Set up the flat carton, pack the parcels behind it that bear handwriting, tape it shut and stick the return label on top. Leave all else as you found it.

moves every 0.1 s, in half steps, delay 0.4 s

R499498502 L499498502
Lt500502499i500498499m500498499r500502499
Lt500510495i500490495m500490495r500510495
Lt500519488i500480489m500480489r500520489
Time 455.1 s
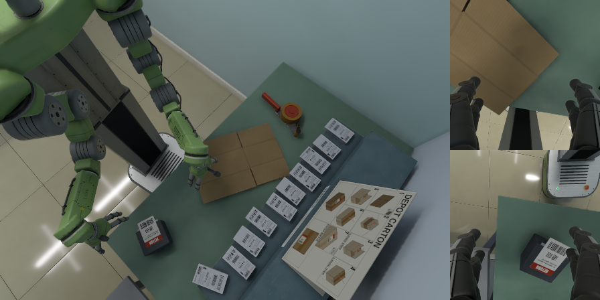C570 R379751254500600500553500585126t518426647i518574647m482574647r482426647e366706328 L471751316500600500447500415126t518574647i518426647m482426647r482574647e434704382

Lt500523483i500476484m500476484r500524484
Lt500518485i500480486m500480486r500520486
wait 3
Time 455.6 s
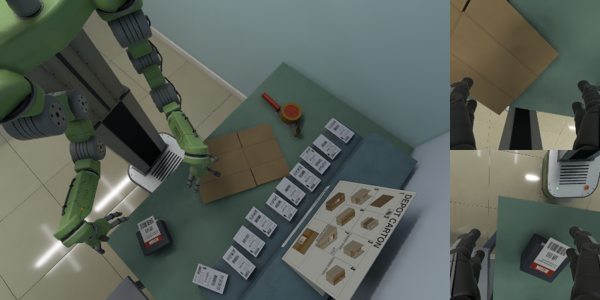C570 R379751254500600500553500585126t518426647i518574647m482574647r482426647e366706328 L471751316500600500447500415126t518587639i518413640m482413640r482587640e434704382

hold
Rt500498499i500503499m500503499r500497499
Rt500490495i500510495m500510495r500490495
Rt500481488i500520489m500520489r500480489
Rt500476483i500524484m500524484r500476484
Rt500481485i500520486m500520486r500480486
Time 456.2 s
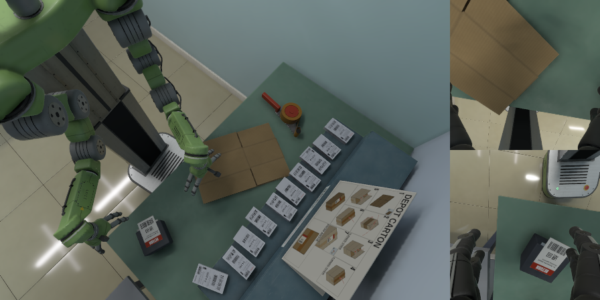C570 R379751254500600500553500585126t518426647i518574647m482574647r482426647e366706328 L471751316500600500447500415126t518601627i518398629m482398629r482602629e434704382

Rt500490491
hold
Rt500500499
Rt500501500 Lt500499500i500501500m500501500r500499500
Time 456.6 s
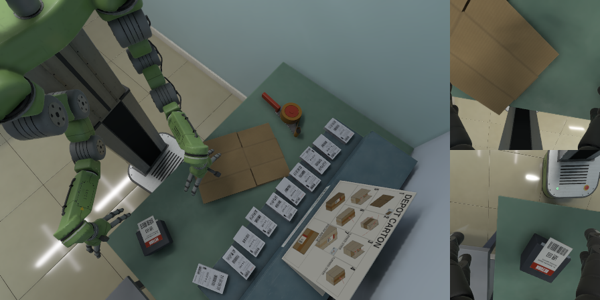C570 R379751254500600500553500585126t518405633i518594635m482594635r482406635e366706328 L471751316500600500447500415126t518601627i518398629m482398629r482602629e434704382

R496500498496496503500t500505504i500495503m500495503r500505503 L508500506499500497500t500495504i500506503m500506503r500494503
R494500488495492506500t500505504 L523500508500500491500
R489500473489482515500t500505504 L551502513500502482500t500494505i500506503m500506503r500494503
R482500454482470525500t500506505i500495503m500495503r500505503 L580502518498502471500t500495504i500506503m500506503r500494503
R480498440478460532500i500495503m500495503r500505503 L605500525499502460500t500495504i500505504m500505504r500495504
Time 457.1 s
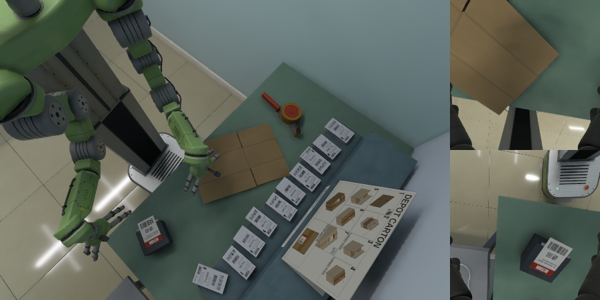C570 R379751254500600500553500585126t518399627i518602629m482602629r482398629e366706328 L471751316500600500447500415126t518600627i518399629m482399629r482601629e434704382

R481492427474456536500t500505504i500495503m500495503r500505503 L621494530500504453500t500496503i500506504m500506504r500494504
R488484422471452537500t500505503i500496502m500496502r500504502 L626486533502506450500t500497503
R498478420471452537500t500504503i500496502m500496502r500504502 L628478534501506447500t500497503i500506504m500506504r500494504
R507470419471452537500t500503503i500496503m500496503r500504503 L624468532501506447500t500497503
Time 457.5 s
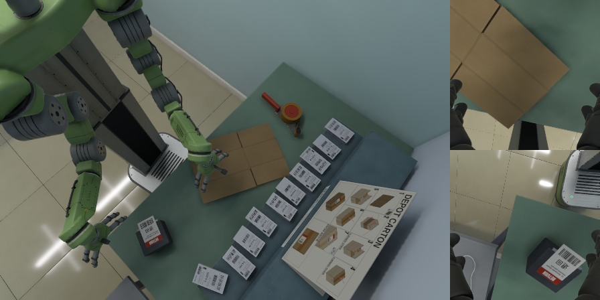C570 R375751247488599490537514592126t518406633i518595633m482595633r482405633e366707327 L484751319515599500447508416126t518594633i518408635m482408635r482592635e435705383

R517464417471452537500t500502503i500495504m500495504r500505504 L622458531501508445500t500495504i500504503m500504503r500496503
R527458420469450536500t500504503 L621448530502510444500t500495504i500504503m500504503r500496503
R539454421469450536500t500506504i500495504m500495504r500505504 L617440529503514442500t500494504i500504503m500504503r500496503
R550450426469452536500t500506504i500494504m500494504r500506504 L609430527503516442500t500494503i500504503m500504503r500496503
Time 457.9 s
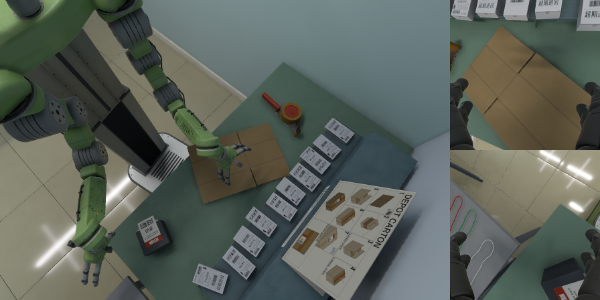C570 R373748229471589466500536593126t518412637i518590636m482590636r482410636e367709323 L510748325547588499450526418126t518589637i518414639m482414639r482586639e436708386

R558446430469452536500i500494504m500494504r500506504 L602420524504518440500t500495503i500505503m500505503r500495503
R568442435468452536500t500504502i500493504m500493504r500507504 L593412518506522436500t500496502i500506503m500506503r500494503
R577440441468452536500t500504502i500494504m500494504r500506504 L583408511508524437500t500497502i500506503m500506503r500494503
R586440450468450536500t500504502i500494503m500494503r500506503 L569408504511528439500t500497502i500505502m500505502r500495502
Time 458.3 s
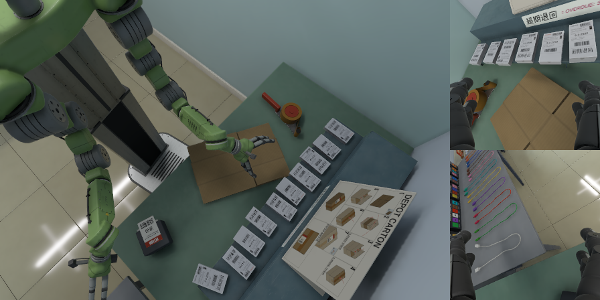C570 R380739212466571438458548578126t518417641i518585640m482585640r482415640e369711319 L536737330576565496457546422126t518583641i518418642m482418642r482582642e437711389

R591438457467450537500i500494502m500494502r500506502 L555408497513532440500t500497502i500504502m500504502r500496502
R599438465467452537500t500502501i500493501m500493501r500507501 L538414489514534442500t500496502i500504501m500504501r500496501
R605438474466452535500t500503502i500496501m500496501r500504501 L526422483515538445500t500495501i500506500m500506500r500494500
R603444484469456532500t500504501i500494500m500494500r500506500 L513440477518538453500t500495501i500505500m500505500r500495500
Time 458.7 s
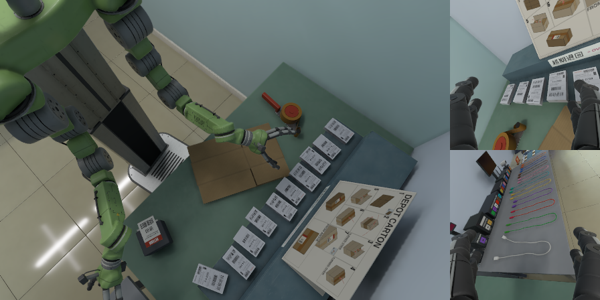C570 R394727198475548416425546548126t518422644i518578645m482578645r482422645e372712316 L555719333595529485469565431126t518578644i518424646m482424646r482576646e438714393

R594454493471460528500t500505501i500495500m500495500r500505500 L503454479517534459500t500496501i500504500m500504500r500496500
R587458499472464527500t500505500i500495500m500495500r500505500 L498462481517532464500t500495500i500505500m500505500r500495500
R592458506471462528500t500504500i500495500m500495500r500505500 L490470480520536463500
R606454515468458531500t500504500i500495500m500495500r500505500 L481478475526542464500t500496500i500504500m500504500r500496500
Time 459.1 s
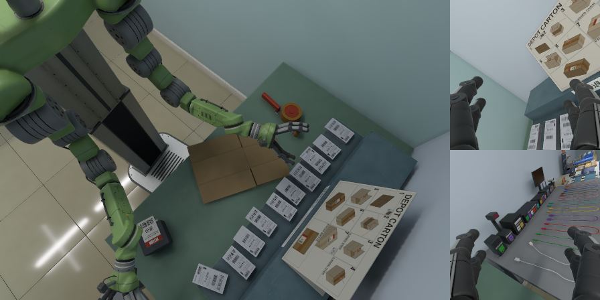C570 R416714190497523403405530511126t518425646i518571647m482571647r482429647e375713314 L563701329593495463482582445126t518573646i518431647m482431647r482569647e441715395

R616458526464454534500t500504500i500495500m500495500r500505500 L473500474531548466500t500496500i500504500m500504500r500496500
R619462534464454534500t500504500i500495500m500495500r500505500 L469516477534550470500t500496500i500504500m500504500r500496500
R617470542464454534500t500504500i500495500m500495500r500505500 L467532485536550475500t500496500i500504500m500504500r500496500
R612474549462454533500t500504500i500495500m500495500r500505500 L467542495539550479500t500496500i500504500m500504500r500496500
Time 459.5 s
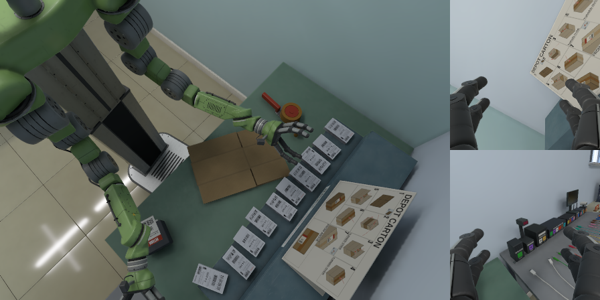C570 R436705190519505402402509481116t518431647i518564647m482564647r482436647e377713312 L562694324577479440494591460115t518567647i518436647m482436647r482564647e444704397

R605480559460454532500t500504500i500495500m500495500r500505500 L464556512542550482500t500496500i500504500m500504500r500496500
R602486566460454532500t500504500i500495500m500495500r500505500 L461564526543550483500t500497500i500504500m500504500r500496500
R595498571460454532500t500504500i500495500m500495500r500505500 L462572542546548486500t500497500i500504500m500504500r500496500
R588504575460454532500t500504499i500495500m500495500r500505500 L464576558548548492500t500497500i500504500m500504500r500496500
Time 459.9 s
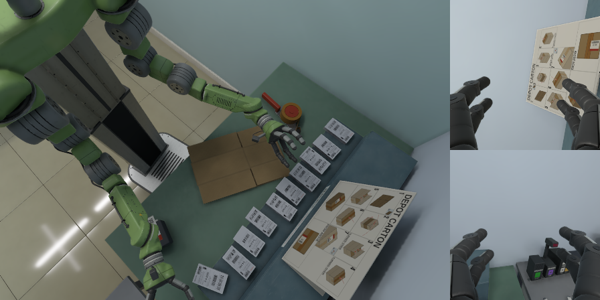C570 R461697197549490413414477454105t518437647i518558647m482558647r482442647e380712310 L555698319549484414504599484105t518562647i518441647m482441647r482559647e451696398

R580514580460454532500t500505499i500495500m500495500r500505500e517460482 L466578577549546494500t500496500i500504500m500504500r500496500e554486521
R572520581460454532500t500505500i500495500m500495500r500505500e518464480 L468578591550546497500t500496500i500505500m500505500r500496500e551490522
R560528584460452532500t500505500i500495500m500495500r500505500e518476480 L470572605550542497500t500496500i500505500m500505500r500495500e551488524
R549538583461452530500t500505500i500495500m500495500r500505500e517486479 L471564612548540501500t500496500i500505500m500505500r500495500e549478523
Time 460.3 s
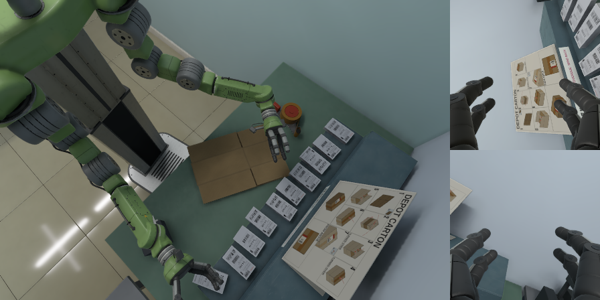C570 R482695211576483437440445442094t518442647i518552647m482552647r482448647e383705308 L546712324516509402514598511096t518558647i518445647m482445647r482555647e461692401

R535544581461452530500t500505500i500495500m500495500r500505500e517488479 L473554618546536502500t500496500i500505500m500505500r500495500e544478523
R525550578461452530500t500504500i500495500m500495500r500505500e517488477 L475546623544534501500t500496500i500505500m500505500r500495500e542476524
R513556575461452530500t500504500i500495500m500495500r500505500e517488477 L479536619539530501500t500496500i500505500m500505500r500495500e536476522
R503562572462452529500t500504500i500495500m500495500r500505500e512490484 L483526611536526504500t500496500i500505500m500505500r500495500e533482520
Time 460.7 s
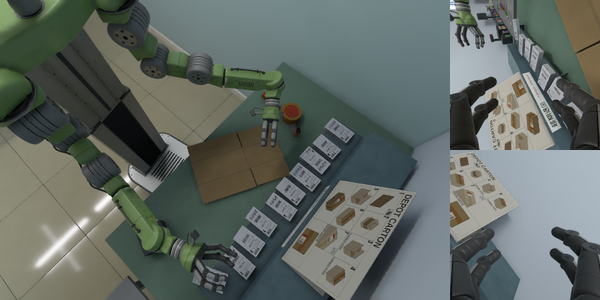C570 R497700228594489468473420447082t518448647i518546647m482547647r482453647e386699305 L539729343488541409524590537086t518553647i518451647m482451647r482550647e470690406

R488568567462452529500t500504500i500495500m500495500r500505500 L486520586528520502500t500496500i500505500m500505500r500495500
R477570562462450529500t500505500i500495500m500495500r500505500 L491510556520514500500t500496500i500505500m500505500r500495500
R464572554465448528500t500505500i500495500m500495500r500505500 L494502526511508501500t500496500i500505500m500505500r500495500
R451574548465448528500t500505500i500495500m500495500r500505500 L496500509t500496500i500505500m500505500r500495500
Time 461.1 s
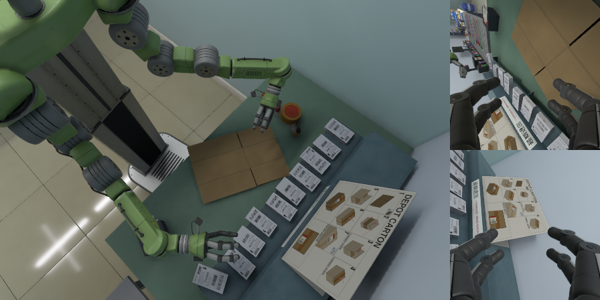C570 R503711245600506501506405468072t518453646i518541647m482541647r482459647e389697302 L534739368469563429533577554076t518548647i518456647m482456647r482544647e476686411

R436576541467446528500t500505500i500495500m500495500r500505500 Lt500495500i500505500m500505500r500495500
R426574534468446529500t500505500i500495500m500495500r500505500 Lt500495500i500505500m500505500r500495500
R414572523471446528500t500505500i500495500m500495500r500505500 Lt500495500i500505500m500505500r500495500
R406568517471446528500t500505500i500495500m500495500r500505500 Lt500495500i500505500m500505500r500495500
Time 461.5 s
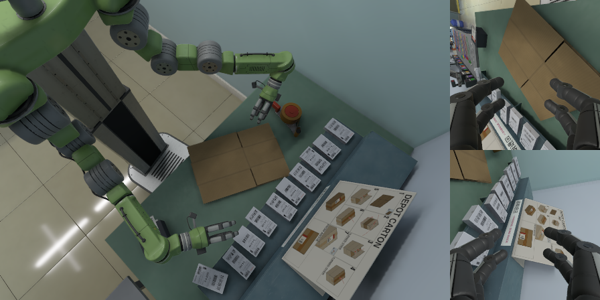C570 R498727258591528530530404500060t518459646i518535647m482535647r482465647e391696298 L532741379463570440537571560065t518543647i518462647m482462647r482539647e479684414

R401560508475446526500t500505500i500495500m500495500r500505500 Lt500495500i500505500m500505500r500495500
R402552500477448525500t500505500i500495500m500495500r500505500 Lt500495500i500505500m500505500r500495500
R422538496484460519500t500505500i500495500m500495500r500505500 Lt500495500i500505500m500505500r500495500
R445524499489474515500t500505500i500495500m500495500r500505500 Lt500494500i500505500m500505500r500495500
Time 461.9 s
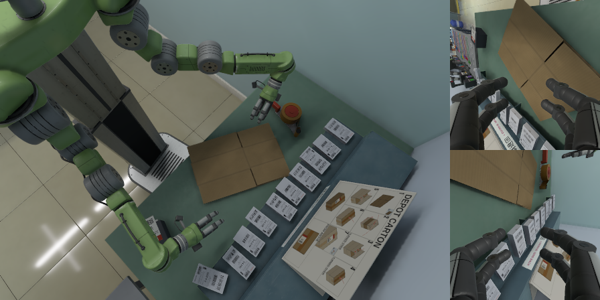C570 R482743265568553551541415534049t518465647i518530647m482530647r482470647e393694293 L533741379463571440537571560054t518537647i518467647m482467647r482533647e480683414

R470510499494486508500t500505500i500495500m500495500r500505500 Lt500494500i500505500m500505500r500495500
Rt500505500i500495500m500495500r500505500 Lt500494500i500505500m500505500r500495500
Rt500505500i500495500m500495500r500505500 Lt500494500i500505500m500505500r500495500
Rt500505500i500495500m500495500r500505500 Lt500494500i500505500m500505500r500495500
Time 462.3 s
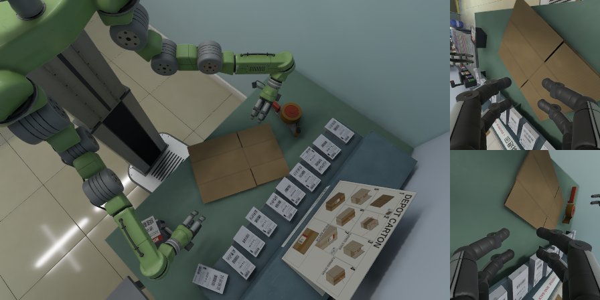C570 R465753266541569560538427557037t518471647i518524647m482524647r482476647e394692289 L533741379463571440537571560042t518531647i518473647m482473647r482527647e480684414

Rt500505500i500495500m500495500r500505500 Lt500494500i500505500m500505500r500495500
Rt500505500i500495500m500495500r500505500 Lt500494500i500505500m500505500r500495500
Rt500505500i500495500m500495500r500505500 L496498500t500494500i500505500m500505500r500495500
R495498502t500505500i500495500m500495500r500505500 Lt500494500i500505500m500505500r500494500
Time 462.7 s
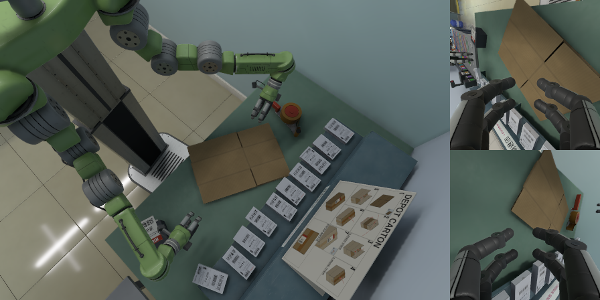C570 R462754266537571560537429560025t518477647i518518647m482518647r482481647e394692289 L533741379463571440537571560029t518524647i518479647m482479647r482522647e480684414

Rt500505500i500495500m500495500r500505500 L495496502t500494500i500505500m500506500r500494500
Rt500505500i500495500m500495500r500505500 Lt500494500i500506500m500506500r500494500
Rt500505500i500495500m500495500r500505500 Lt500494500i500506500m500506500r500494500
Rt500505500i500495500m500495500r500505500 Lt500494500i500506500m500506500r500494500
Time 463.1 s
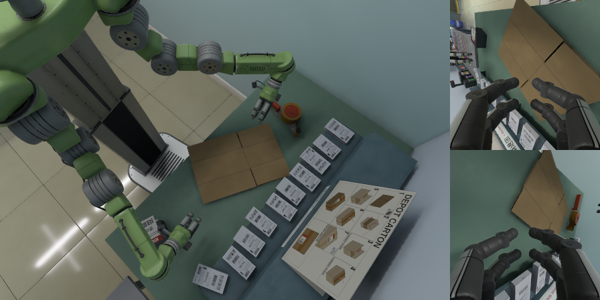C570 R462754266537571560537429560013t518484647i518513647m482513647r482487647e394692289 L532741379463571440537571560016t518516647i518484647m482484647r482516647e480684414

Rt500505500i500496500m500496500r500504500 Lt500494500i500506500m500506500r500494500 B500501499
Rt500505500 Lt500496498i500505498m500505498r500495498 B499505495
Rt500503499i500495498m500494498r500506498 Lt500487494i500519491m500518491r500482491 B498512489
Rt500508496i500486493m500486493r500514493 Lt500489494i500517492m500516492r500484492 B497521482
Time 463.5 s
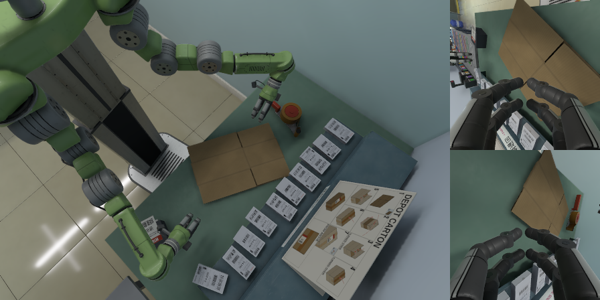C570 R462754266537571560537429560002t518490647i518507647m482507647r482492647e394692289 L532741379463571440537571560002t518509647i518490647m482491647r482509647e479683414

Rt500504498i500492497m500492497r500508497 L499500506t500496499i500506498m500506498r500494498 B496529476
Lm500505498r500495498 B494536470
Ri500494497m500493497r500507497 Li500505498 B493542464
Rt500503498i500494497m500493497r500507497 Lt500496498 B493548459
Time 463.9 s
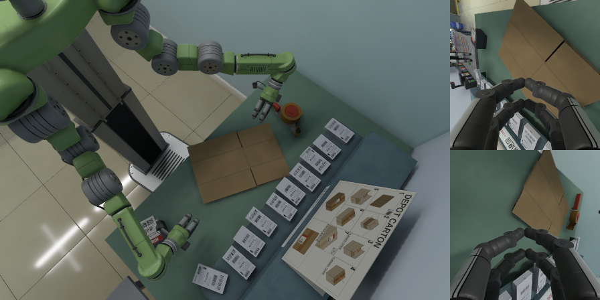C570 R460754266539570560538429559000t518493647i518506647m482506648r482494648e393692291 L533741378462571441539570559000t518505646i518494647m482494646r482506646e480683414

Rm500494497 Lt500497498 B493554454
Rr500506497 Lm500505498 B493557451
Ri500495498 Lr500495497 B493561448
B492564445
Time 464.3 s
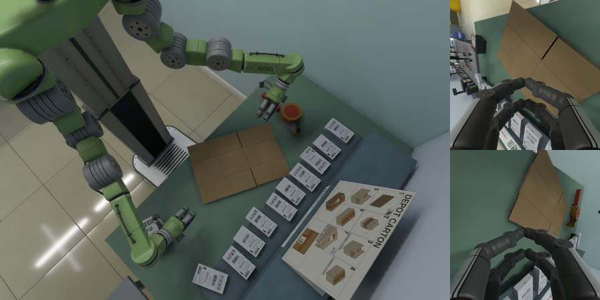C570 R456754274544571556544429556000t518493647i518505647m482506647r482494647e391692302 L539741379456571444544571556000t518506647i518493647m482494647r482506647e489684418

Rm500494497 B492566443
Rt500503499 Li500505497r500495498 B492567442
Lt500497498m500504497 B492567443
Rm500495497r500505497 Li500504498 B492565444
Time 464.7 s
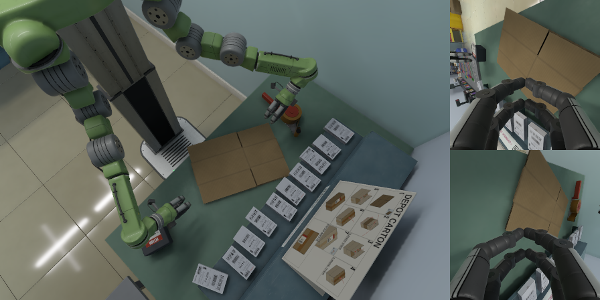C570 R451754285551571549551429549000t518492646i518505647m482506647r482494647e391692322 L548741377449571451551571549000t518506647i518494647m482494647r482506647e503684423

Lm500504498r500496498 B492564445
B492561448
Ri500496498 Lr500496498 B492558451
Rt500503498 B493552455
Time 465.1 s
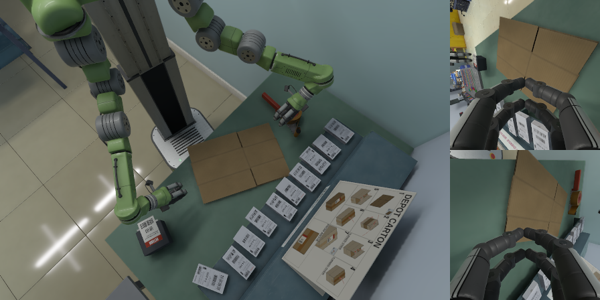C570 R447754299559571540558429540000t518492646i518505647m482506647r482494647e394692344 L557741373441571460558571540000t518506646i518494646m482494646r482506646e521683426

Lm500504498 B494547459
Rr500504498 B494541464
Rm500496498 Lt500498499i500504498 B495535470
Rt500502499 B496527476
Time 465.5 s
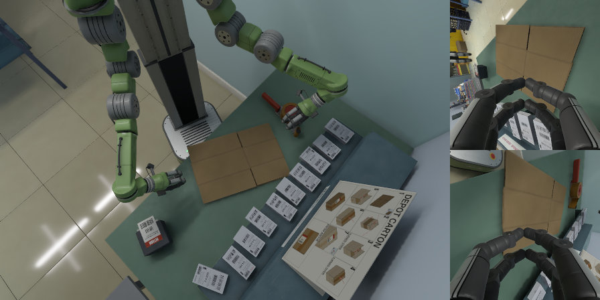C570 R445754311564571531564429531000t518492647i518505647m482506646r482494646e399692365 L566741369436571469564571531000t518506646i518494646m482494646r482506646e538683427

B497520482
B498513489
hold
hold
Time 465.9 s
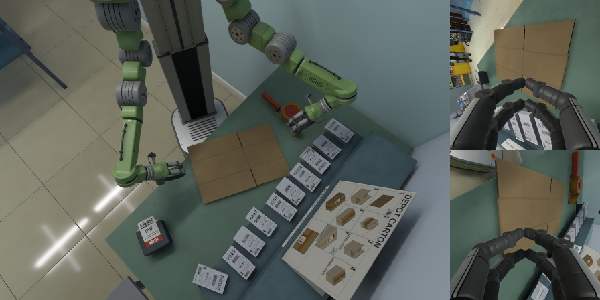C570 R445754320566571524567429524000t518492646i518505647m482506646r482494646e405692379 L571741365433571476566571524000t518506646i518494646m482494646r482506646e549684425

hold
hold
Lr500497498
Rr500504498
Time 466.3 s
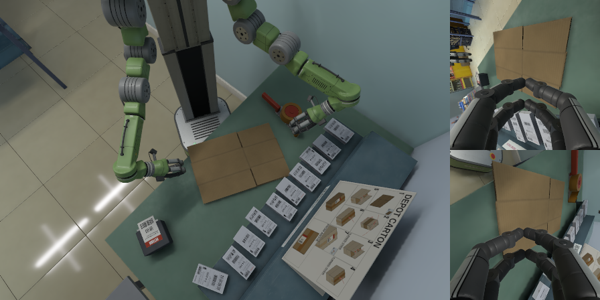C570 R445754322567571522567429522000t518492646i518505646m482506646r482494646e407692383 L572741364433571478567571522000t518507646i518494646m482494646r482506646e553683424

Lm500503498
hold
Li500503499
hold
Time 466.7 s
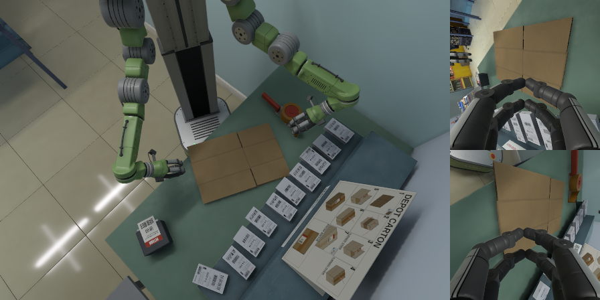C570 R445754322567571523567429522000t518492646i518505646m482506646r482494646e407692383 L571741364433571478567571522000t518507646i518494646m482494646r482507646e553684424

Ri500497498
R499504502 L498504504
R499518502m500497498r500503498e500518496 L498518504e501518498
R499536502e500534496 L499534502e502534496
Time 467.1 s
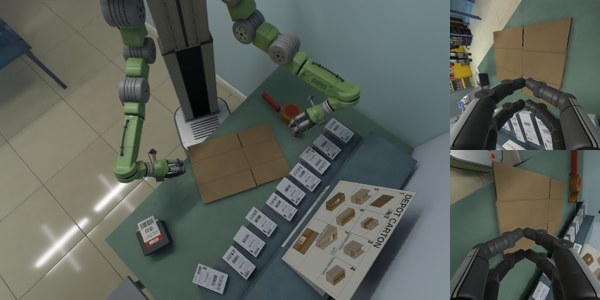C570 R445754322567571522567429522000t518492646i518505646m482506646r482494646e408692383 L572741364433571478567571522000t518507646i518494646m482493645r482507646e553684425

R498546504e501546498 L497546501e502546496
R499544502e501546498 L498544499e502546496
R499534502e501542498 L497534501e501540498
R498518504 L499516502e501524498
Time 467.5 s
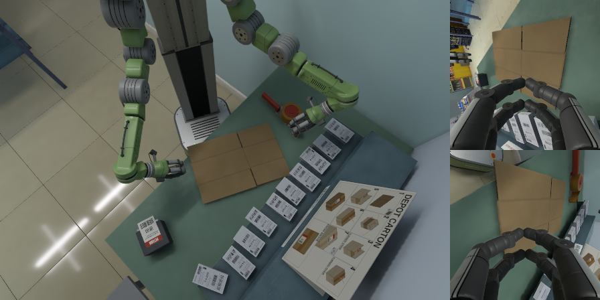C570 R445756322567571522567429523000t518492646i518505646m482506646r482494646e407693383 L572744364433571478567571522000t518507646i518493646m482493645r482507645e553685425

hold
hold
hold
hold
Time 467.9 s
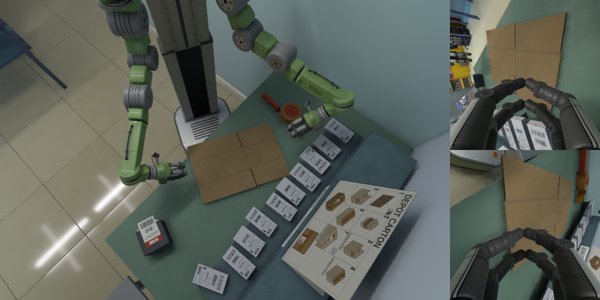C570 R445765322567571523567429522000t518492646i518505646m482506645r482493645e408702383 L572752364433571478567571522000t518507646i518493646m482493645r482507645e553694424

R500514500 L497508501
R501528498 L497522501
R501538498 L497542501
R501534498 L500560500
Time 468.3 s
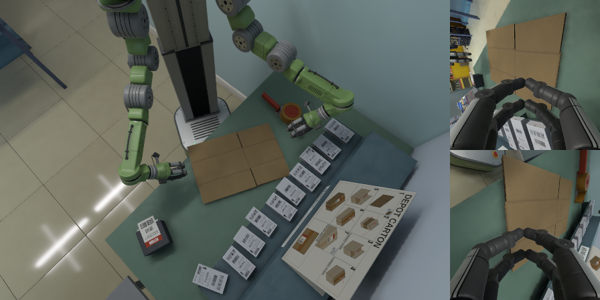C570 R445765322567571522567429523000t518492646i518505646m482506645r482493645e407703383 L572752364433571478567571522000t518507646i518493646m482493645r482507645e553695425

R499520502 L500570500
R499506502 L500568500
L500550500
L500530500
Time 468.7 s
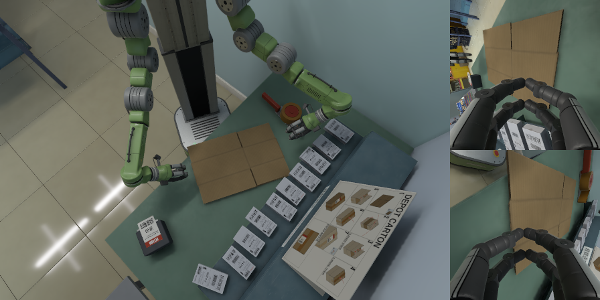C570 R445771321567571523567429522000t518492646i518505646m482506645r482493645e408705382 L572759364433571478567571522000t518507646i518493646m482493645r482507645e554697424

L497512501
R497498501 L496504503
Lm500504499
hold
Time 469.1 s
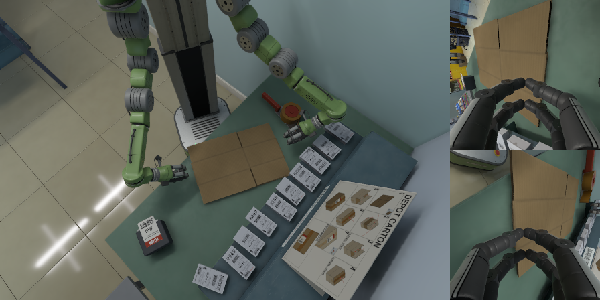C570 R446773321567571523567429522000t518492646i518505646m482506645r482493645e408706381 L572771363432570478567571522000t518507646i518493646m482493645r482507645e556702422

R501498503 L496498500
R514498507 L486498498
R532502513 L472502493
R555520519500502500500 L453522487
R569540524 L441544481
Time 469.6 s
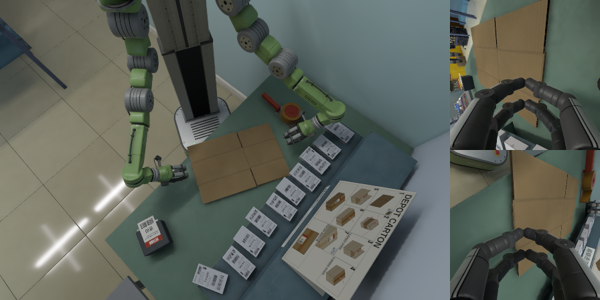C570 R445772321567571522567429522000t518492646i518505646m482506645r482493645e408706381 L572772363433571478567571522000t518507646i518493646m482494646r482507645e556703422

R560548522 L446554483
R543546516 L463550489
R523538508 L480542495
R506532505 L487534498
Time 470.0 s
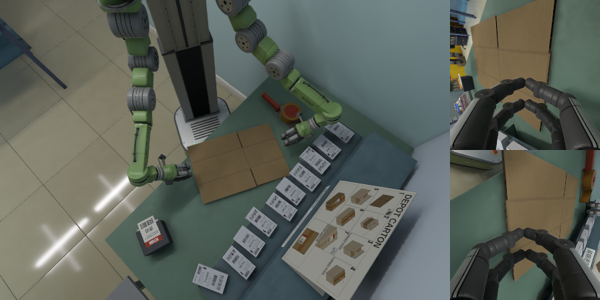C570 R452774323567571522567429522000t518492646i518505646m482506645r482493645e410708384 L567774361433571478567571522000t518507646i518493646m482494646r482507646e552705422

R490526502 L486526502
R477520502 L477518502
R457514506 L455512505i500504498
R438512508t500513494i500480490m500478489r500515492 L432512508502502501500m500504498
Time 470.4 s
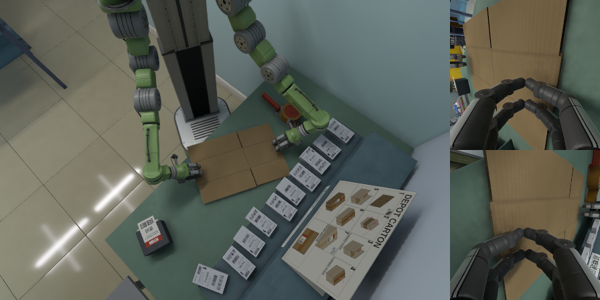C570 R462784326567571522567429522000t518492646i518505646m482506645r482493645e414712385 L559785359433570478567571522000t518507646i518493646m482494646r482507646e549710421

R428508508t500522487i500465476m500463475r500530479 L419510508t500487493i500520489m500521489r500484491
R425506504t500526483i500457467m500457467r500537471 L416510509t500476485i500534476m500536475r500470479
R428502503t500526482i500458467r500538471 L418510510t500471480i500541467m500543466r500464471
R429498504m500458468 L420510511t500472481i500541469m500543467r500466473
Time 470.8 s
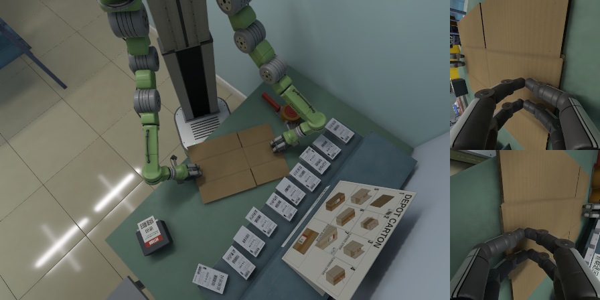C570 R458787326567571521567429523000t518494645i518506646m482509646r482497644e413713384 L556788358434571477568570522000t518506646i518493646m482492646r482504644e546712422

R431498505 L422510510m500544467
R431498505m500457468 L422510512r500467474
R431498505 L422510512
R437496503i500458467m500457467r500538471 L427508510r500467474
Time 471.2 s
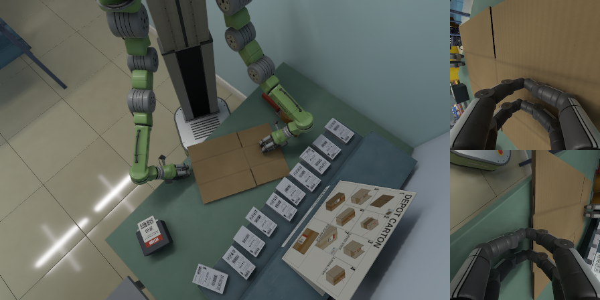C570 R443788327567570522567429522000t518496644i518505646m482506645r482498644e407713384 L542788359434572477569569522000t518503644i518494645m482491646r482500642e534720428

R456482499t500521487i500465475m500463474r500531478 L455494510t500472482i500542468m500546466r500467474
R475466497t500515492i500473484m500472483r500523486 L492476512
R474462490t500508496i500482491m500481490r500514493e490488493 L537464515r500466474
R463466485t500501499i500492497m500491496r500505498e482488483 L567460518t500472481
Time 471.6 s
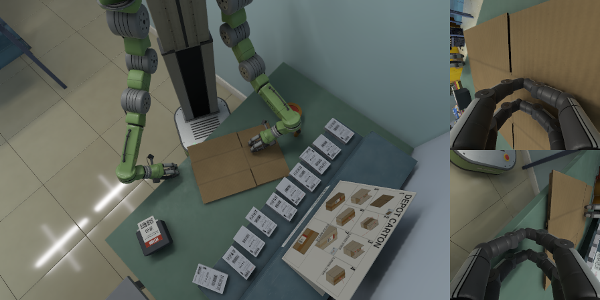C570 R429788328567571522567429522000t518496644i518505646m482506646r482498644e401712383 L528788360434572477569570521000t518503644i518494646m482491647r482499642e525723434

R461476484t500498500i500497499m500496498r500501500e480486477 L564472519r500465473
R469486490t500498500m500496498r500501500e484486482 L547482513
R484494497m500496498r500501499e490492489 L523492508
Re498496495
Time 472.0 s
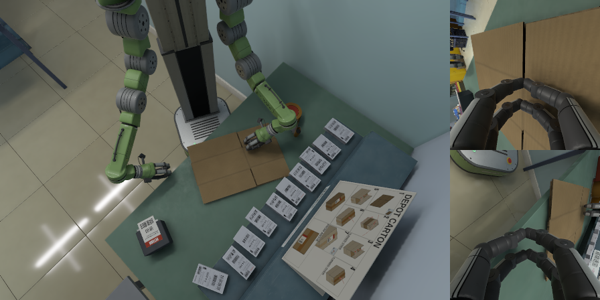C570 R421783327567571522567429522000t518495645i518505646m482507646r482497644e398710383 L525784361433571478568570522000t518503645i518494646m482492647r482500643e523723436

Rt500501499 L501498503t500475483i500539471m500541469r500468476
Lt500481488i500531480m500534478r500476484
Rt500496501i500502501m500503501r500494502 Lt500488492i500523487m500525485r500484490
Rt500498501m500502500r500497501 Lt500495496i500513494m500515492r500494496
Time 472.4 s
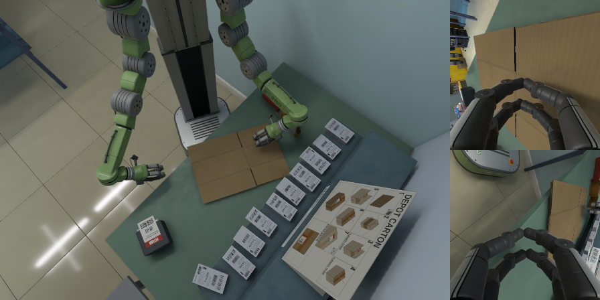C570 R415780324567571522567429522000t518492645i518505647m482507647r482495645e394708380 L535780364433571478567571522000t518503645i518494646m482492647r482500643e528721435

Lt500501500i500503499m500505498r500503501
R502498501m500499500 L502500501i500502499
Rt500501500i500499499r500501500 Lt500500499m500504498r500502501
Rt500502500m500498500r500502500
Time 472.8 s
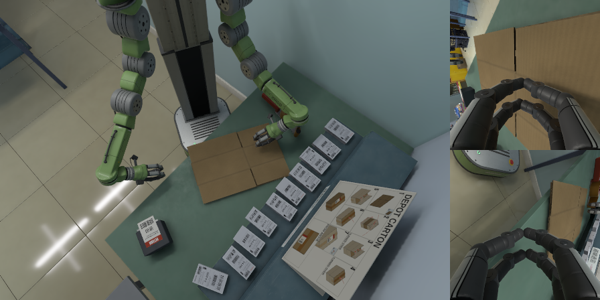C570 R415780324567571522567429522000t518491645i518505647m482507647r482493645e395707380 L535780364433571478567571522000t518503645i518494646m482492647r482501643e528721435

Rt500502499i500492497m500495497r500504498 Lr500499499
Rt500514492i500476486m500478486r500521487
R508498502t500524485i500463473m500465474r500535475 L504498502m500503498
R523494502t500525484i500464472m500465474r500534475 L513494500t500503501i500499501m500499500r500503501
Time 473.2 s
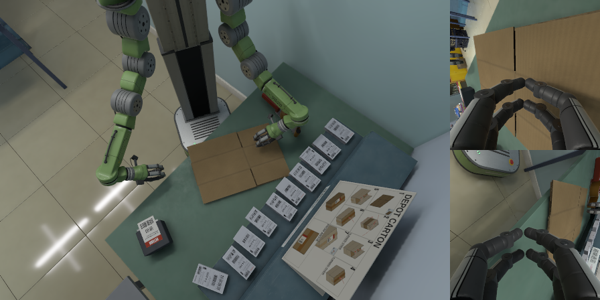C570 R416780324567571522567429522000t518490646i518506647m482508647r482491646e395707379 L536780364433571478567571522000t518507645i518493646m482493647r482506645e528721435

R551488504t500518490i500473481m500474483r500525484 L532488498
R583482506t500511494i500482489m500483490r500516491 L551482495t500502501m500499501
R607484507t500503497i500492495m500493496r500507496 L563486492m500500501r500501501
R618494507t500496500i500501500m500502501r500497501 L565496489t500499500i500501500m500501500
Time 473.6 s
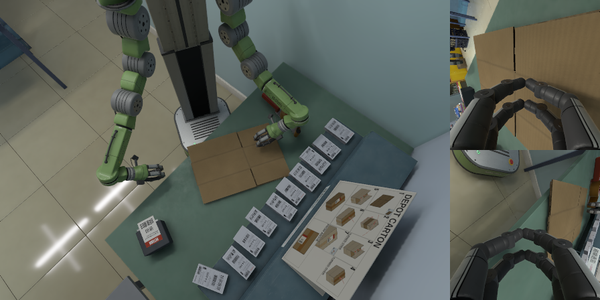C570 R417780324567571522567429522000t518492645i518502645m482504644r482495644e395707379 L536780364433571478567571522000t518507645i518494646m482493646r482506645e528721435

R618508507i500502500 L559512488i500502500m500502500r500499501
R616522508m500502500 L550526488t500492496i500515492m500516492r500487493
R601530510t500505498i500493496m500494496r500506496 L540532490t500481489i500531480m500531480r500471482
R578528508t500517492i500477485m500477486r500523486 L530532492t500473482i500539468m500539468r500462470
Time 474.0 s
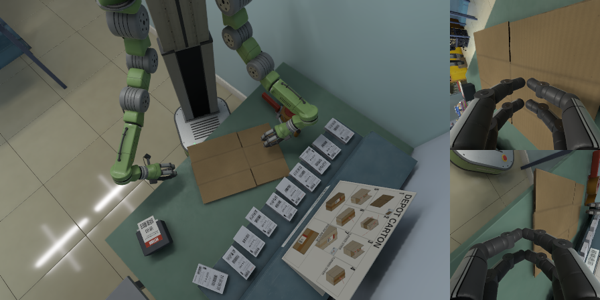C570 R434777325567571522568430522000t518491644i518502645m482505644r482494644e402708383 L547777362433571478567571522001t518510646i518492647m482492647r482509646e535717430

R551526504t500526484i500465472m500465473r500535473 L520528496t500479487i500531477m500532477r500470479
R525528503t500520488i500472480m500472481r500528481 L507528499t500486492i500522486m500523486r500479487
R503528504t500513493i500481488m500481489r500519489 L496528500t500493496i500513492m500513492r500489493
R485524504t500506497i500490494m500491495r500510495 L484524501t500501499i500503498m500503497r500499498
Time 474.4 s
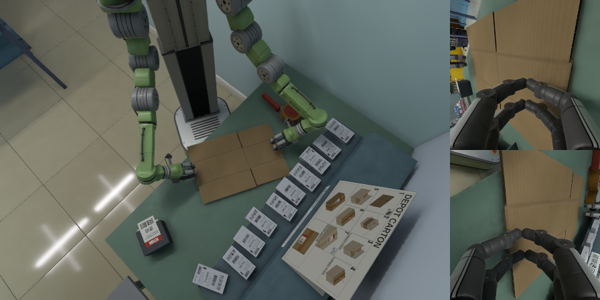C570 R457782326567571522568430522000t518490644i518502644m482505644r482493644e411712385 L557783359432570479567571522000t518507644i518497645m482496645r482506644e545713423

R464522505500500500500t500498500i500499500m500499500r500499501 L463520503t500504500i500498500m500500499r500505501
R444518507t500495501i500504502m500502501r500492503 L438518506t500497499i500506497m500509496r500498500
R430516507t500506497i500486492m500483491r500506496 L419518508t500486493i500523485m500527484r500483490
R424512506t500516492i500469479m500468479r500523484 L410516508t500476485i500537471m500540470r500470478
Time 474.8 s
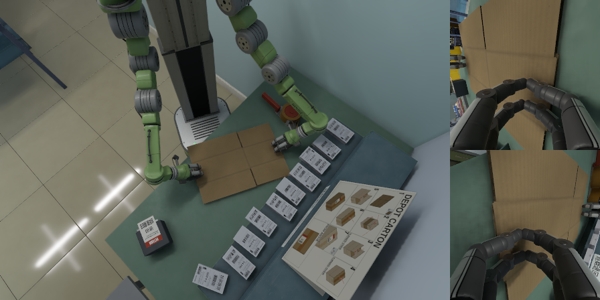C570 R462786326567571522567429522000t518491643i518501643m482506643r482496642e414713384 L559788359433571478567571522000t518508644i518497645m482494645r482504643e550710420

R424508506t500521488i500461470m500462472r500532476 L409516510t500476485i500538471m500542469r500471478
R428498503t500523486m500463473r500532477 L413516512
R431498505t500523486 L414516513
R434498504t500523486i500463471m500463473r500532478 L414516513t500477486i500538471r500472480
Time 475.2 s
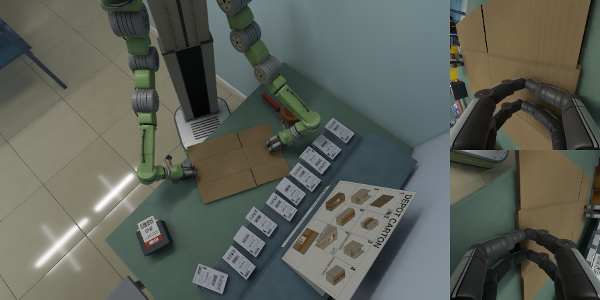C570 R451789327567571522567429522000t518493642i518504644m482507644r482496642e411714384 L550788359435572477569569521000t518506643i518495644m482492646r482500641e542716424

R434500504r500533478 L414518513504500506500m500543469
R432500503t500523487i500462471m500462473 L414518513i500539471
R443490499t500520489i500465474m500466476r500530480 L434508513t500477486m500544468r500471479
R466470497t500514493i500472482m500473483r500522487 L469492514i500540470
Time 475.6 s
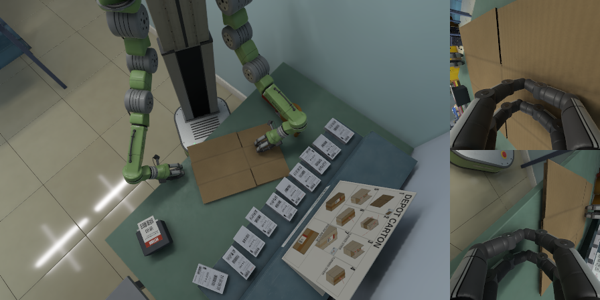C570 R436789328567571522567429522000t518494642i518503644m482505643r482497641e405714384 L535788359435572477569569521000t518504642i518496644m482492645r482499640e530722430

R477460493t500507496i500481489m500482490r500514493 L512476517e508498502
R468460487t500501499i500490495m500491495r500504498 L552462520t500476485e525490494
R461468484t500494502i500500501m500501500r500495502 L567460518r500469477
R466478488m500501500 L556470518
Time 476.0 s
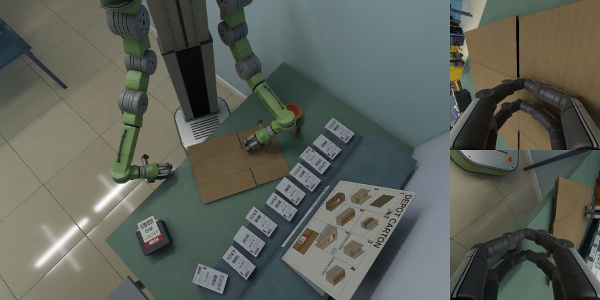C570 R424788328567571522567429522000t518494643i518503645m482506644r482497642e399712383 L523788360435572477569569522000t518505643i518496645m482492646r482500641e522725436

R478488494i500501500 L532484513
Rt500504498i500492495m500493496r500505497 L513492506
R497498501t500517491i500476484m500477485r500523486
Rt500527484i500465472m500465473r500535474 Lt500481489i500532477m500536475r500476483
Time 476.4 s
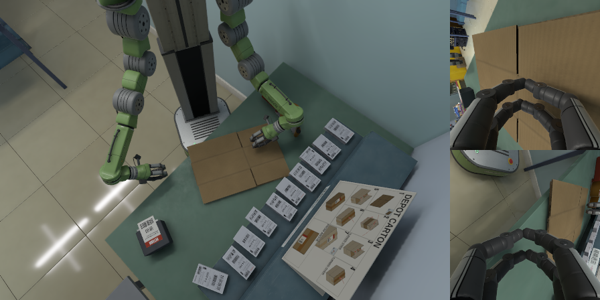C570 R417781325567571522567429522000t518490644i518504646m482507645r482493644e396708381 L532781363433571478567570522000t518505643i518496645m482493646r482501642e525724436

Rt500521488i500472479m500472481r500528481 Lt500487493i500524485m500528483r500484490
Rt500513493i500481488m500481489r500518490 L501500503t500494497i500515492m500518490r500493496
Rt501506496i500490494m500490495r500509495 Lt500501500i500505498m500508496r500502501
Rt501499500i500499500m500500501r500499501 Lt500504501i500500499m500503498r500506502
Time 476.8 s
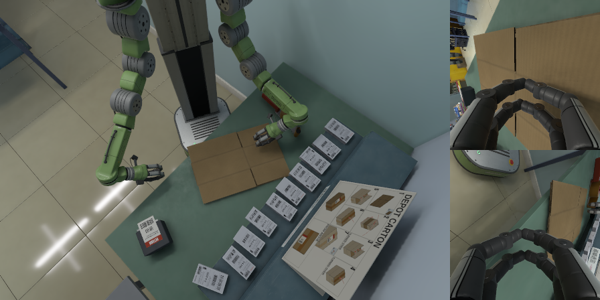C570 R415780324567571522567429522000t518491643i518501643m482504643r482494642e395707379 L535780364433571478567570522000t518505643i518496645m482493646r482501642e527722436

Rt500496501i500504502m500504502r500495502 Li500499500r500506502
Rm500504502 Lm500502499
Rt500499500i500501500m500501500r500499500 Lt500493497i500511495m500512494r500491496
Rt500513494i500482489m500482490r500518490 Lt500481489i500527482m500526482r500474484
Rt500525487i500467476m500467477r500533478 Lt500474483i500536471m500535471r500464473
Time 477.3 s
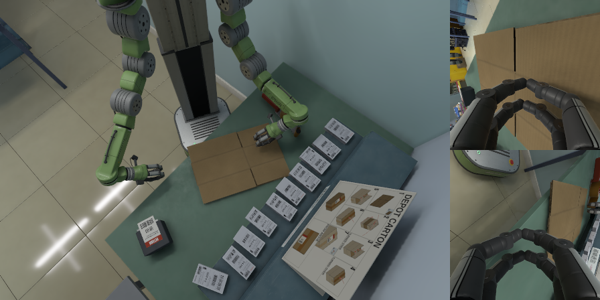C570 R415780324567571522567429522000t518490643i518502644m482505643r482493643e395707379 L535780364433571478567570522000t518509644i518496645m482493646r482506643e527722436

Rt500526484i500467473m500466474r500534475 Lt500481489i500527481m500527481r500473482
Rt500518490i500475482m500475483r500525484 Lt501489494i500518489m500518489r500483490
Rt500511493i500483489m500484490r500516491 Lt501496497i500509495m500508495r500492496
Rt500503498i500492496m500493496r500507497 Lt500503501i500499501m500498501r500502501
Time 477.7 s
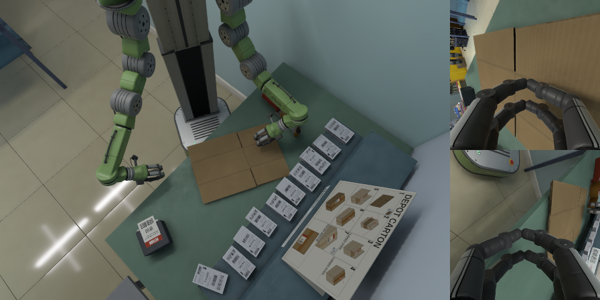C570 R415780324567571522567429522000t518490643i518501643m482504643r482493642e395707379 L535780364433571478567570522000t518507643i518497644m482497644r482507643e527722436

Rt500496501i500502502m500503502r500497502 Lt500504501i500496501m500496501r500504501
Rt500495501i500505502m500505502r500494502 Lm500497501r500504501
Ri500505502r500495502 Lt500501500i500499500m500500499r500501500
Rt500507497i500492495m500491495r500508496 Lt500487494i500518490m500518490r500482491
Rt500520491i500474483m500474484r500526485 Lt500475486i500533476m500533477r500467478
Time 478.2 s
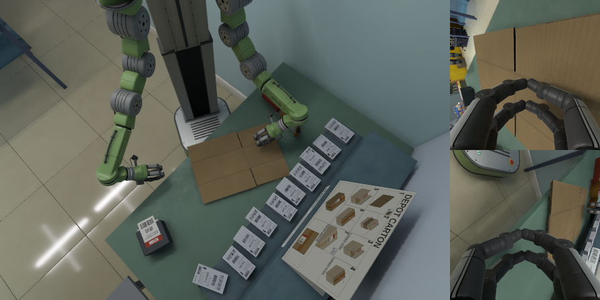C570 R415780324567571522567429522000t518490643i518501643m482505643r482494642e395707379 L535780364433571478567570522000t518510644i518496644m482495644r482508643e527722436

Rt500528484i500464471m500463472r500537473 Lt500475484i500534473m500534474r500466475
Rt500521488i500471478m500471480r500530480 Lt500482490i500525483m500525483r500475484
Rt500514493i500479487m500480488r500521488 Lt500490494i500517490m500516490r500483491
Rt500507496i500488493m500489494r500512494 Lt500497498i500508496m500507497r500493497
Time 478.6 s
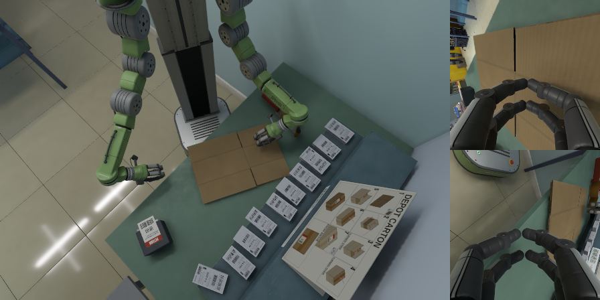C570 R415780324567571522567429522000t518489643i518502643m482505643r482493643e395707379 L535780364433571478567570522000t518509643i518498643m482497643r482507642e527722436

Rt500500499i500497499m500498500r500502500 Lt500504501i500498502m500497502r500502502
Rt500495502i500505503m500505503r500495503 Lt500505501i500495502m500495502r500505502
Rr500495502 Li500495502
Rt500497501i500504502 Lt500496498i500505497m500506497r500495497
Rt500505498i500493497m500494497r500507497 Lt500482492i500523486m500524486r500476487
Rt500518491i500476484m500476485r500525486 Lt500472484i500536472m500536473r500463474
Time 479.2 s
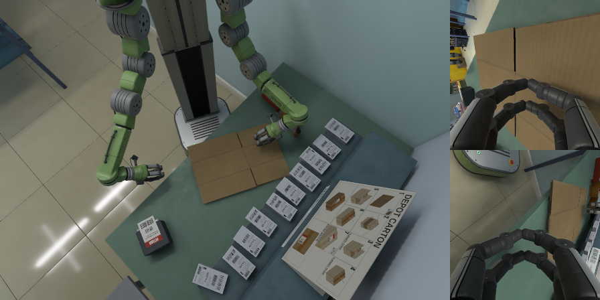C570 R415780324567571522567429522000t518490643i518502643m482505642r482493642e395707379 L535780364433571478567570522000t518510643i518497643m482496643r482508643e527722436

Rt500528484i500463471m500463473r500537474 Lt500477487i500530477m500531477r500468479
Rt500523487i500469476m500469477r500531478 Lt500485492i500523485m500523485r500477487
Rt500515492i500477484m500477485r500523486 Lt500492496i500514492m500514492r500487493
Rt500508495i500486491m500486492r500514492 Lt500499499i500505498m500505498r500496498
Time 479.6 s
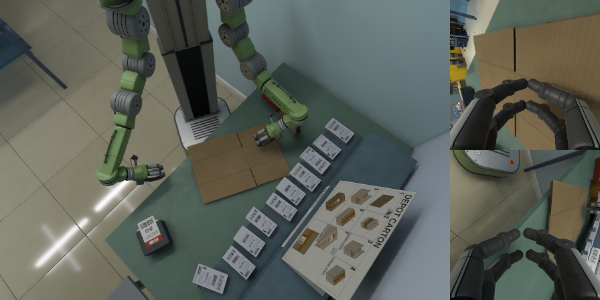C570 R415780324567571522567429522002t518487644i518505645m482508644r482490644e395707379 L535780364433571478567570522000t518509642i518498643m482496643r482508642e527722436

Rt500501499i500495497m500495498r500504498 Lt500505501i500495502m500496502r500505502
Rt500495501i500504502m500505502r500495502 Lt500505501i500495502m500495502r500505502
Rt500495502i500505502r500495502 Li500496502
Ri500504502 Lt500490496i500514492m500514492r500486493
Rt500510496i500486492m500486493r500514493 Lt500477488i500531479m500531479r500469480
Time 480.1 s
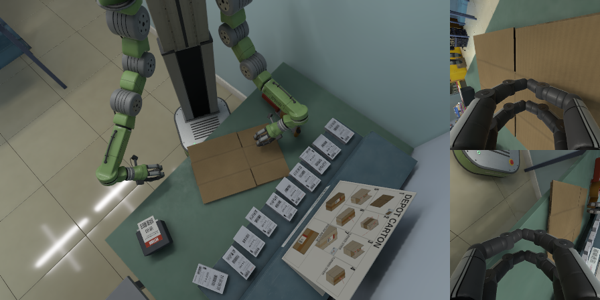C570 R415780324567571522567429522000t518491643i518501643m482504642r482494642e395707379 L535780364433571478567570522000t518508643i518497643m482496643r482507642e527722436

Rt500523488i500470479m500470480r500531481 Lt500472484i500536472m500536472r500464474
Rt500528483i500464471m500465473r500536473 Lt500481490i500527482m500526482r500473483
Rt500520489i500474481m500474482r500527482 Lt500488494i500518489m500518489r500482490
Rt500513494i500482489m500482490r500518490 Lt500495497i500509495m500509495r500491496
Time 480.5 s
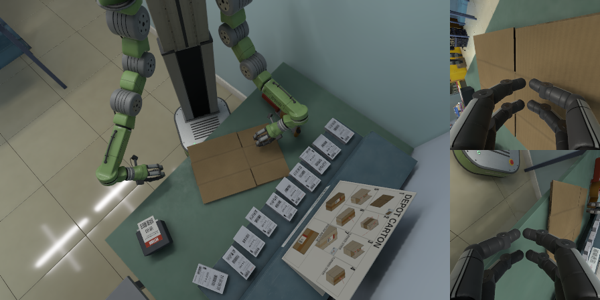C570 R415780324567571522567429522003t518486644i518505645m482508644r482490644e395707379 L535780364433571478567570522000t518511643i518495644m482494643r482509643e527722436

Rt500505498i500491496m500491496r500508496 Lt500502501i500500501m500499501r500501501
Rt500498501i500500501m500501501r500499501 Lt500505502i500495503m500495503r500505503
Rt500495501i500505502m500505502r500494502 Lm500495502r500505502
Ri500505502m500505502 Li500497501m500497501r500503501
Ri500503501r500497501 Lt500489495i500515491m500515492r500485492
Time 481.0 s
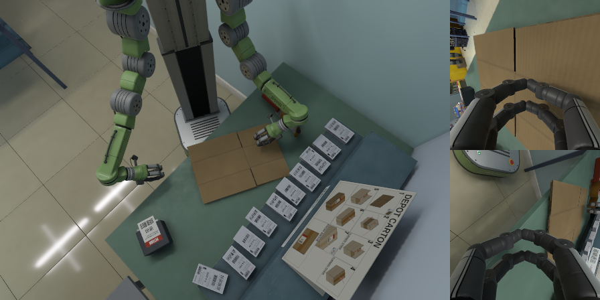C570 R415780324567571522567429522000t518491643i518501642m482504642r482494642e395707379 L535780364433571478567570522000t518508643i518497643m482497642r482507642e527722436

Rt500511495i500485492m500485492r500515493 Lt500477487i500531478m500531479r500469480
Rt501524488i500469479m500469480r500531481 Lt500473483i500535472m500536473r500463474
Rt501528484i500465472m500464473r500537474 Lt500481489i500526482m500527482r500473483
Rt500520489i500474481m500473482r500527482 Lt500488493i500518489m500518489r500482490
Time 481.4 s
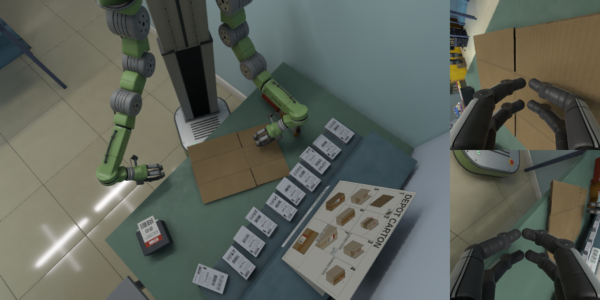C570 R415780324567571522567429522002t518486644i518504644m482508644r482490644e395707379 L535780364433571478567570522003t518512645i518493645m482492644r482512644e527722436

Rt500513494i500482489m500482490r500518490 Lt500495497i500509495m500509495r500491496
Rt500505497i500491495m500491496r500509496 Lt500502501i500499501m500500501r500501501
Rt500498501i500500501m500501501r500499501 Lt500505502i500494503m500495503r500505503
R508500502t500495501i500505502m500505502r500495502 L508500502m500496502
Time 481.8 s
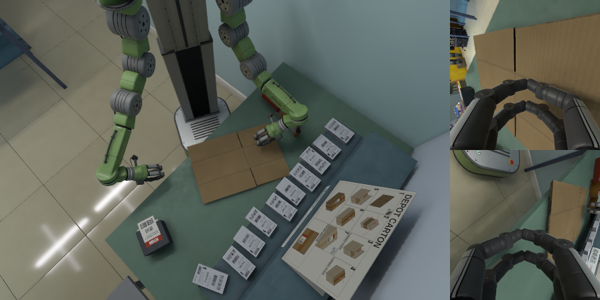C570 R415780324567571522567429522000t519491643i518501642m482504642r482494642e395707379 L535780364433571478567570522000t518508643i518498642m482497642r482507642e527722436

R523502502 L521502501501500498500
R548506501i500503501 L549504499501500494500t500488494i500517491m500517491r500483491
R574508497t500512495i500484491m500484492r500516492 L576508498502500490500t500476486i500532477m500532477r500467478
R594510498t500525487i500468477m500468479r500532479 L595510496503500488500t500473483i500536471m500535472r500464473
R602510495t500527484i500465472m500465473r500536474 L604512496504500486500t500482490i500526482m500526482r500474483
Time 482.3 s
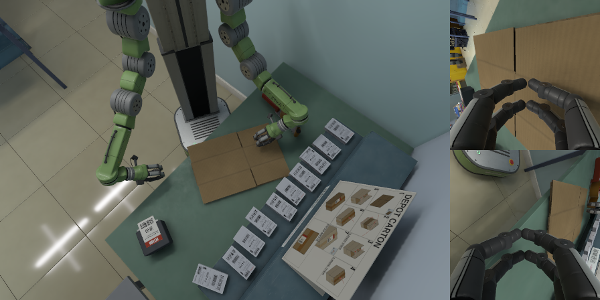C570 R416780324567571522567429522000t518488644i518503644m482506643r482492643e395707379 L536780364433571478567570522002t518512644i518494645m482493644r482511644e528722435

R598512498t500519490i500475482m500474483r500526483 L599510496504500486500t500489494i500517490m500517490r500483490
R592512497t500511494i500483489m500483490r500517490 L592510497504500486500t500496498i500508496m500508496r500492496
R571520500t500504497i500492496m500492496r500508496 L567520499503500488500t500503501i500498501m500498501r500502501
R539532501t500497501i500502501m500502501r500498501 L533532500t500505502i500495503m500495503r500505503
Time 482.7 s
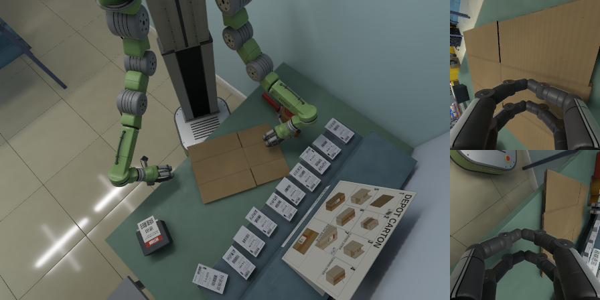C570 R429782323567571522567430522000t518490643i518501642m482504642r482494642e401709380 L550782364437575479571566523000t518508642i518498642m482497642r482507642e536719430

R518532504t500495502i500505503m500505503r500495503 L503532499m500495502r500504502
R514522507m500505502r500495502 L486520496t500495498i500506497m500505497r500494497
R508510506t500505498i500494497m500495497r500505497 L473510496t500481491i500524485m500523485r500476486
R495508511t500518491i500475484m500476485r500521487 L465506499t500472483i500537471m500536472r500464473
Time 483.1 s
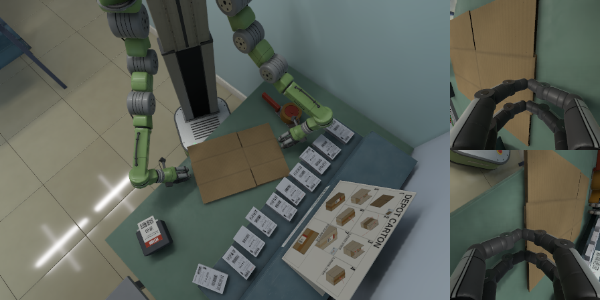C570 R448785323567571522567430522000t518490643i518501643m482504642r482494642e409711380 L569785363443580482576560525000t518509643i518497643m482496642r482508643e549711423

R477508511t500528483i500463470m500463472r500533475 L458502500498500504500t500474485i500534474m500534475r500466476
R458504509t500526485i500466473m500464474r500531478 L446502501498500508500m500534476r500466477
R446504507m500464475r500531479 L438502504498500508500t500475485i500531478m500532478r500468479
R441504508t500525485i500466473 L434502504498500508500t500478489i500527483m500529483r500472484
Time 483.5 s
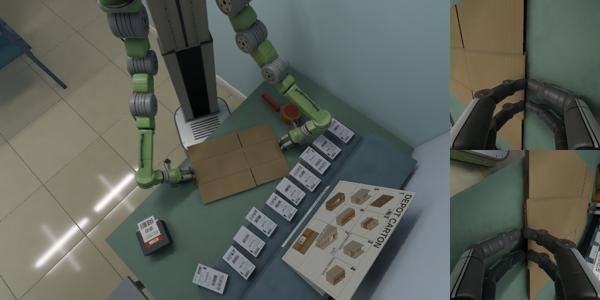C570 R452789323567571522567430522000t518488644i518504645m482508644r482493642e410712379 L568790362444581482577559525000t518509643i518497643m482496642r482507642e549712422

R441504508t500526485i500465473m500463474r500532478 L433504506498500508500t500482492i500523487m500524487r500476488
R443504508m500463474r500532478 L434504504498500510500t500487495i500518490m500518491r500481492
R443504508i500464473 L435506507498500510500t500495498i500509496m500509496r500490497
R445504509t500519489i500471480m500470481r500525484 L436506505498502510500t500498499i500504499m500503499r500496500
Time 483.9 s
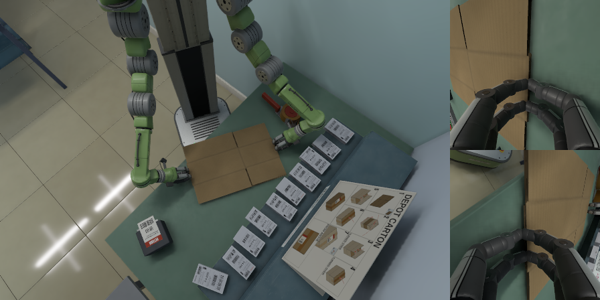C570 R445790324567571521567430522000t518492643i518501643m482506642r482497640e407713380 L560790362442579481575561525000t518508643i518499642m482497642r482507642e543716425

R445504509t500513493i500479487m500478488r500517491 L435506507499502511500t500498499r500496500
R445504509t500506497i500488494m500487495r500508497 L433508506499502511500m500505499
R449504509t500499500i500498499m500497499r500498501 L438508506500500509500t500496499r500495500
R458504509t500497501i500502501m500501501r500495502 L446508506500500509500i500505498
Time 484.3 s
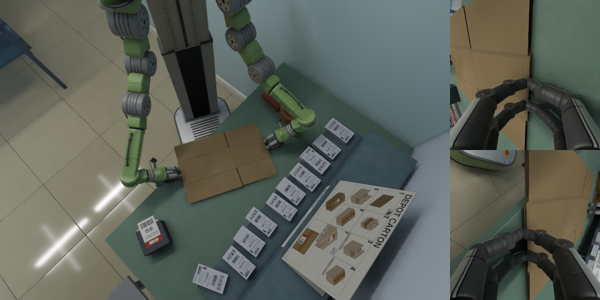C570 R433790324567571521567429522000t518493643i518502643m482506643r482497642e402712379 L548790362439576479572565524000t518508645i518497644m482497644r482507643e535721429

R474504508 L460508505m500507498
R488506506m500502501r500496501 Lr500495499
Rt500506497i500493496m500493497r500508496 Lt500495499i500506498m500508497r500495499
Rt500518490i500477485m500478486r500523485
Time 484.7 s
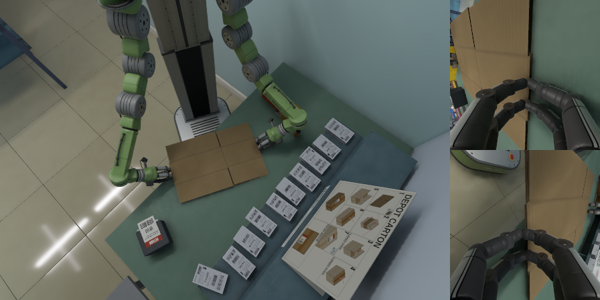C570 R422790325567571521567429523000t518490644i518502644m482506644r482495643e397711378 L537789363436573477569568523000t518509645i518497645m482495645r482507644e529724433

Rt500525484i500467474m500468476r500533476 Lt500498499i500502499m500504498r500499500
R502502505t500517490i500476483m500477485r500524484 Lt500496498i500506497m500508497r500495499
R506500507t500510495i500485491m500486493r500515492
R511498510t500503499i500495498m500496499r500505498 L489506504
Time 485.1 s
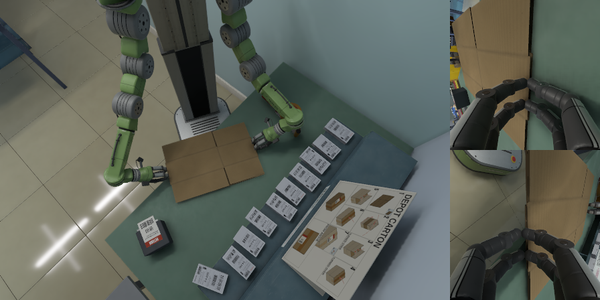C570 R418790325567571521567429522000t518489645i518502644m482506643r482492644e395710377 L534789363434572477568569523000t518509646i518496645m482495646r482507644e527725435

R517492510t500496501i500505502m500506503r500496502 L489504504500502504500
R522486510t500496501i500506503m500508504r500496502
R524480511i500508504
R524474511
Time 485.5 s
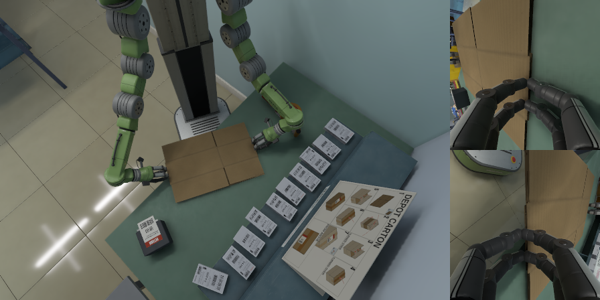C570 R419790325567571522567429522000t518490643i518500642m482503641r482493642e395710378 L533789363434572477568570523000t518509646i518496645m482495646r482506644e527725435

R524468514
R529466514
R529464514m500507504r500505499 L488508501
R530458512t500507498i500498499m500496499r500515496
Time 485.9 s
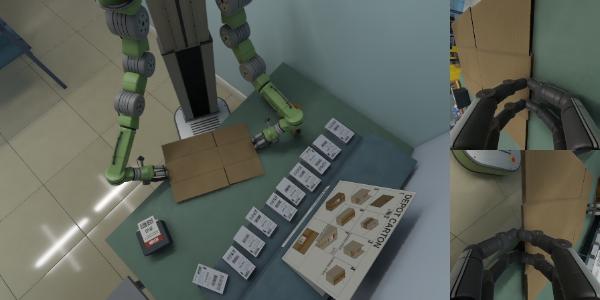C570 R420787326567571521568430522000t518484645i518496640m482499639r482487645e397710380 L533789363434572477568570522000t518509646i518496645m482496646r482508645e527725435

R529452514t500510498i500495498m500494499
R529448514t500511498i500494498m500494499r500517497
R534438516t500509498i500495498m500495499r500515497
R541428517t500507499i500495499m500495499r500514498
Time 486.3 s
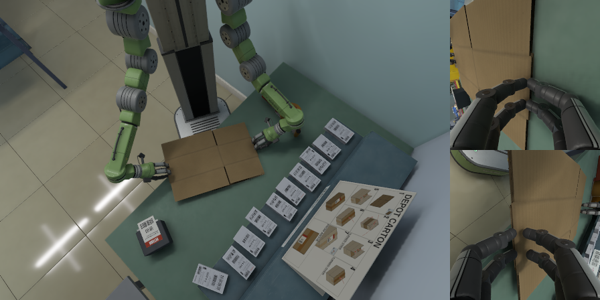C570 R423780327566572521568431522009t518480646i518505645m482509645r482479646e399708384 L534789363434572477568570522000t518509646i518496645m482496646r482508645e527725435

R554420521t500507498i500493497m500495498r500514496
R568420525t500507498i500491496m500494498r500515495e525478532 Li500506498
R583426530t500507498i500489495m500493497r500516494e531490537
R593438533t500508497i500487494m500492496r500518493e531500537 Lt500494498i500506498m500506498r500490496e496506498
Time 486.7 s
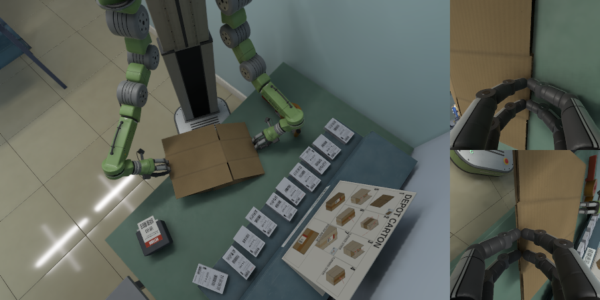C570 R426768328566572521569431522000t518488645i518502644m482503643r482487645e401704388 L534789363434572477568570522000t518509646i518496645m482497646r482509645e527725435

R603452535t500508497m500491496e531514537 Lt500493497i500507498m500507497r500488495e496506500
R606468537t500503499i500492497m500497499r500511496e530526534 Lt500491497i500508498m500507497r500486494e495504502
R610486539i500492497r500510497e529528532 Lt500491496i500508498m500507497e495500502
R607502540t500502500 L487510500t500490495i500509496m500508496r500485493
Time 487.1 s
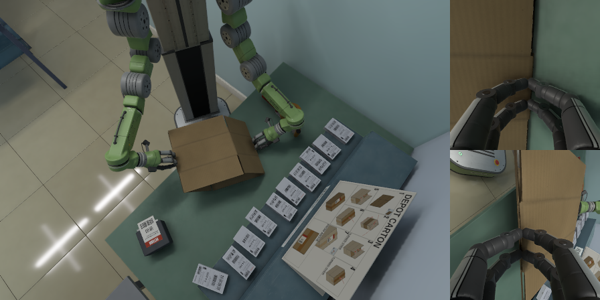C570 R438752332566572521568431522000t518491645i518503645m482502644r482488646e406699395 L534789363433571477568570522000t518509646i518498644m482499644r482511647e528724434

R597516537 L495502502502498501500t500489495i500511494m500510495r500484493
R588520533 L511488505502494501500t500488495i500512493m500512494r500483492
R573520528e511508510 L543460507500482500500t500487495i500514493m500514493r500483492e507502514
R561518525t500505498i500491496m500493498r500510497e514516509 L574428506499470502500t500493497i500506497m500507497r500490496e515494520
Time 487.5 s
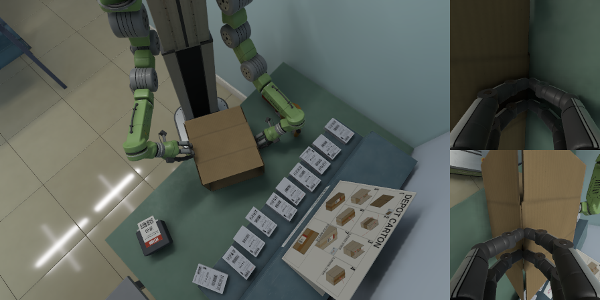C570 R460743339567571521568430522000t518493645i518505646m482503645r482490646e412702402 L534789363433571477567571522000t518510647i518499645m482499644r482510646e528724434

R550518521t500506498i500490495m500492497r500511496 L591410508498462504500t500498499i500500499m500501500r500496498e522484519
R541520517t500507497i500488494m500490496r500512495 L595404505498458504500i500500499m500501500r500496498e524476516
R532520513t500508496i500487493m500489494r500513494 L595402501496456505500m500500499r500496498e526478515
R524522511t500502499i500495497m500496498r500505498 L592404497495456506500m500501499
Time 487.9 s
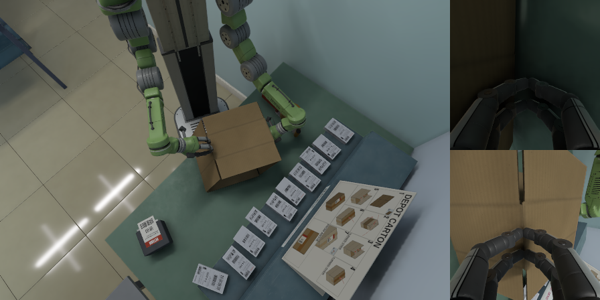C570 R478747345567571522568430522000t518491646i518503646m482504645r482491646e417705406 L537786363434571474566571526000t518509646i518499645m482498644r482509646e528724436

R522522510t500501499i500496498m500498499r500503499 L586408496492456507500
R523522508i500497498 L576414494492458507500
R516520508t500501499 L555436495492466507500
R511514505 L535458497494478504500
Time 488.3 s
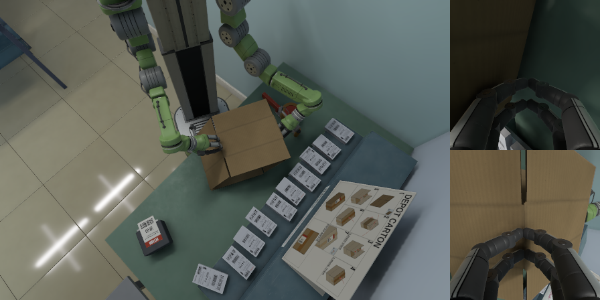C570 R487750348567571522567430522000t518492646i518503646m482504646r482493646e419708407 L557768364443568455554573542000t518510647i518497645m482497645r482509646e532721440

R505508504 L514480498496488503500
hold
hold
hold
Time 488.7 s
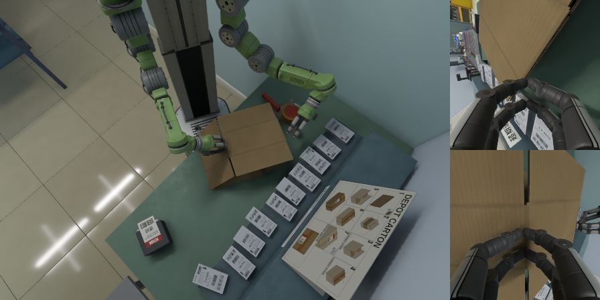C570 R492755350567571522567429522000t518491646i518504646m482506646r482493646e420710407 L573751362455563437537578551000t518510646i518496645m482496645r482509646e536717442

hold
R497498501m500497499
R496498500
L496498503
Ri500496499
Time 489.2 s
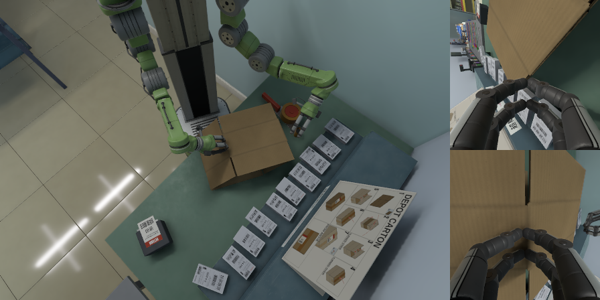C570 R492756350567571522567429522000t518490645i518503646m482506646r482493646e420710407 L575748362457561434533579552000t518510646i518496645m482496645r482509646e536717443

Rt500502500 L497498501m500503499
Li500503499
R497498501r500503498 Li500502500m500502500
R487488498t500497500i500503500m500503500r500497500 L495496497504496500500t500512504i500486505m500486505r500512503
R476476495t500488501i500516501m500515501r500486501 L491494491508490502500t500546505i500450506m500450506r500546504
R460456490t500481501i500525501m500524501r500478501 L484488482518478504500t500564499i500426498m500426497r500570497
R447442486t500483500i500524500m500522500r500479500 L480486473526470506500t500558491i500434491m500435491r500562492
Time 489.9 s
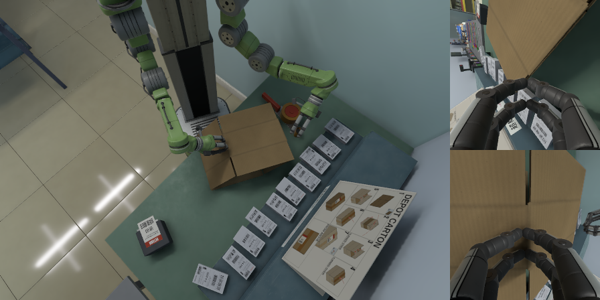C570 R492756350567571522567429522000t518490646i518503646m482506646r482493646e420710407 L575748362457561434533579552000t518510646i518497645m482496645r482509646e536717443

R441428483m500514500r500486500 L478482467532464506500t500533489
R446424483501500498500r500494500e489480486 L475484464534462507500i500484493
R466434479501508489500t500499500m500502500r500499500e488498492 L476482462535460510500t500505497i500495497r500504497
R485452475500516476500 L476484462535460510500t500501500
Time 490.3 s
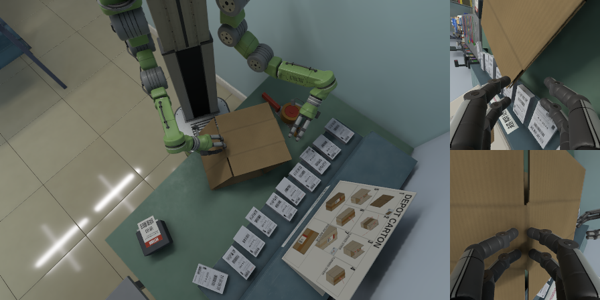C570 R488751348567571522567429522019t518480647i518515647m482517647r482482647e419708407 L574748360461565435527576559077t518550652i518456653m482456653r482546652e534717442

R504472473501524465500 L478484463536460508500t500501499
R514486471502528459500 L478484463534460507500t500499500
R518492471501532456500 L478482463531462508500
R519494469500534453500 L480484466531464508500
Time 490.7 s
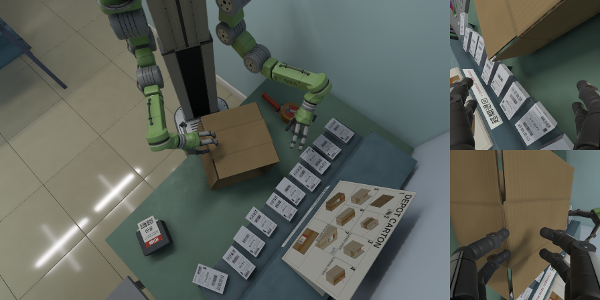C570 R478737344570569520566428521044t518470646i518530646m482530647r482469647e416705406 L570745352473578443505560580126t518582642i518417642m482418642r482583642e531714438

R521496470500534453500 L485488475526472506500
R523496471500534453500 L490490484516482503500
R522496473499532455500 L494494495508490502500t500501500
R521496474500530458500
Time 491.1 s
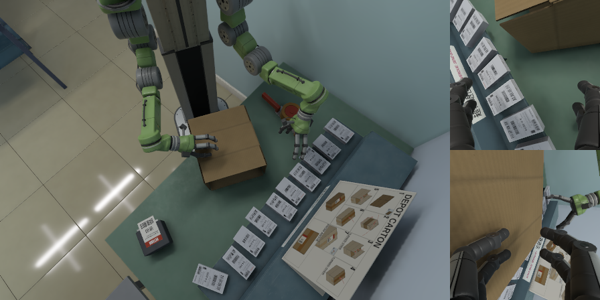C570 R481732338588547506547412509045t518470646i518530646m482531647r482469647e414710410 L566742345482589458478538590126t518583641i518417641m482417642r482583641e530707429

R516496481500524467500
R510498487500518478500 L499500502
R505500494500510487500
R501500498
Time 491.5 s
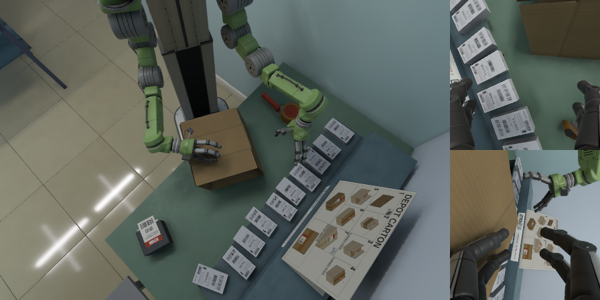C570 R486731331597517484518402501045t518470646i518530646m482531647r482469647e413717417 L564741341485593468463525590126t518583641i518417641m482417642r482583641e531701423

hold
hold
hold
hold
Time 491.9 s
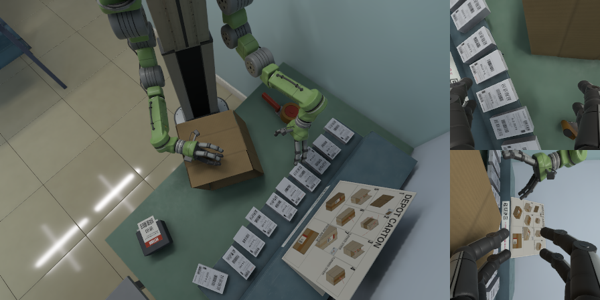C570 R488730327596500472500400500045t518470646i518530646m482531647r482469647e413720420 L564741341485594468463525589126t518583641i518417641m482417642r482583641e531701423

hold
R500498504
hold
hold
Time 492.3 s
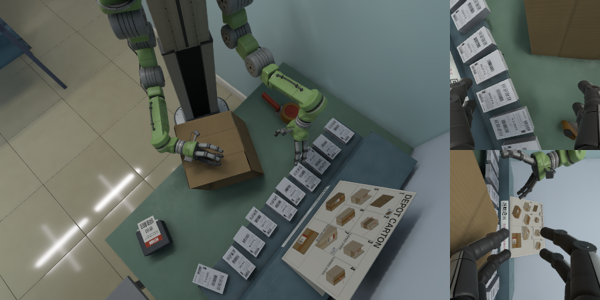C570 R488730327596500472500400500045t518470646i518530646m482531647r482469647e413720420 L564741341485593468463525589126t518583641i518417641m482417642r482583641e531701423

hold
B498501500
B490502500
B477505500
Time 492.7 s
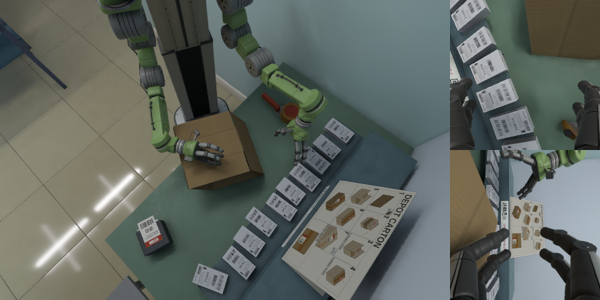C570 R488730327596500472500400500045t518470646i518530646m482531647r482469647e413720420 L564741341485593468463525589126t518583641i518417641m482417642r482583641e531701423

R498496508 B464508499
B453510499
B444512499
B438513499
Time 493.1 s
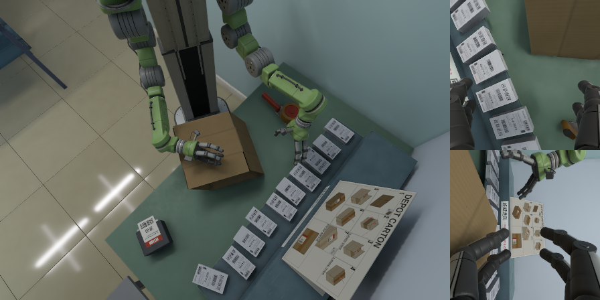C570 R488730328596500472500400500045t518470646i518530646m482531647r482469647e413720421 L564741341485594468463524590126t518583641i518417641m482417642r482583641e531701424

B435515498
B435514498
B437514499
L499500497 B442512499
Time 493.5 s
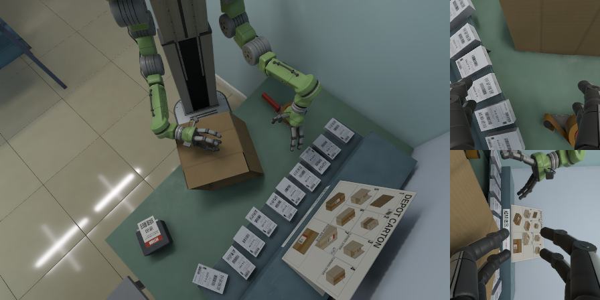C570 R486730346596500472500400500045t518470646i518530646m482531647r482469647e410720440 L561741360485593468463525590126t518583641i518417641m482417642r482583641e528702443

B450511499
R498500499 B461509499
B473506500
B486503500
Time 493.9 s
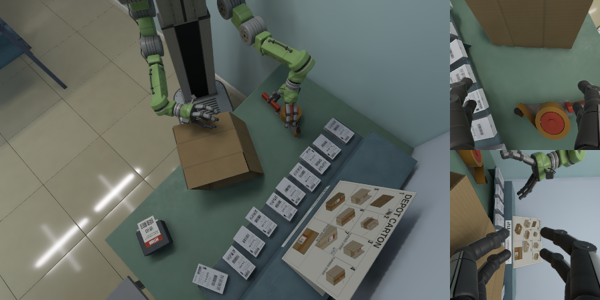C570 R483730374596500471500400500045t518470646i518530646m482531647r482469647e407720467 L558741387485593468463525590126t518583641i518417641m482417642r482583641e526701469

hold
hold
hold
hold
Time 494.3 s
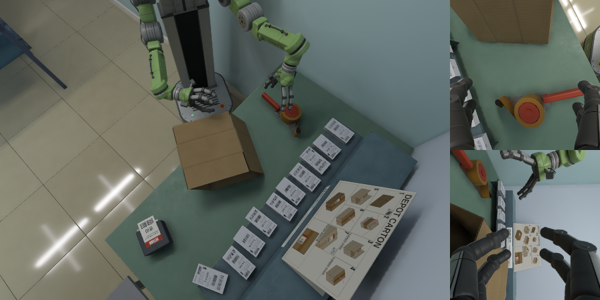C570 R480729392596500471500400501045t518470646i518530646m482531647r482469647e406720484 L556740405485593467464525590126t518583641i518417641m482417642r482583641e524701486

hold
hold
hold
hold
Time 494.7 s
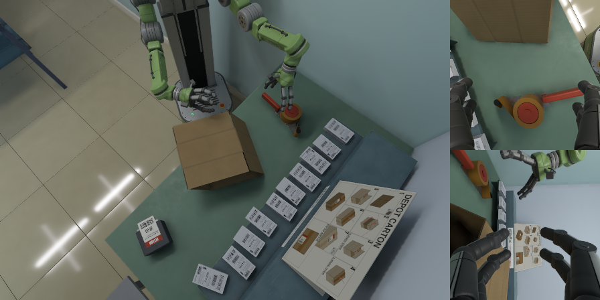C570 R481730391596500471500400500045t518470646i518530646m482531647r482469647e406720485 L556741404485594468464524590126t518583641i518417641m482417642r482583641e524701487

hold
hold
R496514505
R492532512
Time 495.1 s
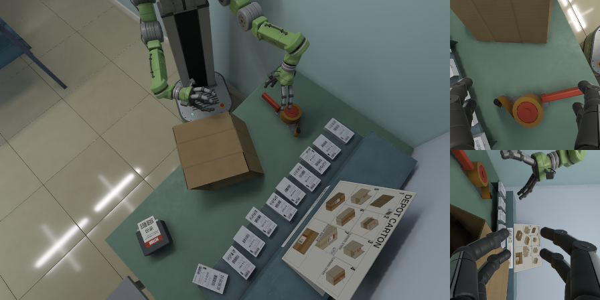C570 R480730392596500471500400500045t518470646i518530646m482531647r482469647e406720486 L556741405485593468464525590126t518583641i518417641m482417642r482583641e524701487

R487564518500502500500
R485586517500504500500
R488586501
R499564479500502500500
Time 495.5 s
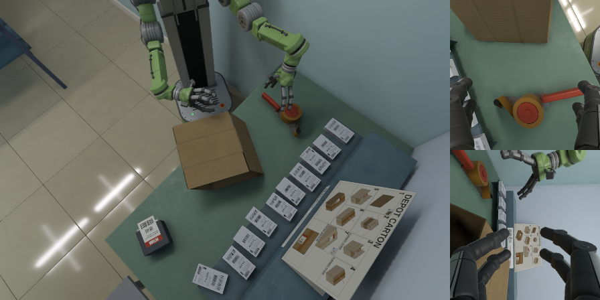C570 R480731392596500471500400500045t518470646i518530646m482531647r482469647e406721485 L556741405485594468464525590126t518583641i518417641m482417642r482583641e524701487

R508538460
R512518451
R513504453
R510500465
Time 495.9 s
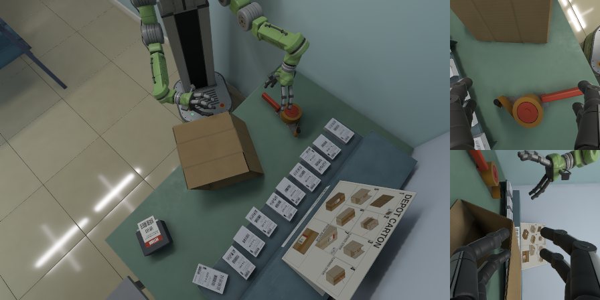C570 R478746394595500469500400500045t518470646i518530646m482531647r482469647e405725486 L556741405485593468464525590126t518583641i518417641m482417642r482583641e524701487

R505496480
hold
R499498502
hold
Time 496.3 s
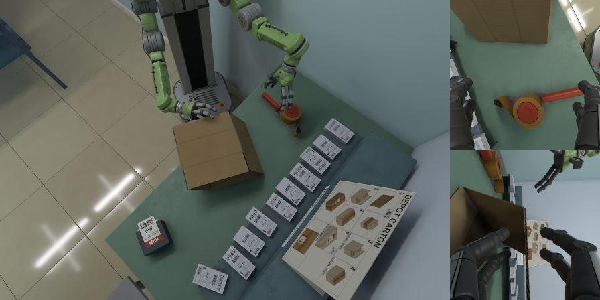C570 R480752385595499469499400500045t518470646i518530646m482531647r482469647e407725475 L556741405485594468464525590126t518583641i518417641m482417642r482583641e524701487

Rt500502500i500498500m500497500r500503500
Rt500505500i500495500m500495500r500505500
R499498502
Rt500505500i500495500m500495500r500505500
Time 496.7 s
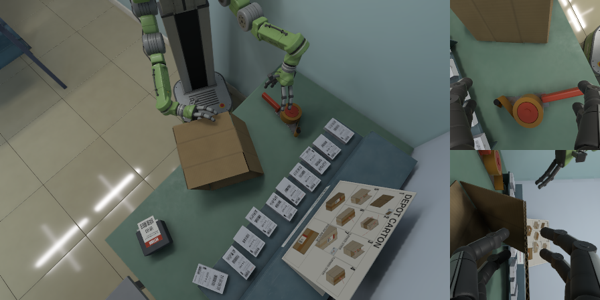C570 R481751382595500469500400500045t518470646i518530646m482531647r482469647e408725473 L556741405485593468464525590126t518583641i518417641m482417642r482583641e524701487

Rt500505500i500496500m500495500r500505500
Rt500505500i500496500m500495500r500505500
Rt500505500i500496500m500495500r500505500
Rt500505500i500496500m500495500r500505500
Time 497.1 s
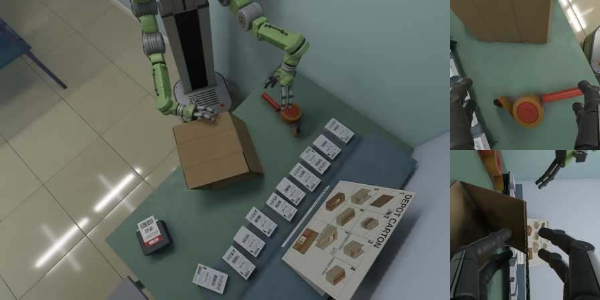C570 R481752382595500469500400500037t518474646i518527646m482527647r482473646e408725473 L556741405485593468464525590126t518583641i518417641m482417642r482583641e524701487

Rt500505500i500496500m500495500r500505500
Rt500505500i500496500m500495500r500505500
Rt500504500i500496500m500495500r500505500
Rt500504500i500496500m500495500r500505500
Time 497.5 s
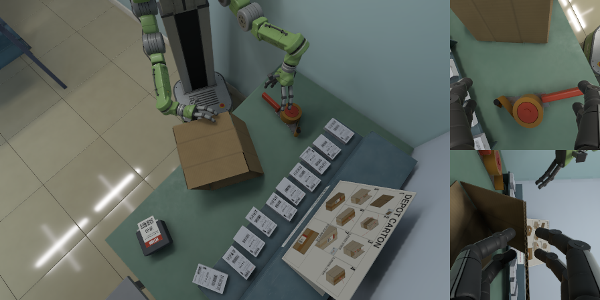C570 R481751382595500469500400500027t518480646i518522646m482521647r482479646e408725473 L556741405485593468464525590126t518583641i518417641m482417642r482583641e524701487

Rt500504500i500496500m500495500r500505500
Rt500504500i500496500m500495500r500505500
Rt500504500i500496500m500495500r500505500
Rt500504500i500496500m500495500r500505500
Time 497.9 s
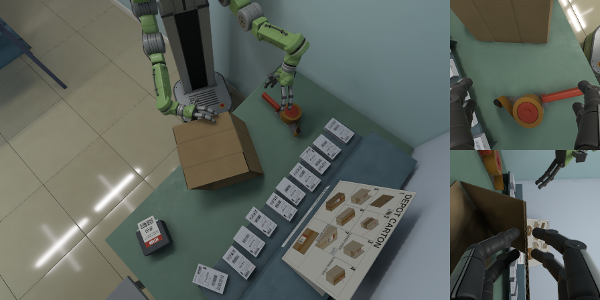C570 R481751382595500469500400500016t518486646i518518646m482516647r482484647e408725473 L556741405485593468464525590126t518583641i518417641m482417642r482583641e524701487

Rt500504500i500496500m500499500r500505500
Rt500504500i500495500m500501499r500505500
Rt500499500i500495500r500501500
Rt500501500i500499500m500496499r500502499
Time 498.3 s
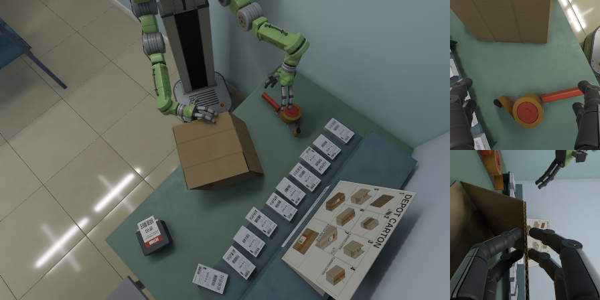C570 R481751382595500469500400500007t518490646i518513646m482511647r482490647e408725473 L556741405485593468464525590126t518583641i518417641m482417642r482583641e524701487

Rt500512494i500483491m500479491r500518490
Rt500524486i500468479m500465479r500534478
Rt500531479i500460469m500458469r500542467
Rt500529480i500461471
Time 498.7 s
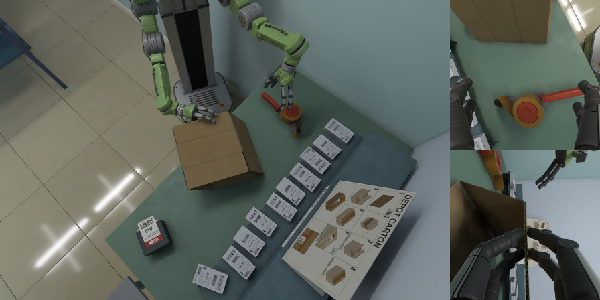C570 R481752382595500469500400500001t518493647i518510647m482511647r482493647e408725473 L556741405485593468464525590126t518583641i518417641m482417642r482583641e524701487

Rr500540468
hold
Rm500459469
hold
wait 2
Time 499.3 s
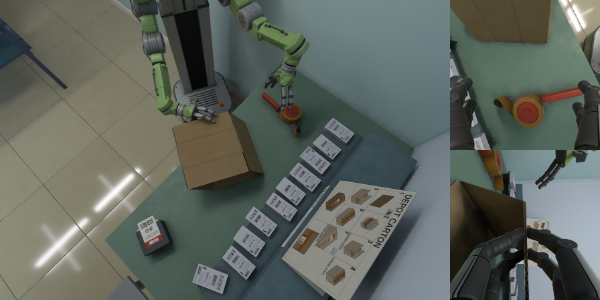C570 R481751382595500469500400500000t518495646i518508645m482508646r482495646e408725473 L556741405485593468464525590126t518583641i518417641m482417642r482583641e524701487

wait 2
R500482500506500501500
R500462496514500504500
R503434488525500508500
R503416484535500510500
R504408482539500512500
R505410480541500513500
R506416478541500513500
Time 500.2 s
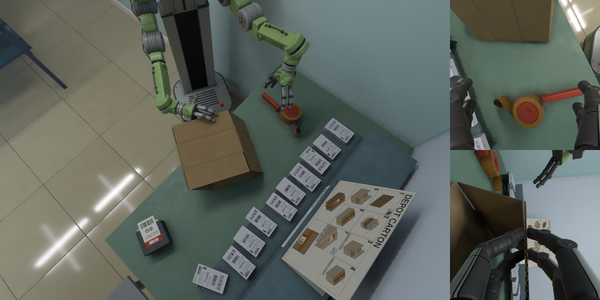C570 R481747381595504469502400493000t518495645i518508645m482508646r482495646e408724474 L556741405485593468464525590126t518583641i518417641m482417642r482583641e524701487

R507422477541500513500
R507430477541500511500
R506434474541500511500
R506438474541500513500
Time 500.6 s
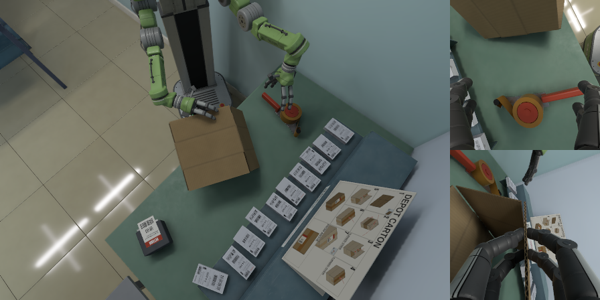C570 R483729377594520472510406467000t518495645i518508645m482508646r482495646e408716471 L556741405485593468464525590126t518583641i518417641m482417642r482583641e524701487

R506442474541502513500i500462473m500458468
R507448477541504513500
R506450483539506512500
R500450500539512512500
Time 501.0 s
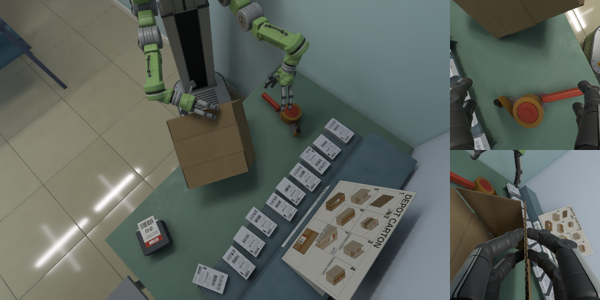C570 R484716372592535480518421442000t518495645i518508645m482508646r482495646e411705461 L556741405485593468464525590126t518583641i518417641m482417642r482583641e524701487

R493454519536520513500e505452503 Le502502496
R488458539532528513500e502480532
R484462552527534513500e499502548 L498496504
R481470553525538512500e499520548 L496486503e501486494
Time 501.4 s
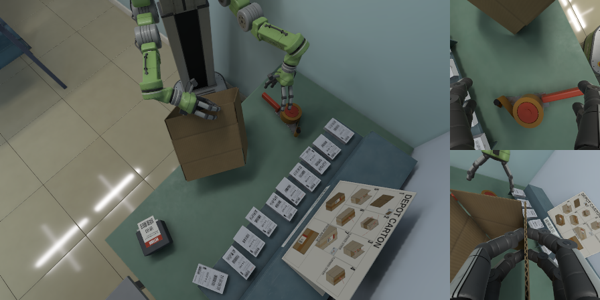C570 R486706367588547489522442421000t518495645i518508645m482508646r482495646e414692449 L556741405485594468464525590126t518583641i518417641m482417642r482583641e524701487

R481472549524540509500e498520546 L493468497502500501500e502472490
R480480542523542508500e501522540 L485444489504502500500e504458478
R480488537522542506500 L480424482509502500500e506448465
R479494530519542502500e501528531 L474400475511502501500
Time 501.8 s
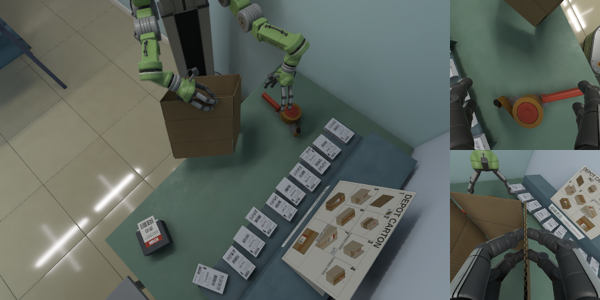C570 R483699375580557483508462408000t518495645i518508645m482508646r482495646e414687455 L556741405484593468464525590126t518583641i518417641m482417642r482583641e524702487

R479498526518544500500e501536527 L470390470511502501500
R479508521516544499500e502542523 L462392464513504502500
R479506517513544495500e503538521 L456398457516504503500
R480516510512544493500 L448432451521506503500
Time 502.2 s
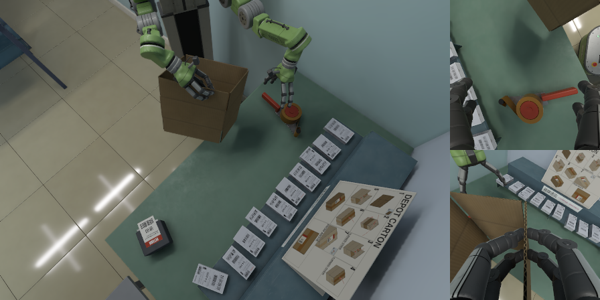C570 R479695382570565470481476405000t518495645i518508645m482508646r482495646e414692465 L553728402484595472464521591126t518583641i518417641m482417642r482583641e524695484

R480522504511544492500e499512515 L443464447521506503500e490428427
R479526499508544488500 L454492456515504501500
R478532496505546485500m500458467 L471504473509502500500
R479538492503544484500 L486506491
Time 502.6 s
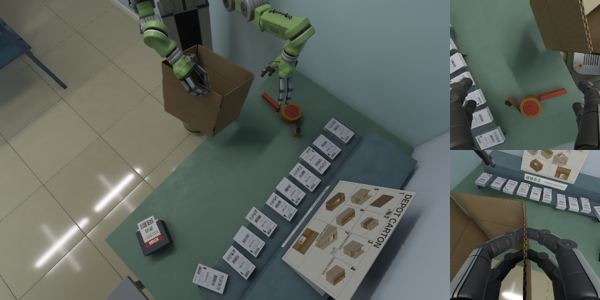C570 R474697385560567455451486414000t518495645i518508645m482508646r482495646e413700471 L545708394482597483466510594126t518583641i518417641m482417642r482583641e525675472

R481540489502542481500
R480542486500542480500
R481544484499540479500 L499498502
R484536486499532484500
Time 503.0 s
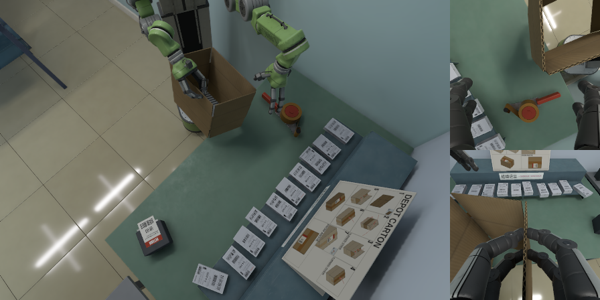C570 R470703384549564441425496434000t518495645i518508645m482508646r482495646e412705478 L537707386481598494469500595126t518583641i518417641m482417642r482583641e523665461

R489524490499522488500
R495510496
R497504501
R498498504501500498500t500528481i500463474m500458466
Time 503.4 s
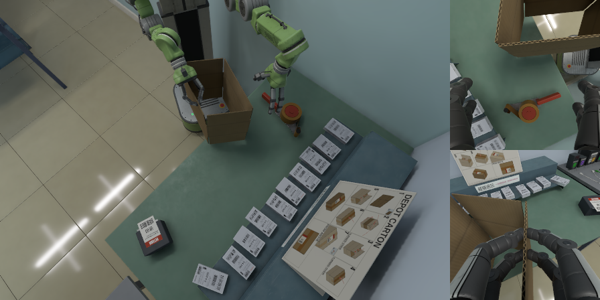C570 R466712380539558429410508457000t518495645i518508645m482508646r482495646e410711485 L537707386481598493469500595126t518583641i518417641m482417642r482583641e523665460

R498498504
hold
hold
R499494502 L498494504e503502493
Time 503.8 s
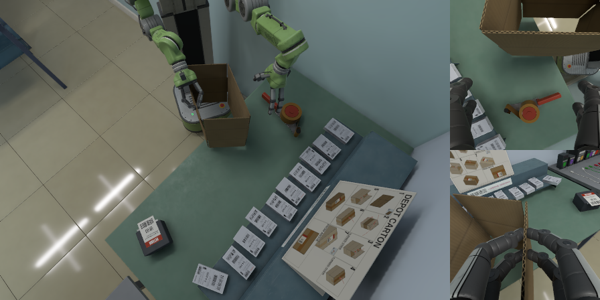C570 R465715379536557426408511463000t518495645i518508645m482508646r482495646e409713486 L537707386481598493469500595126t518583641i518417641m482417642r482583641e522665460

R499482502 L498482504
R498480504 L498480504
hold
hold
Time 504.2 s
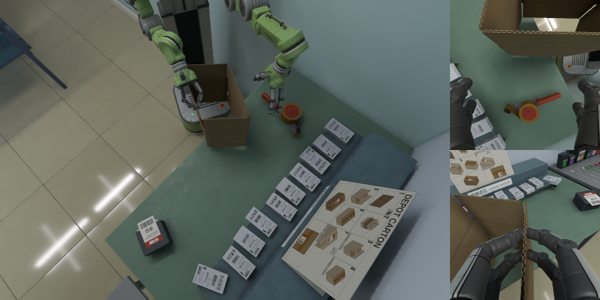C570 R465714379536557426408511464000t518495646i518508645m482508646r482495646e409713486 L537707386481598493469500595126t518583641i518417641m482417642r482583641e522665460

R499498502
hold
hold
hold
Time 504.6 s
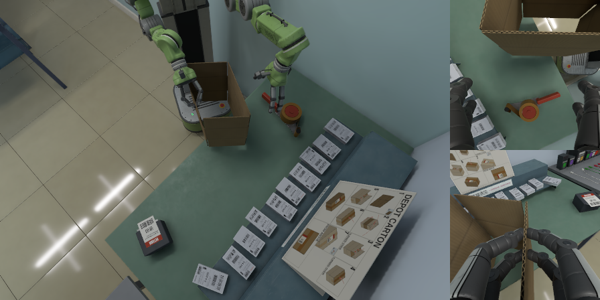C570 R465712379536557426408511463000t518495646i518508645m482508646r482495646e409712485 L537704386481598493469500595126t518583641i518417641m482417642r482583641e523664460

hold
hold
hold
Rm500459466r500539468
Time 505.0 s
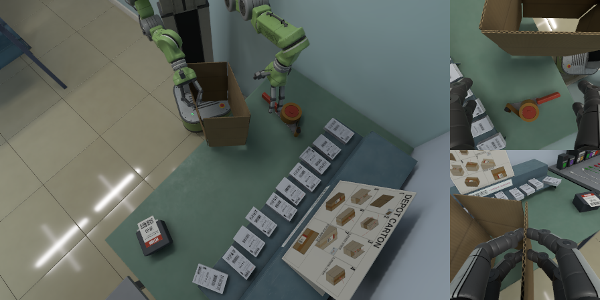C570 R465712379536557426408511463000t518495646i518508645m482508646r482495646e409712485 L537704386481598493469500595126t518583641i518417641m482417642r482583641e523664460

Rt500527481i500464475
hold
Rt500528481i500463475m500458466r500540468
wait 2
R499496502 L498496504
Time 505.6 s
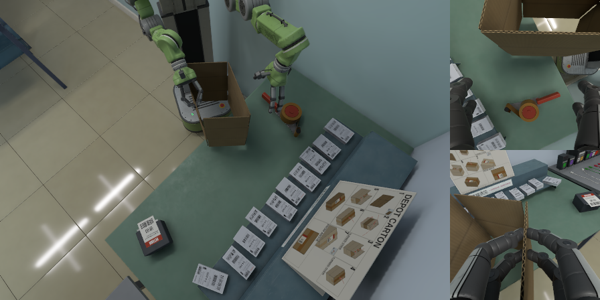C570 R465712379536557426408511463000t518495645i518508645m482508645r482495646e409712485 L537704386481598493469500595126t518583641i518417641m482417642r482583641e523664460

R499486502e502488496 L498486504e502488496
R498470504e501472498 L498470504e502472496
R498452504e502458496 L498454504e502456496
R498442504e503452495 L498444504e502446496
R498442504e503450495 L498442504e502446496
R499448502e502450496 L498448504e502450496
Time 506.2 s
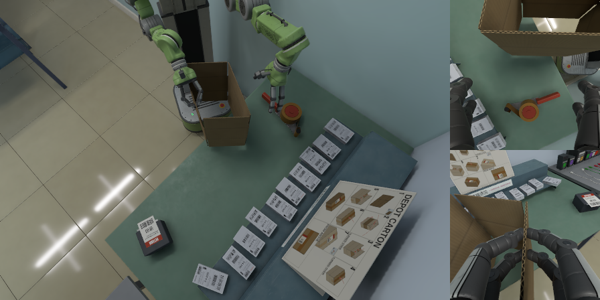C570 R465711379536557426408511463000t518495646i518508645m482508645r482495646e409712485 L537703386481598493469500595126t518583641i518417641m482417642r482583641e523663460

R499454502e501452498 L498454504e502456496
R499460502i500464476e500456500 L499460502e502460496
R498472504e499464502 L499472502e502470496
L498486504
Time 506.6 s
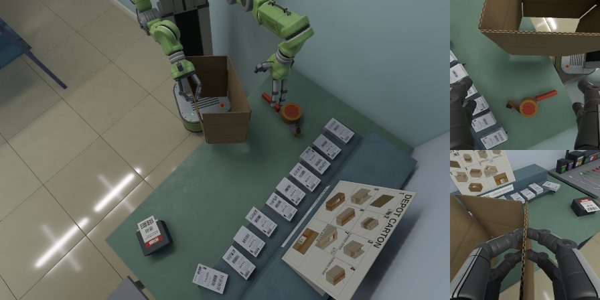C570 R465700379536557426408511463000t518495646i518508645m482508645r482495646e410702485 L537693386481598493469500595126t518583641i518417641m482417642r482583641e523653460

hold
R499498502
hold
hold
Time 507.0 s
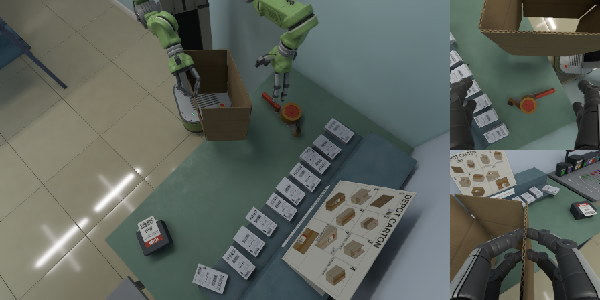C570 R465693379536557426408511463000t518495646i518508645m482508645r482495646e409693485 L537685386481598493469500595126t518583641i518417641m482417642r482583641e523644460

B501499501
B503495504
B508487511
B514478518
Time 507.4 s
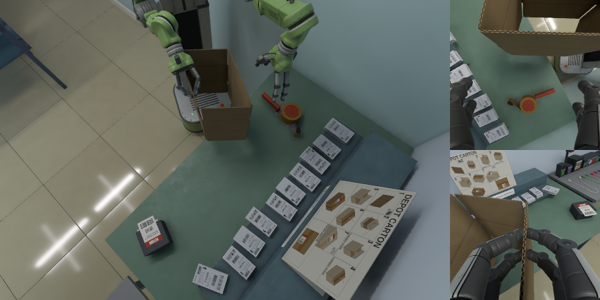C570 R465692379536557426408511463000t518495646i518508645m482508645r482495646e409693485 L537684386481598493469500595126t518583641i518417641m482417642r482583641e523644460

B521470525
B526463531
B530457537
B534452542
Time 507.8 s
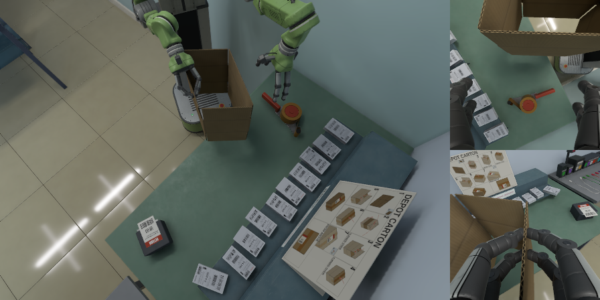C570 R466692378537557426408511462000t518495646i518508645m482508645r482495646e408693483 L538684386481598493468501595126t518583641i518417641m482417642r482583641e522644459

B537447546
B540444549
R498498504 B541443551
Ri500464477m500457465 B543441552
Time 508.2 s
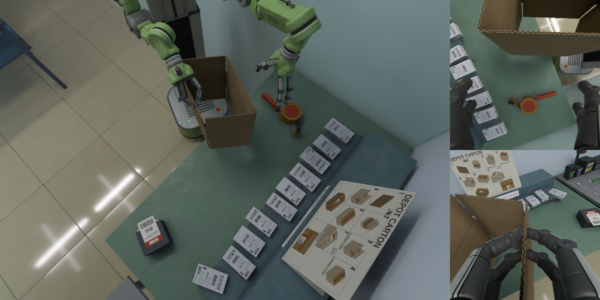C570 R468692365543557430412511455000t518495646i518508645m482508645r482495646e402693466 L539685380481598492460500592126t518583641i518417641m482417642r482583641e517644452

B542441551
B541443550
B539445548
B537448545
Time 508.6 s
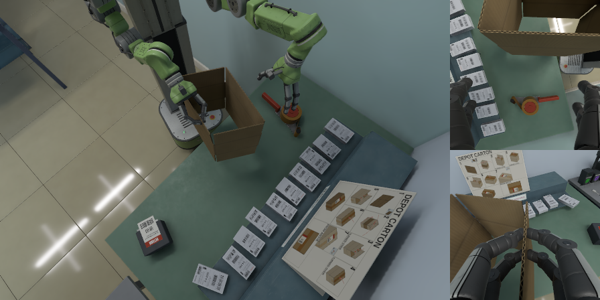C570 R474692348552557436419511443000t518495646i518508645m482508645r482495646e395693438 L542684372483598489448501585126t518583641i518417641m482417642r482583641e511644440

B533453541
B529460535
B524466530
B519473523
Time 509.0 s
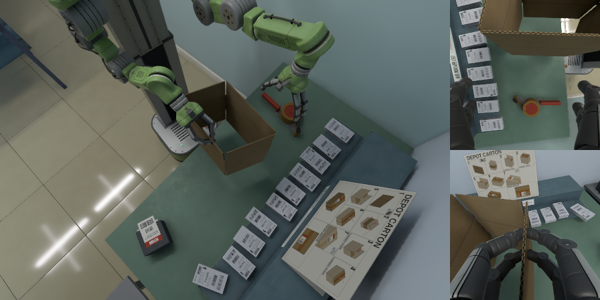C570 R483693329561557445428511432000t518495646i518508645m482507645r482495646e392693408 L547684363485598487436500577126t518583641i518417641m482417642r482583641e507644427

B513480517
B507489509
hold
hold
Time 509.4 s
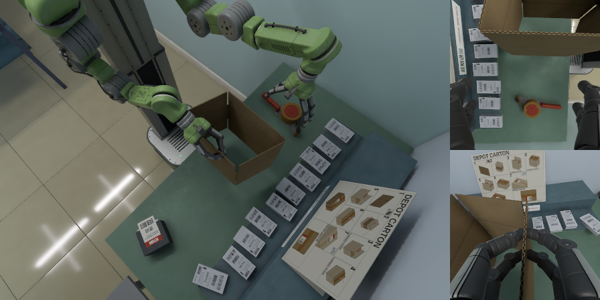C570 R492692317567557452435511425000t518495646i518508645m482507645r482495646e393693386 L552684357486598485428500570126t518583641i518417641m482417642r482583641e505644417

hold
hold
hold
hold
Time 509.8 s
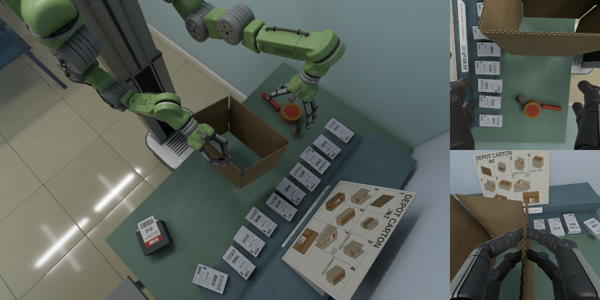C570 R494693313568557454438511423000t518495646i518508645m482507645r482495646e393693380 L553685355487598485426500567126t518583641i518417641m482417642r482583641e504644414

hold
hold
hold
hold
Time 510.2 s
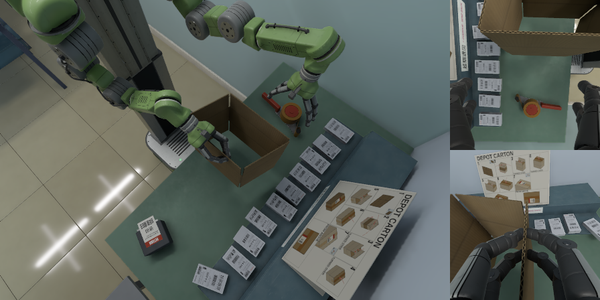C570 R495692315568557453438511422000t518495646i518508645m482507645r482495646e394693380 L554684357487598484426501567126t518583641i518417641m482417642r482583641e505644414

R498508504 L486504498
R497526501e500500500 L472514489e490526493
R496550500e495500502 L453526478e478540490
R493568501i500465478m500457464e490500506 L437534470e468544489
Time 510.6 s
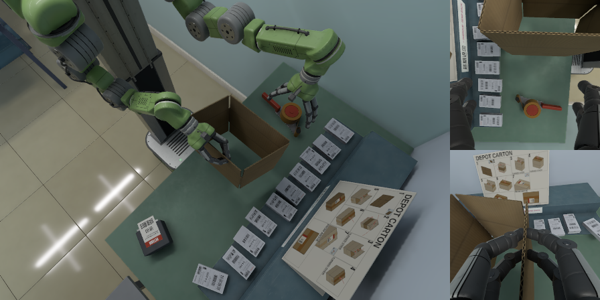C570 R495692314568557453438511423000t518495646i518508645m482507645r482495646e394693380 L554684356487598485426500567126t518583641i518417641m482417642r482583641e504644414

R491580505e485502508 L426538465e460542490
R490580506e485502508 L423540466e460536492
R491568505 L425540467
R494552504 L427540468499500502500
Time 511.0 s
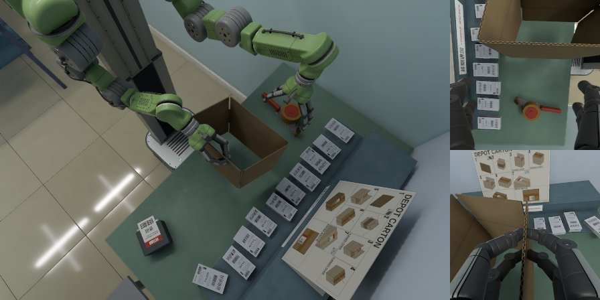C570 R495698314568557454438511423000t518495646i518508645m482507645r482495646e392693381 L549687354487598485426500567126t518583641i518417641m482417642r482583641e502649413

R496536503 L427542468
R499526502 L431540467
R499518502 L446530474
R498512504500502500500 L463518485
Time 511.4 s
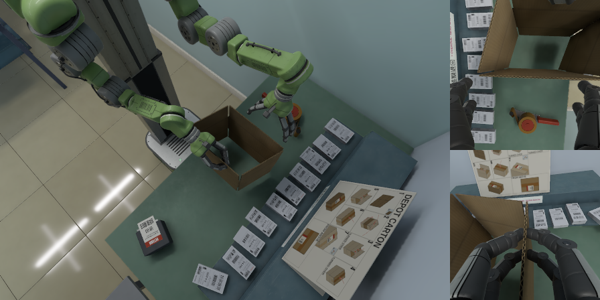C570 R494714315568557454438511423000t518495646i518508645m482507645r482495646e387695384 L534696347487598485426501567126t518583641i518417641m482417642r482583641e493656411

R498506504 L480508495
hold
hold
hold
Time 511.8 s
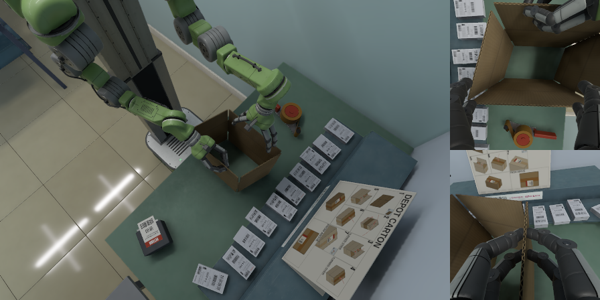C570 R493720315568557453438511423000t518495646i518508645m482507645r482495646e386697384 L521704340486598485426500567126t518583641i518417641m482417642r482583641e485663410

hold
hold
L501498503
hold
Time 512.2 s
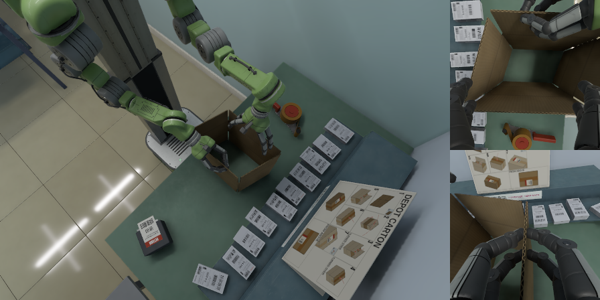C570 R493721315568557453437511423000t518495646i518508645m482507645r482495646e386697384 L518705339486598484426500567126t518583641i518417641m482417642r482583641e484664410

hold
hold
L502512505
L506530507
L508550511500502500500
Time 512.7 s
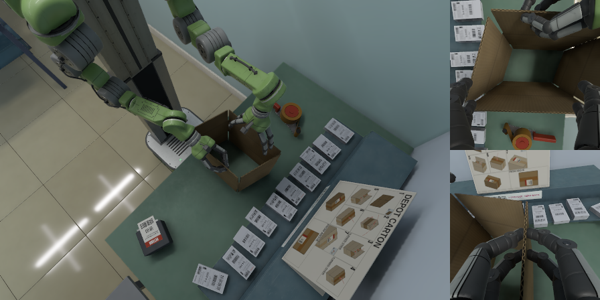C570 R493721315567557453437511423000t518495646i518508645m482507645r482495646e386697384 L519705339486598484426500567126t518583641i518417641m482417642r482583641e484664410

L512556512
R496498498 L515546516
R493498497 L517526519
R492498494 L518508524
R494498490 L514502527
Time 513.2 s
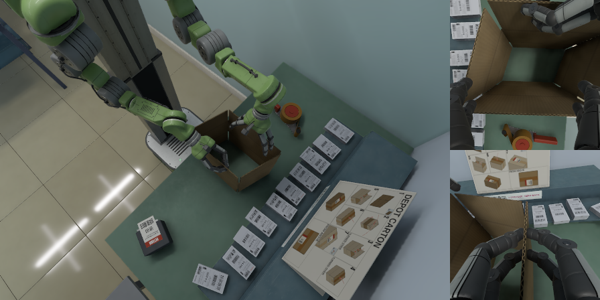C570 R493721315567557453437511423000t518495646i518508645m482507645r482495646e386697384 L520711340486598485426500568126t518583641i518417641m482417642r482583641e485667411

R501498485 L502500528
R508498479 L492500527
R513498477 L485498526
R512500479 L484498525
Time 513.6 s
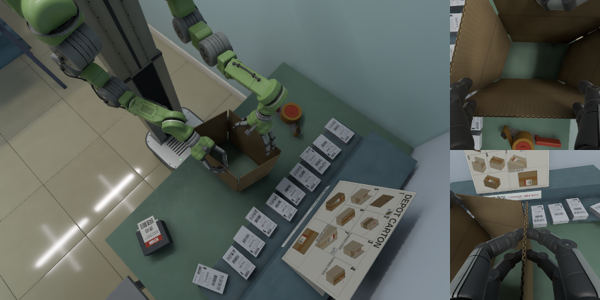C570 R493721314568557453437511423000t518495645i518508645m482507645r482495646e385697385 L524717343486598484427500568126t518583641i518417641m482417642r482583641e486671413

R510500483 L485500522
R508498484499500502500 L489500519
hold
R500498496 Lr500501500
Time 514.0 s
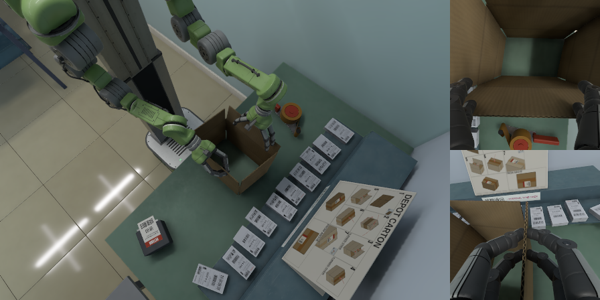C570 R494721310568557453437511423000t518495645i518508645m482507645r482495646e388697382 L523717348486598484427500568126t518583641i518417641m482417642r482583641e484673417

hold
hold
R497500501t500522487i500473485m500466475r500534477 L490494498t500496502i500503502m500504502r500498502
R499498502t500508496i500490496m500487493r500513494 L483486490t500494503i500505503m500506503r500494503
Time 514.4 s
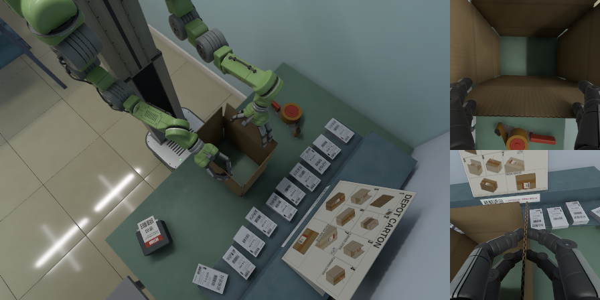C570 R496721307568557453437511423000t518495645i518508645m482507645r482494646e391697380 L521718351486598484427500568126t518583641i518417641m482417641r482582641e482674419

R501498503t500499500i500500501m500500501r500500501 L479468483t500495503i500505503r500494503
R501498503t500499500i500501500m500501500r500499500 L487452476498500499500t500497502i500505503m500505503r500493504
R502498505t500499500i500502500m500501500r500499500e504498497 L514454451494500495500t500498501i500505502m500504502e520476463
R504494506t500499499i500502499m500501499r500498499 L544472426490498493500t500498501i500505502m500503502r500496501
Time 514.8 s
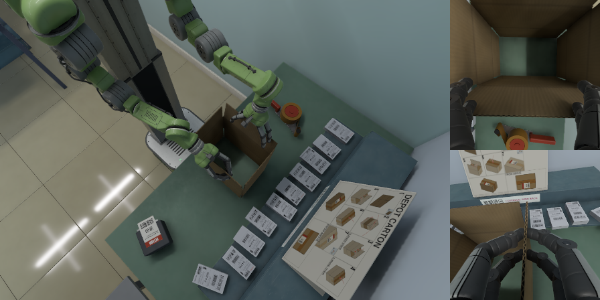C570 R497721307568557453437511423000t518495646i518508646m482507645r482494646e391697380 L520717350486598485427500568126t518582642i518418642m482418642r482582642e482674419

R504478506t500495499i500506500m500504499r500493499 L564486406486498491500t500497502i500505502m500504502r500494501
R500458504500498500500t500487500i500512501m500512500r500488500 L574490400484496488500t500497502i500505501m500504501r500495500
R494444508499496502500t500482500i500516501m500520500r500483500 L572494404484496488500t500496501i500506501m500504501r500495500
R490440513497492505500t500481501i500519501m500521501r500481501 L564494415484498488500t500495500i500505500m500505500r500496500
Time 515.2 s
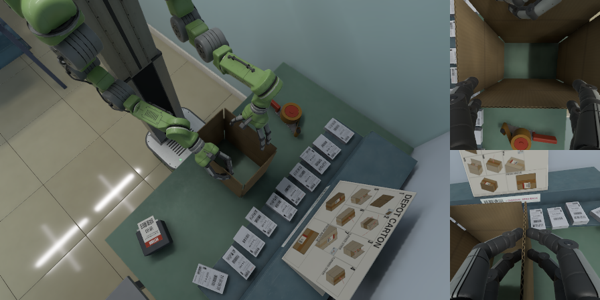C570 R497721308567557453437511423002t518492647i518510646m482510646r482492647e392697380 L520710343488598482427503568126t518577645i518424645m482424645r482575646e483669415

R485454526496478514500t500483500i500519500m500519500r500481500 L547494438487498490500t500496500i500504500m500505500r500495500
R481478535495464524500t500483500i500520500m500517500r500481500 L529496463491498491500t500496500i500504500m500505500r500496500
R481492540493456528500t500483500i500520500m500518500r500481500 L512498484t500496500i500504500m500505500r500496500
R480496542493454530500t500482500i500520500m500519500r500481500 L504498495t500496500i500504500m500504500r500496500
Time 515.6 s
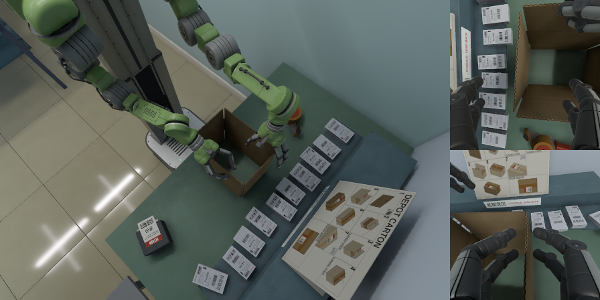C570 R497713309567558454438510422030t518477646i518522647m482524646r482479646e392695380 L535708322494596474426513566125t518573647i518431647m482428647r482568647e492663402

R482498542493452530500t500482500i500519500m500519500r500481500 Lt500496500i500504500m500504500r500496500
R482498542493452530500t500482500i500519499m500519500r500481499 Lt500496500i500504500m500504500r500496500
R482498542494452531500t500482500i500518499m500518500r500481499 Lt500496500i500504500m500504500r500496500
R482498542494452532500t500483499i500518497m500518498r500481498 Lt500496500i500504500m500504500r500496500
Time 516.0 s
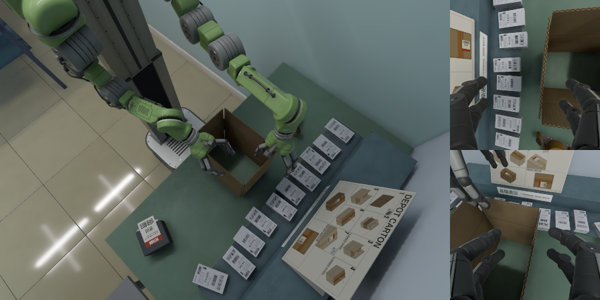C570 R494708316567566468459498409074t518455647i518546647m482545647r482457647e392691380 L541708315498595469426519564114t518567647i518436647m482435647r482563647e496657396

R482496542493452530500t500485496i500518494m500518494r500481495 Lt500496500i500504500m500504500r500496500
R481498544493452530500t500490496i500512495m500511495 Lt500497500i500504500m500504500r500496500
R482498542494454531500t500492496i500506497 Lt500497500i500504500m500504500r500496500
R483498545494454532500r500497498 Lt500497500i500504500m500504500r500496500
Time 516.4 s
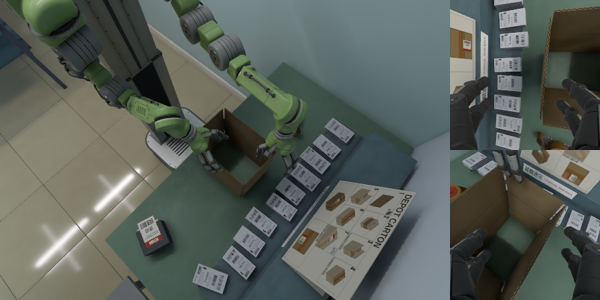C570 R490708325560579485493487401121t518432647i518569647m482569647r482433647e394687378 L541708314498595469426520564105t518562647i518441647m482440647r482558647e496657396

R484498543492454531500 L498500504t500496500i500504500m500504500r500495500
R484498543493454530500 Lt500496500i500504500m500505500r500495500
R484498543494454531500 Lt500496500i500504500m500505500r500495500
R485498541493458528500 Lt500496500i500504500m500505500r500495500
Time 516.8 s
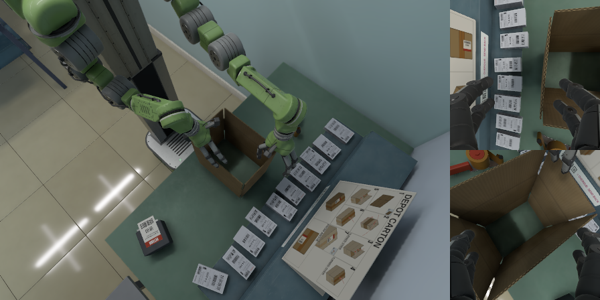C570 R486708333544590498529484406126t518418642i518583642m482582642r482418642e399683375 L541708314499595469426520564096t518558647i518445647m482444647r482554647e496657396

R487498532494468522500 Lt500496500i500504500m500505500r500495500
R492498523498480514500 Lt500496500i500504500m500505500r500495500
R495498511499490506500 Lt500496500i500504500m500505500r500495500
R497498505501496503500 Lt500496500i500505500m500505500r500495500
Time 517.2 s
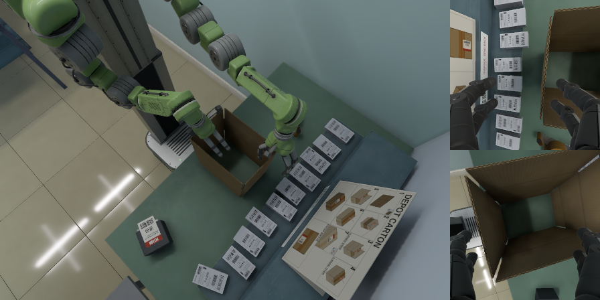C570 R482708342524597505561489421126t518417642i518583642m482583642r482417641e405680374 L541708314499595469426520564087t518553647i518450647m482450647r482548647e496657396

Lt500496500i500505500m500505500r500495500
R497500501 Lt500497500i500505500m500505500r500495500
Lt500496500i500505500m500505500r500495500
Lt500495500i500505500m500505500r500495500
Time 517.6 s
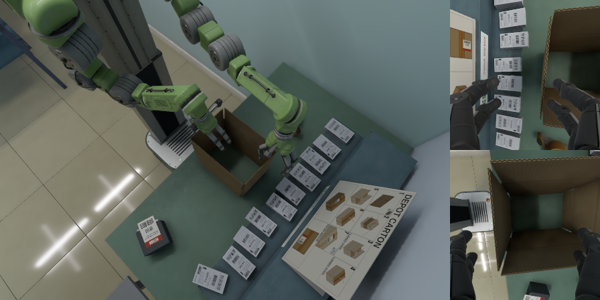C570 R481708346515599505571492430126t518417642i518583642m482583642r482417641e408678374 L541708315499595469426520564077t518548647i518454647m482455647r482542647e496657396

Li500505500m500505500r500495500
Lt500495500i500505500m500505500r500495500
Lt500495500i500505500m500505500r500495500
Lt500495500i500505500m500505500r500495500
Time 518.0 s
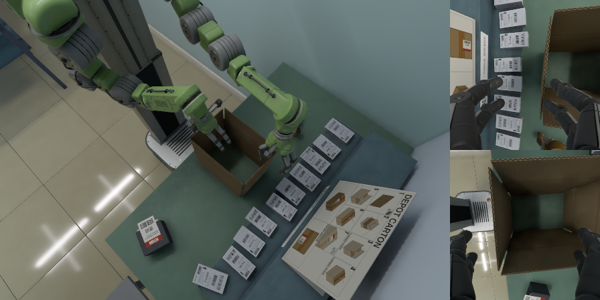C570 R481708346515599505571493430126t518417642i518583642m482583642r482417641e408678374 L541708314499595469426520564067t518543647i518460647m482461647r482537647e496657396

Lt500495500i500505500m500505500r500495500
Lt500495500i500505500m500505500r500495500
Lt500495500i500506500m500505500r500495500
Lt500495500i500506500m500505500r500495500
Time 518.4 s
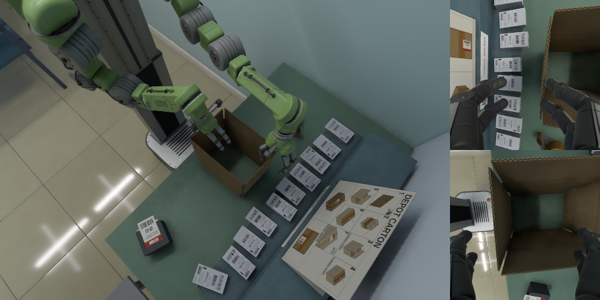C570 R481708346515599505571493430126t518417642i518583642m482583642r482417641e408678374 L541708315499595469426520564056t518537647i518466647m482466647r482531647e496657396

Lt500495500i500506500m500505500r500495500
Lt500494500i500506500m500505500r500495500
Lt500494500i500506500m500505500r500495500
Lt500494500i500506500m500505500r500495500
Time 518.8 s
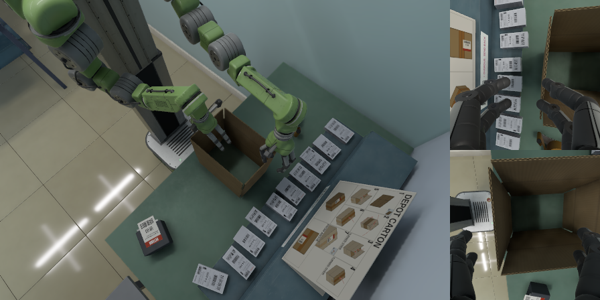C570 R481708346515599505571493430126t518417642i518583642m482583642r482417641e408678374 L541708314499595469426520564044t518531647i518472647m482472647r482526647e496657396

Lt500494500i500506500m500505500r500495500
Lt500494500i500506500m500505500r500495500
Lt500494500i500506500m500505500r500495500
Lt500494500i500506500m500505500r500495500
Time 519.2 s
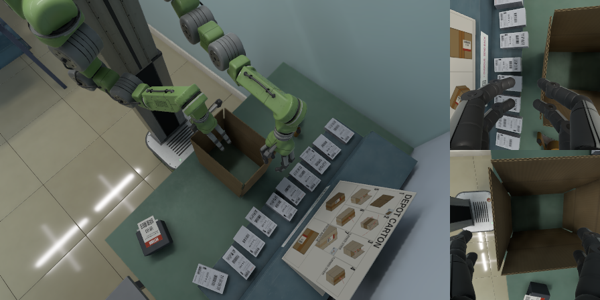C570 R481708346515599505571493430126t518417642i518583642m482583642r482417641e408678374 L541708314499595469426520564030t518524647i518478647m482478647r482520647e496657396

Lt500494500i500506500m500505500r500494500
Lt500494500i500506500m500505500r500494500
Lt500494500i500506500m500506500r500494500
Lt500494500i500506500m500506500r500494500
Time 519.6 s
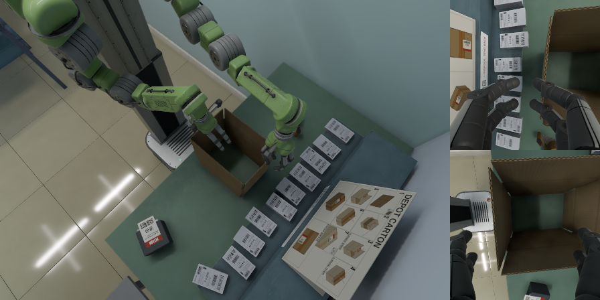C570 R481708346515599505571493430126t518417642i518583642m482583642r482417641e408678374 L541708314499595469426520564016t518517647i518485647m482483647r482514647e496657396

Lt500494500m500506500
Lm500506500
Lt500492496i500513494m500511495r500488494
Lt500495498i500508497m500506497r500493497
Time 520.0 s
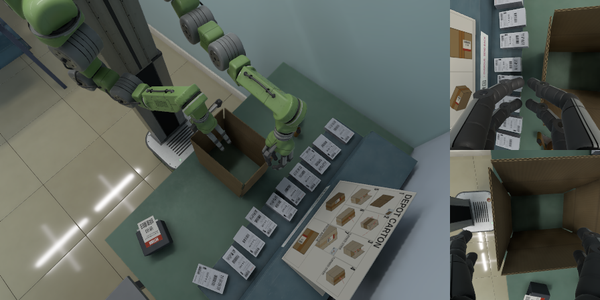C570 R481708346515599505571493430126t518417642i518583642m482583642r482417641e408678374 L541708314499595469426520564001t518509647i518492647m482489647r482508647e496657396

Lt500496498i500507497
Lt500495498i500507497m500506497
Lt500495498
Lt500496498
Li500507497m500506498
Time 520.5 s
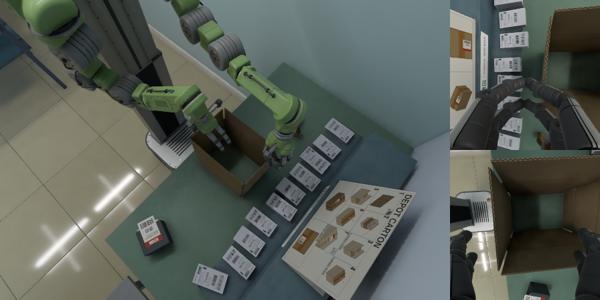C570 R481708346515599505571493430126t518417642i518583642m482583642r482417641e408678374 L541708314499595469426520564000t518506647i518494647m482493647r482505647e496657396

R498498504
Li500506497m500505498
hold
R499504497 L499502502500498500500r500495497
R499516488500496500500 L501514498500496500500t500497498
R501532483500494500500 L500530500500496500500
R505548485 L496548505i500505497
R510548485e513540491 L483550516501500503500r500495498e498518504
R517530484497500496500 L464534534504500506500
R523510480494502495500 L452522546507502508500i500505498
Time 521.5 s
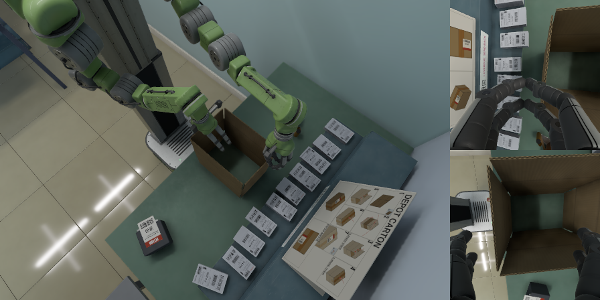C570 R481710345514599506572493431126t518417642i518583642m482583642r482417641e408679373 L541709314499595469425520563000t518506647i518494647m482493647r482505647e496657396

R526502477491502491500 L446522549510504511500m500505497
R531506472492502489500 L448530549513506515500r500497498
R536514466492502489500 L453540544516506518500i500505498m500505497
R538528463t500504502r500503502 L461548535517506519500t500498498m500505498
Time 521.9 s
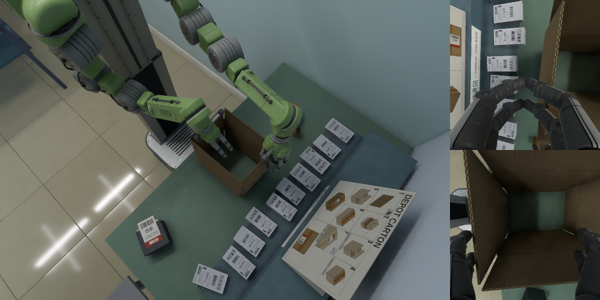C570 R483719341515599506573493432126t518417642i518583642m482583642r482417641e411686371 L538717317497595470424518563000t518506646i518494646m482493647r482505646e494661398

R537544464496500498500t500506502 L471556524519506520500
R530558470503498504500r500505503 L481552517517506519500m500505498r500499499
R523566480508498511500t499505502 L489540510513504515500t500497499
R515564487512498512500t499504502r500505503 L498512504i500504498
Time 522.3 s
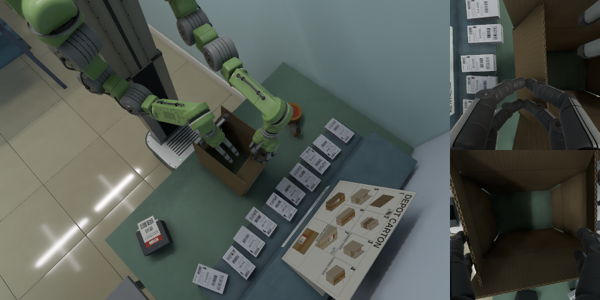C570 R489720335520598501572486432126t519413640i518583642m482583642r482414640e415688369 L528723326488597478425505566000t518506646i518494647m482491646r482503646e491666402

R506552496510498511500r500506503 L507478499497498496500
R500536500506498507500 L517450497490496489500m500504499
R496522505503498504500t500499500r500507503 L520432494485496484500
R496516505t500497499 L520434494485496484500m500504498
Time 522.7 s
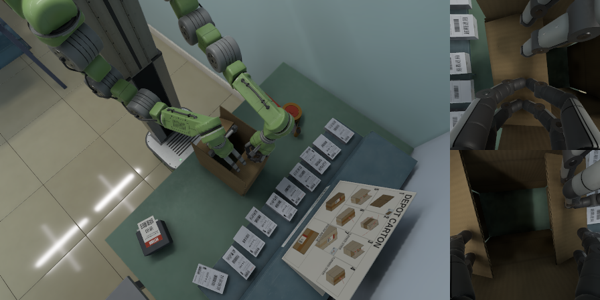C570 R496730329516599504572491432126t519418641i518583642m482583642r482415640e422689364 L524732330475596490428489569000t518507646i518494646m482491646r482503645e494662398

R496514503 L519448493488496488500
L513466495493496492500t500498499
R499510502m500498501
L501496498498500499500
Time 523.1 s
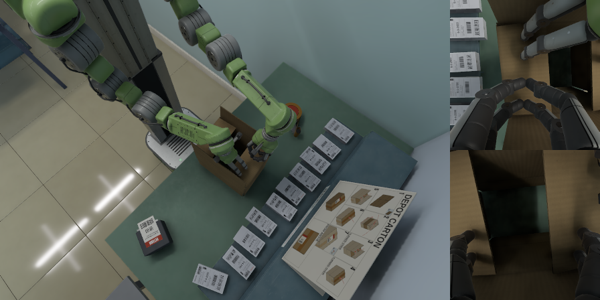C570 R497737328510599509574499432126t518420642i518583642m482583641r482416641e426688361 L527724329481597485427496568000t518507646i518494646m482492646r482505645e493661400

Lr500498499
Rm500499501
L498496508499498502500
L495490520497498505500e500514518
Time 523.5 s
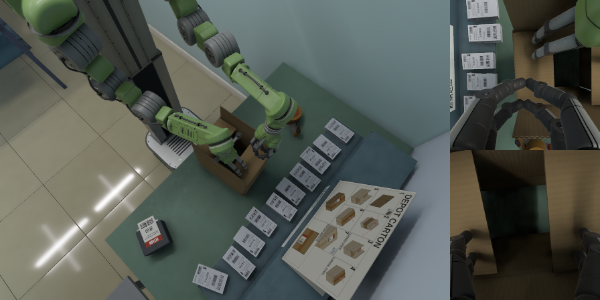C570 R497737328510599509574499432126t518417642i518583642m482584641r482418641e426689361 L530717327488597479425505566000t518507646i518494646m482492646r482505645e492661403

L492478540490496511500e500524538
Rm500499501 L489464566482496520500e500530562
L491460575476504518500
L492472563474522508500
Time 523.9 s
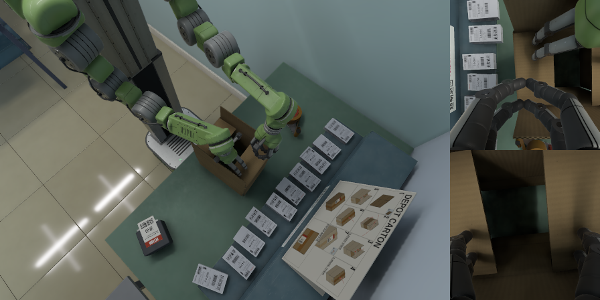C570 R497737328510599509574499432126t518417642i518583642m482583641r482417641e425689361 L530717327487597478425505566000t518507646i518494646m482492646r482505645e492661403

L496488542474536494500
L499496526474544485500
L500500518475544484500
Rr500503502 L501500516475544484500
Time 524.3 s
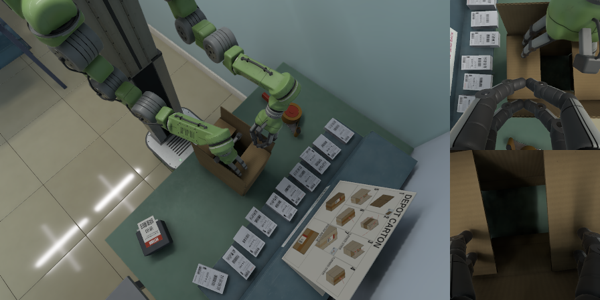C570 R497738328510599509574499432126t518417642i518583642m482583642r482417641e425688361 L528710338479592467424505565000t518507646i518494646m482492646r482505645e490667415

R496506503502500501500 L500502518475544482500i500503499
L500502518475544482500
L500500518475542482500
Rm500498500 L502500519475542482500
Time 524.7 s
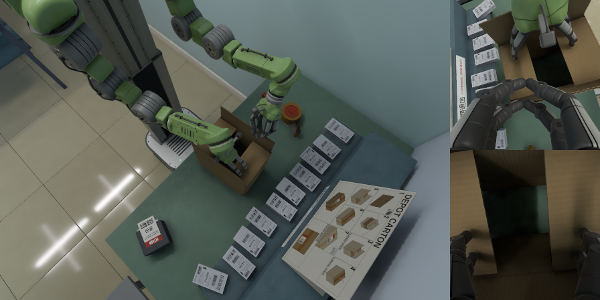C570 R497738328510599509574499433126t518417642i518583642m482583642r482418641e426688361 L528708345475587457446524580000t518507646i518494646m482492646r482505645e489673423

L500502518475542482500r500497499
L500500518475544482500i500504498
L500500518475544482500
Rr500503501 L501500516475544482500
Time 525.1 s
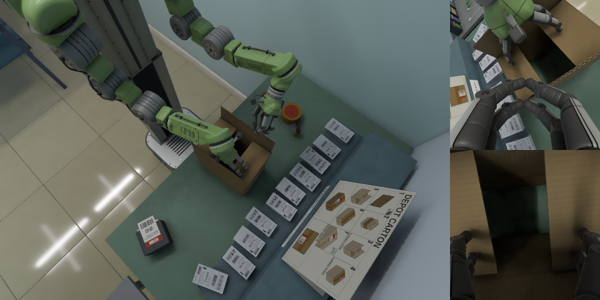C570 R497738328509599509574499433126t518417642i518583642m482583642r482418642e426688361 L528709348471582450476544586000t518507646i518494646m482492646r482505645e489678427

L501500516475542484500
Rr500502501 L501500516475540484500
Rm500498502 L500500513478534485500
L499500511485524489500
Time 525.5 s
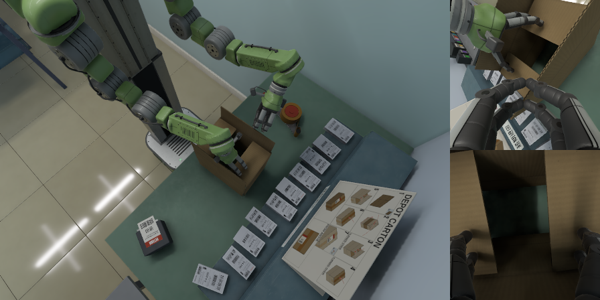C570 R497738328509599509574499433126t518417641i518583642m482583641r482418642e426688361 L529709351466577446509560579000t518507646i518494646m482492646r482505645e490681430

L499500506492514494500
hold
L498498499500502500500
hold
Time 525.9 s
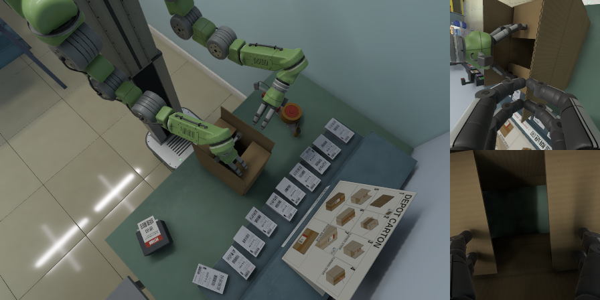C570 R497738328509599509574499433126t518417641i518583642m482583641r482417642e426688361 L529709354459571443537570561000t518507646i518494646m482492646r482505645e492683431

hold
Rr500502501 L497500501i500503499
hold
Rm500498501r500501501 L495508496500502500500
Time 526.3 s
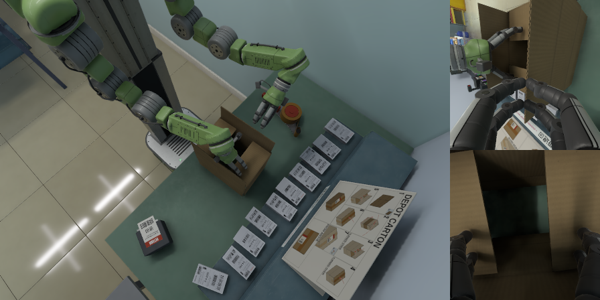C570 R497738328510599509574499433126t518417641i518583642m482583641r482418642e426688361 L529709355457570443543571556000t518507646i518494646m482492646r482505645e493683431

L495516491500504500500
Rm500497501 L494520488500504500500
L493520488
R496506503 L490518489
Rm500498501r500502500 L486514487
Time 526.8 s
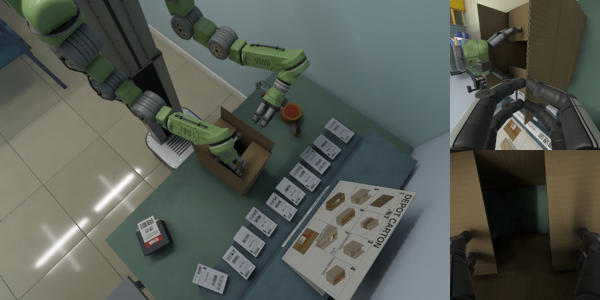C570 R497738328510599509574499433126t518417641i518583642m482583641r482417642e426688361 L529710355456570444543571556000t518507646i518494646m482492646r482505645e493683431

L482508483
L478508476i500505498r500496499
L475512473r500497499
L472516469
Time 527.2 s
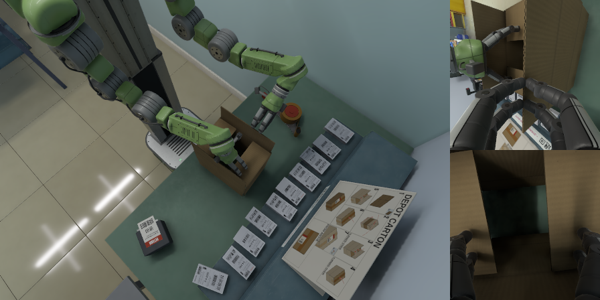C570 R498738328509599509574499433126t518417641i518583642m482582641r482417642e426688361 L528714352456570445544571555000t518507646i518494646m482492646r482505645e493684430

L471522468r500498499
Rr500501501 L471528468500502500500m500503499
L473530472t500498499m500503499
L479528479t500495498i500511496m500507497r500496498
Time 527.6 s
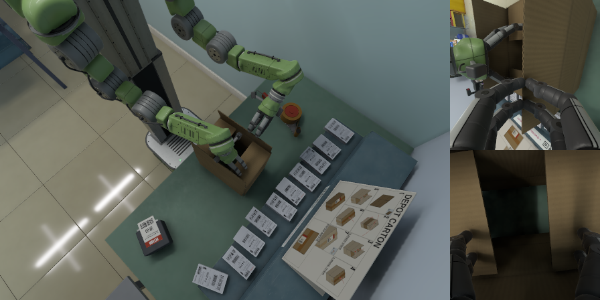C570 R497738328509599509574499433126t518417641i518583642m482583641r482418641e426688361 L524715347456570444544571555000t518507646i518493647m482492645r482504645e491686428

Rm500497502 L487522490
L493512497m500508497r500495498
Lt500495498i500514494m500510496r500492497
Lt500494498i500515494m500511496r500490497
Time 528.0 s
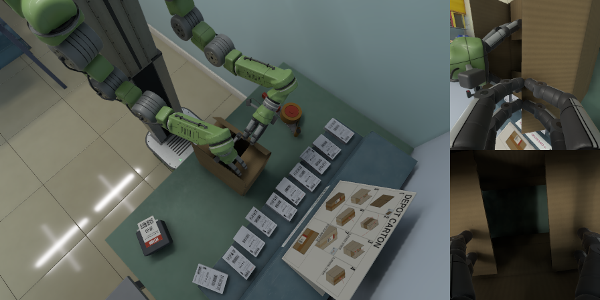C570 R497738328509599509574499433126t518417641i518583642m482583641r482417641e426688361 L519719341455570444544571554000t518506645i518492647m482491646r482503644e489687426

R496504503t500502502i500497502m500496503r500502502 Lt500493497i500516493m500512495r500489496
R496492503t500508505i500491505m500492505r500507505 Lt500497499i500512496m500508497r500494498
R496474503t500512505i500487505m500487505r500512505 Lt500505500i500501498m500500499r500504500
R498442504t500509502i500497501m500494502r500504501 Lt500511501i500494499m500493500r500511501
R495412502t500506502i500488504m500486505r500512504 Lt500510501i500492499r500512501
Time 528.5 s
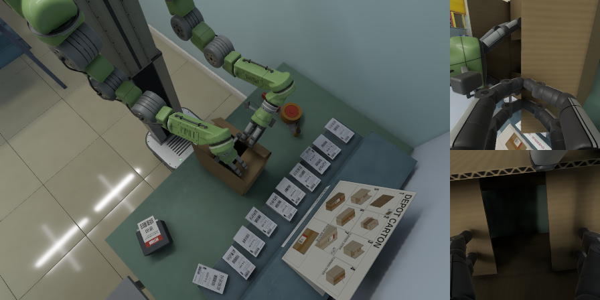C570 R497738328509599509574499433126t518417642i518583642m482583642r482417641e426688361 L518720340455570444544571554000t518504645i518492647m482492646r482504645e489688425

R479398503499496502500t500517505i500469507m500469507r500530507 Lt500508502i500492500m500493501r500511502
R457402502496492505500t500495499i500496500m500496500r500505501 Li500494500
R433418486496492505500t500496498 Lt500501500i500497500r500501500
R416440467496492505500t500495498i500509497m500509497r500494498 Li500501500m500499501
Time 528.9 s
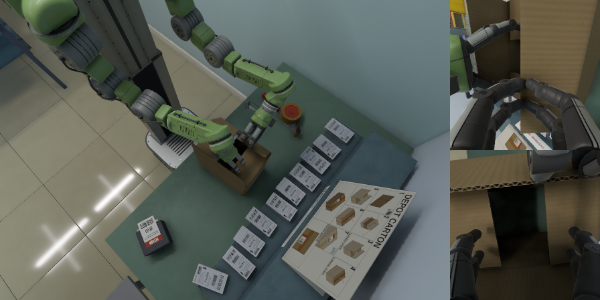C570 R497730328510599510574499433126t518429646i518573646m482574646r482425645e426686361 L518720340455570444544571554005t518510645i518489646m482489645r482508645e488688425

R413474441497494505500t500515503i500483502m500483502r500519502 Lt500499500r500499500
R419502424t500502500i500503499m500503499r500497499 Lm500500501
R440524434 Li500503500
R463538461 Lm500501501
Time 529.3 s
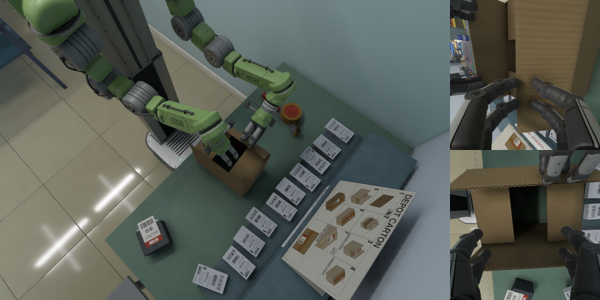C570 R488711327508599507577499436120t518429647i518565648m482565648r482435648e422675362 L518721340455570444544571554017t518516647i518483646m482484646r482516646e488688425

R493542497e496524498
R515540525e504520511 Li500503500
R530526543
R537516548 Li500503499
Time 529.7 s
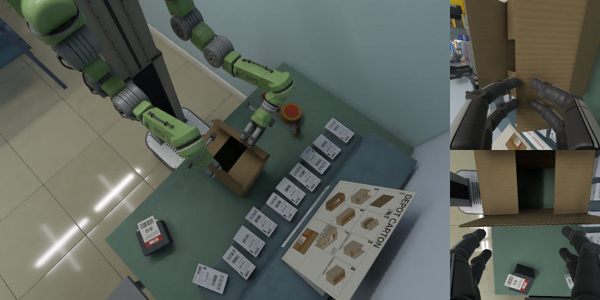C570 R474712314506600507578500438117t518433647i518565648m482565648r482435648e415674358 L518720340455570444544571554015t518515647i518483647m482484647r482515646e488688425

R539514549 L493510497m500501500
R537522548499500502500t501500500 L488518488
R535534548496498503500i500501500 L482528483
R532544544496498505500 L479536479500498500500t500501500i500498500
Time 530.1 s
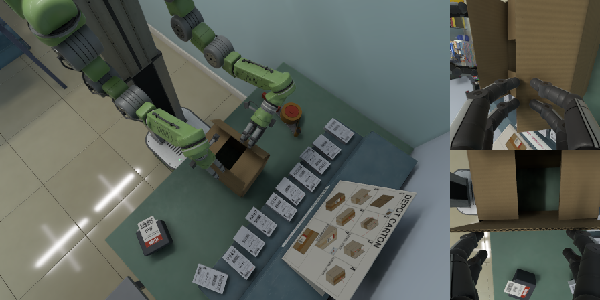C570 R477719318505600506578500437122t518431647i518569646m482568646r482431647e415678360 L518720340455570444544571554013t518515647i518485647m482485647r482515646e488689425

R527552537496500505500 L480542482
R521556530495500506500 L484544486
R515552520496500505500t501502500 L489540490t501503502r500501501
R507544512496498503500i500501500 L492534494t501504502
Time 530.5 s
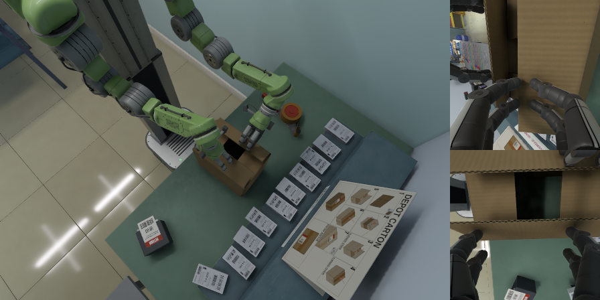C570 R484723327504600504578499437122t518430646i518568647m482568646r482431647e418680364 L516724338456571445545571555010t518513646i518487646m482486647r482514646e488689425

R502528505 L495522497t501505502r500502501
R500514504499500502500t501502501 L496512500r500503501
Lt500505502
R499504502t501502501 Lt500505502r500504501
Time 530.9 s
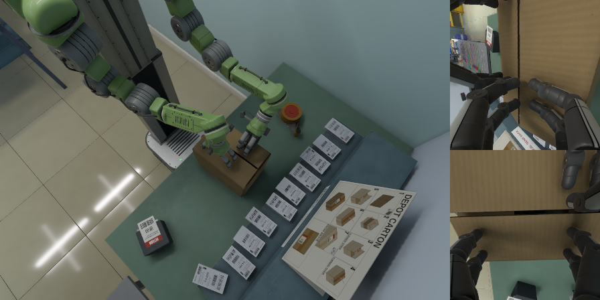C570 R488733332501600500578500437124t518430646i518569646m482568646r482431647e420684367 L514731335456571444544571555011t518512646i518485646m482486647r482513646e486692424

R499502502t500504501i500497501m500499500r500502500 Lt500508502i500498500m500498499r500506501
R496490498t500507502i500490503m500491502r500509502 L498494504t500514501i500492500m500492499r500513501
R494472495t500514503i500480504m500481504r500519504 L501478507t500522501i500487501m500487500r500520501
R488444488t500519503i500472504m500473503r500526503 L507450514t500528499i500483500m500483500r500527499
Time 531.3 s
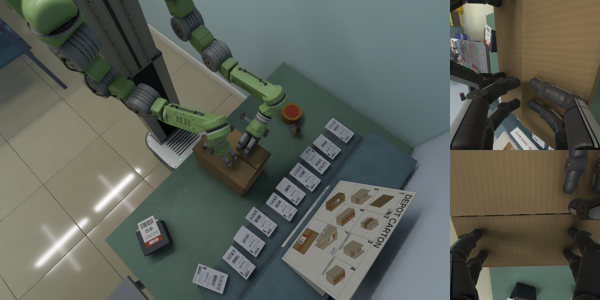C570 R489736333500600500578500438124t519430646i518570646m482568646r482431647e421686367 L514733335456571444544571555012t519513646i518485646m482486647r482513646e486693424

R489420486501502498500t500513502i500479503m500482502r500518502 L512430521502500501500t500529499i500485500m500484500r500526498
R515408483505508494500t499490498i500511497m500515497r500486497e522452477 L530442539509502495500t500523499r500514499
R549410481509514486500t499484497i500522496e540446468 L549472554516504490500r500500501e516478499
R580418480514522480500t500484496i500519496e552444460 L566508567520506485500t500494501m500498500r500493501
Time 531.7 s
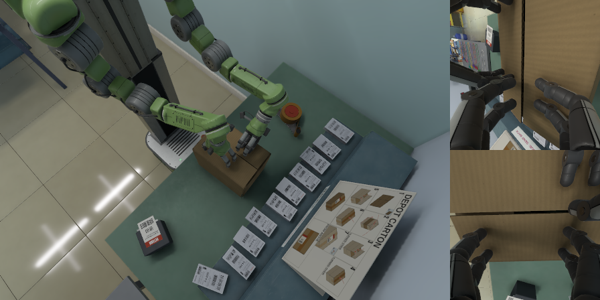C570 R488732332500600500578500438106t519439648i518561649m482557649r482443649e421685367 L515730336456570444544571555032t519525646i518477647m482477647r482526647e486693424

R563450488511518485500t500495498i500507498r500492498 L549520550517504488500t500487501
R529478496t500500499r500497499 L522512524t500486501
Rt500502501 Lr500498500
R494496504499500497500
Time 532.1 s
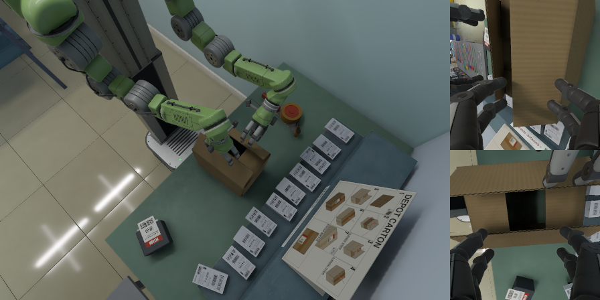C570 R494714328507600504574498432114t518434647i518564648m482563648r482438648e424675363 L522721344459576450548565559071t519551645i518465646m482464646r482542646e489687425

Lr500499500
hold
hold
R504498500 L504502502
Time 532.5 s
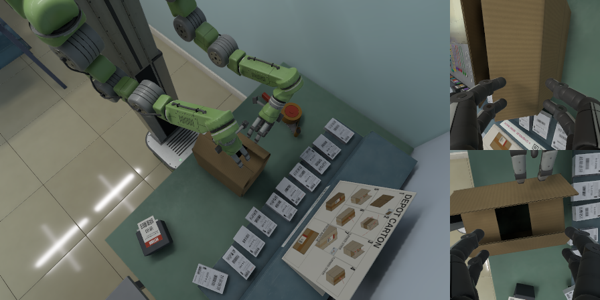C570 R501710327511599507569497428119t518432646i518567647m482567647r482433647e429670360 L528724349461580455551559562056t519537647i518464646m482464646r482537647e492686425

R520488496503506495500 L514510513506502496500
R542474491508512488500 L528520531512502493500
R570454487511518481500 L545530554521504488500
R594438485516524476500 L559538577527506486500
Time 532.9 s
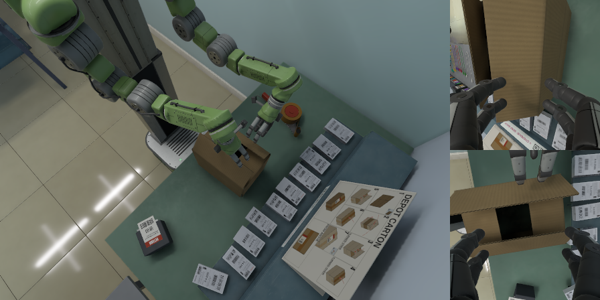C570 R501710327512599507569497428118t518433647i518567647m482567647r482433647e429670360 L527723349461581455552559562056t519536647i518464646m482464646r482537647e492686425

R607430484517528473500 L566536595531510486500
R610428483518530471500 L563534601532510489500
R607428484516530470500 L559526605532510489500
R605428483516530470500 L552520609533510491500
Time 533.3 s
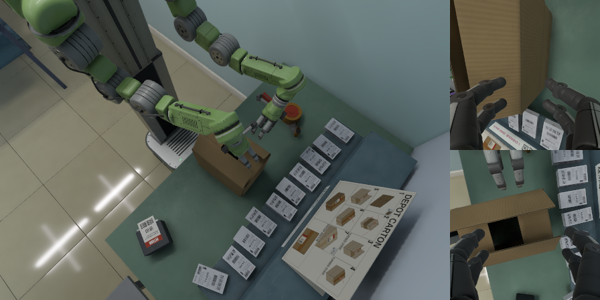C570 R512703325522597511562495421118t518433647i518567647m482567647r482433647e433666357 L534729357465587465556549566056t519536647i518464646m482464646r482536647e494685425

R600432485515528472500 L547514611534512494500
R590438487515526474500 L543508611533512496500
R566454491509520480500 L539502614534512498500
R540470495505512485500 L534498616535512501500
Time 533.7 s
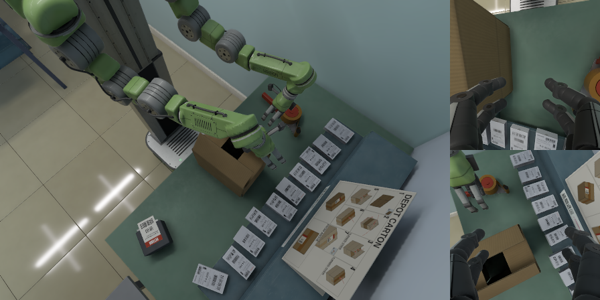C570 R535689322542589517544497410118t518433647i518567647m482567647r482433647e443655350 L548736378471595487564530571056t519536647i518464646m482464646r482536647e500683427

R519486498502506492500 L529494611532512502500
R503494499 L522490599530512503500
L514490573523510502500
L507492545515506501500
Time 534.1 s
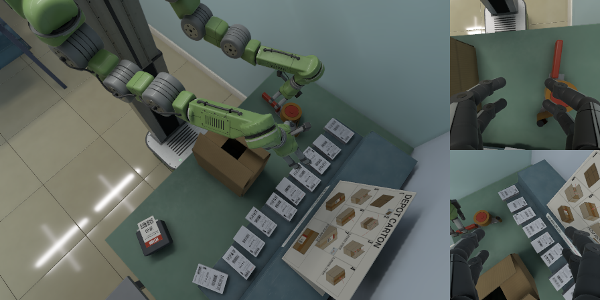C570 R553678319557581517529500404118t518433647i518567647m482567647r482433647e451645347 L558738402472595511570512570056t519536647i518464646m482464646r482536647e505680430

L501496521
L497498507
hold
hold
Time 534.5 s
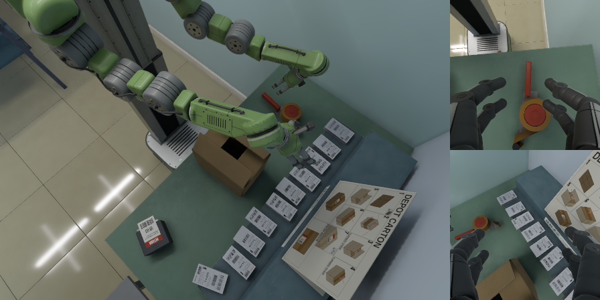C570 R555677319559579516527500404118t518433647i518567647m482567647r482433647e452644347 L563736421472591530575502566056t519536647i518464646m482464646r482536647e509677433

hold
hold
R493498501 L494496499
R491498500 L492496498
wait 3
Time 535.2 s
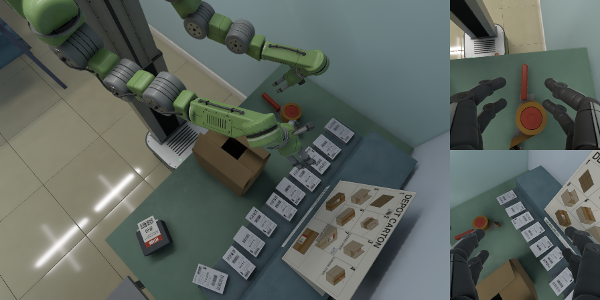C570 R555677319559579516527500404118t518433647i518567647m482567647r482433647e452644347 L563736422472591532575500566056t519536647i518464646m482464646r482536647e509677433

hold
R495506502e504504497 L496504500e504506495
R495518502e502516496 L496516500e504518495
R495532502e504532497 L496530500e504534495
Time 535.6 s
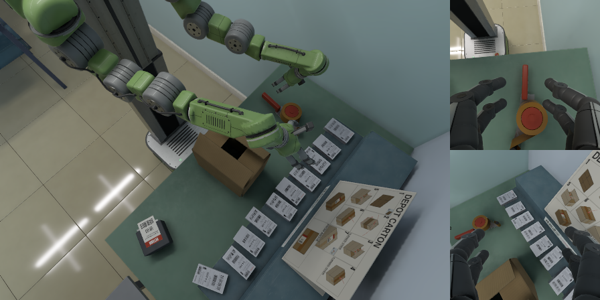C570 R554677319559579516527500404118t518433647i518567647m482567647r482433647e451644347 L563736422472591532575500566056t519536647i518464646m482464646r482536647e509677433

R496542500e502542496 L496542500e504544495
R496554500e502550496 L496554500e504554497
R496556500e501550498 L496556500e504554497
R496552500e501548498 L497552501e504552495
R495546502e502546496 L497546501e504548495
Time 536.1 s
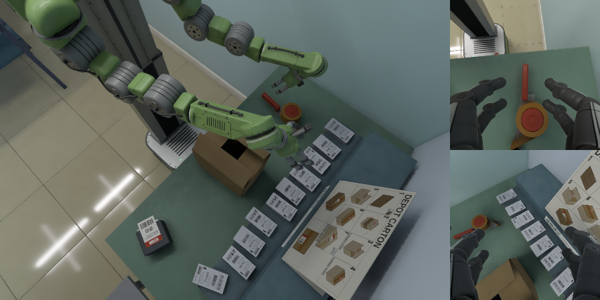C570 R554681319559579516527500404118t518433647i518567647m482567647r482433647e451648347 L563740422472591532575500566056t519536647i518464646m482464646r482536647e509681433

R495542502e502542496 L496542500e504546497
R495542502e502542496 L496542500e504546497
R496542500e502540496 L496540500e504544497
R496542500e502540496 L496540500e504542497
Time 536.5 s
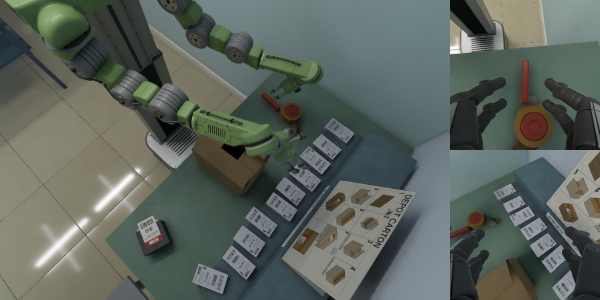C570 R554692319559579516527500404118t518433647i518567647m482567647r482433647e451659347 L563752422472591532575500566056t519536647i518464646m482464646r482536647e509692433

R496538500e502538496 L496538500e504540497
R495536502e501536498 L496536500e504540497
R495528502e504532497 L495526502e504534495
R495514502e504518497 L495512502e504520495
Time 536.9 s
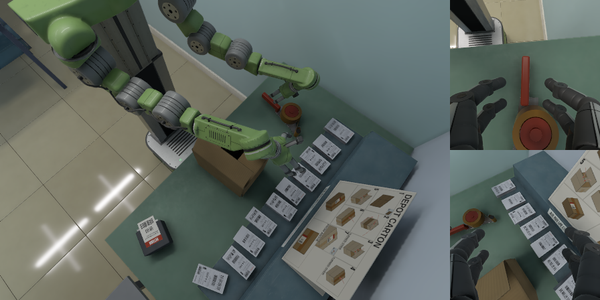C570 R554702319559579516527500404118t518433647i518567647m482567647r482433647e451668347 L563761422472591532575500566056t519536647i518464646m482464646r482536647e509701433

Re502502496 L496502500e504506497
Re502496496 Le506500496
hold
hold
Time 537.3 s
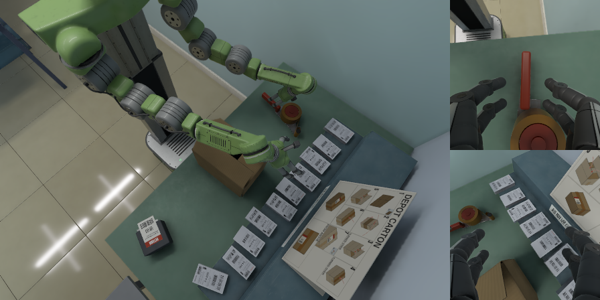C570 R554709319559579516527500404118t518433647i518567647m482567647r482433647e451676347 L563769422472591532575500566056t519536647i518464646m482464646r482536647e509709433

L497510501
R496500500 L495522502
L495536502501500498500e501520498
L495546502501502498500e502518496
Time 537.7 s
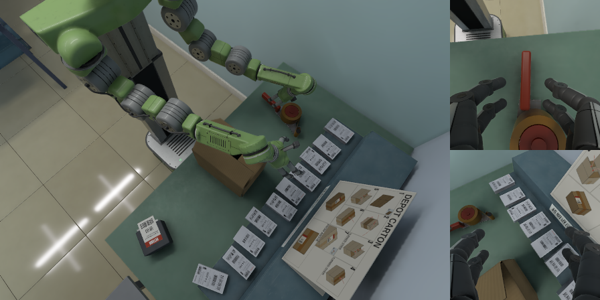C570 R554710319559579516527500404118t518433647i518567647m482567647r482433647e452677347 L562769422472591532575500566056t519536647i518464646m482464646r482536647e509710433

L495550502e504514495
Re504496497 L496544500e504516495
L497534501
L496526500
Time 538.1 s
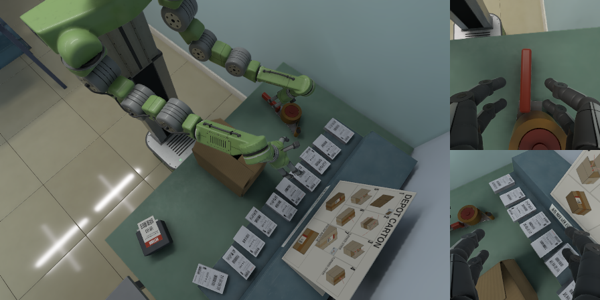C570 R554710319559579516527500404118t518433647i518567647m482567647r482433647e452677347 L562774422472591532575500566056t519536647i518464646m482464646r482536647e509713433

L497514501
L496504500
hold
hold
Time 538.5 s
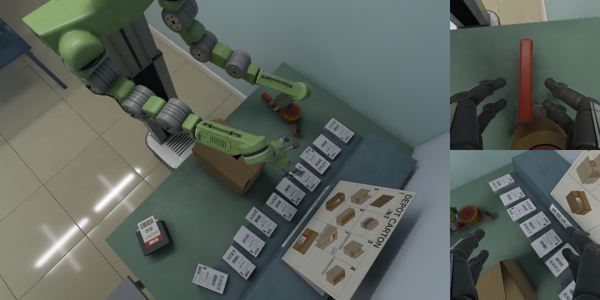C570 R554710319559579516527500404118t518433647i518567647m482567647r482433647e452678347 L562783422472591532576500565056t519536647i518464646m482464646r482536647e509716433

Lt500497500i500503500m500503500r500497500
Lt500495500i500505500m500505500r500495500
Lt500495500r500495500
Lt500495500i500505500m500505500r500495500
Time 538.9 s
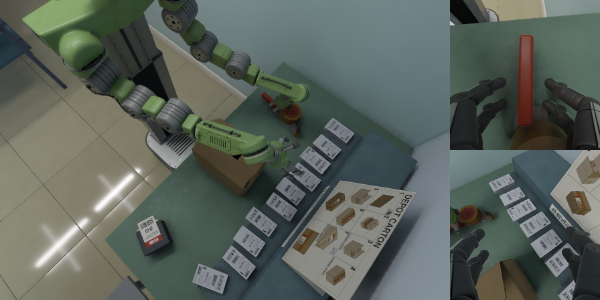C570 R554710319559579516527500404118t518433647i518567647m482567647r482433647e452677347 L562785422473591532576500565056t519536647i518464646m482464646r482536647e509717433

Lt500495500i500505500m500505500r500495500
Lt500495500i500505500m500505500r500495500
Lt500495500i500505500m500505500r500495500
Lt500495500i500505500m500505500r500495500
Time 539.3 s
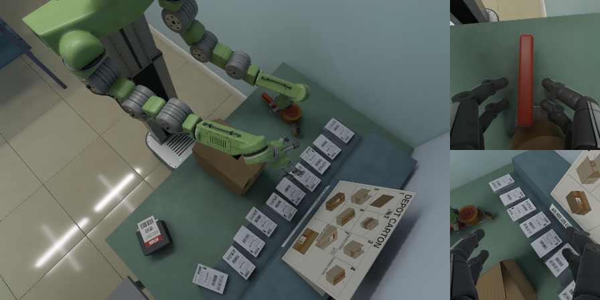C570 R554710319559579516527500404118t518433647i518567647m482567647r482433647e452677347 L562785422473591532576500565047t519531647i518468646m482468647r482532647e509717433

Lt500495500i500504500m500505500r500495500
Lt500495500i500504500m500505500r500495500
Lt500495500i500504500m500505500r500495500
Lt500495500i500504500m500505500r500495500
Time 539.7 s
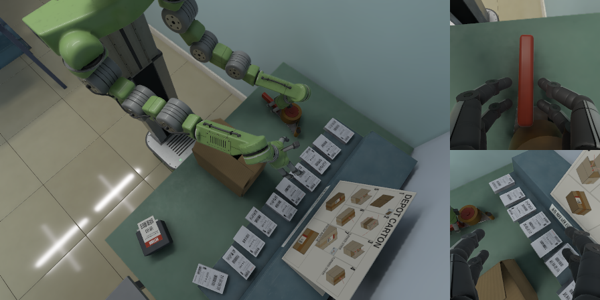C570 R554710319559579516527500404118t518433647i518567647m482567647r482433647e452677347 L562785422473591532576500565035t519525647i518474646m482474647r482527647e509717433

Lt500495500i500504500m500505500r500495500
Lt500495500i500504500m500505500r500495500
Lt500501500i500504500m500502500r500495500
Lt500499500i500501500r500499500
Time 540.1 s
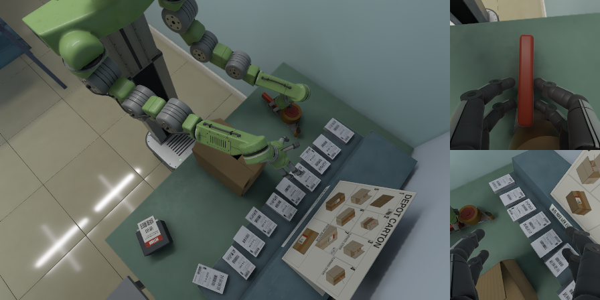C570 R554710319559579516527500404118t518433647i518567647m482567647r482433647e452677347 L562785422473591532576500565024t519519647i518479646m482479647r482521647e509717433

Lt500487494i500517493m500518492r500482492
Lt500474487i500532483m500534482r500467481
Lt500467481i500542473m500543472r500457471
Lt500469482r500459473
hold
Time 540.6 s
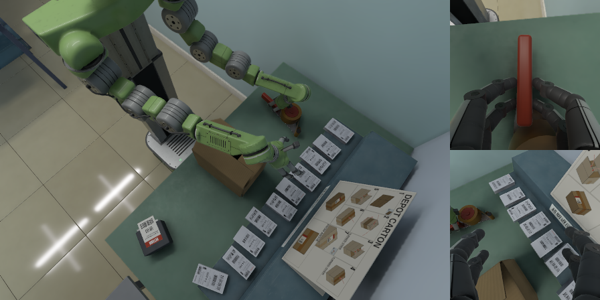C570 R554710319559579516527500404118t518433647i518567647m482567647r482433647e452677347 L562785422473591532576500565020t519518647i518481647m482482647r482517647e509717433

hold
hold
hold
hold
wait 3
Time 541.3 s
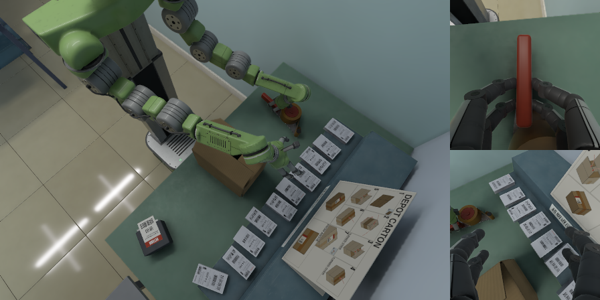C570 R554710319559579516527500404118t518433647i518567647m482567647r482433647e452677347 L562786422473591532576500565015t519514646i518483646m482484646r482515646e509718433

L498492499
L498484499
L496470500
L496450500
L496434498
L498438499
L496452500
L496472500
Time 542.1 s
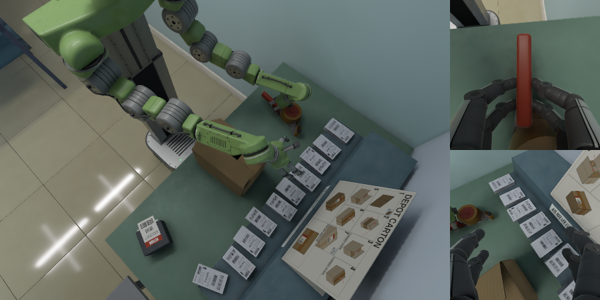C570 R555710319559579516527500404118t518433647i518567647m482567647r482433647e452677347 L562782422472590532576500565015t519514646i518483645m482484646r482515646e509716433

L498486499
hold
hold
hold
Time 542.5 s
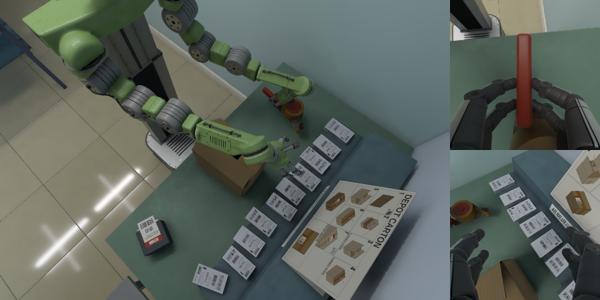C570 R554710319559579516527500404118t518433647i518567647m482567647r482433647e452677347 L562772422472590533576500565015t519514646i518483645m482484646r482515646e508710433

hold
R496488500501500498500 L492492494494494495500
R496480500 L485488484487486494500
R497474501 L478482472478474494500
R497476501 L470480461471466495500
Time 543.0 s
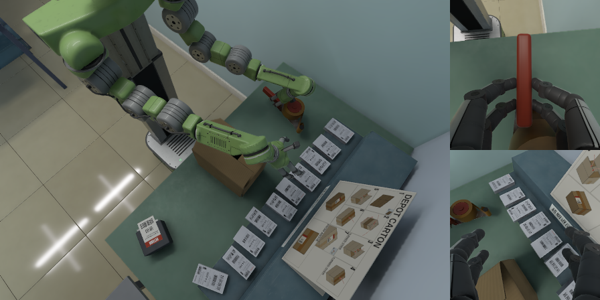C570 R555710319559579516527500404118t518433647i518567647m482567647r482433647e452677347 L562772422472590533576500565015t519514646i518483645m482484646r482515646e509709433

L464476454464460496500
L460470450463458498500
R493498501 L457460446462456502500
L454452443462458506500
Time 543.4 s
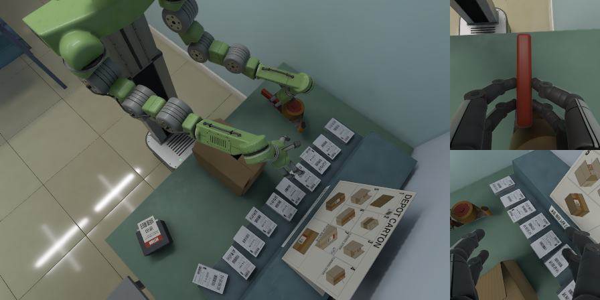C570 R555707319559579517527500404118t518433647i518567647m482567647r482433647e452675346 L560770419471593523570504572015t519514646i518483645m482484646r482515646e506708435

L451442439462458511500e466492521
Re504504497 L449434436464460516500e465496517
L446424432464462520500e467502513
L441416432464466525500
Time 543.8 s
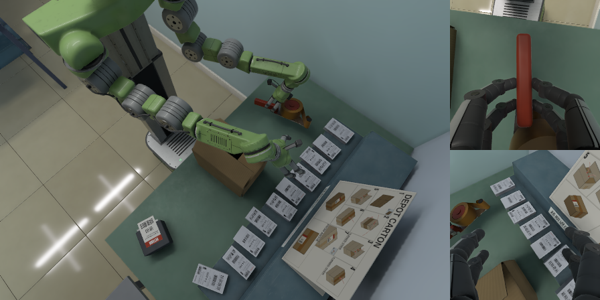C570 R555705319559579517527500404118t518433647i518567647m482567647r482433647e452674346 L553765408469595491546523586015t519514646i518483645m482484646r482515646e499706441

L439406433464470529500i500541475r500458472
L437400437466474535500
L435396441469480536500
L433394444473484538500
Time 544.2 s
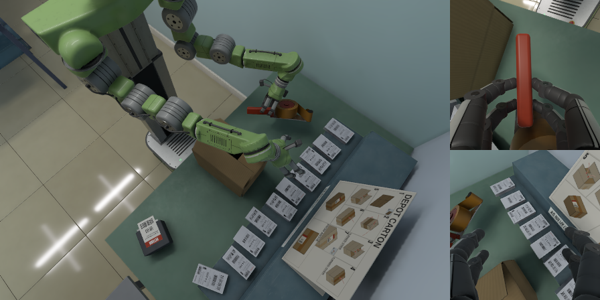C570 R555705319559579517527500404118t518433647i518567647m482567647r482433647e452675346 L543753394466585460517548586015t519514646i518483645m482484646r482516646e490705445

L432392448474490541500
L430392451478494543500
L430390456479498543500
L430392460482502542500
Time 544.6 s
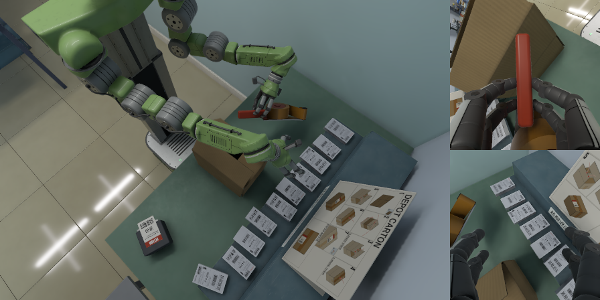C570 R555705319559579517527500404118t518433647i518567647m482567647r482433647e452675346 L530733380459564435488567573015t519514646i518483645m482485646r482516646e483704447

L428390466484506543500
L427390468486510544500
L430394471488512545500
L437404475488512539500
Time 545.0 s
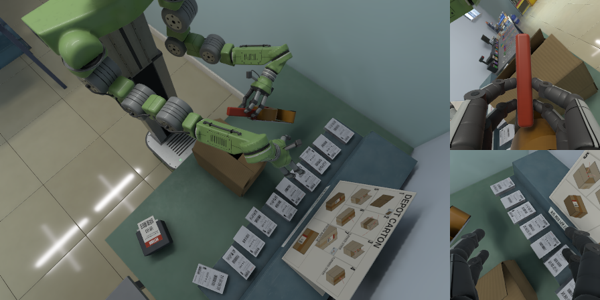C570 R555705319559579517527500404118t518433647i518567647m482567647r482433647e452675346 L517711370448539424463570561015t519514646i518483645m482485646r482516646e480707446

L452428484491508529500
L468452489493506519500
L484478497
hold
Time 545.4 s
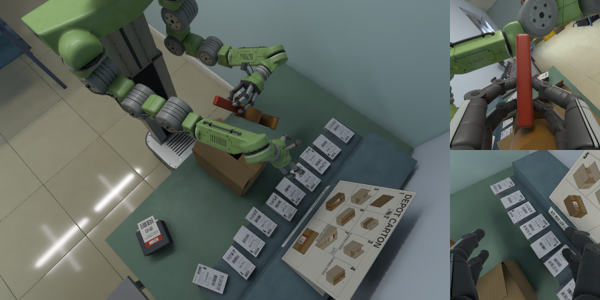C570 R555705319559579517527500404118t518433647i518567647m482567647r482433647e452675346 L502688363435513425445561557015t519514646i518483645m482484646r482516646e478708444

hold
L497498501
Le519546487
L496496500
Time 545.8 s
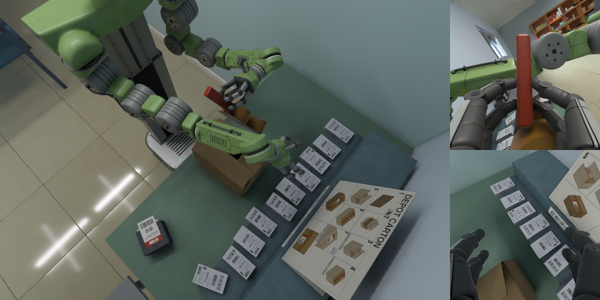C570 R555705319559579517527500404118t518433647i518567647m482567647r482433647e452675346 L495678360431499428439554557015t519514646i518483645m482484646r482516646e477708442

L496496500502500501500 B497500498
B486502494
L495498502501500498500 B471505487
R489492508 L489494510 B457507480
B447509474
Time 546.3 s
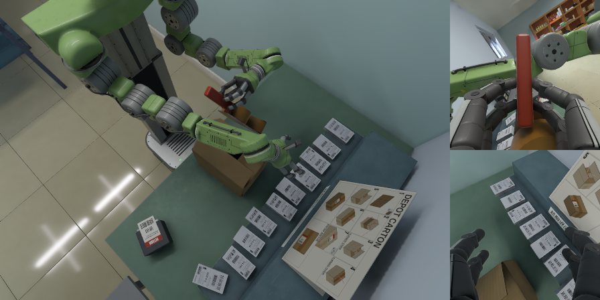C570 R555705319559579517527500404118t518433647i518567647m482567647r482433647e452675346 L495678360431499427439555557015t519514646i518483645m482484646r482516646e477708442

B440510472
Lt499471483r501458471 B438511471
B441510472
B448509475
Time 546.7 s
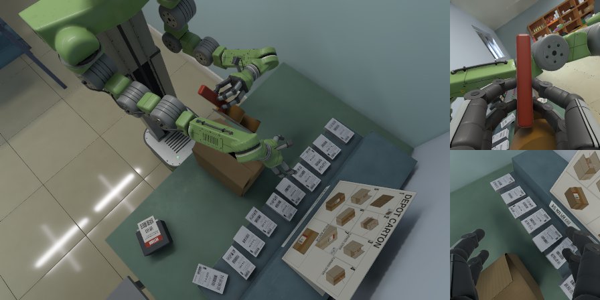C570 R546707320559579515524501403118t518433647i518567647m482567647r482433647e443675353 L488678363429499430440554560015t519514646i518483645m482484646r482515646e471708448

B459507480
B473504486
B487502493
hold
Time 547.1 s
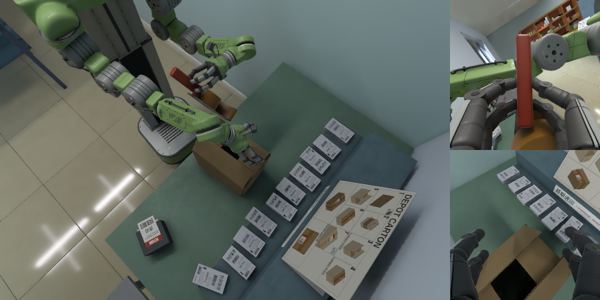C570 R519704331561578510516500401118t518433647i518567647m482567647r482433647e421674369 L464677379423499436446554564015t519514646i518483645m482484646r482515646e457708462

hold
hold
hold
hold
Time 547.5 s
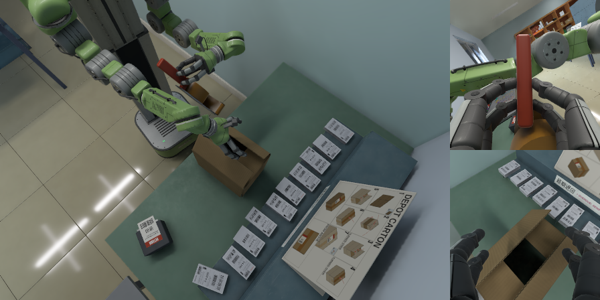C570 R506705336561579507511500401118t518433647i518567647m482567647r482433647e410674378 L454677387421499439448554566015t519514646i518483645m482484646r482515646e450708470

hold
hold
hold
hold
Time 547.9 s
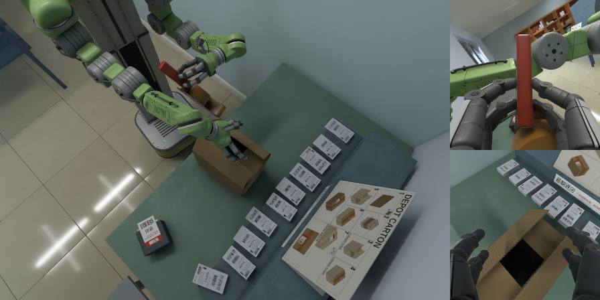C570 R508706334561579507511500401118t518433647i518567647m482567647r482433647e410674378 L456678385421499439448554567015t519514646i518483645m482484646r482515646e450708470

hold
R493510501 L491484505496500498500
R487526498 L486464507495500497500
R486548496500502500500 L478434509488502497500
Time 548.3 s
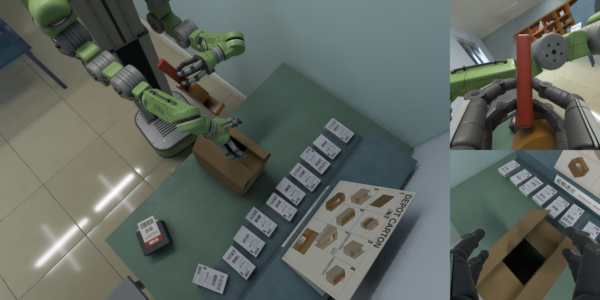C570 R507705336561579507512500401118t518433647i518567647m482567647r482433647e410674379 L455677386421499439448554567015t519514646i518483645m482484646r482515646e450708470

R489562495 L469416510482502496500
R493570497 L452430513471504495500
R496566500 L441464516465506494500
R496560503 L443530517467506495500
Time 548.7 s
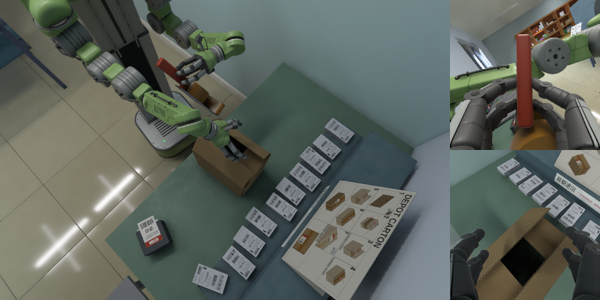C570 R507708335561579507511500401118t518433647i518567647m482567647r482433647e410677379 L454675386421498439449555566015t519514646i518483645m482484646r482515646e450708470

R496560505 L456586514473504496500
R496556503 L466622511479504499500
R496552503m500498501 L474628508481504498500
R497546501 L480630506484502497500
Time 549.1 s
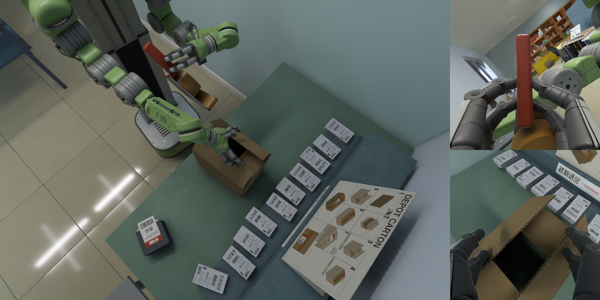C570 R506721334561579507511500401118t518433647i518567647m482568647r482432646e409685379 L446662388419490443452568556015t519514646i518483645m482484646r482515646e448709469

R497546501m500497501r500502501 L480628504486502496500i500540476r500457470
R497544501r500503501 L482628505488502497500
R496540503 L483626503491502496500
R496534503 L485618504491502496500
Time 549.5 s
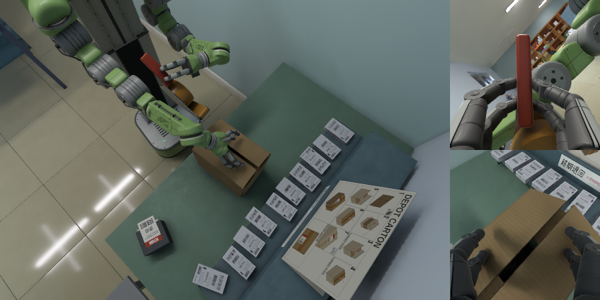C570 R506730334562578506511500401118t518433647i518567647m482569646r482432646e408690379 L438683391418481447454577545015t519514646i518483645m482485646r482516646e439720476

Rr500505502 L488604503493502497500
Rm500498500 L490576502495502497500
L494546499495502497500
Rr500506503 L498520499
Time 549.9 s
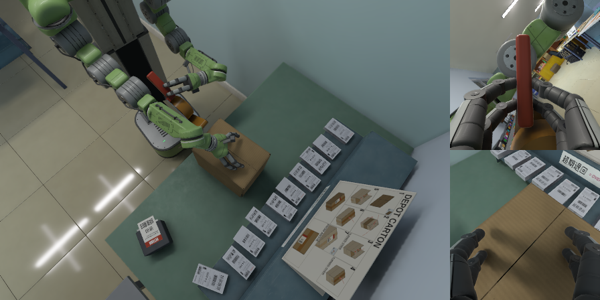C570 R506733334562578506511499401118t518433647i518567647m482567647r482431646e408691379 L434709392417478449455581538015t519514646i518483645m482485645r482516646e434729481

Rm500498501 L500506500
hold
Rr500507503
Rr500507502
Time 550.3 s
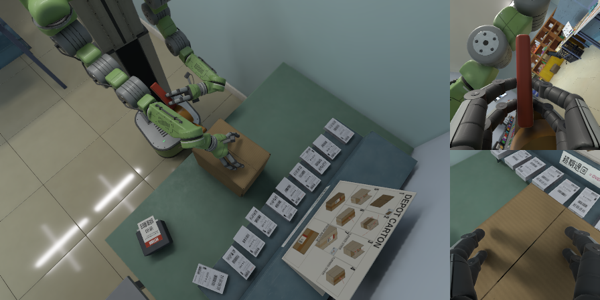C570 R506733334562578507511500401118t518433647i518567647m482567646r482431646e408691379 L432726393416476451456583535015t519514646i518483645m482485645r482516646e434734481

Rr500507502
L503498499
Rm500497502r500508502 L504498497
L504498497
hold
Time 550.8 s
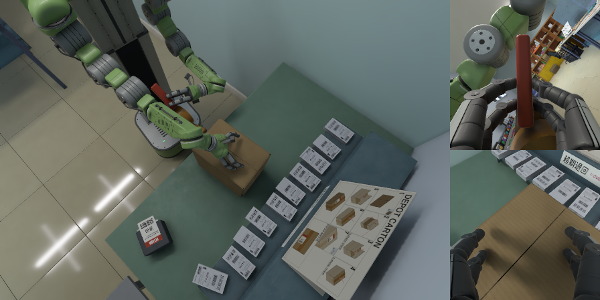C570 R506733334562578507512500401118t518433647i518567647m482568646r482432647e408691379 L432727393416477451457583535015t519514646i518483645m482485645r482516646e434734481

Rr500508502 L501500498
Rm500496501
Rr500509502 L502500496
L508502493496500498500
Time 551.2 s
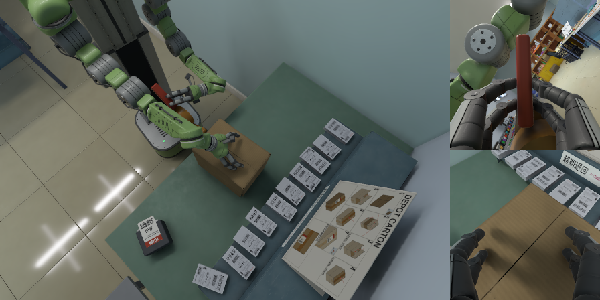C570 R506733334562578507511500401118t518433647i518567647m482568647r482432646e408691379 L432727393416477451457583535015t519514646i518483645m482485645r482516646e434734480

L516506490495500496500
Rr500510503 L520508485
Rm500495501 L520506485497500496500
L516494485497500496500
L511482490m500539475
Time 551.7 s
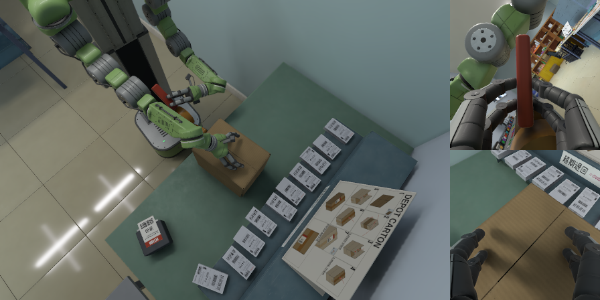C570 R506733334562578507511500401118t518433647i518567647m482568647r482432646e408691379 L433727392416476451457583535015t519514646i518483645m482485645r482516646e435734480

Rr500511503 L507472494
L504466497i500540477m500537477r500455469
L504464497
Rm500494502 L504466497
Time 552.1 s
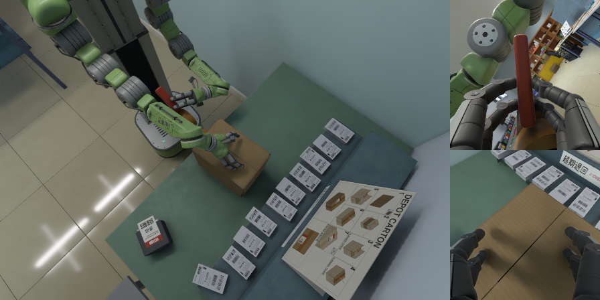C570 R506733334562578507511500401118t518433647i518567647m482568646r482432646e408691379 L437728390415477452458584534015t519514646i518483645m482486645r482517646e439734476

L504468497498498499500
Rr500512504 L504468497499498502500t499470483m500536478r500454468
L504468495503500504500
Rm500493502 L507470494505500504500
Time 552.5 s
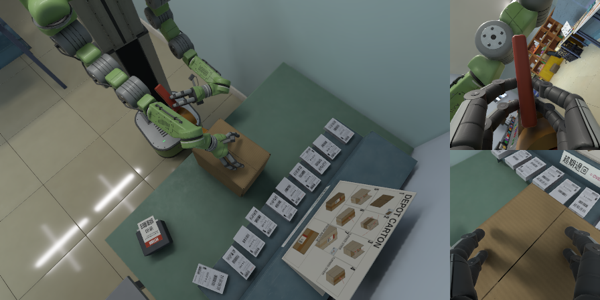C570 R506733334562578507511500401118t518433647i518567647m482568646r482432646e408691379 L437723389415477452458584534015t519514646i518483645m482487644r482518647e439733476

Rr500512503 L508470493504500506500
L508472493504500506500
Rm500493502r500513503 L508472493506500507500
L511472492506498510500
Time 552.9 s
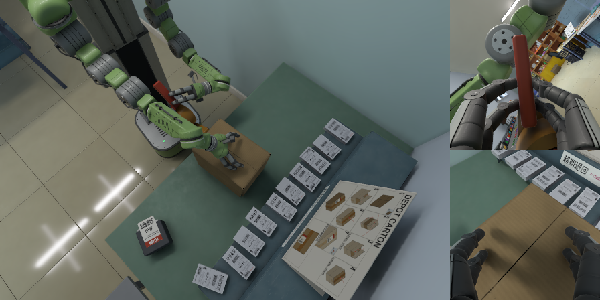C570 R506733334562578507512500401118t518433647i518567647m482568646r482432646e408691379 L438717389416476451455582536015t519515646i518483645m482487644r482518646e439732476

L511472490508498511500
Rm500492502 L514472489508500511500
L515472487508500511500
Rr500514503 L515474487509500513500
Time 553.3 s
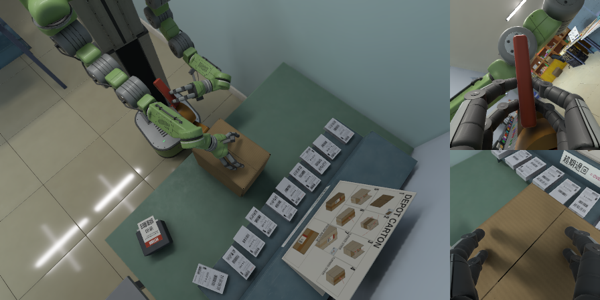C570 R506733334562578507512500401118t518433647i518567647m482568646r482432647e408691379 L439711387418473450450577540015t519515646i518484645m482487645r482518646e439731475

L515472487509500513500
L515472487509500513500
L515474487510498511500i500539478r500454467
Rm500491503e498518504 L516478485510498511500e504486495
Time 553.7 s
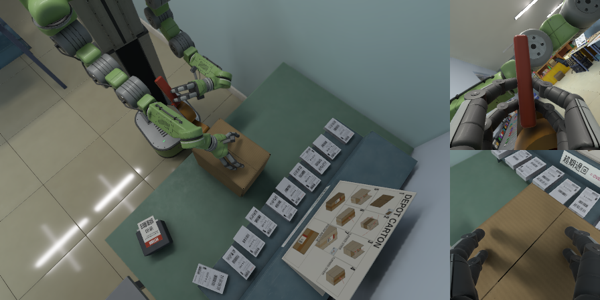C570 R506733334562578507512500401118t518433647i518567647m482568646r482432647e408691379 L442705385420470448444569545015t519515646i518484645m482487645r482518646e440729474

Rr500515503 L518478484511500514500
L521482483511500514500
Rm500491502 L522484482511500514500
Rr500515503 L523482480511500514500
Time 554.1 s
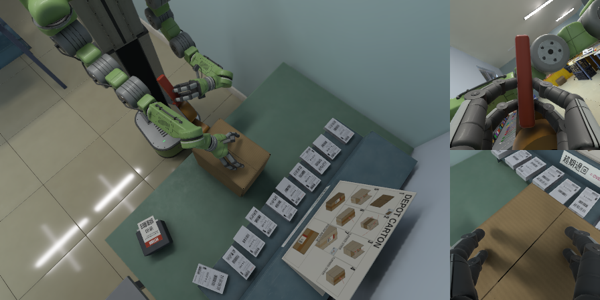C570 R506733334562578507512500401118t518433647i518567647m482568646r482432646e408691379 L445700383423466445438560550015t519515646i518484645m482486645r482517646e441728473

Rm500490502 L523484480511498514500
L522486482511498514500
Rr500516504 L522486482511500514500
L523486480513500515500
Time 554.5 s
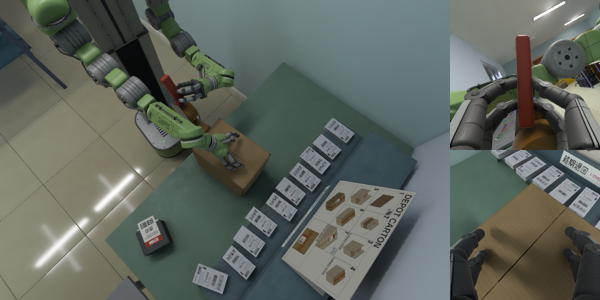C570 R506733334562578507511500401118t518433647i518567647m482568647r482432646e408691379 L449696380427463442432549555015t519514646i518483645m482485645r482516646e443726471

Rm500489503 L523486480513500515500t500470482i500540477m500539476r500456469
L523488480511498514500
L525490481511498514500
Rr500517504 L526494482511500514500
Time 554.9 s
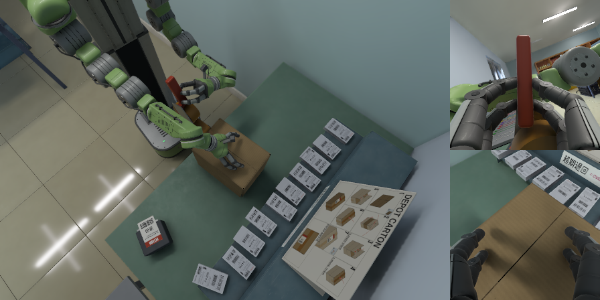C570 R506733334562578507511500401118t518433647i518567647m482568646r482432646e408691379 L454692376431461439428537558015t519514646i518483645m482485645r482516646e445725470

L527496480511500514500
Rm500488503 L528496478509500513500
L526498477510498511500
L528500478512498512500
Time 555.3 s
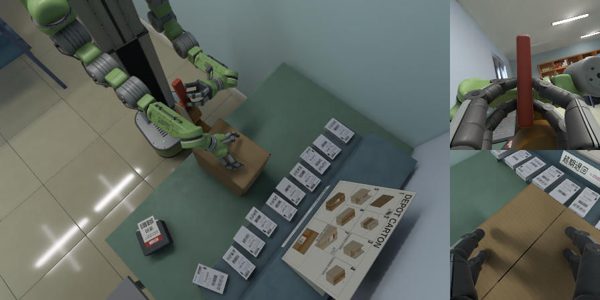C570 R506733334562578507511500401118t518433647i518567647m482568646r482432646e408691379 L459690372435459436424525561015t519514646i518483646m482485646r482516646e447723468

L527502480512498512500
L528502478510500511500
Rr500517504 L529504476510500511500
Rm500487503 L533498473510498511500
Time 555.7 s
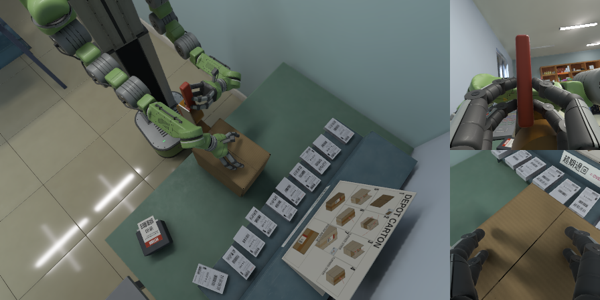C570 R506733334562578507511500401118t518433647i518567647m482568646r482433646e408691379 L464688368439458433423513562015t519514646i518483646m482485646r482516646e450722465

L533498473510498511500
Rm500487502 L533498473508498511500
Rr500518504 L529500476507498508500i500541476m500537478
L525500479506500507500
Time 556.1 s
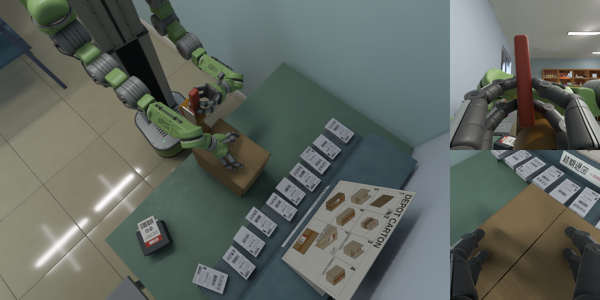C570 R506733334562578507511500401118t518433647i518567647m482568647r482432646e408691379 L470688364443457430422499563015t519514646i518483646m482486645r482517646e452720463

L517500488
Rr500519504 L507500494
Le500490500
hold
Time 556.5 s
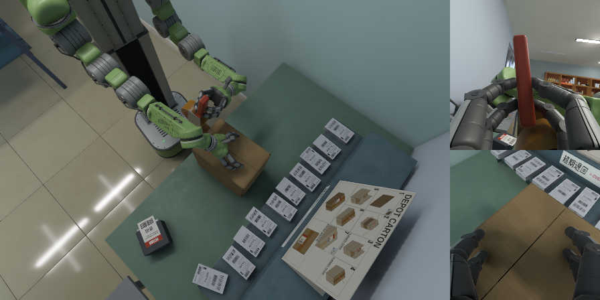C570 R506733334562578507511500401118t518433647i518567647m482567646r482432646e408691379 L476688359448458426423486562015t519514646i518483646m482486645r482517646e455718460

Rr500519503
Rm500488503
Rr500519503 L495502502496498494500
L490498506495498491500
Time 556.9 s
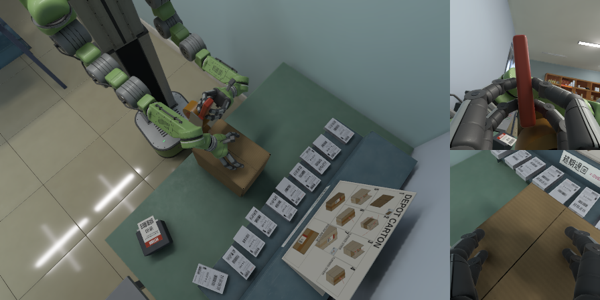C570 R506733334562578507511500401118t518433647i518567647m482567646r482432647e408691379 L478687357449458425424483562015t519514646i518483646m482486645r482517646e456717459

Rr500520504 L484496510494500490500
Rm500487504 L483492512494500490500
L485492508493500492500
L491492505t499470483i501541476r501455468
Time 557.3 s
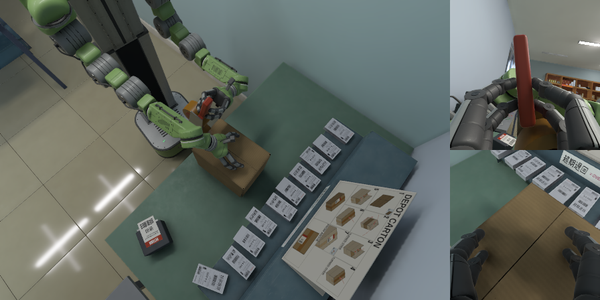C570 R506733334562578507511500401118t518433647i518567647m482567646r482432646e408691379 L477687358449458425423484562015t519514646i518483646m482486645r482517646e456717459

Rm500487503 L502496496499500497500
L512500488502500501500i501541475m501538477r501456468
L519506483503500504500
L519512483503500504500
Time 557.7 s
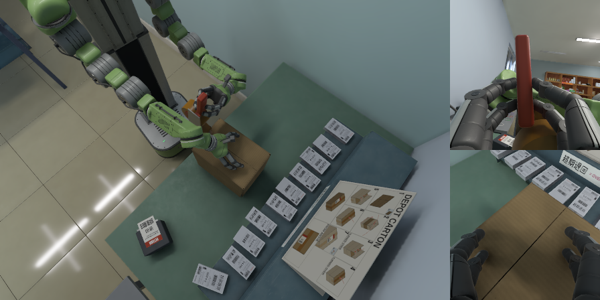C570 R506733334562578507511500401118t518433647i518567647m482567647r482433646e408691379 L474685360447458426422489562015t519514646i518483646m482485646r482516646e454718461

L518516484503500504500
L515518487504500502500
Rr500520504 L509518491
hold
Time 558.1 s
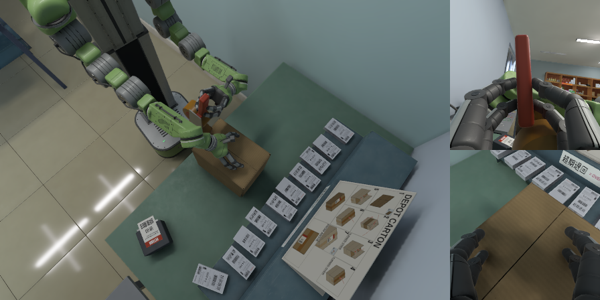C570 R506733334562578506511500401118t518433647i518567647m482567647r482433646e408691379 L477685358448458426423487562015t519514646i518483646m482485646r482516646e456717459

Rr500520504
hold
hold
L505516494
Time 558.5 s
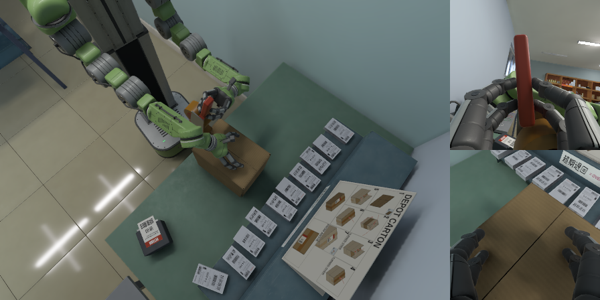C570 R506733334562578507511500401118t518433647i518567647m482567647r482433646e408691379 L479685357449457425423484562015t519514646i518483646m482486646r482517646e458716458

Rm500486502 L509516491
L512516488
L515516487
R498518499 L512514488
R496504498 L509514491i501541475m501536478r501455468
R487486485 L505514494
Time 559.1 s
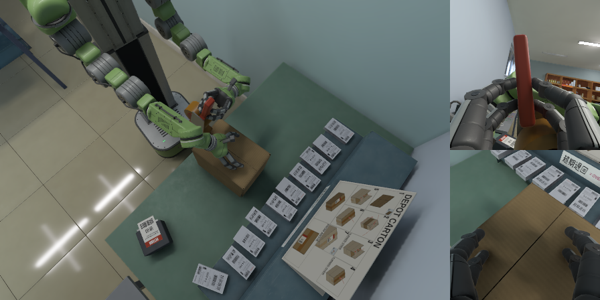C570 R506733334562578507511500401118t518433647i518567647m482567647r482433647e408691379 L480685356449458425423484562015t519514646i518483646m482486645r482517646e458716457

R473470467m500493502r500513503
R452466442m500502500r500500501 L497514501
R434474424m500510499r500486498
R423482415m500511498r500484496
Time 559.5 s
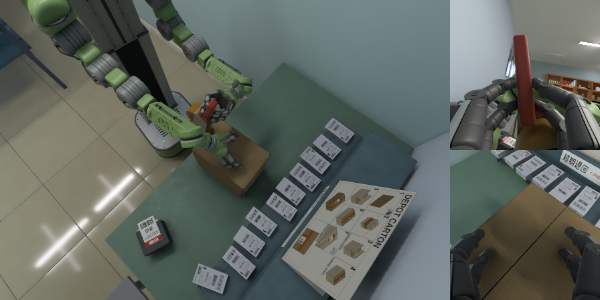C570 R505733334561579507511501401118t518433647i518567647m482559648r482442649e408691379 L482685354449457425423484562015t519514646i518483646m482486645r482517646e460715455

R422486421500498500500m500509498r500487496
R419492466501490498500
R418494519502482496500r500496499
R421500564502478496500
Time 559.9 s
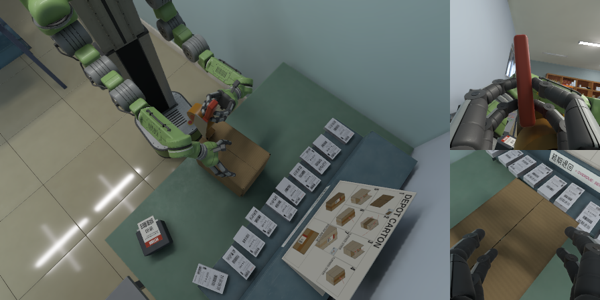C570 R495727321561579507511500401118t518433647i518567647m482560648r482443650e404687374 L482685354449458425423484562015t519514646i518483646m482486645r482517646e460715456

R430500587503474495500
R434504597503472495500
R438504599503472495500 Li501541475m501537478r501455468
R438504599504472497500e456542550 Li501541475m501537478r501455468
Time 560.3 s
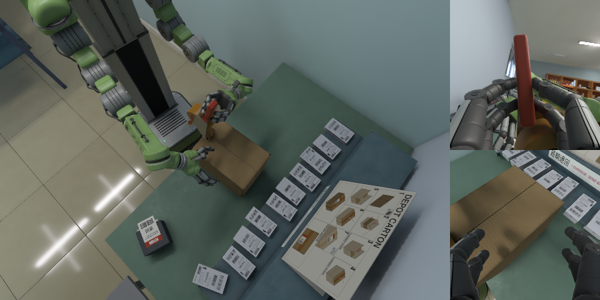C570 R479726317562577512518500402118t518433647i518567647m482567647r482434647e395689369 L482685354449458425423484562015t519514646i518483646m482486645r482517646e460715456

R437504596505472498500 Li501541475m501537478r501455468
R438504593504472495500 Li501541475m501537478r501455468
R445502584504474495500e476512528 Li501541475m501536478r501455468e500492500
R458502566504480497500e472508535 Li501541475m501536478r501455468e499492502
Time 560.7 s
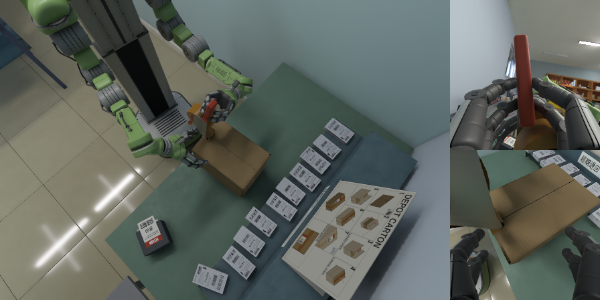C570 R465726337562575523536499407118t518433647i518567647m482567647r482433647e384701380 L482685354448458426423485562015t519514646i518483646m482486645r482517646e460715455

R474502545503488499500 Li501541475m501537478r501455468
R488504525 Li501541475m501537479r501455468
Li501541475m501537479r501455468
R500500500502498501500 Li501541475m501537478r501455468
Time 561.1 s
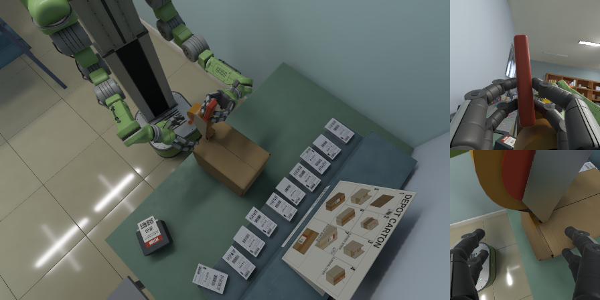C570 R453726354559572535551499414118t518433647i518567647m482567647r482433647e375708391 L482685354449458425423485562015t519514646i518483646m482486645r482517646e460715455

Li501541475m501537478r501455468
R500500500 Li501541475m501537478r501455468
Li501541474m501537478r501455468
Li501541474m501537478r501455468
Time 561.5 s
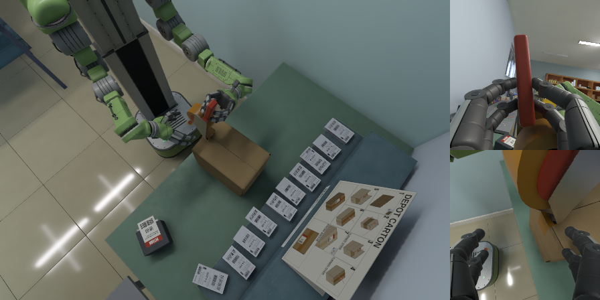C570 R450726359559572537554500416118t518433647i518567647m482567647r482433647e372708395 L482685354449458426423485562015t519514646i518483646m482486646r482517646e460714455

R502500501 Li501541474m501537478r501455468
R504502500 Li501541475m502537478r501455468
Li501541475m502537479r501455468
Lt498470483i501541475m502537479r501455468
Li501541474m502537478r501455468
Li501541474m502537478r501455468
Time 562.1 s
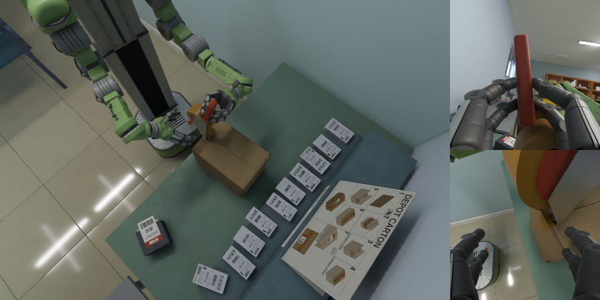C570 R450726359558572538555500416118t518433647i518567647m482567647r482433647e373708394 L482685354449458425423485562015t519514646i518483646m482486646r482517646e460714455

Li502541475m502537479r501455468 B501500500
Li501541475m502537479r501455468 B506501500
Li501541475m502537479r501455468 B515504500
Li501541475m502537478r501455467 B526506500
Li501541475m502537478r501455468 B535508500
Li501541475m502538478r501455468 B542510500
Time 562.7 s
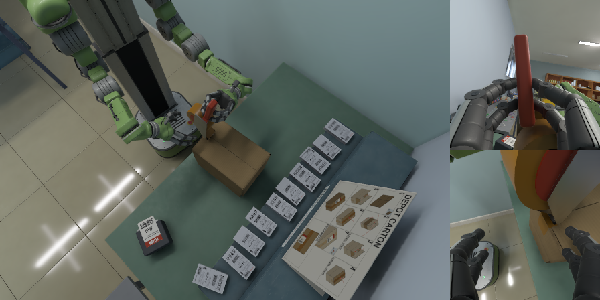C570 R451726359558572538555500416118t518433647i518567647m482567647r482433647e373708394 L482685354449458425423484562015t519514646i518483646m482486646r482517646e460714455

Li501541475m502537478r501455468 B547511499
Li501541475m501537478r501455469 B551512499
Li501541475m501537478r501455468 B553512500
Li501541475m501537478r501455468 B553512500
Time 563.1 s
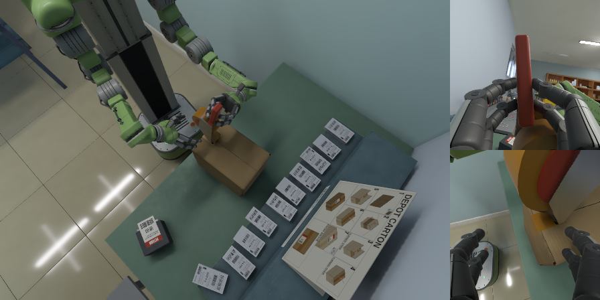C570 R458726353558572538555500416118t518433647i518567647m482567647r482433647e380708388 L488685349448458426423485562015t518514646i518483646m482485646r482517646e468714449

Li501541475m501537478r501455469 B551511500
Li501541475m501537478r501455469 B546511499
Li501541474m501537478r501455468 B540510500
Li501541474m501537478r501455468 B532508500
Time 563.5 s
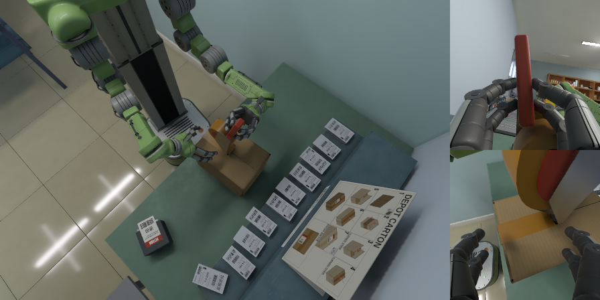C570 R475727340558572538555500416118t518433647i518567647m482567647r482433647e397708375 L506685335448458426423485562015t518514646i518483646m482486646r482517646e484714436

Li501541475m501537479r501455468 B524505500
Li501541475m501537478r501455468 B514503499
Li501541474m501537478r501455468
Li501541474m501537478r501455468
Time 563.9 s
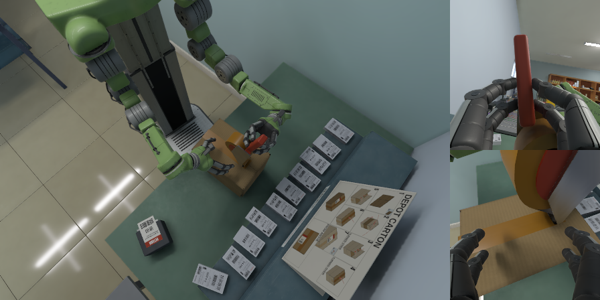C570 R491727327558572538554500416118t518433647i518567647m482567647r482433647e412708363 L522685322449457426423484562015t518514646i518483646m482486646r482517646e499714424

Li501541474m501537478r501455468
Lt499470482i501541474m501537478r501455467
Li501541475m501537478r501455467
hold
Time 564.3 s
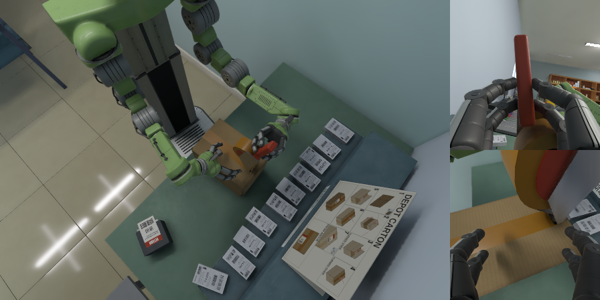C570 R496727322558572538554500416118t518433647i518567647m482567647r482433647e417708359 L527685317448457426423484562015t518514646i518483646m482486646r482517646e505714420

Li501541474m501537478r501455468
Li501541474m501537478r501455468
hold
hold
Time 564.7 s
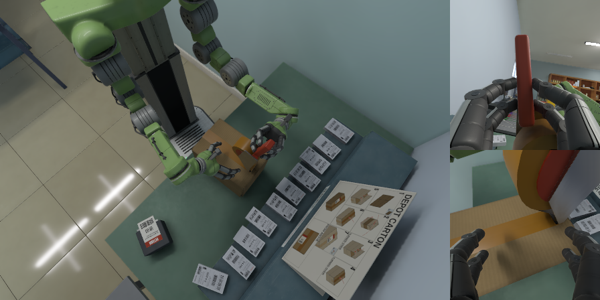C570 R495726323558572538554500416118t518433647i518567647m482567647r482433647e417708358 L526685318448458426423485562015t518514646i518483646m482486646r482517646e505714419

R501510498 L511502492501500503500
R504520497 L522504482506500507500
R504526497 L533508473508500511500i501541475m501537478r501455468
R503524499 L537512469512498512500i501541475m501539477r501457469
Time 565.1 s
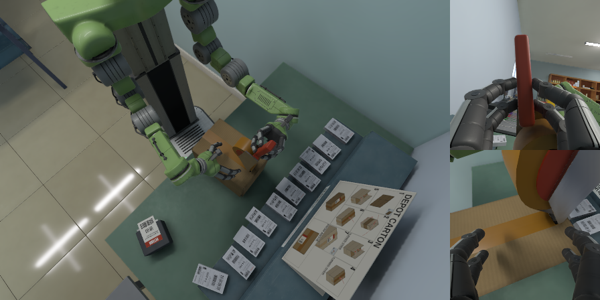C570 R495727323558572538554500416118t518433647i518567647m482567647r482433647e417708358 L526685318448458426423485562015t518514646i518483646m482486646r482517646e505714419

R499522502 L537514469514498513500
R498520504 L540518468514500513500
R497516501e500504500 L540520468516500517500e526490477
R500514500e500498500 L542520467519498520500e523494480
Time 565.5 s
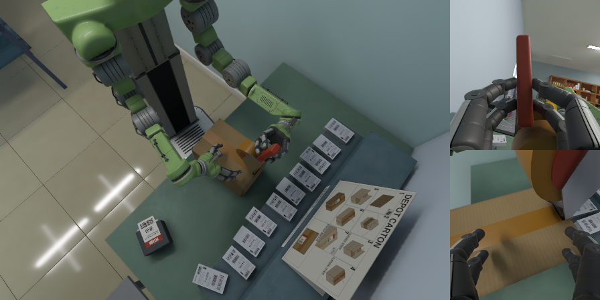C570 R496730322558572538554500416118t518433647i518567647m482567647r482433647e417709358 L531685314450458424424479562015t518514646i518483646m482485646r482516645e508712417

Re500498500 L542522467520498523500e520494481
Rr500501500 L542522467520498523500
L540524468520498523500
R497514501 L538528471518498522500
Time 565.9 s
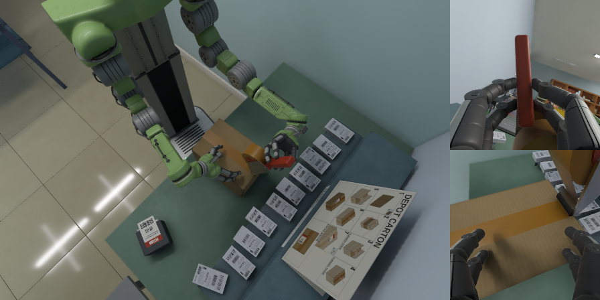C570 R496733322559572538554500416118t518433647i518567647m482567647r482433647e417711359 L539687307455460420428464559015t518514646i518483646m482485646r482516645e513708412

Rr500503501 L535526472518500524500t500471484i501542473m501542475r501460472
L533524473519500525500t501474486i501545470m501545473r501464476
Rm500502500 L533526473519500525500
Rr500504502 L532530475520498523500
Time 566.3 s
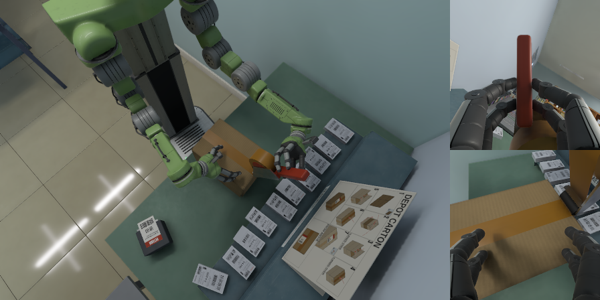C570 R496733322559572537554499416118t518433647i518567647m482566647r482431646e417710359 L547691300461465415435444552015t518513645i518482646m482482647r482513644e517706408

L525532479518498522500i501545470m501546472r501464476
Rr500504502 L519534483517498519500
Rm500502500r500505501 L517536484517500519500
L515536487516500518500r501465477
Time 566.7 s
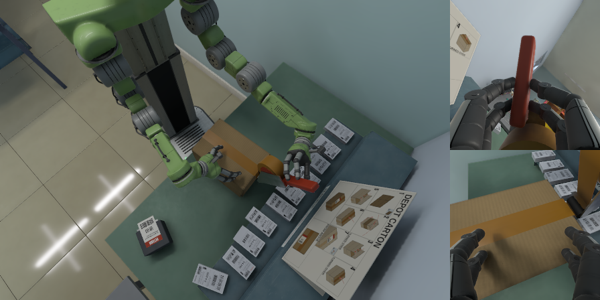C570 R496733322559572537554499416118t518433647i518567647m482566647r482431646e417710359 L555698295466470411446429545015t518512644i518481647m482480648r482511643e522701404

L509532495513500515500
L501526503510500511500
Rr500505502 L497524507
Rm500503500r500506502e505516494 L494526508505498504500t500475487i500545469m500546471r500465478
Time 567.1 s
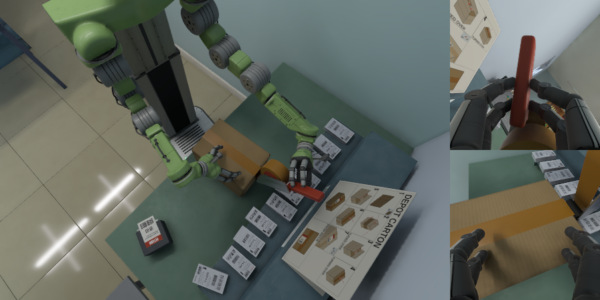C570 R496733322559572537554500416118t518433647i518567647m482566647r482432647e417710359 L560706290471476407457417535015t518512644i518481647m482480648r482511643e526697400

Rm500503499 L493532506i500546468r500466479
L492532503
L488522506499502497500
Rr500507502 L481504511494502493500
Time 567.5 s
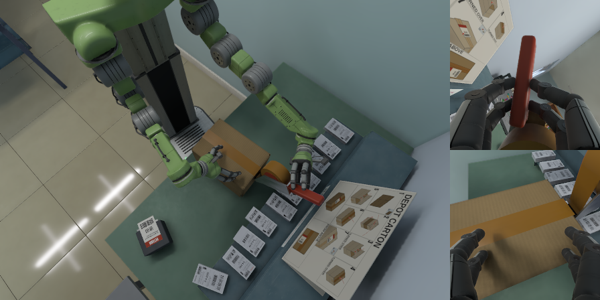C570 R496733322559572537554499416118t518433647i518567647m482567647r482432646e417710359 L561712290472479406463412530015t518512644i518481647m482480648r482511643e527698400

L475486519492502489500
L468474525489500486500t501475487i500546467m500547470r500467480
L466466526487500485500
L463466527487502485500
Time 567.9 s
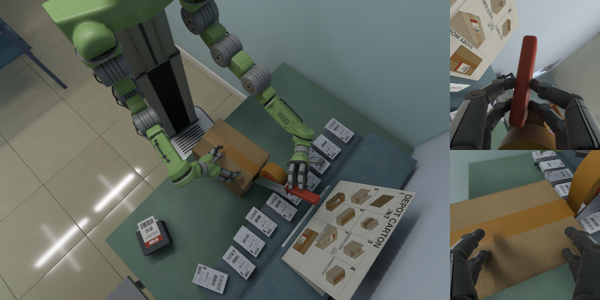C570 R496733322559572537554500416118t518433647i518567647m482567647r482432646e417711359 L560718291473479406462413530015t518512644i518481647m482479648r482510643e526701400

Rr500508502 L466468526488502483500
L468470525486502482500m500548468r500469481
L466478526485502484500
L467484524487502485500
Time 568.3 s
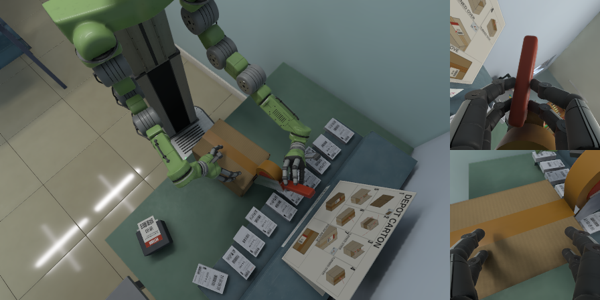C570 R496733322559572538554500416118t518433647i518567647m482567647r482432646e417711359 L555713296471474408452421538015t518512644i518481647m482479648r482510643e521706405

L470490521491504487500
L474496517494504490500m500549468r500470483
Rr500509502 L482502509
L492506503
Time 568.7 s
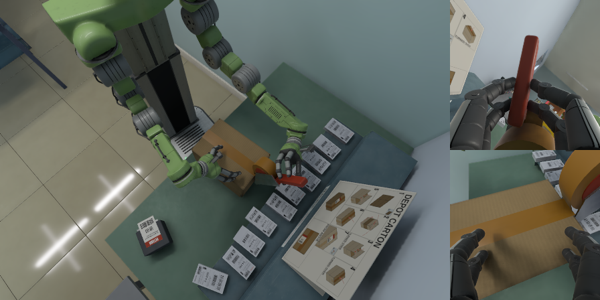C570 R496733322559572538554500416118t518433647i518567647m482567646r482432646e417711359 L549707301467468411441434546015t518512644i518481647m482478648r482509643e516710409

L504502491
R500512500 L518492480
R500504500 L533472467507502503500
R500490500 L543448461509500500500t501476488m500550465r499468481
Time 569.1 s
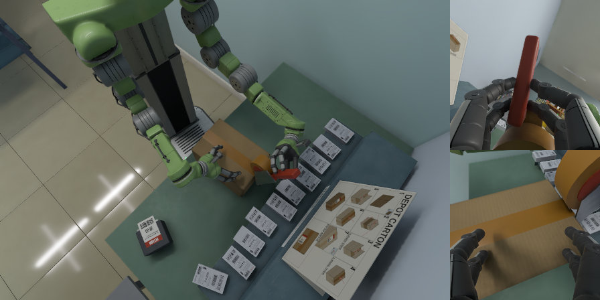C570 R496733322558572538554500416118t518433647i518567647m482567646r482432646e417711359 L545704304463464414435445552015t518512645i518481647m482478648r482509644e514713411

R500468500 L532420471515500492500t501474487m499548466r499466479
R499446502m500499501r500501501 L512404488520500485500m499547468r499466479
R495446506r500495499 L497410501518500484500m499546469r499465479
R492462507r500493499 L493436506512500488500
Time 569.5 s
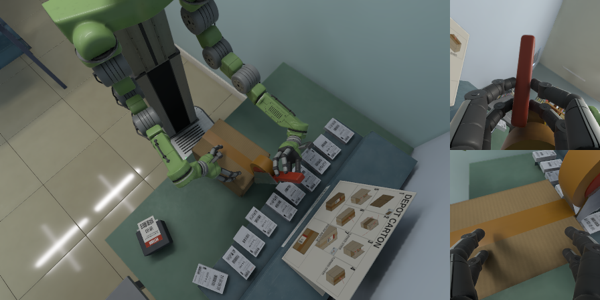C570 R496733322558572538554500416118t518433647i518567647m482568646r482433646e417711359 L548702300462465414436443552015t518513645i518482646m482481647r482512645e518709407

R496480505 L494468504508498497500m499546468r499464478
Rm500499500r500497499 Le504544495
Le505548494
Le508546493
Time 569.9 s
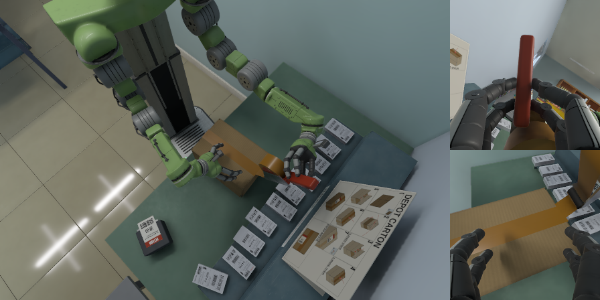C570 R497725322558572538554500416118t518433647i518567647m482568647r482438648e418706358 L553686296459478411431444546015t518514646i518483646m482482646r482513645e522697406

hold
L496494505502502501500
R494496504
R494496504 L498496504501500503500
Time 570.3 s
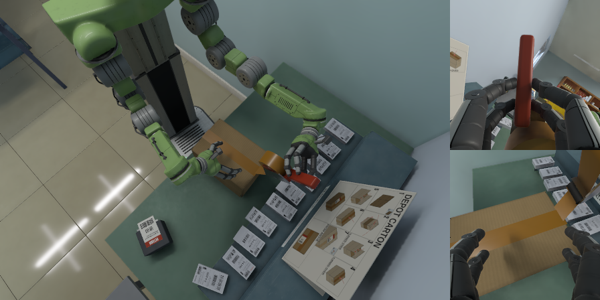C570 R496723322558572538554500416118t518433647i518567647m482567647r482433647e418705358 L552683296460481410429444543015t518514646i518483646m482482646r482513646e521695406

hold
hold
L496496503502500501500
hold
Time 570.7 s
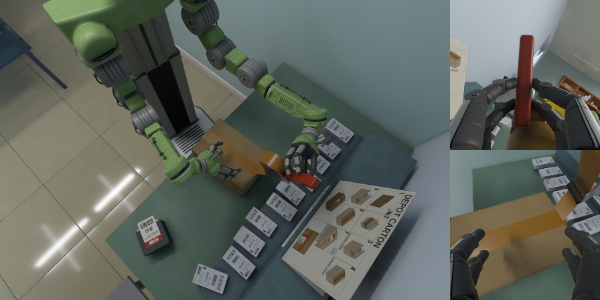C570 R496723322558572538554500416118t518433647i518567647m482567647r482433647e418705358 L552682296459482411430444544015t518514646i518483646m482482646r482513646e522695406

R496504503 L497500501501500503500
R496516503e502502496 L504514497502500510500e506512492
R496530503e500500500 L511530492503498521500e508524488
R499540502 L519546487503498530500
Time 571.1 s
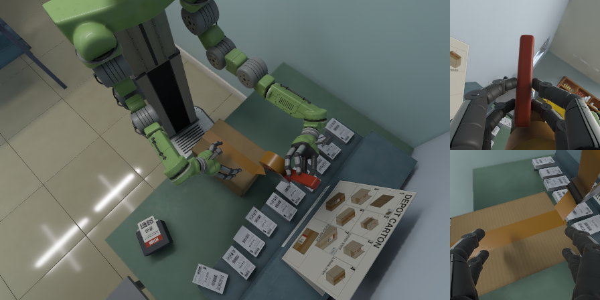C570 R496723322558572538554500416118t518433647i518567647m482567647r482433647e418705358 L553683296459481410430443543015t518514646i518483646m482482646r482513646e522695406

R499540502 L523554484505498536500
R498532504 L523556484505496536500i499543469m499545469r499464479
R496524503 L518552486507496532500
R496516503 L511548490510498525500
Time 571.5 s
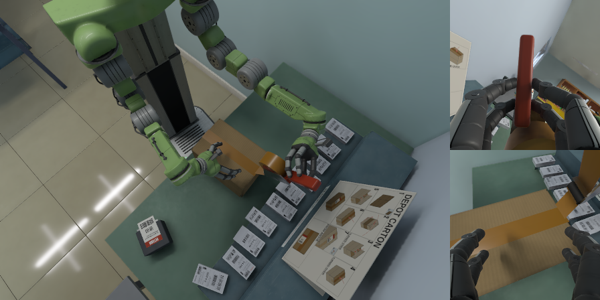C570 R496726322558572538554500416118t518433647i518567647m482567647r482433647e417705359 L554686295461480410434439543015t518514646i518483646m482482646r482513646e522698405

R496512503 L509542495513500519500i499543469m499546469r499464479
L507542494516500518500i499543469m499546468r499464478
L507540494516500518500i499543469m499546468r499464478
Rr500499500 L504536497513500515500i499543469m499545469r499464479
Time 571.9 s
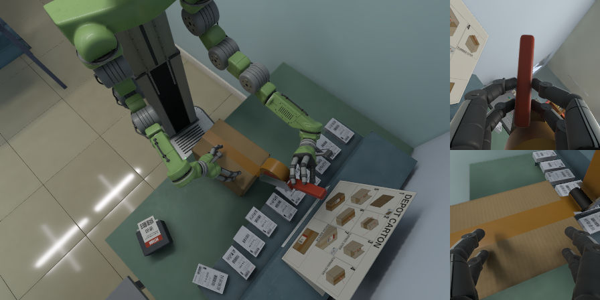C570 R496733322558572538554500416118t518433647i518567647m482567647r482433647e416709360 L559698291468474409449423540015t518514646i518483646m482482646r482513646e524699402

Rm500499500e505522494 L498530504510498511500i499543469m499545469r499464479
L490528511507500508500t501472485i499543469m499545469r499465479
L488528512506500507500i499543469m499546469r499465479
L491534509i499543469m499546468r499466479
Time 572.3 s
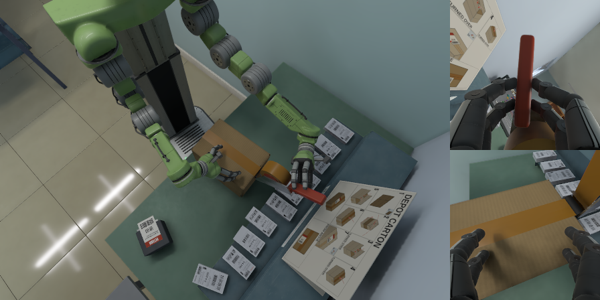C570 R496733322559572538554500416118t518433647i518567647m482567647r482434647e416709360 L561707289471478407460414533015t518514646i518483646m482482646r482513646e526698400

L489534508504502502500i499543469m499547468r499467480
Rm500501500 L484522510501502498500i499543469m499547468r499467480e492538507
Rr500501501 L477506516496502494500i499543469m499547468r499467480e480550519
L467490522494502490500i499543469m499547468r499467480
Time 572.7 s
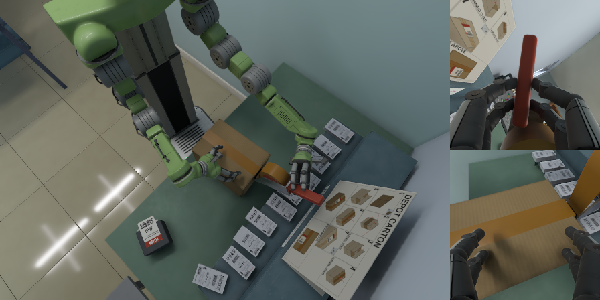C570 R496733322559572538554500416118t518433647i518567647m482567647r482433646e417711359 L561713290473480406464412529015t518515646i518483646m482480647r482512645e526700401

L462474529490502489500i499543469m499547467r499468480
Rm500502500r500502501 L459470531489502486500i499542469m499547467r498468480
L459468530489502486500i499542469m499548467r498469481
L459468530489502486500i499542469m499548467r498469482
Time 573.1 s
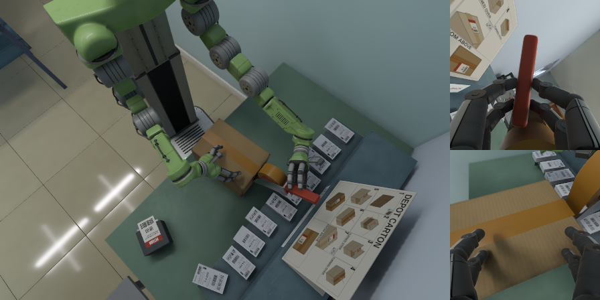C570 R496733322559572537554499416118t518433647i518567647m482566647r482432646e417711359 L560718292472479406460414531015t518515646i518484646m482480647r482511645e524707403

Rm500502499 L462470529487502485500i499542469m499548467r498470483
Rm500503499r500503501 L462476529487504485500i499543469m499548467r498470483
R497512501502500501500m500504499 L464484525489504486500i499543469m498548467r498470483
Rm500504499r500505501 L467490522491504487500i498543469m498548467r498470483
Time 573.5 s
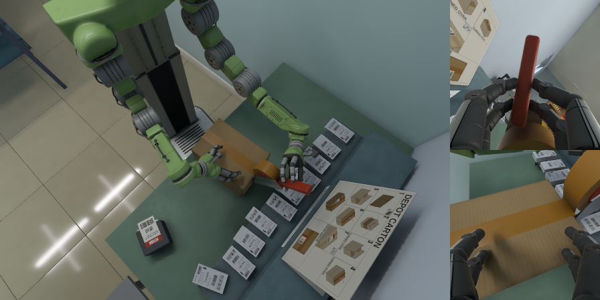C570 R496733322558572538555500416118t518433647i518567647m482566647r482432647e417711359 L553712297470473409449424540015t518515646i518484646m482479647r482510645e517717408

L474496518494502493500i498543469m498549467r498470483
Rm500505499r500506501 Li498543469m498549467r498470483
L492506503505504504500i498543469m498549466r498470483
Rm500505499r500507502 L501504494i498543469m498549466r498471483
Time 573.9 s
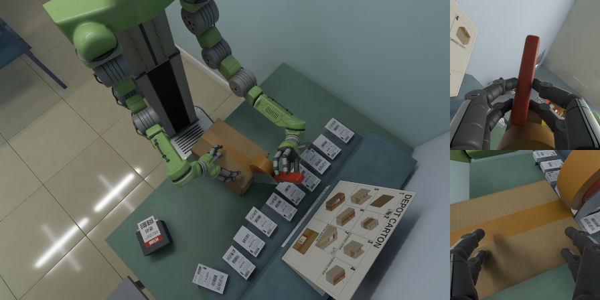C570 R496733322558572538555499416118t518433647i518567647m482565647r482430646e417711359 L547705302465467412439437548015t518515646i518484646m482479647r482510645e514721412

R500508500m500505499 L512496484i498543469m498549466r498471483
R500498500r500507502 L526482473i498543469m498548466r498470483
R499482502m500505499r500508502 L536466466507500503500i498543469m498547467r498468482
R499456502 L534444470510500498500i498543469m498547467r498466481
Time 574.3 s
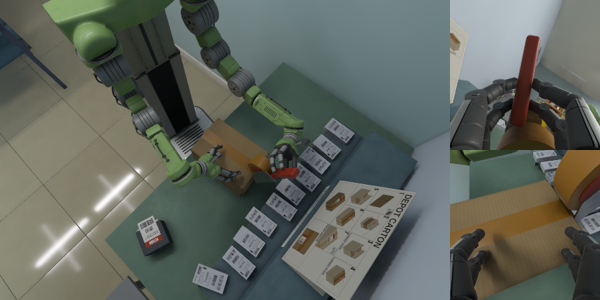C570 R496733323559572538555499416118t518433647i518567647m482566647r482431646e417711359 L544703304463464414435444551015t518515646i518484646m482479647r482510645e513722413

R496444503m500498501r500499500 L520430481513500491500i498542470m498545468r498464479
R496450505m500496501r500496499 L507416494516500485500i498542470m498545468r498464479
R496468505r500495499 L497420501518500486500i498542471m498545469r498464479
L494438504513500491500i498541471m498545469r498464479
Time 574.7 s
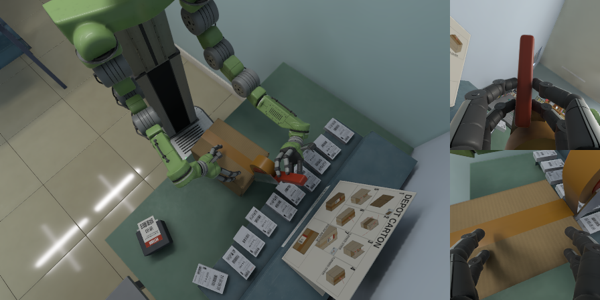C570 R496732322558572538555500416118t518433647i518567647m482570646r482436647e417710359 L549701299462466414437442551015t519515646i518484645m482483645r482514646e518715407

R497496501 L495464502509500495500i498541471m498545469r498464479
L498484499i498542471m498545469r498464479
Li498541471m498545469r498464479
Li498541471m498545469r498464479
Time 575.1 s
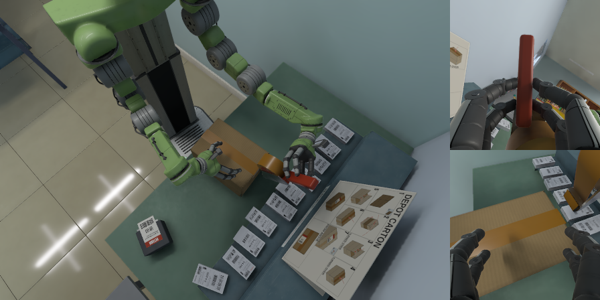C570 R496723322558572538555500416118t518433647i518567647m482568647r482435647e417705358 L553687296460478411432443546015t519515646i518484645m482483645r482514646e522706405

R498498504 Li498541471m498545469r498464479
L496496505i498541471m498545469r498464479
Li498541471m498545469r498464478
L496496505i498541471m498545469r498463478
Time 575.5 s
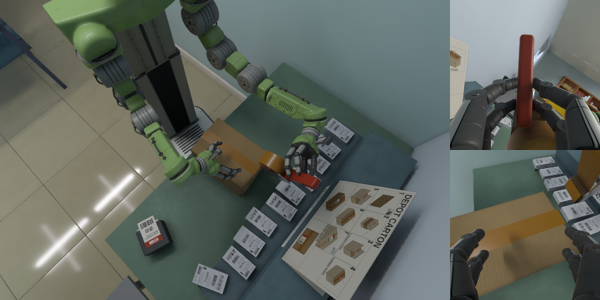C570 R496723322558572538555500416118t518433647i518567647m482567647r482433647e418705358 L552683296459482411430443543015t519515646i518484645m482483645r482514646e522703405

L493496506i498541471m498545469r498464478
R499500502 Li498541471m498545469r498464478
Li498541471m498545469r498463478
Li498541471m498545469r498463478
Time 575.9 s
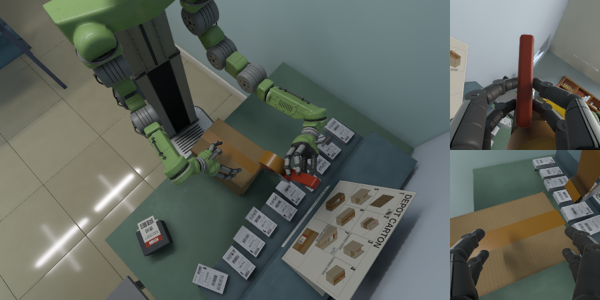C570 R496723322558572538555500416118t518433647i518567647m482567647r482433647e418705358 L552682296459482411430443544015t519515646i518484645m482483645r482514646e522704405

Li498541471m498545469r498463478
R497498501498498499500t500496500i500504500m500504500r500496500 L497498505501500498500i498541471m498545469r498463478
R496496500497494496500t500493500i500507500m500507500r500493500 L499504511502500492500i498541471m498545469r498463478
R495492497494488490500 L503514517503502484500i498541472m498545469r498463478
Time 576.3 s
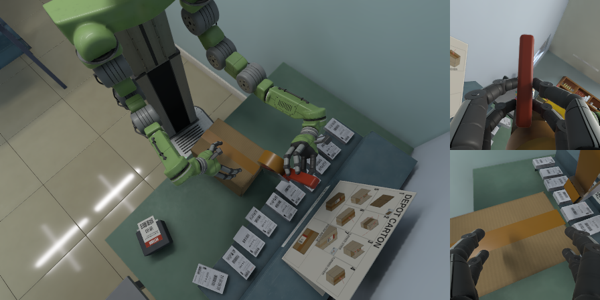C570 R496723322558572538555500416118t518433647i518567647m482567647r482433647e418705358 L552682296459482411430443544015t519515646i518484645m482483645r482514646e522704406

R492490494488478483500 L509526528505504471500i498541472m498545469r498463478
R489488490483468479500r500499500 L514536540504504458500i498541472m498545469r498463478
R487486490482462474500 L515544547505506452500i498541472m498544470r498463478
R485482489479460470500 L516548550507506448500i498541472m498544470r498463478
R485484489479460470500 L516550550507508448500i498541472m498544470r498463478
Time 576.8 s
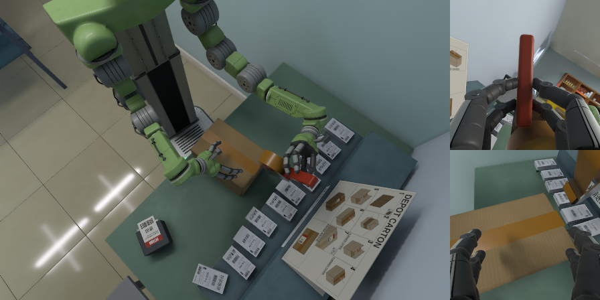C570 R496722322559571539558497419126t518426647i518574647m482574647r482427647e418705357 L552684298458485411427447543015t519515646i518484645m482483645r482514646e522704406

R485486489478460472500 L515550553507510448500i498541472m498544469r498463477
R485490489479462470500 L514550555507512448500i498541473m498544470r498462477
R485490489478464467500 L515554558507514448500i498540473m498543470r498462476
R484494488478466467500 L514554560509516449500t501470484i498540473m498543470r498461476
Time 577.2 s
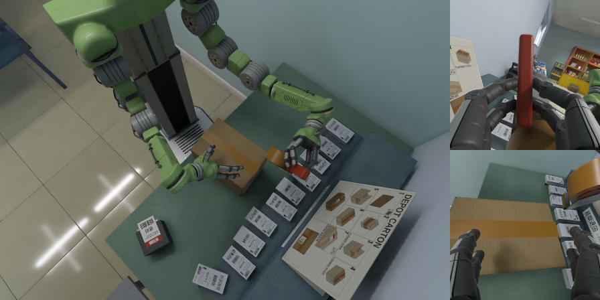C570 R494719319560566545574475437126t518426647i518574647m482574647r482426647e417704353 L555694306453502412415472545015t519515646i518484645m482483645r482514646e526705410

R484496488479466466500 L514556564511520450500i498540473m498543470r498461475
R484500488479468466500e499514475 L514558569511522450500i498540474m498543471r498460475e509492504
R483502490478468463500e501510483 L513560570510524451500i498539474m498542471r498460475e506504516
R483504490476470462500e494506484 L512562572511528454500i498539474m498541471r498459474e504502506
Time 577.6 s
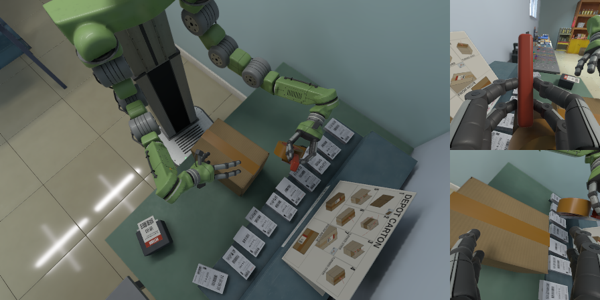C570 R491717317561560552579450465126t518426647i518574647m482574647r482426647e417703349 L559706317451524416414503551015t519516647i518485644m482484645r482515647e528706414

R483506490477472460500e493496486 L511562576512530455500i498539475m498541472r498459474e501508516
R482510491477472460500e493498486 L509560579514532456500i498539475m498541472r498458473e499508515
R480512491477474460500e493502488 L509562584515534459500i498538475m498541472r498458473
R480514491477476460500e493508488 L508562586516536461500i498538475m498540472r498458472
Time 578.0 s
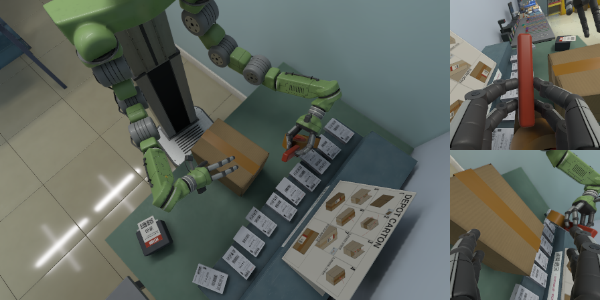C570 R489717314562553557569428492126t518426647i518574647m482574647r482426647e417705345 L563719331452546425428528563015t519516647i518485644m482485645r482516647e528708418

R481516489476478458500e493510486 L505562588515540463500t500469483i498538476m498540472r498458472
R480520491474480457500e492512489 L504560590516542466500i498538476m498540472r498458472
R480522491474482457500 L503558592519544469500i498538476m498540473r498457472
R479526492474484457500 L499556595520546472500i498538477m498540473r498457472
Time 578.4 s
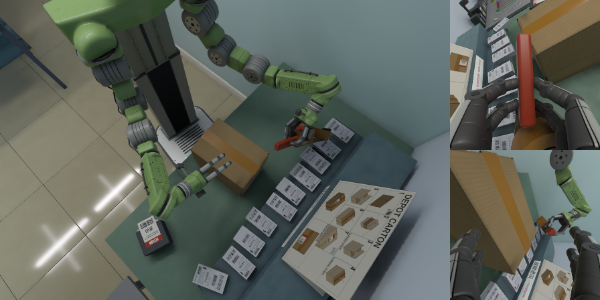C570 R486719312564545562545413517126t518426647i518574647m482574647r482426647e415705343 L565733347454566440454541579015t519516647i518485644m482486645r482517647e528710422

R480528491474484457500 L496556598521546474500i498538477m498540473r498457472
R480530491474486457500 L493550599521548479500i498538477m498540473r498457472
R478532490472488456500 L491548600522550482500i498538477m498540473r498457471
R477536492472490456500 L488546600522550486500i498538477m498540473r498457471
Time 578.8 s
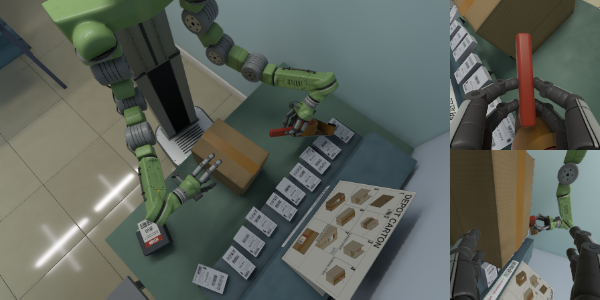C570 R482723310567537564513408538126t518426647i518574647m482574647r482426647e413708341 L567747366458581460488539591015t519516647i518485644m482486645r482517648e526712426

R479536492470490455500 L486544600523550489500i498538477m498540473r498457471
R479540492470492455500 L484540599523550493500i498537477m498540473r498457471
R477544492470496457500 L481536597524550496500i498537478m498540474r498457471
R477546492470498457500 L481534593524548496500i498537478m498540474r498457471
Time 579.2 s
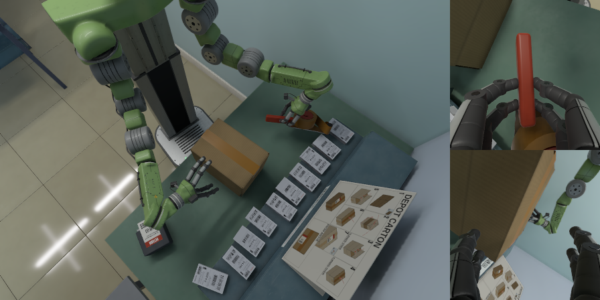C570 R479729307571527565481418554126t518426647i518574647m482574647r482426647e410714340 L567759387461591485524526594015t519516647i518485644m482486645r482517648e522709430

R477546492470498457500 L481532586521544497500i498537478m498540474r498457471
R479548492470498457500 L485522564517534497500i498537478m498540473r498457470
R477550492468500456500 L491512542510522498500t500469482i498537478m498540473r498457470e476516509
R479550492470502457500e492514483 L495504520505512498500i498537478m498540473r498457470e487506505
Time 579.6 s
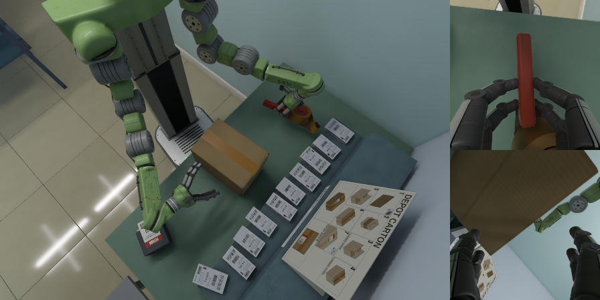C570 R475737305574518565455441567126t518426647i518574647m482574647r482426647e408720339 L564768408464593513556511582015t519516647i518485644m482486645r482517647e516709433

R481544493474502461500e496502476 Li498537478m498540473r498457470e493502501
R487528494480500473500 Li498537479m498540474r498457470
R490520498486500482500 L498496499497498496500i498537479m498540474r498457470
R495508502493500492500 Li498537479m498540474r498457470
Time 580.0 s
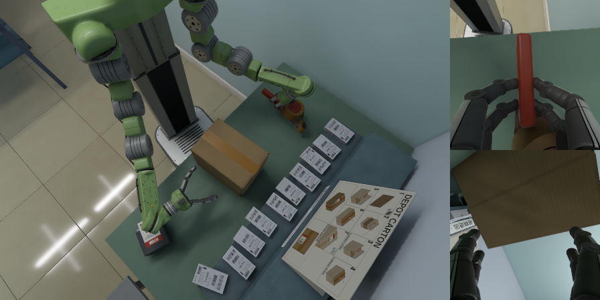C570 R471747303577508563441474576126t518426647i518574647m482574647r482426647e406726337 L562773422471590531575501566015t519516647i518485644m482485645r482516647e510714436

R496502505 L499496502498500495500i498537479m498540474r498457470
Li498537479m498540474r498457470
Li498537479m498540474r498456469
L498500499i498537479m499540474r499456469
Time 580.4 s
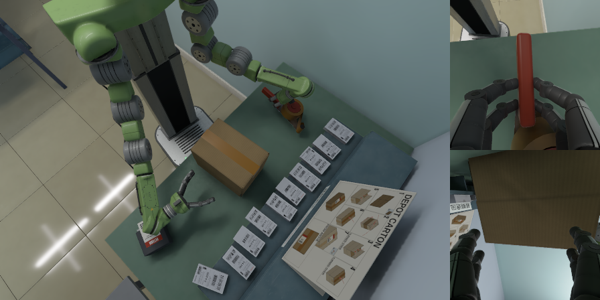C570 R469754301578500562438498578126t518426647i518574647m482574647r482426647e405725333 L562774422471590533576501565015t519516647i518485644m482485645r482516647e510714436

L498512499t500468482i498536479m499540474r499456469
L499526502i498536480m499540474r499456469e503510499
L499534502i498536480m499540474r499456469e503510499
L499534502497500496500i499536480m499540474r499456469e503510499
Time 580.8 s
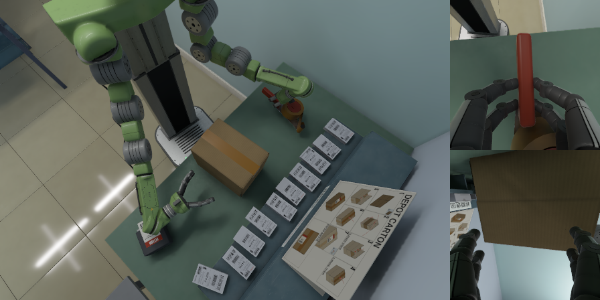C570 R468755301578500562438500578126t518426647i518574647m482574647r482426647e405725333 L562774423472590533576500565015t519516647i518485644m482485645r482516647e509714436

L497528501i499536480m499540475r499456469
L497520501i499536480m499540475r499456469
L497514501i499536480m499540475r499456469
L500512500t500468481i499537479m499540474r499457469e505502498
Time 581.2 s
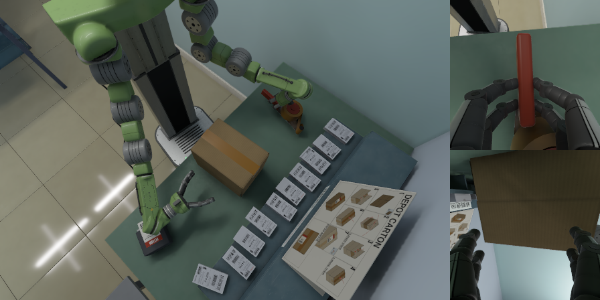C570 R468755301578500562438500578126t518426647i518574647m482574647r482426647e405725333 L562779423472590533576500565015t519516647i518485644m482485645r482516647e510716436

L500506500i499538478m499541474r499457470
Lt500469482i499539478m499541474r499458470
R499498502 Li499539477m499541473r499458471
Li499540477m499542473r499458471
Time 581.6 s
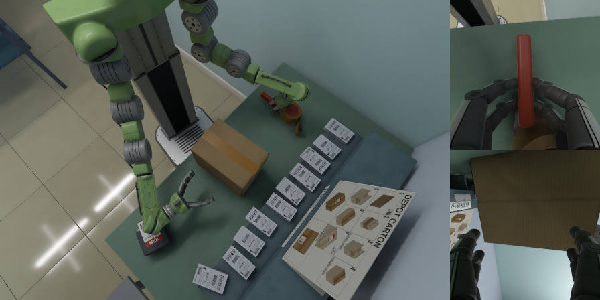C570 R468755301578500562438500578126t518426647i518574647m482574647r482426647e405725333 L561784423473591532576500565015t519515647i518484645m482485645r482516647e509719436

L498500504501500503500t500478489i499530485m499532483r499468482
R496496503 Lt500493497i500509497m500510496r500490496
R496496505 L499500502t500501500i500499500m500500501r500501500
Lt500501500m500499500r500501500
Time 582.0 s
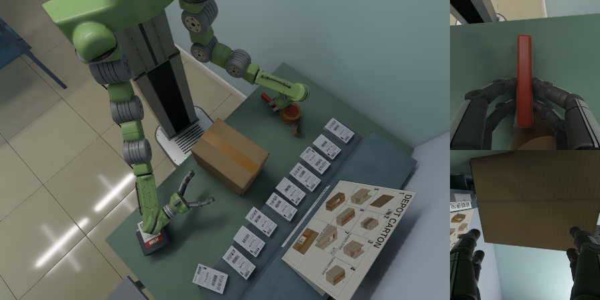C570 R468755301578500562438500578126t518426647i518574647m482574647r482426647e405725332 L562785422473591532576500565015t519514646i518483645m482484646r482515646e509718436

Lt500502500i500499500m500499500r500502500
Lt500502500i500499500m500499499r500502500
Lt500507500i500494500m500495500r500507500
L499498502t500512500i500488500m500487500r500513500
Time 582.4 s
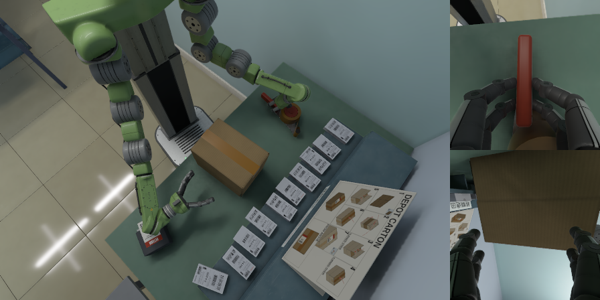C570 R468754301578500562438500578126t518426647i518574647m482574647r482426647e405725333 L562785423472591532576500565018t519516646i518482646m482482646r482516646e510718436

L499496502t499516500i500483500m500484500r500516500
L499490502t499517500i500481500m500482500r500518500
L497480501t499518500i500481500m500482500r500518500
L497454501t500518500i500481500m500481500r500519500
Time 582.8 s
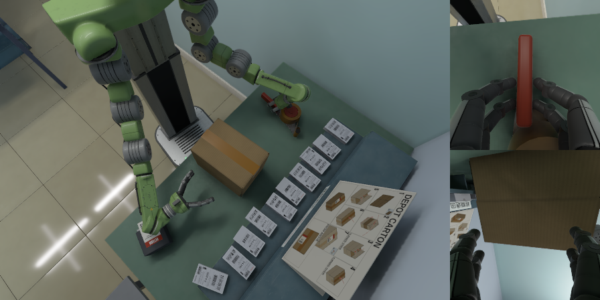C570 R468755301578500562438500578126t518426647i518574647m482574647r482426647e405725333 L562786422472590532576500565027t519521647i518478646m482479646r482521647e510718436

L498432499496502500500t500518500i500481500m500481500r500519500
L498424495481508502500t500518500i500481500m500481500r500519500
L495434487467516504500t500517500i500481500m500481500r500519500
L495450482456520504500t500517500i500482499m500482500r500518500
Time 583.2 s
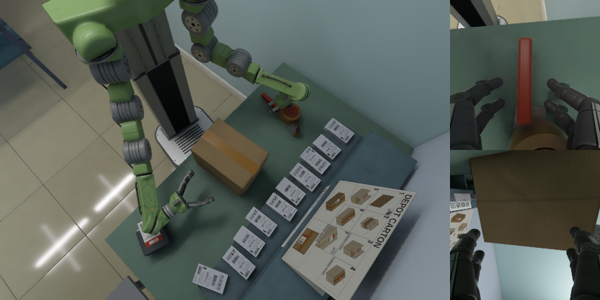C570 R468755302578500562438500578126t518426647i518574647m482574647r482426647e405725333 L562783422472590532576500565070t518543647i518457647m482458647r482542647e510717436

L494466480452522504500t500510500i500490499r500512499
L493474477451522506500t500506499i500496500
L490476473450522507500
L489478473450522507500m500501500
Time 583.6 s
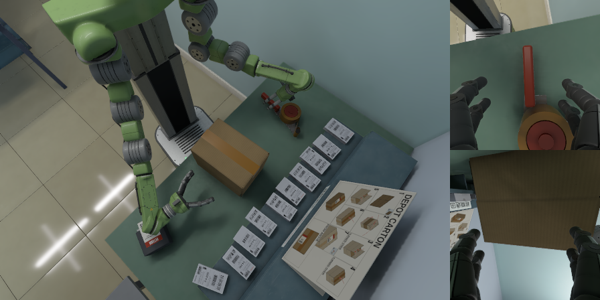C570 R468755302578500562438500578126t518426647i518574647m482574647r482426647e405725333 L561769420473594519581511558117t518565647i518433647m482434647r482565647e508709438

L487482472451522506500e498512519
Re500502500 L483484470449522505500e499522515
L480486468449524505500
L480486464449522505500
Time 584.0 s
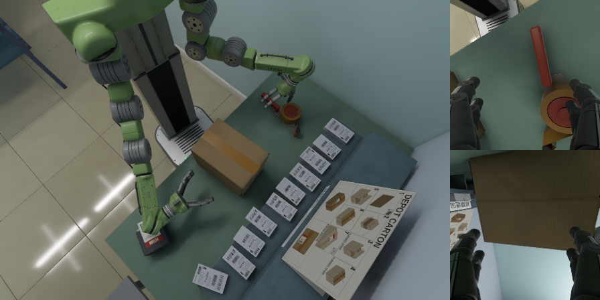C570 R468754302578500562438500578126t518426647i518574647m482574647r482426647e405725333 L560763414470595490588531537126t518574646i518425646m482425647r482574646e505708443

L476490462449522505500
L473494459451522506500
L471496458451522506500
L470496455449522505500
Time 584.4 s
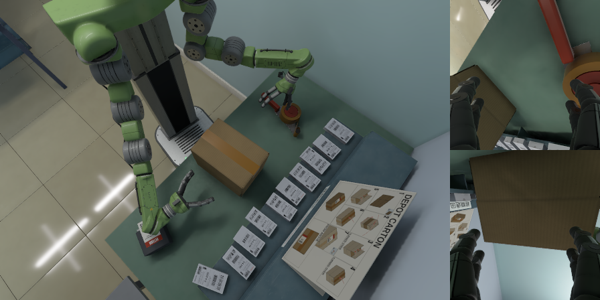C570 R468754302578500562438500578126t518426647i518574647m482574647r482426647e405725333 L556760406464586463590542509126t518574646i518426647m482426647r482574646e504711447

L467498453449522505500
L464500450449522505500
L460504448451524506500
L457506446451524506500
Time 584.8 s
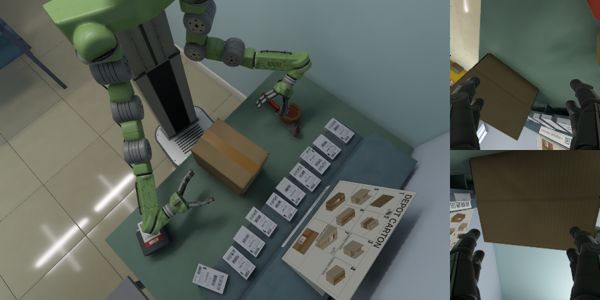C570 R468754302578500562438500578126t518426647i518574647m482574647r482426647e405725333 L550758397453567443588543479126t518574646i518426647m482426647r482574646e504714448

L456506444449522505500
L453510440449522505500
L451512439451522506500
L451510439453520506500
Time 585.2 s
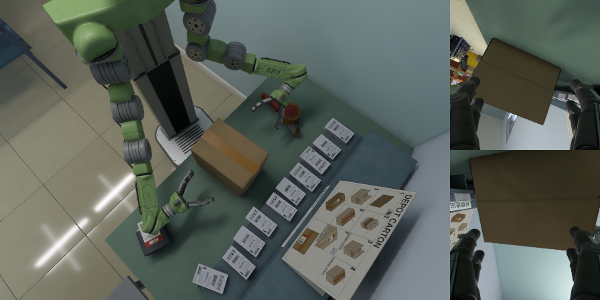C570 R468754302578500562438500578126t518426647i518574647m482574647r482426647e405725333 L543758385440543432580534451126t518574646i518426647m482426647r482574646e506718446

L454510443455518505500
L466508460468514502500
L479504475479508501500
Re502496496 L489500490e502516490
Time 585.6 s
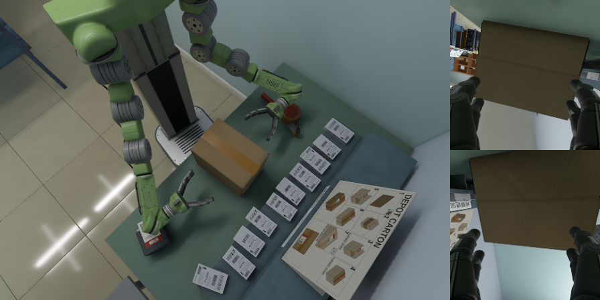C570 R468754302578500562438500578126t518426647i518574647m482574647r482426647e405725333 L533760373428516433569515429126t518574646i518426647m482426647r482574646e509723441

R498496504 L494498499496500500500e496512498
L496498503e498506499
Le503500499
hold
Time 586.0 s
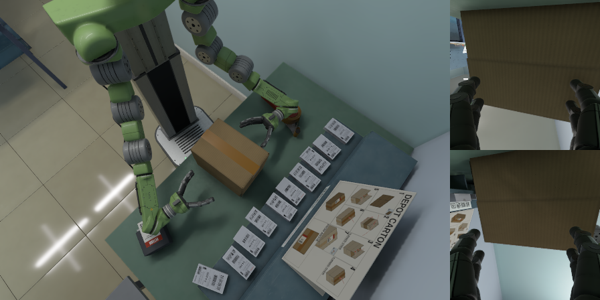C570 R468755301578500562438500578126t518426647i518574647m482574647r482426647e405725333 L527761364422500438562501422126t518574646i518426647m482426647r482574646e513726434

hold
B500499502
B502490511
B505476526
B509461543
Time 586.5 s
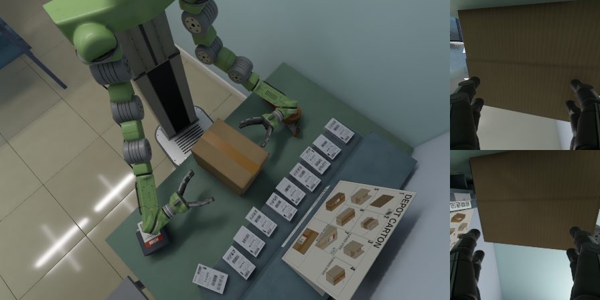C570 R468754301578500562438500578126t518426647i518574647m482574647r482426647e405725333 L526761364422500438562500422126t518574646i518426647m482426647r482574646e512727434

B511452553
B511450555
B510454550
L502498505500500500500 B508465539
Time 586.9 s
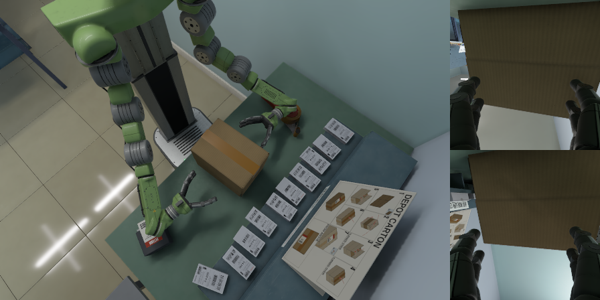C570 R471754301575501566434500575126t518426647i518574647m482574647r482426647e406725329 L527761366425499434566500425126t518574646i518426647m482426647r482574646e510727434

B505481522
hold
hold
hold
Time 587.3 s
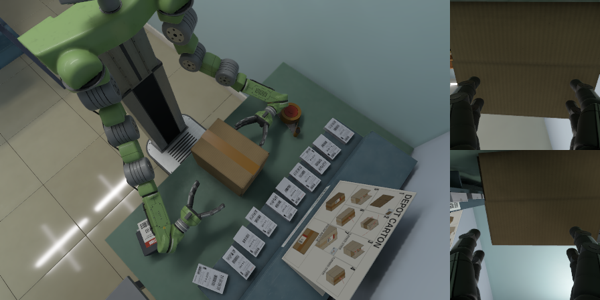C570 R478755291565499576424500565126t518426647i518574647m482574647r482426647e410725312 L523760364436500423577500436126t518574646i518426647m482426647r482574646e498727432

hold
hold
hold
hold
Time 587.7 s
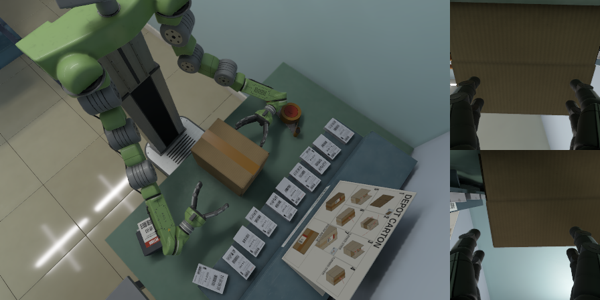C570 R481754292563500578422500563126t518426647i518574647m482574647r482426647e412725309 L524761366437500422578500437126t518574646i518426647m482426647r482574646e495727431

hold
hold
R498502519 L496500500
R498510537 L489502495
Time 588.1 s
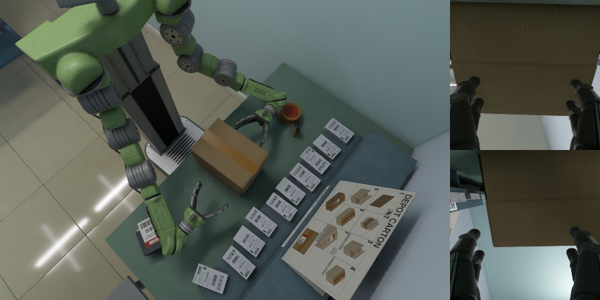C570 R480755291563500578422500563126t518426647i518574647m482574647r482426647e412725309 L523761365437500422578500437126t518574646i518426647m482426647r482574646e495727431

R498524565500498500500 L481504489500498500500
R499530586 L476506484
R498530588500498500500 L476508484500498500500
R499522572501498498500 L480504486
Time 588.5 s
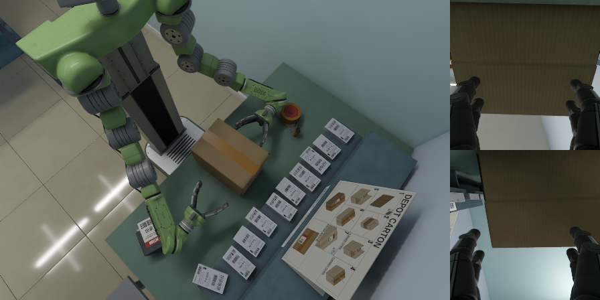C570 R480755294563500578422500563126t518426647i518574647m482574647r482426647e412726310 L523761365437500422578500437126t518574646i518426647m482426647r482574646e495727431

R503514550501498498500 L484502486
R507506532 L486500487
R509496518 L488492488
R509484513502500501500 L488482488502498501500
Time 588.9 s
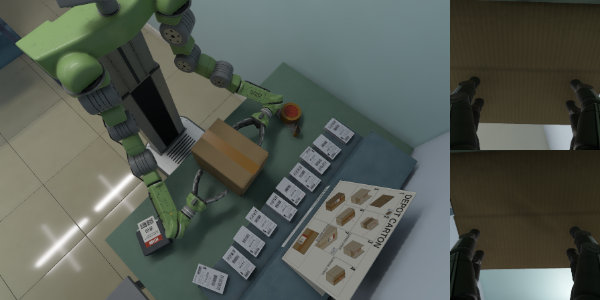C570 R480761309562501578422500562126t518426647i518574647m482574647r482426647e408736324 L519762362438500421579500438126t518574646i518426647m482426647r482574646e490730430

R504462511508500511500 L492464494510500511500
R502444510518500524500 L496446498518500524500i500501500
R503436508529500536500t500501499 L498438499527500537500
R505440509537502544500m500499500 L500438500534502545500t500500501
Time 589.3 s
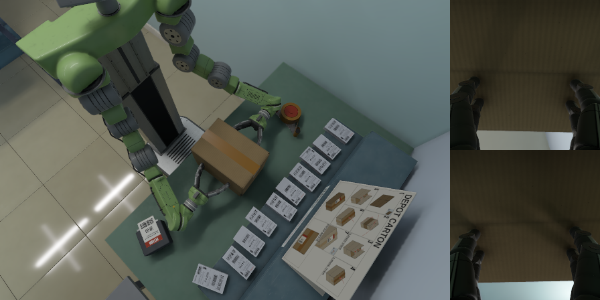C570 R482762315562500579421500562126t518426647i518574647m482574647r482426647e407740330 L517762359438500421579500438126t518574646i518426647m482426647r482574646e488731430

R505448509539502547500i500499500 L501448498537502548500i500502501
R505458509539502547500r500501500 L501458498537502548500r500500501
R505464509539500547500t500501501m500498501 L501466498539500549500i500502501
R505470509539500547500 L501470498539502547500
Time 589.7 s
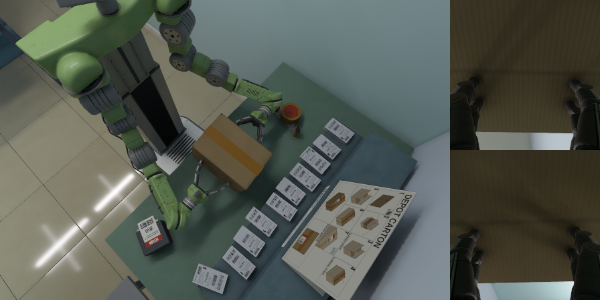C570 R482751316562500579424476560126t518426646i518575646m482575646r482425646e406738333 L517751359438500421577524440126t518574646i518425646m482425646r482574646e485728431

R503480508539502547500i500498501r500502501 L498480499539502549500i500502501m500501500r500499500e504494497
R503488508539502547500t500502501 L498488499539502549500e501506498
R505494509539500547500m500498501 L498494499539500547500t501499500i500502501
R505496509539500547500t500502501 L501496498539500547500e506502496
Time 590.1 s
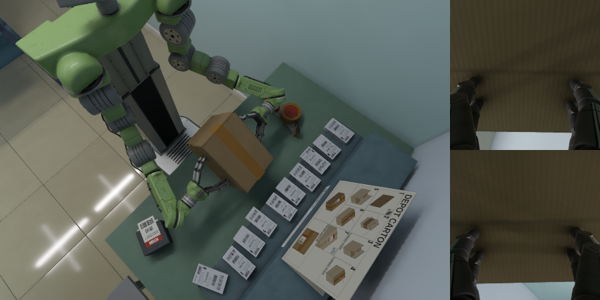C570 R483743317562500578439437549126t518425646i518574646m482574646r482425646e405736334 L518743360438500422561563452126t518574647i518425646m482426647r482574647e486722430

R505498509539502549500 L501498498539502547500
R505498509539502547500r500503502 L500498500539502547500e508502497
R505500509539500547500 L500498500539502547500m500501501
R504502511539500547500t500502501 L498502499539500547500t500498500i500503501r500498501e505506498
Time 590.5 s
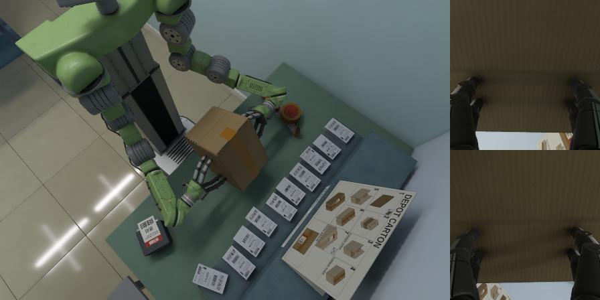C570 R484741317563500577466410528126t518425646i518574646m482574646r482425646e405735335 L519741360437500422534590473126t519575647i518425646m482426646r482575646e487721430

R502506510539502547500 L499506497539500547500
R503510508539502547500t500503501r500503501 L498510499539502547500e509504495
R505510509539500547500m500498501e504488500 L500510500539502547500t499498501e509510495
R505510509539500547500e504488500 L501510498541502548500e509510495
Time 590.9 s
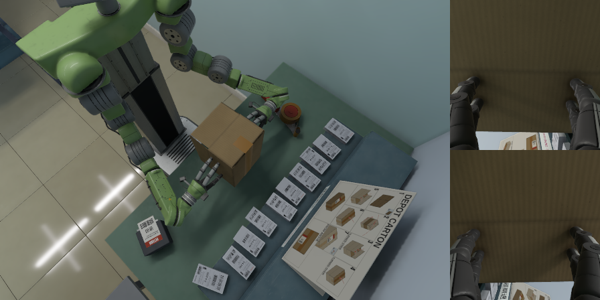C570 R484741318564500577499400501126t518426646i518574646m482574647r482425647e405733336 L520741360436500423501600499126t519575646i518426647m482426646r482575646e488721430

R505512509539502547500i500498501e502492501 L501512498542502547500e508510497
R505516509542502547500m500497501e502492501 L500514500540502546500e504508495
R504522511542500547500 L498522499539500547500r500497501e511510496
R505530509540500546500t500502501 L498530499539500547500t500498501e514508493
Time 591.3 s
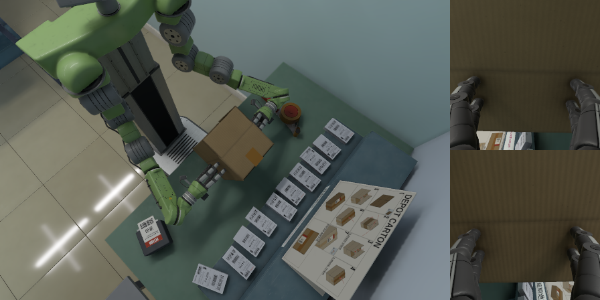C570 R485743319565500576531409474126t518426647i518574646m482575646r482426647e404732336 L521743361435500424469591526126t518575646i518426646m482426647r482575646e490722430

R505538509539502547500r500503500 L499538497540502546500e516510494
R505542509541502548500 L501542498542502547500e517510492
R505550509539502547500i500497501 L500550500542500547500t500497501
R505556509539502545500m500496501 L498556499541500544500
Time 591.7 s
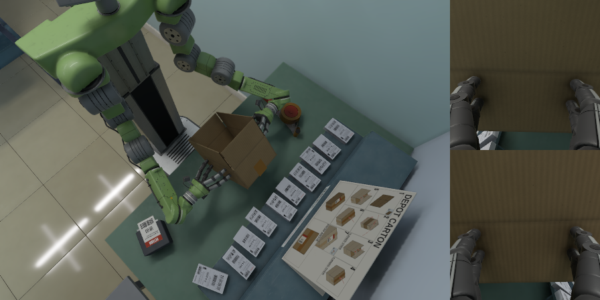C570 R485747319566500576557435450126t518426647i518575646m482575646r482426647e405730336 L522747361435500424442565550126t518575646i518426646m482426647r482575646e492723429

R503552508534502540500t500501500r500502501 L498552499536500537500t501497501
R501548507526500534500 L498546499531500528500
R501540507513500524500m500496502 L496538498524500516500
R501534507501500516500 L496532498515500505500
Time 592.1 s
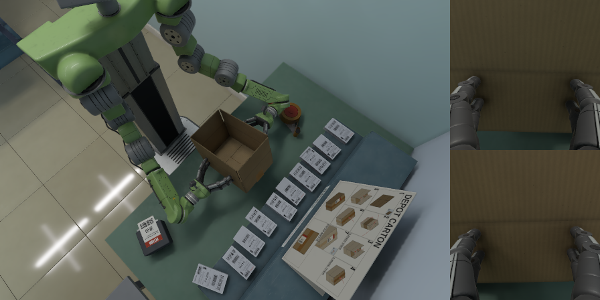C570 R486757320567501575572473436126t518426647i518575646m482575646r482427646e405731335 L523757361434500425428527564126t518574646i518426646m482426647r482574646e496725428

R499528506495500511500i500496502 L496528498511500496500t500497502m500500499
R500524504494500508500r500500501 L496524498509498495500
Rr500499500 L495514497r500500501
R502506505m500499500r500498500 Lm500499500r500501499
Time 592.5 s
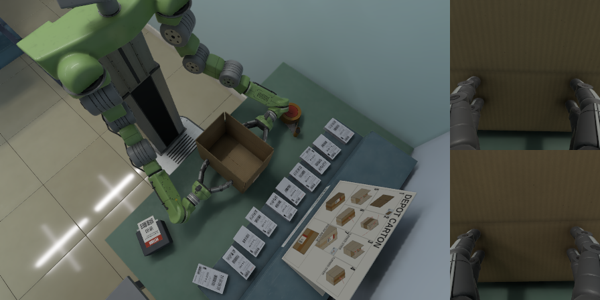C570 R486766320567503574574499433126t518426646i518575646m482574646r482427646e407731333 L524766361433503426426501567126t519574646i518426646m482426647r482574647e501725427

Rm500502499 L495500497501500498500r500502499
Ri500496502 Lt500496501r500501499
hold
R500498504t500504501i500494501m500498500r500503500 L496498498t500495500i500504501m500502500r500497500
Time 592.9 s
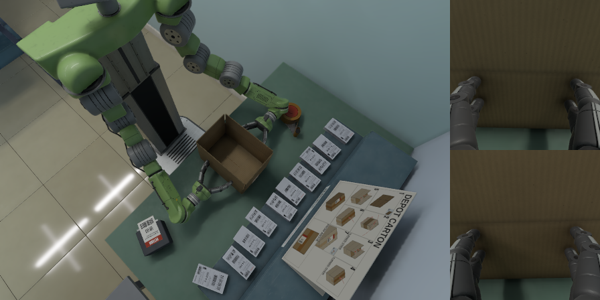C570 R486770320567508574574500433126t518426646i518575647m482571648r482427647e407732333 L524771362433508426426500567126t518575647i518426647m482426646r482573647e501726427

R491496496t500509501i500490500m500492500r500509500 L504496506t500491500i500509500m500508500r500492500e499504502
R481492484497498501500t500513500i500487500m500489500r500512500 L513492515501500498500t500487500i500513500m500512500r500488500e506502505
R473492472489494499500i500489499m500490499r500510499 L525486523502504492500t500489500i500511500m500512500r500489500e525484503
R472494469480490500500t500507499i500490499m500490499r500510499 L534478523502510486500t500492500i500511500m500512500r500489500
R475498473468482498500t500505500i500489500m500489500r500510500 L538470509502520472500t500494500i500511500m500512500r500489500
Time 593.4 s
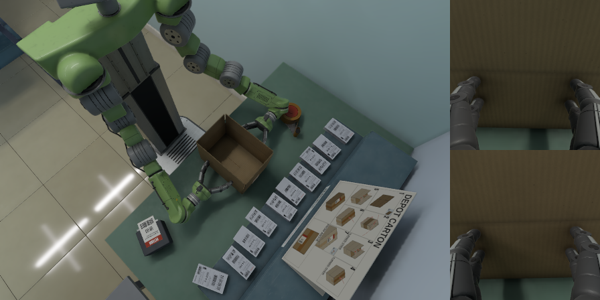C570 R486771320567508574574500433126t518427647i518574646m482572647r482428647e407732333 L524771362433508426426500567126t518574646i518427646m482427647r482572647e502726427

R479502479458476496500t500505500i500487500m500488500r500512500 L537466497504528464500t500496500i500511500m500512500r500489500
R483502481453472496500t500506500i500487500m500488500r500512500 L536464488504532460500t500495500i500504500m500505500r500496500
R482504483452472495500t500507500i500489500m500489500r500511500 L535468488504532458500t500493500i500504500m500504500r500496500
R483504481452470495500t500508500i500495500m500495500r500505500 L534470489504532455500i500501500m500501500r500500499
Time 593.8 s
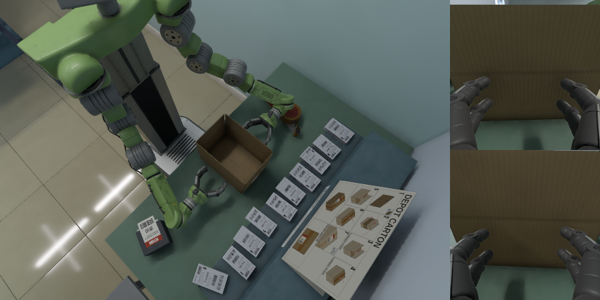C570 R481770315563515576577494437101t518441647i518558646m482558647r482442647e407731330 L529768366431513429429504570101t518559647i518442647m482442647r482558647e506723427

R485504480453470496500t500508500i500497500m500496500r500504500 L534476489504532455500t500491501i500521499m500521499r500479499
R487502476453468496500t500509500 L534482489503532457500t500501500i500502500m500502500r500499500
R489504477454468494500t500509500i500480498m500481498r500519498 L534488489504532458500t500500499i500501500m500501500r500499500
R491504476456466495500t500499500i500499500m500499500r500501500e517486497 L534494489504532458500t500500499i500492500m500491500r500508500e512466466
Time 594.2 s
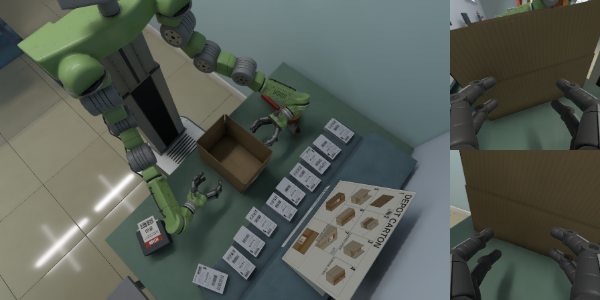C570 R477772311549539578587473459080t518448647i518544646m482544647r482455647e409728327 L537762364424536446450520584086t518552647i518450647m482450647r482550647e515713421

R494502475455466496500t500501500r500498500 L532498489503532457500
R499498475455466496500e519480502 L529504490503532457500e497482470
R501498474457466497500e520482505 L530510492504530455500e491494472
R503496475457466497500e521488508 L531516490504532455500e492496485
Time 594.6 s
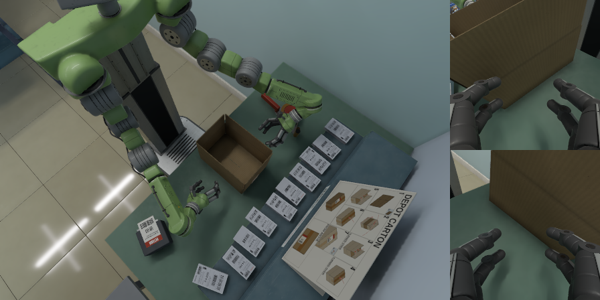C570 R475773306534562571591461490060t518459647i518535646m482535646r482465646e411726326 L545760362428560465478529593078t518549647i518456647m482456647r482545647e520706414

R508496475456464499500 L530526492503532457500
R511492476458464500500 L531530490504532455500
R515488478458464500500 L529534490504532455500
R517488482457464502500 L528540491504532455500
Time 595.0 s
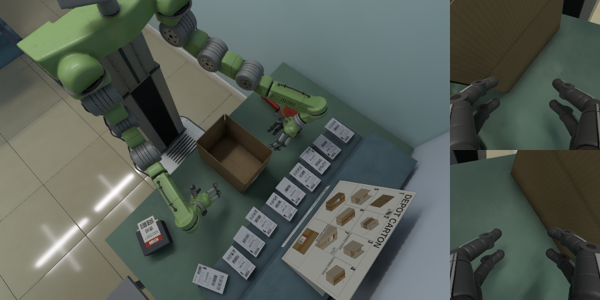C570 R474774299520581555589461525067t518458647i518541646m482541647r482459647e415722327 L553762360443580481509529595079t518548646i518453647m482453647r482547647e520702407

R519484483458464504500 L529546494503532457500
R523482484460464505500 L528550493504530460500
R524480487463466504500 L527548495503528461500
R519486492470476503500 L520538496502522468500
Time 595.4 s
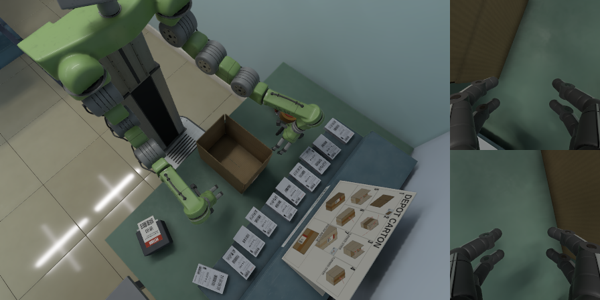C570 R477773293509594532578473557067t518459647i518541646m482541647r482459647e419723330 L560770358467594493539520590079t518548646i518453647m482453647r482547647e515707403

R512490494479484501500 L512526499501514479500
R504494497 L503510499501506489500
R500496500497498501500
L497500501
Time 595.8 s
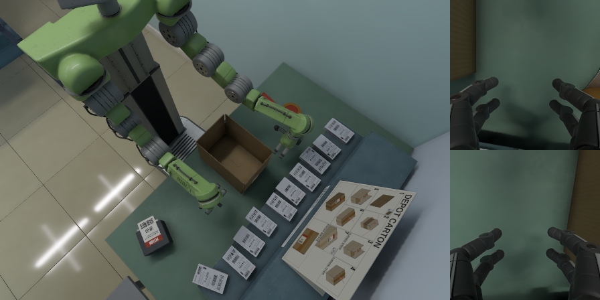C570 R481770289501600506561494579067t518459647i518541646m482541647r482458647e423727333 L567780356493600500560505580079t518548646i518453647m482453647r482547647e509716401

hold
hold
L496498503
hold
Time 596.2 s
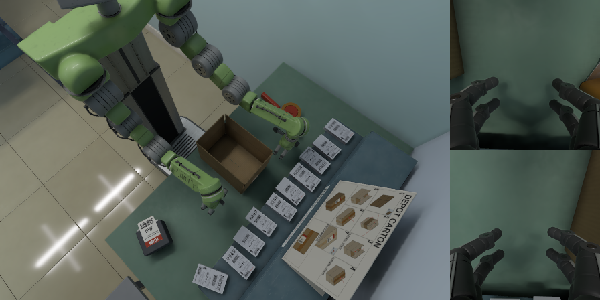C570 R483769289500600500557500582067t518459647i518541646m482541647r482458647e424728335 L569782356500600500564500577079t518548646i518453647m482453647r482547647e506720401

R497500501
hold
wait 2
R497496501e501492498 L497494501e501492498
R497486501e501484498 L497486501e501482498
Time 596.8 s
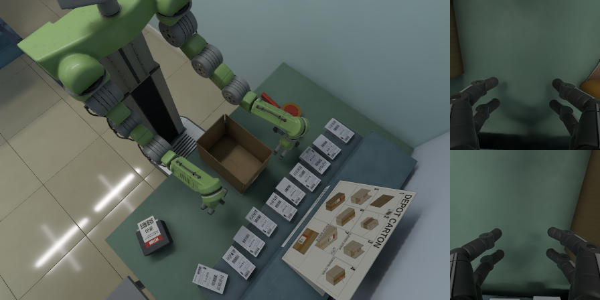C570 R483769289500600500558500582067t518459647i518541646m482541647r482458647e425728335 L569782356500600500564500577079t518548646i518453647m482453647r482547647e506720401

R497472501e503472499 L496472503e503468499
R499458502e504462497 L496458503e503458499
R497448501e504454497 L496446503e503456499
R497450501e504456497 L497448501e504456497
R497458501e504460497 L497458501e504458497
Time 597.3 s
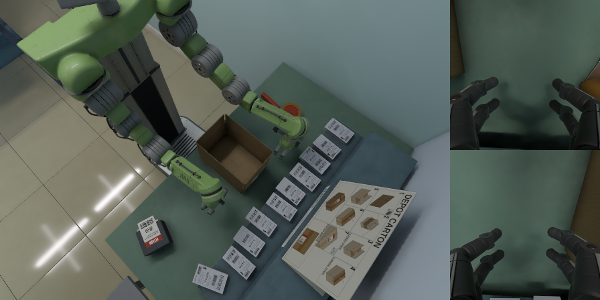C570 R482769288500600500558500582067t518459647i518541646m482541647r482458647e424727335 L569781356500600500564500577079t518548646i518453647m482453647r482547647e506719401

R499464502e503464499 L497464501e503460499
R499464502e503464499 L496464503e503460499
R499460502e503462499 L498460504e503458499
R497460501e503462499 L498460504e503458499
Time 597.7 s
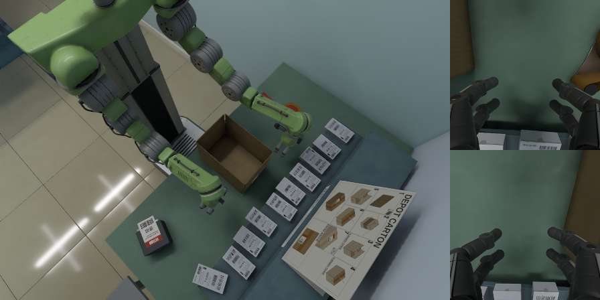C570 R482759288500600500558500582067t518459647i518541646m482541647r482458647e425718335 L569772356500600500564500577079t518548646i518453647m482453647r482547647e506712401

R497462501e503464499 L497462501e504460497
R497468501e503468499 L497466501e501462498
R499468502e503468499 L497466501e501462498
R499468502e503468499 L496466503e503462499
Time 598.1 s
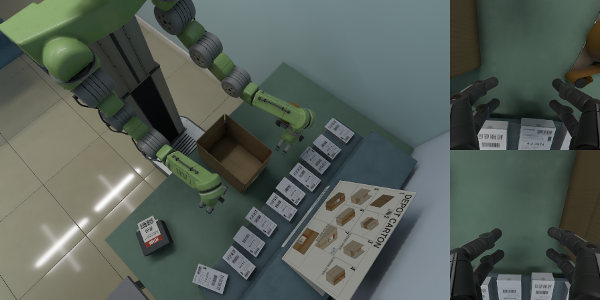C570 R483752288500600500558500582067t518459647i518541646m482541647r482458647e425710335 L569764356500600500564500577079t518548646i518453647m482453647r482547647e506704401

R499462502e503464499 L496462503e503460499
R496462503e503464499 L496462503e503458499
R496460503e503462499 L497462501e504456497
R497466501e501464498 L496466503e504458497
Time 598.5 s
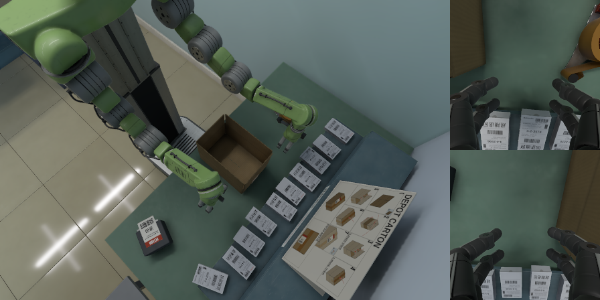C570 R483745288500600500558500582067t518459647i518541646m482541647r482458647e425703335 L569757356500600500564500577079t518548646i518453647m482453647r482547647e506697401

R497474501e503470499 L497474501e503460499
R497488501e503484499 Le503472499
hold
L496498503
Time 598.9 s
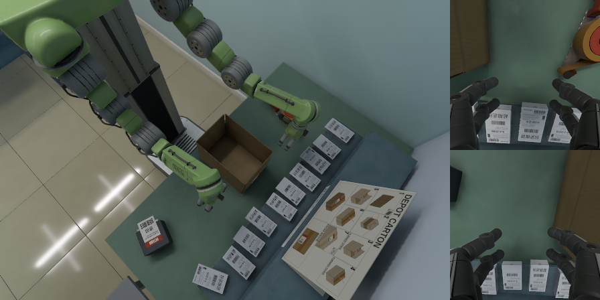C570 R483737288500600500558500582067t518459647i518541646m482541647r482458647e424696335 L569750356500600500564500577079t518548646i518453647m482453647r482547647e506690401

hold
hold
hold
B505501499
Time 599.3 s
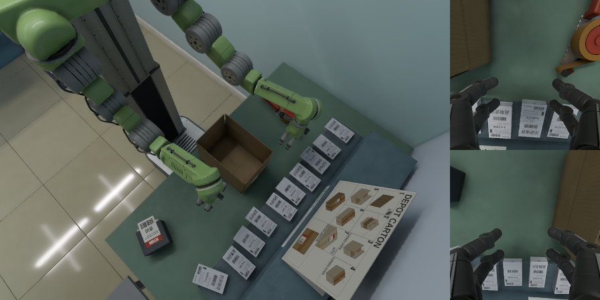C570 R482734288500600500558500582067t518459647i518541646m482541647r482458647e424692335 L569747356500600500564500577079t518548646i518453647m482453647r482547647e506685401

B514503498
B524505496
B532507494
B539509493
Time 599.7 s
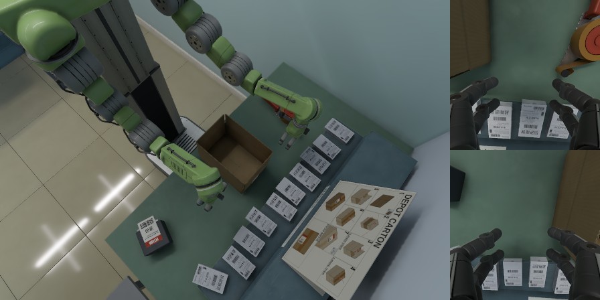C570 R483734288500600500558500582067t518459647i518541646m482541647r482458647e424692335 L569747356500600500564500577079t518548646i518453647m482453647r482547647e506685401

B545510493
B548510493
B548510492
B547511492
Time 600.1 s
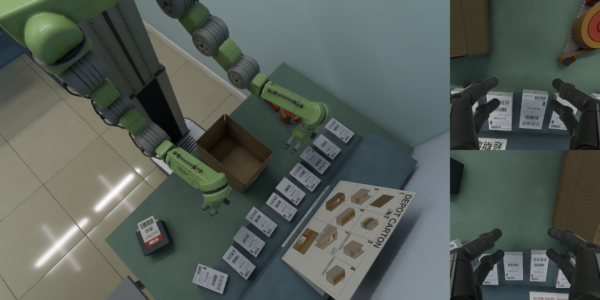C570 R490734283500600500559500581067t518459647i518541646m482541647r482458647e431692331 L577746349500600500565500576079t518548646i518453647m482453647r482547647e513684396

B544510492
B540509493
B534507494
B527506496
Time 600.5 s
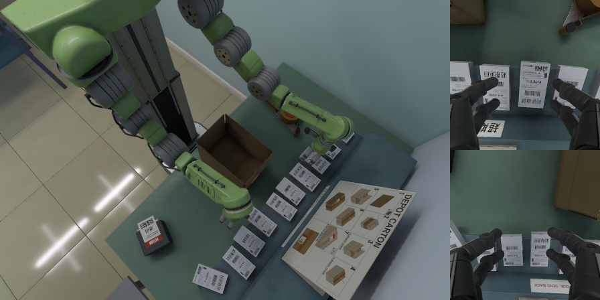C570 R506735271500600500560500580067t518459647i518541646m482541647r482458647e447692321 L594747336500600500566500575079t518548646i518453647m482453647r482547647e530685385

B518504497
R494496504
hold
hold
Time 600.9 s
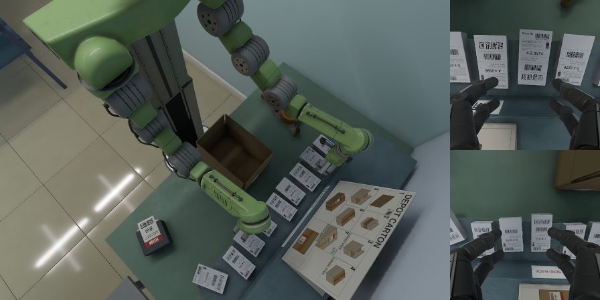C570 R517734262500600500562500579067t518459647i518541646m482541647r482458647e460692313 L607747325500600500568500574079t518548646i518453647m482453647r482547647e545685375

R506502510 L481496502 B501500500
R528514515 L472506493
R561530531 L452516484
R582542546 L432520479
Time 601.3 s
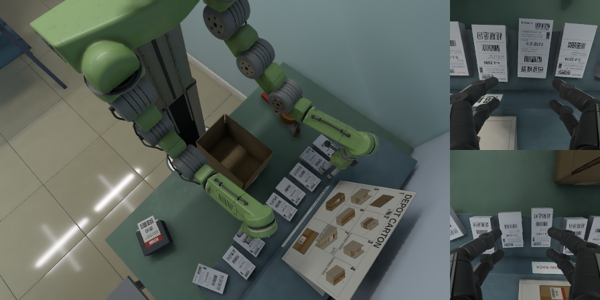C570 R519734261500600500562500578067t518459647i518541646m482541647r482458647e464692311 L609747323500600500568500573079t518548646i518453647m482453647r482547647e549686372

R594546558 L415520479
R597546566 L413516483498500499500
R594544564 L431510487
R587542559 L457506493
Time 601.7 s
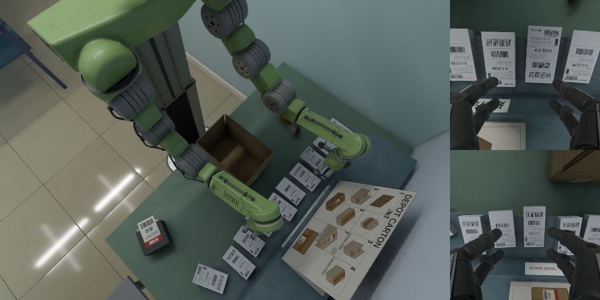C570 R527738265499600500562500578067t518459647i518541646m482541647r482458647e467693311 L602749321500600500568500573079t518548646i518453647m482453647r482547647e545689372

R566532542 L480502495
R544520528
R520508514500500496500
hold
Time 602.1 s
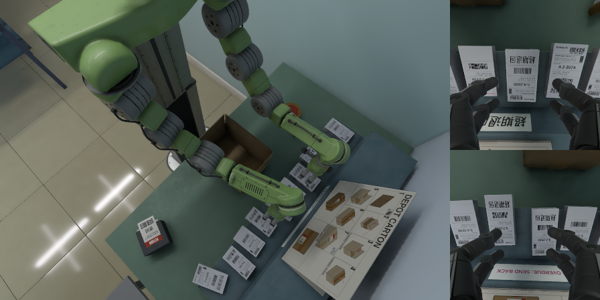C570 R547748277499600500562501578067t518459647i518541646m482541647r482458647e479691314 L587752317501600499568500573079t518548646i518453647m482453647r482547647e535698374

hold
hold
hold
hold
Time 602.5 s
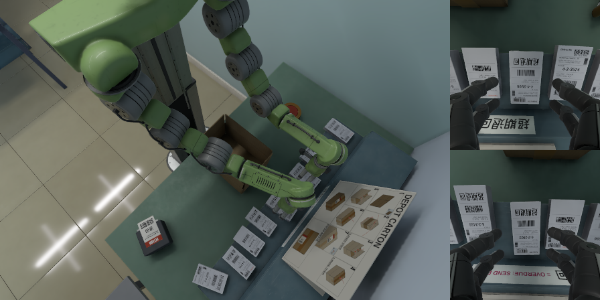C570 R556753282500600500562500578067t518459647i518541646m482541647r482458647e486688315 L586752317500600500568500573079t518548646i518453647m482453647r482547647e533699374

R500500500 L502500501
L503500499
R497498501
hold
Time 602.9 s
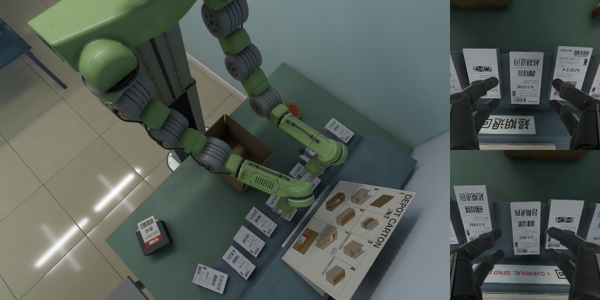C570 R555752282501600500562499578067t518459647i518541646m482541647r482458647e485688315 L586752317500600499568500573079t518548646i518453647m482453647r482547647e533699374

hold
R497512501
R499530502
R500546500 L497498501
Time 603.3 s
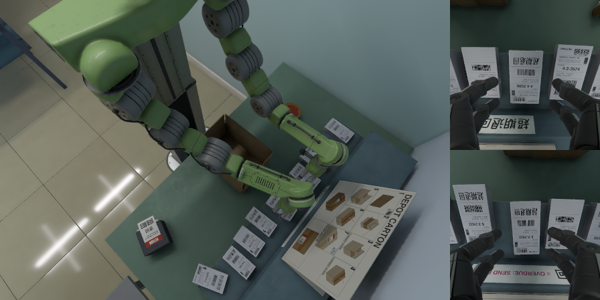C570 R556752282500600500562500578067t518459647i518541646m482541647r482458647e485688315 L587753316500600500568500573079t518548646i518453647m482453647r482547647e534698373

R500554500
R497554501
R497550501498500499500
R497540501
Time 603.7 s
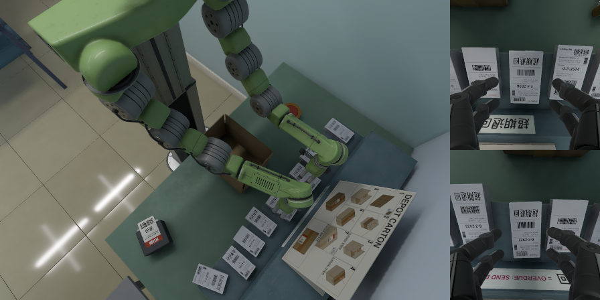C570 R556756282500600500562500578067t518459647i518541646m482541647r482458647e485688315 L587752317500600499568500573079t518548646i518453647m482453647r482547647e534698373

R496532503
R496516503
R497504501
hold
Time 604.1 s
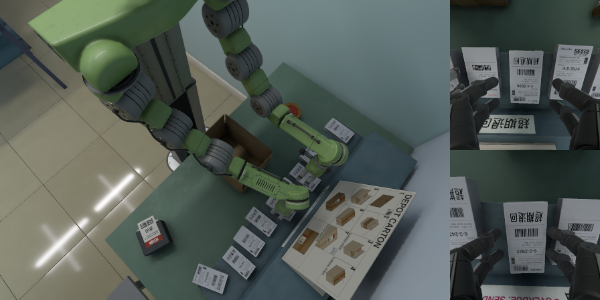C570 R556768282500600500562500578067t518459647i518541646m482541647r482458647e487689315 L587752316500600500568500573079t518548646i518453647m482453647r482547647e534698373

hold
hold
hold
hold
R496496503
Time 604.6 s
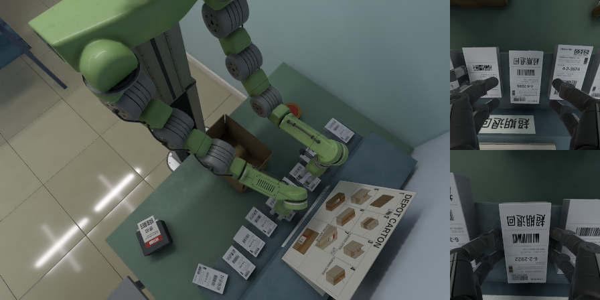C570 R556771282500600500562500578067t518459647i518541646m482541647r482458647e488688314 L587752316500600500568500573079t518548646i518453647m482453647r482547647e534698373

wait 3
Rt500505500i500495500m500495500r500505500
hold
Rt500505500i500495500m500495500r500505500
Rt501500500i500500501m500499500r500501500
Rt500505499i500493499m500493499r500506499
Rt500509498i500486498m500487498r500513498
Rt500513498i500481497m500481497r500518497
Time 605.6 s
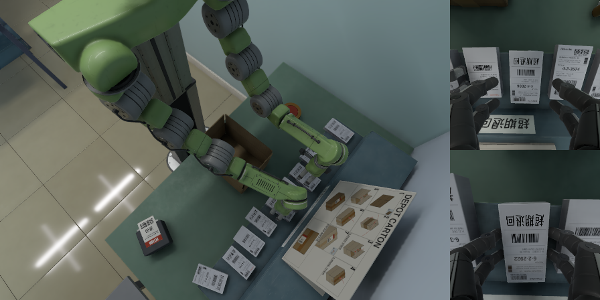C570 R556771282500600500562500578061t518462647i518539646m482539647r482461647e488688314 L587752316500600500568500573079t518548646i518453647m482453647r482547647e534698373

Ri500482497
Rm500483497
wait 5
R495496502
hold
R496488503
R496474503
R496448505500502500500
R492422507500506500500
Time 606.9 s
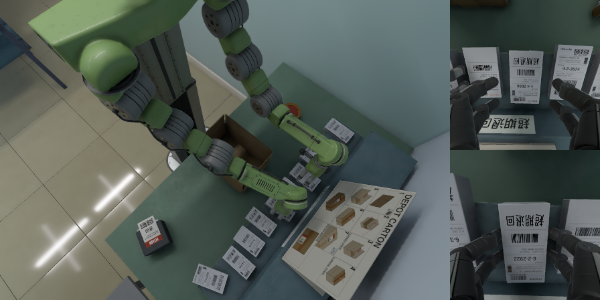C570 R556771282500600500562500578057t519463646i518537646m482537646r482463646e488689314 L587752316500600500568500573079t518548646i518453647m482453647r482547647e534698373

R493402510500520500500
R492398512502538501500e496488505
R490402515502550501500
R489412519502554501500
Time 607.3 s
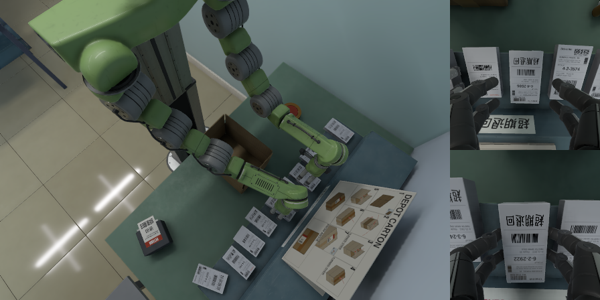C570 R556766282500600500563500578057t519463646i518537646m482537646r482463646e486690315 L587752316500600500568500573079t518548646i518453647m482453647r482547647e534698373

R484420525502556501500
R477430531502556501500
R469440538501556503500
R462450544501556503500
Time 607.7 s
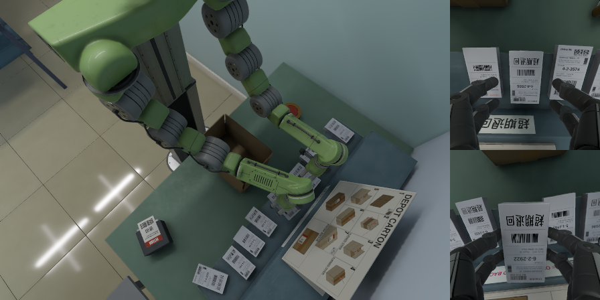C570 R554746284501600500578499562057t519463646i518537646m482537646r482463646e483689317 L586752317500600500568500573079t518548646i518453647m482453647r482547647e534698373

R454458551502556501500
R448468559502556501500
R441478565502556501500
R433486572501556503500
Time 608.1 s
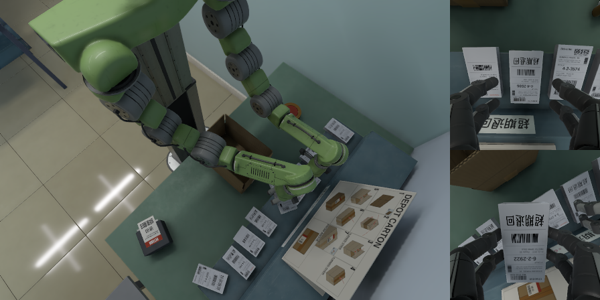C570 R550732290501600500596499527057t519463646i518537646m482537646r482463646e480685320 L587752316500600500568500573079t518548646i518453647m482453647r482547647e534698373

R424496577501556503500
R418506585502556501500e418506543
R414514588502554501500e415520539
R415520586502550501500e418528534 Le501498498
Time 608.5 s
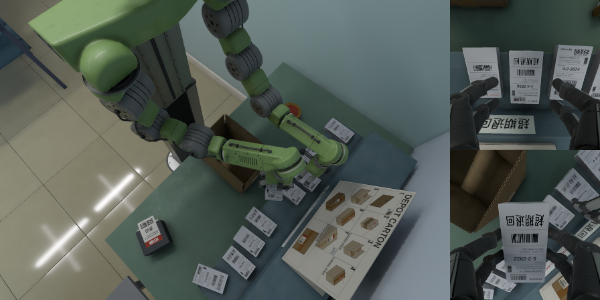C570 R540725301501600499599499488057t519463646i518537646m482537646r482463646e469683327 L586752316500600500568500573079t518548646i518453647m482453647r482547647e534698373

R428518572501542503500e433522526
R449514551503530504500e453514515
R471510528504518502500e477510507 Le501500498
hold
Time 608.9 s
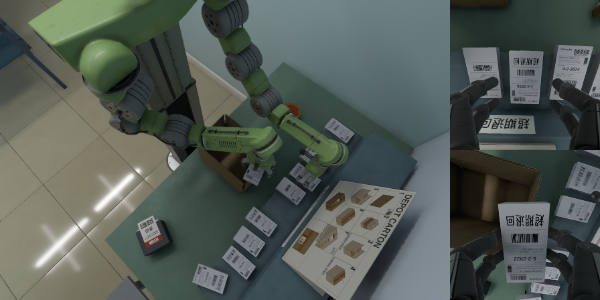C570 R525725317502600499588498452057t519463646i518537646m482537646r482463646e452685336 L586752317500600500568500573079t518548646i518453647m482453647r482547647e534698373

hold
hold
R496498503
hold
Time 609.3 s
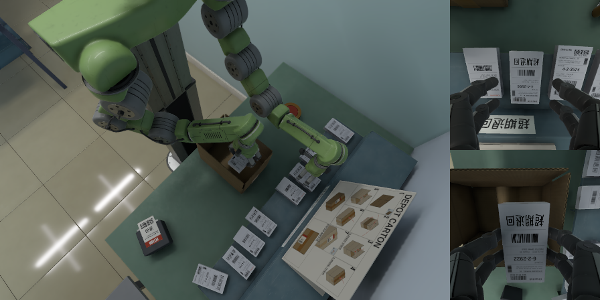C570 R514728328501600500575499433057t519463646i518537646m482537646r482463646e441689340 L586752317500600500568500573079t518548646i518453647m482453647r482547647e534698373

hold
hold
R499500502
R500502500
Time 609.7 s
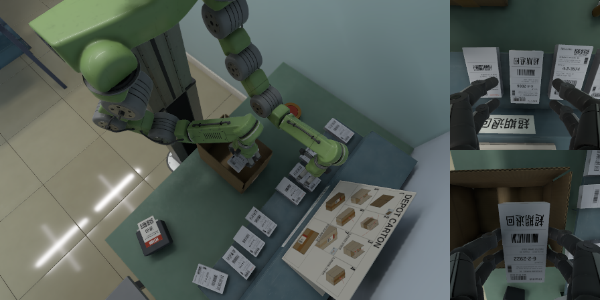C570 R514728329501600500574500433057t519463646i518537646m482537646r482463646e440689340 L587752316500600500568500573079t518548646i518453647m482453647r482547647e534698373

hold
R499500502
hold
hold
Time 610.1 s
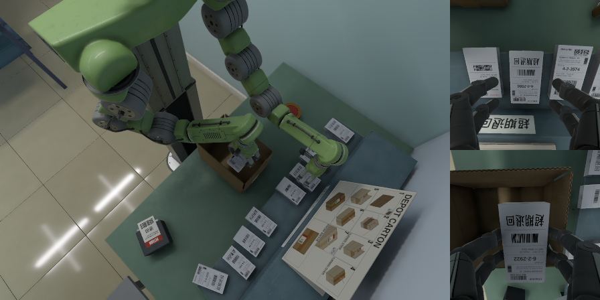C570 R513729329501600500574500433057t519463646i518537646m482537646r482463646e440689340 L586752316500600500568500573079t518548646i518453647m482453647r482547647e534698373

R497514501 L499512502
R497534501 L499530502
R497566501 L498546504
R500590500 L499554502
R500608500 L499554502
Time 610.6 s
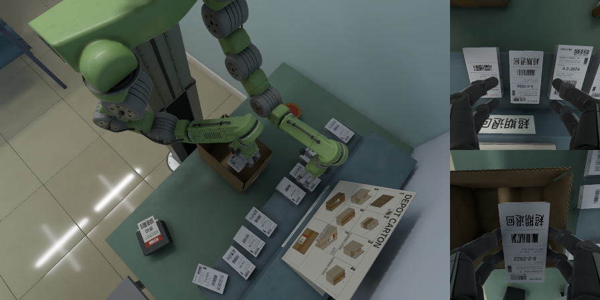C570 R514729329501600500574500433057t519463646i518537646m482537646r482463646e441689340 L586752316500600500568500573079t518548646i518453647m482453647r482547647e534698373

R497616501 L497550501
R497618501t499512498i501483496m501483497r501517497 L497542501
R497616501i501483496m501483497r501517497 L497532501
R497612501i501483497m501483497r501517497 L499518502
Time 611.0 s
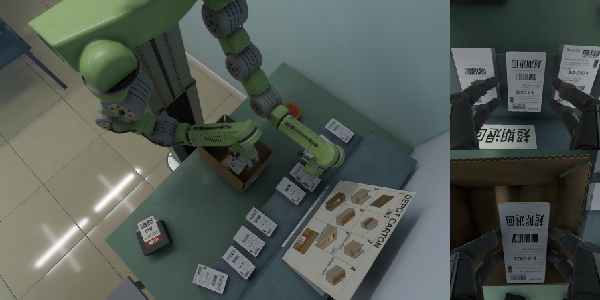C570 R514741329500600500574500433057t519463646i518537646m482537646r482463646e439696341 L587761317500600500568500573079t518548646i518453647m482453647r482547647e534699374

R497606501i501483497m501483497r501517497
R497584501i501483497m501483497r501517497 L497498501
R499560502
R499538502
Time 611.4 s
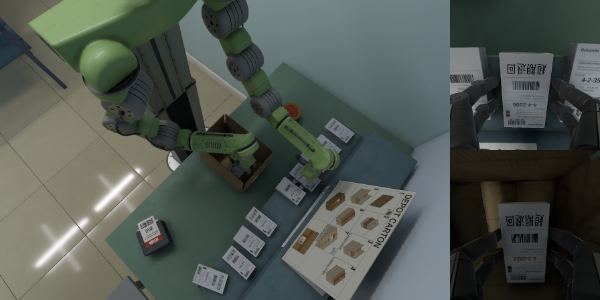C570 R514765329500600500574500433057t518463646i518537646m482537646r482463646e438705341 L587770317500600500568500573079t518548646i518453647m482453647r482547647e534699373

R497528501
hold
R497504501
hold
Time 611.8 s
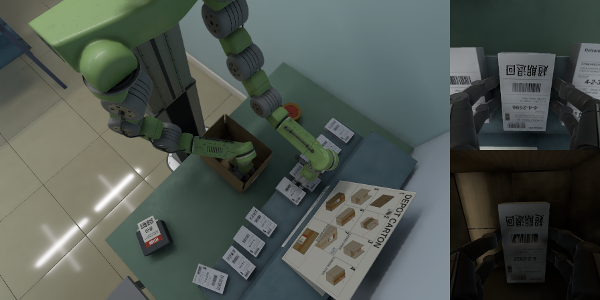C570 R514783329500600500574500433057t518463646i518537646m482537646r482463646e438710341 L587771316500600499568500573079t518548646i518453647m482453647r482547647e534699373

hold
Rt500506499i501491499m501491499r501509499 Lt500494500i500505500m500505500r500495500
Rt500499500i500499500m500499500r500500501
Ri500501500m500501500r500499500 Lm500505500r500495500
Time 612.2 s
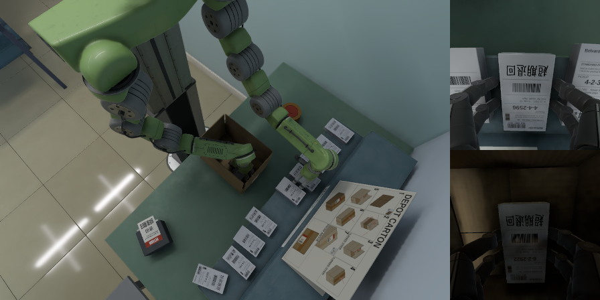C570 R514787329501600500574500433057t518463646i518537646m482537646r482463646e438710341 L586771317500600499568500573079t518548646i518453647m482453647r482547647e534699373

Rt500499500i500502500m500502500r500499500 Lt500495500i500505500m500505500r500495500
Rt500498500i500502500m500502500r500498500 Lt500501500i500500499m500501500r500495500
Rt500497500i500502500m500502500r500497500 Lt500498500i500504500m500504500
Rt500495500i500505500m500505500r500495500 Lt500493499i500511499m500511499r500490499
Ri500504500r500496500 Lt500487499i500518498m500518498r500483498
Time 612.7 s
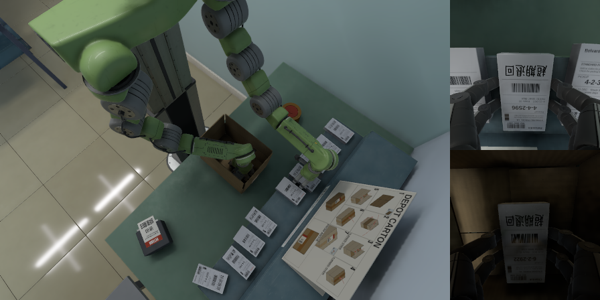C570 R514787329501600500574500433061t518462647i518538646m482538646r482461647e438710341 L587771317500600500568500573071t518543646i518456647m482456647r482543647e534699373

Rm500503500 Li500518498m500519498r500481498
Lm500518498
hold
hold
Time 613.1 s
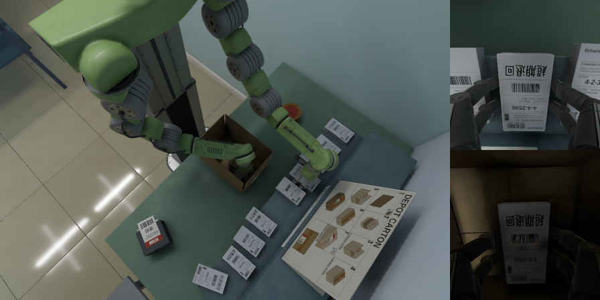C570 R514787329500600500574500433068t518458647i518542646m482542647r482458647e438710341 L587771316500600500568500573068t518542646i518457646m482458647r482542647e534699373

R499496502
R499494502
R499482502e500504500 Le501496498
R498460499
R498428499
R497398501 L499496502
R499376502 L496488503
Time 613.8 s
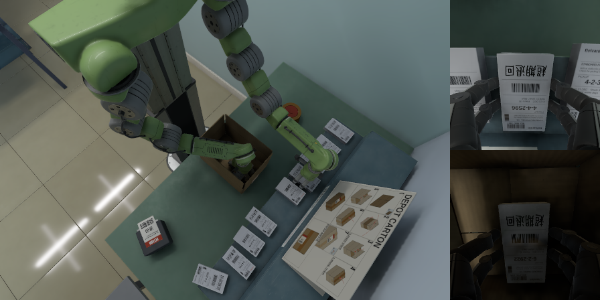C570 R514787329501600500574500433071t518456646i518543646m482543646r482457647e438710341 L587771316500600500568500573067t518541647i518458646m482458647r482541647e534699373

R499368502499500502500 L496476503
R497366501 L495452502500498500500
R498364499499498502500 L490424502500494500500
R502376486499488502500 L481406498500482500500
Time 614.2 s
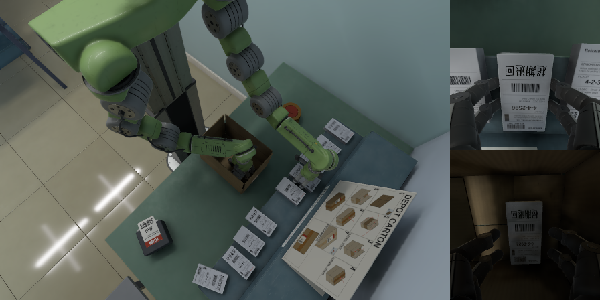C570 R514773329501600500574499433071t518456646i518543646m482543646r482457647e437708341 L587771317500600500568500573067t518541647i518458646m482458647r482541647e534699373

R509400462499470502500 L471400491500466500500
R514428442501454503500 L460400486500452500500
R516452433501446503500 L454408485502446501500
R516470428500446500500e538478476 L448420489501444503500e485486489
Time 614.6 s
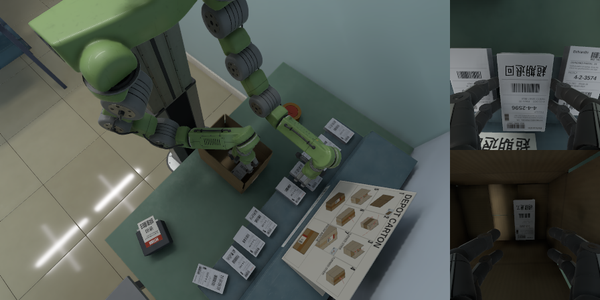C570 R514746329501600500574499433071t518456646i518543646m482543646r482456647e438699341 L586762317500600499566500575067t518541647i518458646m482458647r482541647e533700374

R516480428498446499500e533482476 L442430497501444503500e492492494
R515490432498446499500 L431440505501446503500
R516500434498444499500 L423448512500446500500
R516508433498444499500 L415458520502444501500
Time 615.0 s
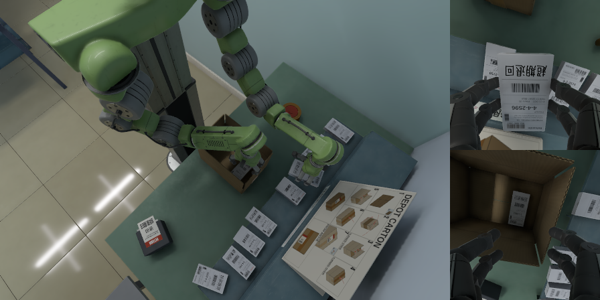C570 R516730318500600500590500457071t518456646i518543646m482543646r482456647e445691338 L579742315501600499542500591067t518541647i518458646m482458647r482541647e530698373

R515516432498444499500 L408468527501444503500
R515528430498444499500 L400478534501444503500
R517538431498446499500 L393488540501444503500
R517546431498446499500 L387498546501444503500
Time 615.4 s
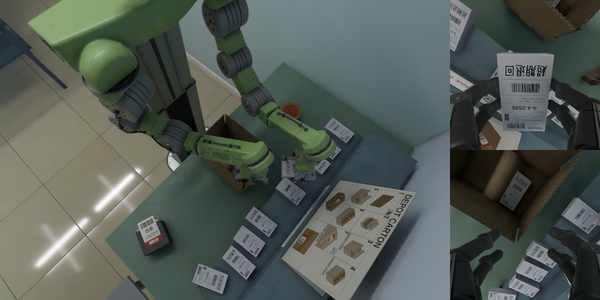C570 R520728303500600501600500494071t518456646i518543646m482543646r482456647e452689332 L566730315501600499504501600067t518541647i518458646m482458647r482541647e524696374

R516556433498444499500 L382508553501446503500
R516564433498446499500 L383516555501450503500e444476586
R517568435496448498500e515516478 L388518553501454503500e453486582
R514560447497456496500e515496474 L410518546501462503500e469502561
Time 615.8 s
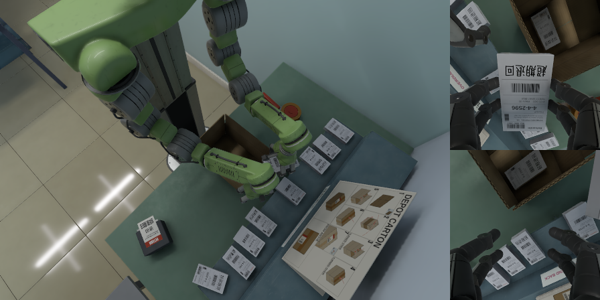C570 R524733289500600501594500533071t518456646i518543646m482543646r482456647e460694325 L546725321501600499466501594067t518541647i518458646m482458647r482541647e511691385

R509544462498466499500 L436512532501474503500e482512538
R506526478498480499500e507502490 L463508518501486503500e491508518
R502512490e501500498 L483504508
Re497496501 L496502505502498501500
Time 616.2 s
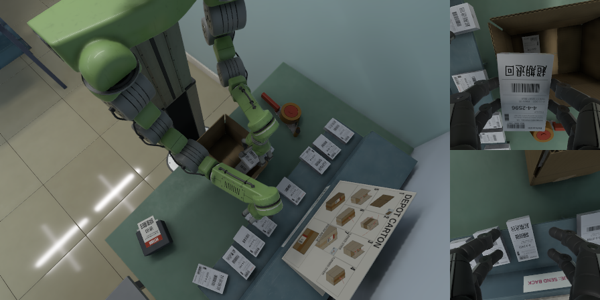C570 R527746274500600501575500566071t518456646i518543646m482543646r482456647e465698317 L523727331501600499435501576067t518541647i518458646m482458647r482541647e500688402

L498500504
hold
R498498504
hold
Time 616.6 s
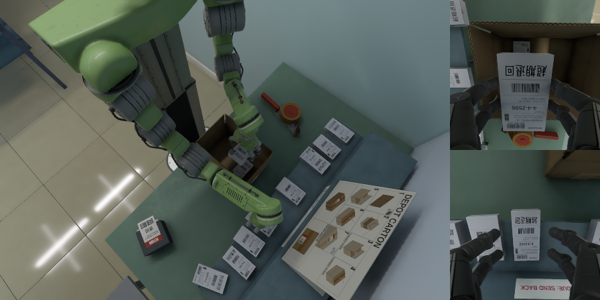C570 R529752269500600500563500578071t518456646i518543646m482543646r482456647e467697314 L514729335501600499426501568067t518541647i518458646m482458647r482541647e497690407

hold
R501498503
hold
hold
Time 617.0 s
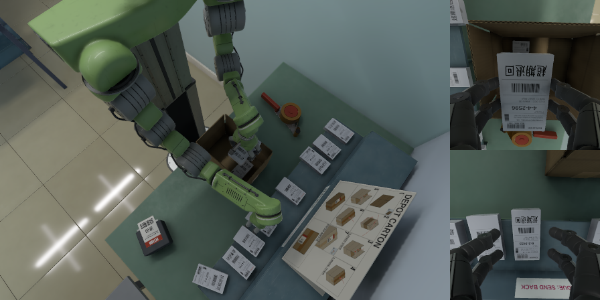C570 R529752269500600500563500578071t518456646i518543646m482543646r482456647e467697314 L514729336501600500426500567067t518541647i518458646m482458647r482541647e497690407

hold
R499512502t501501500r500501500 L491510509
R499528502 L483524516
R501546503 L468546529
R503554504 L457564539
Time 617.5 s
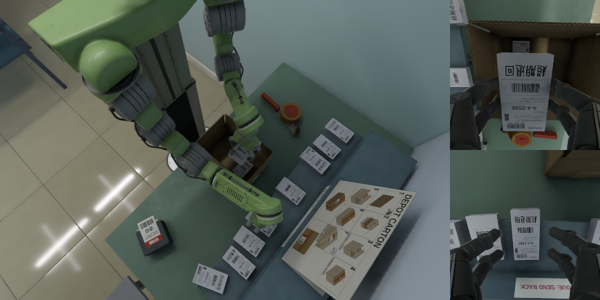C570 R529752269500600500563500578071t518456646i518543646m482543646r482456647e467697314 L514729336500600500426500567067t518541647i518458646m482458647r482541647e497690407

R501556503 L449580547
R499550502 L449586547
R499540502e501504498 L452592546e497540558
R499532502 L456596541
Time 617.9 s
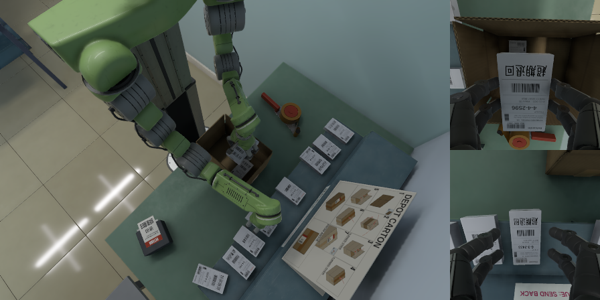C570 R529758269500600500563500578070t519457647i518543646m482543646r482457647e467699314 L511734338501600500426500567067t518541647i518458646m482458647r482541647e496693411

R499518502 L466600530
L478604518
L489604508
L496598505
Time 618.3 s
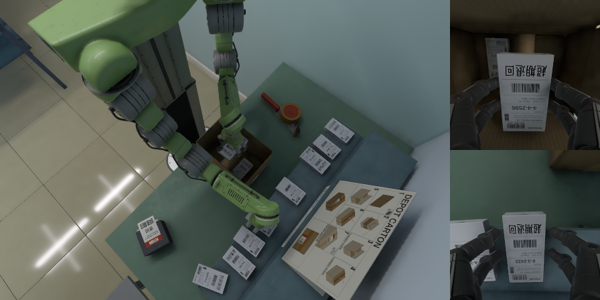C570 R530769269500600500563500578070t519457647i518543646m482543646r482457647e467700314 L501751348501600500426501567067t518541647i518458646m482458647r482541647e495700424

L499574502
L499552502
L500534500
L499524502
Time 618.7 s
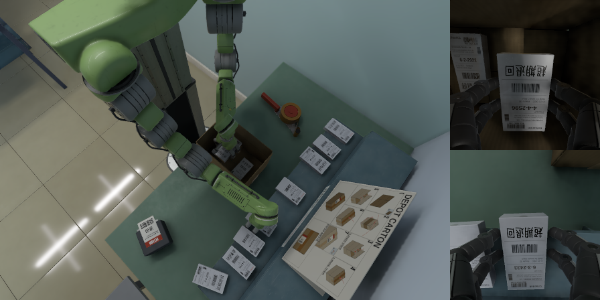C570 R530771269500600500563500578070t519457647i518543646m482543646r482457647e468701314 L496773352501600501426500567067t518541647i518458646m482458647r482541647e495706429

L499512502
hold
hold
Rt500505500i500495500m500495500r500505500 Lt500494499i500509499m500509499r500491499
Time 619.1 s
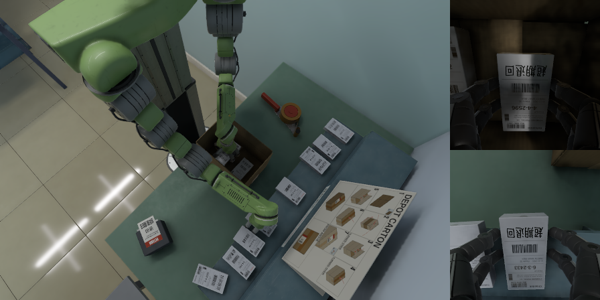C570 R530771269500600500563500578070t519457647i518543646m482543646r482457647e467701314 L496785352501600500426500567067t518541647i518458646m482458647r482541647e495709428

Lt500501500i500501500m500501500r500500501
Rt500505500i500495500m500495500r500505500 Li500499500m500499500r500501500
Rt500505500i500495500m500495500r500505500 Lt500501500i500498500m500498500r500501500
Rt500505500i500495500m500495500r500505500 Lt500502500i500498500m500498500r500502500
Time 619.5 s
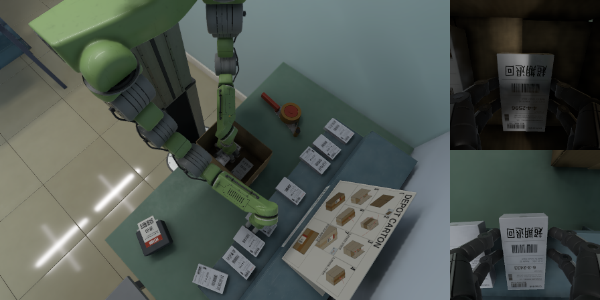C570 R530771269500600500563500578070t519457647i518543646m482543646r482457647e468701314 L496787352500600500426500567067t518541647i518458646m482458647r482541647e495710428

Rt500502500i500497500m500497500r500503500 Lt500503500i500497500m500497500r500502500
Rt500506499i500490499m500491499r500509499 Lt500506500i500495500m500495500r500505500
Rt500510498i500484497m500484497r500516497 Lt500504500i500497500m500497500
Rt500512498i500481497m500481497r500518497 Lm500498500
Ri500482497m500482497
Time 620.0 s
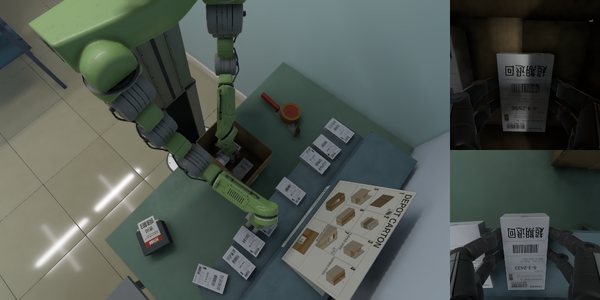C570 R530771269500600500563500578060t519463647i518539647m482538647r482462647e468701314 L496787352500600500426500567072t518544647i518455646m482455646r482544647e495710428

Ri500483497m500483497r500517497
hold
L498498499
L498496499
L499484502
L499464502
L497432501
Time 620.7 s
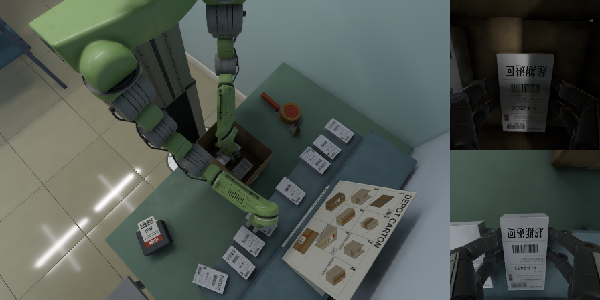C570 R530771269500600500563500578058t519463647i518537646m482537646r482463647e467701314 L496787352500600500426500567080t518548647i518452646m482452647r482548647e495710428

L497402501
R497490501 L504382497
R496476503 L515374487
R497452505498502499500 L527374475e496474463
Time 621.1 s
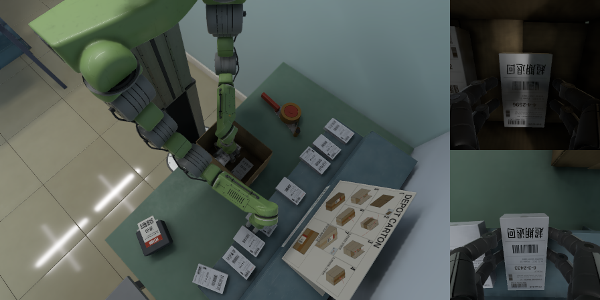C570 R530771269500600500563500578058t519463647i518537646m482537646r482463647e467701314 L496784352500600500426500567080t518548647i518452646m482452647r482548647e495709428

R498424508500506500500e497494505 L536380466
R505404513500518500500 L549386457500506500500
R515400520500534500500 L562398454502516501500
R522402528500548500500 L572414455501530498500
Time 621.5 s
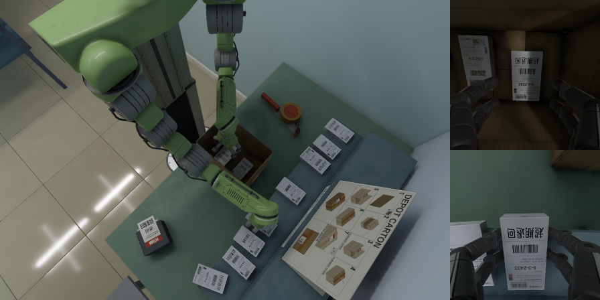C570 R530769269500600500563500578058t519463647i518537646m482537646r482463647e467701314 L497761351500600499426501567080t518548647i518452646m482452647r482548647e495703428

R521412534502554501500 L579438460501544498500
R516420541502556501500 L582460466501552498500
R509430546502556501500 L585472470501554498500
R501438554502556501500e502478510 L590482474499554497500e530488450
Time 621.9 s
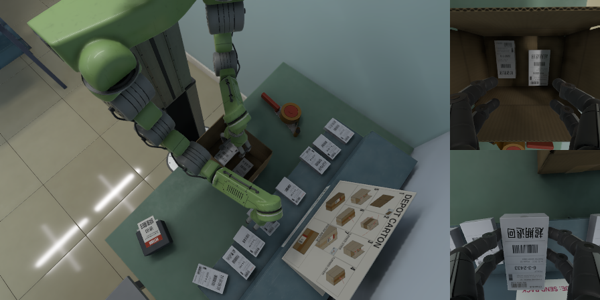C570 R531752272501600499572500569058t519463647i518537646m482537646r482463647e467698316 L507738343500600499429500571080t518548647i518452646m482452647r482548647e495696416

R494448559502556501500e502494510 L594492480498554499500e534486456
R486458567500556500500e501500512 L600502485498556499500e539490459
R479468572500556500500e495500515 L604510490499556497500e543496461
R471478579502554501500e490506517 L609520494499554497500e548500465
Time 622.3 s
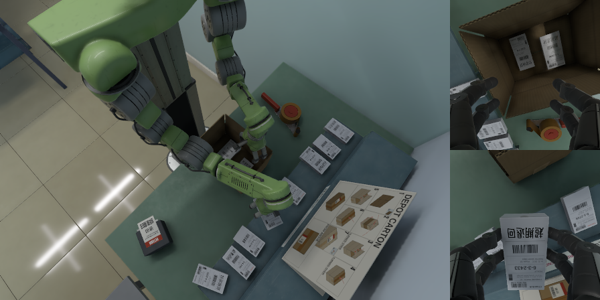C570 R534735279501600499593500537058t519463647i518537646m482537646r482463647e469690318 L524728335500600500458500591080t518548647i518452646m482452647r482548647e500691403

R465486588502554501500 L613530500499554497500
R457496595500556500500 L616540506499554497500
R448506600500556500500 L619546510499552497500
R445512602502554501500 L617552514499550497500
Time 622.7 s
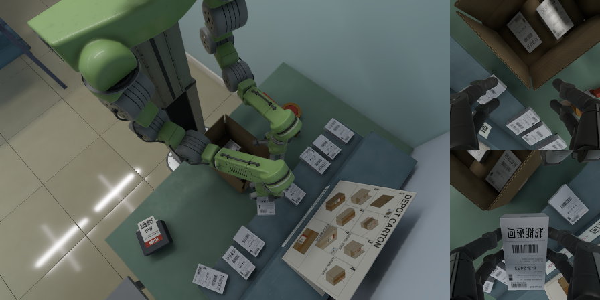C570 R532726292500600499600500498058t519463647i518537646m482537646r482463647e467690324 L545728331500600500496500600080t518548647i518452646m482452647r482548647e508689394

R443518601502552501500e421480540 L616558517497548496500
R451518585502542501500e435486529 L610560519497544496500e534518494
R465514561502530501500 L603556520497540496500
R479508534504518502500 L584548515499532497500
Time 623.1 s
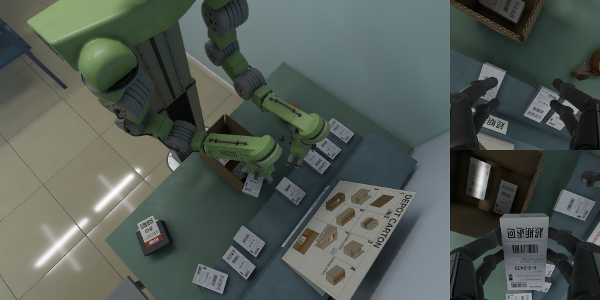C570 R524725310501600499592499461058t519463647i518537646m482537646r482463647e455690334 L569736332499600501533500594080t518548647i518452646m482452647r482548647e520692388

R490504515 L559532510499522497500
Re500508500 L531520506500514496500e517508497
L510508502e505512498
hold
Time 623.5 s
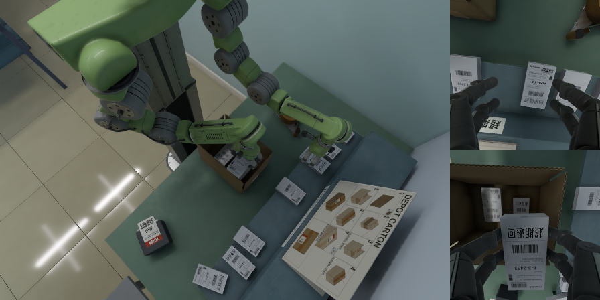C570 R515728327501600499576498435058t519463647i518537646m482537646r482463647e442688340 L592747336499600500561501579080t518548647i518452646m482452647r482548647e533694384

hold
hold
hold
hold
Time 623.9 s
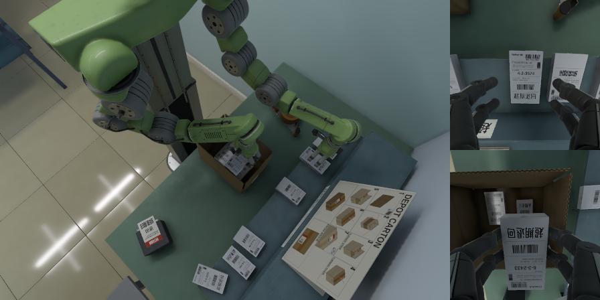C570 R514729329500600500574500433058t519463647i518537646m482537646r482463647e441689340 L601752337500600500570500571080t518548647i518452646m482452647r482548647e539694383

R498500499 L498500499
R496500498
hold
hold
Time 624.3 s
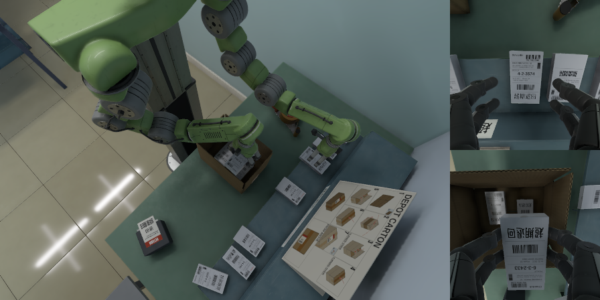C570 R514729329500600500574500433058t519463647i518537646m482537646r482463647e441688340 L601752337501600500570500571080t518548647i518452646m482452647r482548647e538694383

hold
R505508509501500498500 L497512501t500499500r500499500
R511520514504500495500 L499530502
R511544514 L499546502
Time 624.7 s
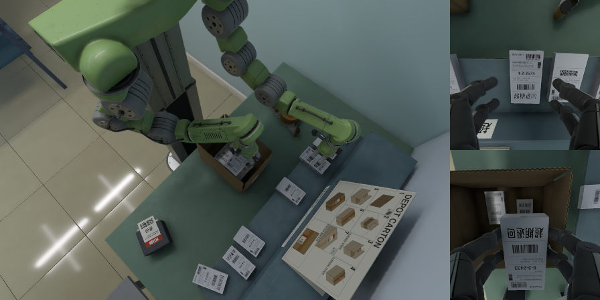C570 R514729329500600500574500433058t519463647i518537646m482537646r482463647e441689340 L601752337501600500570500571080t518548647i518452646m482452647r482548647e538694383

R506566507502500496500e497548501 L499554502e501504498
R501590503 L497556501
R497606501 L497550501
R497614501 L498540499
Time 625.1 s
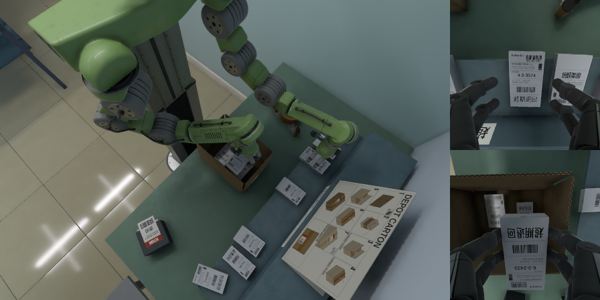C570 R515732330502600502574500433058t519463647i518537646m482537646r482463647e441690340 L601756337500600500570500571079t518547647i518452646m482452647r482548647e538695383

R497614501 L497532501
R497608501 L497518501
R497600501
R497578501
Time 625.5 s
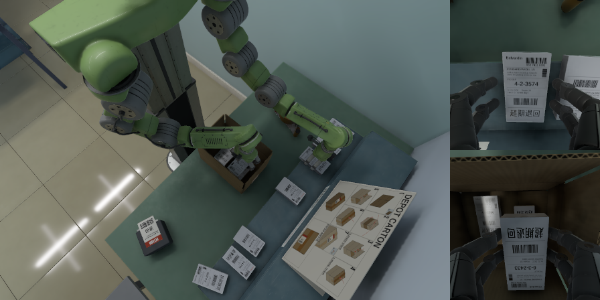C570 R516751331502600502574500433058t519463647i518537646m482537646r482463647e439700341 L601768337500600500570500571079t518547647i518452646m482452647r482548647e539696383

R497554501
R497536501
R497526501
R497514501
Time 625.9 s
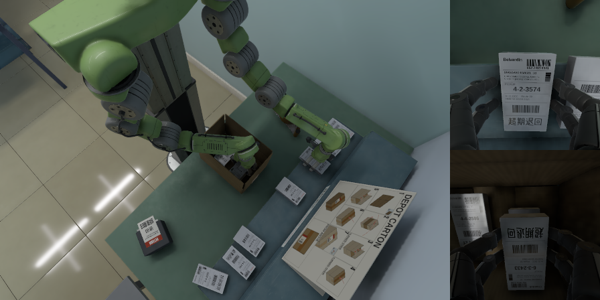C570 R516773331502600502574500433058t519463647i518537646m482537646r482463647e438707341 L601771337500600500570500571079t518547647i518452646m482452647r482548647e539697383

hold
hold
hold
Rt500506499i500491499m500492499r500509499 Lt500496500i500505500m500505500r500496500
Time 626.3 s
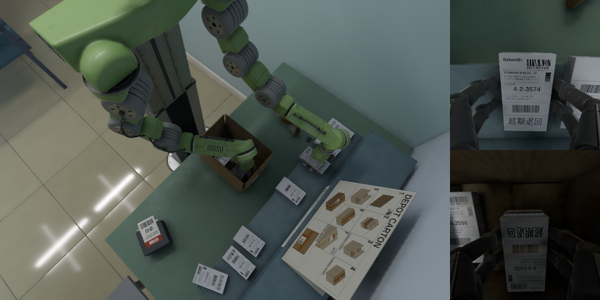C570 R516780331503600502574499433057t519463647i518537646m482537646r482463646e438709341 L601771337501600500570500571079t518547647i518452646m482452647r482548647e539697383

Rt500501500i500500501m500500501r500501500
Rt500499500i500501500m500501500r500499500 Lt500496500i500505500m500505500r500495500
Rt500498500i500502500m500501500r500499500 Lt500496500i500505500m500505500r500495500
Rt500498500m500502500r500498500 Lt500496500i500505500m500505500r500495500
Rt500497500i500502500m500502500r500497500 Lt500499500i500502500m500502500r500499500
Rt500495500i500504500m500505500r500495500 Lt500495500i500508500m500508500r500492500
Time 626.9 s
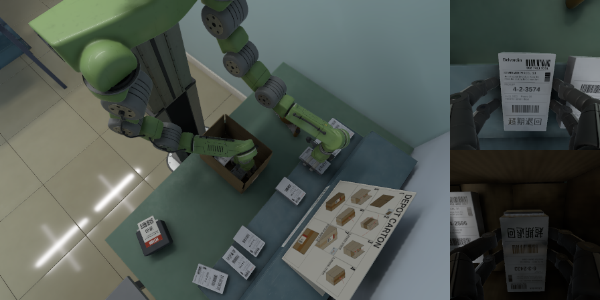C570 R516780331503600502574499433059t519463647i518538647m482537646r482463646e439709341 L601771337501600500570500571073t518545647i518455646m482455647r482545647e539697383

Rt500496500m500504500 Lt500490499i500515498m500515498r500485498
Lt500487499i500519498m500519498r500481498
hold
Lm500517498
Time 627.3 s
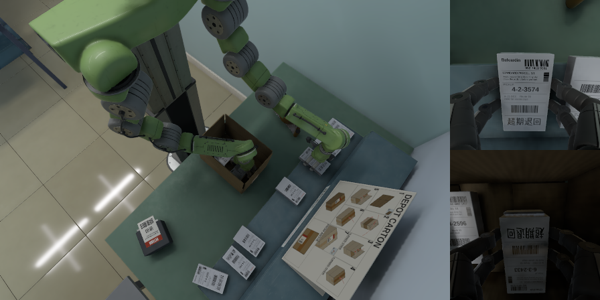C570 R516781331503600502574499433063t519460647i518540647m482540647r482461646e438710341 L601771337501600500570500571070t518543647i518457646m482457647r482543647e539697383

hold
R498498499
R498496499
R497482501
R497460501
R497430501 L497496501
R497400501
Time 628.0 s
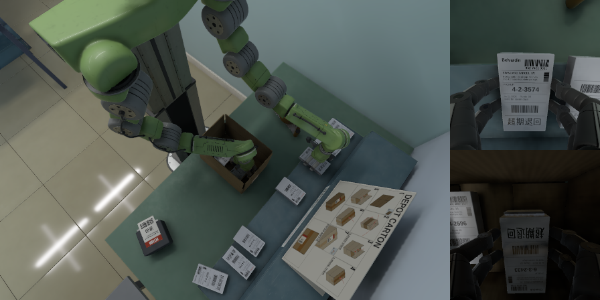C570 R516780331503600502574499433070t519457647i518543647m482543647r482457646e438710341 L601771337501600500570500571067t518542647i518459646m482459647r482542647e539697383

R499380502 L497488501
R499370502e517466497 L496472503
R497368492501496503500e522458495 L493446501500496500500e494500504
R497370479501490503500 L486420498500492500500
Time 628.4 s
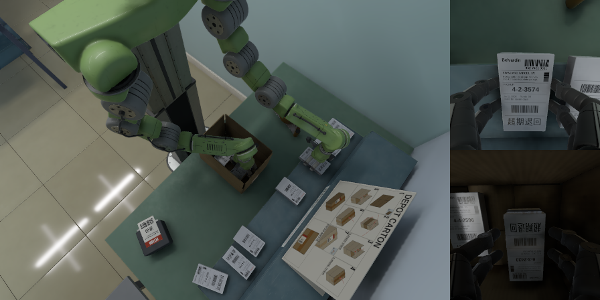C570 R516773331503600502574499433071t519457647i518543647m482543647r482457646e437708341 L601771337500600500570500571067t518542647i518459646m482459647r482542647e539697383

R493394450499478502500 L472406489500480500500
R490424413497462501500e525456481 L457398473500464500500e493490497
R488452386499452502500 L443404462501450503500
R487466374499446502500 L436410458501444503500
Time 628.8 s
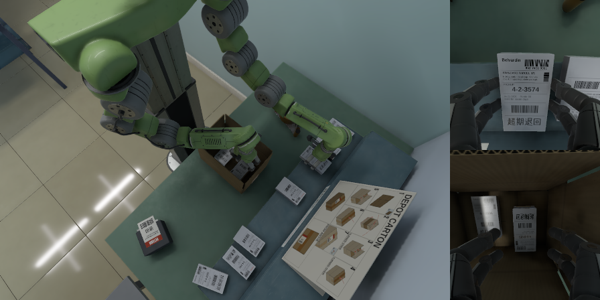C570 R516747331504600502575499434071t519457647i518543647m482543647r482457646e439700341 L601765337501600500569500572067t518542647i518459646m482459647r482542647e538696383

R487478372497444501500 L428422466501444503500
R487488374496444500500 L420430473501444503500
R487496377496446498500 L411440482501444503500
R487504377498446499500 L406448489499444502500
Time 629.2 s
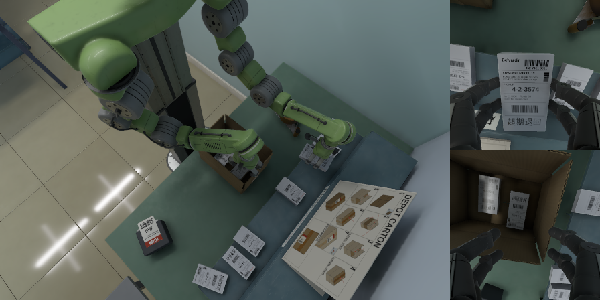C570 R515730315502600503588499453071t519457647i518543647m482543647r482457646e444691337 L593746332501600499551500586067t518542647i518459646m482459647r482542647e534695382

R486514376496446500500 L398460496499442502500e443464522
R486526376496446500500 L388470502501442503500
R489534378496446500500 L380480510501444503500
R489542378496444498500 L375492516501444503500
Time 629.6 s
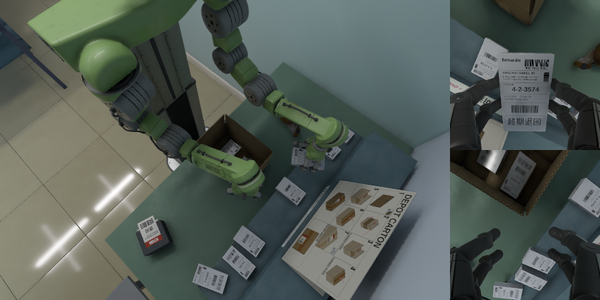C570 R512728289501600503600499490071t519457647i518543647m482543647r482457646e451691328 L578732326501600500514500599067t518542647i518459646m482459647r482542647e526690382

R490550380496446498500e514516456 L373500522501446503500e441508550
R489558384496448498500e507500466 L369508529501448503500e446522554
R489562388496450500500e513462435 L369516533501450503500e452528555
R491558396496454500500e510466460 L377518535501454503500e460518556
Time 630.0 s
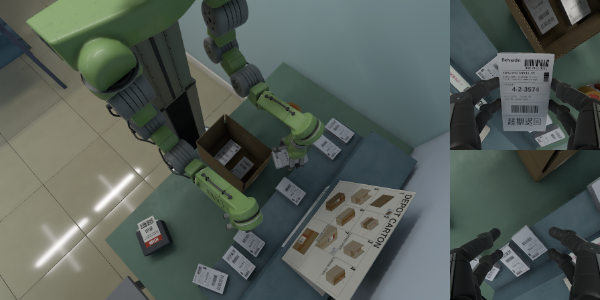C570 R510733263500600503596499529071t519457647i518543647m482543647r482457646e458694313 L556725326501600499475501597067t518542647i518459646m482459647r482542647e513684388

R494550415495462497500 L400516528501462503500
R496538443496474498500 L431514520501474503500
R500516467496486498500 L461506512501484503500
R501508489
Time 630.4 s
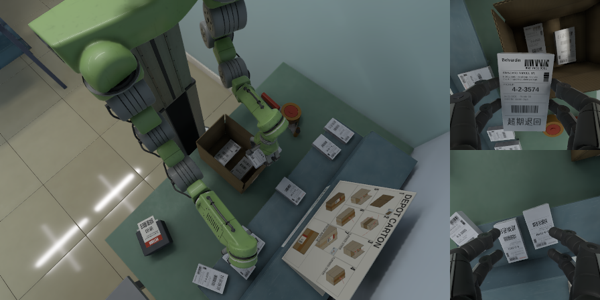C570 R508744239500600502579499562071t519457647i518543647m482543647r482457646e462692299 L530726331502600499441502581067t518542647i518459646m482459647r482542647e501688400

L496500505
hold
hold
hold
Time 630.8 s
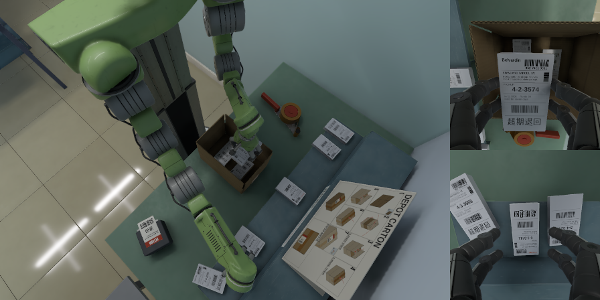C570 R507752226500600501565499576071t519457647i518543647m482543647r482457646e464687290 L515729335501600500426501568067t518542647i518459646m482459647r482542647e497688408

hold
R502498505 L500500504
hold
hold
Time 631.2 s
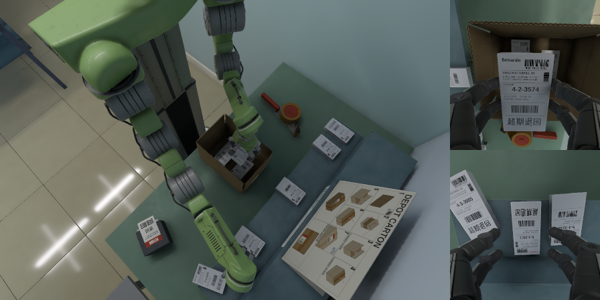C570 R507752225501600500564499577071t519457647i518543647m482543647r482457646e464688290 L514729335501600500426500567067t518542647i518459646m482459647r482542647e497688408

L500498504
hold
R498500504t500501500m500499500r500501500 L498500504
R501512503 L491510509
R501528503 L483526518
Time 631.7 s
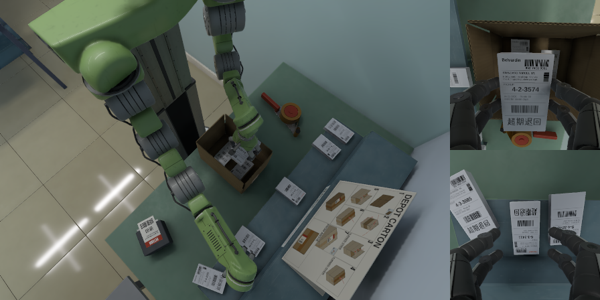C570 R507752226501600500564499576071t519457647i518543647m482543647r482457646e464688290 L514729336501600500426500567067t518542647i518459646m482459647r482542647e497688408

R503544504 L467550533
R503552504 L453572544
R500554504 L447586550
R499548502 L449594551
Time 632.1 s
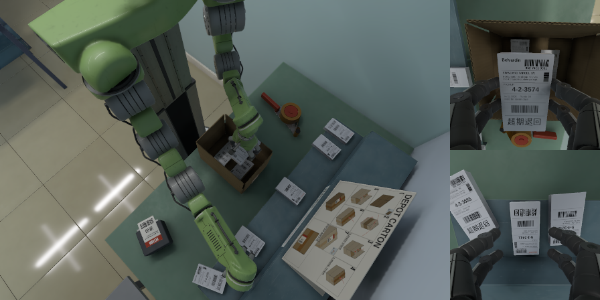C570 R507753226501600500564499576070t519457647i518543647m482543647r482457646e464688290 L514730336501600500426500567067t518542647i518459646m482459647r482542647e497688409

R499542502 L451600548
R499532502 L456604541
R498518504 L471606528
L486604516
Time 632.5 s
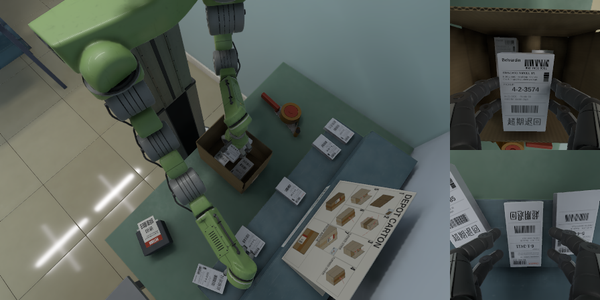C570 R508764226500600501564499576070t519457647i518543647m482543647r482457646e465689289 L505743344501600500426501567067t518541647i518459646m482459647r482542647e495695419

L495584506
R499498502 L499560502
L500538500
L499526502
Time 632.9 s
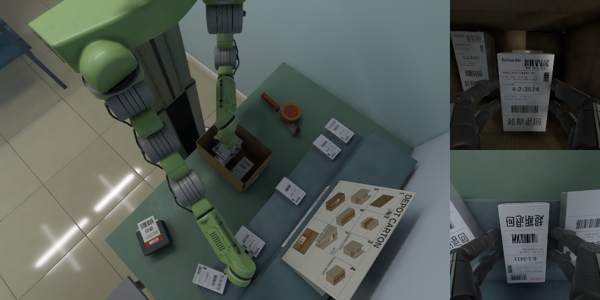C570 R508771226500600500564499576070t519457647i518543647m482543647r482457646e466688288 L497765352501600500426500567067t518542647i518459646m482459647r482542647e495701429

L499514502
hold
hold
hold
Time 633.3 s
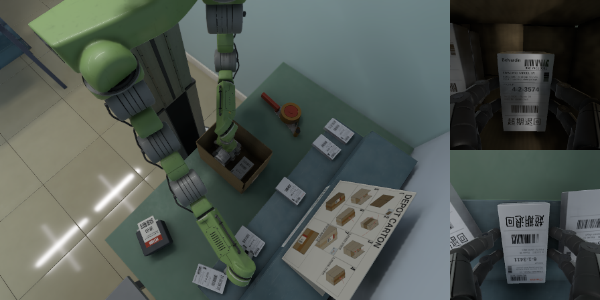C570 R508771226501600500564499576070t519457647i518543647m482543647r482457646e465689288 L496779352501600500426500567067t518542647i518459646m482459647r482542647e495705428

Rt500505500i500495500m500495500r500505500 Lt500494499i500509499m500509499r500491499
Lt500499500i500501500m500501500r500500501
Rt500505500i500495500m500495500r500505500 Lt500501500i500499500m500499500r500501500
Rt500505500i500495500m500495500r500505500 Lt500502500i500498500m500498500r500501500
Rt499500500i500495500m500499500r500505500 Lt500502500i500498500m500498500r500502500
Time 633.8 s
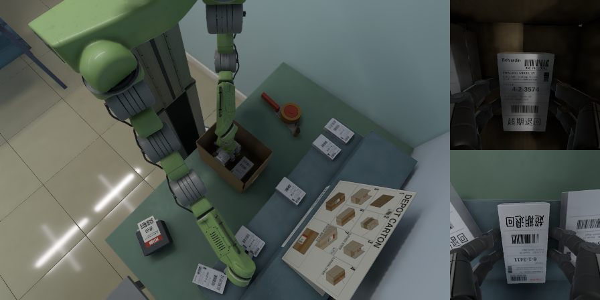C570 R508771226501600500564499576070t519457647i518543647m482543647r482457646e465689288 L496781352501600500426500567067t518542647i518458646m482459647r482542647e495705428

Rt500502500i500496500m500496500r500504500 Lt500503500i500497500m500497500r500502500
Rt500507499i500490499m500489499r500510499 Lt500504500i500496500m500495500r500505500
Rt500512498i500484497m500483497r500516497 Lm500496500r500503499
Rt500513498i500482497m500482497r500518497
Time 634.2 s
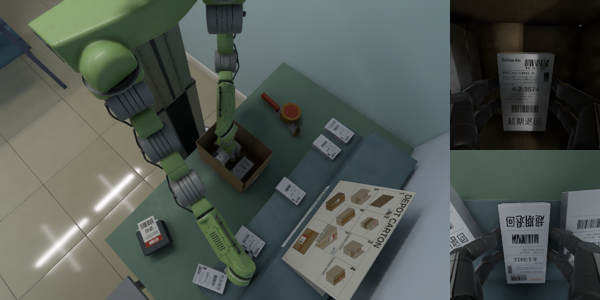C570 R508771226501600500564499576060t519462647i518539647m482538647r482462647e465689288 L496781352501600500426500567071t518544647i518456646m482457647r482544647e495705428

hold
hold
Ri500483497
L499498502
L499496502
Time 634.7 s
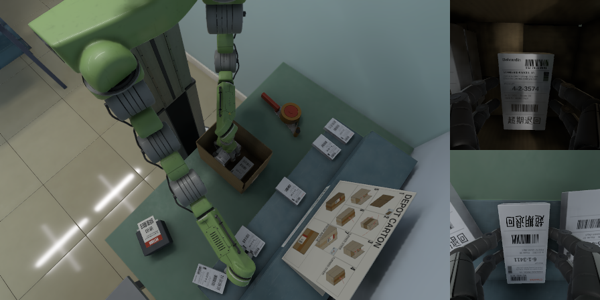C570 R508771226501600500564499576057t519464647i518537647m482537647r482464647e465689288 L496781352501600500426500567079t518548647i518452646m482452647r482548646e495705428

L498482504
R501496503 L498460504
L502428501
L504398497
R496488503 L514382489
R496472505 L527378475
R496446509500502500500 L542378462500502500500
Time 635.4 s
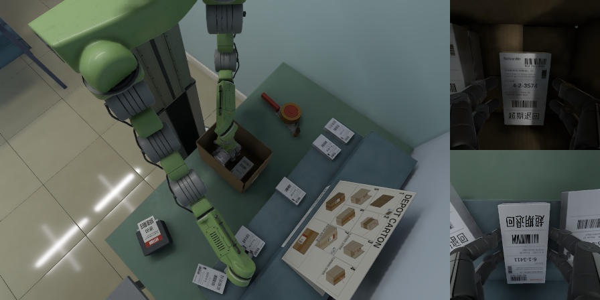C570 R508771226501600500564499576057t519464647i518537647m482537647r482464647e465689288 L496777352501600500426501567079t518548647i518452646m482452647r482548646e495704429

R496422518500506500500e496506509 L550382455500504500500e500468434
R498408541500516500500 L562398448500514500500
R502408576500532500500 L577422439500532500500
R505416602500544500500e490516540 L591446439500546500500e527490405
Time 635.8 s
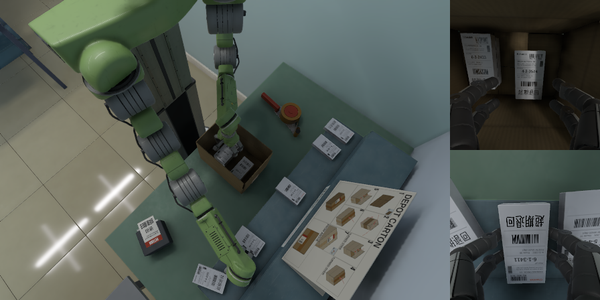C570 R508769226501600500564499576057t519464647i518537647m482537647r482464647e465689289 L499755350500600499426501567079t518548647i518452646m482452647r482548646e495698427

R509418613502548501500 L603458441497552501500
R509424617502550501500 L612472451496554500500
R507432621502552501500 L623484465496554498500
R509438621504554502500 L628494481497552496500
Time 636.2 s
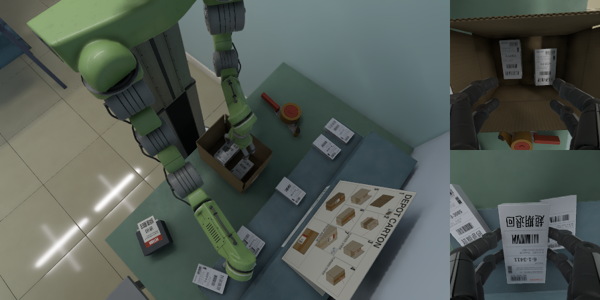C570 R507752234501600500573500568057t519464647i518537647m482537647r482464647e461693297 L512734338500600499434500575079t518548647i518452646m482452647r482548646e496691412

R509446626504556502500 L632500496495548496500
R508454628504558502500 L630508511495546496500
R508464628504556502500 L630514524495544496500
R508474628504556500500 L627520536496542494500
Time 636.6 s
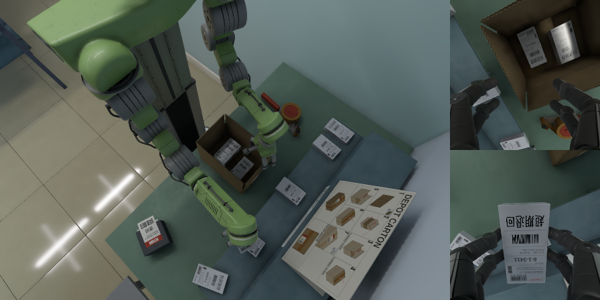C570 R509736257501600498592499539057t519464647i518537647m482537647r482464647e457693312 L535728328498600498466501594079t518548647i518452646m482452647r482548646e505690395

R508484628503556499500 L624524546496538494500
R506494627502558501500 L619528552498536495500
R506504627502558501500 L616530559499536493500
R508512623504556500500 L611532566499534493500
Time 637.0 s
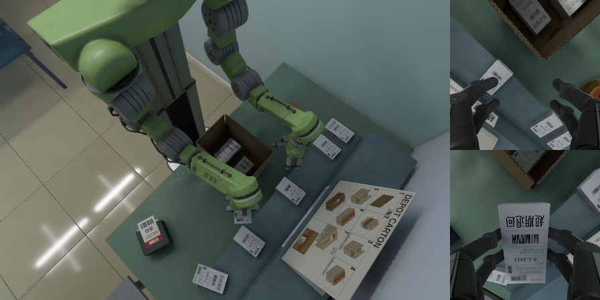C570 R511727282501600499600499501057t519464647i518537647m482537647r482464647e451687326 L562729329498600497499503600079t518548647i518452646m482452647r482548646e517692388

R506518618504552500500 L605534572499534493500
R504518599503544499500 L603538577499532493500
R503514572502532501500 L598540584501530494500
R500508542502518501500 L593540588502528492500
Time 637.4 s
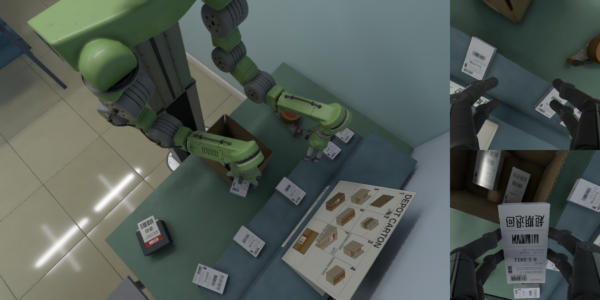C570 R512725307500600498592499461057t519464647i518537647m482537647r482464647e443683336 L587734339500600495526505597079t518548647i518452646m482452647r482548646e530696387

L591540589502528492500
R498500504 L586540585502528492500
L581538581501526494500
L566532567501522494500
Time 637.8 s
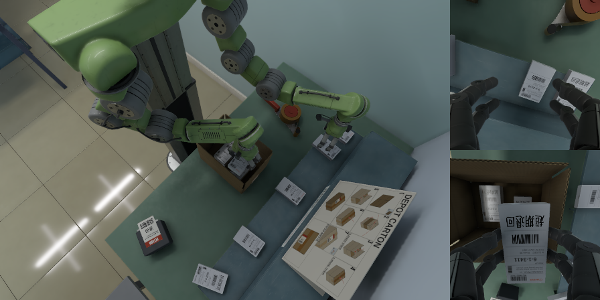C570 R514728327500600499576499435057t519464647i518537647m482537647r482464647e440684340 L609741354501600495547504588079t518548647i518452646m482452647r482548646e541697392

L544522547501514494500
L521512525503508495500
L506504510502504496500
hold
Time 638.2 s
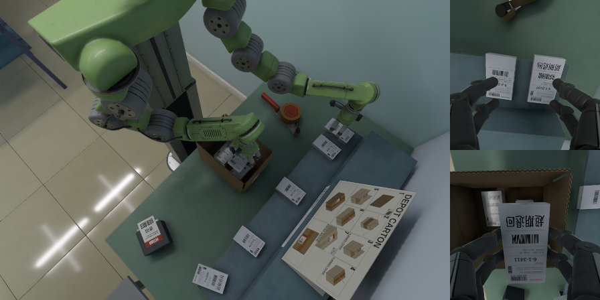C570 R514729329500600500574500433057t519464647i518537647m482537647r482464647e440684341 L628749371503600495563502577079t518548647i518452646m482452647r482548646e552693398

hold
hold
hold
hold
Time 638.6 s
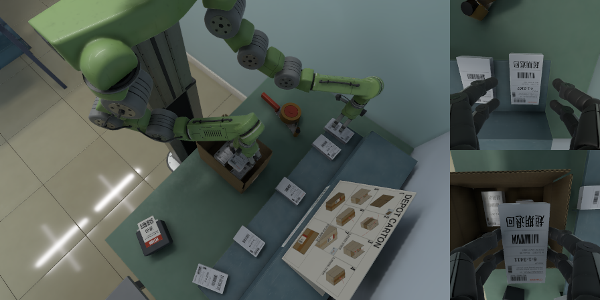C570 R514729329500600500574500433057t519464647i518537647m482537647r482464647e440684341 L635752378505600495569500572079t518548647i518452646m482452647r482548646e556691400

R494500499 L495498497
hold
hold
hold
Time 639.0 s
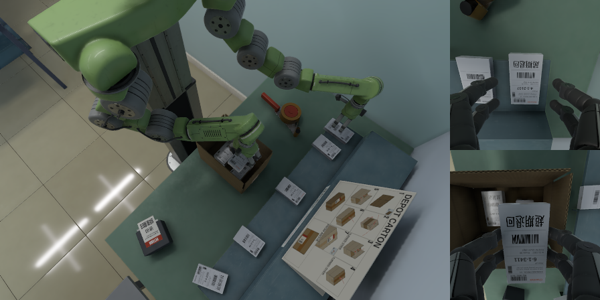C570 R514729329500600500574500433057t519464647i518537647m482537647r482464647e440684341 L635753378505600495569500572079t518548647i518452646m482452647r482548646e556691400

hold
R498514499e504520500 L498512499e503496499
R498534499e503538499 L501528498e505496498
R498564499 L501544498
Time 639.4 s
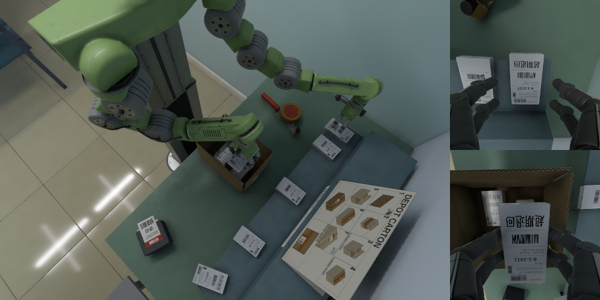C570 R514729329500600500574500433057t519464647i518537647m482537647r482464647e439685341 L634753378506600495569500572079t518548647i518452646m482452647r482548646e556691400

R497590501 L502552496
R497608501 L501554498
R498612499 L499548497
R496612498 L498540499
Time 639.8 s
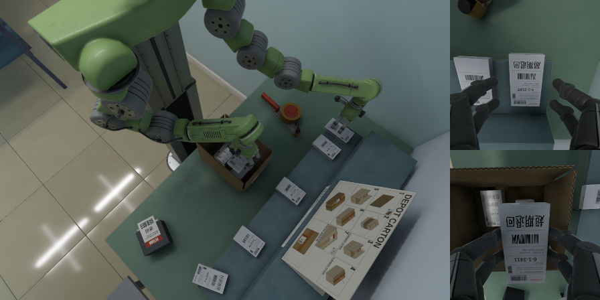C570 R514732329500600500574500433057t519464647i518537647m482537647r482464647e440688341 L634756378505600495569500572079t518548647i518452646m482452647r482548646e556691400

R496604500 L498532499
R496582500 L498516499
R497558501
R497538501 L496498500
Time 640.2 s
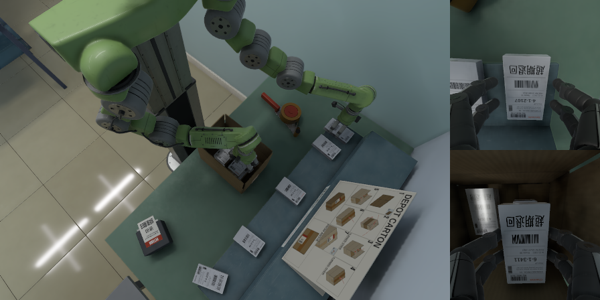C570 R514753329499600500574500433057t519464647i518537647m482537647r482464647e438698341 L635766377505600495569500572079t518548647i518452646m482452647r482548646e558690399

R497526501
R498512499
hold
R496506500
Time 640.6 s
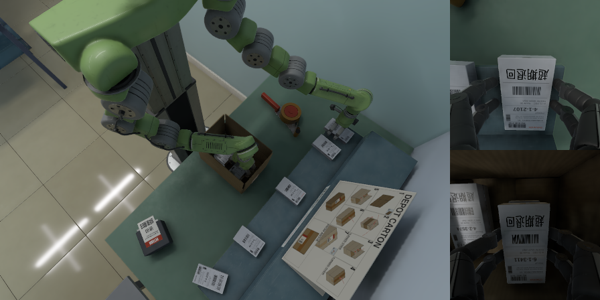C570 R514770329500600500574500433057t519464647i518537647m482537647r482464647e438704341 L636771377505600495569500572079t518548647i518452646m482452647r482548646e560689399

hold
Rt500509498i499487498m499487498r499513498 Lt500496500i500503500m500503500r500497500
Rt500503500i500496500m500496500r500504500 Lt500494500i500505500m500505500r500494500
Rt500499500i500501500m500501500r500499500 Li500505500
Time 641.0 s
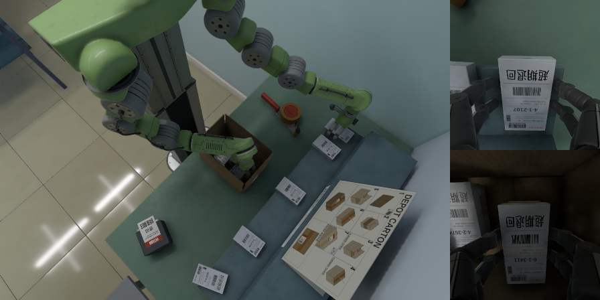C570 R514773329500600500574500433057t519464647i518537647m482537647r482464646e438705341 L635771377506600495569500572079t518548647i518452646m482452647r482548646e559689399

Rt500499500i500501500m500501500r500499500 Li500505500m500505500r500495500
Rt500498500i500502500m500502500r500499500 L498498499t500496500i500501500m500505500r500495500
Rt500498500i500502500m500502500r500498500 Lt500499500i500501500m500501500r500499500
Rt500494500i500506500m500506500r500494500 Lt500495500i500508500m500507500r500492500
Rt500491500i500509500m500509500r500491500 Lt500491499i500516499m500514499r500485499
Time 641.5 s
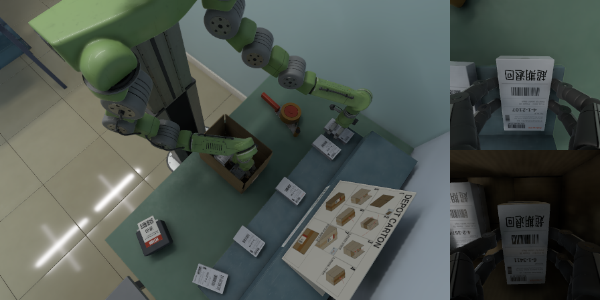C570 R514773329500600500574500433060t519462647i518538647m482538647r482462647e438705341 L636771377506600495569500572071t518543647i518456646m482456647r482543646e560689399

Rt500493500i500507500m500507500 Lt500488499i500520498m500519498r500481498
Li500518498
hold
hold
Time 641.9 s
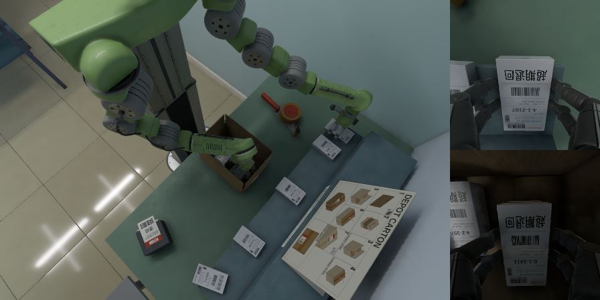C570 R514774329500600500574500433068t519458647i518542647m482542647r482458647e438705341 L636771377505600495569500572069t518542647i518457647m482457647r482542646e560689399

R498498499
R498496499
R498490499
R497470501
R497444501 L496496500
R497412501
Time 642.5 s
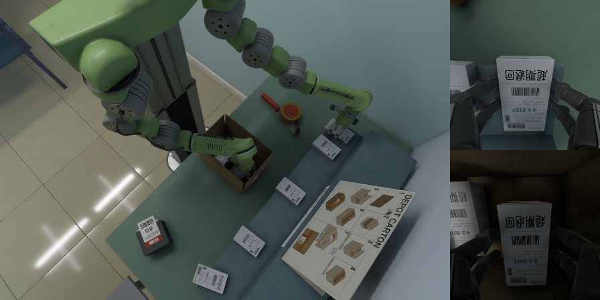C570 R514774329500600500574500433079t519453647i518547647m482547647r482453647e438705341 L636771377505600495569500572067t518541647i518458647m482458647r482541646e560689399

R496386500 L496494500
R496370498 L497486501
R494370493500498500500 L495470502500498500500
R485390462501482503500 L491444500
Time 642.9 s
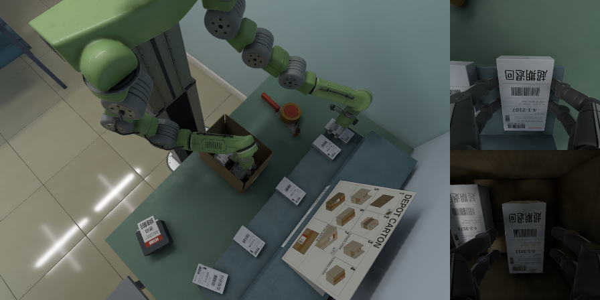C570 R514766329500600500574499433079t519453647i518547647m482547647r482453646e437703341 L636771377505600495569500572067t518541647i518458647m482458647r482541646e560689399

R473414425501466503500 L479422497500496500500
R466442400499452502500 L451418481500486500500
R463462387500446500500e514504480 L419426466500476500500
R461476382499444502500 L396434453499470502500e426542489
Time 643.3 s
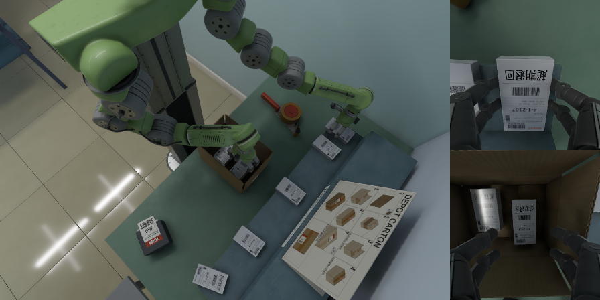C570 R514740328501600500576499434079t519453647i518547647m482547647r482452646e437694341 L635767377505600495569500573067t518541647i518458647m482458647r482541646e559690399

R461482382499444502500 L392438449499468502500e431538487
R460490384497444501500e518498467 L389446450501466503500e462524491
R462492385498444499500 L391444450500464504500
R462500385498444499500e518490458 L386448451499464502500e466504493
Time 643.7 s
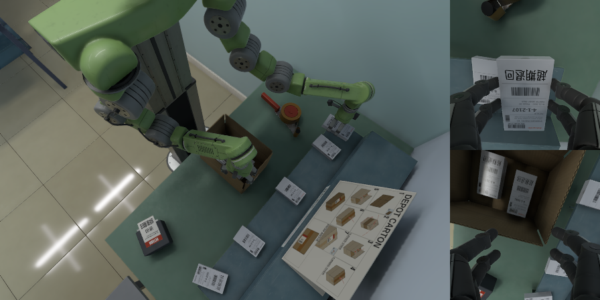C570 R507729307501600501593499464079t519453647i518547647m482547647r482452646e439690338 L624752373507600495560500580067t518541647i518458647m482458647r482541646e548696399

R463506387497444501500 L384452452499462502500
R461514386497446501500 L384456452499460502500
R462520385497446501500 L381460452500460504500
R463526383498444499500 L381460452500458504500
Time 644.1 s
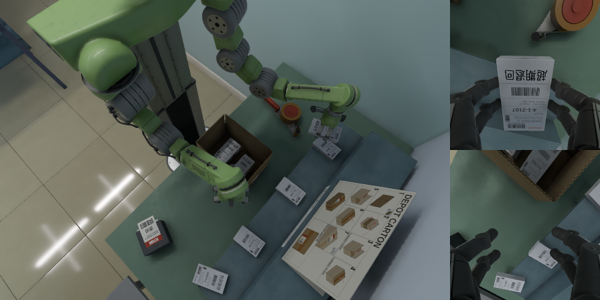C570 R500727283501600501600499503079t519453647i518547647m482547647r482452646e443690331 L602740363507600497538500592067t518541647i518458647m482458647r482541646e534702397

R464532385498444499500 L379464456500456504500
R464538385498444499500 L376472459498454504500
R465542386496444498500 L375478461498452504500
R464550388496444500500 L375484465500450504500
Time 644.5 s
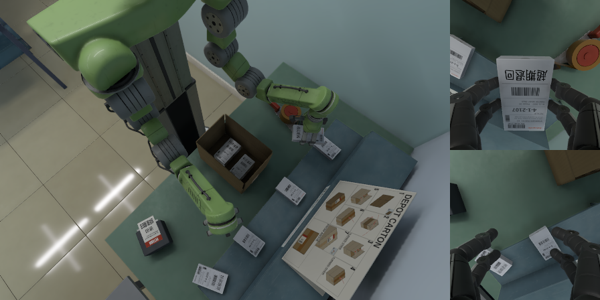C570 R492730260500600501591500541079t519453647i518547647m482547647r482452646e447691319 L579731353508600499512500599067t518541647i518458647m482458647r482541646e520701397

R464556388496446500500 L374492467500448504500e458452524
R466556393496448500500 L376502472499446502500
R470552404496454498500 L381510477499446502500
R478538430496466498500 L387514482498446504500
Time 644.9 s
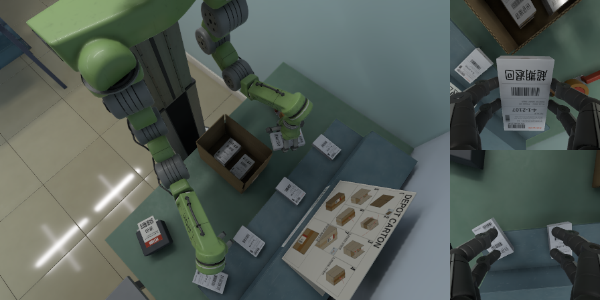C570 R485739236501600502568498573079t519453647i518547647m482547647r482452646e450695303 L554725344507600500479501598067t518541647i518458647m482458647r482541646e507693400

R486524456496478500500 L398518487498450504500
R495510482496488500500e502490487 L422516492498462504500e493528497
L448512498498476504500e496526494
L476506500499488502500e498512495
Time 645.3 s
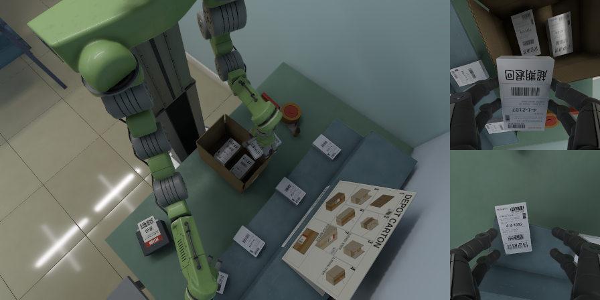C570 R478750215500600502539498592079t519453647i518547647m482547647r482452646e450693287 L529726338507600503445501583067t518541647i518458647m482458647r482541646e499686406

R501498503
hold
hold
hold
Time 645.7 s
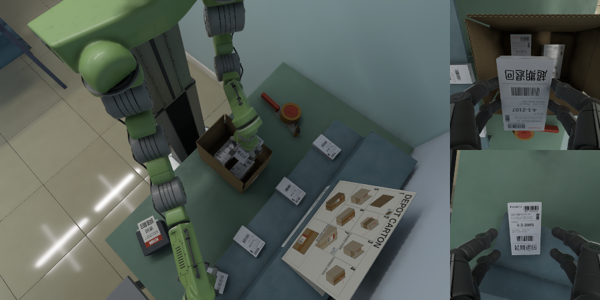C570 R477752210500600501532499595079t519453647i518547647m482547647r482452646e450690283 L515729336505600503426501568067t518541647i518458647m482458647r482541646e497689407

hold
R502496505 L499498506
Re503482504 L501498507
Re503484499
hold
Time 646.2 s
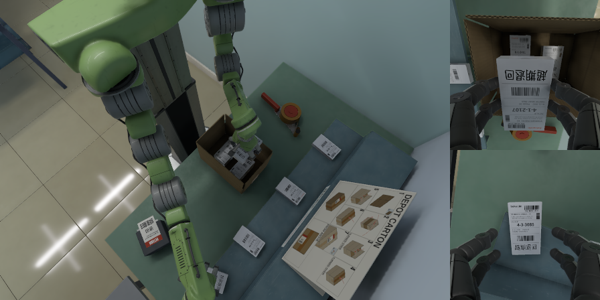C570 R477753210500600500533500595079t519453647i518547647m482547647r482452646e450690283 L515729336504600504426501567067t518541647i518458647m482458647r482541646e497689407

hold
hold
R501512503 L493510510
R503528504 L483524516
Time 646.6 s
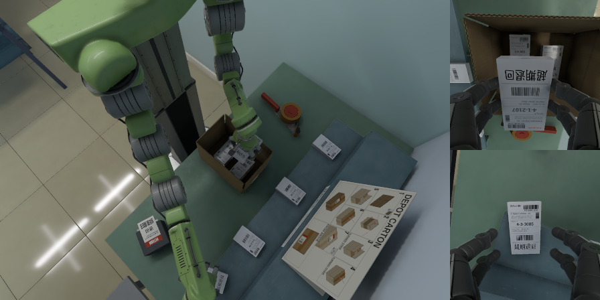C570 R477752211500600500533500595079t519453647i518547647m482547647r482452646e450688283 L515729337504600503426501567067t518541647i518458647m482458647r482541646e497688407

R505544504 L470546530
R504552502 L459562540
R501554503e503498495 L453578548e491544556
R500548504e502496496 L451586548e494544555
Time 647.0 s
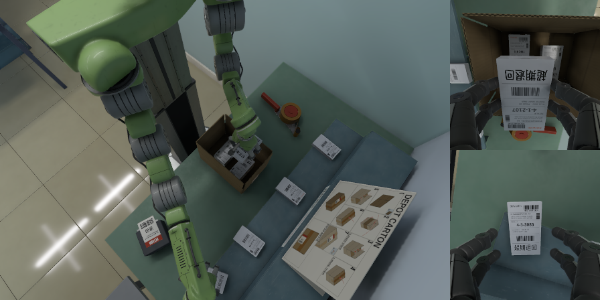C570 R477754210500600500533499595079t519453647i518547647m482547647r482452646e450688283 L514730337504600504426501567067t518541647i518458647m482458647r482541646e497689408

R500540504 L452590546
R501532503 L455592543
R500518500 L467592533
L479588521
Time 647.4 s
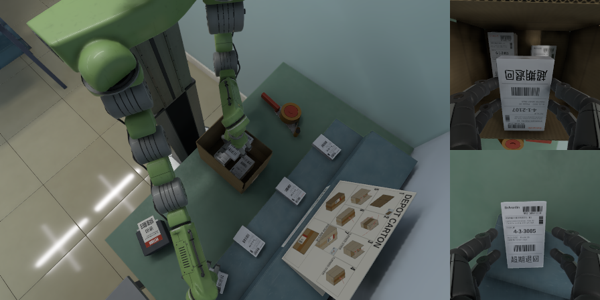C570 R478765211500600501533499595079t519453647i518547647m482547647r482452646e451688282 L506744345505600503426501567067t518541647i518458647m482458647r482541646e495696417

L490570511
R500496504 L497550505499500502500
L501532503
L500524504
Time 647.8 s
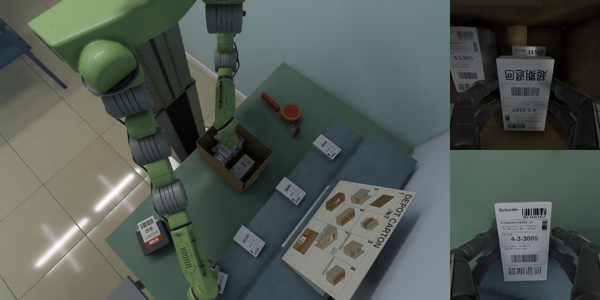C570 R478771210500600500533499595079t519453647i518547647m482547647r482452646e452687280 L498763352505600504426501567067t518541647i518458647m482458647r482541646e495702427

L498512504
L499504502
hold
hold
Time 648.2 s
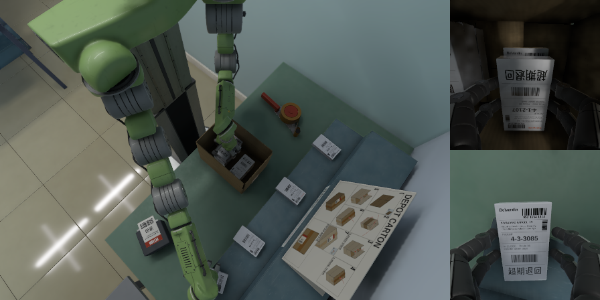C570 R478771211500600500533500595079t519453647i518547647m482547647r482452646e452688280 L497773353504600504426500567067t518541647i518458647m482458647r482541646e495705428

Rt500503500i500497500m500497500r500503500 Lt500492499i500513499m500513499r500487499
Rt500505500i500495500m500495500r500505500 Lt500497500i500505500m500504500r500495500
Rt500505500m500495500r500505500 Lt500501500i500499500m500499500r500501500
Rt500504500i500495500m500495500r500505500 Lt500501500i500499500m500499500r500501500
Rt500504500i500495500m500495500r500505500 Lt500502500i500498500m500498500r500502500
Rt500501500i500497500m500497500r500503500 Lt500502500i500498500m500498500r500502500
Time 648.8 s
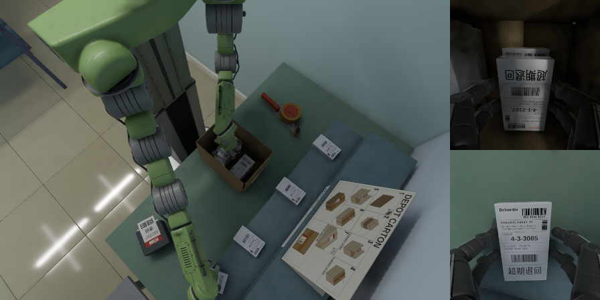C570 R478771211500600500533500595077t519454647i518546647m482546647r482453646e452688280 L497774353504600504426500567067t518541647i518458647m482458647r482542647e495706428

Rt500506499i500491499m500491499r500509499 Lt500506500i500495500m500495500r500505500
Rt500511499i500484498m500484498r500516498 Lt500505500i500496500m500496500
Rt500513499i500482498m500482498r500519498 Lt500503500r500503500
Rr500518498
hold
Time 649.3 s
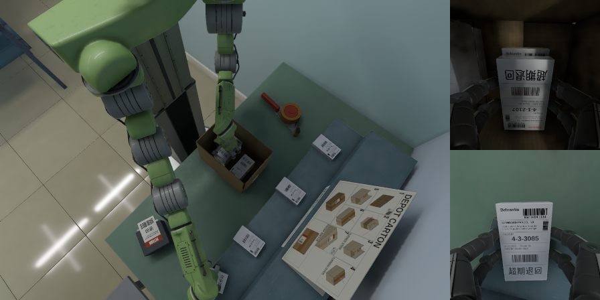C570 R478771211500600500533500595070t519457647i518543647m482543647r482457647e452688280 L497774353504600504426500567072t518544647i518455647m482456647r482544647e495706428

Ri500482498m500482498
hold
L499496502
L499492502
L501476503
L501454503
L507422494
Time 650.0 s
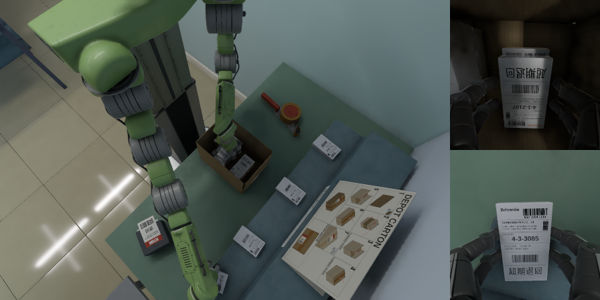C570 R478771211500600500533500595067t519459647i518542646m482542646r482459646e452688280 L497774353504600504426500567080t518548647i518452647m482452647r482548647e495706428

R499492502 L515398487
R498476504 L530384474e496474461
R499456506e495512515 L541384464
R502432519498506499500e493524530 L551390458e499484460
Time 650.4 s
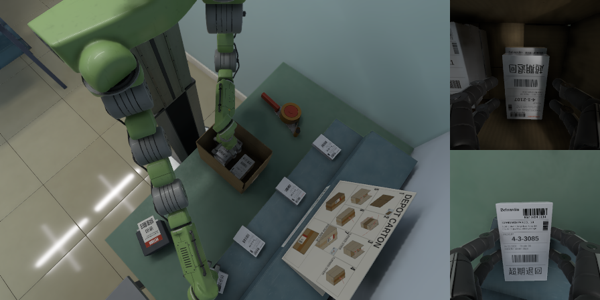C570 R478771211500600500533500595067t519459647i518542646m482542646r482459646e452688280 L497768353504600503426500567080t518548647i518452647m482452647r482548647e495704428

R507418537500512500500 L561396456498500499500
R523414568500524500500 L577410450494500499500
R539428600502536501500 L591430452489500499500
R546436617502544501500 L609448465487500498500
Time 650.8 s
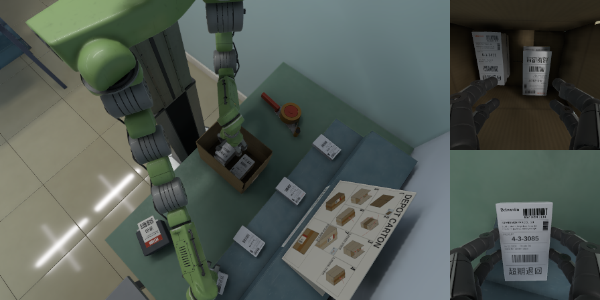C570 R478765211501600500533500594067t519459647i518542646m482542646r482459646e451688282 L504745347503600503426501567080t518548647i518452647m482452647r482548647e495699422

R548436618502546501500 L620464479487500498500
R548440618502546501500 L628482496487500498500
R548444618504548500500 L629494508487500498500
R546448622504550500500 L628502519487500498500
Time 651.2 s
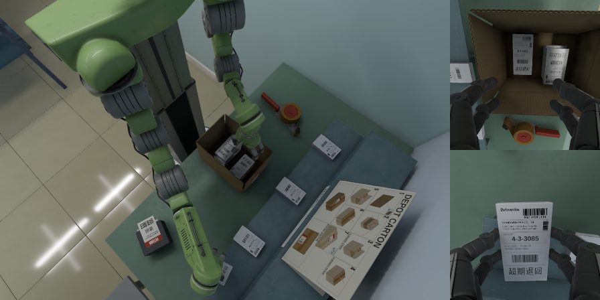C570 R483750226501600499551501586067t519459647i518542646m482542646r482459646e450695294 L520728336503600498426504567080t518548647i518452647m482452647r482548647e497693409

R544450623504552500500 L624510528490500498500
R543454624503554499500 L617516533490500498500
R542458626503556499500 L604516532492498498500
R538466624503556499500 L577512525495498497500
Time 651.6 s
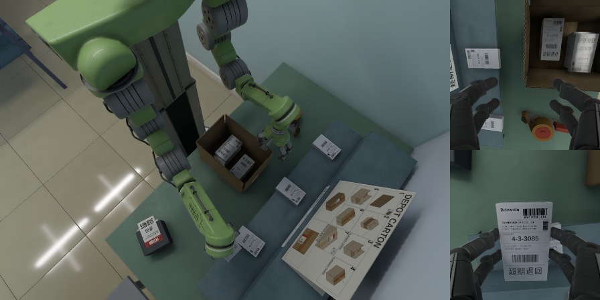C570 R493738249501600499576500565067t519459647i518542646m482542646r482459646e450695310 L546724335503599490426509567080t518548647i518452647m482452647r482548647e504693401

R537472619504556500500 L548508516497500496500
R532480615504556500500e489488537 L521506508
R527484610503558499500e492502531
R523492606502558501500e492508527
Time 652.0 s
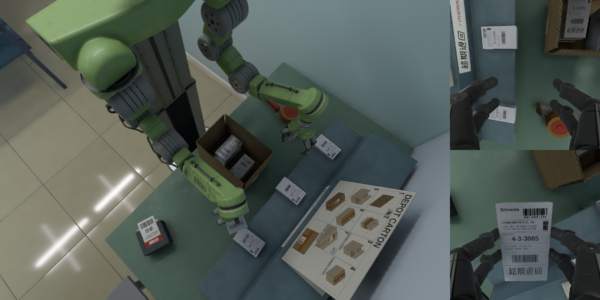C570 R502729274501600498595500532067t519459647i518542646m482542646r482459646e447689324 L570727341502599484426513566080t518548647i518452647m482452647r482548647e514695398

R521496605503558499500e492502525
R518504602503556499500e492506523
R516510598503556499500e491506520
R512516592503556499500
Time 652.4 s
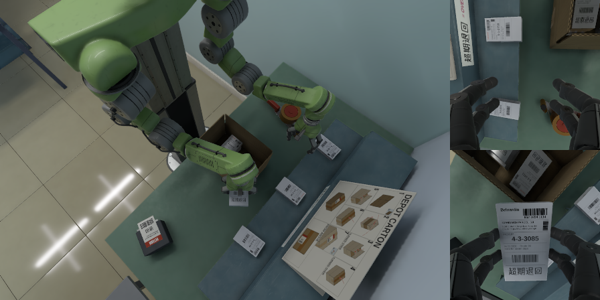C570 R509725297501600498600499492067t519459647i518542646m482542646r482459646e444686333 L574728342503599483426514566080t518548647i518452647m482452647r482548647e517696398

R509516584503552499500
R506514562502540501500e498508510 Le493476506
R503508541502526501500
R501502521
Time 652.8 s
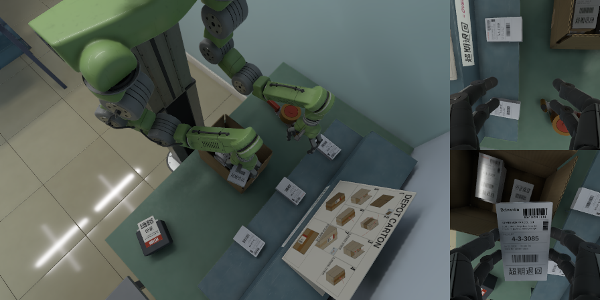C570 R512726317500600499589499454067t519459647i518542646m482542646r482459646e442688338 L574728342504599483426514566080t518548647i518452647m482452647r482548647e517697398

R498502508501504498500
R497498501501500498500
hold
hold
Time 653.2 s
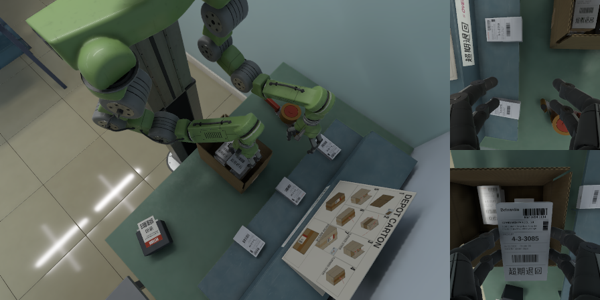C570 R514728329500600499574500433067t519459647i518542646m482542646r482459646e441688340 L574728342504599483426514566080t518548647i518452647m482452647r482548647e516693398

hold
R498500499 L497498501
R496500498 L496498498
hold
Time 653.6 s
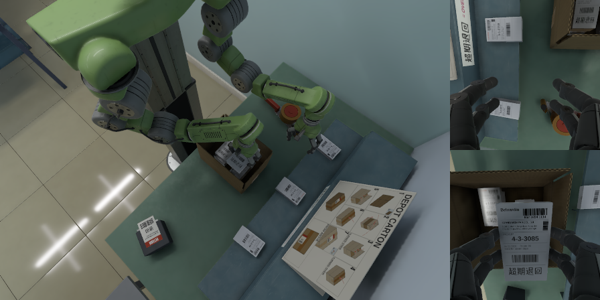C570 R514728329500600500574500433067t519459647i518542646m482542646r482459646e441688340 L574728342504598483426514566080t518548647i518452647m482452647r482548647e516694399

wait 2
R497512501 Lt500506500i500495500m500494500r500506500
R499528502 Lt500511500i500489500m500489500r500512500
R499556502 Lt500516500i500484500m500484500r500516500
R498578499 Lt500518500i500482500m500482500r500518500
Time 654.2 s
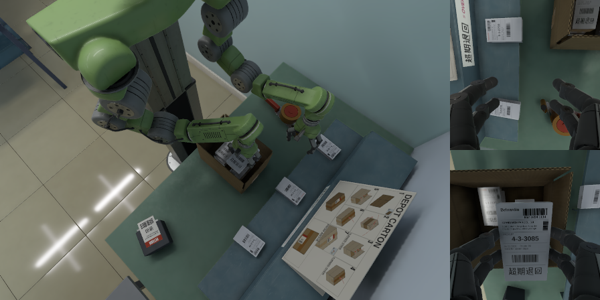C570 R514729329500600500574500433067t519459647i518542646m482542646r482459646e440689340 L574728342504599483426514566080t518548647i518452647m482452647r482548647e516694398

R498596499 Lt500516499i500482498m500482498r500518498
R497600501 Lt500516496i500482495m500482495r500518495
R497596501 Lt500513495i500487495m500487495r500513495
R497588501 Lt500510495i500492496m500492496r500508496
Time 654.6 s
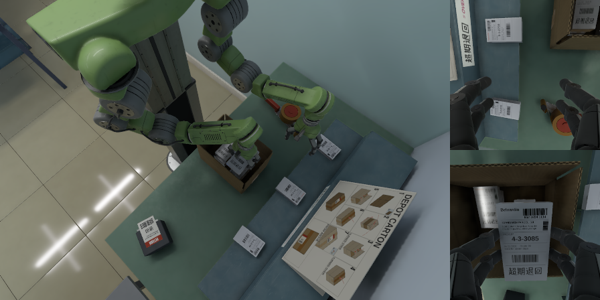C570 R514737329500600500574500433067t519459647i518542646m482542646r482459646e440692340 L574728342504598483426514566106t518562647i518439647m482439647r482561647e516694398

R499566502
R499546502e497520501 Lt500501499
R499530502e498516499 Lt500499500
R497522501e498512499
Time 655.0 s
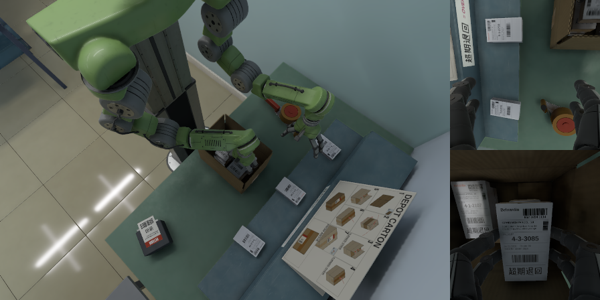C570 R514757329500600500574500433067t519459647i518542646m482542646r482459646e438701341 L574728342504598483426514566126t518581643i518419643m482419643r482581643e516694398

R497510501 Le499494502
hold
hold
hold
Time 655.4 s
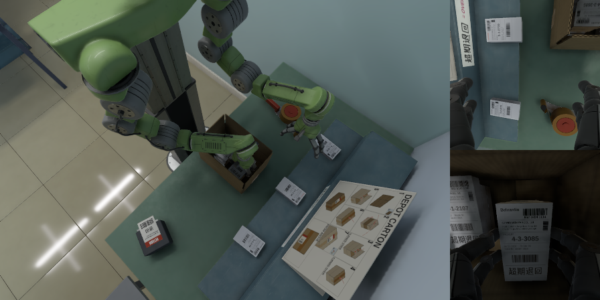C570 R514766329500600500574500433067t519459647i518542646m482541646r482459646e438705341 L574728342504598483426514566126t518584641i518417642m482417642r482583641e516694398

hold
hold
Rt500506499i500491499m500491499r500509499
Rt500500499i500499500m500499500r500501500
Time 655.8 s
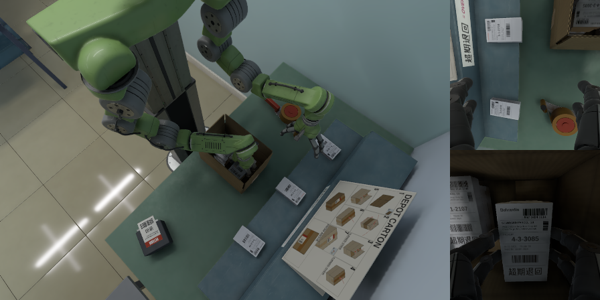C570 R514766329501600500574499433067t519459647i518542646m482541646r482459646e438705341 L574728342504598483426514566126t518583641i518417642m482417642r482583641e516693398

Rt500499500i500501500m500501500r500499500
Rt500499500i500502500m500502500r500499500
Rt500498500i500502500m500502500r500498500
Rt500497500i500502500m500502500r500497500
Rt500495500i500504500m500504500r500495500
hold
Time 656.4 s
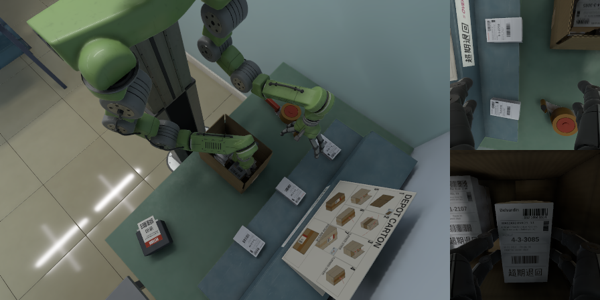C570 R514767329501600500574500433071t519457646i518543646m482543646r482457646e437705341 L574728342504598483426514566126t518583641i518417642m482417642r482583641e516693398

hold
hold
hold
hold
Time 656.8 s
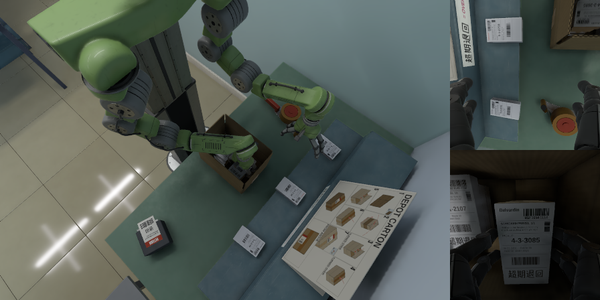C570 R514768329500600500574500433077t519453646i518546646m482546646r482453646e437705341 L574728342504598483426514566126t518583641i518417642m482417642r482583641e516693399

hold
R497496501
R497482501
R497462501
R497432501
R499400502
R504378497e517462497
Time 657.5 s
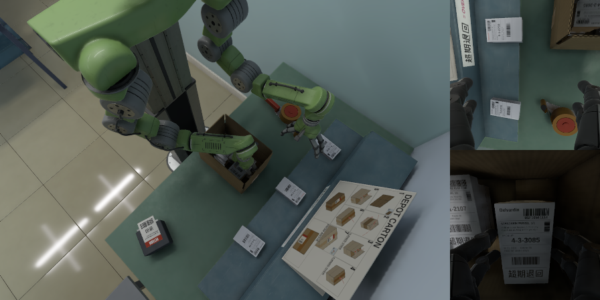C570 R514767329500600500574500433080t519452646i518548646m482548646r482452646e437705341 L574728342504598483426514566126t518583641i518417642m482417642r482583641e516693398

R507370490500500500500
R525384470500500496500 L491496505499500502500
R549406443502502492500 L481490513
R568426422502502487500 L455484510500500504500
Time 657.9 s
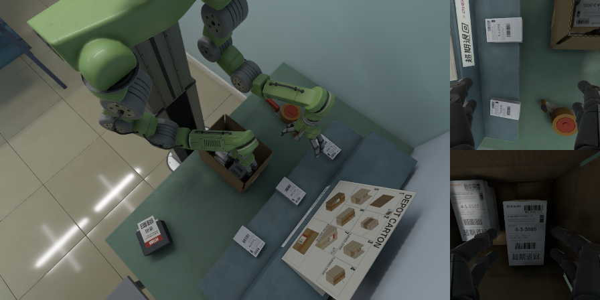C570 R514754329501600500574499433080t519452646i518548646m482548646r482452646e437701341 L574728342504599483426514566126t518583641i518417642m482417642r482583641e516693398

R576440410502502486500 L422478496502500505500
R579452407501502483500e575488454 L396478473503502508500
R581462403502502481500 L384480452
R582472402500500480500 L383484438502500505500
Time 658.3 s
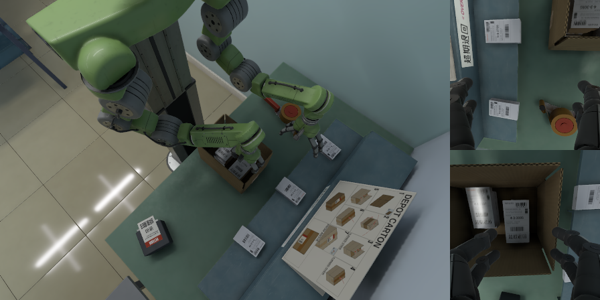C570 R519731323504600500574497433080t519452646i518548646m482548646r482452646e445692339 L572727343503598483426514566126t518583641i518417642m482417642r482583641e514693400

R585482401500500480500 L392484433502500505500
R583494404500502480500 L411490445
R579502409500502482500 L439494460500502504500
R564506426499502484500e528492469 L466496479e499502488
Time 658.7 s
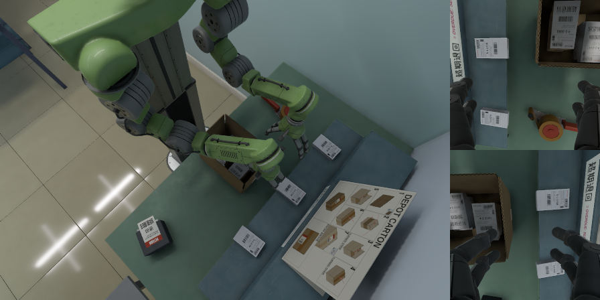C570 R536721304515599503572491431080t519452646i518548646m482548646r482452646e460687329 L554723339499599484426510566126t518583641i518417642m482417642r482583641e507690402

R545506451497502488500 L484496492
R523504475499500493500
R508500493
R500500500499500497500
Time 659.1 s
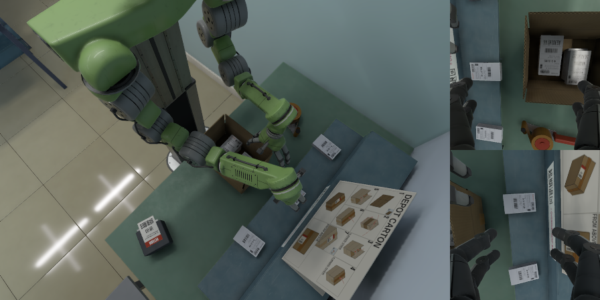C570 R553719284526597504570484431080t519452646i518548646m482548646r482452646e473683317 L536721327497599485426508566126t518583641i518417642m482417642r482583641e503687400

Re500512500
hold
hold
hold
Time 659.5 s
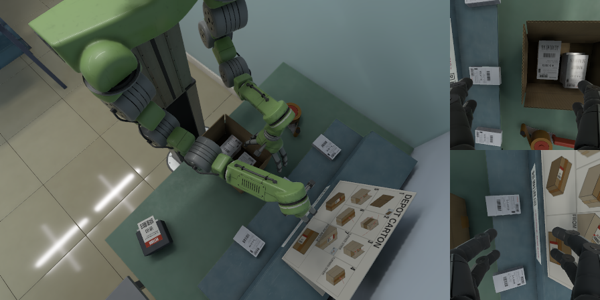C570 R560720277531595504569481431080t519452646i518548646m482548646r482452646e477681313 L534721326496599485426507567126t518583641i518417642m482417642r482583641e503687400

hold
hold
R498498504
R498498504
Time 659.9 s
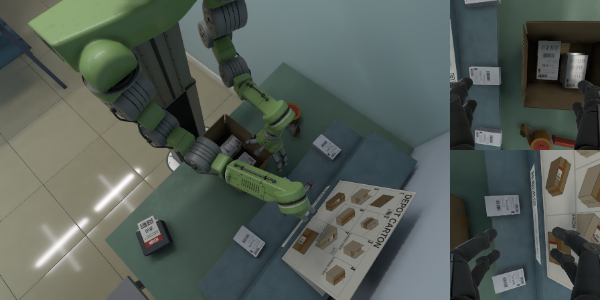C570 R560720277531595504569480431080t519452646i518548646m482548646r482452646e477682313 L534721326496599485426507567126t518583641i518417642m482417642r482583641e503687400

hold
hold
B496500500
B486500500
B472500500
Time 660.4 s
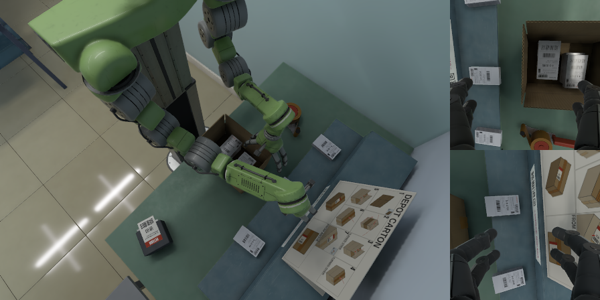C570 R560720277531595503569480431080t519452646i518548646m482548646r482452646e477682313 L534721326496599485426507567126t518583641i518417642m482417642r482583641e503687400

B458501500
B447501500
B439501500
B436500500
B437500500
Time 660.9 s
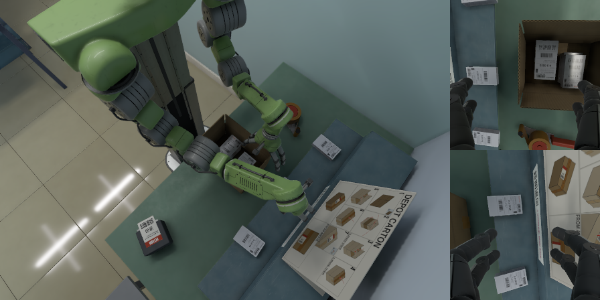C570 R558721279531595504569480430080t519452646i518548646m482548646r482452646e473682317 L531722329496599485426507567126t518583641i518417642m482417642r482583641e499687403

B443500500
B452501500
B463501500
B477500500
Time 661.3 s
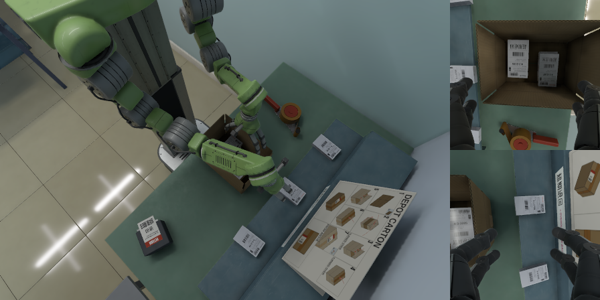C570 R538719298532595503569479431080t519452646i518548646m482548646r482452646e455682333 L512721347496599485426508567126t518583641i518417642m482417642r482583641e482687420

hold
hold
hold
hold
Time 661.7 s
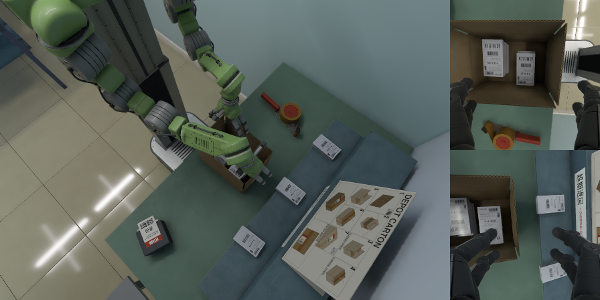C570 R523720311532595503569479431080t519452646i518548646m482548646r482452646e441682347 L497721361497599485426508567126t518583641i518417642m482417642r482583641e467687433

hold
hold
hold
hold
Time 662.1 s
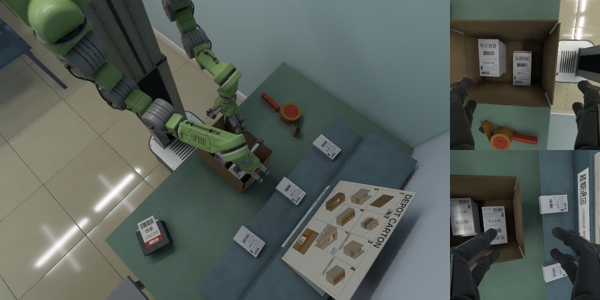C570 R522720312531595504569480431080t519452646i518548646m482548646r482452646e439682348 L496721361496599485426507567126t518583641i518417642m482417642r482583641e465687435

hold
hold
R509510491t500502500i500498500m500498500r500502500 L501510498
R518520484t500506500i500494500m500494500r500506500 L500520500
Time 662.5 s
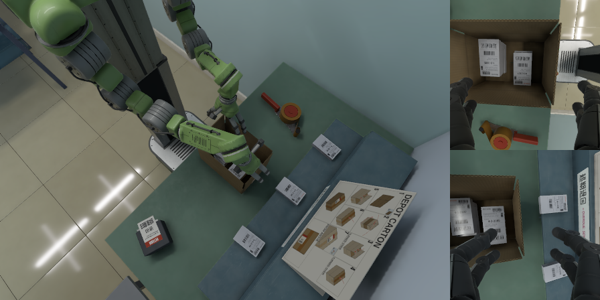C570 R522720312532595503569479431080t519452646i518548646m482548646r482452646e439682349 L496721362496599485426507567126t518583641i518417642m482417642r482583641e465687435

R533538472 L502538501
R543550461i500494500m500494500r500506500 L503548499
R539546465t500505500i500495500m500495500r500505500 L504544500
R527532475i500495500m500495500r500505500 L503530499
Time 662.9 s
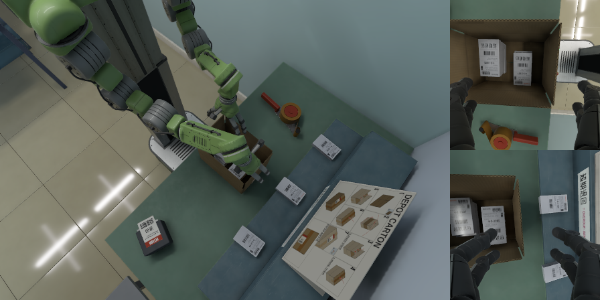C570 R523721312531595504569480431080t519452646i518548646m482548646r482452646e439682348 L496722361496599485426507567126t518583641i518417642m482417642r482583641e465688435

R512514488t500505500i500495500m500495500r500505500 L500516500
Rt500505500i500495500m500495500r500505500 L496504503500498500500
Rt500505500i500495500m500495500r500505500
Rt500505500i500495500m500495500r500505500 L496498503500500500500
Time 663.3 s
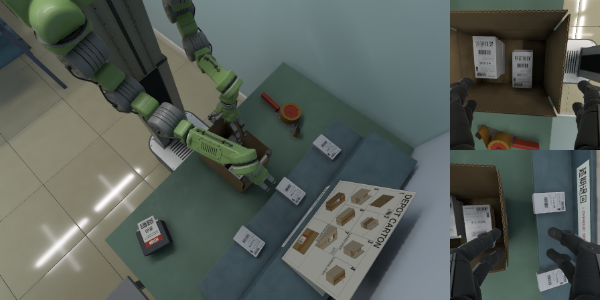C570 R530730305531595504569481431067t519458646i518541646m482541646r482459646e446679343 L497730361496599485426507567126t518583641i518417642m482417642r482583641e465692435

R499498502t500505500i500495500m500495500r500505500
Rt500505500i500495500m500495500r500504500
Rt500505500i500495500m500496500r500504500
Rt500505500i500495500m500496500r500504500
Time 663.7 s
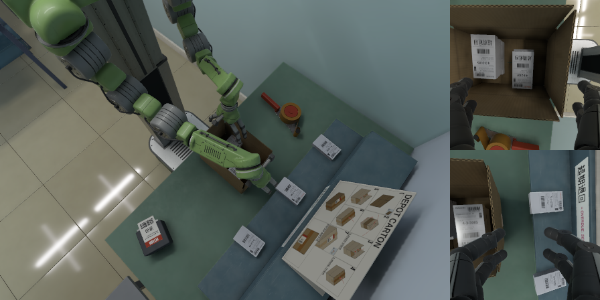C570 R532732303531595504569480431055t519464646i518536646m482535646r482464646e447678342 L497732361496599485425507566126t518583641i518417642m482417642r482583641e465693436

Rt500505500i500495500m500496500r500504500
R496498503t500505500i500496500m500496500r500504500
Rt500504500i500496500m500496500r500504500
Rt500504500i500496500m500496500r500504500
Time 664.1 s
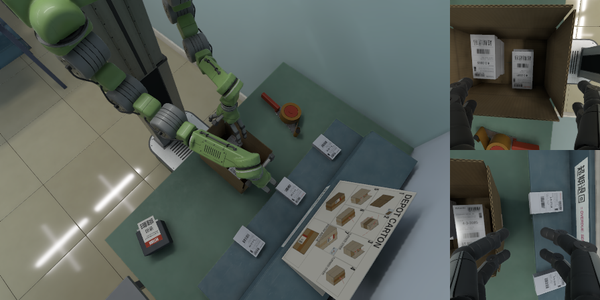C570 R532732303531595504569480431044t519470646i518530646m482530646r482469646e447678342 L497732361496599485425507566126t518583641i518417642m482417642r482583641e465693436

Rt500504500i500496500m500496500r500504500
Rt500504500i500496500m500496500r500504500
Rt500504500i500496500m500496500r500504500
Rt500504500i500496500m500496500r500504500
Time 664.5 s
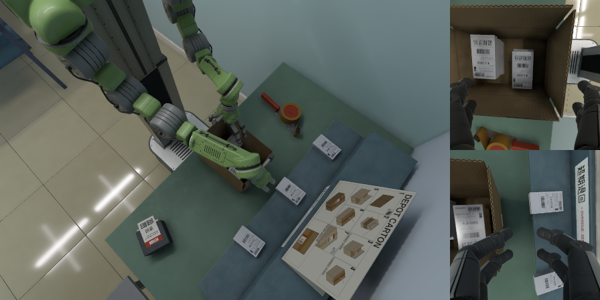C570 R532732303531595504569480431033t519476646i518525646m482526646r482473646e447678342 L497732361496599485425507566126t518583641i518417642m482417642r482583641e465693436

Rt500504500i500496500m500496500r500504500
Rt500504500i500496500m500496500r500504500
Rt500504500i500496500m500496500r500504500
Rt500504500i500496500m500496500r500504500
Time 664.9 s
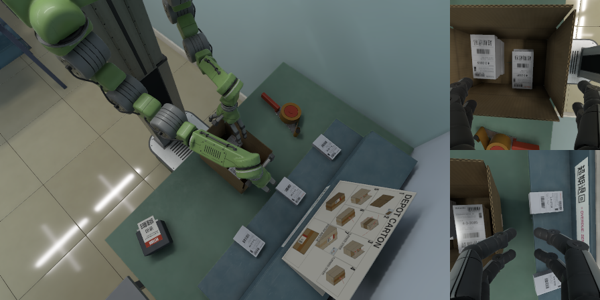C570 R532732303531595504569480431023t519481646i518520646m482521646r482478646e447678342 L497732361496599485425507566126t518583641i518417642m482417642r482583641e465693436

Rt500504500i500496500m500496500r500504500
Rt500504500i500496500m500496500r500504500
Rt500504500i500496500m500496500r500504500
Rt500504500i500496500m500496500r500504500
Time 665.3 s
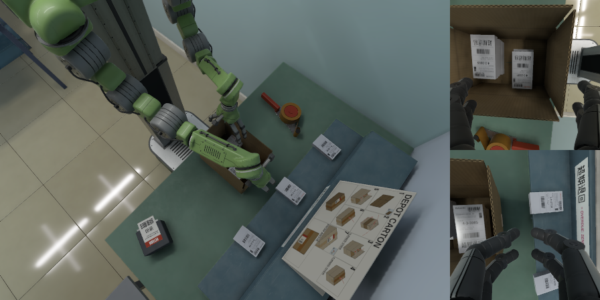C570 R532732303531595504569480431014t519486646i518516646m482517646r482483646e447678342 L497732361496599485425507566126t518583641i518417642m482417642r482583641e465693436

Rt500504500i500496500m500496500r500504500
Rt500504500i500496500m500496500r500504500
Ri500495500m500496500r500504500
Rm500496500r500504500
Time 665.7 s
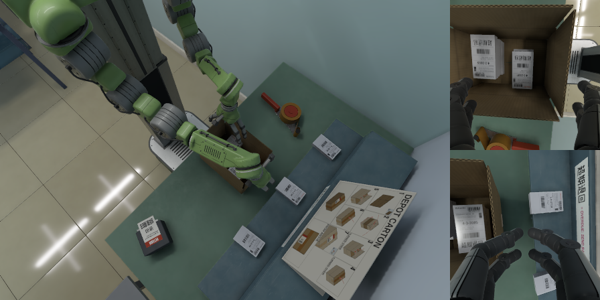C570 R532732303531595504569480431004t519491646i518512646m482512646r482487646e447678342 L497732361496599485425507566126t518583641i518417642m482417642r482583641e465693436

Rm500496500r500504500
Rt500504499i500495498m500497499r500503499
Rt500505498i500493497m500495498r500505498
hold
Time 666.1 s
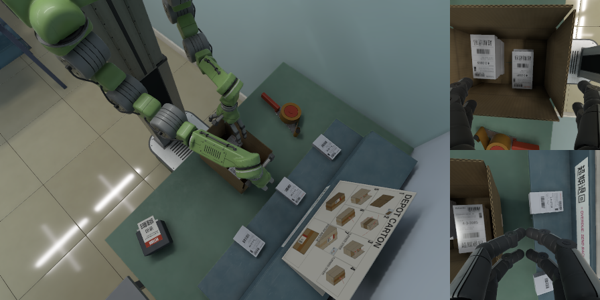C570 R532732303531595504569480431000t519495647i518508647m482508646r482491646e447678342 L497732361496599485425507566126t518583641i518417642m482417642r482583641e465693436

Ri500493497
R496504505m500495498 L496504505
R490516511 L489516508
R486532516500498500500 L489532508502498501500
R486546516502498501500t500504498 L496550503
R480548519503498504500i500494497 L508548493
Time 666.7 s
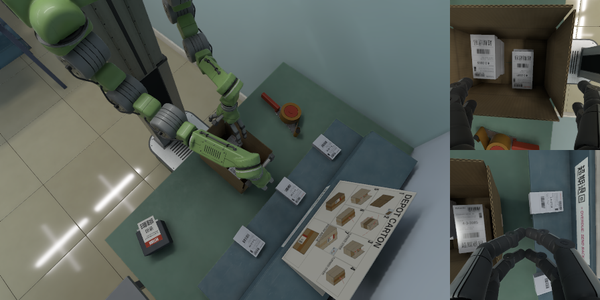C570 R532732303531595504569480431000t519495647i518507647m482506647r482493647e447678342 L497732361496599485425507566126t518583641i518417642m482417642r482583641e465693436

R465534532506498507500 L518530484496500498500
R451522543507498508500t500503498 L526508477492500494500
R446522548510496511500 L529502476491498491500
R449528547513496515500m500495498 L531508472492498489500
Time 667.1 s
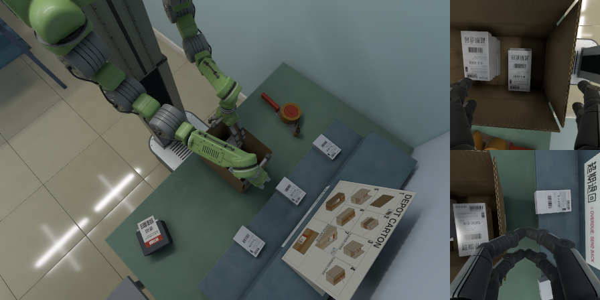C570 R530739306531595505570481431000t519495647i518507647m482506647r482493646e445682344 L496740362496599486425506566126t518583641i518417642m482417642r482583641e464696437

R453534542516494517500i500495498 L537514469492498489500t500498501
R461546535517494519500m500495497r500502498 L539526465r500495503
R471556524519494520500 L538544467t500496502
R482552516517494519500m500495498r500501499 L531558472503502504500t500496502r500493504
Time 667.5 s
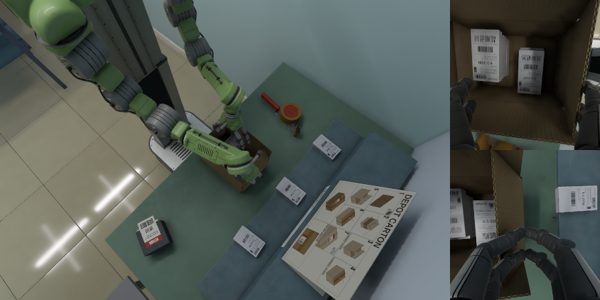C570 R521745314524596510573489432000t519495647i518507647m482507647r482495646e440687347 L502743357499598482425511565126t518585640i518417642m482417642r482586640e466698435

R489538508511496514500t500503498m500495498 L521566479508502511500r500493504
R498508499e515490492 L513564486511502514500t500498501r500493504e530506459
R502472490497502496500e496498498 L505550494510502511500t500500499r500493504
R506444483491504487500i500496498r500502499e484504506 L498532499506502507500r500492504
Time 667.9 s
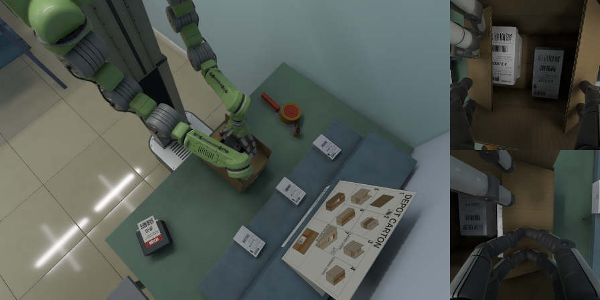C570 R514754320511597523576507435000t519495647i518507647m482508646r482496644e441687347 L509749350502598480425514564126t518584641i518417642m482417642r482586640e470699429

R510430478486506482500e479504508 L496516503t500502499
R509436480485506484500t500503499 L496512503502502501500
R510448483488504488500 L497510501r500493503
R509466486493502492500 Lr500494502
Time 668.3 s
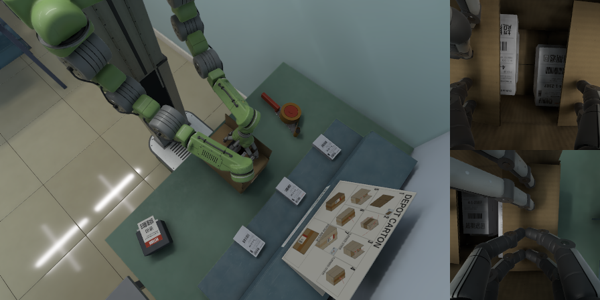C570 R514754319508597525576510435000t519494646i518507647m482507646r482494646e444685345 L512760347492599489425501566126t518581642i518417642m482417641r482585641e476700421

Lm500502501
R501496498
Rt500502498 L497506501m500502501
Lm500502501
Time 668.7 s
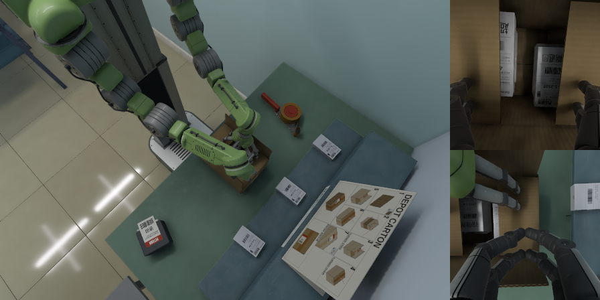C570 R516742315519597515574496433000t519494646i518507646m482507646r482494646e439686347 L512761347492599490425500566126t518583641i518417642m482416641r482582642e476699419

R493496501503500499500
R483488503507500494500
R467476504513498491500t500503499
R446460507521492483500
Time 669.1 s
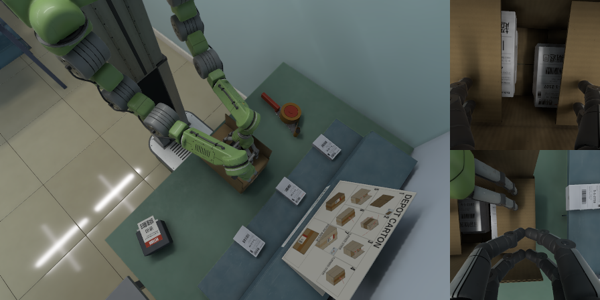C570 R516741315520597515574495433000t519494646i518507646m482507646r482494646e439686347 L512762347492599490425500566126t518583641i518417642m482416641r482583641e476699419

R439458507520482476500
R451474501508468473500 Lm500503502
R470490499498460472500 Lr500494504
R479498497490456473500r500503499
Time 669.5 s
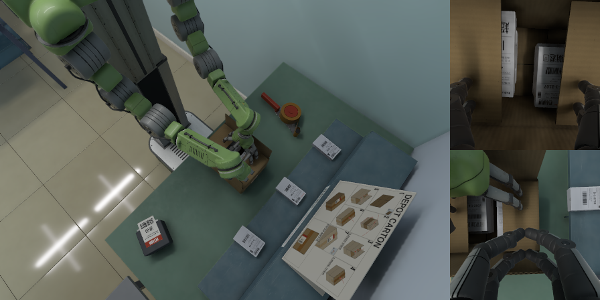C570 R512737315524595521574496433000t519494646i518507646m482507646r482494646e435687347 L512762347492599490425500566126t518583641i518417642m482417641r482583641e476699419

R484502497488456474500
R484502497486458473500
R484500497487458472500
R482500496487458472500
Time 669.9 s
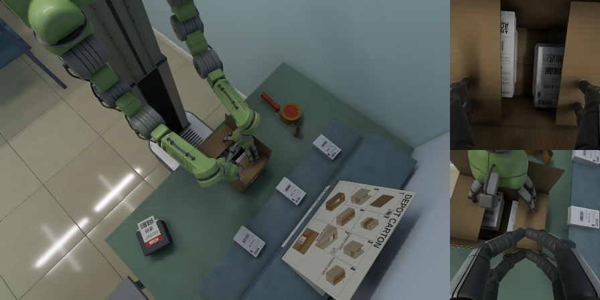C570 R503732316536588532585483451000t519494646i518507646m482507646r482494646e425690347 L512762347492599490425500566126t518583641i518417642m482416641r482583641e476699419

R482500496487456472500 Lr500494502
R484502497487458472500t500502499i500497499 Lr500494502
R485500495487458472500
R484500497486458473500
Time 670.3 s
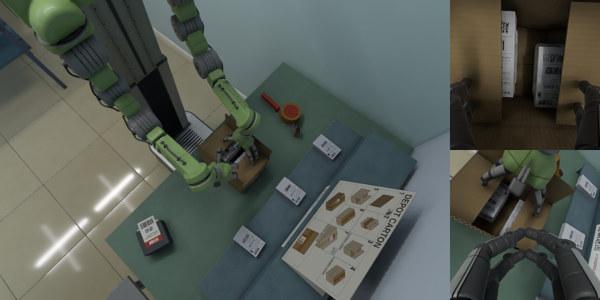C570 R500733315542584535591462481000t519494646i518507646m482507646r482494646e421694347 L512762347492599490425500566126t518583641i518417642m482417641r482583642e476699419

R484500497486458473500
R484500497486458473500
R485500495488458474500
R486500496488460474500
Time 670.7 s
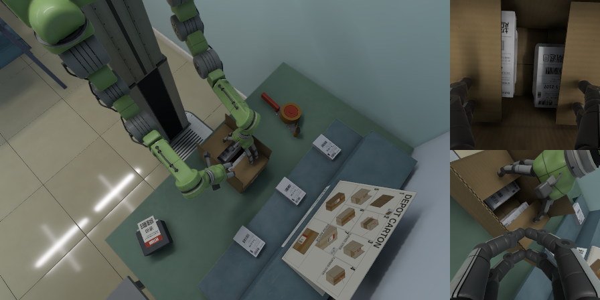C570 R497733314547578541582444512000t519494646i518507646m482507646r482494646e418697346 L512762347492599490425500566126t518583641i518417642m482417641r482583641e476699419

R488502497491466478500
R490500498492476483500
R494498499495486491500m500496498 Lm500503501
R497498501497494496500
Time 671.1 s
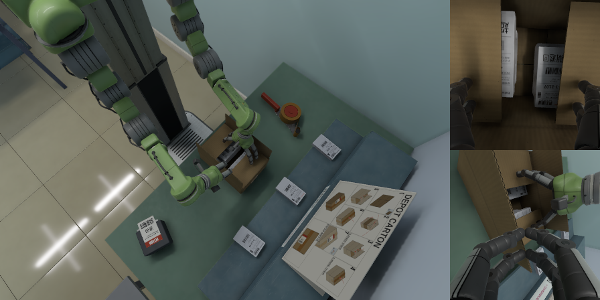C570 R494733313548573548562433540000t519494646i518507646m482507646r482494646e417698344 L512762347492599490425500566126t518583641i518417642m482417641r482583641e476699419

Rt500503499
hold
R501500503500500500500 Lm500504502
Lr500495503
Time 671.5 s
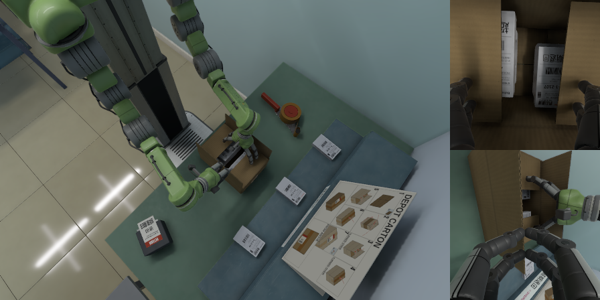C570 R492733313548571552548429552000t519494646i518507646m482507646r482494646e417698342 L512762347492599490425500566126t518583641i518417642m482417641r482583641e476699419

R499498502
R501502503
R505512503
R509520504
R508520506 Lr500495502
R509518509
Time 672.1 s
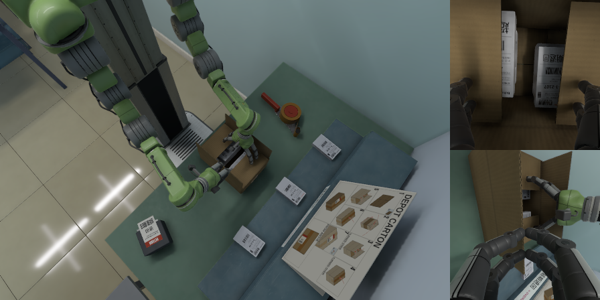C570 R492733313548571552548429552000t519494646i518507646m482506646r482494646e417698342 L512762347492599490425500566126t518583641i518417642m482417641r482583642e476699419

R510516511
R513512515
R515510520
R519512525
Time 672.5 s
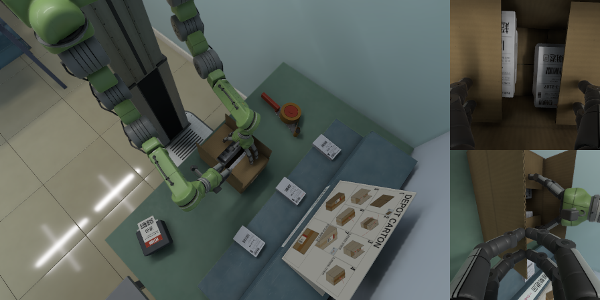C570 R494737314548571552548429552000t519494646i518507646m482506646r482494646e418699342 L512762347492599490425500566126t518583641i518417642m482417641r482583642e476699419

R524516529t500505498i500493497m500492497r500507497 Lr500495502
R525522532
R527528533t500504499i500491497 Lm500504503
R523530531
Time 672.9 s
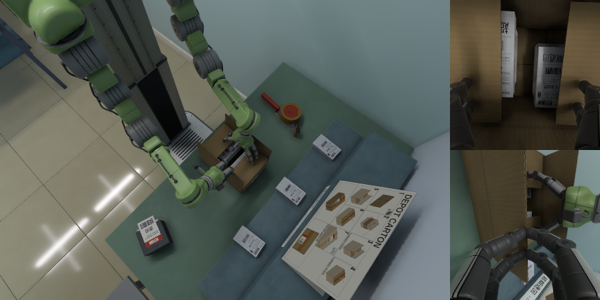C570 R497738316548570552548429552000t519496645i518507646m482507646r482494646e418700343 L512762347492599490425500566126t518583641i518417642m482417641r482583642e476699419

R518530526
R511526519t500503499i500489496
Ri500488495
R500510504m500490496
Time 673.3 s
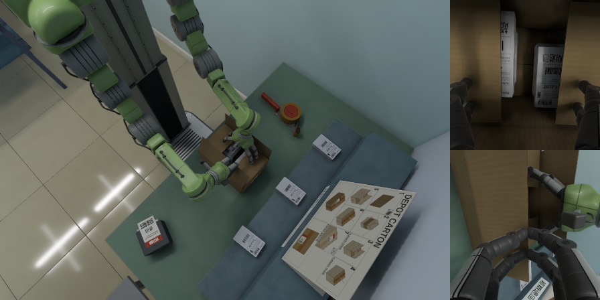C570 R502741322548570552547429552000t519498644i518509647m482508646r482495645e420701345 L512762347492599490425500566126t518583641i518417642m482416641r482582641e477699419

Rt500504499i500487495
Lm500504501r500496502
Rt500503499 L499500502t500497502i500504502m500508504
Rt500498500i500492496m500494497r500501499 L499486502t500491505i500509505m500512505r500492505
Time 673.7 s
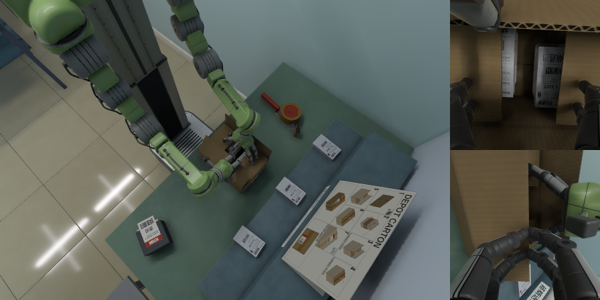C570 R505744325548570552547429552000t519499645i518510648m482508647r482496645e421702347 L512762347492599490425500566126t518583641i518417642m482417642r482583641e476699419

Rt500491501i500500498m500502499r500494501 L497468501t500488505i500512505m500513505r500489505
Rt500487502i500504499m500506500r500490502 L497438501t500490503i500511503m500512504r500488505
Rt500487502i500505499m500507500r500490502 L498412504t500493501i500503501m500502501r500491502
Rt500489502r500490502 L496398522i500503500m500502500r500496501
Rt500491502m500503500r500492502 L496402545504502497500t500506499i500508502m500508502r500492503e494474517
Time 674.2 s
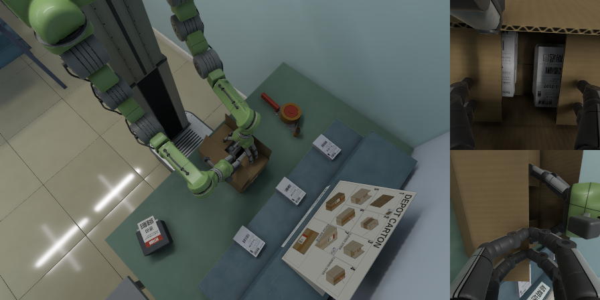C570 R505744325548570552547429552000t519499645i518510648m482508647r482496645e421702347 L512761347492599490425500566126t518580643i518420643m482419643r482583641e477699419

Rt500493502m500501500r500492502e500508500 L505416569506502496500t500493503i500528504m500528504r500474504e490476531
Rt500494502 L522440585506502496500t500498501i500503501m500503501r500497501e494482537
Rr500494502 L545472592505502498500t500497500i500493498m500493498r500506498
R500504504t500501500i500495499m500496499r500502500 L561500586i500485497
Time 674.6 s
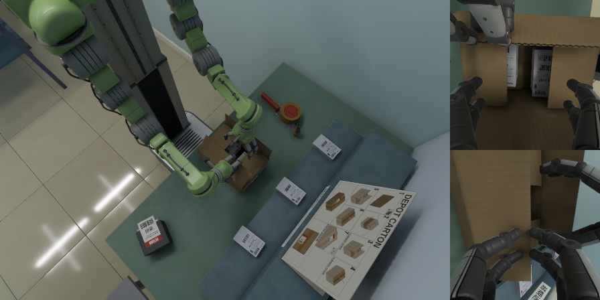C570 R505745324548570552548429552011t519488646i518514646m482514646r482489645e420702347 L511745349492599490425500567124t518569646i518429646m482429646r482570646e476693420

Rt500507498i500490497m500490497r500510497 L551524564t500502499
Rt500511496i500484494m500485494r500516494 L529536536r500503499
Ri500487495r500513495 L502542505
Rt500503499i500493497m500493497r500504499 L480540482
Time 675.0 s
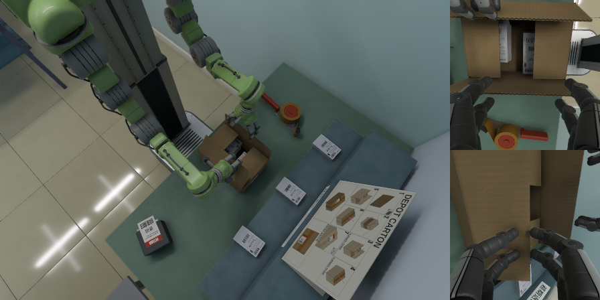C570 R505744324548571552548429552016t518484646i518515646m482515646r482484646e421702347 L515733364494600493426501568112t518567648i518439649m482439649r482561649e474690428

Rt500492503i500507502m500507502r500489504 L465528466
R495508502i500509503m500507502 L460518459501500498500
R501516507t500492503i500509503m500506502r500491503 L457518455501500498500
R508522515t500495502i500508503m500504502r500495502 L458524458504500497500
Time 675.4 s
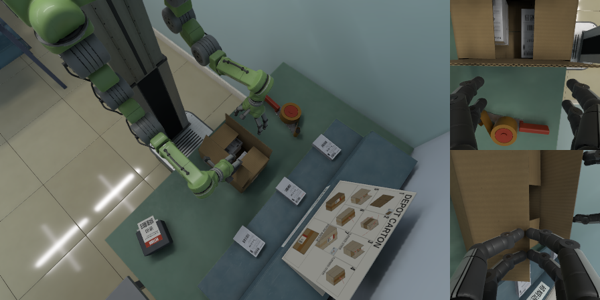C570 R505744325548570552547429552000t518493643i518509644m482509644r482496642e421702347 L522739373494600494427500568122t518569647i518431647m482431647r482568647e475694432

R514532522t500494503i500501501m500501501r500495502 L461534461504502497500
R516538523i500498499r500494502 L466544464504502497500
R513544519t500493503r500494502 L470552470506502496500
R508544515t500493503r500495502 L475556477506502496500
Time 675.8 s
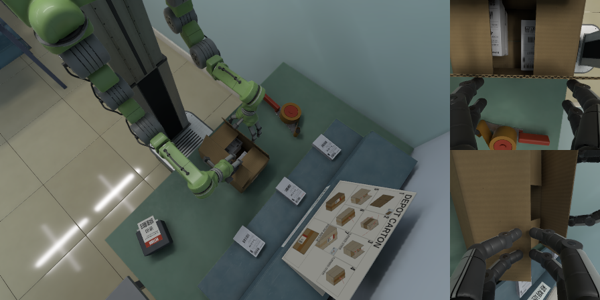C570 R505745325548570552548429552011t518488645i518516647m482514646r482489645e421703347 L515744365495600494426500567122t518569646i518431647m482431647r482568647e473696429

R504542511t500492503i500499500 L483550485505502498500t501499500
R499534506 L491540491504502497500
R498522504r500496502 L495524497
Rt500493502
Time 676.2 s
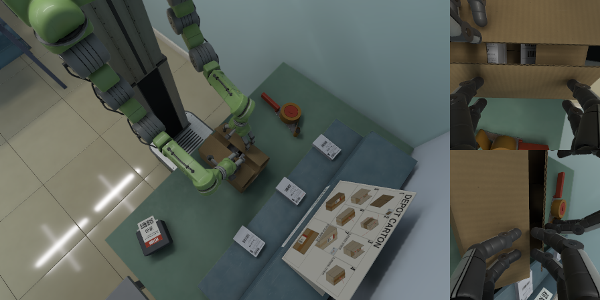C570 R508751328548571552548429552013t518488646i518516647m482515647r482486646e422704348 L509752358498600498426500567122t518570646i518431647m482431647r482568647e472698426

Rr500495501 Lt500498501
Rt500495501 L497504501
R496502503t500493501i500502500m500502500r500493501 L499500502t500495501i500505501m500504500r500497500
R494488499t500486500i500508500m500508500r500486501 L500488504t500490500i500510500m500509500r500491500e502504501
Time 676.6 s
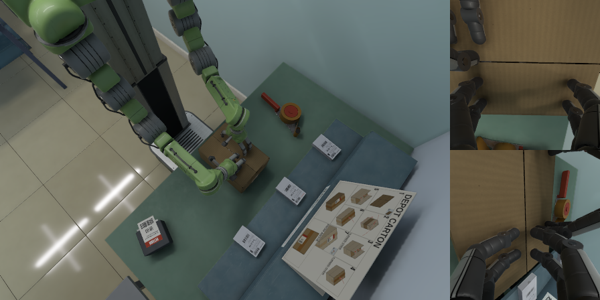C570 R509757329548571552548429552015t518485647i518515647m482515647r482486647e422705349 L507759356500600500427500568123t519570646i518430646m482431647r482568647e471700424

R489468495t500479500i500513500m500513500r500478500 L505470509t500488500i500513500m500512500r500488500
R485438489t500473498i500517500m500517500r500473498 L508442515t500489500i500513500m500512500r500489500
R487416485502504501500t500470498i500518500m500518500r500471497 L516424523499502502500t500493500i500513500m500512500r500489500
R504408482510516507500t500470496i500519500m500519500r500480498 L532440540501518507500t500495500i500514501m500512500r500489500
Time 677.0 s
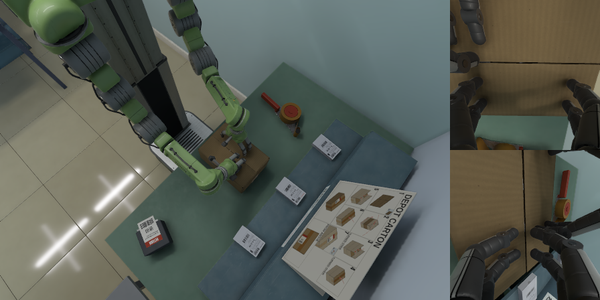C570 R509757330548571552548429552018t518483647i518516647m482516647r482484647e422705349 L507759356500600500427500568121t518568646i518431646m482433647r482567647e471699424

R526414483518530513500t500479497i500519499m500519499r500485499 L546470557502534510500t500495500i500513501m500512500r500489500
R543422485523540517500t500492501i500519500m500519500r500491501 L557500567500544513500t500494500i500513500m500512500r500489500
R550432488523544517500t500496503i500519500m500519500r500489502 L559518568502548514500t500492500i500512500m500511500r500488500
R553436487525546518500t500495503i500518500m500518500r500488501 L558528569501552516500t500491500i500505500m500505500r500495500
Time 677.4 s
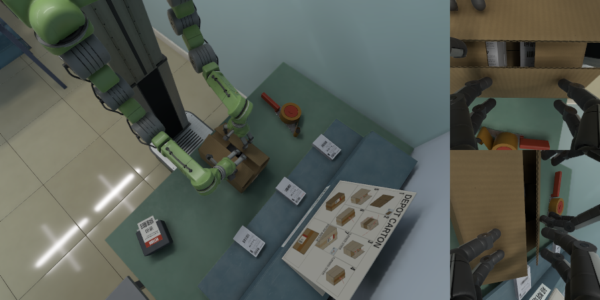C570 R507744327549571551550429550066t518452645i518535647m482534647r482455646e421703348 L509747359499600499428500569093t518556647i518446646m482448647r482553647e471697425

R553436487525546518500t500494501 L556526569499552515500t500491500i500504500m500504500r500495500
R550436488525546518500 L556528569500550513500t500491500i500502500
R550436488525548518500 L556526569500550513500t500495500i500512499m500511499r500488499
R550436488525548518500t500500501 L556526569502552514500t500482497i500530492m500529492r500470492
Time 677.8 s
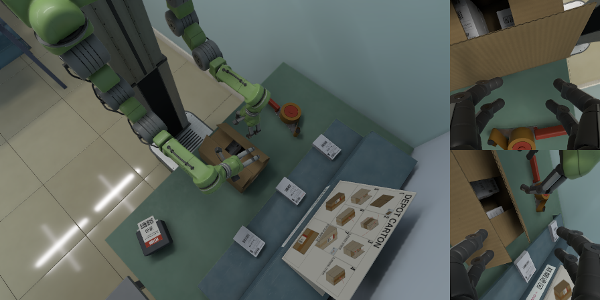C570 R516728323555569548569431522104t518437646i518558647m482558647r482440647e425697346 L521748372490599502454493588070t518548646i518461647m482462647r482540647e476696428

R550438488525546518500 L556526569502552514500t500499500i500501500m500501500r500499500
R551436486524546516500t500501500 L555528566500552513500t500501500i500491501m500491501r500509501
R553436487524546516500 L554528568500552513500
R552436489525548518500 L554526568500552513500m500491501
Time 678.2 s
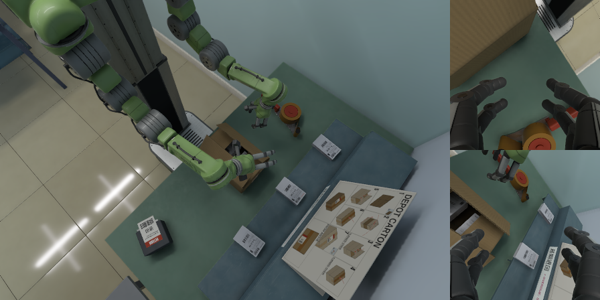C570 R528716320560569541579440485118t518432646i518566647m482566647r482434647e431690343 L532754386480598507489491599054t518538646i518468646m482468646r482532646e483698429

R550434488525548518500 L554526568500552513500
R550436488525546518500e547442489 L555526566500552513500e529502498
R550436488525546518500 L553526565500552513500
R550436488525546518500 L551526564501550512500
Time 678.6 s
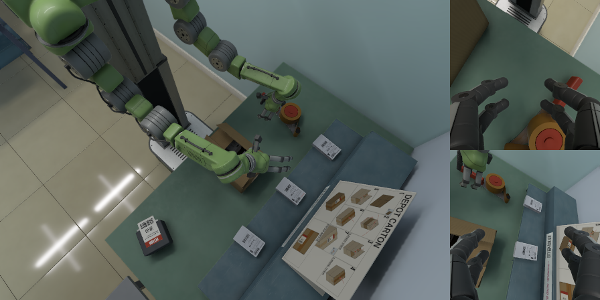C570 R539703317563570533575456451117t518433647i518566647m482566647r482434647e438681341 L544760400474595516526491596054t518536646i518466646m482466646r482534646e492698429

R549434486523546517500 L549520556501544512500
R548438487523546517500 L533516542501534507500
R544442487521542517500 L520508527500522504500
R530456492515532511500 L506504512500512500500
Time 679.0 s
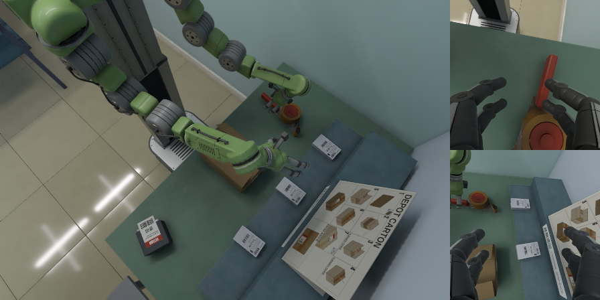C570 R550690314563574525558477422117t518433646i518566647m482566647r482434647e447669340 L556766414471592526560497580055t518536646i518465646m482464646r482536646e502699430

R516470494508520506500
R504486497505510503500 L496496500
hold
hold
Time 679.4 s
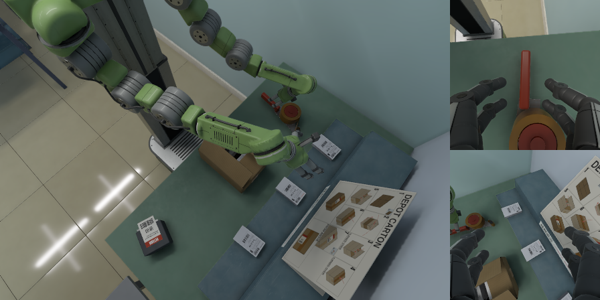C570 R561678311560578519533497406117t518433646i518566647m482566647r482434647e457650338 L563769422471590532575501566055t518536646i518465646m482464646r482536646e509698430

R496500500498500499500
hold
hold
hold
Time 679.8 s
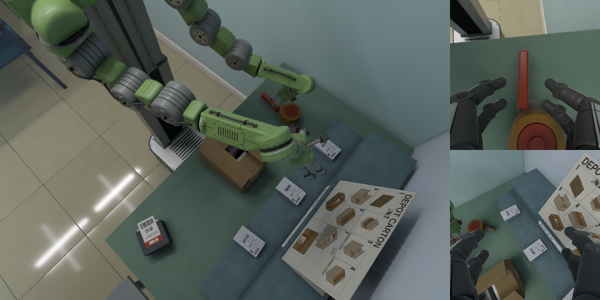C570 R562676311559579517527501404117t518433646i518566647m482566647r482434647e459643338 L563769422473591532576500565055t518536646i518465646m482464646r482536646e509698430

hold
R491498500 L495496497
R489500499
R491500500
hold
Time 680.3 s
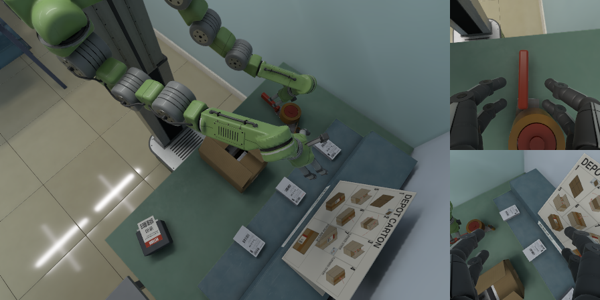C570 R562676311559579517527500404117t518433646i518566647m482566647r482434647e459643338 L563769422473591532576500565055t518536646i518465646m482464646r482536646e509698430

hold
hold
L496508500
L494520499
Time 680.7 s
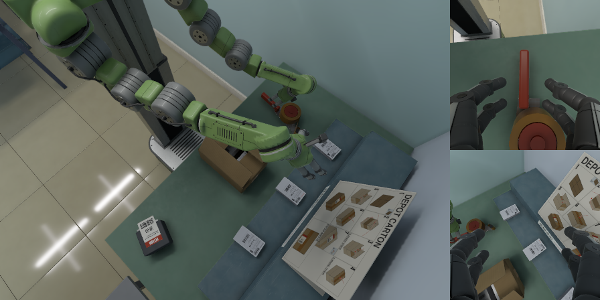C570 R562676310559579517527500404117t518433646i518566647m482566647r482434647e459644338 L563769422473591532576500565055t518536646i518465646m482464646r482536646e509698430

L493536501
L494548499500498500500
L493552501
L496546500
L496536500e520478490
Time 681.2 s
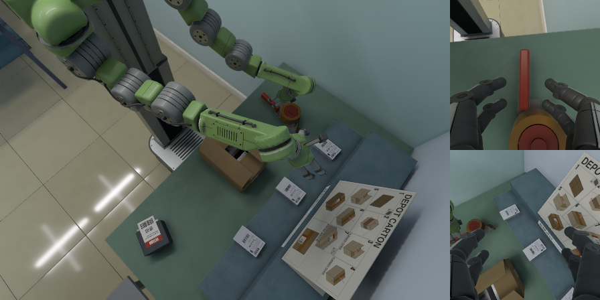C570 R562676310559579517527500404117t518433646i518566647m482566647r482434647e459644338 L562771422472591532576500565055t518536646i518465646m482464646r482536646e509698430

L496526498
L496512500
L496502500
hold
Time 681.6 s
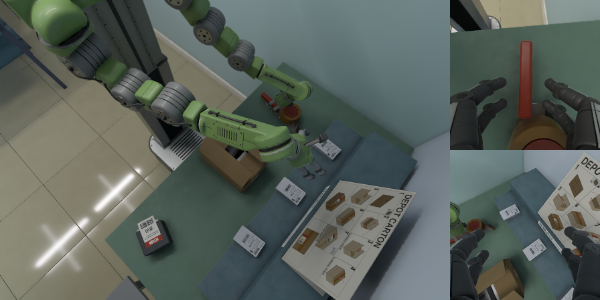C570 R562676310559579517527500404117t518433646i518566647m482566647r482434647e459644338 L562781422471590532575501566055t518536646i518465646m482464646r482536646e512697429

hold
Lt500498500i500502500m500503500r500497500
Lt500495500i500505500m500505500r500495500
hold
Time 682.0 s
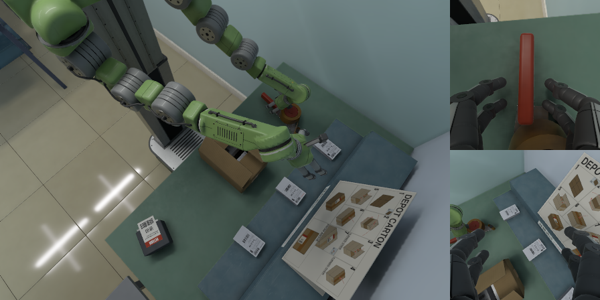C570 R562676310559579517527500404117t518433646i518566647m482566647r482434647e459644338 L562785421472590532576500566055t518536646i518465646m482464646r482536646e514695428

Lt500496500i500505500m500505500r500495500
Lt500496500i500505500m500505500r500495500
Lt500496500m500505500r500495500
Lt500496500i500505500m500505500r500495500
Lt500496500i500504500m500505500r500495500
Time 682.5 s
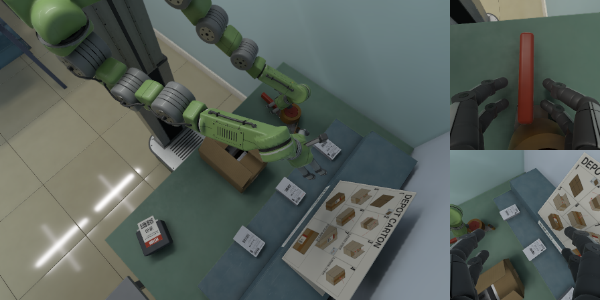C570 R562676310559579517527500404117t518433646i518566647m482566647r482434647e459644338 L562785421472591532576500566048t518532646i518468646m482468646r482532646e514695428

Lt500496500i500504500m500505500r500495500
Lt500496500i500504500m500505500r500495500
Lt500496500i500504500m500505500r500495500
Lt500496500i500504500m500505500r500495500
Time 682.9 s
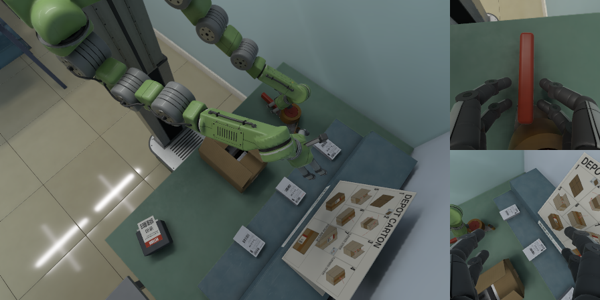C570 R562676310559579517527500404117t518433646i518566647m482566647r482434647e459644338 L562785421472591532576500566039t518528646i518473646m482473646r482527646e514695428

Lt500496500i500504500m500505500r500495500
Lt500496500i500504500m500505500r500498500
Lt500496500i500504500m500505500r500501500
Lt500496501i500504501m500499500r500501500
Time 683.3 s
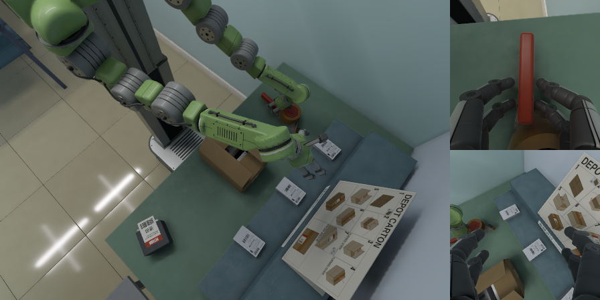C570 R562676310559579517527500404117t518433646i518566647m482566647r482434647e459644338 L562785421472591532576500566029t518523646i518478646m482479646r482521646e514695428

Lt500501501i500504501m500499500
Lt500495498i500507497m500509497r500491497
Lt500483492i500525488m500527488r500474489
Lt500471484i500538476m500540476r500460477
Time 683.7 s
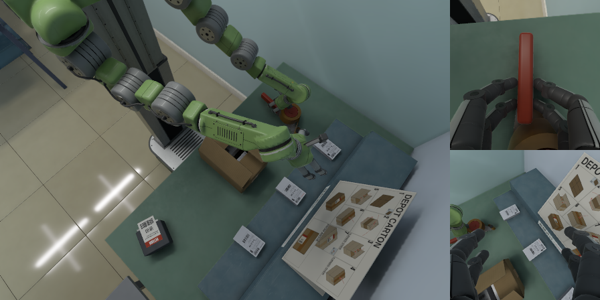C570 R562676310559579517527500404117t518433646i518566647m482566647r482434647e459644338 L562785421472591532576500566020t518518646i518482646m482483647r482519647e514695428

Lt500469482i500541472m500542472r500458473
Lt500470483
Li500540473r500459474
hold
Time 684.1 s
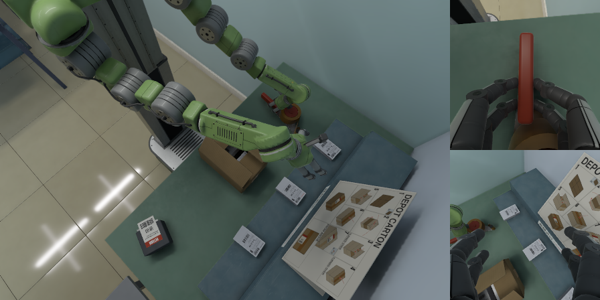C570 R562676310559579517527500404117t518433646i518566647m482566647r482434647e459644338 L562786421472590532576500566016t518517646i518485646m482485646r482517646e514695428

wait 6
L496492500
L496484500
L496470500
L496448500
L497434501e477516507
L497436501e484512506
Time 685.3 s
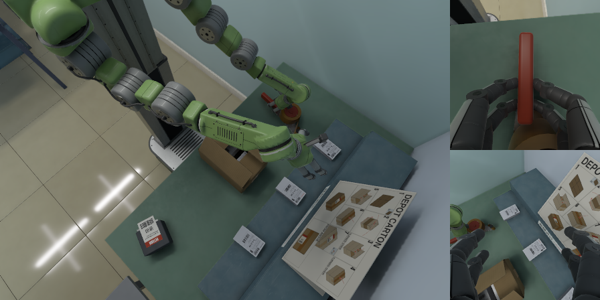C570 R562676310559579517527500404117t518433646i518566647m482566647r482434647e459644338 L562785421472591532576500565015t518516646i518485646m482485646r482516646e514695428

L497452501
L498472499
hold
hold
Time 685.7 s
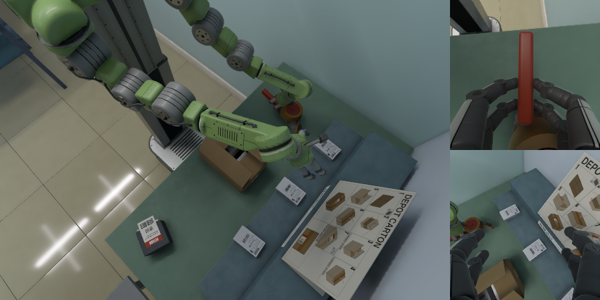C570 R562676310559579517527500404117t518433646i518566647m482566647r482434647e459644338 L562776422472590532576500565015t518516645i518485645m482485646r482517646e510698429

L498496499499500497500
R493496501 L496494498
R495490502 L495490487494494495500
R496482500 L495482469487488494500
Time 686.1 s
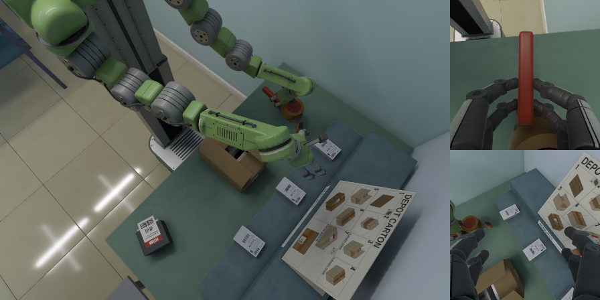C570 R562676310559579517527500404117t518433646i518566647m482566647r482434647e459644338 L562771422471590532576501566015t518516645i518485645m482485646r482517646e509698430

R498478499 L497470441479476492500
R498478499 L497460417472466493500
L497452403468458494500
R496494500 L494450400467456495500e500492496
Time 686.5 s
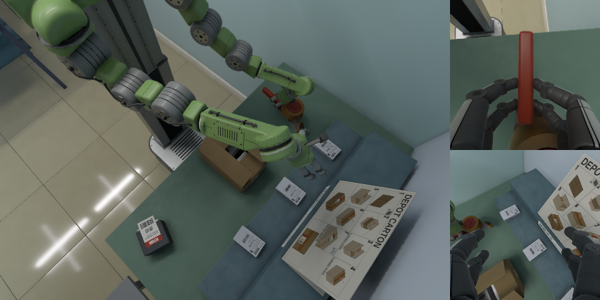C570 R562675310559579517527500404117t518433646i518566647m482566647r482434647e459643338 L562771420472591530574501568015t518516645i518485645m482485646r482517646e509699430

L491440396464456496500e495494496
L486434398462456500500e492498498
L482422398463458504500e490496498
L477416403463460509500
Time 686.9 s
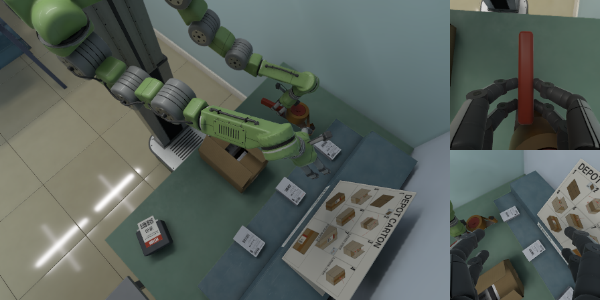C570 R563672310559579517527500404117t518433646i518566647m482566647r482434647e460640338 L562764402471595506556512582015t518516645i518485645m482486646r482517646e509696429

L475408408464462512500
L471406416466466515500i500539475r500458473
L466400422466470520500
L462394427467472522500
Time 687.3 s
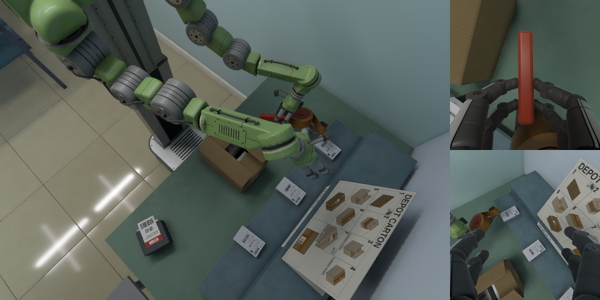C570 R563672310559579517527500404117t518433646i518566647m482566647r482434647e460639338 L559750380471592474529534589015t519516645i518485645m482486646r482517646e506696429

L456390435470476526500
L451388444471482528500
L447384453472486531500
L444384460474488532500
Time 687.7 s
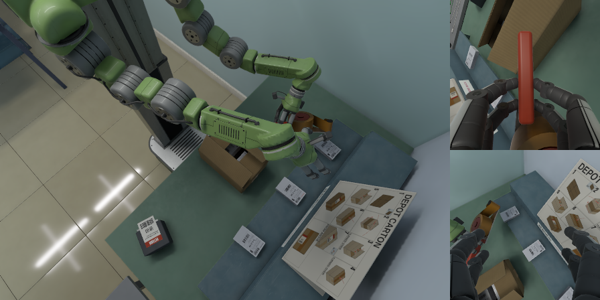C570 R563672310559579517527500404117t518433646i518566647m482566647r482434647e460639338 L554731363470579447502556582015t519516646i518485645m482486646r482517646e503694429

L440382467476492533500
L439384475477496534500
L434382484479500534500
L431384492483502536500
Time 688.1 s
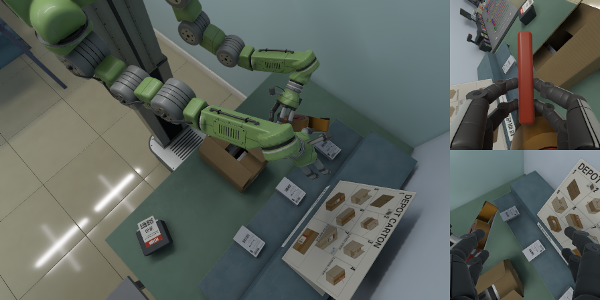C570 R563672310559579517527500404117t518433646i518566647m482566647r482434647e460639338 L544708351463560429479569569015t519516646i518485645m482486646r482517646e500691429

L427386501485506537500
L425388509486510535500
L424388515487514536500
L424390520489516537500
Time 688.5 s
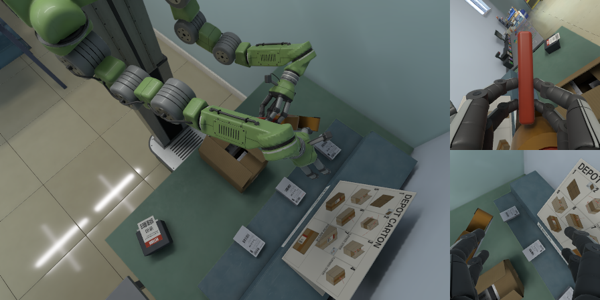C570 R563672310559579517527500404117t518433646i518566647m482566647r482434647e460639338 L531685346453538420459571558015t519516646i518485645m482486646r482517646e497689430

L425398522490516535500
L432408521491516529500
L448430515494512522500
L466454511496508514500
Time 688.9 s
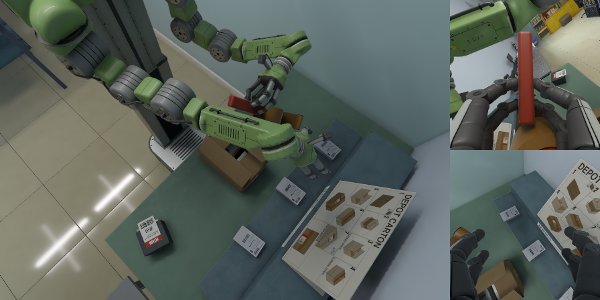C570 R563672310559579517527500404117t518433646i518566647m482566647r482434647e460639338 L516662348441517421445563555015t519516646i518485645m482486646r482517646e493686431

L482478505497504507500
hold
hold
hold
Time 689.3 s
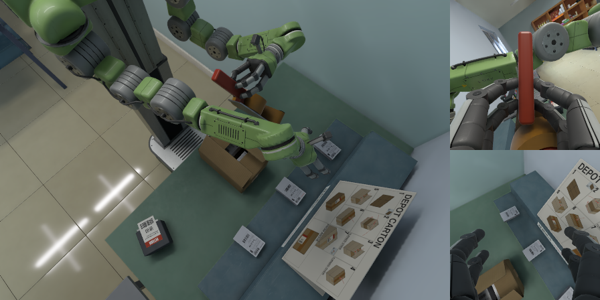C570 R563672310559579517527500404117t518433646i518566647m482566647r482434647e460639338 L504645351432501427439555557015t519516646i518485645m482486646r482517646e490684431

hold
hold
hold
R494498504 L495498502
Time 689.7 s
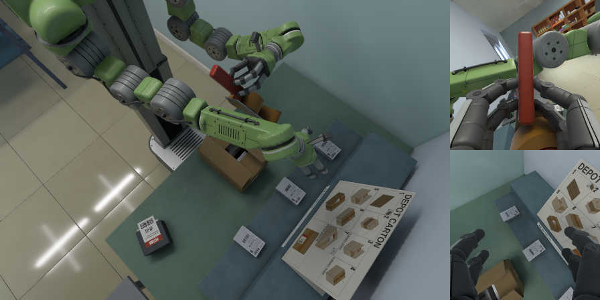C570 R563672310559579517527500404117t518433646i518566647m482566647r482434647e460639338 L503644352431498427438554557015t519516646i518485645m482486646r482517646e489684431

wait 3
L497498501i500539476m500540473r500457472 B497501499
B489504494
R494496504 B477509487
L491494509501500498500 B465514480
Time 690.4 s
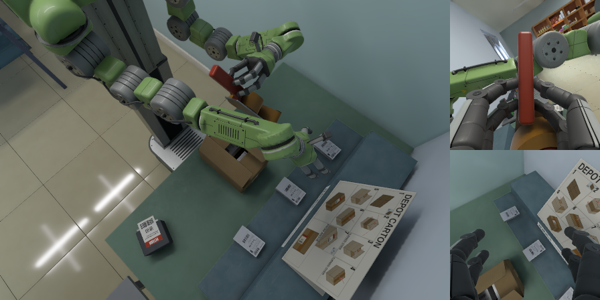C570 R563672310559579517527500404117t518433646i518566647m482566647r482434647e460639338 L503644352431498427438554557015t519516646i518485645m482486646r482517646e489685431

B454519475
B446522471
B440525468
B438526466
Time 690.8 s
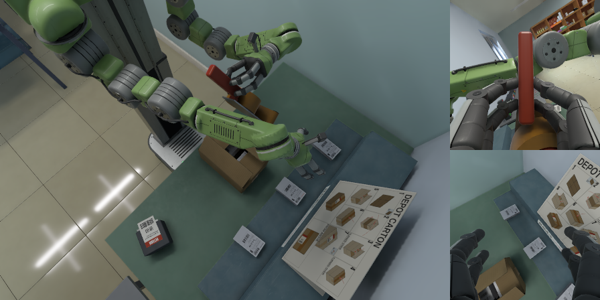C570 R558673310559579516525501403117t518433646i518566647m482566647r482434647e456639341 L500645353429498429440554559015t519516646i518485645m482486646r482517646e487685434

B438526465
B442525467
B447522470
B455519474
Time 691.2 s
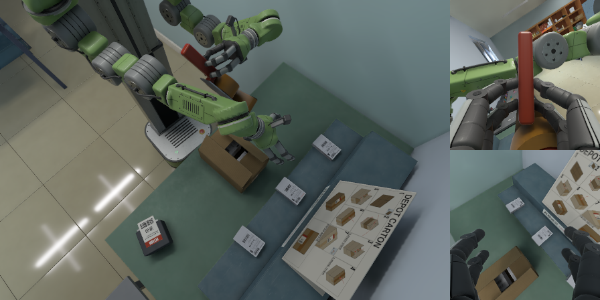C570 R536671323561579510517500401117t518433646i518566647m482566647r482434647e439640358 L481643371424499435445554564015t519516646i518485645m482486646r482517646e478684449

B464515480
B475510486
B487505493
hold
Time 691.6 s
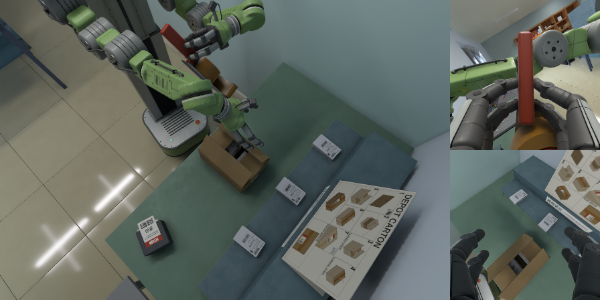C570 R516672335561579504507500400117t518433646i518566647m482566647r482434647e422639380 L466644387418499443451554568015t519516646i518485645m482486646r482517646e469684466

hold
hold
hold
hold
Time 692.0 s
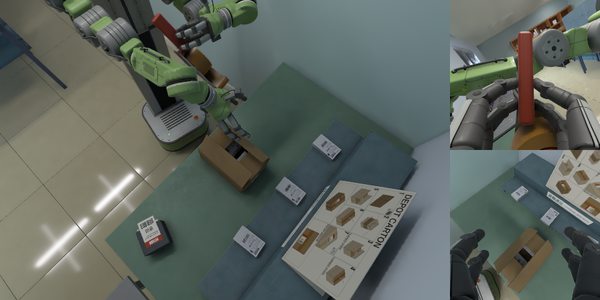C570 R508671341562579502504500400117t518433646i518566647m482566647r482434647e415639390 L460643395416499445453554570015t519516646i518485645m482486646r482517646e466684474

hold
hold
hold
hold
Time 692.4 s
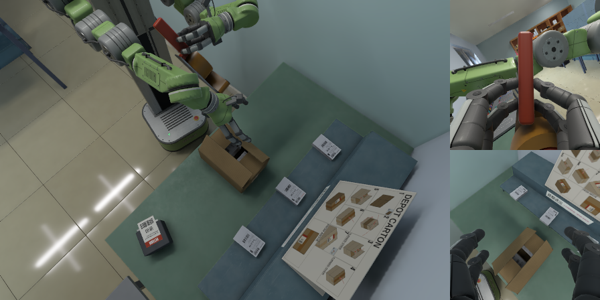C570 R509673338561579503504501400117t518433646i518566647m482566647r482434647e415639390 L461644392416499445453554570015t519516646i518485645m482486646r482517646e466684474

hold
R497502501 L497502501
R496506505e501510498 L496508505e501510498
R494518508e501520498 L495518506e504522497
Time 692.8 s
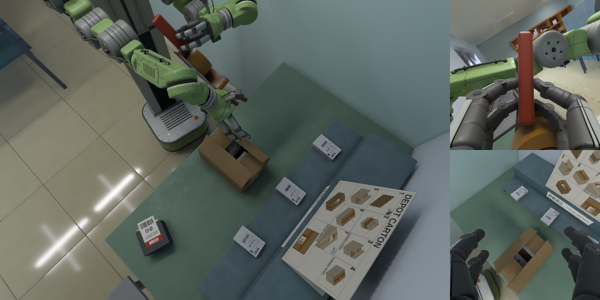C570 R509672340562579502504500400117t518433646i518566647m482566647r482434647e415639390 L460644394416499445454554570015t519516646i518485645m482486646r482517646e466684474

R493530506e501530498 L496528505e504532495
R496538503e502538496 L496536503e502538496
R497550501e502546496 L498548499e501544498
R496556503e501550498 L498554499e501548498
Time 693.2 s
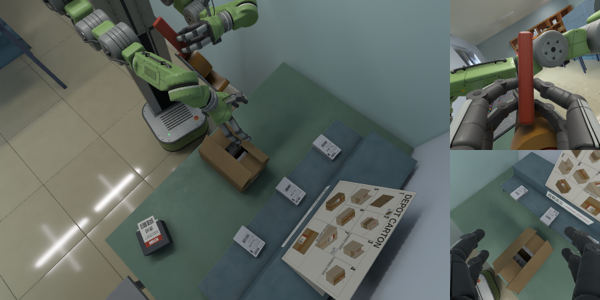C570 R509673339561579502504500400117t518433646i518566647m482566647r482434647e415640390 L461646393416499445454554570015t519516646i518485645m482486646r482517646e465685475

R495552502e501548498 L497550501e501548498
R494544504e501544498 L495544502e502546496
R494540504e502542496 L494540504e502544496
R496540505e502542496 L496540503i500538477r500457471e504542497
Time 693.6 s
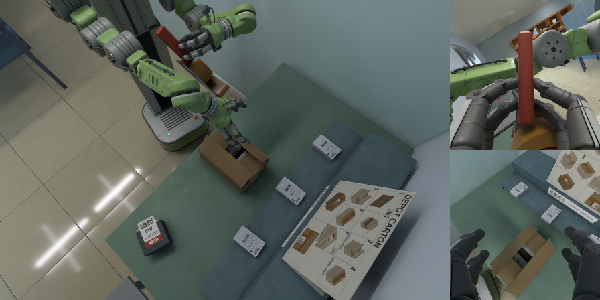C570 R509683339561579502504500400117t518433646i518566647m482566647r482434647e415648390 L461655394416499445453554570015t519516646i518485645m482486646r482517646e465693475

R496542503e502542496 L496542503e504542497
R496540503e502540496 L497540501e504542497
R496542503e501540498 L497542501e502542496
R496540503e501540498 L497540501e504540497
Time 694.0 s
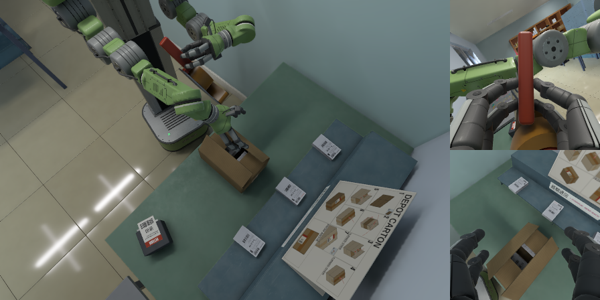C570 R509693339561579502504500400117t518433646i518566647m482566647r482434647e415658390 L460665394416499445453554570015t519516646i518485645m482486646r482517646e465703475

R496540503e501538498 L496538503e504540497
R495540502e501538498 L496538503e504540497
R495538502e501538498 L496536503e504540497
R496540503e501540498 L497538501e504540497
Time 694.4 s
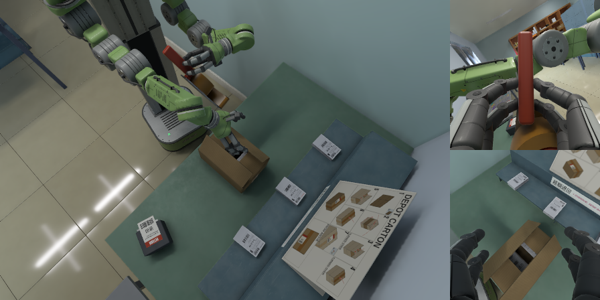C570 R509702339561579502504500400117t518433646i518566647m482566647r482434647e415668390 L461674394416499445453554570015t519516646i518485645m482486646r482517646e465712475

R496540503e501540498 L497538501e502540496
R496540503e501538498 L497540501e502540496
R496536503e501538498 L496538503e502538496
R496536503e501538498 L496536503e502538496
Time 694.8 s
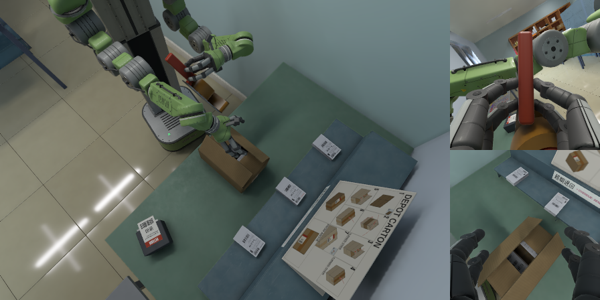C570 R509710339562579502504500400117t518433646i518566647m482566647r482434647e415676390 L461682394416499445453554570015t519516646i518485645m482486646r482517646e465721475

R496536505e501536498 L496536503e504538497
R494538504e501536498 L497536501e502538496
R496536503e501536498 L497536501e502536496
R496532503e502532496 L497530501e504534497
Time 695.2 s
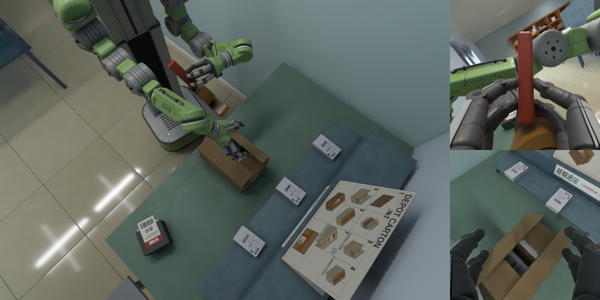C570 R509719339562579502504500400117t518433646i518566647m482566647r482434647e415685390 L461691394416499445453554570015t519516646i518485645m482486646r482517646e465729475

R496520503e502524496 L496522503e505530494
R496510503e502514496 L496510503e504518495
hold
hold
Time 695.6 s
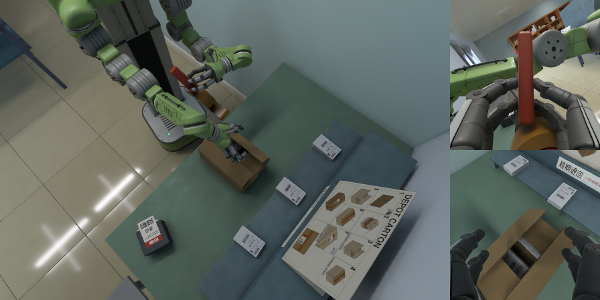C570 R509727340561579502504500400117t518433646i518566647m482566647r482434647e415693390 L461699394416499445453554570015t519516646i518485645m482486646r482517646e465737475

R495500502
hold
L497498501
R496508503 L493502506498500499500
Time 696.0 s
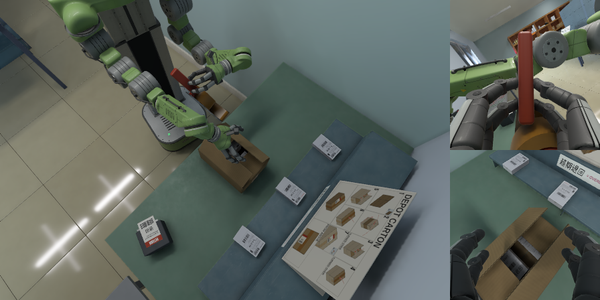C570 R509729339561579502504500400117t518433646i518566647m482566647r482434647e415696390 L461701394416499445453554570015t519516646i518485645m482486646r482517646e466741474

R497518505 L484506515495502497500
R497538507500498500500e500536500 L468518531490504498500e494504504
R497556507e501526498 L450532545484506497500e458536538
R496568505 L437550554479506499500
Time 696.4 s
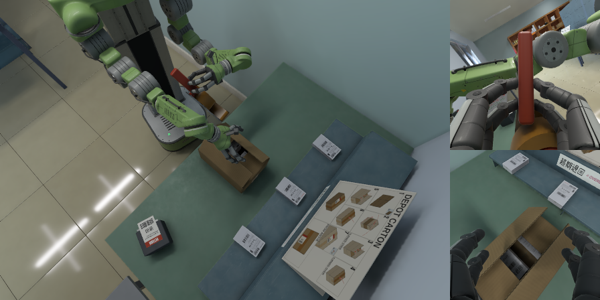C570 R509729339561579502504500400117t518433646i518566647m482566647r482434647e415696390 L461701394416499445453554570015t519516646i518485645m482486646r482517646e466741474

R496562503 L431564556475506497500
R496562503 L436582547470506497500
R496560503e500552500 L443598533468506498500e466526530
R497556501 L456610513470506499500
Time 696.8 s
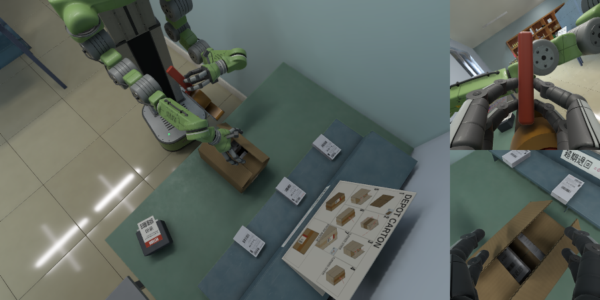C570 R509738340561579503505500400117t518433646i518566647m482566647r482434647e415702391 L454706400415495448456560566015t519516646i518485645m482486646r482517646e461746479

R497554501 L469618494470502497500
R497548501m500499500 L484612482474500499500
R497544501r500502501 L495600473479500499500
R499542502 L500576476483500499500m501540474r501456470
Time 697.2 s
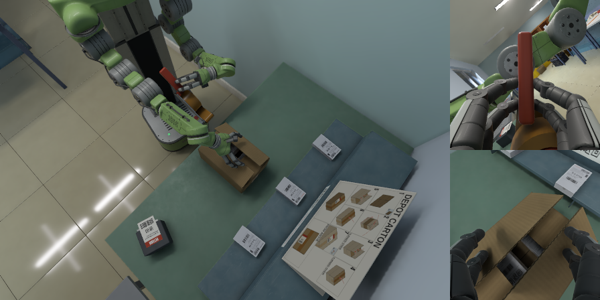C570 R509749340562579503505500400117t518433646i518566647m482568646r482432646e414709391 L441723409413486453459573554015t519516646i518485645m482486646r482517646e447755491

R498540504 L501550483488498497500
R496534503m500499501r500504502 L500526491495498497500
R496528503
hold
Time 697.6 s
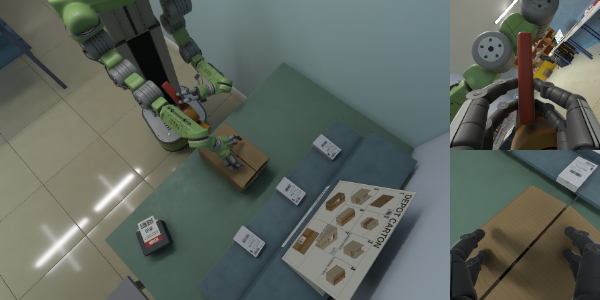C570 R509755340562578503505499400117t518433646i518566647m482567646r482431646e414713391 L438745405413478456459581541015t519516646i518485645m482486645r482517646e445761493

Rr500505502
L501498498
Rr500505502 L501498498498500499500
Rr500506502 L502500496
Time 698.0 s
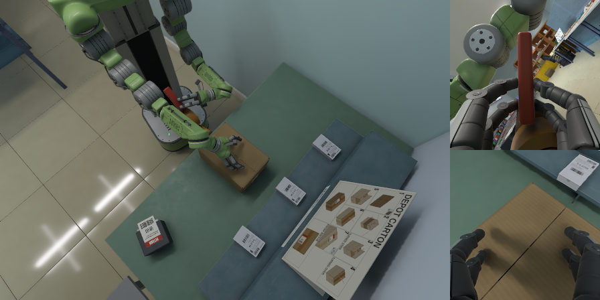C570 R509757340562578503505500400117t518433646i518566647m482567647r482431646e414714391 L438751404413477457459583538015t519516646i518485645m482486646r482517646e446763491

L508504493497500496500
L517508488495500496500
Rr500507502 L521510483
L520506481497500496500
L517496484497500496500
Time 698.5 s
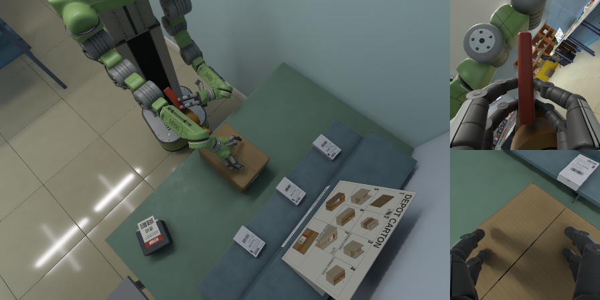C570 R509757340562578503505500400117t518433646i518566647m482567647r482431646e414714391 L439751403413477457459583538015t519516646i518485645m482486646r482517646e446763491

Rr500508502 L512486488
L508476493i501538478m501539475
Rm500499500r500508502 L504468495
Rr500508502 L504464497t499470483i501538478m501537476r501455469
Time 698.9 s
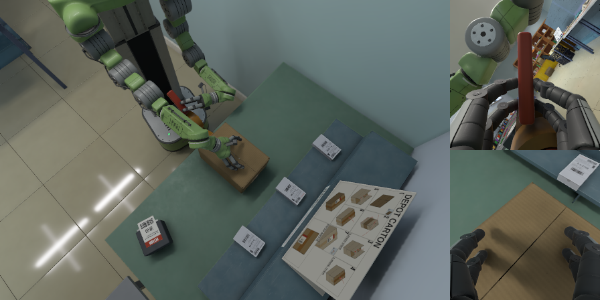C570 R509757340562578503505500400117t518433646i518566647m482567647r482431646e414714391 L443752400412477457460584536015t519516645i518485645m482487645r482518646e449763487

L501466498
Rm500499501r500509502 L503466499498500499500
L504468497502500501500
Rm500498501 L504470495503500504500
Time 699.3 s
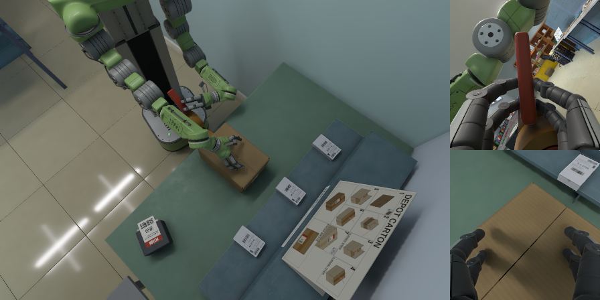C570 R509757340562578503505500400117t518433646i518566647m482567646r482432646e414714391 L444748399412477457460584537015t519516646i518485645m482488645r482519646e451762485

L505470494505498504500
Rr500509503 L506470492504498506500
Rm500498501 L508472493506500507500
Rr500510503 L508474493507500508500
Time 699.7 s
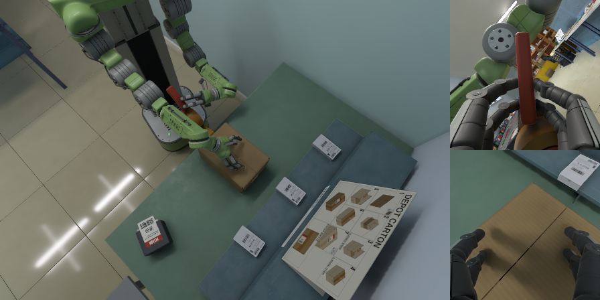C570 R509757340562578503505500400117t518433646i518566647m482568646r482432646e414714391 L444742399413477457459583539015t519516646i518485645m482488645r482519646e451761485

L509472491507500508500
Rm500498501r500511503 L511472490508500511500
L512470488510498511500
L513472486510498511500
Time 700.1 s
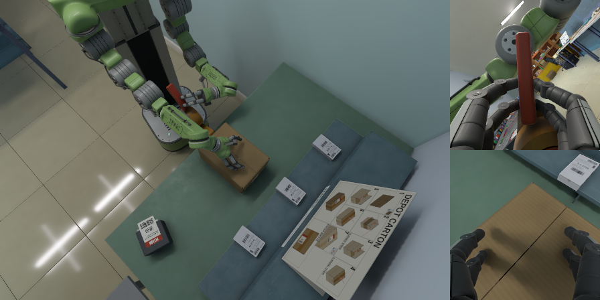C570 R509757340562578503505500400117t518433646i518566647m482567646r482432646e414714391 L446736397414474456454578543015t519516646i518485645m482488645r482519646e451760485

L513472486510500511500
Rr500512504 L513472486509500513500
L513472486511500514500
L513474486512500512500
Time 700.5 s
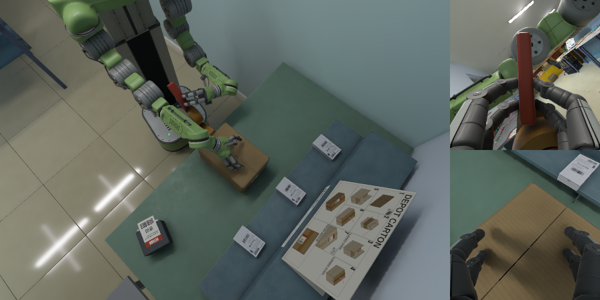C570 R509757340562578503505500400117t518433646i518566647m482567647r482432646e414714391 L448730395417470453448570548015t518516646i518485645m482487645r482518646e452759484

Rm500497501 L516476485512500512500
L519478483512498512500
Rr500513503 L520480481511498514500
L520482481511500514500
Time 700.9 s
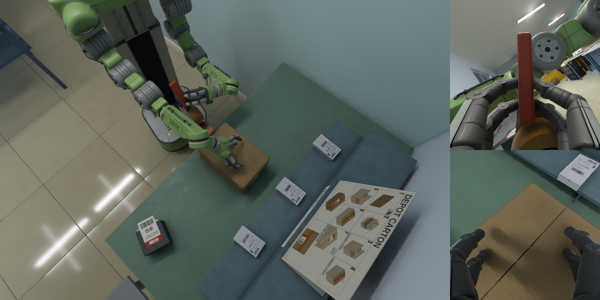C570 R509757340562578503505500400117t518433646i518566647m482567647r482432647e414714391 L451724393420466451442561554015t518516646i518485645m482487645r482518646e453758483

L518482480513500515500
L518482480514500513500
L520482481512500512500
L520482481512498512500
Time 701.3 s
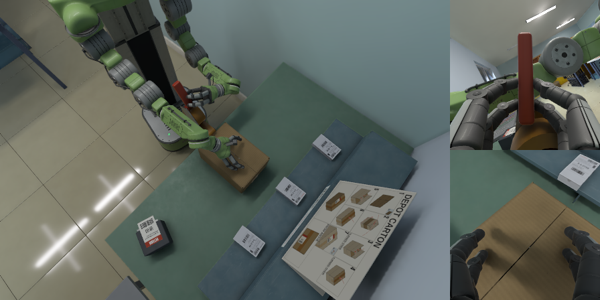C570 R509757340562578503505500400117t518433646i518566647m482567647r482432647e414714391 L455720389423463448436550558015t518516645i518485645m482486645r482517645e455756481

Rr500514502 L520482481513498515500
L520482481513500515500
L521484479511500514500
R497528501m500496501r500514503 L522488477512500512500
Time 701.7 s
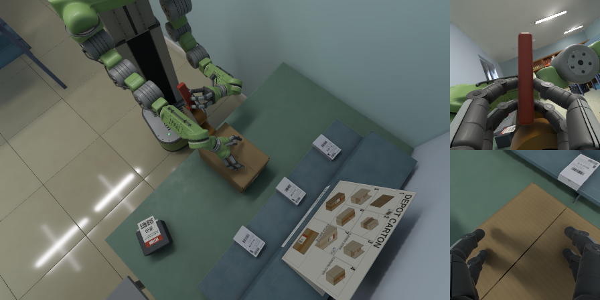C570 R509757340562578503505500400117t518433646i518566647m482567647r482432647e414714391 L459717385426461444432539563015t518516645i518485646m482486646r482517645e457755479

L522490477512500512500i501539477m501540475r501457471
L524494478512498512500
Rm500495502 L523494480510498511500e509488491
Rr500515504 L524494478510500511500e510486489
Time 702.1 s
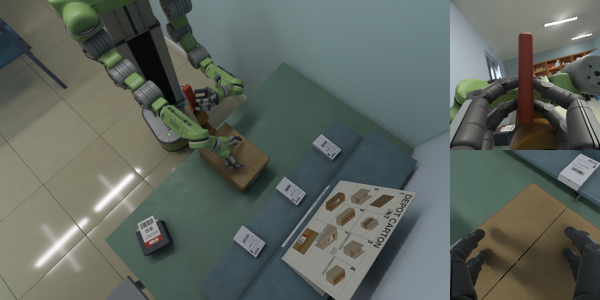C570 R509757340562578503505500400117t518433646i518566647m482568646r482432646e414714391 L463713381431459441429526565015t518516645i518485646m482486646r482517645e459753477

L524494478510500511500e512488488
L526496477512500512500e510492487
L526496477514498513500i501539476m501541473r501458472e510492489
Rm500494502 L525498476512498512500e510492487
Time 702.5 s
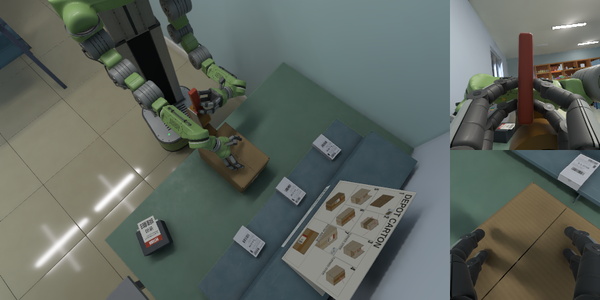C570 R509757340562578503505500400117t518433646i518566647m482568646r482432646e414714391 L468712377434458438427515567015t518516645i518485646m482486646r482517645e461752474

Rm500494501 L525500476512498512500e513490486
L527504475512500512500e514490484
Rr500515504 L528506473512500512500i501540475m501542473r501459473e515490483
L529510472510500511500e517492482
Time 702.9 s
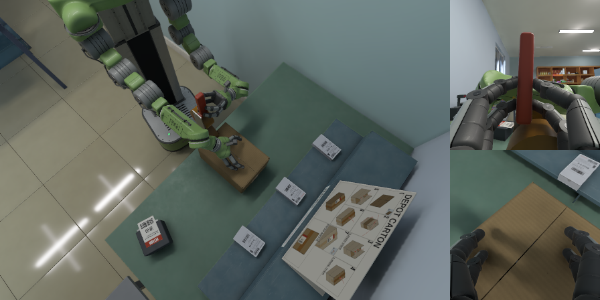C570 R509757340562578503505500400117t518433646i518566647m482568647r482432646e414713391 L474710372438458434426503567015t518515645i518484646m482485646r482516645e463749472

Rr500516504 L529512472511498510500e517490484
Rm500493502 L528514473509498509500e516490485
L525516479508498506500
Rm500492502 L516516485506500505500
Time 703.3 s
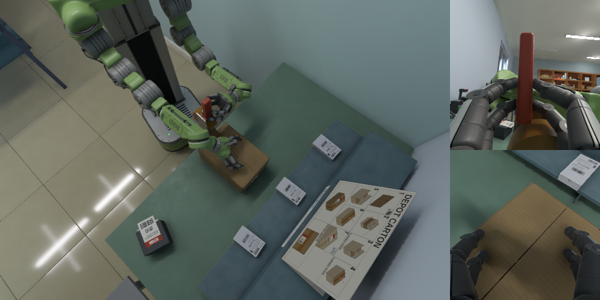C570 R509757340562578503505500400117t518433646i518566647m482568646r482433647e414713391 L479710367441457432427493568015t518515645i518484646m482485646r482516645e466747469

Rr500515503 L508516493504500502500
hold
Rm500492503
R497526501m500491503
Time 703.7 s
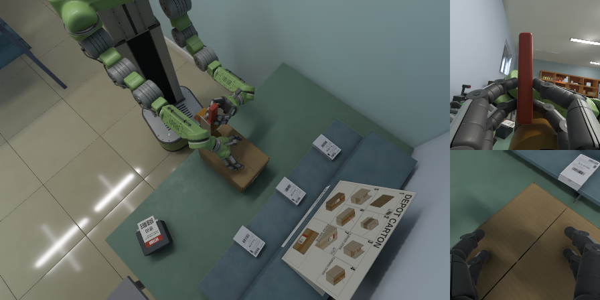C570 R509757340562578504505500400117t518433646i518566647m482568646r482433647e414713391 L484709363443458429427486567015t518515645i518484646m482485646r482516645e469744465

R497512501
R495496496
R484480483m500491502
R468466465r500508501
R445466443m500503499r500494499e474486470
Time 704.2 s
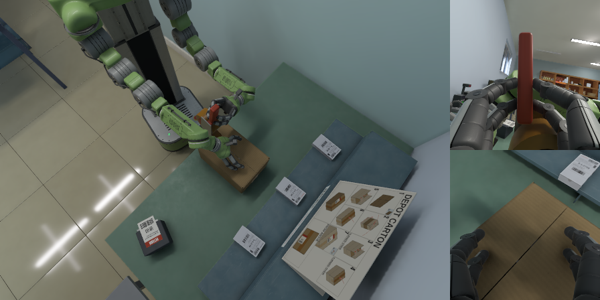C570 R509757340562578503505500400117t518433646i518566647m482568646r482433647e414713391 L484709363444458429427485567015t518515645i518484646m482485646r482516645e470744465

R427478426m500506498r500488497e466482460
R419486418m500507498r500487497e462478453
R419488428500498500500
R417494479501490498500 Lt500471484i501541474m501542472r501459473
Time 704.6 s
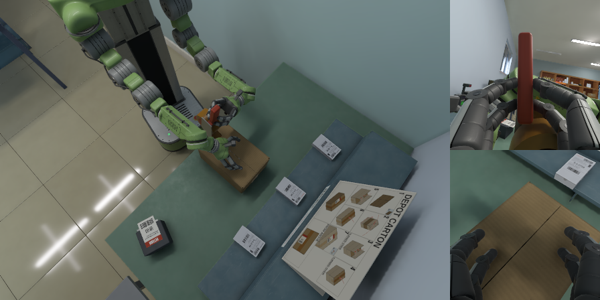C570 R506753337561579503505500400117t518433646i518566647m482560649r482447650e413711389 L485709362444458429427484567015t518515645i518484646m482485646r482516645e470744465

R420496533500482496500
R426500576501476494500
R435500595503474495500
R440504602504472495500e456556555
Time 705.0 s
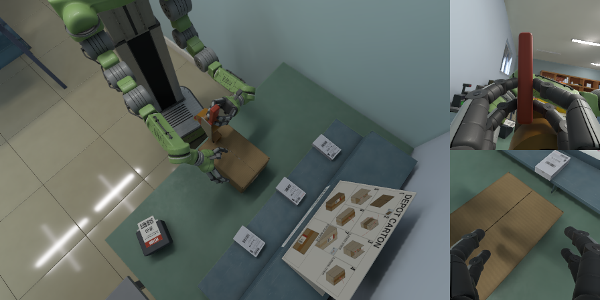C570 R490750322562579503505500400117t518433646i518566647m482566647r482435647e405708381 L484709362444458429427485567015t518515645i518484646m482485646r482516645e470745465

R440504602504472497500e458550551 Le499498502
R440506602504472497500
R443502601504472495500
R445504598504472495500
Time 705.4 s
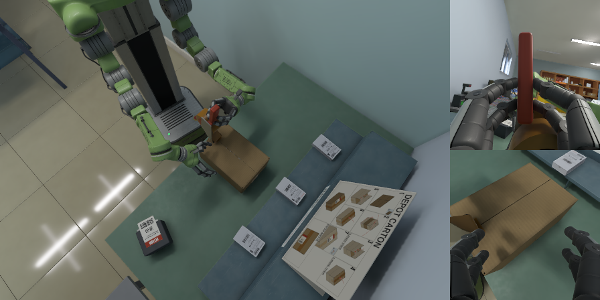C570 R475749333564576512519499402117t518433646i518566647m482567647r482433646e394720388 L484709362444458429427485567015t519516645i518484646m482485646r482516645e470745465

R450502587504476495500
R464504567504482497500
R478504543503488499500
R490502522502492501500 Li501541473m501542472r501459474
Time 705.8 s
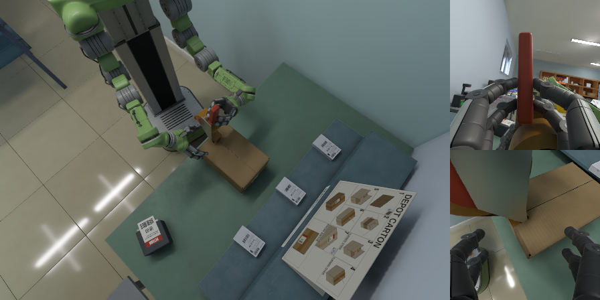C570 R462750354563574524537499407117t518433646i518566647m482567647r482433646e385730400 L484709362444458429427485567015t519516645i518484646m482486646r482516645e470744465

hold
hold
hold
hold
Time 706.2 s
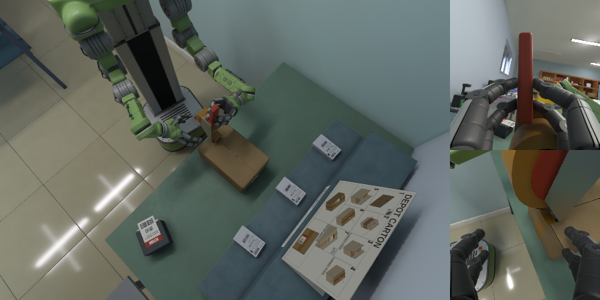C570 R454750368561572532548499412117t518433646i518566647m482567647r482433646e379733409 L484709362443458429427485567015t519516645i518484646m482485646r482516645e470744465

hold
R503500499
R505502498
hold
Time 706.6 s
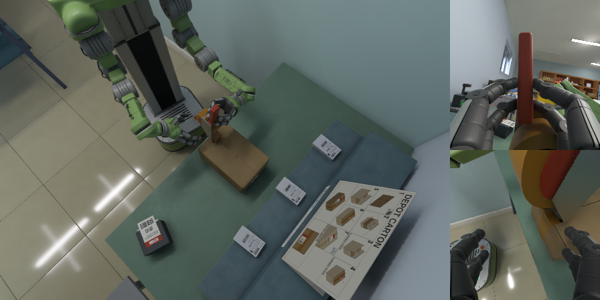C570 R454750369560572534549499413117t518433646i518566647m482567647r482433646e379732409 L484709362444458429427485567015t519516645i518484646m482486646r482517645e470744465

hold
hold
hold
B505501500
B513503500
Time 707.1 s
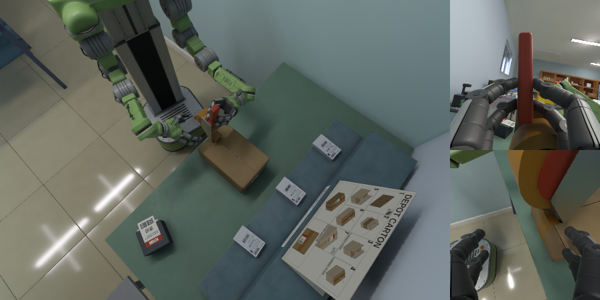C570 R455750369560572534549500413117t518433646i518566647m482567647r482433646e379732409 L484709362444458429427485567015t519516645i518484646m482486646r482517645e470744465

B524506500
R507504494502500501500 B534508500
Li501541473m501542472r501459475 B542510499
B548511499
B552512499
Lt499471484i501541473m501540473r501458474 B554513500
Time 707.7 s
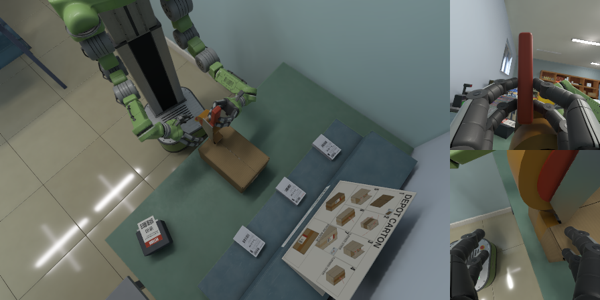C570 R457750366561572534549499413117t518433646i518566647m482567647r482433646e383732406 L487709360443458429427485567015t519516645i518484646m482486646r482517645e473744462

Li501540474m501539474r501457473 B555513499
R499500502 Li501540474m501538474r501456472 B553513499
B550512499
B544510500
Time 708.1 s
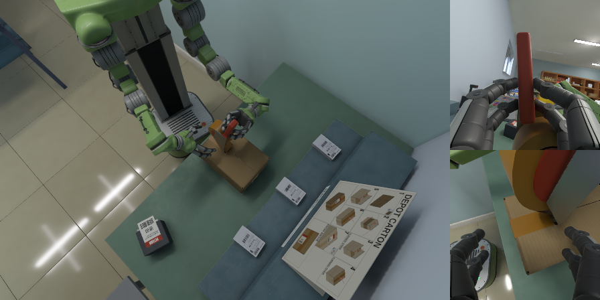C570 R472750352561572534549500413117t518433646i518566647m482567647r482433646e397732392 L502710346444458429427484567015t519516646i518485646m482487646r482518646e488744448

Li501539475m501538475r501456472 B537508500
B528507500
B518505499
Lt499470483i501539475m501537475r501456471 B508502500
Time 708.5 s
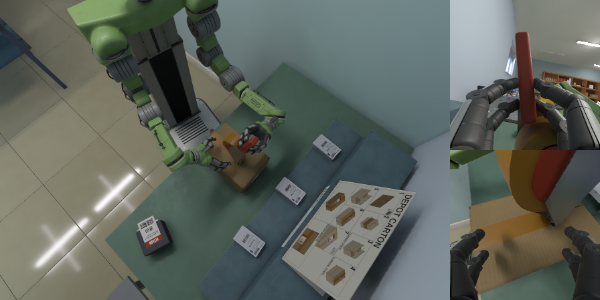C570 R489751336560572534549500413117t518433646i518566647m482567647r482433646e413732377 L519710330444458429428483567015t519516646i518485645m482488645r482519647e504744433

hold
Li501539475m501537475r501456471
Li501539475m501537475r501456471
Li501539476m501538476r501455471
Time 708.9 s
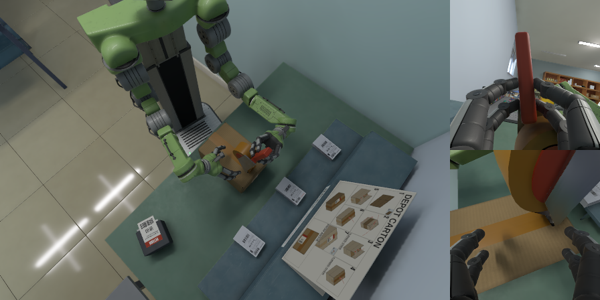C570 R498751328560572534549500413117t518433646i518566647m482567647r482433646e423732369 L528710321444458429428483567015t519516646i518485645m482488645r482519647e513744424

Li501539475m501538475r501456471
Li501539475m501538475r501456471
Li501539475m501537476r501456471
Li501539476m501537476r501456471
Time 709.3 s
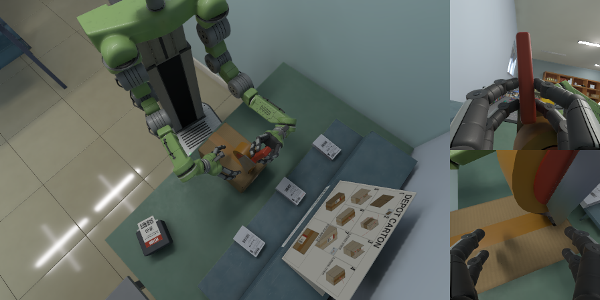C570 R498750328561572534549500413117t518433646i518566647m482567647r482433646e423732368 L527710322444458429428484567015t518517646i518486645m482488645r482519647e513744424

Li501539476m501537476r501456471
Li501539476m501537476r501456471
R502506501 L504500495502500501500i501539476m501537476r501456471
R501520503 L514502489505500504500i501539476m501537476r501456471
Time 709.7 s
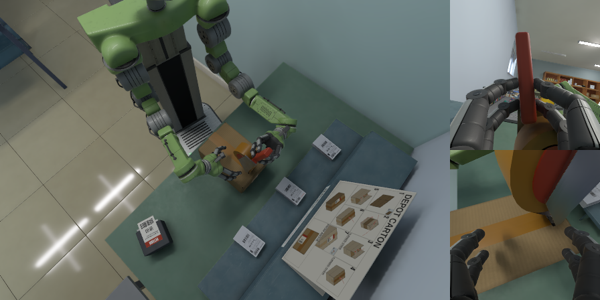C570 R498750328561572534549500413117t518433646i518566647m482567647r482433646e423732368 L528710321444458429428484567015t519517646i518485645m482488645r482519647e514744424

R502530505 L525506481506500507500i501539476m501538476r501455471
R499528506 L534510474509498509500i501539476m501539475r501457472
R500524504 L539512470513498510500i501539475m501539475r501456471
R499520502500498500500 L541512469513498510500i501539476m501538476r501456472
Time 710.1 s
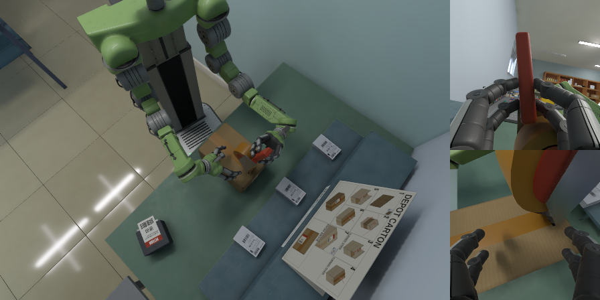C570 R498751328561572534549500413117t518433646i518566647m482567647r482433646e423732368 L528710321444458429428483567015t518517646i518486645m482488645r482519647e514744424

R499514502 L540514468514498513500i501539476m501538476r501456472
L540516466516498517500i501539476m501538476r501456472
L539518465519500520500i501539475m501538475r501456471
L539518465521500521500i501539476m501538476r501456471
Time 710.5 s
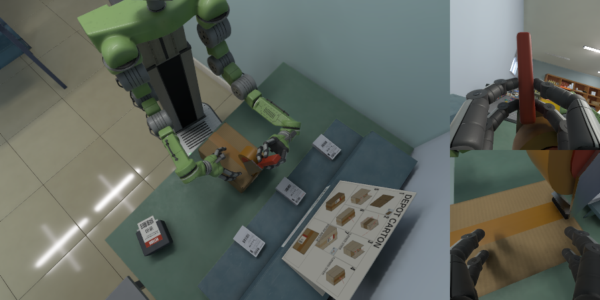C570 R499756328561572534549500413117t518433646i518566647m482567647r482433646e422735370 L535710315447459426429473565015t518516646i518485645m482487645r482518646e517741420

Rr500500501 L537518464523500522500
Rr500500501 L535522468523498522500
L532526469521498521500i501539476m501539475r501457471
Rm500500501 L532524471520498523500i501541474m501543472r501461475
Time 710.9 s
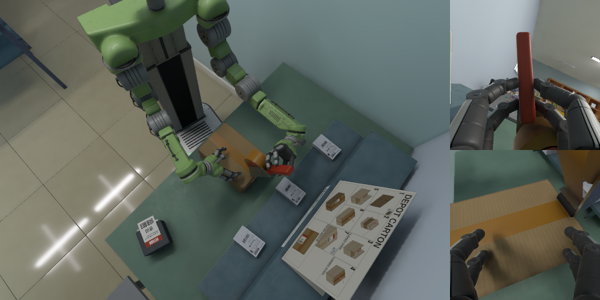C570 R499757328561572534549500413117t518433646i518566647m482567646r482433646e422735369 L543713308452461421434457561015t518516646i518485645m482487645r482518646e522737415

Re500504500 L531524472522500524500t501472485i501542472m501544471r501463476e517484482
Re500502500 L528528473524500525500e517488482
L527530475521500521500
L521532479519498520500
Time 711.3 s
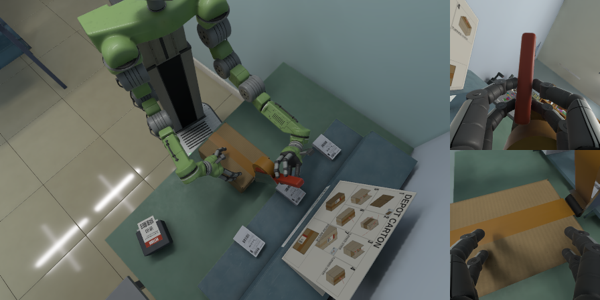C570 R499757328561572534549500413118t518433646i518566647m482567646r482432647e422735369 L551718301458467415442438553015t517515645i518484646m482483647r482514644e526733412

L517536484517498519500t500473485i501542471m501544471r501463477
L513538486516498517500
L511532492515500516500
L504526500512500512500
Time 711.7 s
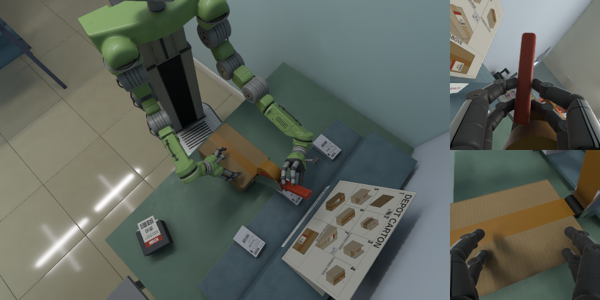C570 R499756328561572534549500413118t518433646i518566647m482567647r482433647e422735370 L557725295463473411453423543015t518515645i518484647m482483647r482514644e530730408

Rm500501500r500501500 L498524508507500508500
L493526510505500504500i501542471m501545470r501464478
Rm500501499 L494530508
L494534504t501473486i501543471m501546469r501466479
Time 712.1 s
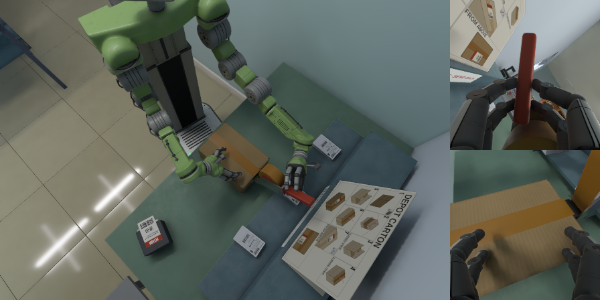C570 R499756328561572534549500413118t518433646i518566647m482567647r482433647e422735370 L561733292466478409463414534015t518515645i518484647m482483647r482514644e532727406

L491530505502500501500
L483514512497500496500
L477494520493502492500
L470478526490502489500i501543470r501466480
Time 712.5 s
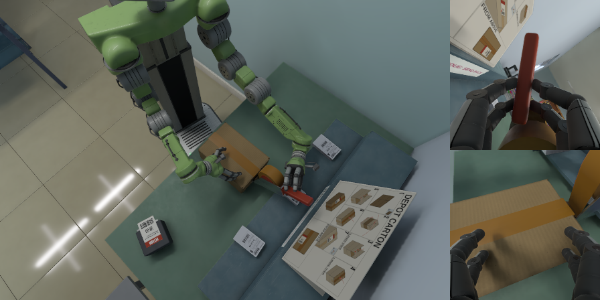C570 R499756328561572534549500413118t518433646i518566647m482567647r482433646e422735370 L561738293467479408465412532015t517515644i518484647m482481647r482512644e531730406

Rr500502501 L467470528489502486500
L463470531489502486500m501547468r501467481
L464470529487502485500
Rm500501501 L465472528487502485500r501469482
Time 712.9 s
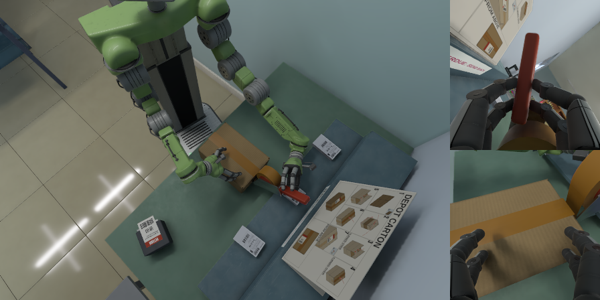C570 R499757328561572534549500413118t518433646i518566647m482567646r482432646e422735370 L559741295466477409461415535015t518515644i518484647m482481647r482512644e530733408

L465474528485502484500
L464480529485504484500
Rr500502501 L467488527489504486500
L472494522492504489500m500549467r500470483
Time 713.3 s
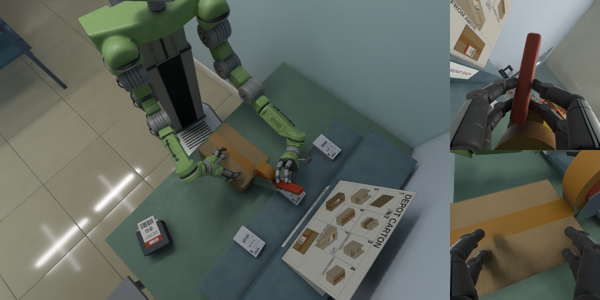C570 R499757328561572534549500413118t518433646i518566647m482567646r482433646e422735370 L553735301464472411451425544015t517515644i518484647m482480648r482511644e525739413

L476500518496504494500
hold
L490506502
Rm500502499 L499502493506504505500
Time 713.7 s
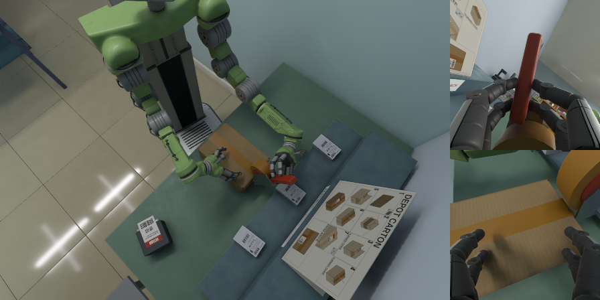C570 R499756328561572534549500413118t518433646i518566647m482567647r482433647e422735370 L548729306460466415441439552015t517515644i518484647m482479648r482510644e521743417

R499510502 L510494483t501474487m500550466r500471484
R499500502 L525482470
R499482502r500502500 L534462465506502501500m500549465r500469482
R499458502 L530442470509500495500i500543469r500466480
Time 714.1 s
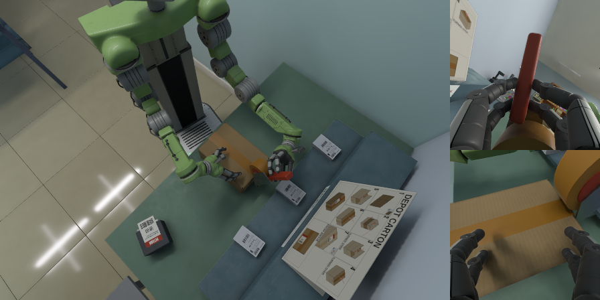C570 R499756328561572534549500413118t518433646i518566647m482567647r482433647e422735370 L546728308458464417438444555015t517515644i518484647m482479648r482510644e521744417

R498444504m500499500r500500499 L517428482513500491500
R496454505r500498499 L505416494516500485500t501473486m500546467
R496470505r500498500e504492491 L497420501516498485500
L496442503511498490500
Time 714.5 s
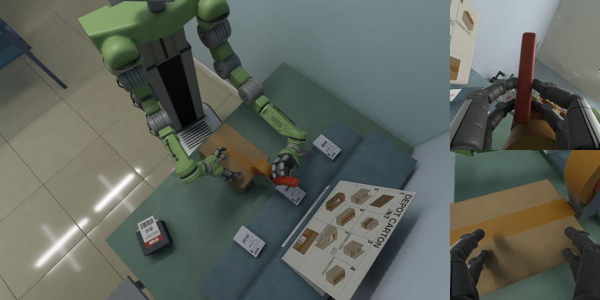C570 R499756328560572535550500413118t518433646i518566647m482568646r482434647e422734369 L550725302457466417439443555015t518515645i518484646m482483647r482514645e526737412

L497470501509500495500m500547466
R500500500
hold
L496498503501500503500
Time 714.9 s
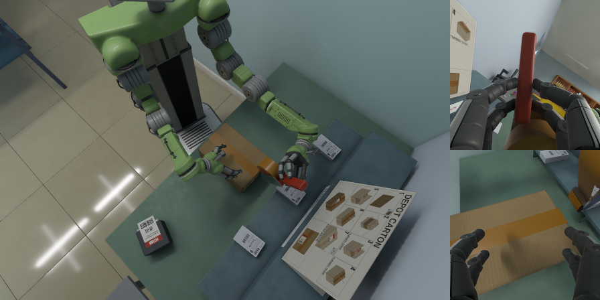C570 R499747328560572534550500413118t518433646i518566647m482567646r482434646e423730368 L553710299454478414434444550015t518515645i518484646m482483646r482514645e529728410

Li500542470m500546467
R496498503
hold
hold
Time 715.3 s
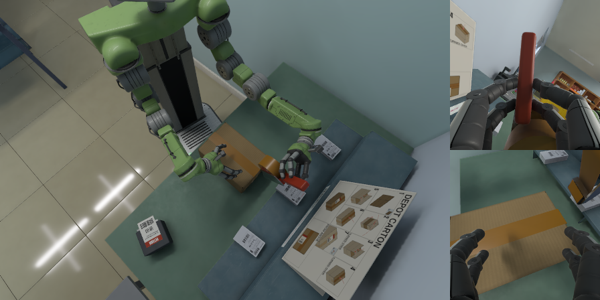C570 R499747328560572535550500413118t518433646i518566647m482567646r482433647e423730368 L553707299454482413432444548015t518516645i518485646m482483646r482514646e529726410

R496498503
hold
hold
R497498501
hold
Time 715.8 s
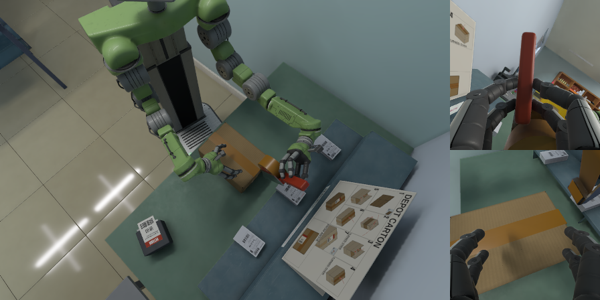C570 R499746328560572535550500413118t518433646i518566647m482567646r482433647e423730368 L553707299454482413433444548015t518516645i518485646m482483646r482514646e529726410

hold
R496494503 L499492502
R496482503e501484498 L499480502e504478495
R498466504e501468498 L496464503e504462497
R498454504e502456496 L496450503e502452496
R498446504e503452495 L496444503e504450495
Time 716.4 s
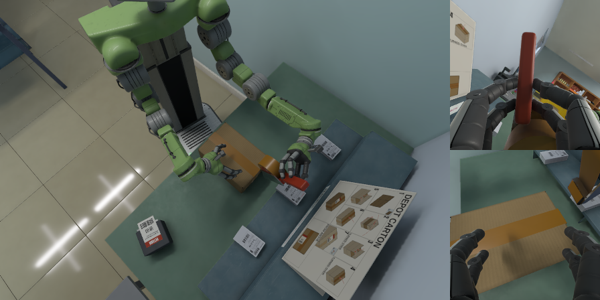C570 R499746328560572535550500413118t518433646i518566647m482567646r482433647e423730368 L553707299454481413433444548015t518516645i518485646m482483646r482514646e529726410

R497446501e503450495 L496444503e504450495
R497448501e502450496 L496446503502500501500e504448497
R497454501e502454496 L497452501m500546465e502450496
R498454504e502456496 L499454502e504452497
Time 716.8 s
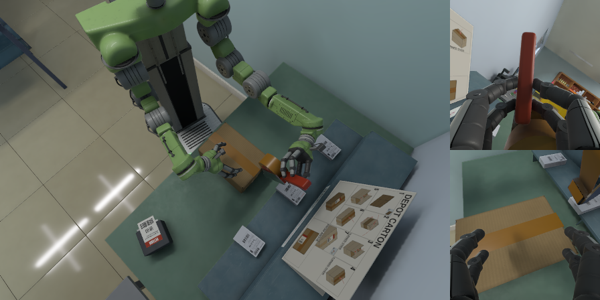C570 R499740328560572535550500413118t518433646i518566647m482567646r482433647e423724368 L553701299454481413433444548015t518516645i518485646m482483646r482514646e529720410

R498456504e502458496 L498454504e504454497
R498456504e502458496 L498452504t501473487m500546467e504454497
R497460501e502460496 L496458503e502456496
R497458501e502458496 L496456503e502454496
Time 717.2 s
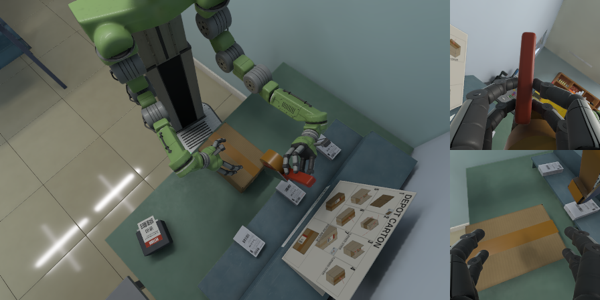C570 R498730328560572535550500413118t518433646i518566647m482567646r482433647e423714368 L553690299454482413433443548015t518516645i518485646m482483646r482514646e529710410

R497456501e502458496 L496456503e502454496
R498456504e502458496 L496452503e502454496
R498458504e502460496 L496456503e502456496
R498462504e501462498 L496460503e502456496
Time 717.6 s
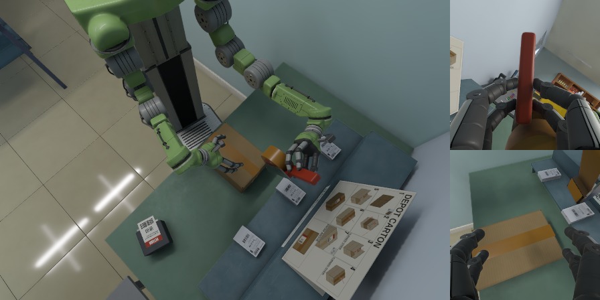C570 R499721328560572535550500413118t518433646i518566647m482567646r482433647e423705368 L553681299454482413433443548015t518516646i518485646m482484646r482515646e529702410

R496470503e501468498 L496470503e502460496
Re501482498 Le502476496
R497496501
L499498502
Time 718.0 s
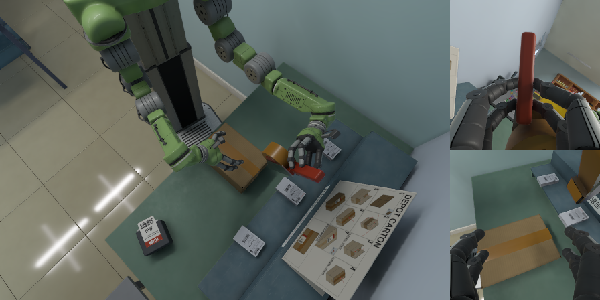C570 R499712328560572535550500413118t518433646i518566647m482567646r482433647e423697368 L553673299454482413433443548015t518516646i518485646m482484646r482515646e529693410

L499494502
hold
hold
B493499499
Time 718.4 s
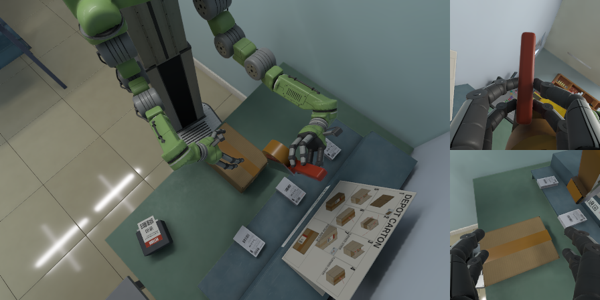C570 R498709328560572535550500413118t518433646i518566647m482567646r482433647e423692368 L553670299454482413433443548015t518516646i518485645m482484646r482515646e529689410

B479496496
B464493494
B456492493
B459493493
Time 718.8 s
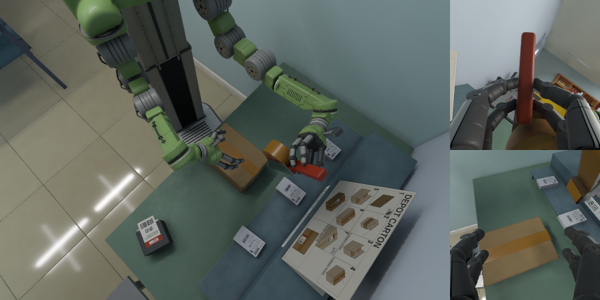C570 R499709328560572535550500413118t518433646i518566647m482567646r482433647e423692368 L553670299454482413433443548015t518516646i518485645m482484646r482515646e529688410

B472495495
hold
hold
Lt500472485r500463479
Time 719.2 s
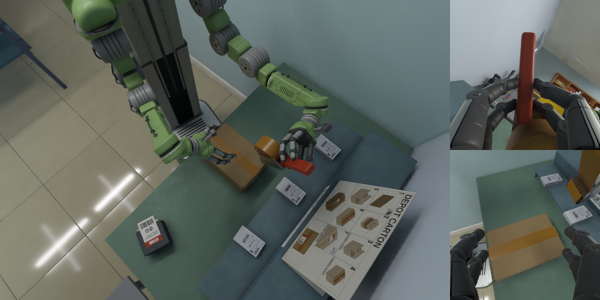C570 R489709335560572534549501413118t518433646i518566647m482567646r482433647e413692378 L543670305453482414434443549015t518516646i518485645m482484646r482515646e520689418

hold
hold
hold
hold
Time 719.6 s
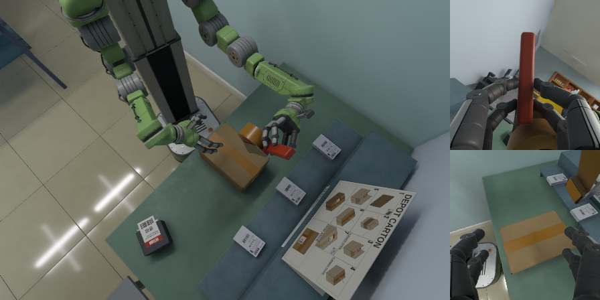C570 R480708342561572533548499412118t518433646i518566647m482567646r482433647e408692382 L534668312452482414433444549015t518517646i518486645m482485646r482516646e515688422

hold
hold
hold
R493510492496502500500t500502500i500499500m500498500r500501500 L504512502503500495500
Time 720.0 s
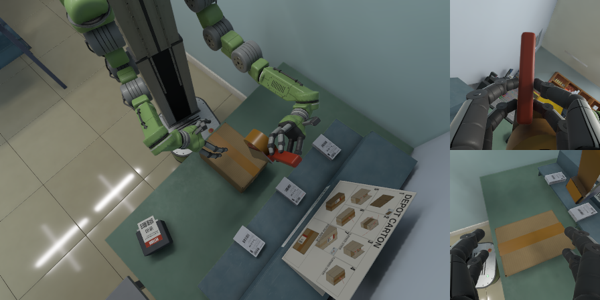C570 R483709340561572533548500412118t518433646i518566647m482567646r482433647e408692383 L537670310452482414434443549015t518517646i518486645m482485646r482516646e515689422

R476520491487504498500t500508500i500493500m500492500r500507500 L498520514501502483500
R451540481478508496500t500512500i500489500m500487500r500512500 L496542527502504468500
R436560467469512496500t500510500i500489500m500488500r500511500 L499562530503506457500
R426578456462514495500t500507500i500489500m500487500r500511500 L503580530502506450500t501471485i499540472r499463479
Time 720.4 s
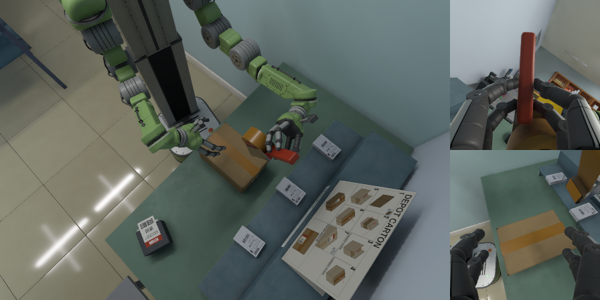C570 R482709340561572533548500412118t518433646i518566647m482567646r482433647e408692382 L536670310452482414434443549015t518517646i518486645m482485646r482516646e515688422

R423586448458516496500t500504500i500489500m500487500r500511500 L505584527502508448500
R418588444455518496500t500504500i500489500m500487500r500511500 L506588529503508446500
R416584443455518496500t500506500i500489500m500488500r500511500 L508584535504510444500
R416582445453518496500t500508500i500489500m500488500r500512500 L507586541504512444500r499461477
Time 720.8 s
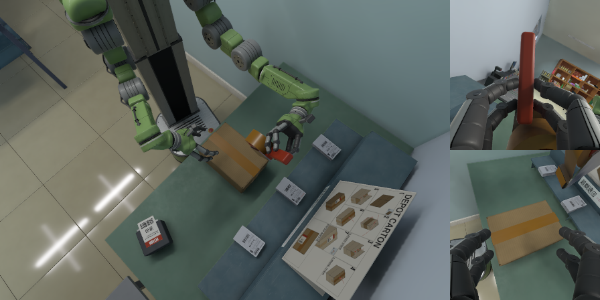C570 R475717335564575519543487411097t518444646i518557647m482556646r482443647e403700387 L537679314447493415425458550015t518517646i518486645m482485646r482516646e516690423

R413580446452518495500t500509500i500488500m500488500r500512500 L507584545505516447500
R412576443452518495500t500509500i500488500m500488500r500512500 L510584549506520450500
R411574440452518495500t500509500i500488500m500495500r500512500 L513584553506522450500
R408574437450520494500t500512500i500494500m500495500r500505500 L516584556506524450500i499539474m500542468
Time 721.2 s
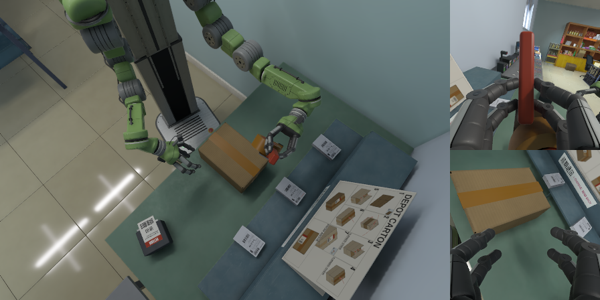C570 R459735323567574489532459415079t518450646i518544647m482541646r482456647e393716398 L538698319444515418417488555015t519517646i518486645m482486646r482517647e518693425

R406570436448520493500t500512500i500494500m500496500r500506500 L516586560508526451500m500542469r499459475
R407564434447522495500t500508500i500498499m500499500r500501499 L518582566509530453500
R407560434447522495500t500507498i500485496m500487497r500515496 L518578570511532454500t500470484i500538476m500541470
R407556434448522493500t500502500i500499500m500499500r500502500 L518576575512534457500
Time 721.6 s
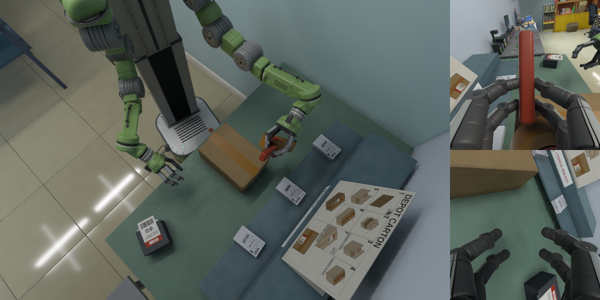C570 R441751310566562458520431430054t518461646i518531647m482529646r482469647e388727411 L541717329444538426426517565015t519517646i518487644m482487645r482518647e519697428

R407552434450522494500t500505499i500494499m500494499r500506499 L518574579513536459500
R409548435452520495500t500514497i500485495m500484495r500515495 L520570585513540462500r500458474
R416542438454520494500t500501501i500504501m500504501r500496501 L520566589514542465500
R435528451465516494500m500507502 L521560592515544467500
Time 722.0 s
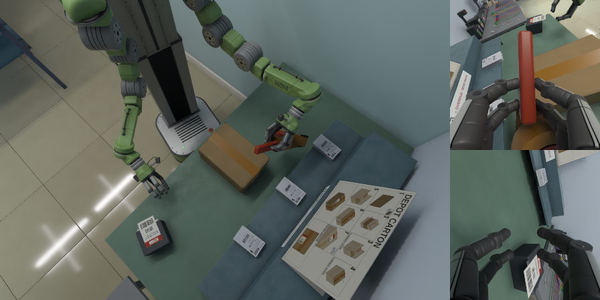C570 R422764296561539431509410457036t518472646i518524646m482525646r482476646e387735416 L545735343447559440449535579015t519518646i518487644m482487645r482518648e519700431

R455516468478512496500 L523556597516546470500
R478504485 L523552601517548473500
R493500497496502500500t500499500 L522548603517550477500
R499496502 L523540606520550481500i500537477m500541471r500457473
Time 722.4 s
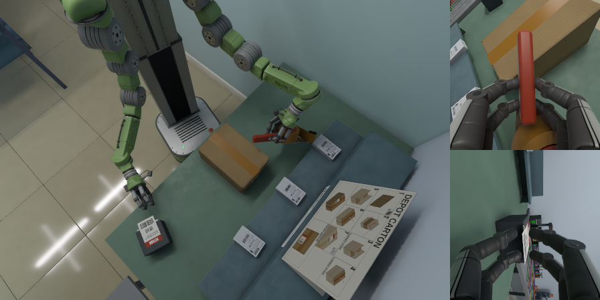C570 R404773282552510415502401489015t518482644i518513643m482513643r482487643e384739407 L549751360451577459483537591015t519518646i518487644m482487645r482518648e519704434

L522534608521552483500
L520528607521552488500e494506513
Re500496496 L518524606522552491500e494496513
L519518604523550493500e491494514
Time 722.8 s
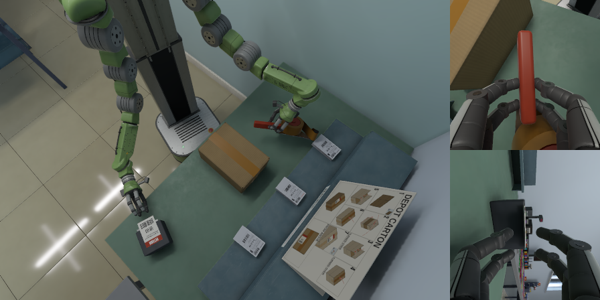C570 R398775278547500412500400500033t518475647i518525647m482524647r482476647e382739400 L554764381456589484520527594015t519518646i518487644m482487645r482518648e519707437

Re502504501 L517518599520546494500e486502516
L512512577516536494500e484506515
L506508552512524494500e486504511
L504498524506512496500e492500503
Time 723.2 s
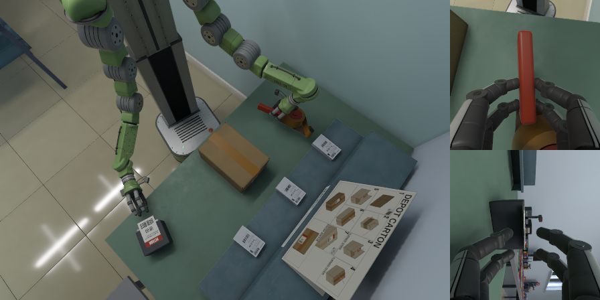C570 R398775278547500412500400500034t518475647i518525647m482524647r482475647e382738400 L559771403463592512555512583015t519518646i518487644m482487645r482518648e518708440

Lt500470483i500536478m500540472r500457472e495500502
hold
hold
L497510501498500495500e496506503
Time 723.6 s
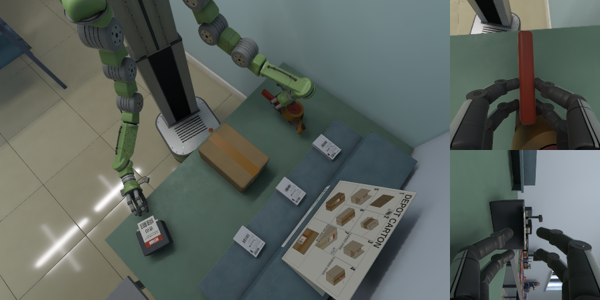C570 R398775278547500412500400500034t518475647i518525647m482524647r482475647e382738400 L562774420470590531575502567015t519518646i518487644m482487645r482518648e516708442

L499526502e497508501
L497536501497500496500e501514498
L500534500e503514499
L498528499
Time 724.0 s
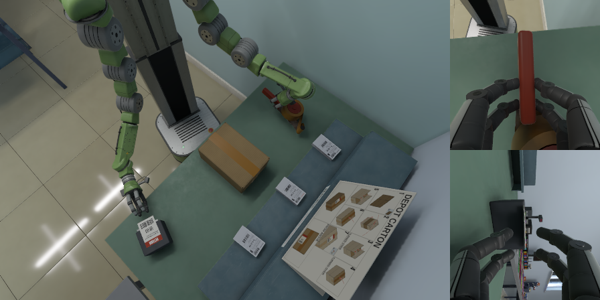C570 R398775278547500412500400500034t518475647i518525647m482524647r482475647e382738400 L562774421471590533576501565015t519518646i518487644m482487645r482518648e516708442

L499522502t500469483i500536479r500457471
L499516502
L497514501
hold
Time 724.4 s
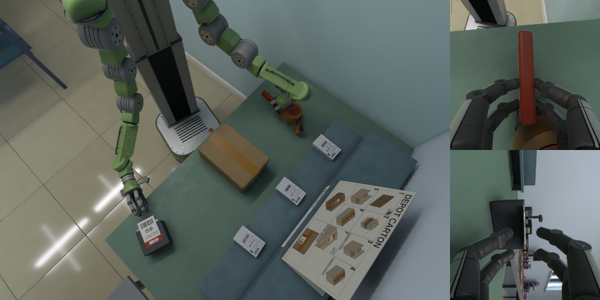C570 R398775278547500412500400500034t518475647i518525647m482524647r482475647e383739400 L562781421471590533576500565015t519518646i518487644m482487645r482518648e516710442

hold
L499502502i500538477r500458473
hold
R500498500 L498502504t500477489i500531484m500534481r500467482
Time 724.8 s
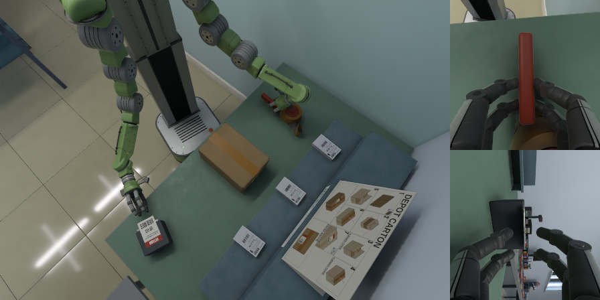C570 R398775278547500412500400500034t518475647i518525647m482524647r482475647e383739400 L562785421473591532576500565015t519517646i518486645m482486645r482517646e516712442

R506500492 Lt500492497i500511496m500513495r500488496
R513502482 Lt500501500i500500501m500501500r500500501
R516500475 Lt500501500i500499500m500499500r500501500
R515500474 Lt500502500i500499500r500501500
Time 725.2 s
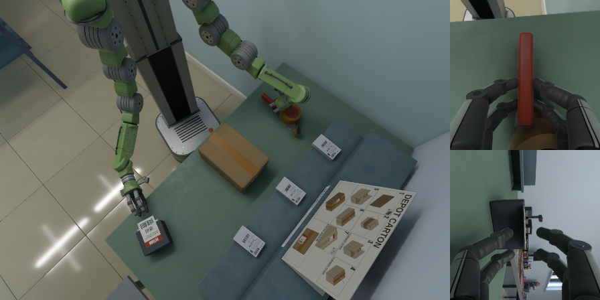C570 R398775278547500412500400500034t518475647i518525647m482524647r482475647e383739400 L562786421473591532576499565015t519516646i518485645m482486645r482516646e516712442

R515500474 Li500498499m500499499r500502499
R513500473 Lt500505500i500494500m500494500r500506500
R513498477 L498498504t500513500i500487500m500485500r500513500
R510498483 Lt500517500i500483501m500481501r500516500
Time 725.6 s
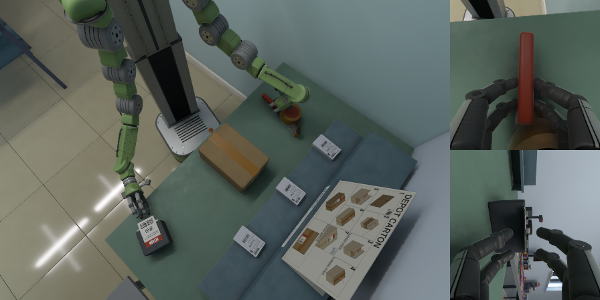C570 R400776274547500412500400500034t518475647i518525647m482524647r482475647e382738396 L563786421473591532576499565019t519519646i518483646m482484646r482519647e516712442

R506498492 L499490502t500512500m500486500r500512500
L499480502t500505500
L499456502m500497500
L499434502
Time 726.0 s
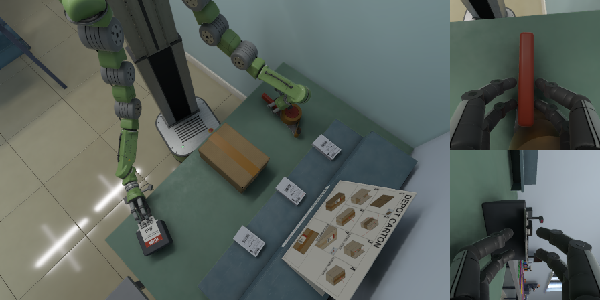C570 R403776269547500412500400500034t518475647i518525647m482524647r482475647e383736390 L562786421473591532576500565030t519524646i518478646m482478646r482524647e516712442

L499436502i500499500
L497452501
L497474501501500503500e506474496
Le506484496
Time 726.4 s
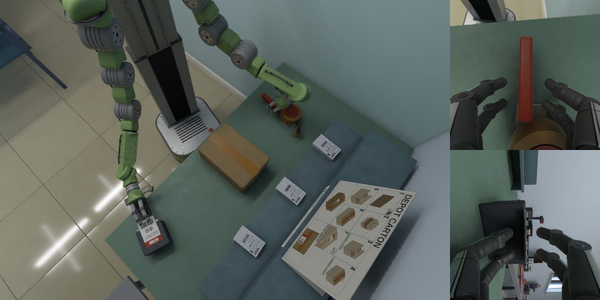C570 R404776267547500412500400500034t518475647i518525647m482524647r482475647e383736388 L562782421473591532576500565055t519536646i518465647m482464646r482536647e516710443

hold
R499500502
hold
hold
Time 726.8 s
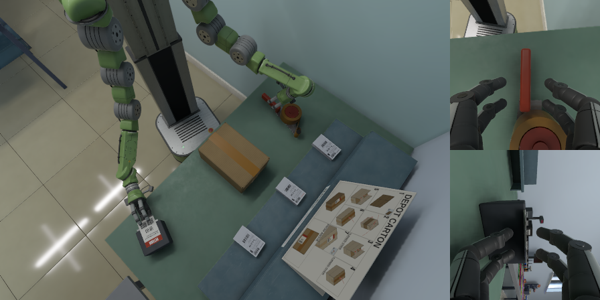C570 R404776267547500412500400500034t518475647i518525647m482524647r482475647e383736388 L562772421473591532576500565055t519536646i518465647m482464646r482536647e515705443

hold
R498498504
hold
hold
hold
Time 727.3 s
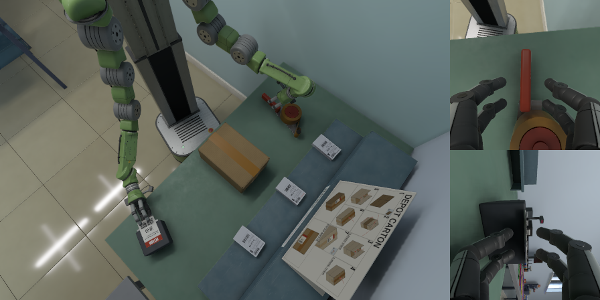C570 R404776267547500412500400500034t518475647i518525647m482524647r482475647e383735388 L562772421472591532576500565055t519536646i518464647m482464646r482536647e516704443

Rt500505500i500495500m500495500r500505500 L498494504500494496500t500495500i500506500m500505500r500494500
L498490504502486492500t500489500i500511500m500511500r500489500
Rt500505500i500495500m500495500r500505500 L497484505502474486500t500488500i500512500m500512500r500488500
Rt500505500i500495500m500495500r500505500 L497478505502464481500t500489500i500512500m500512500r500488500
Rt500505500i500495500m500495500r500505500 L495472502504458478500t500499500i500503500m500502500r500497500
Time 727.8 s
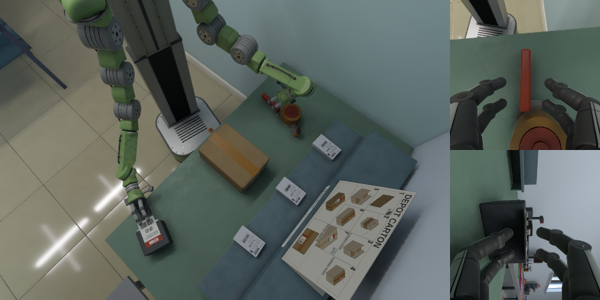C570 R404776267547500412500400500034t518475647i518525647m482524647r482475647e383735388 L562772421472590532576500565055t519536646i518464647m482464646r482536647e516704443

Rt500505500i500495500m500495500r500505500 L493470497505454476500t500495499i500508498m500507498r500492498
Rt500505500i500495500m500495500r500505500 L490470489502452477500t500496500i500504500m500504500r500496500
R499496502t500505500i500495500m500495500r500505500 L490470480500452478500t500496500r500496500
R498492504502500501500t500505500i500495500m500495500r500505500 L488470470499452479500t500500501i500499501m500500501r500501501
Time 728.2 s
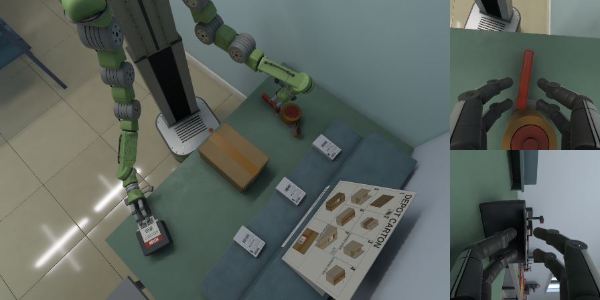C570 R404776267547500412500400500022t518481647i518519647m482519647r482481647e383735388 L562769421476593529563493577031t519524646i518476647m482475646r482524647e513703445

R496486509t500505500i500495500m500494500r500505500 L483470461499452479500t500496499i500507498m500506498r500494498
R492478512504500502500t500505500i500495500m500494500r500505500 L481468451498450481500t500499500i500501500m500502500r500499500
R490470517504500502500t500505500i500494500m500494500r500505500 L479466441497450483500t500497499i500506499m500505499r500495499
R489458519505500503500i500495500r500505500 L476466433494450484500t500501501i500497501m500499501r500502501
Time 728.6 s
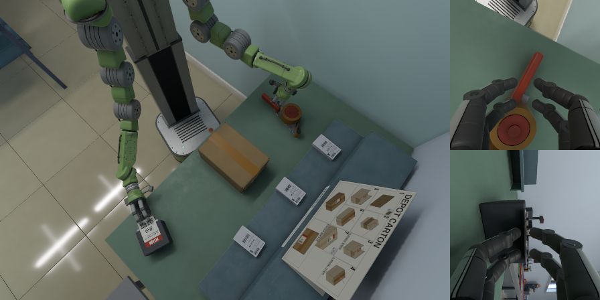C570 R404776267547500412500400500010t518488647i518514647m482513647r482486647e383735388 L561763419483596524532483593021t519519646i518482646m482480646r482519646e508701447

R491450524507500503500t500505497i500494497m500494497r500506497 L473466425493450486500
R494436526507500503500t500508495i500488493m500488493r500512493e502506528 L470466415493450486500m500498501e492490470
R505434531507500503500t500511494i500484491m500483491r500516491 L469464406491450487500
R540444532507496503500e506502529 L466466398490450489500e496492456
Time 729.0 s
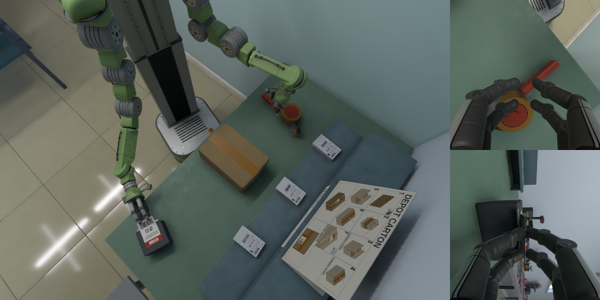C570 R403772269547503412501400498000t518492647i518508647m482507647r482492647e383737394 L558756408489598517496482598017t519517646i518484646m482483646r482516646e504696446

R580460536505494503500e508504521 L465464393489450490500e500486449
R608470538501492503500m500485492e508504519 L466466393490454493500e499488446
R622476542499492502500e508504521 L470470404490460493500e499488451
R625480548500490500500e507504519 L476478429491470496500e498490462
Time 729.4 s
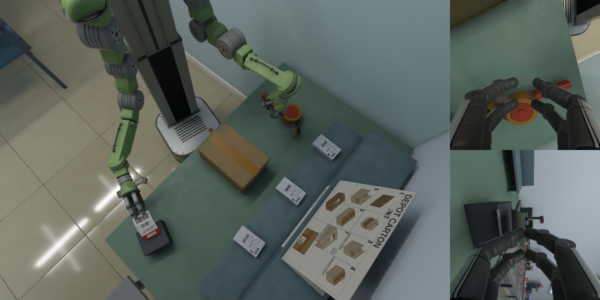C570 R402760274547509412504400492000t518494646i518506646m482506646r482493646e384738404 L552750390495599510460489591020t519518647i518482647m482483646r482518646e502693440

R623478554500490500500 L485484457495482497500
R618478560502490501500m500486493 L492492483496492498500
R617478566502488501500
R612480571502488501500
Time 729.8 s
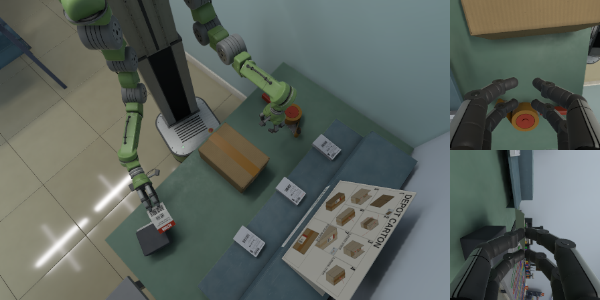C570 R422754282551512415507401490000t518495646i518506646m482505646r482493646e387738412 L545743368499600503432497574020t519518647i518482647m482482647r482518646e501690429

R608480575502488501500
R600482578502490501500
R593482579500490500500
R573484570500492500500
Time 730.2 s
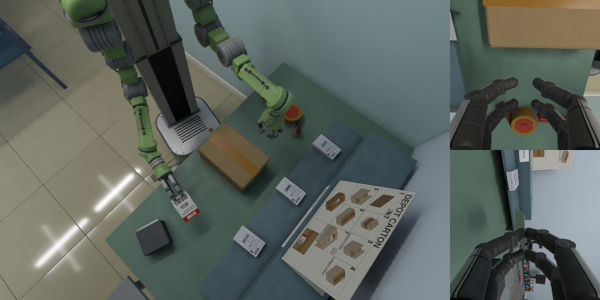C570 R447750293557514419508401489000t518495646i518506646m482505646r482494646e387737418 L543741362500600501426500568020t519518647i518482647m482482647r482518646e501689426

R556486555500494500500
R546488548500494500500
R542490547500494500500
R541490548500494500500
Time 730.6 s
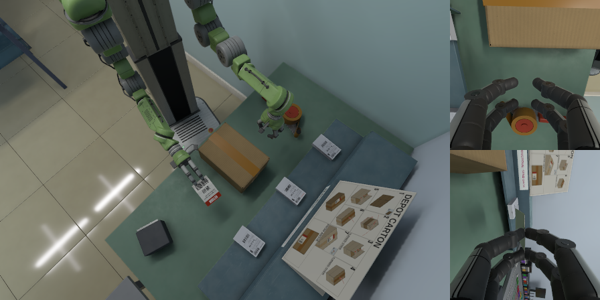C570 R468747309562515423509401488000t518495646i518506646m482505646r482494646e385731421 L543741362500600500426500568020t519518647i518482647m482482647r482518646e501689426

R541490553500494500500
R542490557
R542490560502496501500
R550486572502494501500
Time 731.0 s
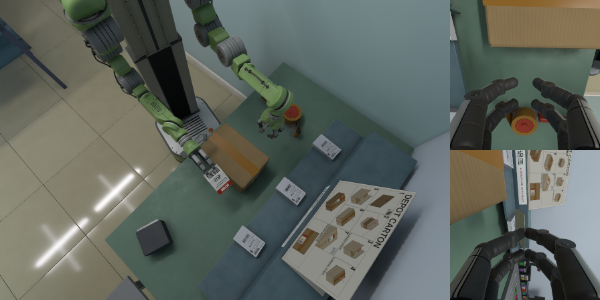C570 R478744319565515426510401489000t518495646i518506646m482505646r482494646e384729422 L543741363500600500426500568020t519518647i518482647m482482647r482518646e501689426

R560484593502492501500
R566484604502490501500
R563484605502490501500
R551486584502492501500
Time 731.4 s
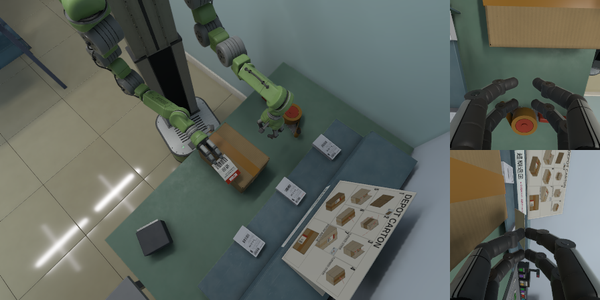C570 R487742330567516428511401489000t518495646i518506646m482505646r482494646e383732422 L543741363500600500426500568020t519518647i518482647m482482647r482518646e501689426

R533492557 L497498501
R516496532500496500500
hold
R498500504
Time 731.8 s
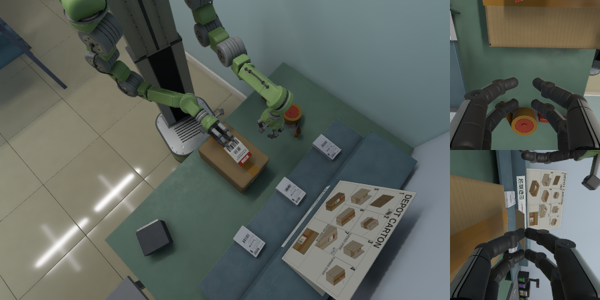C570 R500739350571517432512401488000t518495646i518506646m482505646r482494646e383733420 L543741363500600500426500568020t519518647i518482647m482482647r482518646e501689426

hold
hold
hold
hold
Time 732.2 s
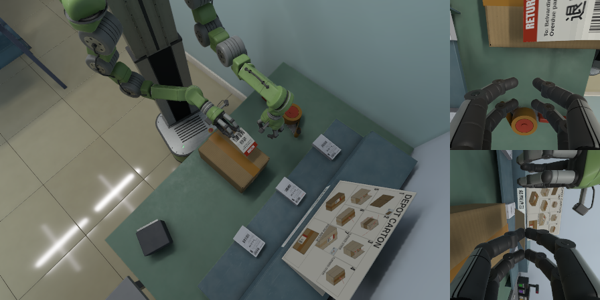C570 R505738358573517433513402488000t518495646i518506646m482505646r482494646e385733419 L543741362500600500426500568020t519518647i518482647m482482647r482518646e501689426

R499500502
R502514501502500501500
R504530500503500504500 L497498501
R503540499504500506500 L489502495
R502542501506500507500 L476508486
R498540504509500509500 L454516471
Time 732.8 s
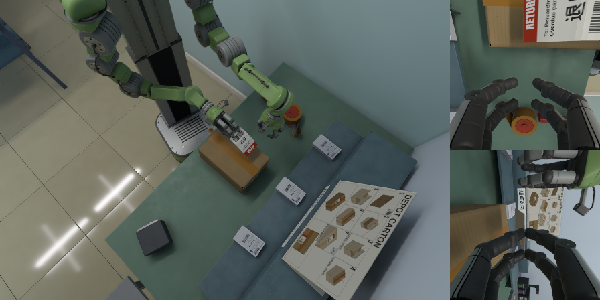C570 R505739358573518434513402488000t518495646i518506646m482505646r482494646e385733419 L543741362500600500426500568020t519518647i518482647m482482647r482518646e501689426

R495534506512500512500 L436522458
R491528505516500517500 L424526451
R490526506521500521500 L422530450
R492522507524500525500 L434534458
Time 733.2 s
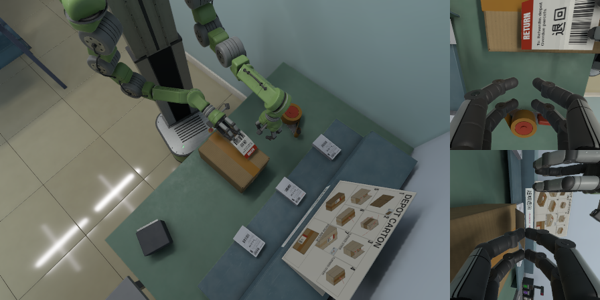C570 R506747358572523434517403485000t518495646i518506646m482505646r482494646e386734419 L540743360500600500426500568020t519518647i518482647m482482647r482518646e500689425

R492520507525500527500 L449540472
R495516506520500523500 L466540484
R497512505516500518500 L478538490
L486530496
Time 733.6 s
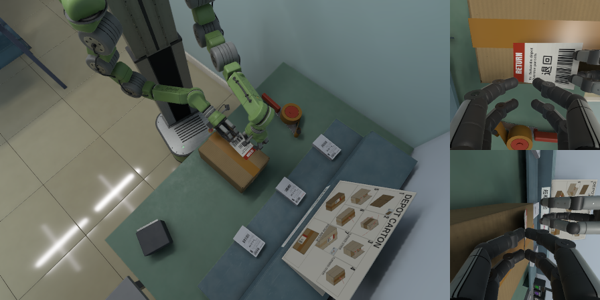C570 R504754359568540438529408473000t518495646i518506646m482505646r482494646e387732419 L525749350500600501426500568020t519518647i518482647m482482647r482518646e494690421

L494522499
L496516503
L499512502
L498512504
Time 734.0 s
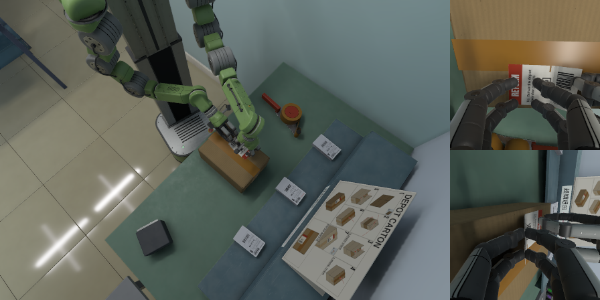C570 R504757360561557444542418462000t518495646i518506646m482505646r482494646e392730418 L519757346500600501426499568020t519518647i518482647m482482647r482518646e491693418

Lm500499500
hold
Lm500498501
Rt500507497i500488495m500489495r500510495
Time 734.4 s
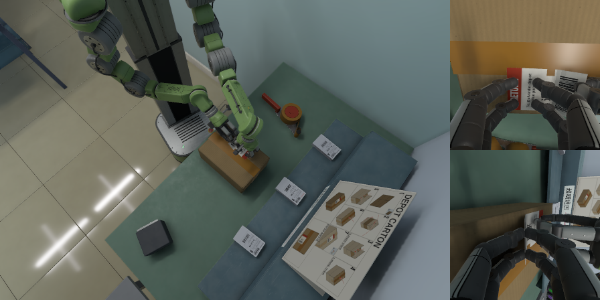C570 R504757360560557444542418461000t518495646i518506646m482506646r482494646e393729417 L519759346500600500426500568020t519518647i518482646m482483646r482518646e491695418

Rt500502499i500496498m500496498r500504498
R496500503t500499500i500501500m500501500r500499500 Lt499500500r500500501
Rt500499500i500501500m500501500r500498500
Rt500498500i500502500m500501500r500497500
Rt500497500i500502500m500502500r500496500 Lm500497501
Rt500493500i500506500m500506500r500492500
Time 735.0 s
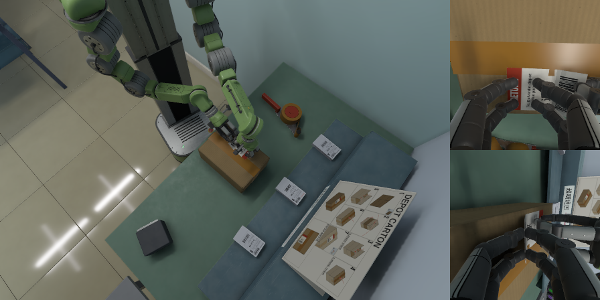C570 R504757360560557444542418461000t518494646i518507646m482506646r482494646e393729417 L519759346500600500426500568020t519518647i518482646m482483646r482518646e491695418

R497500501t500488500i500509500m500511500r500486501
Rt500488500m500510500r500483501
Rt500489499m500506500r500483501
Rt500494500m500502500r500483501 Lt501500500i500499501m500496501
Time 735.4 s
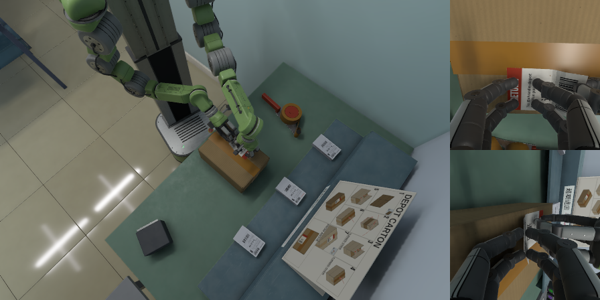C570 R504757360560557445542418461001t518492646i518509646m482509646r482494645e393729417 L519759346500600500426500568020t518518646i518482646m482483646r482518646e491695418

R494508504502500501500r500482502
Rt500500501i500496499m500495499r500497501
Rt500506499i500489497m500489497r500506499 Lr500500501
Rt500510497i500484494m500484494r500512496
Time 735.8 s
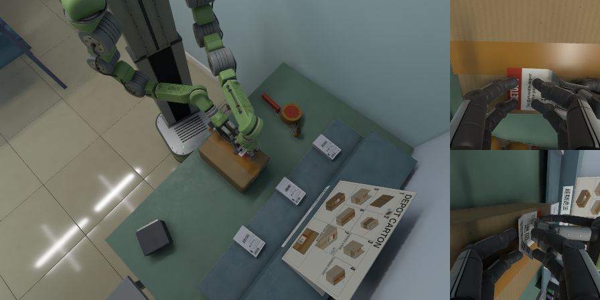C570 R504756360561557445542418462020t518481645i518517646m482519646r482488644e393729417 L519759346500600500426500568020t518518646i518482646m482483646r482518646e491695418

hold
R497502501t500504499i500494498m500494498r500506498 Lm500497501
Rt500499502i500501502m500499501r500502500 Li500499501
Rt500497502i500503502m500501501r500500501
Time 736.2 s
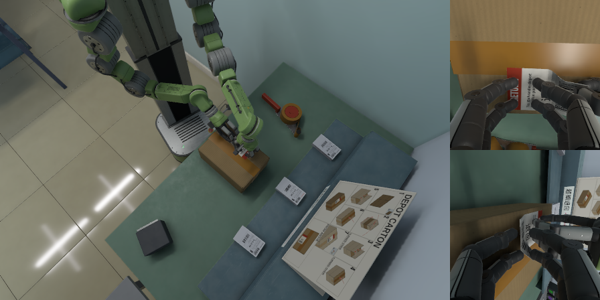C570 R504757360560558445543418461012t518484645i518511645m482512645r482492644e393729417 L519759346500600500426500568020t519518646i518482647m482482646r482518646e491695418

Rt500496502i500504502m500502501r500498501 Lm500498501
R500498500i500505502m500503501r500497501
Rt500497501m500504501r500496501 Lr500501501
R500498500i500504501
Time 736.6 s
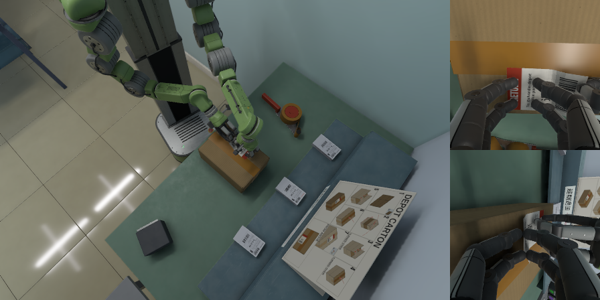C570 R503757360560558445543419461001t518489644i518505643m482508644r482494644e393729417 L519759346500600500426500568020t519518646i518482647m482481647r482518647e491695418

R500496500t500498500i500503501m500503501r500496501
R497496501t500497501i500508502m500506502r500488503
R497496501i500507501r500487502 Li500498500
R497498501r500487502 Lm500499501
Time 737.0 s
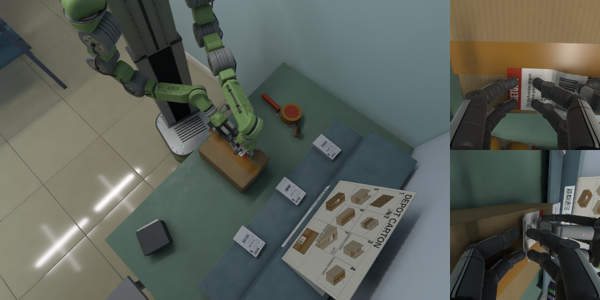C570 R503757360560558445543418461009t518485646i518510645m482511645r482493644e392729417 L519759346500600500426500568020t519518646i518482647m482481647r482518647e491695418

R496498503m500502500r500488501
R493498506501500503500r500489501
R486498511506500507500r500490501
R482496516509500509500 L498510504
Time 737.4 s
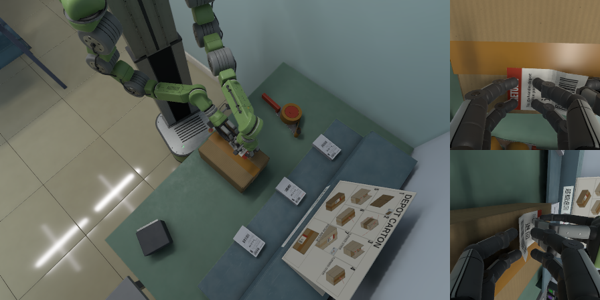C570 R503756360561558445542418461019t518482647i518517647m482517647r482486646e392729417 L519759346500600500426500568020t519518646i518482647m482481647r482518647e491695418

R479494517509500509500 L496500505
R475492515509498509500 L492490507i500500501
R458486504506492507500r500498501 L483482518i500501500
R438480491503484504500r500504500 L472480527m500501500
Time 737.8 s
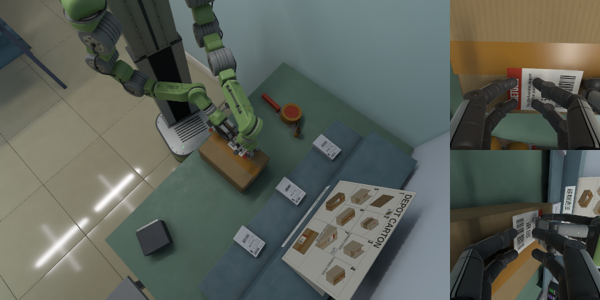C570 R502755362559561446545420459020t518482647i518518646m482518647r482480646e392729417 L519759346501600500426500568021t519518646i518481646m482482647r482518647e491695418

R420476460502476501500r500507499 L471494528m500501499r500499499e484514525
R417470428499470497500 L477510520e490518515
R439470396497468496500 L489522510m500501499e497516507
R468474376497472496500r500502500 L496524503e499510502
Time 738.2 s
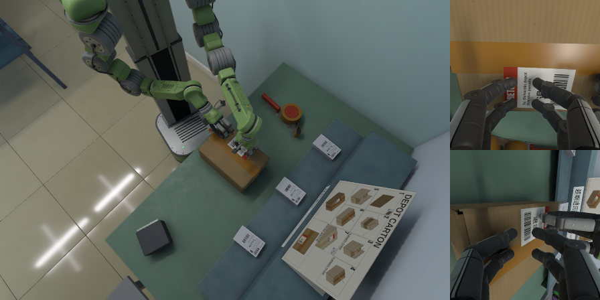C570 R495753363557566452551425457020t518482647i518518646m482518647r482475647e389727418 L517757348500600500426500568021t519518646i518481647m482480648r482519647e490694420

R491478365498476499500 L502516501e500506500
R503482368498480499500 L501510503e500504500
R508484375498482499500 L500500504e499500502
R511486388500486500500 L496490509t499499500e497498505
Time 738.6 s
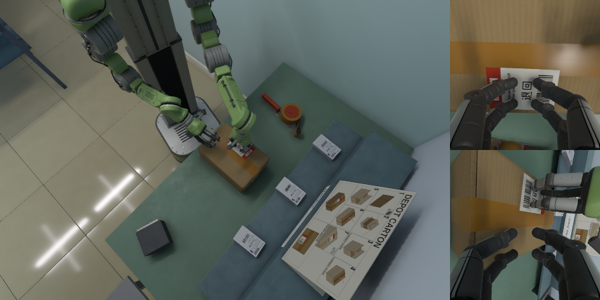C570 R481748347567565465557424469021t518482647i518518646m482518647r482481646e383726422 L513759352500600500426500568020t519518646i518482647m482482646r482517646e487698424

R510488418500490500500 L484480519e490498517
R505492452497494501500 L472480527e484502525
R500494482497498501500 L471494528
L478512523
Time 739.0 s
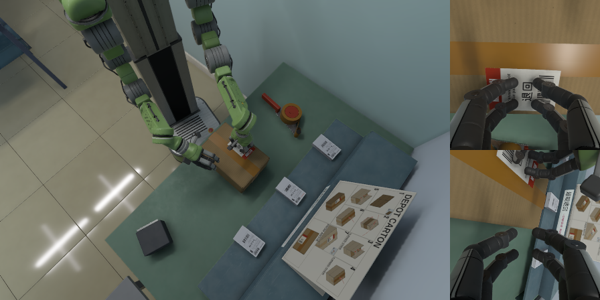C570 R481744321572564475560423478021t518482647i518518646m482518647r482482647e396724403 L513759352500600500426500568020t519518646i518482646m482482646r482518646e487698424

L490520513t501500500
L496522505
hold
L499508502
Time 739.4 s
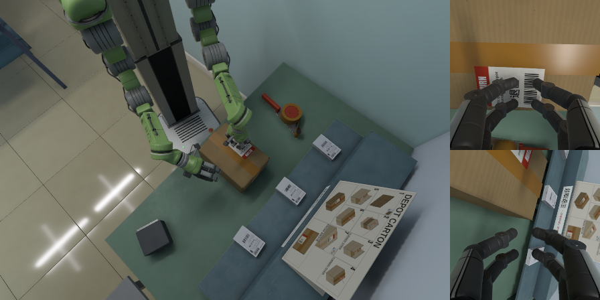C570 R482743311573564477562424481021t518482647i518518646m482518647r482482647e401720392 L508757356500600500426500568020t518518646i518482646m482482646r482518646e484698429

L501496503
L501480503m500499501r500500501
L509456504
L522440510
L551442524
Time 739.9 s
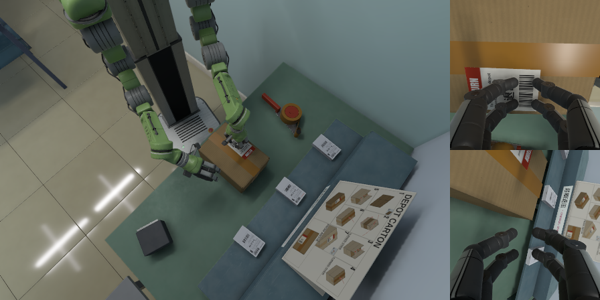C570 R482743311573565477562424481021t518482647i518518646m482518647r482482647e401720392 L507759357500600500426500568019t519518646i518482646m482483646r482518646e483700430

L575454538
L594462544
L599466547
L596468545
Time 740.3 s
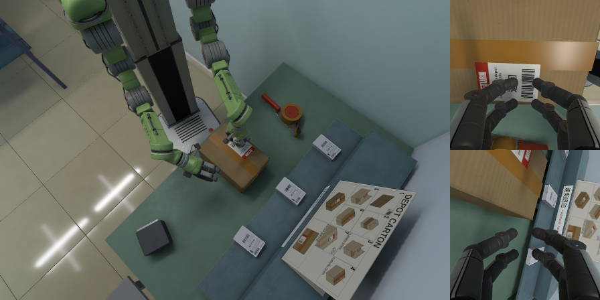C570 R483743311573565477562424481021t518482647i518518646m482518647r482482647e401721392 L509752357500600500426500568020t519518646i518482646m482481647r482518647e484696430

L589470542
L565476531e530492501
L541484521e521498501
L518494513e511500501
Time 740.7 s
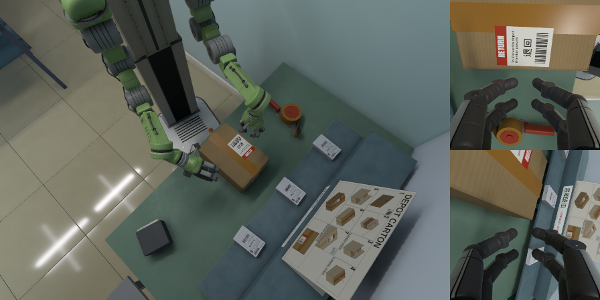C570 R483743311573565477562424481021t518482647i518518646m482518647r482482647e401720392 L527744365500600500426500568020t519518646i518482646m482481647r482518647e491692433

L505496504e504498500
Le501500498
hold
hold
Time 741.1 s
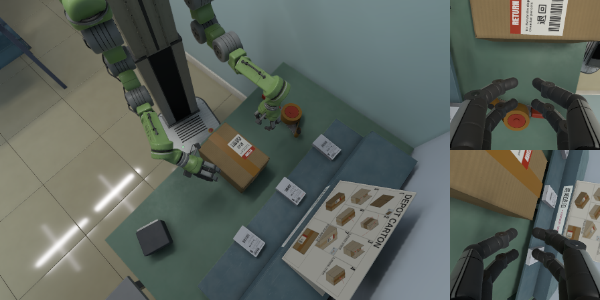C570 R483743311573565477562424481021t518482647i518518646m482518647r482482647e401721392 L541739372500600500426500568020t519518646i518482646m482481647r482518647e497690434

hold
hold
hold
hold
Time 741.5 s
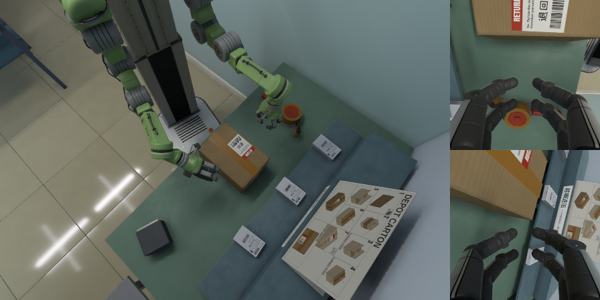C570 R483743311573565477562424481021t518482647i518518646m482518647r482482647e401721392 L542739372500600500426500568020t519518646i518482646m482481647r482518647e498690434

hold
hold
hold
hold
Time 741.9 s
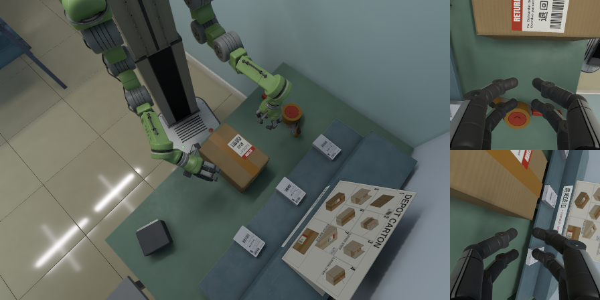C570 R483743311573565477562424481021t518482647i518518646m482518647r482482647e401721392 L542739372500600500426500568020t519518646i518482646m482481647r482518647e497690434

hold
hold
hold
hold
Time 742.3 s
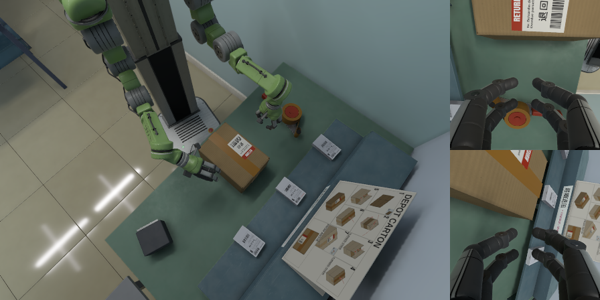C570 R483743311573565477562424481021t518482647i518518646m482518647r482482647e401721392 L542739372500600500426500568020t519518646i518482646m482481647r482518647e497690434

done
